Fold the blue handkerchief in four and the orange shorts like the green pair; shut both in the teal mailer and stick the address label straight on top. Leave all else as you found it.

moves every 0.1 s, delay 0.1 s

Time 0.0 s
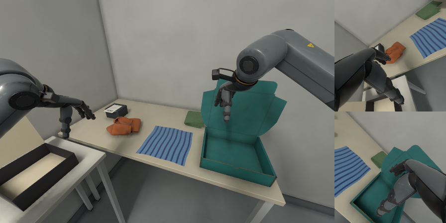C529 R551554355500600501515499599096t517487622i529606624m506607625r482607621e608544277 L418564346500600501485501401096t517513622i529394623m506393625r482393621e376573263 E508529

hold
E504510
E515535
E528566
E538589
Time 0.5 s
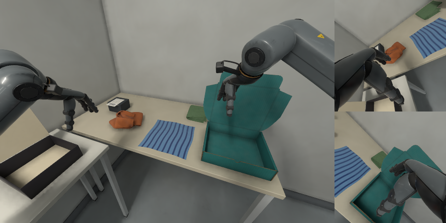C533 R555552354500600501518499598096t517487622i529606624m506607625r482607621e610542274 L422562349500600501482501402096t517513622i529394623m506393625r482393621e377572267 E510533

E539592
E531573
hold
hold
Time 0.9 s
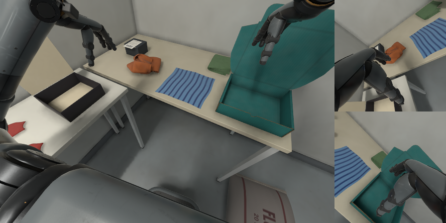C554 R573545348500600501532499595096t517487622i529606624m506607625r482607621e615536261 L441555363500600501468501405096t517513622i529394623m506393625r482393621e384565289 E519554

hold
hold
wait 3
R500498500 L500498500
R500494500e500494500 L500494500e500494500
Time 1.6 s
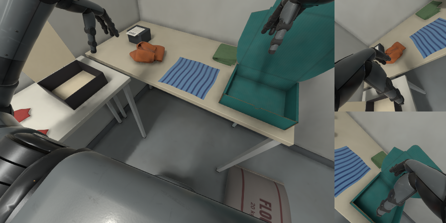C556 R575545348500600501534499594096t517487622i529606624m506607625r482607621e616535260 L443554365500600501466501406096t517513622i529394623m506393625r482393621e385564291 E520556

R500487500e500486500 L500487500e500487500
R500479499e500480500 L500479499e500480500
R500474499e499477501 L500474499e500476501
R500475500e499477501 L500474500e500476501
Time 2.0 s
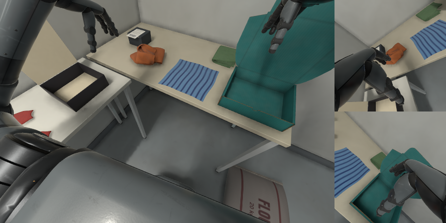C556 R575544348500600501534499594096t517487622i529606624m506607625r482607621e616535260 L443554365500600501466501406096t517513622i529394623m506393625r482393621e385564292 E520556

R500477500e500478500 L500477500e500478501
R500479500e500479500 L500479500e500480500
R500480500e500480500 L500480500e500480500
R500481500e500481500 L500481500e500481500
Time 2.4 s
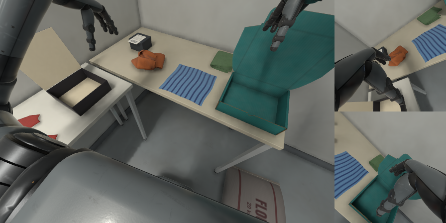C556 R574543348500600501534499594096t517487622i529606624m506607625r482607621e615534260 L443552365500600501466501406096t517513622i529394623m506393625r482393621e385563292 E520556

R500482500e500481500 L500482500e500481500
R500481500e500481500 L500481500e500481500
R500481500e500481500 L500481500e500481500
R500482499e501482500 L500482500e500482499
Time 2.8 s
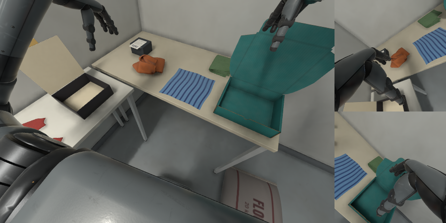C556 R574543348500600501534499594096t517487622i529606624m506607625r482607621e615534260 L443552365500600501466501406096t517513622i529394623m506393625r482393621e385563292 E520556

R500486499e502483498 L500486500e500484497
R500492500e501489498 L500492499e500490497
hold
L500500500
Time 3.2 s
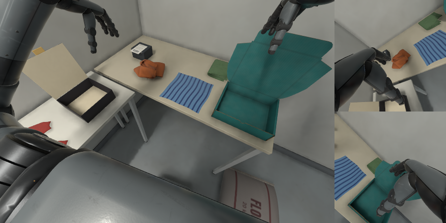C556 R574545348500600501534499594096t517487622i529606624m506607625r482607621e616535260 L443555365500600501466501406096t517513622i529394623m506393625r482393621e385564291 E520556

hold
hold
hold
B506500500
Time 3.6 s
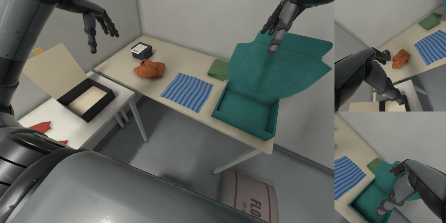C556 R574545348500600501534499594096t517487622i529606623m506607625r482607621e616535260 L443555365500600501466501406096t517513622i529394623m506393625r482393621e385564291 E520556

B518500500
B533500500
B546500500
R503504507 B554500500
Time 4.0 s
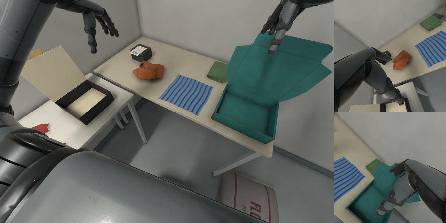C556 R575544348500600502534498594096t517487622i529606624m506607625r482607621e616535262 L443554365500600502466502406096t517513622i529394623m506393625r482393621e386564293 E520556

B555500500
B551500500
B541500500
B527500500
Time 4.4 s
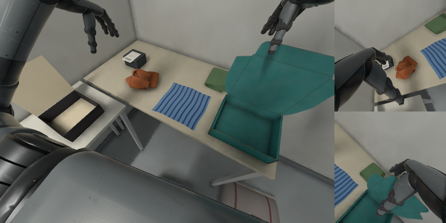C556 R574545348500600500534500594096t517487622i529606623m506607625r482607621e615535259 L443555364500600500466500406096t517513622i529394623m506393625r482393621e385564290 E520556

B512500500
hold
hold
hold
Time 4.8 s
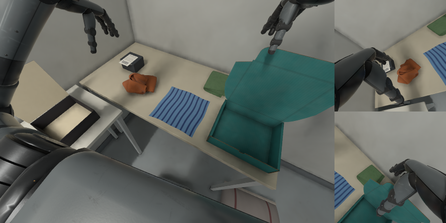C556 R574545348500600500534500594096t517487622i529606623m506607625r482607621e615535259 L443555364500600501466500406096t517513622i529394623m506393625r482393621e385564291 E520556

hold
hold
hold
hold
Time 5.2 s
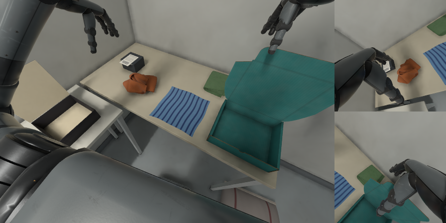C556 R574545348500600501534499594096t517487622i529606623m506607625r482607621e616535260 L443555365500600501466501406096t517513622i529394623m506393625r482393621e385564291 E520556

hold
R496501501t500505501i499495501m500494500r500495500 L505503501500501500500t500495501i499505501m500506500r501506500
R493502504t500511502i499489501m500489500r501489500 L511507505500502500500t500489502i499511501m500511500r501511500
R488504506i499489501m500488500r501488500 L519512508500503500500i499511501m500512500r501512500
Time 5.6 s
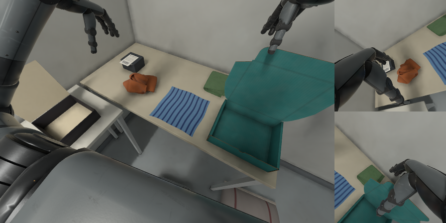C556 R574545348500600501534499594096t517488622i529605624m506606625r482606621e616535261 L444555365500600501466501406096t517512622i529395624m506394625r482394621e385564292 E520556

R483506507500499500500t500512501i499488500m500488500r501489500 L524515510500503500500t500488500i499512500m500512500r501512500
R480508507t500511500i499488500m500488500r501488500 L528518510500504500500t500489500i499512500m500512500r501512500
R479510508500499500500t500510500i499488500m500488500r501488500 L530520511500505499500t500490500i499512500m500512500r501512500
R479512509t500509500i499488500m500488500r501488500 L531521511500505499500t500488500i499512500m500512500r501512500
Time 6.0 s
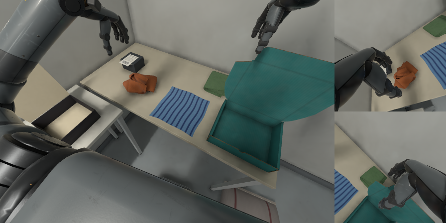C556 R567547351500600501533499594071t517503624i527589625m506590625r483591621e613535265 L453561369499600500461500408070t517497624i527411625m506410625r484410621e386561295 E520556

R480513509t500510500i499488500m500488500r501488500 L530521511500505499500t500488500i499512500m500512500r501512500
R482514508500499500500t500509500i499490500m500489500r501489500 L529522511501505499500t500490500i499510500m500511500r501510500
R483515508t500509500i500495500m500495500r500495500 L529522511501505499500t500491500i500505500m500505500r500505500
R484517507500499500500t500498500m500499500r500496500 L528522510500505499500t500498500i500503500m500504500r500503500
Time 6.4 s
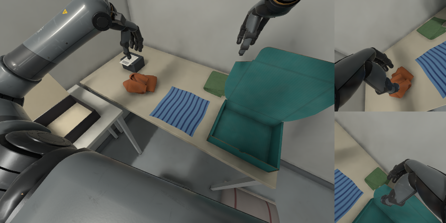C556 R559553354500600500532500595045t517514624i526575625m506576625r485576621e609537270 L466570373500600500454500411043t517484624i526425625m506424625r485424621e390561300 E520556

R486518507t500507499i500494499m500497499 L526522510500505500500t500497500i500501500
R489519506500499500500t500501500i500499500m500498500 L525522509500506500500i500502500
R490519505t500505500 L524522509501506499500t500493499i500504499m500502499r500501500
R493520504t500508499i500498500m500498500 L523522508501505499500t500499500i500499500m500499500
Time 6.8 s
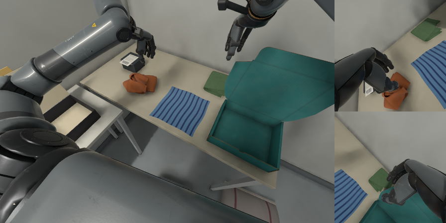C556 R553561358500600500531500595035t517519624i526570624m506572624r485572621e606539274 L477580378499600500448499415035t517480624i526428625m506428625r485427621e396565307 E520556

R495521503500499500500t500502500i500501500m500500501 L521523508500504500500i500499500m500499500
R497522503m500501500 L520522508500504500500
R498522503m500501500 L519523507500504499500
R499525503500499501500e501515500 L518523507501503499500e506509502
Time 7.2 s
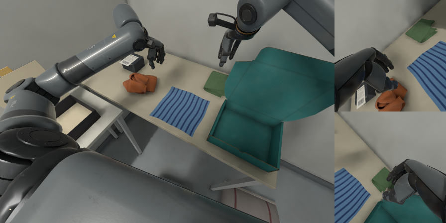C556 R550570359500600500530500595032t517523624i526571625m506572625r485572621e606543275 L487589382499600499442499419034t517478624i526428625m506428624r485428621e403570312 E520556

R499527503 L517523507501503500500e512511505
R500528503 L517523507500503500500
R500530503 L517524506500503500500
R500533504500499500500 L516524506501502500500
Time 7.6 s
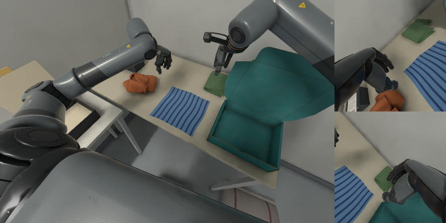C556 R550581361500600500529500596034t517522624i526572625m506572625r485572621e606549274 L494600385500600500438500422034t517479624i526428625m506428624r485428621e408575314 E520556

R500535504 L515524506501503499500
R500536503 L515524506500503499500
R500538503 L514524506500503500500
R501539504501499500500 L513525505501503500500
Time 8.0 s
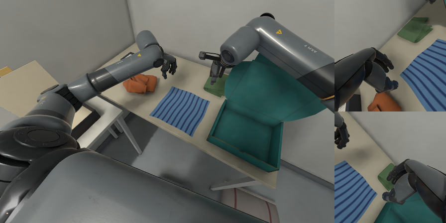C556 R550596363500600500528501596034t517522624i526572625m506572625r485572621e605555274 L501610388500600500435500424034t517479624i526428625m506428624r485428621e414579316 E520556

R501541504 L512525505501503500500
R501542504e495521499 L511525505500502500500
R501542505 L511524504500502500500
R501540504500499500500 L509523504500503500500
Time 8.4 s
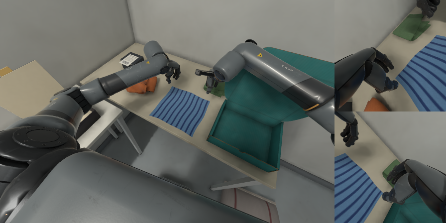C556 R550613365500600500527500596034t517522624i526572625m506572625r485572621e604562274 L506621390500600500432500427034t517479624i526428625m506428624r485428621e420583317 E520556

R501535503 L507520503
R501526502 L504514502501501499500
R501518501 L503510501501501499500
R500508501 L501505500500501500500
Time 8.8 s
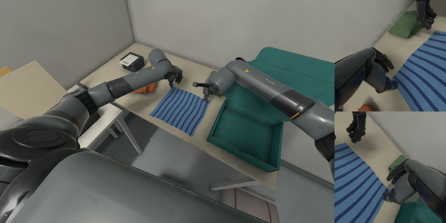C556 R551628366500600500527500596034t517522624i526572625m506572625r485572621e601568274 L510629392500600500429500429034t517479624i526428625m506428624r485428621e423586316 E520556

hold
R500500500
hold
hold
R501502500 L500502500
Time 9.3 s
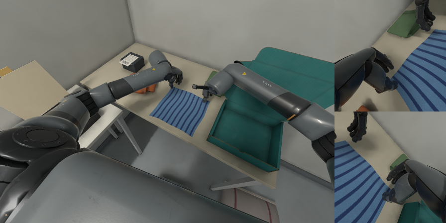C556 R551631367500600500527500596034t517522624i526572625m506572625r485572621e601569274 L510631392500600500429500430034t517479624i526428625m506428624r485428621e424587316 E520556

R501504500 L500504500
R500508500 L500508500
R500511500 L500511500
R500513499 L500513499
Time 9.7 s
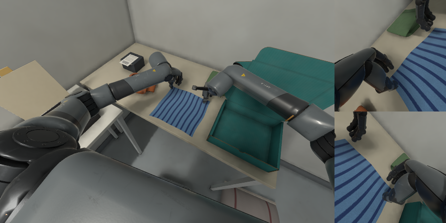C556 R551633367500600500527500596034t517522624i526572625m506572625r485572621e601570274 L510633392500600500429500430034t517479624i526428625m506428624r485428621e424587316 E520556

R499513499 L500513499
R500513500 L500513500
R500511500500500499500 L499512500
R500508500 L500508500
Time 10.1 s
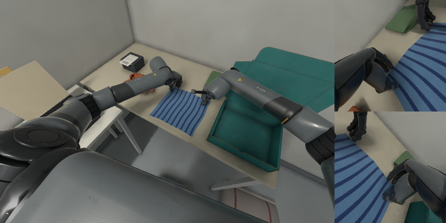C556 R551639367500600500527500596034t517522624i526572625m506572625r485572621e600572274 L510639392500600500429500430034t517479624i526428625m506428624r485428621e425589315 E520556

R500505500 L500505500
R500503500
hold
hold
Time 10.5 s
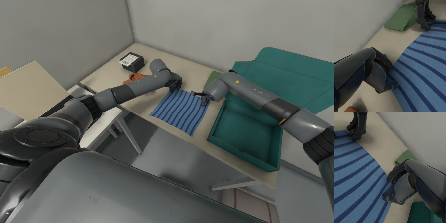C556 R551641367501600500527500596034t517522624i526572625m506572625r485572621e599573274 L510641392500600500429500430034t517479624i526428625m506428624r485428621e425590315 E520556

hold
R500500500 L500501500
R500502500 L500502500
R500503500 L500503499
R500504499 L500503500
L500504500
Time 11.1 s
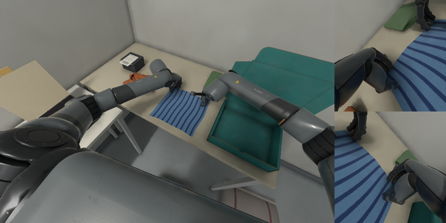C556 R551641367500600500527500596034t517522624i526571625m506572625r485572621e599573274 L510641392500600500429500430034t517479624i526428625m506428624r485428621e426590315 E520556

Ri500501500 L500505500
R500505500 Li500499500
Lm500501500
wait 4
Rt500505500i500496500m500495500r500495500 Lt500495499i500504500m500505500r500505500
R500504500 Lt500495500
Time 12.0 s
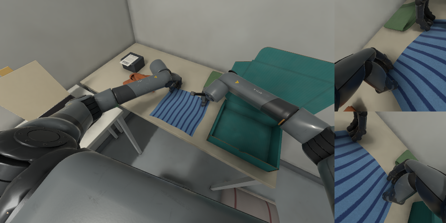C556 R551641367500600500527499596034t517522624i526572624m506572624r485572621e599574275 L510641392500600500429500430034t517479624i526428624m506428624r485428621e426590315 E520556

Rt500506500m500495500r500494500 L500505500500499500500t500495500r500505500
R501504500t500505500i500496500m500495500r500494500 Lt500496500i500504500m500504500r500505500
Rt500505500i500496500m500495500r500494500 Lt500496500i500504500m500504500r500505500
R501505500500500500500t500505500i500496500m500495500r501494500 Lt500495500i500504500m500504500r500505500
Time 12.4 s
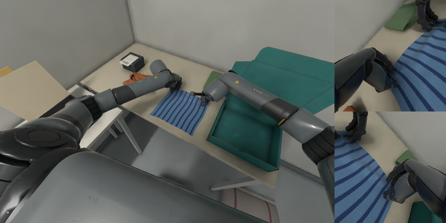C556 R551641367500600500527500596025t516526624i525568624m506566625r486565621e599573275 L510641392500600501429501429026t516475624i525432624m506433624r486434621e426591315 E520556

Rt500506500i500496500m500495500r501494500 Li500504500m500504500r500505500
Rt501506499i500496500m500495500r501494500 L500504501t501495500i500504500m500504500r500505500
R502505501t501507499i500496500m500495500r501494500 Lt501494500i500504500m500505500r500505500
Rt501507499i500496500m500495500r501494500 L500505502t501494500i500504500m500505500r500505500
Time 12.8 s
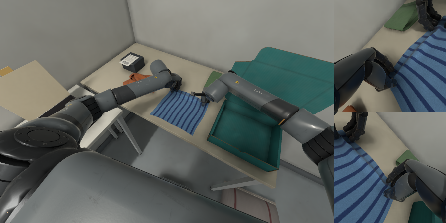C556 R551641367500600500526500596015t516530624i525563624m506560625r486558621e599574275 L510641392500600500429500429018t516472624i525437625m506438624r486440621e426591315 E520556

Ri500496500m500495500r501494500 Lt500494500i500505500m500505500r500505500
Ri500496500m500495500r501494499 Lt500493499i500505500m500505500r500506500
Rt500504500i500495500m500495500r500495499 Lt500493499i500505500m500505500r501506500
Rt500504500i500496500m500495500 L500504501t500493499i500505500m500505500r501506500
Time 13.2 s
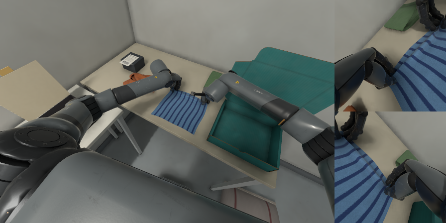C556 R551641367500600501526499596004t517536623i525558624m506555625r487551621e599574274 L510641392500600500429500429007t516467624i524442625m506444625r487446621e426590315 E520556

Ri500495500m500495500 Li500505500m500505500
Rt500506500i499494500m500495500 L499505500t500495500i500505500m500505500
Rt500501499i499494499m500499499 Lt500495500i499506499m500505500
R501505499t500502499i499492498 Lt500497500m500501500
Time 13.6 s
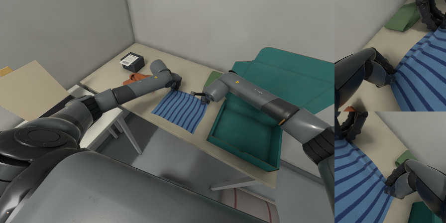C556 R551641367500600501526499596001t517536624i524555626m506551626r487548621e599573274 L510641392501600501429501429000t517463624i524447625m506449625r487452621e426591315 E520556

Rt501517494i499490496m500494497 Lt501484494i499510496m500506497
Rt503529488i499485493m500490496 Lt503471487i499517493m500510495
Rt505539481i498480490m500487494 L498505500t505462480i498523489m500513493
hold
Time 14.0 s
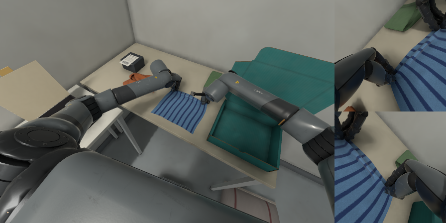C556 R551641367500600501526499596000t516538624i524551625m506550625r487548621e599574274 L510641392501600501429501429000t516461624i524449625m506451625r487452621e426591315 E520556

hold
R501505500
hold
hold
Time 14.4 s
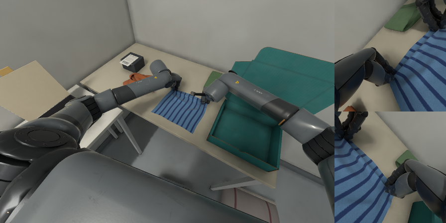C556 R551641367500600501526499596000t516540624i524552625m506550625r487548621e599574274 L510641392501600501429501429000t514458623i524451625m506450625r487452621e426591315 E520556

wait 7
L499506502
hold
L498506501
hold
hold
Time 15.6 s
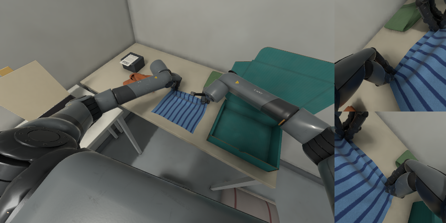C556 R551641367500600501526499596000t516540624i524552625m506550625r487548621e599574274 L510641392501600501429501429000t514458623i524451625m506450625r487452621e426591315 E520556

R501504500 L497504500
R500501499 L497502499
R499497497 L496498498499501501500
R499494495499500500500 L494494496
R498490494 L494490494
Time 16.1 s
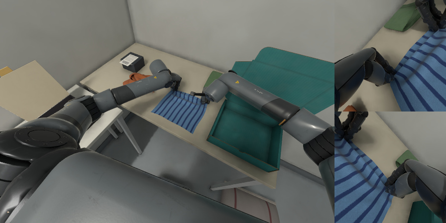C556 R550641366500600500526500596000t516540623i524552625m506550625r487548621e599573273 L510641391500600500429500430000t514458623i524451625m506450626r487452621e425590314 E520556

R497488493 L494489493
R496488492 L494489492
R496489492 L494489492
R495490491 L494489492
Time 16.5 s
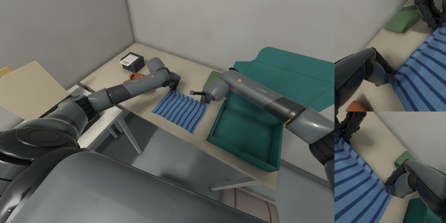C556 R549636363500600500526500596000t516540623i524552625m506550625r487548621e601571273 L508637388500600500429500430000t514458623i524451625m506450626r487452621e421589313 E520556

R495490490 L494490492
R495491490 L494490491
R495491490 L494490491499500500500
R495490490 L493490491
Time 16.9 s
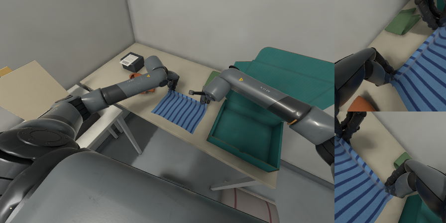C556 R547632359500600500526500596000t516540623i524552625m506550625r487548621e603569272 L505632384500600500429500430000t514458623i524451625m506450626r487452621e417588312 E520556

R494490490 L493490490
R494491490 L493490490
R494492489 L493491490
R494494489 L493494490
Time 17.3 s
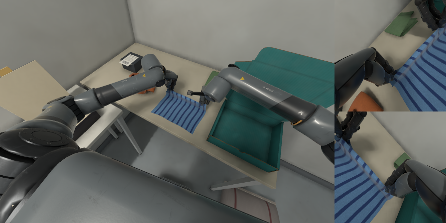C556 R544628355500600500527500596000t516540623i524552625m506550625r487548621e604568271 L503628380500600499429500430000t514458623i524451625m506450626r487452621e413587310 E520556

R494497489 L493496489
R494499489 L492498489
R493500488 L492499489
R493500487 L492500488
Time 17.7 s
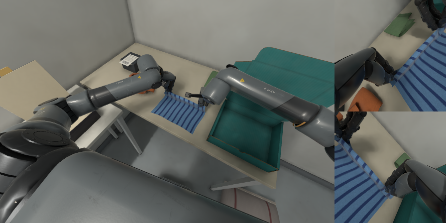C556 R541626350500600500526500596000t516540623i524552625m506550625r487548621e605567270 L500626375500600499429499430000t514458623i524451625m506450626r487452621e408586307 E520556

R493500487 L492500488
R494500488499500500500e500504498 L493500489
R495500489 L494500490
R496500492 L495500492
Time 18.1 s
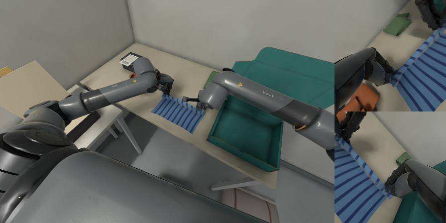C556 R538626345500600500527500596000t516540623i524552625m506550625r487548621e606568270 L497626370500600499429500430000t514458623i524451625m506450626r487452621e404585304 E520556

R497500495 L496500495
hold
hold
hold
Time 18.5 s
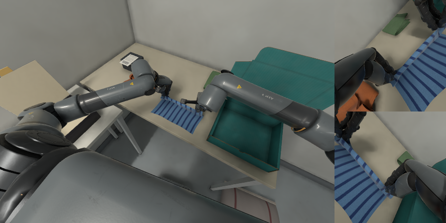C556 R537626343500600499526501596000t516540623i524552625m506550625r487548621e606568270 L495626367500600499429499430000t514458623i524451625m506450626r487452621e402585302 E520556

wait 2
R499501498 L498500499
R497502497 L497502498
R496504495 L497504497
R495505494 L496505495
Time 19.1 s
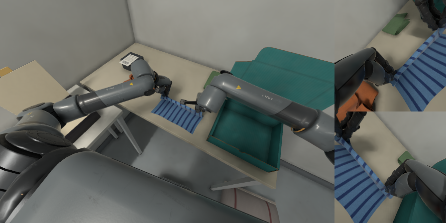C556 R536627342500600499527501596000t516540623i524552625m506550625r487548621e605569270 L495627367500600499429499430000t514458623i524451625m506450626r487452621e401585301 E520556

R495507494501500500500 L496506494501500500500
R495508494 L496508494
R495510494 L496509494
R496511494 L496511495
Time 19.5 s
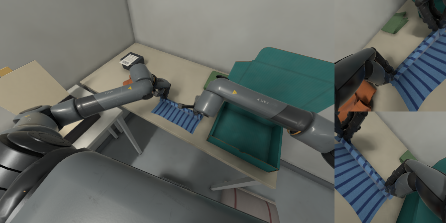C556 R534629340500600500527500596000t516540623i524552625m506550625r487548621e605570270 L493629365500600500429500430000t514458623i524451625m506450626r487452621e400585299 E520556

R498511495 L497511496
R498511496 L498512496
R498512496 L498512496
R499512497 L498512497
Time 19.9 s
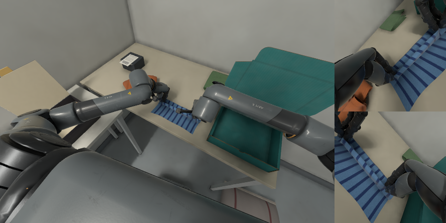C556 R533634338500600500527500596000t516540623i524552625m506550625r487548621e604572269 L492634363500600500429500430000t514458623i524451625m506450626r487452621e399587296 E520556

R499511498 L499511498
R499510498 L499509499
R500507499 L500507499
R500505499 L500505499
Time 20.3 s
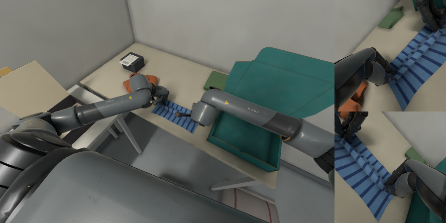C556 R532639337500600500527500596000t516540623i524552625m506550625r487548621e603575269 L492639362500600500429500430000t514458623i524451625m506450626r487452621e399588295 E520556

hold
hold
hold
Rt505531485i499483492m500491495r500502501 Lt507472485i499517492m500510494r500498500
Rt503510495i500499498m500506499r499509501 Lt504492495i500499499m500495498r499492500
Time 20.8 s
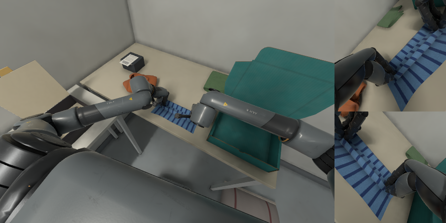C556 R532640337500600500527500596000t516540623i524552625m506550625r487548621e603575269 L492640362500600500429500430000t514458623i524451625m506450626r487452621e399589294 E520556

Rt501486500i502517501m500518501r498525501 Lt503517501i502479502m500478501r498473502
Rt501476500i502521500m500521500r498527500 Lt503527502i503473500m500477501r497471501
Rt501471501i502524499m500517499 Lt503530502i503474499m500482499r498480500
Rt500483500i501514499m500513499 Lt501516500i501487498m500490498r499492498
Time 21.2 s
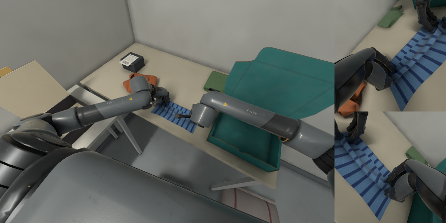C556 R532640336500600500527500596025t517526623i525568625m506567625r485572622e603575269 L491640362500600500429500430028t517474624i526430626m506429626r485426623e399589294 E520556

Rt500495500i501506500 Lt500505499i500496499
Li500501500
Ri500499500
hold
hold
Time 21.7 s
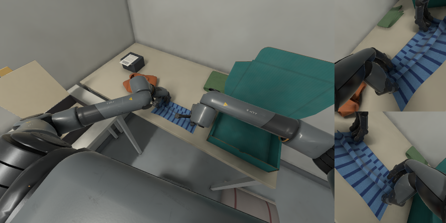C556 R532640337500600500527500596044t517516624i526577625m506577624r485577621e603575269 L492640362500600500429500430045t517484623i526423624m506423624r485422621e399589294 E520556

R500499500 L500499500
hold
R500499500
R500499500 L500499500
hold
R500499500 L500499500
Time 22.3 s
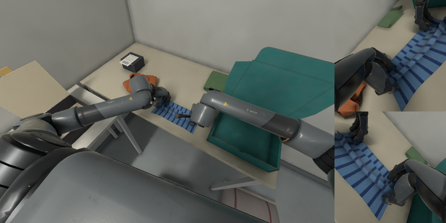C556 R532640337500600500527500596044t517516624i526577625m506577624r485577621e603575269 L491640362500600500429500430045t517484623i526423624m506423624r485422621e399589294 E520556

R500499500 L500499500
hold
R500499500 L500499500
L500499500
L500499500
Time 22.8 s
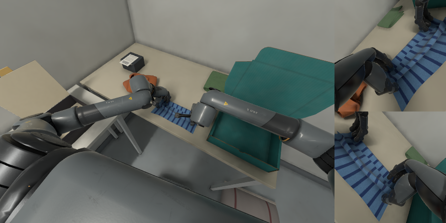C556 R532639337500600500527500596044t517516624i526577625m506577624r485577621e603575269 L491639362500600500429500430045t517484623i526423624m506423624r485422621e399589295 E520556

hold
hold
R500494500500501500500 L501495500500498500500
R500489501500502500500 L501490500500497500500
R501487502500502500500 L502487500500497500500
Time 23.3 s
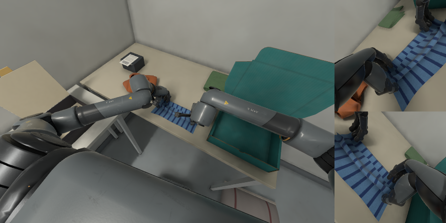C556 R532638337500600500527500596044t517516624i526577625m506577624r485577621e603574269 L492638362500600500430500429045t517484623i526423624m506423624r485422621e399589295 E520556

R500488502500502500500e499500501 L502488500500498500500
R500492501e498501501 L501492500
R500498500
L500500500
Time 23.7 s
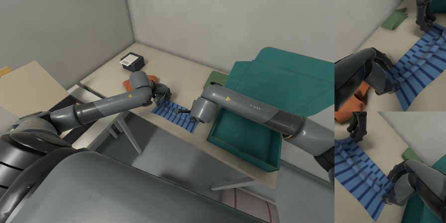C556 R532634337500600500530500596044t517516624i526577625m506577624r485577621e603573270 L492634362500600500432500427045t517484623i526423624m506423624r485422621e399588295 E520556

hold
Rt500503500i500498500m500497500r500497500 Lt500497500i500502500m500502500r500503500
R500500501500501500500t500509500i499492500m500492500r501491500 L501500500500499500500t500492500i499508500m500508500r501508500
R500500502500502500500t500512500i499488500m500488500r501488500 L502500501500498500500t500488500i499511500m500511500r501512500
R500500503500503500500t500511500i499488500m500488500r501489500 L503500502500497500500t500489500i499511500m500511500r501512500
R500500504500504500500t500503500i500498500m500499500r500495500 L504500502500496500500t500491500i500504500m500505500r500505500
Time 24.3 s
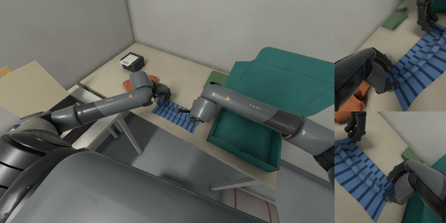C556 R532634338500600500531500595031t517523624i526570625m506570625r485570621e603574270 L493634362500600500433500426032t517478623i526430625m506429624r485429621e400588296 E520556

R500500505500505500500t501514497i499493498m500496499r500497500 L505500502500495500500t500498500i500504500m500505500r500504500
R500500505500506500500t500502500i500498500m500498500 L505500502500494500500t500499500
R500500505500506499500t500505498i500495499m500497499 L505501502500494500500i500501500m500501500
R500500505500505499500t501513495i499490497m500494498 L505501502500495500500t501491498i500505499m500502499
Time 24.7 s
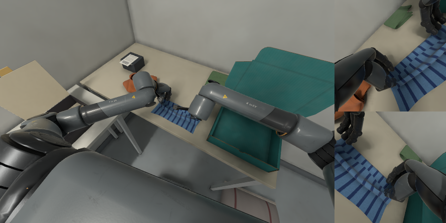C556 R532634340500600500538500593012t518534622i525562624m506564624r486564621e601574272 L494634363500600500438500421018t517471623i525436625m506437624r486437621e402591296 E520556

R501501504500505500500t500501500i500499500m500499500 L504501502500495501500t499500500i500501500m500499500
R501502504500504500500t500506499i500498500m500498500 L504501502500496500500t500494499i500504499m500502500
R501503503500502500500t499490504i501507503m500502502 L503503502500498500500t499503502i500499501m500500501
R501504503500501500500i500504501 L503504502500499500500t500498500i500501500m500501500
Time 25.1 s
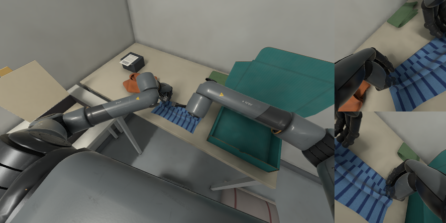C556 R533635342500600500544500590005t517538621i525558623m506561624r486563621e599575273 L496634364500600500444500417013t517467623i525439624m506437624r486437621e405593297 E520556

R500504503500501500500 L503504501500499500500t500503501i500498501
R500504502i500501500m500501500 L502505501i500499500
R500505501t500499500 L501505501m500499500
R500505500 L500505500
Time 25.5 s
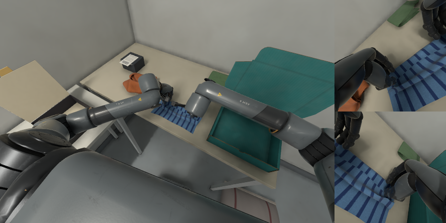C556 R533636343500600499546500589014t517531624i525562624m506562625r486563621e598576274 L497636365500600499445499416013t517468623i525438625m506438624r486437621e407594297 E520556

R500505500 L500505500
R500505500 L500505500
R500505500 L500504500
R500504500 L500504500
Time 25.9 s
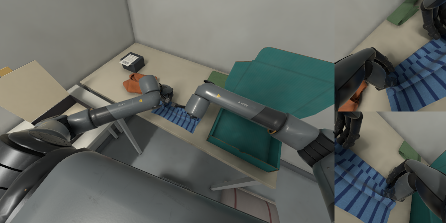C556 R533638343500600499546500589015t517531624i525562625m506563625r486563621e597576274 L498639365500600500445500416015t517469624i525438625m506437624r486437621e407595297 E520556

R500503500 L500503500
R501502500 L500502500
hold
R500501500
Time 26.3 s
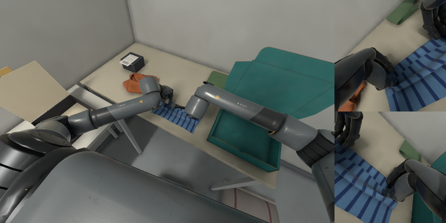C556 R533640343500600500546500589015t517531624i525562625m506563625r486563621e597577273 L498640365500600500445500416015t517469624i525438625m506437624r486437621e407596296 E520556

hold
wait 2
L500501500
hold
R500501499 L500502499
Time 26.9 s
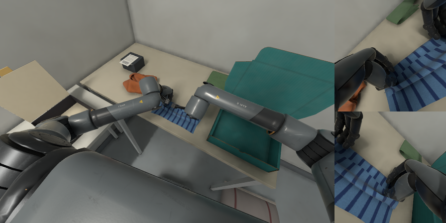C556 R533640343500600500546500589015t517531624i525562625m506563625r486563621e597577274 L497640365500600500445500416015t517469624i525438625m506437624r486437621e407596296 E520556

R500502500 L500502500
R500502500 L500502500
R500502500 L500502500
hold
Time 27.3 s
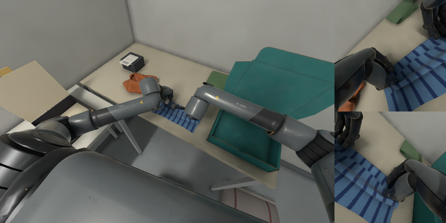C556 R533641343500600500546500589015t517531624i525562625m506563625r486563621e597577273 L498641365500600500445500416015t517469624i525438625m506437624r486437621e407596296 E520556

R500501500
hold
hold
Li500499500r500499500
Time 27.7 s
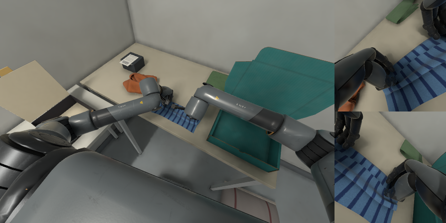C556 R533641343500600500546500589015t517531624i525562625m506563625r486563621e597577273 L498641365500600500445500416015t517469624i525438625m506437624r486437621e407596296 E520556

R500501499t500493500i501506500m500507500r499506500 L500501499t500506500i501494500m500494500r499494500
R499501498t500486500i501512500m500514500r499510500 L499501498t500512500i501488500m500489500r499490500
R499501497t500478499i502516500m500520499r499512500 L499502497t500517500i502482500m500485500r499488500
R499501497t500473498i502518500m500525499r499515500 L498502498t500523499i502476499m500483500r499485500
R499502497t501477497m500522498r499512500 L498502498t500516499i502478499m500487500r499487500
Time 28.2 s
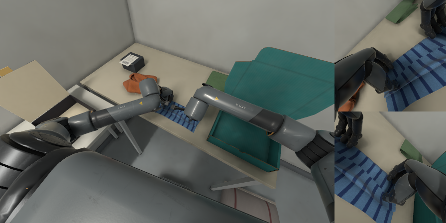C556 R532641342500600500546500589044t517516623i526575625m506577624r485574621e597578274 L497642364500600500445500416039t517481624i526425624m506425624r485427621e407596296 E520556

R499502498t500493500i501509500m500516499r499509500 L499502498t500512499i502483498m500490500r499490500
R498501498t500502501i500499500m500504500r500502500 L499502497t500504500i501491499m500493501
R498501497t500514502i499492500m500493502r500496500 L499502497t500499501i500496500r500498500
R498502497t500502501i500499500m500496502r500501500 L498502497t500497501i500504502m500499501r500502500
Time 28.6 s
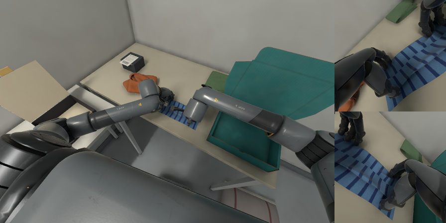C556 R532641341500600500546500589070t517504623i527585625m506594623r484584621e597578273 L496642363500600500445500416069t517495623i528405623m506414624r484415621e406596295 E520556

R499502497t500503500i500502500m500494501 L498502497t500491500i499511502m500503500r500504500
R499502497t500502500i500498500m500499500r500502500 L498502497t500485499i499515501m500506500
R499502497t500501500i500503500m500494500r500502500 L498502497t501478498i499516500m500508500r500503500
R498502497m500494500 L498502497i499512499m500508499r500504500
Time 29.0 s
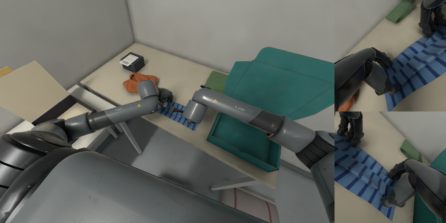C556 R531642340500600500546500589060t517509624i527583625m506589624r484584621e597578273 L496642362500600500445500416051t517484623i527416625m506417624r484418621e405596294 E520556

R498502497m500494501 L498502497t501491499i499509499m500507499r501507500
R498502497i500503500m500495501 L498502497t500499500m500507500r501509500
R498502497 L498502497t499502501i500504500m500505501r501509500
R499502497 Lt499504501
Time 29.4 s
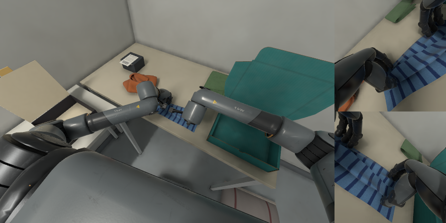C556 R530641339501600500546499589060t517509624i527585625m506585625r484585621e597578273 L495642361500600500445500416030t518472622i526426624m506426624r485426621e404596293 E520556

Rm500497500 L499502499m500502501r500504500
Lm500502500r500503500
Lt500502500r500503500
hold
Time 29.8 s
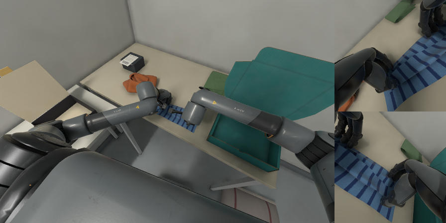C556 R530641339501600500545499589060t517509624i527585625m506584625r484585621e597578273 L495642360500600500445500416031t517475623i526427624m506429624r486432621e404596292 E520556

Rm500498500
Rt500503500i500497500m500495500r500497500 Lt500502501
R500500500t500508500i499491500m500490500r501492500 L499500500
R500497500t500511500i499488500m500488500r501488500 L499497500i500500501
R500492500t500510500i499494500m500495500r501493500 L500493500
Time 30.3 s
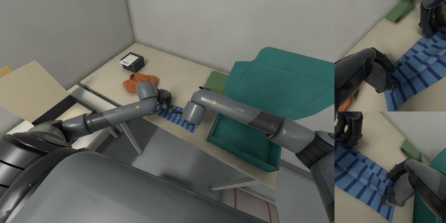C556 R530641338501600500545500589050t517513624i527579625m506579625r484580622e597578273 L495642360500600500445500416032t517477624i526428624m506429624r486433621e404596292 E520556

R500489500t500503500i500495500m500496500r500494499 L501489500m500501501r500501500
R500489500t500503500 L501488500t500499500i500501500
R501489500t500505499i500496499m500497499r500494500 L500489500t500506500i500496500m500494501r499490500
R502489502500499500500t501518496i499489498m500494498r501494500 L499490502500501500500t500511500i501490500m500488500r499489500
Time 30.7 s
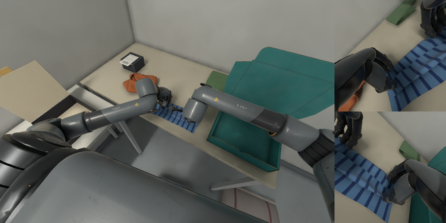C556 R530637338500600500546500589037t517520624i526573625m506573625r485573621e597576274 L495637360500600500445500416032t517477624i526428625m506430625r486434621e403595293 E520556

R504490503500498500500t500504500i500498500m500498500r500498500 L500490504500503500500t500514500i501488500m500486500r499484500
R506492505500497500500t500497501i500502501m500501501r500503500 L500491507500503500500r499488500
R508493506500497501500t499491502m500503501 L500492509500503500500
R510494507500498501500 L499493510
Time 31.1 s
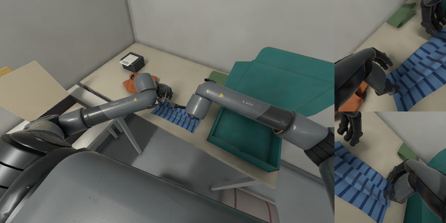C556 R532633340500600500543500591029t517525623i526570625m506571625r485571621e599574273 L495633362500600500442500418058t517491624i527416625m506416625r484417621e403592295 E520556

R511494508500498500500 L499493512500502500500
R511495509500498500500 L499495513500503500500
R511496508500498500500 L499496511
R509498506 L499498508500501500500
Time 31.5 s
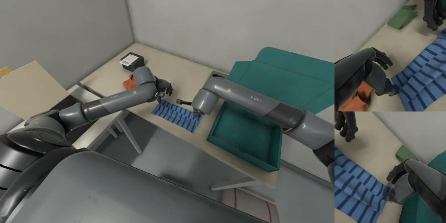C556 R537631343500600500540501592034t517522624i526572625m506572625r485572621e602571272 L494631367500600500439499421060t517492624i527415625m506415625r484415621e403590298 E520556

R506499504500499500500 L499499506500501500500
hold
hold
Rt500502500i500499500m500499500r500499500 Lt500499500m500501500
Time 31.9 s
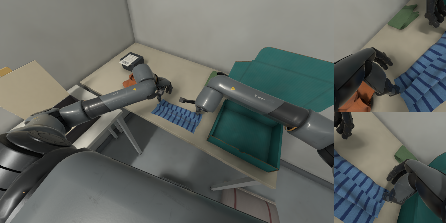C556 R539630345500600499539501592034t517522624i526572625m506572625r485572621e603570271 L494630369500600500438499421060t517492624i527415625m506415625r484415621e404589300 E520556

R500501500t500503500r500496500 L501501500t500493500i500505500m500507500r501506500
R500502500t501508498i500496499m500498499 L501502500t500487500i499511500m500512500r501511500
R500504500t500502500i500497500m500498500r500498500 L502504500i499511500m500513500r501512500
R500505500t500504499i500497500m500499500r500499500 L502505499t500490500i499512500m500511500r501512500
R500506500t500508498i500495499m500498499 L502506500t500497500i499506500r501506500
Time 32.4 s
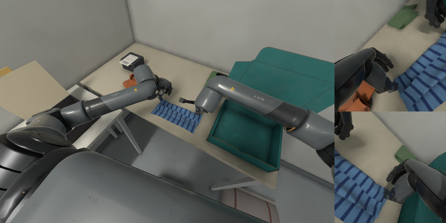C556 R539631345500600499539501592026t517527623i525568624m506570624r485569621e603570271 L495632369500600499438499421038t517480624i526426625m506427625r485426621e404590300 E520556

R500507501t500499500i500499500m500498500 L502507500t500497500i500505500r500504500
R500507501i500501500e498507498 L502507500t500499500
R500507501 L502507500t500496499i500504499m500502499
R500507500 L501507500t500497500i500501500m500500499
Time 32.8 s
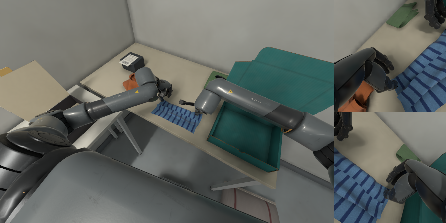C556 R539635345500600499539501592024t517527623i525567624m506568624r485568621e603572271 L495635369500600499438499421029t517477624i525432625m506432625r485431621e405591299 E520556

R500507500 L501507499
R500507500 L501507499m500499500
R500507500 L501507500
R500507500 L500507500
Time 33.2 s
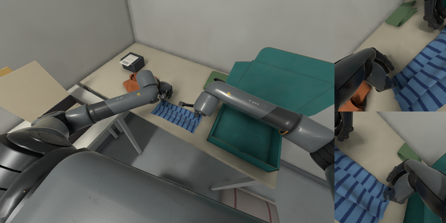C556 R539638345500600499539501592026t517526623i525568624m506568624r485568621e602574271 L496638369500600500438499421026t517474624i525432625m506432624r485431621e406593299 E520556

R500507500 L500507500
R500506500 L500506500
R500506500 L500505500
R500504500 L500504500
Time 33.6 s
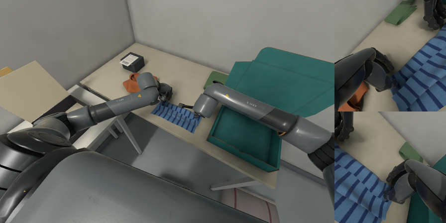C556 R539640345500600499539501592026t517526623i525568624m506568624r485568621e601575270 L496640369500600499438499421026t517474624i525432625m506432624r485431621e407594298 E520556

R500503500 L500503500
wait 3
L500501500
R500501500 L500502500
R500503500 L500503499
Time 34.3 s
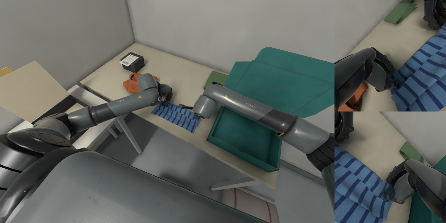C556 R539642346500600499539501592026t517526623i525568624m506568624r485568621e601576270 L496642370500600500438500421026t517474624i525432625m506432624r485431621e407594298 E520556

R500504499
L500504500
hold
Li500499499
Rt500499501 Lt500500499
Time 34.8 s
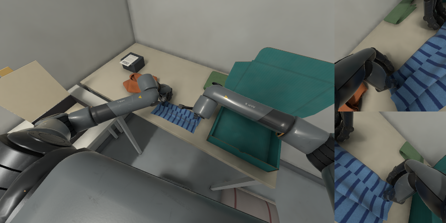C556 R539642346500600500539500592026t517526623i525568624m506568624r485568621e601576271 L496642370500600500438500421026t517474624i525432624m506432624r485431621e407594298 E520556

hold
R500503500
Rt499498501i500500501 Li500498500r500502500
Lt501496500i500501500m500501500r500505500
Lt501491499i500503500m500502500
Lt501486497i499506499m500503499
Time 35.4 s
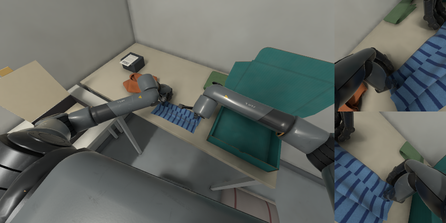C556 R539642346500600500539500592025t517526624i525567625m506568624r485568621e601576271 L496642370500600500438500421025t517473623i525432624m506432624r486434621e407594298 E520556

Rt500497500i500501500 Lt501489497m500503499
Lt500508502i500498501m500498501r500496500
Lt499512503i500495502
Lt499511503
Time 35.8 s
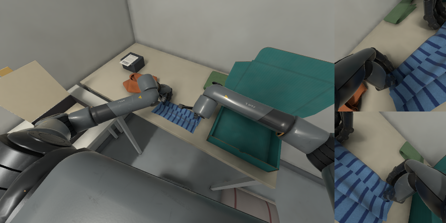C556 R539642346500600500539500592026t517526624i525567625m506568624r485568621e601576271 L496642370500600500438500421015t517467622i525436624m506435624r486434621e407594298 E520556

Ri500501499 Lt499507501i500495501m500497501
L500503500t500505501
Rt500502500i500497500m500498500r500498500 Lt500499500i500501500m500502500r500503500
Rt500505500m500496500r500495500 Lt500495500i500505500m500505500r501506500
Rt500505500m500496500
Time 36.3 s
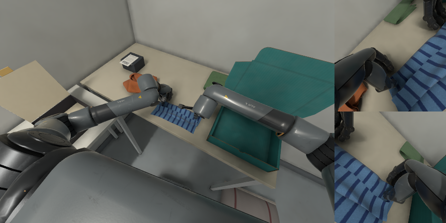C556 R539642346500600500539501592026t517525624i525568624m506568624r486568621e601576271 L496642370500600500438500421026t516474624i525432625m506432625r486432621e407594298 E520556

Rt500505500i500495500m500495500r500495500 Lt500495500i499506500m500505500r501506499
Rt500505500i499494500m500495500r500495500 Lt500496500i499506500m500505500r501506499
Rt500505500m500495500r500495500 Lt500496500i499506500m500505500r501506500
Rt501506500i499494500m500495500r500495500 Lt500496500i499507500m500506500
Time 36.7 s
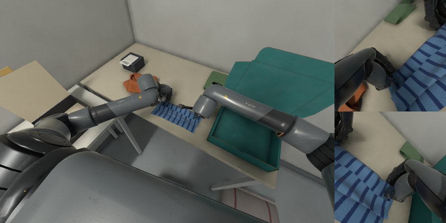C556 R539642346500600500539501592016t516530624i525563625m506562624r486562621e601576271 L496642370500600500438500421014t516469624i525438625m506438625r486440621e407594298 E520556

R501503500t501506500i499494500m500495500r500495500 Lt501495500i499507500m500506500r500505500
Rt501506500i499494500m500495500r500495500 Lt501495500i499507499m500506500r501506500
Rt500506499i499493499m500495500r500495500 Lt500495500i499508499m500506500
Rt500503499i499493499m500494500r500495500 L499504500t500495500i499508499m500506500r500505500
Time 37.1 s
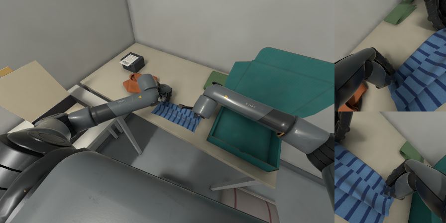C556 R539642346500600499539501592006t517534624i524556625m506557625r487556621e601576271 L496642370500600500438500421003t517464624i524444626m506445625r487446621e407594298 E520556

Ri499494499m500494499r500494500 Lt500494499m500507499r500504500
Ri500495499m500494500r501494500 Lt500496499i500503499m500503499
Rt501507499m500498499 Lt501485495i499509497m500505497
Rt502521493i499490496m500495497 Lt503472488i499516493m500509495
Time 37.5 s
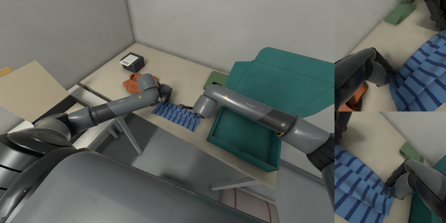C556 R539642346500600500539500592000t516535624i524551625m506552625r487550621e601576271 L496642370500600500438500421000t517463625i524449625m506449626r487451621e407594298 E520556

Rt504534485i499483492m500491494 Lt505462480i498523489m500512493
Rt505537481i498480490m500489494
Rt505533482
Rm500488494
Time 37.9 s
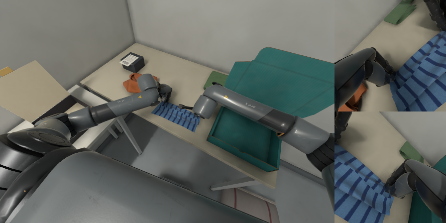C556 R539642346500600500539500592000t517540623i523547624m506552625r487547621e601576271 L496642370500600500438500421000t515459623i524451624m506449625r487452621e407594298 E520556

R501504500
hold
Lm500513493
L499504501
hold
Rt506533482
R501503500
hold
Ri498481490
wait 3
R500501500 L498502500
R500498500 L498499500
R499493499 L498494500
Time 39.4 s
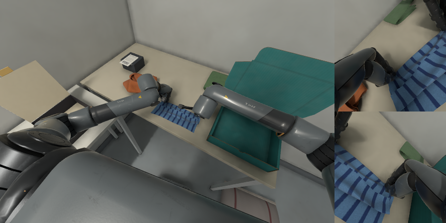C556 R538641345500600500539500592000t516541623i524548624m506552625r487547621e601576271 L496641369500600500438500421000t514459623i524452624m506449625r487452621e407594298 E520556

R499488498 L498489500
R499486497500499499500 L499486499t508468483
R497485497 L500484498501501500500
R496484497500500500500 L499484497
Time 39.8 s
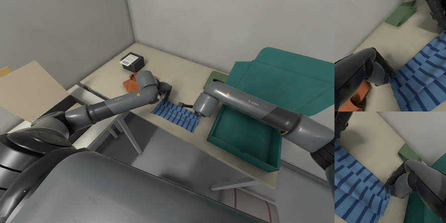C556 R538637344500600500538500593000t516541623i524548624m506552625r487547621e602574271 L496637369500600500438500421000t513453621i523454623m506449626r487452621e406593299 E520556

R496484496500501500500 L497485496500501500500
R495485494500502500500 L496486495500502500500
R495486493 L496486494t504498500i500501499m500503497r500497500
R495486493500501500500 L496486494500502500500i500499499
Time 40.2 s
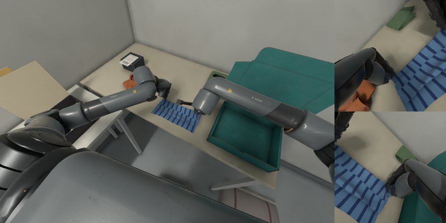C556 R536630342500600500540500592000t516541623i524548624m506552625r487547621e602571272 L494630367500600500436500423000t513453621i523454623m506448626r487452621e404590299 E520556

R495486493500502500500 L496486494t505494499i500502499m500505497
R494486493 L495486496499502500500t505484493i499509496m500508496
R493486493500502500500e498499503 L496486496t504489495i499508497m500506497
R494486494500502500500e497500503 L497485498500502500500t502500499i500502499m500503498
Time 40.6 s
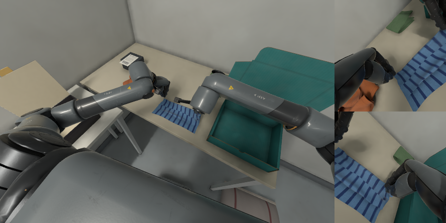C556 R534624339500600500542500591000t516541623i524548624m506552625r487547621e602569273 L492624365500600500435500424000t514453621i524450624m506446626r487449621e400587298 E520556

R494486494499503500500 L498485500500503500500t502505501i500499501m500502499
R494485495500504500500 L498485502500505500500t502504500
R494486496500506500500 L498486502500506500500t501503500m500501499
R493486496499506499500e493489511 L499486503500506500500i500499500
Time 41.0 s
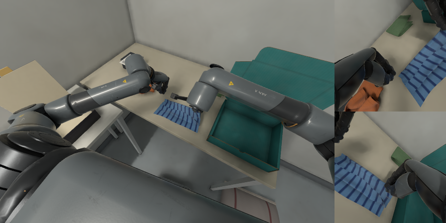C556 R531617337500600500547500589000t516541623i524548624m506553625r487547621e601568274 L491618365500600500430500428000t514456621i524450625m506447626r487449621e399583299 E520556

R493486496499506499500e493482513 L499485504500506500500
R494487497500505500500e494485510 L499487504500505500500
R495488498500505500500e495488508 L500488504500504500500
R496491498500504500500e495489507 L501491504500503500500
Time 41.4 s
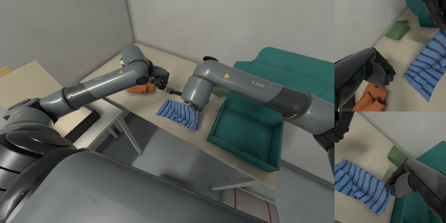C556 R528612335500600500554500584000t516541623i524548624m506553625r487547621e598563279 L491612366500600500425500434000t514457621i524449625m506447626r487449621e398580301 E520556

R497494499m500487493e497489505 L500494503500502500500
hold
hold
Rt506532483
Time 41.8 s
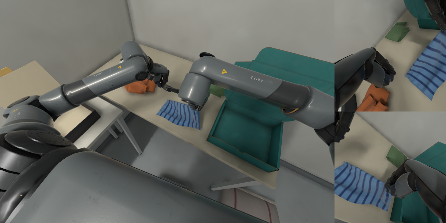C556 R527610335500600500556500583000t516541623i524548624m506553625r487547621e597559281 L491610367500600500423500436000t514457621i524448625m506447625r487449621e398578303 E520556

hold
Lm500501499
hold
R500500500500501500500
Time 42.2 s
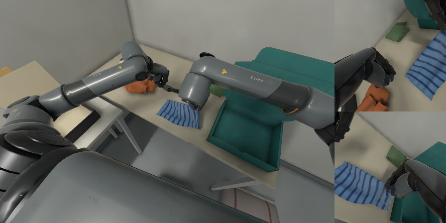C556 R527610335500600500556500583000t515541623i524548624m506553625r487547621e597559281 L491610367500600500423500436000t514457621i524448625m506447625r487449621e398578303 E520556

Lm500502500
hold
hold
hold
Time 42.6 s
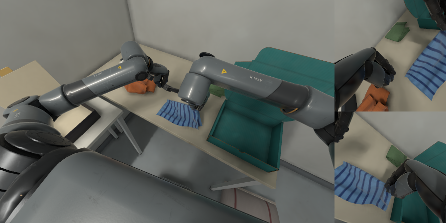C556 R527610335500600500557500582000t515541623i524548624m506553625r487547621e597559281 L491610367500600500423500436000t514457621i524448625m506447626r487449621e398578303 E520556

hold
hold
hold
hold
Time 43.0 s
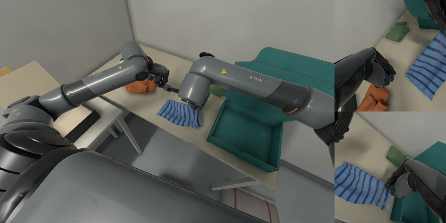C556 R527610335500600500557500582000t515541623i524548624m506553625r487547621e597559281 L491610367500600500423500436000t514457621i524448625m506447626r487449621e398578303 E520556

hold
hold
hold
Lm500502499
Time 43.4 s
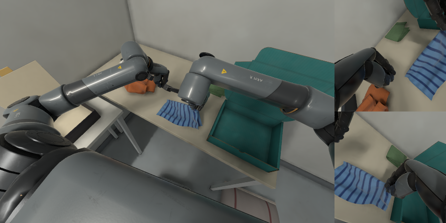C556 R527610335500600500557500582000t515541623i524548624m506553625r487547621e597559281 L491610367500600500423500436000t514457621i524448625m506447626r487449621e398578303 E520556

Li500501500
hold
hold
hold
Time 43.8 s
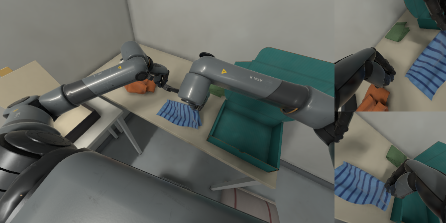C556 R527610335500600500557500582000t515541623i524548624m506553626r487547621e597559281 L491610367500600500423500436000t514458621i524448625m506448626r487449621e398578303 E520556

hold
Lt500499501
hold
Lt500499500
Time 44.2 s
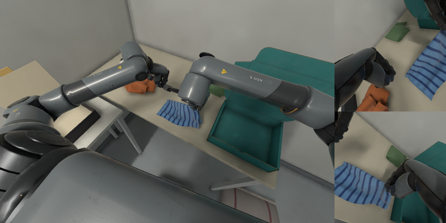C556 R527610335500600500557500582000t515541623i524548624m506553626r487547621e597559281 L491610367500600500423500436000t514458622i524448625m506448626r487449621e398578303 E520556

hold
hold
hold
hold
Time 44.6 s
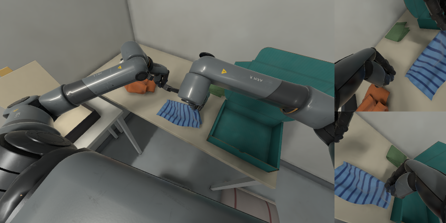C556 R527610335500600500557500582000t515541623i524548624m506553626r487547621e597559281 L491610367500600500423500436000t514457621i524448625m506448626r487449621e398578303 E520556

hold
hold
hold
hold
Li500502499
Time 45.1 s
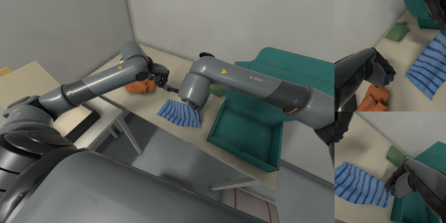C556 R527610335500600500557500582000t515541623i524548624m506553626r487547621e597559281 L491610367500600500423500436000t514457621i524448625m506448626r487449621e398578303 E520556

hold
hold
hold
hold
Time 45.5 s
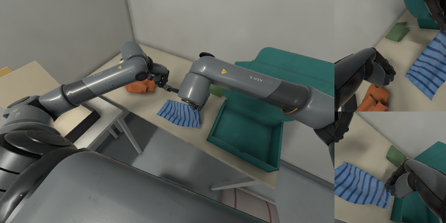C556 R527610335500600500557500582000t515541623i524548624m506553626r487547621e597559281 L491610367500600500423500436000t514457621i524449625m506448626r487449621e398578303 E520556

hold
hold
hold
hold
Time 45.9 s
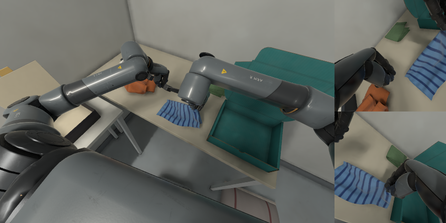C556 R527610335500600500557500582000t515541623i524547624m506553626r487547621e597559281 L491610367500600500423500436000t514457621i524449625m506448626r487449621e398578303 E520556

hold
hold
hold
R501501499500499500500
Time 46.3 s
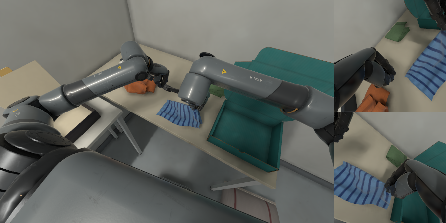C556 R527610335500600500557500582000t515541623i524547624m506553626r487547621e597559281 L491610367500600500423500436000t514457621i524449625m506448626r487449621e398578303 E520556

R503504499500498500500
R506507499500497500500
R508509499500497500500
R509510500500497500500
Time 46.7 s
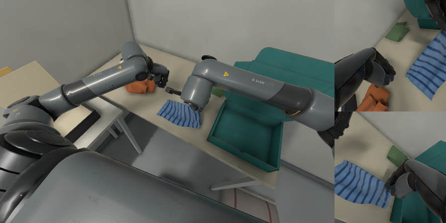C556 R529612335500600500554500584000t515541623i524547624m506553626r487547621e598559280 L491610367500600500423500436000t514457621i524449625m506448626r487449621e398578303 E520556

R509511500500496500500
R510512501500497500500
R510512501500498500500
R511511503501498500500
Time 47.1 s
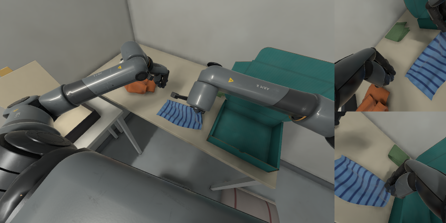C556 R533617335500600499550500587000t515541623i524547624m506553626r487547621e602560277 L491610367500600500423500436000t514457621i524449625m506448626r487449621e398578303 E520556

R511511504501498500500
R511511504500498500500
R510511504500497500500
R510511504500497501500
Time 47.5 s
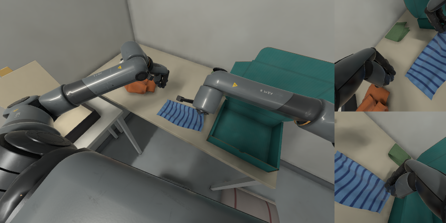C556 R538622337500600500547500588000t515541623i524547624m506553626r487547621e605561273 L491610367500600500423500436000t514457621i524449625m506448626r487449621e398578303 E520556

R510511505
R510511506500498500500
R509511506
R509511506500498500500
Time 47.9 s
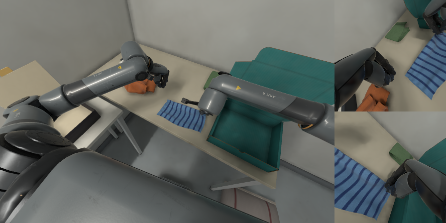C556 R542627339500600500544500590000t515541623i524547624m506553626r487547621e607562271 L491610367500600500423500436000t514457621i524449625m506448626r487449621e398578303 E520556

R510511506500498500500
R510510506500498500500
R509510507501498500500
R508511508501497500500
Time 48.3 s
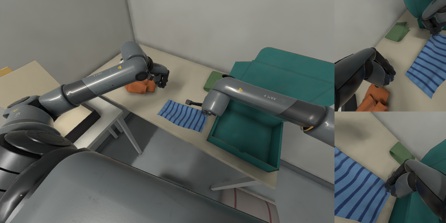C556 R546631342500600500541500591000t515541623i524547624m506553626r487547621e608563269 L491610367500600500423500436000t514457621i524449625m506448626r487449621e398578303 E520556

R508510508
R508509509500498500500
R508509509
R507510509500498500500
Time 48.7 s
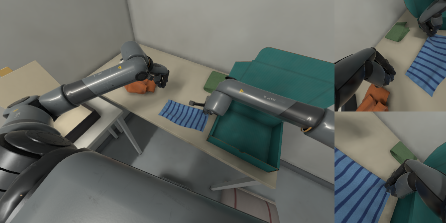C556 R549636346500600500538500592000t515542622i523547624m506553626r487547621e608564268 L491610367500600500423500436000t514457621i524449625m506448626r487449621e398578303 E520556

R507509510
R506508509500499501500
R506507508500499501500
R505505506501499500500
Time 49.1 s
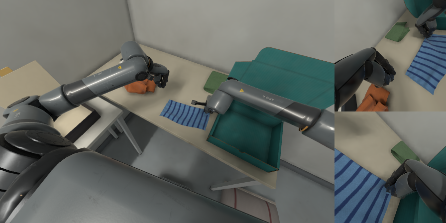C556 R552639350500600499536501593000t515542622i523547624m506554626r487547621e608565269 L491610367500600500423500436000t514457621i524449625m506448626r487449621e398578303 E520556

R502503504
R501502502
hold
hold
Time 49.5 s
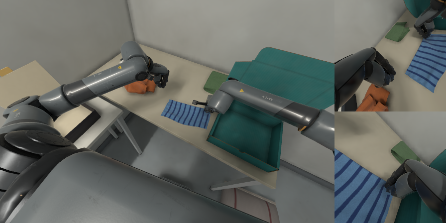C556 R553641351500600500536500593000t515542622i523547624m506554626r487547621e607566269 L491610367500600500423500436000t514457621i524449625m506448626r487449621e398578303 E520556

hold
Rt506528486i499485493m500489494r500503500
Rt504509495i500502499m500502497r499511501
R500499500t502485501i502521501m500514499r498521502
Rt502476501i502525501m500518499r498521500
Rt502474502i502520501m500517500r499513499
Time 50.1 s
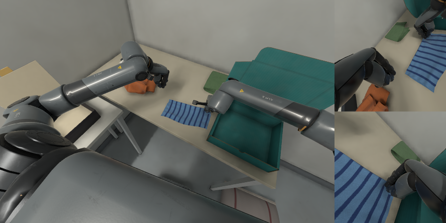C556 R553641351500600500536500593000t515542621i524552624m506557624r487557622e607566269 L491610367500600500423500436000t514457621i524449625m506448626r487449621e398578303 E520556

Rt500485501i501512500m500511500r499508498
Rm500504500r499506499
Rt500499500
Rt500501500
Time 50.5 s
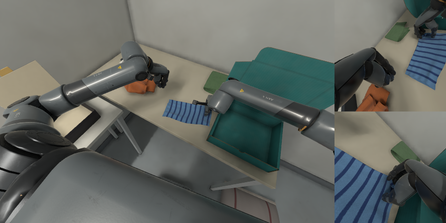C556 R553640351500600500536500593040t517518624i526573625m506575625r485572621e607566269 L491610367500600500423500436000t514457621i524449625m506448626r487449621e398578303 E520556

Ri500501500
hold
R500499500
hold
R500498500
hold
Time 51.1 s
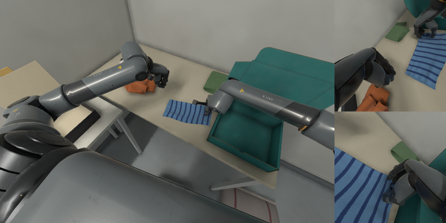C556 R553640351500600500536500593040t517519624i526575625m506575625r485575621e607565269 L491610367500600500423500436000t514457621i524449625m506448626r487449621e398578303 E520556

hold
R500499500
hold
hold
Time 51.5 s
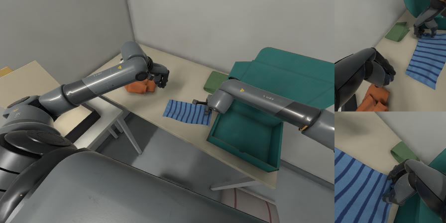C556 R553640351500600500536500593040t517519624i526575625m506575625r485575621e607565269 L491610367500600500423500436000t514457621i524449625m506448626r487449621e398578303 E520556

hold
R500498500
R499496500
R498492500
R498489499499500500500
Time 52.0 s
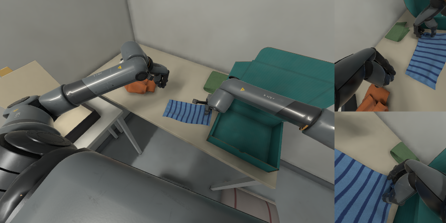C556 R553638351500600500536500593040t517519624i526575625m506575625r485575621e607565269 L491610367500600500423500436000t514457621i524449625m506448626r487449621e398578303 E520556

R497487499
R496487500
R496488500e501498500
R497489500e501498500
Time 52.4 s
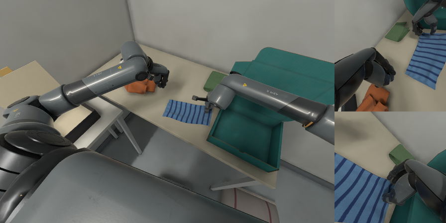C556 R551633351500600500536500593040t517519624i526575625m506575625r485575621e608562269 L491610367500600500423500436000t514457621i524449625m506448626r487449621e398578303 E520556

R498492500e501498500
R499494500
hold
hold
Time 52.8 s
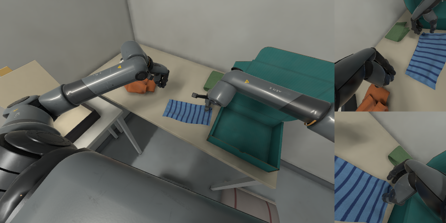C556 R551630351500600500536500593040t517519624i526575625m506575625r485575621e608561270 L491610367500600500423500436000t514457621i524449625m506448626r487449621e398578303 E520556

hold
R498498499500502500500 L502500501500503500500t500502500i500499500m500499499r500497500
R497496498500504500500 L505501502500505500500t500512502i501489502m500490501r499489501
R495494497500507500500 L508502503500508500500t499522502i502482502m500481500r499484500
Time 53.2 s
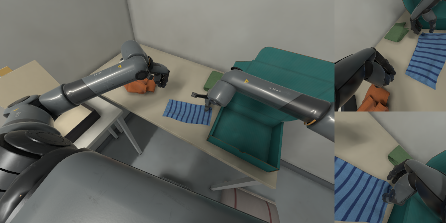C556 R550629351500600500537500593040t517519624i526575625m506575625r485575621e608561270 L492610368500600500422500438000t514458621i524448625m506447625r487448621e398578303 E520556

R493493495500509500500 L510503504500510500500t501523501i502480501m500479500r498482500
R492491494500511499500 L512504505500512500500i502483500r499488499
R492491494500512499500 L513504505500513499500i501491499m500493499r499490499
R490492494500513500500 L513504504500514499500t501502500
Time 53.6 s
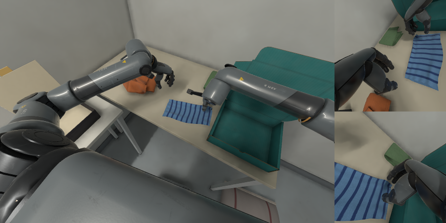C556 R547626349500600500550500586040t517519624i526575625m506575625r485575621e606561272 L496611369499600500413500451039t515481623i526426626m506426625r485429621e402579307 E520556

R490492494500513500500 L513504503500514500500i500500499r500497500
R491493494500513500500 L513504503500514500500
R491495495500513500500 L513504502500514500500t501500500
R491497495500513499500 L512504500500513500500t501499501
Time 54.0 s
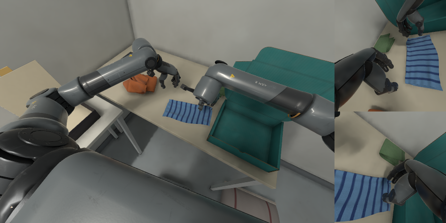C556 R543623346500600500566500575040t517519624i526575625m506575625r485575621e601561276 L502613371500600500404500471041t515482623i526425625m506425625r485425621e408579311 E520556

R491498495500513499500 L512505498499513500500
R491499494501513500500e488494511 L512505498498512499500
R490500494502513500500e486489513 L513504498498511499500t501500500
R490500494503513500500e485489513 L512504497497511500500
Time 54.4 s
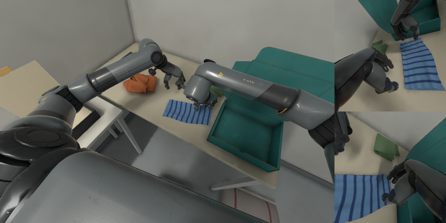C556 R539622344500600502580499561040t517519624i526575625m506575625r485575621e596562281 L507615370500600498401500489040t516481624i526425625m506425625r485425621e413580315 E520556

R489500494503513500500e485491512 L513503497497511500500
R490500494503513500500e485492511 L513503497497511499500
R489501494503514500500e484492511 L513504496497511499500
R489502493503514500500e482493511 L514504496497511499500
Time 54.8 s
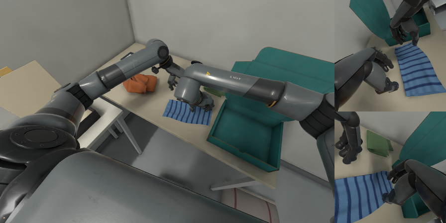C556 R535622341500600506590497543040t517519624i526575625m506575625r485575621e590557286 L513617369500600494400500506040t517482624i526425625m506425625r485425621e420580319 E520556

R489502494503513499500e483492510 L514504496497511500500
R490502495503513500500e483493509 L513504497497511500500
R490502495503513500500e481494509 L513505496497510499500
R490502495503513500500e482494508 L514505496497510499500
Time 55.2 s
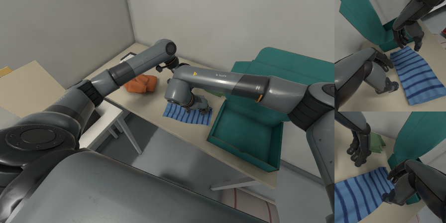C556 R530624339502599511597495524040t517519624i526575625m506575625r485575621e582554290 L519619367499599489403501522040t517482624i526425625m506425625r485425621e429580322 E520556

R490502496503513500500e483494507 L514506496497511500500
R492503497503514500500e481495507 L514507496497511500500
R493504498503514500500e482495506 L513509496497511500500
R494504500502512500500e483497505 L513509496498510499500
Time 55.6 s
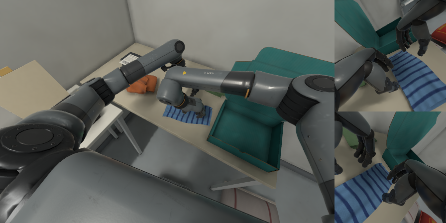C556 R526625338505599515600495504040t517519624i526575625m506575625r485575621e574552294 L524622365497599485407503538040t517482624i526425625m506425625r485425621e438580325 E520556

R494506501502510500500e485496504 L513511495498509499500
R496512502502507500500e487498503 L511517493
R498516505e489503502 L509520493
R500515505e493504501 L505519493500500500500
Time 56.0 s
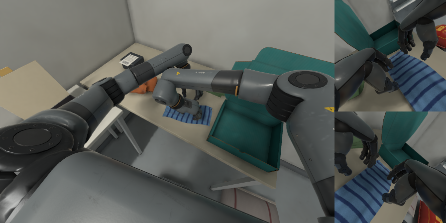C556 R524629338507598517599495491040t517519624i526575625m506575625r485575621e568551295 L529628363496598482412505547040t517482624i526425625m506425625r485425621e447581325 E520556

R500512503e497505500 L503513495
R500506501 L502506498
L501502499
hold
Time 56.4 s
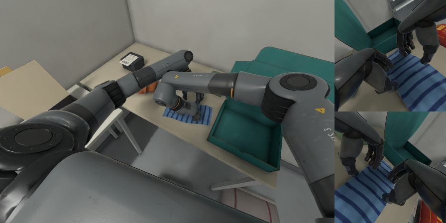C556 R524633340507598517599495491040t517519624i526575625m506575625r485575621e565552296 L531633361496598482412505547040t517482624i526425625m506425625r485425621e448583324 E520556

hold
R500501500 L500501500
R500503501 L500503500
R500506501500501500500 L500506499500501501500
R500509500 L501508498
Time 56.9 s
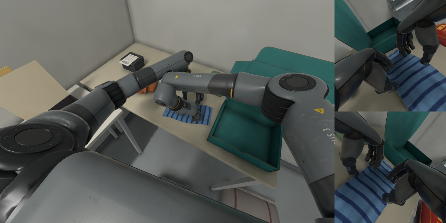C556 R524634340507598517599495491040t517519624i526575625m506575625r485575621e565553296 L531634361496598482412505547040t517482624i526425625m506425625r485425621e448583324 E520556

R500510500501502500500 L501510498499501500500e504498501
R500510500 L500511498499501500500e503498501
R499510500501501500500 L500509499e503497502
R500509501500501500500 L501508499500501500500e503496503
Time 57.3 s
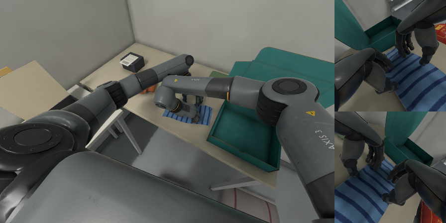C556 R524638340507598518599495488040t517519624i526575625m506575625r485575621e564556296 L531638360495598481413505549040t517482624i526425625m506425625r485425621e449583324 E520556

R500506501500501500500 L501506499500501500500e503495504
R500504500 L500505499e502497503
hold
L500500500500500500500
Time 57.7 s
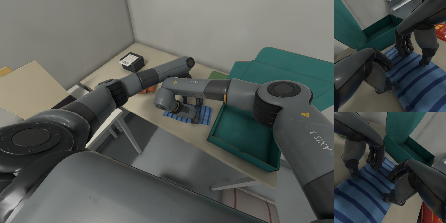C556 R524641340507598518599495487040t517519624i526575625m506575625r485575621e563557295 L531641360495598481413505550040t517481624i526425625m506425625r485425621e450581325 E520556

R500500500
L500500500
Lt499500500
R500501500 L500501499
R500502500 L500503499
R500503500 L500504499
R500503500 L499504500t500501500
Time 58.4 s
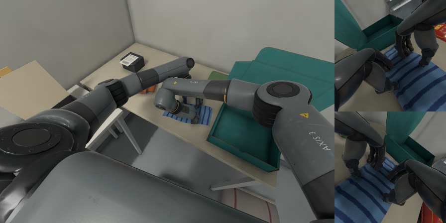C556 R524641341507598518599495487040t517519624i526575625m506575625r485575621e562558296 L531641360495598481413505550040t517481624i526425625m506425625r485425621e450581325 E520556

R501504501500501500500
hold
R501503501500500500500t500499500 L500504500
hold
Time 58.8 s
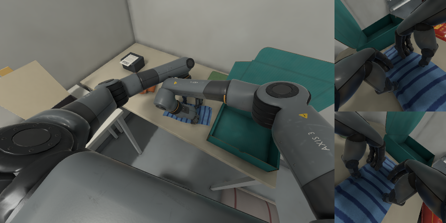C556 R525642341507598518599495486040t517519623i526575625m506575625r485575621e562558296 L531641360495598482413505550040t516481623i526425625m506425625r485425621e451582326 E520556

Rm500501500 Lm500501500
hold
R500503501
hold
Lt501501501
Rt500499501
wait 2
Rt500501500i500498500m500499500r500499500 Lt500499500i500503500m500502500r500502500
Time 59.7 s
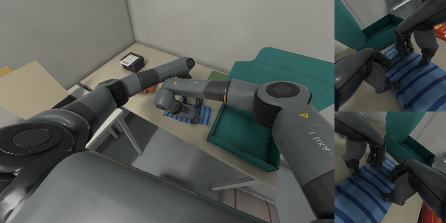C556 R524641341507598518599496487040t517519624i526575625m506575624r485575621e563558296 L532641360495598482413504550040t517481624i526425625m506425625r485425621e451582326 E520556

Rt500505500i500495500m500495500r500495500 Lt500494500i499507500m500505500r500505500
Lm500505500
Rt500505500i499495500m500495500r500496500 Li499507500m500505500r500505500
Rt500505500i499495500m500495500r500496500 Lt500495500i499507500m500505500r500505500
Rt500505500i499495500m500495500r500496500 L500503500t500495500i499507500m500505500r500505500
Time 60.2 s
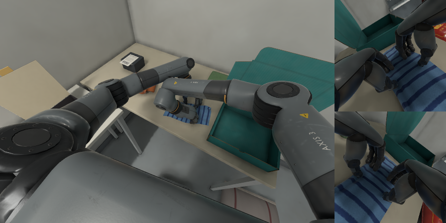C556 R524641341507598518599496487031t517523624i526570625m506571624r485570621e563558296 L532641360495598482413504550029t517477624i525432625m506430625r485430621e451581326 E520556

Rt500505500i499494500m500496500r500496500 Lt500494500i499508500m500505500r500505500
Rt499505500i499494500m500496501r500496500 L500504500t500494499i499508499m500505500r500505500
Rt499505500i499494500m500496501r500496500 Lt500494499i499508499m500505500r500505500
Rt499505500i499494500m500495501r500496500 Lt499494500i499507499m500505500r500505500
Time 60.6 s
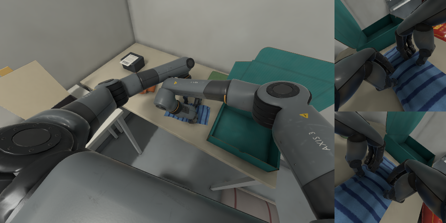C556 R524641341507598518599495487021t518527624i525563625m506566624r486566621e563558296 L531641360495598482413505550017t517472624i525441625m506436625r486436621e451582325 E520556

Rt500506500i499494500m500495500r500496500 Li499506500m500505500r500505500
Rt500506500i499494500m500495500r500496500 L499504501t500496500i499506500m500505500r500505500
Rt500506500i499493500m500495500r500496500 Lt500494500i499506499m500505500r500505500
Rt500506499i499493499m500495500r500496500 Lt500494499m500505500r500505500
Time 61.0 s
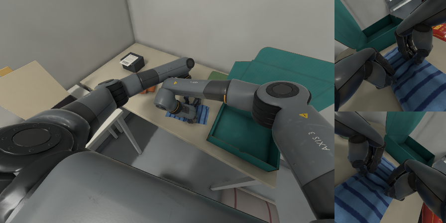C556 R525641341507598518599495487008t517533624i524557625m506560624r486561621e562558296 L532641360495598481413505550006t517467624i524448625m506441624r486442621e450582325 E520556

R500504500t500506499i499492498m500495500r500496500 Lt500494500m500505500r500505500
Rt500506499m500495500r500496500 Lt500498499i500502499m500505500r500505500
Rt500504499i500496499m500499500r501494500 Lt500497499m500501500r500505500
R499504500t502519493i499489496m500496498r501491500 Lt501485495i499509497m500504498r500505500
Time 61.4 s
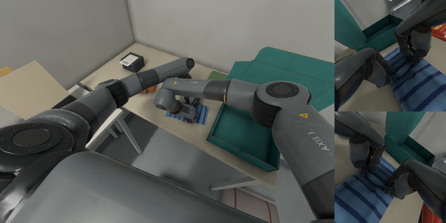C556 R525641341508598519599495487001t517536624i524551625m506556625r487556621e562558296 L532641360495598481413505550001t517465625i524449625m506445625r487448621e450582326 E520556

Rt504532486i498481492m500492496 Lt503471488i499515493m500507496
Rt505537481i498477489m500489495 Lt505460481i498522489m500511495
Lm500510495
Rt506536481i498478489
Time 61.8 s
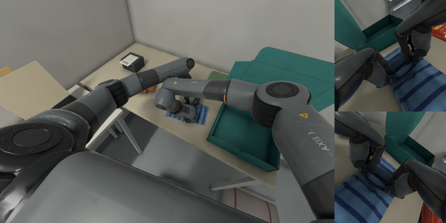C556 R525641341508598518599495487000t516538624i524550625m506554624r487548621e562558296 L532641360495598481413505550000t516464624i524450625m506447624r487452621e450582325 E520556

hold
Lt507463481
hold
Lr500504498
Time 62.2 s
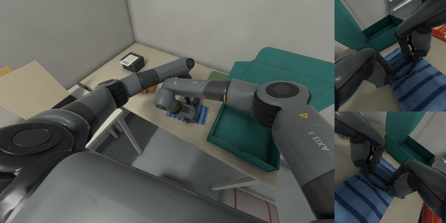C556 R525641341508598519599495486000t515540623i524550625m506554624r487547621e562558296 L532641360495598481413505550000t513462624i524450625m506446624r487453621e451582326 E520556

Lm500511495
hold
hold
hold
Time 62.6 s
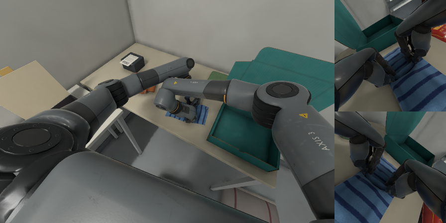C556 R525641341508598519599495486000t515540623i524550625m506553624r487547621e562558296 L532641360495598481413505550000t512461623i524451624m506446625r488457619e450582326 E520556

hold
hold
R500505500
R500504500 L499504502
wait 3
R500503500 L499503502
R500501500 L499501502
R500498501500500500500 L499498501499500501500
R500495501501500500500 L499495500m500512494
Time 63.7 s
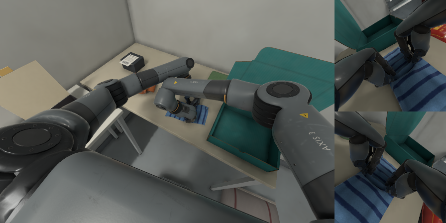C556 R525641341508598518599495487000t515540623i524550625m506553624r487547621e562558296 L531641359495598481413505550000t512460623i524452624m506445625r488457619e450582325 E520556

R500492500m500491496 L500492499499500501500
R500490500501500500500t506528487i499482491m500493497 L500490499t509468484i498519490m500511494
R500490500t505521492i499486494m500495498 L500490499t508475489i499515493m500509496r500499500
R500490500t504516494i499489495m500497498 L500490499t507482494i499510496m500507497r500498501
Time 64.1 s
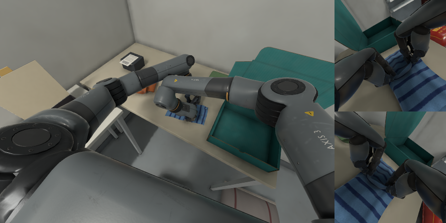C556 R525638341508598520599495487000t515540623i524550625m506553624r487547621e563556296 L531637359494598480413505550000t512460623i524452624m506445625r488457619e449581326 E520556

R500490500 L500490500499500500500t506483494
R500490500 L500490500
R500491500500499500500m500496499 L500491500
R500491500501499500500 L500490500
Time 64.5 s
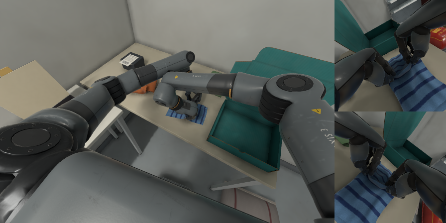C556 R525633341507598520599495487000t515541623i524551625m506554624r487547621e564553296 L531633359494598479413505550000t512460623i524452624m506445625r488455620e449579326 E520556

R500490500 L499490500
R501489500 L500490500
R500490500 L500490500499500501500
R500491499e499490501 L500490500
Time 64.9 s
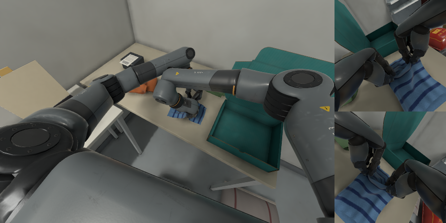C556 R525629341507598521599495487000t515541623i524551625m506554624r487547621e566550296 L531629359494598479413505550000t512460623i524452624m506445625r488455620e448578327 E520556

R500491499e498487501 L500491500
R500492500e499488501 L500492500
R500494500500499500500e501493500 L500494500
R500496499 L500497500
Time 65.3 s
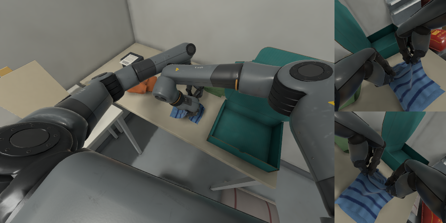C556 R525625341507597521599495488000t515541623i524551625m506554624r487547621e565545296 L531625359493597478413505550000t512460623i524452624m506445625r488455620e448576327 E520556

hold
L500500499
R500500500
hold
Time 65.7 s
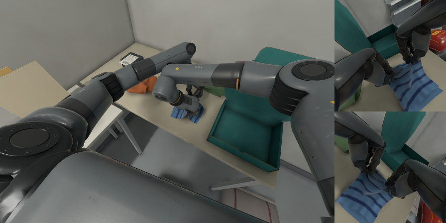C556 R525625341507598521599495488000t515541623i524551625m506554624r487547621e566545296 L531624359493597478413505550000t512460623i524452624m506445625r488455620e447576327 E520556

R500499500
R500496500 L500497500
R501492500501499500500e499488500 L499492500500499500500
R501487499501497500500e499481500 L499486500500497500500
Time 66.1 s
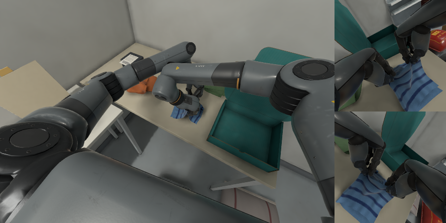C556 R525624341507598521599495488000t515541623i524551625m506554624r487547621e566545296 L531624359493597478413505549000t512460623i524452624m506445625r488455620e447576327 E520556

R500482499500496500500e502482499 L499482500500496500500
R501480498499496500500e505484498 L499480500500496500500
R503478498500496500500 L499479501500496500500
R503479498500496500500 L500479500500496500500
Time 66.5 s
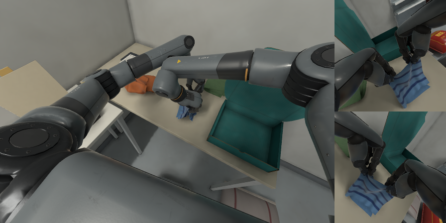C556 R525616341506597522600495494000t514541623i524551625m506554624r487547621e567537296 L530616359494597478411505544000t512460623i524452624m506445625r488455620e444574328 E520556

R503480498500495500500 L500479500500495500500
R504480497500493500500 L500480499500492500500
R505480496500490500500 L501480498500490500500
R508480495500489500500 L501479496500489500500e486493501
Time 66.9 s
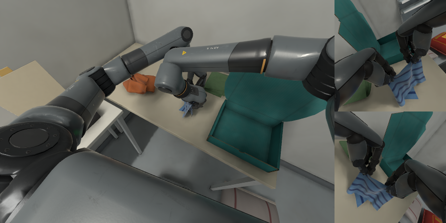C556 R527607340504597523600495503000t514541623i524551625m506554624r487547621e571530293 L530607359496597478407504535000t512460623i524452624m506445625r488455620e441572328 E520556

R510480493499489500500 L502480495499489500500t507479492i499512494m500508496
R512480492499489500500t504518494i499487495m500495498 L503481494499489500500t507481493i499511495m500507497
R513481492500489500500t505521491i499485493m500494497 L504482493500489500500t507478491i499514494m500508496r500501500
R514484492500489500500t506525489i499483492m500493496 L504484492500489500500t508474489i499516493m500509496
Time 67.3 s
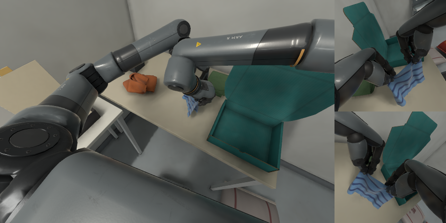C556 R531598337500597523598495520000t514541623i524551625m506554624r487547621e580523289 L531598356500597477402505520000t512460623i524451624m506445625r488455620e435569328 E520556

R514487492500489500500t506528487i498481491m500492496 L505487491500489499500t508471487i499518492m500510495r500501499
R515491492500490500500t507530485i498479490m500491496 L505490492500489500500t509468484i498519490m500511494r500501499
R515493491500490500500t507533482i498477489m500490495 L506493491500490500500t509465482i498521489m500512494r500501499
R516495491499490500500 L507495491500490500500
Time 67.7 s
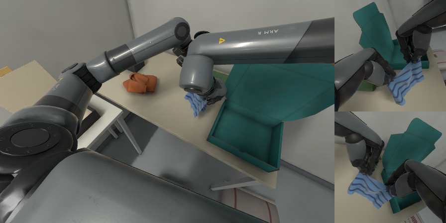C556 R537593334496597523593495536000t514542623i524550625m506554624r487547621e589517282 L534593353504597477400505503000t512460623i524452624m506445625r488456619e431568328 E520556

R517496490499491500500 L508496490500491500500
R517496489500491500500m500490495 L509497489500491500500
R518496489500491500500e525501476 L510497488500491500500
R520497488500491500500 L512497487500490500500
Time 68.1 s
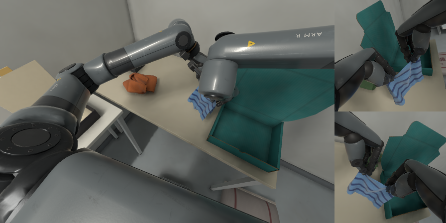C556 R544592330493597522587495549000t514542623i524550625m506554624r487547621e599515273 L538591348507597478401505489000t512459623i524452624m506445625r488457619e429568327 E520556

R521498488500491500500 L513497487501490500500
R521498487500491500500 L514498486501491500500
R521498487499491500500 L514498485500491500500
R522498487499491500500 L515498485500491500500
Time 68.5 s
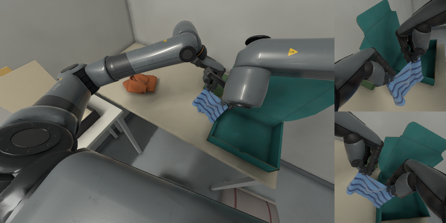C556 R552590325490597521579495561000t514542623i524550625m506554624r487547621e609515261 L544590342511597479403505475000t512459623i524452624m506445625r488457619e429569327 E520556

R522498487500491500500 L515498485500491500500
R522499487500490500500 L515499485500491501500
R522499487500490500500 L515499485501491501500
R521499488500491500500 L515500485501490501500
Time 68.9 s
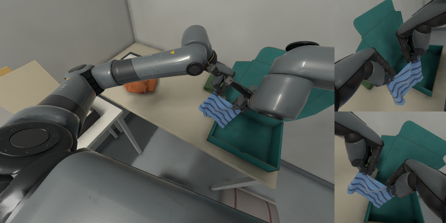C556 R561590319488597519570495571000t514542623i524549625m506554624r487547621e617516244 L550589335513597480408505462000t512459623i524452624m506445625r488457619e434570328 E520556

R521500488500491500500 L514500485500490500500e513501502
R521501488500492501500i498478489 L514501486500491500500
R520501488500492501500 L513502486501492501500
R520502489499493500500 L513503485501493501500
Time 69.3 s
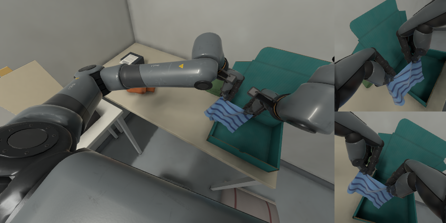C556 R570590315485597518560495580000t513542623i524549625m506554624r487547621e621519226 L557589329516597483414505449000t512459623i524452624m506445625r488457619e440571329 E520556

R520503488499493500500 L514503485500493500500
R520503488500492500500 L514504486500493500500
R521504488500492500500 L514505486501492501500
R521505488500493500500 L514506485501492501500
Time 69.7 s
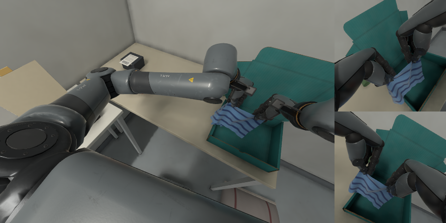C556 R578591309483597515550495586000t513542622i524549624m506554624r487547621e620522210 L563590322518597484420505441000t512459623i524452624m506445625r488457619e447573329 E520556

R521506489500493501500 L514506484500492501500
R521506489500493500500 L514507485500492501500
R520507489500493500500m500489495 L514508485501493500500
R519506489500493500500 L513507486501493500500
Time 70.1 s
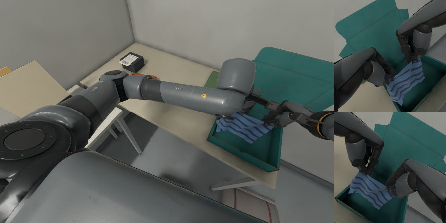C556 R585593305482597513540495591000t513543622i524549624m506555624r487547621e617524197 L570593316519597487427505431000t512459623i524452624m506445626r488457619e456575328 E520556

R517506490500494500500 L512506488500494501500
R514505493500496500500 L508506491500496501500
R510503496500498500500 L505504494501497501500
R505502498 L502503498m500513493
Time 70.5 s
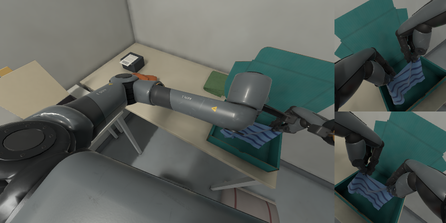C556 R591595301481597512533495594000t513543622i524549624m506555624r487547621e613525190 L574595311521597488433505426000t512459623i524452624m506445626r488457619e464576326 E520556

hold
hold
hold
hold
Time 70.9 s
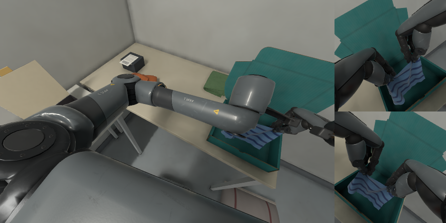C556 R592596301481597512533495594000t513543622i524549624m506555624r487547621e613525189 L575595310520597489433505426000t512459623i524452624m506445625r488457619e465577326 E520556

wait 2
R502500500
hold
R502501500
R502503500 L499503501
R502506500 L499506502
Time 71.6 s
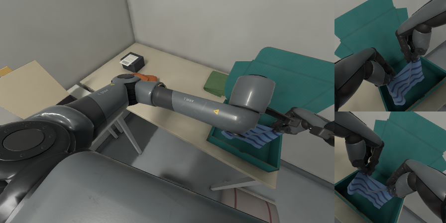C556 R592596301481597512533495594000t513543622i524549624m506555624r487547621e613525189 L575595310520597489433505426000t512459623i524452624m506445625r488457619e465577326 E520556

R503509501499499500500 L500510502
R503512502 L500513502e497502500
R503515502 L501516502e497503499
R503516502500501500500 L501517503e497505498
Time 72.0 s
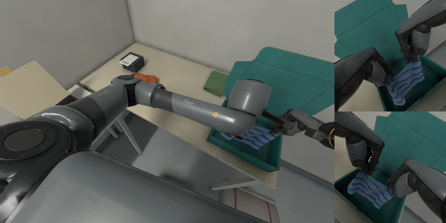C556 R592600301481597511532495595000t513543622i524549624m506555624r487547621e614525191 L575599310520597489434505425000t512459623i524452624m506445625r488457619e465577325 E520556

R504516502 L501517502e498505498
R503516502 L501517502
R503517502 L501517503500500500500
R504517502 L501517503
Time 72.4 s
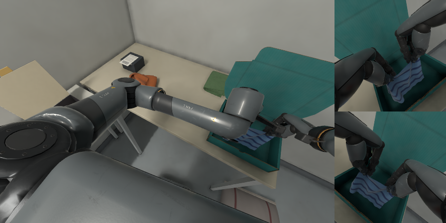C556 R593607302481597512532495595000t513543622i524549624m506555624r487547621e616525195 L576606311520597489434505425000t512459623i524452624m506445625r488457619e464579325 E520556

R503516502 L501517503
R503516502 L501517503
R503516503 L501517504
R504515503 L502517504
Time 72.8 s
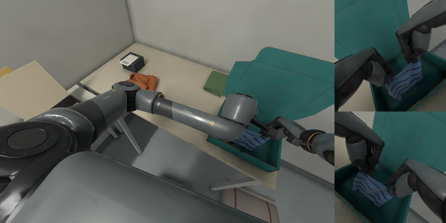C556 R594614303480597512532495594000t513543622i524549624m506555624r487547621e618526200 L577613312521597489434505425000t512459623i524452624m506445625r488457619e463582323 E520556

R504515504 L502516505
R504515504 L502515505500500501500
R504514505 L502515506
R505513507499500500500 L503514508
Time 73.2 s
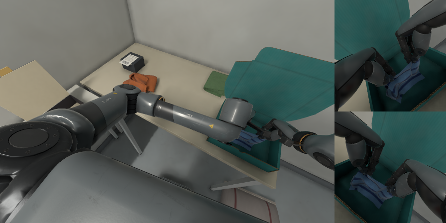C556 R595620305480597512532495595000t513543622i524549624m506555624r487547621e620526205 L578619314520597488434505425000t512459623i524452624m506445625r488457619e463584322 E520556

R506513508 L504513509
R507512509e504500517 L505513510499500501500
R507511510 L505513511
R507511511 L505513511
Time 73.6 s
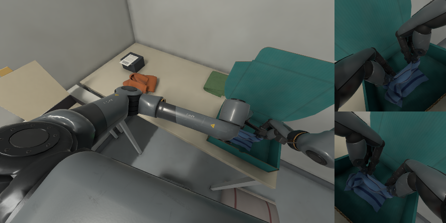C556 R597625309480597511532496595000t513543622i524549624m506555624r487547621e622528212 L581625318520597487434504425000t512459623i524452624m506445625r488457619e464586321 E520556

R507512510499500500500 L505513511
R507511510 L505512511500501501500e504498501
R507511510499500500500 L505512511
R507511510499500500500 L505511511500500501500
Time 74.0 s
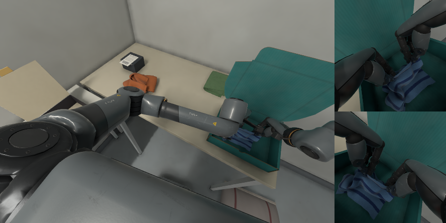C556 R600630313480597510532497595000t513543622i524549624m506555624r487547621e624529219 L583629322519597487433503426000t512459623i524452624m506445625r488457619e466585321 E520556

R508510510 L505511511499500501500
R507510510499499500500 L505511512
R507510510 L505511512500500501500
R508509511499500500500 L505511512500500502500
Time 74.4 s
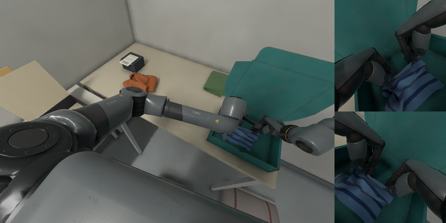C556 R602635318479597508531499595000t513543622i524549624m506555624r487547621e624531225 L586634327519597486433502426000t512459623i524452624m506445625r488457619e469585320 E520556

R507509510 L504510511
R507508509499500500500 L504508509
R505505506e499500511 L502507508500501501500
R504503504e499498508 L501505506
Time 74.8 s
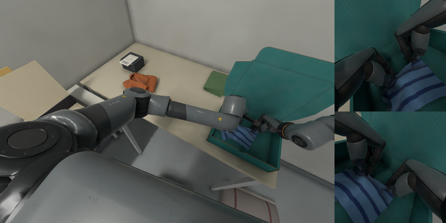C556 R605638322479597507531500595000t513543622i524549624m506555624r487547621e624532231 L588637330517597485433500426000t512459623i524452624m506445625r488457619e472585319 E520556

hold
hold
hold
R501496498 L497498499
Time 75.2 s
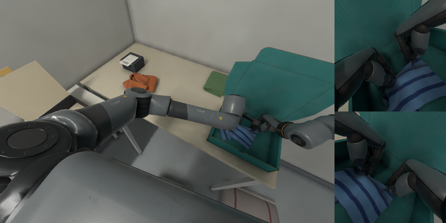C556 R605639322479597507531500595000t513543622i524549624m506555624r487547621e624532234 L589638331517597485432500426000t512459623i524452624m506445626r488457619e473585319 E520556

R499492496 L496493497500500500500
R497486493501500499500 L495486494501499500500
R494480490 L493482492502499500500
R494476489501501499500 L492477490502500499500t509469484i498519490m500512494e491494507
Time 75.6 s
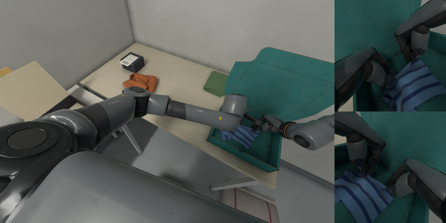C556 R604635320479598508531499595000t513543622i524549624m506555624r487547621e624531230 L587634329518597486433501426000t512459623i524452624m506445625r488457619e471585319 E520556

R493474489502501499500 L492475490501500499500t509468483m500513494e491493508
R492473490 L492474491t510466482i498521489m500513493e493492507
R492472490 L492473491
R492471490 L492472490
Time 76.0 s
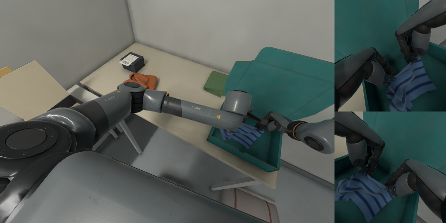C556 R601623316480598510532496595000t513543622i524549624m506555624r487547621e623527220 L585623325519597487433503426000t512459623i524452624m506445626r488457619e468582322 E520556

R492471490 L492471490t509469485i498519491m500512494
R492470491 L491471491t508475489i499515493m500510495r500499500
R492470492 L491471492t507482493i499510495m500508496r500498501
R491472493 L491472493t507484494i499509496
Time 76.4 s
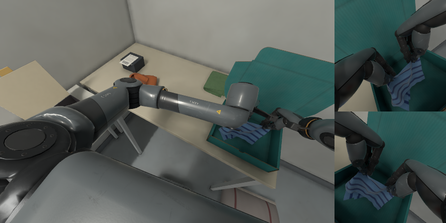C556 R597611312481598510532496595000t513543622i524549624m506555624r487547621e621525209 L581611321519597487433503426000t512459623i523453624m506445626r488456619e466579324 E520556

R491472495 L491473496t507480492i499512495m500509496e497488507
R492474498 L492475498t507484495i499511496m500508497
R492475501 L491476501t507482493i499512495m500508496
R489475503 L488476504t507478491i499513494m500509496r500501500
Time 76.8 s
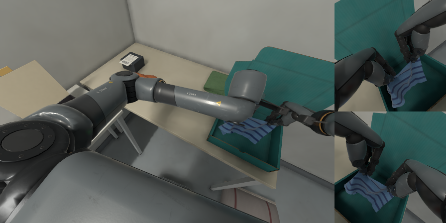C556 R594599310481598510532497595000t513543622i524549624m506555624r487547621e619525202 L577599319519597487433503426000t512460623i524452624m506445626r488455620e464575327 E520556

R485475505 L485476505t507483494i499510496m500508497r500500501
R481476507 L481476507t507480492i499512495m500509496r500501500
R478477508 L478477508t508476490i499514493m500510495
R476479509 L476480510t507483494i499510496m500508496r500500499
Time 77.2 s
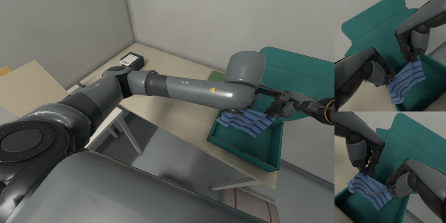C556 R587589312481598510532497595000t513543622i524549624m506555624r487547621e619524202 L570589321519597487433503426000t512459623i524452624m506445626r488455620e460571329 E520556

R475482509 L474483510t507482493i499511495
R474487509 L474487510t507483494i499510496r500499500e475493503
R475492509 L475492509
R475496509e501489524 L475497509t507479492i499511495
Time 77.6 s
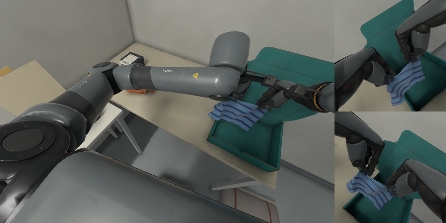C556 R576583316480598510532497595000t513543622i524549624m506555624r487547621e620521210 L560582325519597487433503426000t512460623i524453624m506445626r488455620e451569330 E520556

R475499509e499489527 L474500509t507481493
R474500509e499489527 L473501509t507483494i499510496
R472502509 L472501509t507482493i499511495
R472502509 L471501509
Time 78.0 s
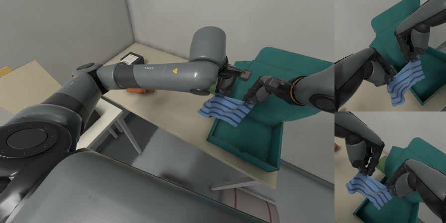C556 R565582320480598510532497595000t513543622i524549624m506555624r487547621e620517221 L548582329519597487433503426000t512459623i524452624m506445626r488455620e439569329 E520556

R472502509 L471502509t507478491i499513494m500509495
R472502509 L471502510t507483494i499510495m500508496
R472502509 L471502510t507480492i499512495m500509496
R472502509 L471503510t508477490i499515493m500510495r500501500
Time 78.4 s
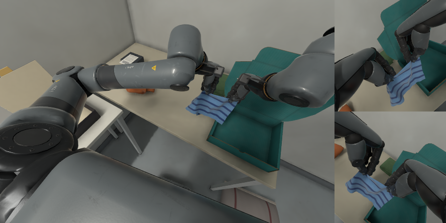C556 R553583324480598510532497595000t513543622i524549624m506555624r487547621e618513235 L536583333519597487433503426000t512459623i524451624m506444626r488455620e426570326 E520556

R472503509e487491532 L471503510t508473488i499517492m500511495
R473504509e485492531 L472503510t509470486i499518491m500512494r500502499
R474504509e484495530 L473504510t509467483i498520490m500513494
R475506510e485498529 L474506510t510466482i498521489m500514493
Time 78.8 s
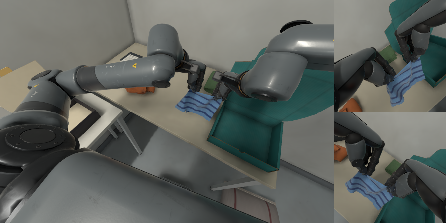C556 R541585328480598510532497595000t513543622i524549624m506555624r487547621e612510249 L524584337519597487433503426000t512459623i524452624m506445626r488456619e413568320 E520556

R475508510e484499529 L474508511
R476511510e483501528 L474511511
R477513510 L475512511
R479513509 L477513510
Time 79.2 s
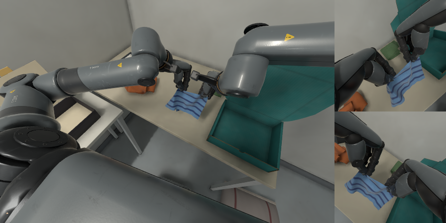C556 R530588332480597510532497595000t513543622i524549624m506555624r487547621e605509262 L513588341519597487433503426000t512459623i524452624m506445626r488457619e402566312 E520556

R482512508 L481512510
R487509506 L486509508
R492506504 L490506505
R497503502 L495503503
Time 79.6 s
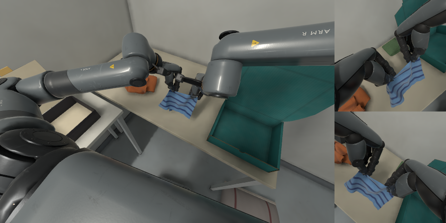C556 R523593336480598510532497595000t513543622i524549624m506555624r487547621e598511271 L506593345519597487433503426000t512459623i524452624m506445626r488457619e395564306 E520556

hold
hold
hold
hold
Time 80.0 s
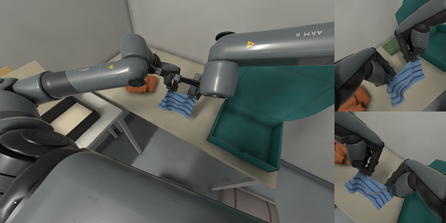C556 R522593336480597510532497595000t513543622i524549624m506555624r487547621e597512272 L505593345518597487433503426000t512459623i524452624m506445626r488457619e394564305 E520556

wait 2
R502502501 L500501502
R503504503 L501504504
R503508505 L502508506
R504511506 L503510508
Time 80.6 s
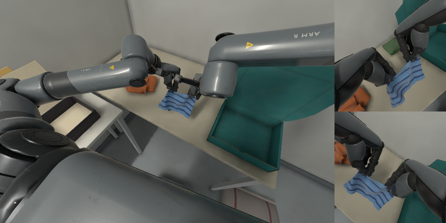C556 R522594337480597510532497595000t513543622i524549624m506555624r487547621e597512273 L505594346518597487433503426000t512459623i524452624m506445626r488457619e394564305 E520556

R504513507 L503512509
R505514508 L503513509
R505514507 L503514508
R504515507 L503514507
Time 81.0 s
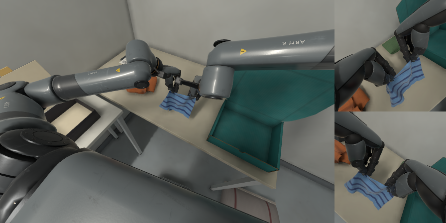C556 R523600340480597510532497595000t513543622i524549624m506555624r487547621e597515275 L507599349518597487433503426000t512459623i524452624m506445626r488457619e396567306 E520556

R503515506 L503515507
R504515505 L503515506
R505516504 L504516505
R505516503 L504516504
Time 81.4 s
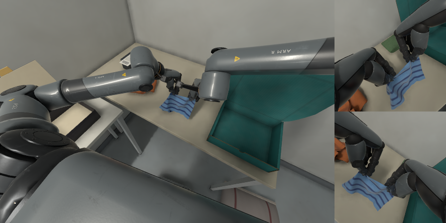C556 R524606343480597510532497595000t513543622i524549624m506555624r487547621e596519277 L508606352518597487433503426000t512459623i524452624m506445626r488457619e398571306 E520556

R506516502 L504516503
R506516502 L505515503
R507516502e499506503 L506515503
R507517502 L505515503
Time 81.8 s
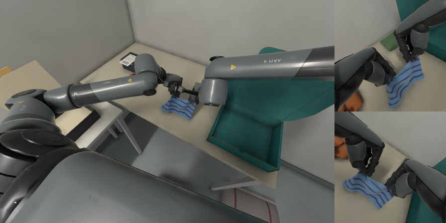C556 R526613344480597510532497595000t513543622i524549624m506555624r487547621e596523279 L510613353518597487433503426000t512459623i524452624m506445626r488457619e400575307 E520556

R506516503 L505515503
R506515504 L505515505
R507514505 L506514506
R507514506 L505513507
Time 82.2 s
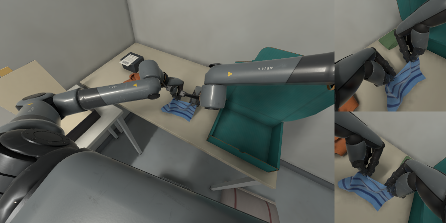C556 R528619346480597510532497595000t513543622i524549624m506555624r487547621e596526280 L512619355518597487433503426000t512459623i524452624m506445626r488457619e403579307 E520556

R507514507 L506513508
R507514508 L506513509
R507513509 L506512509
R508513509 L505512509
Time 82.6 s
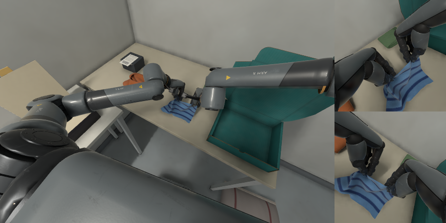C556 R531625350480597510532497595000t513543622i524549624m506555624r487547621e596529282 L515625359518597487433503426000t512459623i524452624m506445626r488457619e406582308 E520556

R508513509 L506512509
R508513509 L506512510
R507513509499500500500 L506511510
R507512509 L506511510
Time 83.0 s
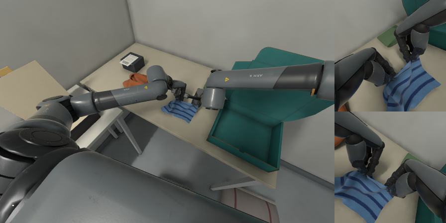C556 R533630354480597510532497595000t513543622i524549624m506555624r487547621e595533283 L517630363518597487433503426000t512459623i524452624m506445626r488457619e410585309 E520556

R508511510499499500500 L506511510499500500500
R508512510499499500500 L506511511499500501500
R508512510 L506511511
R508511510499500501500 L506511511500500501500
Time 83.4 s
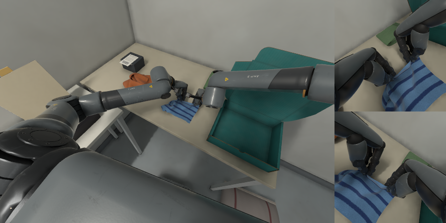C556 R536635358480598508532499595000t513543622i524549624m506555624r487547621e594537284 L520635367517597486433501426000t512459623i524452624m506445626r488457619e415587311 E520556

R507510509 L505509510
R507509508499500500500 L504507509e508498506
R506507506499500500500 L503505506500500500500e506498505
R504504504 L502504504
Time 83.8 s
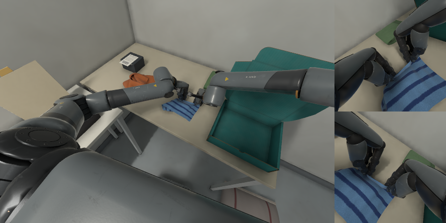C556 R538639362479598507532500595000t513543622i524549624m506555624r487547621e593540285 L522638371517597485433500426000t512459623i524452624m506445626r488457619e419587313 E520556

R503503502 L501502502
R502501500 L500500501500500500500
hold
hold
Rt508531483r500501500 Lm500513493
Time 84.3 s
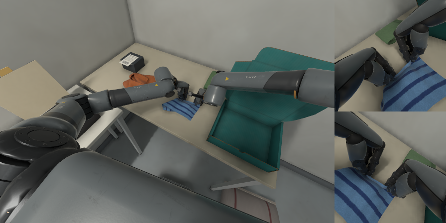C556 R539639363479597507532500595000t513543622i524549624m506555625r487547621e593541285 L523639372517597485433500426000t512459623i524452624m506445626r488457619e420587314 E520556

Rt507521490i499488495m500494497r500506501 Lt508477489i499511494m500507495r499494501
Rt505500498i501507500m500505499r499510500 Lt506498498i501494500m500496498r499486502
Rt504485501i502517500m500512500r498522502 Lt505514501i502483502m500488499r498474504
Rt504482501i502518500m500513500r498517501 Lt505518501i502481500m500488499r498481502
Rt503481502i502517499r499511500 Lt503519501i502483499m500490500r499489500
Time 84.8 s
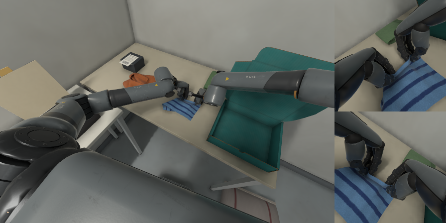C556 R539639363479598507532500595007t516537622i525558625m506562624r486562622e593541285 L522639372517597485433500426007t516463623i524442625m506438624r486439622e420587314 E520556

Rt500492501i501507500m500504500 Lt501508500i501493499m500496500r500497499
Rt500498500i500502500 Lt500502500
Rt499502500m500499500 Li500501501m500501501
Ri500499500 Lt499499500
Rt500501500i500499500 Lm500501500
hold
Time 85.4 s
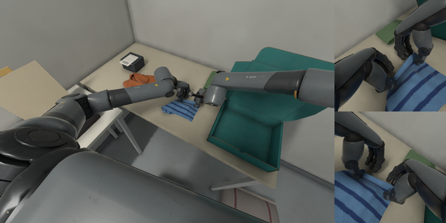C556 R539639363479598507531500595026t517526623i525568624m506568624r486568621e593541285 L522639372517597485433500426027t517475623i525432625m506432625r486432621e420587314 E520556

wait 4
R500495500 L500495500
R500490499 L499490500
R500484498 L498485499
R499481497 L497482498
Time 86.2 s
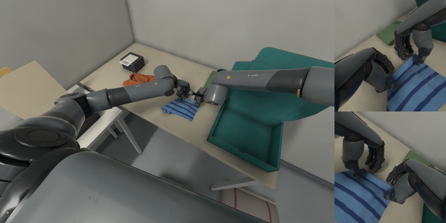C556 R539637362479598507532500595026t517526623i525568624m506568624r486568621e593539285 L522636372517597485433500426027t517475623i525432625m506432624r486432621e420587314 E520556

R498483495499499498500 L495483497501500502500
R497487492498499496500 L492486496503500504500
R495492489498498493500 L487490492505500505500
R493494486498498491500 L482492489506500507500
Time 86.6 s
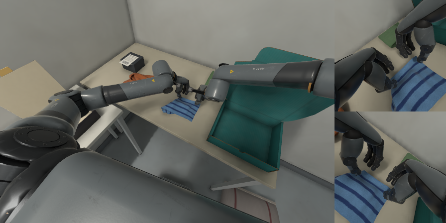C556 R538630360483598505531500595026t517526623i525568624m506568624r486568621e594534284 L519630370513598488433500426027t517475623i525432625m506432624r486432621e417584315 E520556

R491496483497497491500 L479493486506500507500
R491496482497497491500 L477495484505501507500
R492498482497497492500 L477498484505501506500
R492500483498495494500e493491502 L479499486504501505500
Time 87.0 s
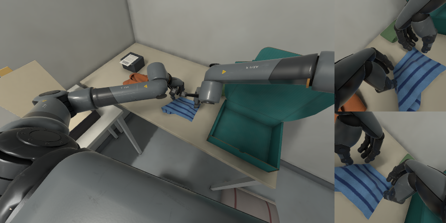C556 R535629353496600501527500596026t517526623i525568624m506568624r486568621e591530285 L510627365503600497432500426026t517475623i525432625m506432624r486432621e410581312 E520556

R491502483499493497500e497493500 L480500486502502503500
R491503484500492499500e500496499 L480501486500503501500
R491504486500492500500e501498499 L482502487
R491504488500493500500 L485502489500502500500
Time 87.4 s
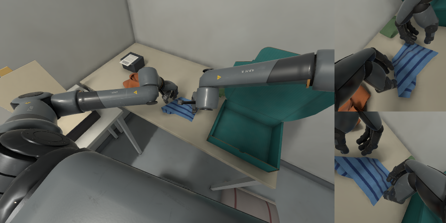C556 R532630345500600500517500599026t517526623i525568624m506568624r486568621e589527285 L501628359500600500430500428026t517475623i525432625m506432624r486432621e401577306 E520556

R493504491500494500500 L488503492
R496503495 L492502494499501500500
R498501497499498500500 L497501497499501500500
hold
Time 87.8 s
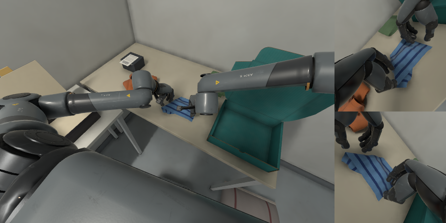C556 R529631342500600500510500600026t517526623i525568624m506568624r486568621e589527285 L497628356500600500429500430026t517475623i525432625m506432624r486432621e396574303 E520556

R500500500
hold
Rt500502500i500498500m500498500r500498500 Lt500503500i500497499m500497500r500497500
Rt500504500m500499500 L499500500500502500500
Rt500501500i500499500m500499500 L499500500500505500500i500498500m500497500
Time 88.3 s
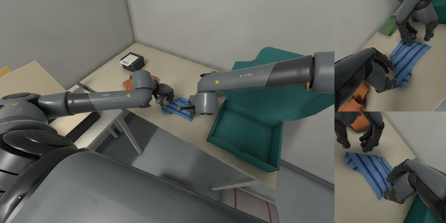C556 R529631342500600499509501600024t517526623i525567624m506567624r486568621e589527285 L496628356500600499428500430029t516476623i526431624m506431624r485431621e396574302 E520556

Rt500504499i500498500m500499500 L499499500500508500500
R501500500t500499500i500499500 L499500500500511500500
L499500500500513500500
L499500500500514499500
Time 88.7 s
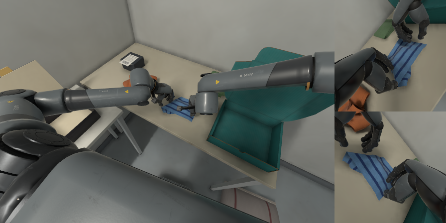C556 R529631342500600499509501600020t517529623i525565624m506566624r486566621e589527285 L496629356500600500420499440032t516478623i526429625m506429624r485429621e395571303 E520556

R500501500i500501500 L499500500500515499500
L499500501500515500500
R500501499 L499500500500514500500
R501501499 L499500500500514500500
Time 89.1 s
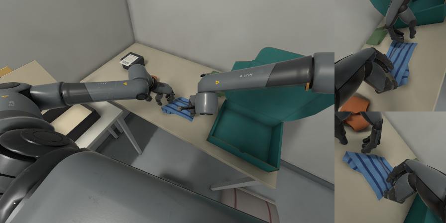C556 R529631342500600499509501600022t517528623i525566624m506566624r486566621e589527285 L496629356500600500409500460032t516478623i526429625m506429624r485429621e395567305 E520556

R501501499 L499501500500515500500
R500501500 L499501500500515500500
R500502500 L499501500500515500500
R500502500 L499502500500515500500
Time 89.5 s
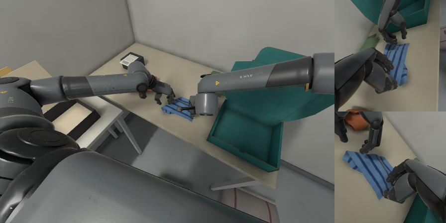C556 R529632342500600499509501600022t517527623i525566624m506566624r486566621e589528286 L495629356500600500402500481032t516478623i526429625m506429624r485429621e396564307 E520556

R501502499 L499501500500515500500e506498507
R501502499 L499501499500515500500
L500501500500514499500
R500502500 L500501500500514500500
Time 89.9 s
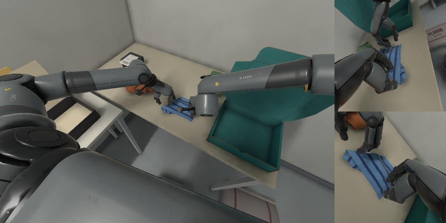C556 R530633342500600499509500600022t517527623i525566624m506566624r486566621e589528286 L495630356500600500400500503032t516478623i526429625m506429624r485429621e398564310 E520556

R500502500 L499501500500515500500
R500502500 L499502500500515500500
R500502499 L500502499500515500500
R500502499 L500501499500515500500
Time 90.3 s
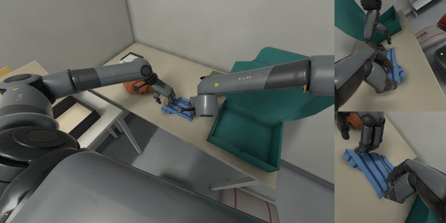C556 R530634342500600499509501600022t517527623i525566624m506566624r486566621e589529286 L494631356500600500403500525032t516478623i526429625m506429624r485429621e401566312 E520556

R500502499 L500502500500514500500
R500502500 L500503500500514500500
R500503500 L499503499500515500500
R500503499 L499503499500515500500
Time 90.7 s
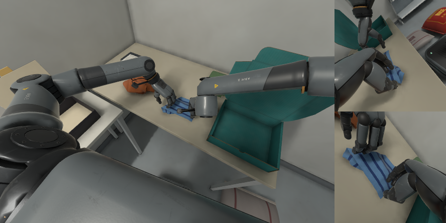C556 R530635342500600499509501600022t517527623i525566624m506566624r486566621e589529286 L494632355501600501411500545032t516478623i526429625m506429624r485429621e405568315 E520556

R501504499 L499505499500515501500
R501505499 L500506499500514500500
R500506500 L500507500500509500500
R500508500 L500510500500504501500
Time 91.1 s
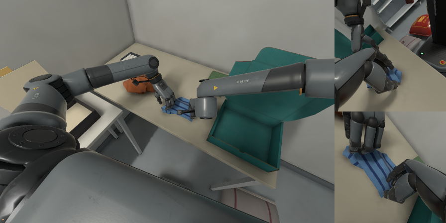C556 R530637341500600499509501600022t517527623i525566624m506566624r486566621e589531286 L494634355501600501422500563032t516478623i526429625m506429624r485429621e410570317 E520556

R500509500 L500511500e504502502
R500509500 L500511500500500500500e502501501
R500507499 L500509500
R500505499 L500506499
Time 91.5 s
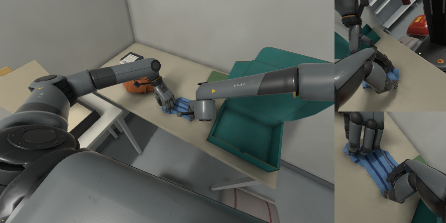C556 R530640341500600499509501600022t517527623i525566624m506566624r486566621e588533287 L494638355500600500424500565032t516478623i526429625m506429624r485429621e412572318 E520556

L500503500
hold
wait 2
R500501500
hold
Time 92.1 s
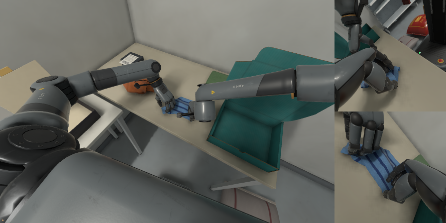C556 R530641341500600499509501600022t517527623i525566624m506566624r486566621e588534287 L494640355500600500424500565032t516478623i526429625m506429624r485429621e412572318 E520556

R500502500
R500503500
hold
R500502499m500501501 L500500500
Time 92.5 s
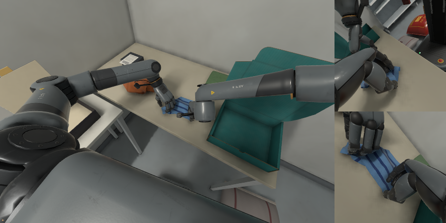C556 R530642342500600500509500600022t517527623i525566624m506565624r486566621e588534288 L494640355500600501424500565032t516478623i526429625m506429624r485429621e412572318 E520556

Ri500500501
hold
Rm500502501
hold
hold
Ri500501500
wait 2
L500501500499500499500
L499502500
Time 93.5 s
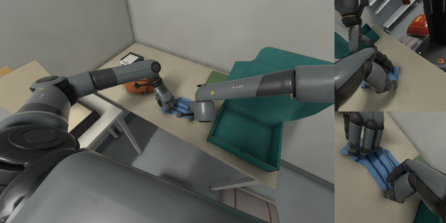C556 R530641342500600500509500600022t517527623i525566625m506566625r486566621e588534288 L494640355500600500424500565032t516478623i526429625m506429624r485429621e412572318 E520556

Rm500502500 L499503500498500498500
Ri500501500 L499503500
L499502500499500499500
hold
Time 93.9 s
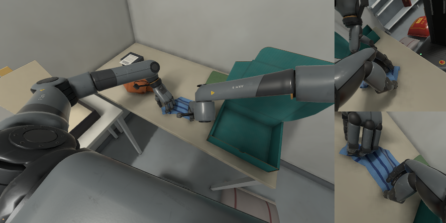C556 R530641342500600500509500600022t517527623i525566625m506567624r486566621e588534288 L494641355503600498424503565032t516478623i526429625m506429624r485429621e412573318 E520556

hold
Rm500501501 Lt500495500i500505500m500505500r501506500
hold
Li499505500m500505500r501506500
Lt500496500i499506500m500505500r501506500
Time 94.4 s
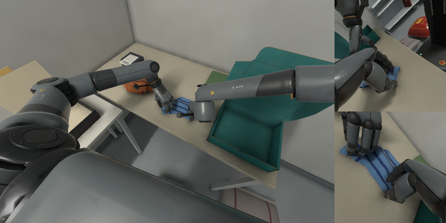C556 R530641342500600500509500600022t517527623i525566625m506566624r486566621e588534288 L494641355503600498424503564026t516475623i525433625m506432624r486433621e412573318 E520556

Lm500505500r501506500
Lt500497500i499506500m500505500r501506500
Lt500497500i499506500m500505500r501506499
Rm500501501 Lt500496500i499506500m500505500r501506499
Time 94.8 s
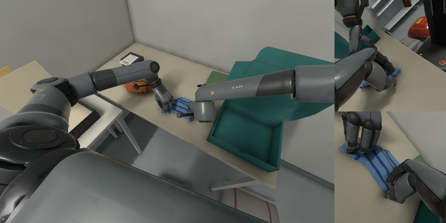C556 R530641342500600500509500600022t517527623i525566625m506566624r486566621e588534288 L494641355503600498424503565016t517471623i525438625m506438625r486440621e412573318 E520556

Lt500496500i499506499m500505500r501506500
Lt500496500i499506499m500505500
Lt500496500i499506500m500505500r500505500
Rm500501501 Lt500496500m500505500r501506500
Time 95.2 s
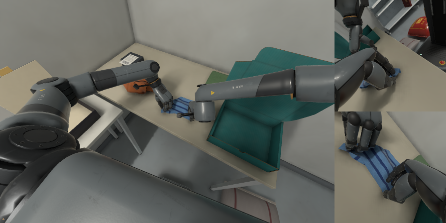C556 R530641342500600500509500600022t517527623i525566625m506566625r486566621e588534288 L494641355503600498424503565006t517467623i524446624m506444625r487447621e412573318 E520556

Lt500496500i500505499m500505500
Lt500496500m500505500
Lt500495500i500503499m500505500
Lt500494500
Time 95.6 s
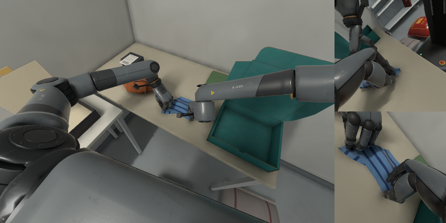C556 R530641342500600500509500600022t517527623i525566625m506566625r486566621e588534288 L494641355503600498424503565000t516464624i524451624m506449625r487452621e412573318 E520556

Lt501493500
Lt501492499
Lt501492499i500501500m500504498
Lt502482494i499509497m500508496
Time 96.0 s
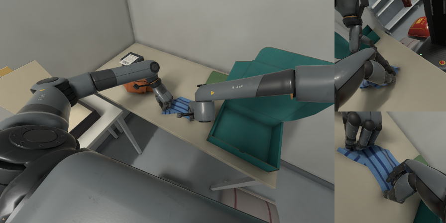C556 R530641342500600500509500600022t517527623i525566625m506566625r486566621e588534288 L494641355503600498424503565000t516462625i524450625m506449627r487453621e412573318 E520556

Rm500501500 Lt504469486i499517492m500512493
Lt506460478i498522488m500515491
Lt507461479i498521489
Ri500501501
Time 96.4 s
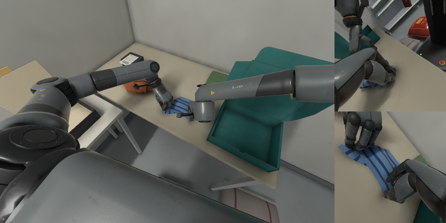C556 R530641342500600500509500600022t517527623i525566625m506566624r486566621e588534288 L494641355503600498424504565000t515458624i524452624m506449626r487453621e412573318 E520556

Lm500515492
L500500501
hold
Ri500501500
hold
Rm500500501
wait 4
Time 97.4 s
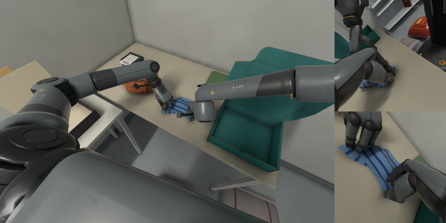C556 R530641342500600500509500600022t517527623i525566625m506566625r486566621e588534288 L494641355503600498424503565000t514457624i524452624m506449626r487453621e412573318 E520556

Rt500504500i499494500m500494500r501494500
hold
Ri499494500m500494500r501494500
R500502499t500504500i499493499m500494499r501494500
Ri499493500m500495500r501494500
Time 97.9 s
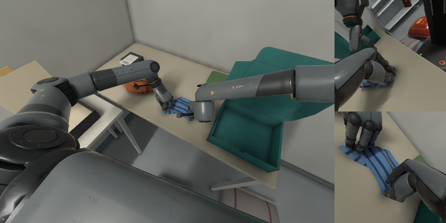C556 R530641342500600500509500600013t517531623i525561625m506560625r486560621e588534288 L494641355503600498424503565000t514457624i524452624m506449626r487453621e412573318 E520556

Rt500504500i499494500m500495500r501494499
R501502499t500504500i499494499m500495500r501494499
R501503499t500504500i499493499m500495500r501494500
Rt500504500i499493499m500495500
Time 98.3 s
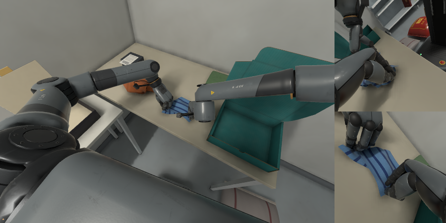C556 R530641342500600500509500600002t517536623i524554625m506553625r487553621e588534288 L494641355503600498424503565000t514457624i524452624m506448627r487453621e412573318 E520556

Rt500504500m500495500r500496500
Rt500504500i500496499
Rt500505500
Rt500506500r500499500
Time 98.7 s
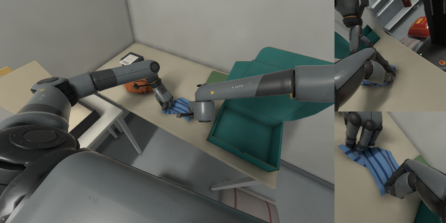C556 R530641342500600500509500600000t517538624i524549625m506548625r487548621e588534288 L494641355503600498424503565000t514457623i524453624m506448627r487453621e412573318 E520556

Rt500506500
Rt500507500i500499500
Rt501516494i499490496m500495498
Rt504529486i499482492m500491495
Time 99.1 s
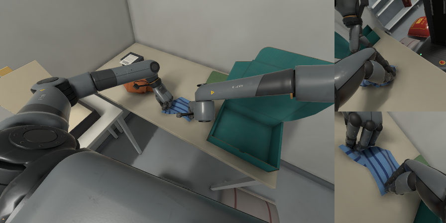C556 R530641342500600500509500600000t517540625i524551625m506548625r487548621e588534288 L494641355503600498424503565000t514457623i524453624m506448627r487453621e412573318 E520556

R501502500t506539478i498476488m500489493
hold
Rt506536480m500490494
R501502500
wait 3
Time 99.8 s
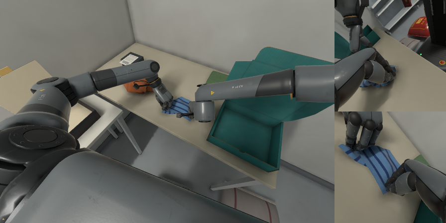C556 R530642342500600500509500600000t515544624i524549625m506547624r487548621e588534288 L494641355503600498424503565000t514457623i524453624m506448627r487453621e412573318 E520556

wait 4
R501501500 L500499500
R501498500 L500497500
R501495500 L500495500
R500491500 L500494500
R499489499 L500492500
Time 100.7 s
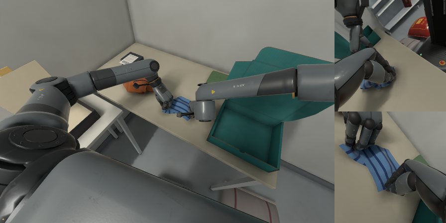C556 R530640341500600499509501600000t515544624i524549625m506547624r487548621e588534287 L494639355503600498424503564000t514457623i524453624m506448627r487453621e412573317 E520556

R499489498 L500491501
R500489499 L500491501
R501489500t501499500i500502500m500504500r500504500 L500491501
R500489499500501500500 L500490501498496502500
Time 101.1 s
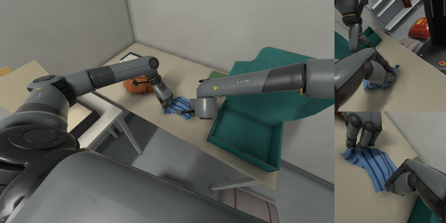C556 R530635341500600500509500600000t515544624i524549625m506547624r487548621e589530286 L494635355503600498424503565000t514457623i524453624m506448627r487453621e411571318 E520556

R500489498500503500500t501499500 L501490501496491503500
R500489498500503500500t501506497i500496498m500501500 L501490502496489504500
R499490498500503500500t501509496i499494497m500499499 L501490502496488504500t508465481
R499490497500503500500t501507497i500495498m500499499 L501490502496488504500
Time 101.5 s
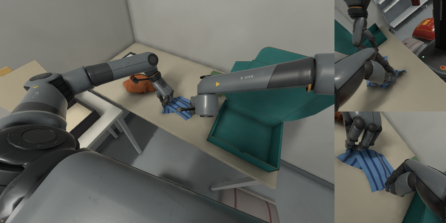C556 R530631340500600500512500599000t516543623i524552625m506550624r487551621e589527285 L494631356499600493416502554000t514457623i524453624m506448627r487453621e411570318 E520556

R499490497500503500500t500503499i500498499m500500501 L501491503495489503500
R500491498500503500500t500502499 L501491503496490503500
R500493498500502500500 L500492502497491503500
R500495498500502500500 L500494501498494502500
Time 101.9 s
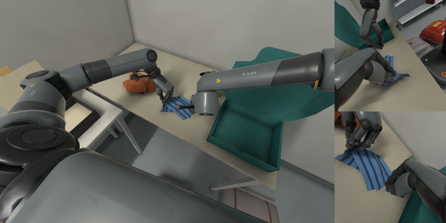C556 R529627339500600500517500599000t516542623i524553625m506550625r487551621e590525284 L494627357495599487408501540000t514456623i524453624m506448627r487453621e410568318 E520556

R500497498 L500496501498496501500
R500498499i500498500m500501500 L500498501499498501500
hold
hold
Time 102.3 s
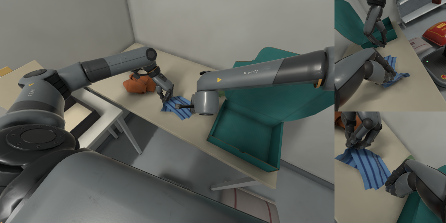C556 R529625339500600500518500598000t516542623i524553625m506550624r487551621e590524284 L494626357494599484406500535000t514456623i524452624m506448627r487453621e410567318 E520556

hold
R498500501t500501499i500499499m500502500r500501500
R497501502500501500500t500493500i501507500m500509501r499508501
R495502503t500481501i501514501m500516502r499514501
R494503504500502500500t500477501i502521501m500518501r498518500
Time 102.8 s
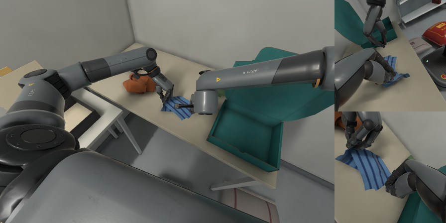C556 R529626339500600500519500598000t516541623i524553625m506553624r487553621e589524284 L494626357494599484406500535000t514456623i524452624m506448627r487453621e410567318 E520556

R492504504i502517500m500513499r499512499
R492504505501502500500m500510499r499509499
R492505504500502500500r499506500
R493505505500502500500t500499500i500501500
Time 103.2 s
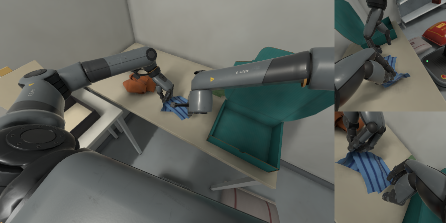C556 R526627341500600500521500598037t516519624i526574625m506571625r485570621e586526287 L494626357494599484406500535000t514456623i524452624m506448627r487453621e410567318 E520556

R493505505500502500500t501500500r500502500
R494505505501503500500t501501500i500499500
R493506504501502501500
R493506505501501502500
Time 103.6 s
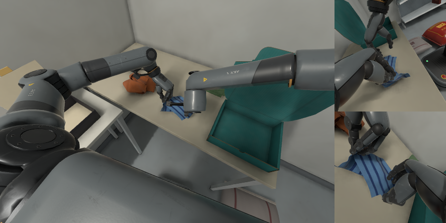C556 R523629343500600500525500597040t517519623i526575625m506574625r485574621e583529289 L494626357494599484406500535000t514456623i524452624m506448627r487453621e410567318 E520556

R493506504501501502500
R494507504502502502500
R495508504502502502500
R496508503501501502500
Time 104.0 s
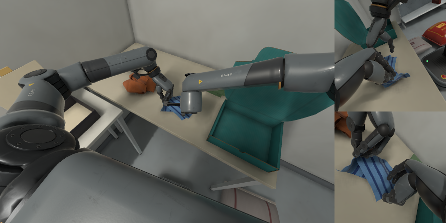C556 R520632345497600502527499596039t517519623i526574625m506574625r485574621e580532291 L494626357494599484406500535000t514456623i524452624m506448627r487453621e410567318 E520556

R498508502501501501500
R499509500
R500509500
R500509500
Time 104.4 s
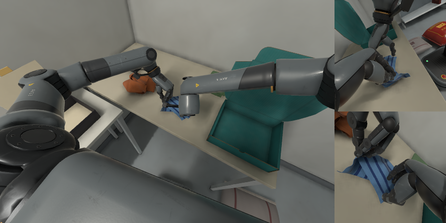C556 R518636346496600503529498596039t517519623i526574625m506574625r485574621e579535292 L494626357494599484406500535000t514456623i524452624m506448627r487453621e410567318 E520556

R500509500
R500509500
R500507500
R500504499
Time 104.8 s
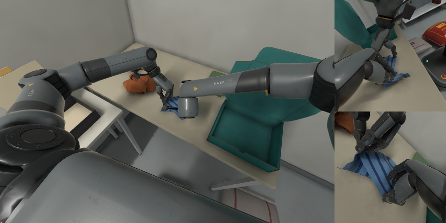C556 R518640346496600503529498596039t517519623i526574625m506574625r485574621e578538292 L494626357494599484406500535000t514456623i524452624m506448627r487453621e410567318 E520556

R500502499
hold
R500500500
hold
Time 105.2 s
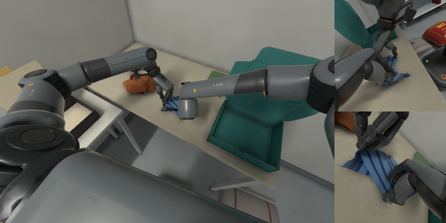C556 R518641346496600503528498596039t517519623i526574625m506574625r485574621e578539293 L494626357494599484406500535000t514456623i524452624m506448627r487453621e410567318 E520556

Ri500500499
R500501500
R500502500
R500503500
R500504500
Ri500500501
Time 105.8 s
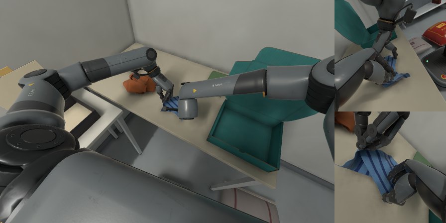C556 R518641347496600504529498596039t517519623i526574624m506574624r485574621e578539293 L494626357494599484406500535000t514456623i524452624m506448627r487453621e410567318 E520556

R500503499
hold
hold
Rt500501500
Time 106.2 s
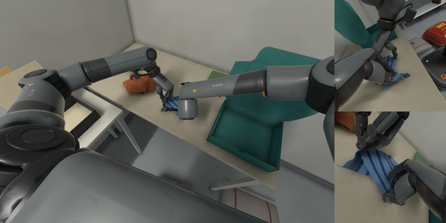C556 R518641347496600504529497596039t517519623i526574625m506574625r485574621e578539293 L494626357494599484406500535000t514456623i524452624m506448627r487453621e410567319 E520556

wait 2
Rt500505500i499494500m500495500r500495500
hold
Ri499494500m500495500r500495500
Rt500504500i499493500m500495500r500495500
Rt500504500i499493500m500495500r500495500
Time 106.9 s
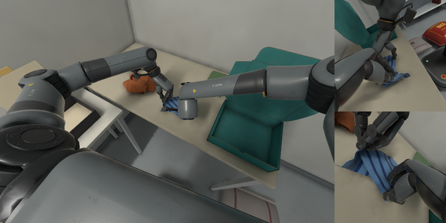C556 R518641347496600504529497596030t517524623i526570625m506570625r485570621e578539293 L494626357494599484406500535000t514456623i524452624m506448627r487453621e410567318 E520556

Ri499493499m500495500r500495500
Rt500504500i499493499m500495500r500495500
Rt500504500i499493500m500495500r500495500
Rt500504500m500495500r500495500
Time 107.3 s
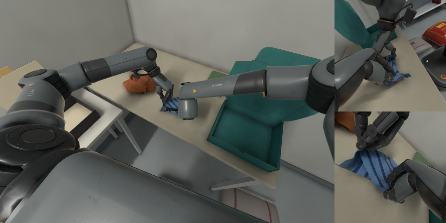C556 R518641347496600504529497596020t517527624i525563625m506564625r486564621e578539293 L494626357494599484406500535000t514456623i524452624m506448627r487453621e410567318 E520556

Rt500504500i500495500m500495500r500495500
Rt500504500i499493500m500495500r500495500
Rt500505500m500495500r500495500
Rt500505500i499493500m500495500r500495500
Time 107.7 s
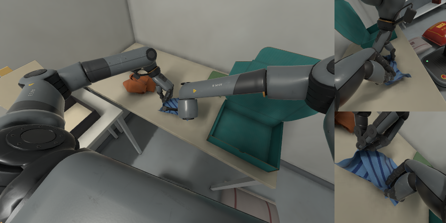C556 R518641347495600504529497596009t517532624i524556625m506558625r486558621e578539293 L494626357494599484406500535000t514456623i524452624m506448627r487453621e410567318 E520556

Rt500505500i499493498m500495500r500495500
Rt500505500m500495500r500495500
Rt500505500m500495500r500495500
Rt500503499i500497499m500499499r500496500
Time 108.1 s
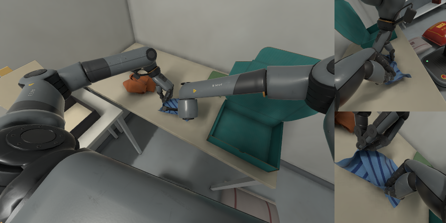C556 R518641347495600504529497596000t517535624i524549625m506552625r487552621e578539293 L494626357494599484406500535000t514456623i524452624m506448627r487453621e410567318 E520556

Rt502517494i499491496m500496497
Rt504530487i499483492m500492495
R501503499t505538481i498479489m500489494
hold
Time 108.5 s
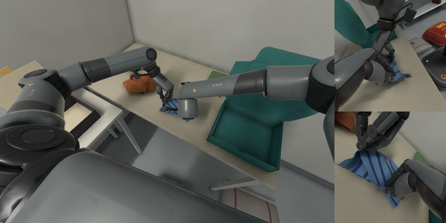C556 R518641347495600504528498596000t516536624i524548624m506551624r487548621e578539293 L494626357494599484406500535000t514456623i524452624m506448627r487453621e410567318 E520556

R501503500
hold
hold
R501504500
hold
R501503500
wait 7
R501502500
R501499500
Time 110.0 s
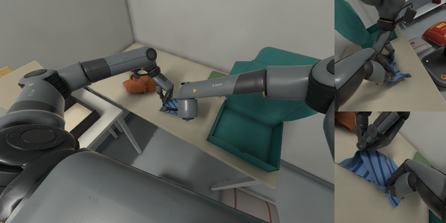C556 R518641347495600504528498596000t516538624i524549625m506551624r487548621e578539293 L494626357494599484406500535000t514456623i524452624m506448627r487453621e410567319 E520556

R501496500
R501492500
R501489499
R501488498
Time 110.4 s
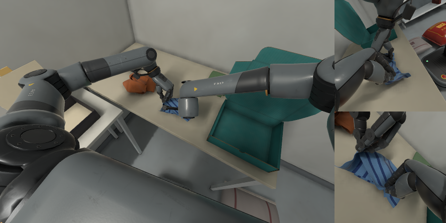C556 R519639346496600503528498596000t515538623i524548624m506551624r487548621e578538292 L494626357494599484406500535000t514456623i524452624m506448627r487453621e410567318 E520556

R502488499
R502488499
R502488499
R502488498
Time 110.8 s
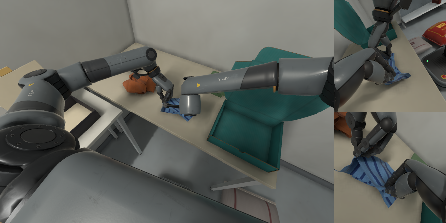C556 R519634346496600503528498596000t515538623i524548624m506551624r487548621e580534291 L494626357494599484406500535000t514456623i524452624m506448627r487453621e410567318 E520556

R502488497
R501489496
R502489496
R503489495
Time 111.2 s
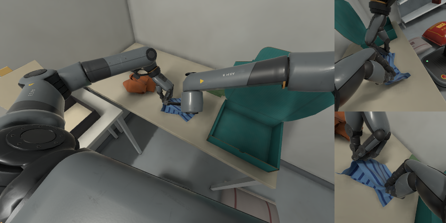C556 R520629344496600504528498596000t515538623i524548624m506551624r487548621e582531290 L494626357494599484406500535000t514456623i524452624m506448627r487453621e410567318 E520556

R503490495
R502492495
R502494497
R501496497
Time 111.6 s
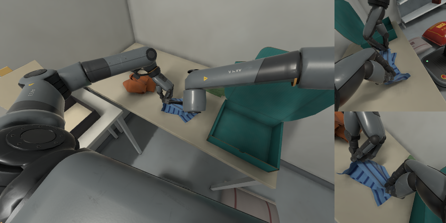C556 R521625342495600504528498596000t515538623i524548624m506551624r487548621e584527288 L494626357494599484406500535000t514456623i524453624m506448627r487453621e410567318 E520556

hold
hold
hold
R501496501 L501496501499498500500
R502492501 L501491502498496501500
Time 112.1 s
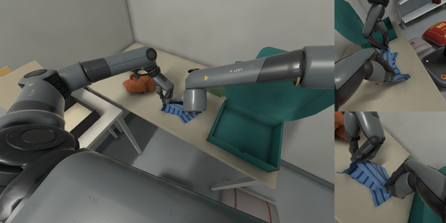C556 R521624342496600503528498596000t515538623i524548624m506551624r487548621e584527288 L494626357494599484406500535000t514456623i524453624m506448627r487453621e410567318 E520556

R502486501 L501485504498494501500
R503482502499500501500 L502481504497492501500e497489501
R504479503 L503478505496490501500
R505477504 L503476507496489501500
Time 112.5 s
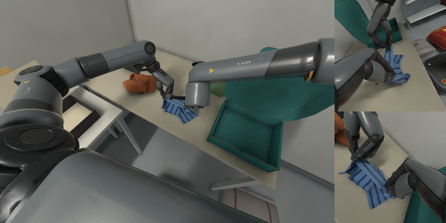C556 R522618343495600503529499596000t515538623i524548624m506551624r487548621e586524286 L495619358495598479403500525000t514456623i524453624m506448627r487453621e409564319 E520556

R506477505499500500500 L504475508496489501500
R506477506 L504476508495489501500
R507478506 L504477509495489501500
R508478506499500500500 L505477509496489501500
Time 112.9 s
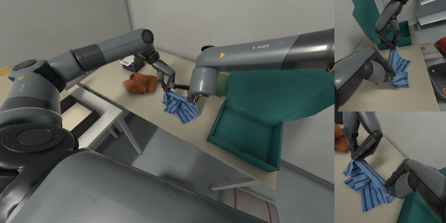C556 R525608345495600502528499596000t515539623i524548624m506551624r487548621e589519282 L497608361498596472400500509000t514456623i524453624m506448627r487453621e409560320 E520556

R508478506 L506477509497490500500
R509477507 L506477509497490500500
R510476508500501500500 L506476509497490500500
R511475509 L507475510498490499500
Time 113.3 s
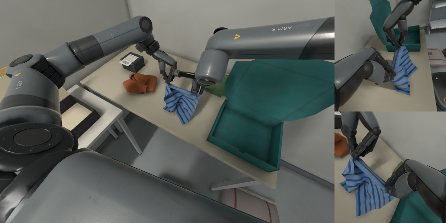C556 R528598348495600501529500596000t515539623i524548624m506551624r487548621e592515279 L499598365502594467400500493000t513456623i524453624m506447627r487453621e410557321 E520556

R511476509500501500500 L509476511498490499500e505489505
R511476510 L510477512498490500500
R512477511 L510478512498490500500
R514478511500501500500 L511479513498490500500
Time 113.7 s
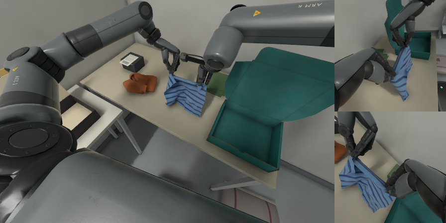C556 R533588352495600502530500596000t515539623i524548624m506551624r487548621e595512275 L504588369508593464402500479000t513456623i524453624m506447627r487453621e411553322 E520556

R514479512 L511480514498490500500
R514482513500501500500 L511483514497491500500
R514486513 L511486514497491499500
R515489514 L512489515498490500500
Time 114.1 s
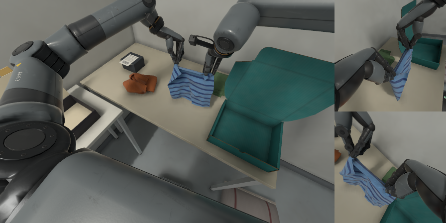C556 R538579358494600502531500595000t515539623i524548624m506551624r487548621e597511273 L509580375514591461406500466000t513456623i524453624m506447627r487453621e415551325 E520556

R514491515e500499500 L513492515499492500500
R515493516500501500500 L513494517500494500500
R515495518 L514495518501496500500
R516496520 L514496520501496500500
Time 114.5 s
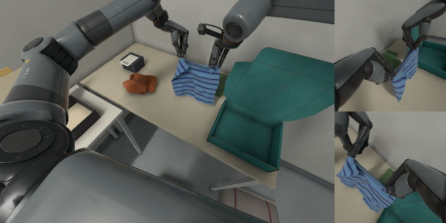C556 R544576364495600501532500595000t515539623i524548624m506551624r487548621e597512273 L515576382519590461410500455000t513456623i524453624m506447627r487453621e421550328 E520556

R515497519 L514497520501496500500
R514498517 L512498517500497500500
R510499513 L509499513500498500500
R507500508 L506499508501498500500
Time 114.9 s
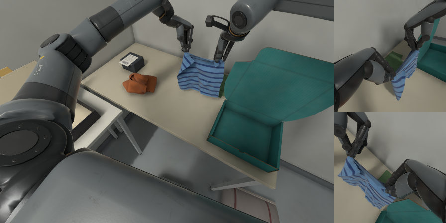C556 R550575372494600501532501595000t515539623i524548624m506551624r487548621e596514275 L520575389521590462413500451000t513456623i524453624m506447627r487453621e430550331 E520556

R503500503 L502500504
hold
L499499500
R500500500
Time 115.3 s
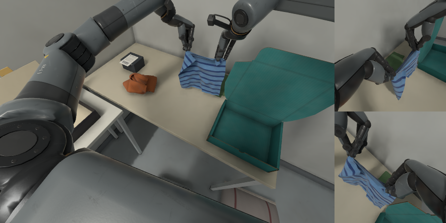C556 R552575373494600501532500595000t515539623i524548624m506551624r487548621e596515275 L522575391521590463413500450000t513456623i524453624m506447627r487453621e432549332 E520556

hold
hold
hold
hold
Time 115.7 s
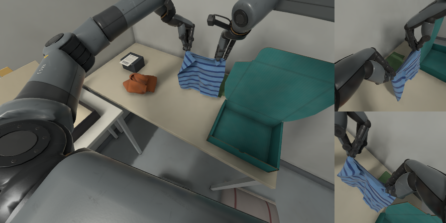C556 R551575374494600501532500595000t515539623i524548624m506551624r487548621e596515275 L521575391521591463413500450000t513456623i524453624m506447627r487453621e432549332 E520556

hold
hold
hold
hold
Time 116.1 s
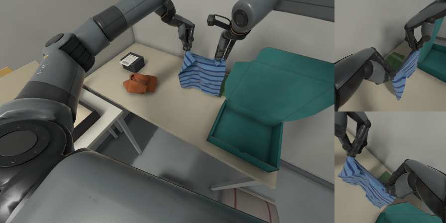C556 R551575374494600502532500595000t515539623i524548624m506551624r487548621e596515276 L521575391521591463413500450000t513456623i524453624m506447627r487453621e432549332 E520556

hold
hold
hold
hold
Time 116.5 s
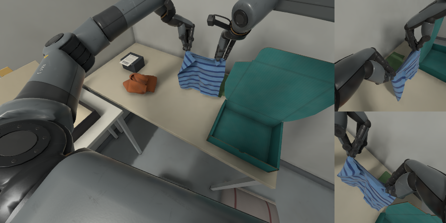C556 R551575374494600502532500595000t515539623i524548624m506551624r487548621e596515276 L521575391521591463413500450000t513456623i524453624m506447627r487453621e432549332 E520556

hold
hold
hold
hold
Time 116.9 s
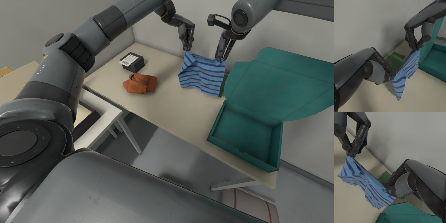C556 R551575374494600502532500595000t515539623i524548624m506551624r487548621e596515276 L521575391521591463413500450000t513456623i524453624m506447627r487453621e432549332 E520556

hold
hold
hold
hold
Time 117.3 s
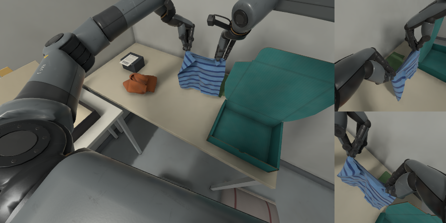C556 R551575374494600502532500595000t515539623i524548624m506551624r487548621e596515276 L521575391521591463413500450000t513456623i524453624m506447627r487453621e432549332 E520556

hold
hold
hold
hold
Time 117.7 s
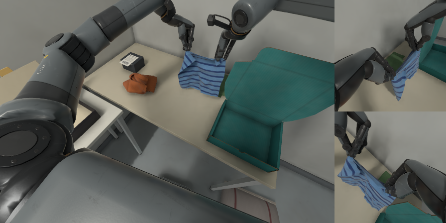C556 R551575374494600502532500595000t515539623i524548624m506551624r487548621e596515276 L521575391521591463413500450000t513456623i524453624m506447627r487453621e432549332 E520556

hold
hold
hold
R498500497 L497500497
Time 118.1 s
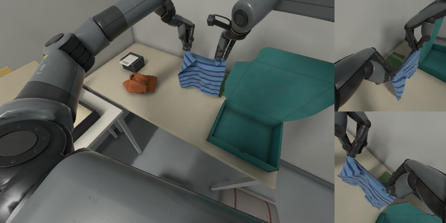C556 R551575374494600502532500595000t515539623i524548624m506551624r487548621e596515276 L521575391521591463413500450000t513456623i524453624m506447627r487453621e432549332 E520556

R495500493 L494500494
R491499489 L490499489
R487499485 L487499485e480498494
R485499482 L485499482e477497492
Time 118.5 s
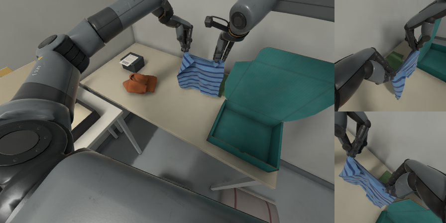C556 R549575370494600502532500595000t515539623i524548624m506551624r487548621e596514275 L519575388521591463413500450000t513456623i524453624m506447627r487453621e428550330 E520556

R484499481 L484500481e475496490
R484499481 L484499480e475496489
R484501481e498492496 L484500480
R485500481500500499500e498492498 L485499480e479498488
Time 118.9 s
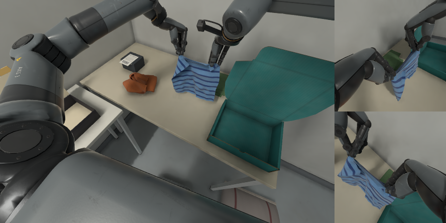C556 R542574362495600502532500595000t515539623i524548624m506551624r487548621e596511273 L512574380521591464413500450000t513456623i524453624m506447627r487453621e418547326 E520556

R485499480e498491497 L485499480e480498488
R485501479e498493496 L485501479
R486499480e498492496 L486499479
R486500480 L486500479
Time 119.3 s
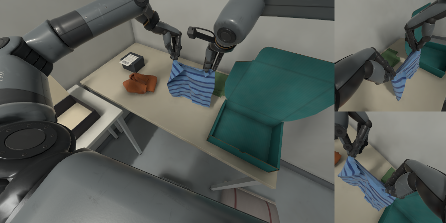C556 R535575354495600502532499595000t515539623i524548624m506551624r487548621e596508271 L506575372521591464413500450000t513456623i524453624m506447627r487453621e408547321 E520556

R486499480 L486500479
R486500479 L486500479
R486501478 L486500478
R485502475 L485502476
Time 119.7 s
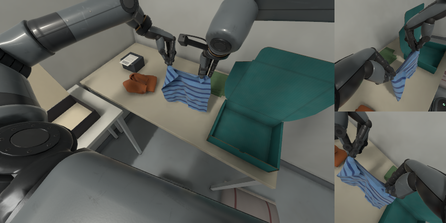C556 R529575345495600502532499595000t515539623i524548624m506551624r487548621e595505270 L500575363521591464413500450000t513456623i524453624m506447627r487453621e400544314 E520556

R484503473 L484503473
R485504474 L485504473
R486506476 L486506476
R489508481 L489507481
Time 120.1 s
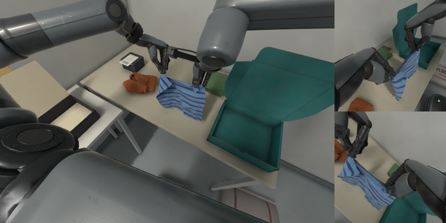C556 R523576334495600502532499595000t515539623i524548624m506551624r487548621e594503269 L493576352521591464413500450000t513456623i524453624m506447627r487453621e392538304 E520556

R492509486 L492509487
R496513493e496499503 L496512493
R499517498 L499517498
R501522501 L500522501
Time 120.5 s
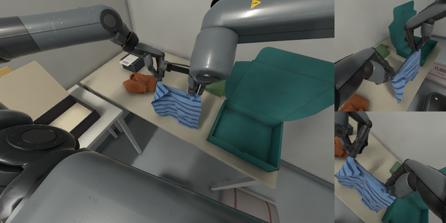C556 R520581329495600502532499595000t515539623i524548624m506551624r487548621e592502271 L490581347521591464413500450000t513456623i524453624m506447627r487453621e389533298 E520556

R502525503 L501526503
R503525504 L503525505
R504522506 L504521507
R506520509 L506519509
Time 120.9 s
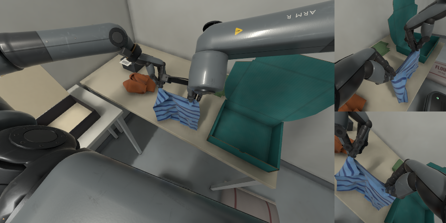C556 R521591331495600502532500595000t515539623i524548624m506551624r487548621e591506274 L491591348521591463413500450000t513456623i524453624m506447627r487453621e389538300 E520556

R508518512 L507518512e508513513
R510517515 L509518515
R511517517 L510517517
R511517517 L511517517
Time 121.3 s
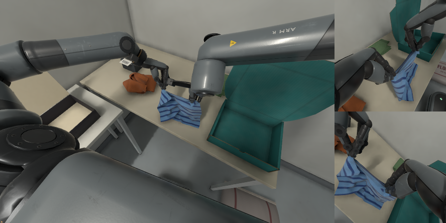C556 R524599336495600502532500595000t515539623i524548624m506551624r487548621e591510277 L495599354521591463413500451000t513456623i524453624m506447627r487453621e392544305 E520556

R511516517e500508506 L510516517
R511516517 L510516517501500501500
R510516516 L509517516502500501500
R509518515500500500500 L509517515503500502500
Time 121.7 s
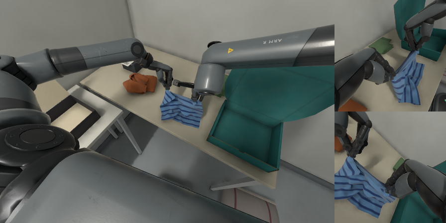C556 R529607344495600502532500595000t515539623i524548624m506551624r487548621e591515280 L499607361520591463413499451000t513456623i524453624m506447627r487453621e398552312 E520556

R509517515 L509516515505500502500
R510517515 L509516514506500503500
R509517514 L509517514506500503500
R509517514 L509517514506500503500
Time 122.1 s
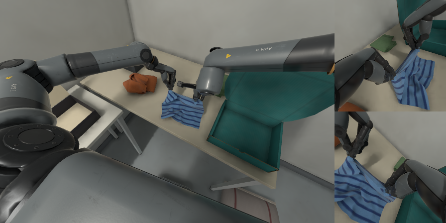C556 R533614351495600501532500595000t515539623i524548624m506551624r487548621e591521282 L503614368517594469413499451000t513456623i524453624m506447627r487453621e403557316 E520556

R510517515 L509517514506500503500
R510517515 L509516515506500503500
R510516515 L509515515505500503500
R510515515 L509516515505500503500
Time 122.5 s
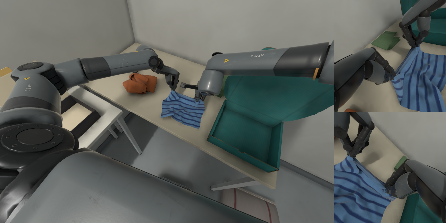C556 R536622357495600501532500595000t515539623i524548624m506551624r487548621e590526284 L507621375513596477413500451000t513456623i524453624m506447627r487453621e409562319 E520556

R510516515 L509516516505500502500
R510516516 L509515516504499502500
R510515516 L509515516502499501500
R511514516 L509515517
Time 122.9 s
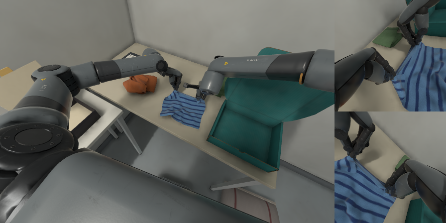C556 R540628364495600501532500595000t515539623i524548624m506551624r487548621e589532287 L511628381510598482413499451000t513456623i524453624m506447627r487453621e416566322 E520556

R511514516 L509515517
R511515516 L510514517
R511514517 L509513517
R510512516 L508512516
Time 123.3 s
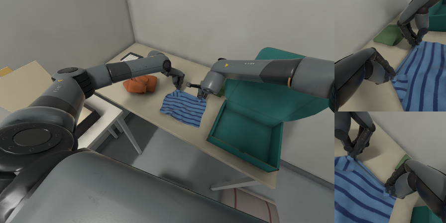C556 R545635371495600501532500595000t515539623i524548624m506551624r487548621e587539288 L516635389510598481413500451000t513456623i524453624m506447627r487453621e425570325 E520556

R509510514 L507511515
R507508510 L505508511
R505505506 L503505507
R503502502
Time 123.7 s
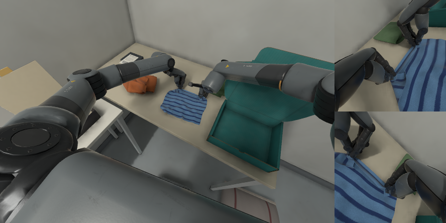C556 R548639377495600501532500595000t515539623i524548624m506551624r487548621e585544289 L518639394510598481413499451000t513456623i524453624m506447627r487453621e433573327 E520556

L500500501
hold
hold
Rt506531485i499483492m500492496r500502500 Lt508471485i499516492m500513492r500497500
Rt504512495i500500499m500505499r499508500 Lt505491495i500498500m500499496r499489501
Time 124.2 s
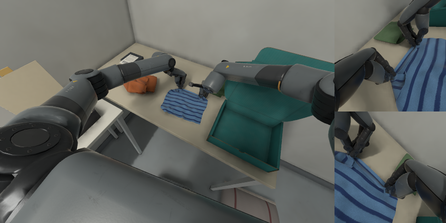C556 R548639377495600502532500595000t515539623i524548624m506551624r487548621e585545290 L519639395510598482413500451000t513456623i524453624m506447627r487453621e435573327 E520556

Rt502489500i502520501m500519501r498526502 Lt503516501i502480501m500489497r498480501
R500499500t502480500i502525501m500523501r498525500 Lt502524501i502476501m500480498r498479500
Rt502475501i502524500m500519501r498519500 Lt502528502i502477500m500480499r499486499
Rt500485500r499507498 Lt501517500m500487499r499491499
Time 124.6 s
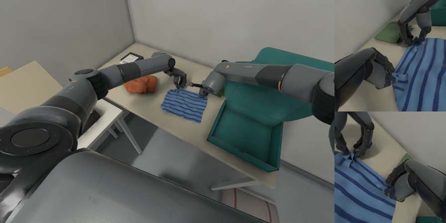C556 R549639377495600502532500595025t517527623i525567625m506570625r485571622e585545290 L519639395510598482413500450021t516471624i525433625m506433625r486433622e435573327 E520556

Rt500495500i501505499m500503499 Lm500495499r499494499
Ri500501500 Lt500501500i500499500
Lm500500501
Lr500499500
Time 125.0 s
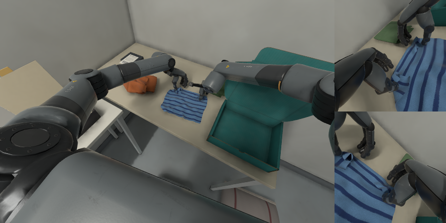C556 R548639377495600502532500595041t517518623i526575625m506576624r485575621e585545290 L519639395510598482413500450041t517482624i526425625m506424624r485425621e435573327 E520556

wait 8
R500496500 L500496500
R500491500 L500491500
R500485499 L499486500
R500482498 L498483499e493490502
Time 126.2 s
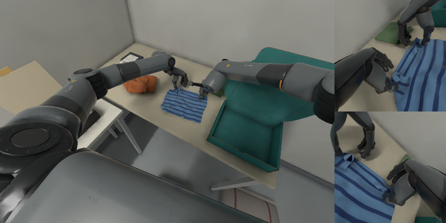C556 R548638377495600502532500595041t517518624i526575625m506576624r485575621e586544289 L519637395510598482413500450041t517482624i526425625m506424625r485425621e434572327 E520556

R500484497 L498484498501499500500
R499488496500499500500 L496488498501498501500
R499493494500499499500 L494492495503494503500
R500496493500499498500 L492494493505490505500
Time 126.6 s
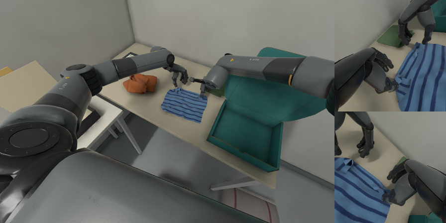C556 R548631376495600502531500595041t517518624i526575625m506576624r485575621e588540288 L518631394510598483414500449041t517482624i526425625m506424625r485425621e431569328 E520556

R500498490499498498500 L489497489506488505500
R500499488499498498500 L488497487506488505500
R500499488499499498500 L488498485506488505500
R499500488499499498500 L488499485506488504500
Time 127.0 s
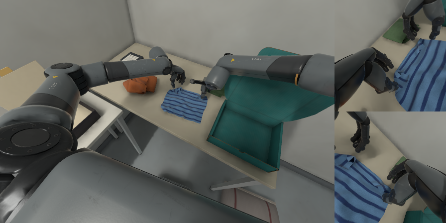C556 R548630372498600501529499596041t517518624i526575625m506576624r485575621e589537287 L513629391504600493424499436041t517482624i526425625m506424625r485425621e421566325 E520556

R500501489499498499500 L489501487504487503500
R500502490500498499500 L489502489502486502500
R500504490500498500500 L490505489501486501500
R499506490500497500500 L490507489500486500500
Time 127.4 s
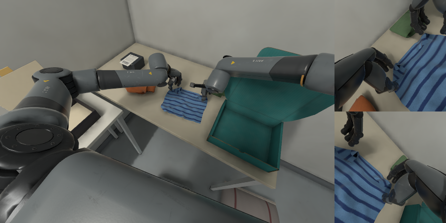C556 R548630368500600501527499596041t517518624i526575625m506576624r485575621e591535286 L508629385500600500438500422041t517482624i526425625m506424625r485425621e415568321 E520556

R499507491 L491509489500487500500
R500507493500498500500 L492509491500489501500e496505496
R500506494e500499500 L495508493500492501500e498503498
R500504496 L497505496500494500500
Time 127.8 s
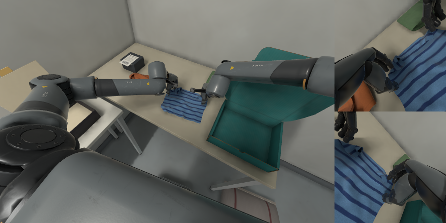C556 R548633364500600501524499597041t517518624i526575625m506576624r485575621e592535285 L504633381500600500454500411041t517482624i526425625m506424625r485425621e412571318 E520556

L498503497
hold
hold
hold
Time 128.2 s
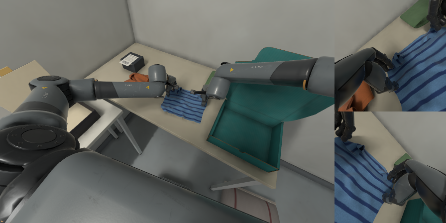C556 R548634363500600501523499597041t517518624i526575625m506576624r485575621e592534285 L503634380500600500459500409041t517482624i526425625m506424625r485425621e411572318 E520556

R500502500 L500502500
R500503500 L500504500
R500506500 L500506499
R500508500 L501507499
R500509500 L501509500501500500500
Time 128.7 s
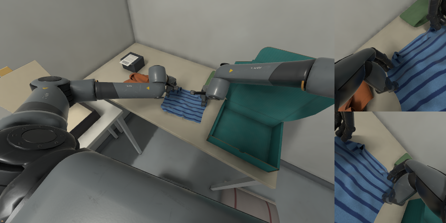C556 R548635363500600501523499597041t517518624i526575625m506576624r485575621e591535286 L503635380500600500459500409041t517482624i526425625m506424625r485425621e411572317 E520556

R500509501501499500500 L501510500
R499509501 L500510500
R499508500 L500508500
R500506500 L500506499
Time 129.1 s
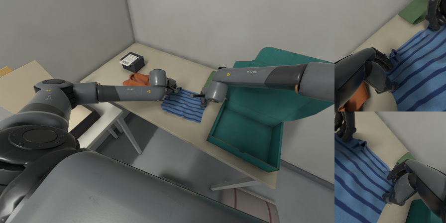C556 R548639363500600501522499597041t517518624i526575625m506576624r485575621e590538286 L503639380500600501459501409041t517482624i526425625m506424625r485425621e412575317 E520556

R501504500 L500504499
L500501500501500500500
hold
hold
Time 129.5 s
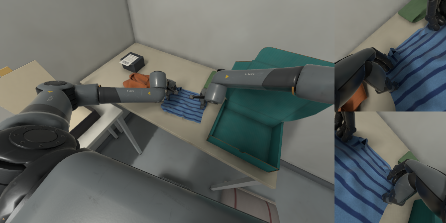C556 R548641363500600501522499597041t517518624i526575625m506576624r485575621e590539287 L503641380500600501459501409041t517482624i526425625m506425625r485425621e413576317 E520556

L500501500
R500501500 L500502500t500500499
R500503500 L500503500
R500504500
R500504500 L500503500
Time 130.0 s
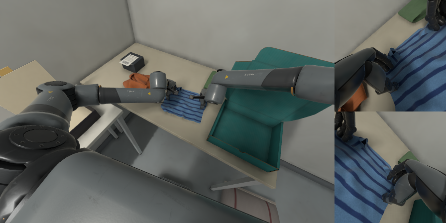C556 R548642364500600502522498597041t517518623i526575625m506576624r485575621e590539287 L503641380500600502459502409041t517482623i526425625m506425625r485425621e413576317 E520556

R500505500 L500504500
hold
R500504500
Rt501501500 Lt500499501
L500505500i500500499
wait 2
Rt501502500i500497499m500499500r500499500 Lt501498500i500501500m500502499r500501500
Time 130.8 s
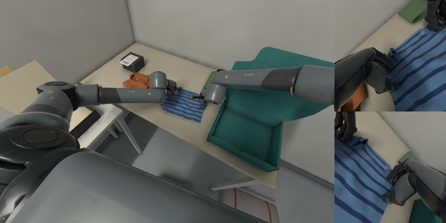C556 R548642364500600502522499597041t516518623i526575625m506576624r485575621e590540288 L504641380500600502459502409040t516481624i526425624m506425625r485425621e413576317 E520556

Rt500505500i499494500m500495500r500496500 Lt501494500i500503501m500506500r500504500
Lm500505500
Rm500496500r500496500 L499504501i500504500m500505500r500504500
R501505501t501504500i500495500m500495500r500496500 Lt501494500i499506500m500505500r500504500
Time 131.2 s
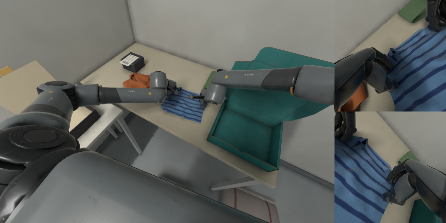C556 R548642364500600501522499597033t516521623i526570625m506571624r485572621e590540288 L504641380500600501459501409034t516479624i526428625m506429625r485428621e413576317 E520556

Rt501504500i499494500r500496500 Lt500495500m500505500r500504500
Rm500496500r500496500 Lt500494500i500505500m500505500r500504500
R501504500t500504500i499494500m500495500r500496500 Lt500494500i499506500m500505500r500504500
Rt500504500i499494500r500496500 Lt500494500i499506500m500505500r500504500
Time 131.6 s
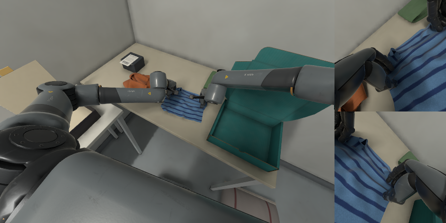C556 R548641364500600502522498597026t517524623i525565625m506567624r486567621e590540288 L503641380500600502459501409023t516474624i525434625m506435625r486433621e413576317 E520556

Rt500504500i499494500m500495500r500496500 Lt501494500i499506500m500505500r500504500
R500505500t500505500i499494500m500495500r500496500 Lt501493500i499506500m500505500r500504500
Rt500505500i499494500m500495500r500496500 Lt501493500i499506500m500505500r500504500
Rt500505500i499494500m500495500r500496500 Lt500493500i499506500m500505500r500504500
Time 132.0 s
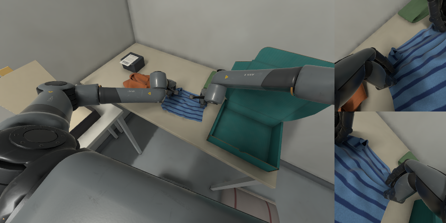C556 R548641364500600502522498597015t516528624i524558625m506561624r486562621e590540288 L503641380500600502459502409011t517469624i525441625m506441625r486438621e413576317 E520556

R501505500t500505500i499493499m500495500r500496500 Lt500493500i499506500m500505500r500504500
Rt500505500i499493499m500495500r500496500 Lt500493499i499507499m500505499r500504500
Rt501505500i499494499m500495500r500496500 Lt500492499i499507499m500506500r500504500
Rt501506500m500495500r500496500 Lt501492499m500505500r500504500
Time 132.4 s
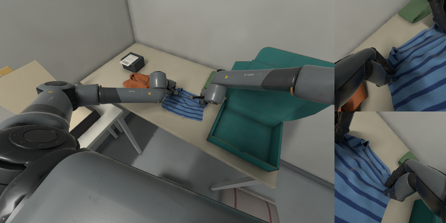C556 R548641364500600502522498597004t516532624i524551625m506555625r486557621e590540288 L503641380500600502459502409000t516462624i524448625m506447625r486442621e413576317 E520556

R501504501t501506500m500495500r500496500 Lt501497499m500505500r500504500
Rt500507500m500495500r500496500 Lt502486495i499508497m500504497r501508500
Rt501507498i500496499m500498499r501493500 Lt504472488i499516493m500508495
Rt502521492i499488495m500494497 Lt506460480i498523489m500511493
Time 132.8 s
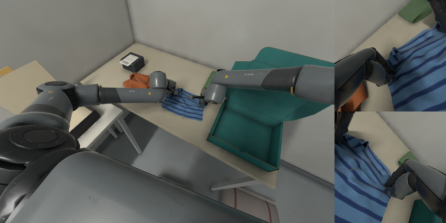C556 R548641364500600502522499597000t516534625i524549625m506550625r487553621e590540287 L503641380500600502459502409000t516462624i524449625m506449625r487449621e413576317 E520556

Rt505534484i498481491m500490494 Lt506460480
Rt506538481i498478489m500489494
hold
L499505501
hold
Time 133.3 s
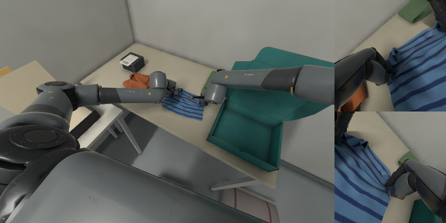C556 R548641364500600502522498597000t516537624i524548624m506549624r487548621e590540287 L504641380500600502459502409000t514460624i524451625m506449625r487452621e413576317 E520556

R501505500
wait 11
R501502501 L499502501
R500499501 L500499501
R500495501 L501494501
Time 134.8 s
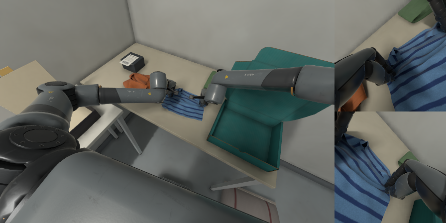C556 R548641364500600502522498597000t516538623i524548624m506549624r487548621e590540287 L503641380500600502459502409000t514459624i524451625m506449625r487452621e413576317 E520556

R500490500 L501489500500501500500
R499485500t507535482m500489494 L500485499
R499483500500499500500 L500484499
R499484500 L500484500
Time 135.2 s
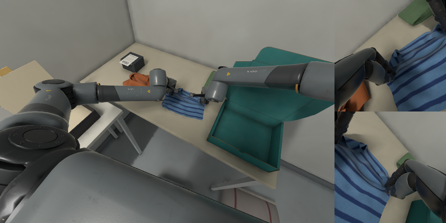C556 R547637364500600501522499597000t515538623i523547624m506550625r487548621e591537286 L504637379500600502458502409000t514459624i524451624m506449625r487452621e412574317 E520556

R500485501500499500500 L500485500500499500500
R500485502500499500500 L500484500500498500500
R500484502500499500500 L500484500
R500484502500498500500 L500484500500499500500
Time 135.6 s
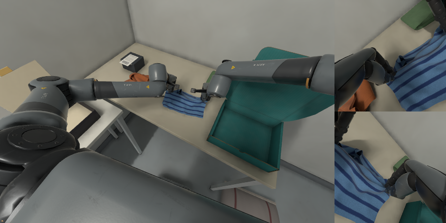C556 R547631364500600502521498598000t515539623i523547624m506550625r487548621e592533285 L503631379500600502459502409000t514459624i524451624m506449625r487452621e411571317 E520556

R501484502 L499485500
R501485503500499500500 L500484500500498500500
R501484503500499500500 L500484500
R501484503500498500500 L500484500500498500500
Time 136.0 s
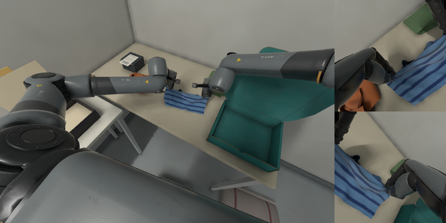C556 R547624365500600502518498598000t515539623i523547624m506550625r487548621e593529283 L503624379500600502461502408000t514459624i524451624m506449625r487452621e410569318 E520556

R500484503500498500500 L499484500500498500500e500490503
R499485503500498500500 L499485500500498500500
R500485503500498500500 L499485500500498501500
R500485504500498500500 L499485500500498501500
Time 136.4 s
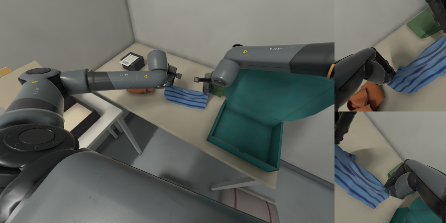C556 R547617366500600502516498599000t515539623i523547624m506550625r487548621e594527282 L503617379501600502464502407000t514459624i524451624m506449625r487452621e410565319 E520556

R500485504500498500500 L499484501500497500500
R500485504500497500500 L498485501
R499485504 L498485500500498500500
R499486504500498500500 L498486500500498500500
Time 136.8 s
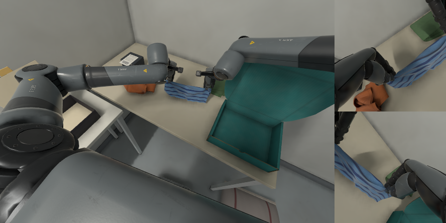C556 R547611368501600502512498599000t515539623i523547624m506550625r487548621e595525280 L502611380500600502467502406000t514459624i524451624m506449625r487452621e409563319 E520556

R500488504500498500500 L499488500500498500500
R500491503 L499491500
R500494502500499500500 L500494501500499500500
R500497501 L500497501
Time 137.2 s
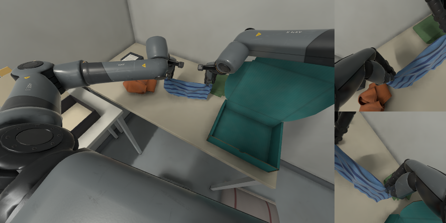C556 R547606369500600502510498600000t515539623i523547624m506550625r487548621e596523279 L502605380500600502469502405000t514458624i524451624m506449625r487452621e409561320 E520556

hold
hold
hold
hold
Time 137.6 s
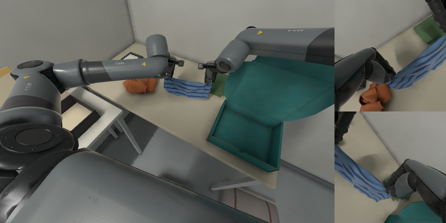C556 R547605370500600502509498600000t515539623i523547624m506550625r487548621e596523279 L502605380500600502470502405000t514458624i524451624m506449625r487452621e409561320 E520556

hold
hold
hold
hold
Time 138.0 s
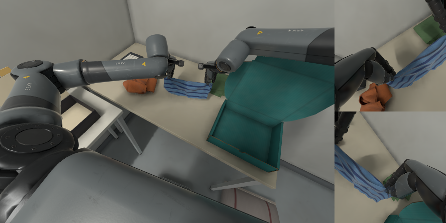C556 R547605370500600502509498600000t515539623i523547624m506550625r487548621e596523279 L502605380500600502470502405000t514458624i524451624m506449625r487452621e409561320 E520556

hold
hold
hold
hold
hold
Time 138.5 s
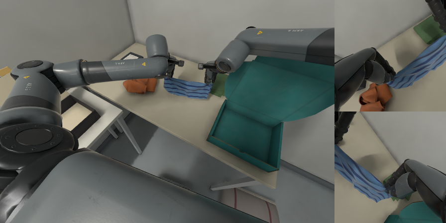C556 R547605370500600502509498600000t515539623i523547624m506550625r487548621e596523279 L502605380500600502470502405000t514458624i524451624m506449625r487452621e409561320 E520556

R498500504 L498500503500499500500
R497500508499499500500 L495500506
R496502512 L492502510499499500500
R495503514499498500500 L490504512499498500500
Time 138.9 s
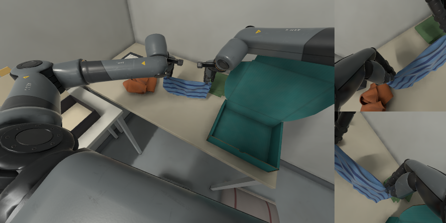C556 R546605372500600501508499600000t515539623i523547624m506550625r487548621e595524281 L500605382500600501470501404000t514458624i524451624m506449625r487452621e409561320 E520556

R495506513 L491505511499498501500
R496507509500498500500 L493507507499498501500
R498510503 L496510502
R499513498 L497514497
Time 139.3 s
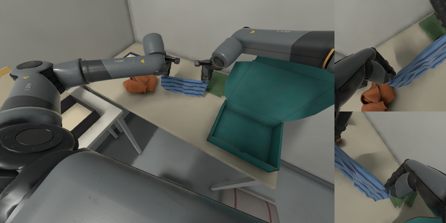C556 R544607377500600500505500600000t515539623i523547624m506550625r487548621e592528284 L497608385499600500473499404000t514458624i524451624m506449625r487452621e409561319 E520556

R499516494 L498516494
R498517493 L498517493e495503496
R498517492499500500500 L497516492
R497515491 L496515491499500500500
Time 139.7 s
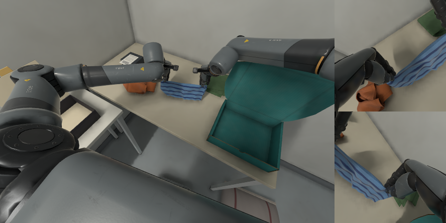C556 R544614375500600500505500600000t515539623i523547624m506550625r487548621e591530285 L496614383499600500473500404000t514458624i524451624m506449625r487452621e408563318 E520556

R497513489499500500500e499500501 L497513490
R497511488498500500500e500497499 L497511488499500501500
R497510487 L497511486498500501500
R497511486498500500500 L497511486
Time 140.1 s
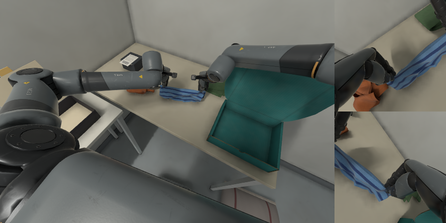C556 R542620370500600498506502600000t515539623i523547624m506550625r487548621e591531285 L495620379499600498473498404000t514458624i524451624m506449625r487452621e406564317 E520556

R498511485 L497511486498500500500
R498510485498500500500 L497510485
R498509486 L497509485498500501500
R498509486498500500500 L497510486
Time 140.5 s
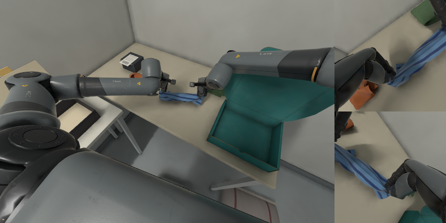C556 R541625364500600495506505600000t515539623i523547624m506550625r487548621e592531284 L494625372499600496473496404000t514458624i524451624m506449625r487452621e404566314 E520556

R497510485498500500500 L497509486498500500500
R497510485498500500500 L497509486498500500500
R497509485498500500500 L497509486
R498509485498500500500 L498509485498500501500
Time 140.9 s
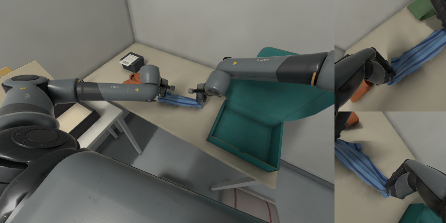C556 R540629357500600493506507600000t515539623i523547624m506550625r487548621e593531284 L492629366498600493473493404000t514458624i524451624m506449625r487452621e402567312 E520556

R498509485498500500500 L497509485
R497509485498500500500 L498508485498500501500
R497508485498500500500 L497509485
R497508485498500500500 L497509485498500500500
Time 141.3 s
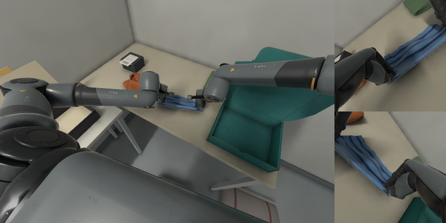C556 R539633351500600490506510599000t515539623i523547624m506550625r487548621e593532284 L491632360497600491473490404000t514458624i524451624m506448625r487452621e401568311 E520556

R497508485 L497508485
R497508485498500500500 L497507485499500501500
R497507485 L497507485498500501500e498499498
R498507485498500500500 L497507485e497497498
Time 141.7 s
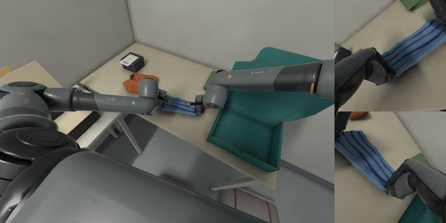C556 R538636345500599488506512599000t515539623i523547624m506550625r487548621e594532283 L490636353497599489473488404000t514458624i524451624m506448625r487452621e399569308 E520556

R498507486 L497507486e498500497
R498506488499500500500 L498506487499500501500
R498504491 L498504491
R499502494 L499503494499500500500
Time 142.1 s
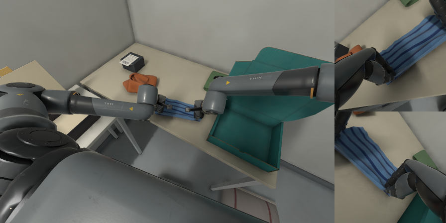C556 R536639339499599486506514599000t515539623i523547624m506550625r487548621e594533283 L489639348496599487473487405000t514458624i524451624m506448625r487452621e398569307 E520556

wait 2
R500500500
hold
Rt507533483 Lt508464481m500512494
R500500498t505523489i499492496m500496496r500505501 L499500498t506475488i499511495m500505496r500495501
R500500497t503503498i501507501m500509499r499514501 L499499496t504498497i501493501m500493499r499486501
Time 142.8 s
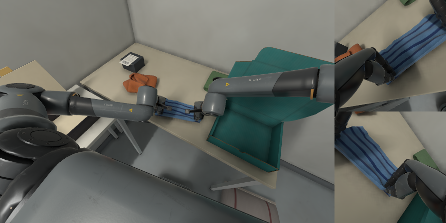C556 R536639338499599486506514599000t515539623i523547624m506550625r487548621e595533283 L489639347496599487473486405000t514458624i524451624m506448625r487452621e397569307 E520556

R500500496t502488500i502518501m500517500r498518500 L499499496t503514500i502483501m500488500r498483500
R499499496t502484501i502519501m500516500r499513500 L499500496t503518500i502482501m500486500r499487500
R499499496t501483502i502518500r499509499 L499500496t502519501i502482499m500488500r499491499
R499499496t500493501i501508500m500504500 L500499496t500508500i501493499m500494500
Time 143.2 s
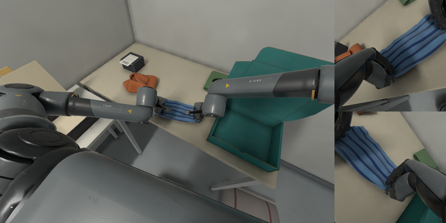C556 R536639336499599486506514599014t517532623i525561625m506564624r486564621e595533283 L488639345496599487473486405013t517467623i525438625m506438625r486437621e397569306 E520556

R499500496i500501499r500503500 L500499497i500499499r500497500
R499500497t500501500i500498500 L500500497
R500500498 L499500497
hold
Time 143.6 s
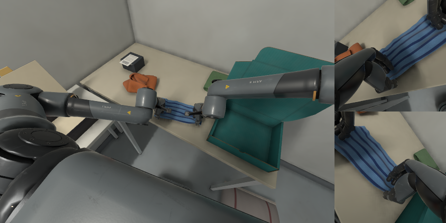C556 R536639335499599486506514599027t517525624i525568624m506568624r486568621e595532283 L488639344496599487473486405027t517475623i525431624m506432625r486432621e396569306 E520556

hold
hold
R500497500t500495500i501505500m500505500r500505500 L500497500t500506500i501493500m500494500r499494500
R500493500t500489500i501511500m500511500r499511500 L500494500t500511500i501488500m500488500r499489500
R500488499t500486500i501514500m500514500r499514500 L500489499t500514500i501486500m500486500r499488500
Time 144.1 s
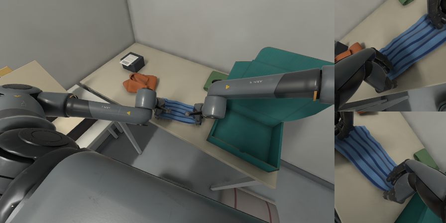C556 R536639335499599486506514599028t517525624i525569625m506569624r485569621e595532282 L488639343496599487473486405029t517476623i526431624m506431625r485431621e396568305 E520556

R499486499 L500486499r499490500
R500485499 L500485499
R500486499 L500485500
R499488498501503500500 L501486500501503499500
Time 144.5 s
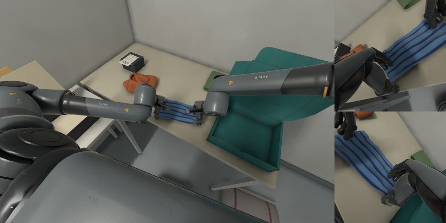C556 R536633334499599486506514599055t517511624i527582625m506583624r484582621e596529281 L488633343496599487473486405055t517489623i527417624m506417625r484418621e395566306 E520556

R499490498502507500500 L501488501502507499500
R499491498503509499500 L502489504503510499500
R498491498503510499500 L503489507503511498500
R497492497503510499500 L504490510503510498500
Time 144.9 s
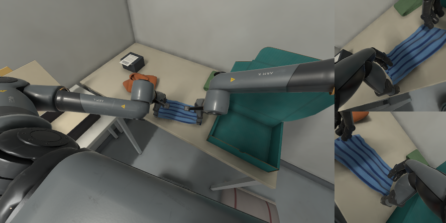C556 R535629334499599489514511598056t517511624i527582625m506583624r484583621e596526280 L489628344496599490465489407056t517490623i527417624m506417625r484417621e394562305 E520556

R497494497504510498500 L505491512503510498500
R496495497504511498500e490494506 L506492514504511498500
R495495496504510499500 L507493516504511498500
R495496496503509499500 L507495517503510498500
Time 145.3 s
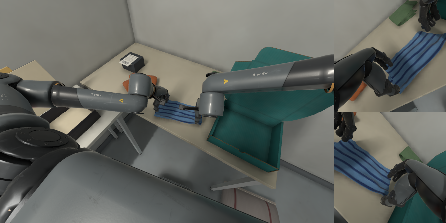C556 R534626333499600495529505595056t517511624i527582625m506583624r484583621e593524282 L491624349497600495450495414057t517490623i527417624m506417625r484417621e393558305 E520556

R495498497503508499500 L507496515502509498500
R497499498502506499500 L505498511502506499500
R498500498501504499500 L503498508502504499500
L501499504
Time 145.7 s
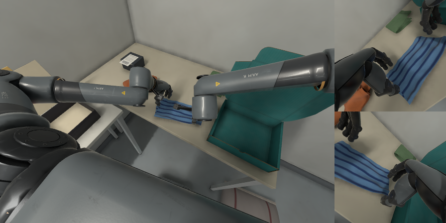C556 R532625331500600499541501591056t517511624i527582625m506583624r484583621e590524284 L494622355499600499439499421057t517490623i527417624m506417625r484417621e394558307 E520556

R500500499500501500500
L500500500
R500500500
R500500501t500504500i500497500m500497500r500497500 Lt500496500i500503500m500503500r500503500
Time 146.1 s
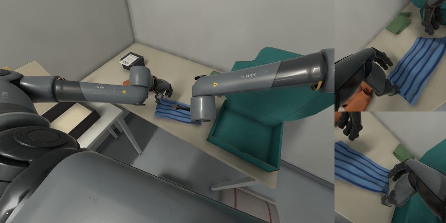C556 R532625331500600500543500590056t517511624i527582625m506583624r484583621e589524284 L494622356500600500438500422057t517490623i527417624m506417625r484417621e394558307 E520556

R501500503500499500500t500506500i500495500m500495500r500495500 L501500501500499500500t500494500i499505500m500505500r500505500
R502500505500498500500t500506500 L502501502500498500500t500494500m500505500
R504500509501497500500t500505500i500495500m500495500r500495500 L503502504500497500500t500495500i500505500m500505500r500505500
R505501513501496500500t500504500i500495500m500495500r500495500 L504503506500496500500t500496500i500505500m500505500r500505500
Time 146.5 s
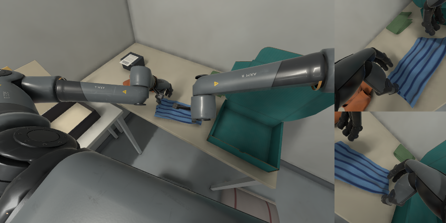C556 R532625332500600499541500591047t517515624i526578625m506579625r485579621e590524284 L494622357499600500439500421048t517485623i526421624m506421625r485421621e395559307 E520556

R505503515500496500500t500502500i500498500m500499500 L505504507500495500500t500496500
R505504515500495500500t501512498i499493499m500497499 L505505507501494499500t500501500i500500501m500501500r500503500
R505504514501495500500t500501500i500498500m500499500 L505506507501494499500t501494500i500503500m500502500
R504504514501495500500t500509499i500494499m500496500 L504507506500494500500t500500501i500501500m500501500
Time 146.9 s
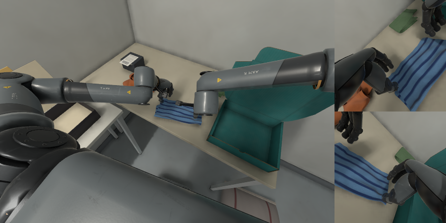C556 R534626338500600500535500594038t517520624i526574625m506576624r485574621e591525284 L496624360500600501445500417040t517481623i526425625m506425625r485426621e397562309 E520556

R503504514501495500500t499496500i500502500m500499500 L504507506500494500500t500496500i500503499m500502500e507507505
R503505514501495500500t500497500 L505508506501494500500t500501500i500499500m500501500
R504506512501495500500m500501500 L504508506501494500500i500499500m500499500
R504507511501495500500 L504509505501494500500m500499500
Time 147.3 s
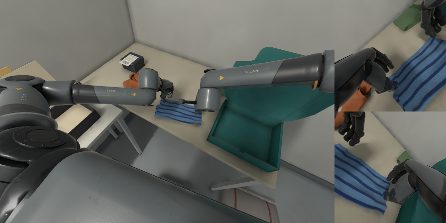C556 R536628345500600501528499596033t517523623i526572624m506573624r485574621e591527284 L498627363500600501453501412035t517479623i526427624m506427625r485426621e400566311 E520556

R503507511500495500500 L504509505500495499500
R502508511500495500500 L504510505500496500500
R501511511500496500500 L503511505500496500500
R501513509500496500500 L503513504501497500500
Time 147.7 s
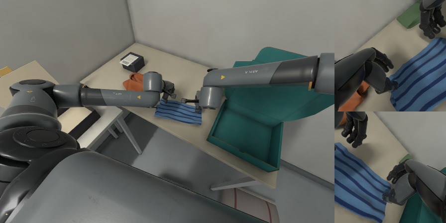C556 R537631350501600502521498598036t517521623i526573624m506574624r485574621e591529285 L500631365501600501460501408038t517480623i526426625m506426625r485426621e404571312 E520556

R500514506500497501500 L502514502500498500500
R500514503501498501500 L502514501500498500500
R501513501 L501513500
R500512500 L500512500
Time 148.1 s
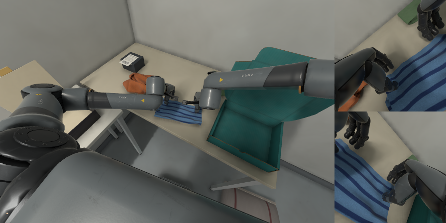C556 R537637352500600502516499599036t517521623i526573624m506574624r485574621e590534286 L501637366501600501463501407038t517480623i526426625m506426625r485426621e406575312 E520556

R500509500 L500509500
R500506500 L500506500
hold
R500501500 L500501500
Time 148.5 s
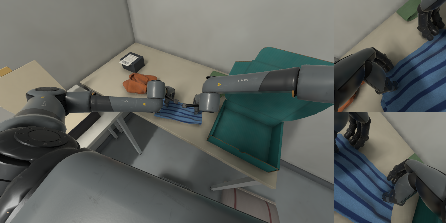C556 R537641353500600502516498599036t517521623i526573624m506574624r485574621e589537287 L501641366501600501464502407038t517480623i526426625m506426625r485426621e407577312 E520556

hold
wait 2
R500501499 L500501500
R500502499 L500502500
R500503500 L500503500
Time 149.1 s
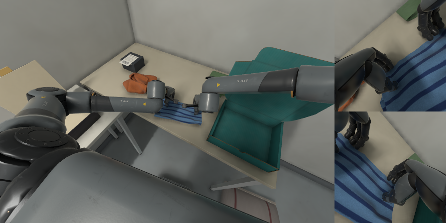C556 R537641353500600502516498599036t517521623i526573624m506574624r485574621e589537287 L501641367501600501464502407038t517480623i526426625m506426625r485426621e407577312 E520556

R500504500 L500504500
hold
Rt500499500 L500504500
Rt500498501
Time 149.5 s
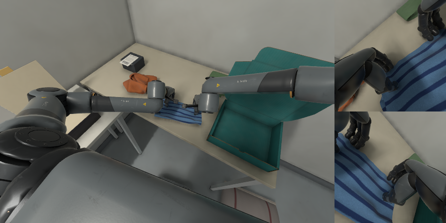C556 R537642353500600502516498599036t517521623i526573624m506574624r485574621e589537288 L501642367501600501464502407038t517480623i526426625m506426625r485426621e407578312 E520556

L500505500t500499501
Li500501500
L499504500
Rt500497500
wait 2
Rt500503500i500496500m500496500r500495500 Lt500494500i500504500m500505500r500505500
L500504500
R501504500i500496500m500496500r500495500 Lt500494499i500504500m500505500r500505500
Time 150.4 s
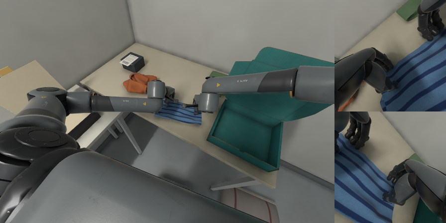C556 R537641353500600502516498599036t517521623i526573624m506573624r485573621e589537288 L501641367501600501464501407036t517479624i526428624m506427625r485427621e407578312 E520556

Rt500504500i500496500m500496500r500495500 Lt501493499i500504500m500505500r500506500
Ri500496500m500496500r500495500 Li500504500m500505500r500506500
Ri500496500m500496500r500495500 Li500504500m500505500r501506500
Rt501504500i500496500m500496500r500494500 Lt500497500i500504500m500505500r501506500
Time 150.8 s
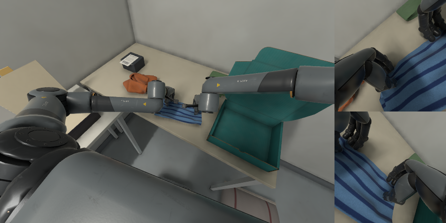C556 R537641353500600502516498599028t516523623i525567624m506568624r486566621e589537288 L501641367501600501464501407023t517473623i525433625m506434625r486435621e407578312 E520556

Rt501504500i500496500m500496500r500494500 L500504501t500497500i500504500m500505500r501506500
R501503501i500496500m500496500r501494500 Lt500497500i500504500m500505500r501506500
Rt500505500i500496500m500496500r501494500 Lt500496500i500505500m500505500r501506500
R501504501i500495500m500496500r501494500 L499505501t500496500i500505500m500505500r501506500
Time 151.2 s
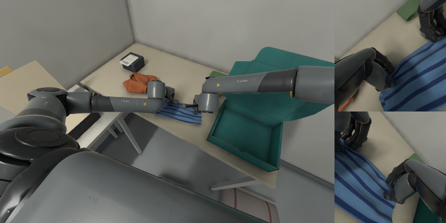C556 R537641353500600502516498599021t517526623i525563625m506563624r486560621e589537288 L501641367501600501464502407016t517471623i525437625m506440625r486442621e407578312 E520556

Rt500505500i500495500m500495500r501494500 Lt500495500i500505500m500505500r501506500
Rt500505500i500495500m500495500r501494500 Lt500495500i500505500m500505500r501506499
Rt500505500i500495500m500495500r501494499 L500504501t500495500i500505500m500506500r500505499
Rt500506500i499494500m500495500r500495499 Lt500495500i500505500m500506500
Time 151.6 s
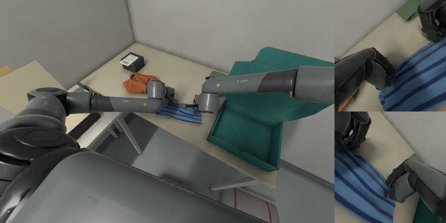C556 R537641353500600502516498599012t516529624i524558625m506558624r487552621e589537288 L501641367501600502464502407006t516467624i524443625m506446625r487449621e407578312 E520556

Rt501506500i499494500m500495500 Lt501494500i499506500m500506500r500502500
Rt501506500i499494499m500495500 L500505500t501498500i499506499m500505499
Rt501506500i499494499m500495500 Lt501494498m500503498
R501504501t501505499m500498500 L499505500t502479493i499512495m500508496
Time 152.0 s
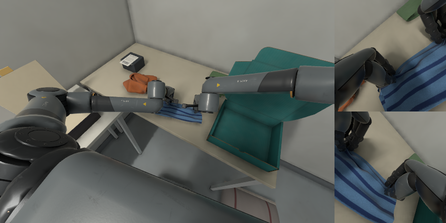C556 R537641353500600502516498599003t516533624i524553625m506552625r487548621e589537288 L501641367501600502464502407001t516466625i524447626m506450626r487452621e407578312 E520556

Rt502520493i499489496m500495497 Lt504466486i498519492m500511494
Rt504533486i498481492m500490495 Lt506461481i498522489m500514493
R501504500t506539481i498477489m500488494
Lt506461481i498522489
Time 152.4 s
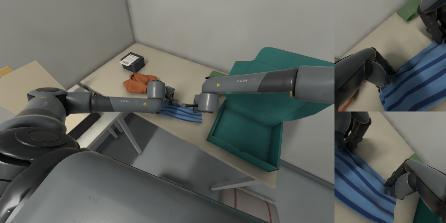C556 R537641353500600502516498599000t516535624i524550625m506552625r487548620e589537288 L501641367501600502464502407000t516464624i524448625m506450626r487452621e407578312 E520556

R501504500i498479489m500487493 Lm500514492
hold
Rt506539481 Li498523489
hold
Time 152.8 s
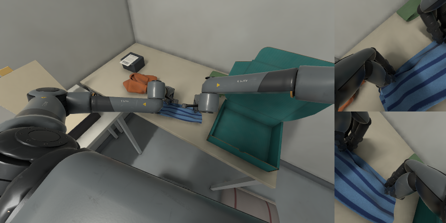C556 R537641353500600502516498599000t516535624i524549625m506552625r487548620e589537288 L501641367501600502464502407000t516464624i524448625m506450626r487452621e407578312 E520556

hold
hold
L500504500
hold
L499505501
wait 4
R501502500 L500502500
R501500500 L500500500
R500496500 L500497500
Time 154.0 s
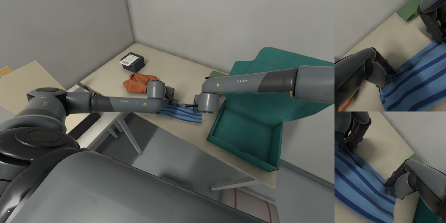C556 R537641353500600502516498599000t516535624i524549625m506552626r487548620e589537288 L501641367501600502464502407000t516464624i524448625m506450626r487452621e407578312 E520556

R499492499 L500492499
R499489498 L500489498
R499488498 L500487497
R499488497 L500488497
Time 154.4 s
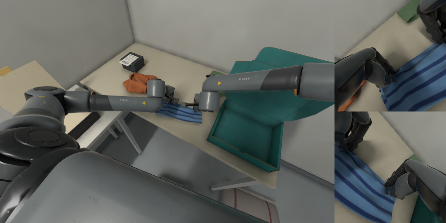C556 R537638352500600502516498599000t516535624i524549624m506552626r487548620e590535286 L501638366501600501464502407000t516464624i524448626m506450626r487452621e406576312 E520556

R499488497 L499489497
R499488496 L499489496
R498489495 L499488495
R498489494 L498488494
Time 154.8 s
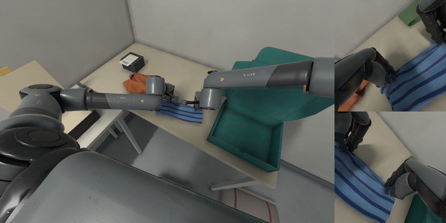C556 R537633351500600502516498599000t516535624i524549624m506552626r487548620e591531285 L501633364501600501464502407000t516464624i524448626m506450626r487452621e405574312 E520556

R498489493 L498489493
R498490493 L498490493
R498491493 L498490493
R498491493 L498491493
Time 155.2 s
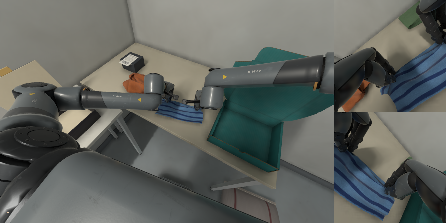C556 R536628348500600502516498599000t516535624i524549624m506552626r487548620e592528283 L500628362501600502464502407000t516464624i524448626m506450626r487452621e403572311 E520556

R498491492 L498491492
R498491492 L497491492
R497491491 L497492491
R497492491 L497492491
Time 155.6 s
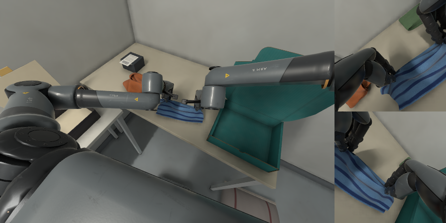C556 R535624345500600502516498599000t516535624i524549624m506552626r487548620e593525282 L499624358501600502464502407000t516464624i524448626m506450626r487452621e401570310 E520556

R497493491 L497492491e495493498
R497493491 L498493491e496492499
R498494492 L498495492
R498496494 L499496494
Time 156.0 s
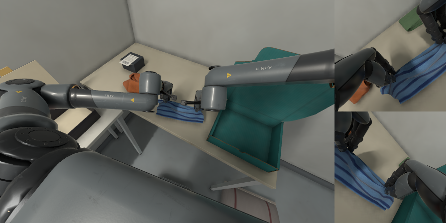C556 R534621341500600502516498599000t516535624i524549624m506552626r487548620e594522280 L498621355501600502464502407000t516464624i524448626m506450626r487452621e399567309 E520556

R499498496 L499498496
L499499498
R500500499
hold
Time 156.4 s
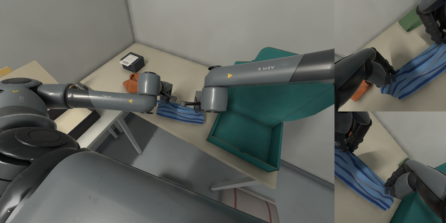C556 R533620339500600502516498599000t516535624i524549624m506552626r487548620e594522280 L497620353501600502464502407000t516464624i524448626m506450626r487452621e398566309 E520556

hold
R500499499 L500499498
R500498498 L499498497
R499498496500499500500 L498498495500499500500
R499497495 L498497494
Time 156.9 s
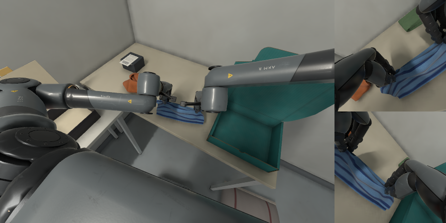C556 R533620338500600502516498599000t516535624i524549624m506552626r487548620e594521280 L497620352501600502464502407000t516464624i524448626m506450626r487452621e398566309 E520556

R499497494500499500500 L498497492500499500500
R498497492500499500500 L497497492500499500500
R498498492500498500500 L497498491500499500500
R498498492 L497498491
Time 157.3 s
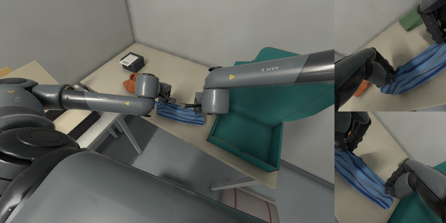C556 R532619335500600502514498599000t516535624i524549624m506552626r487548620e595520279 L496619349501600502465502406000t516464624i524448626m506450626r487452621e397565308 E520556

R498499491 L497499491
R498499491 L497499491
R497500492 L498500492
R498500493 L498500492
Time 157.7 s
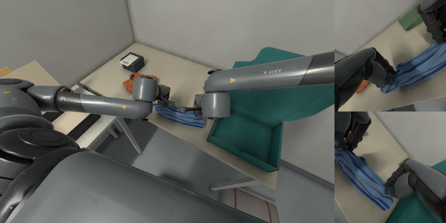C556 R531618332500600502513498599000t516535624i524549624m506552626r487548620e596519278 L494618345501600502466502406000t516464624i524448626m506450626r487452621e395564306 E520556

R498500494 L499500494e499512494
R499499496 L499500496e500521491
Le500517493
hold
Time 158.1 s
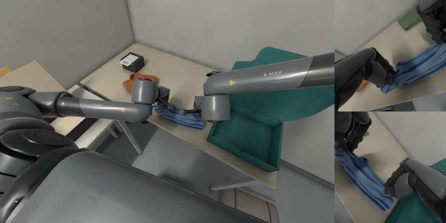C556 R531618330500600502513498599000t516535624i524549624m506552626r487548620e596519278 L494618342501600501466501406000t516464624i524448626m506450626r487452621e395569304 E520556

hold
hold
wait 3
R500501502 L501500502
R501501505 L502500505
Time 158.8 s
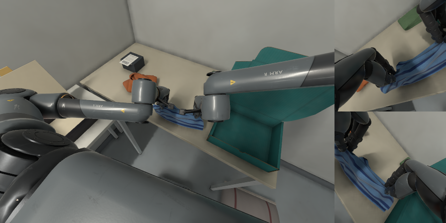C556 R531618330500600502513498599000t516535624i524549624m506552626r487548620e596519278 L494618342501600501466502406000t516464624i524448626m506450626r487452621e395570303 E520556

R503502508 L503500508
R504503511 L503500511
R505504513 L504501512
R505504514 L505502513
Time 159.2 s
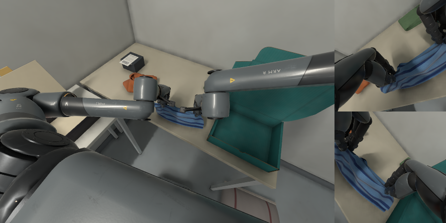C556 R532619333500600502513498599000t516535624i524549624m506552626r487548620e596520278 L495618346501600501466502406000t516464624i524448626m506450626r487452621e396571304 E520556

R504504514 L505502514
R504505513 L505502514
R504506513 L504502514
R504506513e495502505 L504502514
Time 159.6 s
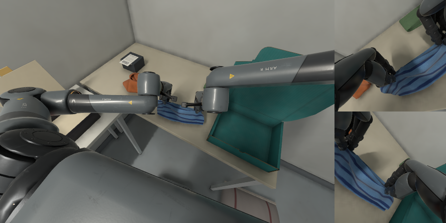C556 R533621339500600502513498599000t516535624i524549624m506552626r487548620e595522279 L497619352501600501466501406000t516464624i524448626m506450626r487452621e399573307 E520556

R504506513e495502505 L505502514
R503506512e497505504 L505503514
R503507511 L504503513
R504508511 L504504513
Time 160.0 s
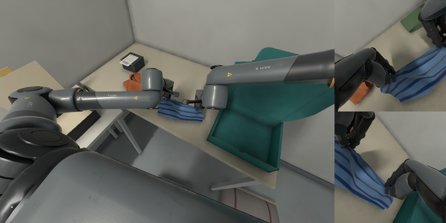C556 R535624345500600502513498599000t516535624i524549624m506552626r487548620e594524281 L499620358501600501466501406000t516464624i524448626m506450626r487452621e402574309 E520556

R504509511 L504504514
R503510511 L504504514
R502510511 L504505514
R503510510 L504505514
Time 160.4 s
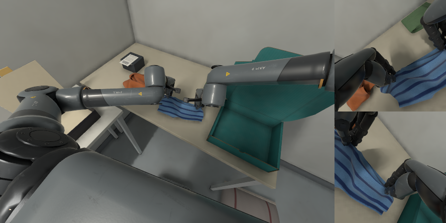C556 R536627350500600502513498599000t516535624i524549624m506552626r487548620e593527283 L501622364501600501466501406000t516464624i524448626m506450626r487452621e405575311 E520556

R503510510 L505505514
R503511510 L505504514
R503511510 L505504514
R502510510 L505504514
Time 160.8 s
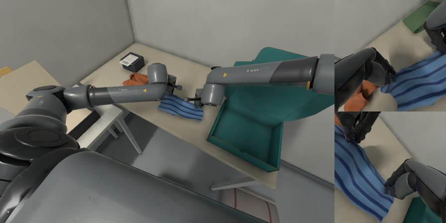C556 R538632354500600502513498599000t516535624i524549624m506552626r487548620e591531285 L503624370501600501466501406000t516464624i524448626m506450626r487452621e408577313 E520556

R502510510 L505504513e508500506
R502510510 L505504513e508500506
R502509508 L505504512e508501505
R502508507 L504503511
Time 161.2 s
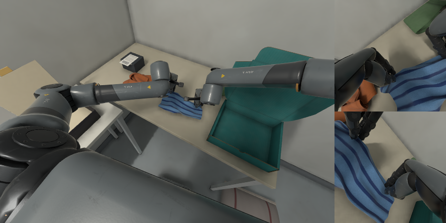C556 R539636359500600502513498599000t516535624i524549624m506552626r487548620e589535287 L505626376501600501466501406000t516464624i524448626m506450626r487452621e412577315 E520556

R502507505 L503502508
R501505503 L502501505
R501502502
L501500500
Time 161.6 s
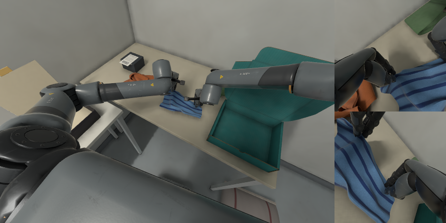C556 R539639361500600502513498599000t516535624i524549624m506552626r487548620e588538288 L506627379501600501466501406000t516464624i524448626m506450626r487452621e415578317 E520556

hold
hold
R500500501
R500499502t505531486i499485493m500492495r500504501
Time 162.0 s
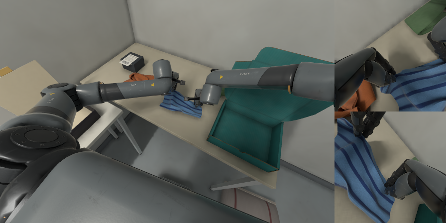C556 R539639361500600502513498599000t516535624i524549624m506552626r487548620e588538288 L507627380501600501466501406000t516464624i524448626m506450626r487452621e415578317 E520556

R500499503t502510495i500504500m500505498r499511501
R501499503t501491500i502517501m500510498r498523502
R501500503t501487500i502520500m500516500r498519501
R500500503t500483501i502519499m500515500r499510499
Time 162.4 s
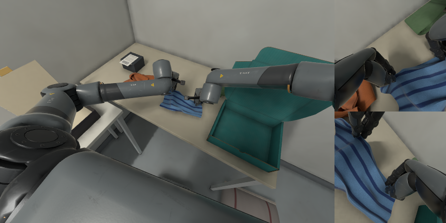C556 R540639362500600502513498599006t517535623i524558625m506559624r486563622e588538288 L507627380501600501466501406000t516464624i524448626m506450626r487452621e415578317 E520556

R500500503t500491500i501509499m500509500r500504499
R500499503t500497500i500502500m500503500
hold
Rt500501500
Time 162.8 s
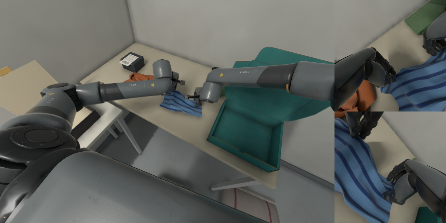C556 R540639364500600502513498599031t517523623i526571624m506570624r485570621e587538288 L507627379501600501466501406000t516464624i524448626m506450626r487452621e415578317 E520556

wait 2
R500498500t500495500i500505500m500505500r500505500
R500496500
R501492500
R501490500
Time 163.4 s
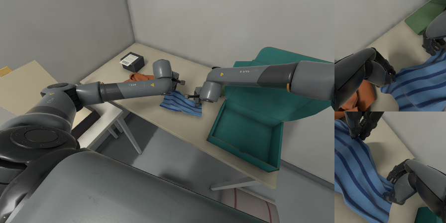C556 R540638364500600502513498599037t517520623i526573625m506574625r485574621e588538288 L507627379501600501466501406000t516464624i524448626m506450626r487452621e415578317 E520556

R501487501
R501487500
R500488500
R500490500
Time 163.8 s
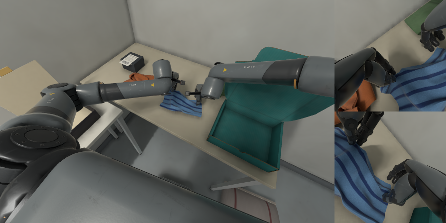C556 R540633364500600502513498599040t517519623i526575625m506575625r485575621e589535287 L507627379501600501466501406000t516464624i524448626m506450626r487452621e415578317 E520556

R501491501
R501494500
hold
hold
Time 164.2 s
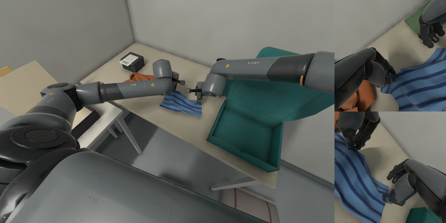C556 R540630364500600502513498599040t517519623i526575625m506575625r485575621e590533286 L507627379501600501466501406000t516464624i524448626m506450626r487452621e415578317 E520556

hold
R501498498500501501500t500495500i500505500m500505500r500505500 L500496500
R503495496500502503500t500489500i501511500m500510500r499511500 L500491499501501499500
R505491493501503506500t500486500i501514500m500514500r499514500 L500485498501502498500
R506488491502504508500t500489500 L500481497500502498500
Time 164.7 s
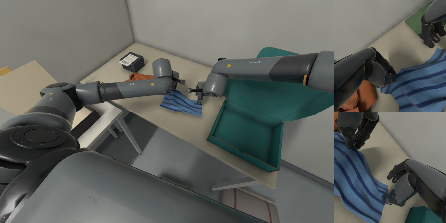C556 R541629363498600502515498599048t517515624i526579625m506580625r485580621e591532285 L507625379501600502465502406000t516464624i524448626m506450626r487452621e414578317 E520556

R506486489502505509500 L501477497501503497500
R507485488502506510500 L501476497501503497500
R507486489502506510500 L500475497501503497500
R507487489502506510500 L501474497500504497500
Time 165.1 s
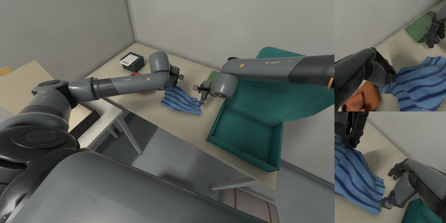C556 R543623359485599506522498597069t517504624i527589625m506590625r484590621e598529279 L507616378505600503462505408000t516464624i524448626m506450626r487452621e411574316 E520556

R507489489501506511500 L501474498500504497500
R506489490501506511500 L501475498501503497500e494487501
R506490491502506510500 L501475497501503497500
R506491492503505510500 L501474497501503497500
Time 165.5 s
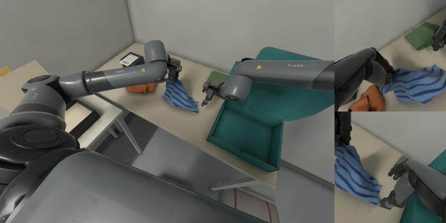C556 R545618355471595510531499595070t517504624i527589625m506590625r484590621e606528271 L508605377510599504457508410000t516464624i524448626m506450626r487452621e409570317 E520556

R505492493503504510500 L501475497501502497500
R505492493504504509500 L501475497501501497500
R505493492504504509500 L501475498501500497500
R505493492504504509500 L502474497501500496500
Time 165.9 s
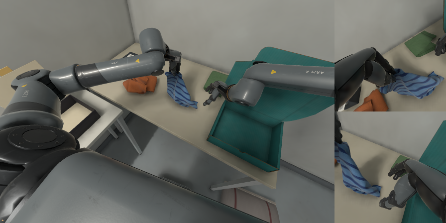C556 R547614352458589517538500593070t517504624i527589625m506590625r484590621e612529264 L508594376514599505455511412000t516464624i524448626m506450626r487452621e407565317 E520556

R505493493504504509500 L502475497501501496500
R505494494505503509500 L501475497500501497500
R504495494505503509500 L501475497500501497500
R504495494504504509500 L501475498501501497500
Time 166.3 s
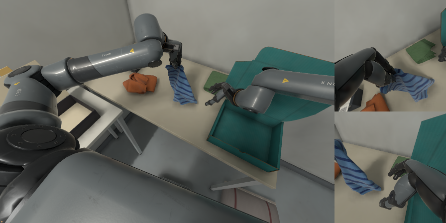C556 R549611349448582525543499591070t517504624i527589625m506590625r484590621e617532257 L509584375520598506455514412000t516464624i524448626m506450626r487452621e406562317 E520556

R504496495504504509500 L502474498501501496500
R503496495504503509500 L502475497501500496500e497489500
R502497496504503509500 L501477497501500497500e497489500
R502498497504503508500 L501480498501501498500e500494501
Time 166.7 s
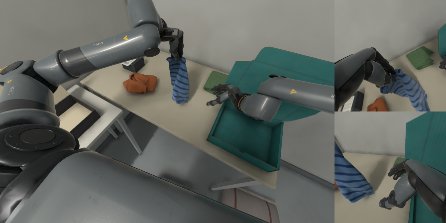C556 R550608347439572533547499588070t517504624i527589625m506590625r484590621e621536250 L510573373525597507455518413000t516464624i524448626m506450626r487452621e405558317 E520556

R502499497503502506500 L501485499501501498500e501497501
R501499499502501503500 L501491499
R501500500501501501500 L500496499500500499500
hold
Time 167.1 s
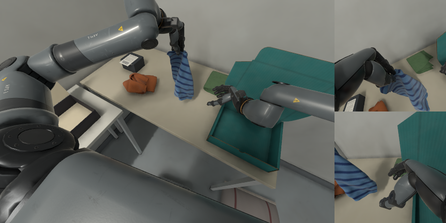C556 R551607346434565538550500587070t517504624i527589625m506590625r484590621e622540246 L510566373528596508454520413000t516464624i524448626m506450626r487452621e405557317 E520556

hold
hold
hold
hold
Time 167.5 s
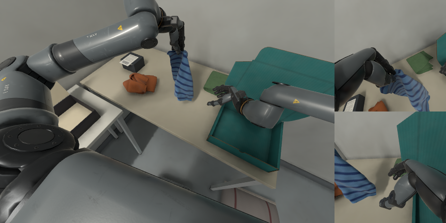C556 R551608346434565539550500586070t517504624i527589625m506590625r484590621e622540246 L510566373528596508455520413000t516464624i524448626m506450626r487452621e405556317 E520556

hold
hold
hold
L500499500
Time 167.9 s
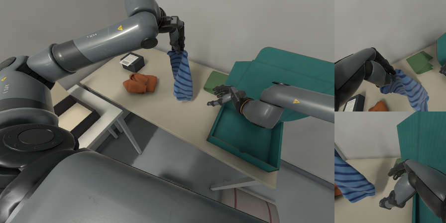C556 R551608346434565539550500586070t517504624i527589625m506590625r484590621e622540246 L510566373528596508455520413000t516464624i524448626m506450626r487452621e405557317 E520556

hold
hold
hold
hold
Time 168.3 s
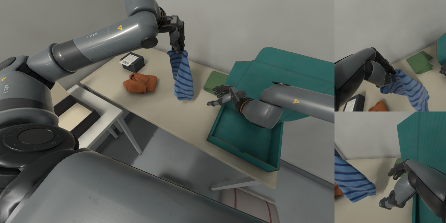C556 R551608346434565539550500586070t517504624i527589625m506590625r484590621e622540246 L510566373528596508455520413000t516464624i524448626m506450626r487452621e405556317 E520556

hold
hold
L500500500500502500500
L500500500500505500500
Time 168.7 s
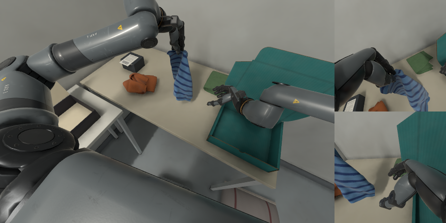C556 R551608346434565539550500586070t517504624i527589625m506590625r484590621e622540246 L510566373528596508454520413000t516464624i524448626m506450626r487452621e405556317 E520556

L500500500501508500500
L499500500501511500500
L499500500501513500500
L499499500501515499500
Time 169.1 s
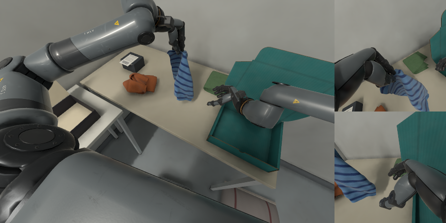C556 R551608346434565539550500586070t517504624i527589625m506590625r484590621e622540246 L510566373529596505443521421000t516464624i524447626m506450626r487452621e404556316 E520556

L500499500501515499500
L500499500501515500500
L500500499501515500500
L499500499501515500500
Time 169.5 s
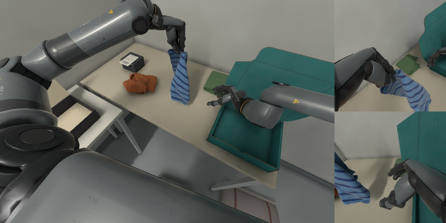C556 R551608346434565539550500586070t517504624i527589625m506590625r484590621e622540246 L510566372529596500427522436000t516464624i524447626m506450626r487452621e403556316 E520556

L499500500501515500500
L500500500501515500500
L500500500501515500500
L500499500501515500500
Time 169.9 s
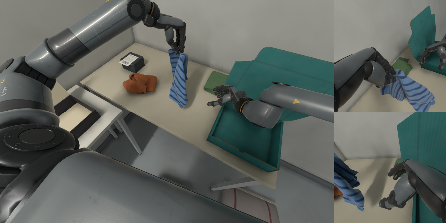C556 R551608346434565539550500586070t517504624i527589625m506590625r484590621e622540246 L510566372529596495414523454000t516464624i524447626m506450626r487452621e405557317 E520556

L500499500501515500500
L500500500501515500500
L499500500501515500500
L500499500501515500500
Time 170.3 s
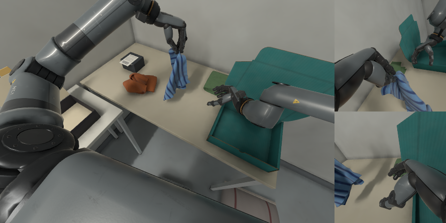C556 R551608346434565539550500586070t517504624i527589625m506590625r484590621e622540246 L510566372527596490406524475000t516464624i524447626m506450626r487452621e409559320 E520556

L500499500501514500500
L500500499501514500500
L500500499501515501500
L500500500501515501500
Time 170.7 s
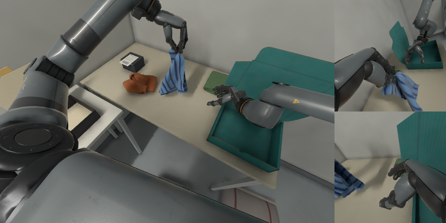C556 R551608346434565539550500586070t517504624i527589625m506590625r484590621e622540246 L510566371524596486403524496000t516464624i524447626m506450626r487452621e414560323 E520556

L500500500501515500500e513496507
L500500500501515500500
L500499500502515500500
L500499499501515500500
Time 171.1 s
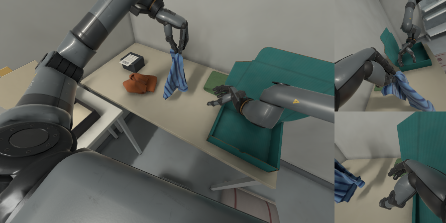C556 R551608346434565539550500586070t517504624i527589625m506590625r484590621e622540246 L510566371520596483405524519000t516464624i524447626m506450626r487452621e421559326 E520556

L500499499501515500500
L500500500501515501500
L500500500501515501500
L501500499501515500500
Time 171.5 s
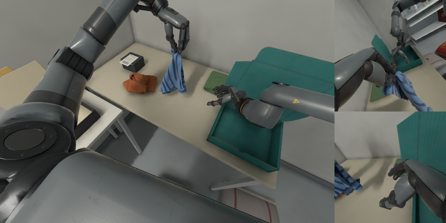C556 R551608346434565539550500586070t517504624i527589625m506590625r484590621e622540246 L509566371516597480411523540000t516464624i524447626m506450626r487452621e429558330 E520556

L501500499501515500500
L500500499502514500500
L500499500502513500500
L500499500501512501500e513488503
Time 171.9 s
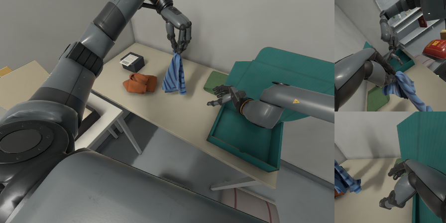C556 R551608346434565539550500586070t517504624i527589625m506590625r484590621e622540246 L509566371512597480422522559000t516463624i524447626m506450626r487452621e436556332 E520556

L500500499500509501500
L500500499500506500500e504492501
L500500500
hold
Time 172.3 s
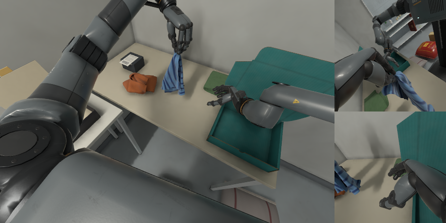C556 R551608346434565539550500586070t517504624i527589625m506590625r484590621e622540246 L509566371509597479430521568000t516463624i524447626m506450626r487452621e441552333 E520556

hold
hold
hold
hold
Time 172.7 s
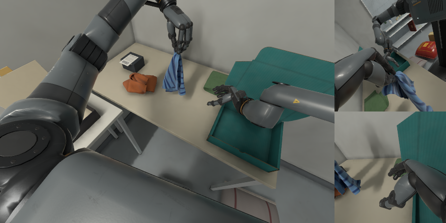C556 R551607346434565539550500586070t517504624i527589625m506590625r484590621e622540246 L509566371509597479430521568000t516463624i524447626m506450626r487452621e441551333 E520556

hold
hold
hold
hold
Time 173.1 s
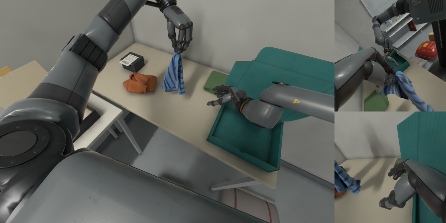C556 R551607346434565539550500586070t517504624i527589625m506590625r484590621e622540246 L509566371509597479430521568000t516463624i524447626m506450626r487452621e441551333 E520556

hold
hold
hold
R497497499500500501500t500503500i500498500m500497500r500498500
R494494498t500509500i499492500m500492500r501493500
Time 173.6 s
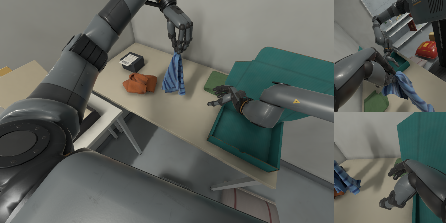C556 R551607346434565539550500586070t517504624i527589625m506590625r484590621e622540246 L509566371509597479430521568000t516463624i524447626m506450626r487452621e441551333 E520556

R491491497501500501500t500513500i499488500m500488500r501489500
R488489497501500502500t500512500i499488500m500488500r501489500
R486488497501500502500t500504500i500498500m500499500r501494500e498497504
R484487498501500502500t501514498i499493499m500496499r500495500
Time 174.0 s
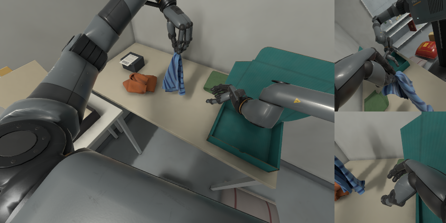C556 R548604345433563539550500586048t517515624i526579625m506579625r484580621e622540246 L509566371509597479430521568000t516463624i524447626m506450626r487452621e441551333 E520556

R483488498501500503500t500501500i500498500m500498500
R483490498502500503500t500505499i500494499m500496499
R484492500502500502500t501514497i499490498m500493499
R483492501501500502500t500498500i500501500m500499500
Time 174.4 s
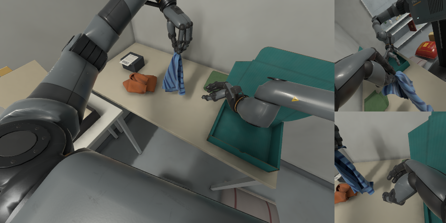C556 R541599344431560540550500586038t517521623i526574624m506576624r485575621e622540247 L509566371509597479430521568000t516463624i524447626m506450626r487452621e441551333 E520556

R483494502501500503500
R483496503502500503500m500503501
R484499504
R484500505501500502500
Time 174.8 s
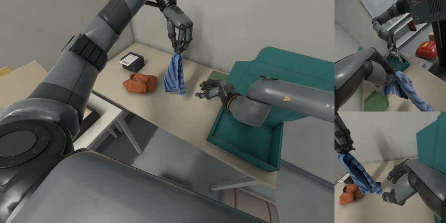C556 R533596345428556541550500586038t517521623i526574624m506574624r485575621e621542251 L509566371509597479430521568000t516463624i524447626m506450626r487452621e441551333 E520556

R483500506501500503500
R483501506502500502500e494507515
R482501506502500502500e492508515
R482502506
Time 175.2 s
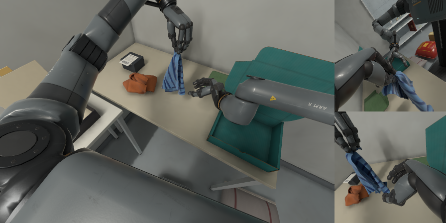C556 R526596348427553542550500586040t517519623i526575624m506575625r485575621e618546257 L509566371509597479430521568000t516463624i524447626m506450626r487452621e441551333 E520556

R484503506501500502500
R485503505501500502500
R489502504
R493501502
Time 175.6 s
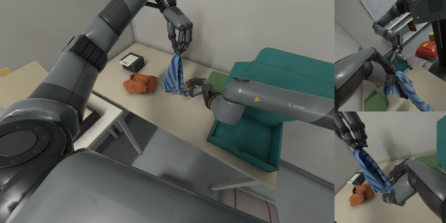C556 R519598350425550543550500587040t517519623i526575624m506575625r485575621e614551263 L509566371509597479430521568000t516463624i524447626m506450626r487452621e441552333 E520556

R496500500
hold
hold
hold
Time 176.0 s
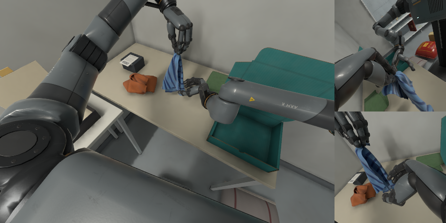C556 R517598351425550543550500586040t517519623i526575624m506575625r485575621e613553265 L509566371509597479430521568000t516463624i524447626m506450626r487452621e441552333 E520556

R499501501
R498502502
R496503502
R494504503
R493505504
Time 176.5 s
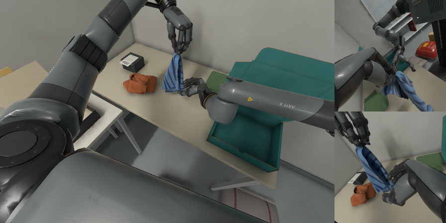C556 R516599352425550543550500586040t517519623i526575624m506575625r485575621e613553266 L509566371509597479430521568000t516463624i524447626m506450626r487452621e441552333 E520556

R492505505
R492505504
R492505504
R491505504e494513505
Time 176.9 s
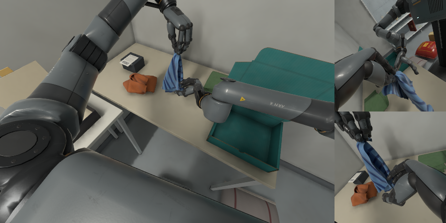C556 R512601353425550543550501586040t517519623i526575624m506575625r485575621e610556268 L509566371509597479430521568000t516463624i524447626m506450626r487452621e441552333 E520556

R492505505e494520502
R493505504e495522499
R494504503e495521498
R495503502e496517498
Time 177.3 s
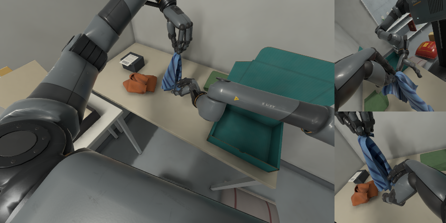C556 R509603355425550543550501586040t517519623i526575624m506575625r485575621e608562269 L509566371509597479430521568000t516463624i524447626m506450626r487452621e441551333 E520556

R497502502e497513498
Re499506499
hold
hold
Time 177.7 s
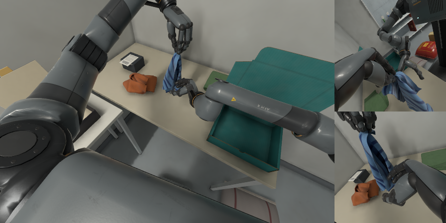C556 R508604356425550543550501586040t517519623i526575624m506575625r485575621e606568269 L509566371509597479430521568000t516463624i524447626m506450626r487452621e441551333 E520556

hold
R500500500t500502500i500498500m500497500r500496499
R500500501t500504500i500496500m500495500r501494499
Ri500496500m500495500
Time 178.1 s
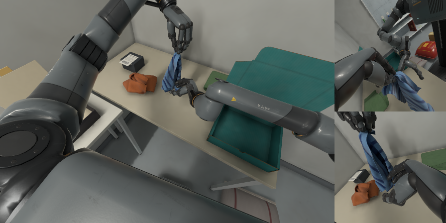C556 R508604356425550543550501586039t517519623i526575624m506575625r485574621e606568269 L509566371509597479430521568000t516463624i524447626m506450626r487452621e441551333 E520556

R501500501t500504500i500496500m500495500r500495500
Rt500503500i500496500m500495500r500496500
R501499501i500496500m500495500r500496500
R501499501t500503500i500496500m500495500r500496500
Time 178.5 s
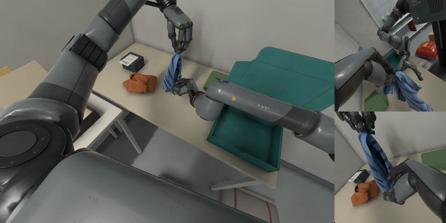C556 R508604357425550543550501586029t517524623i526570624m506568625r486568621e606567269 L509566371509597479430521568000t516463624i524447626m506450626r487452621e441551333 E520556

R501500501t500503500i500496500m500495500r500496500
R501500501t500503500i500496500m500495500r500496500
R501500501t500503500i500496500m500495500r500496500
R501500501t500503500i500496500m500495500r500496500
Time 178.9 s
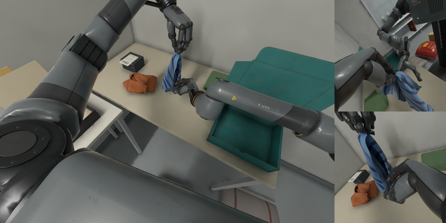C556 R508604357425550543550501586020t517527623i525565624m506562625r486563621e606567269 L509566371509597479430521568000t516463624i524447626m506450626r487452621e441551333 E520556

R500500501t500504500i500496500m500495500r500496500
R500500501t500504500i500496500m500495500r500496500
R500500501t500504500i500495500m500495500r500496500
Rt500504500i500495500m500494500r500496500
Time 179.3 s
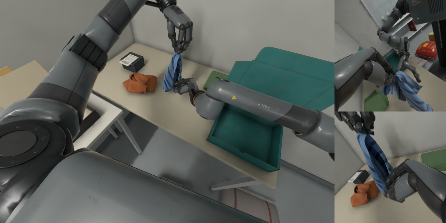C556 R508604358425550543550501586011t517531623i525560625m506556625r486558621e606567269 L509566371509597479430521568000t516463624i524447626m506450626r487452621e441551333 E520556

R501500501t500504500i500495500m500494500r500496500
Rt500504500i500495500m500494499r500496500
Rt500504500i500495500r500495500
Rt500504501i500495500m500498500r500495500
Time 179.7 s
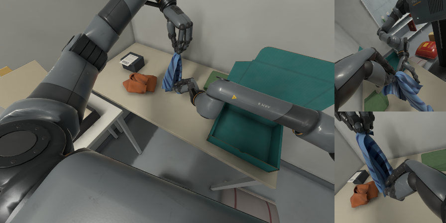C556 R509604358425550543550501586000t517535623i524555625m506549625r487553621e606567269 L509566371509597479430521568000t516463624i524447626m506450626r487452621e441551333 E520556

Rt500504500i500495499r500495500
Rt500505500i500495499
Rt500507500
hold
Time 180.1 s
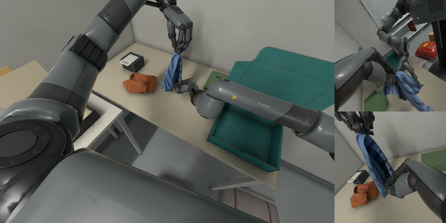C556 R509604358425550543550501586000t517538624i524550625m506548625r487548621e606567269 L509566371509597479430521568000t516463624i524447626m506450626r487452621e441551333 E520556

Rt500508499
Rt501509497i500495498m500497498
Rt502519493i499489496m500494497
Rt504530486i499482492m500491495
Rt506537479i498476488m500488493
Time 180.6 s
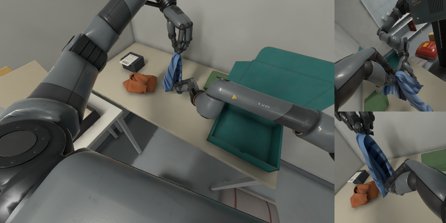C556 R509604358425550543550501586000t517541625i524551625m506548625r487547621e606567269 L509566371509597479430521568000t516463624i524447626m506450626r487452621e441551333 E520556

Rt506536480
hold
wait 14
R501498497500501500500t506533482i498478489m500489494r500501500
R504497495500502500500t504518491i499490496m500500498r499510502
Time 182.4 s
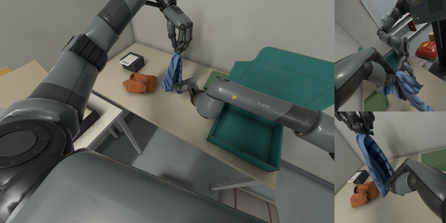C556 R509604358425550543550501586000t516545623i524551625m506548625r487547621e606567269 L509566371509597479430521568000t516463624i524447626m506450626r487452621e441551333 E520556

R507496492500504500500t501488501i501515502m500524503r498525503
R508495490500505499500t501470501i503534501m500536500r497533501e504507491
R507494489500505499500t500466502i503531500m500529500e502524484
R505493489499505499500t500470500i502520499r499513498e502506494
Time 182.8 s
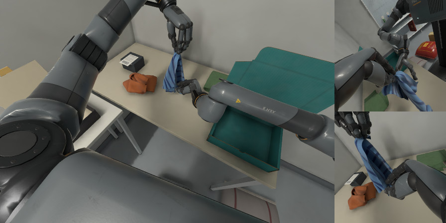C556 R512602355428551548555500583027t517529624i526571627m506574627r485574623e608568267 L509566371509597479430521568000t516463624i524447626m506450626r487452621e441551333 E520556

R497495488498505499500i501510498m500508498r499509498e500459519
R499495491499506499500m500506499e493421534
R508495495500510498500e488425529
R510494496499513498500e488460518
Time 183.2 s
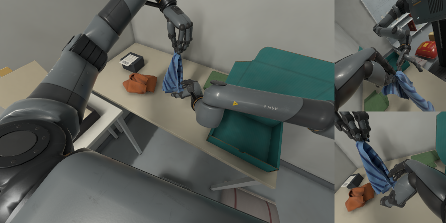C556 R512600351433552553562501578063t516507624i527586625m506586625r484586621e607555272 L509566371509597479430521568000t516463624i524447626m506450626r487452621e441551333 E520556

R505494493498514498500
R501494491498515498500
R499494492499515498500
R497495493499515498500
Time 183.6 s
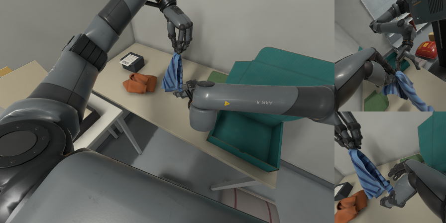C556 R515597348447554565578500563064t516507624i527587625m506587624r484587621e602546278 L509566371509597479430521568000t516463624i524447626m506450626r487452621e440551333 E520556

R496495494499514499500e481501516
R497496494498512499500e480494515
R498497495499510499500e481491514
R499498496499508499500e483490511
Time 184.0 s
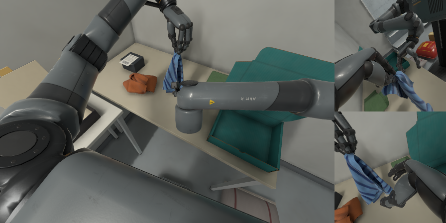C556 R515596345461556573588500547064t516507624i527587625m506587624r484587621e594546284 L509566371509597479430521568000t516463624i524447626m506450626r487452621e441551333 E520556

R499498498e489492507
R499499500500502500500
hold
hold
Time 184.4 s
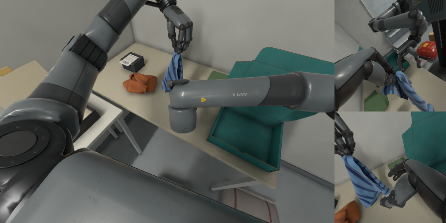C556 R515595345466557575591500542064t516507624i527587625m506587624r484587621e590543287 L509566371509597479430521568000t516463624i524447626m506450626r487452621e441551333 E520556

hold
hold
hold
hold
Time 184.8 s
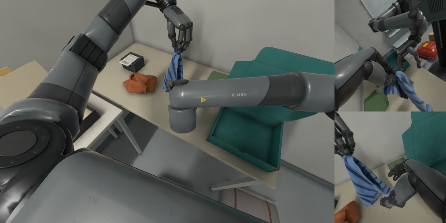C556 R515595345466557575591500542064t516507624i527587625m506587624r484587621e590543287 L509566371509597479430521568000t516463624i524447626m506450626r487452621e441551333 E520556

hold
hold
hold
hold
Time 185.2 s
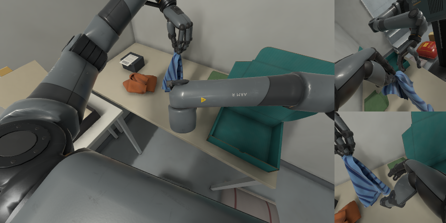C556 R515595345466557575591500542064t516507624i527587625m506587624r484587621e590543287 L509566371509597479430521568000t516463624i524447626m506450626r487452621e441551333 E520556

hold
hold
R500501501e498496501
R499503503e496493502
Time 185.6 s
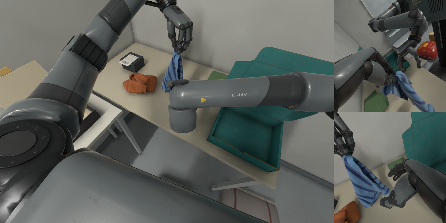C556 R515595345466557575591500542064t516507624i527587625m506587624r484587621e590543287 L509566371509597479430521568000t516463624i524447626m506450626r487452621e441551333 E520556

R498505505e494493503
R497506507e492495504
R495506509e490495505
R495507509e490497505
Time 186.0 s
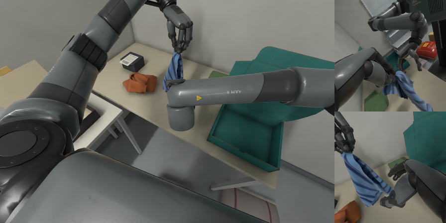C556 R514597348466556575591500542064t516507624i527587625m506587624r484587621e587540289 L509566371509597479430521568000t516463624i524447626m506450626r487452621e441551333 E520556

R494507508e489496505
R493506507e489497505
R492505507e488496505
R491504508e487495505
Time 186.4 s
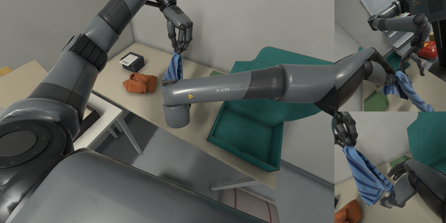C556 R511600351466557575591500542064t516507624i527587625m506587624r484587621e582539291 L509566371509597479430521568000t516463624i524447626m506450626r487452621e441551333 E520556

R491504507e487498505
R490503507e486498505
R490503506e488498504
R491502505e491502503
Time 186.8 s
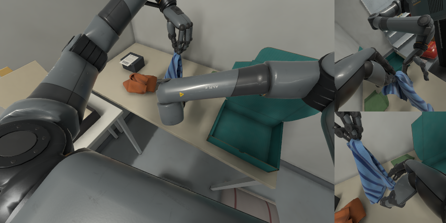C556 R507602355466557575591500541064t516507624i527587625m506587624r484587621e576538293 L509566371509597479430521568000t516463624i524447626m506450626r487452621e441551333 E520556

R493501503
R496501502
R498501501
R499500500
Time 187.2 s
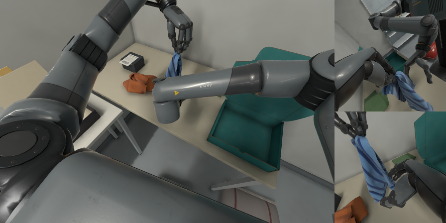C556 R504602356466557575591500542064t516507624i527587625m506587624r484587621e573538294 L509566371509597479430521568000t516463624i524447626m506450626r487452621e441551333 E520556

hold
hold
hold
R502500501t500504500i500497500m500496500r500496500
R503500501t500505500i500496500m500495500r500495500
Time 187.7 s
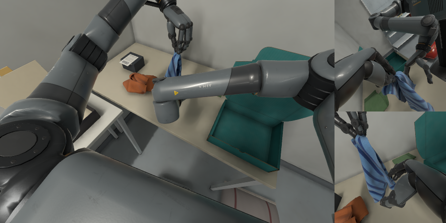C556 R504602356466557575591500542064t516507624i527587625m506587624r484587621e573539294 L509566371509597479430521568000t516463624i524447626m506450626r487452621e441551333 E520556

R503500502t500505500i500496500m500495500r500495500
R503500502t500504500i500496500m500495500r500495500
R503500501t500504500i500495500m500495500r500495500
R503500501m500495500r500495500
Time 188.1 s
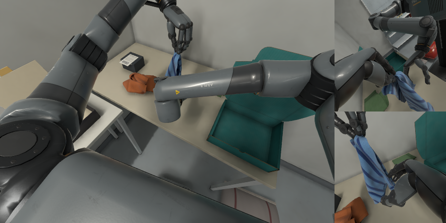C556 R505602357466557575591500542054t516512624i527583625m506582625r484581621e574538294 L509566371509597479430521568000t516463624i524447626m506450626r487452621e441551333 E520556

R503500501t500504500i500495500m500495500r500495500
R503501502t500504500i500495500m500495500r500495500
R503501502t500504500i500495500m500495500r500495500
R503500502t500504500i499495500m500495500r500495500
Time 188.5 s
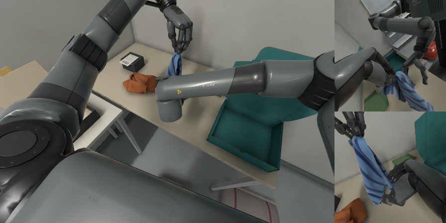C556 R506603357466557575591500542044t517516624i526577625m506575625r485575621e575538294 L509566371509597479430521568000t516463624i524447626m506450626r487452621e441551333 E520556

R503500501t500504500i499494500m500495500r500495500
R502500501t500504500i499494500m500495500r500495500
R502500501t500505500i499494500m500495500r500495500
R503500502t500505500i499494500m500495500r500495500
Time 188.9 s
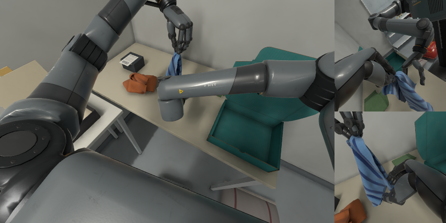C556 R507603358466557575591500542033t517520624i526570625m506569625r485569621e576538293 L509566371509597479430521568000t516463624i524447626m506450626r487452621e441551333 E520556

R503500502t500505500i499494500m500495500r500495500
R503500502t500505500i499494500m500495500r500495500
R503500501t500505500i499494500m500495500r500495500
R503500501t500505500i499494500m500495500r500495500
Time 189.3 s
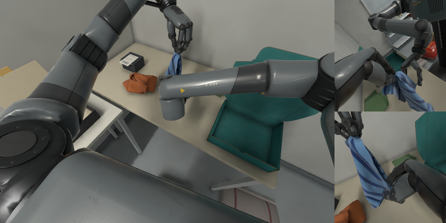C556 R509603359466557575591500542021t517526624i525563625m506563625r486563621e576538293 L509566371509597479430521568000t516463624i524447626m506450626r487452621e441551333 E520556

R503500501t500506500i499494500m500495500r500495500
R503500502t500506500i499493500m500495500r500495500
R503500502t500506500i499493500m500495500r500495500
R502500502t500506500i499493499m500495500r500495500
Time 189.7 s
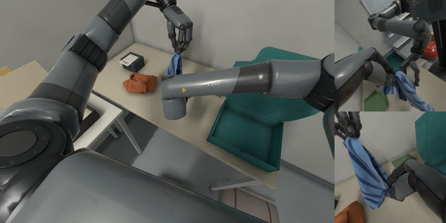C556 R510603360466557575591500542008t517532624i524556625m506557625r487557621e577538293 L509566371509597479430521568000t516463624i524447626m506450626r487452621e441551333 E520556

R501500501t500506500i499493499m500495500r500495500
Rt500506500m500495500r500495500
Rt500507500m500494500r500495500
Rt501509497i500494498m500498499
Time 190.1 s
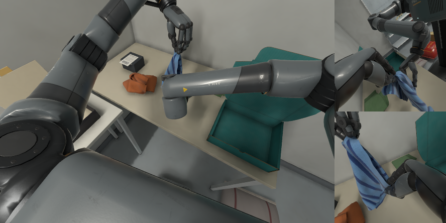C556 R510603360466557575591500542000t516536625i524551625m506551625r487551621e578538293 L509566371509597479430521568000t516463624i524447626m506450626r487452621e441551333 E520556

Rt503524491i499486494m500493496
Rt506537482i498479490m500489494
Rt507541479i498477488m500488494
hold
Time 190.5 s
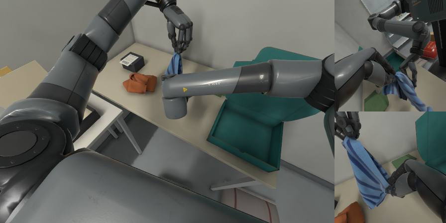C556 R510603360466557575591500542000t514538624i524550625m506550625r487548621e578538293 L509566371509597479430521568000t516463624i524447626m506450626r487452621e441551333 E520556

Rt508538480
hold
hold
hold
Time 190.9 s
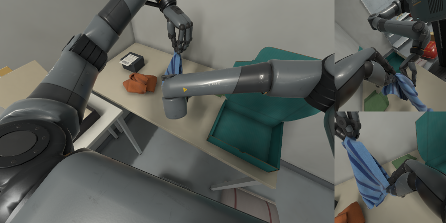C556 R510603360466557575591500542000t513540624i524549624m506550625r487548621e578538293 L509566371509597479430521568000t516463624i524447626m506450626r487452621e441551333 E520556

hold
hold
hold
hold
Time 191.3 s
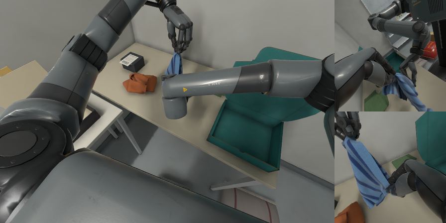C556 R510603360466557575591500542000t513540624i524549624m506550625r487548621e578538293 L509566371509597479430521568000t516463624i524447626m506450626r487452621e441551333 E520556

hold
R501500499
R502500499499499499500 L500500499501498500500
R503499498498498499500 L499500499501495501500
R504498497498498499500 L498501500500492501500
R505498496497497498500 L497501500500490501500
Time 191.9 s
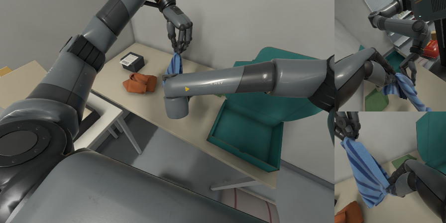C556 R511603360465558573590500543000t513540624i524549624m506550625r487548621e579537292 L509566371509598480426520565000t516463624i524447626m506450626r487452621e439552333 E520556

R507498496496496498500 L497502500501488501500
R508497496496495498500 L497502500501486501500
R508497496496495498500 L498502500500486501500
R508496496496495497500 L498502500501486501500
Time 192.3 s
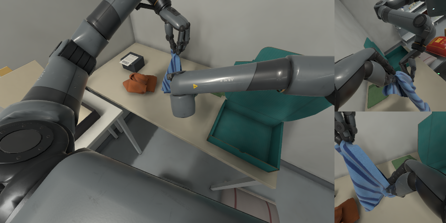C556 R514602358463563568587499549000t513540624i524549624m506550625r487548621e583534290 L508567371511598483415518550000t516463624i524447626m506450626r487452621e432554331 E520556

R508496495495495497500 L497503500501486501500e479500493
R507496495495495498500 L496503499501486501500
R507495496496496498500 L496503499500486501500
R507495495496496497500 L497502500500486501500
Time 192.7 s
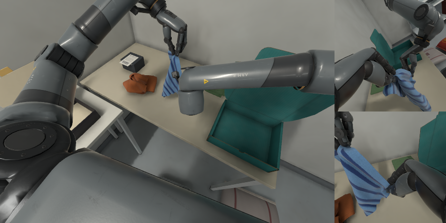C556 R517601356460569561584500555000t513541624i524549624m506550625r487548621e588530287 L507568371512598486406516531000t516463624i524447626m506450626r487452621e423555328 E520556

R507495496496495497500 L498503500501486502500
R507495496496495497500 L497503499501486502500
R507494495495495497500 L497503499501486501500
R506493495495495496500 L496503499501486501500
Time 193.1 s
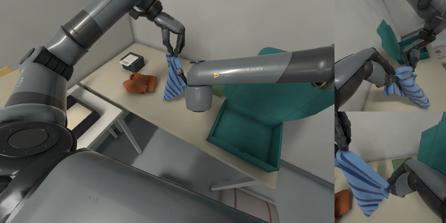C556 R520599354460574554580499561000t513541624i524549624m506550625r487548621e592527283 L506570371513599490402514511000t516463624i524447626m506450626r487452621e416555325 E520556

R506493496495495496500 L496504499501486502500
R506493496495495495500 L496505498500486502500
R507492497495495495500 L496505498500486501500
R506491496494495495500 L496505498500486501500
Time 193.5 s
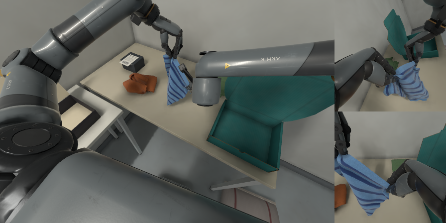C556 R523596352461580545575498566000t513541624i524549624m506550625r487548621e595522280 L504572371512599493401511490000t516463624i524447626m506450626r487452621e409554321 E520556

R506490496494495495500 L496505497500486502500e487491491
R505489496495495495500 L496505497501486502500
R505489496495495495500 L496504497501486501500
R505489496495495495500 L495505496500486501500
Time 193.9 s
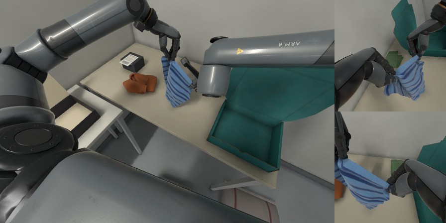C556 R525592350465586536570499572000t513541624i524549624m506550625r487548621e597518276 L502573370511599496405509469000t516463624i524448626m506450626r487452621e403551317 E520556

R504489496495495495500 L495504495500486502500
R504489495495495495500 L495503496501486502500
R503488495495495495500 L495503495501486502500
R502489495494494495500 L494504494500486502500
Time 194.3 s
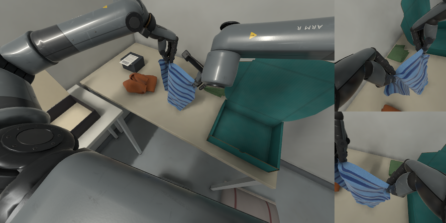C556 R527587347469591527564499577000t513541624i524549624m506550625r487548621e598514273 L500575368509600499414508450000t516463624i524448626m506450626r487452621e399548313 E520556

R501489495494493493500 L494503493500486502500
R500488494495492492500 L494502492501486503500
R499487492495491492500 L493502489501486503500
R498487491495491492500 L492502488500486503500
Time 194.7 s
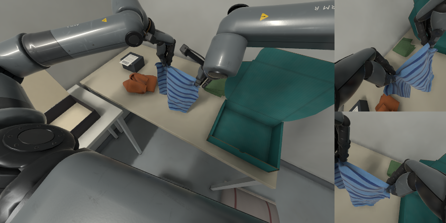C556 R528583344477596517556499583000t513541624i524549624m506551625r487548621e598511271 L497576365506600501426505433000t516463624i524448626m506450626r487452621e396545310 E520556

R498488491495492493500 L492501488500487503500
R498489492495494493500 L493501489500489502500
R499492494497495495500 L495501491500492502500
R499495495498496497500 L496500495500495502500
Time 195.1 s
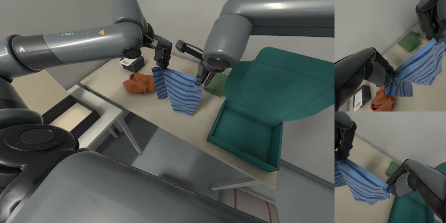C556 R527578341486599508546500589000t513541624i524549624m506551625r487548621e597508270 L494577360503600502439504421000t516461624i524450625m506449626r487452621e394543307 E520556

L498500498500497501500
hold
hold
hold
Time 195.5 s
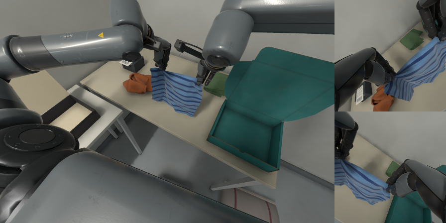C556 R527577340488599506544500590000t513541624i524549624m506551625r487548621e597507270 L494577359502600502442503418000t515457623i524452624m506449627r487452621e393542306 E520556

hold
hold
hold
hold
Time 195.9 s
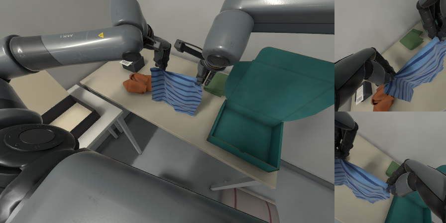C556 R527577340488599506544500590000t513541624i524549624m506551625r487548621e597507270 L494577359502600502442503418000t515457623i524452624m506449627r487452621e393542306 E520556

hold
hold
hold
hold
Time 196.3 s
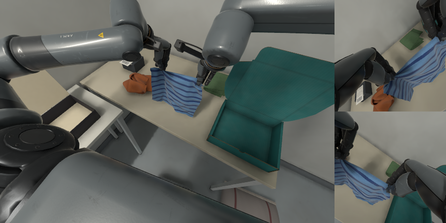C556 R527577340488599506544500590000t513541624i524549624m506551625r487548621e597507270 L494577359502600502442503418000t515457623i524452624m506449627r487452621e393542306 E520556

hold
hold
hold
hold
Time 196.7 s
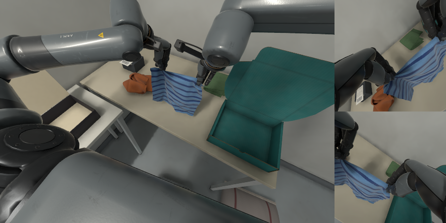C556 R527577340488599506544500590000t513541624i524549624m506551625r487548621e597507270 L494577359502600502442503418000t515457623i524452624m506449627r487452621e393542306 E520556

hold
hold
R503499502500499500500 L501500501
R505498506500498500500 L503500501501498500500
R508498510500497500500 L505500503501496500500
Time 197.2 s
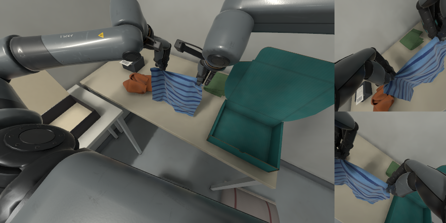C556 R528577340488599506543500590000t513541624i524549624m506551625r487548621e597507270 L494577359502600502442503418000t515457623i524452624m506449627r487452621e394542307 E520556

R511497513500495500500 L507501504500495500500
R513497515500494500500e507503495 L509502505500494500500
R513497517500494501500e506503496 L509502506500494501500
R512498518500493501500 L508502507500493501500
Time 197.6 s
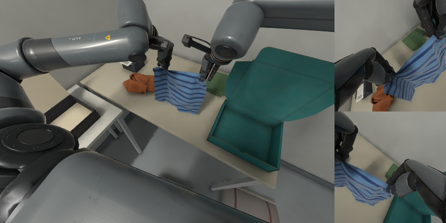C556 R531576345488599505537500593000t513541624i524548624m506551625r487548621e599509268 L497577361502600503449503414000t515457623i524452624m506449627r487452621e397546310 E520556

R512499518501493500500 L508503508500493500500
R512499518501493500500 L508504509501493500500
R511499518500493501500 L507504509501493500500
R510500518500493501500 L507504510500493500500
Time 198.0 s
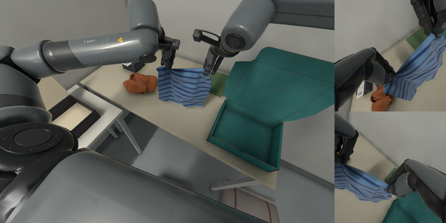C556 R536575352487599504527500596000t513541624i524548624m506551625r487548621e601512268 L500579364501600503458503409000t515457622i524452624m506449627r487452621e402549316 E520556

R509500518501494500500 L506504511500493500500
R509500518501494500500 L505504512501494501500
R508500519500494500500 L504504513501495501500
R508501520 L505505515500497500500
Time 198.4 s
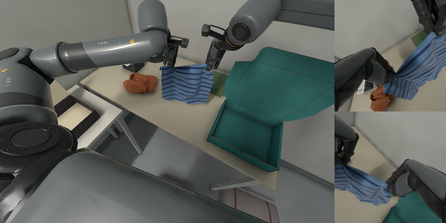C556 R539575360487599502518500598000t513541624i524548624m506551625r487548621e602515270 L503580369501600504467504406000t515457622i524452624m506449627r487452621e407552320 E520556

R508502522 L505505519
R507504524501500501500 L504506522
R507505525 L504507524e510501506
R506506524 L504507524
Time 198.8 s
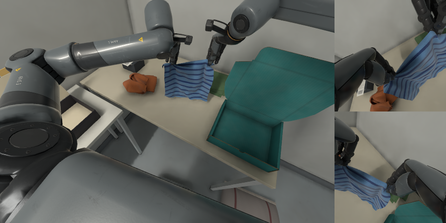C556 R542576369487599501515501599000t513541624i524548624m506551625r487548621e600519274 L505582377501600503469503405000t515457622i524452624m506449627r487452621e412554323 E520556

R506508521 L503508522
R505509516 L502509518
R503509512 L502510513
R502511505 L500512505
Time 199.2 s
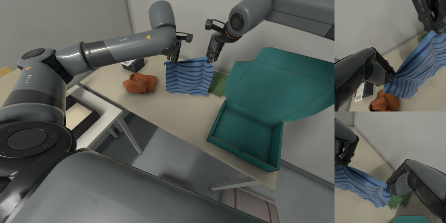C556 R544579378486599501514501599000t513541624i524548624m506551625r487548621e596523279 L507585386501600503469503405000t515457622i524452624m506449627r487452621e416556325 E520556

R501513497 L498515497
R500514491 L497515490
R499514487 L496515486
R498513484 L495513484
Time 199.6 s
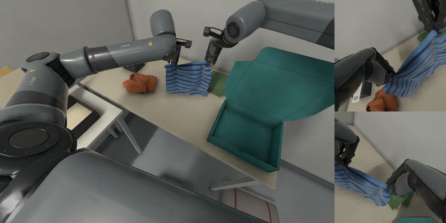C556 R543584378486599502515500599000t513541624i524548624m506551625r487548621e597525279 L507591386501600503469503405000t515457622i524452624m506449627r487452621e416558324 E520556

R498511482 L495512483
R497509482e506495493 L495510482
R497509482e505494493 L495510481
R497511483 L495511482
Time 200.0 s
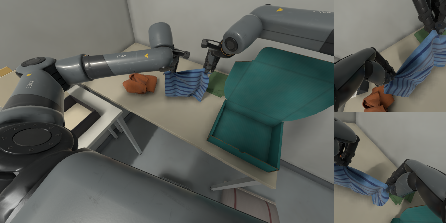C556 R542589371486599502515500599000t513541624i524548624m506551625r487548621e600524276 L506596379501600504469504405000t515457622i524452624m506449627r487452621e412560322 E520556

R498512483 L495512483
R499513484 L495514484
R498513484 L496514484
R498513484 L496514484e492501494
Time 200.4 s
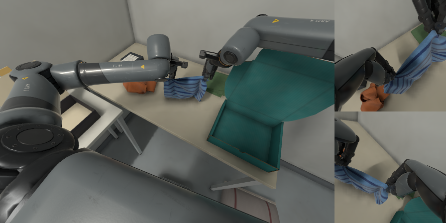C556 R541594364486599502515500599000t513541624i524548624m506551625r487548621e602523274 L504601372501600504469504405000t515457622i524452624m506449627r487452621e408562319 E520556

R498513485 L495514484
R498513485 L495514484
R497513484 L495514484
R497513484 L495514484
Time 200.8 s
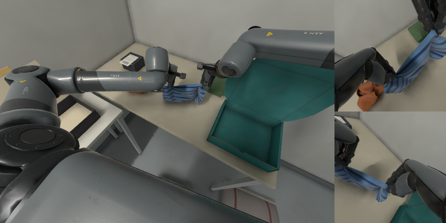C556 R539600357486599502515500599000t513541624i524548624m506551625r487548621e603523273 L503607365501600504469504405000t515457622i524452624m506449627r487452621e406563317 E520556

R498513484 L495513484
R498512484 L495513484
R498512483 L495513483
R498512483 L495512483
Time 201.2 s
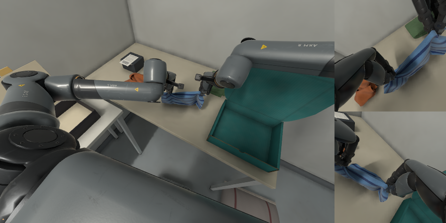C556 R538605351486599502515500599000t513541624i524548624m506551625r487548621e604524272 L501612359501600504469504405000t515457622i524452624m506449627r487452621e403565314 E520556

R497512483 L495512483
R497511483 L495512483
R497511483 L495512483
R498510485 L496511484e495502495
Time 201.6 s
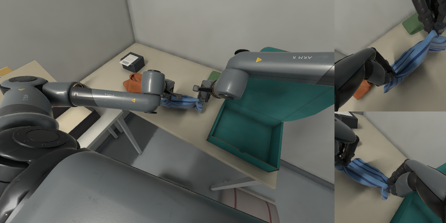C556 R536610343486599502515500599000t513541624i524548624m506551625r487548621e605525271 L500617352501600504469504405000t515457622i524452624m506449627r487452621e401567311 E520556

R498509486 L496509486e496501496
R499507489 L497507490e497501497
R500504493 L497505493
R500502497 L498503496
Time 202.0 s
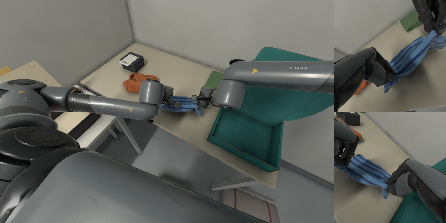C556 R535614338486599502515500599000t513541624i524548624m506551625r487548621e606526271 L498620346501600504469504405000t515457622i524452624m506449627r487452621e399568309 E520556

R501501499
hold
hold
R501500499
R500500497 L499500498
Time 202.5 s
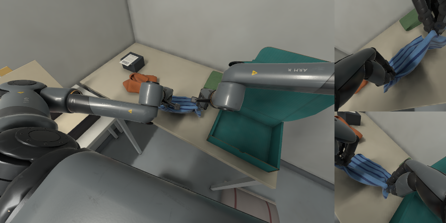C556 R535614337486599502515500599000t513541624i524548624m506551625r487548621e606526271 L498621345501600504469504405000t515457622i524452624m506449627r487452621e399568309 E520556

R500499496 L498500497
R500499495 L498500496
R499499493e499495499 L498500495
R499499492e499496499 L498500495
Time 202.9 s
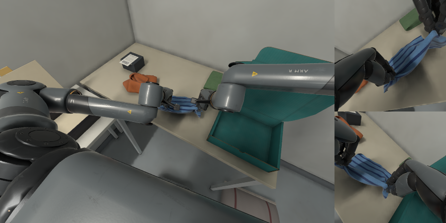C556 R534614336486599502515500599000t513541624i524548624m506551625r487548621e606526270 L498621344501600504469504405000t515457622i524452624m506449627r487452621e399568309 E520556

R499499493 L498500495
R499499493 L498500495
R500499493 L498500496
R500499494 L499500496
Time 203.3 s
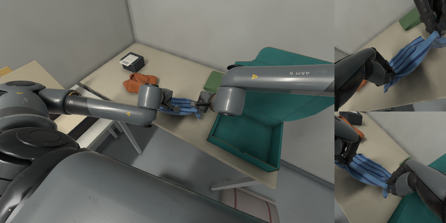C556 R534614333486599502515500599000t513541624i524548624m506551625r487548621e607525270 L498621342501600504469504405000t515457622i524452624m506449627r487452621e398568308 E520556

R500500496 L499500497
R500500497 L498501498
hold
L499500499
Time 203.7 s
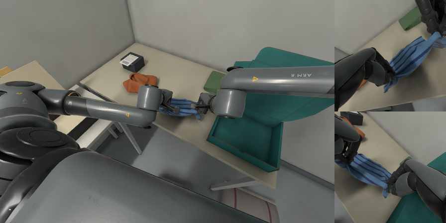C556 R533614331486599502515500599000t513541624i524548624m506551625r487548621e607525269 L497621341501600504469504405000t515457622i524452624m506449627r487452621e398568308 E520556

L499500499
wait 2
R501500502 L499501502
R502501506 L500501504
R503503510 L501502507
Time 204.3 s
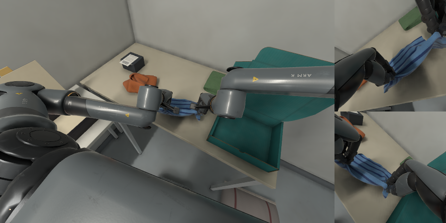C556 R533614331486599502515500599000t513541624i524548624m506551625r487548621e607525269 L497621341501600504469504405000t515457622i524452624m506449627r487452621e398568308 E520556

R504505512 L502503510
R504506514 L502504512
R504507516 L502505512
R504507516 L502505512
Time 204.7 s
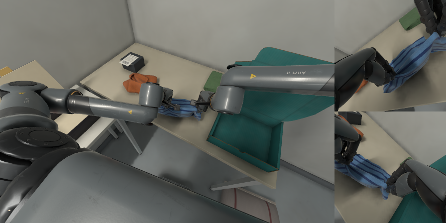C556 R534616336486599502515500599000t513541624i524548624m506551625r487548621e606526271 L498622345501600504469504405000t515457622i524452624m506449627r487452621e399569309 E520556

R504508515 L502506512
R505509515 L502508512
R504511515 L502509512
R504512514 L502510512
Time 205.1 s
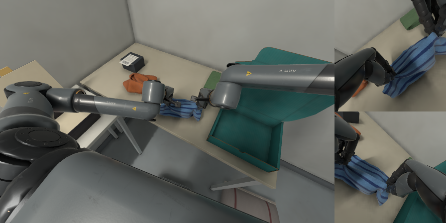C556 R536619342486599502515500599000t513541624i524548624m506551625r487548621e604529274 L499625351501600504469504405000t515457622i524452624m506449627r487452621e401570310 E520556

R504512514 L502511511
R503512513 L502510511
R503512512 L501509510
R503513512 L502510509
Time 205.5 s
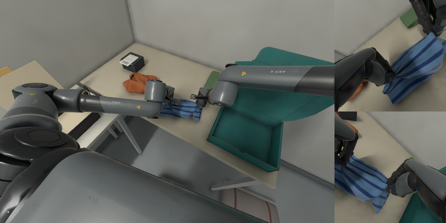C556 R537624348486599502515500599000t513541624i524548624m506551625r487548621e603533276 L500629356501600504469504405000t515457622i524452624m506449627r487452621e403573311 E520556

R504513512 L502510509e505502503
R504514512 L502510510t507469483
R503514512 L502510509
R502514511 L501510508
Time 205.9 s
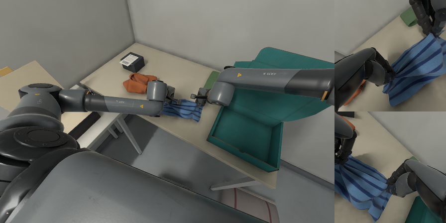C556 R539630354486599502515500599000t513541624i524548624m506551625r487548621e600537279 L501633360501600504469504405000t515457622i524452624m506449627r487452621e405574312 E520556

R503513510 L501509508
R502512509 L502508507
R502511508 L501507506
R502509506 L500506505
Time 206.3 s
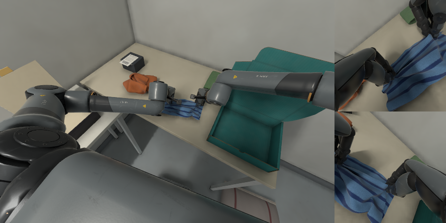C556 R539636358486599502515500599000t513541624i524548624m506551625r487548621e598541281 L502637363501600503469504405000t515457622i524452624m506449627r487452621e407576312 E520556

R501505504 L501504503
R501502502
L500500500
hold
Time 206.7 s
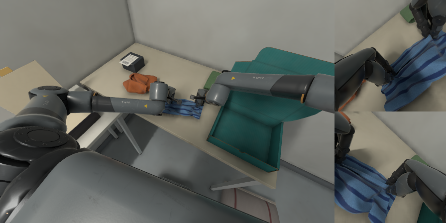C556 R540639360486599502515500599000t513541624i524548624m506551625r487548621e597544282 L502639365501600504469504405000t515457622i524452624m506449627r487452621e408577313 E520556

hold
R500502501 L500504500
R500503502 L500506501
L500505500
Lt507469483
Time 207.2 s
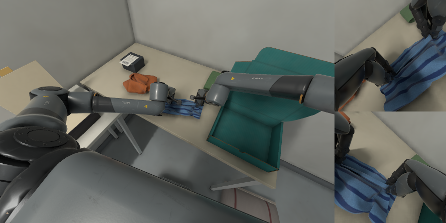C556 R540639361486599502515500599000t513541624i524548624m506551625r487548621e597544283 L503640365501600504469504405000t515457622i524452624m506449627r487452621e408578313 E520556

R501501500
hold
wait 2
R500500502t508532484i499482491m500490494r500501500 L500504501t506473486i499515493m500512493r500498500
R501500504t505514493i500498498m500501497r499508501 L500504502t504491495i500498500m500499496r499489501
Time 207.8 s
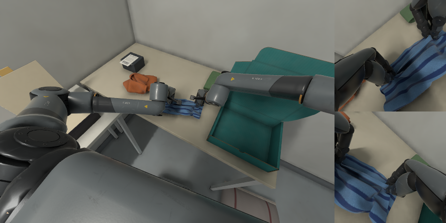C556 R540640361486599502515500599000t513541624i524548624m506551625r487548621e597544283 L503640365501600504469504405000t515457622i524452624m506449627r487452621e408578313 E520556

R501500504t504493499i501514500m500511498r499516501 L500504502t502514501i502483501m500484498r498479501
R501500504t504484500i502519500m500517500r498518500 L500504503t502523502i502478501m500482498r498478500
R501500504t504481501i502520500m500515500r499513500 L500502503t502525502i502478500m500483499
R501500504t501486501i501512500m500509501r499507499 L501499503t500514501i501485499m500491500
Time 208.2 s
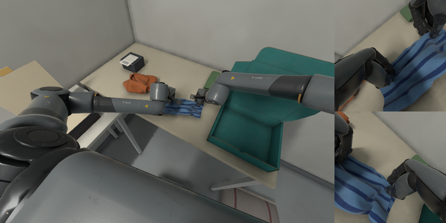C556 R540640362486599502515500599006t516537622i525558624m506560624r486561622e596545283 L503641366501600503469504405011t517465623i525440625m506437625r486435622e409578313 E520556

R500500503t500495500i500503500m500502500 L501499502t500504500i500495499
R500500503t499500500 L501499502
R501500503 L501500502i500502500
R501500504 L501500502
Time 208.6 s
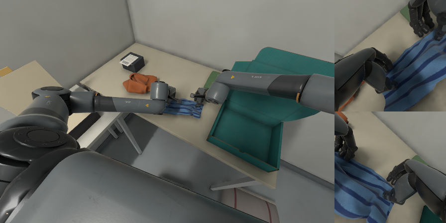C556 R541640364486599502515500599028t517524623i526569624m506569624r486568621e596545283 L503641367501600504469504405035t517479624i526427624m506428625r485428621e409578313 E520556

R501500504 L501500502
R501499503 L500500503
R501499503 L500500503
R500500503 L501499502
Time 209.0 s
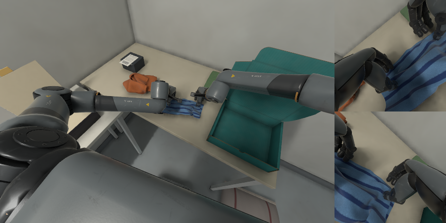C556 R541640365486599502515500599027t517525623i525568624m506568624r486568621e595545284 L503641368501600504469504405034t517479624i526428624m506428625r485428621e410578313 E520556

R500500502 L501499501
hold
L500500500
hold
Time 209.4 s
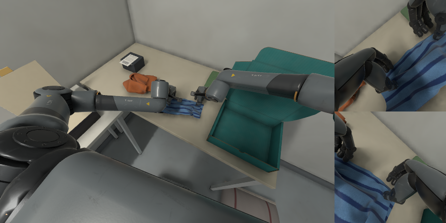C556 R541639366486599502515500599027t516525623i525568624m506568624r486568621e595546284 L503641369501600504469504405034t517479624i526428624m506428625r485428621e410578314 E520556

hold
R500497500 L500497500
R500493500 L500494500
R500489500 L500489500
R500487499 L500486500
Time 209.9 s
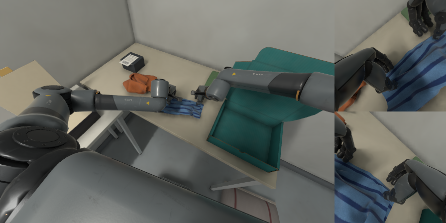C556 R541638366486599502515500599027t516525623i525568624m506568624r486568621e595545284 L503639369501600504469504405034t517479624i526428624m506428625r485428621e410578314 E520556

R500485499 L500484500e498490504
R499484498 L500483499
R498485494 L500484496
R497486489 L499484495
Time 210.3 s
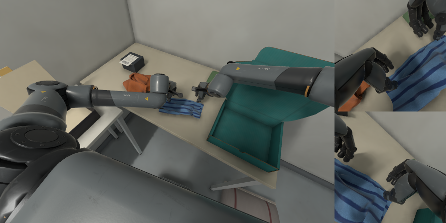C556 R541631365486599502515500599027t517525623i525568624m506568624r486568621e596541283 L503632368501600504469504405034t517479624i526428624m506428625r485428621e409574315 E520556

R496488487e503486496 L499487494
R495490487e502488497 L500489494
R497494490 L500492495
R498496492 L500495497
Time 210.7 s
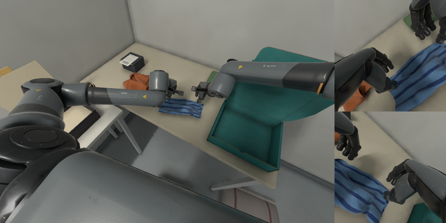C556 R539626360486599502515500599027t516525623i525568624m506568624r486568621e598536281 L503627366501600504469504405034t517479624i526428624m506428625r485428621e408572315 E520556

L500498498
L500499499
hold
hold
R503499498500501499500 L503501498500499500500
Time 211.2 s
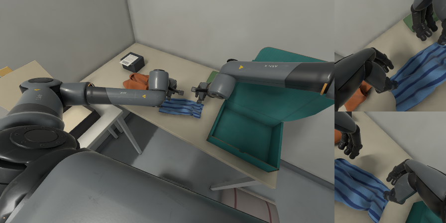C556 R539626359486599502515500599027t516525623i525568624m506568624r486568621e599535280 L503626365501600504469504405034t517479624i526428624m506428625r485428621e407571315 E520556

R507497496500503499500 L507502497499497500500
R512494494500505499500 L511504495499496500500
R515493493499507499500 L515506493499496501500
R517492490499508499500 L516509492499495501500
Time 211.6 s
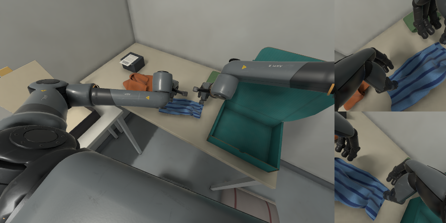C556 R543624357488599503520500598027t516525623i525568624m506568624r486568621e600534278 L506627364501600502473502404034t517479624i526428624m506428625r485428621e410573316 E520556

R517492489499508498500 L515511493499494500500
R517492488500509498500 L514514493499495500500
R514492488500509499500 L513515494499497501500
R512493488499508499500 L511516494
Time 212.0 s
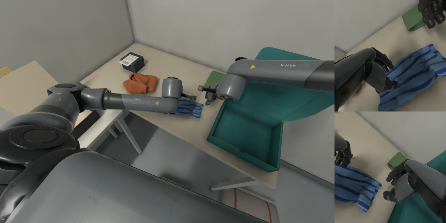C556 R550621352490599504533500594027t516525623i525568624m506568624r486568621e604530274 L513632361500600501481501402034t517479624i526428624m506428625r485428621e417579318 E520556

R509494489499508499500 L508515496500499500500e508506501
R506496492500506500500 L505513497
R503497495500504500500 L503509498
R502498497
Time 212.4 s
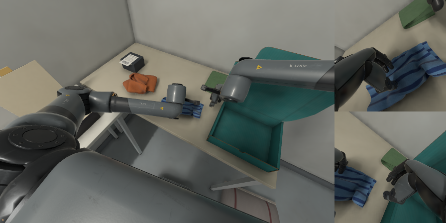C556 R554618348490599505542500591027t516525623i525568624m506568624r486568621e606528271 L516638359499600500482500402034t517479624i526428624m506428625r485428621e422582318 E520556

L500501500
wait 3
L500501500
L500502500
L500503500
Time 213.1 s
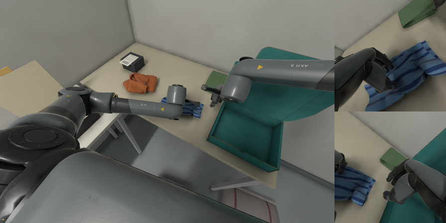C556 R554618348491599504543500590027t516525623i525568624m506568624r486568621e606528271 L516639359500600500482500402034t517479624i526428624m506428625r485428621e422583318 E520556

hold
L500502499
L500502499
L500503500
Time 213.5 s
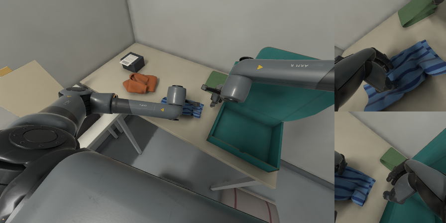C556 R554618348491599504543500590027t516525623i525568624m506568624r486568621e606528271 L516640359500600500482500402034t517479624i526428624m506428625r485428621e422584318 E520556

hold
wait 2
L500500499
L500501500
L500502500
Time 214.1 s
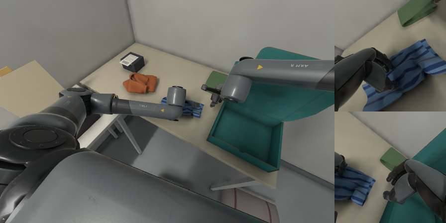C556 R554618348491599504543500590027t516525623i525568624m506568624r486568621e606528271 L516641359500600500482500402034t517479624i526428624m506428625r485428621e422584317 E520556

L500503500
hold
L500503499i500499501
hold
hold
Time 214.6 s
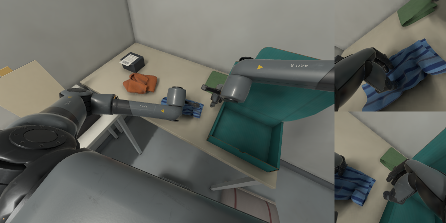C556 R554618348491599504543500590027t516525623i525568624m506568624r486568621e606528271 L516641359500600501482501402034t517479624i526428624m506428624r485428621e422584317 E520556

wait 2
L500503501t500506500i501493500m500494500r500495500
L500503502t500513500i501486500m500487500r499489500
L500503502t500519499i502479499m500481499r499487500
L500503503t500518499i502480499m500483500r499489500
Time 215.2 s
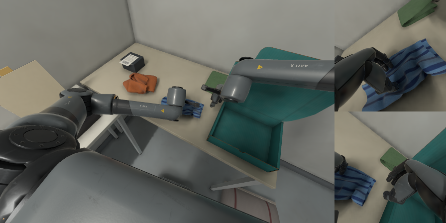C556 R554618348491599504543500590027t516525623i525568624m506568624r486568621e606528271 L517641360500600501482501402049t517486624i526421625m506420624r485421621e422584318 E520556

L500503504t500508499i501485498m500487499
L500502503t500499500i501492499m500493500
L500502503t500493501i500505501m500501501r500503500
L501502503t501485501i499514502m500507501
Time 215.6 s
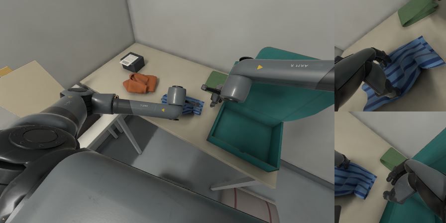C556 R554618348491599504543500590027t516525623i525568624m506568624r486568621e606528271 L517642361500600501482501402075t517496623i528404623m506406623r484413621e423584318 E520556

L501502503t501478499i498519501m500510501
L501503503t501480498i499515500m500509500r500502500
L500503502t501488498i499511499m500508500r500506500
L500503502t500496499i499508499m500508499r501510500
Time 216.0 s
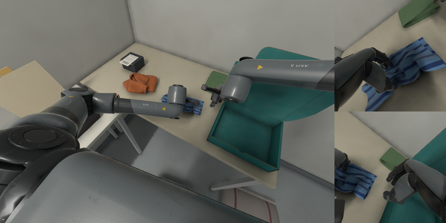C556 R554618348491599504543500590027t516525623i525568624m506568624r486568621e606528271 L517641362500600501482501402040t518475623i526421625m506417624r484417621e423584318 E520556

Lt500501500m500507500r501510500
Lt499503501i500503500r501508500
Lt499504501m500503501r500505500
Lr500504500
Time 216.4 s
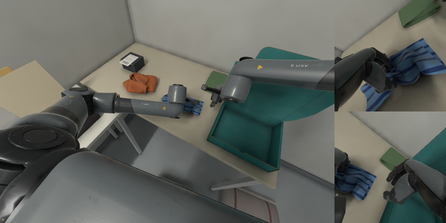C556 R554618348491599504543500590027t516525623i525568624m506568624r486568621e606528271 L517641363500600501482501402033t517475623i526426624m506424624r485428621e424584318 E520556

Lm500502500r500503500
L499501500t500502500
L499498500m500501500
L499494500499500500500r500501500
L499488500t500501501
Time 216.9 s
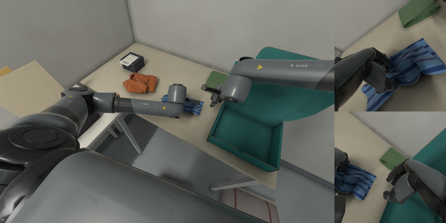C556 R554618348491599504543500590027t516525623i525568624m506568624r486568621e606528271 L517641363500600501482500402035t517478623i526427624m506426624r485431621e423584318 E520556

L497485500499500500500
L496486499
L493488499t500502500i500498501m500499501r499494500
L489489499t500508500i501493501m500494501r499489500
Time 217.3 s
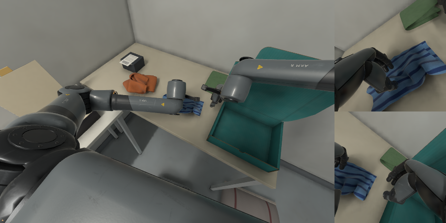C556 R554618348491599504543500590027t516525623i525568624m506568624r486568621e606528271 L516636362500600499482499402036t517479624i526427624m506426624r486432621e422582319 E520556

L486491499t500513499i501488500m500488500r499484500
L484493499t500512500i501488500m500488500r499487500
L484495499t500508500r499491500
L487498499m500497500
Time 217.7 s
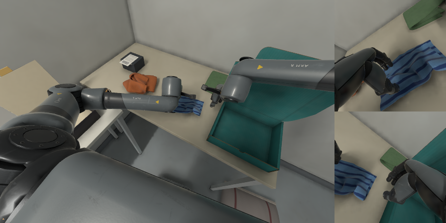C556 R554618348491599504543500590027t516525623i525568624m506568624r486568621e606528271 L510632362500600499482499402057t517490623i527416625m506416625r484417621e416579317 E520556

L492500499
hold
hold
hold
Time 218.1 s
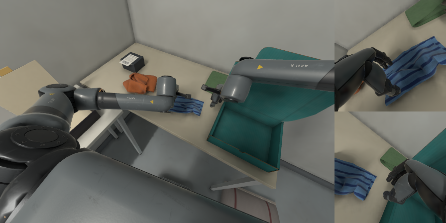C556 R554618348491599504543500590027t516525623i525568624m506568624r486568621e606528271 L507631362500600499482499402064t517493624i527413625m506413625r484413621e413578316 E520556

R497501500501500500500t500504500i500497500m500496500r500496500 L500499501499500500500t500495500i500504500m500505500r500504500
R493502500502499499500 L500500502498500500500i500505500r500505500
R489504500503497499500t500504500i500497500m500496500r500495500 L501500504497501501500t500495500m500505500e502495504
R486505501504497499500t500503500i500497500m500495500r500495500 L501500505496501501500t500496500i500505500m500505500r500505500e504494505
R484506501504496498500t500503500i500497500r500495500 L501501506495501501500t500496500i500505500m500505500r500505500
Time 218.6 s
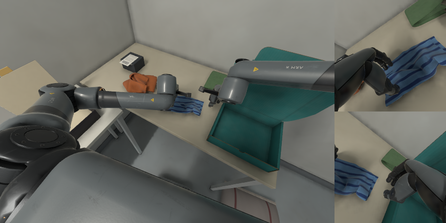C556 R551619348492599507541497591020t517529623i525566624m506565624r486564621e605528272 L507631363499600497481497402055t517489624i527417625m506418625r484417621e414577317 E520556

R482506501505496498500t500503500i500497500m500495500r500495500 L501501506495501501500i500505500m500505500r500505500
R482506501505496498500t500503500i500497500m500495500r500495500 L501501506495502501500t500496500i500505500m500506500r500505500
R481506500505496498500t500503500i500497500m500495500r500495500 L501500506495502501500t500496500i500505500m500506500r500505500
R482506500505496498500t500504500i500497500m500495500r500495500 L501500506495501501500t500496500i499505500m500506500r500505500
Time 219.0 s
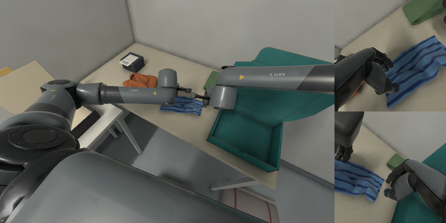C556 R544622349494599513536490593012t517532623i525562624m506559624r486558621e602530276 L507632365497599489479489403046t517485624i526423625m506424625r485423621e416576318 E520556

R482506501506496498500i500496500m500495500r500495500 L501500506495501502500t500496500i499505500m500506500r500506500
R482507501506495498500t500504500i500496500m500495500r500496500 L502501506494501502500t500496500i499505500m500506500r500506500
R482507501505495498500t500504500i500496500 L502500506494502501500t500495500i499506500m500506500r500506500
R482507501505496498500t500504500i500496500 L501500507495502501500t500495500i499506500m500506500r501506500
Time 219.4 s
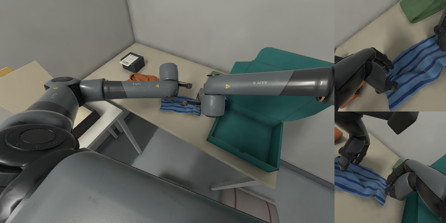C556 R536624349495598521529481594003t517536623i524558624m506553625r487553621e598534281 L508632367495598481478480404034t517481624i526429625m506431625r485430621e419575321 E520556

R481506501505496498500t500504500i500496500 L501500507495501501500t500495500i499506500m500506500r501506500
R481506501505496498500t500504500i500496500 L501501506495501501500t500495500i499506500m500506500r501506500
R482506501506496498500t500503499i500499499m500499499 L501501506495502501500t500495500i499506500m500506500r501506500
R482507501506496498500t502514495i499493497m500496498 L501501506495502502500t500495500i499506500m500506500r501506500
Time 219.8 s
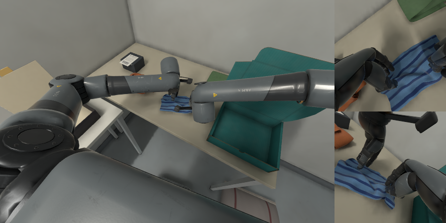C556 R528627350497596527523474594000t517540623i524554625m506551625r487552621e593537285 L508633370493596473476472407021t517475624i525436625m506438625r486437621e422574322 E520556

R482507500505496498500t504525488i499486494m500492496 L502500506495501502500t500494500i499506500m500506500r501506500
R484506500505496498500t503519492i499489496m500494497 L502500505495501501500t500494500i499506500m500506500r501506500
R486505501504496498500t501509497i500494498m500497499 L501500505496501500500t500494500i499507500m500505500r501506499
R490503501503497499500t501500500i500499500m500499500 L501500504497501500500t500494499m500503499
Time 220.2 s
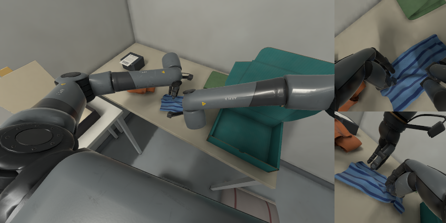C556 R521630351498594535516466593000t517544622i524553624m506550624r487552621e587541289 L509633372490594466475465410008t517469624i524443625m506446625r487444621e425573324 E520556

R493502500t500499500i500501500m500500501 Lt500494499i500504499
R497501499501500500500 L500500501t500494500r500501500
R499500500501500500500i500499500 L500500501500500501500
Rm500500499 Lt500496500
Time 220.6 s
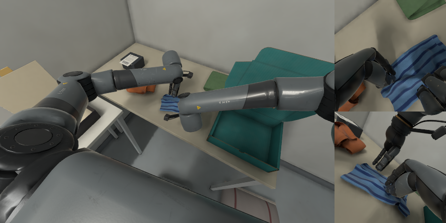C556 R518631351498593537514463592000t517542623i524554624m506551625r487552621e585543290 L509633373490593463474462411000t517462623i524449625m506449624r487448621e427573325 E520556

Rm500499499 Lt500496499i500503499m500501500
L500500499t502485494i499510496m500505498
R497502501501499500500i500499499 L500502498499500500500t502481492i499512495m500506497
R494505502502499500500i500498499 L500504498498501500500t501490496i499507497m500503499
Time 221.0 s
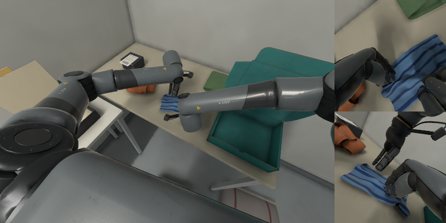C556 R517631351498593538513463592000t517541623i524554625m506550624r487552621e585543290 L509633373489592463474462411000t517459623i524448625m506449624r487449621e427573325 E520556

R490510503503498500500e488506506 L500508497497501501500t501499499i500503499m500500501
R488513505504497499500e478501510 L500510496496501501500t501500499i500502499m500500501
R486514505504497499500e468494512 L501511495495502501500m500500499
R487512505504497500500e464491512 L501511495495502502500m500500499
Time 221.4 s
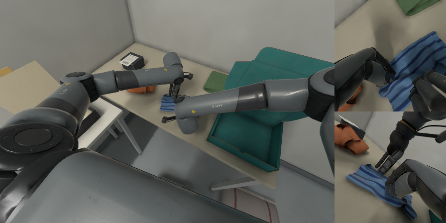C556 R514635353497591542510459591000t517541623i524553624m506550624r487552621e579545292 L509636372488591459473458413000t516459623i524449625m506450625r487449621e428574325 E520556

R490509504503498500500e469490508 L500508496
R494506503502499500500e479496505 L500505498498501501500t500498500
Rt501507498i500496499m500497499r500496500e491499502 L501502499
Rt503520492i499489495m500493497 Lt501492498i499506499m500502500r500504500
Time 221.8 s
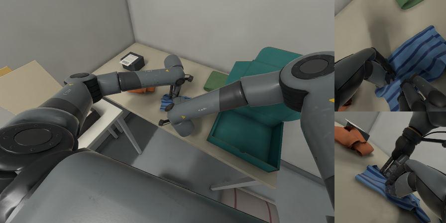C556 R509639354496589545508455589000t517541623i524553624m506550624r487552621e567542296 L509639370485588455472452416000t516460623i524449624m506450624r487449621e431575325 E520556

R500500499t505531484i499482491m500490495 Lt503479492i499514495m500506498
Rt505531483m500490494 Lt505468483i498521490m500510495
Ri499482491 Lt506468483i498521490
R500500500 Lt506469483i498521489
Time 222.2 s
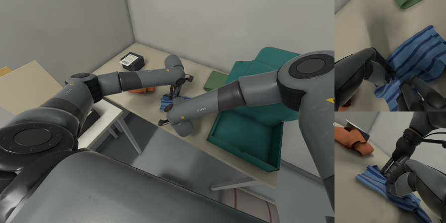C556 R509639355496589546508455589000t516546622i524552624m506549624r487548621e566541296 L509639370485588455472452417000t516457622i524450625m506451624r487452621e431575325 E520556

R500501500m500490495 L500500501
R500503499 L500501502
R500504498e495500501 L501501503
R500505498e494500501 L501502503i498521490
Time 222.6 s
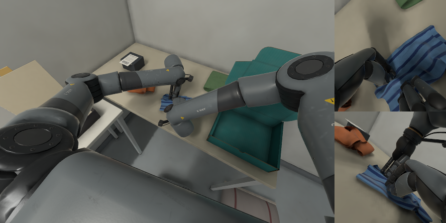C556 R509640354496589546508455589000t516546621i524552624m506549624r487548621e566542296 L509640371485588455472452417000t515455622i524450625m506450624r487452621e431575325 E520556

R499504499e495501501
R500502499e496500501 L500501501
Re498500501 Li498521489m500511494
hold
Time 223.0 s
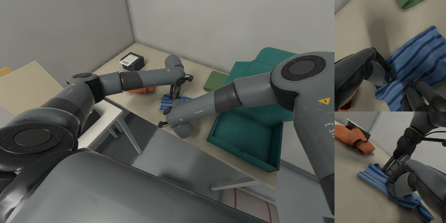C556 R509641354496589546508455589000t516546621i524552624m506549624r487548621e564542296 L510641372485588455472452417000t515456622i524451624m506450624r487452621e432576325 E520556

hold
R500500500
R500501500 Lt505481491i499511494m500505497r500496500
R500503500 Lt503487494i499508496m500503498
R500504500e496502501 Lt502491496i500505497m500502499
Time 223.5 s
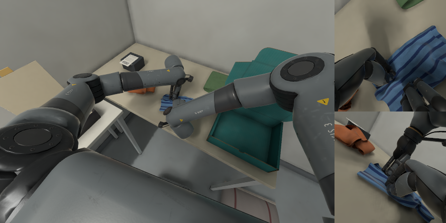C556 R509642354496589546508455589000t516546621i524552624m506549624r487548621e564542296 L510641371485588455472452417000t515455622i524450625m506450624r487451621e432576325 E520556

R500504500e495501501 Lt501497498i500503499m500501500
R500505499e496502501 Lt501502500i500501500m500499500
R500500500500500500500 Lt500502500i500501500m500499500
Lt501491496i499509497m500504498r500504500
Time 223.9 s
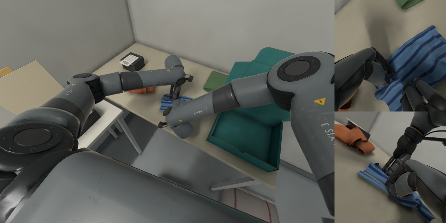C556 R509642354496589546508454589000t516546621i524552624m506549624r487548621e563542297 L510640372485588455472452417000t515458622i524448625m506449625r487449621e432576326 E520556

Lt503478490i499517493m500508497
Lt506469483i498522489m500511494
Lt506470484
Lm500511494
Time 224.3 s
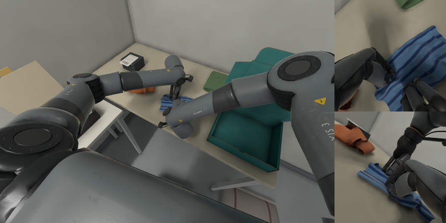C556 R509642354496589546508454589000t516546621i524552624m506549624r487548621e563542297 L510641372485588455472452417000t514455621i524451624m506449625r487452621e432576326 E520556

hold
R500501499499500500500 L500501500t507472485
L500502500t507471485i498520490m500512494
L500502500
L500502500
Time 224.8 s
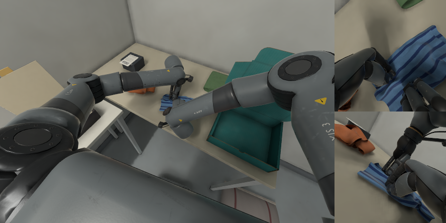C556 R509642354496589546508455589000t516546621i524552624m506549624r487548621e563542297 L510641372485588455472452417000t514454621i524451624m506448625r487452621e432576326 E520556

L500502500m500513493
L500502500
L500503500
R500500500 L500500500
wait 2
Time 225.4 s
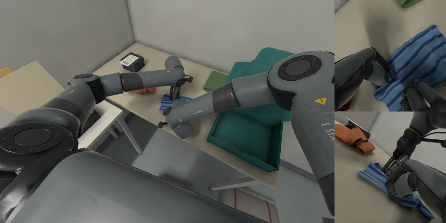C556 R509642354496589546508455589000t516546621i524552624m506549624r487548621e563542297 L510642372485588455472452417000t514454621i524451624m506449625r487452621e432576326 E520556

hold
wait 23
R500501500
R500503500
R500505500
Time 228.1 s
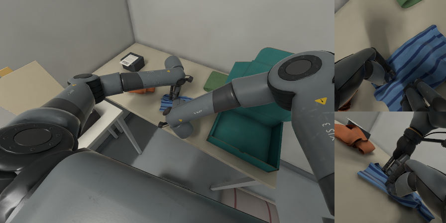C556 R509642354496589546508455589000t516546621i524552624m506549624r487548621e563542297 L509641372485588455472452417000t514454621i524451624m506449625r487452621e432576325 E520556

hold
hold
R500505500
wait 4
L501501503
L501502505
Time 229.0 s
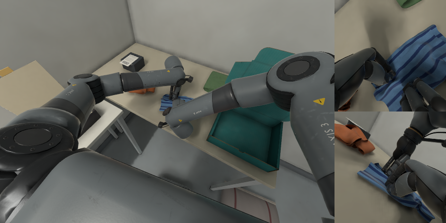C556 R509642354496589546508454589000t516546621i524552624m506549624r487548621e563542297 L510641372485588455472452417000t514454621i524451624m506449625r487452621e432576326 E520556

L501502506
L501503506
L501503506
L501502506
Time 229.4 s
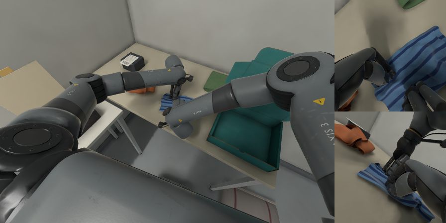C556 R509642355496589546507454589000t516546621i524552624m506549624r487548621e563542297 L510642374485588455472452417000t514454621i524451624m506449625r487452621e434576326 E520556

L501502506
L501502507
L501502507
L501502507
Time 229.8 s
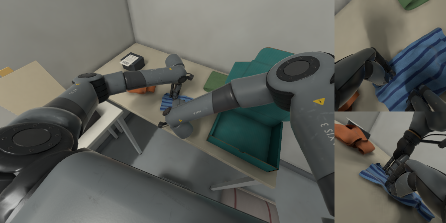C556 R509642355496589546507454589000t516546621i524552624m506549624r487548621e563542297 L511642376485588455472452417000t514454621i524451624m506449625r487452621e436576327 E520556

L501502507
L501502506
hold
L500502502
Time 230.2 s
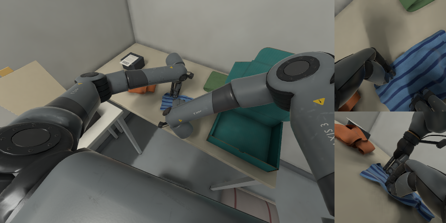C556 R509642355496589546507454589000t516546621i524552624m506549624r487548621e563542297 L511642378485588455472452417000t514454621i524451624m506449625r487452621e438576327 E520556

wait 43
R501499499 L500496502
R503493499 L501490504
R503487500 L501486504
R503486500 L500486503
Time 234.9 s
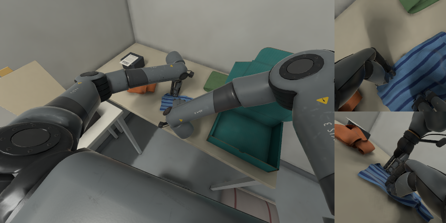C556 R509641354496589545508455589000t516546621i524552624m506549624r487548621e563541296 L511640379485588455472452417000t514454621i524451624m506449626r487452621e438575327 E520556

R501491499 L500490501
hold
R500500500m500492495r500504500 Lt504492497i500505497m500504497r500496500
Lt503497498i500503498m500502498
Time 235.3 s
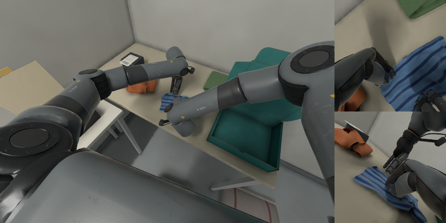C556 R510637354496589546508455589000t516546621i524552624m506549624r487548621e565537296 L511636380485588455472452417000t514454621i524451624m506449626r487452621e438573328 E520556

Rt505527484 Lt502498498i500501499m500502498
R502499498500501500500t504518490i499490495m500499498r500506501 L499499499501501499500t501503500i500498500m500497500r500494501
R505498497499503501500t501494499i501507500m500508499r499515501 L498498498502503498500t500516502i501487502m500491500r499485501
R508497497497506502500t500473502i502519501m500525501r498519500 L497497497503506496500t500527502i502480501m500479502r498481501
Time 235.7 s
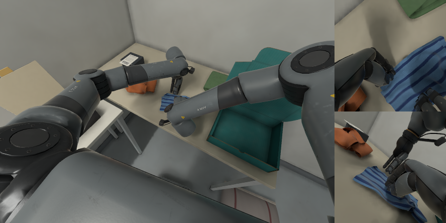C556 R510637354496589545508455589000t516547621i524553624m506550624r487552621e565537296 L511636380485588455472453417000t515456621i524448625m506447625r487448621e437573327 E520556

R511496497496508503500t499469503i502523502m500522502r498520500 L496496497503508495500t500526501i502477500m500478500r498480500
R514494496495509503500t499475502i502519501m500516501r499513499 L495495497504510494500t501516500r499487499
R514494495494510503500i501509500m500508500 L496495496505511493500i501492499
R513494495494511504500 L496495496505511492500
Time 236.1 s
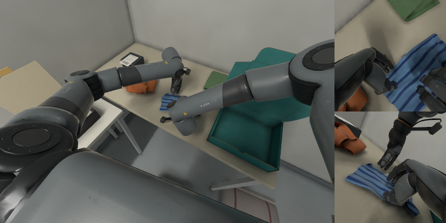C556 R515635352497591541519460590038t516520623i526575626m506573625r485574621e568535295 L510634379486591461459459418040t515482623i526425625m506425626r485426621e431573326 E520556

R512495496494511504500 L496495496505511492500
R511495497494510504500t501500501i500499500 L496495497505511492500
R510496498495510503500 L496495497505511492500t501499501i500501500m500501500
R508496498495511503500t501501501m500499500 L497497497504511493500
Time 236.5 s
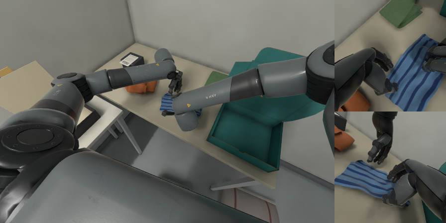C556 R520633350498594533535470589045t516516623i526577625m506577625r485576621e573533294 L508632378491595471442472424044t516484623i526423625m506423625r485424621e422574323 E520556

R508496498494511504500i500499499 L497497497504511493500
R507497498494511504500 L498496498505511492500m500500499
R506497498494510504500 L498498497505511492500
R504497499494510503500 L498498498505511493500
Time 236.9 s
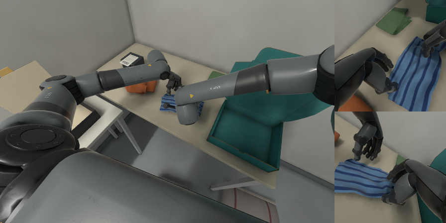C556 R524632349497597526551479584042t517517624i526576625m506576625r485576621e575533293 L507631377498598479427484433042t517483624i526424625m506424625r485424621e416573320 E520556

R504497499494511503500 L498498498505511493500
R503498500494511504500 L499498498505511492500
R502499500495510504500 L499499499505511492500e492497496
R501500500496511503500 L500500499503511494500
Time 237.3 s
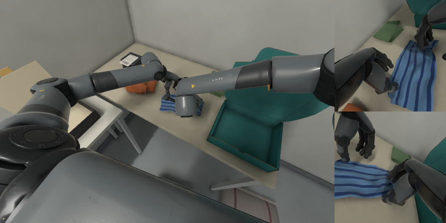C556 R525631348495598517565490576042t517517624i526576624m506576625r485576621e577533292 L507630376505599487416497446042t517483624i526424625m506424624r485424621e411574317 E520556

R500500500497512502500 L500500500502512496500
R497500500499512502500 L503500500500513497500
R495500500501512501500 L505501500499514499500
R492501500501512500500 L507500500498514500500
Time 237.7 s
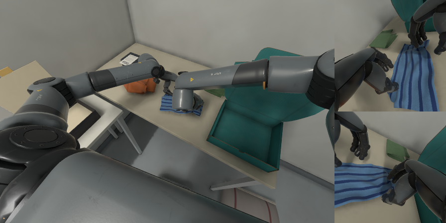C556 R525631348494599514577496564042t517517624i526576624m506576625r485576621e575536293 L507630376510599488408505462042t517483624i526424625m506424624r485424621e411573317 E520556

R491501501501512500500 L509500499498514500500
R490501501502512501500 L510501499498515499500
R490501501502512501500 L510502499498515499500
R491501502501512501500 L510501499499514500500
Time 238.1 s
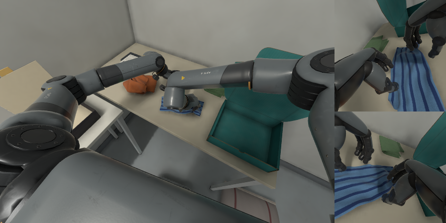C556 R521631348496598517587495549042t517517624i526576624m506576625r485576621e569539295 L511630375508598484402505483042t517483624i526424625m506424624r485424621e419574321 E520556

R491502502501512500500 L509501498499514500500
R492502502501513500500 L509501498499514500500
R492502502501513500500 L508501497499514500500
R493502504501513500500 L507502496500514500500
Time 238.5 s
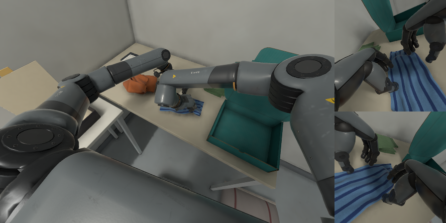C556 R518632349498598519595496531042t517517624i526576624m506576625r485576621e563544297 L515631375504598481400505504042t517483624i526424625m506424624r485424621e428575324 E520556

R493503505500513500500 L507503496500514500500
R493505504500514500500 L506505495500514500500
R494507504500514500500 L505506496500514500500
R496509503500511500500 L503509498500512500500
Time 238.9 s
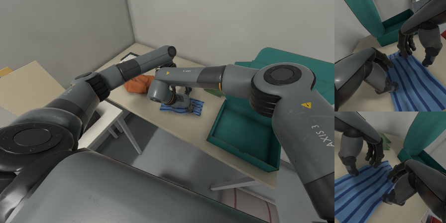C556 R515633351502598519599495512042t517517624i526576624m506576625r485576621e555549297 L517632373500598480403506525042t517483624i526424625m506424624r485424621e436576326 E520556

R499511501501508500500 L502511499500509500500
R500513500 L501513499500505501500
R500512500500501500500 L501513499
R500508499 L500508500501500500500
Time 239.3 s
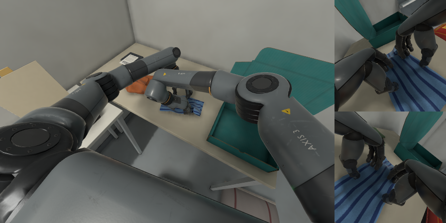C556 R514638352505598520600495499042t517517624i526576624m506576625r485576621e550554296 L518637372497598480408505539042t517483624i526424625m506424624r485424621e444576327 E520556

R500503500
hold
L500500500
hold
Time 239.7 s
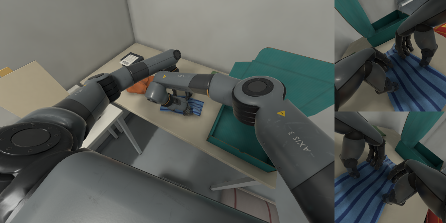C556 R514640352505598519600495499042t517517624i526576624m506576625r485576621e549555296 L518639372497598481408505539042t517483624i526424625m506424624r485424621e444577327 E520556

L500501499
R500500500
R500501500501501500500 L500501498499500500500
L500501498
R500501500501500500500 L500502497499500501500
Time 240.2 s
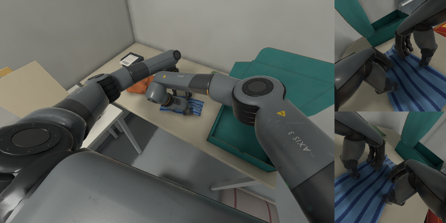C556 R514640352505598520600496498042t517517624i526576624m506576625r485576621e549556296 L518640372497598480408505539042t517483624i526424625m506424624r485424621e444577327 E520556

R500501500e501504500 L499503497499500501500
R500501499501500499500e502506499 L500503497
R500501499e502506499 L500502497499500500500
R500501499501500500500 L500501498e500497501
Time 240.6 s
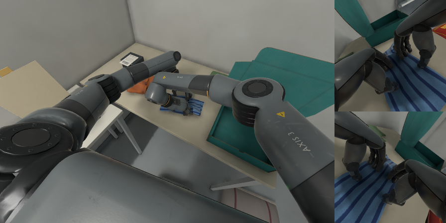C556 R514641352505598521600495498042t517517624i526576624m506576625r485576621e549557296 L518641371496598479408505539042t517483624i526424625m506424624r485424621e444578327 E520556

hold
R500500500 L500500500
hold
hold
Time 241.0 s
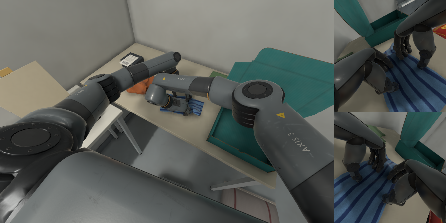C556 R514641352505597522600495498042t517517624i526576624m506576625r485576621e549558296 L518641370496598478408505539042t517483624i526424625m506424624r485424621e444578327 E520556

hold
R500501500 L500501499
R500502500 L500502499
R500503500 L500503500
R500503500 L500504500
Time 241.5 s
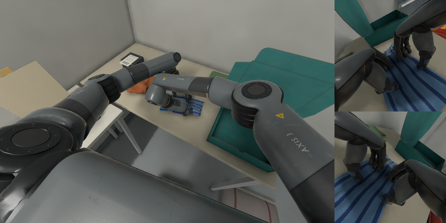C556 R514642352505597522600495498042t517517624i526576624m506576625r485576621e549558296 L518642370496598478408505539042t517483624i526424625m506424624r485424621e444578327 E520556

R500503500
R500504500m500500499
L499504500499500500500
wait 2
Rt500504500i500496500m500496500r500496500 Lt500495500i500505500m500504501r500504500
R500503500t500505500 Lm500504500
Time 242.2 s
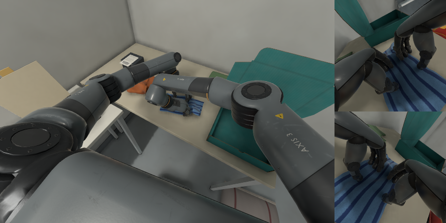C556 R514642352505597522600496498042t517518624i526576624m506576624r485576621e549558296 L518642371496598478408505539042t517483624i526424625m506424624r485424621e445578327 E520556

Ri500496500m500496500r500496500 Li499506500m500505500r500505500
Rt500505500i500496500m500496500r500496500 Lt500495500i499506500m500505500r500504500
Rt499504500i500496500m500496500r500496500 L500504500i499506500m500505500r500504500
Rt499504500i500496500m500496500r500496500 Lt500496500i499506500m500505500r500504500
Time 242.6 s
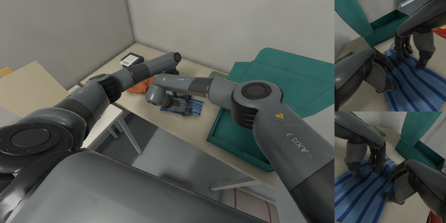C556 R514642352505597522600495498033t518522624i526571624m506571624r485573621e549558296 L518642371496598478408505539033t517479624i526430625m506429625r485428621e445578327 E520556

Rt499505500i500496500m500496500r500496500 Lt499495500i499506500m500505500r500504500
Ri500496500m500496500r500496500 Lt499495500i499506500m500505500r500504500
Rt500505499i500496500m500496500r500496500 Lt499495500i499506500m500505500r500504500
R501504501t500505499i500496500m500496500r500496500 Lt500495500i499507500m500505500r500504500
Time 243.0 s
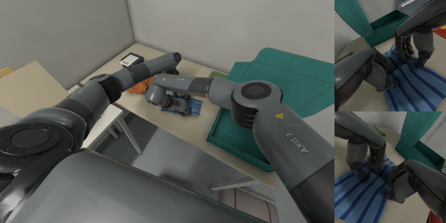C556 R514642352505597522600495498024t517526624i525566624m506566624r486568621e549558296 L518642371496598478408505539021t517474624i525438625m506435624r486432621e445578327 E520556

Rt500504500i500496500m500496500r500496500 Lt500495500i499507500m500505500r500504500
Ri500496500m500496500 Lt500495499i499507499m500505500r500504500
R499503500t500503500i500496500m500496500r500497501 Lt500494500i499507499m500505500r500504500
Rt500504500i500496500m500496500r500496501 L498505500i499507499m500505500r500504500
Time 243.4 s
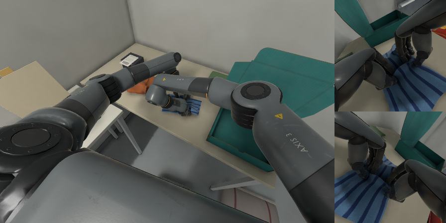C556 R514642352506597522600495498015t517530623i525561624m506561624r486564620e549559296 L518642371497598478408505539009t517468624i524445625m506441624r486436621e445578327 E520556

Rt500504500i500496500m500496501 Lt500496500m500504500r500504500
Rt500504500i500496500m500496500r500495500 Lt500494500m500504501r500504500
Rt500504500i500495500m500495500r501494500 L498504501t500493499m500504500r500504500
Rt499505500i500495500m500495500 Lt500494498i500504499m500501500r501506500
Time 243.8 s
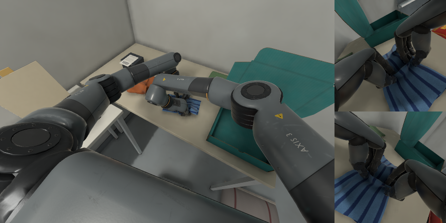C556 R514642352506597521600494498007t517534624i524557625m506557625r486561621e549558296 L518642370497598478408506539003t517466624i524449625m506445624r486441621e444578327 E520556

Rt499506500i499495500m500497500r500495500 Lt502479492i499513495m500506497r501510500
Rt499506500i499495500m500501500r500495500 Lt504467485i498521490m500510495r501509500
Rt500507499i499494499r500495500 Lt505462481i498523488m500511494
Rt500509499r500495500 Lm500510495
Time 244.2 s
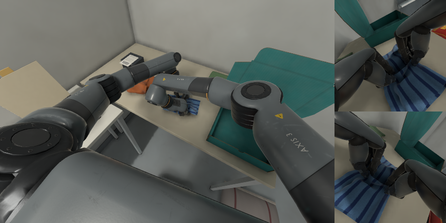C556 R514642352506597522600495498001t517536625i524553625m506555625r487555621e549558296 L518642370497598478408506539000t517463624i524449625m506447624r487450621e444578327 E520556

R499504501t501514495i499491497m500495499r501494500
Rt503528488i499484493m500491496 Lt505465482
Rt505539479i498476488m500486494
R499503500t505540479
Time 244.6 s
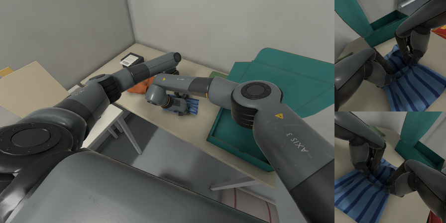C556 R514642352506597522600495498000t517537625i524552625m506555625r487549621e549558296 L518642370497598478408505539000t517462624i524448625m506447624r487452621e445578327 E520556

R499503500 L498505501
hold
R499504500
L498504501
hold
hold
L499505501
hold
L498504501
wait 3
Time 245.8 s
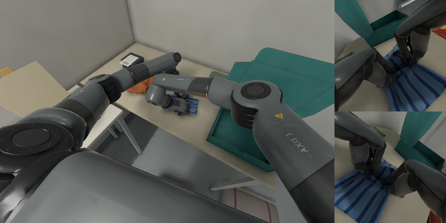C556 R514642352505597522600495498000t517538624i524552625m506553624r487547621e549558296 L518642370497598478408505539000t517461623i524448625m506447624r487453620e444578327 E520556

R500503500
L499505501
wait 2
R499500500 L498501501
R499496500 L498497501
R499490500 L498491502
R500484500t505536482i498478490m500491496 L499484501500500501500t504468484i498524489m500509495
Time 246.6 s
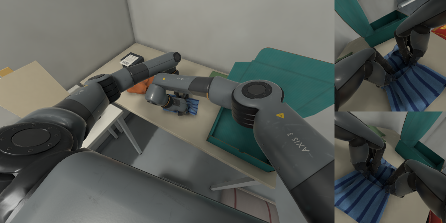C556 R514641352505597522600495498000t516539624i524552625m506553624r487548621e549558296 L518641370496597478408505539000t517461623i524448626m506447624r487452621e444578327 E520556

R500480500t504529487i499482492m500493497 L500480500t504474488i498521491m500508496
R500479499t503522492i499486495m500495498 L500479500t505471486i498523490
R500479500t503520492i499487495 L500478501t504477490i498518492m500507497
R500479500 L500478501t503482493i499515494m500505498
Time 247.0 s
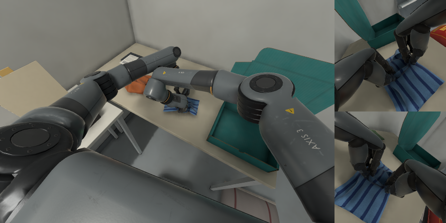C556 R514633352505597522600495498000t516538624i524552625m506553624r487548621e551553297 L517634370495597478408504539000t516461623i524448625m506447624r487452621e441575328 E520556

R500478500 L500478501t503478491i499517493m500507497
R500478500 L500478500t504475489i498519491
R500479499 L500478500t504471487i498521490m500508496
R500479499 L500478500t505468484i498523489m500509495
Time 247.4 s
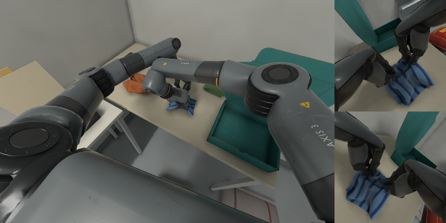C556 R514624352505597522600495498000t516538624i524552625m506553624r487548621e554547297 L517624370495597478408504539000t516461623i524448625m506447625r487452621e439572328 E520556

R500479500 L501478500t506466482i498525487m500510494
R500479500 L501478500e497489503
R500480500 L500480500
R500483500 L500483500
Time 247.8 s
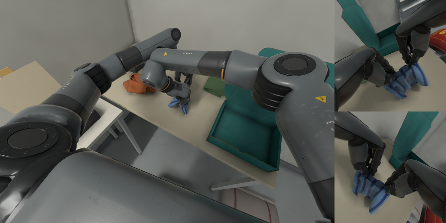C556 R514614352505597522600495498000t516538624i524552625m506553624r487548621e555542297 L518615370495597478408504539000t516460623i524448626m506447624r487452621e438568329 E520556

R500488500e500489499 L500487500
R500491500e498488499 L500492501t504472487i498522490m500508496
Re498491499 L500496501t503479492i499518493m500506498
Lt502484494i499515494m500505498
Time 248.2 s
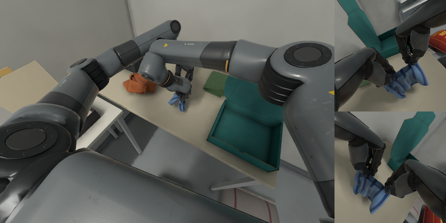C556 R514608352505597522600495498000t516538624i524552625m506553624r487548621e555537297 L517609370495597478408504539000t516460623i524447626m506447624r487452621e437566330 E520556

hold
hold
hold
R500500499
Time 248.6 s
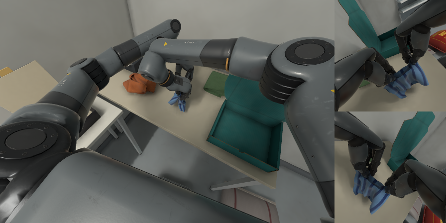C556 R514608352505597522600495498000t516538624i524552625m506553624r487548621e555536297 L517609370495597478408504539000t516460623i524447626m506447625r487452621e437566330 E520556

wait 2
Rt503523491i499486494 Lt503479492i499517493m500506497
Rt503527489i499483493m500493497 Lt504476489i498519491m500507496
Rt504531487i498481492 Lt504473487i498522490m500508496
Rt505534484i498479491m500491496 Lt505470485i498524489m500509495
Rt505537481i498477489m500490495 Lt505467483i498526488m500510495
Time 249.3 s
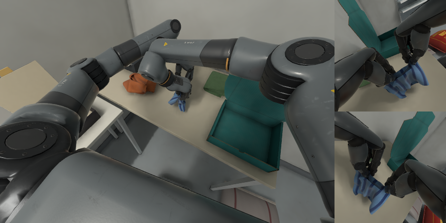C556 R514608352505597522600495498000t516538624i524552625m506553624r487548621e555536297 L518609370495597478408504539000t516460623i524447626m506447624r487452621e437566330 E520556

Rt506539480i498476489m500489495 Lt506466482
hold
Lm500510495
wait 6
R503497498499498500500 L502496498500498500500
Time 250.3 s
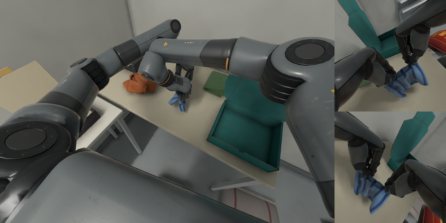C556 R514608352505597522600495498000t516538624i524552625m506553625r487548621e555536297 L517609370495597478408504539000t516460623i524448625m506448624r487452621e437566330 E520556

R506493496499495500500 L503492497500495500500
R511488493500492500500 L506488495500492500500
R515484490500490500500t505533485i498480491m500491496 L508484492500490500500
R518482489500489500500 L510482490500489500500
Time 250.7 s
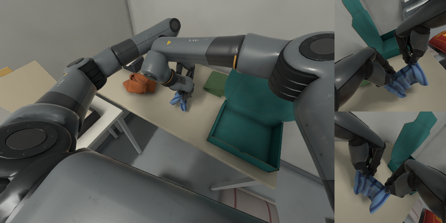C556 R516606351504598522600495505000t516538624i524552625m506553625r487548621e560533296 L519606369497597478406504532000t516460623i524448625m506448624r487452621e435565330 E520556

R520483488499488500500t505536482i498478490m500490495 L511482489500487499500
R521484488499487500500t506539479i498476488 L512483489500486499500
R521486488499486500500 L512485488500486500500
R521489487499487500500m500489494 L513488487500487500500e489493498
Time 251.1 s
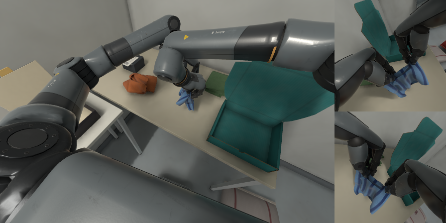C556 R524598346500598522597495523000t516538624i524552625m506553625r487548621e573525292 L524598365502597478401505515000t516460623i524448625m506448624r487452621e429564329 E520556

R522492486500487500500 L513491487500487500500
R523494486500487500500 L514493486500487500500t506466482
R524495486499488500500t506539480 L514494485500487499500
R525495486499488500500 L515495485500487500500
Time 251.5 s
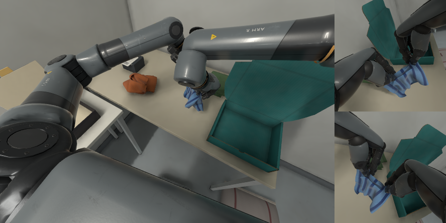C556 R534594341495597522591495542000t516539624i524552625m506553624r487548621e587519284 L529594359506598478400505496000t516460623i524448625m506448624r487452621e425562328 E520556

R525496486499488500500 L515496484500487500500
R526497485499488500500 L517496483500487500500
R526498484500488500500 L517497482500487500500
R526498485500487500500 L517496482500487500500
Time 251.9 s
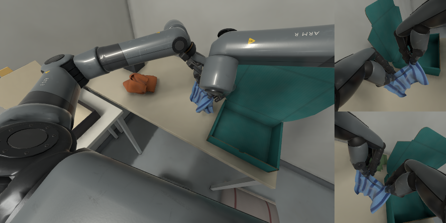C556 R544592335492598520582495557000t516539624i524552626m506553624r487548621e601516272 L536593352510597480403505477000t516460623i524448625m506448624r487452621e424561327 E520556

R526498485499487500500 L517497482500488500500
R526499485499488500500 L518498482500488500500
R527500485500489500500 L518499482500488500500
R527501485500490500500 L519500482500489500500
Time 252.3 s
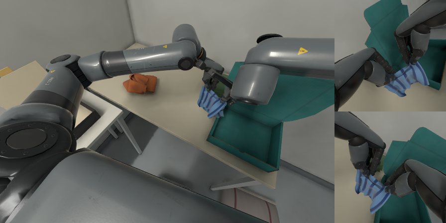C556 R554591329488598518569495572000t516539624i524552626m506553624r487548621e612516255 L544591344513597482409505460000t516460623i524448625m506448624r487452621e427562328 E520556

R527501485499491500500 L520500482501490500500
R528501485499491500500 L520501482501491500500
R529501485500491500500 L521501483500491500500e522503504
R529502485500491500500 L521502482500491501500
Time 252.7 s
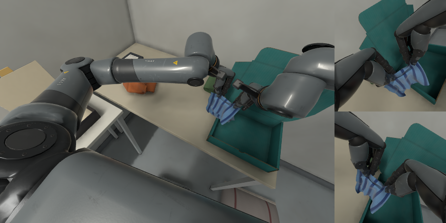C556 R565591323486598517558495581000t516539624i524552626m506553624r487548621e620518236 L553591336516597484416506447000t516460623i524448625m506448624r487452621e435565330 E520556

R528503485500492500500 L521502482500491501500
R527503486500492500500 L521502482500491500500
R526503486499492500500 L520503482501491500500
R524503487500491500500 L518503482501491500500
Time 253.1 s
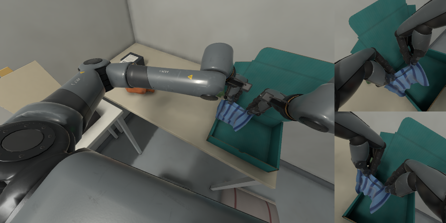C556 R576592316484598515547494588000t516540624i524552625m506553624r487548621e621521217 L562592328518597486423505436000t516460623i524448625m506448624r487452621e445567331 E520556

R523504487500492500500 L516503482500491500500
R520507486500495500500 L514507483500494500500
R518511486500497500500 L513511483500496500500
R516516485500498500500 L511516483500497500500
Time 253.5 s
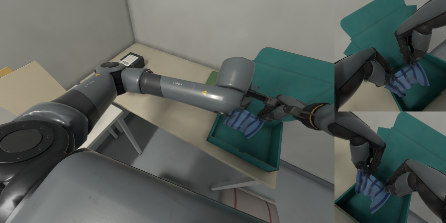C556 R585594310482598513537494593000t516540624i524552625m506553624r487548621e619524203 L570594321520597488431505428000t516460623i524448625m506448624r487452621e456569330 E520556

R514520485499498500500 L510519484500498500500e515507495
R512522486499498500500 L508521485500498500500e511507495
R510521488 L506521487
R507517490500499500500 L504517490500499500500
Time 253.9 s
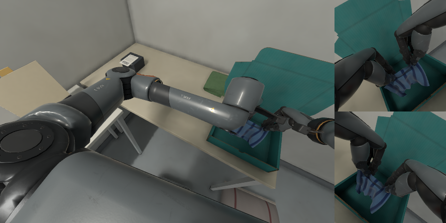C556 R590602304482598512533495594000t516540624i524552625m506553624r487548621e617525196 L574602314520597489434505425000t516460623i524448625m506448624r487452621e462573328 E520556

R505511493 L502511494
R504506497 L501505497
hold
hold
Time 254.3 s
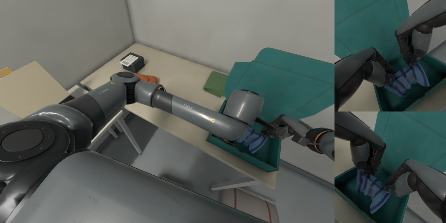C556 R591607301481597512532495595000t516540624i524552625m506553624r487548621e616525195 L576607311520597489435505424000t516460623i524448625m506448624r487452621e464575327 E520556

hold
hold
hold
hold
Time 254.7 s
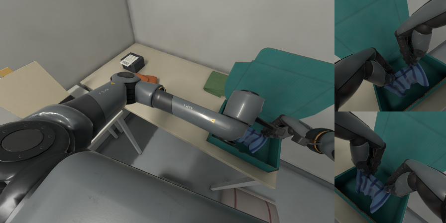C556 R591607301481597512532495594000t516540624i524552625m506553624r487548621e616525195 L576607311520597489435505424000t516460623i524448625m506448624r487452621e464575326 E520556

hold
hold
R501503499 L498503499
R501506498 L498506498
R500510497 L498510498
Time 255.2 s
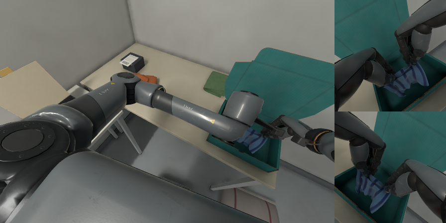C556 R591608301481598512532495594000t516540624i524552625m506553624r487548621e616525195 L576608310520597489435505424000t516460623i524448625m506448624r487452621e464576326 E520556

R501512498 L499512499
R502513500 L500513501
R504513504500500499500 L502512504501500500500
R507511508 L504510509
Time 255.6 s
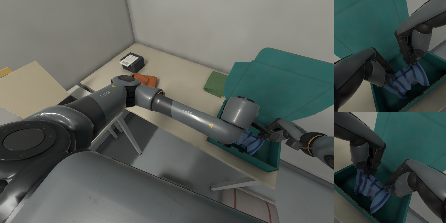C556 R591612301481598512532495595000t516540624i524552625m506553624r487548621e617525197 L576613310520597489435505424000t516460623i524448625m506448624r487452621e464578326 E520556

R509510512501501499500 L506510513
R510510513 L508510514501499499500
R510510512501501499500 L507510513e502500500
R509510511502500499500 L506510512502500498500
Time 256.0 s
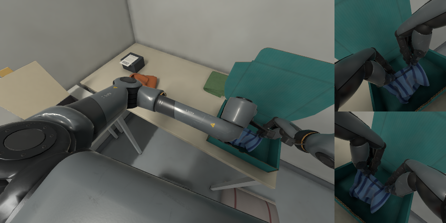C556 R595617306482598513533493594000t516540624i524552625m506553624r487548621e620526203 L579617315521597491436507424000t516460623i524448625m506448624r487452621e465579325 E520556

R508510510502500499500 L505510511502500498500
R508511510502501499500 L505510511502499498500
R508511510502501499500 L506511511
R508511510502501499500 L505512511502500499500
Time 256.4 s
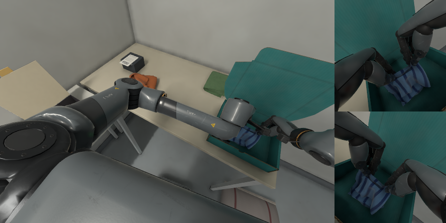C556 R597621310483597516533490594000t516540624i524552625m506553624r487548621e622527209 L582621320524597494436510424000t516460623i524448625m506448624r487452621e465580324 E520556

R508511510502501499500e503501516 L505511511502500498500
R508511510503501499500 L505511511502499498500
R508511510503501498500 L505511511502499498500
R508512510502501498500 L505511511502500498500
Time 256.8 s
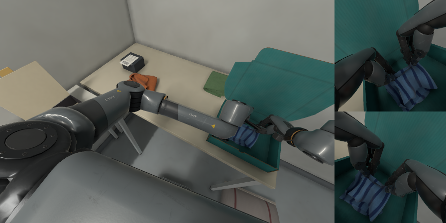C556 R600625315484597520534486593000t516540624i524552625m506553624r487548621e623528216 L585625324526597496437514423000t516460623i524448625m506448624r487452621e467582323 E520556

R508511510502501499500 L505511511502500498500
R508511510503501499500 L505511511502499498500
R508511510503501499500 L505511511502499498500
R507511510502501498500 L505511511502499498500e504501498
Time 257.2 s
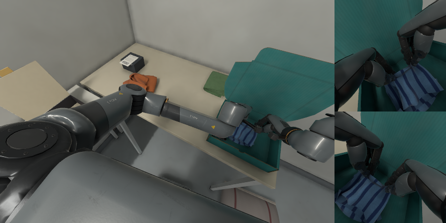C556 R603630319485596524534482592000t516540624i524552625m506553624r487548621e624531221 L588630328528596499438518423000t516460623i524448625m506448624r487452621e468584321 E520556

R507511510502501498500 L505511511502499498500e504501498
R507511510502501499500e502513507 L505511512502500499500
R508511510502501499500e502516505 L505511511502500499500
R507510509502501499500e502515503 L505509510
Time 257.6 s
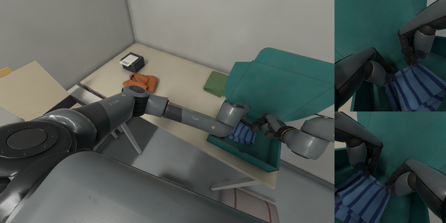C556 R606634324487595527535479591000t516540624i524552625m506553624r487548621e625535225 L590635333530595502439521424000t516460623i524448625m506448624r487452621e470584320 E520556

R507509508502501499500 L504508509501499499500
R505507506 L502506507502499499500
R504504504 L501505505501500499500
hold
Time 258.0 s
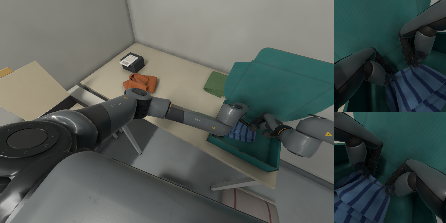C556 R607638327488595529535477591000t516540624i524552625m506553624r487548621e626541226 L592638336531595504440523423000t516460623i524448625m506448624r487452621e472586318 E520556

hold
hold
R501503499499500500500e500502500 L499501501499500501500
R501504499497500501500e500502501 L499503501498501502500
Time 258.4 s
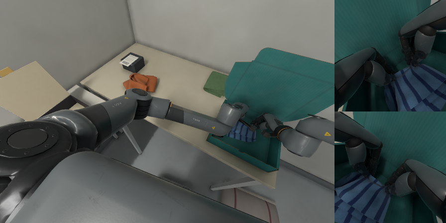C556 R608638327488595529535477591000t516540624i524552625m506553624r487548621e626541227 L592638337532595504440523423000t516460623i524448625m506448624r487452621e472586318 E520556

R501504500496499501500e500500502 L499503500497501503500
R501503500496499501500e500499504 L499503500497501503500
L499502500498501502500
hold
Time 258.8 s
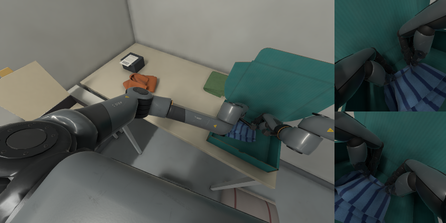C556 R608640327486596524534482592000t516540624i524552625m506553624r487548621e626542228 L592640336528596500438518424000t516460623i524448625m506448624r487452621e473585319 E520556

R501502499499500500500 L498501501
hold
hold
R501501499t506537481i498476489m500490495 L498501500499500501500t506467482m500509495
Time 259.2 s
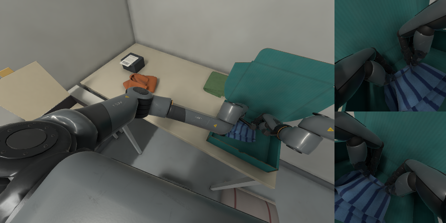C556 R608640327486596523534483592000t516540624i524552625m506553624r487548621e626541228 L592640336528596499438518424000t516460623i524448625m506448624r487452621e473585319 E520556

R501501498499500500500t504526488i499486494m500496497r500506501 Lt504477489i499515494m500503497r500494501
R500502497t502503497i500503499m500508500r499517502 L498501500t502499498i500497499m500491500r499489501
R500502497499500500500t501486499i502516500m500516500r498519500 L497502499499500501500t501515500i501485500m500488499r498479501
R500501497t501482500i502518500r499513499 Lt501518501i502483500m500485501r499484500
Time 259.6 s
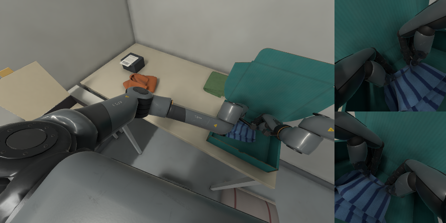C556 R607640326485596522534484593000t516540623i524554625m506557624r487557622e626541228 L592640336528596498438516423000t516459622i524445626m506444624r487445621e473585319 E520556

R499500499499500501500t500481500i502518498m500512500r499508499 L498500498t500519501i502482499m500488501r499490499
R498500499t500491501i501509499m500505501r500505500 L499499497499501501500t500508501i501492499m500493501r500495499
R499500498499500500500t500496500i500502499m500502500 L499500498t500503500i500498499
R499500497499500500500i500498501r500502500 L499500498i500502500
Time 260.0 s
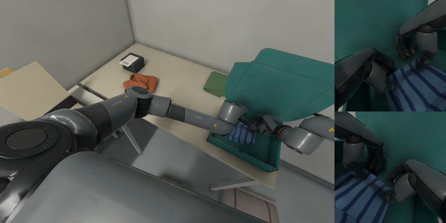C556 R607640326485597521534485593032t517523623i526572624m506571625r485569621e626541228 L591640335526596497437515424032t517478623i526428625m506430625r485431621e473585319 E520556

R499500498499500500500m500499500 L499501498t500499500
L499500499
L499500500499500501500
hold
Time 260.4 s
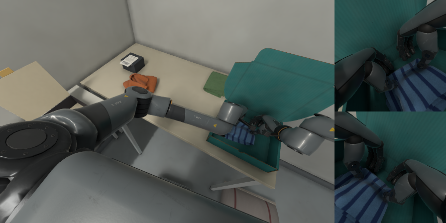C556 R607640325485597520534486593031t517523623i526570625m506570625r485570621e626540228 L591640334526597496437514424030t517476623i526430625m506430625r485430621e472585319 E520556

Rt500500501 L500500500500500500500
hold
hold
R500496500 L500496500
R499492500 L500491500
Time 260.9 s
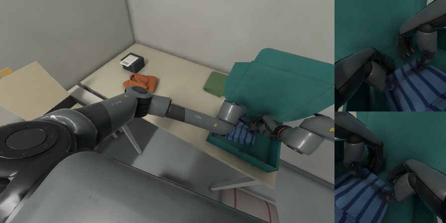C556 R607640325485597520534486593030t517523624i526570625m506570625r485570621e626540228 L591640334525597496437513424030t517476623i526430625m506430625r485430621e472584319 E520556

R499486499 L500485499
R499481499t500501500 L499481498
R499478498 L497479499
R498478497499500501500 L496478498
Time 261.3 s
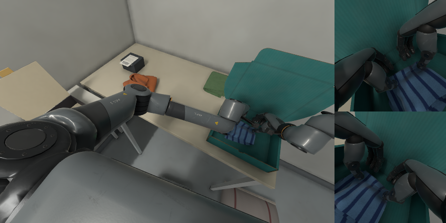C556 R607635324485597520534486593031t517523624i526570625m506570625r485570621e625536226 L590635334526597496437514424030t517476624i526430625m506430625r485430621e472583321 E520556

R498478495 L493477499499500501500e494488510
R498478494499499501500 L490478499
R498479493 L487479499499500501500
R497479492499499500500 L485480498499501501500
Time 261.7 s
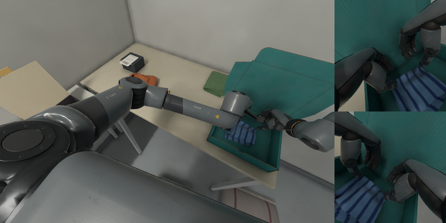C556 R606625322484597519534487593030t517524624i526570625m506570625r485570621e624531221 L587625334525597496437513423030t517476624i526430625m506430625r485430621e469578324 E520556

R498482491498500500500 L484482499499501501500
R498485491 L484484499499500501500
R498490493499500501500 L487489500
R498493495 L492493500
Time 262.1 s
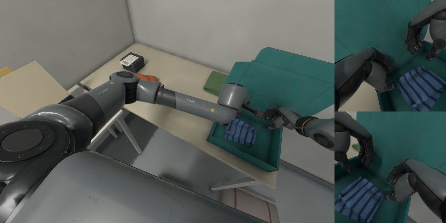C556 R605617319484597517534489594030t517524624i526570625m506570625r485570621e623528214 L581617333524597494436511424030t517476624i526430625m506430625r485430621e462575327 E520556

L496497500
hold
hold
hold
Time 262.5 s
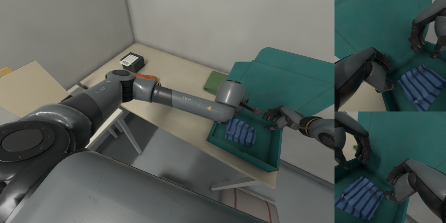C556 R605615317483597516534490594030t517524624i526570625m506570625r485570621e622527212 L578615333524597494436511424030t517476624i526430625m506430625r485430621e460574328 E520556

R496497499500499499500t500495500i500504500m500505500r500505500 L495497502500500501500t500506500i501494500m500495500r499494500
R491494497t500490500i501510500m500510500r499510500 L489494503501499501500t500507500i501493500m500493500r499493500e492493504
R484489496500499498500t500485500i501514500m500514500r499512500 L482491505502498501500
R479486496500498496500r499511500 L476489507503497502500
R475485496500498496500 L472489509503496502500
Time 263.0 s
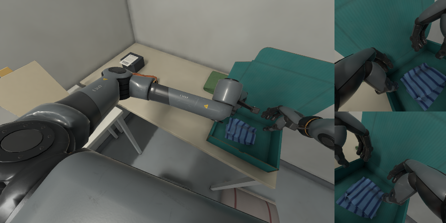C556 R601613316485597516532489594047t517515624i526579625m506579625r485579621e622526210 L574613334522597496437511423042t517482624i526424625m506424625r485424621e456572329 E520556

R474485496500498496500 L471489510503496503500
R474487497500498496500t500499499 L470492510503496503500
R474490499500497495500 L470494510503496503500e477493501
R474494501500497496500 L471497510504496502500e477491501
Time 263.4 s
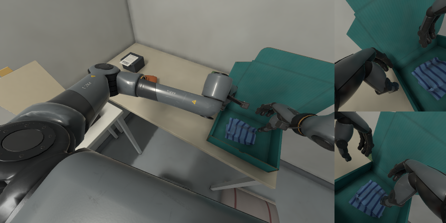C556 R591607315491598517529487595060t517508624i527584625m506585625r484585621e621525210 L562608338519598502442513420044t517483624i526423625m506423625r485423621e447570330 E520556

R474497502500497497500e502496517 L472499511504496502500e477493499
R475500502500496497500 L472502513503497502500
R475500503501496497500 L473503515503497501500
R475501503501496497500 L474505518504497501500
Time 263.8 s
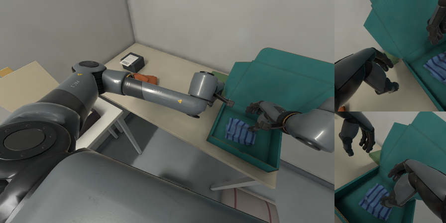C556 R580605315495598517523485596060t517508623i527584625m506585625r484585621e622524216 L549608344516598508446516417044t517483624i526423625m506423625r485423621e437568329 E520556

R476500504501496497500 L476505520504496501500
R476500504501496497500 L477508522504496501500
R476500504501496498500 L478509524504497501500e482497495
R476500505501496498500e498498526 L478512526503497501500e484497495
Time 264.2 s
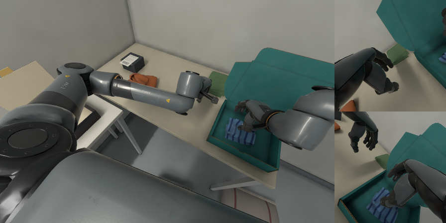C556 R570605317499598518517482597060t517508623i527584625m506585625r484585621e623524226 L539610352515598515450520416044t517483624i526423625m506423625r485423621e427568327 E520556

R476500506502496497500 L480513526503496500500e486499495
R478500506502496497500 L482514525503497500500
R481500505501496498500 L484513523503497501500
R487500504 L488510517503498501500
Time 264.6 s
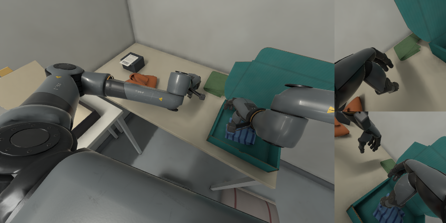C556 R560605319501598520510480597060t517508623i527584625m506585625r484585621e622524237 L530615363513597520454524414044t517483624i526423625m506423625r485423621e421567325 E520556

R492500502500498499500 L493508510502499500500
R496500501500499499500 L497504505
hold
hold
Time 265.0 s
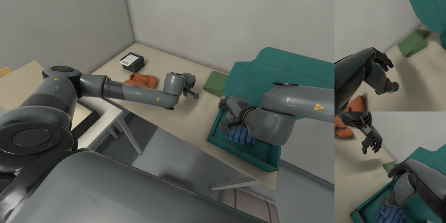C556 R555605321502598521507479598060t517508623i527584625m506585625r484585621e620524242 L526619369512597523456526414044t517483624i526423625m506423625r485423621e419568324 E520556

hold
B500500504
B500500517
B500500535
R498500500 L498500501 B500500552
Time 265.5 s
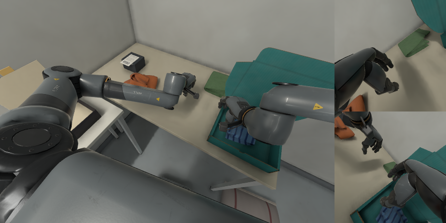C556 R555605321502598521507479598060t517508623i527584625m506585625r484585621e620524242 L526619369512597523456526414044t517483624i526423625m506423625r485423621e419568324 E520556

R497500501 L496500501500499500500 B500500563
L497500501 B500500567
B500500565
B500500557
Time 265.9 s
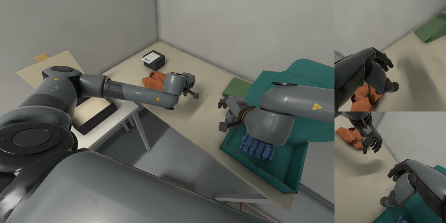C556 R555605321502598521507479598060t517508623i527584625m506585625r484585621e621524242 L526619369512597523456526414044t517483624i526423625m506423625r485423621e420568323 E520556

B500500544
L501500499 B500500526
B500500509
R502500499 L503500499500501500500
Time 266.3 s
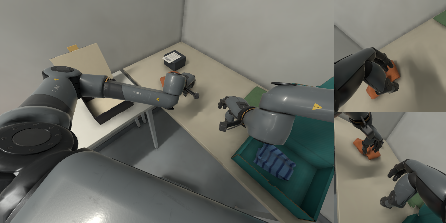C556 R555605321502598520507479598060t517508623i527584625m506585625r484585621e621524242 L526619369512597523456526414044t517483624i526423625m506423625r485423621e420568324 E520556

hold
hold
hold
hold
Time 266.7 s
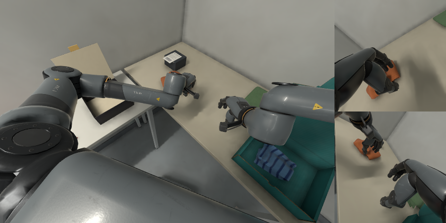C556 R555605321502598521507479598060t517508623i527584625m506585625r484585621e620524242 L526619369512597523456526414044t517483624i526423625m506423625r485423621e419568324 E520556

L500500501500502500500t500495500i500504500m500504500r500504500
L502500501499505501500i500502500m500501500r500505500
L502500503499508502500t501485498i499508499m500504499
L502500504499510502500t500499500i500501500m500501500
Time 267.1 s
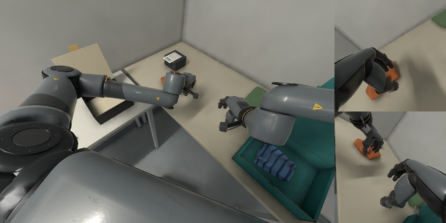C556 R555605321502598521507479598060t517508623i527584625m506585625r484585621e620524242 L527619369512597522452525416038t517480624i526426625m506425625r485426621e419567324 E520556

L502501505498512502500t501491498i500506499m500504499
L503502506498514502500t499505501i500499501m500502501
L503502506498515503500m500501500
L503502505498515503500
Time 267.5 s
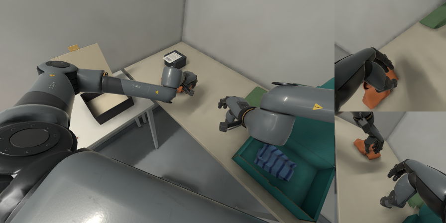C556 R555605321502598521507479598060t517508623i527584625m506585625r484585621e621524242 L528619371512598518438521425027t518473622i526430624m506428624r485428621e419564325 E520556

L503502506498514502500i500499500
L503503507498514502500
L503503507498514503500t500501500
L503502506498514503500
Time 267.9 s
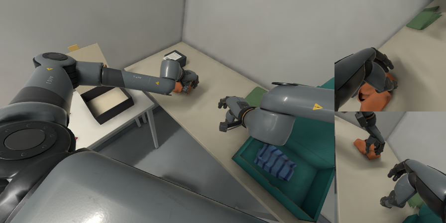C556 R555605321502598521507479598060t517508623i527584625m506585625r484585621e620524242 L529621374511599512422516440034t517478624i526428625m506428624r485428621e420558327 E520556

L503503506498514503500e513477508
L503503507498514503500
L502503508498514503500
L503503508498514502500
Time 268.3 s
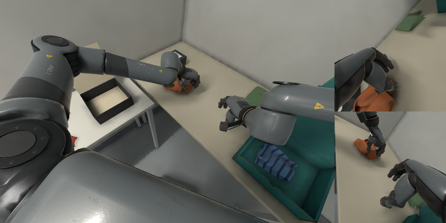C556 R555604321502598521507479598060t517508623i527584625m506585625r484585621e620524242 L531622376509599507410511458034t517478624i526428625m506428624r485428621e426548330 E520556

L503504507498514502500
L503504507498514503500
L503504507498514504500
L503504506498515503500
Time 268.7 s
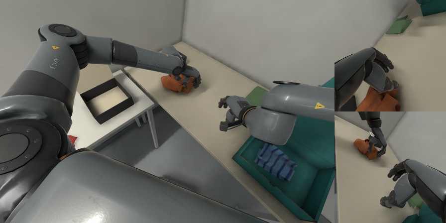C556 R555604321502598521507479598060t517508623i527584625m506585625r484585621e620524242 L532623380506600503403506477034t517478624i526428625m506428624r485428621e433545332 E520556

L504504506499515503500
L504504507500515504500e521510502
L505504509501514504500
L505504510501514504500
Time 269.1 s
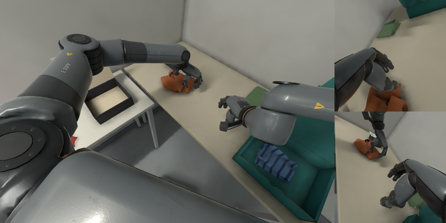C556 R555605321502598521507479598060t517508623i527584625m506585625r484585621e621524242 L533626382501600500400501499034t517478624i526428625m506428624r485428621e441551333 E520556

L504506509501514504500
L504505510501514504500
L503506510501514504500
L503506509502514504500
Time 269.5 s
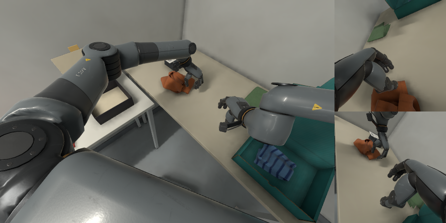C556 R555605321502598521507479598060t517508623i527584625m506585625r484585621e620525242 L535628386495600502402495520034t517478624i526428625m506428624r485428621e453556333 E520556

L502508508502514504500
L501507508502514504500
L501505507502510502500e547510482
L498507502501505501500e530513485
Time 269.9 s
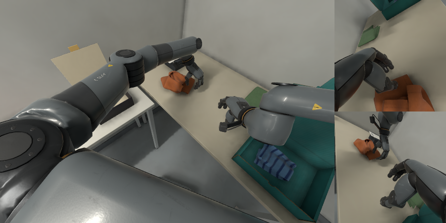C556 R555605321502598521507479598060t517508623i527584625m506585625r484585621e621525242 L536632390491599505409490540034t517478624i526428625m506428624r485428621e473559329 E520556

L494510498499501502500e512510491
L495505499e503503496
hold
hold
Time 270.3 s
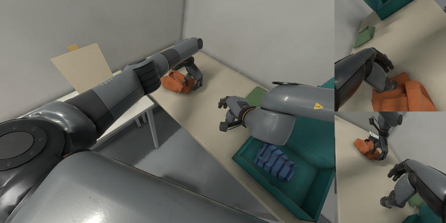C556 R555605321502598521507479598060t517508623i527584625m506585625r484585621e620524242 L534634390490599505411489544034t517478624i526428625m506428624r485428621e480563325 E520556

hold
hold
hold
L499501500
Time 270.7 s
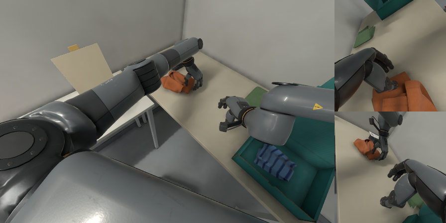C556 R555605321502598521507479598060t517508623i527584625m506585625r484585621e620524242 L534634390489599505411488543034t517478624i526428625m506428624r485428621e480563325 E520556

L499503500
L500504500
hold
L500501500500500500500
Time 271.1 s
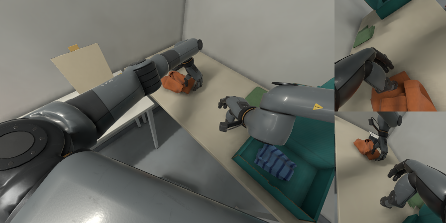C556 R555605321502598521507479598060t517508623i527584625m506585625r484585621e620524242 L534635390490599505411488543034t516478624i526428625m506428624r485428621e481563325 E520556

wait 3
L500501501500499500500
L500502501501498500500e486509505
L500504501502497499500e476516507
L498504502502496499500e474517504
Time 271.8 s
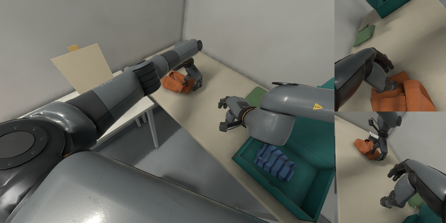C556 R555605321502598521507479598060t517508623i527584625m506585625r484585621e620524242 L534636390489599506410488542034t517478624i526428625m506428624r485428621e478565326 E520556

L498505503503495499500
L499505502503495499500
L500505502503495498500
L499504502503495499500
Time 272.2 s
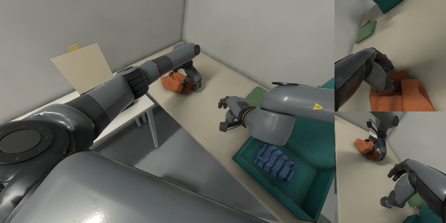C556 R555605321502598521507479598060t517508623i527584625m506585625r484585621e621524242 L534638391490599509407488535034t517478624i526428625m506428624r485428621e469571327 E520556

L499503501502497499500
L499502501501498499500
hold
hold
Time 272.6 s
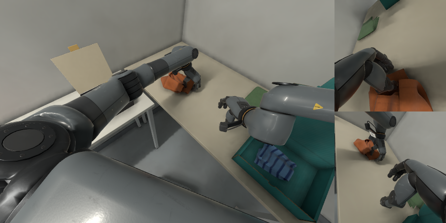C556 R555605321502598521507479598060t517508623i527584625m506585625r484585621e621524242 L534639392491599512405488530034t517478624i526428625m506428624r485428621e464574327 E520556

hold
L500501500
L500502500
L500503500t501500500
L500503500
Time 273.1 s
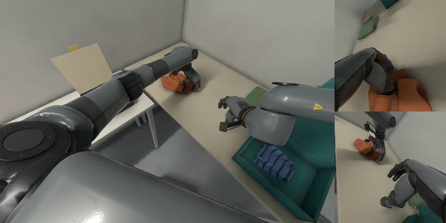C556 R555605321502598521507479598060t517508623i527584625m506585625r484585621e620524242 L533640392491599512405488530034t516478624i526428625m506428624r485428621e464574327 E520556

L500503500
L500503500
L500504500
L500504500
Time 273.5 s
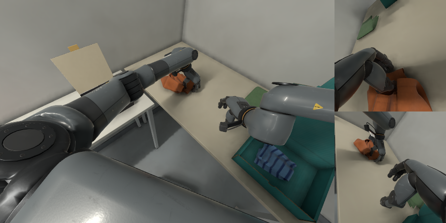C556 R555605321502598521507479598060t517508623i527584625m506585625r484585621e620524242 L534641392491599512405488530034t517478624i526428625m506428624r485428621e465574327 E520556

hold
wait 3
Lt500495500i500504500m500504500r500504500
L497504501501500501500
Lt500495500i500505500m500504500r500504500
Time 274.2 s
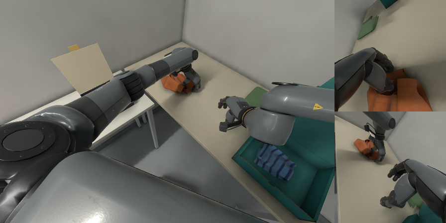C556 R555605321502598521507479598060t517508623i527584625m506585625r484585621e621524242 L534641393492599512405488530033t517478624i526429625m506428624r485428621e466574327 E520556

L496504501t500495500i500505500m500504500r500504500
L496504501500499502500t500495500m500504500r500504500
L496504501t500495500i500504500m500504500r500504500
L496504501500500502500t500495500i500504500m500505500r500504500
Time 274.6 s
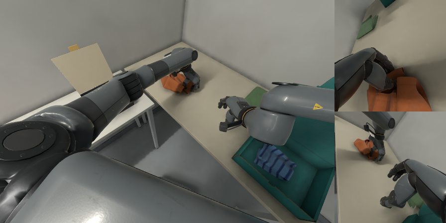C556 R555605321502598521507479598060t517508623i527584625m506585625r484585621e621524242 L533641393490599513405487529022t517473624i525435624m506434624r486434621e465575327 E520556

L496504501t500495500i500504500m500505500r500504500
L496503501501500501500t500494499i500504500m500505500r500504500
L496504501501500501500t500494499i500504500m500505500r500505500
L496504501500500502500t500494500i500504500m500505500r500505500
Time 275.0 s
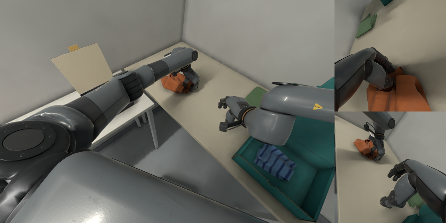C556 R555605321502598521507479598060t517508623i527584625m506585625r484585621e620524242 L532641393488598513405485529013t517468624i525440624m506439624r486438621e464575327 E520556

Li500504500m500505500r500505500
L497504501500500501500t501495500i500505500m500505500r500505500
L496504501500500501500t501494500i500505500m500505500r500505500
L496504501t501493499i500505500m500506499r500505500
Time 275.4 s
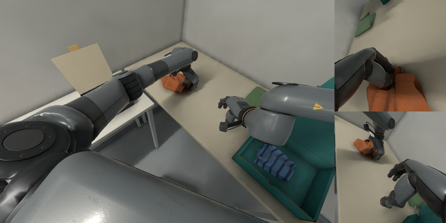C556 R555605321502598521507479598060t517508623i527584625m506585625r484585621e620524243 L531641393487598514406483529005t516465624i524444625m506444625r487444621e464574327 E520556

L497504501500500501500t500498499i499506499m500507499r500505500
Li499506499m500502499r500506500
Lt501488497i500505498m500504498
Lt503473491i499511495m500506496
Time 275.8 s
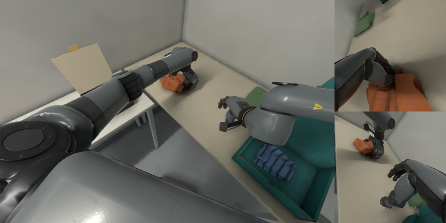C556 R555605321502598521507479598060t517508623i527584625m506585625r484585621e620524242 L530641394486598514406482529002t516466625i524448625m506447626r487449621e464574327 E520556

Lt506462483i499517491m500510495
Lt506460480i498520490m500512494
Li498521489
hold
hold
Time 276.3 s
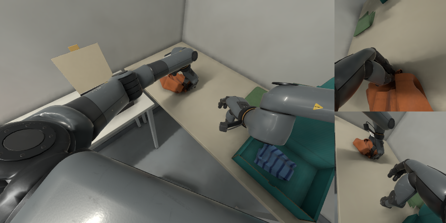C556 R555605321502598521507479598060t517508623i527584625m506585625r484585621e620524242 L530641394486598514406482529000t514460624i524448625m506446625r487452621e464574327 E520556

L499499500
L499494499499500499500
L498486499499499498500
L498479499499499497500m500513493
L499475498498498497500
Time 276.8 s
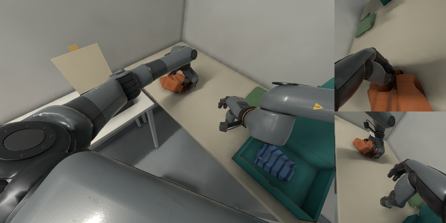C556 R555605321502598521507479598060t517508623i527584625m506585625r484585621e620524242 L530638393487598513406484529000t514460624i524448625m506446626r487452621e461574327 E520556

L499473497497497496500
L498472497497495496500
L497472497497493495500
L496472496497492495500
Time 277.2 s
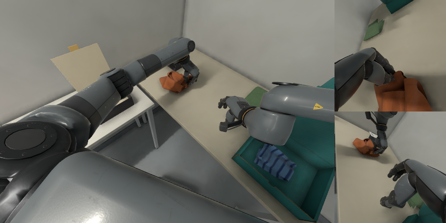C556 R555605321502598521507479598060t517508623i527584625m506585625r484585621e620524242 L530627392492599510404490525000t513460624i524448625m506445626r487452621e454573329 E520556

L496472496497492495500
L497472496497492494500
L496472495497492494500e480497500
L496472495496492495500e482495500
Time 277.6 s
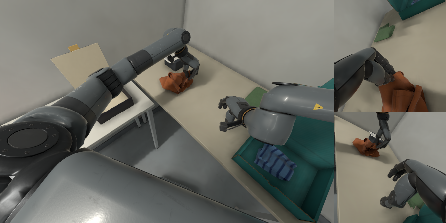C556 R555605321502598521507479598060t517508623i527584625m506585625r484585621e621524242 L528615390499600505401498513000t513460624i524449624m506445626r487452621e446573329 E520556

L496472495496492495500
L496473495497492495500
L496473495498492494500
L497472494499491494500
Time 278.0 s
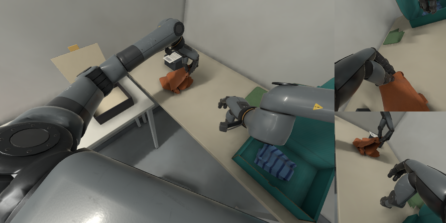C556 R555605321502598521507479598060t517508623i527584625m506585625r484585621e620524242 L527603388506600501400506501000t513460624i524449624m506445626r487452621e438572328 E520556

L497473493501490493500
L498473492502489493500
L499473491502489493500
L500473491502490493500
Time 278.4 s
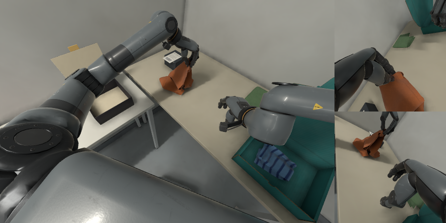C556 R555605321502598521507479598060t517508623i527584625m506585625r484585621e620524242 L526591385516599504402516486000t513460624i524449624m506445626r487452621e430573326 E520556

L500474490502490493500
L500474489502490493500
L500473489501490493500
L500473489501489493500
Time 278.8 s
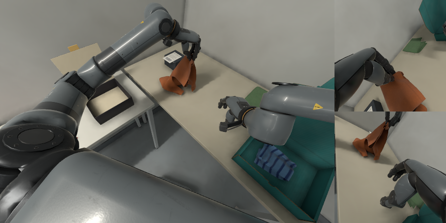C556 R555605321502598521507479598060t517508623i527584625m506585625r484585621e620524242 L526580381525596510408527472000t513460624i524449624m506445626r487452621e423573323 E520556

L502473489502489493500
L502474489502489493500
L501474490502490493500
L501474490503490493500
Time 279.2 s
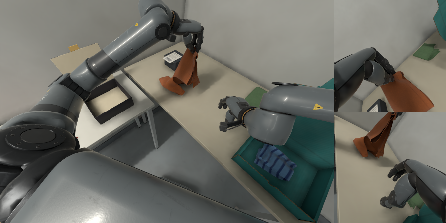C556 R555605321502598521507479598060t517508623i527584625m506585625r484585621e620524242 L527568377533593517417537459000t513460624i524449624m506445626r487452621e420574322 E520556

L502474489504491494500
L502474488505492494500
L502474489506492494500e500500500
L503474489505492494500e502499502
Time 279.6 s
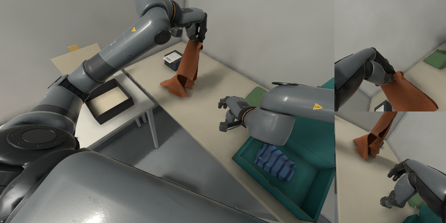C556 R555605321502598521507479598060t517508623i527584625m506585625r484585621e621524242 L528557373539588527427548450000t513460624i524449624m506445626r487452621e420575321 E520556

L503474489505492494500
L504475489506492494500
L504474488506492494500
L504474488505492494500
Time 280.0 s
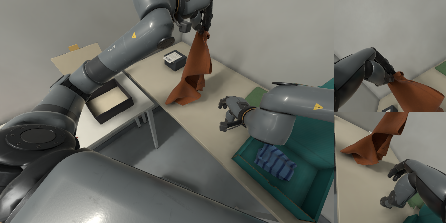C556 R555605321502598521507479598060t517508623i527584625m506585625r484585621e620524242 L529545368543581539439558446000t513460624i524449624m506445626r487452621e422575322 E520556

L504475488505492494500
L504477489505493495500
L504480490505494496500
L503485493503495497500
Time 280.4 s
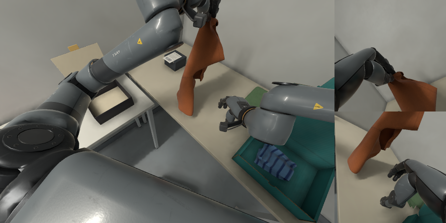C556 R555605321502598521507479598060t517508623i527584625m506585625r484585621e620524242 L531534364545574550451567445000t513459624i524449624m506445626r487452621e427574325 E520556

L502490495502497498500
L501495498
L500499499501500499500
hold
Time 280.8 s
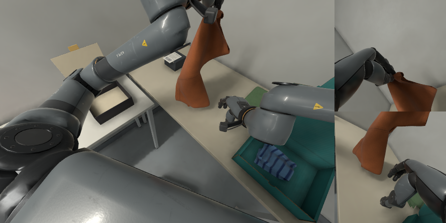C556 R555605321502598521507479598060t517508623i527584625m506585625r484585621e620524242 L532530362545571554455570445000t513459624i524449624m506445626r487452621e430573326 E520556

L500500500500500500500
L500499500
hold
hold
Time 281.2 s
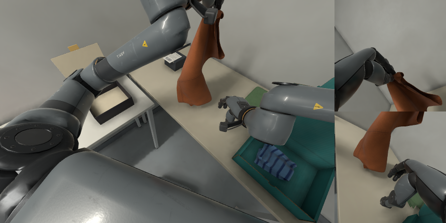C556 R555605321502598521507479598060t517508623i527584625m506585625r484585621e620524242 L532530362545571555456571445000t513459624i524449624m506445626r487452621e430573326 E520556

hold
hold
hold
hold
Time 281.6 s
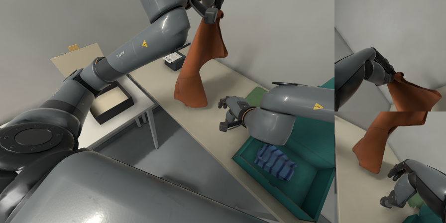C556 R555605321502598521507479598060t517508623i527584625m506585625r484585621e620524242 L532530362545571555456571445000t513459624i524449624m506445626r487452621e430573326 E520556

hold
hold
hold
hold
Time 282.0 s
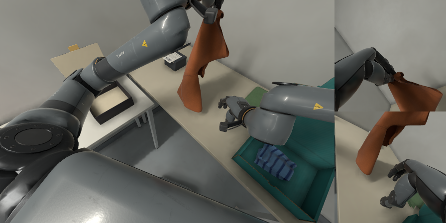C556 R555605321502598521507479598060t517508623i527584625m506585625r484585621e620524242 L532530362545571555456571445000t513459624i524449624m506445626r487452621e430573326 E520556

hold
hold
hold
hold
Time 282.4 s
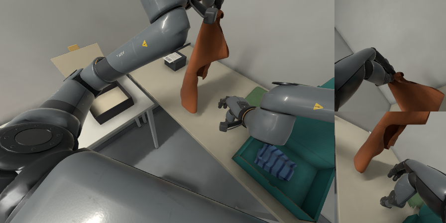C556 R555605321502598521507479598060t517508623i527584625m506585625r484585621e620524242 L532530362545571555456571445000t513459624i524449624m506445626r487452621e430573326 E520556

hold
hold
hold
hold
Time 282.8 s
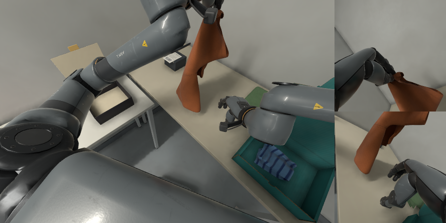C556 R555605321502598521507479598060t517508623i527584625m506585625r484585621e620524242 L532530362545571555456571445000t513459624i524449624m506445626r487452621e430573326 E520556

hold
hold
hold
hold
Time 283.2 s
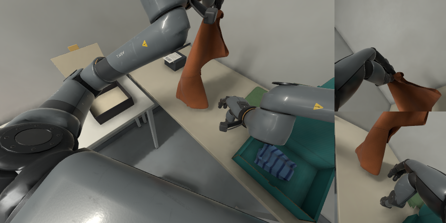C556 R555605321502598521507479598060t517508623i527584625m506585625r484585621e620524242 L532530362545571555456571445000t513459624i524449624m506445626r487452621e430573326 E520556

hold
hold
hold
hold
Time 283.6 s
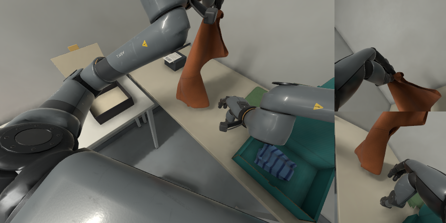C556 R555605321502598521507479598060t517508623i527584625m506585625r484585621e620524242 L532530362545571555456571445000t513459624i524449624m506445626r487452621e430573326 E520556

hold
hold
hold
hold
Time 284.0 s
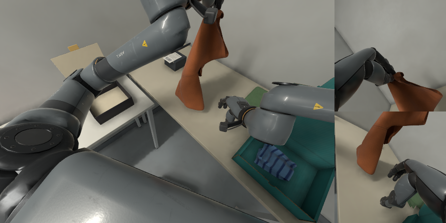C556 R555605321502598521507479598060t517508623i527584625m506585625r484585621e620524242 L532530362545571555456571445000t513459624i524449624m506445626r487452621e430573326 E520556

hold
hold
hold
hold
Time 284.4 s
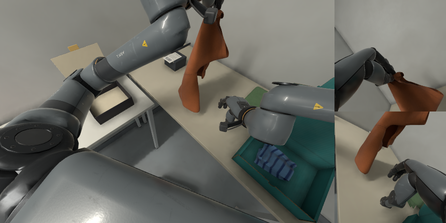C556 R555605321502598521507479598060t517508623i527584625m506585625r484585621e620524242 L532530362545571555456571445000t513459624i524449624m506445626r487452621e430573326 E520556

hold
hold
hold
hold
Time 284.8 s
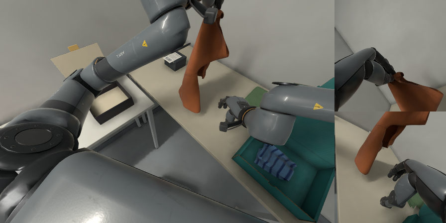C556 R555605321502598521507479598060t517508623i527584625m506585625r484585621e620524242 L532530362545571555456571445000t513459624i524449624m506445626r487452621e430573326 E520556

hold
hold
hold
hold
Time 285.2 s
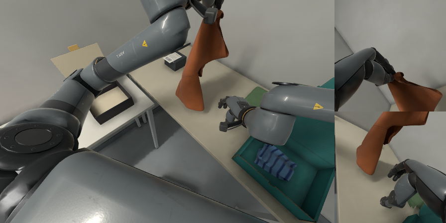C556 R555605321502598521507479598060t517508623i527584625m506585625r484585621e620524242 L532530362545571555456571445000t513459624i524449624m506445626r487452621e430573326 E520556

hold
hold
hold
hold
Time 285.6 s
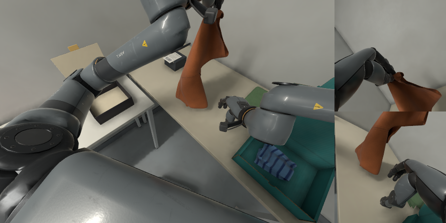C556 R555605321502598521507479598060t517508623i527584625m506585625r484585621e620524242 L532530362545571555456571445000t513459624i524449624m506445626r487452621e430573326 E520556

hold
hold
hold
hold
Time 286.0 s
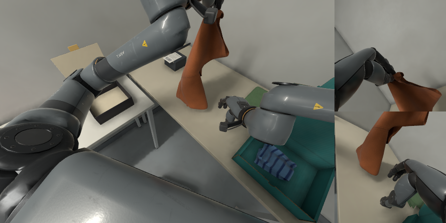C556 R555605321502598521507479598060t517508623i527584625m506585625r484585621e620524242 L532530362545571555456571445000t513459624i524449624m506445626r487452621e430573326 E520556

hold
hold
hold
hold
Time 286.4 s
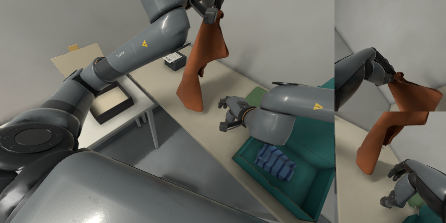C556 R555605321502598521507479598060t517508623i527584625m506585625r484585621e620524242 L532530362545571555456571445000t513459624i524449624m506445626r487452621e430573326 E520556

hold
hold
hold
hold
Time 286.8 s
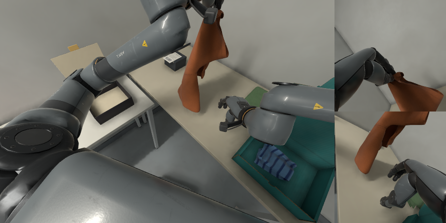C556 R555605321502598521507479598060t517508623i527584625m506585625r484585621e620524242 L532530362545571555456571445000t513459624i524449624m506445626r487452621e430573326 E520556

hold
hold
hold
hold
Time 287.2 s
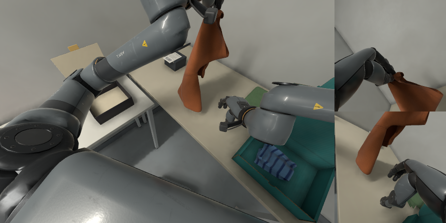C556 R555605321502598521507479598060t517508623i527584625m506585625r484585621e620524242 L532530362545571555456571445000t513459624i524449624m506445626r487452621e430573326 E520556

hold
hold
hold
hold
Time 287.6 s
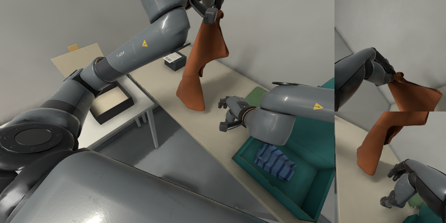C556 R555605321502598521507479598060t517508623i527584625m506585625r484585621e620524242 L532530362545571555456571445000t513459624i524449624m506445626r487452621e430573326 E520556

hold
hold
hold
hold
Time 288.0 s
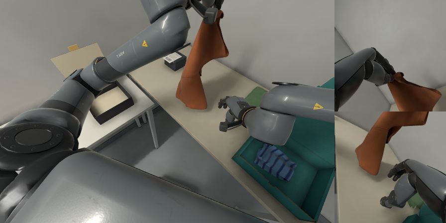C556 R555605321502598521507479598060t517508623i527584625m506585625r484585621e620524242 L532530362545571555456571445000t513459624i524449624m506445626r487452621e430573326 E520556

hold
hold
hold
hold
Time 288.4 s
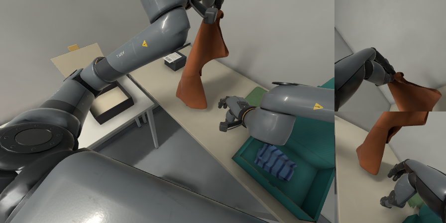C556 R555605321502598521507479598060t517508623i527584625m506585625r484585621e620524242 L532530362545571555456571445000t513459624i524449624m506445626r487452621e430573326 E520556

hold
hold
hold
hold
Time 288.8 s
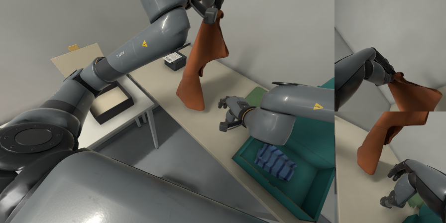C556 R555605321502598521507479598060t517508623i527584625m506585625r484585621e620524242 L532530362545571555456571445000t513459624i524449624m506445626r487452621e430573326 E520556

hold
hold
hold
hold
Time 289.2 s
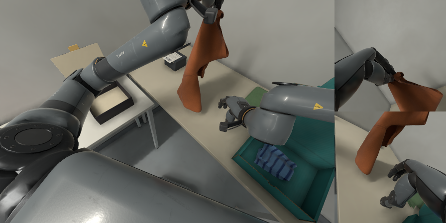C556 R555605321502598521507479598060t517508623i527584625m506585625r484585621e620524242 L532530362545571555456571445000t513459624i524449624m506445626r487452621e430573326 E520556

hold
hold
hold
hold
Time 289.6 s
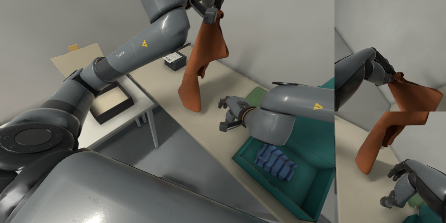C556 R555605321502598521507479598060t517508623i527584625m506585625r484585621e620524242 L532530362545571555456571445000t513459624i524449624m506445626r487452621e430573326 E520556

hold
hold
hold
hold
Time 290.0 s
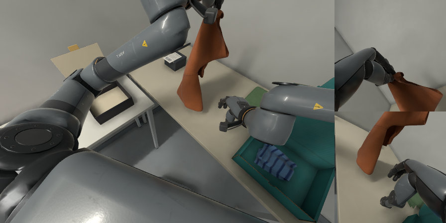C556 R555605321502598521507479598060t517508623i527584625m506585625r484585621e620524242 L532530362545571555456571445000t513459624i524449624m506445626r487452621e430573326 E520556

hold
hold
hold
hold
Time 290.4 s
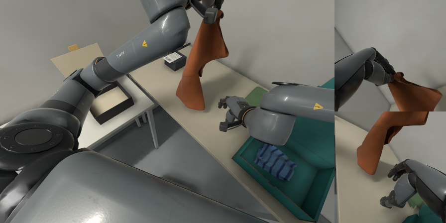C556 R555605321502598521507479598060t517508623i527584625m506585625r484585621e620524242 L532530362545571555456571445000t513459624i524449624m506445626r487452621e430573326 E520556

hold
hold
hold
hold
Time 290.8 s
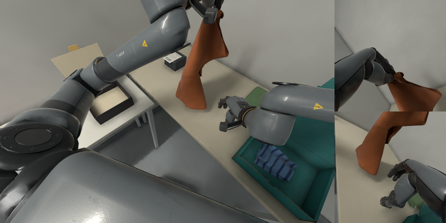C556 R555605321502598521507479598060t517508623i527584625m506585625r484585621e620524242 L532530362545571555456571445000t513459624i524449624m506445626r487452621e430573326 E520556

hold
hold
hold
hold
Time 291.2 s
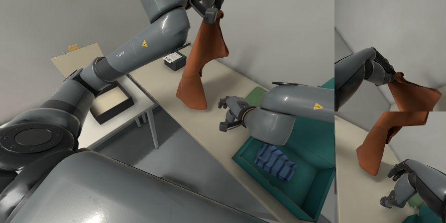C556 R555605321502598521507479598060t517508623i527584625m506585625r484585621e620524242 L532530362545571555456571445000t513459624i524449624m506445626r487452621e430573326 E520556

hold
hold
hold
hold
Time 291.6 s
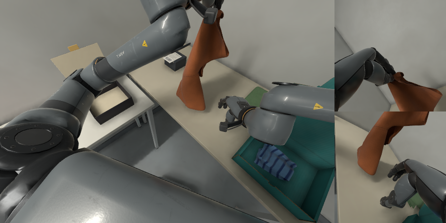C556 R555605321502598521507479598060t517508623i527584625m506585625r484585621e620524242 L532530362545571555456571445000t513459624i524449624m506445626r487452621e430573326 E520556

hold
hold
hold
hold
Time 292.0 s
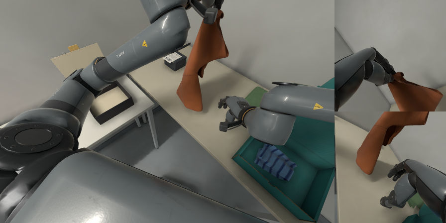C556 R555605321502598521507479598060t517508623i527584625m506585625r484585621e620524242 L532530362545571555456571445000t513459624i524449624m506445626r487452621e430573326 E520556

hold
hold
hold
hold
R501499501500501502500t500503500i500499500m500498500r500499500
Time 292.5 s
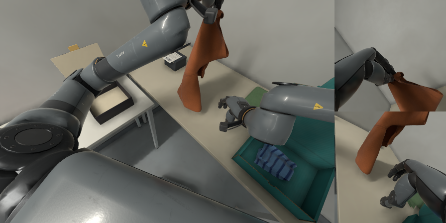C556 R555605321502598521507479598060t517508623i527584625m506585625r484585621e620524242 L532530362545571555456571445000t513459624i524449624m506445626r487452621e430573326 E520556

R502499502500501504500m500499500r500495500
R504499504500502507500t500511500i500495500m500497500
R505498505500503510500t500503500i500498500r500499500
R506497507501504512500t500505500i500497500r500499500
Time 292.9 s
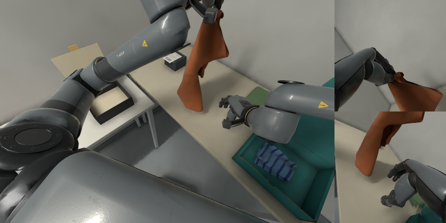C556 R556605322495598520511480597052t517514623i527582625m506583625r484581621e621525240 L532530362545571555456571445000t513459624i524449624m506445626r487452621e430573326 E520556

R506498508501504513500t501513498i499492499m500494499
R506498508501504513500t500499500i500499500m500498500
R505497508500504513500
R505497509500504513500
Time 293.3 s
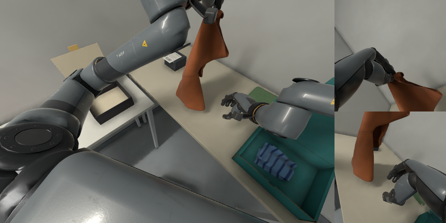C556 R558603325478595522520482596042t517520623i526577625m506579624r484581621e622526235 L532530362545571555456571445000t513459624i524449624m506445626r487452621e430573326 E520556

R505498510501504513500m500501500
R505497510501504513500
R505497510501504513500
R505497510501504513500
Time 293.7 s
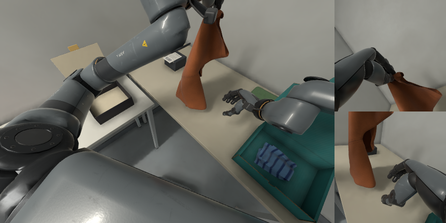C556 R560602330461589524529487595050t517514623i527580625m506580625r484581621e623527232 L532530362545571555456571445000t513459624i524449624m506445626r487452621e430573326 E520556

R504498510501503513500
R505498510501503513500
R504498511502504513500
R504498511504504513500
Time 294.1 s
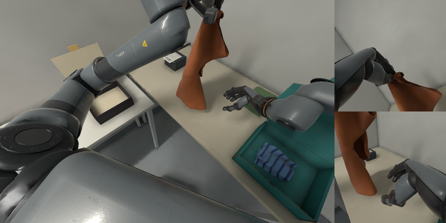C556 R561601334446580528535492593050t517514623i527580625m506580625r484581621e623529232 L532530362545571555456571445000t513459624i524449624m506445626r487452621e430573326 E520556

R503497511504504513500
R503497512504504513500
R502497513504504512500
R501497514504504512500
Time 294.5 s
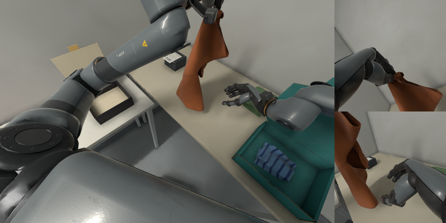C556 R562599340434566535542494591050t517514623i527580625m506580625r484581621e624533232 L532530362545571555456571445000t513459624i524449624m506445626r487452621e430573326 E520556

R500497514505503512500
R500497515505503512500
R501497515504504513500
R501497514503504512500
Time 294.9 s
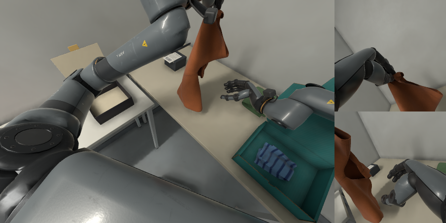C556 R561597346425551542547496588050t517514623i527580625m506580625r484581621e625541233 L532530362545571555456571445000t513459624i524449624m506445626r487452621e430573326 E520556

R500497512503503510500
R499498509503503507500
R500499506502502505500
hold
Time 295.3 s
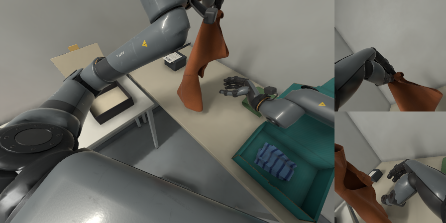C556 R561596351421539547551500586050t517514623i527580625m506580625r484581621e625550234 L532530362545571555456571445000t513459624i524449624m506445626r487452621e430573326 E520556

hold
hold
hold
hold
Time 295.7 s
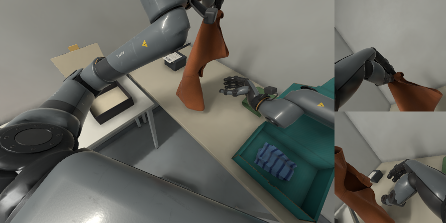C556 R561596352420538547551500586050t517514623i527580625m506580625r484581621e625552234 L532530362545571555456571445000t513459624i524449624m506445626r487452621e430573326 E520556

hold
hold
hold
hold
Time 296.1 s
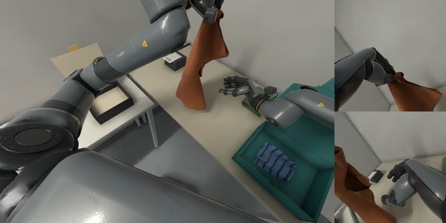C556 R561596352420538547551500586050t517514623i527580625m506580625r484581621e625552234 L532530362545571555456571445000t513459624i524449624m506445626r487452621e430573326 E520556

hold
hold
hold
R499497504t500494500i500505500m500505500r500505500
R498494508t500490500i501510500m500510500r499509500
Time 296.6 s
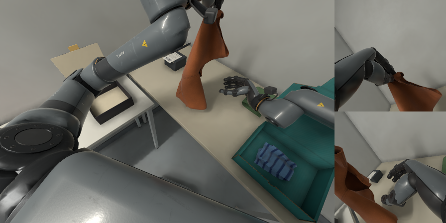C556 R561596352420538547551500586050t517514623i527580625m506580625r484581621e625552234 L532530362545571555456571445000t513459624i524449624m506445626r487452621e430573326 E520556

R497490513501500501500
R495488516t500494500
R494488518501500501500
R493488519501500502500
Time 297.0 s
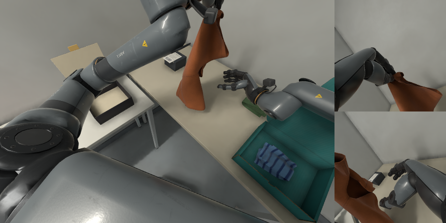C556 R560592358420536548551500586069t517504623i527590625m506590625r484590621e624550238 L532530362545571555456571445000t513459624i524449624m506445626r487452621e430573326 E520556

R492489519
R491491518501500501500
R489493517501501502500
R488495516501501502500e494506516
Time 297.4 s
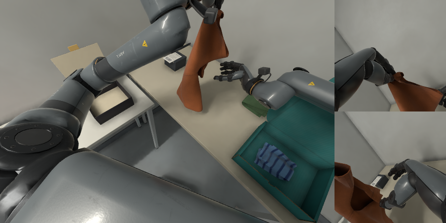C556 R556587366419534548551500586070t517504623i527590625m506590625r484590621e622549246 L532530362545571555456571445000t513459624i524449624m506445626r487452621e430573326 E520556

R488497515e494506515
R486498514501500501500e493509515
R485500513
R483502512
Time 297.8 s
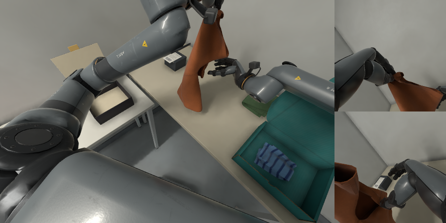C556 R550586372418531549551500586070t517504623i527590625m506590625r484590621e620553253 L532530362545571555456571445000t513459624i524449624m506445626r487452621e430573326 E520556

R483504512
R482506511
R483507509
R484508507
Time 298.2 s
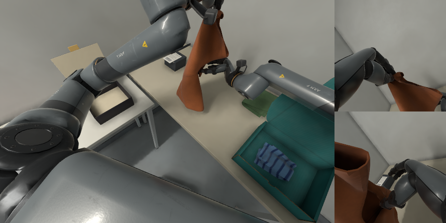C556 R543589377418531549551500586070t517504623i527590625m506590625r484590621e616558259 L532530362545571555456571445000t513459624i524449624m506445626r487452621e430573326 E520556

R488506505
R492504503
hold
R499501500
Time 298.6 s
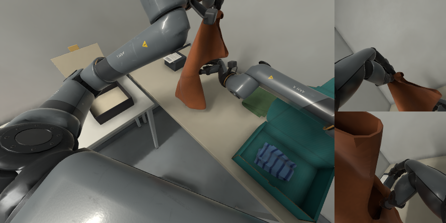C556 R538591379418531549551500586070t517504623i527590625m506590625r484590621e613563262 L532530362545571555456571445000t513459624i524449624m506445626r487452621e430573326 E520556

R500500500
hold
hold
hold
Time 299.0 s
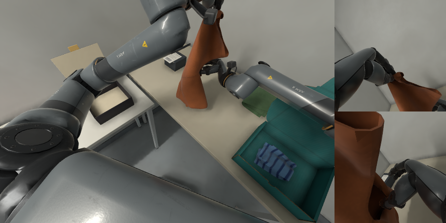C556 R538591379418531549552500586070t517504623i527590625m506590625r484590621e613563262 L532530362545571555456571445000t513459624i524449624m506445626r487452621e430573326 E520556

hold
hold
hold
hold
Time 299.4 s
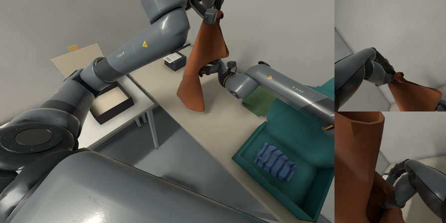C556 R538591379418531549552500586070t517504623i527590625m506590625r484590621e613563262 L532530362545571555456571445000t513459624i524449624m506445626r487452621e430573326 E520556

hold
hold
hold
hold
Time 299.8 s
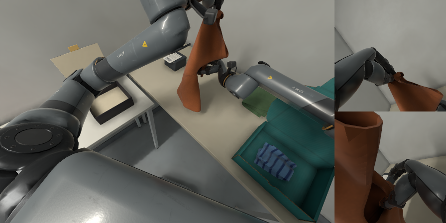C556 R538591379419531549552500586070t517504623i527590625m506590625r484590621e613563262 L532530362545571555456571445000t513459624i524449624m506445626r487452621e430573326 E520556

R499500499t500504500i500498500m500497500r500498500
R499500498t500507500i500496500m500495500r500496500
R499499497m500495500
R499499497t500505500i500496500m500495500r500496500
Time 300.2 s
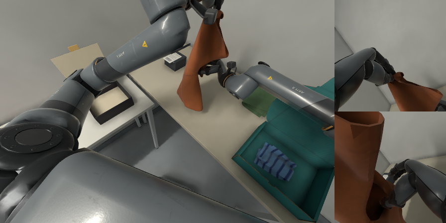C556 R538591379419531549552500586063t517508623i527587625m506586625r484587621e613564262 L532530362545571555456571445000t513459624i524449624m506445626r487452621e430573326 E520556

R499500497t500505500i500496500m500495500r500495500
R499500497i500496500m500495500
R499500498t500504500i500496500m500495500r500495500
R499500498t500504500i500495500m500495500r500495500
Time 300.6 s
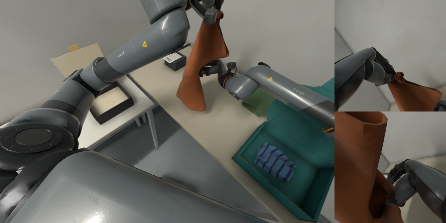C556 R538591378419531549552500586052t517513623i527583625m506581625r484582621e613564261 L532530362545571555456571445000t513459624i524449624m506445626r487452621e430573326 E520556

R499499497t500504500i500495500m500495500r500495500
R499499497i500495500m500495500r500495500
Rt500503500i500495500m500495500r500495500
R499500498t500503500i500495500m500495500r501494500
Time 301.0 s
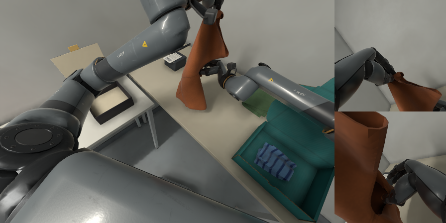C556 R537591377419531549552500586042t517517623i526577625m506575625r485576621e613565261 L532530362545571555456571445000t513459624i524449624m506445626r487452621e430573326 E520556

R499500497t500504500i499495500m500495500r501494500
R499499497t500504500i499494500m500495500r501494500
R499499497t500504500i499494500m500495500r501494500
Rt500504500i499494500m500495500r501494500
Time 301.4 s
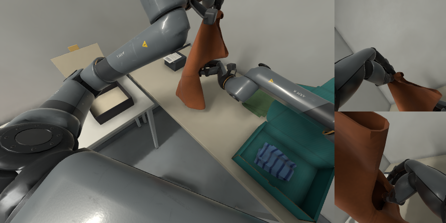C556 R537591376418531549552500586032t517521623i526570625m506569625r485569621e613565260 L532530362545571555456571445000t513459624i524449624m506445626r487452621e430573326 E520556

R499500498t500504500i499494500m500495500r501494499
R499500497t500504500i499494500m500495500r501494499
R499500497t500504500i499494500m500495500r501494500
R499499497t500505500i499494500m500495500
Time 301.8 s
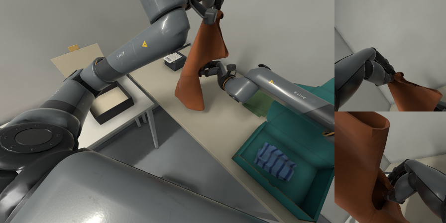C556 R537591375419531549552500586021t517525624i525563625m506563625r486562621e614566259 L532530362545571555456571445000t513459624i524449624m506445626r487452621e430573326 E520556

R499499498t500505500i499494500m500495500r500495500
R499500498t500505500i499493500m500495500r501494500
R499500497t500505500i499493500m500494500
R499500497t500505500i499493499m500494500r500495500
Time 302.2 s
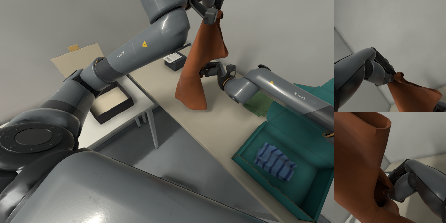C556 R536591374419531549552500586009t517531624i524556625m506557625r487555621e614566259 L532530362545571555456571445000t513459624i524449624m506445626r487452621e430573326 E520556

R499499497t500505500i499493499m500494500r501494500
Rt500505500m500494500r501494500
R499500499t500506500i500496499m500495499
Rt500507500m500496499
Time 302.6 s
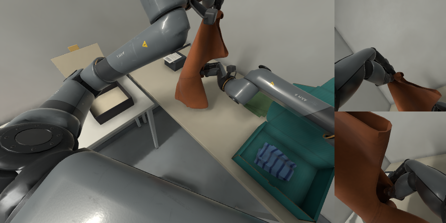C556 R536591373419531549552500586001t517534624i524551625m506551626r487549621e614567258 L532530362545571555456571445000t513459624i524449624m506445626r487452621e430573326 E520556

Rt501510497i500494498m500496498
Rt503524491i499486494m500492496
Rt505536483i498478490m500488494
Rt506539480i498476488m500487493
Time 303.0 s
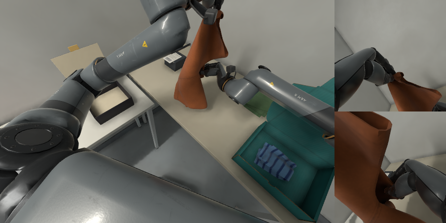C556 R536591373419531549552500586000t516536624i524550625m506549625r487547621e614567258 L532530362545571555456571445000t513459624i524449624m506445626r487452621e430573326 E520556

hold
Ri498478489
hold
hold
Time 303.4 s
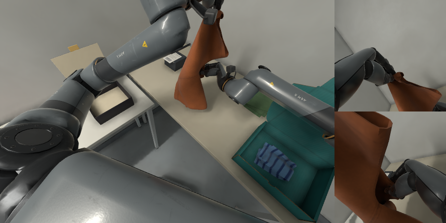C556 R536591373419531549552500586000t516536624i524549624m506549625r487547621e614567258 L532530362545571555456571445000t513459624i524449624m506445626r487452621e430573326 E520556

hold
hold
hold
hold
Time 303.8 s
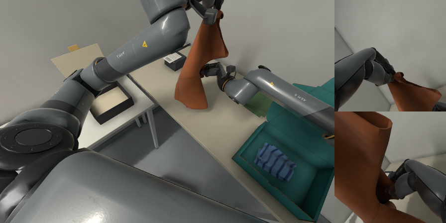C556 R536591373419531549552500586000t516536624i524549624m506549625r487547621e614567258 L532530362545571555456571445000t513459624i524449624m506445626r487452621e430573326 E520556

hold
hold
hold
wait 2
Re498509498
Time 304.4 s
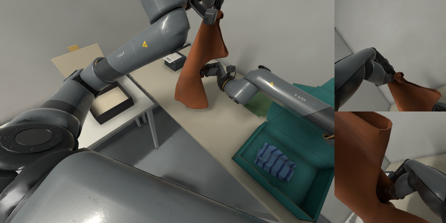C556 R536591373419531549552500586000t516536624i524549624m506549625r487547621e614567258 L532530362545571555456571445000t513459624i524449624m506445626r487452621e430573326 E520556

Re496520494
Re493528492
R499499499e490531492
Re488533491
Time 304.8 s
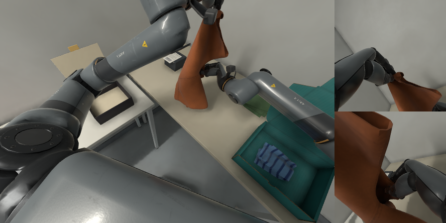C556 R536591373419531549552500586000t516536624i524549624m506549625r487547621e613574256 L532530362545571555456571445000t513459624i524449624m506445626r487452621e430573326 E520556

Re484535491
Re480537491
Re479533491
R503500498501499500500e489518493 L499500500500501500500
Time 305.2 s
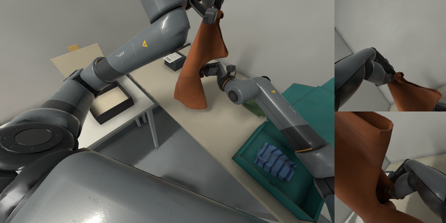C556 R536591373419531549552501586000t516536624i524549624m506549625r487547621e606588252 L532530362545571555456571445000t513459624i524449624m506445626r487452621e430573326 E520556

R507499496500499499500 L497500501500503501500
R512499494499498499500 L496500502499505501500
R515498492499498498500 L495499503499506501500
R518499491499497498500 L494499503499508502500
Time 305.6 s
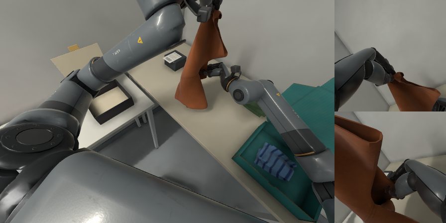C556 R539590371418533547550500587000t516536624i524549624m506549625r487547621e606591250 L530530362547572552452570447000t513459624i524449624m506445626r487452621e428573325 E520556

R518498490499497498500 L493499503499509502500
R518497491499497497500 L493500503498509502500
R517496491499497497500 L493500502498508501500
R517496491499497497500 L493500502499508501500
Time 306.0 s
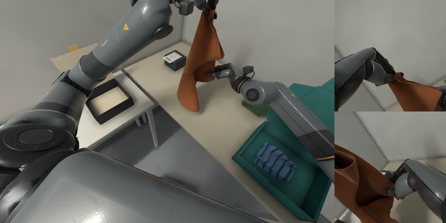C556 R547590367418537543546500589000t516536624i524549624m506549625r487547621e612584245 L528530364551574544443567452000t513459624i524449624m506445626r487452621e423573324 E520556

R516497491498496498500 L494500501499509502500
R515497492498496498500 L496499500498509502500
R515496493499497497500 L496500500498509502500
R514495494499498495500 L496500499499509502500
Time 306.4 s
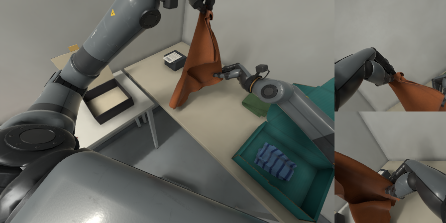C556 R554588363417541538542500591000t516537624i524549624m506549625r487547621e616580241 L526531364554576535436565458000t513459624i524449624m506445626r487452621e419571322 E520556

R513494494499498494500 L496500498500510502500
R513492494499497493500 L497500497500511502500
R512491494499497493500 L497500497499511502500
R512489495499498493500 L496501497499511502500
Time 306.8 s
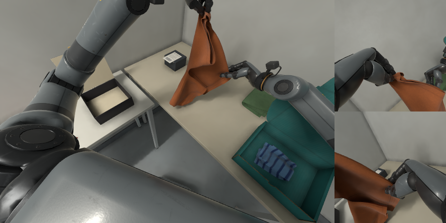C556 R560586361420549534538498592000t516537624i524549624m506549625r487547621e618576239 L525531363556578526428562469000t513459623i524449624m506445626r487452621e417570322 E520556

R512488495500498493500 L496501497499511503500
R512487495500498493500 L495502496499510503500
R511487496499498493500 L495501496500510502500
R510486496499498493500 L496502496500511502500
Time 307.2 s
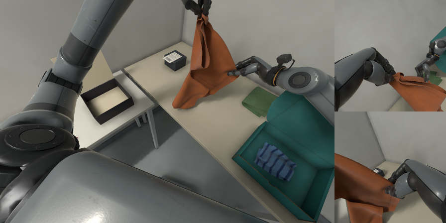C556 R565581358425558532535494593000t516537624i524549624m506549625r487547621e621571237 L523532361557581516422559480000t513459623i524449624m506445626r487452621e417569322 E520556

R510485496499498492500 L496502496499511503500
R510485497499498492500 L496503495499511503500
R510484497499498493500 L496502495499511502500
R509484496499498493500 L496502496499511502500
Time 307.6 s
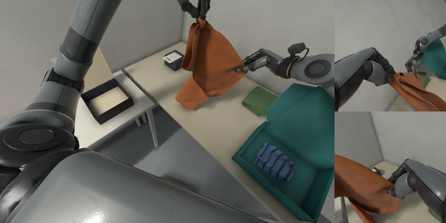C556 R569575357431566529532492594000t516537624i524549624m506549625r487547621e622565237 L521534358556583506417556493000t513459623i524450624m506445626r487452621e418569323 E520556

R509484496500498493500 L496503496500511503500
R509486496500498493500 L496503496500511503500
R508486496500498493500 L496502495500511502500
R508485496501498492500 L497503495500511502500
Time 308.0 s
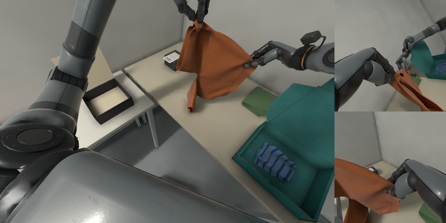C556 R574569355438573527528489595000t516537624i524549624m506549625r487547621e624561237 L520535356553585497415553506000t513459623i524450624m506445626r487452621e421569324 E520556

R508485496503498492500 L498503495500511502500
R508486496503498492500 L498503495501511502500
R508487496503498492500 L498503495501510502500
R507485496503499492500 L499503494500510502500
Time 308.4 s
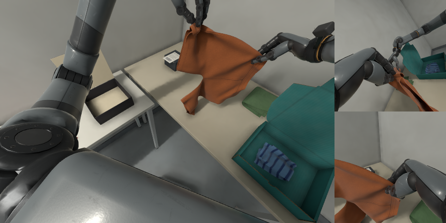C556 R577563353446579528524483596000t516537624i524549624m506549625r487547621e624556236 L519536354549586489416551521000t513459623i524450624m506445626r487452621e425568326 E520556

R507484496503499492500 L499503493501511502500
R506485496502498492500e500497501 L499503493501511502500
R506486496502498492500 L500504493501511502500
R507485496503499492500t506537481 L501504493501511502500
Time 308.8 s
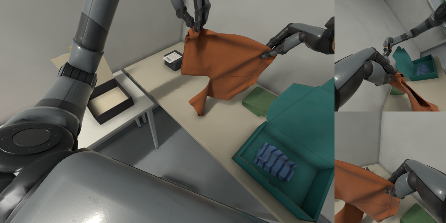C556 R580557352455584530520476595000t516537624i524549624m506549625r487547621e625553235 L518538351545588483419548534000t512459623i524450624m506445626r487452621e428568327 E520556

R507484496503499492500 L501503493500511502500
R506484496503498492500 L501503491500511502500
R506484497503498492500 L501503491501511502500
R506484497502499493500 L501504492501511502500
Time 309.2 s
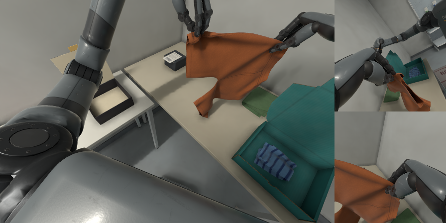C556 R584551350465587533514470594000t516537624i524549624m506549625r487547621e625550234 L519540347539589477425546548000t512459623i524450624m506445626r487452621e433567329 E520556

R505484497502499493500 L502504492501511502500
R504486497502499493500 L502504492501510502500e508495503
R503488497502499494500 L501503493500508502500e505496502
R503490498502499495500 L500502495500506501500
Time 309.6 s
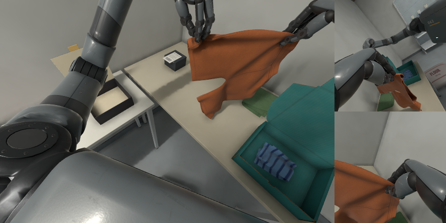C556 R586545349474590536510466593000t516537624i524549624m506549625r487547621e625547233 L519542344532590472432543560000t512459623i524450624m506445626r487452621e437565330 E520556

R502494498501499497500 L500502497500504501500
R501497499 L500501499
hold
R500499500
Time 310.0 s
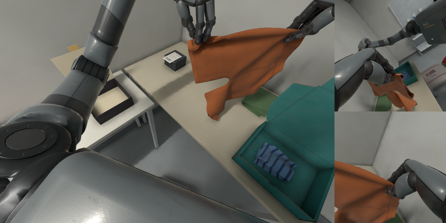C556 R587543349477590537508464593000t515537624i524549624m506549625r487547621e625545233 L519542343530591471434542563000t512459623i524450624m506444626r487452621e439564331 E520556

hold
hold
hold
hold
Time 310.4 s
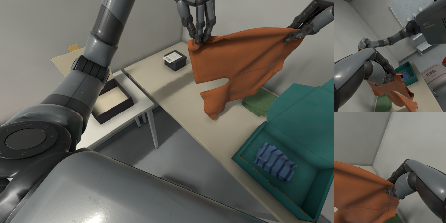C556 R587542349477590537508464593000t515537624i524549624m506549625r487547621e625545233 L519542343530591471434542563000t512459623i524450624m506444626r487452621e439564331 E520556

hold
hold
hold
hold
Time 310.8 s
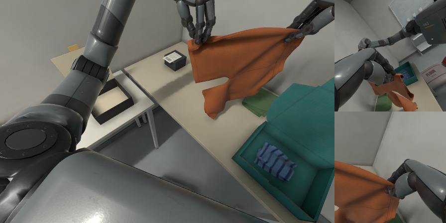C556 R587542349477590537508464593000t515537624i524549624m506549625r487547621e625545233 L519542343530591471434542563000t512459623i524450624m506444626r487452621e439564331 E520556

hold
hold
hold
hold
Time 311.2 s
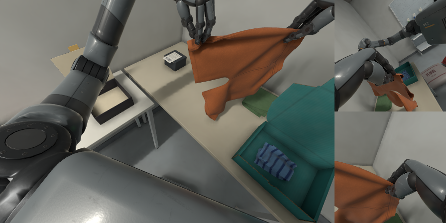C556 R587542349477590537508464593000t515537624i524549624m506549625r487547621e625545233 L519542343530591471434542563000t512459623i524450624m506444626r487452621e439564331 E520556

hold
hold
hold
hold
hold
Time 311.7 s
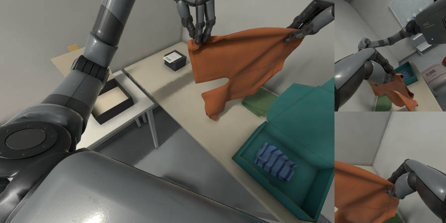C556 R587542349477590537508464593000t515537624i524549624m506549625r487547621e625545233 L519542343530591471434542563000t512459623i524450624m506444626r487452621e439564331 E520556

hold
hold
hold
hold
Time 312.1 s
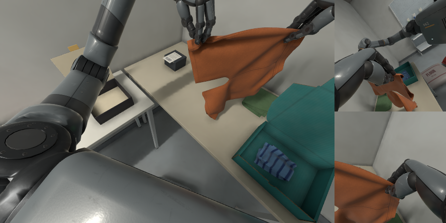C556 R587542349477590537508464593000t515537624i524549624m506549625r487547621e625545233 L519542343530591471434542563000t512459623i524450624m506444626r487452621e439564331 E520556

hold
hold
hold
hold
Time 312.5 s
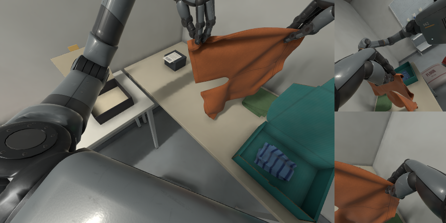C556 R587542349477590537508464593000t516537624i524549624m506549625r487547621e625545233 L519542343530591471434542563000t512459623i524450624m506444626r487452621e439564331 E520556

hold
hold
hold
hold
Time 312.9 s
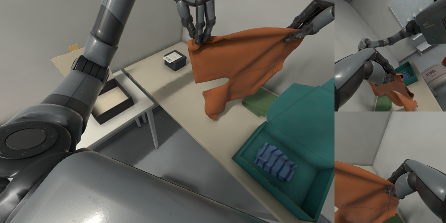C556 R587542349477590537508464593000t516537624i524549624m506549625r487547621e625545233 L519542343530591471434542563000t512459623i524450624m506444626r487452621e439564331 E520556

hold
R495499500 L494499500
R488500500 L488499501
R481500500 L481500503
R475500500 L475500504500501500500
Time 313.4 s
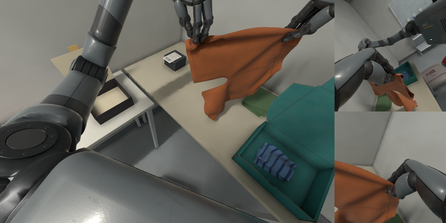C556 R584543349476590537508464593000t515537624i524549624m506549625r487547621e625545234 L517542343530591471434542563000t512459623i524450624m506444626r487452621e437565330 E520556

R472500501 L472500505
R471500502501501500500 L472500506
R473501502 L473500506e480496495
R474502501 L474500506e477490495
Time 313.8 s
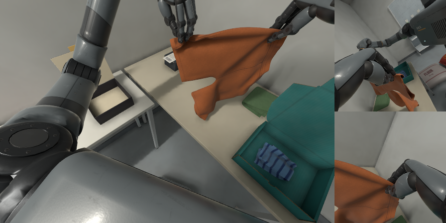C556 R573543350477590537508464593000t515537624i524549624m506549625r487547621e624545239 L506542345530591471435542563000t512459623i524450624m506444626r487452621e431566329 E520556

R476502502 L477499506e482491496
R478502502500500499500 L479499506e489496497
R481504502 L482500506500501500500e492499497
R483503502500501500500 L483500506e493499497
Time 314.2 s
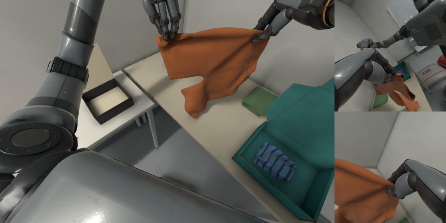C556 R563544351478590538509463593000t515537624i524549624m506549625r487547621e623544245 L496542348530591471435542563000t512459623i524450624m506444626r487452621e424563327 E520556

R486503502 L486500505e493498497
R487504502 L488500504e495498498
R489505501 L490500504
R492504501 L492500503
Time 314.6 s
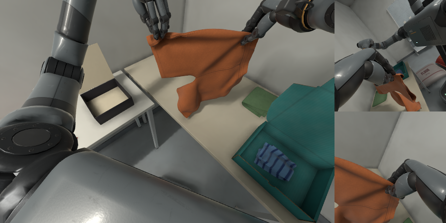C556 R556546352478590538510464593000t515537624i524549624m506549625r487547621e622544249 L490543350530591471435542564000t512459623i524450624m506444626r487452621e421562326 E520556

R494505501500501500500 L494500502
R496505501 L496500501
R499506500500501500500 L499501501501501500500
R502508500 L502503501e498496500
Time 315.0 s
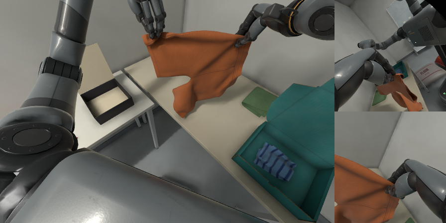C556 R553548352478590538510464593000t515537624i524549624m506549625r487547621e621545251 L487543351530591471435542564000t512459623i524450624m506444626r487452621e420562325 E520556

R505512501500501500500 L505506501501501501500e496495499
R506514502500502499500 L507509502502501501500e498496500
R508517503 L508512503502501500500e501502500
R509518504500501500500 L509514504502501500500e504504501
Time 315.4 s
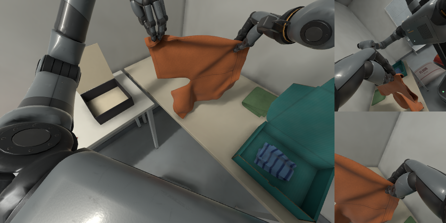C556 R555553353479590538512464592000t515537624i524549624m506549625r487547621e621546250 L489545352529592472436540566000t512459623i524450624m506444626r487452621e419561326 E520556

R510519505500501500500 L511516505502501500500e505505501
R511519505500502499500 L512516505502501500500e505504501
R510519505 L511515505502501500500e503500501
R509518505500502500500 L510514505502501501500e500497500
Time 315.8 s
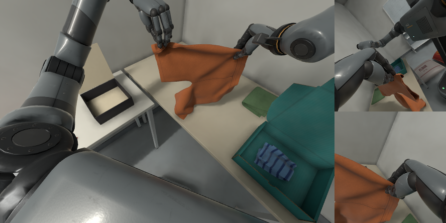C556 R559561355481590539514463592000t515537624i524549624m506549625r487547621e622549248 L493552354528592474437539568000t512459623i524450624m506444626r487452621e421562326 E520556

R509517505 L508513505502500501500e500496501
R509516505499501499500 L508513505502500501500
R509515506 L509512506503500500500
R508515506 L509512506503500500500
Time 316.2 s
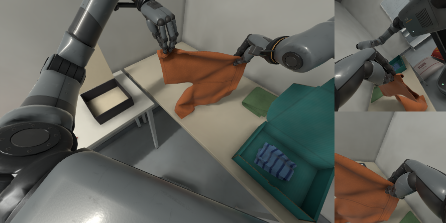C556 R563569358482591538515464592000t515537624i524549624m506549625r487547621e622552247 L497558357527593476437536569000t512459623i524450624m506444626r487452621e422561327 E520556

R508515506500501500500 L509512506503499501500
R508514506500501500500 L509512505503500501500
R509514507499501500500 L509512506503500501500
R509515507 L509511507
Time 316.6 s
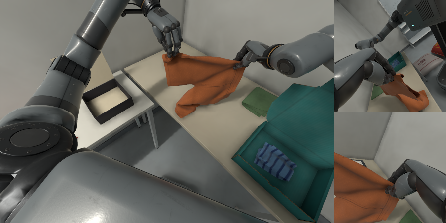C556 R567575360483591538516464592000t515537624i524549624m506549625r487547621e622554247 L501564360526594480437533570000t512459623i524450624m506444626r487452621e425563328 E520556

R509515507 L509512507503500500500
R509515508500501499500 L510513507503500501500
R509513508500501499500 L510512507503499501500
R509513508 L509512508503499501500
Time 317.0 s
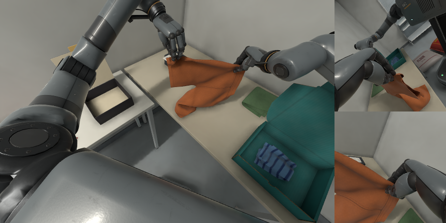C556 R571582364483591537517465592000t515537624i524549624m506549625r487547621e621557247 L505569363525595483436529571000t512459623i524450624m506444626r487452621e429564328 E520556

R509514508499501500500 L509512508503500501500
R509514508 L510511508503500500500
R509512508 L509511507502500500500
R508510507500501499500 L507510507502500501500
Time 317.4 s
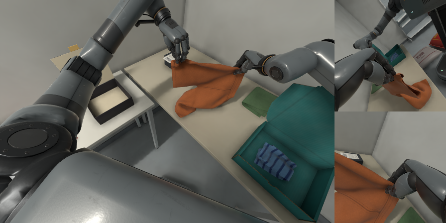C556 R575588368484592536518466593000t515537624i524549624m506549625r487547621e621559249 L509574367524596487436526572000t512459623i524450624m506444626r487452621e433565329 E520556

R506508505 L505507505502500501500
R503505503 L504504503
R501502501
hold
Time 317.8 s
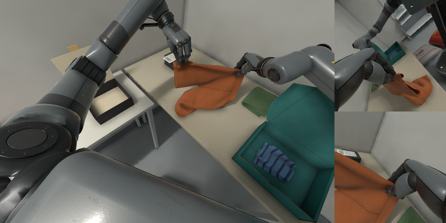C556 R577591370485592536518466592000t515537624i524549624m506549625r487547621e620560250 L512578369523597489436524573000t512459623i524450624m506444626r487452621e435565330 E520556

R500499500
hold
hold
hold
L500500500
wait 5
R502502500 L502501501501500500500
R505504502 L504503502502499500500
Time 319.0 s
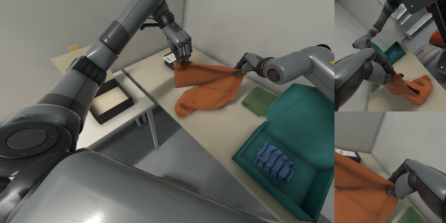C556 R577591370485592536518466592000t515537624i524549624m506549625r487547621e620560250 L512578369523597489436524573000t512459623i524450624m506444626r487452621e436565330 E520556

R507507503500501500500 L507506503502499500500
R509509505 L509508504503500500500
R510511506501501499500 L511509505504500501500
R511512507 L511510506504499501500
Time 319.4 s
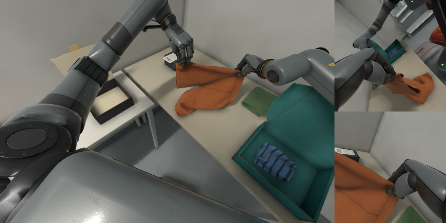C556 R580594372485592537519466592000t515537624i524549624m506549625r487547621e620561250 L515580371524597492435522573000t512459623i524450624m506444626r487452621e437565330 E520556

R510513507501501499500 L511510507504499500500
R509513508501501499500 L510510508504500500500
R509512508501501499500 L509510508504500501500
R509512508501501499500 L509511508504499501500
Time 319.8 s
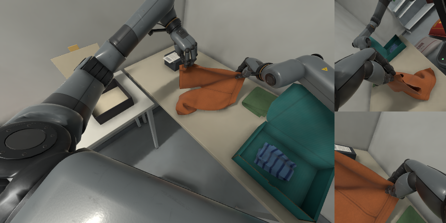C556 R584600375487592538520465592000t515537624i524549624m506549625r487547621e619564251 L520585374523597498434517574000t512459623i524450624m506444626r487452621e441566331 E520556

R509512509501501498500 L509511508504499501500
R508512509 L508511509504500501500
R508512509500501499500 L508510509504500500500
R507512510 L508510510504499500500
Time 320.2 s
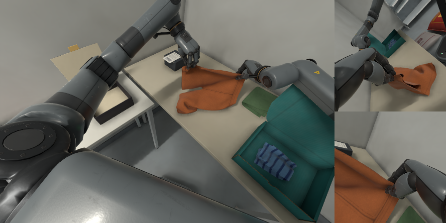C556 R588605379489591539520464591000t516537624i524549624m506549625r487547621e617566253 L523589378521598503434512574000t512458623i524450624m506444626r487452621e445565331 E520556

R507512510 L507511510503499500500
R507515510500501500500 L507512511503500500500
R508517511 L507512512
R507516513 L507511513502499500500
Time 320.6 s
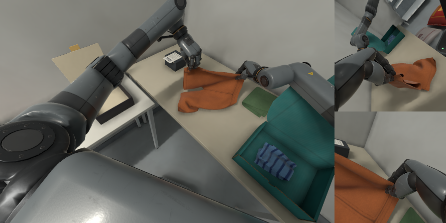C556 R592609384490591539521463591000t516537624i524549624m506549625r487547621e615568257 L527594383521597508433509574000t512458623i524450624m506444626r487452621e451565332 E520556

R505510514 L504510513503499500500
R502510513 L501510512
R501509512 L501509512502500500500
R502508511 L502509511502500500500
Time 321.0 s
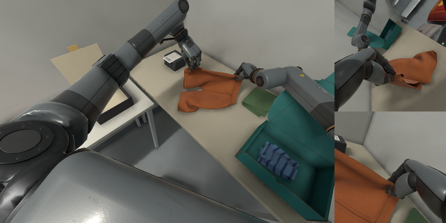C556 R593615389490592539521464591000t516537624i524549624m506549625r487547621e611570262 L528599388521597510433507574000t512458623i524450624m506444626r487452621e455564332 E520556

R502507508 L502507509502499500500
R501505505 L501504506
R500501503 L499501502501500500500
hold
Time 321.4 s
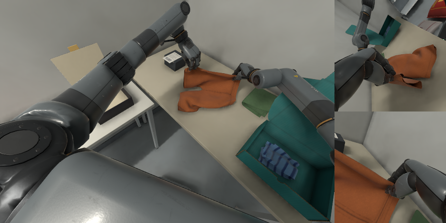C556 R593619393490592539521464591000t516537624i524549624m506549625r487547621e608571265 L529602392521597512432505574000t512458623i524450624m506444626r487452621e459562331 E520556

hold
L500500500
hold
hold
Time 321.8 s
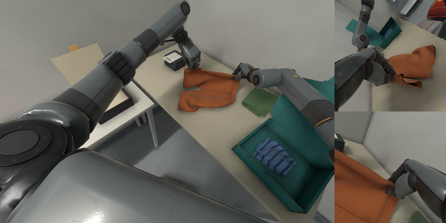C556 R593618393490591539521463591000t516537624i524549624m506549625r487547621e608571266 L529602392521597513433505574000t512458623i524450624m506444626r487452621e459562332 E520556

R500500499
hold
hold
R500497498 L500498498
R500495495 L499496495
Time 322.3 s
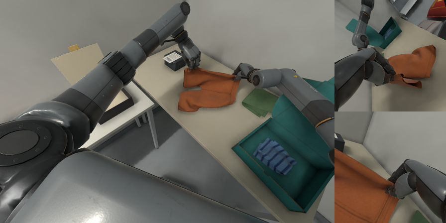C556 R593619393490591539521463591000t516537624i524549624m506549625r487547621e608571266 L529602392521597513433505574000t512458623i524450624m506444626r487452621e459562332 E520556

R499491490500501499500 L499492490499500500500
R499487486499502498500 L498489486498500500500
R499483484498502498500 L498487484498500500500e483502501
R498482483498502498500 L497487483498501500500
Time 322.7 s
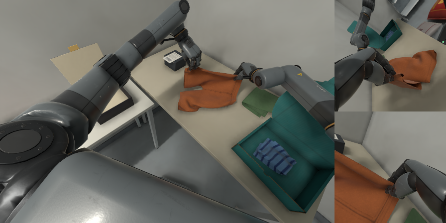C556 R593614389492592539522464591000t516537624i524549624m506549625r487547621e611569262 L528599388521597511433506574000t512458623i524450624m506444626r487452621e455564332 E520556

R498482483 L497485483498501500500
R498482483498501498500 L497485483497500500500
R497481484498502498500 L497486483497500500500
R496480484498502498500e507493490 L497485484497501500500
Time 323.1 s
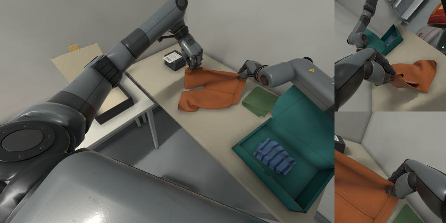C556 R592606381496593537523465591000t515537624i524549624m506549625r487547621e615565257 L527592380521597508433508574000t512458623i524450624m506444626r487452621e448565331 E520556

R496481484 L496485485497501500500
R497481485 L496485485497500500500
R497480486 L496485486497500500500
R497479486500499501500 L496484486497501499500
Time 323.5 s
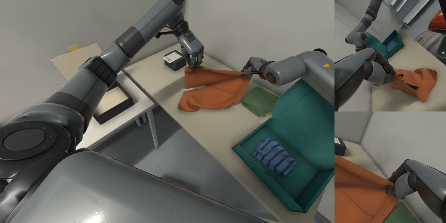C556 R591598375498593536524466591000t515537624i524549624m506549625r487547621e619562252 L526586373521598504433511574000t512458623i524450624m506444626r487452621e444565331 E520556

R497479486 L495484487496501499500
R497479486499499501500 L495484487496500500500
R497478487500499502500 L496484487496500500500
R496478487500499502500 L496484487496500499500
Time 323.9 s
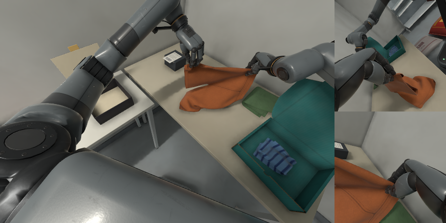C556 R590589369496593536523466591000t515537624i524549624m506549625r487547621e621557247 L524579368522598499434515574000t512458623i524450624m506444626r487452621e441565331 E520556

R496478487500499501500 L495484487497501499500
R496477487500498501500 L495484487497501500500
R496478487 L495484488496500500500
R496479487500499501500 L495484488496500500500
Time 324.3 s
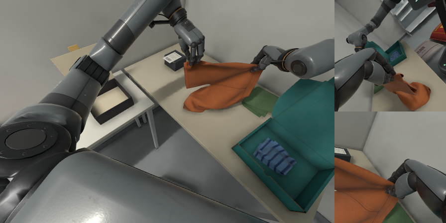C556 R588580363493593536522466591000t515537624i524549624m506549625r487547621e623553243 L522572362522597495435519573000t512458623i524450624m506444626r487452621e438565331 E520556

R496478487500499501500 L494485487496501499500
R495479487500499501500 L494485487497501499500
R494480486500499502500 L494486486497500500500
R495480486 L494486486496500500500
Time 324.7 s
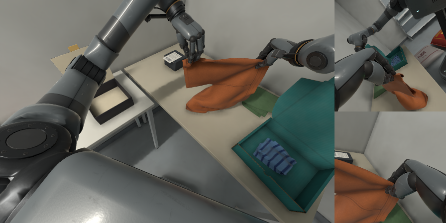C556 R586571357492593536521466592000t515537624i524549624m506549625r487547621e624548238 L519566356523597490435523573000t512458623i524450624m506444626r487452621e436564330 E520556

R494481486500499501500 L493487486496500499500
R493481486500498501500 L493487486496500499500
R493482485 L492487485497500500500e490497498
R493483484500499501500 L492488485497500500500e490497498
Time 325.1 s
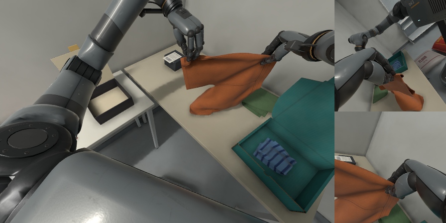C556 R583563351489592537520466592000t515537624i524549624m506549625r487547621e625544234 L517560350524596485435528571000t512458623i524450624m506444626r487452621e432564329 E520556

R492483483 L491489484496500499500e489499497
R492484483501500501500 L491489484496500498500
R491484483 L491489483497499499500
R491485482501499501500 L490490483497499499500
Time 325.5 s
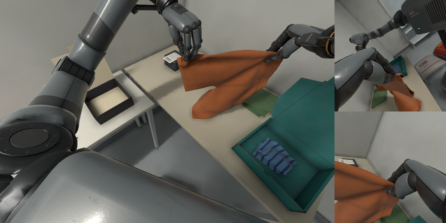C556 R580556344488592538520465591000t515537624i524549624m506549625r487547621e625540229 L513556343526595481436532570000t512458623i524450624m506444626r487452621e427564328 E520556

R490484482 L490490482496500499500
R490485482 L490490482496500499500
R489485482500499501500 L489490483496499499500
R489486482 L489492482496499499500
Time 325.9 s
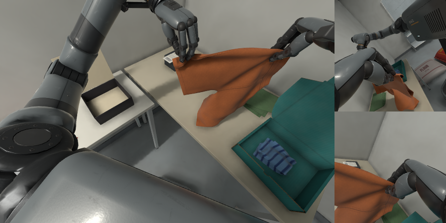C556 R575550336487591538520464591000t515537624i524549624m506549625r487547621e625535223 L509551335527593476435536567000t512458623i524450624m506444626r487452621e422565326 E520556

R490487482501499501500 L489492483
R491488484 L490493485497500499500
R493492488 L493495488
R495494492 L495497492498500500500
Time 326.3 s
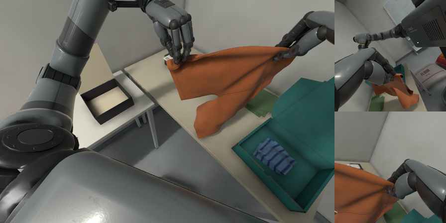C556 R571545329486591540519463591000t515537624i524549624m506549625r487547621e624531217 L504548329529592473435540565000t512458623i524450624m506444626r487452621e417566323 E520556

L497498496
R499499499
hold
hold
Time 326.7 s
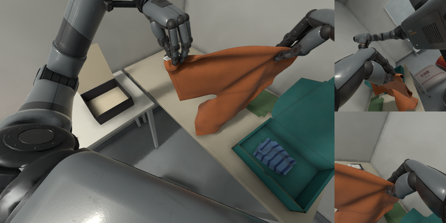C556 R570544328486591539519464591000t515537624i524549624m506549625r487547621e623529215 L503548327529592472435540565000t512458623i524450624m506444626r487452621e416566322 E520556

hold
hold
hold
hold
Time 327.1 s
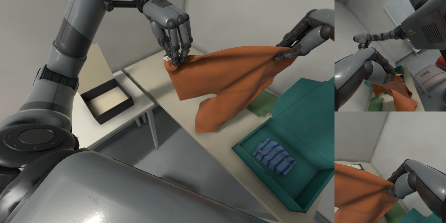C556 R570544328486591539519464591000t515537624i524549624m506549625r487547621e623529215 L503548327529592472435540565000t512458623i524450624m506444626r487452621e416566322 E520556

hold
hold
hold
hold
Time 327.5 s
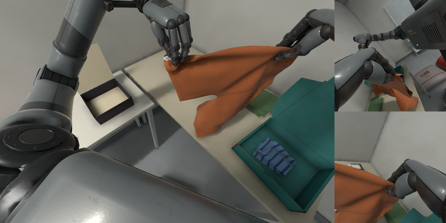C556 R570544328486591539519464591000t515537624i524549624m506549625r487547621e623529215 L503548327529592472435540565000t512458623i524450624m506444626r487452621e416566322 E520556

hold
hold
hold
R501502501 L501502501
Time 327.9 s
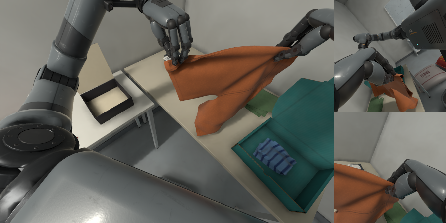C556 R570544328486591539519464591000t515537624i524549624m506549625r487547621e623529215 L503548327529591472435540565000t512458623i524450624m506444626r487452621e416566322 E520556

R502505502 L502505502
R504509504 L503509504501500500500
R504512505 L504511506
R505514507 L505513507501500501500
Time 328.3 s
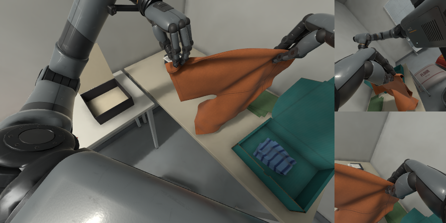C556 R571547329486591539519464591000t515537624i524549624m506549625r487547621e623530216 L504551328529592472435540565000t512458623i524450624m506444626r487452621e416567322 E520556

R506515509 L505513508
R506514509 L506513509502500500500
R506513509 L506512510502500500500
R506511510 L506510510502500501500
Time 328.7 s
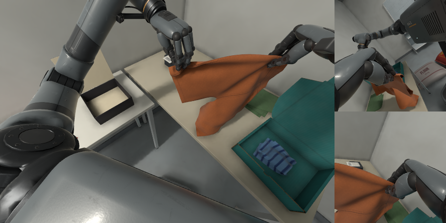C556 R573553333485591539519464591000t515537624i524549624m506549625r487547621e624533217 L507556332528592474435538566000t512458623i524450624m506444626r487452621e418569322 E520556

R507510511 L506508510e504497503
R507509511500501499500 L506508511502500500500
R506509512499502499500 L506507512502500500500
R505508513499501498500 L506507512502501500500
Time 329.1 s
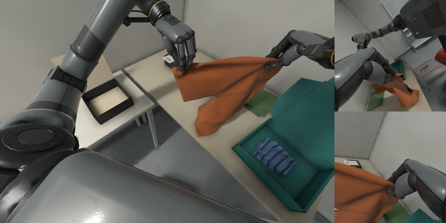C556 R576557338486591539519464591000t515537624i524549624m506549625r487547621e625536221 L510560337527593476435536567000t512458623i524450624m506444626r487452621e420569324 E520556

R506508513499501498500 L507507513502501500500
R507507513 L507507514502500500500
R507507514500502499500 L507505514502500500500
R506506515499502499500 L506505515502500501500
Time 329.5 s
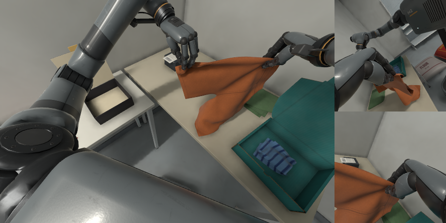C556 R579561343489592538520465591000t515537624i524549624m506549625r487547621e626540227 L513563343527594478436535568000t512458623i524450624m506444626r487452621e424569325 E520556

R506505516499502498500 L506505515502501501500
R507506517 L507504516502501500500
R507504517500501499500 L507504517502500500500
R506503515499501499500 L506502516502500500500
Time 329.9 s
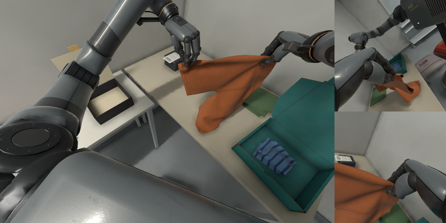C556 R582563351491593537522466591000t515537624i524549624m506549625r487547621e625544233 L515565350526594480436532570000t512458623i524450624m506444626r487452621e430568328 E520556

R505502514499501498500 L506501514502501500500
R504501511 L504500510
R503501507 L502500506501500500500
L501500503
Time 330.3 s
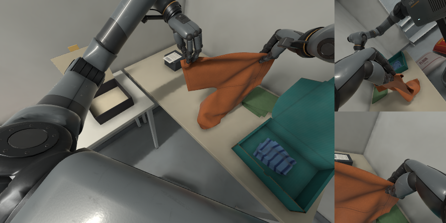C556 R584565356493593536522467592000t515537624i524549624m506549625r487547621e624546239 L518566355526595481437531571000t512458623i524450624m506444626r487452621e434566329 E520556

hold
hold
hold
hold
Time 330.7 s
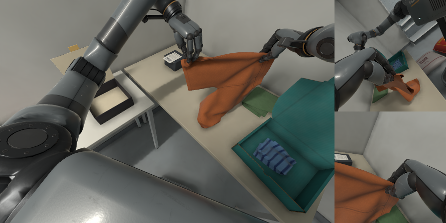C556 R585564357493593536522466592000t515537624i524549624m506549625r487547621e624546240 L518566356526595482437531571000t512458623i524450624m506444626r487452621e435565330 E520556

hold
hold
hold
hold
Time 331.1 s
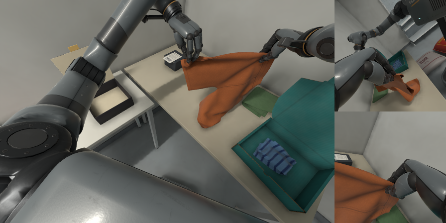C556 R585564357493593536522466592000t515537624i524549624m506549625r487547621e624546239 L518566356526595482437531571000t512458623i524450624m506444626r487452621e435565330 E520556

hold
hold
hold
hold
hold
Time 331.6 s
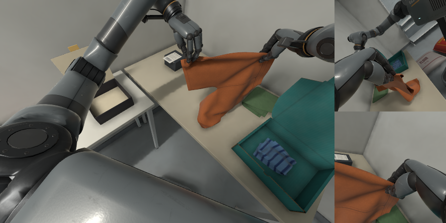C556 R585564357493593536522466592000t515537624i524549624m506549625r487547621e624546239 L518566356526595482437531571000t512458623i524450624m506444626r487452621e435565330 E520556

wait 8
R500502507 L500502503501500500500
R500504516499500499500 L501504506502500500500
R501509526 L502509511503500501500
R501514533498500499500 L503513515504500501500
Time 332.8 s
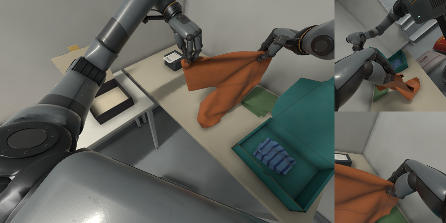C556 R585566361494593535522467592000t515537624i524549624m506549625r487547621e623547243 L518567358526595484437529571000t512458623i524450624m506444626r487452621e435565330 E520556

R501519537498500498500 L504515518505500500500
R501523538498500498500 L504517519505499500500
R501526536499500498500 L504520520506499501500
R502528534500500497500 L505522520507499501500
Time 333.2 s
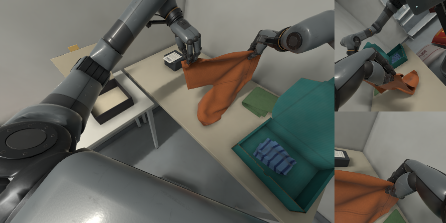C556 R585574377496595532521470593000t515537624i524549624m506549625r487547621e618551256 L520574366525596490436524573000t512458623i524450624m506444626r487453621e438565330 E520556

R502533532500501497500 L506522519507499501500
R502536530500501497500 L505523519507499501500
R501538528501500497500 L505524519507499501500
R501539526502500497500 L505525519507499501500e507499501
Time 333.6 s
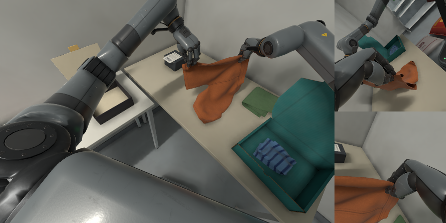C556 R586589390499595530520470593000t515538624i524549624m506549625r487547621e611556267 L522584375524597500435516574000t512458623i524450624m506444626r487453621e443566331 E520556

R501540523 L505525517506499501500
R502540521502500498500 L505524516506499501500
R502539517502500498500 L504522514506499501500
R501534514502500499500 L503520512505499501500
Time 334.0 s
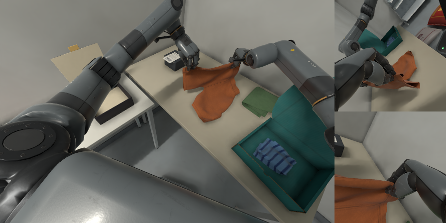C556 R586606400502595532519468593000t515538624i524549624m506549625r487547621e603562275 L524595382522597508434509574000t512458623i524450624m506444626r487453621e446566331 E520556

R501525510502501499500 L502515508503499501500
R500517506 L501509505502499501500
R500508502 L500504502502500500500
R500502500
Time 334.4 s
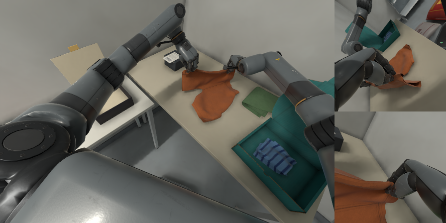C556 R587616404503594534519467592000t515538624i524549624m506549625r487547621e596566279 L525601386521597513433505574000t512458623i524450624m506444626r487453621e449567331 E520556

L500499500
hold
R500500500
hold
hold
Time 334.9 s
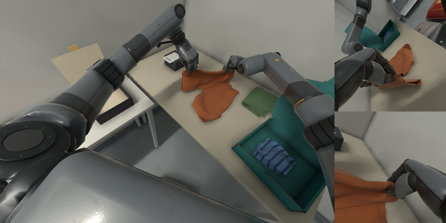C556 R587616405503594534519466592000t515538624i524549624m506549625r487547621e596567279 L525601386521597513433505574000t512458623i524450624m506444626r487453621e449567331 E520556

hold
hold
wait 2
R501500499 L502499497499500500500
R503500497501501499500 L504499493499501500500
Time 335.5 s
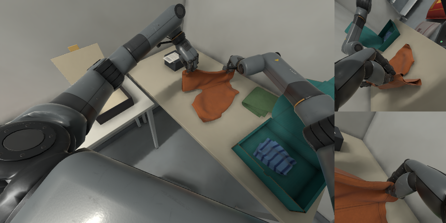C556 R587616405503594534519466592000t515538624i524549624m506549625r487547621e596567279 L525601386521597513433505574000t512458623i524450624m506444626r487453621e449567331 E520556

R504500495 L507498489498502501500
R505500494501502499500 L509498486497502501500
R506501493501503499500 L511498483497503501500
R506502493501503498500 L511499482496503501500
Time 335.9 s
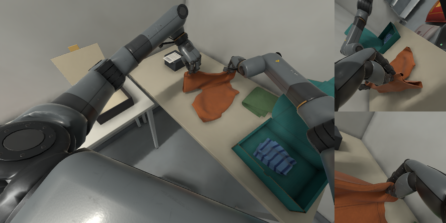C556 R588616403505594535520465591000t515538624i524549624m506549625r487547621e598567277 L528600382521597510434507575000t512458623i524450624m506444626r487453621e450568331 E520556

R505502493501503498500 L511499482496503501500
R506502493501503498500e505505493 L511499482496503502500
R505503493501502498500 L511501482496504502500
R505504493501502498500 L510502482497503501500
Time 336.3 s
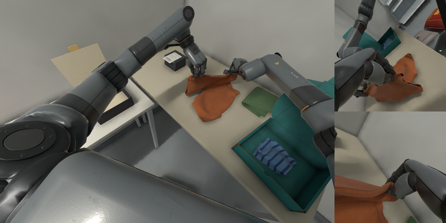C556 R591617400509593536524463590000t515538624i524549624m506549625r487547621e601568274 L533600374519598503438509578000t512458623i524450624m506444626r487453621e452569330 E520556

R505504493500503499500 L509505481497503501500
R504505493500503499500 L509508481497503502500
R503505494501502498500 L509510482497503502500
R504506494501502498500 L509511482497502502500
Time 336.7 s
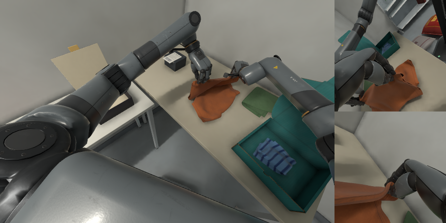C556 R593619397512592537526461588000t515538624i524549625m506549625r487547621e603570272 L537603366516599498441511580000t512458623i524450624m506444626r487453621e454571329 E520556

R504507494501503498500 L508512483497502502500
R503507494 L508512484497503501500
R503507495500502498500 L508512485498503501500
R503507495500502498500 L508513485498502502500
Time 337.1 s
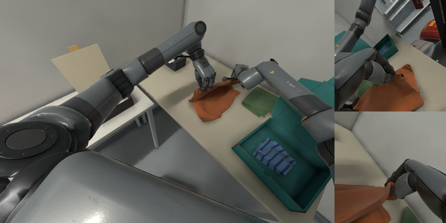C556 R595622395516591538528459587000t515538624i524549625m506549625r487547621e604571270 L540608359514599493444513582000t512458623i524450624m506444626r487453621e456574328 E520556

R502508494 L508514485499502502500
R503508495501501499500 L508516485499502502500e504504498
R503508495501501498500 L508516486499503502500
R501508495501501498500 L507516488499503502500
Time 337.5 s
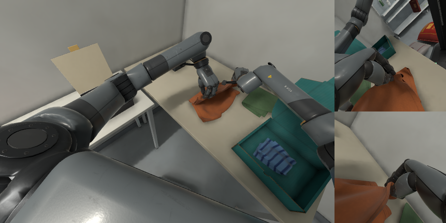C556 R596625393518591538529458586000t515538624i524549625m506549625r487547621e604573268 L544614352511599491446514583000t512458623i524450624m506444626r487453621e459577327 E520556

R501509496501501498500e502495501 L507517489499502501500
R502510496e503484506 L507518489499502501500
R502509496500501499500e503479508 L506518490499502501500
R502510495500501499500e501478509 L505518491499502501500
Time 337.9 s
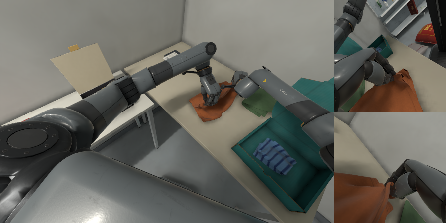C556 R597629391521590539529456585000t515538624i524549625m506549625r487547621e605571269 L547621348508599489449514585000t512458623i524450624m506444626r487453621e462579325 E520556

R501510495500501499500e498476512 L505519492500502500500
R502509496500501499500e496475513 L505519492501502500500
R502509496500501499500e494478513 L504519494500502500500
R502508496500501499500e493482512 L504516495500502500500
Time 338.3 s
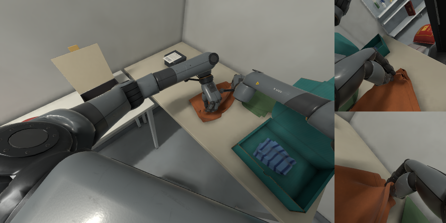C556 R597633389523589539529455585000t515538624i524549625m506549625r487547621e605561273 L549630344507599488451513586000t512458623i524450624m506444626r487453621e465582323 E520556

R502506497500501499500e493488510 L503511496
R501504498e495492506 L501508498500501500500
Re496496505 L501504499
R500500500
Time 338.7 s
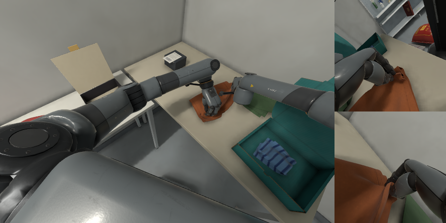C556 R598636388524589539529455584000t515538624i524549625m506549625r487547621e602555277 L551635342506599488453514587000t512458623i524450624m506444626r487453621e467583322 E520556

hold
hold
hold
R501502498e498497503 L500503498
R502505496e496492505 L501506496
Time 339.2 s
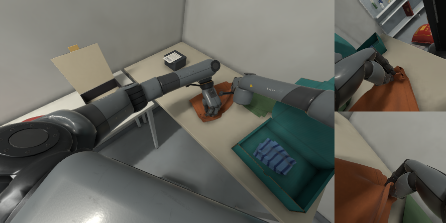C556 R598636388524589539529455584000t515538624i524549625m506549625r487547621e602555277 L551636342506599488453514587000t512458623i524450624m506444626r487453621e468583322 E520556

R501506495e493490508 L502507495
R501506495e494491506 L502506495
R501503497e496495504
hold
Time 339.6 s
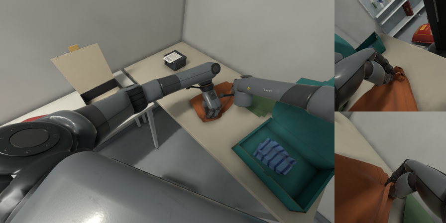C556 R599639386524589539529455584000t515538624i524549625m506549625r487547621e600551280 L552638341506599488453514587000t512458623i524450624m506444626r487453621e468584321 E520556

hold
hold
R500500499t506533484i498481491m500490494r500502500 L500500499t509470485i499514493m500511494r500497501
Rt503515493i500497497m500503497r499511501 L500500498t506491495i500498499m500499497r499489501
R500500498t502494499i501513501m500516499r498522502 L500500498t505516500i502482501m500485499r498477502
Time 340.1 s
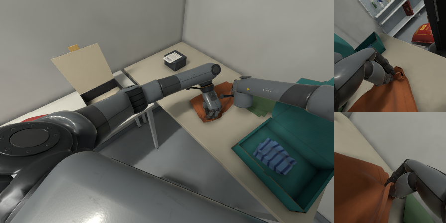C556 R599639386524589539529455584000t515538624i524549625m506549625r487548621e600551280 L552639340506599488453514587000t512458623i524450624m506444626r487453621e468584321 E520556

R500499498t501485500i502519501m500520500r499516500 L501500498t505525501i502478501m500481499r497470501
R501499498t502482501i502519500m500518500e499495501 L501500498t505530501i502478500m500481499r498475499
Ri501514499m500509500r499505498 L501500497t501517501i501485500r499484497
R499499499t500496500i500505499 Lt500506500i501493500m500497500r499491497
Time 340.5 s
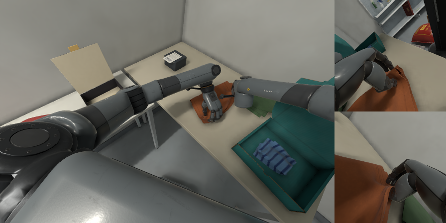C556 R599639385524589539529455584023t517527623i525566625m506568625r486566622e600550280 L552639339506599488453514587034t517478624i526430625m506426625r485425622e468585321 E520556

R499499498 L501500498t499499500
Ri500499500m500499500r500502500 L501500498r500502501
R500499498i500499500 L501500498r500505502
R500499498 L500500498
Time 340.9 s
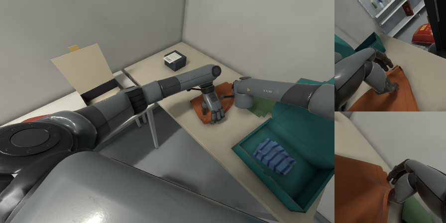C556 R599639384524589539529455584031t517523623i526571624m506571624r485570621e600549280 L552639338506599488453514587045t517484623i526423625m506422625r484417619e468585320 E520556

L500499498
R500500499
Lr500501500
hold
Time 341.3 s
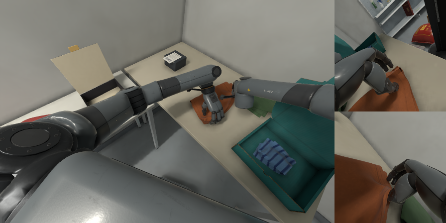C556 R599639384524589539529455584031t517523623i526570624m506570624r485570621e600549280 L553639338506599488453514587044t517484623i526423625m506423625r485422621e467585320 E520556

hold
R499497497e500493501 L500497499
R498494493500501500500 L500494499500499500500
R497491488 L499489499500498500500
R497488485500501501500 L499485498500497500500
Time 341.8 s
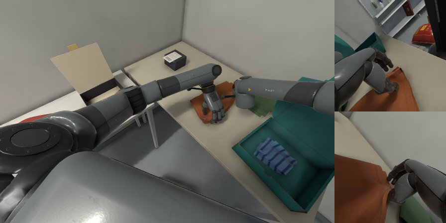C556 R598636382524589539530455584031t517523623i526570624m506570624r485570621e601546279 L552637338506599488453514587045t517484623i526423625m506423625r485423621e466585321 E520556

R496486484500501502500 L499484498500496500500
R496485484500502502500 L499484499500495500500
R496486486499503502500 L498484501501492500500e486497502
R496486487498505503500 L496484503501488501500
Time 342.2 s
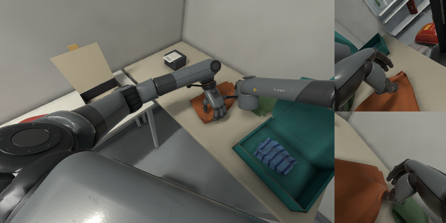C556 R597631376523589539532455583031t517523623i526570624m506570624r485570621e605540275 L552630337507599488448513584044t517484623i526423625m506423625r485423621e463585322 E520556

R497485488497505503500 L495484506501487501500
R496486488497505503500 L493485508501487501500
R495486488497504503500 L492485511500486501500
R495486489497504503500 L491485513500486501500
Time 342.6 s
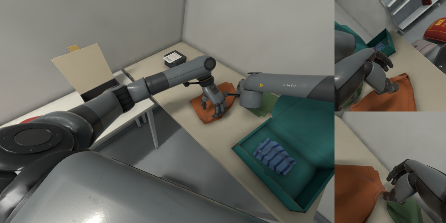C556 R596626371521592534541460582031t517523623i526570624m506570624r485570621e607535272 L550625339508599492433511574044t517484623i526423625m506423625r485423621e455586323 E520556

R496486491498505503500 L489485515500487501500
R497486492498505503500 L488487516500487501500
R498488493498504502500 L488488516500488501500
R498489496498504502500 L489490514501490501500
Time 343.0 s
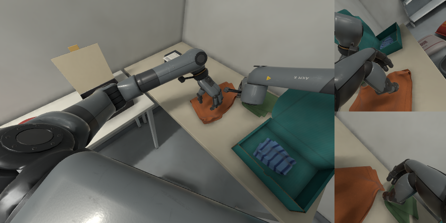C556 R594620366519594529548466580031t517523623i526570624m506570624r485570621e608530269 L546618346508600494420510559044t517484623i526423625m506423625r485423621e447585323 E520556

R498492497498503502500 L491493511501493501500
R499495499499502502500 L494496508500495501500
R500497500 L497498504
L499499501500499500500
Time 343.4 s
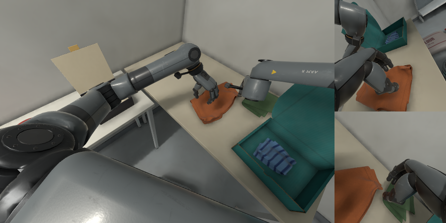C556 R593616364517595526553469579031t517523623i526570624m506570624r485570621e609528268 L542615351508600496413509549044t517484623i526423625m506423625r485423621e443584323 E520556

L500500500
hold
Rt500496500i500504500m500504500r500504500 L501500501t500503500i500497500m500497500r500497500
R498500498499501500500t500491500i501509500m500510500r499509500 L503500505500498500500t500509500i501492500m500492500r499491500
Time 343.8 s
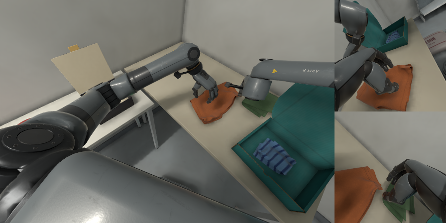C556 R593616364517595526553469579031t517523623i526570624m506570624r485570621e608528268 L541615351508600496413509548044t517484623i526423625m506423625r485423621e443584323 E520556

R495500496499502501500t500486500i501514500m500515500r499513500 L507500510500496501500t500512500i501489500m500489500r499488500
R492500494499503502500t500484500i501515500m500515500r499514500 L512500518499493501500
R490500492499504504500t500489500r499511500 L516501523498490501500
R489501492498505504500 L517501527498487501500
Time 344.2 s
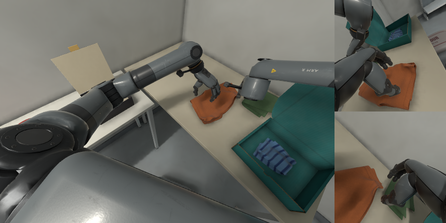C556 R592616363516596524556471578057t517511623i527583625m506584624r484583621e608527268 L544615356507600495410508543065t517494623i527413625m506413625r484412621e447583324 E520556

R489501492498505504500 L518502527499486501500
R488502492498506505500 L518502527499486501500
R488502492498506505500 L517502525499486500500
R489502494498505505500 L516503523499486500500
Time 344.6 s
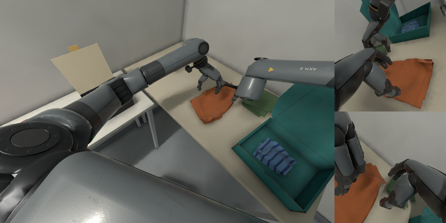C556 R586617359511597521564477574067t517505623i527589624m506588624r484589621e608527269 L552616367506600493403508524068t516496623i527411625m506411625r484411621e456579326 E520556

R490503495498505505500 L514504521499486501500
R491503495498506504500 L513504519499486501500
R492504496498506504500 L512504517499486501500
R492504497498505505500 L510505514498486501500
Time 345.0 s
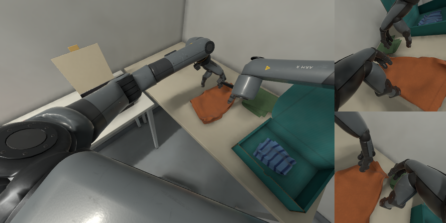C556 R582618357506598517571483569067t517505623i527589624m506588624r484589621e607528270 L558617376506599492400507504068t516496623i527411625m506411625r484411621e463577326 E520556

R493504498499505505500 L509505512498486501500
R494505499499506504500 L508507509499487501500
R495506500498506504500 L506507507499487501500
R495506501498505505500 L504507505498486501500
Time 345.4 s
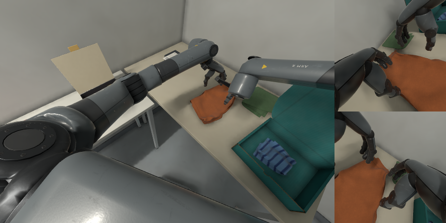C556 R579620356501599515577490563067t517505623i527589624m506588624r484589621e606530272 L562620381506599490402505483068t516496623i527411625m506411625r484411621e468576325 E520556

R496507502498505505500 L502509504498487500500e496504499
R497511502 L502512501499491500500
R497516502500502501500 L501516499
R498520503 L502520496
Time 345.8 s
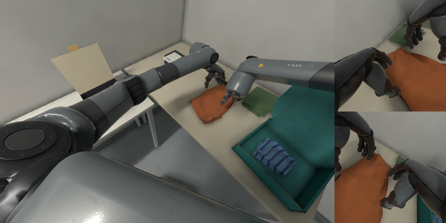C556 R577624356496599512582496558067t517505623i527589624m506588624r484589621e605533274 L564623383508599489406503466068t516496623i527411625m506411625r484411621e468577325 E520556

R499522503500500500500 L502522496
R499517503 L502517497
R499511502 L501511497
R500505500 L499505498
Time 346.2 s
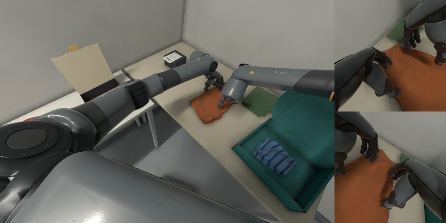C556 R576632358495599512582497557067t517505623i527589624m506588624r484589621e603538277 L564632381508599489406503466068t516496623i527411625m506411625r484411621e470580323 E520556

hold
hold
L500500500
hold
R499501501 L501501500
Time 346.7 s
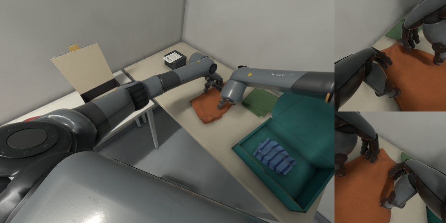C556 R576633358495599513582497557067t517505623i527589624m506588624r484589621e603539277 L564633381508599489406503466068t516496623i527411625m506411625r484411621e469581322 E520556

R499503501 L501503499
R499505501501499501500 L501505499499501500500
R500507501 L500507498
R499508502501499501500 L501507498499501499500
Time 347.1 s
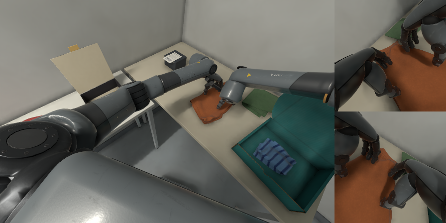C556 R576634358495599513582497557067t517505623i527589624m506588624r484589621e603539277 L565635381508599488406503466068t516496623i527411625m506411625r484411621e470581322 E520556

R498509502502498501500 L501508497498501499500
R499508502502498501500 L501508498498501500500
R499507501 L501507498499501500500
R500505501501500501500 L501505498
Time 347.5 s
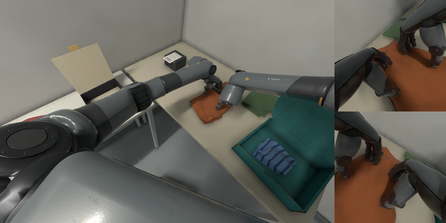C556 R575638359493599515580497559067t517505623i527589624m506588624r484589621e602542278 L565638380508599486406503467068t516496623i527411625m506411625r484411621e472581321 E520556

R500503501 L500504499499501499500
hold
R499501500500499500500 L500500500500500500500
hold
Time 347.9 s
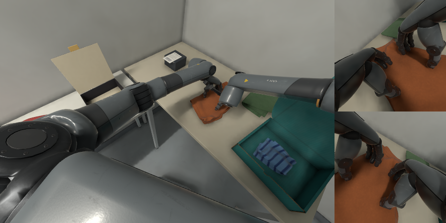C556 R575640360492598516580497559067t517505623i527589624m506588624r484589621e602543278 L565640379509598484405503469068t516496623i527411625m506411625r484411621e473581321 E520556

hold
L500500500
R500501500 L500501500
R500503500 L500503500
R500504500 L500504500
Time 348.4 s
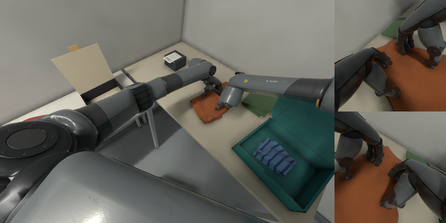C556 R575640360492598516580497560067t517505623i527589624m506588624r484589621e602543278 L565640380508598485405503468068t516496623i527411625m506411625r484411621e473581321 E520556

R500504500 L500504500
R500504500 L500504500
L500504500m500499500
R500504500m500501500 L500504500r500501500
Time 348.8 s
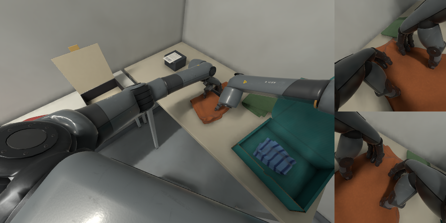C556 R575641360492598516580496560068t517505623i527589624m506589624r484589621e602544279 L566641380509599485405504469068t516496623i527411625m506412625r484410621e474581321 E520556

Rm500501501 L500505500t501499500
hold
R500505500
Rt500499501
hold
Lt501498501
Rm500501501
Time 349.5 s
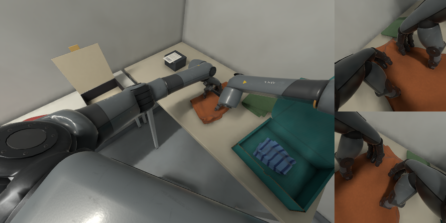C556 R575641360493598516580496560067t517505624i527589624m506589624r484589621e602544279 L566641380509599486405504469068t517496623i527411625m506411625r484411621e475581321 E520556

Ri500496500m500498500r500497500 Lt500495501i500503500m500502500r500503500
R500505500t500501499i499494500m500495500r500495500 Lt500496500i499506500m500505500r500505500
Ri499494500 L500506500
R500504500t500502499i499494500m500495500r500495500 Li499505500m500505500r500505500
Rt500505500i499494500m500495500r500495500 Lt500496500i499505500m500505500r500505500
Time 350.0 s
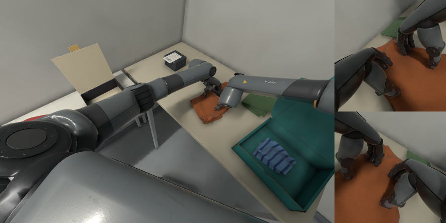C556 R575641360492598516580496560064t517505624i527584624m506586624r484586621e602544279 L566641380509599485405504469063t517495624i527416625m506414625r484414621e475581321 E520556

R500505500t500506500m500495500r500495500 Li500505500m500505500r500505500
Rt500506500i500495500m500495500r500495500 L499505500t500495500i500505500m500505500r500505500
Rt500506500i500495500r500495500 Lt500495500i500505500m500505500r500505500
Rt500506500m500495500r500495500 Lt500495500i500505500m500505500r500505500
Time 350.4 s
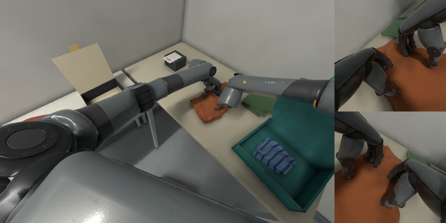C556 R575641360492598516580496560056t517508623i526578624m506583624r484580621e602544279 L566641380509599485405504469057t517493624i526422625m506419625r484419621e475581321 E520556

Rt500506500i500496500r500495500 L499506500t500495500i500505500m500505500r500505500
Rt500506500i500496500m500496500r500495500 Lt500494500i500505500m500505500r500505500
Rt500506500i500496500m500496500r500495500 Li500505500m500505500r500505500
Ri500496500m500496501r500495500 L499506501t500494500i500505500m500505500r500505500
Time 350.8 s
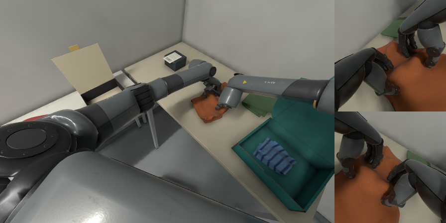C556 R575641360492598516580496560047t517512623i526572624m506579624r485575621e602544279 L566641380509599485405504469048t517490624i526428625m506423625r485424621e475581321 E520556

Rt500505500i500496500m500496501r500495500 Lt500494500i500505500m500505500r500505500
Rt500505500i500496500m500496501r500495500 Lt500494500i500505500m500505500r500505500
Rt500505500i500496500m500496500r500495500 Lt500494500i500505500m500505500r500505500
Rt500505500i500496500m500495500r500495500 Lt500494500i500505500m500505500r500505500
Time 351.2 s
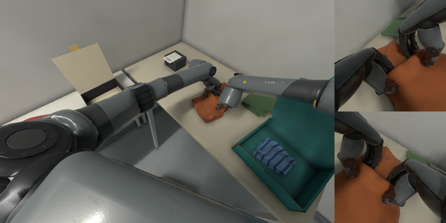C556 R575641360492598516580496560039t517516623i525568624m506575624r485570621e602544279 L566641380509599485405504469039t517486624i525434625m506428624r485429621e475581321 E520556

Rt500505500i500496500r500494500 Lt500494500i500505500m500505500r500505500
Rt500505500i500496500m500496500r501494500 Lt500494500i500505500m500505500r500505500
Rt500505500i500495500m500496500r501494500 Lt500494500i500505500m500505500r500505500
Rt500506500i500495500m500496501r501494499 Lt500493500i499505500m500505500r500505500
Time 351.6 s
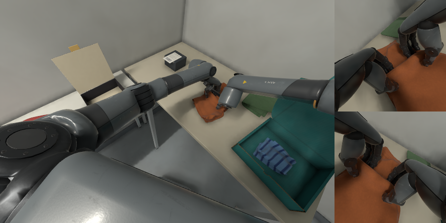C556 R575641360492598516580496560031t517519624i525563625m506571624r486564622e602544279 L566641380509599485405504469029t517482624i525439625m506434624r486434621e475581321 E520556

R502506500t500506500i500495500m500497501r501493499 Lt500493500i499506500m500505500r500505500
Rt500506500i500495500m500496501r501494499 Lt500493500i499506500m500505500r500505500
R501506499t500506500i499495500m500496501r500494500 Lt500493499i499506499m500505500r500505500
R501505499t500507500i499494500m500496501r500495500 Lt500492500i499507499m500505500r500505500
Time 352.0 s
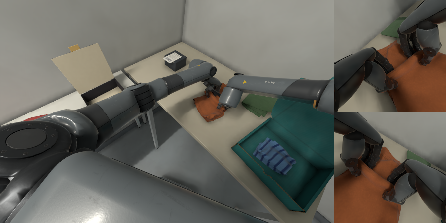C556 R575641361492598516580496560022t517524624i524558625m506566624r486557621e602544279 L566641380509599485405504469018t517476624i524445625m506439624r486439621e475581321 E520556

Rt500507500i499494500m500495500r500495500 Lm500505500r500505500
Rt500507500i499493499m500495500r501494500 Lt500496500m500505500r500505500
Rt500508499i499493498m500495500r500494500 L498506501t500498499m500505500r501506500
Rt500504499m500495500 Li500502500m500506500r501506500
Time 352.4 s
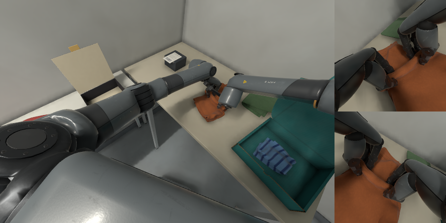C556 R575641361492598516580496560013t517528624i524553626m506561625r487552621e602544279 L566641380509599485405504469011t517474625i524449625m506443625r487444621e475581321 E520556

Ri500497499m500495500 Li500502499m500506499r501506499
Rm500497500 Lt500494499m500501499r500506499
Rt501519495i499491496m500497498r500501499 Lt501481495i499509496m500503497
Rt503531489i499483493m500494497 Lt503468489i499517493m500507496
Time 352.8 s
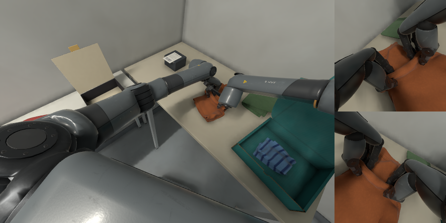C556 R575641361492598516580496560011t517527624i524552625m506558625r487548621e602544279 L566641380509599485405504469010t517475624i524449625m506447625r487450621e475581321 E520556

Rt505540482i498478489m500491495 Lt504461484i498522490m500510495
Lt504464484
Rt505536483i498476489r500498500 Lt504462483i498522489m500509495
Rm500493497 Lm500510496
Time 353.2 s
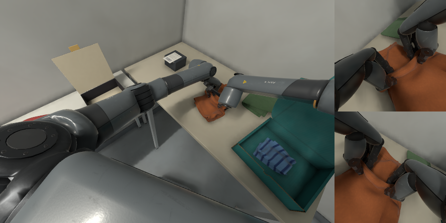C556 R575641361492598516580496560004t517533623i524552625m506555623r487550621e602544279 L566641380509598485405504469004t517470624i524451624m506449623r487451621e475581321 E520556

Rt505536483i498475488r500497500 Lt504461483
Rt505537483m500492497
Lm500511495
Lt504461482m500511494
Rt505538482i498475488m500492496
Lt504460482
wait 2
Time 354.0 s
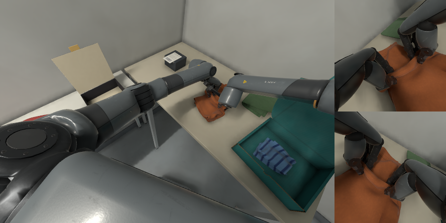C556 R575641360492598516580496560003t517533624i524552625m506554623r487550622e602544279 L566641380509598485405504469003t518469624i524450625m506450625r487451621e475581321 E520556

Lm500511494
hold
hold
R501505499
hold
L498506501
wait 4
R502506499
hold
hold
R502501499 L498502502
R502496499 L498497502
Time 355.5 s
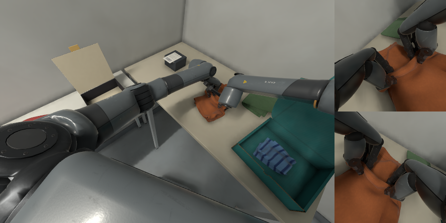C556 R575641361492598516580496560003t517533624i524552625m506554623r487549622e602544279 L566641380509598485405504469003t518469624i524450625m506450625r487451621e475581321 E520556

R502488500 L498488502
R502480499 L498480501
R502473497500500498500 L498473500500498500500
R502471496501499498500 L498470499500497499500
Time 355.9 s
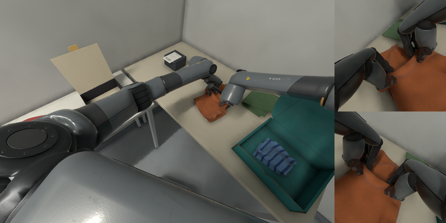C556 R575636360492598516580497560003t516534624i524552625m506554623r487549622e603541277 L565636379508598485405503468002t518469624i524450625m506450624r487452621e471581321 E520556

R503470497501498498500 L498470499501497498500
R503470497501498498500 L498470499501498498500
R502471496501498498500 L498470498500498498500
R502471495501498498500 L498470497501497498500
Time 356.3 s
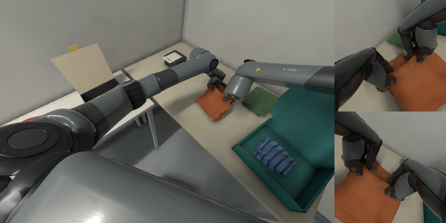C556 R576623359494598518578493562003t516534624i524552625m506554623r487549622e605533273 L565624378511598486407506465002t518469624i524450625m506450625r487452621e466581323 E520556

R502472494501498498500 L498472496501497498500
R503473494501498498500 L498473495501497498500
R503474494502496498500 L498474494501494497500
R503475492503493498500 L498475493502491497500
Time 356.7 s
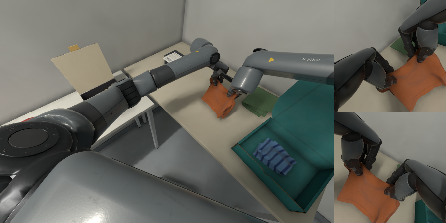C556 R577612357497598520576490564003t516534624i524552625m506554623r487549622e608527269 L565612376515598488408509461002t517469624i524449625m506450625r487452621e462580325 E520556

R504476490503491497500 L498475490503490496500
R505476489503491497500 L498475487503489496500e486505499
R505477487503491497500 L498476485503489496500
R505477486504492498500 L499478483503490497500
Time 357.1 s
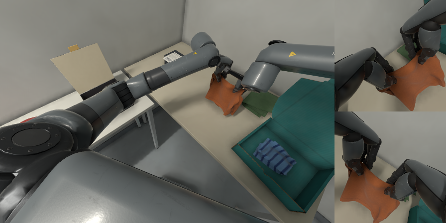C556 R578601354498597524568484572003t517534624i524552625m506554623r487549622e612522260 L565601372522597494415516449002t517469624i524449625m506450625r487452621e456583324 E520556

R505478484504492498500 L499478481502490497500
R506479483504491497500 L499479479502489497500
R506480482503491497500 L500479477503489496500
R507480481503491498500 L500480475503490496500
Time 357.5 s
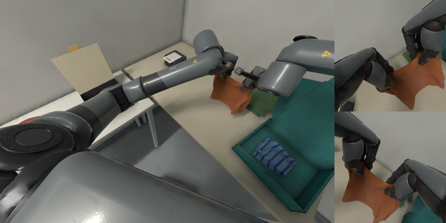C556 R580592348498595530558477578003t517534624i524552625m506554623r487549622e616518248 L565592364527596501425522437002t517469624i524449625m506450625r487452621e453586322 E520556

R507480480504491498500 L500481474503490497500
R507482479504491498500 L500482473503490497500
R507484480503492498500 L500484474502491497500
R506486483503493498500 L500486477502492497500
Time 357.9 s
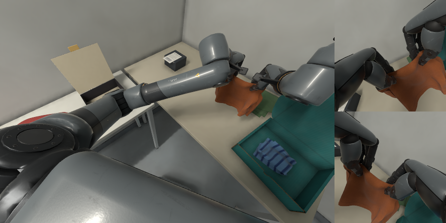C556 R583584340497594535546470584003t517534624i524552625m506554623r487549622e620517232 L565584353532594510437529428002t517468624i524449625m506450625r487452621e455589320 E520556

R504490487502495498500 L499490483502494498500
R503494491501497499500 L499494488501496499500i498524488
R502497496
R502499499500499500500
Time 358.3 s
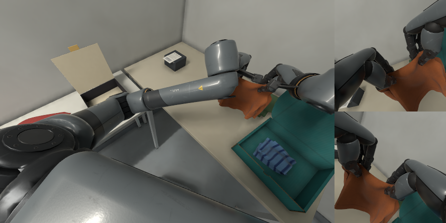C556 R584579334497593538538466586003t517534624i524552625m506554623r487549622e621518221 L565579346534593516446533423002t516468624i524449625m506450625r487452621e457591319 E520556

hold
hold
hold
L499499500
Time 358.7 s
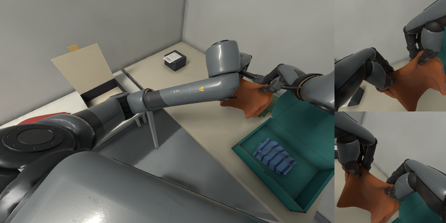C556 R585579334496593538538466586003t517534624i524552625m506554623r487549622e621518220 L565579345534593516446533423002t516468624i524449625m506450625r487452621e458591318 E520556

hold
hold
hold
hold
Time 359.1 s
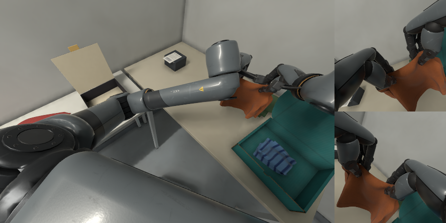C556 R585579334496593538538466586003t517534624i524552625m506554623r487549622e621518220 L565579345534593516446533423002t516468624i524449625m506450625r487452621e458591319 E520556

hold
hold
hold
B500500495
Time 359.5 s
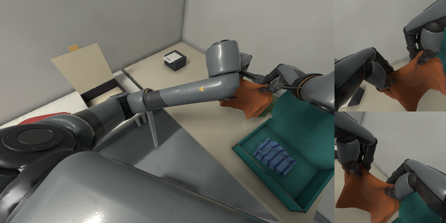C556 R585579334496593538538466586003t517534624i524552625m506554623r487549622e621518220 L565579345534593516446533423002t516468624i524449625m506450625r487452621e458591319 E520556

B500500483
B500500466
R503500498 L501500499 B500500450
L502500499 B500500439
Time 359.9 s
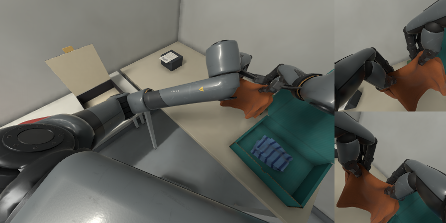C556 R585579334497593537538467586003t517534624i524552625m506554623r487549622e621518220 L565579345534593515446533423002t517468624i524449625m506450625r487452621e458591318 E520556

L502499499 B500500432
B500500428
B500500427
R501500500500501500500 L499500500 B500500431
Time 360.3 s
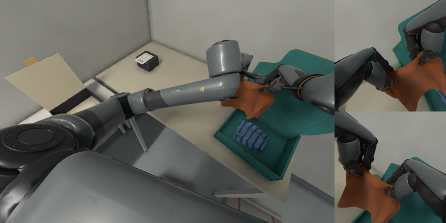C556 R585579334496593538538466586003t517534623i524552625m506554623r487549622e620519220 L566579345534593516446533423002t517468624i524449625m506450625r487452621e458591319 E520556

B500500438
L499500501 B500500448
R499499500 B500500461
B500500477
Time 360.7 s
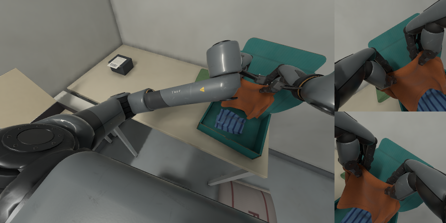C556 R585579334496593538538466586003t516534623i524552625m506554624r487549622e620519220 L566579345534593516446533423002t517468624i524449625m506450625r487452621e458591319 E520556

L497500502
R499500502 L496500502
L497500502
hold
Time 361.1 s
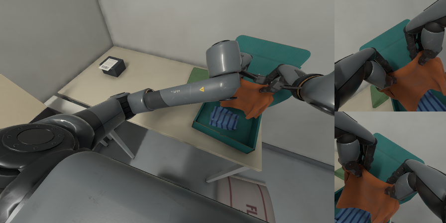C556 R585579334496593538538466586003t516534623i524552625m506554624r487549622e621518220 L565579345534593516446533423002t517468624i524449625m506450625r487452621e458591319 E520556

hold
hold
R500500500 L500500500500500500500
hold
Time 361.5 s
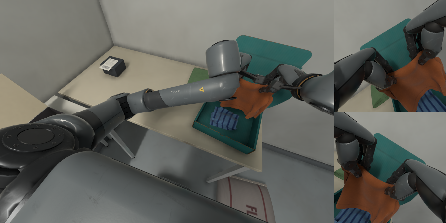C556 R585579334496593538538466586003t516534623i524552625m506554624r487549622e620518220 L565579345534593516446533423002t517468624i524449625m506450625r487452621e457591319 E520556

L499500500
Rm500491496
hold
hold
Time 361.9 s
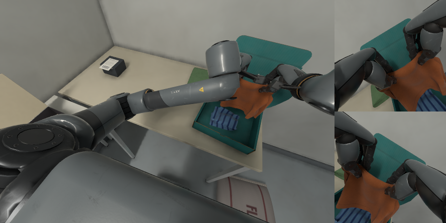C556 R585579334497593538538466586003t516534623i524552625m506555624r487549622e621518221 L565579345534593516446533423002t517468624i524449625m506450625r487452621e458591318 E520556

hold
hold
hold
hold
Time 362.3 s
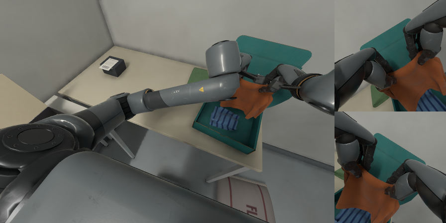C556 R585579334497593538538466586003t516534623i524552625m506555624r487549622e621518221 L565579345534593516446533423002t517468624i524449625m506450625r487452621e458591318 E520556

R500499499
hold
hold
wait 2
Re503508498
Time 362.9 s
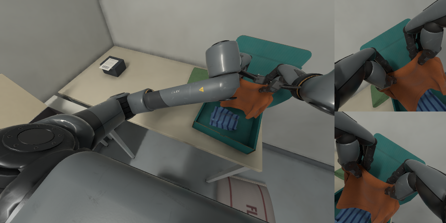C556 R585579334497593538538466586003t516534623i524552625m506555624r487549622e621518220 L565579345534593516446533423002t517468624i524449625m506450625r487452621e458591318 E520556

Re504512498
Re504512498
Re503511498
R500500500e503511499
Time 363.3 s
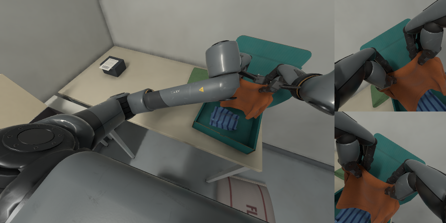C556 R584579334497593537538467586003t516534623i524552625m506555624r487549622e622522220 L565579345534593516446533423002t517468624i524449625m506450625r487452621e458591318 E520556

Re503511499
Re503511498
Re503512498
Re503512499
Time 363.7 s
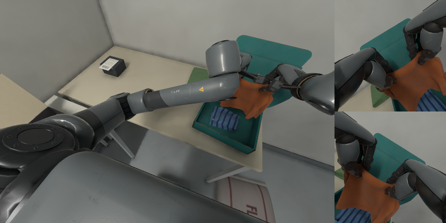C556 R585579334497593538538467586003t516534623i524552625m506555624r487549622e623527219 L565579345534593516446533423002t517468624i524449625m506450625r487452621e458591318 E520556

Re503513499
Re503514498
Re503516499
Re503518499
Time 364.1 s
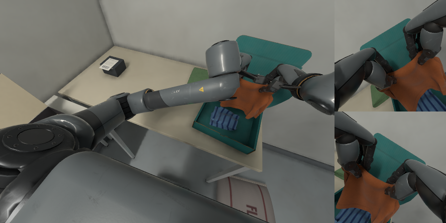C556 R585579334497593538538467586003t516534623i524552625m506555624r487549622e624533219 L565579345534593516446533423002t517468624i524449625m506450625r487452621e458591318 E520556

Re503519498
R499500500e503522499
Re502525501
Re502529501
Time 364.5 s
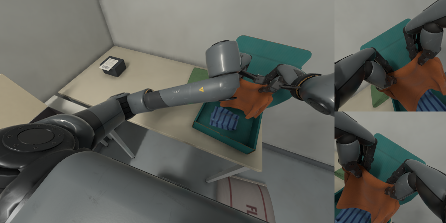C556 R585579334496593538539467586003t516534623i524552625m506555624r487549622e626541219 L565579345534593516446533423002t517468624i524449625m506450625r487452621e458591318 E520556

R499500500500499500500e500534501
Re498538502
Re496542503
Re492543507
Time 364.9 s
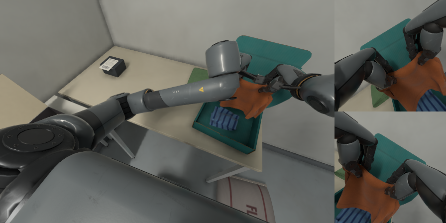C556 R585579334496593538538467586003t516534623i524552625m506555624r487549622e626555220 L565579345534593516446533423002t517468624i524449625m506450625r487452621e458591318 E520556

Re490545506
R499499500e486545509
Re482545510
R499500500501500499500e481540510
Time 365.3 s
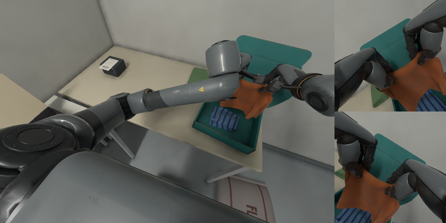C556 R585579334496593537538467586003t516534623i524552625m506555624r487549622e621574222 L565579345534593516446533423002t517468624i524449625m506450625r487452621e458591318 E520556

R500503500e488523503 L500502500501500499500
R500505500503501499500e497506495 L501504500503500498500
R501507501505501498500 L502508501504499497500
R501511501507501497500 L502512501506499496500
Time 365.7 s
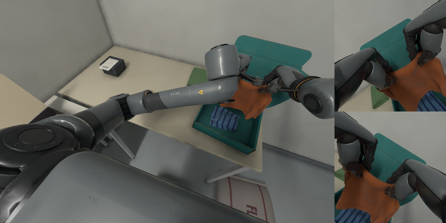C556 R585580334497591540538464585003t516534623i524552625m506555624r487549622e616585223 L566580345536592518447536423002t517468624i524449625m506450625r487452621e457592318 E520556

R502514501508502497500 L502513501507499494500
R501515501509502497500 L502515501507498494500
R501515501509501497500 L502515501507498494500
R502515501509501496500e488514482 L503515501508499494500
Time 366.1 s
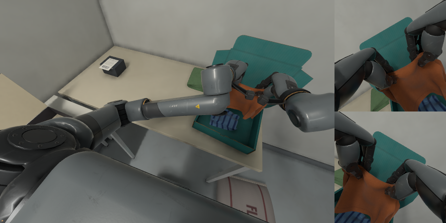C556 R586586335503586551538452579003t516534623i524552625m506555624r487549622e614588217 L567586346542586528452547426002t517468624i524449625m506450625r487452621e453596315 E520556

R502514501509501497500e481522484 L503515500508499494500
R500513501509501497500e459545487 L503514500507498494500
R498509502507500498500e431563495 L502511501505499495500
R497504503505500498500e410563505 L501507501504500497500
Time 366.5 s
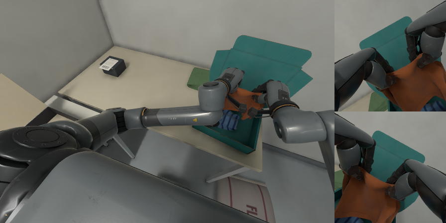C556 R587592336507579561537441572003t516535623i524552625m506555624r487549622e604599210 L568592347548579538458559431002t517468624i524449625m506450625r487452621e450601310 E520556

R501504502504501498500e400549512 L500505500503500498500
R503506500503502498500e420529509 L500505500502499498500
R503507499503502499500e461511500 L501505501502499497500
R502505499503501499500e490502494 L502505500503500497500
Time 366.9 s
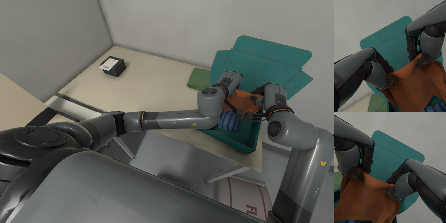C556 R588594337509576565537437569003t516535623i524552625m506555624r487549622e568620213 L569595347551576541460563433002t517468624i524449625m506450625r487452621e450603308 E520556

R502507500504501499500e497500491 L502506500503499498500
R501509501506501498500e494500488 L501508501504499497500
R500509501506501498500e492500488 L501510501505499496500
R501508501505501498500e494499491 L501508500505499497500
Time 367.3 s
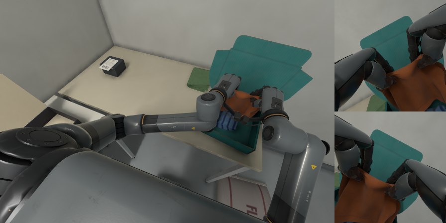C556 R588598337512571569536432564003t516535623i524552625m506555624r487549622e564620210 L569597348553571546464568436002t517468624i524449625m506450625r487452621e448605306 E520556

R501505500e497499494 L501505499503500498500
Re498500498 L501502499
L500501500500499500500
R499499500501500500500
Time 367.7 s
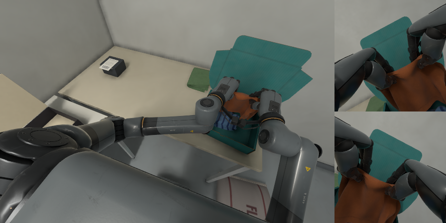C556 R589600337513569571535429561003t516535623i524552625m506555624r487549622e563620207 L570599348555568548465571439002t517468624i524449625m506450625r487452621e448606304 E520556

L500499500
hold
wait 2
L500499501
hold
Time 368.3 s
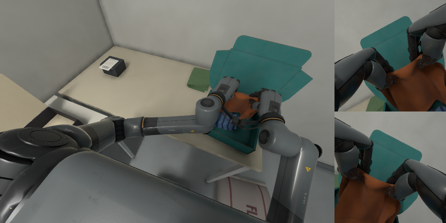C556 R589599337513568572535429561003t516535623i524552625m506555624r487549622e563620206 L570599348555568548466571438002t517468624i524449625m506450625r487452621e448607304 E520556

L500499500
hold
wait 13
R502500504500501500500 L502500503
R504501508499501500500 L504500507
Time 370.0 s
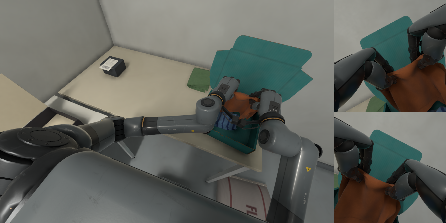C556 R589599337513568572535429561003t516535623i524552625m506555624r487549622e563620207 L570599349555568548466571438002t517468624i524449625m506450625r487452621e448606304 E520556

R506503512498501500500 L506502511499499501500
R507505514498501500500 L508505513498499502500
R508506514497500500500 L509506513498500502500e508494508
R507508512497500501500 L507507512498500502500
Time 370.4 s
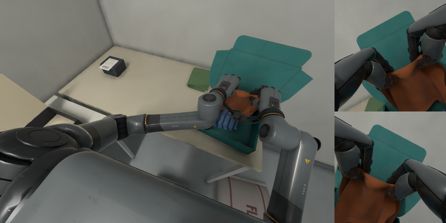C556 R592601342512570570536431563003t516535623i524552625m506555624r487549622e566620211 L573601353554570546464569437002t517468624i524449625m506450625r487452621e450605305 E520556

R505509508498501501500e507499507 L504509509498499502500
R502510504498501500500e505498502 L502510504498500502500
R500512500e500499497 L500512499499500501500
R498515497e496500493 L498515497
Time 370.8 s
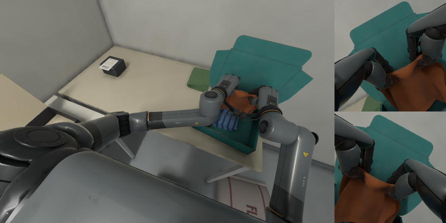C556 R593605345511573567536434566003t516535623i524552625m506555624r487549622e570620214 L575605356552573544462566435002t517468624i524449625m506450625r487452621e452604307 E520556

R497516494e494501490 L497516495
R496515493e492501489 L496515494
R495512492e491500489 L495513492
R494510491e491500489 L494510490
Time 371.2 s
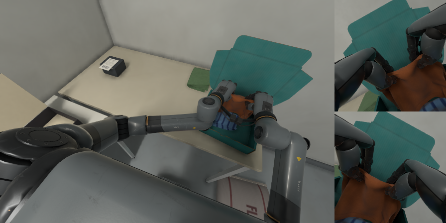C556 R592612343511573567536434566003t516535623i524552625m506555624r487549622e568620211 L573611354552573544462566435002t517468624i524449625m506450625r487452621e451606305 E520556

R493508488e490500487 L493508488
R492508487e488500486 L492507487
R492507486e488499485 L492507485
R492506485500500501500e490498484 L492506485
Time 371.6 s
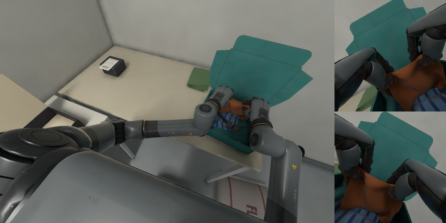C556 R589615338511573567536434565003t516535623i524552625m506555624r487549622e564620205 L570615349552573544462566435002t517468624i524449625m506450625r487452621e448608302 E520556

R492506486499500501500e492497485 L492507486
R492507487e492497487 L492507487499500501500
R493507488498500501500e494497488 L493507488498500501500
R494505490e495497490 L494505490498500501500
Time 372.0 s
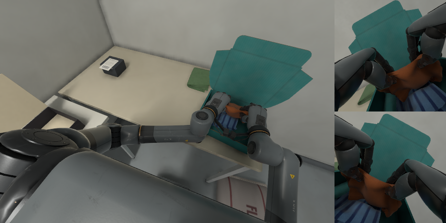C556 R586618332511574567537435566003t516535623i524552625m506555624r487549622e561619198 L567618343552574543462565434002t517468624i524449625m506450625r487452621e444610298 E520556

R496504493498499500500e497498493 L496504493
R497503495 L497502495499500501500
hold
R499500499500500501500 L500500499
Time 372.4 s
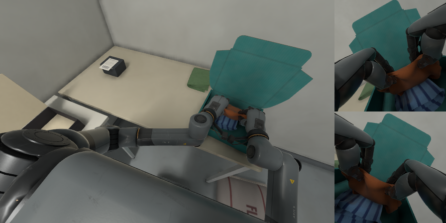C556 R584620329510575565536436568003t516535623i524552625m506555624r487549622e559618195 L565620340551575542461563433002t517468624i524449625m506450625r487452621e442611297 E520556

hold
hold
hold
R499500498 L499499498500501500500
R498500496 L497499496
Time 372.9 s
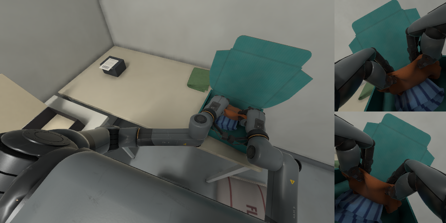C556 R584620329509575565537437568003t516535623i524552625m506555624r487549622e559618195 L565620340551576542461563433002t517468624i524449625m506450625r487452621e442611297 E520556

R495499492499500500500 L495500492
R494499490 L494500490499500501500
R493500488499499500500 L493500488
R493500487499499501500 L492500487499500501500
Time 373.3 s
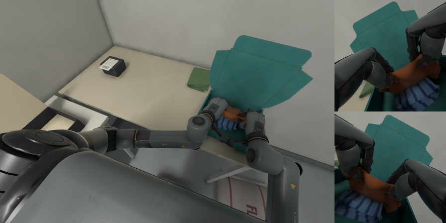C556 R582620326509576564537438569003t516535623i524552625m506555624r487549622e557617192 L563620337550576541460562433002t517468624i524449625m506450625r487452621e440611296 E520556

R492500487498500501500 L493500486499500501500
R492500487498500501500 L492500486498500501500
R491501486497499501500 L491501486497501502500e493499499
R491502486495499501500 L492502486496501504500
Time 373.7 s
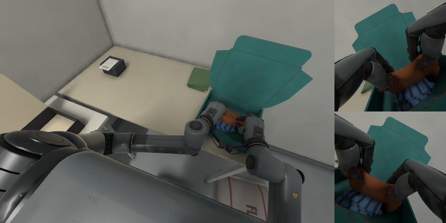C556 R579620320508578562537440571003t516535623i524552625m506555624r487549622e555615186 L560620331549578539459560431002t517468624i524449625m506450625r487452621e437612293 E520556

R494503490494499502500 L495503490496501504500
R497505495494499503500e507499500 L497505495495501504500
R500508500493499503500e514501504 L500508500494502505500
R502510503493499502500e517502507 L502510503495502505500
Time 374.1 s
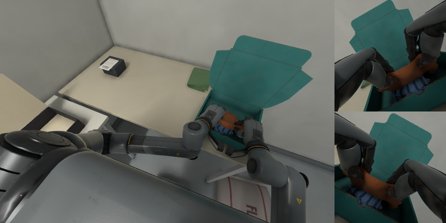C556 R576622316504583555538447576003t516535623i524552625m506555624r487549622e555613183 L558622327545583532454553428002t517468624i524449625m506450625r487452621e436612293 E520556

R502509504495499501500e516502506 L502509504496501503500
R501507503497499501500e513501504 L502506503497500502500
R501504502 L501503502
hold
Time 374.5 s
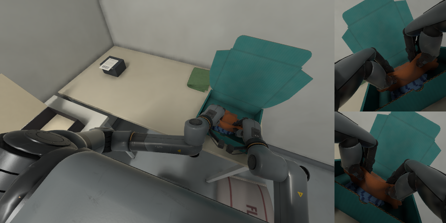C556 R577626317502587550538453580003t516535623i524552625m506555624r487549622e562614186 L558626328542587527451546426002t517468624i524449625m506450625r487452621e437611295 E520556

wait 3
L500500499
L500501499
hold
hold
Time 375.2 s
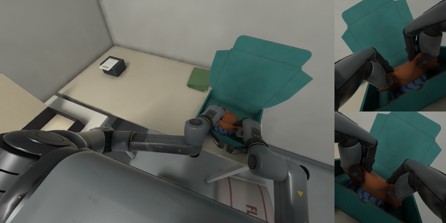C556 R577626317502587550538453580003t516535623i524552625m506555624r487549622e562614186 L558626328541587527451546426002t517468624i524449625m506450625r487452621e437611295 E520556

hold
R500502501498499501500 L501502501498501501500
R501504502496499501500e514500506 L502504503497501502500
R503505504495499501500e518500507 L502505504497501503500
R503506504496499502500e516499507 L502505503497501503500
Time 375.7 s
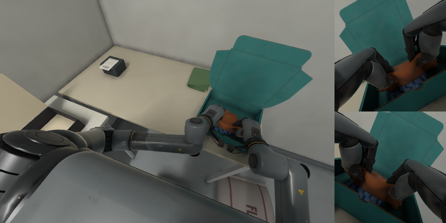C556 R577627318501588547538456581003t516535623i524552625m506555624r487549622e565614187 L559627329540588525450544426002t517468624i524449625m506450625r487452621e438611296 E520556

Re510499504 L501503502498500502500
R500501500499500500500 L500501501499500501500
hold
hold
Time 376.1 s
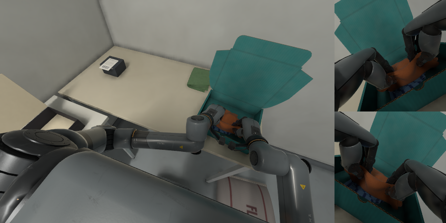C556 R578629318499590544538460583003t516534623i524552625m506555624r487549622e569614189 L559628329538590522448540425002t517468624i524450625m506450625r487452621e439610297 E520556

Rt506536483 Lt505462483
Rt504528488i499483492m500496497r500504500e504499500 Lt503470488i499515493m500505496r500495501
Rt502505498i500503499m500509500r498518502e508498500 Lt501492497i500495499m500489500r498482502
Rt501485501i502520500m500519501r498527501 Lt500512500i502478500m500479501r497471502
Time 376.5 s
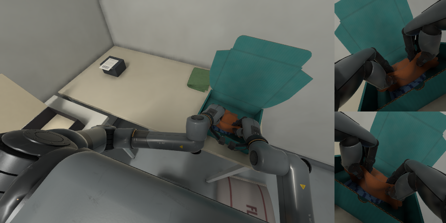C556 R578628318499590544538460583003t516534623i524552625m506555624r487550622e570614189 L559628329538590522448540425003t517468624i524449625m506449625r487451621e439610297 E520556

Rt501480501i502523499m500517500r498520499 Lt500518500i502475499m500476500r498480499
Rt501478500i502523498m500516500r499509498 Lt500521500i502477498m500482499
Rt500490500i501511499m500507500r499505498 Lt500510500i501489499m500491499r500495498
Rt500498499i500503499 Lt500502500i500497500
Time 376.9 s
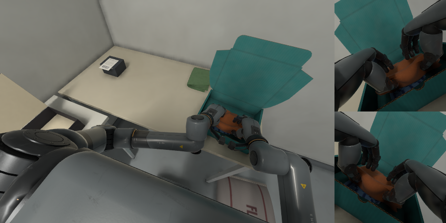C556 R578628319499590544538460583040t517518624i526574625m506574624r485574622e571613189 L559628329538590522448540425040t517482624i526425624m506425625r485427622e439610297 E520556

Ri500499500 Lt500498500i500501501
hold
Rt500501500i500499501
Re504498500
R500499500e508497500 L500499500
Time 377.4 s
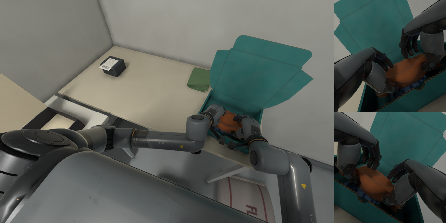C556 R578628319499590544538460583045t517516623i526578624m506577625r485577621e571613189 L559628329538590522448540425045t517484623i526423625m506422624r485423621e439610297 E520556

Re507498501
R500499501
L500499501
hold
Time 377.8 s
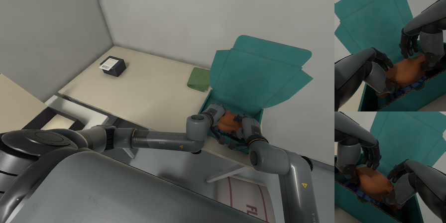C556 R578628319499590544538460583044t517516623i526577625m506577625r485577621e574612189 L559628329538590522448540425045t517484623i526423625m506422624r485423621e439610297 E520556

L500499500
R500499500 L501499500
hold
hold
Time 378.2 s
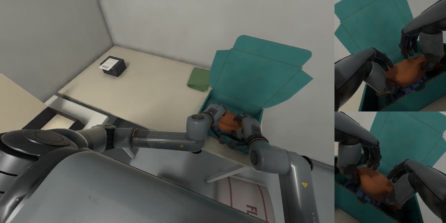C556 R578628319499590544538460583044t517516623i526577625m506577625r485577621e574612189 L559628330538590522448540425045t517484623i526423625m506422624r485423621e439610297 E520556

hold
R500499500 L500499500
hold
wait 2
R499497499e504498500 L499496499
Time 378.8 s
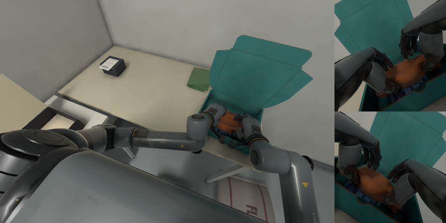C556 R578627319499590544538460583044t517516623i526577625m506577625r485577621e574612189 L560627330538590522448540425045t517484623i526423625m506422624r485423621e439610297 E520556

R498493498e509496499 L498492497
R497487496e513494499 L498487495
R497483495e510495499 L497484494
R498481494 L496481496
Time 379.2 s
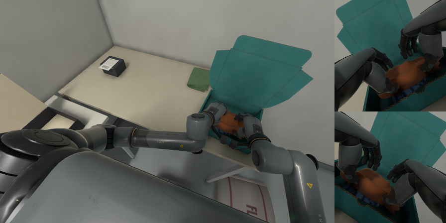C556 R577624318499590544538460583044t517517623i526577625m506577625r485577621e577611189 L559624328538590522448540425045t517484623i526423625m506422624r485423621e439610297 E520556

R499480494 L496480498
R501480495499500500500e514494502 L495480501
R504481495e523490502 L493480502499500501500
R508481495499500501500e522489501 L492481504
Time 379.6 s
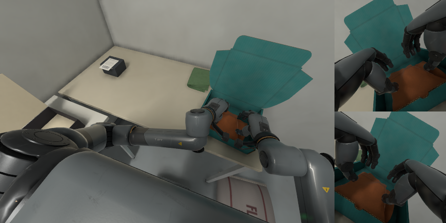C556 R577615315499590543538460583044t517517623i526577625m506577625r485577621e581609189 L557615328538590522448540425045t517484623i526423625m506422624r485423621e439609299 E520556

R510481494498500501500e523487500 L490481506499500501500
R512481493e525482499 L488482507
R515482494 L487482509
R516484495499500500500 L487484510499500501500
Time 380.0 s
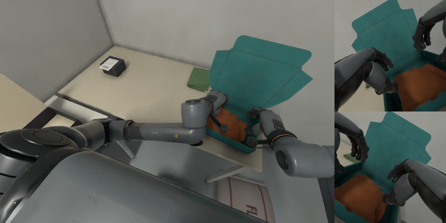C556 R582607312498591542538462584044t517517623i526577625m506577625r485577621e591603189 L552607330537591520447538424045t517484623i526423625m506422624r485423621e437607302 E520556

R516487495e515485496 L488486510
R513491496e516482495 L491490509
R509494498e513485496 L494494506
R504497499500499501500 L497497503
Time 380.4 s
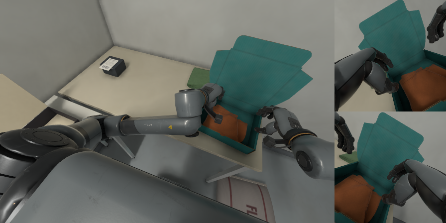C556 R588602311498591541538463585044t517517623i526577625m506577625r485577621e598597187 L547602334536591520447537424045t517484623i526423625m506422624r485423621e434604304 E520556

hold
R500500500500500500500
hold
hold
R503499498500500501500 L502503499499500502500
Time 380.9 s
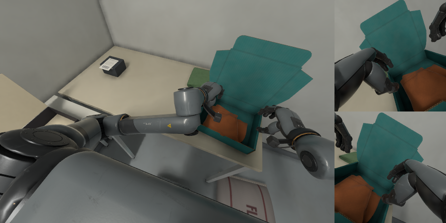C556 R588602311498591541538463585044t517517623i526577625m506577625r485577621e599595187 L547601334536591520447537424045t517484623i526423625m506422624r485423621e433604304 E520556

R508497497500501503500 L505506498498500503500
R514496495500501505500 L509510497496499505500
R519495493501501507500 L513513497495498506500
R522494492502500509500 L515515496495498508500
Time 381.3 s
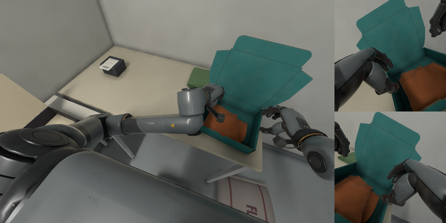C556 R591600309494591541540464584044t517517623i526577625m506577625r485577621e599593185 L549604334532593517446533422045t517484623i526423625m506422624r485423621e437604305 E520556

R524493491501501509500e495496488 L516516495495498509500
R525493490501501509500 L516517495494498509500
R525493491502501510500 L516518496494497508500
R525493491502501510500 L516518496494497508500
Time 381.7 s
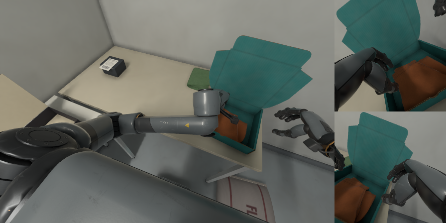C556 R601598305483589543545468583044t517517623i526577625m506577625r485577621e598591180 L555612332520598509445519418045t517484623i526423625m506422624r485423621e447604307 E520556

R525493491501501509500 L516518495494498509500e526495504
R525493490501501509500 L516517496494498509500
R524493491502501509500 L516517497494498508500
R522494492501501509500 L515516496495498507500e522491504
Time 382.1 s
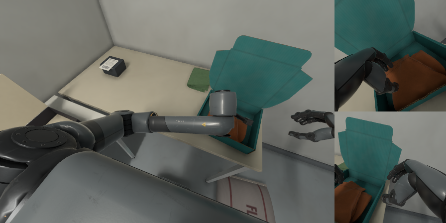C556 R611594301471584545550474582044t517517623i526577625m506577625r485577621e597590178 L562619330507600501447504415045t517484623i526423625m506422624r485423621e459602308 E520556

R519495493501501508500 L512514496496498507500e518486510
R514496495501501505500 L509510498496498505500e513487510
R508497496500500503500 L505507499497499503500e508491506
R504498498500500502500 L502503499
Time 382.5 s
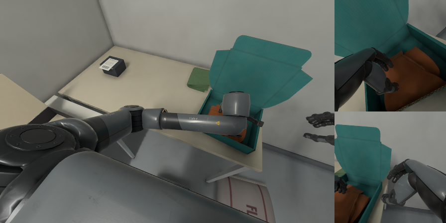C556 R619592298462580547554478581044t517517623i526577625m506577625r485577621e596591178 L567625328497600494450493414045t517484623i526423625m506422624r485423621e467597311 E520556

hold
L500500500500500500500
hold
hold
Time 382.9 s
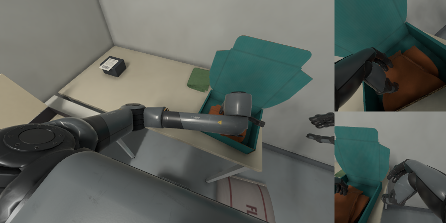C556 R620592298460579547554479581044t517517623i526577625m506577625r485577621e596591179 L568626328496600493450491414045t517484623i526423625m506422624r485423621e468597311 E520556

L500502500
L501505499501500499500
L502508498502500499500
L503511497502500499500
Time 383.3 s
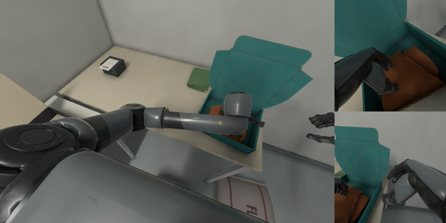C556 R620592298461579547554479581044t517517623i526577625m506577625r485577621e596591179 L568627328496600493450492414045t517484623i526423625m506422624r485423621e468597311 E520556

L504514496502500499500
L504515496502500499500
L503514496502500498500
L502512497502500498500
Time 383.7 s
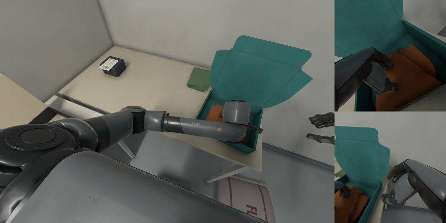C556 R620592298461579547554479581044t517517623i526577625m506577625r485577621e596591179 L570633326497600496450495414045t517484623i526423625m506422624r485423621e468598309 E520556

L502509498502500499500
L501506499
hold
hold
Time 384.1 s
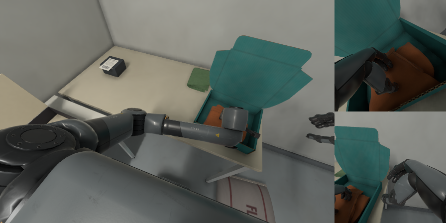C556 R620592298461579547554479581044t517517623i526577625m506577625r485577621e597591179 L571637326499600499450498413045t517484623i526423625m506422624r485423621e468600308 E520556

L500501500
hold
Li500501500
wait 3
L500501500
hold
hold
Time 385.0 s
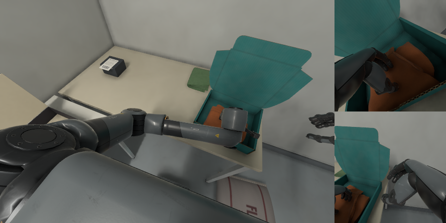C556 R620592298461579547554479581044t517517623i526577625m506577625r485577621e596591179 L570637326499600499450498413044t517484623i526423625m506422624r485423621e468600308 E520556

hold
L500501499
Li500499500
L500501500
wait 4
L500501500
hold
hold
Li500500501
L500501500
hold
hold
hold
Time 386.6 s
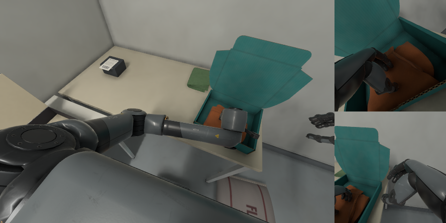C556 R620592298461579547554479581044t517517623i526577625m506577625r485577621e596591179 L571638326499600499450498413044t517484623i526423625m506422624r485423621e468600308 E520556

L501501501i500500499
L502501503
L502501504
L502501505
L503500505
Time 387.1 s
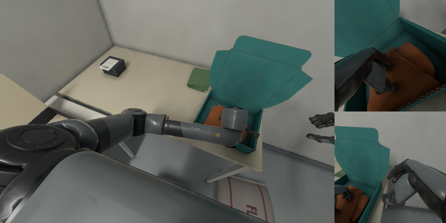C556 R620592298461579547554479581044t517517623i526577625m506577625r485577621e596591179 L571638327499600499450498413044t517484623i526424624m506423624r485423621e468600308 E520556

L503500505i500498500m500500501
L503501505
L503501505
L503501505i500498501
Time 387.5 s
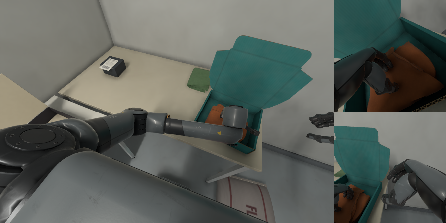C556 R620592298461579547554479581044t517517623i526577625m506577625r485577621e596591179 L572638329499600499450498413044t517484623i526424624m506423625r485423621e469599308 E520556

L503501505i500498501m500499500
L502501505
Li500498500m500499499
hold
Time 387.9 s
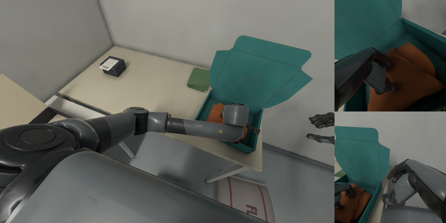C556 R620592298461579547554479581044t517517623i526577625m506577625r485577621e596591179 L573638330499600499450498413044t517484623i526423625m506424625r485423621e470598309 E520556

hold
L499498500
L499494500i500498500
L498490501
L497486501
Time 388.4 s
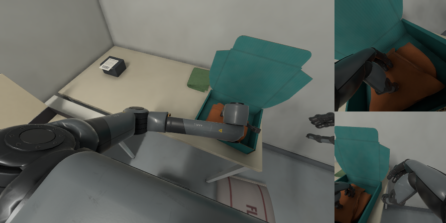C556 R620592298461579547554479581044t517517623i526577625m506577625r485577621e596591179 L573637330499600499450498413045t517484623i526422625m506423624r485423621e470598309 E520556

L496483501i500501500
L494483501499500499500
L492484502498500499500
L490485503497500499500
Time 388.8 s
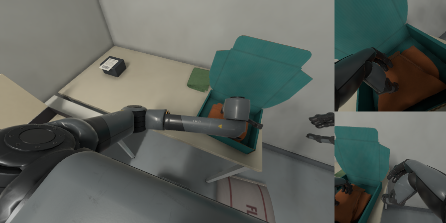C556 R620592298461579547554479581044t517517623i526577625m506577625r485577621e596591179 L571630331500600498450498413045t517484623i526422625m506423624r485423621e469598310 E520556

L488486503497500499500
L487487503497500499500
L485487504497500499500
L484488504497501499500
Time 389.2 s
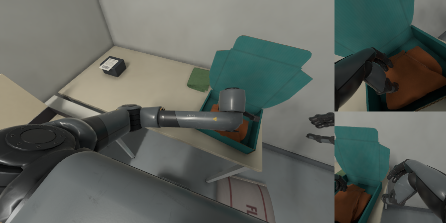C556 R620592298461579547554479581044t517517623i526577625m506577625r485577621e596591179 L566624332502600493450495414044t517484623i526423625m506423624r485423621e464598311 E520556

L483490504497501499500e485499505
L485492503497500499500
L488494502
L492496502498500500500
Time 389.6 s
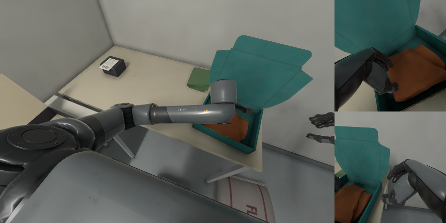C556 R620591298461579547554479581044t517517623i526577625m506577625r485577621e597591178 L559620333504599489449493414044t517484623i526423625m506423624r485423621e458598313 E520556

L496498501
hold
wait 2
R498499501500500501500
R496496502502501504500
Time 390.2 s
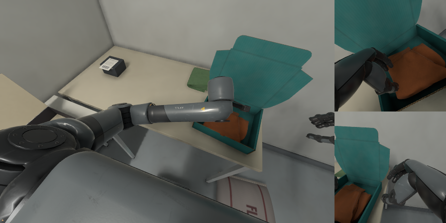C556 R620591298461579547554479581044t517517623i526577625m506577625r485577621e596591179 L558619334503599488449491414044t517484623i526423625m506423624r485423621e456598313 E520556

R494492503503501507500
R491489505504502511500e500500500
R488485507506502516500e501498500
R486480507507502521500e501499500
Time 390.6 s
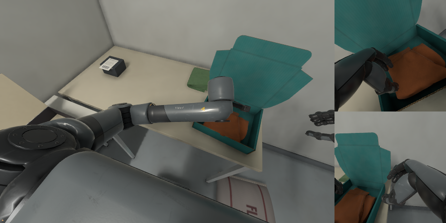C556 R617588299454573551558481580044t517517623i526577625m506577625r485577621e596592179 L558619334503599488449491414044t517484623i526423625m506423624r485423621e457598313 E520556

R485476507508503525500e501500501
R485472508508503530500e500501501
R486468508508503534500e500501501
R488465507508503539500e501500501
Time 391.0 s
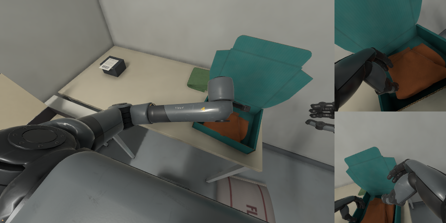C556 R610577303434546559565496576044t517517623i526577625m506577625r485577621e597591179 L558619334503599488449491414044t517484623i526423625m506423624r485423621e457598313 E520556

R492463505508502544500e500501500
R498462503507502548500e500501501
R504462503505501552500e500501501
R511465502503500556500e501501502 L500500500
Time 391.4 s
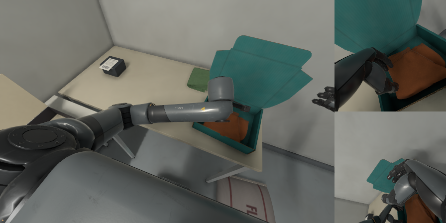C556 R607559305423492564560528575044t517517623i526577625m506577625r485577621e597591179 L558619334503599488449491414044t517484623i526423625m506423624r485423621e457598313 E520556

R518470502502498560500e501501502
R524477503501497562500e501500502
R529485506499495564500e502499503
R532494510497494566500e505498504
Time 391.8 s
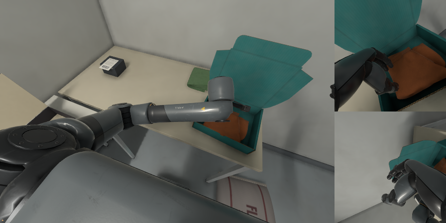C556 R615544306456434561516561577044t517517623i526577625m506577625r485577621e598591180 L558619334503599488449491414044t517484623i526423625m506423624r485423621e457598313 E520556

R532503515496493565500e508496505
R528511521493493562500e513491508
R521518529490493558500e519485511
R513523538486495552500e525477515
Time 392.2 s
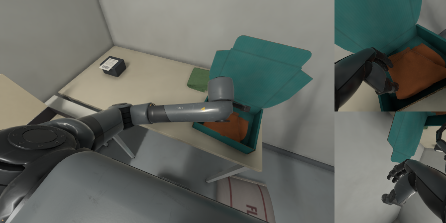C556 R630544313521427565450549571044t517517623i526577625m506577625r485577621e602589183 L558619334503599488449491414044t517484623i526423625m506423624r485423621e457598313 E520556

R504525544481497542500
R499527543476499532500
R502529534472503526500e531449522
R511531521471508526500
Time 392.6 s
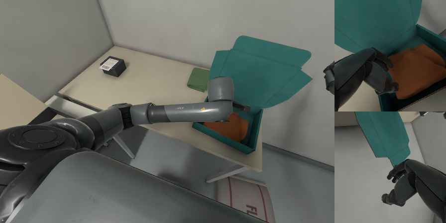C556 R635557331552471580422523559044t517517623i526577625m506577625r485577621e614576191 L558619334503599488449491414044t517484623i526423625m506423624r485423621e457598313 E520556

R519533505473513531500e515459513
R527532492478518539500e508472508
R527533483483521548500e503487503
R523532478488524554500e500499500
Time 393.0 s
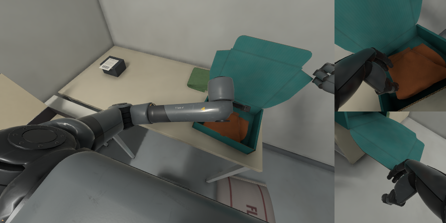C556 R643572335565529570425508566044t517517623i526577625m506577625r485577621e621560198 L558619334503599488449491414044t517484623i526423625m506423624r485423621e457598313 E520556

R515531476492525557500e498508498
R508527475495525559500e496516496
R502521476497523559500
R498515477498521557500
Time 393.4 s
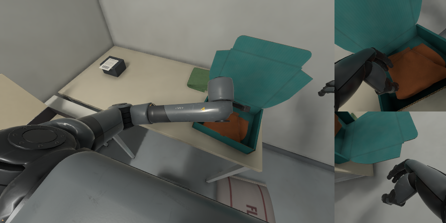C556 R649588324535583544464469588044t517517623i526577625m506577625r485577621e620563196 L558619334503599488449491414044t517484623i526423625m506423624r485423621e457598313 E520556

R496510479498519555500
R495504481498517551500
R495499482499514547500
R495495484500511542500
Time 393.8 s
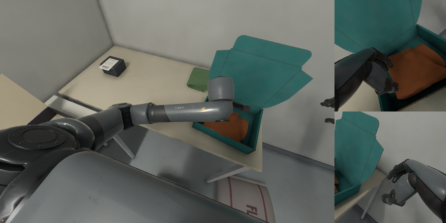C556 R646593315473587540520464591044t517517623i526577625m506577625r485577621e617572193 L558619334503599488449491414044t517484623i526423625m506423624r485423621e457598313 E520556

R496494485501509538500
R498492486501507533500
R499492487501505528500
R500493489501503522500
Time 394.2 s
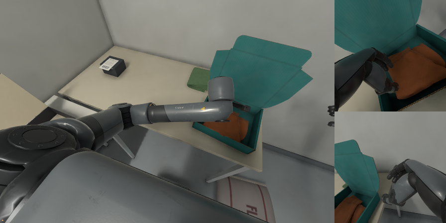C556 R643589308435559547548484586044t517517623i526577625m506577625r485577621e613578191 L558619334503599488449491414044t517484623i526423625m506423624r485423621e457598313 E520556

R500494492501502517500
R500495495500502512500
R500497497500501507500
hold
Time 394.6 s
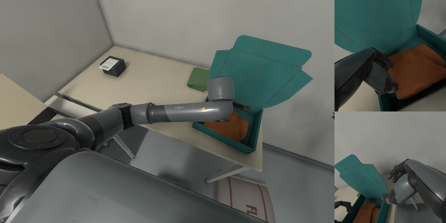C556 R643586304424540551554497584044t517517623i526577625m506577625r485577621e611581189 L558619334503599488449491414044t517484623i526423625m506423624r485423621e457598313 E520556

hold
R500499500500500500500
hold
Rt500502500i500497500m500498500r500498500 L499499500t500498500i500502500m500501501r500502500
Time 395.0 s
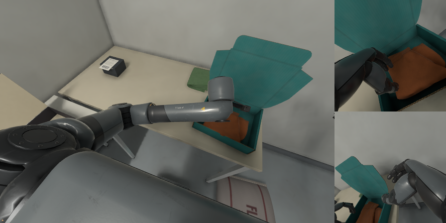C556 R643585304423537551554498584044t517517623i526577625m506577625r485577621e611581189 L558619334503599488449491414044t517484623i526423625m506423624r485423621e457598313 E520556

R500500501i500498500m500499500r500496500 L495497503500500498500m500500501r500504500
R500500503t501511499i499493499m500496499 L490493507498499495500t501487498i499507499m500503500
R499500506500499501500t500503500i500498500m500497500 L482488512497499492500t500497500i500503500m500504500
R499499508t500508499i500494499m500497499 L476484516496500489500t500492499i500505499m500504499
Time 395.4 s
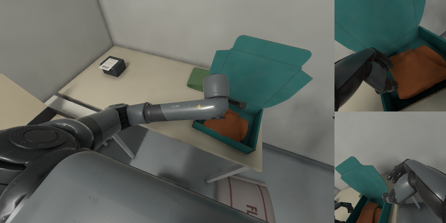C556 R643586305422537551554498584035t517522623i526572625m506575624r485574621e611581190 L555617336508599486449492414035t517477623i526427624m506424625r485426621e454599313 E520556

R499499509501500501500t499497500i500501500m500499500 L473481520494499486500t499504501i500499500m500501500
R499500511 L473479523493499485500m500501500
R499500511500500501500t500496501 L475479525494499484500i500498501
R500499512500499501500e505497509 L478481526494499484500
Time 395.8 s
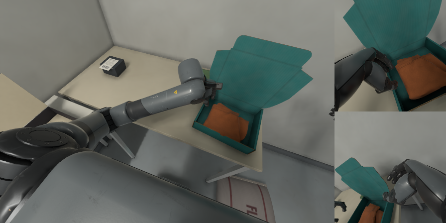C556 R643585309422536551554498584035t516522623i526572624m506573624r485573621e612581193 L544608344528593479449496414035t517478623i526427624m506427624r485427621e440601310 E520556

R500500512e505497509 L482482526494498484500
R500500512501500501500e504499510 L486482526494498485500
R499500512501499501500 L489483527493499485500
R499500513500499501500 L491484529492500485500
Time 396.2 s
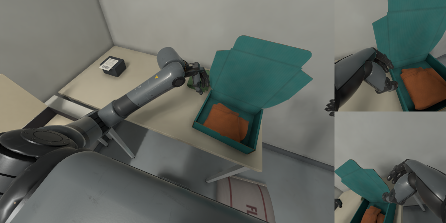C556 R642585314420534550553499585036t517521624i526572624m506573624r485573621e614581197 L538600355549582471450500413036t517479624i526427625m506427624r485427621e432602306 E520556

R499500513 L493485531491500485500
R499500513500499501500 L495485533491499485500
R499500514 L497485534492499485500
R498499515500499501500 L499487534492500486500
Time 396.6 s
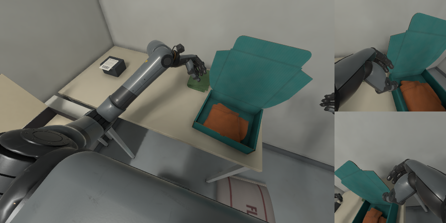C556 R642585320419533548551499586036t517521624i526572624m506573624r485573621e616581202 L536593368566565462450500413036t517479624i526427625m506427624r485427621e433602307 E520556

R497499516 L501488534492500486500
R496499518500499500500 L505490533492499486500
R495500520 L511492529492499487500
R494500521501500501500 L518494524493499488500
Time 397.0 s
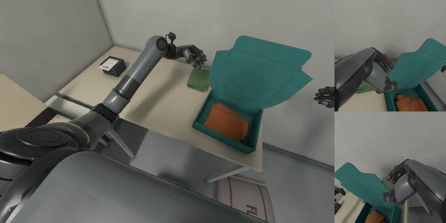C556 R640585327418532547550500587036t517521624i526572624m506573624r485573621e617581209 L538587382577544455450500414036t517479624i526427625m506427624r485427621e439599311 E520556

R495500518 L518495517495499491500
R496500512 L513497511497499494500
R497499506 L506498505
hold
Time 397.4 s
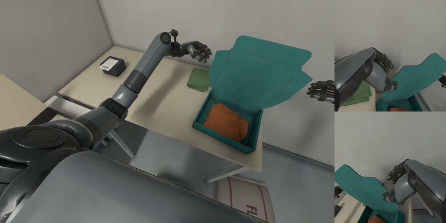C556 R638585334418531547550500587036t517521624i526572624m506573624r485573621e617582214 L544585389582531452450500414036t517479624i526427625m506427624r485427621e448596315 E520556

hold
hold
R499501502t500503500i500498500m500499500r500498500 L503500500t500497500i500503500m500502500r500502500
R497500505t500506500i500496500m500496500r500495500 L506500499t500495500i499506500m500505500r500505500
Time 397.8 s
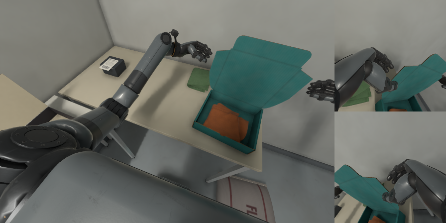C556 R638585334418531548550500587036t517521624i526572624m506573624r485573621e617582215 L544585389582531453450500413036t517479624i526427625m506427624r485427621e448596315 E520556

R495500508 L510500498t500495500
R492500510t500505500i500496500m500496500r500495500 L512500498t500495500i500505500m500505500r500505500
R490500511i500497500m500496500 L515500498t501494499i500504499m500501500
R488500510t500506499m500499500e502498502 L516500496t500499500i500501500m500502500
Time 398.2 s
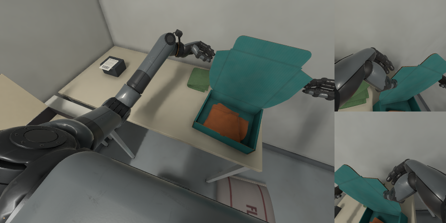C556 R635585338418531547550499587025t517527624i525568624m506569624r486568621e617582216 L549585388582532453450500413024t517474624i525433625m506433624r486432621e451596315 E520556

R487500510t500501500m500499500 L516500494t500497499i500503499r500501500
R486499509t500504499i500498500m500499500 L514499492t501491498i500506499m500503499
R487499507t500498500i500499500 L513499492t500501500i500499500m500501500
R487500506t500498500 L511500492t500503501m500499500
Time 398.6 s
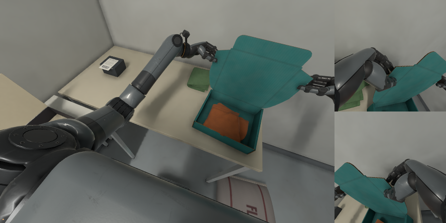C556 R630584342418531547550500587020t517530623i525566624m506567624r486567621e618582217 L555585386582532453450500413015t517468622i525438624m506435624r486434621e454595315 E520556

R490500504 L508500493
R494500502 L505500495m500499500
R497500501
hold
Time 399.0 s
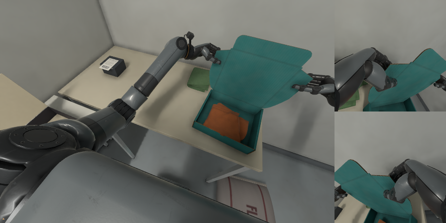C556 R626585344418531548550499587021t517528623i525565624m506566624r486567621e618582217 L559585383582532453450500413022t517472624i525434625m506434624r486434621e455596314 E520556

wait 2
Rt500504500i500496500m500496500r500495500 Lt500495500i500505500m500504500r500505500
hold
Ri500496500m500496500r500495500 Lt500495500m500504500r500505500
Rt500503500i500496500m500496500r500495500 Lt500496500i500505500m500505500r500505500
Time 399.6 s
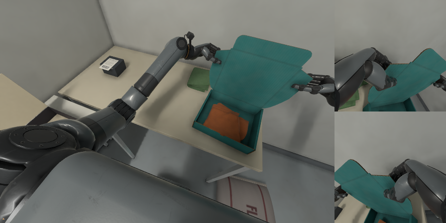C556 R626584344418531548550499587016t517530623i525563625m506564624r486563621e618582217 L559585383582532453450500413016t517469624i525437625m506436624r486437621e455596314 E520556

Rt500503500i500496500m500496500r500495500 Lt500496500i500505500r500505500
Rt500503500i500495500m500496500r500495500 Lt500496500i500505500m500505500r500505500
Rt500503500i500495500m500496500r500495500 Lt500496500i499505500m500505500r500505500
Rt500503500i500495500m500496500r500495500 Lt500496500i500505500m500505500r500505500
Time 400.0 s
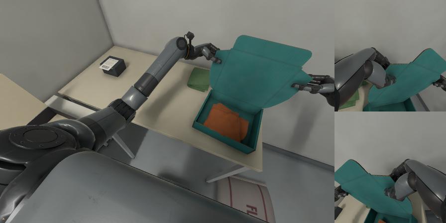C556 R626584344418531548550500587008t517534623i525558625m506559624r486558621e618582217 L559585383582532453450500413006t517465624i524442625m506441624r486443621e455596314 E520556

Rt500503500i500495500m500496500r500495500 Lt500496500i500505500m500505500r500505500
Rt500504500i500496500m500496500 Lt500499500i500501500m500500499r500505500
Rt500499500i500499500m500496500 Lt500494498i500503499m500500499r500501499
Rt500504499i500498499m500501500 Lt501489496i500504498m500501499r500502499
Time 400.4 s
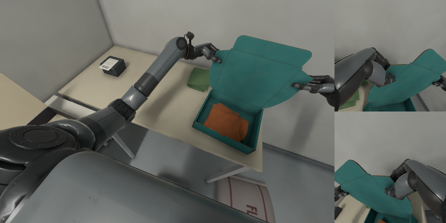C556 R626584344418531548550499587001t517536624i524554625m506555624r487553621e618582217 L559585383582532453450500413001t517463624i524446625m506446625r487447622e455596314 E520556

Rt501508497i500495498m500500499r500498499 Lt501487495i500506497m500502499r500503499
Rt501512496i499494497m500500499r500498499 Lr500502499
Rm500498499 Li499507497m500503499r500503499
Ri499493497
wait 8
R500500499500502501500 L499500499499498500500
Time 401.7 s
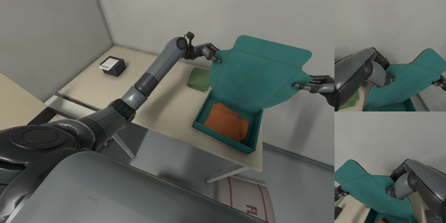C556 R626585344418531548550499587000t517538623i524553624m506553624r487552621e618582217 L559585383582532453450500413000t517461623i524446624m506446624r487447621e455596314 E520556

R499500498500504501500 L499500499499496500500
R499500497500507500500 L498500497500493500500
R498500497499510500500 L498500496500491500500
R498500496499512500500 L498500496500489500500
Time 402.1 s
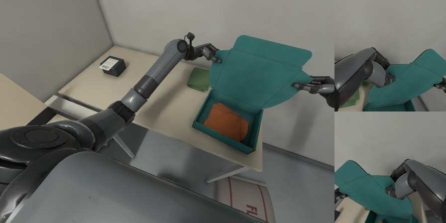C556 R626585344420531552555500584000t517538623i524553624m506553624r487552621e618581214 L559585383585532458455500411000t517462623i524447624m506446624r487447622e454599312 E520556

R498501496500512500500 L498500496500488500500
R498501496500513500500 L499500495500488500500t502488496i500505498r500504498
R497501496500513500500i500495498m500498499r500495498 L499500495500488500500
R495501496500511500500 L500500495499488499500e501511485
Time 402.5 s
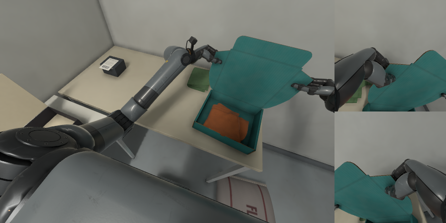C556 R626584343431531566569500572000t517538623i524552624m506554624r487554622e620574205 L558585382591532473471500404000t517462623i524447624m506446624r487446622e453604306 E520556

R494501497500511501500 L500500495499488500500e498508488
R494501498500512501500 L501499494500488500500e500508488
R495501499500513501500 L501500494500488500500e503508487
R494500499500513500500 L502500494499488499500e506508487
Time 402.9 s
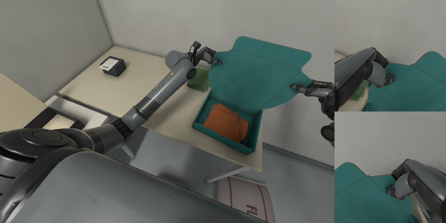C556 R624585341443531576580500560000t516538623i524552624m506554624r487555622e614584202 L557585381594532490489500401000t516462623i524447624m506446624r487444622e453609300 E520556

R494500499500513500500 L503500493499488499500e508507487
R494500499500513501500 L504499493499488500500e509506488
R493500500501513501500 L505499493499488500500e510505489
R493500501501513501500t503509497m500496498r501492496 L505499493500487499500t504489497m500505498r501508497e510504490
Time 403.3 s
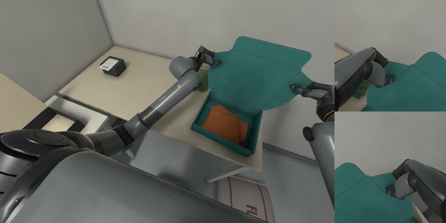C556 R623585340459532585590499544000t516538623i524553624m506555624r487556622e602601205 L557585379595532507507500400000t516461623i524446624m506445624r487444622e455612295 E520556

R492500501500513501500 L505500493500488499500e510503491
R491500501500512501500 L505500493499488500500e510502493
R492500502500512500500 L506500492499488500500e510501496
R492499503500513500500 L507500493500488499500e509500499
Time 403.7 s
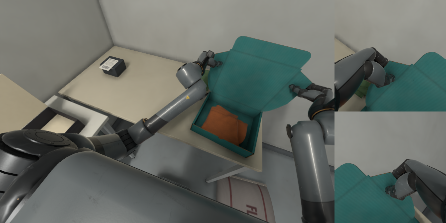C556 R622585339475531592596499526000t516539622i524553624m506555624r487556622e591611210 L557585378592532525526500403000t516460623i524446625m506445625r487443622e458613292 E520556

R491499503500513501500 L508500493500488499500e508498502
R491499503501511501500 L507499493499489499500e507496505
R491499503501510501500 L507499493499491499500t503492498m500506497r501508496e506495507
R493500503500508501500t503507498r500494497 L507499495500493500500e505495508
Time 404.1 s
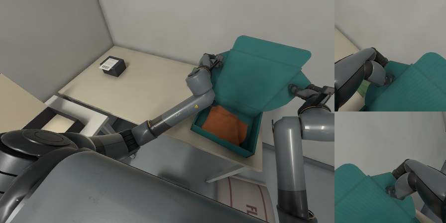C556 R621585339492531595600499508000t516539622i524554625m506555624r487555622e581616216 L557585377586531541543500410000t517460623i524445625m506444625r487444622e460613292 E520556

R494500504500505501500 L506500496500495500500e504495507
Le502497504
R496500503 Lt503492497i499508498r500505498
hold
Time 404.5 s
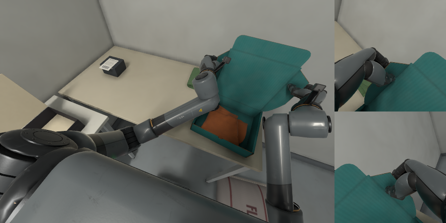C556 R620585339501531595600499500000t517539622i524554625m506555624r487555621e577618219 L557585376582531548551501414000t517460623i524445625m506445624r487445621e460611294 E520556

hold
R496500503500500501500 L505500497499500500500e501498504
R495500503500501501500 Le500497506
R493500503500502501500 L504500496499499500500e500496506
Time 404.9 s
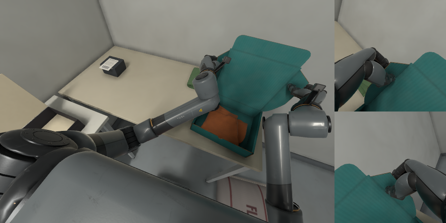C556 R620585339501531595600499500000t517539622i524554625m506555624r487555621e577618220 L558585376581531549551501414000t517460623i524445625m506445624r487445621e460611295 E520556

R492500503501503501500 L504500496499498500500e501496506
R492500503501504501500 L505500495500497500500e502496506
R491500503500504501500 L506500495500497500500e504496506
R491499504500504501500t503506499i499492498r500496498 L506500495499496500500e504495506
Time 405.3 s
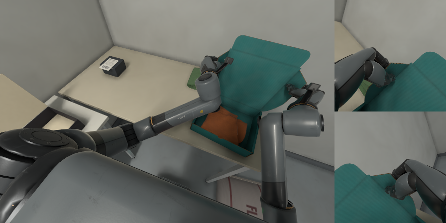C556 R619585339506530595600499494000t517539622i524554625m506555624r487555621e574619221 L558585375579531552555501416000t517460623i524445626m506445624r487446621e460610298 E520556

R491499504500504501500 L506500495499496500500e505495506
R491500505500504500500 L507501495499496500500e508496503
R491501505500504500500i499491496m500495498 L507501495499496500500
R492501505500504501500i499491496r500498499 L508500495500496500500
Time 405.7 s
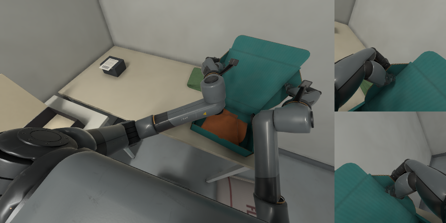C556 R617584340512531594599499487000t518540623i524555626m506555624r487553620e571620224 L558585374575531558561500421000t518460623i524444626m506445624r487446621e461608300 E520556

R493500505500504501500t501506498e501500508 L508500495500497500500
R493500505e508498505 L508500496499498500500
R494500505500501500500e508498503 L507501497
Re504498503
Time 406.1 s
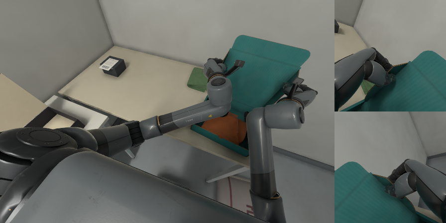C556 R616584340518530594598499481000t518539623i524556625m506555624r487552620e571619226 L559585373572531563566500425000t518460623i524444626m506445624r487447620e465608299 E520556

Rt500506498r500500501 L505500497t501492498m500506497r500502499
hold
R496500503
Rr500498499
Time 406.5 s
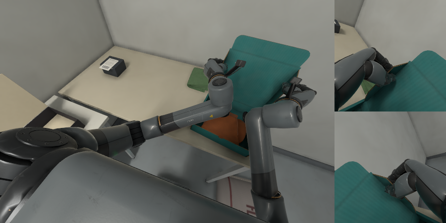C556 R616585340519530593598499480000t518539623i524556626m506555624r487553620e572619226 L560585373571531563566500425000t518460624i524443626m506445624r487447620e466608299 E520556

Re517495498
Re534489495
Re540484494
Re539481495 Lt500492497i499510496m500507497r500501499
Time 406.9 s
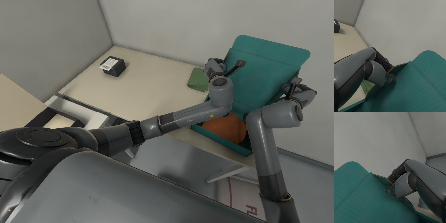C556 R616584340520530593598499480000t518539623i524556625m506555624r487552620e579617224 L560584373571531563566500425000t518460624i524443626m506445624r487447620e466607299 E520556

Re538478496
R496500503499499501500t500506498r500499500e537476497
Re535474498
R497501502e533472499
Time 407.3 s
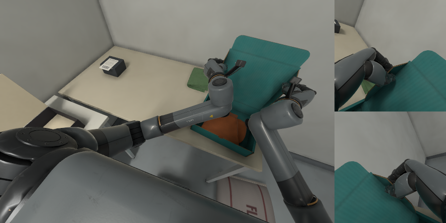C556 R615585341519530593598500480000t518539623i524556625m506555624r487552620e595608222 L560585373571531563566500425000t518460623i524443626m506445624r487447620e466608299 E520556

Re532471500 Lr500501500
Re529469501
Rt500504498i499492497m500496498e524472502 Lt500495499i499507498m500505498r500501500
Rt500501499i500498499m500499499r500499500 L506501497500501500500t500499499i500502499m500502499r500500499
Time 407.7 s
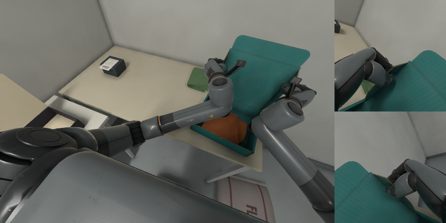C556 R615584341519530593598500480000t518539623i524556625m506555624r487552620e609596221 L560585373571531563566500425000t518460623i524443626m506445624r487447620e466608299 E520556

R496501502t500499500i500501500m500501500r500501500 L505500496t500501500i500499500m500499500
R495500501t500499500i500501500m500501500r500502500e495505503 L505500495t500502500i500499500m500499500r500499500
R494500501500500500500t500498501i500501500m500501500r500502500e495506504 L505500495499500501500t500503500i500500499m500499499r500498500
R494500501500501500500t500497500i500500499m500501499r500502499 L505500494t500503500i500500499m500499499r500498500
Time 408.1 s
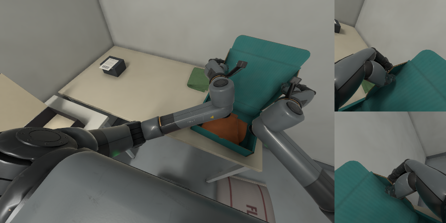C556 R614584340519530593598500480005t518538623i525560626m506558625r487555621e611593221 L560584372571531563567500425005t518461623i525439626m506441625r487445621e466608299 E520556

R494500501t500494500i500503498m500503499r499507500 L505500494t500506500i500497499m500497499r500495500
R494500501499501501500m500503499 L505500494500500500500i500499498m500497499r499494500
R493500502t499496500i500500498r499507500 L505500495i500501498r500495500
R494499502500501500500t499498501i500497499 L505500496500500500500i500504498r500496500
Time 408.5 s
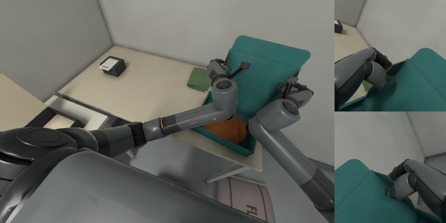C556 R612584340521531593598500478016t518533623i525566625m506564625r486562621e610594222 L561584370570531565568500427017t517467623i525433626m506435625r486438621e467608298 E520556

R494499502i500494498 L506499496t499501500i499507498m500502499
R494500503500501500500i499493498m500496499r500499500 L506499496500500500500i499509498m500504499
R493500503i499491498r500498500 L507500496500499500500i499510497r500501500
R493500504500501500500i499490498m500494499 L508500496t500501500i499512497m500505498r500502500
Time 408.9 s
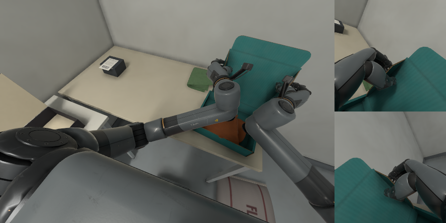C556 R611584340523530593597500476019t517532624i525568625m506566625r486564621e609595224 L562584369569531566569500428019t517468623i525431625m506433625r486435621e469608297 E520556

R493499505i499489498m500493498 L508499496500500501500i499513497m500506498
R500500500500500500500i499487498m500492498 L500500500500500500500i499514497m500507498
Ri499486497 Li499515497m500508498r500501500
Ri499489497m500495498 Li499512497m500503499
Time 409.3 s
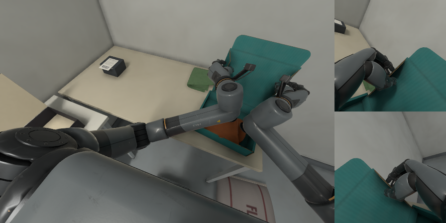C556 R611584340524530592597500475014t517532624i525563625m506561624r486563621e608596225 L562584369567530567571500429014t517469623i525437624m506438624r486437621e470607297 E520556

Rm500497499 Lm500500501
Lm500499501
Rm500499500
Lm500499500
Rt500496500i500497498m500504500r500504500 Lt500505500i500503498m500494500r500495500
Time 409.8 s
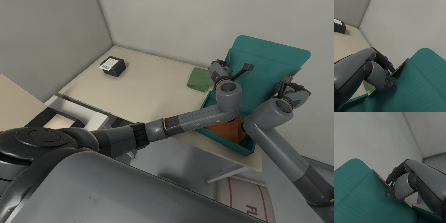C556 R611584340524530592597500475013t517532624i525561624m506560624r486563621e608596225 L562584369568530567571500429013t517469623i525439624m506439624r486438621e470607297 E520556

R498500502500499500500t500490500i500504499m500509500r499509500e497503500 L503501499500502501500t500511500i500495498m500488500r499490500
R497500502500498500500t500485499i501511499m500516500r499511500e495506499 L503501498500503501500t500514500i501489499m500485500r499490500
R497500501499497500500t500488500i501512500m500514501r499511500e494507497 L503500498499504500500i501489499r499489500
R497500501499496500500i501509500e494507496 L503500498499504500500i501492499
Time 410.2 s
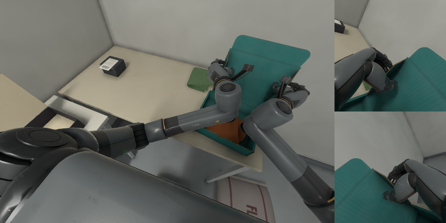C556 R610584340522530593597500477034t517521624i526571624m506571624r485572621e607597224 L562584369569530566569500428036t517479623i526428624m506426624r485428621e469608297 E520556

R497500501500496500500i500505499e495506495 L503500498500504501500i500496499
R497500501500496500500i500501500e495505495 L502500498500504501500i500499500
R497500501500495500500e495505495 L502500497500505500500i500501501m500501500
R496499501500495500500e496504495 L503500497500505500500
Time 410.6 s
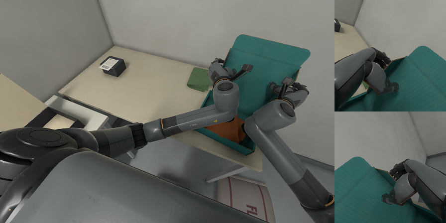C556 R609584341517530594598500482047t517516624i527581624m506579625r485577621e605600222 L563584368572531562565500424047t517483623i527419623m506421624r485423621e468608297 E520556

R496500501500496500500i500496500 L503500497500505500500i500504501m500503500
R497500501500496500500i500495500m500497500 L503500497500505500500i499505501
R496500501500495500500i499494500m500497499e498502495 L503500497500505500500i499506500m500504500
R496500501500495500500i499493500e495505495 L504501497500505500500i499507500
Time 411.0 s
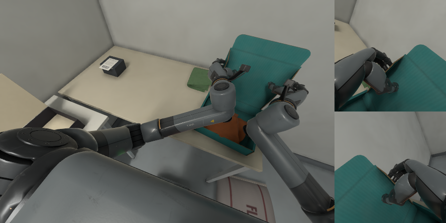C556 R608584341511530595599499488048t517516624i527581624m506579625r485577621e604601220 L564584367576530557560500420047t517483623i527419625m506421625r485423621e466609297 E520556

R496500502500495500500i499492500m500496499e494506496 L504501497500505500500i499508500m500504500
R496500502500495500500i499491500e495504497 L504500497500505501500i499508500
R496500502500496500500m500496499 L504500497500505501500i499509499m500504499
R496500502500496500500i499489499 L504501497500504500500i499510499m500504499
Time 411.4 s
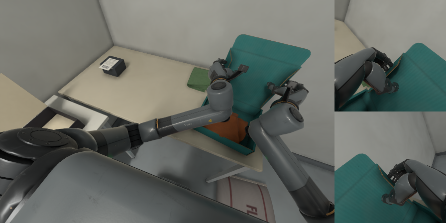C556 R606584341505530595600499495046t517516624i527580625m506577624r485577621e602602217 L565584366579530553555500417045t517483623i526421625m506423625r485423621e464609298 E520556

R497500501i499491499m500499500 L503501498i499508499
R498500501499498500500m500502501 L503501499499502500500i499508499m500499500
Lm500498500
Li499507499
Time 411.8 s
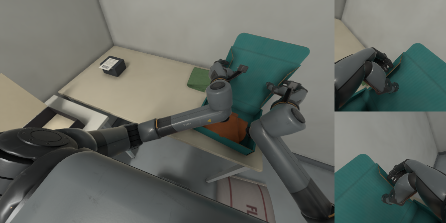C556 R606584341503530595600499497044t517516624i526576625m506576624r485577621e603602216 L565584365581530550553499415043t517483623i526423625m506425624r485423621e463609298 E520556

hold
L502501499m500499500
hold
hold
Ri500496499
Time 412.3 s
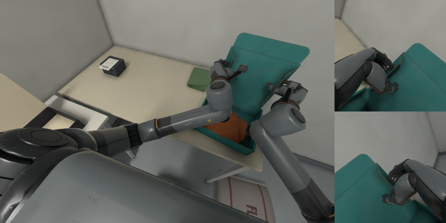C556 R606584341503530595600499497043t517516624i526575625m506577625r485577621e603602216 L566584365581530550553499415043t517483623i526425625m506423624r485423621e463609298 E520556

Li500504499
Rt500496500i500501500m500504500r500504500 Lt500505500i500499500m500495500r500496500
Rt500491500i501509500m500510500r499510500 Lt500511500i501491500m500490500r499490500
Rt500485500i502517500m500515500r499515500 Lt500516500i502483500m500485500r499485500
Rt500483500i502522500m500517500r499516500 Lt500516500i502481500m500484500r499484500
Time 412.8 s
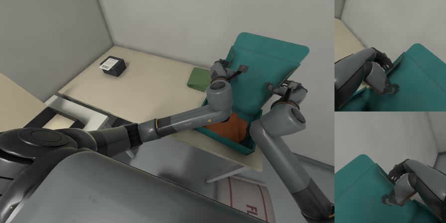C556 R605584341502530595600499498055t517511624i527581625m506583625r484583621e603602216 L566584365581530550553499415056t517490623i527419625m506416625r484416621e463609298 E520556

Ri502518499 Li502483499
R500500501i501512498 Li501488499
hold
Ri500499500 Li500499500
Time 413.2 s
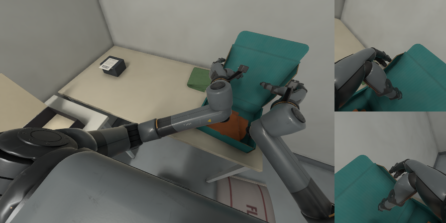C556 R605584341502531595600499498088t516496624i529603623m506598625r483597621e603602217 L566584365581531550553499415087t516503623i529397624m506402624r483403621e463609298 E520556

Ri499495502m500499500 Li499506501
Ri499494502 Li499507501m500501500
Ri499495501m500498500 Lm500502500
Ri499495501m500499500 Li500504500m500501500
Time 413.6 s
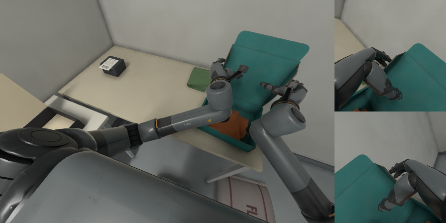C556 R606584341503531595600499498087t516496624i528600624m506598625r483597621e603602217 L566584365581531550553499415086t516503623i528400624m506402624r483403621e463609298 E520556

Ri500495501 Li500504501
Li500504501
Ri500496500
Li500504501
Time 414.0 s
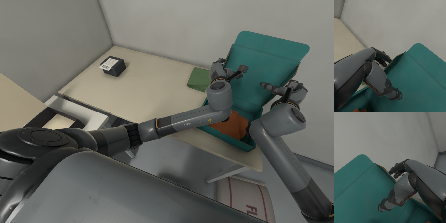C556 R606584341503531595600499498085t516496624i528597625m506597625r483597621e603602217 L566584365581531550553499415084t516503623i528402624m506403624r483403621e463609298 E520556

Li500504501
hold
Ri500497501
hold
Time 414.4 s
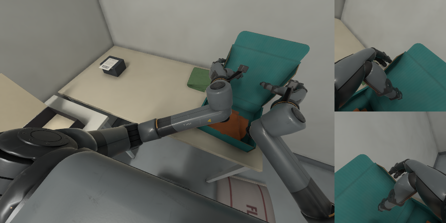C556 R606584341503531595600499498085t516496624i528597624m506597625r483597621e603602217 L566584365581531550553499415084t516503623i528404625m506403624r483403621e463609298 E520556

hold
hold
R506500497t500502500i500499500m500496500r500496500 L495500503500502501500t500504500i500499500m500496500r500496500e491498506
R513500493499499499500t500508500m500491500r501490500 L490500507500504501500t500509499i500496500m500491500r499493500e483496510
R521499489498498498500t500510500i500501500m500489500r501489500 L484500511499506502500t500509498i501493499m500490500r499493500e477497509
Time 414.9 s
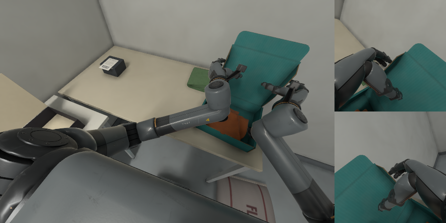C556 R607584340502531595600499498082t517497624i528596625m506595625r483595621e603602216 L564584366582531549551500414087t516506623i528403625m506401624r483401621e462609298 E520556

R525498486497498497500t500509499m500495500r500495500 L480500513499507503500i501494499r499494500e474498507
R521496486496497495500t500502499m500496500r500497500 L480499512499508503500i501494498r500496500
R513494489494496494500t500502500 L483499509499509503500i500496499
R507489491492495492500t500503500i500496500m500497500 L487499507499509503500
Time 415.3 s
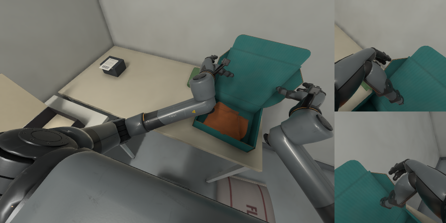C556 R616583335500536593600493502069t517506623i528597625m506587625r484586621e607596207 L557585370585535539541500409096t516513622i529395624m506393624r482393621e452608302 E520556

R504484493491494491500t501516500i499490501m500495499 L490499506499509503500
R503480494491494490500t500502500i500496500m500499500e518470493 L491498505499509503500
R502477495491494490500t500498500i500497500m500501500 L492498504499508504500
R502475496490493491500i500499499 L494498504499508504500
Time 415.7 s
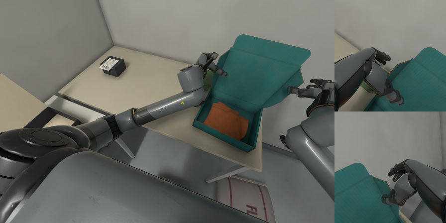C556 R618577332498548588597481512056t517514624i528590625m506583624r484586621e613586203 L553584372588540527529501404096t516513621i529393623m506393624r482393621e443606304 E520556

R501475497490493491500i500497500 L494498504499508503500
R500476498491494490500i500496500 L495498503499509503500
R500477499491494490500t500506500m500498500e511467500 L495498502499509504500
R499479501491493491500t501516499i500493500m500495500e510465500 L495498502499508503500
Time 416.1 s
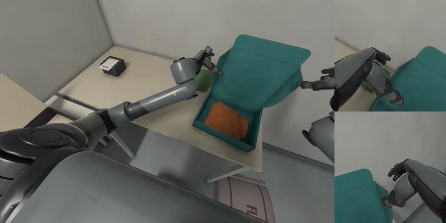C556 R618567330498560580592470525061t517509624i527587625m506585624r484586621e619573202 L551584373588545515516500401096t516513621i529393623m506393624r482393621e438602308 E520556

R497480503491493491500t500500499i500501500m500501500e508468504 L495498502500507503500
R495481507491494490500t500494500i500499500m500502500 L495498501500506502500
R493481510490494490500i500501500 L495498501500506502500
R491482513490493491500 L496499501500507502500
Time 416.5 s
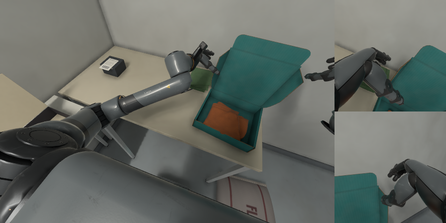C556 R616559332500570571584462538057t517511623i527585625m506585625r484586621e623559204 L549583374588548506506500400096t516513621i529393623m506393624r482393621e432597311 E520556

R490482515491493491500 L496499500500507503500
R489484517491494491500 L496499500500506503500
R489486518491494491500 L497498500500506502500
R488489519491493490500 L497499501500507502500
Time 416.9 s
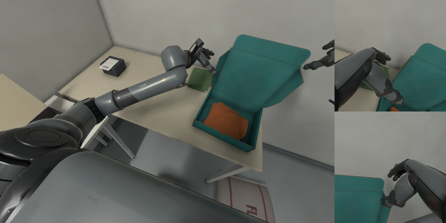C556 R612552339504580560574457552060t517508624i527585625m506585624r484586621e625548213 L547583373586551497496501400096t516513621i529393623m506393624r482393621e428593314 E520556

R487492520491493490500 L496499501499507502500
R487496520491494491500 L496499501500507503500
R487498520491494491500 L496499501500507503500
R487499522491493490500 L497499501500507502500e492484507
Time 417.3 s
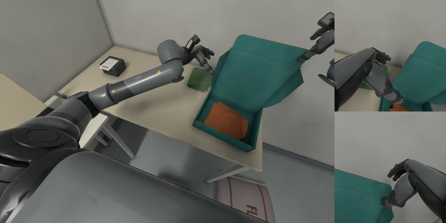C556 R607550347510586549563456564060t517508624i527585625m506585624r484586621e626549227 L546582373583554488486500401096t516513621i529393623m506393624r482393621e425588316 E520556

R487500523491493490500 L497499502501507502500
R488500523492494492500 L497500502501506502500
R489500521493495493500 L498499502500505502500
R491500516495496494500 L498499501500504502500
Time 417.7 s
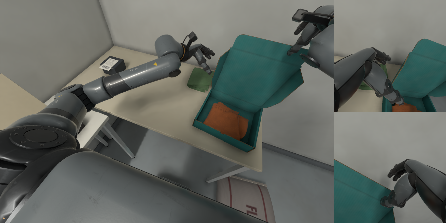C556 R602550356518590539550457575060t517508624i527585625m506585624r484586621e624550242 L545582374580557481477500403096t516513621i529393623m506393624r482393621e422582319 E520556

R494500510497497496500 L499499501500503501500
R497500504
hold
R500500500
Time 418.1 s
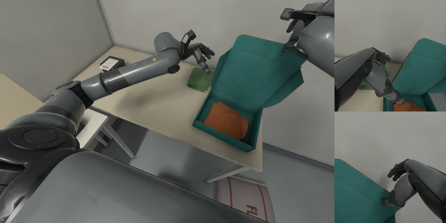C556 R600550360521591536545458579060t517508624i527585625m506585624r484586621e621550249 L544582374579558478473500404096t516513621i529393623m506393624r482393621e421579320 E520556

hold
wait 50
R500502500t500503500i500499500m500498500r500498500
R501504500t500505500i500496500m500495500r500495500e501497498
R500507500t500505500
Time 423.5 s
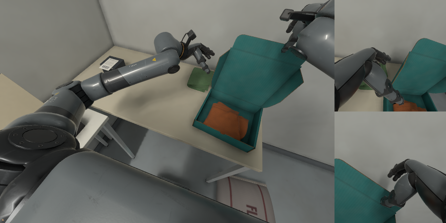C556 R600550360521591536545458579059t517509624i527584625m506584625r484585621e621550249 L544582374579558478473500404096t516513621i529393623m506393624r482393621e421579320 E520556

R500508500t500504500i500496500m500495500r500495500
R500511500t500504500i500495500m500495500r500495500
R500512500t500504500i500495500m500495500r500495500
R500512500t500504500i500495500m500495500r500495500
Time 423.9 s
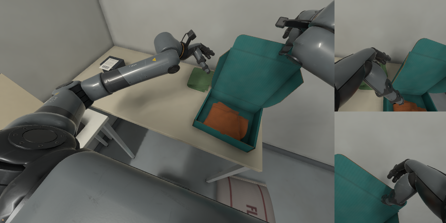C556 R600555360521591536545458579047t517515624i526579625m506578625r485578621e622551248 L544582374579558478473500404096t516513621i529393623m506393624r482393621e421579320 E520556

R500511500t500504500i499494500m500495500r500495500
R500511500t500504500i499494500m500495500r500495500
R500509501t500504500i499494500m500495500r500495500
R500507501t500504500i499494500m500495500r500495500
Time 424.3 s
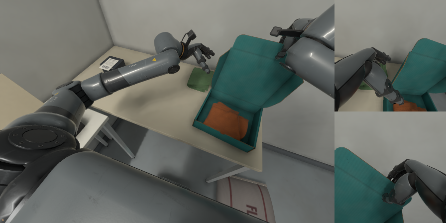C556 R600559360521591536545458579036t517519624i526572625m506572625r485572621e622553247 L544582374579558478473500404096t516513621i529393623m506393624r482393621e421579320 E520556

R500505500t500505500i499494500m500495500r500495500
Rt500505500i499493500m500495500r500495500
Rt500505500i499493500m500495500r500495500
Rt500505500i499493500m500495500r500495500
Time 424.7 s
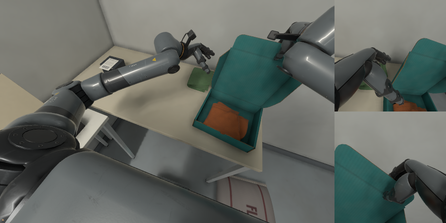C556 R600561361521591536545458579024t517524624i525564625m506566625r486566621e622554247 L544582374579558478473500404096t516513621i529393623m506393624r482393621e421579320 E520556

Rt500505500i499493500m500495500r500495500
Rt500505500i499493500m500495500r500495500
Rt500505500i499493499m500495500r500495500
Rt500506500i499494499m500495500r500495500
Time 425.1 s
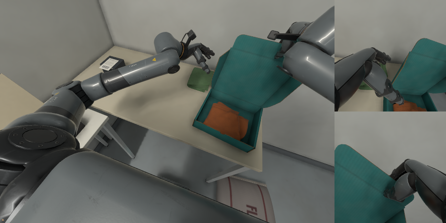C556 R600561361521591536545458579011t517530624i524556625m506560625r486560621e622554247 L544582374579558478473500404096t516513621i529393623m506393624r482393621e421579320 E520556

Rt500506500m500495500r500495500
Rt500506500i500499500m500495500r500495500
Rt500503499i500499500m500499500r501493500
Rt500506498i500496499m500500499r501493500
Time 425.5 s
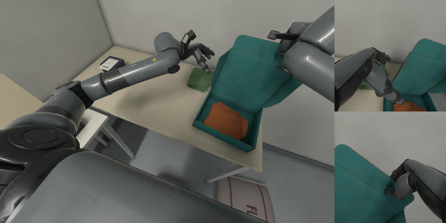C556 R600561361521591536545458579003t517534625i524553625m506554625r487554621e622554247 L544582374579558478473500404096t516513621i529393623m506393624r482393621e421579320 E520556

Rt501510496i499493497m500500498r500498499
Rt501512496i499492497m500499499r500497499
Ri500494497r500497499
Rt501512497m500498500r500497499
R500500499501500499500m500499500r500497498
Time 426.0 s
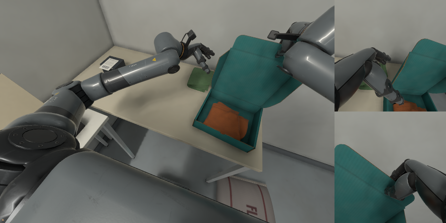C556 R600561361521591536545458579001t517535624i524551624m506553623r487552622e622554247 L544582374579558478473500404096t516513621i529393623m506393624r482393621e421579320 E520556

R499500498503500498500r500496498
R498500496505500497500
R497501495507500496500
R497502495508500495500
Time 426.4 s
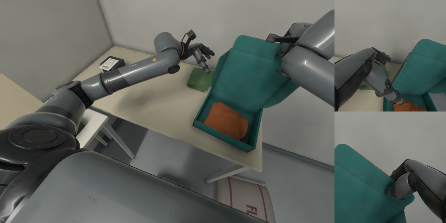C556 R600561360523589539544454577001t517535624i524551624m506553624r487552622e622554245 L544582374579558478473500404096t516513621i529393623m506393624r482393621e421579320 E520556

R497503494509500495500
R497504494510500494500
R497505494511500494500
R497506495510500494500
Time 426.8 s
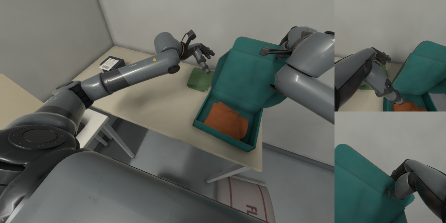C556 R599561358530581550540441570001t517535624i524552624m506553624r487552622e623557241 L544582374579558478473500404096t516513621i529393623m506393624r482393621e422579320 E520556

R497507496510500494500
R498508496510500494500e500509492
R498510497510500494500e500508493
R499511497510500494500
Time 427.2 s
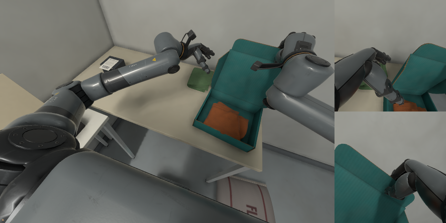C556 R597562356536569562534428560001t517535624i524553624m506553624r487553622e624561238 L544582374579558478473500404096t516513621i529393623m506393624r482393621e422579320 E520556

R499512498510500495500
R499513499510500495500
R500514499510500494500t502509497i499493498m500498499
R500515500510500494500 L501501501
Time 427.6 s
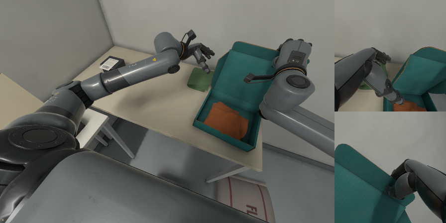C556 R596563354542556572528417548000t516537623i524553624m506554624r487553622e624564235 L544582374579558478473500404096t516513621i529393623m506393624r482393621e422579320 E520556

R501516500510500494500
R501516501509500495500
R501516502509500495500
R502517503509500495500t502505499i499490497m500496498r501493497e496510503
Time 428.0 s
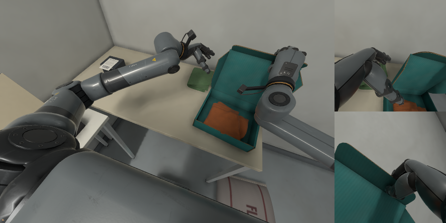C556 R596565353546540579520408535000t517539622i524554625m506555624r487555623e623569234 L544582374579558478473500404096t516513621i529393623m506393624r482393621e422579320 E520556

R502518503509500495500e496509504
R502519503509500495500
R502519503509500495500
R503519504508500496500i499490496m500495498
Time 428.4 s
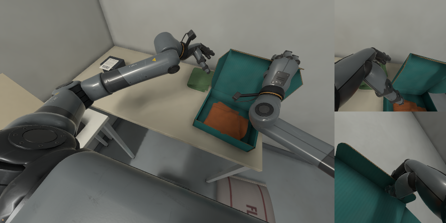C556 R596567353549523584511403520000t517540623i524555626m506555624r487555623e621572235 L544582374579558478473500404096t516513621i529393623m506393624r482393621e422579320 E520556

R503518505507500496500t501504499
R503515505505500497500
R502513504503500498500
R502511503502500500500
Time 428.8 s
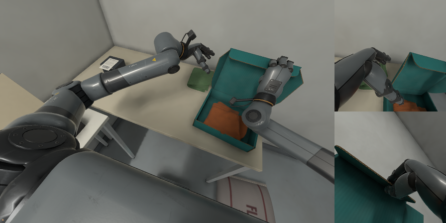C556 R596571354550509586504400508000t517539623i524555626m506555624r487554622e619576237 L544582374579558478473500404096t516513621i529393623m506393624r482393621e422579320 E520556

R501510503500500501500
hold
hold
hold
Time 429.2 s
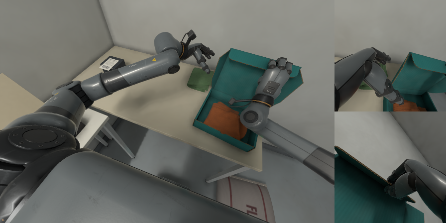C556 R596571354550505586502400505000t517538623i524555626m506555624r487554622e619577238 L544582374579558478473500404096t516513621i529393623m506393624r482393621e422579320 E520556

hold
hold
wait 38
R501510503497500502500t500505498i499491497r500495498
R501512502496500502500t500502499i500497499m500498499r500498499
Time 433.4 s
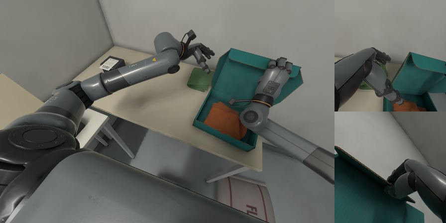C556 R596571354550505586503400505000t517538623i524555626m506555624r487554622e619577238 L544582374579558478473500404096t516513621i529393623m506393624r482393621e422579320 E520556

R501513502496500502500t500499500i500501500m500501500r500501500
R501514502496500503500
R501513502496500503500t500497500i500499499m500499499r500500499
R501512502496500503500t500497500i500498498m500498498r500499499
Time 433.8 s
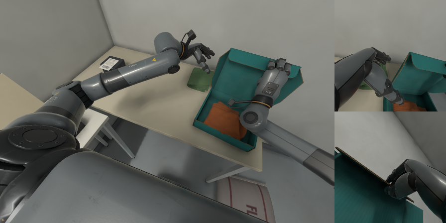C556 R596573354550509586504400508008t517537623i525562627m506562626r486560624e619577237 L544582374579558478473500404096t516513621i529393623m506393624r482393621e422579320 E520556

R501512502496500502500t500495500i500500498m500499498r500503499
R501512501496500502500t500489500i501507497m500505498r499507498
R501512501496500502500t500488500i501510497m500507497r499511496
R501511501496500502500t500492500i501506496m500504496r499509496
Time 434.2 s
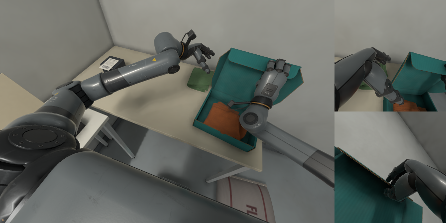C556 R596576353550513586506401511024t517529623i526570625m506571626r486567623e619578236 L544582374579558478473500404096t516513621i529393623m506393624r482393621e422579320 E520556

R500509501497500502500
R500508501497500502500i500497499
R500509501497500502500i500495500m500493498r500499499
R500510501496500502500i499493500m500491498r500498500
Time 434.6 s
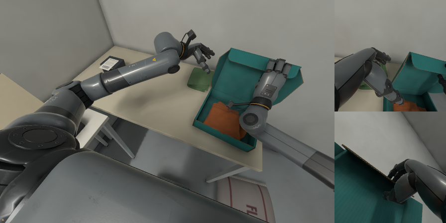C556 R596577353550516585508401514038t517524623i526577623m506579624r485575620e619578236 L544582374579558478473500404096t516513621i529393623m506393624r482393621e422579320 E520556

Ri499491500m500489498r500497500
Ri499490500m500487498r500497500
Ri499490500m500489499r500496501
Ri499491500m500490499
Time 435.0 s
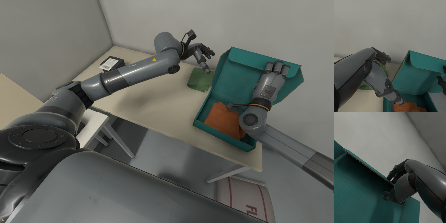C556 R596579353549518585509402516033t517524623i526573624m506573624r485573619e619578235 L544582374579558478473500404096t516513621i529393623m506393624r482393621e422579320 E520556

Rm500492499
hold
hold
Ri500498500
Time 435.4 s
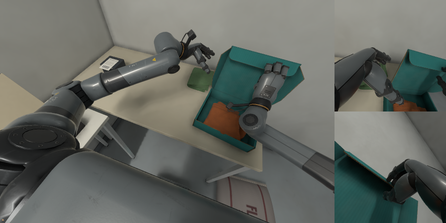C556 R596579353549519585509402516028t517524623i525567624m506568624r485570620e619578235 L544582374579558478473500404096t516513621i529393623m506393624r482393621e422579320 E520556

Ri500499500m500496499
hold
Ri500500499m500497500
Ri500501500m500498500
hold
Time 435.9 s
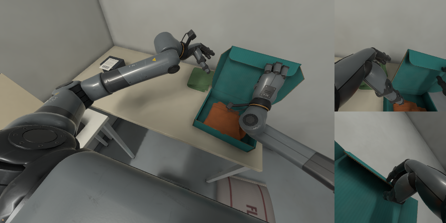C556 R596579353549519585509402516028t517524623i525568625m506568624r485570620e619578235 L544582374579558478473500404096t516513621i529393623m506393624r482393621e422579320 E520556

hold
Rm500497499
Ri500501500m500497499
hold
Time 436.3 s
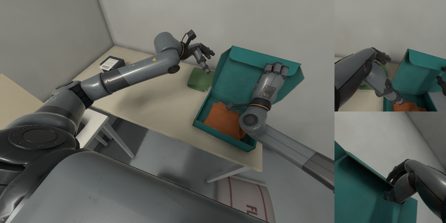C556 R596579353549519585509402517029t517524623i526569625m506570625r485570620e619578235 L544582374579558478473500404096t516513621i529393623m506393624r482393621e422579320 E520556

Rm500497499
Rm500497499
hold
hold
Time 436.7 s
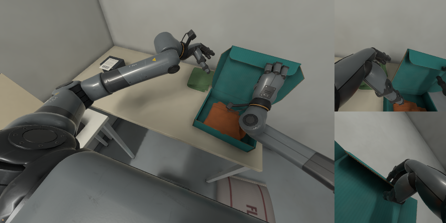C556 R596579353549519585509402517030t517524623i526570625m506571625r485570620e619578235 L544582374579558478473500404096t516513621i529393623m506393624r482393621e422579320 E520556

Rm500497498
Ri500499500
hold
hold
R501499501t500497500i500502499m500500499r500503501
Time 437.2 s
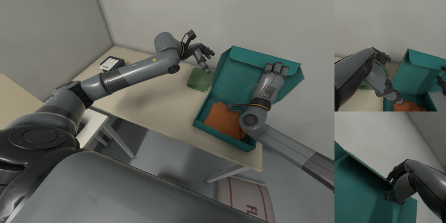C556 R596579353549519585509402517030t517524623i526570625m506571624r485570620e619578235 L544582374579558478473500404096t516513621i529393623m506393624r482393621e421579320 E520556

R501496501t500491501i501509500m500507500r499509501
R501492501t500486500i502516499m500513500r499513500e502494501
R501490500t500482500i502522499m500520500r498517500e503493501
R500489499500500501500t500481500i502523499m500525499r499516500e503494500
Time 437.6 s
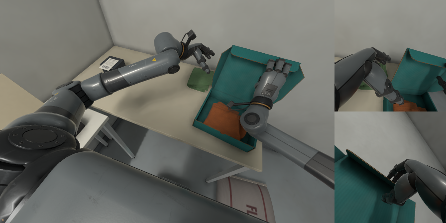C556 R596577353549519585509402517051t517514624i527582624m506580624r484580621e619577235 L544582374579558478473500404096t516513621i529393623m506393624r482393621e421579320 E520556

R500489498499500502500t500481500i501515500m500527498r498518500
R499488497498500504500t500485500i501510501m500515500
R499490495498500505500i500503501m500503501r499510500
R499491493498500505500
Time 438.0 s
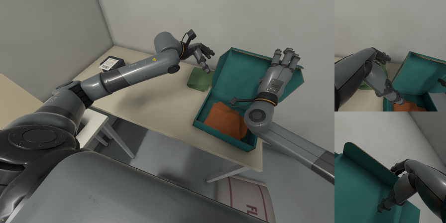C556 R595572352548523584513403519096t517493623i529602624m506607623r483600621e620575234 L544582374579558478473500404096t516513621i529393623m506393624r482393621e421579320 E520556

R498492491497500505500r500502500
R498493489497499505500
R498494488498499506500m500499500
R497496488498500505500
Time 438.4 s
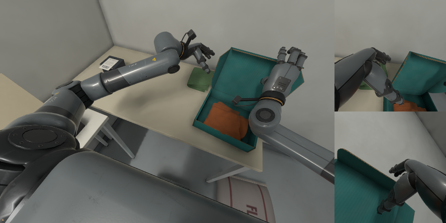C556 R594569348545530584520405523096t517491623i529603625m506604624r482603621e621572230 L544582374579558478473500404096t516513621i529393623m506393624r482393621e421579320 E520556

R497497488498500504500
R498498491498500503500
R499499494499500502500
hold
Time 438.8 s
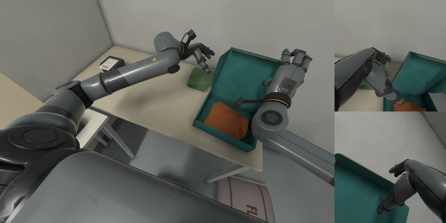C556 R593568343543535583526407526096t517491623i529603625m506603624r482603621e622571227 L544582374579558478473500404096t516513621i529393623m506393624r482393621e421579320 E520556

hold
R500500500
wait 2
L500500501
R501500502 L501500502 B498500500
R502500504 L501500504 B496500500
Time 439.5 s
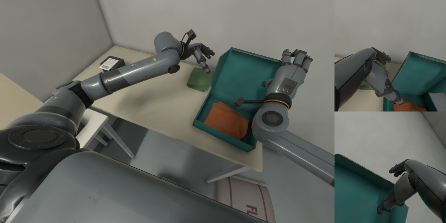C556 R593568343543535583526407526096t517491623i529603625m506603624r482603621e622571226 L544582374579558478473500404096t516513621i529393623m506393624r482393621e421579320 E520556

R502499505 L501499505 B494500500
R502499506 L502499506 B493500500
R503500508 L503500507 B491500500
R503500510e500498507 L504500510 B490500500
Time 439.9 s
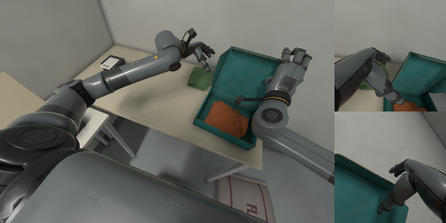C556 R595568346543535583526407526096t517491623i529603625m506603624r482603621e622571228 L545582377579558478473500404096t516513621i529393623m506393624r482393621e423579321 E520556

R504500511 L504500511 B488500500
R504500511 L504499512 B487500500
R504500512 L504500512 B486500500
R505499513 L505499513 B485500500
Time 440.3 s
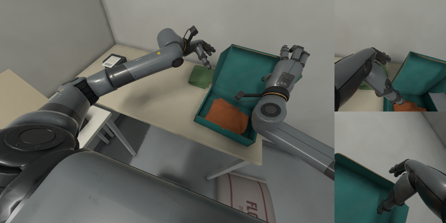C556 R596568351543535583526407526096t517491623i529603625m506603624r482603621e622571231 L547582382579558478473500404096t516513621i529393623m506393624r482393621e426578323 E520556

R506500514 L505500515 B484500500
R505500515 L505500515 B484500500
R505499515 L505500515 B484500500
R505500515 L505500516 B484500500
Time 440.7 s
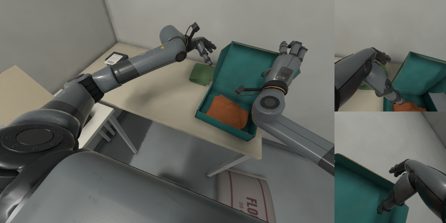C556 R598568357543535583526407526096t517491623i529603625m506603624r482603621e621573236 L549582388579558478473500404096t516513621i529393623m506393624r482393621e430576326 E520556

R505500515 L506500516 B484500500
R505500515e499497510 L505500515 B484500500
R506500514e498498510 L505499514 B484500500
R505500513e498500509 L505500514 B484500500
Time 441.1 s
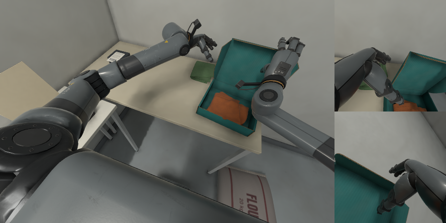C556 R601568364543535583526407526096t517491623i529603625m506603624r482603621e620573240 L552582395579558477473499404096t516513621i529393623m506393624r482393621e436574328 E520556

R504500513 L505499513 B485500500
R504499512 L504500512e509493504 B487500500
R505500511 L503499512 B488500500
R504501510 L503501511 B489500500
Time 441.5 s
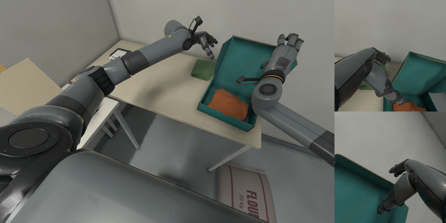C556 R603568369543535583526407526096t517491623i529603625m506603624r482603621e619573244 L554582400579558478473500404096t516513621i529393623m506393624r482393621e440572329 E520556

R503500509 L503501508 B491500500
R502499507 L503500507 B493500500
R502500505 L502500506 B494500500
R502501504 L502500504 B495500500
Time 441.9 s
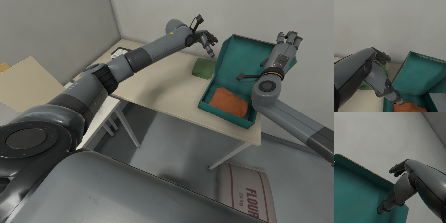C556 R604568373543535583526407526096t517491623i529603625m506603624r482603621e617574246 L555582404579558478473500404096t516513621i529393623m506393624r482393621e444570330 E520556

L501500502
L500499501
hold
R500500501
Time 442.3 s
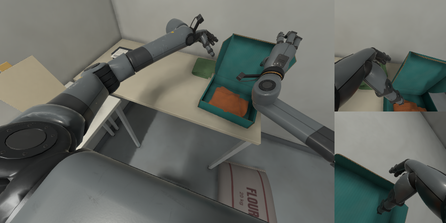C556 R605568373543535583526407526096t517491623i529603625m506603624r482603621e617574247 L555582405579558478473500404096t516513621i529393623m506393624r482393621e445570330 E520556

hold
hold
hold
hold
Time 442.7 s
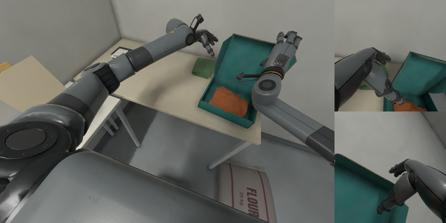C556 R605568374543535583526407526096t517491623i529603625m506603624r482603621e617574247 L555582405579558478473500404096t516513621i529393623m506393624r482393621e445570330 E520556

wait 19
R502500497499500502500 Lt501496501i500504501m500504500r500504500
R504499494498500504500
R506499490497499507500
R509499486495499510500 L500499499500500501500t500499501
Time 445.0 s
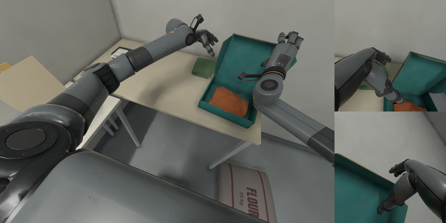C556 R605568372542537583529408527096t517491623i529603625m506603624r482603621e618573245 L555582405579558478473499404096t517511622i529397624m506396624r482396621e445570330 E520556

R510499484494499512500
R511499484494499512500 L500499500500499501500
R512499484494499512500 L500500500
R512500485494499513500 L500500500501500501500
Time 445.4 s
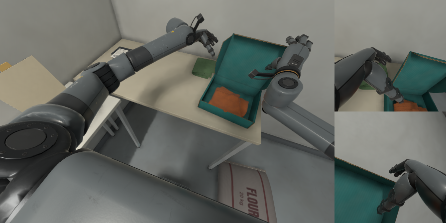C556 R609568366533550580543416535096t517491623i529603625m506603624r482603621e621570238 L555582405578559478474499404096t517510623i529397624m506396624r482397621e445569330 E520556

R512500485494499513500e508482480 L500500500501500501500
R512500486494499513500
R512500486493499513500 L500499499500499501500
R513502487493499513500 L500499499500499502500
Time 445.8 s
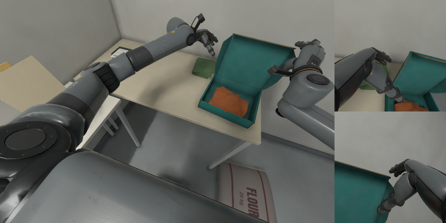C556 R614569360520562576557430543096t517491623i529603625m506603624r482603621e624563229 L555582405577560479474500403096t517510623i529397624m506396624r482397621e445569330 E520556

R513506487494499513500 L500500500501499503500
R513510487494499513500 L501500500501499503500
R514514487494499512500 L501500500501498503500
R514517487494499512500 L501500499501498503500
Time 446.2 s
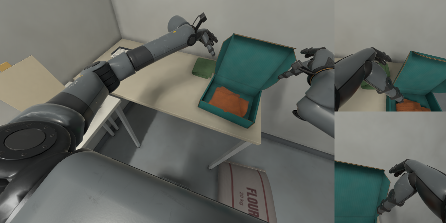C556 R619572354506572569568446550096t517491623i529603625m506603624r482603621e626556221 L555582405576563481475500403096t517510623i529397624m506396624r482397621e445568330 E520556

R514518488493499513500 L501500499501499504500
R514516489493499513500 L501499500500499504500
R514512492494499513500 L501499500500498503500
R514509495494499513500 L502500500501498503500
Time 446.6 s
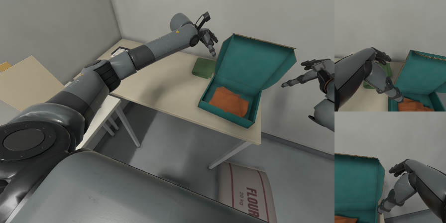C556 R624579349490578562575465556096t517491623i529603625m506603624r482603621e626550216 L556582404573567483478499403096t517510623i529397624m506396624r482397621e446567331 E520556

R515504502493499513500 L503500499502498505500
R516500510493499512500 L504499499501498507500
R516499519494499512500e502499524 L506499499501497507500e505495500
R515499526494499512500 L507500499502497507500e510493502
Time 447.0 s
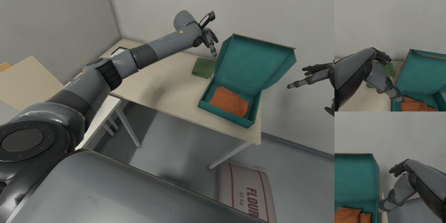C556 R630582349474580554579486560096t517491623i529603625m506603624r482603621e626547217 L557582404568572486481499402096t517510623i529397624m506396624r482397621e448566331 E520556

R506499527496499509500 L508501499502497506500
R497500524498499504500 L508499499501498504500
R492502517499500501500 L505501498500499503500
R492500511 L504499499501499502500
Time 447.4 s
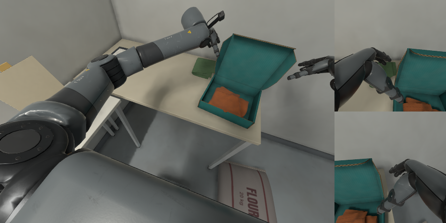C556 R633582360462579548579500562096t517491623i529603625m506603624r482603621e626549229 L559582404562578491485500401096t517510623i529397624m506396624r482397621e452564332 E520556

R495500505
hold
R500500500
R500500500
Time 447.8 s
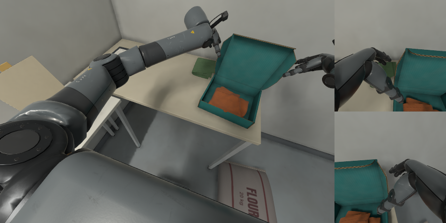C556 R631582363462579549579500561096t517491623i529603625m506603624r482603621e625551233 L561582404561579492486500401096t517510623i529397624m506396624r482397621e454563332 E520556

L500500499
R499499500 L501499499
R498499501 L503499499
R497499502 L505498497
R496499502 L506498496
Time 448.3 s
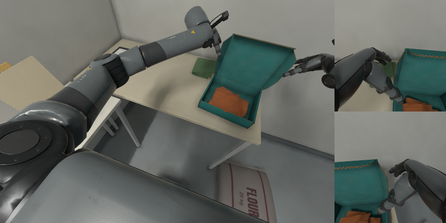C556 R630582363462579549579500561096t517491623i529603625m506603624r482603621e625551233 L561582404561579492486500401096t517510623i529397624m506396624r482397621e454563332 E520556

R495499502 L506498495
R493499502 L506499495
R492500502 L507499494
R492500502 L507499494
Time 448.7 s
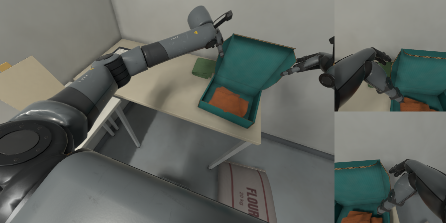C556 R628582364462579549579500561096t517491623i529603625m506603624r482603621e625551234 L564581402561579492486500401096t517510623i529397624m506396624r482397621e456563332 E520556

R492500502 L506499493
R491500501 L505500492
R490500500 L504500492
R491500498 L503500492
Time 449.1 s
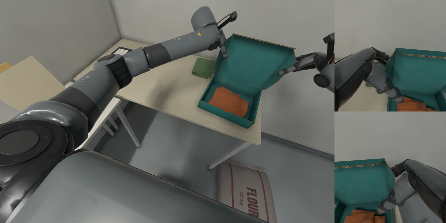C556 R625582365462579549579500561096t517491623i529603625m506603624r482603621e625552235 L567581399561579492486500401096t517510623i529397624m506396624r482397621e457564332 E520556

R492499498 L502500491
R492499498 L502499491i500501501
R493499498 L502499493
R494499499i500497501 L502499495i500504501
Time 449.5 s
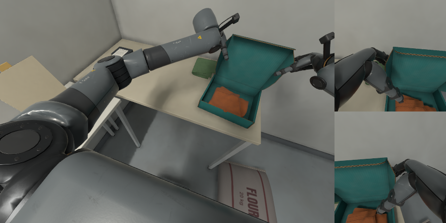C556 R622582364463579549580500561096t517491623i529605624m506603624r482603621e625552234 L567581396561579492487500401096t517510623i529394623m506396624r482397621e456565331 E520556

Ri500496501 Li499505502
Ri499495502 Li499506502
hold
Ri499494502 Li499507502
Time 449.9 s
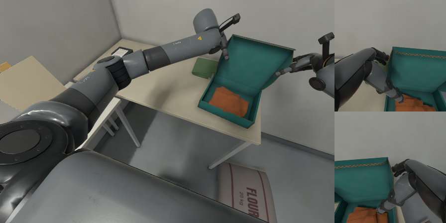C556 R621582364463579549580500560096t517491623i529605624m506603624r482603621e625552234 L567581395561579493487500401096t517509623i529395624m506396624r482397621e456565331 E520556

hold
hold
Ri499495502
Li499505501
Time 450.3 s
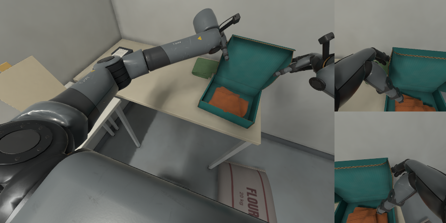C556 R621582364463579549580500560096t517491623i529603624m506603624r482603621e625552234 L567581395561579493488500401096t517509623i529397624m506396624r482397621e456565331 E520556

R496499501 L503500497
R495500500 L502500495499502500500
R493500498 L502500493
R491500496 L500500491i499506502
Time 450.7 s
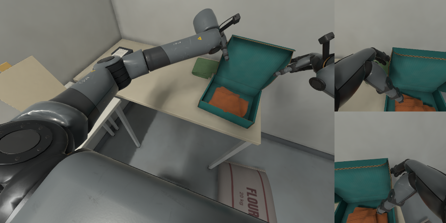C556 R621582363463579549580500560095t517491623i529601625m506603624r482603621e625552233 L567581395561579492488500401096t517509623i529397624m506396624r482397621e456565331 E520556

R490500494499498501500 L499500488i499508502
R489501492i500498501 L499501487498502501500i499510502
R488501491498498501500 L498501486
R488501491497498502500 L498501485497502501500i499510502e493498501
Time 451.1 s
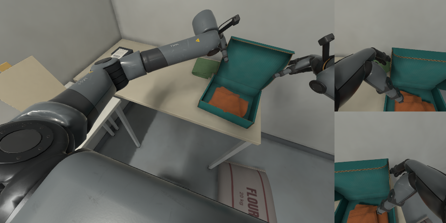C556 R619582360463579548580501560095t517491623i529602625m506603624r482603621e626551231 L565581392560579492488499401096t517509623i529398625m506396624r482397621e453566331 E520556

R489501491497498502500 L498502485497502502500i499511503
R489502491497498502500 L498502485496503502500i499513503
R489502491497497502500 L498503485496503502500
R490503491497497503500i499494502 L498504485496503502500i499514502
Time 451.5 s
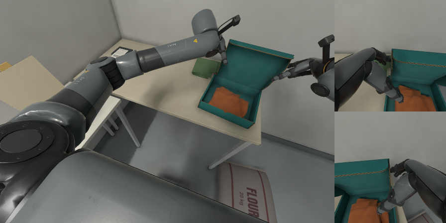C556 R616583356461580545580505559096t517491623i529605624m506603624r482603621e626549228 L563582387559580489488495401095t517509623i529399625m506396624r482397621e450565331 E520556

R490503491497497503500i499493502 L498504485496503502500
R489503491496498503500i499492502 L499504485495503502500
R489504491496498502500 L499504485495503502500i499510502
R490505491496497503500i499491503 L499505485496503502500i499510502
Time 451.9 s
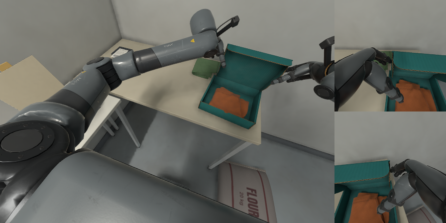C556 R613584351459581541580511559096t517491623i529606624m506603624r482603621e626547226 L560583382556581485489489401093t517509623i528404626m506396624r482397621e448566331 E520556

R490505491496497503500i499490503 L499506486496503502500
R490506491496497503500 L499506486495503502500i499509501
R490507492496497503500i499490503 L499507486495503502500
R490507492497497503500i499490503 L499507486495503502500i499507501
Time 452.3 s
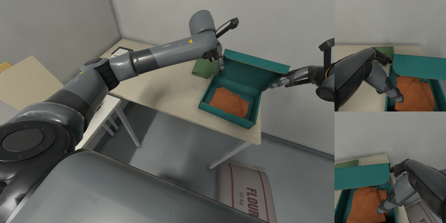C556 R611585347456582537580516558096t517491623i529604624m506603624r482603621e626546224 L558585378554582481489484402092t517509623i528405626m506396624r482397621e446566331 E520556

R490507492497498503500i499490503 L499507487495503502500
R489508492496498503500 L499508487495503502500
R490508493496497503500 L499508487495503502500
R490508493496497503500 L498509488496503502500
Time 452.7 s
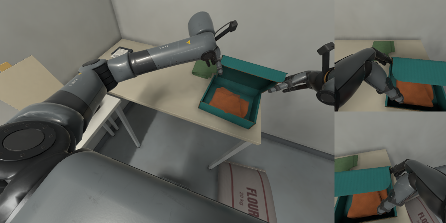C556 R608588343454582533579521557095t517491623i529602625m506603624r482603621e626544222 L555587374551582476490478403092t517509623i528405626m506396624r482397621e444567331 E520556

R490509493496497503500 L499509488496503501500
R490509493496497504500 L499509488495503501500
R490510493496498504500 L499509489495503502500i499506501e498499500
R491510493496498503500i499494502 L499509489495502502500
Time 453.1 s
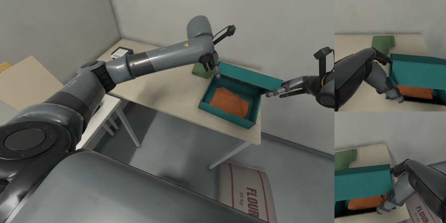C556 R606591339451582528578527556095t517491623i529601625m506603624r482603621e626544220 L553591370549582471490473404092t517509623i528405626m506396624r482397621e443568330 E520556

R491510494496497503500 L499510489495502502500i500505501
R492509495496497503500 L499510490496502501500
R492509496497498503500i500496501 L500508492496502501500i500504500
R493507497498498502500 L501506493
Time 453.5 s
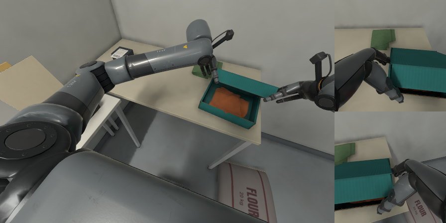C556 R604595336448582523577533554094t517491623i528600626m506603624r482603621e626544220 L551594366546582467491467406092t517509623i528405627m506396624r482397621e442568330 E520556

R494504498i500498500 L501505495498502501500i500503500
Ri500499500
R496501500500498501500
Ri500501499 L502500498499502499500i500504501
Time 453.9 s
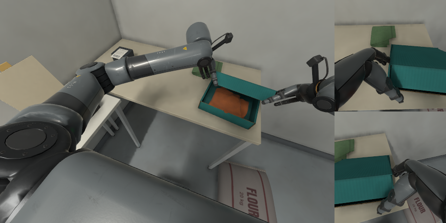C556 R603597334447582521577535554093t517491623i528598626m506603624r482603621e626544220 L551596365545582465492464407092t517509623i528405626m506396624r482397621e442569330 E520556

Ri500502499
Ri500503499 Li500505501
Li499506501
R497502501i500504498 L502502497
R497503500 L502504496
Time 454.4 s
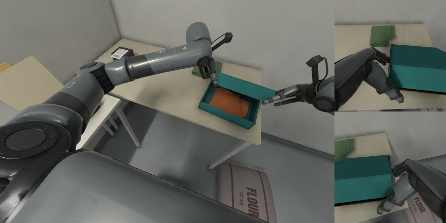C556 R603597334447582521576536554094t517491623i528599626m506603624r482603621e626544220 L551596365545582464491464407092t517509623i528405626m506396624r482397621e442569330 E520556

R496505498i500504498 L501506494
R495507497i500504498 L500507493500501500500
R495509497i501505498 L500509493i500505501
R495510496499498500500i501505497e500500500 L500510493
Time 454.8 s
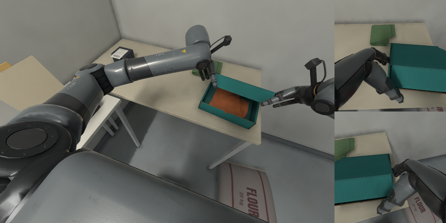C556 R602599333447582521576536554095t517491623i529601625m506603624r482603621e626544219 L550598363545582464491464407091t517509623i528407627m506396624r482397621e441570329 E520556

R495511496i501506497e500498500 L498510494500500500500i500501500
R496510496500500499500i501506497e500500498 L497510495i500499500
R498510495i500502499 L497511496501500501500i501490498
R498510495501500499500i500500501 L498510496i501488498
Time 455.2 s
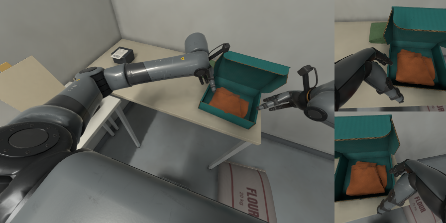C556 R600603331447582520576536555096t517491623i529603624m506603624r482603621e626544219 L550603361545582464491464407090t517509623i527410627m506396624r482397621e439572328 E520556

R498510496501500499500 L498510495501500500500i501490498
R498510496501500498500i500501500 L498510495502499500500
R497510497502501498500 L498510496503499499500
R497510496503501497500 L498510497503500499500
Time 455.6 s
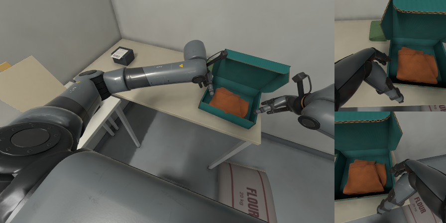C556 R599607330449583521577533555096t517491623i529603624m506603624r482603621e626545217 L549607359544583467492467406096t517509623i529398625m506396624r482397621e438575327 E520556

R498510496503500497500 L498511497503500499500
R498510497503500497500 L499509496504499498500
R498509498504500498500 L499509496504499498500
R498508497503500498500 L498508497503500499500
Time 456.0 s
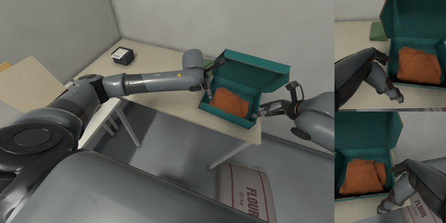C556 R598612329452584525578528556096t517491623i529603625m506603624r482603621e626547216 L548611358546584471492472404096t517509623i529398625m506396624r482397621e436577326 E520556

R499506498502501498500 L499506498502500499500
R499504499502501499500
R499502500501500500500 L500502500501500500500
hold
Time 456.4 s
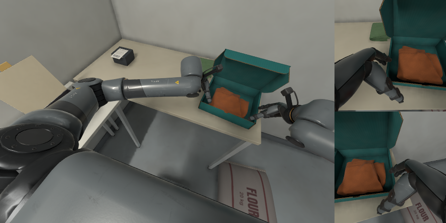C556 R598614328455584529579523556096t517491623i529603625m506603624r482603621e626548214 L548614357547584474492475404096t517509623i529398625m506396624r482397621e434579324 E520556

hold
hold
R504497497500498500500t500508500i499494500m500494500r500495500 L495497502499499500500t500492501i500505500m500506500r500505500e495495501
R510493493500497500500t500514500i499488500m500488500r501490500 L489493505497499500500t500487501i499511500m500512500r501511500
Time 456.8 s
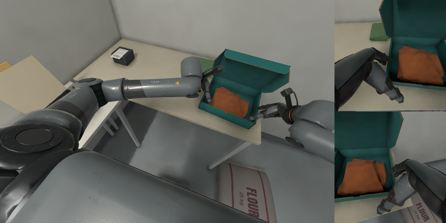C556 R598615328454584528579524557096t517491623i529603625m506603624r482603621e626549214 L548614357547584474492475403096t517509623i529398625m506397624r482397621e434580324 E520556

R516488490501495501500t500514500i499488500m500488500r501489500 L483489509496498500500t500487500i499511499m500512500r501511500
R520485489501493502500t500512500i499490500m500488500r501489500 L480486512495497501500t500494500i499506500m500505501r501506500
R523485491500490502500t500513500i499489500m500488500r501489500 L485483513493496501500t500492500i500503500m500503500r500506500
R524485496500488502500t500513500i499489500m500488500r501489500 L493482513491496501500t500498500i500503500m500502500r500502500
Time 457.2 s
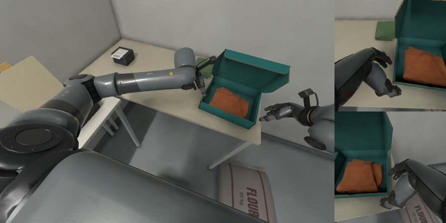C556 R605610324451583525573524564065t517507623i527588625m506588624r484590621e624540210 L541609361548583471496469405071t517496624i528409625m506408625r483408621e430576325 E520556

R527487503501486502500t500512500i499489500m500488500r501489500 L498483514490495502500t500494500i500503500m500501500r500503500
R528488508501486502500t500509500i499489500m500489500r501488500 L500482515490495502500t500485499i499508500m500504500
R527488511501486502500t500506499i500495499m500498499r501493500 L501482515490494502500t500502500i500501500m500502500
R525489514501485502500t500498500i500498500m500499500r500498500 L501482515490494501500i500499500m500502500
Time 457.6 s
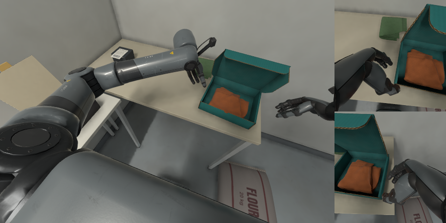C556 R616604325444582515558525577037t517521623i526574625m506574624r485575621e624536209 L540601367549579462503455411056t517486624i527415625m506411625r484411621e432572327 E520556

R523490516501485502500t500501500i500498500m500498500r500497500 L501482514490495501500
R521489517501485502500t500509499i499492499m500495500 L501482513490495501500
R517489516501485502500t500501500i500498500m500499500 L501482512491494502500
R513489515501485502500t500504500i500497500m500499500 L501482510491494502500
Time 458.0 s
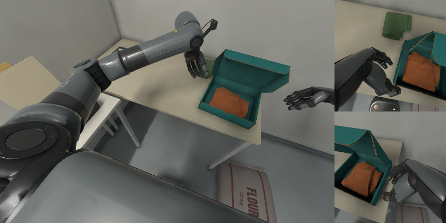C556 R626599331439580504539526588029t517525623i526569624m506572624r485572621e626543218 L540594372551573455511442419066t517494624i527413625m506412625r484411621e439567330 E520556

R509488513501486502500t500496501i500503501 L501482507490495501500
R505487511501486502500i500501500 L501482505490495501500
R502486509501486502500 L501483504490495501500
R500485508501486502500t500499500 L502483503490495501500
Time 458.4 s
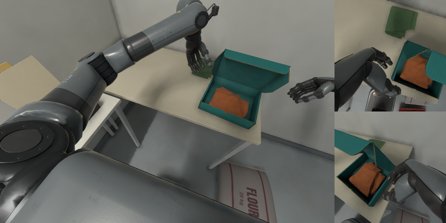C556 R629594336437577492518525595032t517523624i526571625m506571624r485571621e626550231 L541586375554567449519431430066t517494624i527413625m506412625r484411621e445562332 E520556

R499486507501487502500 L502484502491495501500e511487503
R499487506501488502500 L502487501492495502500
R499490503501491501500 L502491500494497501500
R498493502501495500500 L502493499496498500500
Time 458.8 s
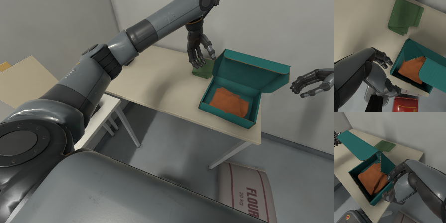C556 R629588339438576481500524597032t517522624i526571625m506571624r485571621e624552242 L542579375556561444525423441066t517494624i527413625m506412625r484411621e450557333 E520556

R499497501500498500500
hold
hold
hold
B504500500
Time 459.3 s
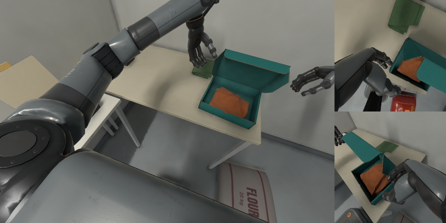C556 R629587339438576479496524597032t517522624i526571625m506571624r485571621e623552245 L542578375557560443525422443066t517494624i527413625m506412625r484411621e451556333 E520556

R500499499 B515500500
B530500500
L501503505 B539500500
B541500500
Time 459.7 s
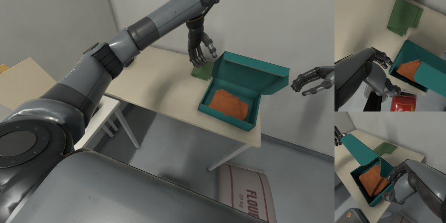C556 R629586339438576480497523597032t517522624i526571625m506571624r485571621e624552246 L542577376557560444525422442066t517494624i527413625m506412625r484411621e452556335 E520556

B533500500
B519500500
hold
hold
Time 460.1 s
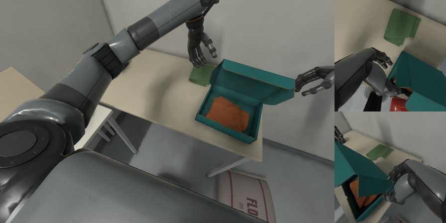C557 R628588338438575478496525597032t517522624i526571625m506571624r485571621e621552240 L542580374557559443526421444066t517494624i527413625m506412625r484411621e449556329 E520556

hold
hold
hold
hold
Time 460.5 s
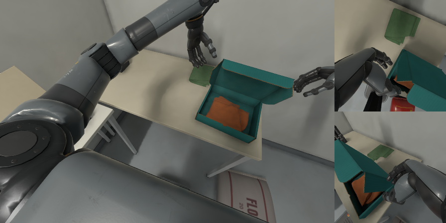C556 R629585338438576480497523597032t517522624i526571625m506571624r485571621e624551245 L542577375557560444525422442066t517494624i527413625m506412625r484411621e451556335 E520556

hold
hold
hold
R498496495
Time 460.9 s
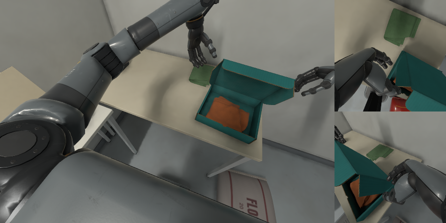C556 R628588339438575479496524597032t517522624i526571625m506571624r485571621e622552243 L542579375557559443525421444066t517494624i527413625m506412625r484411621e451556332 E520556

R498500500 L500499499
R497503503 L503501501499500501500
R495502503 L504499498499501501500
R492500501 L504495493499502501500
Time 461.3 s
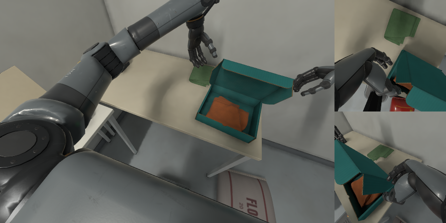C556 R628587339438576479497524597032t517522624i526571625m506571624r485571621e623552244 L543578375557560443526422443066t517494624i527413625m506412625r484411621e452556333 E520556

R490499500 L505494491
R490500501 L506495492500501501500
R491501502 L507497494499502502500
R490501503 L508498495499502502500
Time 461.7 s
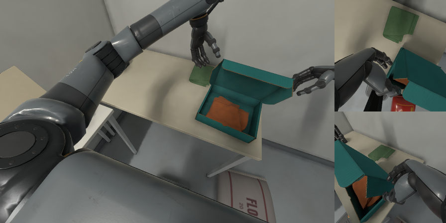C556 R624587340438576479497524597032t517522624i526571625m506571624r485571621e623552243 L545576372555560442525422443066t517494624i527413625m506412625r484411621e454555334 E520556

R491501503 L508498494
R491500502 L507499493500501501500
R491500502 L507499493
R491500503 L508500494
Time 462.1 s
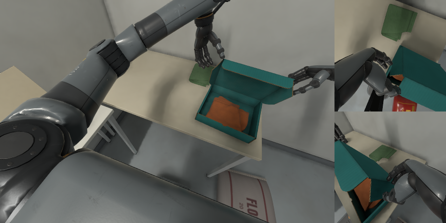C556 R620588341438576479497524597032t517522624i526571625m506571624r485571621e623552242 L548576369552560440526422444066t517494624i527413625m506412625r484411621e457554333 E520556

R491501503 L509500495
R491501503 L509500494
R491501502 L507501493
R490501501 L506501492
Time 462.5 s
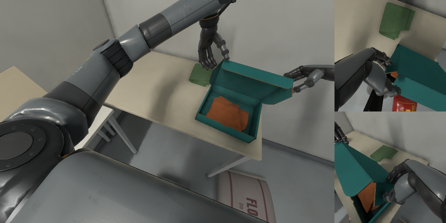C556 R616588342438576479497524597033t517522624i526571625m506571624r485571621e623553242 L552576367552561440526422444066t517494624i527413625m506412625r484411621e459554333 E520556

R490502500 L504502493
R491501500t501501500 L504501494
R493501501 L504501495m500501500
R496500501t502503500 L504501495
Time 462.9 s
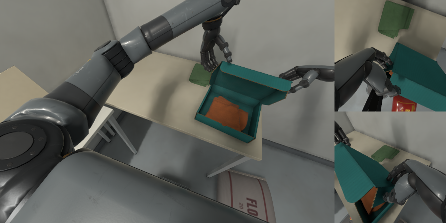C556 R613589342438576479497524597034t515521624i526571625m506571624r485571621e624553241 L553576364552561440527422443067t517494624i527411625m506411625r484411621e460555333 E520556

R497500501
Rt503504500 Li500503500
Rt504505500 Li500504500
L502501498499501499500
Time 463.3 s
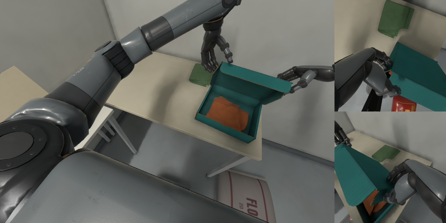C556 R612589342438576479496524597035t514520624i526571625m506571624r485571621e624553241 L554576364552561440527422443067t517494624i528410625m506412625r484411621e460555333 E520556

Rt505506499
Rt505506499 Li500505501
Rt505507499
hold
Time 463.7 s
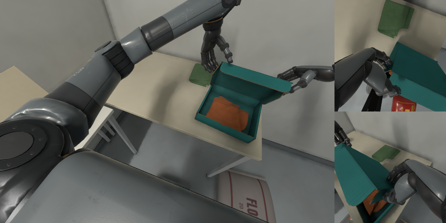C556 R612589342438576479496524597034t516521624i526571625m506571624r485571621e624553241 L554576364552561440527422444067t517495624i527410624m506412625r484411621e460555333 E520556

Li499505500
hold
Rt505506499 Li499506500
hold
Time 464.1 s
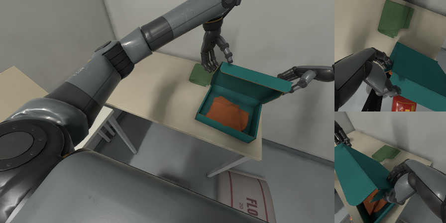C556 R612589342438576479496524597033t516522623i526571625m506571624r485571621e624553241 L554577364552561440527422444067t517495624i527411625m506412625r484411621e460555333 E520556

Rt505507499
Rm500499501
Rt504506500
hold
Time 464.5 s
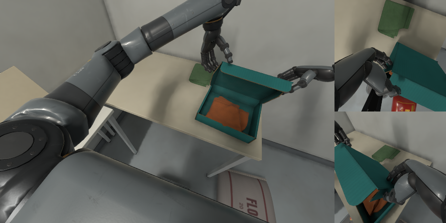C556 R612589342438576479497524597032t517522623i526571625m506571625r485571621e624553241 L554577364552561440527422444066t517495624i527411625m506412625r484411621e460555333 E520556

R499500499501500500500 L501500497500501499500i499506500
R498500498502500499500t504507499 L500501496501501498500
R498501497503500499500 L499503495503502498500
R498502496503501498500m500499499 L497504494504503497500
R499503494504501498500t503506499 L496506494504503497500
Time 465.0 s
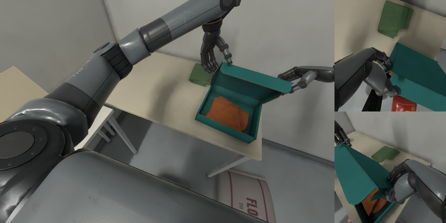C556 R612589342439577481497521598032t518523624i526571625m506572625r485571621e624553239 L553577363552562441526423441066t517495624i527412625m506412625r484411621e458556333 E520556

R499503493505501497500 L495507494505502497500
R498504493505500497500t501505499 L495508494505502498500
R498504493504500497500t501504499 L494508493505503498500
R498505493504501497500 L494509493505503498500i500501501
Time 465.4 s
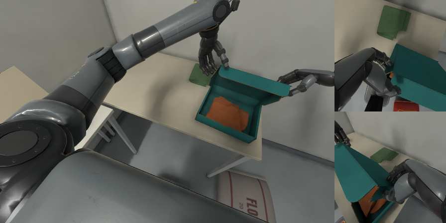C556 R612591339442581487498514599030t519524624i526571625m506571625r485571621e625553233 L551580361552565445521427435064t517495624i527416625m506412625r484411621e452559333 E520556

R498506492504502496500t500503499 L493511492505503499500i500499501
R497506491504502495500t500502500 L493511491506503499500
R497507490503502495500e501489483 L493511491506503499500i500498500
R497507491503501496500t499500500 L494510491505503499500i500497500
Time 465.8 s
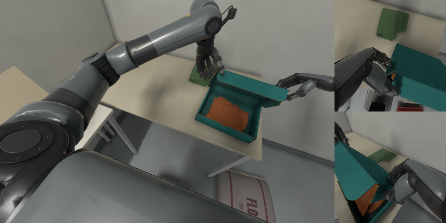C556 R611593336447585494501508600030t518526623i526571625m506572625r485571621e626550226 L548584358551568448517433428064t517495624i527415626m506412625r484411621e446563332 E520556

R497507492504501496500m500498500 L494510492505503500500i500497499
R497507492504502495500t499499500 L495510492505503500500r500502500
R496508492503502495500 L496509493505502500500t500495500i500501500m500502500r501506500
R496507493503502495500t500498500 L496509493505502500500t500493500i500502500
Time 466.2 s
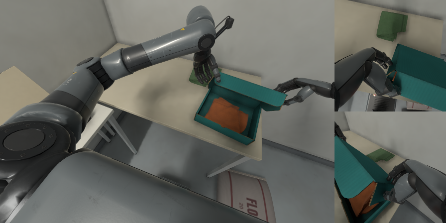C556 R610596333453588500503502600029t517525623i526571625m506571624r485571621e626546219 L546589355550572452513439422067t517495624i527413625m506412625r484412621e441566331 E520556

R496506494503502496500 L496509493505502500500i500503500m500502500
R496507495503502495500t500498501 L498509493505503500500t499494500i500503500m500502500r500503500
R495508495503503495500 L499510492505503500500i500503500m500503500r500503500e494500499
R494509494504503496500 L499511491505502500500t499498500r500503500e494500499
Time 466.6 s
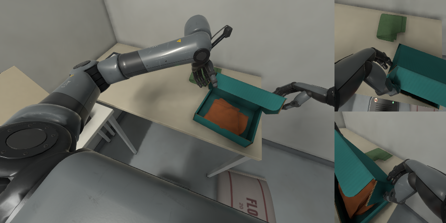C556 R609598331460591506506496600031t517523623i526571625m506570624r485571621e625543215 L544592352548576456511445417060t518491624i527414625m506414625r484417621e438568330 E520556

R494508495504502496500m500501500 L500509492505502500500t501499500r500503500e495504498
R494508496504502495500 L501509491505502500500t501500500
R493509496504502496500t501501499 L502510491505502500500
R492511496503502496500 L501511491505502500500t501500500i500501500
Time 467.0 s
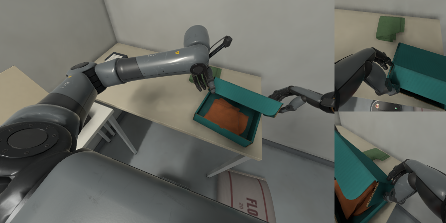C556 R607600329467593513510489599033t516522624i526571625m506571624r485571621e625539211 L544596349547579461508452413058t517490624i527415625m506416625r485421621e435569329 E520556

R492512495503502496500 L501510493505502500500
R492514495503501497500t502501500 L501510494504502500500t501501500
R493514496502501498500t502504500r500496500 L501509495503501500500t500501500
R494513497500501498500t502507499i500495499 L501507496502501500500
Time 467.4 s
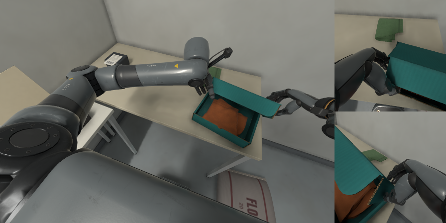C556 R605602328473594521511481598036t516521623i526574625m506573625r485571621e624537208 L544601346546582466506459409058t517491624i527415625m506416625r485421621e434571328 E520556

R496512498m500497499 L501504498t499499500
R497511498499500500500t502507499 Lt500502500i500498500m500496500r499491500
hold
hold
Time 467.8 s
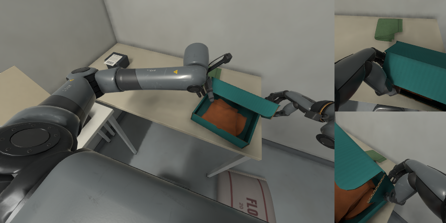C556 R604603328475594524512478597036t515523623i526576624m506574624r486568621e624538207 L544603345545583467505460408059t517491624i527415625m506416625r484420621e434572328 E520556

hold
Lt500501500
hold
L501500501501500500500t498510500
Lt498513500
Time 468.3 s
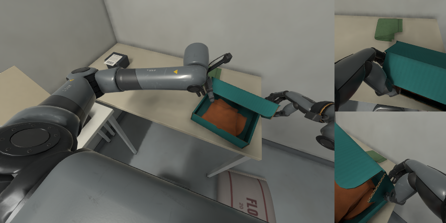C556 R604603328475594524512478597035t515523623i526576624m506574624r486567621e624538207 L544602345545583467505460408064t517493624i527414625m506413625r484412621e434572328 E520556

Lt498513499
Lt499511498
Lt498513495
Lt499510497
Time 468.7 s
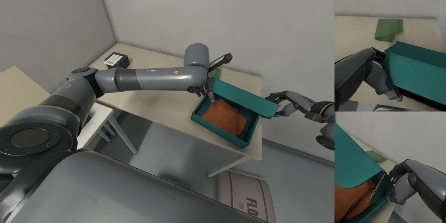C556 R604603328475594524512478597035t515523623i526576624m506574624r486567621e624538207 L544602345545583468506461408078t515508623i527414625m506413625r484412621e434572328 E520556

Lt500503499
Lt500498501
Lt500496502
hold
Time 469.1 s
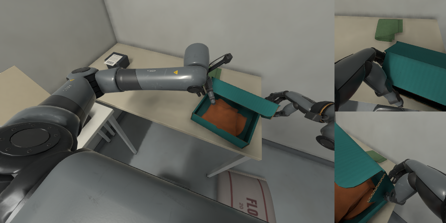C556 R604603328475594524512478597035t515523623i526576624m506574624r486567621e624538207 L544602345545583468506461408086t514515621i527414625m506413625r484412621e434572328 E520556

hold
R498510499497501501500
R498509499498502502500 L500500501499501500500
R498509498499502504500 L500499502
R498508498500503506500 L500498502500501501500
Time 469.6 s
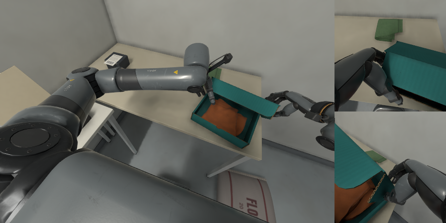C556 R604603328474593525513478597035t515523623i526576624m506574624r486567621e624538207 L544602344545583467505460408083t514512622i527413625m506413625r484412621e434572328 E520556

R499507498500504507500 L500496502500502502500
R500505499500505507500 L500494502499502502500
R501501500501504506500m500498500 L500491503498501501500
R501499500501504506500 L500490503497501501500
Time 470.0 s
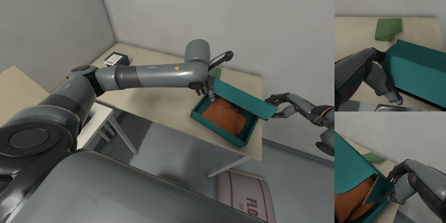C556 R603604327467590528520478596031t515525623i526573624m506572624r486567621e623538205 L544601345543584465504460409084t514512622i527412625m506413625r484412621e435570328 E520556

R502498502499503504500 L500487505495502502500
R502497505498502503500 L501483507493502502500
R502497506498501502500 L502483509492501502500
R501498506498501502500r500499500 L503484509492501501500
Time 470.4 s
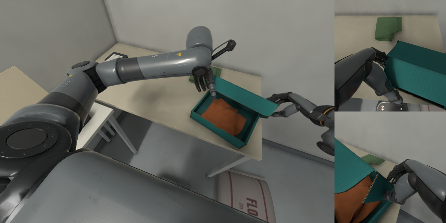C556 R603603328462588529525479595030t516525623i526572624m506572624r486567621e623538206 L543595347540582458504453412084t514512622i527411625m506413625r484412621e437567330 E520556

R501498505498501502500m500498500 L503487508492501501500
R500499504498500502500 L503489506493501501500
R499499503498500501500 L503492505496501501500
R498500502498500501500 L502495504497500501500
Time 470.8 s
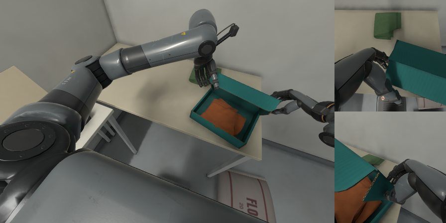C556 R604601329460587527526483595029t516526623i526571624m506571624r486567621e624538207 L544589350538577448504443418085t514512622i527410625m506413625r484412621e441564331 E520556

hold
Ri500498500 L501499500
Rt501502500m500499500
Ri500499500
Rt501501500
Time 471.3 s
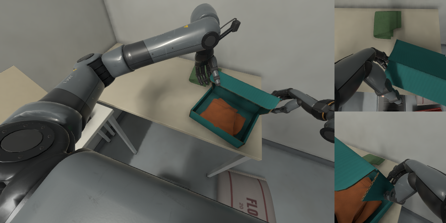C556 R604601330459587526526484595029t516525623i526571624m506571624r486567621e624538208 L545588351537576446505441420085t514513622i527410625m506413625r484412621e443563332 E520556

Rt501500500
Rt501499500i500500501m500500501 L500500499
R499502500 L500501498501501499500
R498503500501500499500 L499502498502500498500
R498503500 L498504497502500498500
R498503499501499499500t501500500m500500499 L497505496502500498500
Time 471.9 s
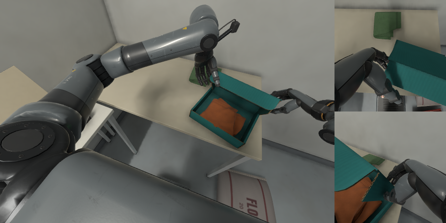C556 R603602330460588526526483595031t516524623i526572625m506571625r486567621e624538208 L545588350538576447504442419085t514512622i527410625m506413625r484412621e442564331 E520556

R498503500501499499500i500500499 L497505496502500498500
R498504500502499499500t501500501 L497505497502500498500
R498504500502500499500 L498505497502499498500e492502498
R498503500502500499500t501503500i500498500m500499500 L498506496502499499500e492502498
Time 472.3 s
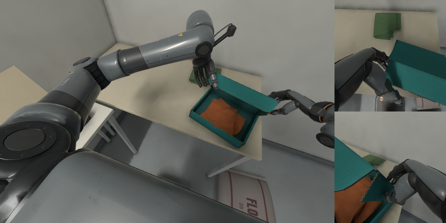C556 R603603329460588528524481595033t516523623i526572624m506571624r486567621e624539207 L543590349540576450503444417085t514512622i527410625m506413625r484412621e439565331 E520556

R499502501501499499500t502506499i500497500 L498506496502500499500e493502498
R499502501501499499500 L498506497502500498500
R500502502502499498500t501504499r500499500 L498505497502499498500
R500503502t501503500i500499500 L498506497502499498500
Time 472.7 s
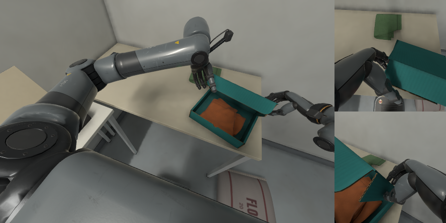C556 R602604329462588529523479595031t516524623i526571624m506570624r486567621e624540207 L543593348543577453503447415084t514512622i527411625m506413625r484412621e436566330 E520556

R500503502501499499500t501502500 L499506497502499498500
R500503501502499499500t501501500 L499506497502499498500
R500503502i500501500 L499506497502499498500
R501503502501499499500 L499506496502500499500
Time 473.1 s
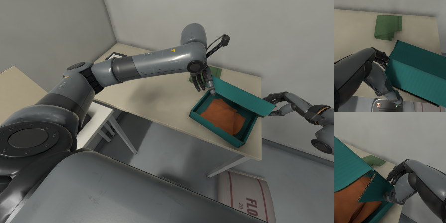C556 R602605330463588530521476595031t516523623i526570624m506570624r486566621e624542207 L542595347546578457503450414084t514512622i527411625m506413625r484412621e433568329 E520556

R501503502501499499500 L499506496502500499500
R501503501502499499500 L499506497502499498500
R500503501 L499506497502499498500
R500503501501499499500i500499500 L499505497502499498500
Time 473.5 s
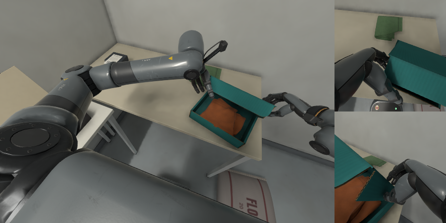C556 R602606330463588531519474595032t516523623i526572624m506570624r486566621e624543207 L541597346548578460503452412084t514512622i527411625m506413625r484412621e431570327 E520556

R500503501501499499500 L499506497502499498500
R500503501 L499506497502499498500
R501503501501500499500 L499506497502499498500
R501503501501499499500 L500506497502500499500
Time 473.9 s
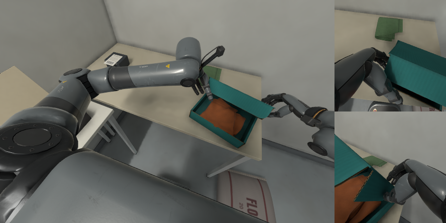C556 R602607330464588532518473595032t516522623i526571624m506570624r486566621e624545207 L541599345551578463504455411084t514513622i527411625m506413625r484412621e429572326 E520556

R500504501 L500506498502500499500
R500503501501499500500 L500505498502499498500
R501504501 L500506497502499498500
R501504501t501503500 L500506497502499498500
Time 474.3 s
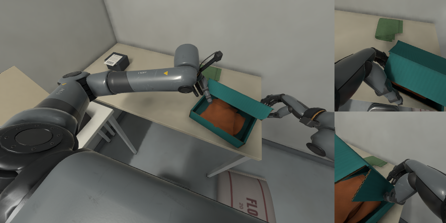C556 R602608330464587533516471595032t516522623i526571624m506570624r486566621e624545207 L541602344553578467504458409084t514512622i527412625m506413625r484412621e427574325 E520556

R500504501500499499500 L500506497502499498500
R500504500 L500505498502500499500
R500504500501499500500t501502500 L500506498502500499500
R500504500 L500506498503499498500
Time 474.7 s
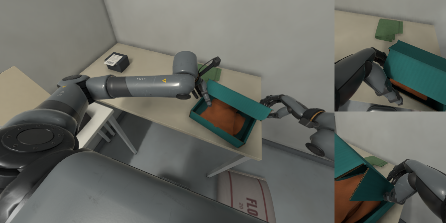C556 R603609330464588533515471594032t516523624i526572624m506571624r486566621e624546207 L541604343555578469504461408084t514512622i527412625m506413625r484412621e426576324 E520556

R500505500500499499500 L499506498503499498500
R500505500t501501500 L499505498502499498500
R500505500 L500505498502500498500
R500505500500500500500 L500505498502500499500
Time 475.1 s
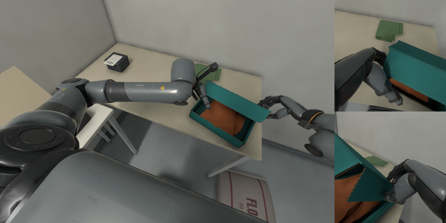C556 R603610330465588533513470594032t516523624i526572624m506571624r486566621e624547207 L540606342558577473504464407084t514512622i527412625m506413625r484412621e424578322 E520556

R500505500501499500500 L500506497502499499500
R501505500 L501505498502499499500
L501504499502500499500
R500503500 L500502500
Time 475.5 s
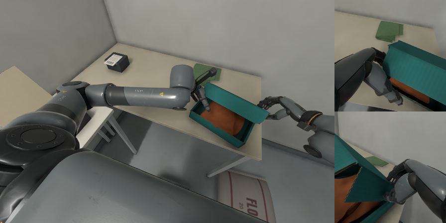C556 R603611330464587534512469594033t516522624i526572624m506571624r486566621e624547207 L540609341559577476505467406084t514512622i527412625m506413625r484412621e423580321 E520556

hold
hold
hold
L499500501
L497500502500501500500
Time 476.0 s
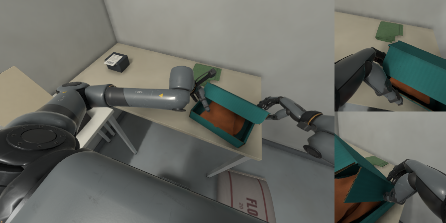C556 R603611330464587534512469594033t516522624i526572624m506571624r486566621e624548207 L540609341559577477505468405084t514513622i527412625m506413625r484412621e423580320 E520556

L496500502501501500500
R499503499 L495500503
R499503499499499499500 L495500503501501501500
L495500503e495494501
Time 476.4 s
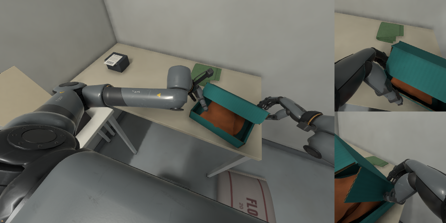C556 R603611330464587534512469594033t516522624i526572624m506572624r486566621e624548207 L538609342559577477504469405084t514512622i527412625m506413625r484412621e421580320 E520556

Ri500499500 L495500503501501500500
R499503499t501502500 L495500503501501500500
L495499503501501501500
L495499503501501501500
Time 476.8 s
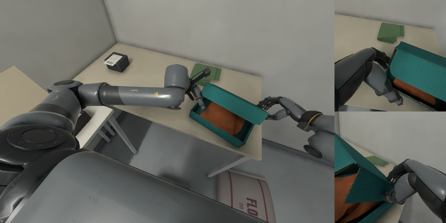C556 R603611330465588533511469594033t516522624i526572624m506572624r486566621e624547207 L536609343558578477503470405084t514512622i527413625m506413625r484412621e419578320 E520556

R500503500 L495500503501501501500
R500503499 L494501502501501501500
R499502499500499499500 L494500502501501500500
L495500503501502500500
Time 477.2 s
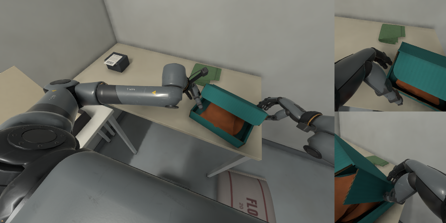C556 R603612330465588533511469594033t516522624i526572624m506572625r486566621e624547207 L534609344557579477502471404083t514512622i527413625m506413625r484412621e417576319 E520556

R499503500499499500500 L496500503502503501500
R499503499499499499500 L495500503503503503500
R499503499499499499500m500499500 L495500503504504503500
R499504499498498499500 L495500503504505503500
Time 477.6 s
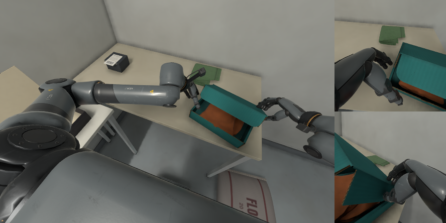C556 R602612329466588532509469595033t516522624i526572624m506572624r486566621e624546208 L531609346554581478498475403083t514513622i527413625m506413625r484412621e415575319 E520556

R499504499498498498500 L496499503506506504500
R499504498498498498500 L497498503507507504500
R498505498498498498500 L497498503507508505500
R498504498498497498500 L497498502507508505500
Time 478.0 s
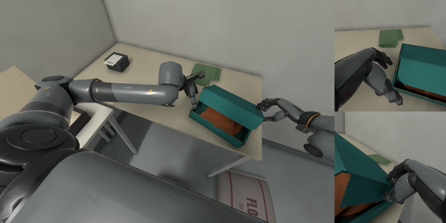C556 R602613329467590530505470595032t517523624i526572624m506572624r486566621e625544209 L530608347547586481490483402083t514512622i527413625m506413625r484412621e414573319 E520556

R498505497498497498500e500490508 L498499502507508505500
R498504498498497498500 L500499501507509505500
R498505498498498498500t500499500m500499500r499506500 L500499500507508505500
R498505498498498498500 L500499500507508505500
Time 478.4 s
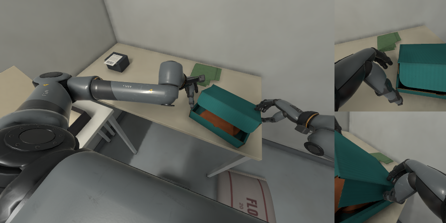C556 R602615328468591526500472596031t517524624i526572624m506572624r486566621e625540212 L529608348538591485479493403083t514512622i527413625m506413625r484412621e414570320 E520556

L500500500505505503500
Rt500499500m500498500
hold
R500500500500500500500
hold
Rm500498500
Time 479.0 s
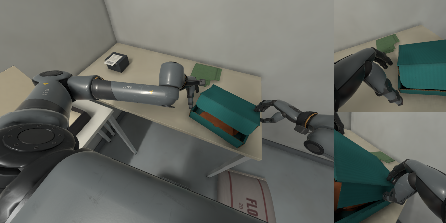C556 R601616328469592525498473596033t517523624i526571624m506572625r485572621e625539212 L529608348534593488474497404083t514512622i527413625m506413625r484412621e414569321 E520556

hold
Rm500498500
Rm500497500
L500499500501501500500
R499502499499500499500 L501497499502503501500
R499503499498499499500 L503495498504505501500
R499504498498499499500 L505493496506508501500
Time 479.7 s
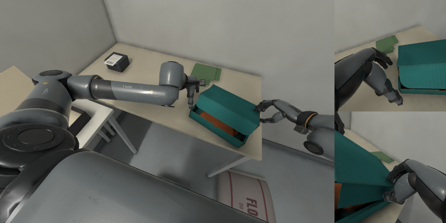C556 R601616328470592525498474596032t517523624i526571624m506571625r485572621e625539212 L529607347533594489471499404083t514512622i527413625m506413625r484412621e415569321 E520556

R499504499498499498500m500497499 L507493494507509502500
R498505498497499497500 L509493492508510502500
R498504498497498497500 L511495490508511502500
R498504498497498498500m500497499 L512497490508511502500
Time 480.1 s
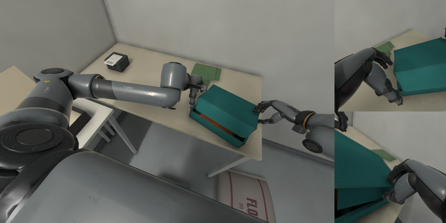C556 R601617327473594521496477597032t517523624i526571624m506571625r485572621e625539213 L532604345529596495458508410083t514512622i527413625m506413625r484412621e416568322 E520556

R499504499497499498500 L515498488508511502500
R499504499497499499500 L517499485508511502500
R499504498496499499500 L519501482508511502500
L522501481509511501500e518505506
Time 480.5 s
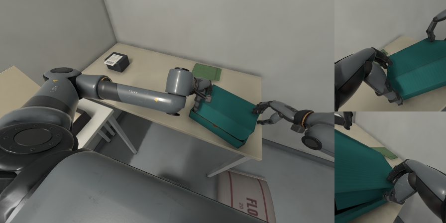C556 R601618327474595517493481598032t517523624i526571624m506571624r485572621e625539214 L539604339525597503443517420083t514512622i527413625m506413625r484412621e420569324 E520556

R499502499497500499500 L524502480508511501500e521504507
R499502499497500499500 L525502480508510502500e524504507
R499502500497499499500m500498500 L526503481507509502500e526505506
R500502500 L526505483506509501500e527506504
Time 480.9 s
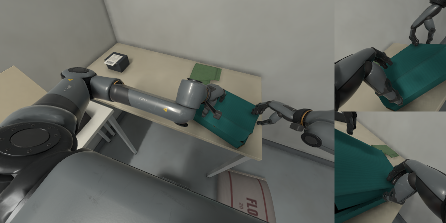C556 R600619326476596513492484598032t517523624i526571624m506570624r485572621e625539215 L549605331524597511431525432083t514512622i527413625m506413625r484412621e429571326 E520556

R500502500499500499500m500499500 L525508485506508501500e525507503
R500502499 L524509487505506501500e524507502
L519508489503505500500e519505501
R500502500499500500500 L514505492503504500500
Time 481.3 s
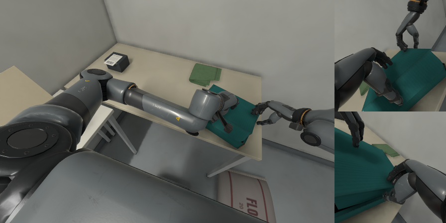C556 R600619326477597512492485599032t517523624i526571624m506571624r485572621e625539216 L559608325523596516424528442083t514512622i527413625m506413625r484412621e441574328 E520556

Rm500499500 L507503496
R500501500
Rm500500501
L500500500
hold
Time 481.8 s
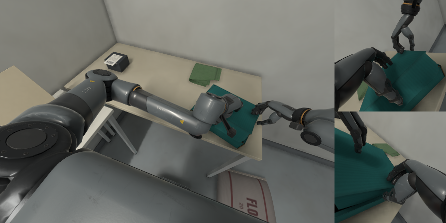C556 R600619326477597512492486599032t517523624i526571624m506570624r485572621e625539216 L562609324524596518422529444083t514512622i527413625m506413625r484412621e444574328 E520556

L502500501
L503500502
L504501503
Rm500501500 L505501504
L506502504
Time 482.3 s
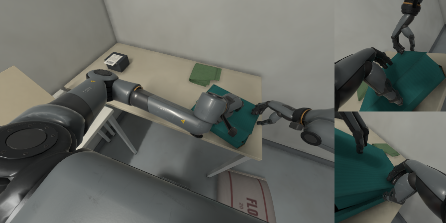C556 R600619326477597512492486599032t517523624i526571624m506570624r485572621e625539216 L563609325524596518422529444083t514512622i527413625m506413625r484412621e445574328 E520556

L506503505
L506505505
L505505506
Rm500500501 L504506506
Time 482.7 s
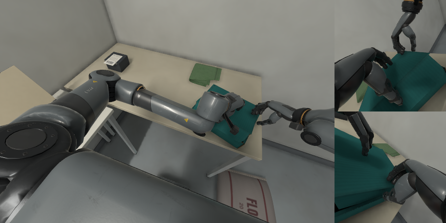C556 R600619326477597512492486599032t517523624i526571624m506571624r485572621e625539216 L566610327524596518422529444083t514513622i527413625m506413625r484412621e447575328 E520556

L504506506t500498501
Rm500500501 L505506506t501495502
L505505506t501491503
L504504505t501489503
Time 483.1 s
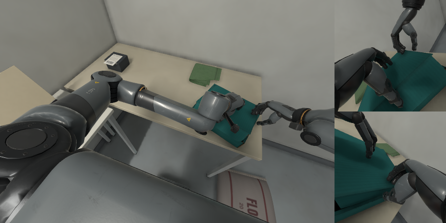C556 R600619326477597512492486599032t517523624i526571624m506571625r485572621e625539216 L567612329523596517422529444086t514515621i527413625m506413625r484412621e448576328 E520556

L503503503t501488503
Rm500499500
hold
Rm500499499 Lt501495501
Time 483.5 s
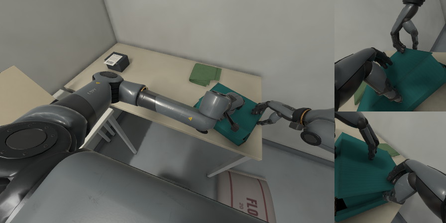C556 R600619326477597512492486599032t517523624i526571624m506572625r485572621e625539216 L568614330523596517422529444078t514507623i527413625m506413625r484412621e449576328 E520556

hold
hold
Lt501495501
hold
R501498500
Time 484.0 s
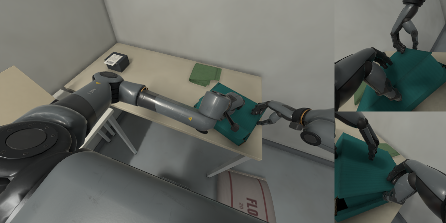C556 R600619326477597512492486599032t517523624i526571624m506571624r485572621e625539216 L568614330523596517422529444077t515506623i527413625m506413625r484412621e449576328 E520556

R503493502500499499500
R505489505500498498500 Lt501495502
R508490510499497497500 Lt501495502
R511493517499497497500 Lt501497501
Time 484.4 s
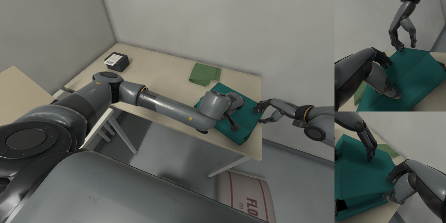C556 R602616328479597511490486599032t517523624i526571624m506571624r485572621e625538216 L569614330524596517422529444074t515503624i527413625m506413625r484412621e449576328 E520556

R514497525499496496500 Lt499508497
R516500531499496495500 Lt498519492
R516501534499496495500 Lt497523491
R515502535499495495500e498511534 Lt499509497
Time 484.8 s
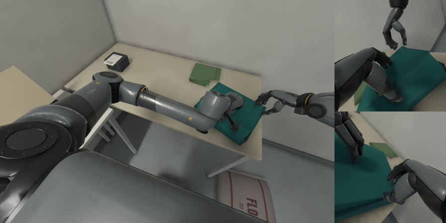C556 R608615339484598508483489598032t517523624i526571624m506571624r485572621e626541224 L568614330523596518422529444084t514513621i527413625m506413625r484412621e449576328 E520556

R514503535499495494500e496512535 Lt501495503e499497501
R513505535500495494500e494515536
R513510533499495494500 Lt501494503
R512514531499495494500
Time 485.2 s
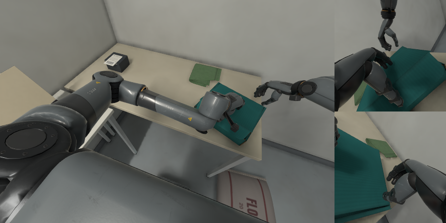C556 R614618354491599506475492596032t517523624i526571624m506571624r485572621e624548239 L569614330524596518422530444084t514513621i527413625m506413625r484412621e449576328 E520556

R508517526500495494500
R504520519500496495500
R501524511
R499523504
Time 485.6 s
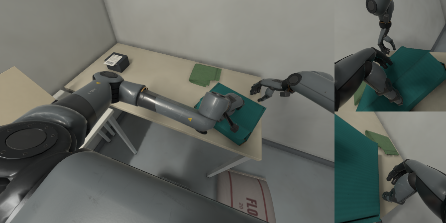C556 R617625364498600504468495595032t517523624i526571624m506571624r485572621e620555252 L569615330524596517422529444083t514512622i527413625m506413625r484412621e449576328 E520556

R497518498
R497511496
R498504497
hold
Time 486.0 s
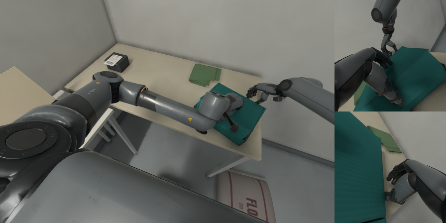C556 R616632364498600504468495595032t516523624i526571624m506571624r485572621e618559254 L568615330524596517422529444084t514513622i527413625m506413625r484412621e449576328 E520556

R499501500
Lt500498500
Rt502499500 Lt500496501
L501500500t501494502
L502500501499500501500t501494502
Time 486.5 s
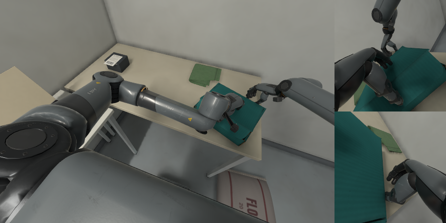C556 R616632363498600504468495595032t516523624i526571624m506571624r485572621e618559254 L568615330523596517422529444084t514513621i527413625m506413625r484412621e449576328 E520556

L503500502499501501500
Rt503499500 L504500503499501501500t501495501
L504501503499501502500
L505501503499501502500
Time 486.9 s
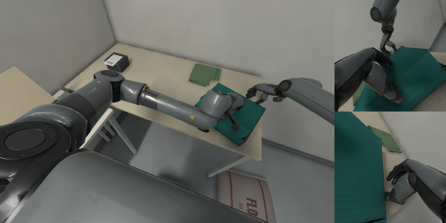C556 R616632363498600504468495595032t516523623i526571624m506571624r485572621e618559254 L570615331522596515421527444082t515511622i527413625m506413625r484412621e450575328 E520556

L505501504499501502500
L505501504
Rt503498500 L506502504499500501500
L506503504t500495502
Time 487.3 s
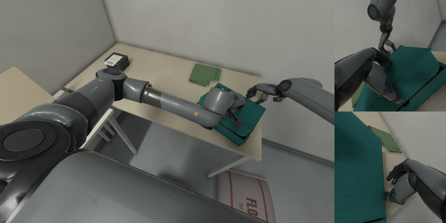C556 R616632363498600504468495595032t516523623i526571624m506571624r485572621e618559254 L571616332519597514420524445083t515512622i527413625m506413625r484412621e452574329 E520556

L506503504
Rt503498501 L506504504500500501500t501495501
L506505504499500501500t501494501
L506506504t501494501
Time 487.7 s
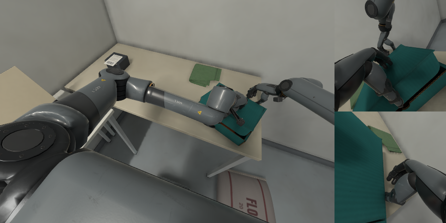C556 R617632364499600505468495595032t516522623i526571624m506571624r485572621e618559254 L574617334517598513419521445087t514516620i527413625m506413625r484412621e455573329 E520556

L504506504
L502507503t501495502
Rt506499500 L502508502
L502509502t500495502
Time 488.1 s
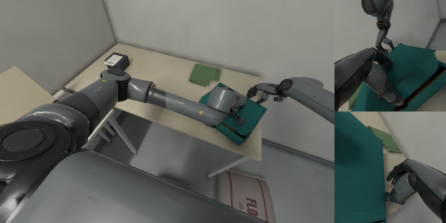C556 R617631364499600505468495595032t515522624i526571624m506571624r485572621e619559255 L574619334517598512419521445086t514515620i527413625m506412625r484412621e456574329 E520556

L501509502t500495501
Rt507499501 L501509502t500495501
L502508502
L501507502t500494502
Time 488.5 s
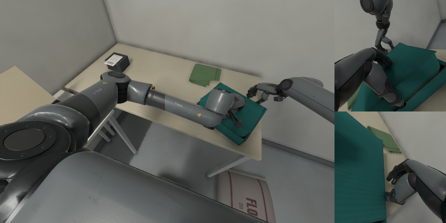C556 R617631364499600505468495595032t516523623i526571624m506571624r485572621e619559255 L574620334519597513420523445087t514516620i527413625m506412624r484412621e456576328 E520556

hold
Rt507498500
hold
hold
Lt499510495m500501500
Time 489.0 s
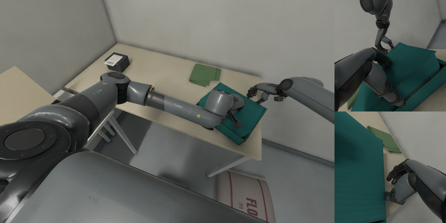C556 R617631364499600505468495595032t516523623i526571624m506571624r485572621e619559255 L574621334519597513420523445087t515516620i527412625m506411624r484412621e455576328 E520556

Lt498515492m500501500
Rt507498501 Lt498514492m500499500
hold
Lt499504496i500499500
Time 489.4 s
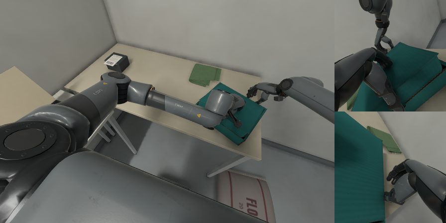C556 R617631364498600504468495595033t518522624i526571624m506571624r485572621e618559255 L574621334518597513420522445096t513531612i527413625m506412624r484412621e455576328 E520556

Lt500502498m500500501
Rt504499500 Lm500501500
hold
Rt503500500
hold
Rt502500500
hold
Rt502500500
Rt502500500
R499504500 L500503500499499501500
R500504501t501500500 L501504500499498502500
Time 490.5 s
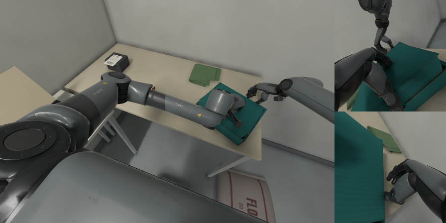C556 R617631364498600504468495595032t518522624i526571624m506571624r485572621e618559255 L574621334518598512420522445096t513534609i527412625m506411624r484412621e455576328 E520556

L501505499499497502500
R501504502 L501505499499497502500
R502503503 L500505499499497502500t500500499
R503502503 L500506500499497502500
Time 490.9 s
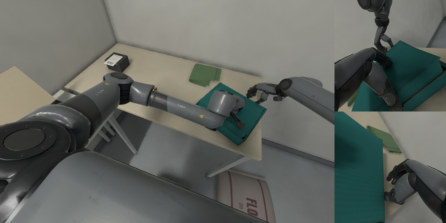C556 R617632364498600504468496595032t518522624i526571624m506571624r485572621e618559255 L574622334515598512422520441096t513534609i527412625m506411624r484412621e457577327 E520556

R504500503 L500507500498498502500
R503499503t499500500 L499506500
Rt498500500 L499504500499499501500
hold
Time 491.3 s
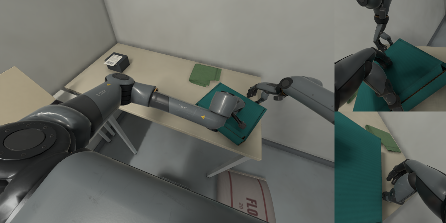C556 R618632365498600504468495595033t518522624i526571624m506571624r485572621e617560256 L574624334514598511423518439096t513534608i527412625m506411624r484412621e458577327 E520556

hold
L500500500500500500500t500501500
hold
hold
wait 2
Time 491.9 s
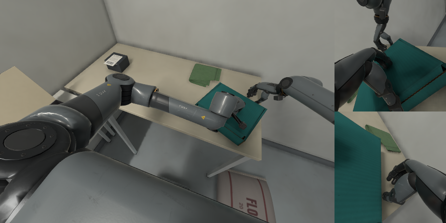C556 R618632365498600505468495595033t517522624i526571624m506571624r485572621e617560256 L574624334514598511423518439096t513535609i527412625m506411624r484412621e458577327 E520556

hold
R501499501 L500502500499500501500
R501498502 L500504500
R501497502 L500505500499500501500
R502497502 L500506500499500502500
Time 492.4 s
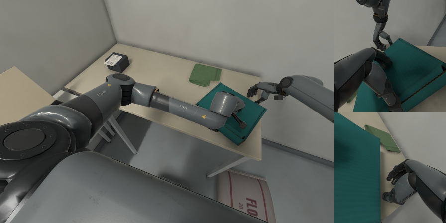C556 R618632366498600505468495595033t517522624i526571624m506571624r485572621e617560257 L575624334513599511423517439096t513535609i527412625m506412624r484412621e459577327 E520556

R502497502 L500506500498500502500
R501497502 L500506501
R501497501 L500505501499499501500
R501496501 L499505500
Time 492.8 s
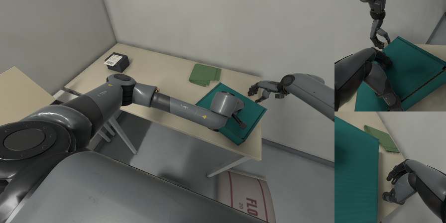C556 R619630367498600505468495595033t517522624i526571624m506571624r485572621e617560257 L575626334511599509423515438096t513535609i527412625m506412623r484412621e459577327 E520556

R502496501 L499506500499500501500
R502497501 L500505500
R501497501 L500504501499500501500
R500496501 L500505500
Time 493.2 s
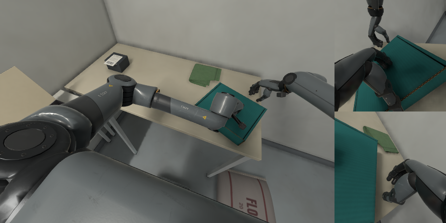C556 R620629367498600505468495595033t517522624i526571624m506571624r485572621e617559257 L575627334511599509423514438096t513535609i527412625m506412623r484412621e460578326 E520556

R501496501 L500506500
R501497501 L500506500
R501497501 L499507500
R501497501 L499507500498500502500
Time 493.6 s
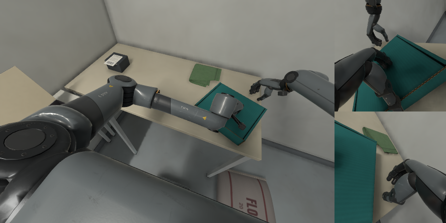C556 R620627367498600505468495595033t517522624i526571624m506571624r485572621e617559258 L575628334511599509423514438096t513535609i527412625m506412623r484412621e460578326 E520556

L500507501
R501502501 L501501501500500500500i500501500
L500501500500500500500
L500501500499500501500
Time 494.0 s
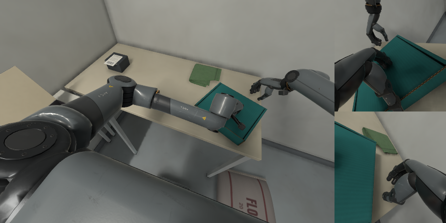C556 R620627367498600505468495595033t517522624i526571624m506571624r485572621e617558258 L575628334512599509423515438096t513535609i527412625m506412623r484412621e460579326 E520556

L500501500
R499499499
hold
R500500500t500503500i500498500m500497500r500496500 L500500500499500501500
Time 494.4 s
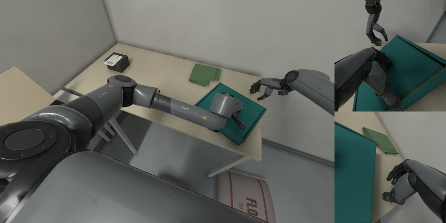C556 R620626367498600505468495595033t517522624i526571624m506571624r485572621e617558257 L575628334511599509423514438096t513535609i527412625m506412623r484412621e460578326 E520556

R501495500t500509500i499492500m500492500r501490500 L500496500
R501489498t500512500i499489500m500489500r501487500 L500490500
R501482496t500511500i499489500m500490500r501494500 L500482500
R501478494t501509498i500496499m500498500r500496499 L499477500500499500500
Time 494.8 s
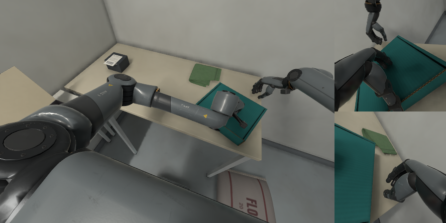C556 R620624366498600505468495595015t517531624i525563625m506562624r486561622e617557256 L574625334510599508422513438096t513535609i527412625m506412624r484412621e460577326 E520556

R503477491502501501500t500501500i500499500m500499500r500498499 L496474501502497498500
R504479488503502501500t500503499i500498500m500499500r500498500 L493473502504496496500
R504481484503503501500t501513495i499491497m500495498 L489473504504496496500e488491505
R504482482504503501500t500500501i500499500m500498500 L485474505504496496500
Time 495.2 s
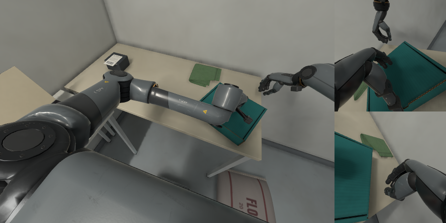C556 R621614362498600508470492595007t517536623i525559624m506559624r486559621e621553250 L572614334513598512426518435096t513535609i527412625m506412624r484412621e458575328 E520556

R504486481503503501500t500503499i500498499 L483477506503496496500
R504490482502502501500m500500501 L483482506503496497500
R503493487502501501500t500499500i500501500 L486487505502497498500
R502497491t500495502i500502501m500500501 L491492504501498499500
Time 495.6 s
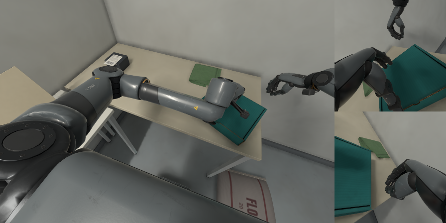C556 R623608355497599512474487596000t517541621i524556623m506558624r486559621e624548240 L566605337518597517431525432096t513535609i527412625m506412624r484412621e451572329 E520556

R501499496501500501500m500501500 L496496502
Ri500501501
hold
hold
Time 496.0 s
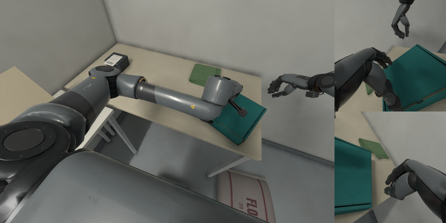C556 R623608353496599514474486596006t517536624i524558624m506558624r486559621e625547237 L564603338518597518432526432096t513535609i527412625m506412624r484412621e448572329 E520556

R500500500 L494498503501499499500t504475514i500504500m500503501r500503500
L487497507502498499500t504470515i499509500m500509501r501509500
L478496512502497499500t504470512i499512500m500512500r501512500
L470496516502495498500i499512500m500512500r501512500e471496498
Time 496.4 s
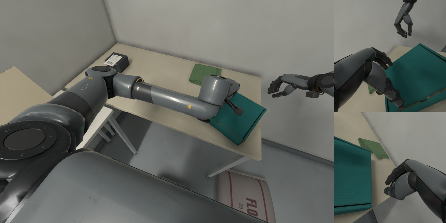C556 R623608353496599514474486596006t517536624i524558625m506558624r486559621e625547237 L560602340519596520433528431078t516512622i527418625m506417625r484418621e446572329 E520556

L465495519503494498500t500491500i499510500m500511500r501507500e465493497
L462495521503494498500t500490500i500505500m500505500r500505500
L461495521503494497500t500487500i500504500m500504500r500504500
L461495521503493497500t500487500
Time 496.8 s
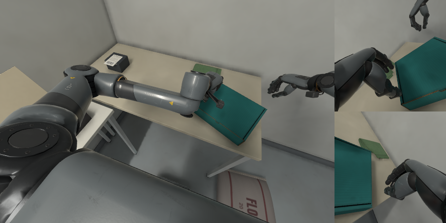C556 R623608353496599514474486596006t517536624i524558625m506558624r486559621e625547237 L545600349520594526440533427052t517497624i526428625m506429625r485428621e432570328 E520556

L461496522503493498500t500487500
L461497522503493498500t500487500e465489487
L461499521504494498500t500495500i500502500m500501500e466488485
L461499521504494498500t501487498i499508498m500504499e468489483
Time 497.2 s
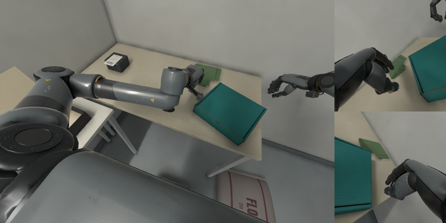C556 R623608353496599514474486596006t517536624i524558625m506558624r486559621e625547237 L528598358521592533449539423034t517481624i526430625m506430625r485430621e416567322 E520556

L461500522503494498500t500497500i500499500m500499500e468488481
L461500522503495498500t500493499i500502500m500501500e470486480
L461501522503496498500t499502501i500495501m500498501e472485479
L461502522503497499500m500499500e474482479
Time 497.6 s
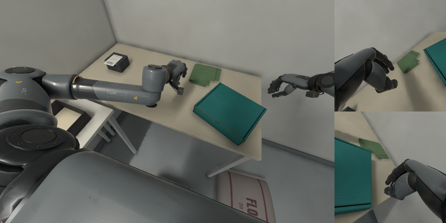C556 R624608353496599514474486596006t517536624i524558625m506558624r486559621e625547237 L511598368521590539457544422026t517475623i525433624m506431624r485430621e402562314 E520556

L461502522503497499500
L461503522503497498500
L460503523503497498500
L460504522503497499500
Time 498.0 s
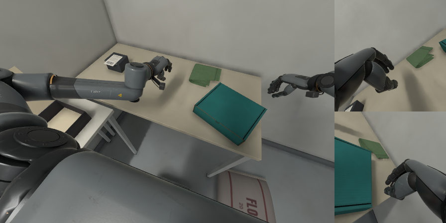C556 R623608353496599514474486596006t517536624i524558625m506558624r486559621e625547237 L495599377522587543461549422030t517477624i526430625m506430624r485430621e392554305 E520556

L461504522503497499500
L461504522503496498500
L460505521503496498500e492489487
L460505520503497499500e493490488
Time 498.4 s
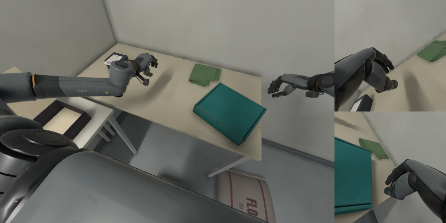C556 R623608353496599514474486596006t517536624i524558625m506558624r486559621e625547237 L478601387522585548466553422030t517477624i526430625m506430624r485430621e387549298 E520556

Re500497501 L460505519504498499500e493494488
L460505519504498498500
L460505519505499497500
L461506517505500497500
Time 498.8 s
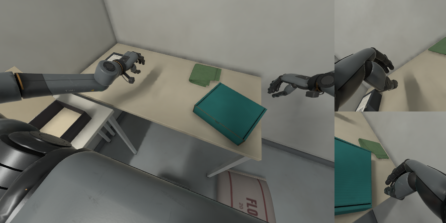C556 R623608353496599514474486596006t517536624i524558625m506558624r486559621e625547237 L460602396522581554469558425030t517477624i526430625m506430624r485430621e384547293 E520556

L468506513504500499500e495518489
L477505509503500499500e497519491
L484503507e498528489
L487503507502501499500
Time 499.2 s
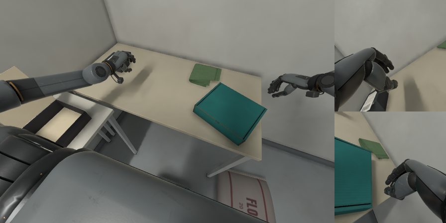C556 R624608353496599514474486596006t517536624i524558625m506558624r486559621e625547237 L448605401524578558471563428030t517477624i526430625m506430624r485430621e382554287 E520556

L484502508503500499500
L477505508503499499500
L477505508503499499500
L479505508503500499500
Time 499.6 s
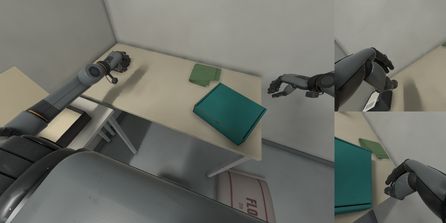C556 R624608353496599514474486596006t517536624i524558625m506558624r486559621e625547237 L440607404525575561472566430030t517477624i526430625m506430624r485430621e387583278 E520556

L479504510503500499500
L471507512504500498500
L463510515505500498500
L461513516506500498500
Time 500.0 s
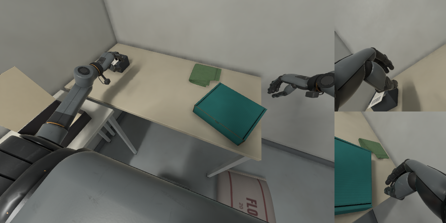C556 R623608353496599514474486596006t517536624i524558625m506558624r486559621e625547237 L428609409527572564473570433030t517477624i526430625m506430624r485430621e398599276 E520556

L462514517506499498500
L462516517505499498500
L463517516504499499500
L467518514503499500500
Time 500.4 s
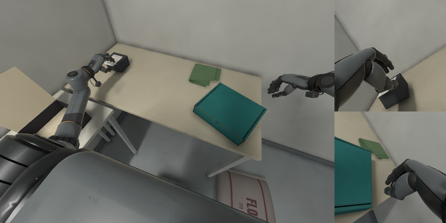C556 R623608353496599514474486596006t517536624i524558625m506558624r486559621e625547237 L412616416529566570476575439030t517477624i526430625m506430624r485430621e409605284 E520556

L472517511502500500500
L479512508502500500500
L487507505
L494503502500499500500
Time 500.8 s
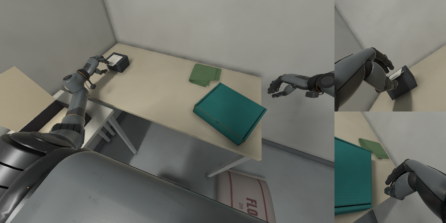C556 R624608353496599514474486596006t517536624i524558625m506558624r486559621e625547237 L401622420530563572476578442030t517477624i526430625m506430624r485430621e413602294 E520556

hold
hold
hold
Le497499499
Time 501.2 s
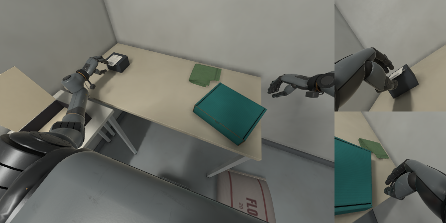C556 R624608353496599514474486596006t517536624i524558625m506558624r486559621e625547237 L400622421529563572476578442030t517477624i526430625m506430624r485430621e413601295 E520556

Le490496496
Le485494494
Le484492494
Le484491494
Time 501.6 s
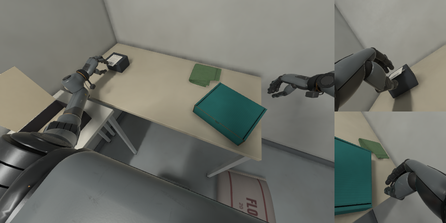C556 R623608353496599514474486596006t517536624i524558625m506558624r486559621e625547237 L400622421529563572476578442030t517477624i526430625m506430624r485430621e409599294 E520556

Le484490495
Le485490496
Le486488497
L500500500e486487498
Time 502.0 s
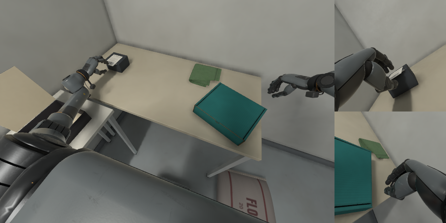C556 R623608353496599514474486596006t517536624i524558625m506558624r486559621e625547237 L400622421529563572476578442030t517477624i526430625m506430624r485430621e403595292 E520556

Le486486498
Le487486499
Le488484500
Le489483501
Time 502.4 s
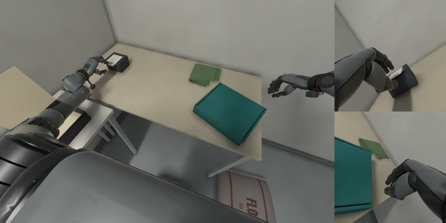C556 R623608353496599514474486596006t517536624i524558625m506558624r486559621e625547237 L401622421529563572476578442030t517477624i526430625m506430624r485430621e397589291 E520556

Le489482502
L499500500e490481504
L499500500e491479505
Le493478507
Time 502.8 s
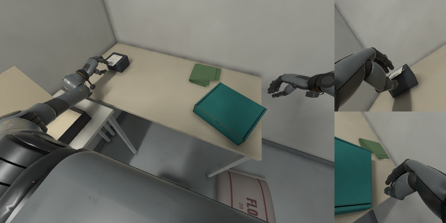C556 R624608353496599514474486596006t517536624i524558625m506558624r486559621e625547237 L400622421529563572476578442030t517477624i526430625m506430624r485430621e392582292 E520556

Le495478508
Le496478509
L500500500e498478510
L499500500e500479511
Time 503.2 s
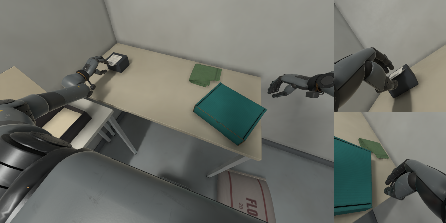C556 R623608353496599514474486596006t517536624i524558625m506558624r486559621e625547237 L401622421529563572476578442030t517477624i526430625m506430624r485430621e390572295 E520556

L499499500500499500500e500485508
hold
hold
hold
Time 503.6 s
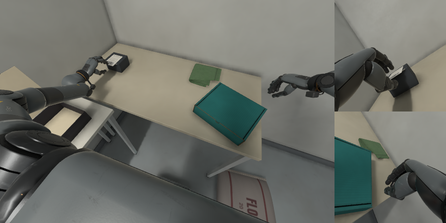C556 R623608353496599514474486596006t517536624i524558625m506558624r486559621e625547237 L400622421529563572477578442030t517477624i526430625m506430624r485430621e390566298 E520556

L500501501
L500503503
L501505506
L501506508
L501506510
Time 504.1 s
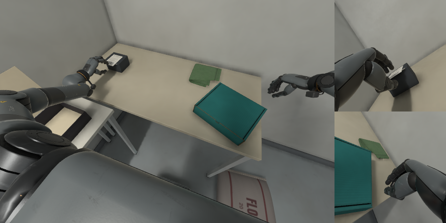C556 R623608353496599514474486596006t517536624i524558625m506558624r486559621e625547237 L400623422529563572477578442030t517477624i526430625m506430624r485430621e391568300 E520556

L502505510
L503503511
L503502511
L503501512
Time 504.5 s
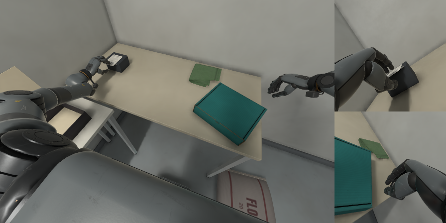C556 R623608353496599514474486596006t517536624i524558625m506558624r486559621e625547237 L401626427529563572477578442030t517477624i526430625m506430624r485430621e396572304 E520556

L503501511
L503500510
L503500509500500500500
L503500507
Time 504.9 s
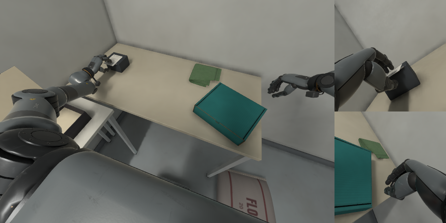C556 R623608353496599514474486596006t517536624i524558625m506558624r486559621e625547237 L402626431529563572477578442030t517477624i526430625m506430624r485430621e402576308 E520556

L502499505
hold
L500500501
hold
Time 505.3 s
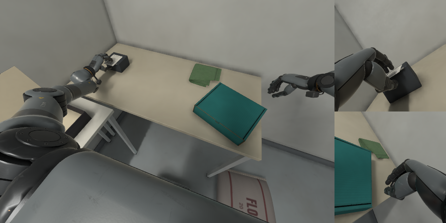C556 R623608353496599514474486596006t517536624i524558625m506558624r486559621e625547237 L403626434529563572477578442030t517477624i526430625m506430624r485430621e405577310 E520556

L501500500
hold
hold
Lt500496500i500503500m500502500r500503500
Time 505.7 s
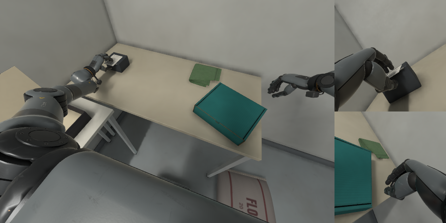C556 R623608353496599514474486596006t517536624i524558625m506558624r486559621e625547237 L403626434529563572477578442030t517477624i526430625m506430624r485430621e405577311 E520556

Lt500494500i500505500m500505500r501506500
L500499500
Lt500495500i500505500m500505500r501506500
Lt500496500i500505500m500505500r501506500
Lt500496500i500505500m500505500r501506500
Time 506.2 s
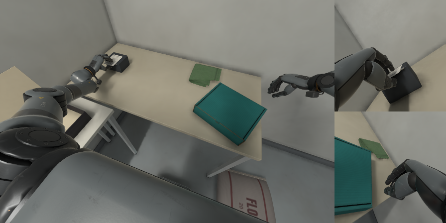C556 R623608353496599514474486596006t517536624i524558625m506558624r486559621e625547237 L403626434529563572477578442019t517471624i525435625m506435624r486436621e405577310 E520556

Lt500495500i500505500m500505500r501506500
Lt500495500i500505500m500505500r501506500
L500500500t500495500i500505500m500505500r501506500
Lt500495500i499506500m500505500r500505499
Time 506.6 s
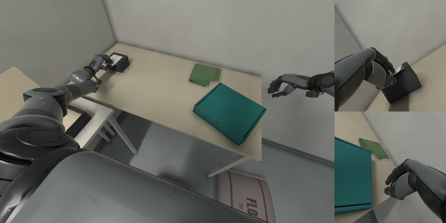C556 R623608353496599514474486596006t517536624i524558625m506558624r486559621e625547237 L403626434529563572477578442008t517466624i525441625m506441624r487443621e405577310 E520556

Lt500495500i499506500m500501500r500502499
Lt500496499i500502499m500501499r500502499
Lt501491497i500504498m500502499
Lt502487495i500506497m500503499
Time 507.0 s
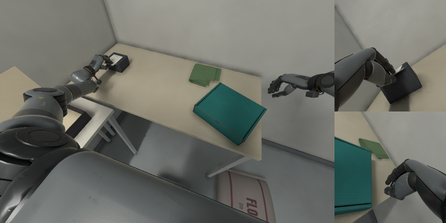C556 R623608353496599514474486596006t517536624i524558625m506558624r486559621e625547237 L403626434529563572477578442004t516464625i524445626m506443625r487447621e405577311 E520556

Lt502487495i499507497m500504499
Lt502488496i499508497m500505498r500503499
hold
L500502501m500505498
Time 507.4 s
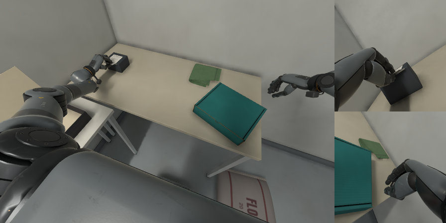C556 R623608353496599514474486596006t517536624i524558625m506558624r486559621e625547237 L403625434529562573477578442000t517460623i524445625m506444625r487446621e405577311 E520556

Li499508497
hold
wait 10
L500502500
L500499500
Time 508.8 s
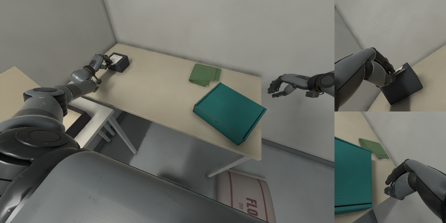C556 R623608354496599514474486596006t517536624i524558625m506558624r486559621e625547237 L403625434529562573477578442000t517460623i524445625m506444624r487447621e405577311 E520556

L500497500
L500496500
L500495499
L499494499
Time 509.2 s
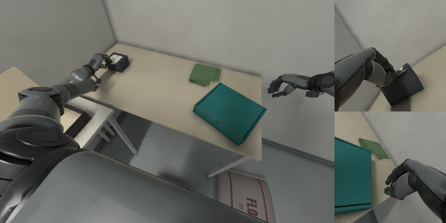C556 R624608353496599514474486596006t517536624i524558625m506558624r486559621e625547237 L404624434529563572477578442000t517460623i524446624m506445624r487447621e404575310 E520556

L499493499
L499493499
L499494498
L500494499
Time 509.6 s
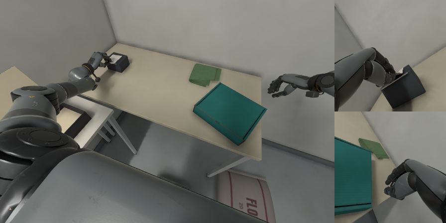C556 R623608353496599514474486596006t517536624i524558625m506558624r486559621e625547237 L403621434529563572477578442000t517458622i524447624m506446624r487449620e401573309 E520556

L500494499t501496499i500504499
L500494499
L500493499
L500494499m500501499
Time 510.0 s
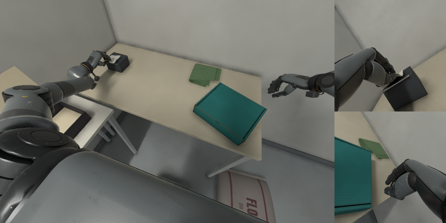C556 R624608353496599514474486596006t517536624i524558625m506558624r486559621e625547237 L403619433529563572477578442000t517458623i524447624m506447624r487449620e399571307 E520556

L500494499
L500494499
L499494499
L500494499
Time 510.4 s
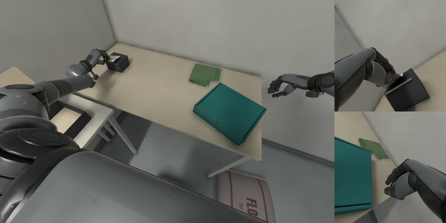C556 R623608353496599514474486596006t517536624i524558625m506558624r486559621e625547237 L403616433529563572477578442000t517459623i524447624m506447623r487449620e397569306 E520556

L500494499
L500494499
L500495498
L500495498
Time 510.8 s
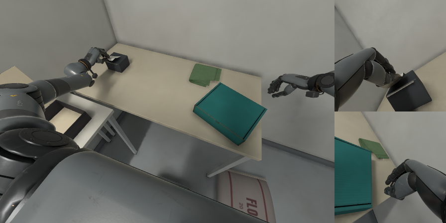C556 R623608353496599514474486596006t517536624i524558625m506558624r486559621e625547237 L403614433529563572477578442000t517459623i524447624m506447623r487449620e396568305 E520556

L500494498
L499493498
L500494498
L500495498
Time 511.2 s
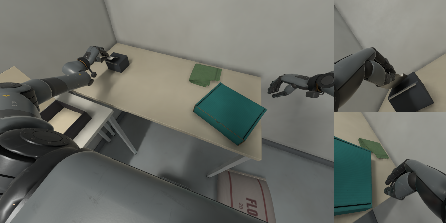C556 R623608353496599514474486596006t517536624i524558625m506558624r486559621e625547237 L403611432529563572477578442000t517459623i524447624m506447623r487449620e394566304 E520556

L500495498
L499495498
L499494499
L500494498
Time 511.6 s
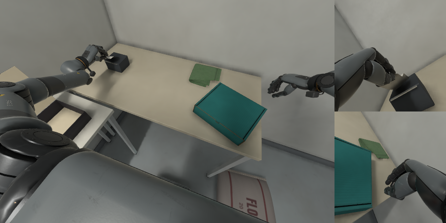C556 R623608353496599514474486596006t517536624i524558625m506558624r486559621e625547237 L403609431529563572477578442000t517459623i524447624m506447623r487449620e392564303 E520556

L500494498
L500494498
L500496498
L500498499
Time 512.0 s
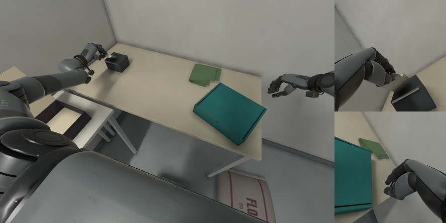C556 R623608353496599514474486596006t517536624i524558625m506558624r486559621e625547237 L403607430529563572477578442000t517459623i524447624m506447623r487449620e391562302 E520556

hold
hold
hold
hold
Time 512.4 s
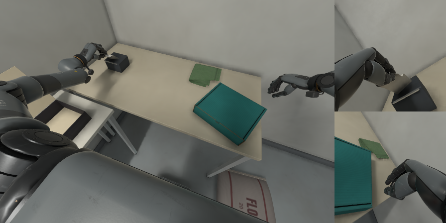C556 R623608353496599514474486596006t517536624i524558625m506558624r486559621e625547237 L403606430529563572477578442000t517459623i524447624m506447623r487449620e391562301 E520556

Le500504498
Le500509496
Le500512496
L501500499e499512495
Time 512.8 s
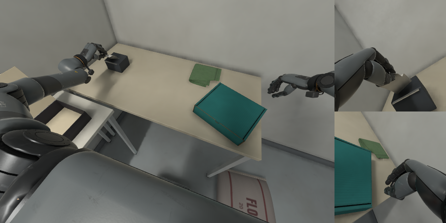C556 R623608353496599514474486596006t517536624i524558625m506558624r486559621e625547237 L403606430529563572477578442000t517459623i524447624m506447623r487449620e391564301 E520556

L505497496499500500500e496508491
L511493493t500496498i500505498m500500501
L518487488498499501500
L526484483496499502500
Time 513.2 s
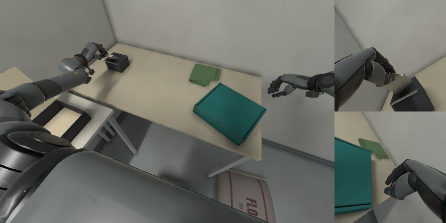C556 R624608353496599514474486596006t517536624i524558625m506558624r486559621e625547237 L405605429529564571477577441000t517459623i524447624m506446624r487449620e389567297 E520556

L534482480495499502500t501495498m500501499
L537482479495499502500t501492498i500505498m500502499
L535483478495499502500t501491497
L533485479495499502500i500506498m500502499
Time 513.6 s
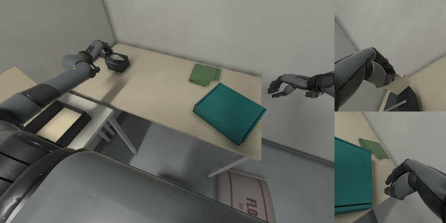C556 R623608353496599514474486596006t517536624i524558625m506558624r486559621e625547237 L419599421526569567476572435000t516459622i524448624m506446624r487449620e386576285 E520556

L535489480495500502500t502492497m500503498
L537493480496501502500
L539495479497502501500m500503499
L539496479497503501500
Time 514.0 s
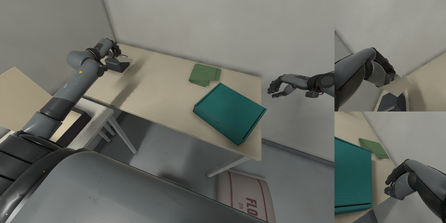C556 R623608353496599514474486596006t517536624i524558625m506558624r486559621e625547237 L433594411523575562474567430000t516458622i524448624m506447624r487449620e394593279 E520556

L540497480496503501500
L541497480496503501500
L541497480496503502500
L540497480496503502500
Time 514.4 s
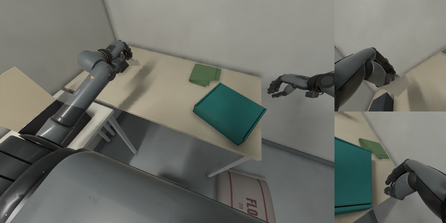C556 R624608353496599514474486596006t517536624i524558625m506558624r486559621e625547237 L450593402524578558470562428000t516458622i524448624m506447624r487449620e399599278 E520556

L541498480496503501500
L541499480497502501500
L541499480497502501500
L540499480496503501500e511505509
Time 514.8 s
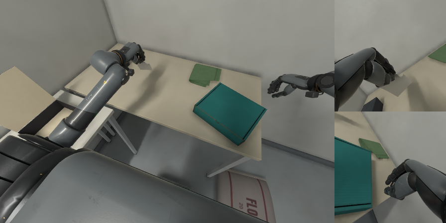C556 R624608353496599514474486596006t517536624i524558625m506558624r486559621e625547237 L468592393524581553466558426000t516458622i524448624m506447624r487449620e404603280 E520556

L540499480498504501500e510505508
L539500479500504500500
L539501478501504499500
L539501478502504499500
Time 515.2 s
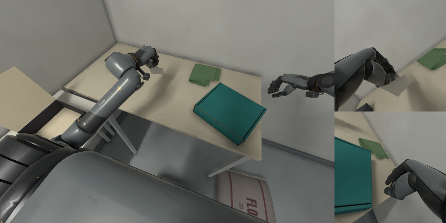C556 R623608353496599514474486596006t517536624i524558625m506558624r486559621e625547237 L485592384525583549462555426000t516458622i524448624m506447624r487449620e410606282 E520556

L540502479502505498500
L539503479502505498500t503492498i500507497
L539503479502504499500
L539503478502504499500
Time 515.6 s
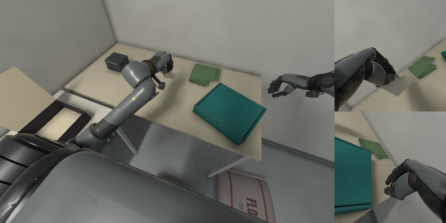C556 R623608353496599514474486596006t517536624i524558625m506558624r486559621e625547237 L502593375530581550459558430000t516458622i524448624m506447624r487449620e418611282 E520556

L539504478502505498500t503495499i500504498m500502499
L539504479502505498500
L539504479502504499500i500505498
L539504479502504499500
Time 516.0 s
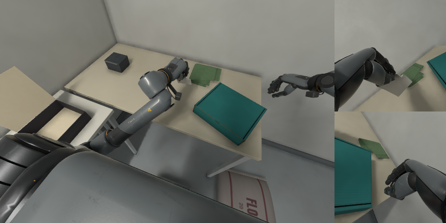C556 R623608353496599514474486596006t517536624i524558625m506558624r486559621e625547237 L519594366535579551456561435000t516458623i524448624m506447624r487449620e428615280 E520556

L538504479502505498500e520505498
L538504479502505497500e519504497
L538505478502504497500e521505494
L539506478503504497500
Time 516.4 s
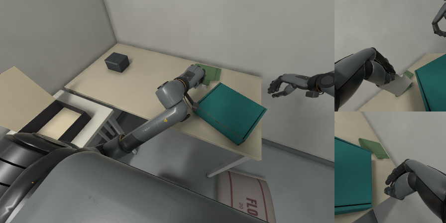C556 R623608353496599514474486596006t517536624i524558625m506558624r486559621e625547237 L536596357539577551453564439000t516458623i524448624m506447624r487449620e437618279 E520556

L539507479503504497500e518502497
L538507479503505497500e512499506
L538508479503505497500e509496513
L537509480503504498500t503494498e510495516
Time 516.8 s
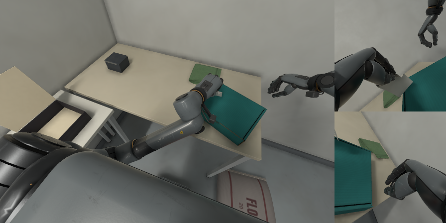C556 R623608353496599514474486596006t517536624i524558625m506558624r486559621e625547237 L553599348545573551452569445000t516458623i524448624m506447624r487449620e445619278 E520556

L534509481502504498500e510494518
L530508483502504498500t503493498i500506498e508493520
L523506487502503498500t503492497i499507497e506493517
L515504492m500503499e505495511
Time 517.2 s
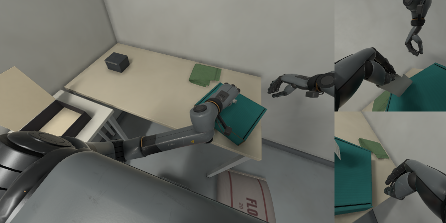C556 R623608353496599514474486596006t517536624i524558625m506558624r486559621e625547237 L568602340550569552452572451000t517458623i524448624m506447624r487449620e449617286 E520556

L507502496500501499500t502494498m500502499e503498505
Lt502496498i500505498
Lm500501499
hold
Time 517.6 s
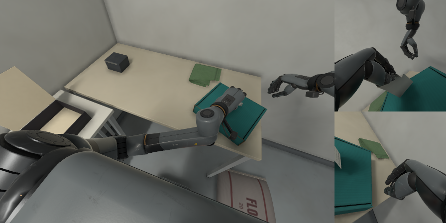C556 R623608353496599514474486596006t517536624i524558625m506558624r486559621e625547237 L573603338552568551452573452000t516459623i524448624m506448624r487449620e451615288 E520556

Lt502495499
hold
hold
hold
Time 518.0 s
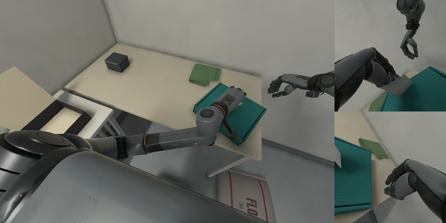C556 R623608353496599514474486596006t517536624i524558625m506558624r486559621e625547237 L573603338552568551452573452000t516459623i524448624m506447623r487449620e451615288 E520556

L499500501
hold
hold
hold
L502500501
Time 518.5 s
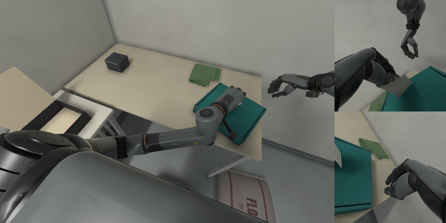C556 R623608353496599514474486596006t517536624i524558625m506558624r486559621e625547237 L572603338552568551452573452000t516459623i524448624m506447624r487449620e451615288 E520556

L504500503
L507499506e505496508
R499501499 L508500507e506493513
R497501499500499500500 L509501509e506492514
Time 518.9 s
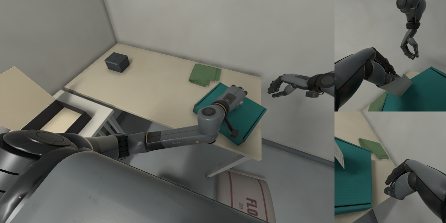C556 R623608353496599514474486596006t517536624i524558625m506558624r486559621e625547237 L575603340552568551452573452000t516459623i524448624m506447624r487449620e452615290 E520556

R497502499 L509500509e507493513
R496501498500499500500 L509500508e507493513
R495502498500499500500 L509502508e506492513
R493503497500498500500 L508505508e504491513
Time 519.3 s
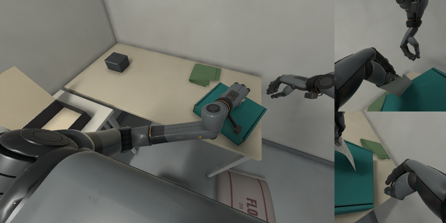C556 R622609353496599514473486595006t517536624i524558625m506558624r486559621e625547236 L578603344552568551452573452000t516459623i524448624m506447624r487449620e455612296 E520556

R491504496500498500500 L507509507e504494508
R490504496501498500500 L503510504e502499501
R490504496501497501500 L499510498501499499500e499503495
R490504496 L495511495
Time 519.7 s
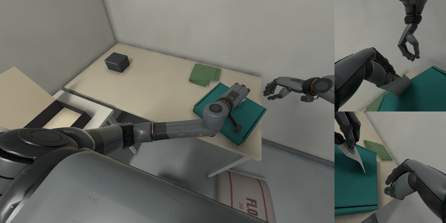C556 R618611351496599514470485594006t517536624i524558625m506558624r486559621e625547235 L581607346552568552452573452000t516459623i524448624m506447624r487449620e456609299 E520556

R490504496500498500500 L493511493502499499500
R490504496500497500500 L493512493501499499500
R490504496501497500500 L493512493501499499500
R490504496501497500500 L494512494
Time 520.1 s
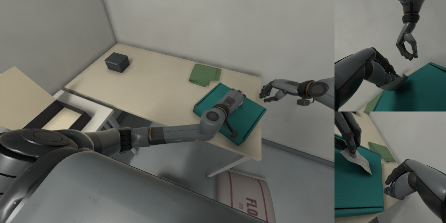C556 R614612350495599514466485593006t517536624i524558625m506558624r486559621e625547234 L578612343552566554454575453000t516459623i524448624m506447624r487449620e454612295 E520556

R490505495500497500500 L494511494e495507489
R489505496500497501500 L495512495
R489505496501497501500 L495512496
R490504496 L496512496
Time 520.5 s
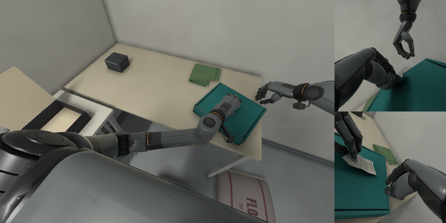C556 R610614348493599515462484591006t517536624i524558625m506558624r486559621e625548233 L576617341552565554455576453000t516459623i524448624m506447624r487449620e451614291 E520556

R491504496500498500500 L496513496
R492504497500498500500 L497512497
R493503498500498500500 L497510498
R495502498 L498508499
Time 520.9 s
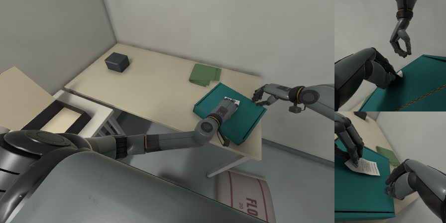C556 R606616346493599515460483590006t517536624i524558625m506558624r486559621e625548232 L574622340552565554454576453000t516459623i524448624m506447624r487449620e450615289 E520556

R497501499500499500500 L499506499
hold
hold
Lt503493498
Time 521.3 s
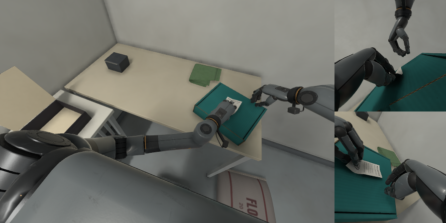C556 R605616346493599515459483590006t517536624i524558625m506558624r486559621e626548232 L574624339552565554454576453000t516459623i524448624m506447623r487449620e449615289 E520556

hold
hold
L501498501
L501496501
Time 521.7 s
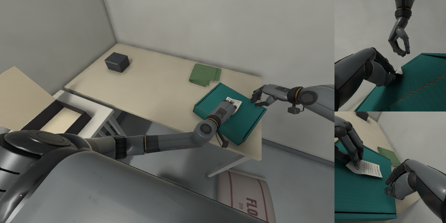C556 R605616346493599515459483590006t517536624i524558625m506558624r486559621e626548232 L574624339552565554454576453000t517459623i524448624m506447623r487449620e449615289 E520556

L501495502
L501494502
L501494502
L501494501
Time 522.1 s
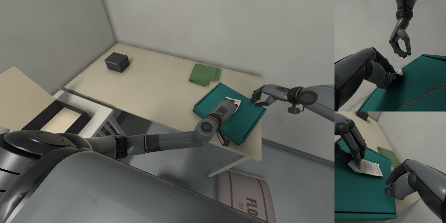C556 R605616346493599515459483590006t517536624i524558625m506558624r486559621e625548232 L574622340552566554454576453000t517459623i524448624m506447623r487449620e450615289 E520556

L501494501
L502494502t502494498m500500501
L502495502
L501495502
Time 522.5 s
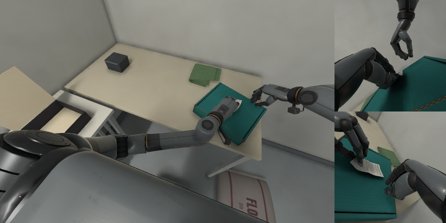C556 R605616346493599515459483590006t517536624i524558625m506558624r486559621e625548232 L575619341552566554454576453000t517459623i524448624m506447624r487449620e450615290 E520556

L501495502
L502494502
L502494501
L502495502
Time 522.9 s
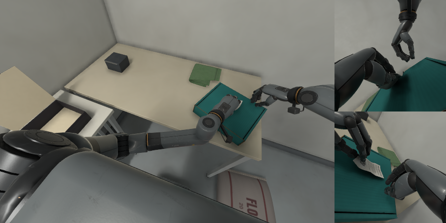C556 R605616346493599515459483590006t517536624i524558625m506558624r486559621e625548232 L576617342552566554454576453000t517459623i524448624m506447625r487449620e451615291 E520556

L502495502
L502495502t501495498i500504498m500501499
L501494502
L501495503
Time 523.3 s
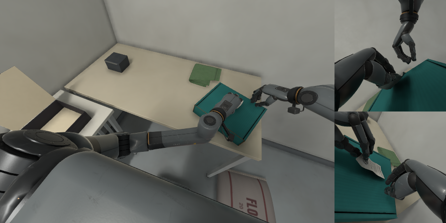C556 R605616346493599515459483590006t517536624i524558625m506558624r486559621e625548232 L577615342552566554454575453000t517459623i524448624m506447624r487449620e452614291 E520556

L502495503
L502495503
L502495502
L502495502t502494498m500501499
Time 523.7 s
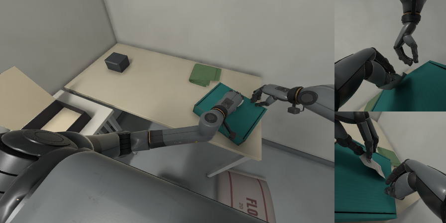C556 R605616346493599515459483590006t517536624i524558625m506558624r486559621e625548232 L577613344552566554454576453000t517459623i524448624m506447624r487449620e453614292 E520556

L501495502i500505498
L501495503t502493498
L502495503
L502496503500501500500
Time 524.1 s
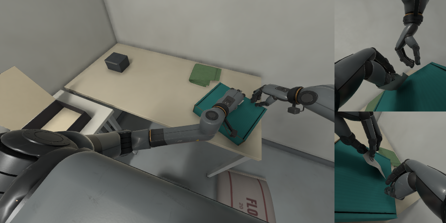C556 R605616346493599515459483590006t517536624i524558625m506558624r486559621e625548232 L578611345552566554454576453000t517458623i524448624m506447623r487449620e454613293 E520556

L502496502e500496506
L502495502500501500500
L502495503500501500500
L501495503500501500500
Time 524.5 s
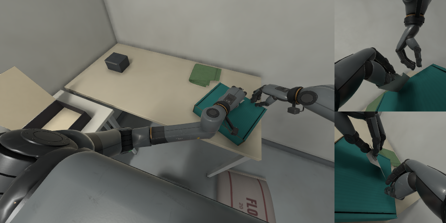C556 R605617346493599515459483590006t517536624i524558625m506558624r486559621e625548232 L579609346553566554454575453000t517458623i524448624m506447624r487449620e455612295 E520556

L501495502500501500500
L501495502500502500500
L501494502
L501494502500501500500
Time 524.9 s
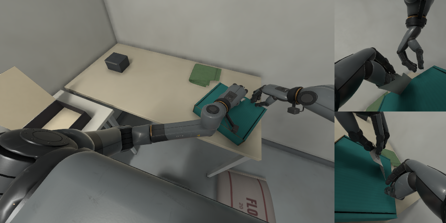C556 R605617346493599515459483590006t517536624i524558625m506558624r486559621e625548232 L580607347554566552453575455000t517458623i524448624m506447624r487449620e455611297 E520556

L501494502500501499500
L501494501500502499500
L500494501500503500500
L499494501500503500500
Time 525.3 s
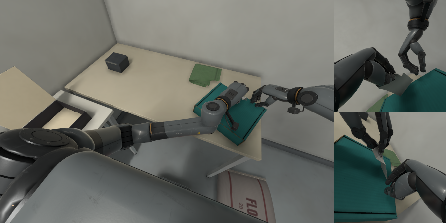C556 R605617346493599515459483590006t517536624i524558625m506558624r486559621e625548232 L580605347556565551452576456000t517458623i524448624m506447624r487449620e455610298 E520556

L499495501500503500500
L500496501500502500500
L500497501
hold
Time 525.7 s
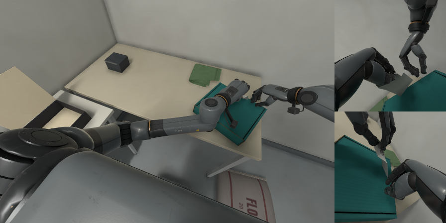C556 R605617346493599515459483590006t517536624i524558625m506558624r486559621e626548232 L580603348558565549450576457000t517458623i524448624m506447624r487449620e454609300 E520556

hold
L500501500
L500504499
L500507499
L500508499500501500500
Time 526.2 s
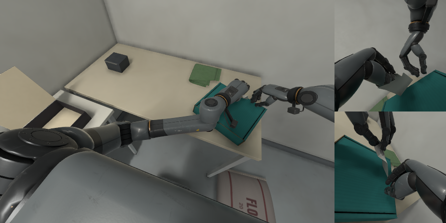C556 R605617346493599515459483590006t517536624i524558625m506558624r486559621e625548232 L580603348558565549450576457000t517458623i524448624m506447624r487449620e454609300 E520556

L499509498
L498510498
L497509496
L496509495
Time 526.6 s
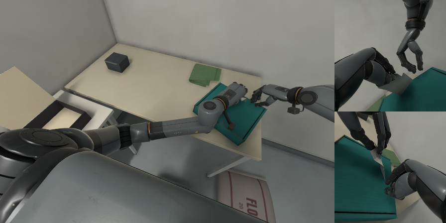C556 R605617346493599515459483590006t517536624i524558625m506558624r486559621e625548232 L580607347558565549450576458000t517458623i524448624m506447624r487449620e453610298 E520556

L494509495
L494509495
L494508495e494502497
L495509495
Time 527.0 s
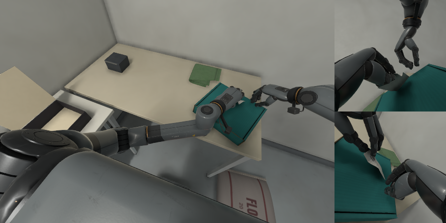C556 R605617346493599515459483590006t517536624i524558625m506558624r486559621e625548232 L578611345558565549450576458000t517458623i524448624m506447624r487449620e451612295 E520556

L495509495
L495510496
L495510496
L496509497
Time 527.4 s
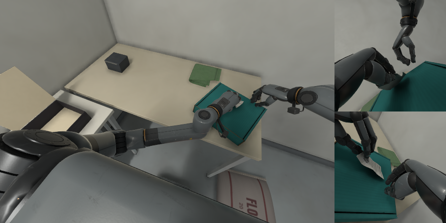C556 R605617346493599515459483590006t517536624i524558625m506558624r486559621e625548232 L576615343558565549450576458000t517458623i524448624m506447624r487449620e449613293 E520556

L496509497
L496510497
L497510497
L497511497
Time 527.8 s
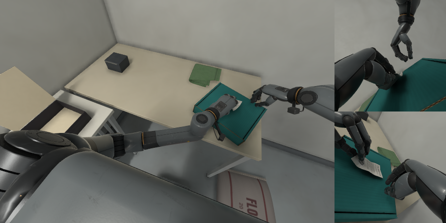C556 R605617346493599515459483590006t517536624i524558625m506558624r486559621e625548232 L574619342558565549450576458000t517458623i524448624m506447624r487449620e447615290 E520556

L498510497t501493498
L498508498e498500499
L499506499e498500501
L499504500
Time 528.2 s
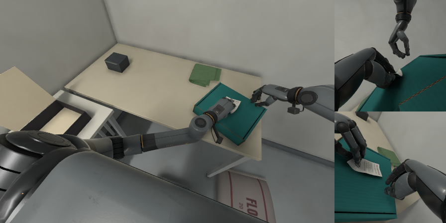C556 R605617346493599515459483590006t517536624i524558625m506558624r486559621e625548232 L573623340558565549450576458000t516458623i524448624m506447624r487449620e446616288 E520556

Lt501496499i500505499
R500500500 L500501500
hold
L500501500t501494498m500502500
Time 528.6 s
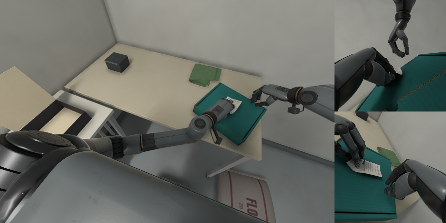C556 R605616346493599515459483590006t517536624i524558625m506558624r486559621e626548232 L573624340558565549450576458000t516458623i524447624m506447624r487449620e446616288 E520556

hold
hold
hold
L499500501500501500500
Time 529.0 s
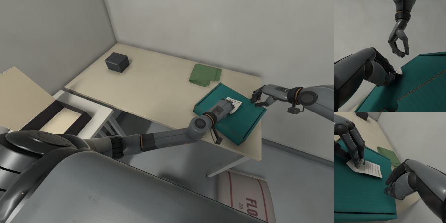C556 R605617346493599515459483590006t517536624i524558625m506558624r486559621e626548232 L573624340558565549450576458000t516459623i524448624m506447624r487449620e446616288 E520556

L499500501500502500500
L498500501500503500500
L498500501500503500500
L498499502500502500500
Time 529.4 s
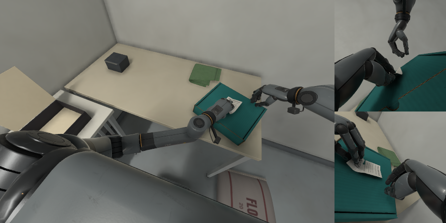C556 R605617346493599515459483590006t517536624i524558625m506558624r486559621e625548232 L572624341559565547449576459000t516459623i524448624m506447624r487449620e445615289 E520556

L499499501500502500500
hold
L500500500
hold
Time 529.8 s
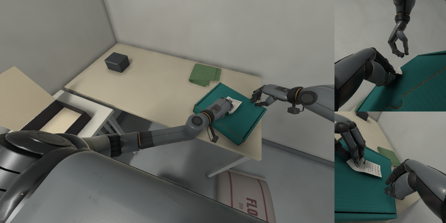C556 R605617346493599515459483590006t517536624i524558625m506558624r486559621e625548232 L572624341560565545448576461000t516459623i524448624m506448624r487449620e443615290 E520556

hold
R495500502500499500500
R490500504499497501500
R484500508497495501500
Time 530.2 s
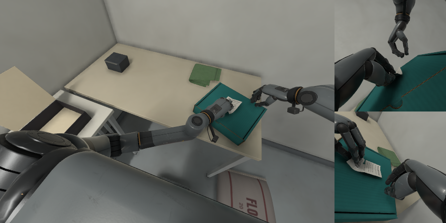C556 R604617346493599515458483589006t517536624i524558625m506558624r486559621e625548233 L572624341561565545448576461000t516459623i524448624m506448624r487449620e443615290 E520556

R480500510495493501500
R477501511495492501500 Lt502493498i500505498
R477502511495491501500
R478502510495491501500
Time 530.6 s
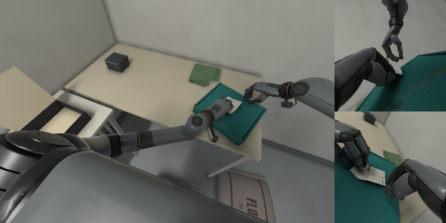C556 R596617350490599509450488586006t517536624i524558625m506558624r486559621e624551240 L572624341560565545448576461000t516459623i524448624m506448624r487449620e444615290 E520556

R479503509494492501500e492504525
R482504508494492501500
R484505508496493501500
R486510506498496501500
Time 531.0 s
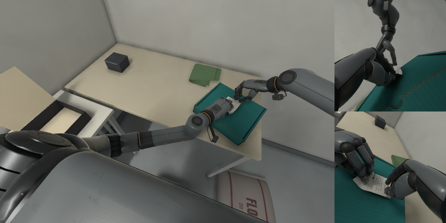C556 R587619353488599499440494580006t517536624i524558625m506558624r486559621e621554250 L572624341561565546448576461000t516459623i524448624m506448624r487449620e444615290 E520556

R490513504
R493513502
R496509501500500500500
R498505500
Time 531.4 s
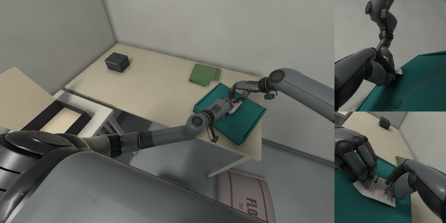C556 R583623355487599496437495577006t517536624i524558625m506558624r486559621e619558254 L572624341561565545448576461000t516459623i524448624m506447624r487449620e444615290 E520556

hold
hold
Rt499500500
hold
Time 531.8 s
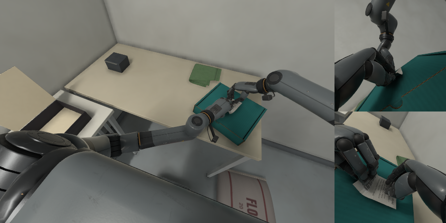C556 R582625356487599496437495577006t517536624i524558625m506558624r486559621e618558255 L572624341561565546448576461000t516459623i524448624m506447624r487449620e444615290 E520556

R500502500
R500503500
R500504500t500499500
R500505500
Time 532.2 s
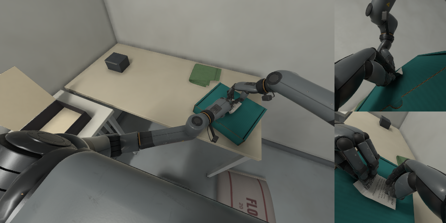C556 R582625356487599496437495577006t517536624i524558625m506558624r486559621e618558255 L572624341561565546448576461000t516459623i524448624m506447624r487449620e444615290 E520556

R500505500
R500506500
R500507500 Lt503491497i500506498m500503499
R500500500 Lt503489496m500504498
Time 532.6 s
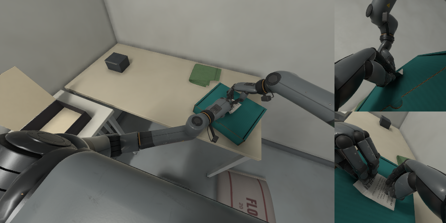C556 R582626356487599496437495577006t517536623i524558625m506558624r486559621e618559255 L572624341560565546448576461000t516459624i524448624m506447624r487449620e444615290 E520556

Rt499499500
Li500507497
hold
L500500500
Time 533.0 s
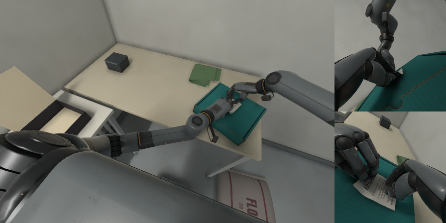C556 R582625356487599496437495577006t517536623i524558625m506558624r486559621e618559255 L572624341561565545448576461000t517459623i524448624m506447624r487449620e444615290 E520556

hold
R500502500499500499500t500498501
R500502501497499498500
R500502501495499496500
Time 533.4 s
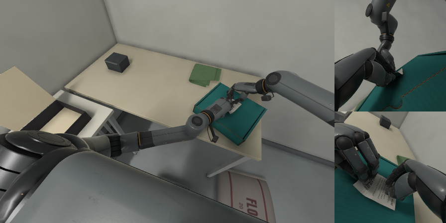C556 R582625356488599496437496577006t516536623i524558625m506558624r486559621e618559255 L572624341561565546448576461000t517459623i524448624m506447624r487449620e444615290 E520556

R500502501495499496500
R500502501495499496500
R500502500494499495500m500500501
R500503500494499495500
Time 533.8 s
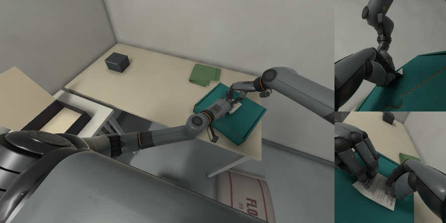C556 R582626356493599489436504576006t517536624i524558625m506558624r486558621e616558259 L572624341561565546448576461000t517459623i524448624m506447624r487449620e444615290 E520556

R500503500494499495500
R500503500494499496500t500499500
R500504500494500496500t501500500
R501504500495500496500t500501500m500502501
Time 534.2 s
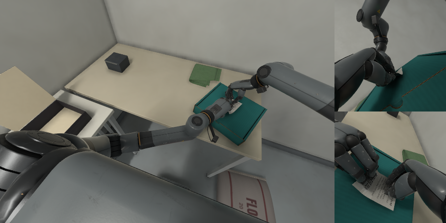C556 R582625356501598481435515575007t517534624i524558625m506557624r486558621e614556263 L572624341561565546448576461000t517459623i524448624m506447624r487449620e444615290 E520556

R501505499r500501500
R501506499
R502507499m500503502
R502508498m500504502
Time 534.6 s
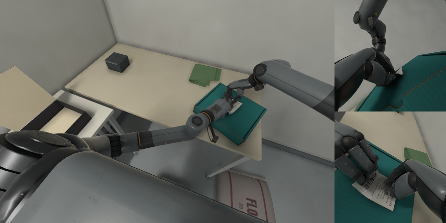C556 R582626356504597478435520574006t517535624i524558624m506556623r486557620e613556265 L572624341561565545448576461000t517458623i524448624m506447624r487449620e444615290 E520556

R501500500r500502501
R502500499m500505503
R501501500
Rm500504502
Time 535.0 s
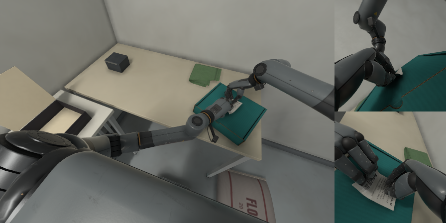C556 R582625356504597477436520574006t517535624i524558624m506557624r486559621e613556265 L572624341561565545448576461000t517458623i524448624m506447624r487449620e444615290 E520556

Rm500504502
Rr500499500
R501503499
hold
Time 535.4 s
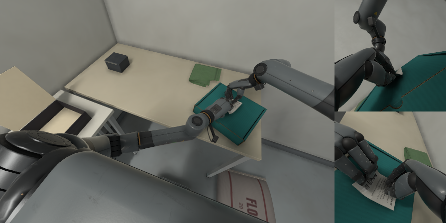C556 R582625356504597477436520574006t517535624i524558624m506558624r486559621e613556265 L572624341561565545448576461000t517458623i524448624m506447624r487449620e444615290 E520556

R501504499
hold
R501504499m500505502
hold
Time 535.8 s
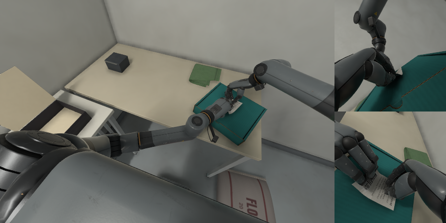C556 R582625356504597477436520574006t517535624i524558624m506557624r486558621e613556265 L572624341561565545448576461000t517458623i524448624m506447624r487449620e444615290 E520556

hold
R501505499m500505503r500501500
hold
hold
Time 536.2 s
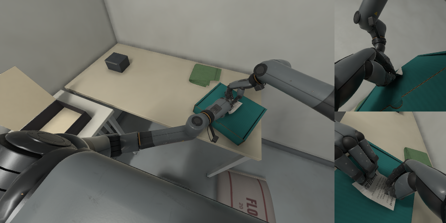C556 R582625356504597477436520574006t517535624i524558624m506557624r486558621e613556265 L572624341561565545448576461000t517458623i524448624m506447624r487449620e444615290 E520556

Lt501494498i500504499m500502499
Rm500506503 L501500501t500499500i500501500m500501500
L501499501t500501500i500499500m500499500r500499500
Lt500502500i500498500m500498500r500498500
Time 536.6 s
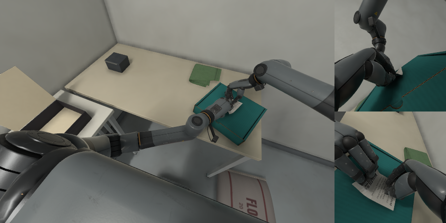C556 R582625356504597478436520574006t517535624i524558624m506557624r486558621e613556265 L572624341561565545448576461000t516459624i524448625m506447624r487449620e444615290 E520556

Lt500502500i500497500m500497500r500497500
Rm500507504 L500500500t500503500i500497500m500497500r500496500
Rr500501501 L499499500t500508500i501492500m500493500r499491500
L499500499t501510500i501492500m500493500r499491501
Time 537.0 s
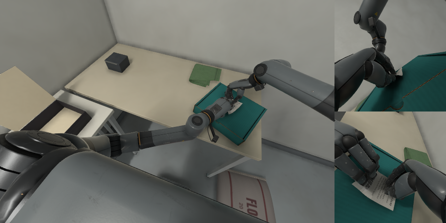C556 R582625356504597478436520574006t517535624i524558624m506557624r486558621e613556265 L572624341561565546448576461001t516462623i524445624m506444624r487446620e444615290 E520556

L498500498t501510499m500494500
Rm500508504 L497499496t501508499r500496501
R501504499 L495499495
Rr500501500 L495499494t501504500r500499500
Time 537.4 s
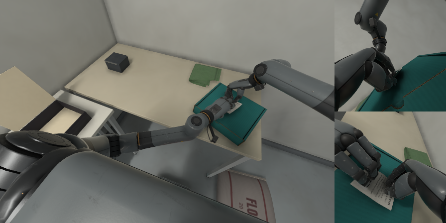C556 R581625356504597477436520574006t517535624i524558624m506556624r486558621e613556265 L571623340561565546448576461018t517471623i525438624m506437624r486437621e443615290 E520556

L495499494t501502501
R501504500 L495500496t500497501
Rm500508503 L496500497
R501505500m500509503r500499500 L496500497t499496500
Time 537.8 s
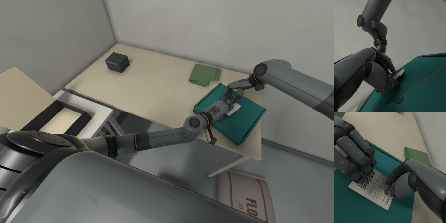C556 R582625356504597477436520574006t517535624i524558624m506557625r486559621e613556265 L569623338561565546448576461019t517473623i525437624m506437624r486437621e440615289 E520556

L496500496
L496500496
R501504500 L497500497
Rm500509504 L497501498
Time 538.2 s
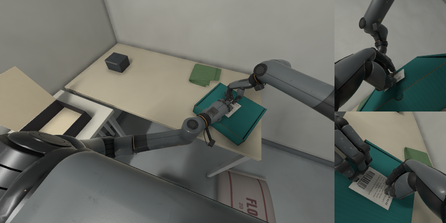C556 R582625356504597477436520574006t517535624i524558624m506557624r486558621e613556265 L567622336561565545448576461016t517470623i525437624m506437624r486437621e438615288 E520556

Rm500510504 L498500499
L499500499
hold
hold
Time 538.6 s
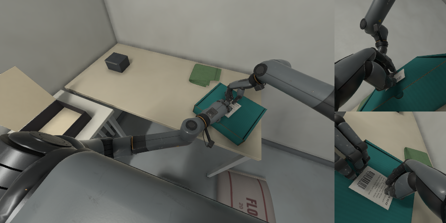C556 R582625356504597477436520574006t517535624i524558624m506557624r486558621e613556265 L566622335561565546448576461016t517470623i525437624m506437624r486437621e437615287 E520556

Rm500510504 L500501501
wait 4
Rm500511504 L501501502
hold
hold
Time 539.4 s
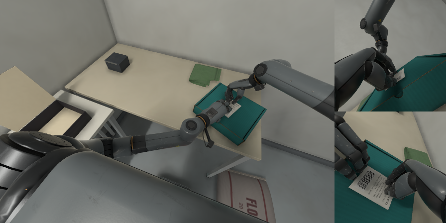C556 R582625356504597477436520574006t517535624i524558624m506558624r486558621e613556265 L566623335560565546448576461016t517470623i525437624m506437624r486437621e437615287 E520556

hold
Rm500511505 L500500503499500501500
L500499506498500502500
L499497510497500504500
L498497513496500506500
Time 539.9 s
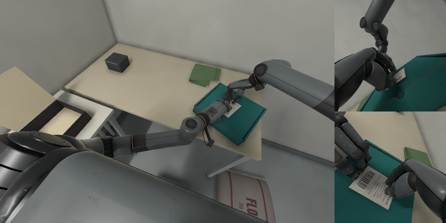C556 R582625356504597477436520574006t517535624i524558624m506558624r486558621e613556265 L566622336560567545447575460016t517470623i525437624m506437624r486437621e437615288 E520556

L497498516495500507500
L497499517495500507500
L498500516495500507500
L498500516495500507500
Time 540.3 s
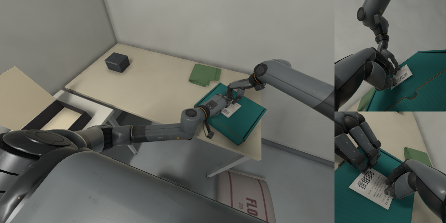C556 R582625356504597477436520574006t517535624i524558624m506558624r486558621e613556265 L565621342553575540440567455016t517470623i525437624m506437624r486437621e436609298 E520556

L497501517495500507500
L497502517495500507500
L497504516495500506500
L498504513496500505500
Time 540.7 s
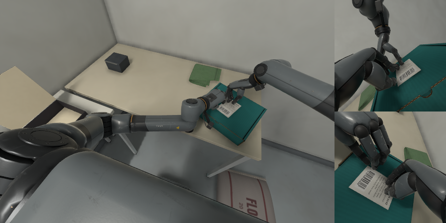C556 R582625356504597477436520574006t517535624i524558624m506558624r486558621e613556265 L563622349545582534434557451016t517470623i525437624m506437624r486437621e436602308 E520556

Rm500512505 L499503510497500504500
L500502507
L500502504499500501500
hold
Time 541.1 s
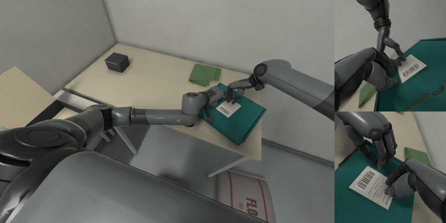C556 R582625356504597477436520574006t517535624i524558624m506558625r486558621e613556265 L562623353541586530431551448016t517470623i525437624m506437624r486437621e437598312 E520556

hold
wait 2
L500502501
L500503501
hold
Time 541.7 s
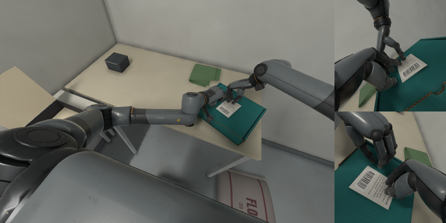C556 R582625356504597477436520574006t517535624i524558624m506558625r486558621e613556265 L562623353541586530431551448016t517470623i525437624m506437624r486437621e437598312 E520556

L501502502
L501502502
L501502501
hold
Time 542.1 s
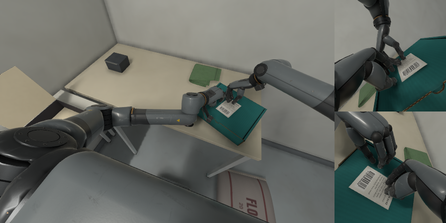C556 R582625356504597477436520574006t517535624i524558624m506558625r486558621e613556265 L562624353541586530431551448016t517470623i525437624m506437624r486437621e437598312 E520556

L500502501
L500503501
hold
Rm500512504 L501502501
L501503501
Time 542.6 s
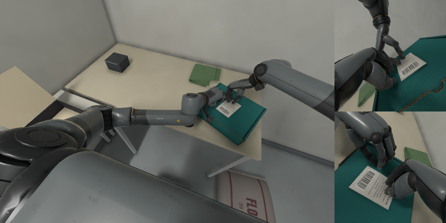C556 R582625356504597477436520574006t517535624i524558624m506558625r486558621e613556265 L562625353541586530431551448016t516469623i525437624m506437624r486437621e437599312 E520556

R500504501
L501501501
R500504501 Lt501501501
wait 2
L500501501
hold
L501501501
Rm500512505 L502501500
L502501499t500502500
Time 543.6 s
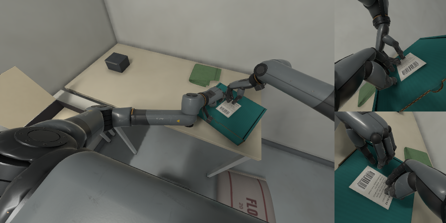C556 R582625356504597477436520574007t517535624i524558624m506558624r486558621e613556265 L562625353541586530431551448015t517469624i525437624m506437624r486437621e437599311 E520556

L502501499
L502501499
L502501499
L502501499
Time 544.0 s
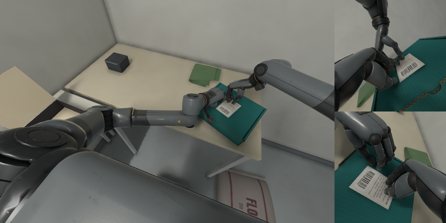C556 R582625356504597477436520574007t517535624i524558624m506558625r486558621e613556265 L563625352541586530431551448016t517470624i525437624m506437624r486437621e437599311 E520556

L502501499
L502501499501500500500
L503501499
L503501499
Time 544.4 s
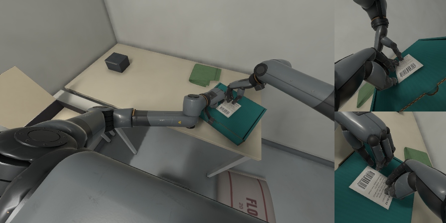C556 R582625356504597477436520574007t517535624i524558624m506558625r486558621e613556265 L563625351541586531431551449016t517470624i525437624m506437624r486437621e438600311 E520556

L502501498
L502501499
Rm500511504
hold
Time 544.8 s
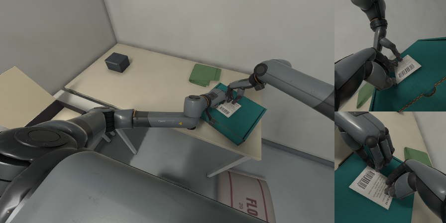C556 R582625356504597477436520574007t517535624i524558624m506558625r486558621e613556265 L564625350541586531431551449016t516470624i525437624m506437624r486437621e439600310 E520556

Lt501500500
hold
L501501500
Lt502500500
L502501499
hold
L502501499
Rm500512505 L502501498t504499500
Lt504499501
L503501498
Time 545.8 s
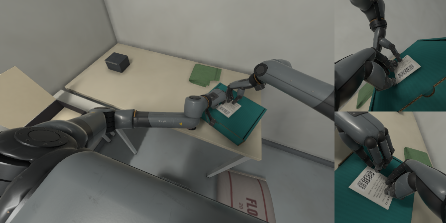C556 R582625356504597477436520574006t517535624i524558624m506558624r486558621e613556265 L565625350540586531431551449016t515470623i525437624m506437624r486437621e439600310 E520556

L503501497t505499501
L503501497
hold
Lt506500500
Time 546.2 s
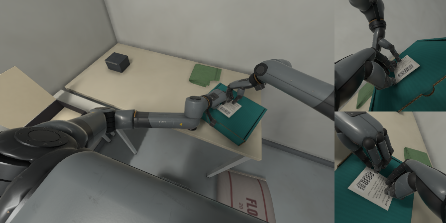C556 R582625356504597477436520574007t517535624i524558624m506559625r486558621e613556265 L565625349540586531431551449015t515469624i525437624m506437624r486437621e439600310 E520556

hold
hold
Rm500510503
R501504499
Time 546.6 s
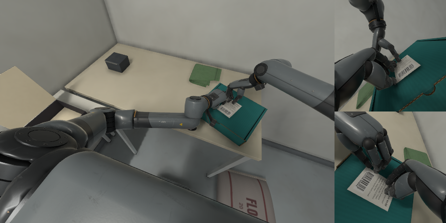C556 R582625356504597477436520574007t517535624i524558624m506559625r486558621e613556265 L565625349540586531431551449016t517469624i525437624m506437624r486437621e439600310 E520556

hold
L501500501t504500499
Rm500508503 L498498503
L494497504500500499500
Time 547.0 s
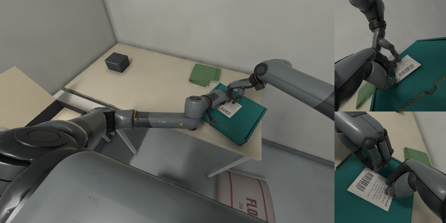C556 R582625356504597477436520574008t517535624i524558624m506560625r486558621e613556265 L565624349541586531431551449016t519470624i525437624m506437624r486437621e439600310 E520556

Rm500507503 L490496504501500498500
Rm500506503 L486496504502499497500t498500500
L485496504503499496500t496500500
Rm500505503 L485498503503500496500
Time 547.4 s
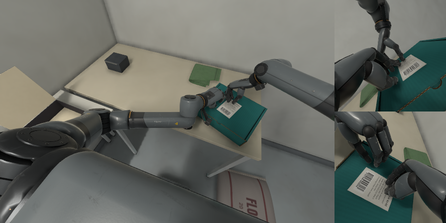C556 R582625356504597477436520574008t517535624i524558624m506561625r486558621e613556265 L560622351543584533433555450016t520469623i525437624m506437624r486437621e435601309 E520556

Rm500505503 L485499504502500496500
Rm500504502 L485501504502500496500
L485502505503500497500e485503489
L486503505503500497500e487503490
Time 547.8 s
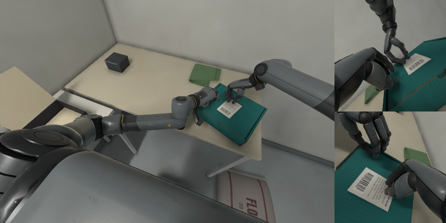C556 R582625356504597477436520574007t517535624i524558624m506560625r486558621e613556265 L553622352548580536436560452016t517469623i525437624m506437624r486437621e428603304 E520556

Rm500504502 L489503504502500497500e491505489
R501505499 L492504503501500498500
Rm500503502 L495502503
R501504499
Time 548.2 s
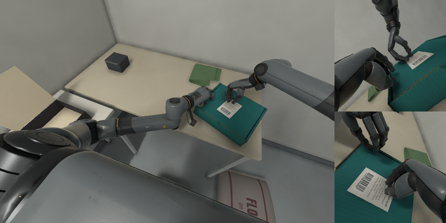C556 R582625356504597478436520574007t517535624i524558624m506559625r486558621e613556265 L549623353551577538438564454016t517469623i525437624m506437624r486437621e424604299 E520556

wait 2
R501505499
hold
Rm500503502 L501500500
hold
L501500500
hold
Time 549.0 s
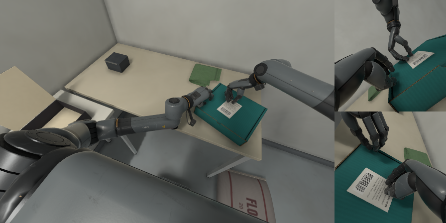C556 R582625356504597478436520574007t517535624i524558624m506558625r486558621e613556265 L549623354551577538438564454016t517469623i525437624m506437624r486437621e424604299 E520556

L501500500
hold
L501502500
L501504500
L500505500
L500505500
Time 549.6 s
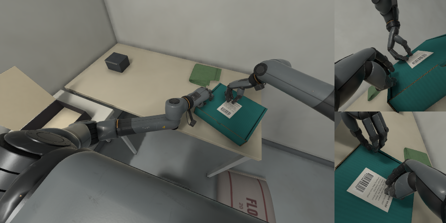C556 R582625356504597478436520574007t517535624i524558624m506558625r486558621e613556265 L549624353551577538438564454016t517469623i525437624m506437624r486437621e424605299 E520556

L501505500
L501506501
L501506501
L501506501t499502501
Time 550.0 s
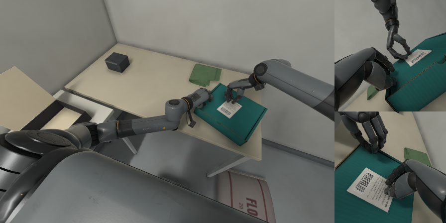C556 R582625356504597478436520574007t517535624i524558624m506559625r486558621e613556265 L549625353551577538438564454013t517467622i525437624m506437624r486437621e424606297 E520556

L501506501
Rm500503502 L501505501500500500500t499505502
Lt499507502
Rm500502502 Lt499508502
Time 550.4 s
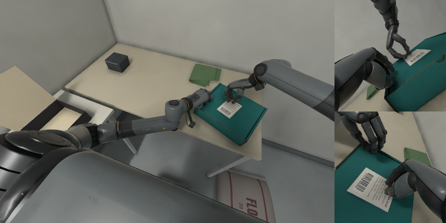C556 R582625356504597478436520574007t517535624i524558624m506558625r486558621e613556265 L549626353551577538438564454011t517465622i525437624m506437624r486437621e424607297 E520556

L501505502t499509502
R502506499 Lt499510502
Lt499511502
R501505502 Lt499512503
R501505506 L501506501t499512503
R504504504 L501507501t499513503
R508503498499500500500m500506503r500501500 Lt499514502
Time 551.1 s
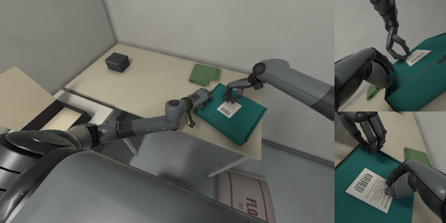C556 R582625358504597477436520574005t517535624i524558624m506555624r487557621e612556267 L549625354552576539439564454012t517466623i525437624m506437624r486437621e425607297 E520556

R511504492m500507503
R512504489 L501507502t499516502
R512505488
R512505489 Lt499517503
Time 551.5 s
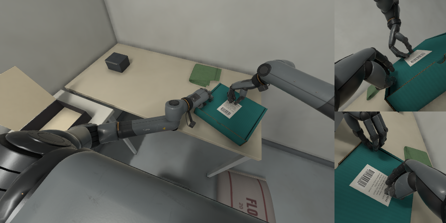C556 R585625354504597477435520574007t517535624i524558624m506559625r486558621e614556264 L549625354552576538439565454013t517466623i525437624m506437624r486437621e425607297 E520556

R511505489
R512505489 Lt499517502
R512505488m500502501 Lt499518502
R512505488 L500507501
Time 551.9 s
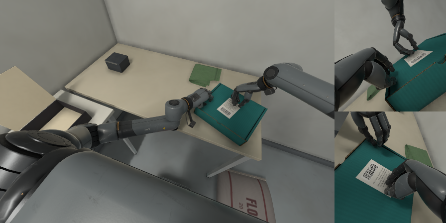C556 R589625350504597478435520574007t517535624i524558624m506560625r486558621e617555259 L549625354552576538439565454013t517467623i525437624m506437624r486437621e425607297 E520556

R506504490
R499504492m500502501 Lt498519502
R494504492 Lt498519502
R493504493 L500507500t498519502
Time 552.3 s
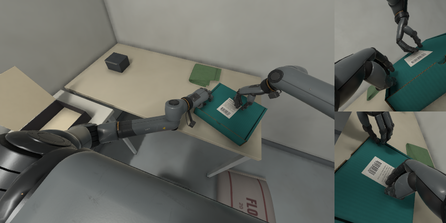C556 R590625346504597477435520574006t517535624i524558624m506558624r486558621e619555255 L549625354552576539439565454014t517468623i525437624m506437624r486437621e424607297 E520556

R492503498m500503502 Lt498519503
R492503504
R491503508
R491503510
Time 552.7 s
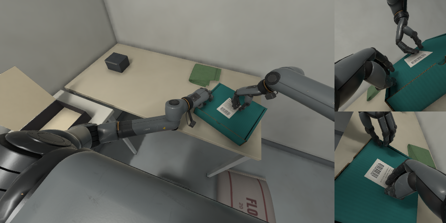C556 R587626346504597477436521574006t517535624i524558624m506556624r486557621e619555255 L549625354552576539439565455015t516469624i525437624m506437624r486437621e424607297 E520556

R492503510 L499507501t499519502
R492503510m500506503r500502501
R492503510m500507503
R492503510
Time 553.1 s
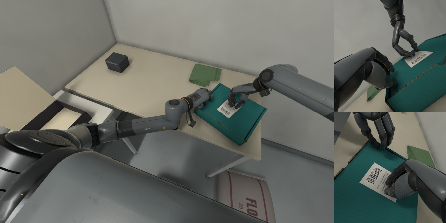C556 R584626350504597477436521574005t517535624i524558624m506556624r487557620e617556259 L549625354552576539439565455015t516469624i525437624m506437624r486437621e424607297 E520556

R494503507m500508503r500503501
Lt500519501
Rm500509503r500503501
Rr500503501
Rm500509504r500503501 Lt499521501i500497500m500498500r500498500
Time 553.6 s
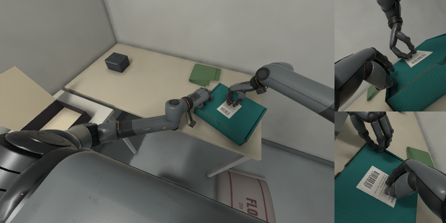C556 R582626352504597477436521574006t517535624i524558624m506557624r486558621e615556261 L549625354552576539439565455016t517470623i525437624m506437624r486437621e424607297 E520556

Rr500503501 L499505500t499527500i501492500m500492500r499492500
Rr500503501 L498501500t500534499i501487500m500487500r499490500
L497496501t500541497i502484500m500484500r499484500
Rm500509504r500503501 L495491501t500544494i502482500m500483500r499487500
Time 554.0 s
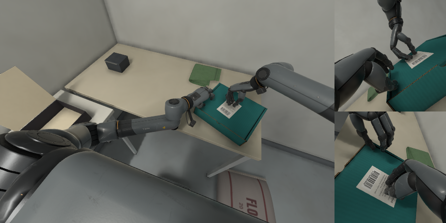C556 R582625352504597477436520574006t517535624i524558624m506557624r486559621e615556261 L549623354552576539439565454036t518481623i526428624m506428624r485429621e424606298 E520556

L493488501499499501500t499541492i501485500m500485500r499486500
L492487502499498502500t499529492r499489500
L490486502499498502500t499515495
Rm500509504r500502501 L488484501498497502500t499497500
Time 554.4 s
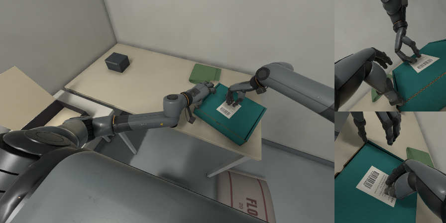C556 R581625352504597477436520574006t517535624i524558624m506558624r486559621e615556261 L546617354550578539439563453092t517520618i527411625m506411624r484412621e421602301 E520556

L487482502498497502500t500480505
L485484502499497502500t500478505
Rr500501501 L482486502499497502500t500483503e484484504
L481486502499497501500e482483503
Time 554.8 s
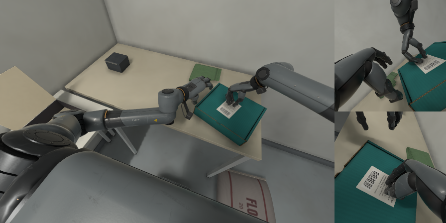C556 R582625352504597477436520574006t517535624i524558624m506558625r486559621e615556261 L539609354546580539439561449075t517502622i527410625m506411624r484410621e416596304 E520556

L481488502499498501500t500497501e483484501
Rr500501501 L481491502499498502500
L484493502499498502500
L489496501
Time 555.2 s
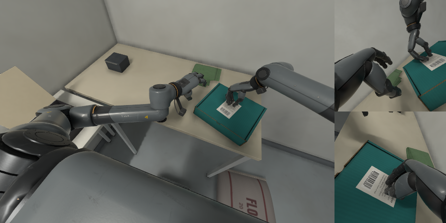C556 R582625352504597477436520574006t517535624i524558624m506558625r486559622e615556261 L531604354543581540440559446070t517497624i527410625m506411624r484410621e408589304 E520556

Rr500501500 L495498501499499500500
hold
hold
hold
hold
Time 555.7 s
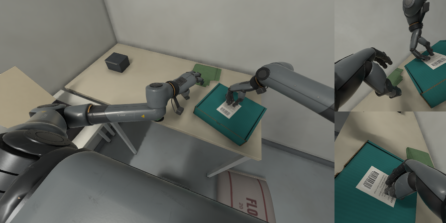C556 R582625352504597477436520574006t517535624i524558624m506558625r486559621e615556261 L529603354543581539440558445070t517497624i527410625m506411624r484410621e406587304 E520556

Rr500500499 L500501502
L500502502
Rm500509503r500499500 L500502502
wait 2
R500505502
R496504506
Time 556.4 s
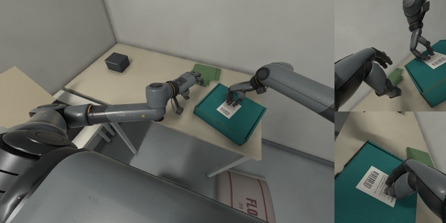C556 R582625352504597477436520574007t517535624i524558624m506558624r486558621e615556261 L529604354543581539440558445070t517497624i527410625m506411624r484410621e406587304 E520556

R493503509r500501500
R491503511
R490503509
R490503503
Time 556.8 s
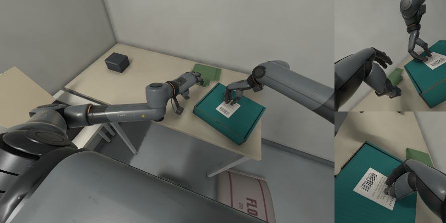C556 R579625355504597477436521574006t517535624i524558624m506558624r486558621e613557264 L528604354543581539440558445070t517497624i527410625m506411624r484410621e405587303 E520556

R491503496m500509504
R492503493
R494503492m500509504
R499504491m500508504
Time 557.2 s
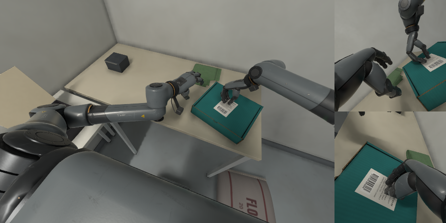C556 R576625354504597477436520574007t517535624i524558624m506559625r486558621e613557264 L528604354543581539440558445070t517497624i527410625m506411624r484410621e405587303 E520556

R504504490
R507504489m500506503
R509505489m500504502
R510506488
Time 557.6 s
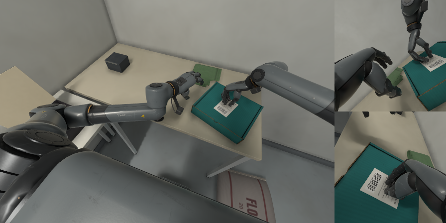C556 R577625351504597478435520574009t517535624i524558624m506563626r486558621e615556261 L529604354543581539440558445070t517497624i527410625m506411624r484410621e406587303 E520556

R510505488m500500501
R510504488m500499501
R510504489m500499501
R509503491m500499501
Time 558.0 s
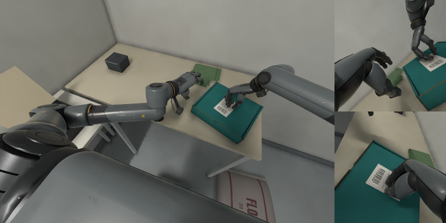C556 R580625347504597477435520574008t517535624i524558624m506562626r486558621e618556257 L529604354543581539440558445070t517497624i527410625m506411624r484410621e406587303 E520556

R508503491
R509503490m500499500
R507503490
R501503491
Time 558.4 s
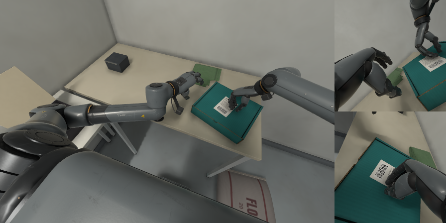C556 R583625343504597477435520574007t517535624i524558624m506559626r486558621e620555253 L529604354543581539440558445070t517497624i527410625m506411624r484410621e406587303 E520556

R496502493m500501500
R493502493
R493502495
R492502502
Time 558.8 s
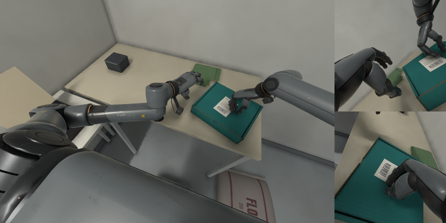C556 R582626340504597477436520574006t517535624i524558624m506557625r486558621e620555251 L528604354543581539440558445070t517497624i527410625m506411624r484410621e405587303 E520556

R491502508
R490502511m500504501
R490502511
R490502511m500505502
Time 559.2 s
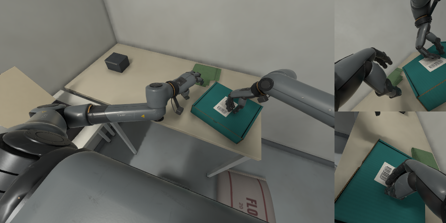C556 R579626342504597477436521574005t517535624i524558624m506556624r487557620e619556254 L528604354543581539440558445070t517497624i527410625m506411624r484410621e405587303 E520556

R491502511m500505502r500503501
R490502512m500506503
R490503512r500503502
R490503511m500506503r500503502
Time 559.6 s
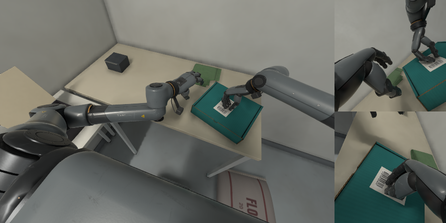C556 R575626347504597477436521574005t517535624i524557624m506556623r487557620e617557258 L528604354543581539440558445070t517497624i527410625m506411624r484410621e405587304 E520556

R492503510m500507503r500504502
R495503506
Rm500508503r500506502
R499503501m500508504
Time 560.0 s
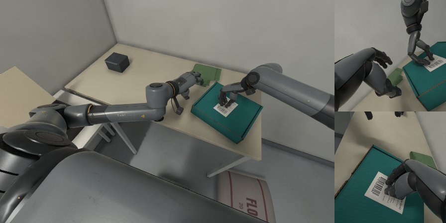C556 R572626350504597477436521574006t517535624i524557624m506556623r487556620e615558262 L529604354543581539440558445070t517497624i527410625m506411624r484410621e406588304 E520556

Rm500508504
R499502501m500508504r499506502
R499499500
R498496499m500509504
R495497499500499501500m500507503
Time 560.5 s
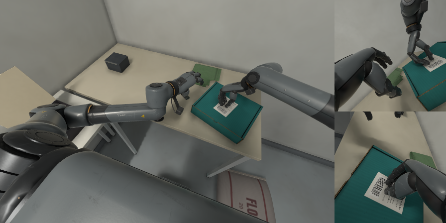C556 R572625350504597477436521574007t517535624i524558624m506558625r486560621e615558262 L528604354543581539440558445070t517497624i527410625m506411624r484410621e405588303 E520556

R492498498501498500500r500499500
R489500497501498500500m500502501r500497499
R487500496501499500500m500501500r500496499
R483500496501499500500m500499499r500497499
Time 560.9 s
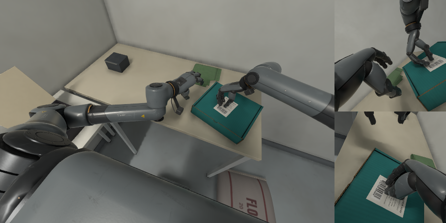C556 R569624349505597478434520573009t517535624i524558624m506563627r486561622e615558261 L528604354543581539440558445070t517497624i527410625m506411624r484410621e405587303 E520556

R484500497501498500500m500498499
R490500498501499500500m500496498
Rm500496498
hold
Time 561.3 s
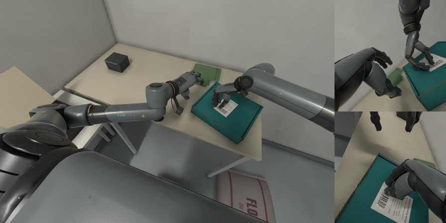C556 R563624348505598479433519572008t517535624i524558624m506562626r486558621e615558261 L528604354543581539440558445070t517497624i527410625m506411624r484410621e405587303 E520556

L500500500
Rm500499500
R500502500
R500503500
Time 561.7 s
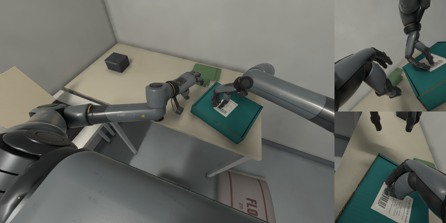C556 R563624348505598479433519572007t517535624i524558624m506559625r486558621e614558261 L528604354543581539440558445070t517497624i527410625m506411624r484410621e405587303 E520556

R500504499
R501504499
R501504499
R501505499
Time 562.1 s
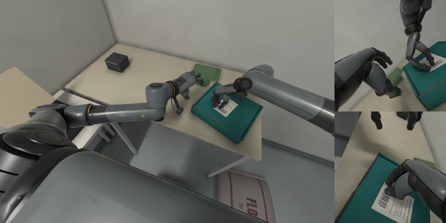C556 R563626348505598480433519572006t517535624i524558624m506558624r486558621e614559261 L528604354543581539440558445070t517497624i527410625m506411624r484410621e405587303 E520556

hold
Rr500501500
Rm500502501
hold
hold
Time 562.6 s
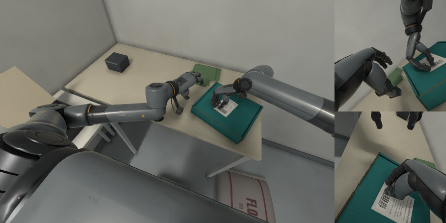C556 R563626348505598480433518572006t517535624i524558624m506557624r486558620e615559261 L528604354543581539440558445070t517497624i527410625m506411624r484410621e406587303 E520556

R501506499m500503502r500502501
R501508499i500501500
hold
R502507498m500504503
R502503498i500502501m500505503r500503501
R502499498
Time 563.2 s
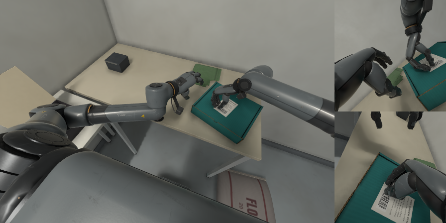C556 R563626348505598481433518572005t517535624i524557624m506556623r487557620e615559262 L528604355543581539440558445070t517497624i527410625m506411624r484410621e406588304 E520556

R503496498m500505503
R503494497i500499500r500499500
R506495493
R508497490m500498499
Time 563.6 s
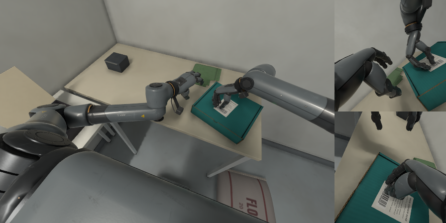C556 R563625347505598480433519572009t517535624i525559625m506561626r486560621e615558260 L528604354543581539440558445070t517497624i527410625m506411624r484410621e405587303 E520556

R508502492m500497498e505496492
R504506496e502498497
R502507499
R500507499
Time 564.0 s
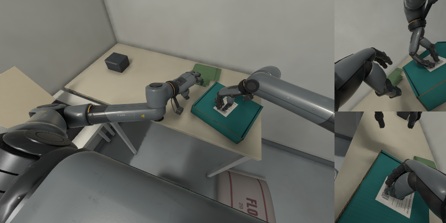C556 R566625344505598480433519572007t517535624i524558625m506559625r486558621e617557258 L528604354543581539440558445070t517497624i527410625m506411624r484410621e405587303 E520556

R500507499
R501508499
Ri500501500
hold
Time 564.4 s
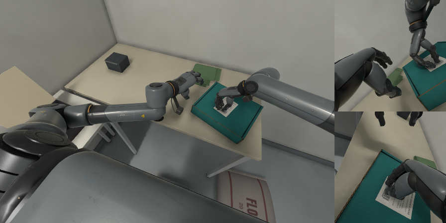C556 R566626345505598480433518572005t517535624i524557624m506556623r487557621e617558258 L528604355543581539440558445070t517497624i527410625m506411624r484410621e406587304 E520556

R501503498i500502500m500503502r500502501
R502499498m500504503r500503501
R502496498m500504502
R503493496r500501500
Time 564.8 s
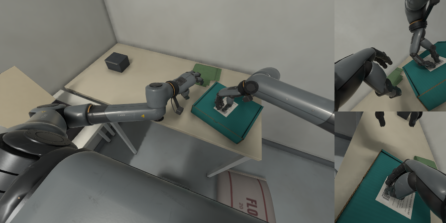C556 R566626344505598480433518572006t517535624i525558624m506557624r486558621e617557257 L528604354543581539440558445070t517497624i527410625m506411624r484410621e405587303 E520556

R506494493
R508498490m500499499r500499500
R507503492m500498499
R504505496
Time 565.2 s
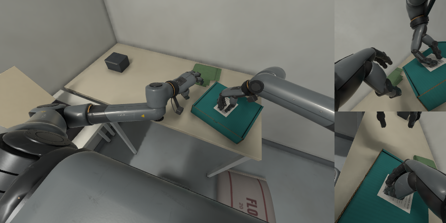C556 R569624341505598479433519572008t517535624i525559624m506560625r486559621e619556254 L528604354543581539440558445070t517497624i527410625m506411624r484410621e405587303 E520556

R501506498
R500507499
R500507500
R500508499r500501500
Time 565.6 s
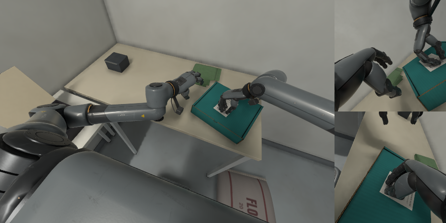C556 R570626340505598480433518572006t517535624i525559624m506557624r486558621e619556253 L528604354543581539440558445070t517497624i527410625m506411624r484410621e405587303 E520556

hold
Rm500503502
R502503498i500501501m500504502r500503501
R502499498m500505503
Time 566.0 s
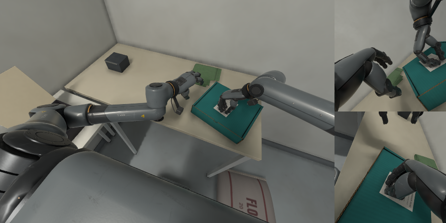C556 R570626341505598480433518572005t517535624i524557624m506555623r487557620e619557254 L528604354543581539440558445070t517497624i527410625m506411624r484410621e406587304 E520556

R502495498i500501501r500503501
R503493497m500504502r500501500
R506494493m500501501r500499500
R508498490m500499499
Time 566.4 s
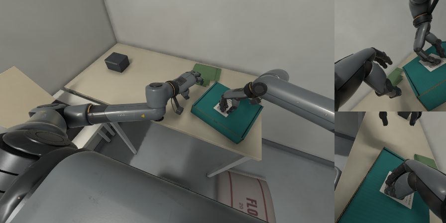C556 R570624339505598480433519572008t517535624i525559625m506560626r486560621e619556252 L528604354543581539440558445070t517497624i527410625m506411624r484410621e405587303 E520556

R507502492i500499500m500498499
R504505496
R502507499
R501508500
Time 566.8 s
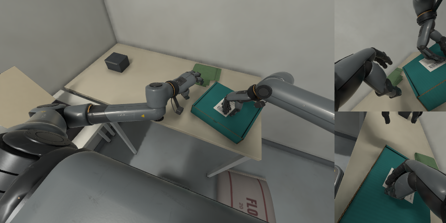C556 R573625337505598480433519572007t517535624i524558625m506559625r486558621e621555249 L528604354543581539440558445070t517497624i527410625m506411624r484410621e405587303 E520556

R500507499
R501508499
Ri500501500r500501500
Ri500502500
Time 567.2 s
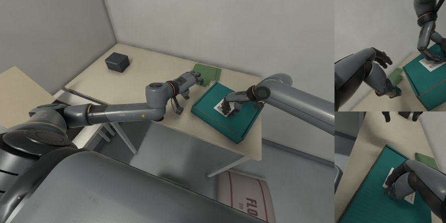C556 R573626338505598480433518572005t517535624i524556625m506556623r487557621e621556250 L529604355543581539440558445070t517497624i527410625m506411624r484410621e406587304 E520556

Rm500504502
R502507498i500503500r500502501
Rr500503501
Ri500503501m500505503
R502506498i500503501m500506503
R502503498r500503501
R502499498m500506503
R502496498i500502501m500506503r500502501
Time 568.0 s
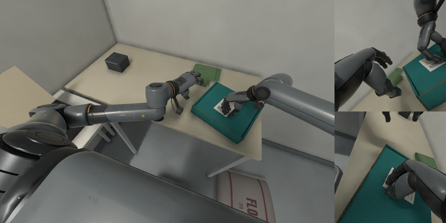C556 R573626337506598480433518572006t517535624i525559624m506557624r486559621e621556250 L528604354543581539440558445070t517497624i527410625m506411624r484410621e406587304 E520556

R503495497i500499500r500500501
R502498496i500498500r500499500e502494496
R502502496m500497499r500498499
R501505497
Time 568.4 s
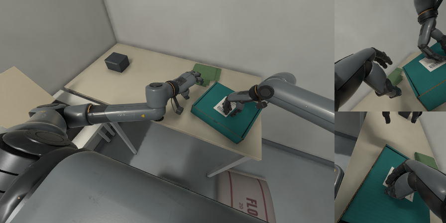C556 R574625336505598480433519572010t517535624i525559625m506563627r486560622e621554248 L528604354543581539440558445070t517497624i527410625m506411624r484410621e405587303 E520556

R501507499m500496498
R501508499m500498499
R501508499m500499500
hold
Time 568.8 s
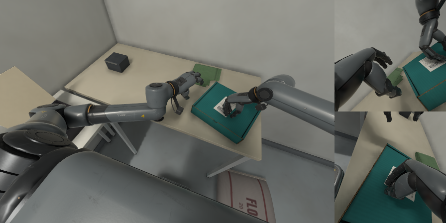C556 R574626335505598480433518572006t517535624i524558625m506557624r486558621e622555248 L528604354543581539440558445070t517497624i527410625m506411624r484410621e406587303 E520556

Rm500501501
R502503498m500502501r500501501
R502499499m500503502
R501495502i500502501r500501501
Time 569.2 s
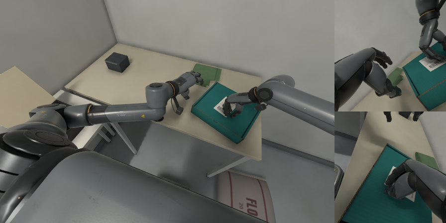C556 R574626335505598480433518572006t517535624i524557625m506556624r486558621e622555248 L528604354543581539440558445070t517497624i527410625m506411624r484410621e406587303 E520556

R500491508i500501500
R497491521
R496494533
R495499539
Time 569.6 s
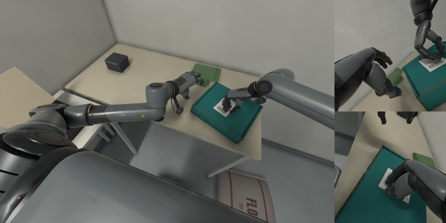C556 R573623341505598479433519572007t517535624i525559625m506558625r486559621e620555252 L528604354543581539440558445070t517497624i527410625m506411624r484410621e405587304 E520556

R495503538
R496506526i500499500
R498506512
R500507503
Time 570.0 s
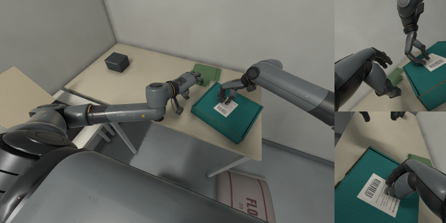C556 R572624354505598479433519572007t517535624i525558625m506559625r486559621e613558263 L528604354543582539440558444070t517497624i527410625m506411624r484410621e405587303 E520556

R501508500
R501509500m500500499
R501510499m500501500r500501500
Ri500501500
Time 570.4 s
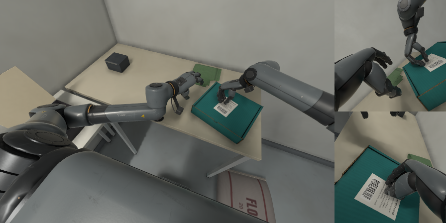C556 R572626356505598480433518572005t517535624i524557624m506556623r487557621e612560265 L529604355543581539440558445070t517497624i527410625m506411624r484410621e406587304 E520556

hold
Rm500503502r500503501
Ri500503501m500504503
Rr500504501
Rm500505503
Rt500498499i501506501m500508503r499506501
R503504498t500493500i501513501m500515503r499509501e501495500
R502498499t500487499i502520500m500520502r499517501e501494500
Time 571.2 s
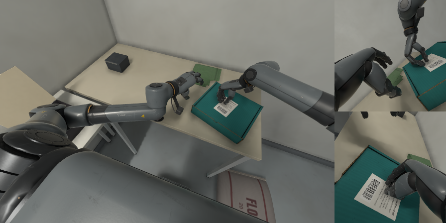C556 R572626356505598481433518572005t517535624i524557624m506556623r486558620e612560265 L529604355543581539440558445070t517497624i527410625m506411624r484410621e406588304 E520556

R501490500499500500500t500483500i502525499m500527501r498522500
R500482500t500481500i502523499m500529499r498521499
R501477499501501500500t500481500m500522498r499515500
R501477498503502501500t500485500i501508501m500509500r499510500
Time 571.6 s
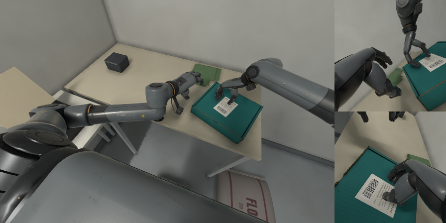C556 R572622355505598480433519572048t517518624i527583624m506583625r484580621e613557264 L528604354543582539440558444070t517497624i527410625m506411624r484410621e405587303 E520556

R503479495504503502500i500502501m500500501
R506480494505503502500
R508482492505503502500
R509482490505504502500
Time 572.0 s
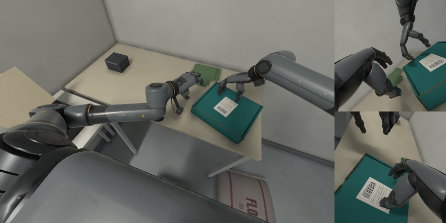C556 R573613354503599485436513575070t516504624i528590625m506591625r484590621e616553259 L528604354543581539440558445070t517497624i527410625m506411624r484410621e405587303 E520556

R511482487504504502500
R513483485504503502500
R515484483505503502500
R518485481505503502500
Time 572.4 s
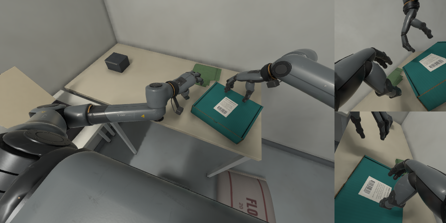C556 R578605349500600492439506579070t516503624i527590625m506590625r484590621e621550249 L528604354543581539440558445070t517497624i527410625m506411624r484410621e405587303 E520556

R519486479504504502500e508484468
R520487478504504502500
R522488476504503502500
R524490474505503502500
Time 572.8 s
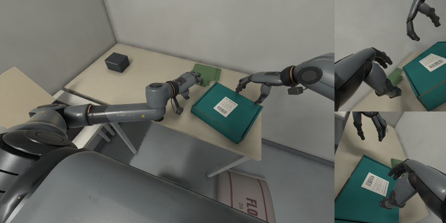C556 R586599340497600500444498583070t516503624i527590625m506590625r484590621e625544235 L528604354543581539440558445070t517497624i527410625m506411624r484410621e405587303 E520556

R526492472505503502500
R527493470504503502500
R526495472504503502500
R523497475503503501500
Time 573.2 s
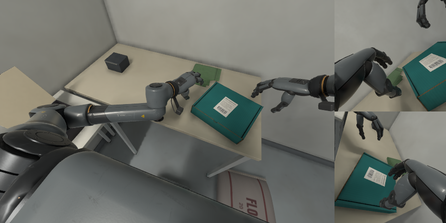C556 R597595329494600508448491585070t516503624i527590625m506590625r484590621e625536218 L528604354543581539440558445070t517497624i527410625m506411624r484410621e405587303 E520556

R518499481502502501500
R512499487501501501500
R506500494
R502500498500500500500
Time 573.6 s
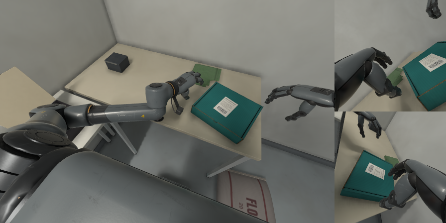C556 R604594320493599512451486586070t516503624i527590625m506590625r484590621e622529209 L528604354543581539440558445070t517497624i527410625m506411624r484410621e405588303 E520556

hold
hold
hold
hold
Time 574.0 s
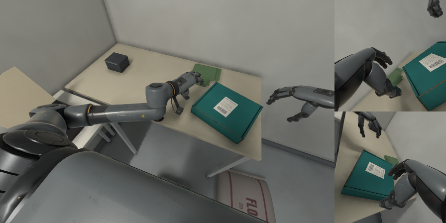C556 R605594320493599512451486586070t516503624i527590625m506590625r484590621e622529208 L528604354543581539440558445070t517497624i527410625m506411624r484410621e405588303 E520556

hold
hold
hold
hold
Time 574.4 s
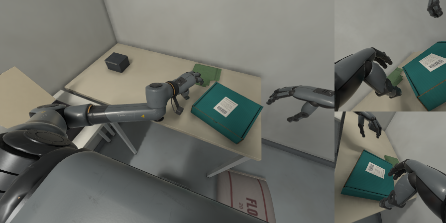C556 R605594320493599512451486586070t516503624i527590625m506590625r484590621e622529208 L528604354543581539440558445070t517497624i527410625m506411624r484410621e405588303 E520556

hold
hold
hold
hold
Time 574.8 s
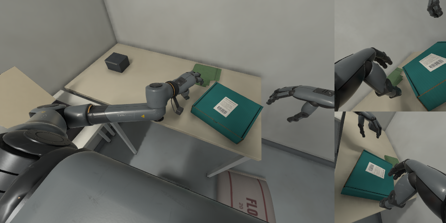C556 R605594320493599512451486586070t516503624i527590625m506590625r484590621e622529208 L528604354543581539440558445070t517497624i527410625m506411624r484410621e405588303 E520556

done
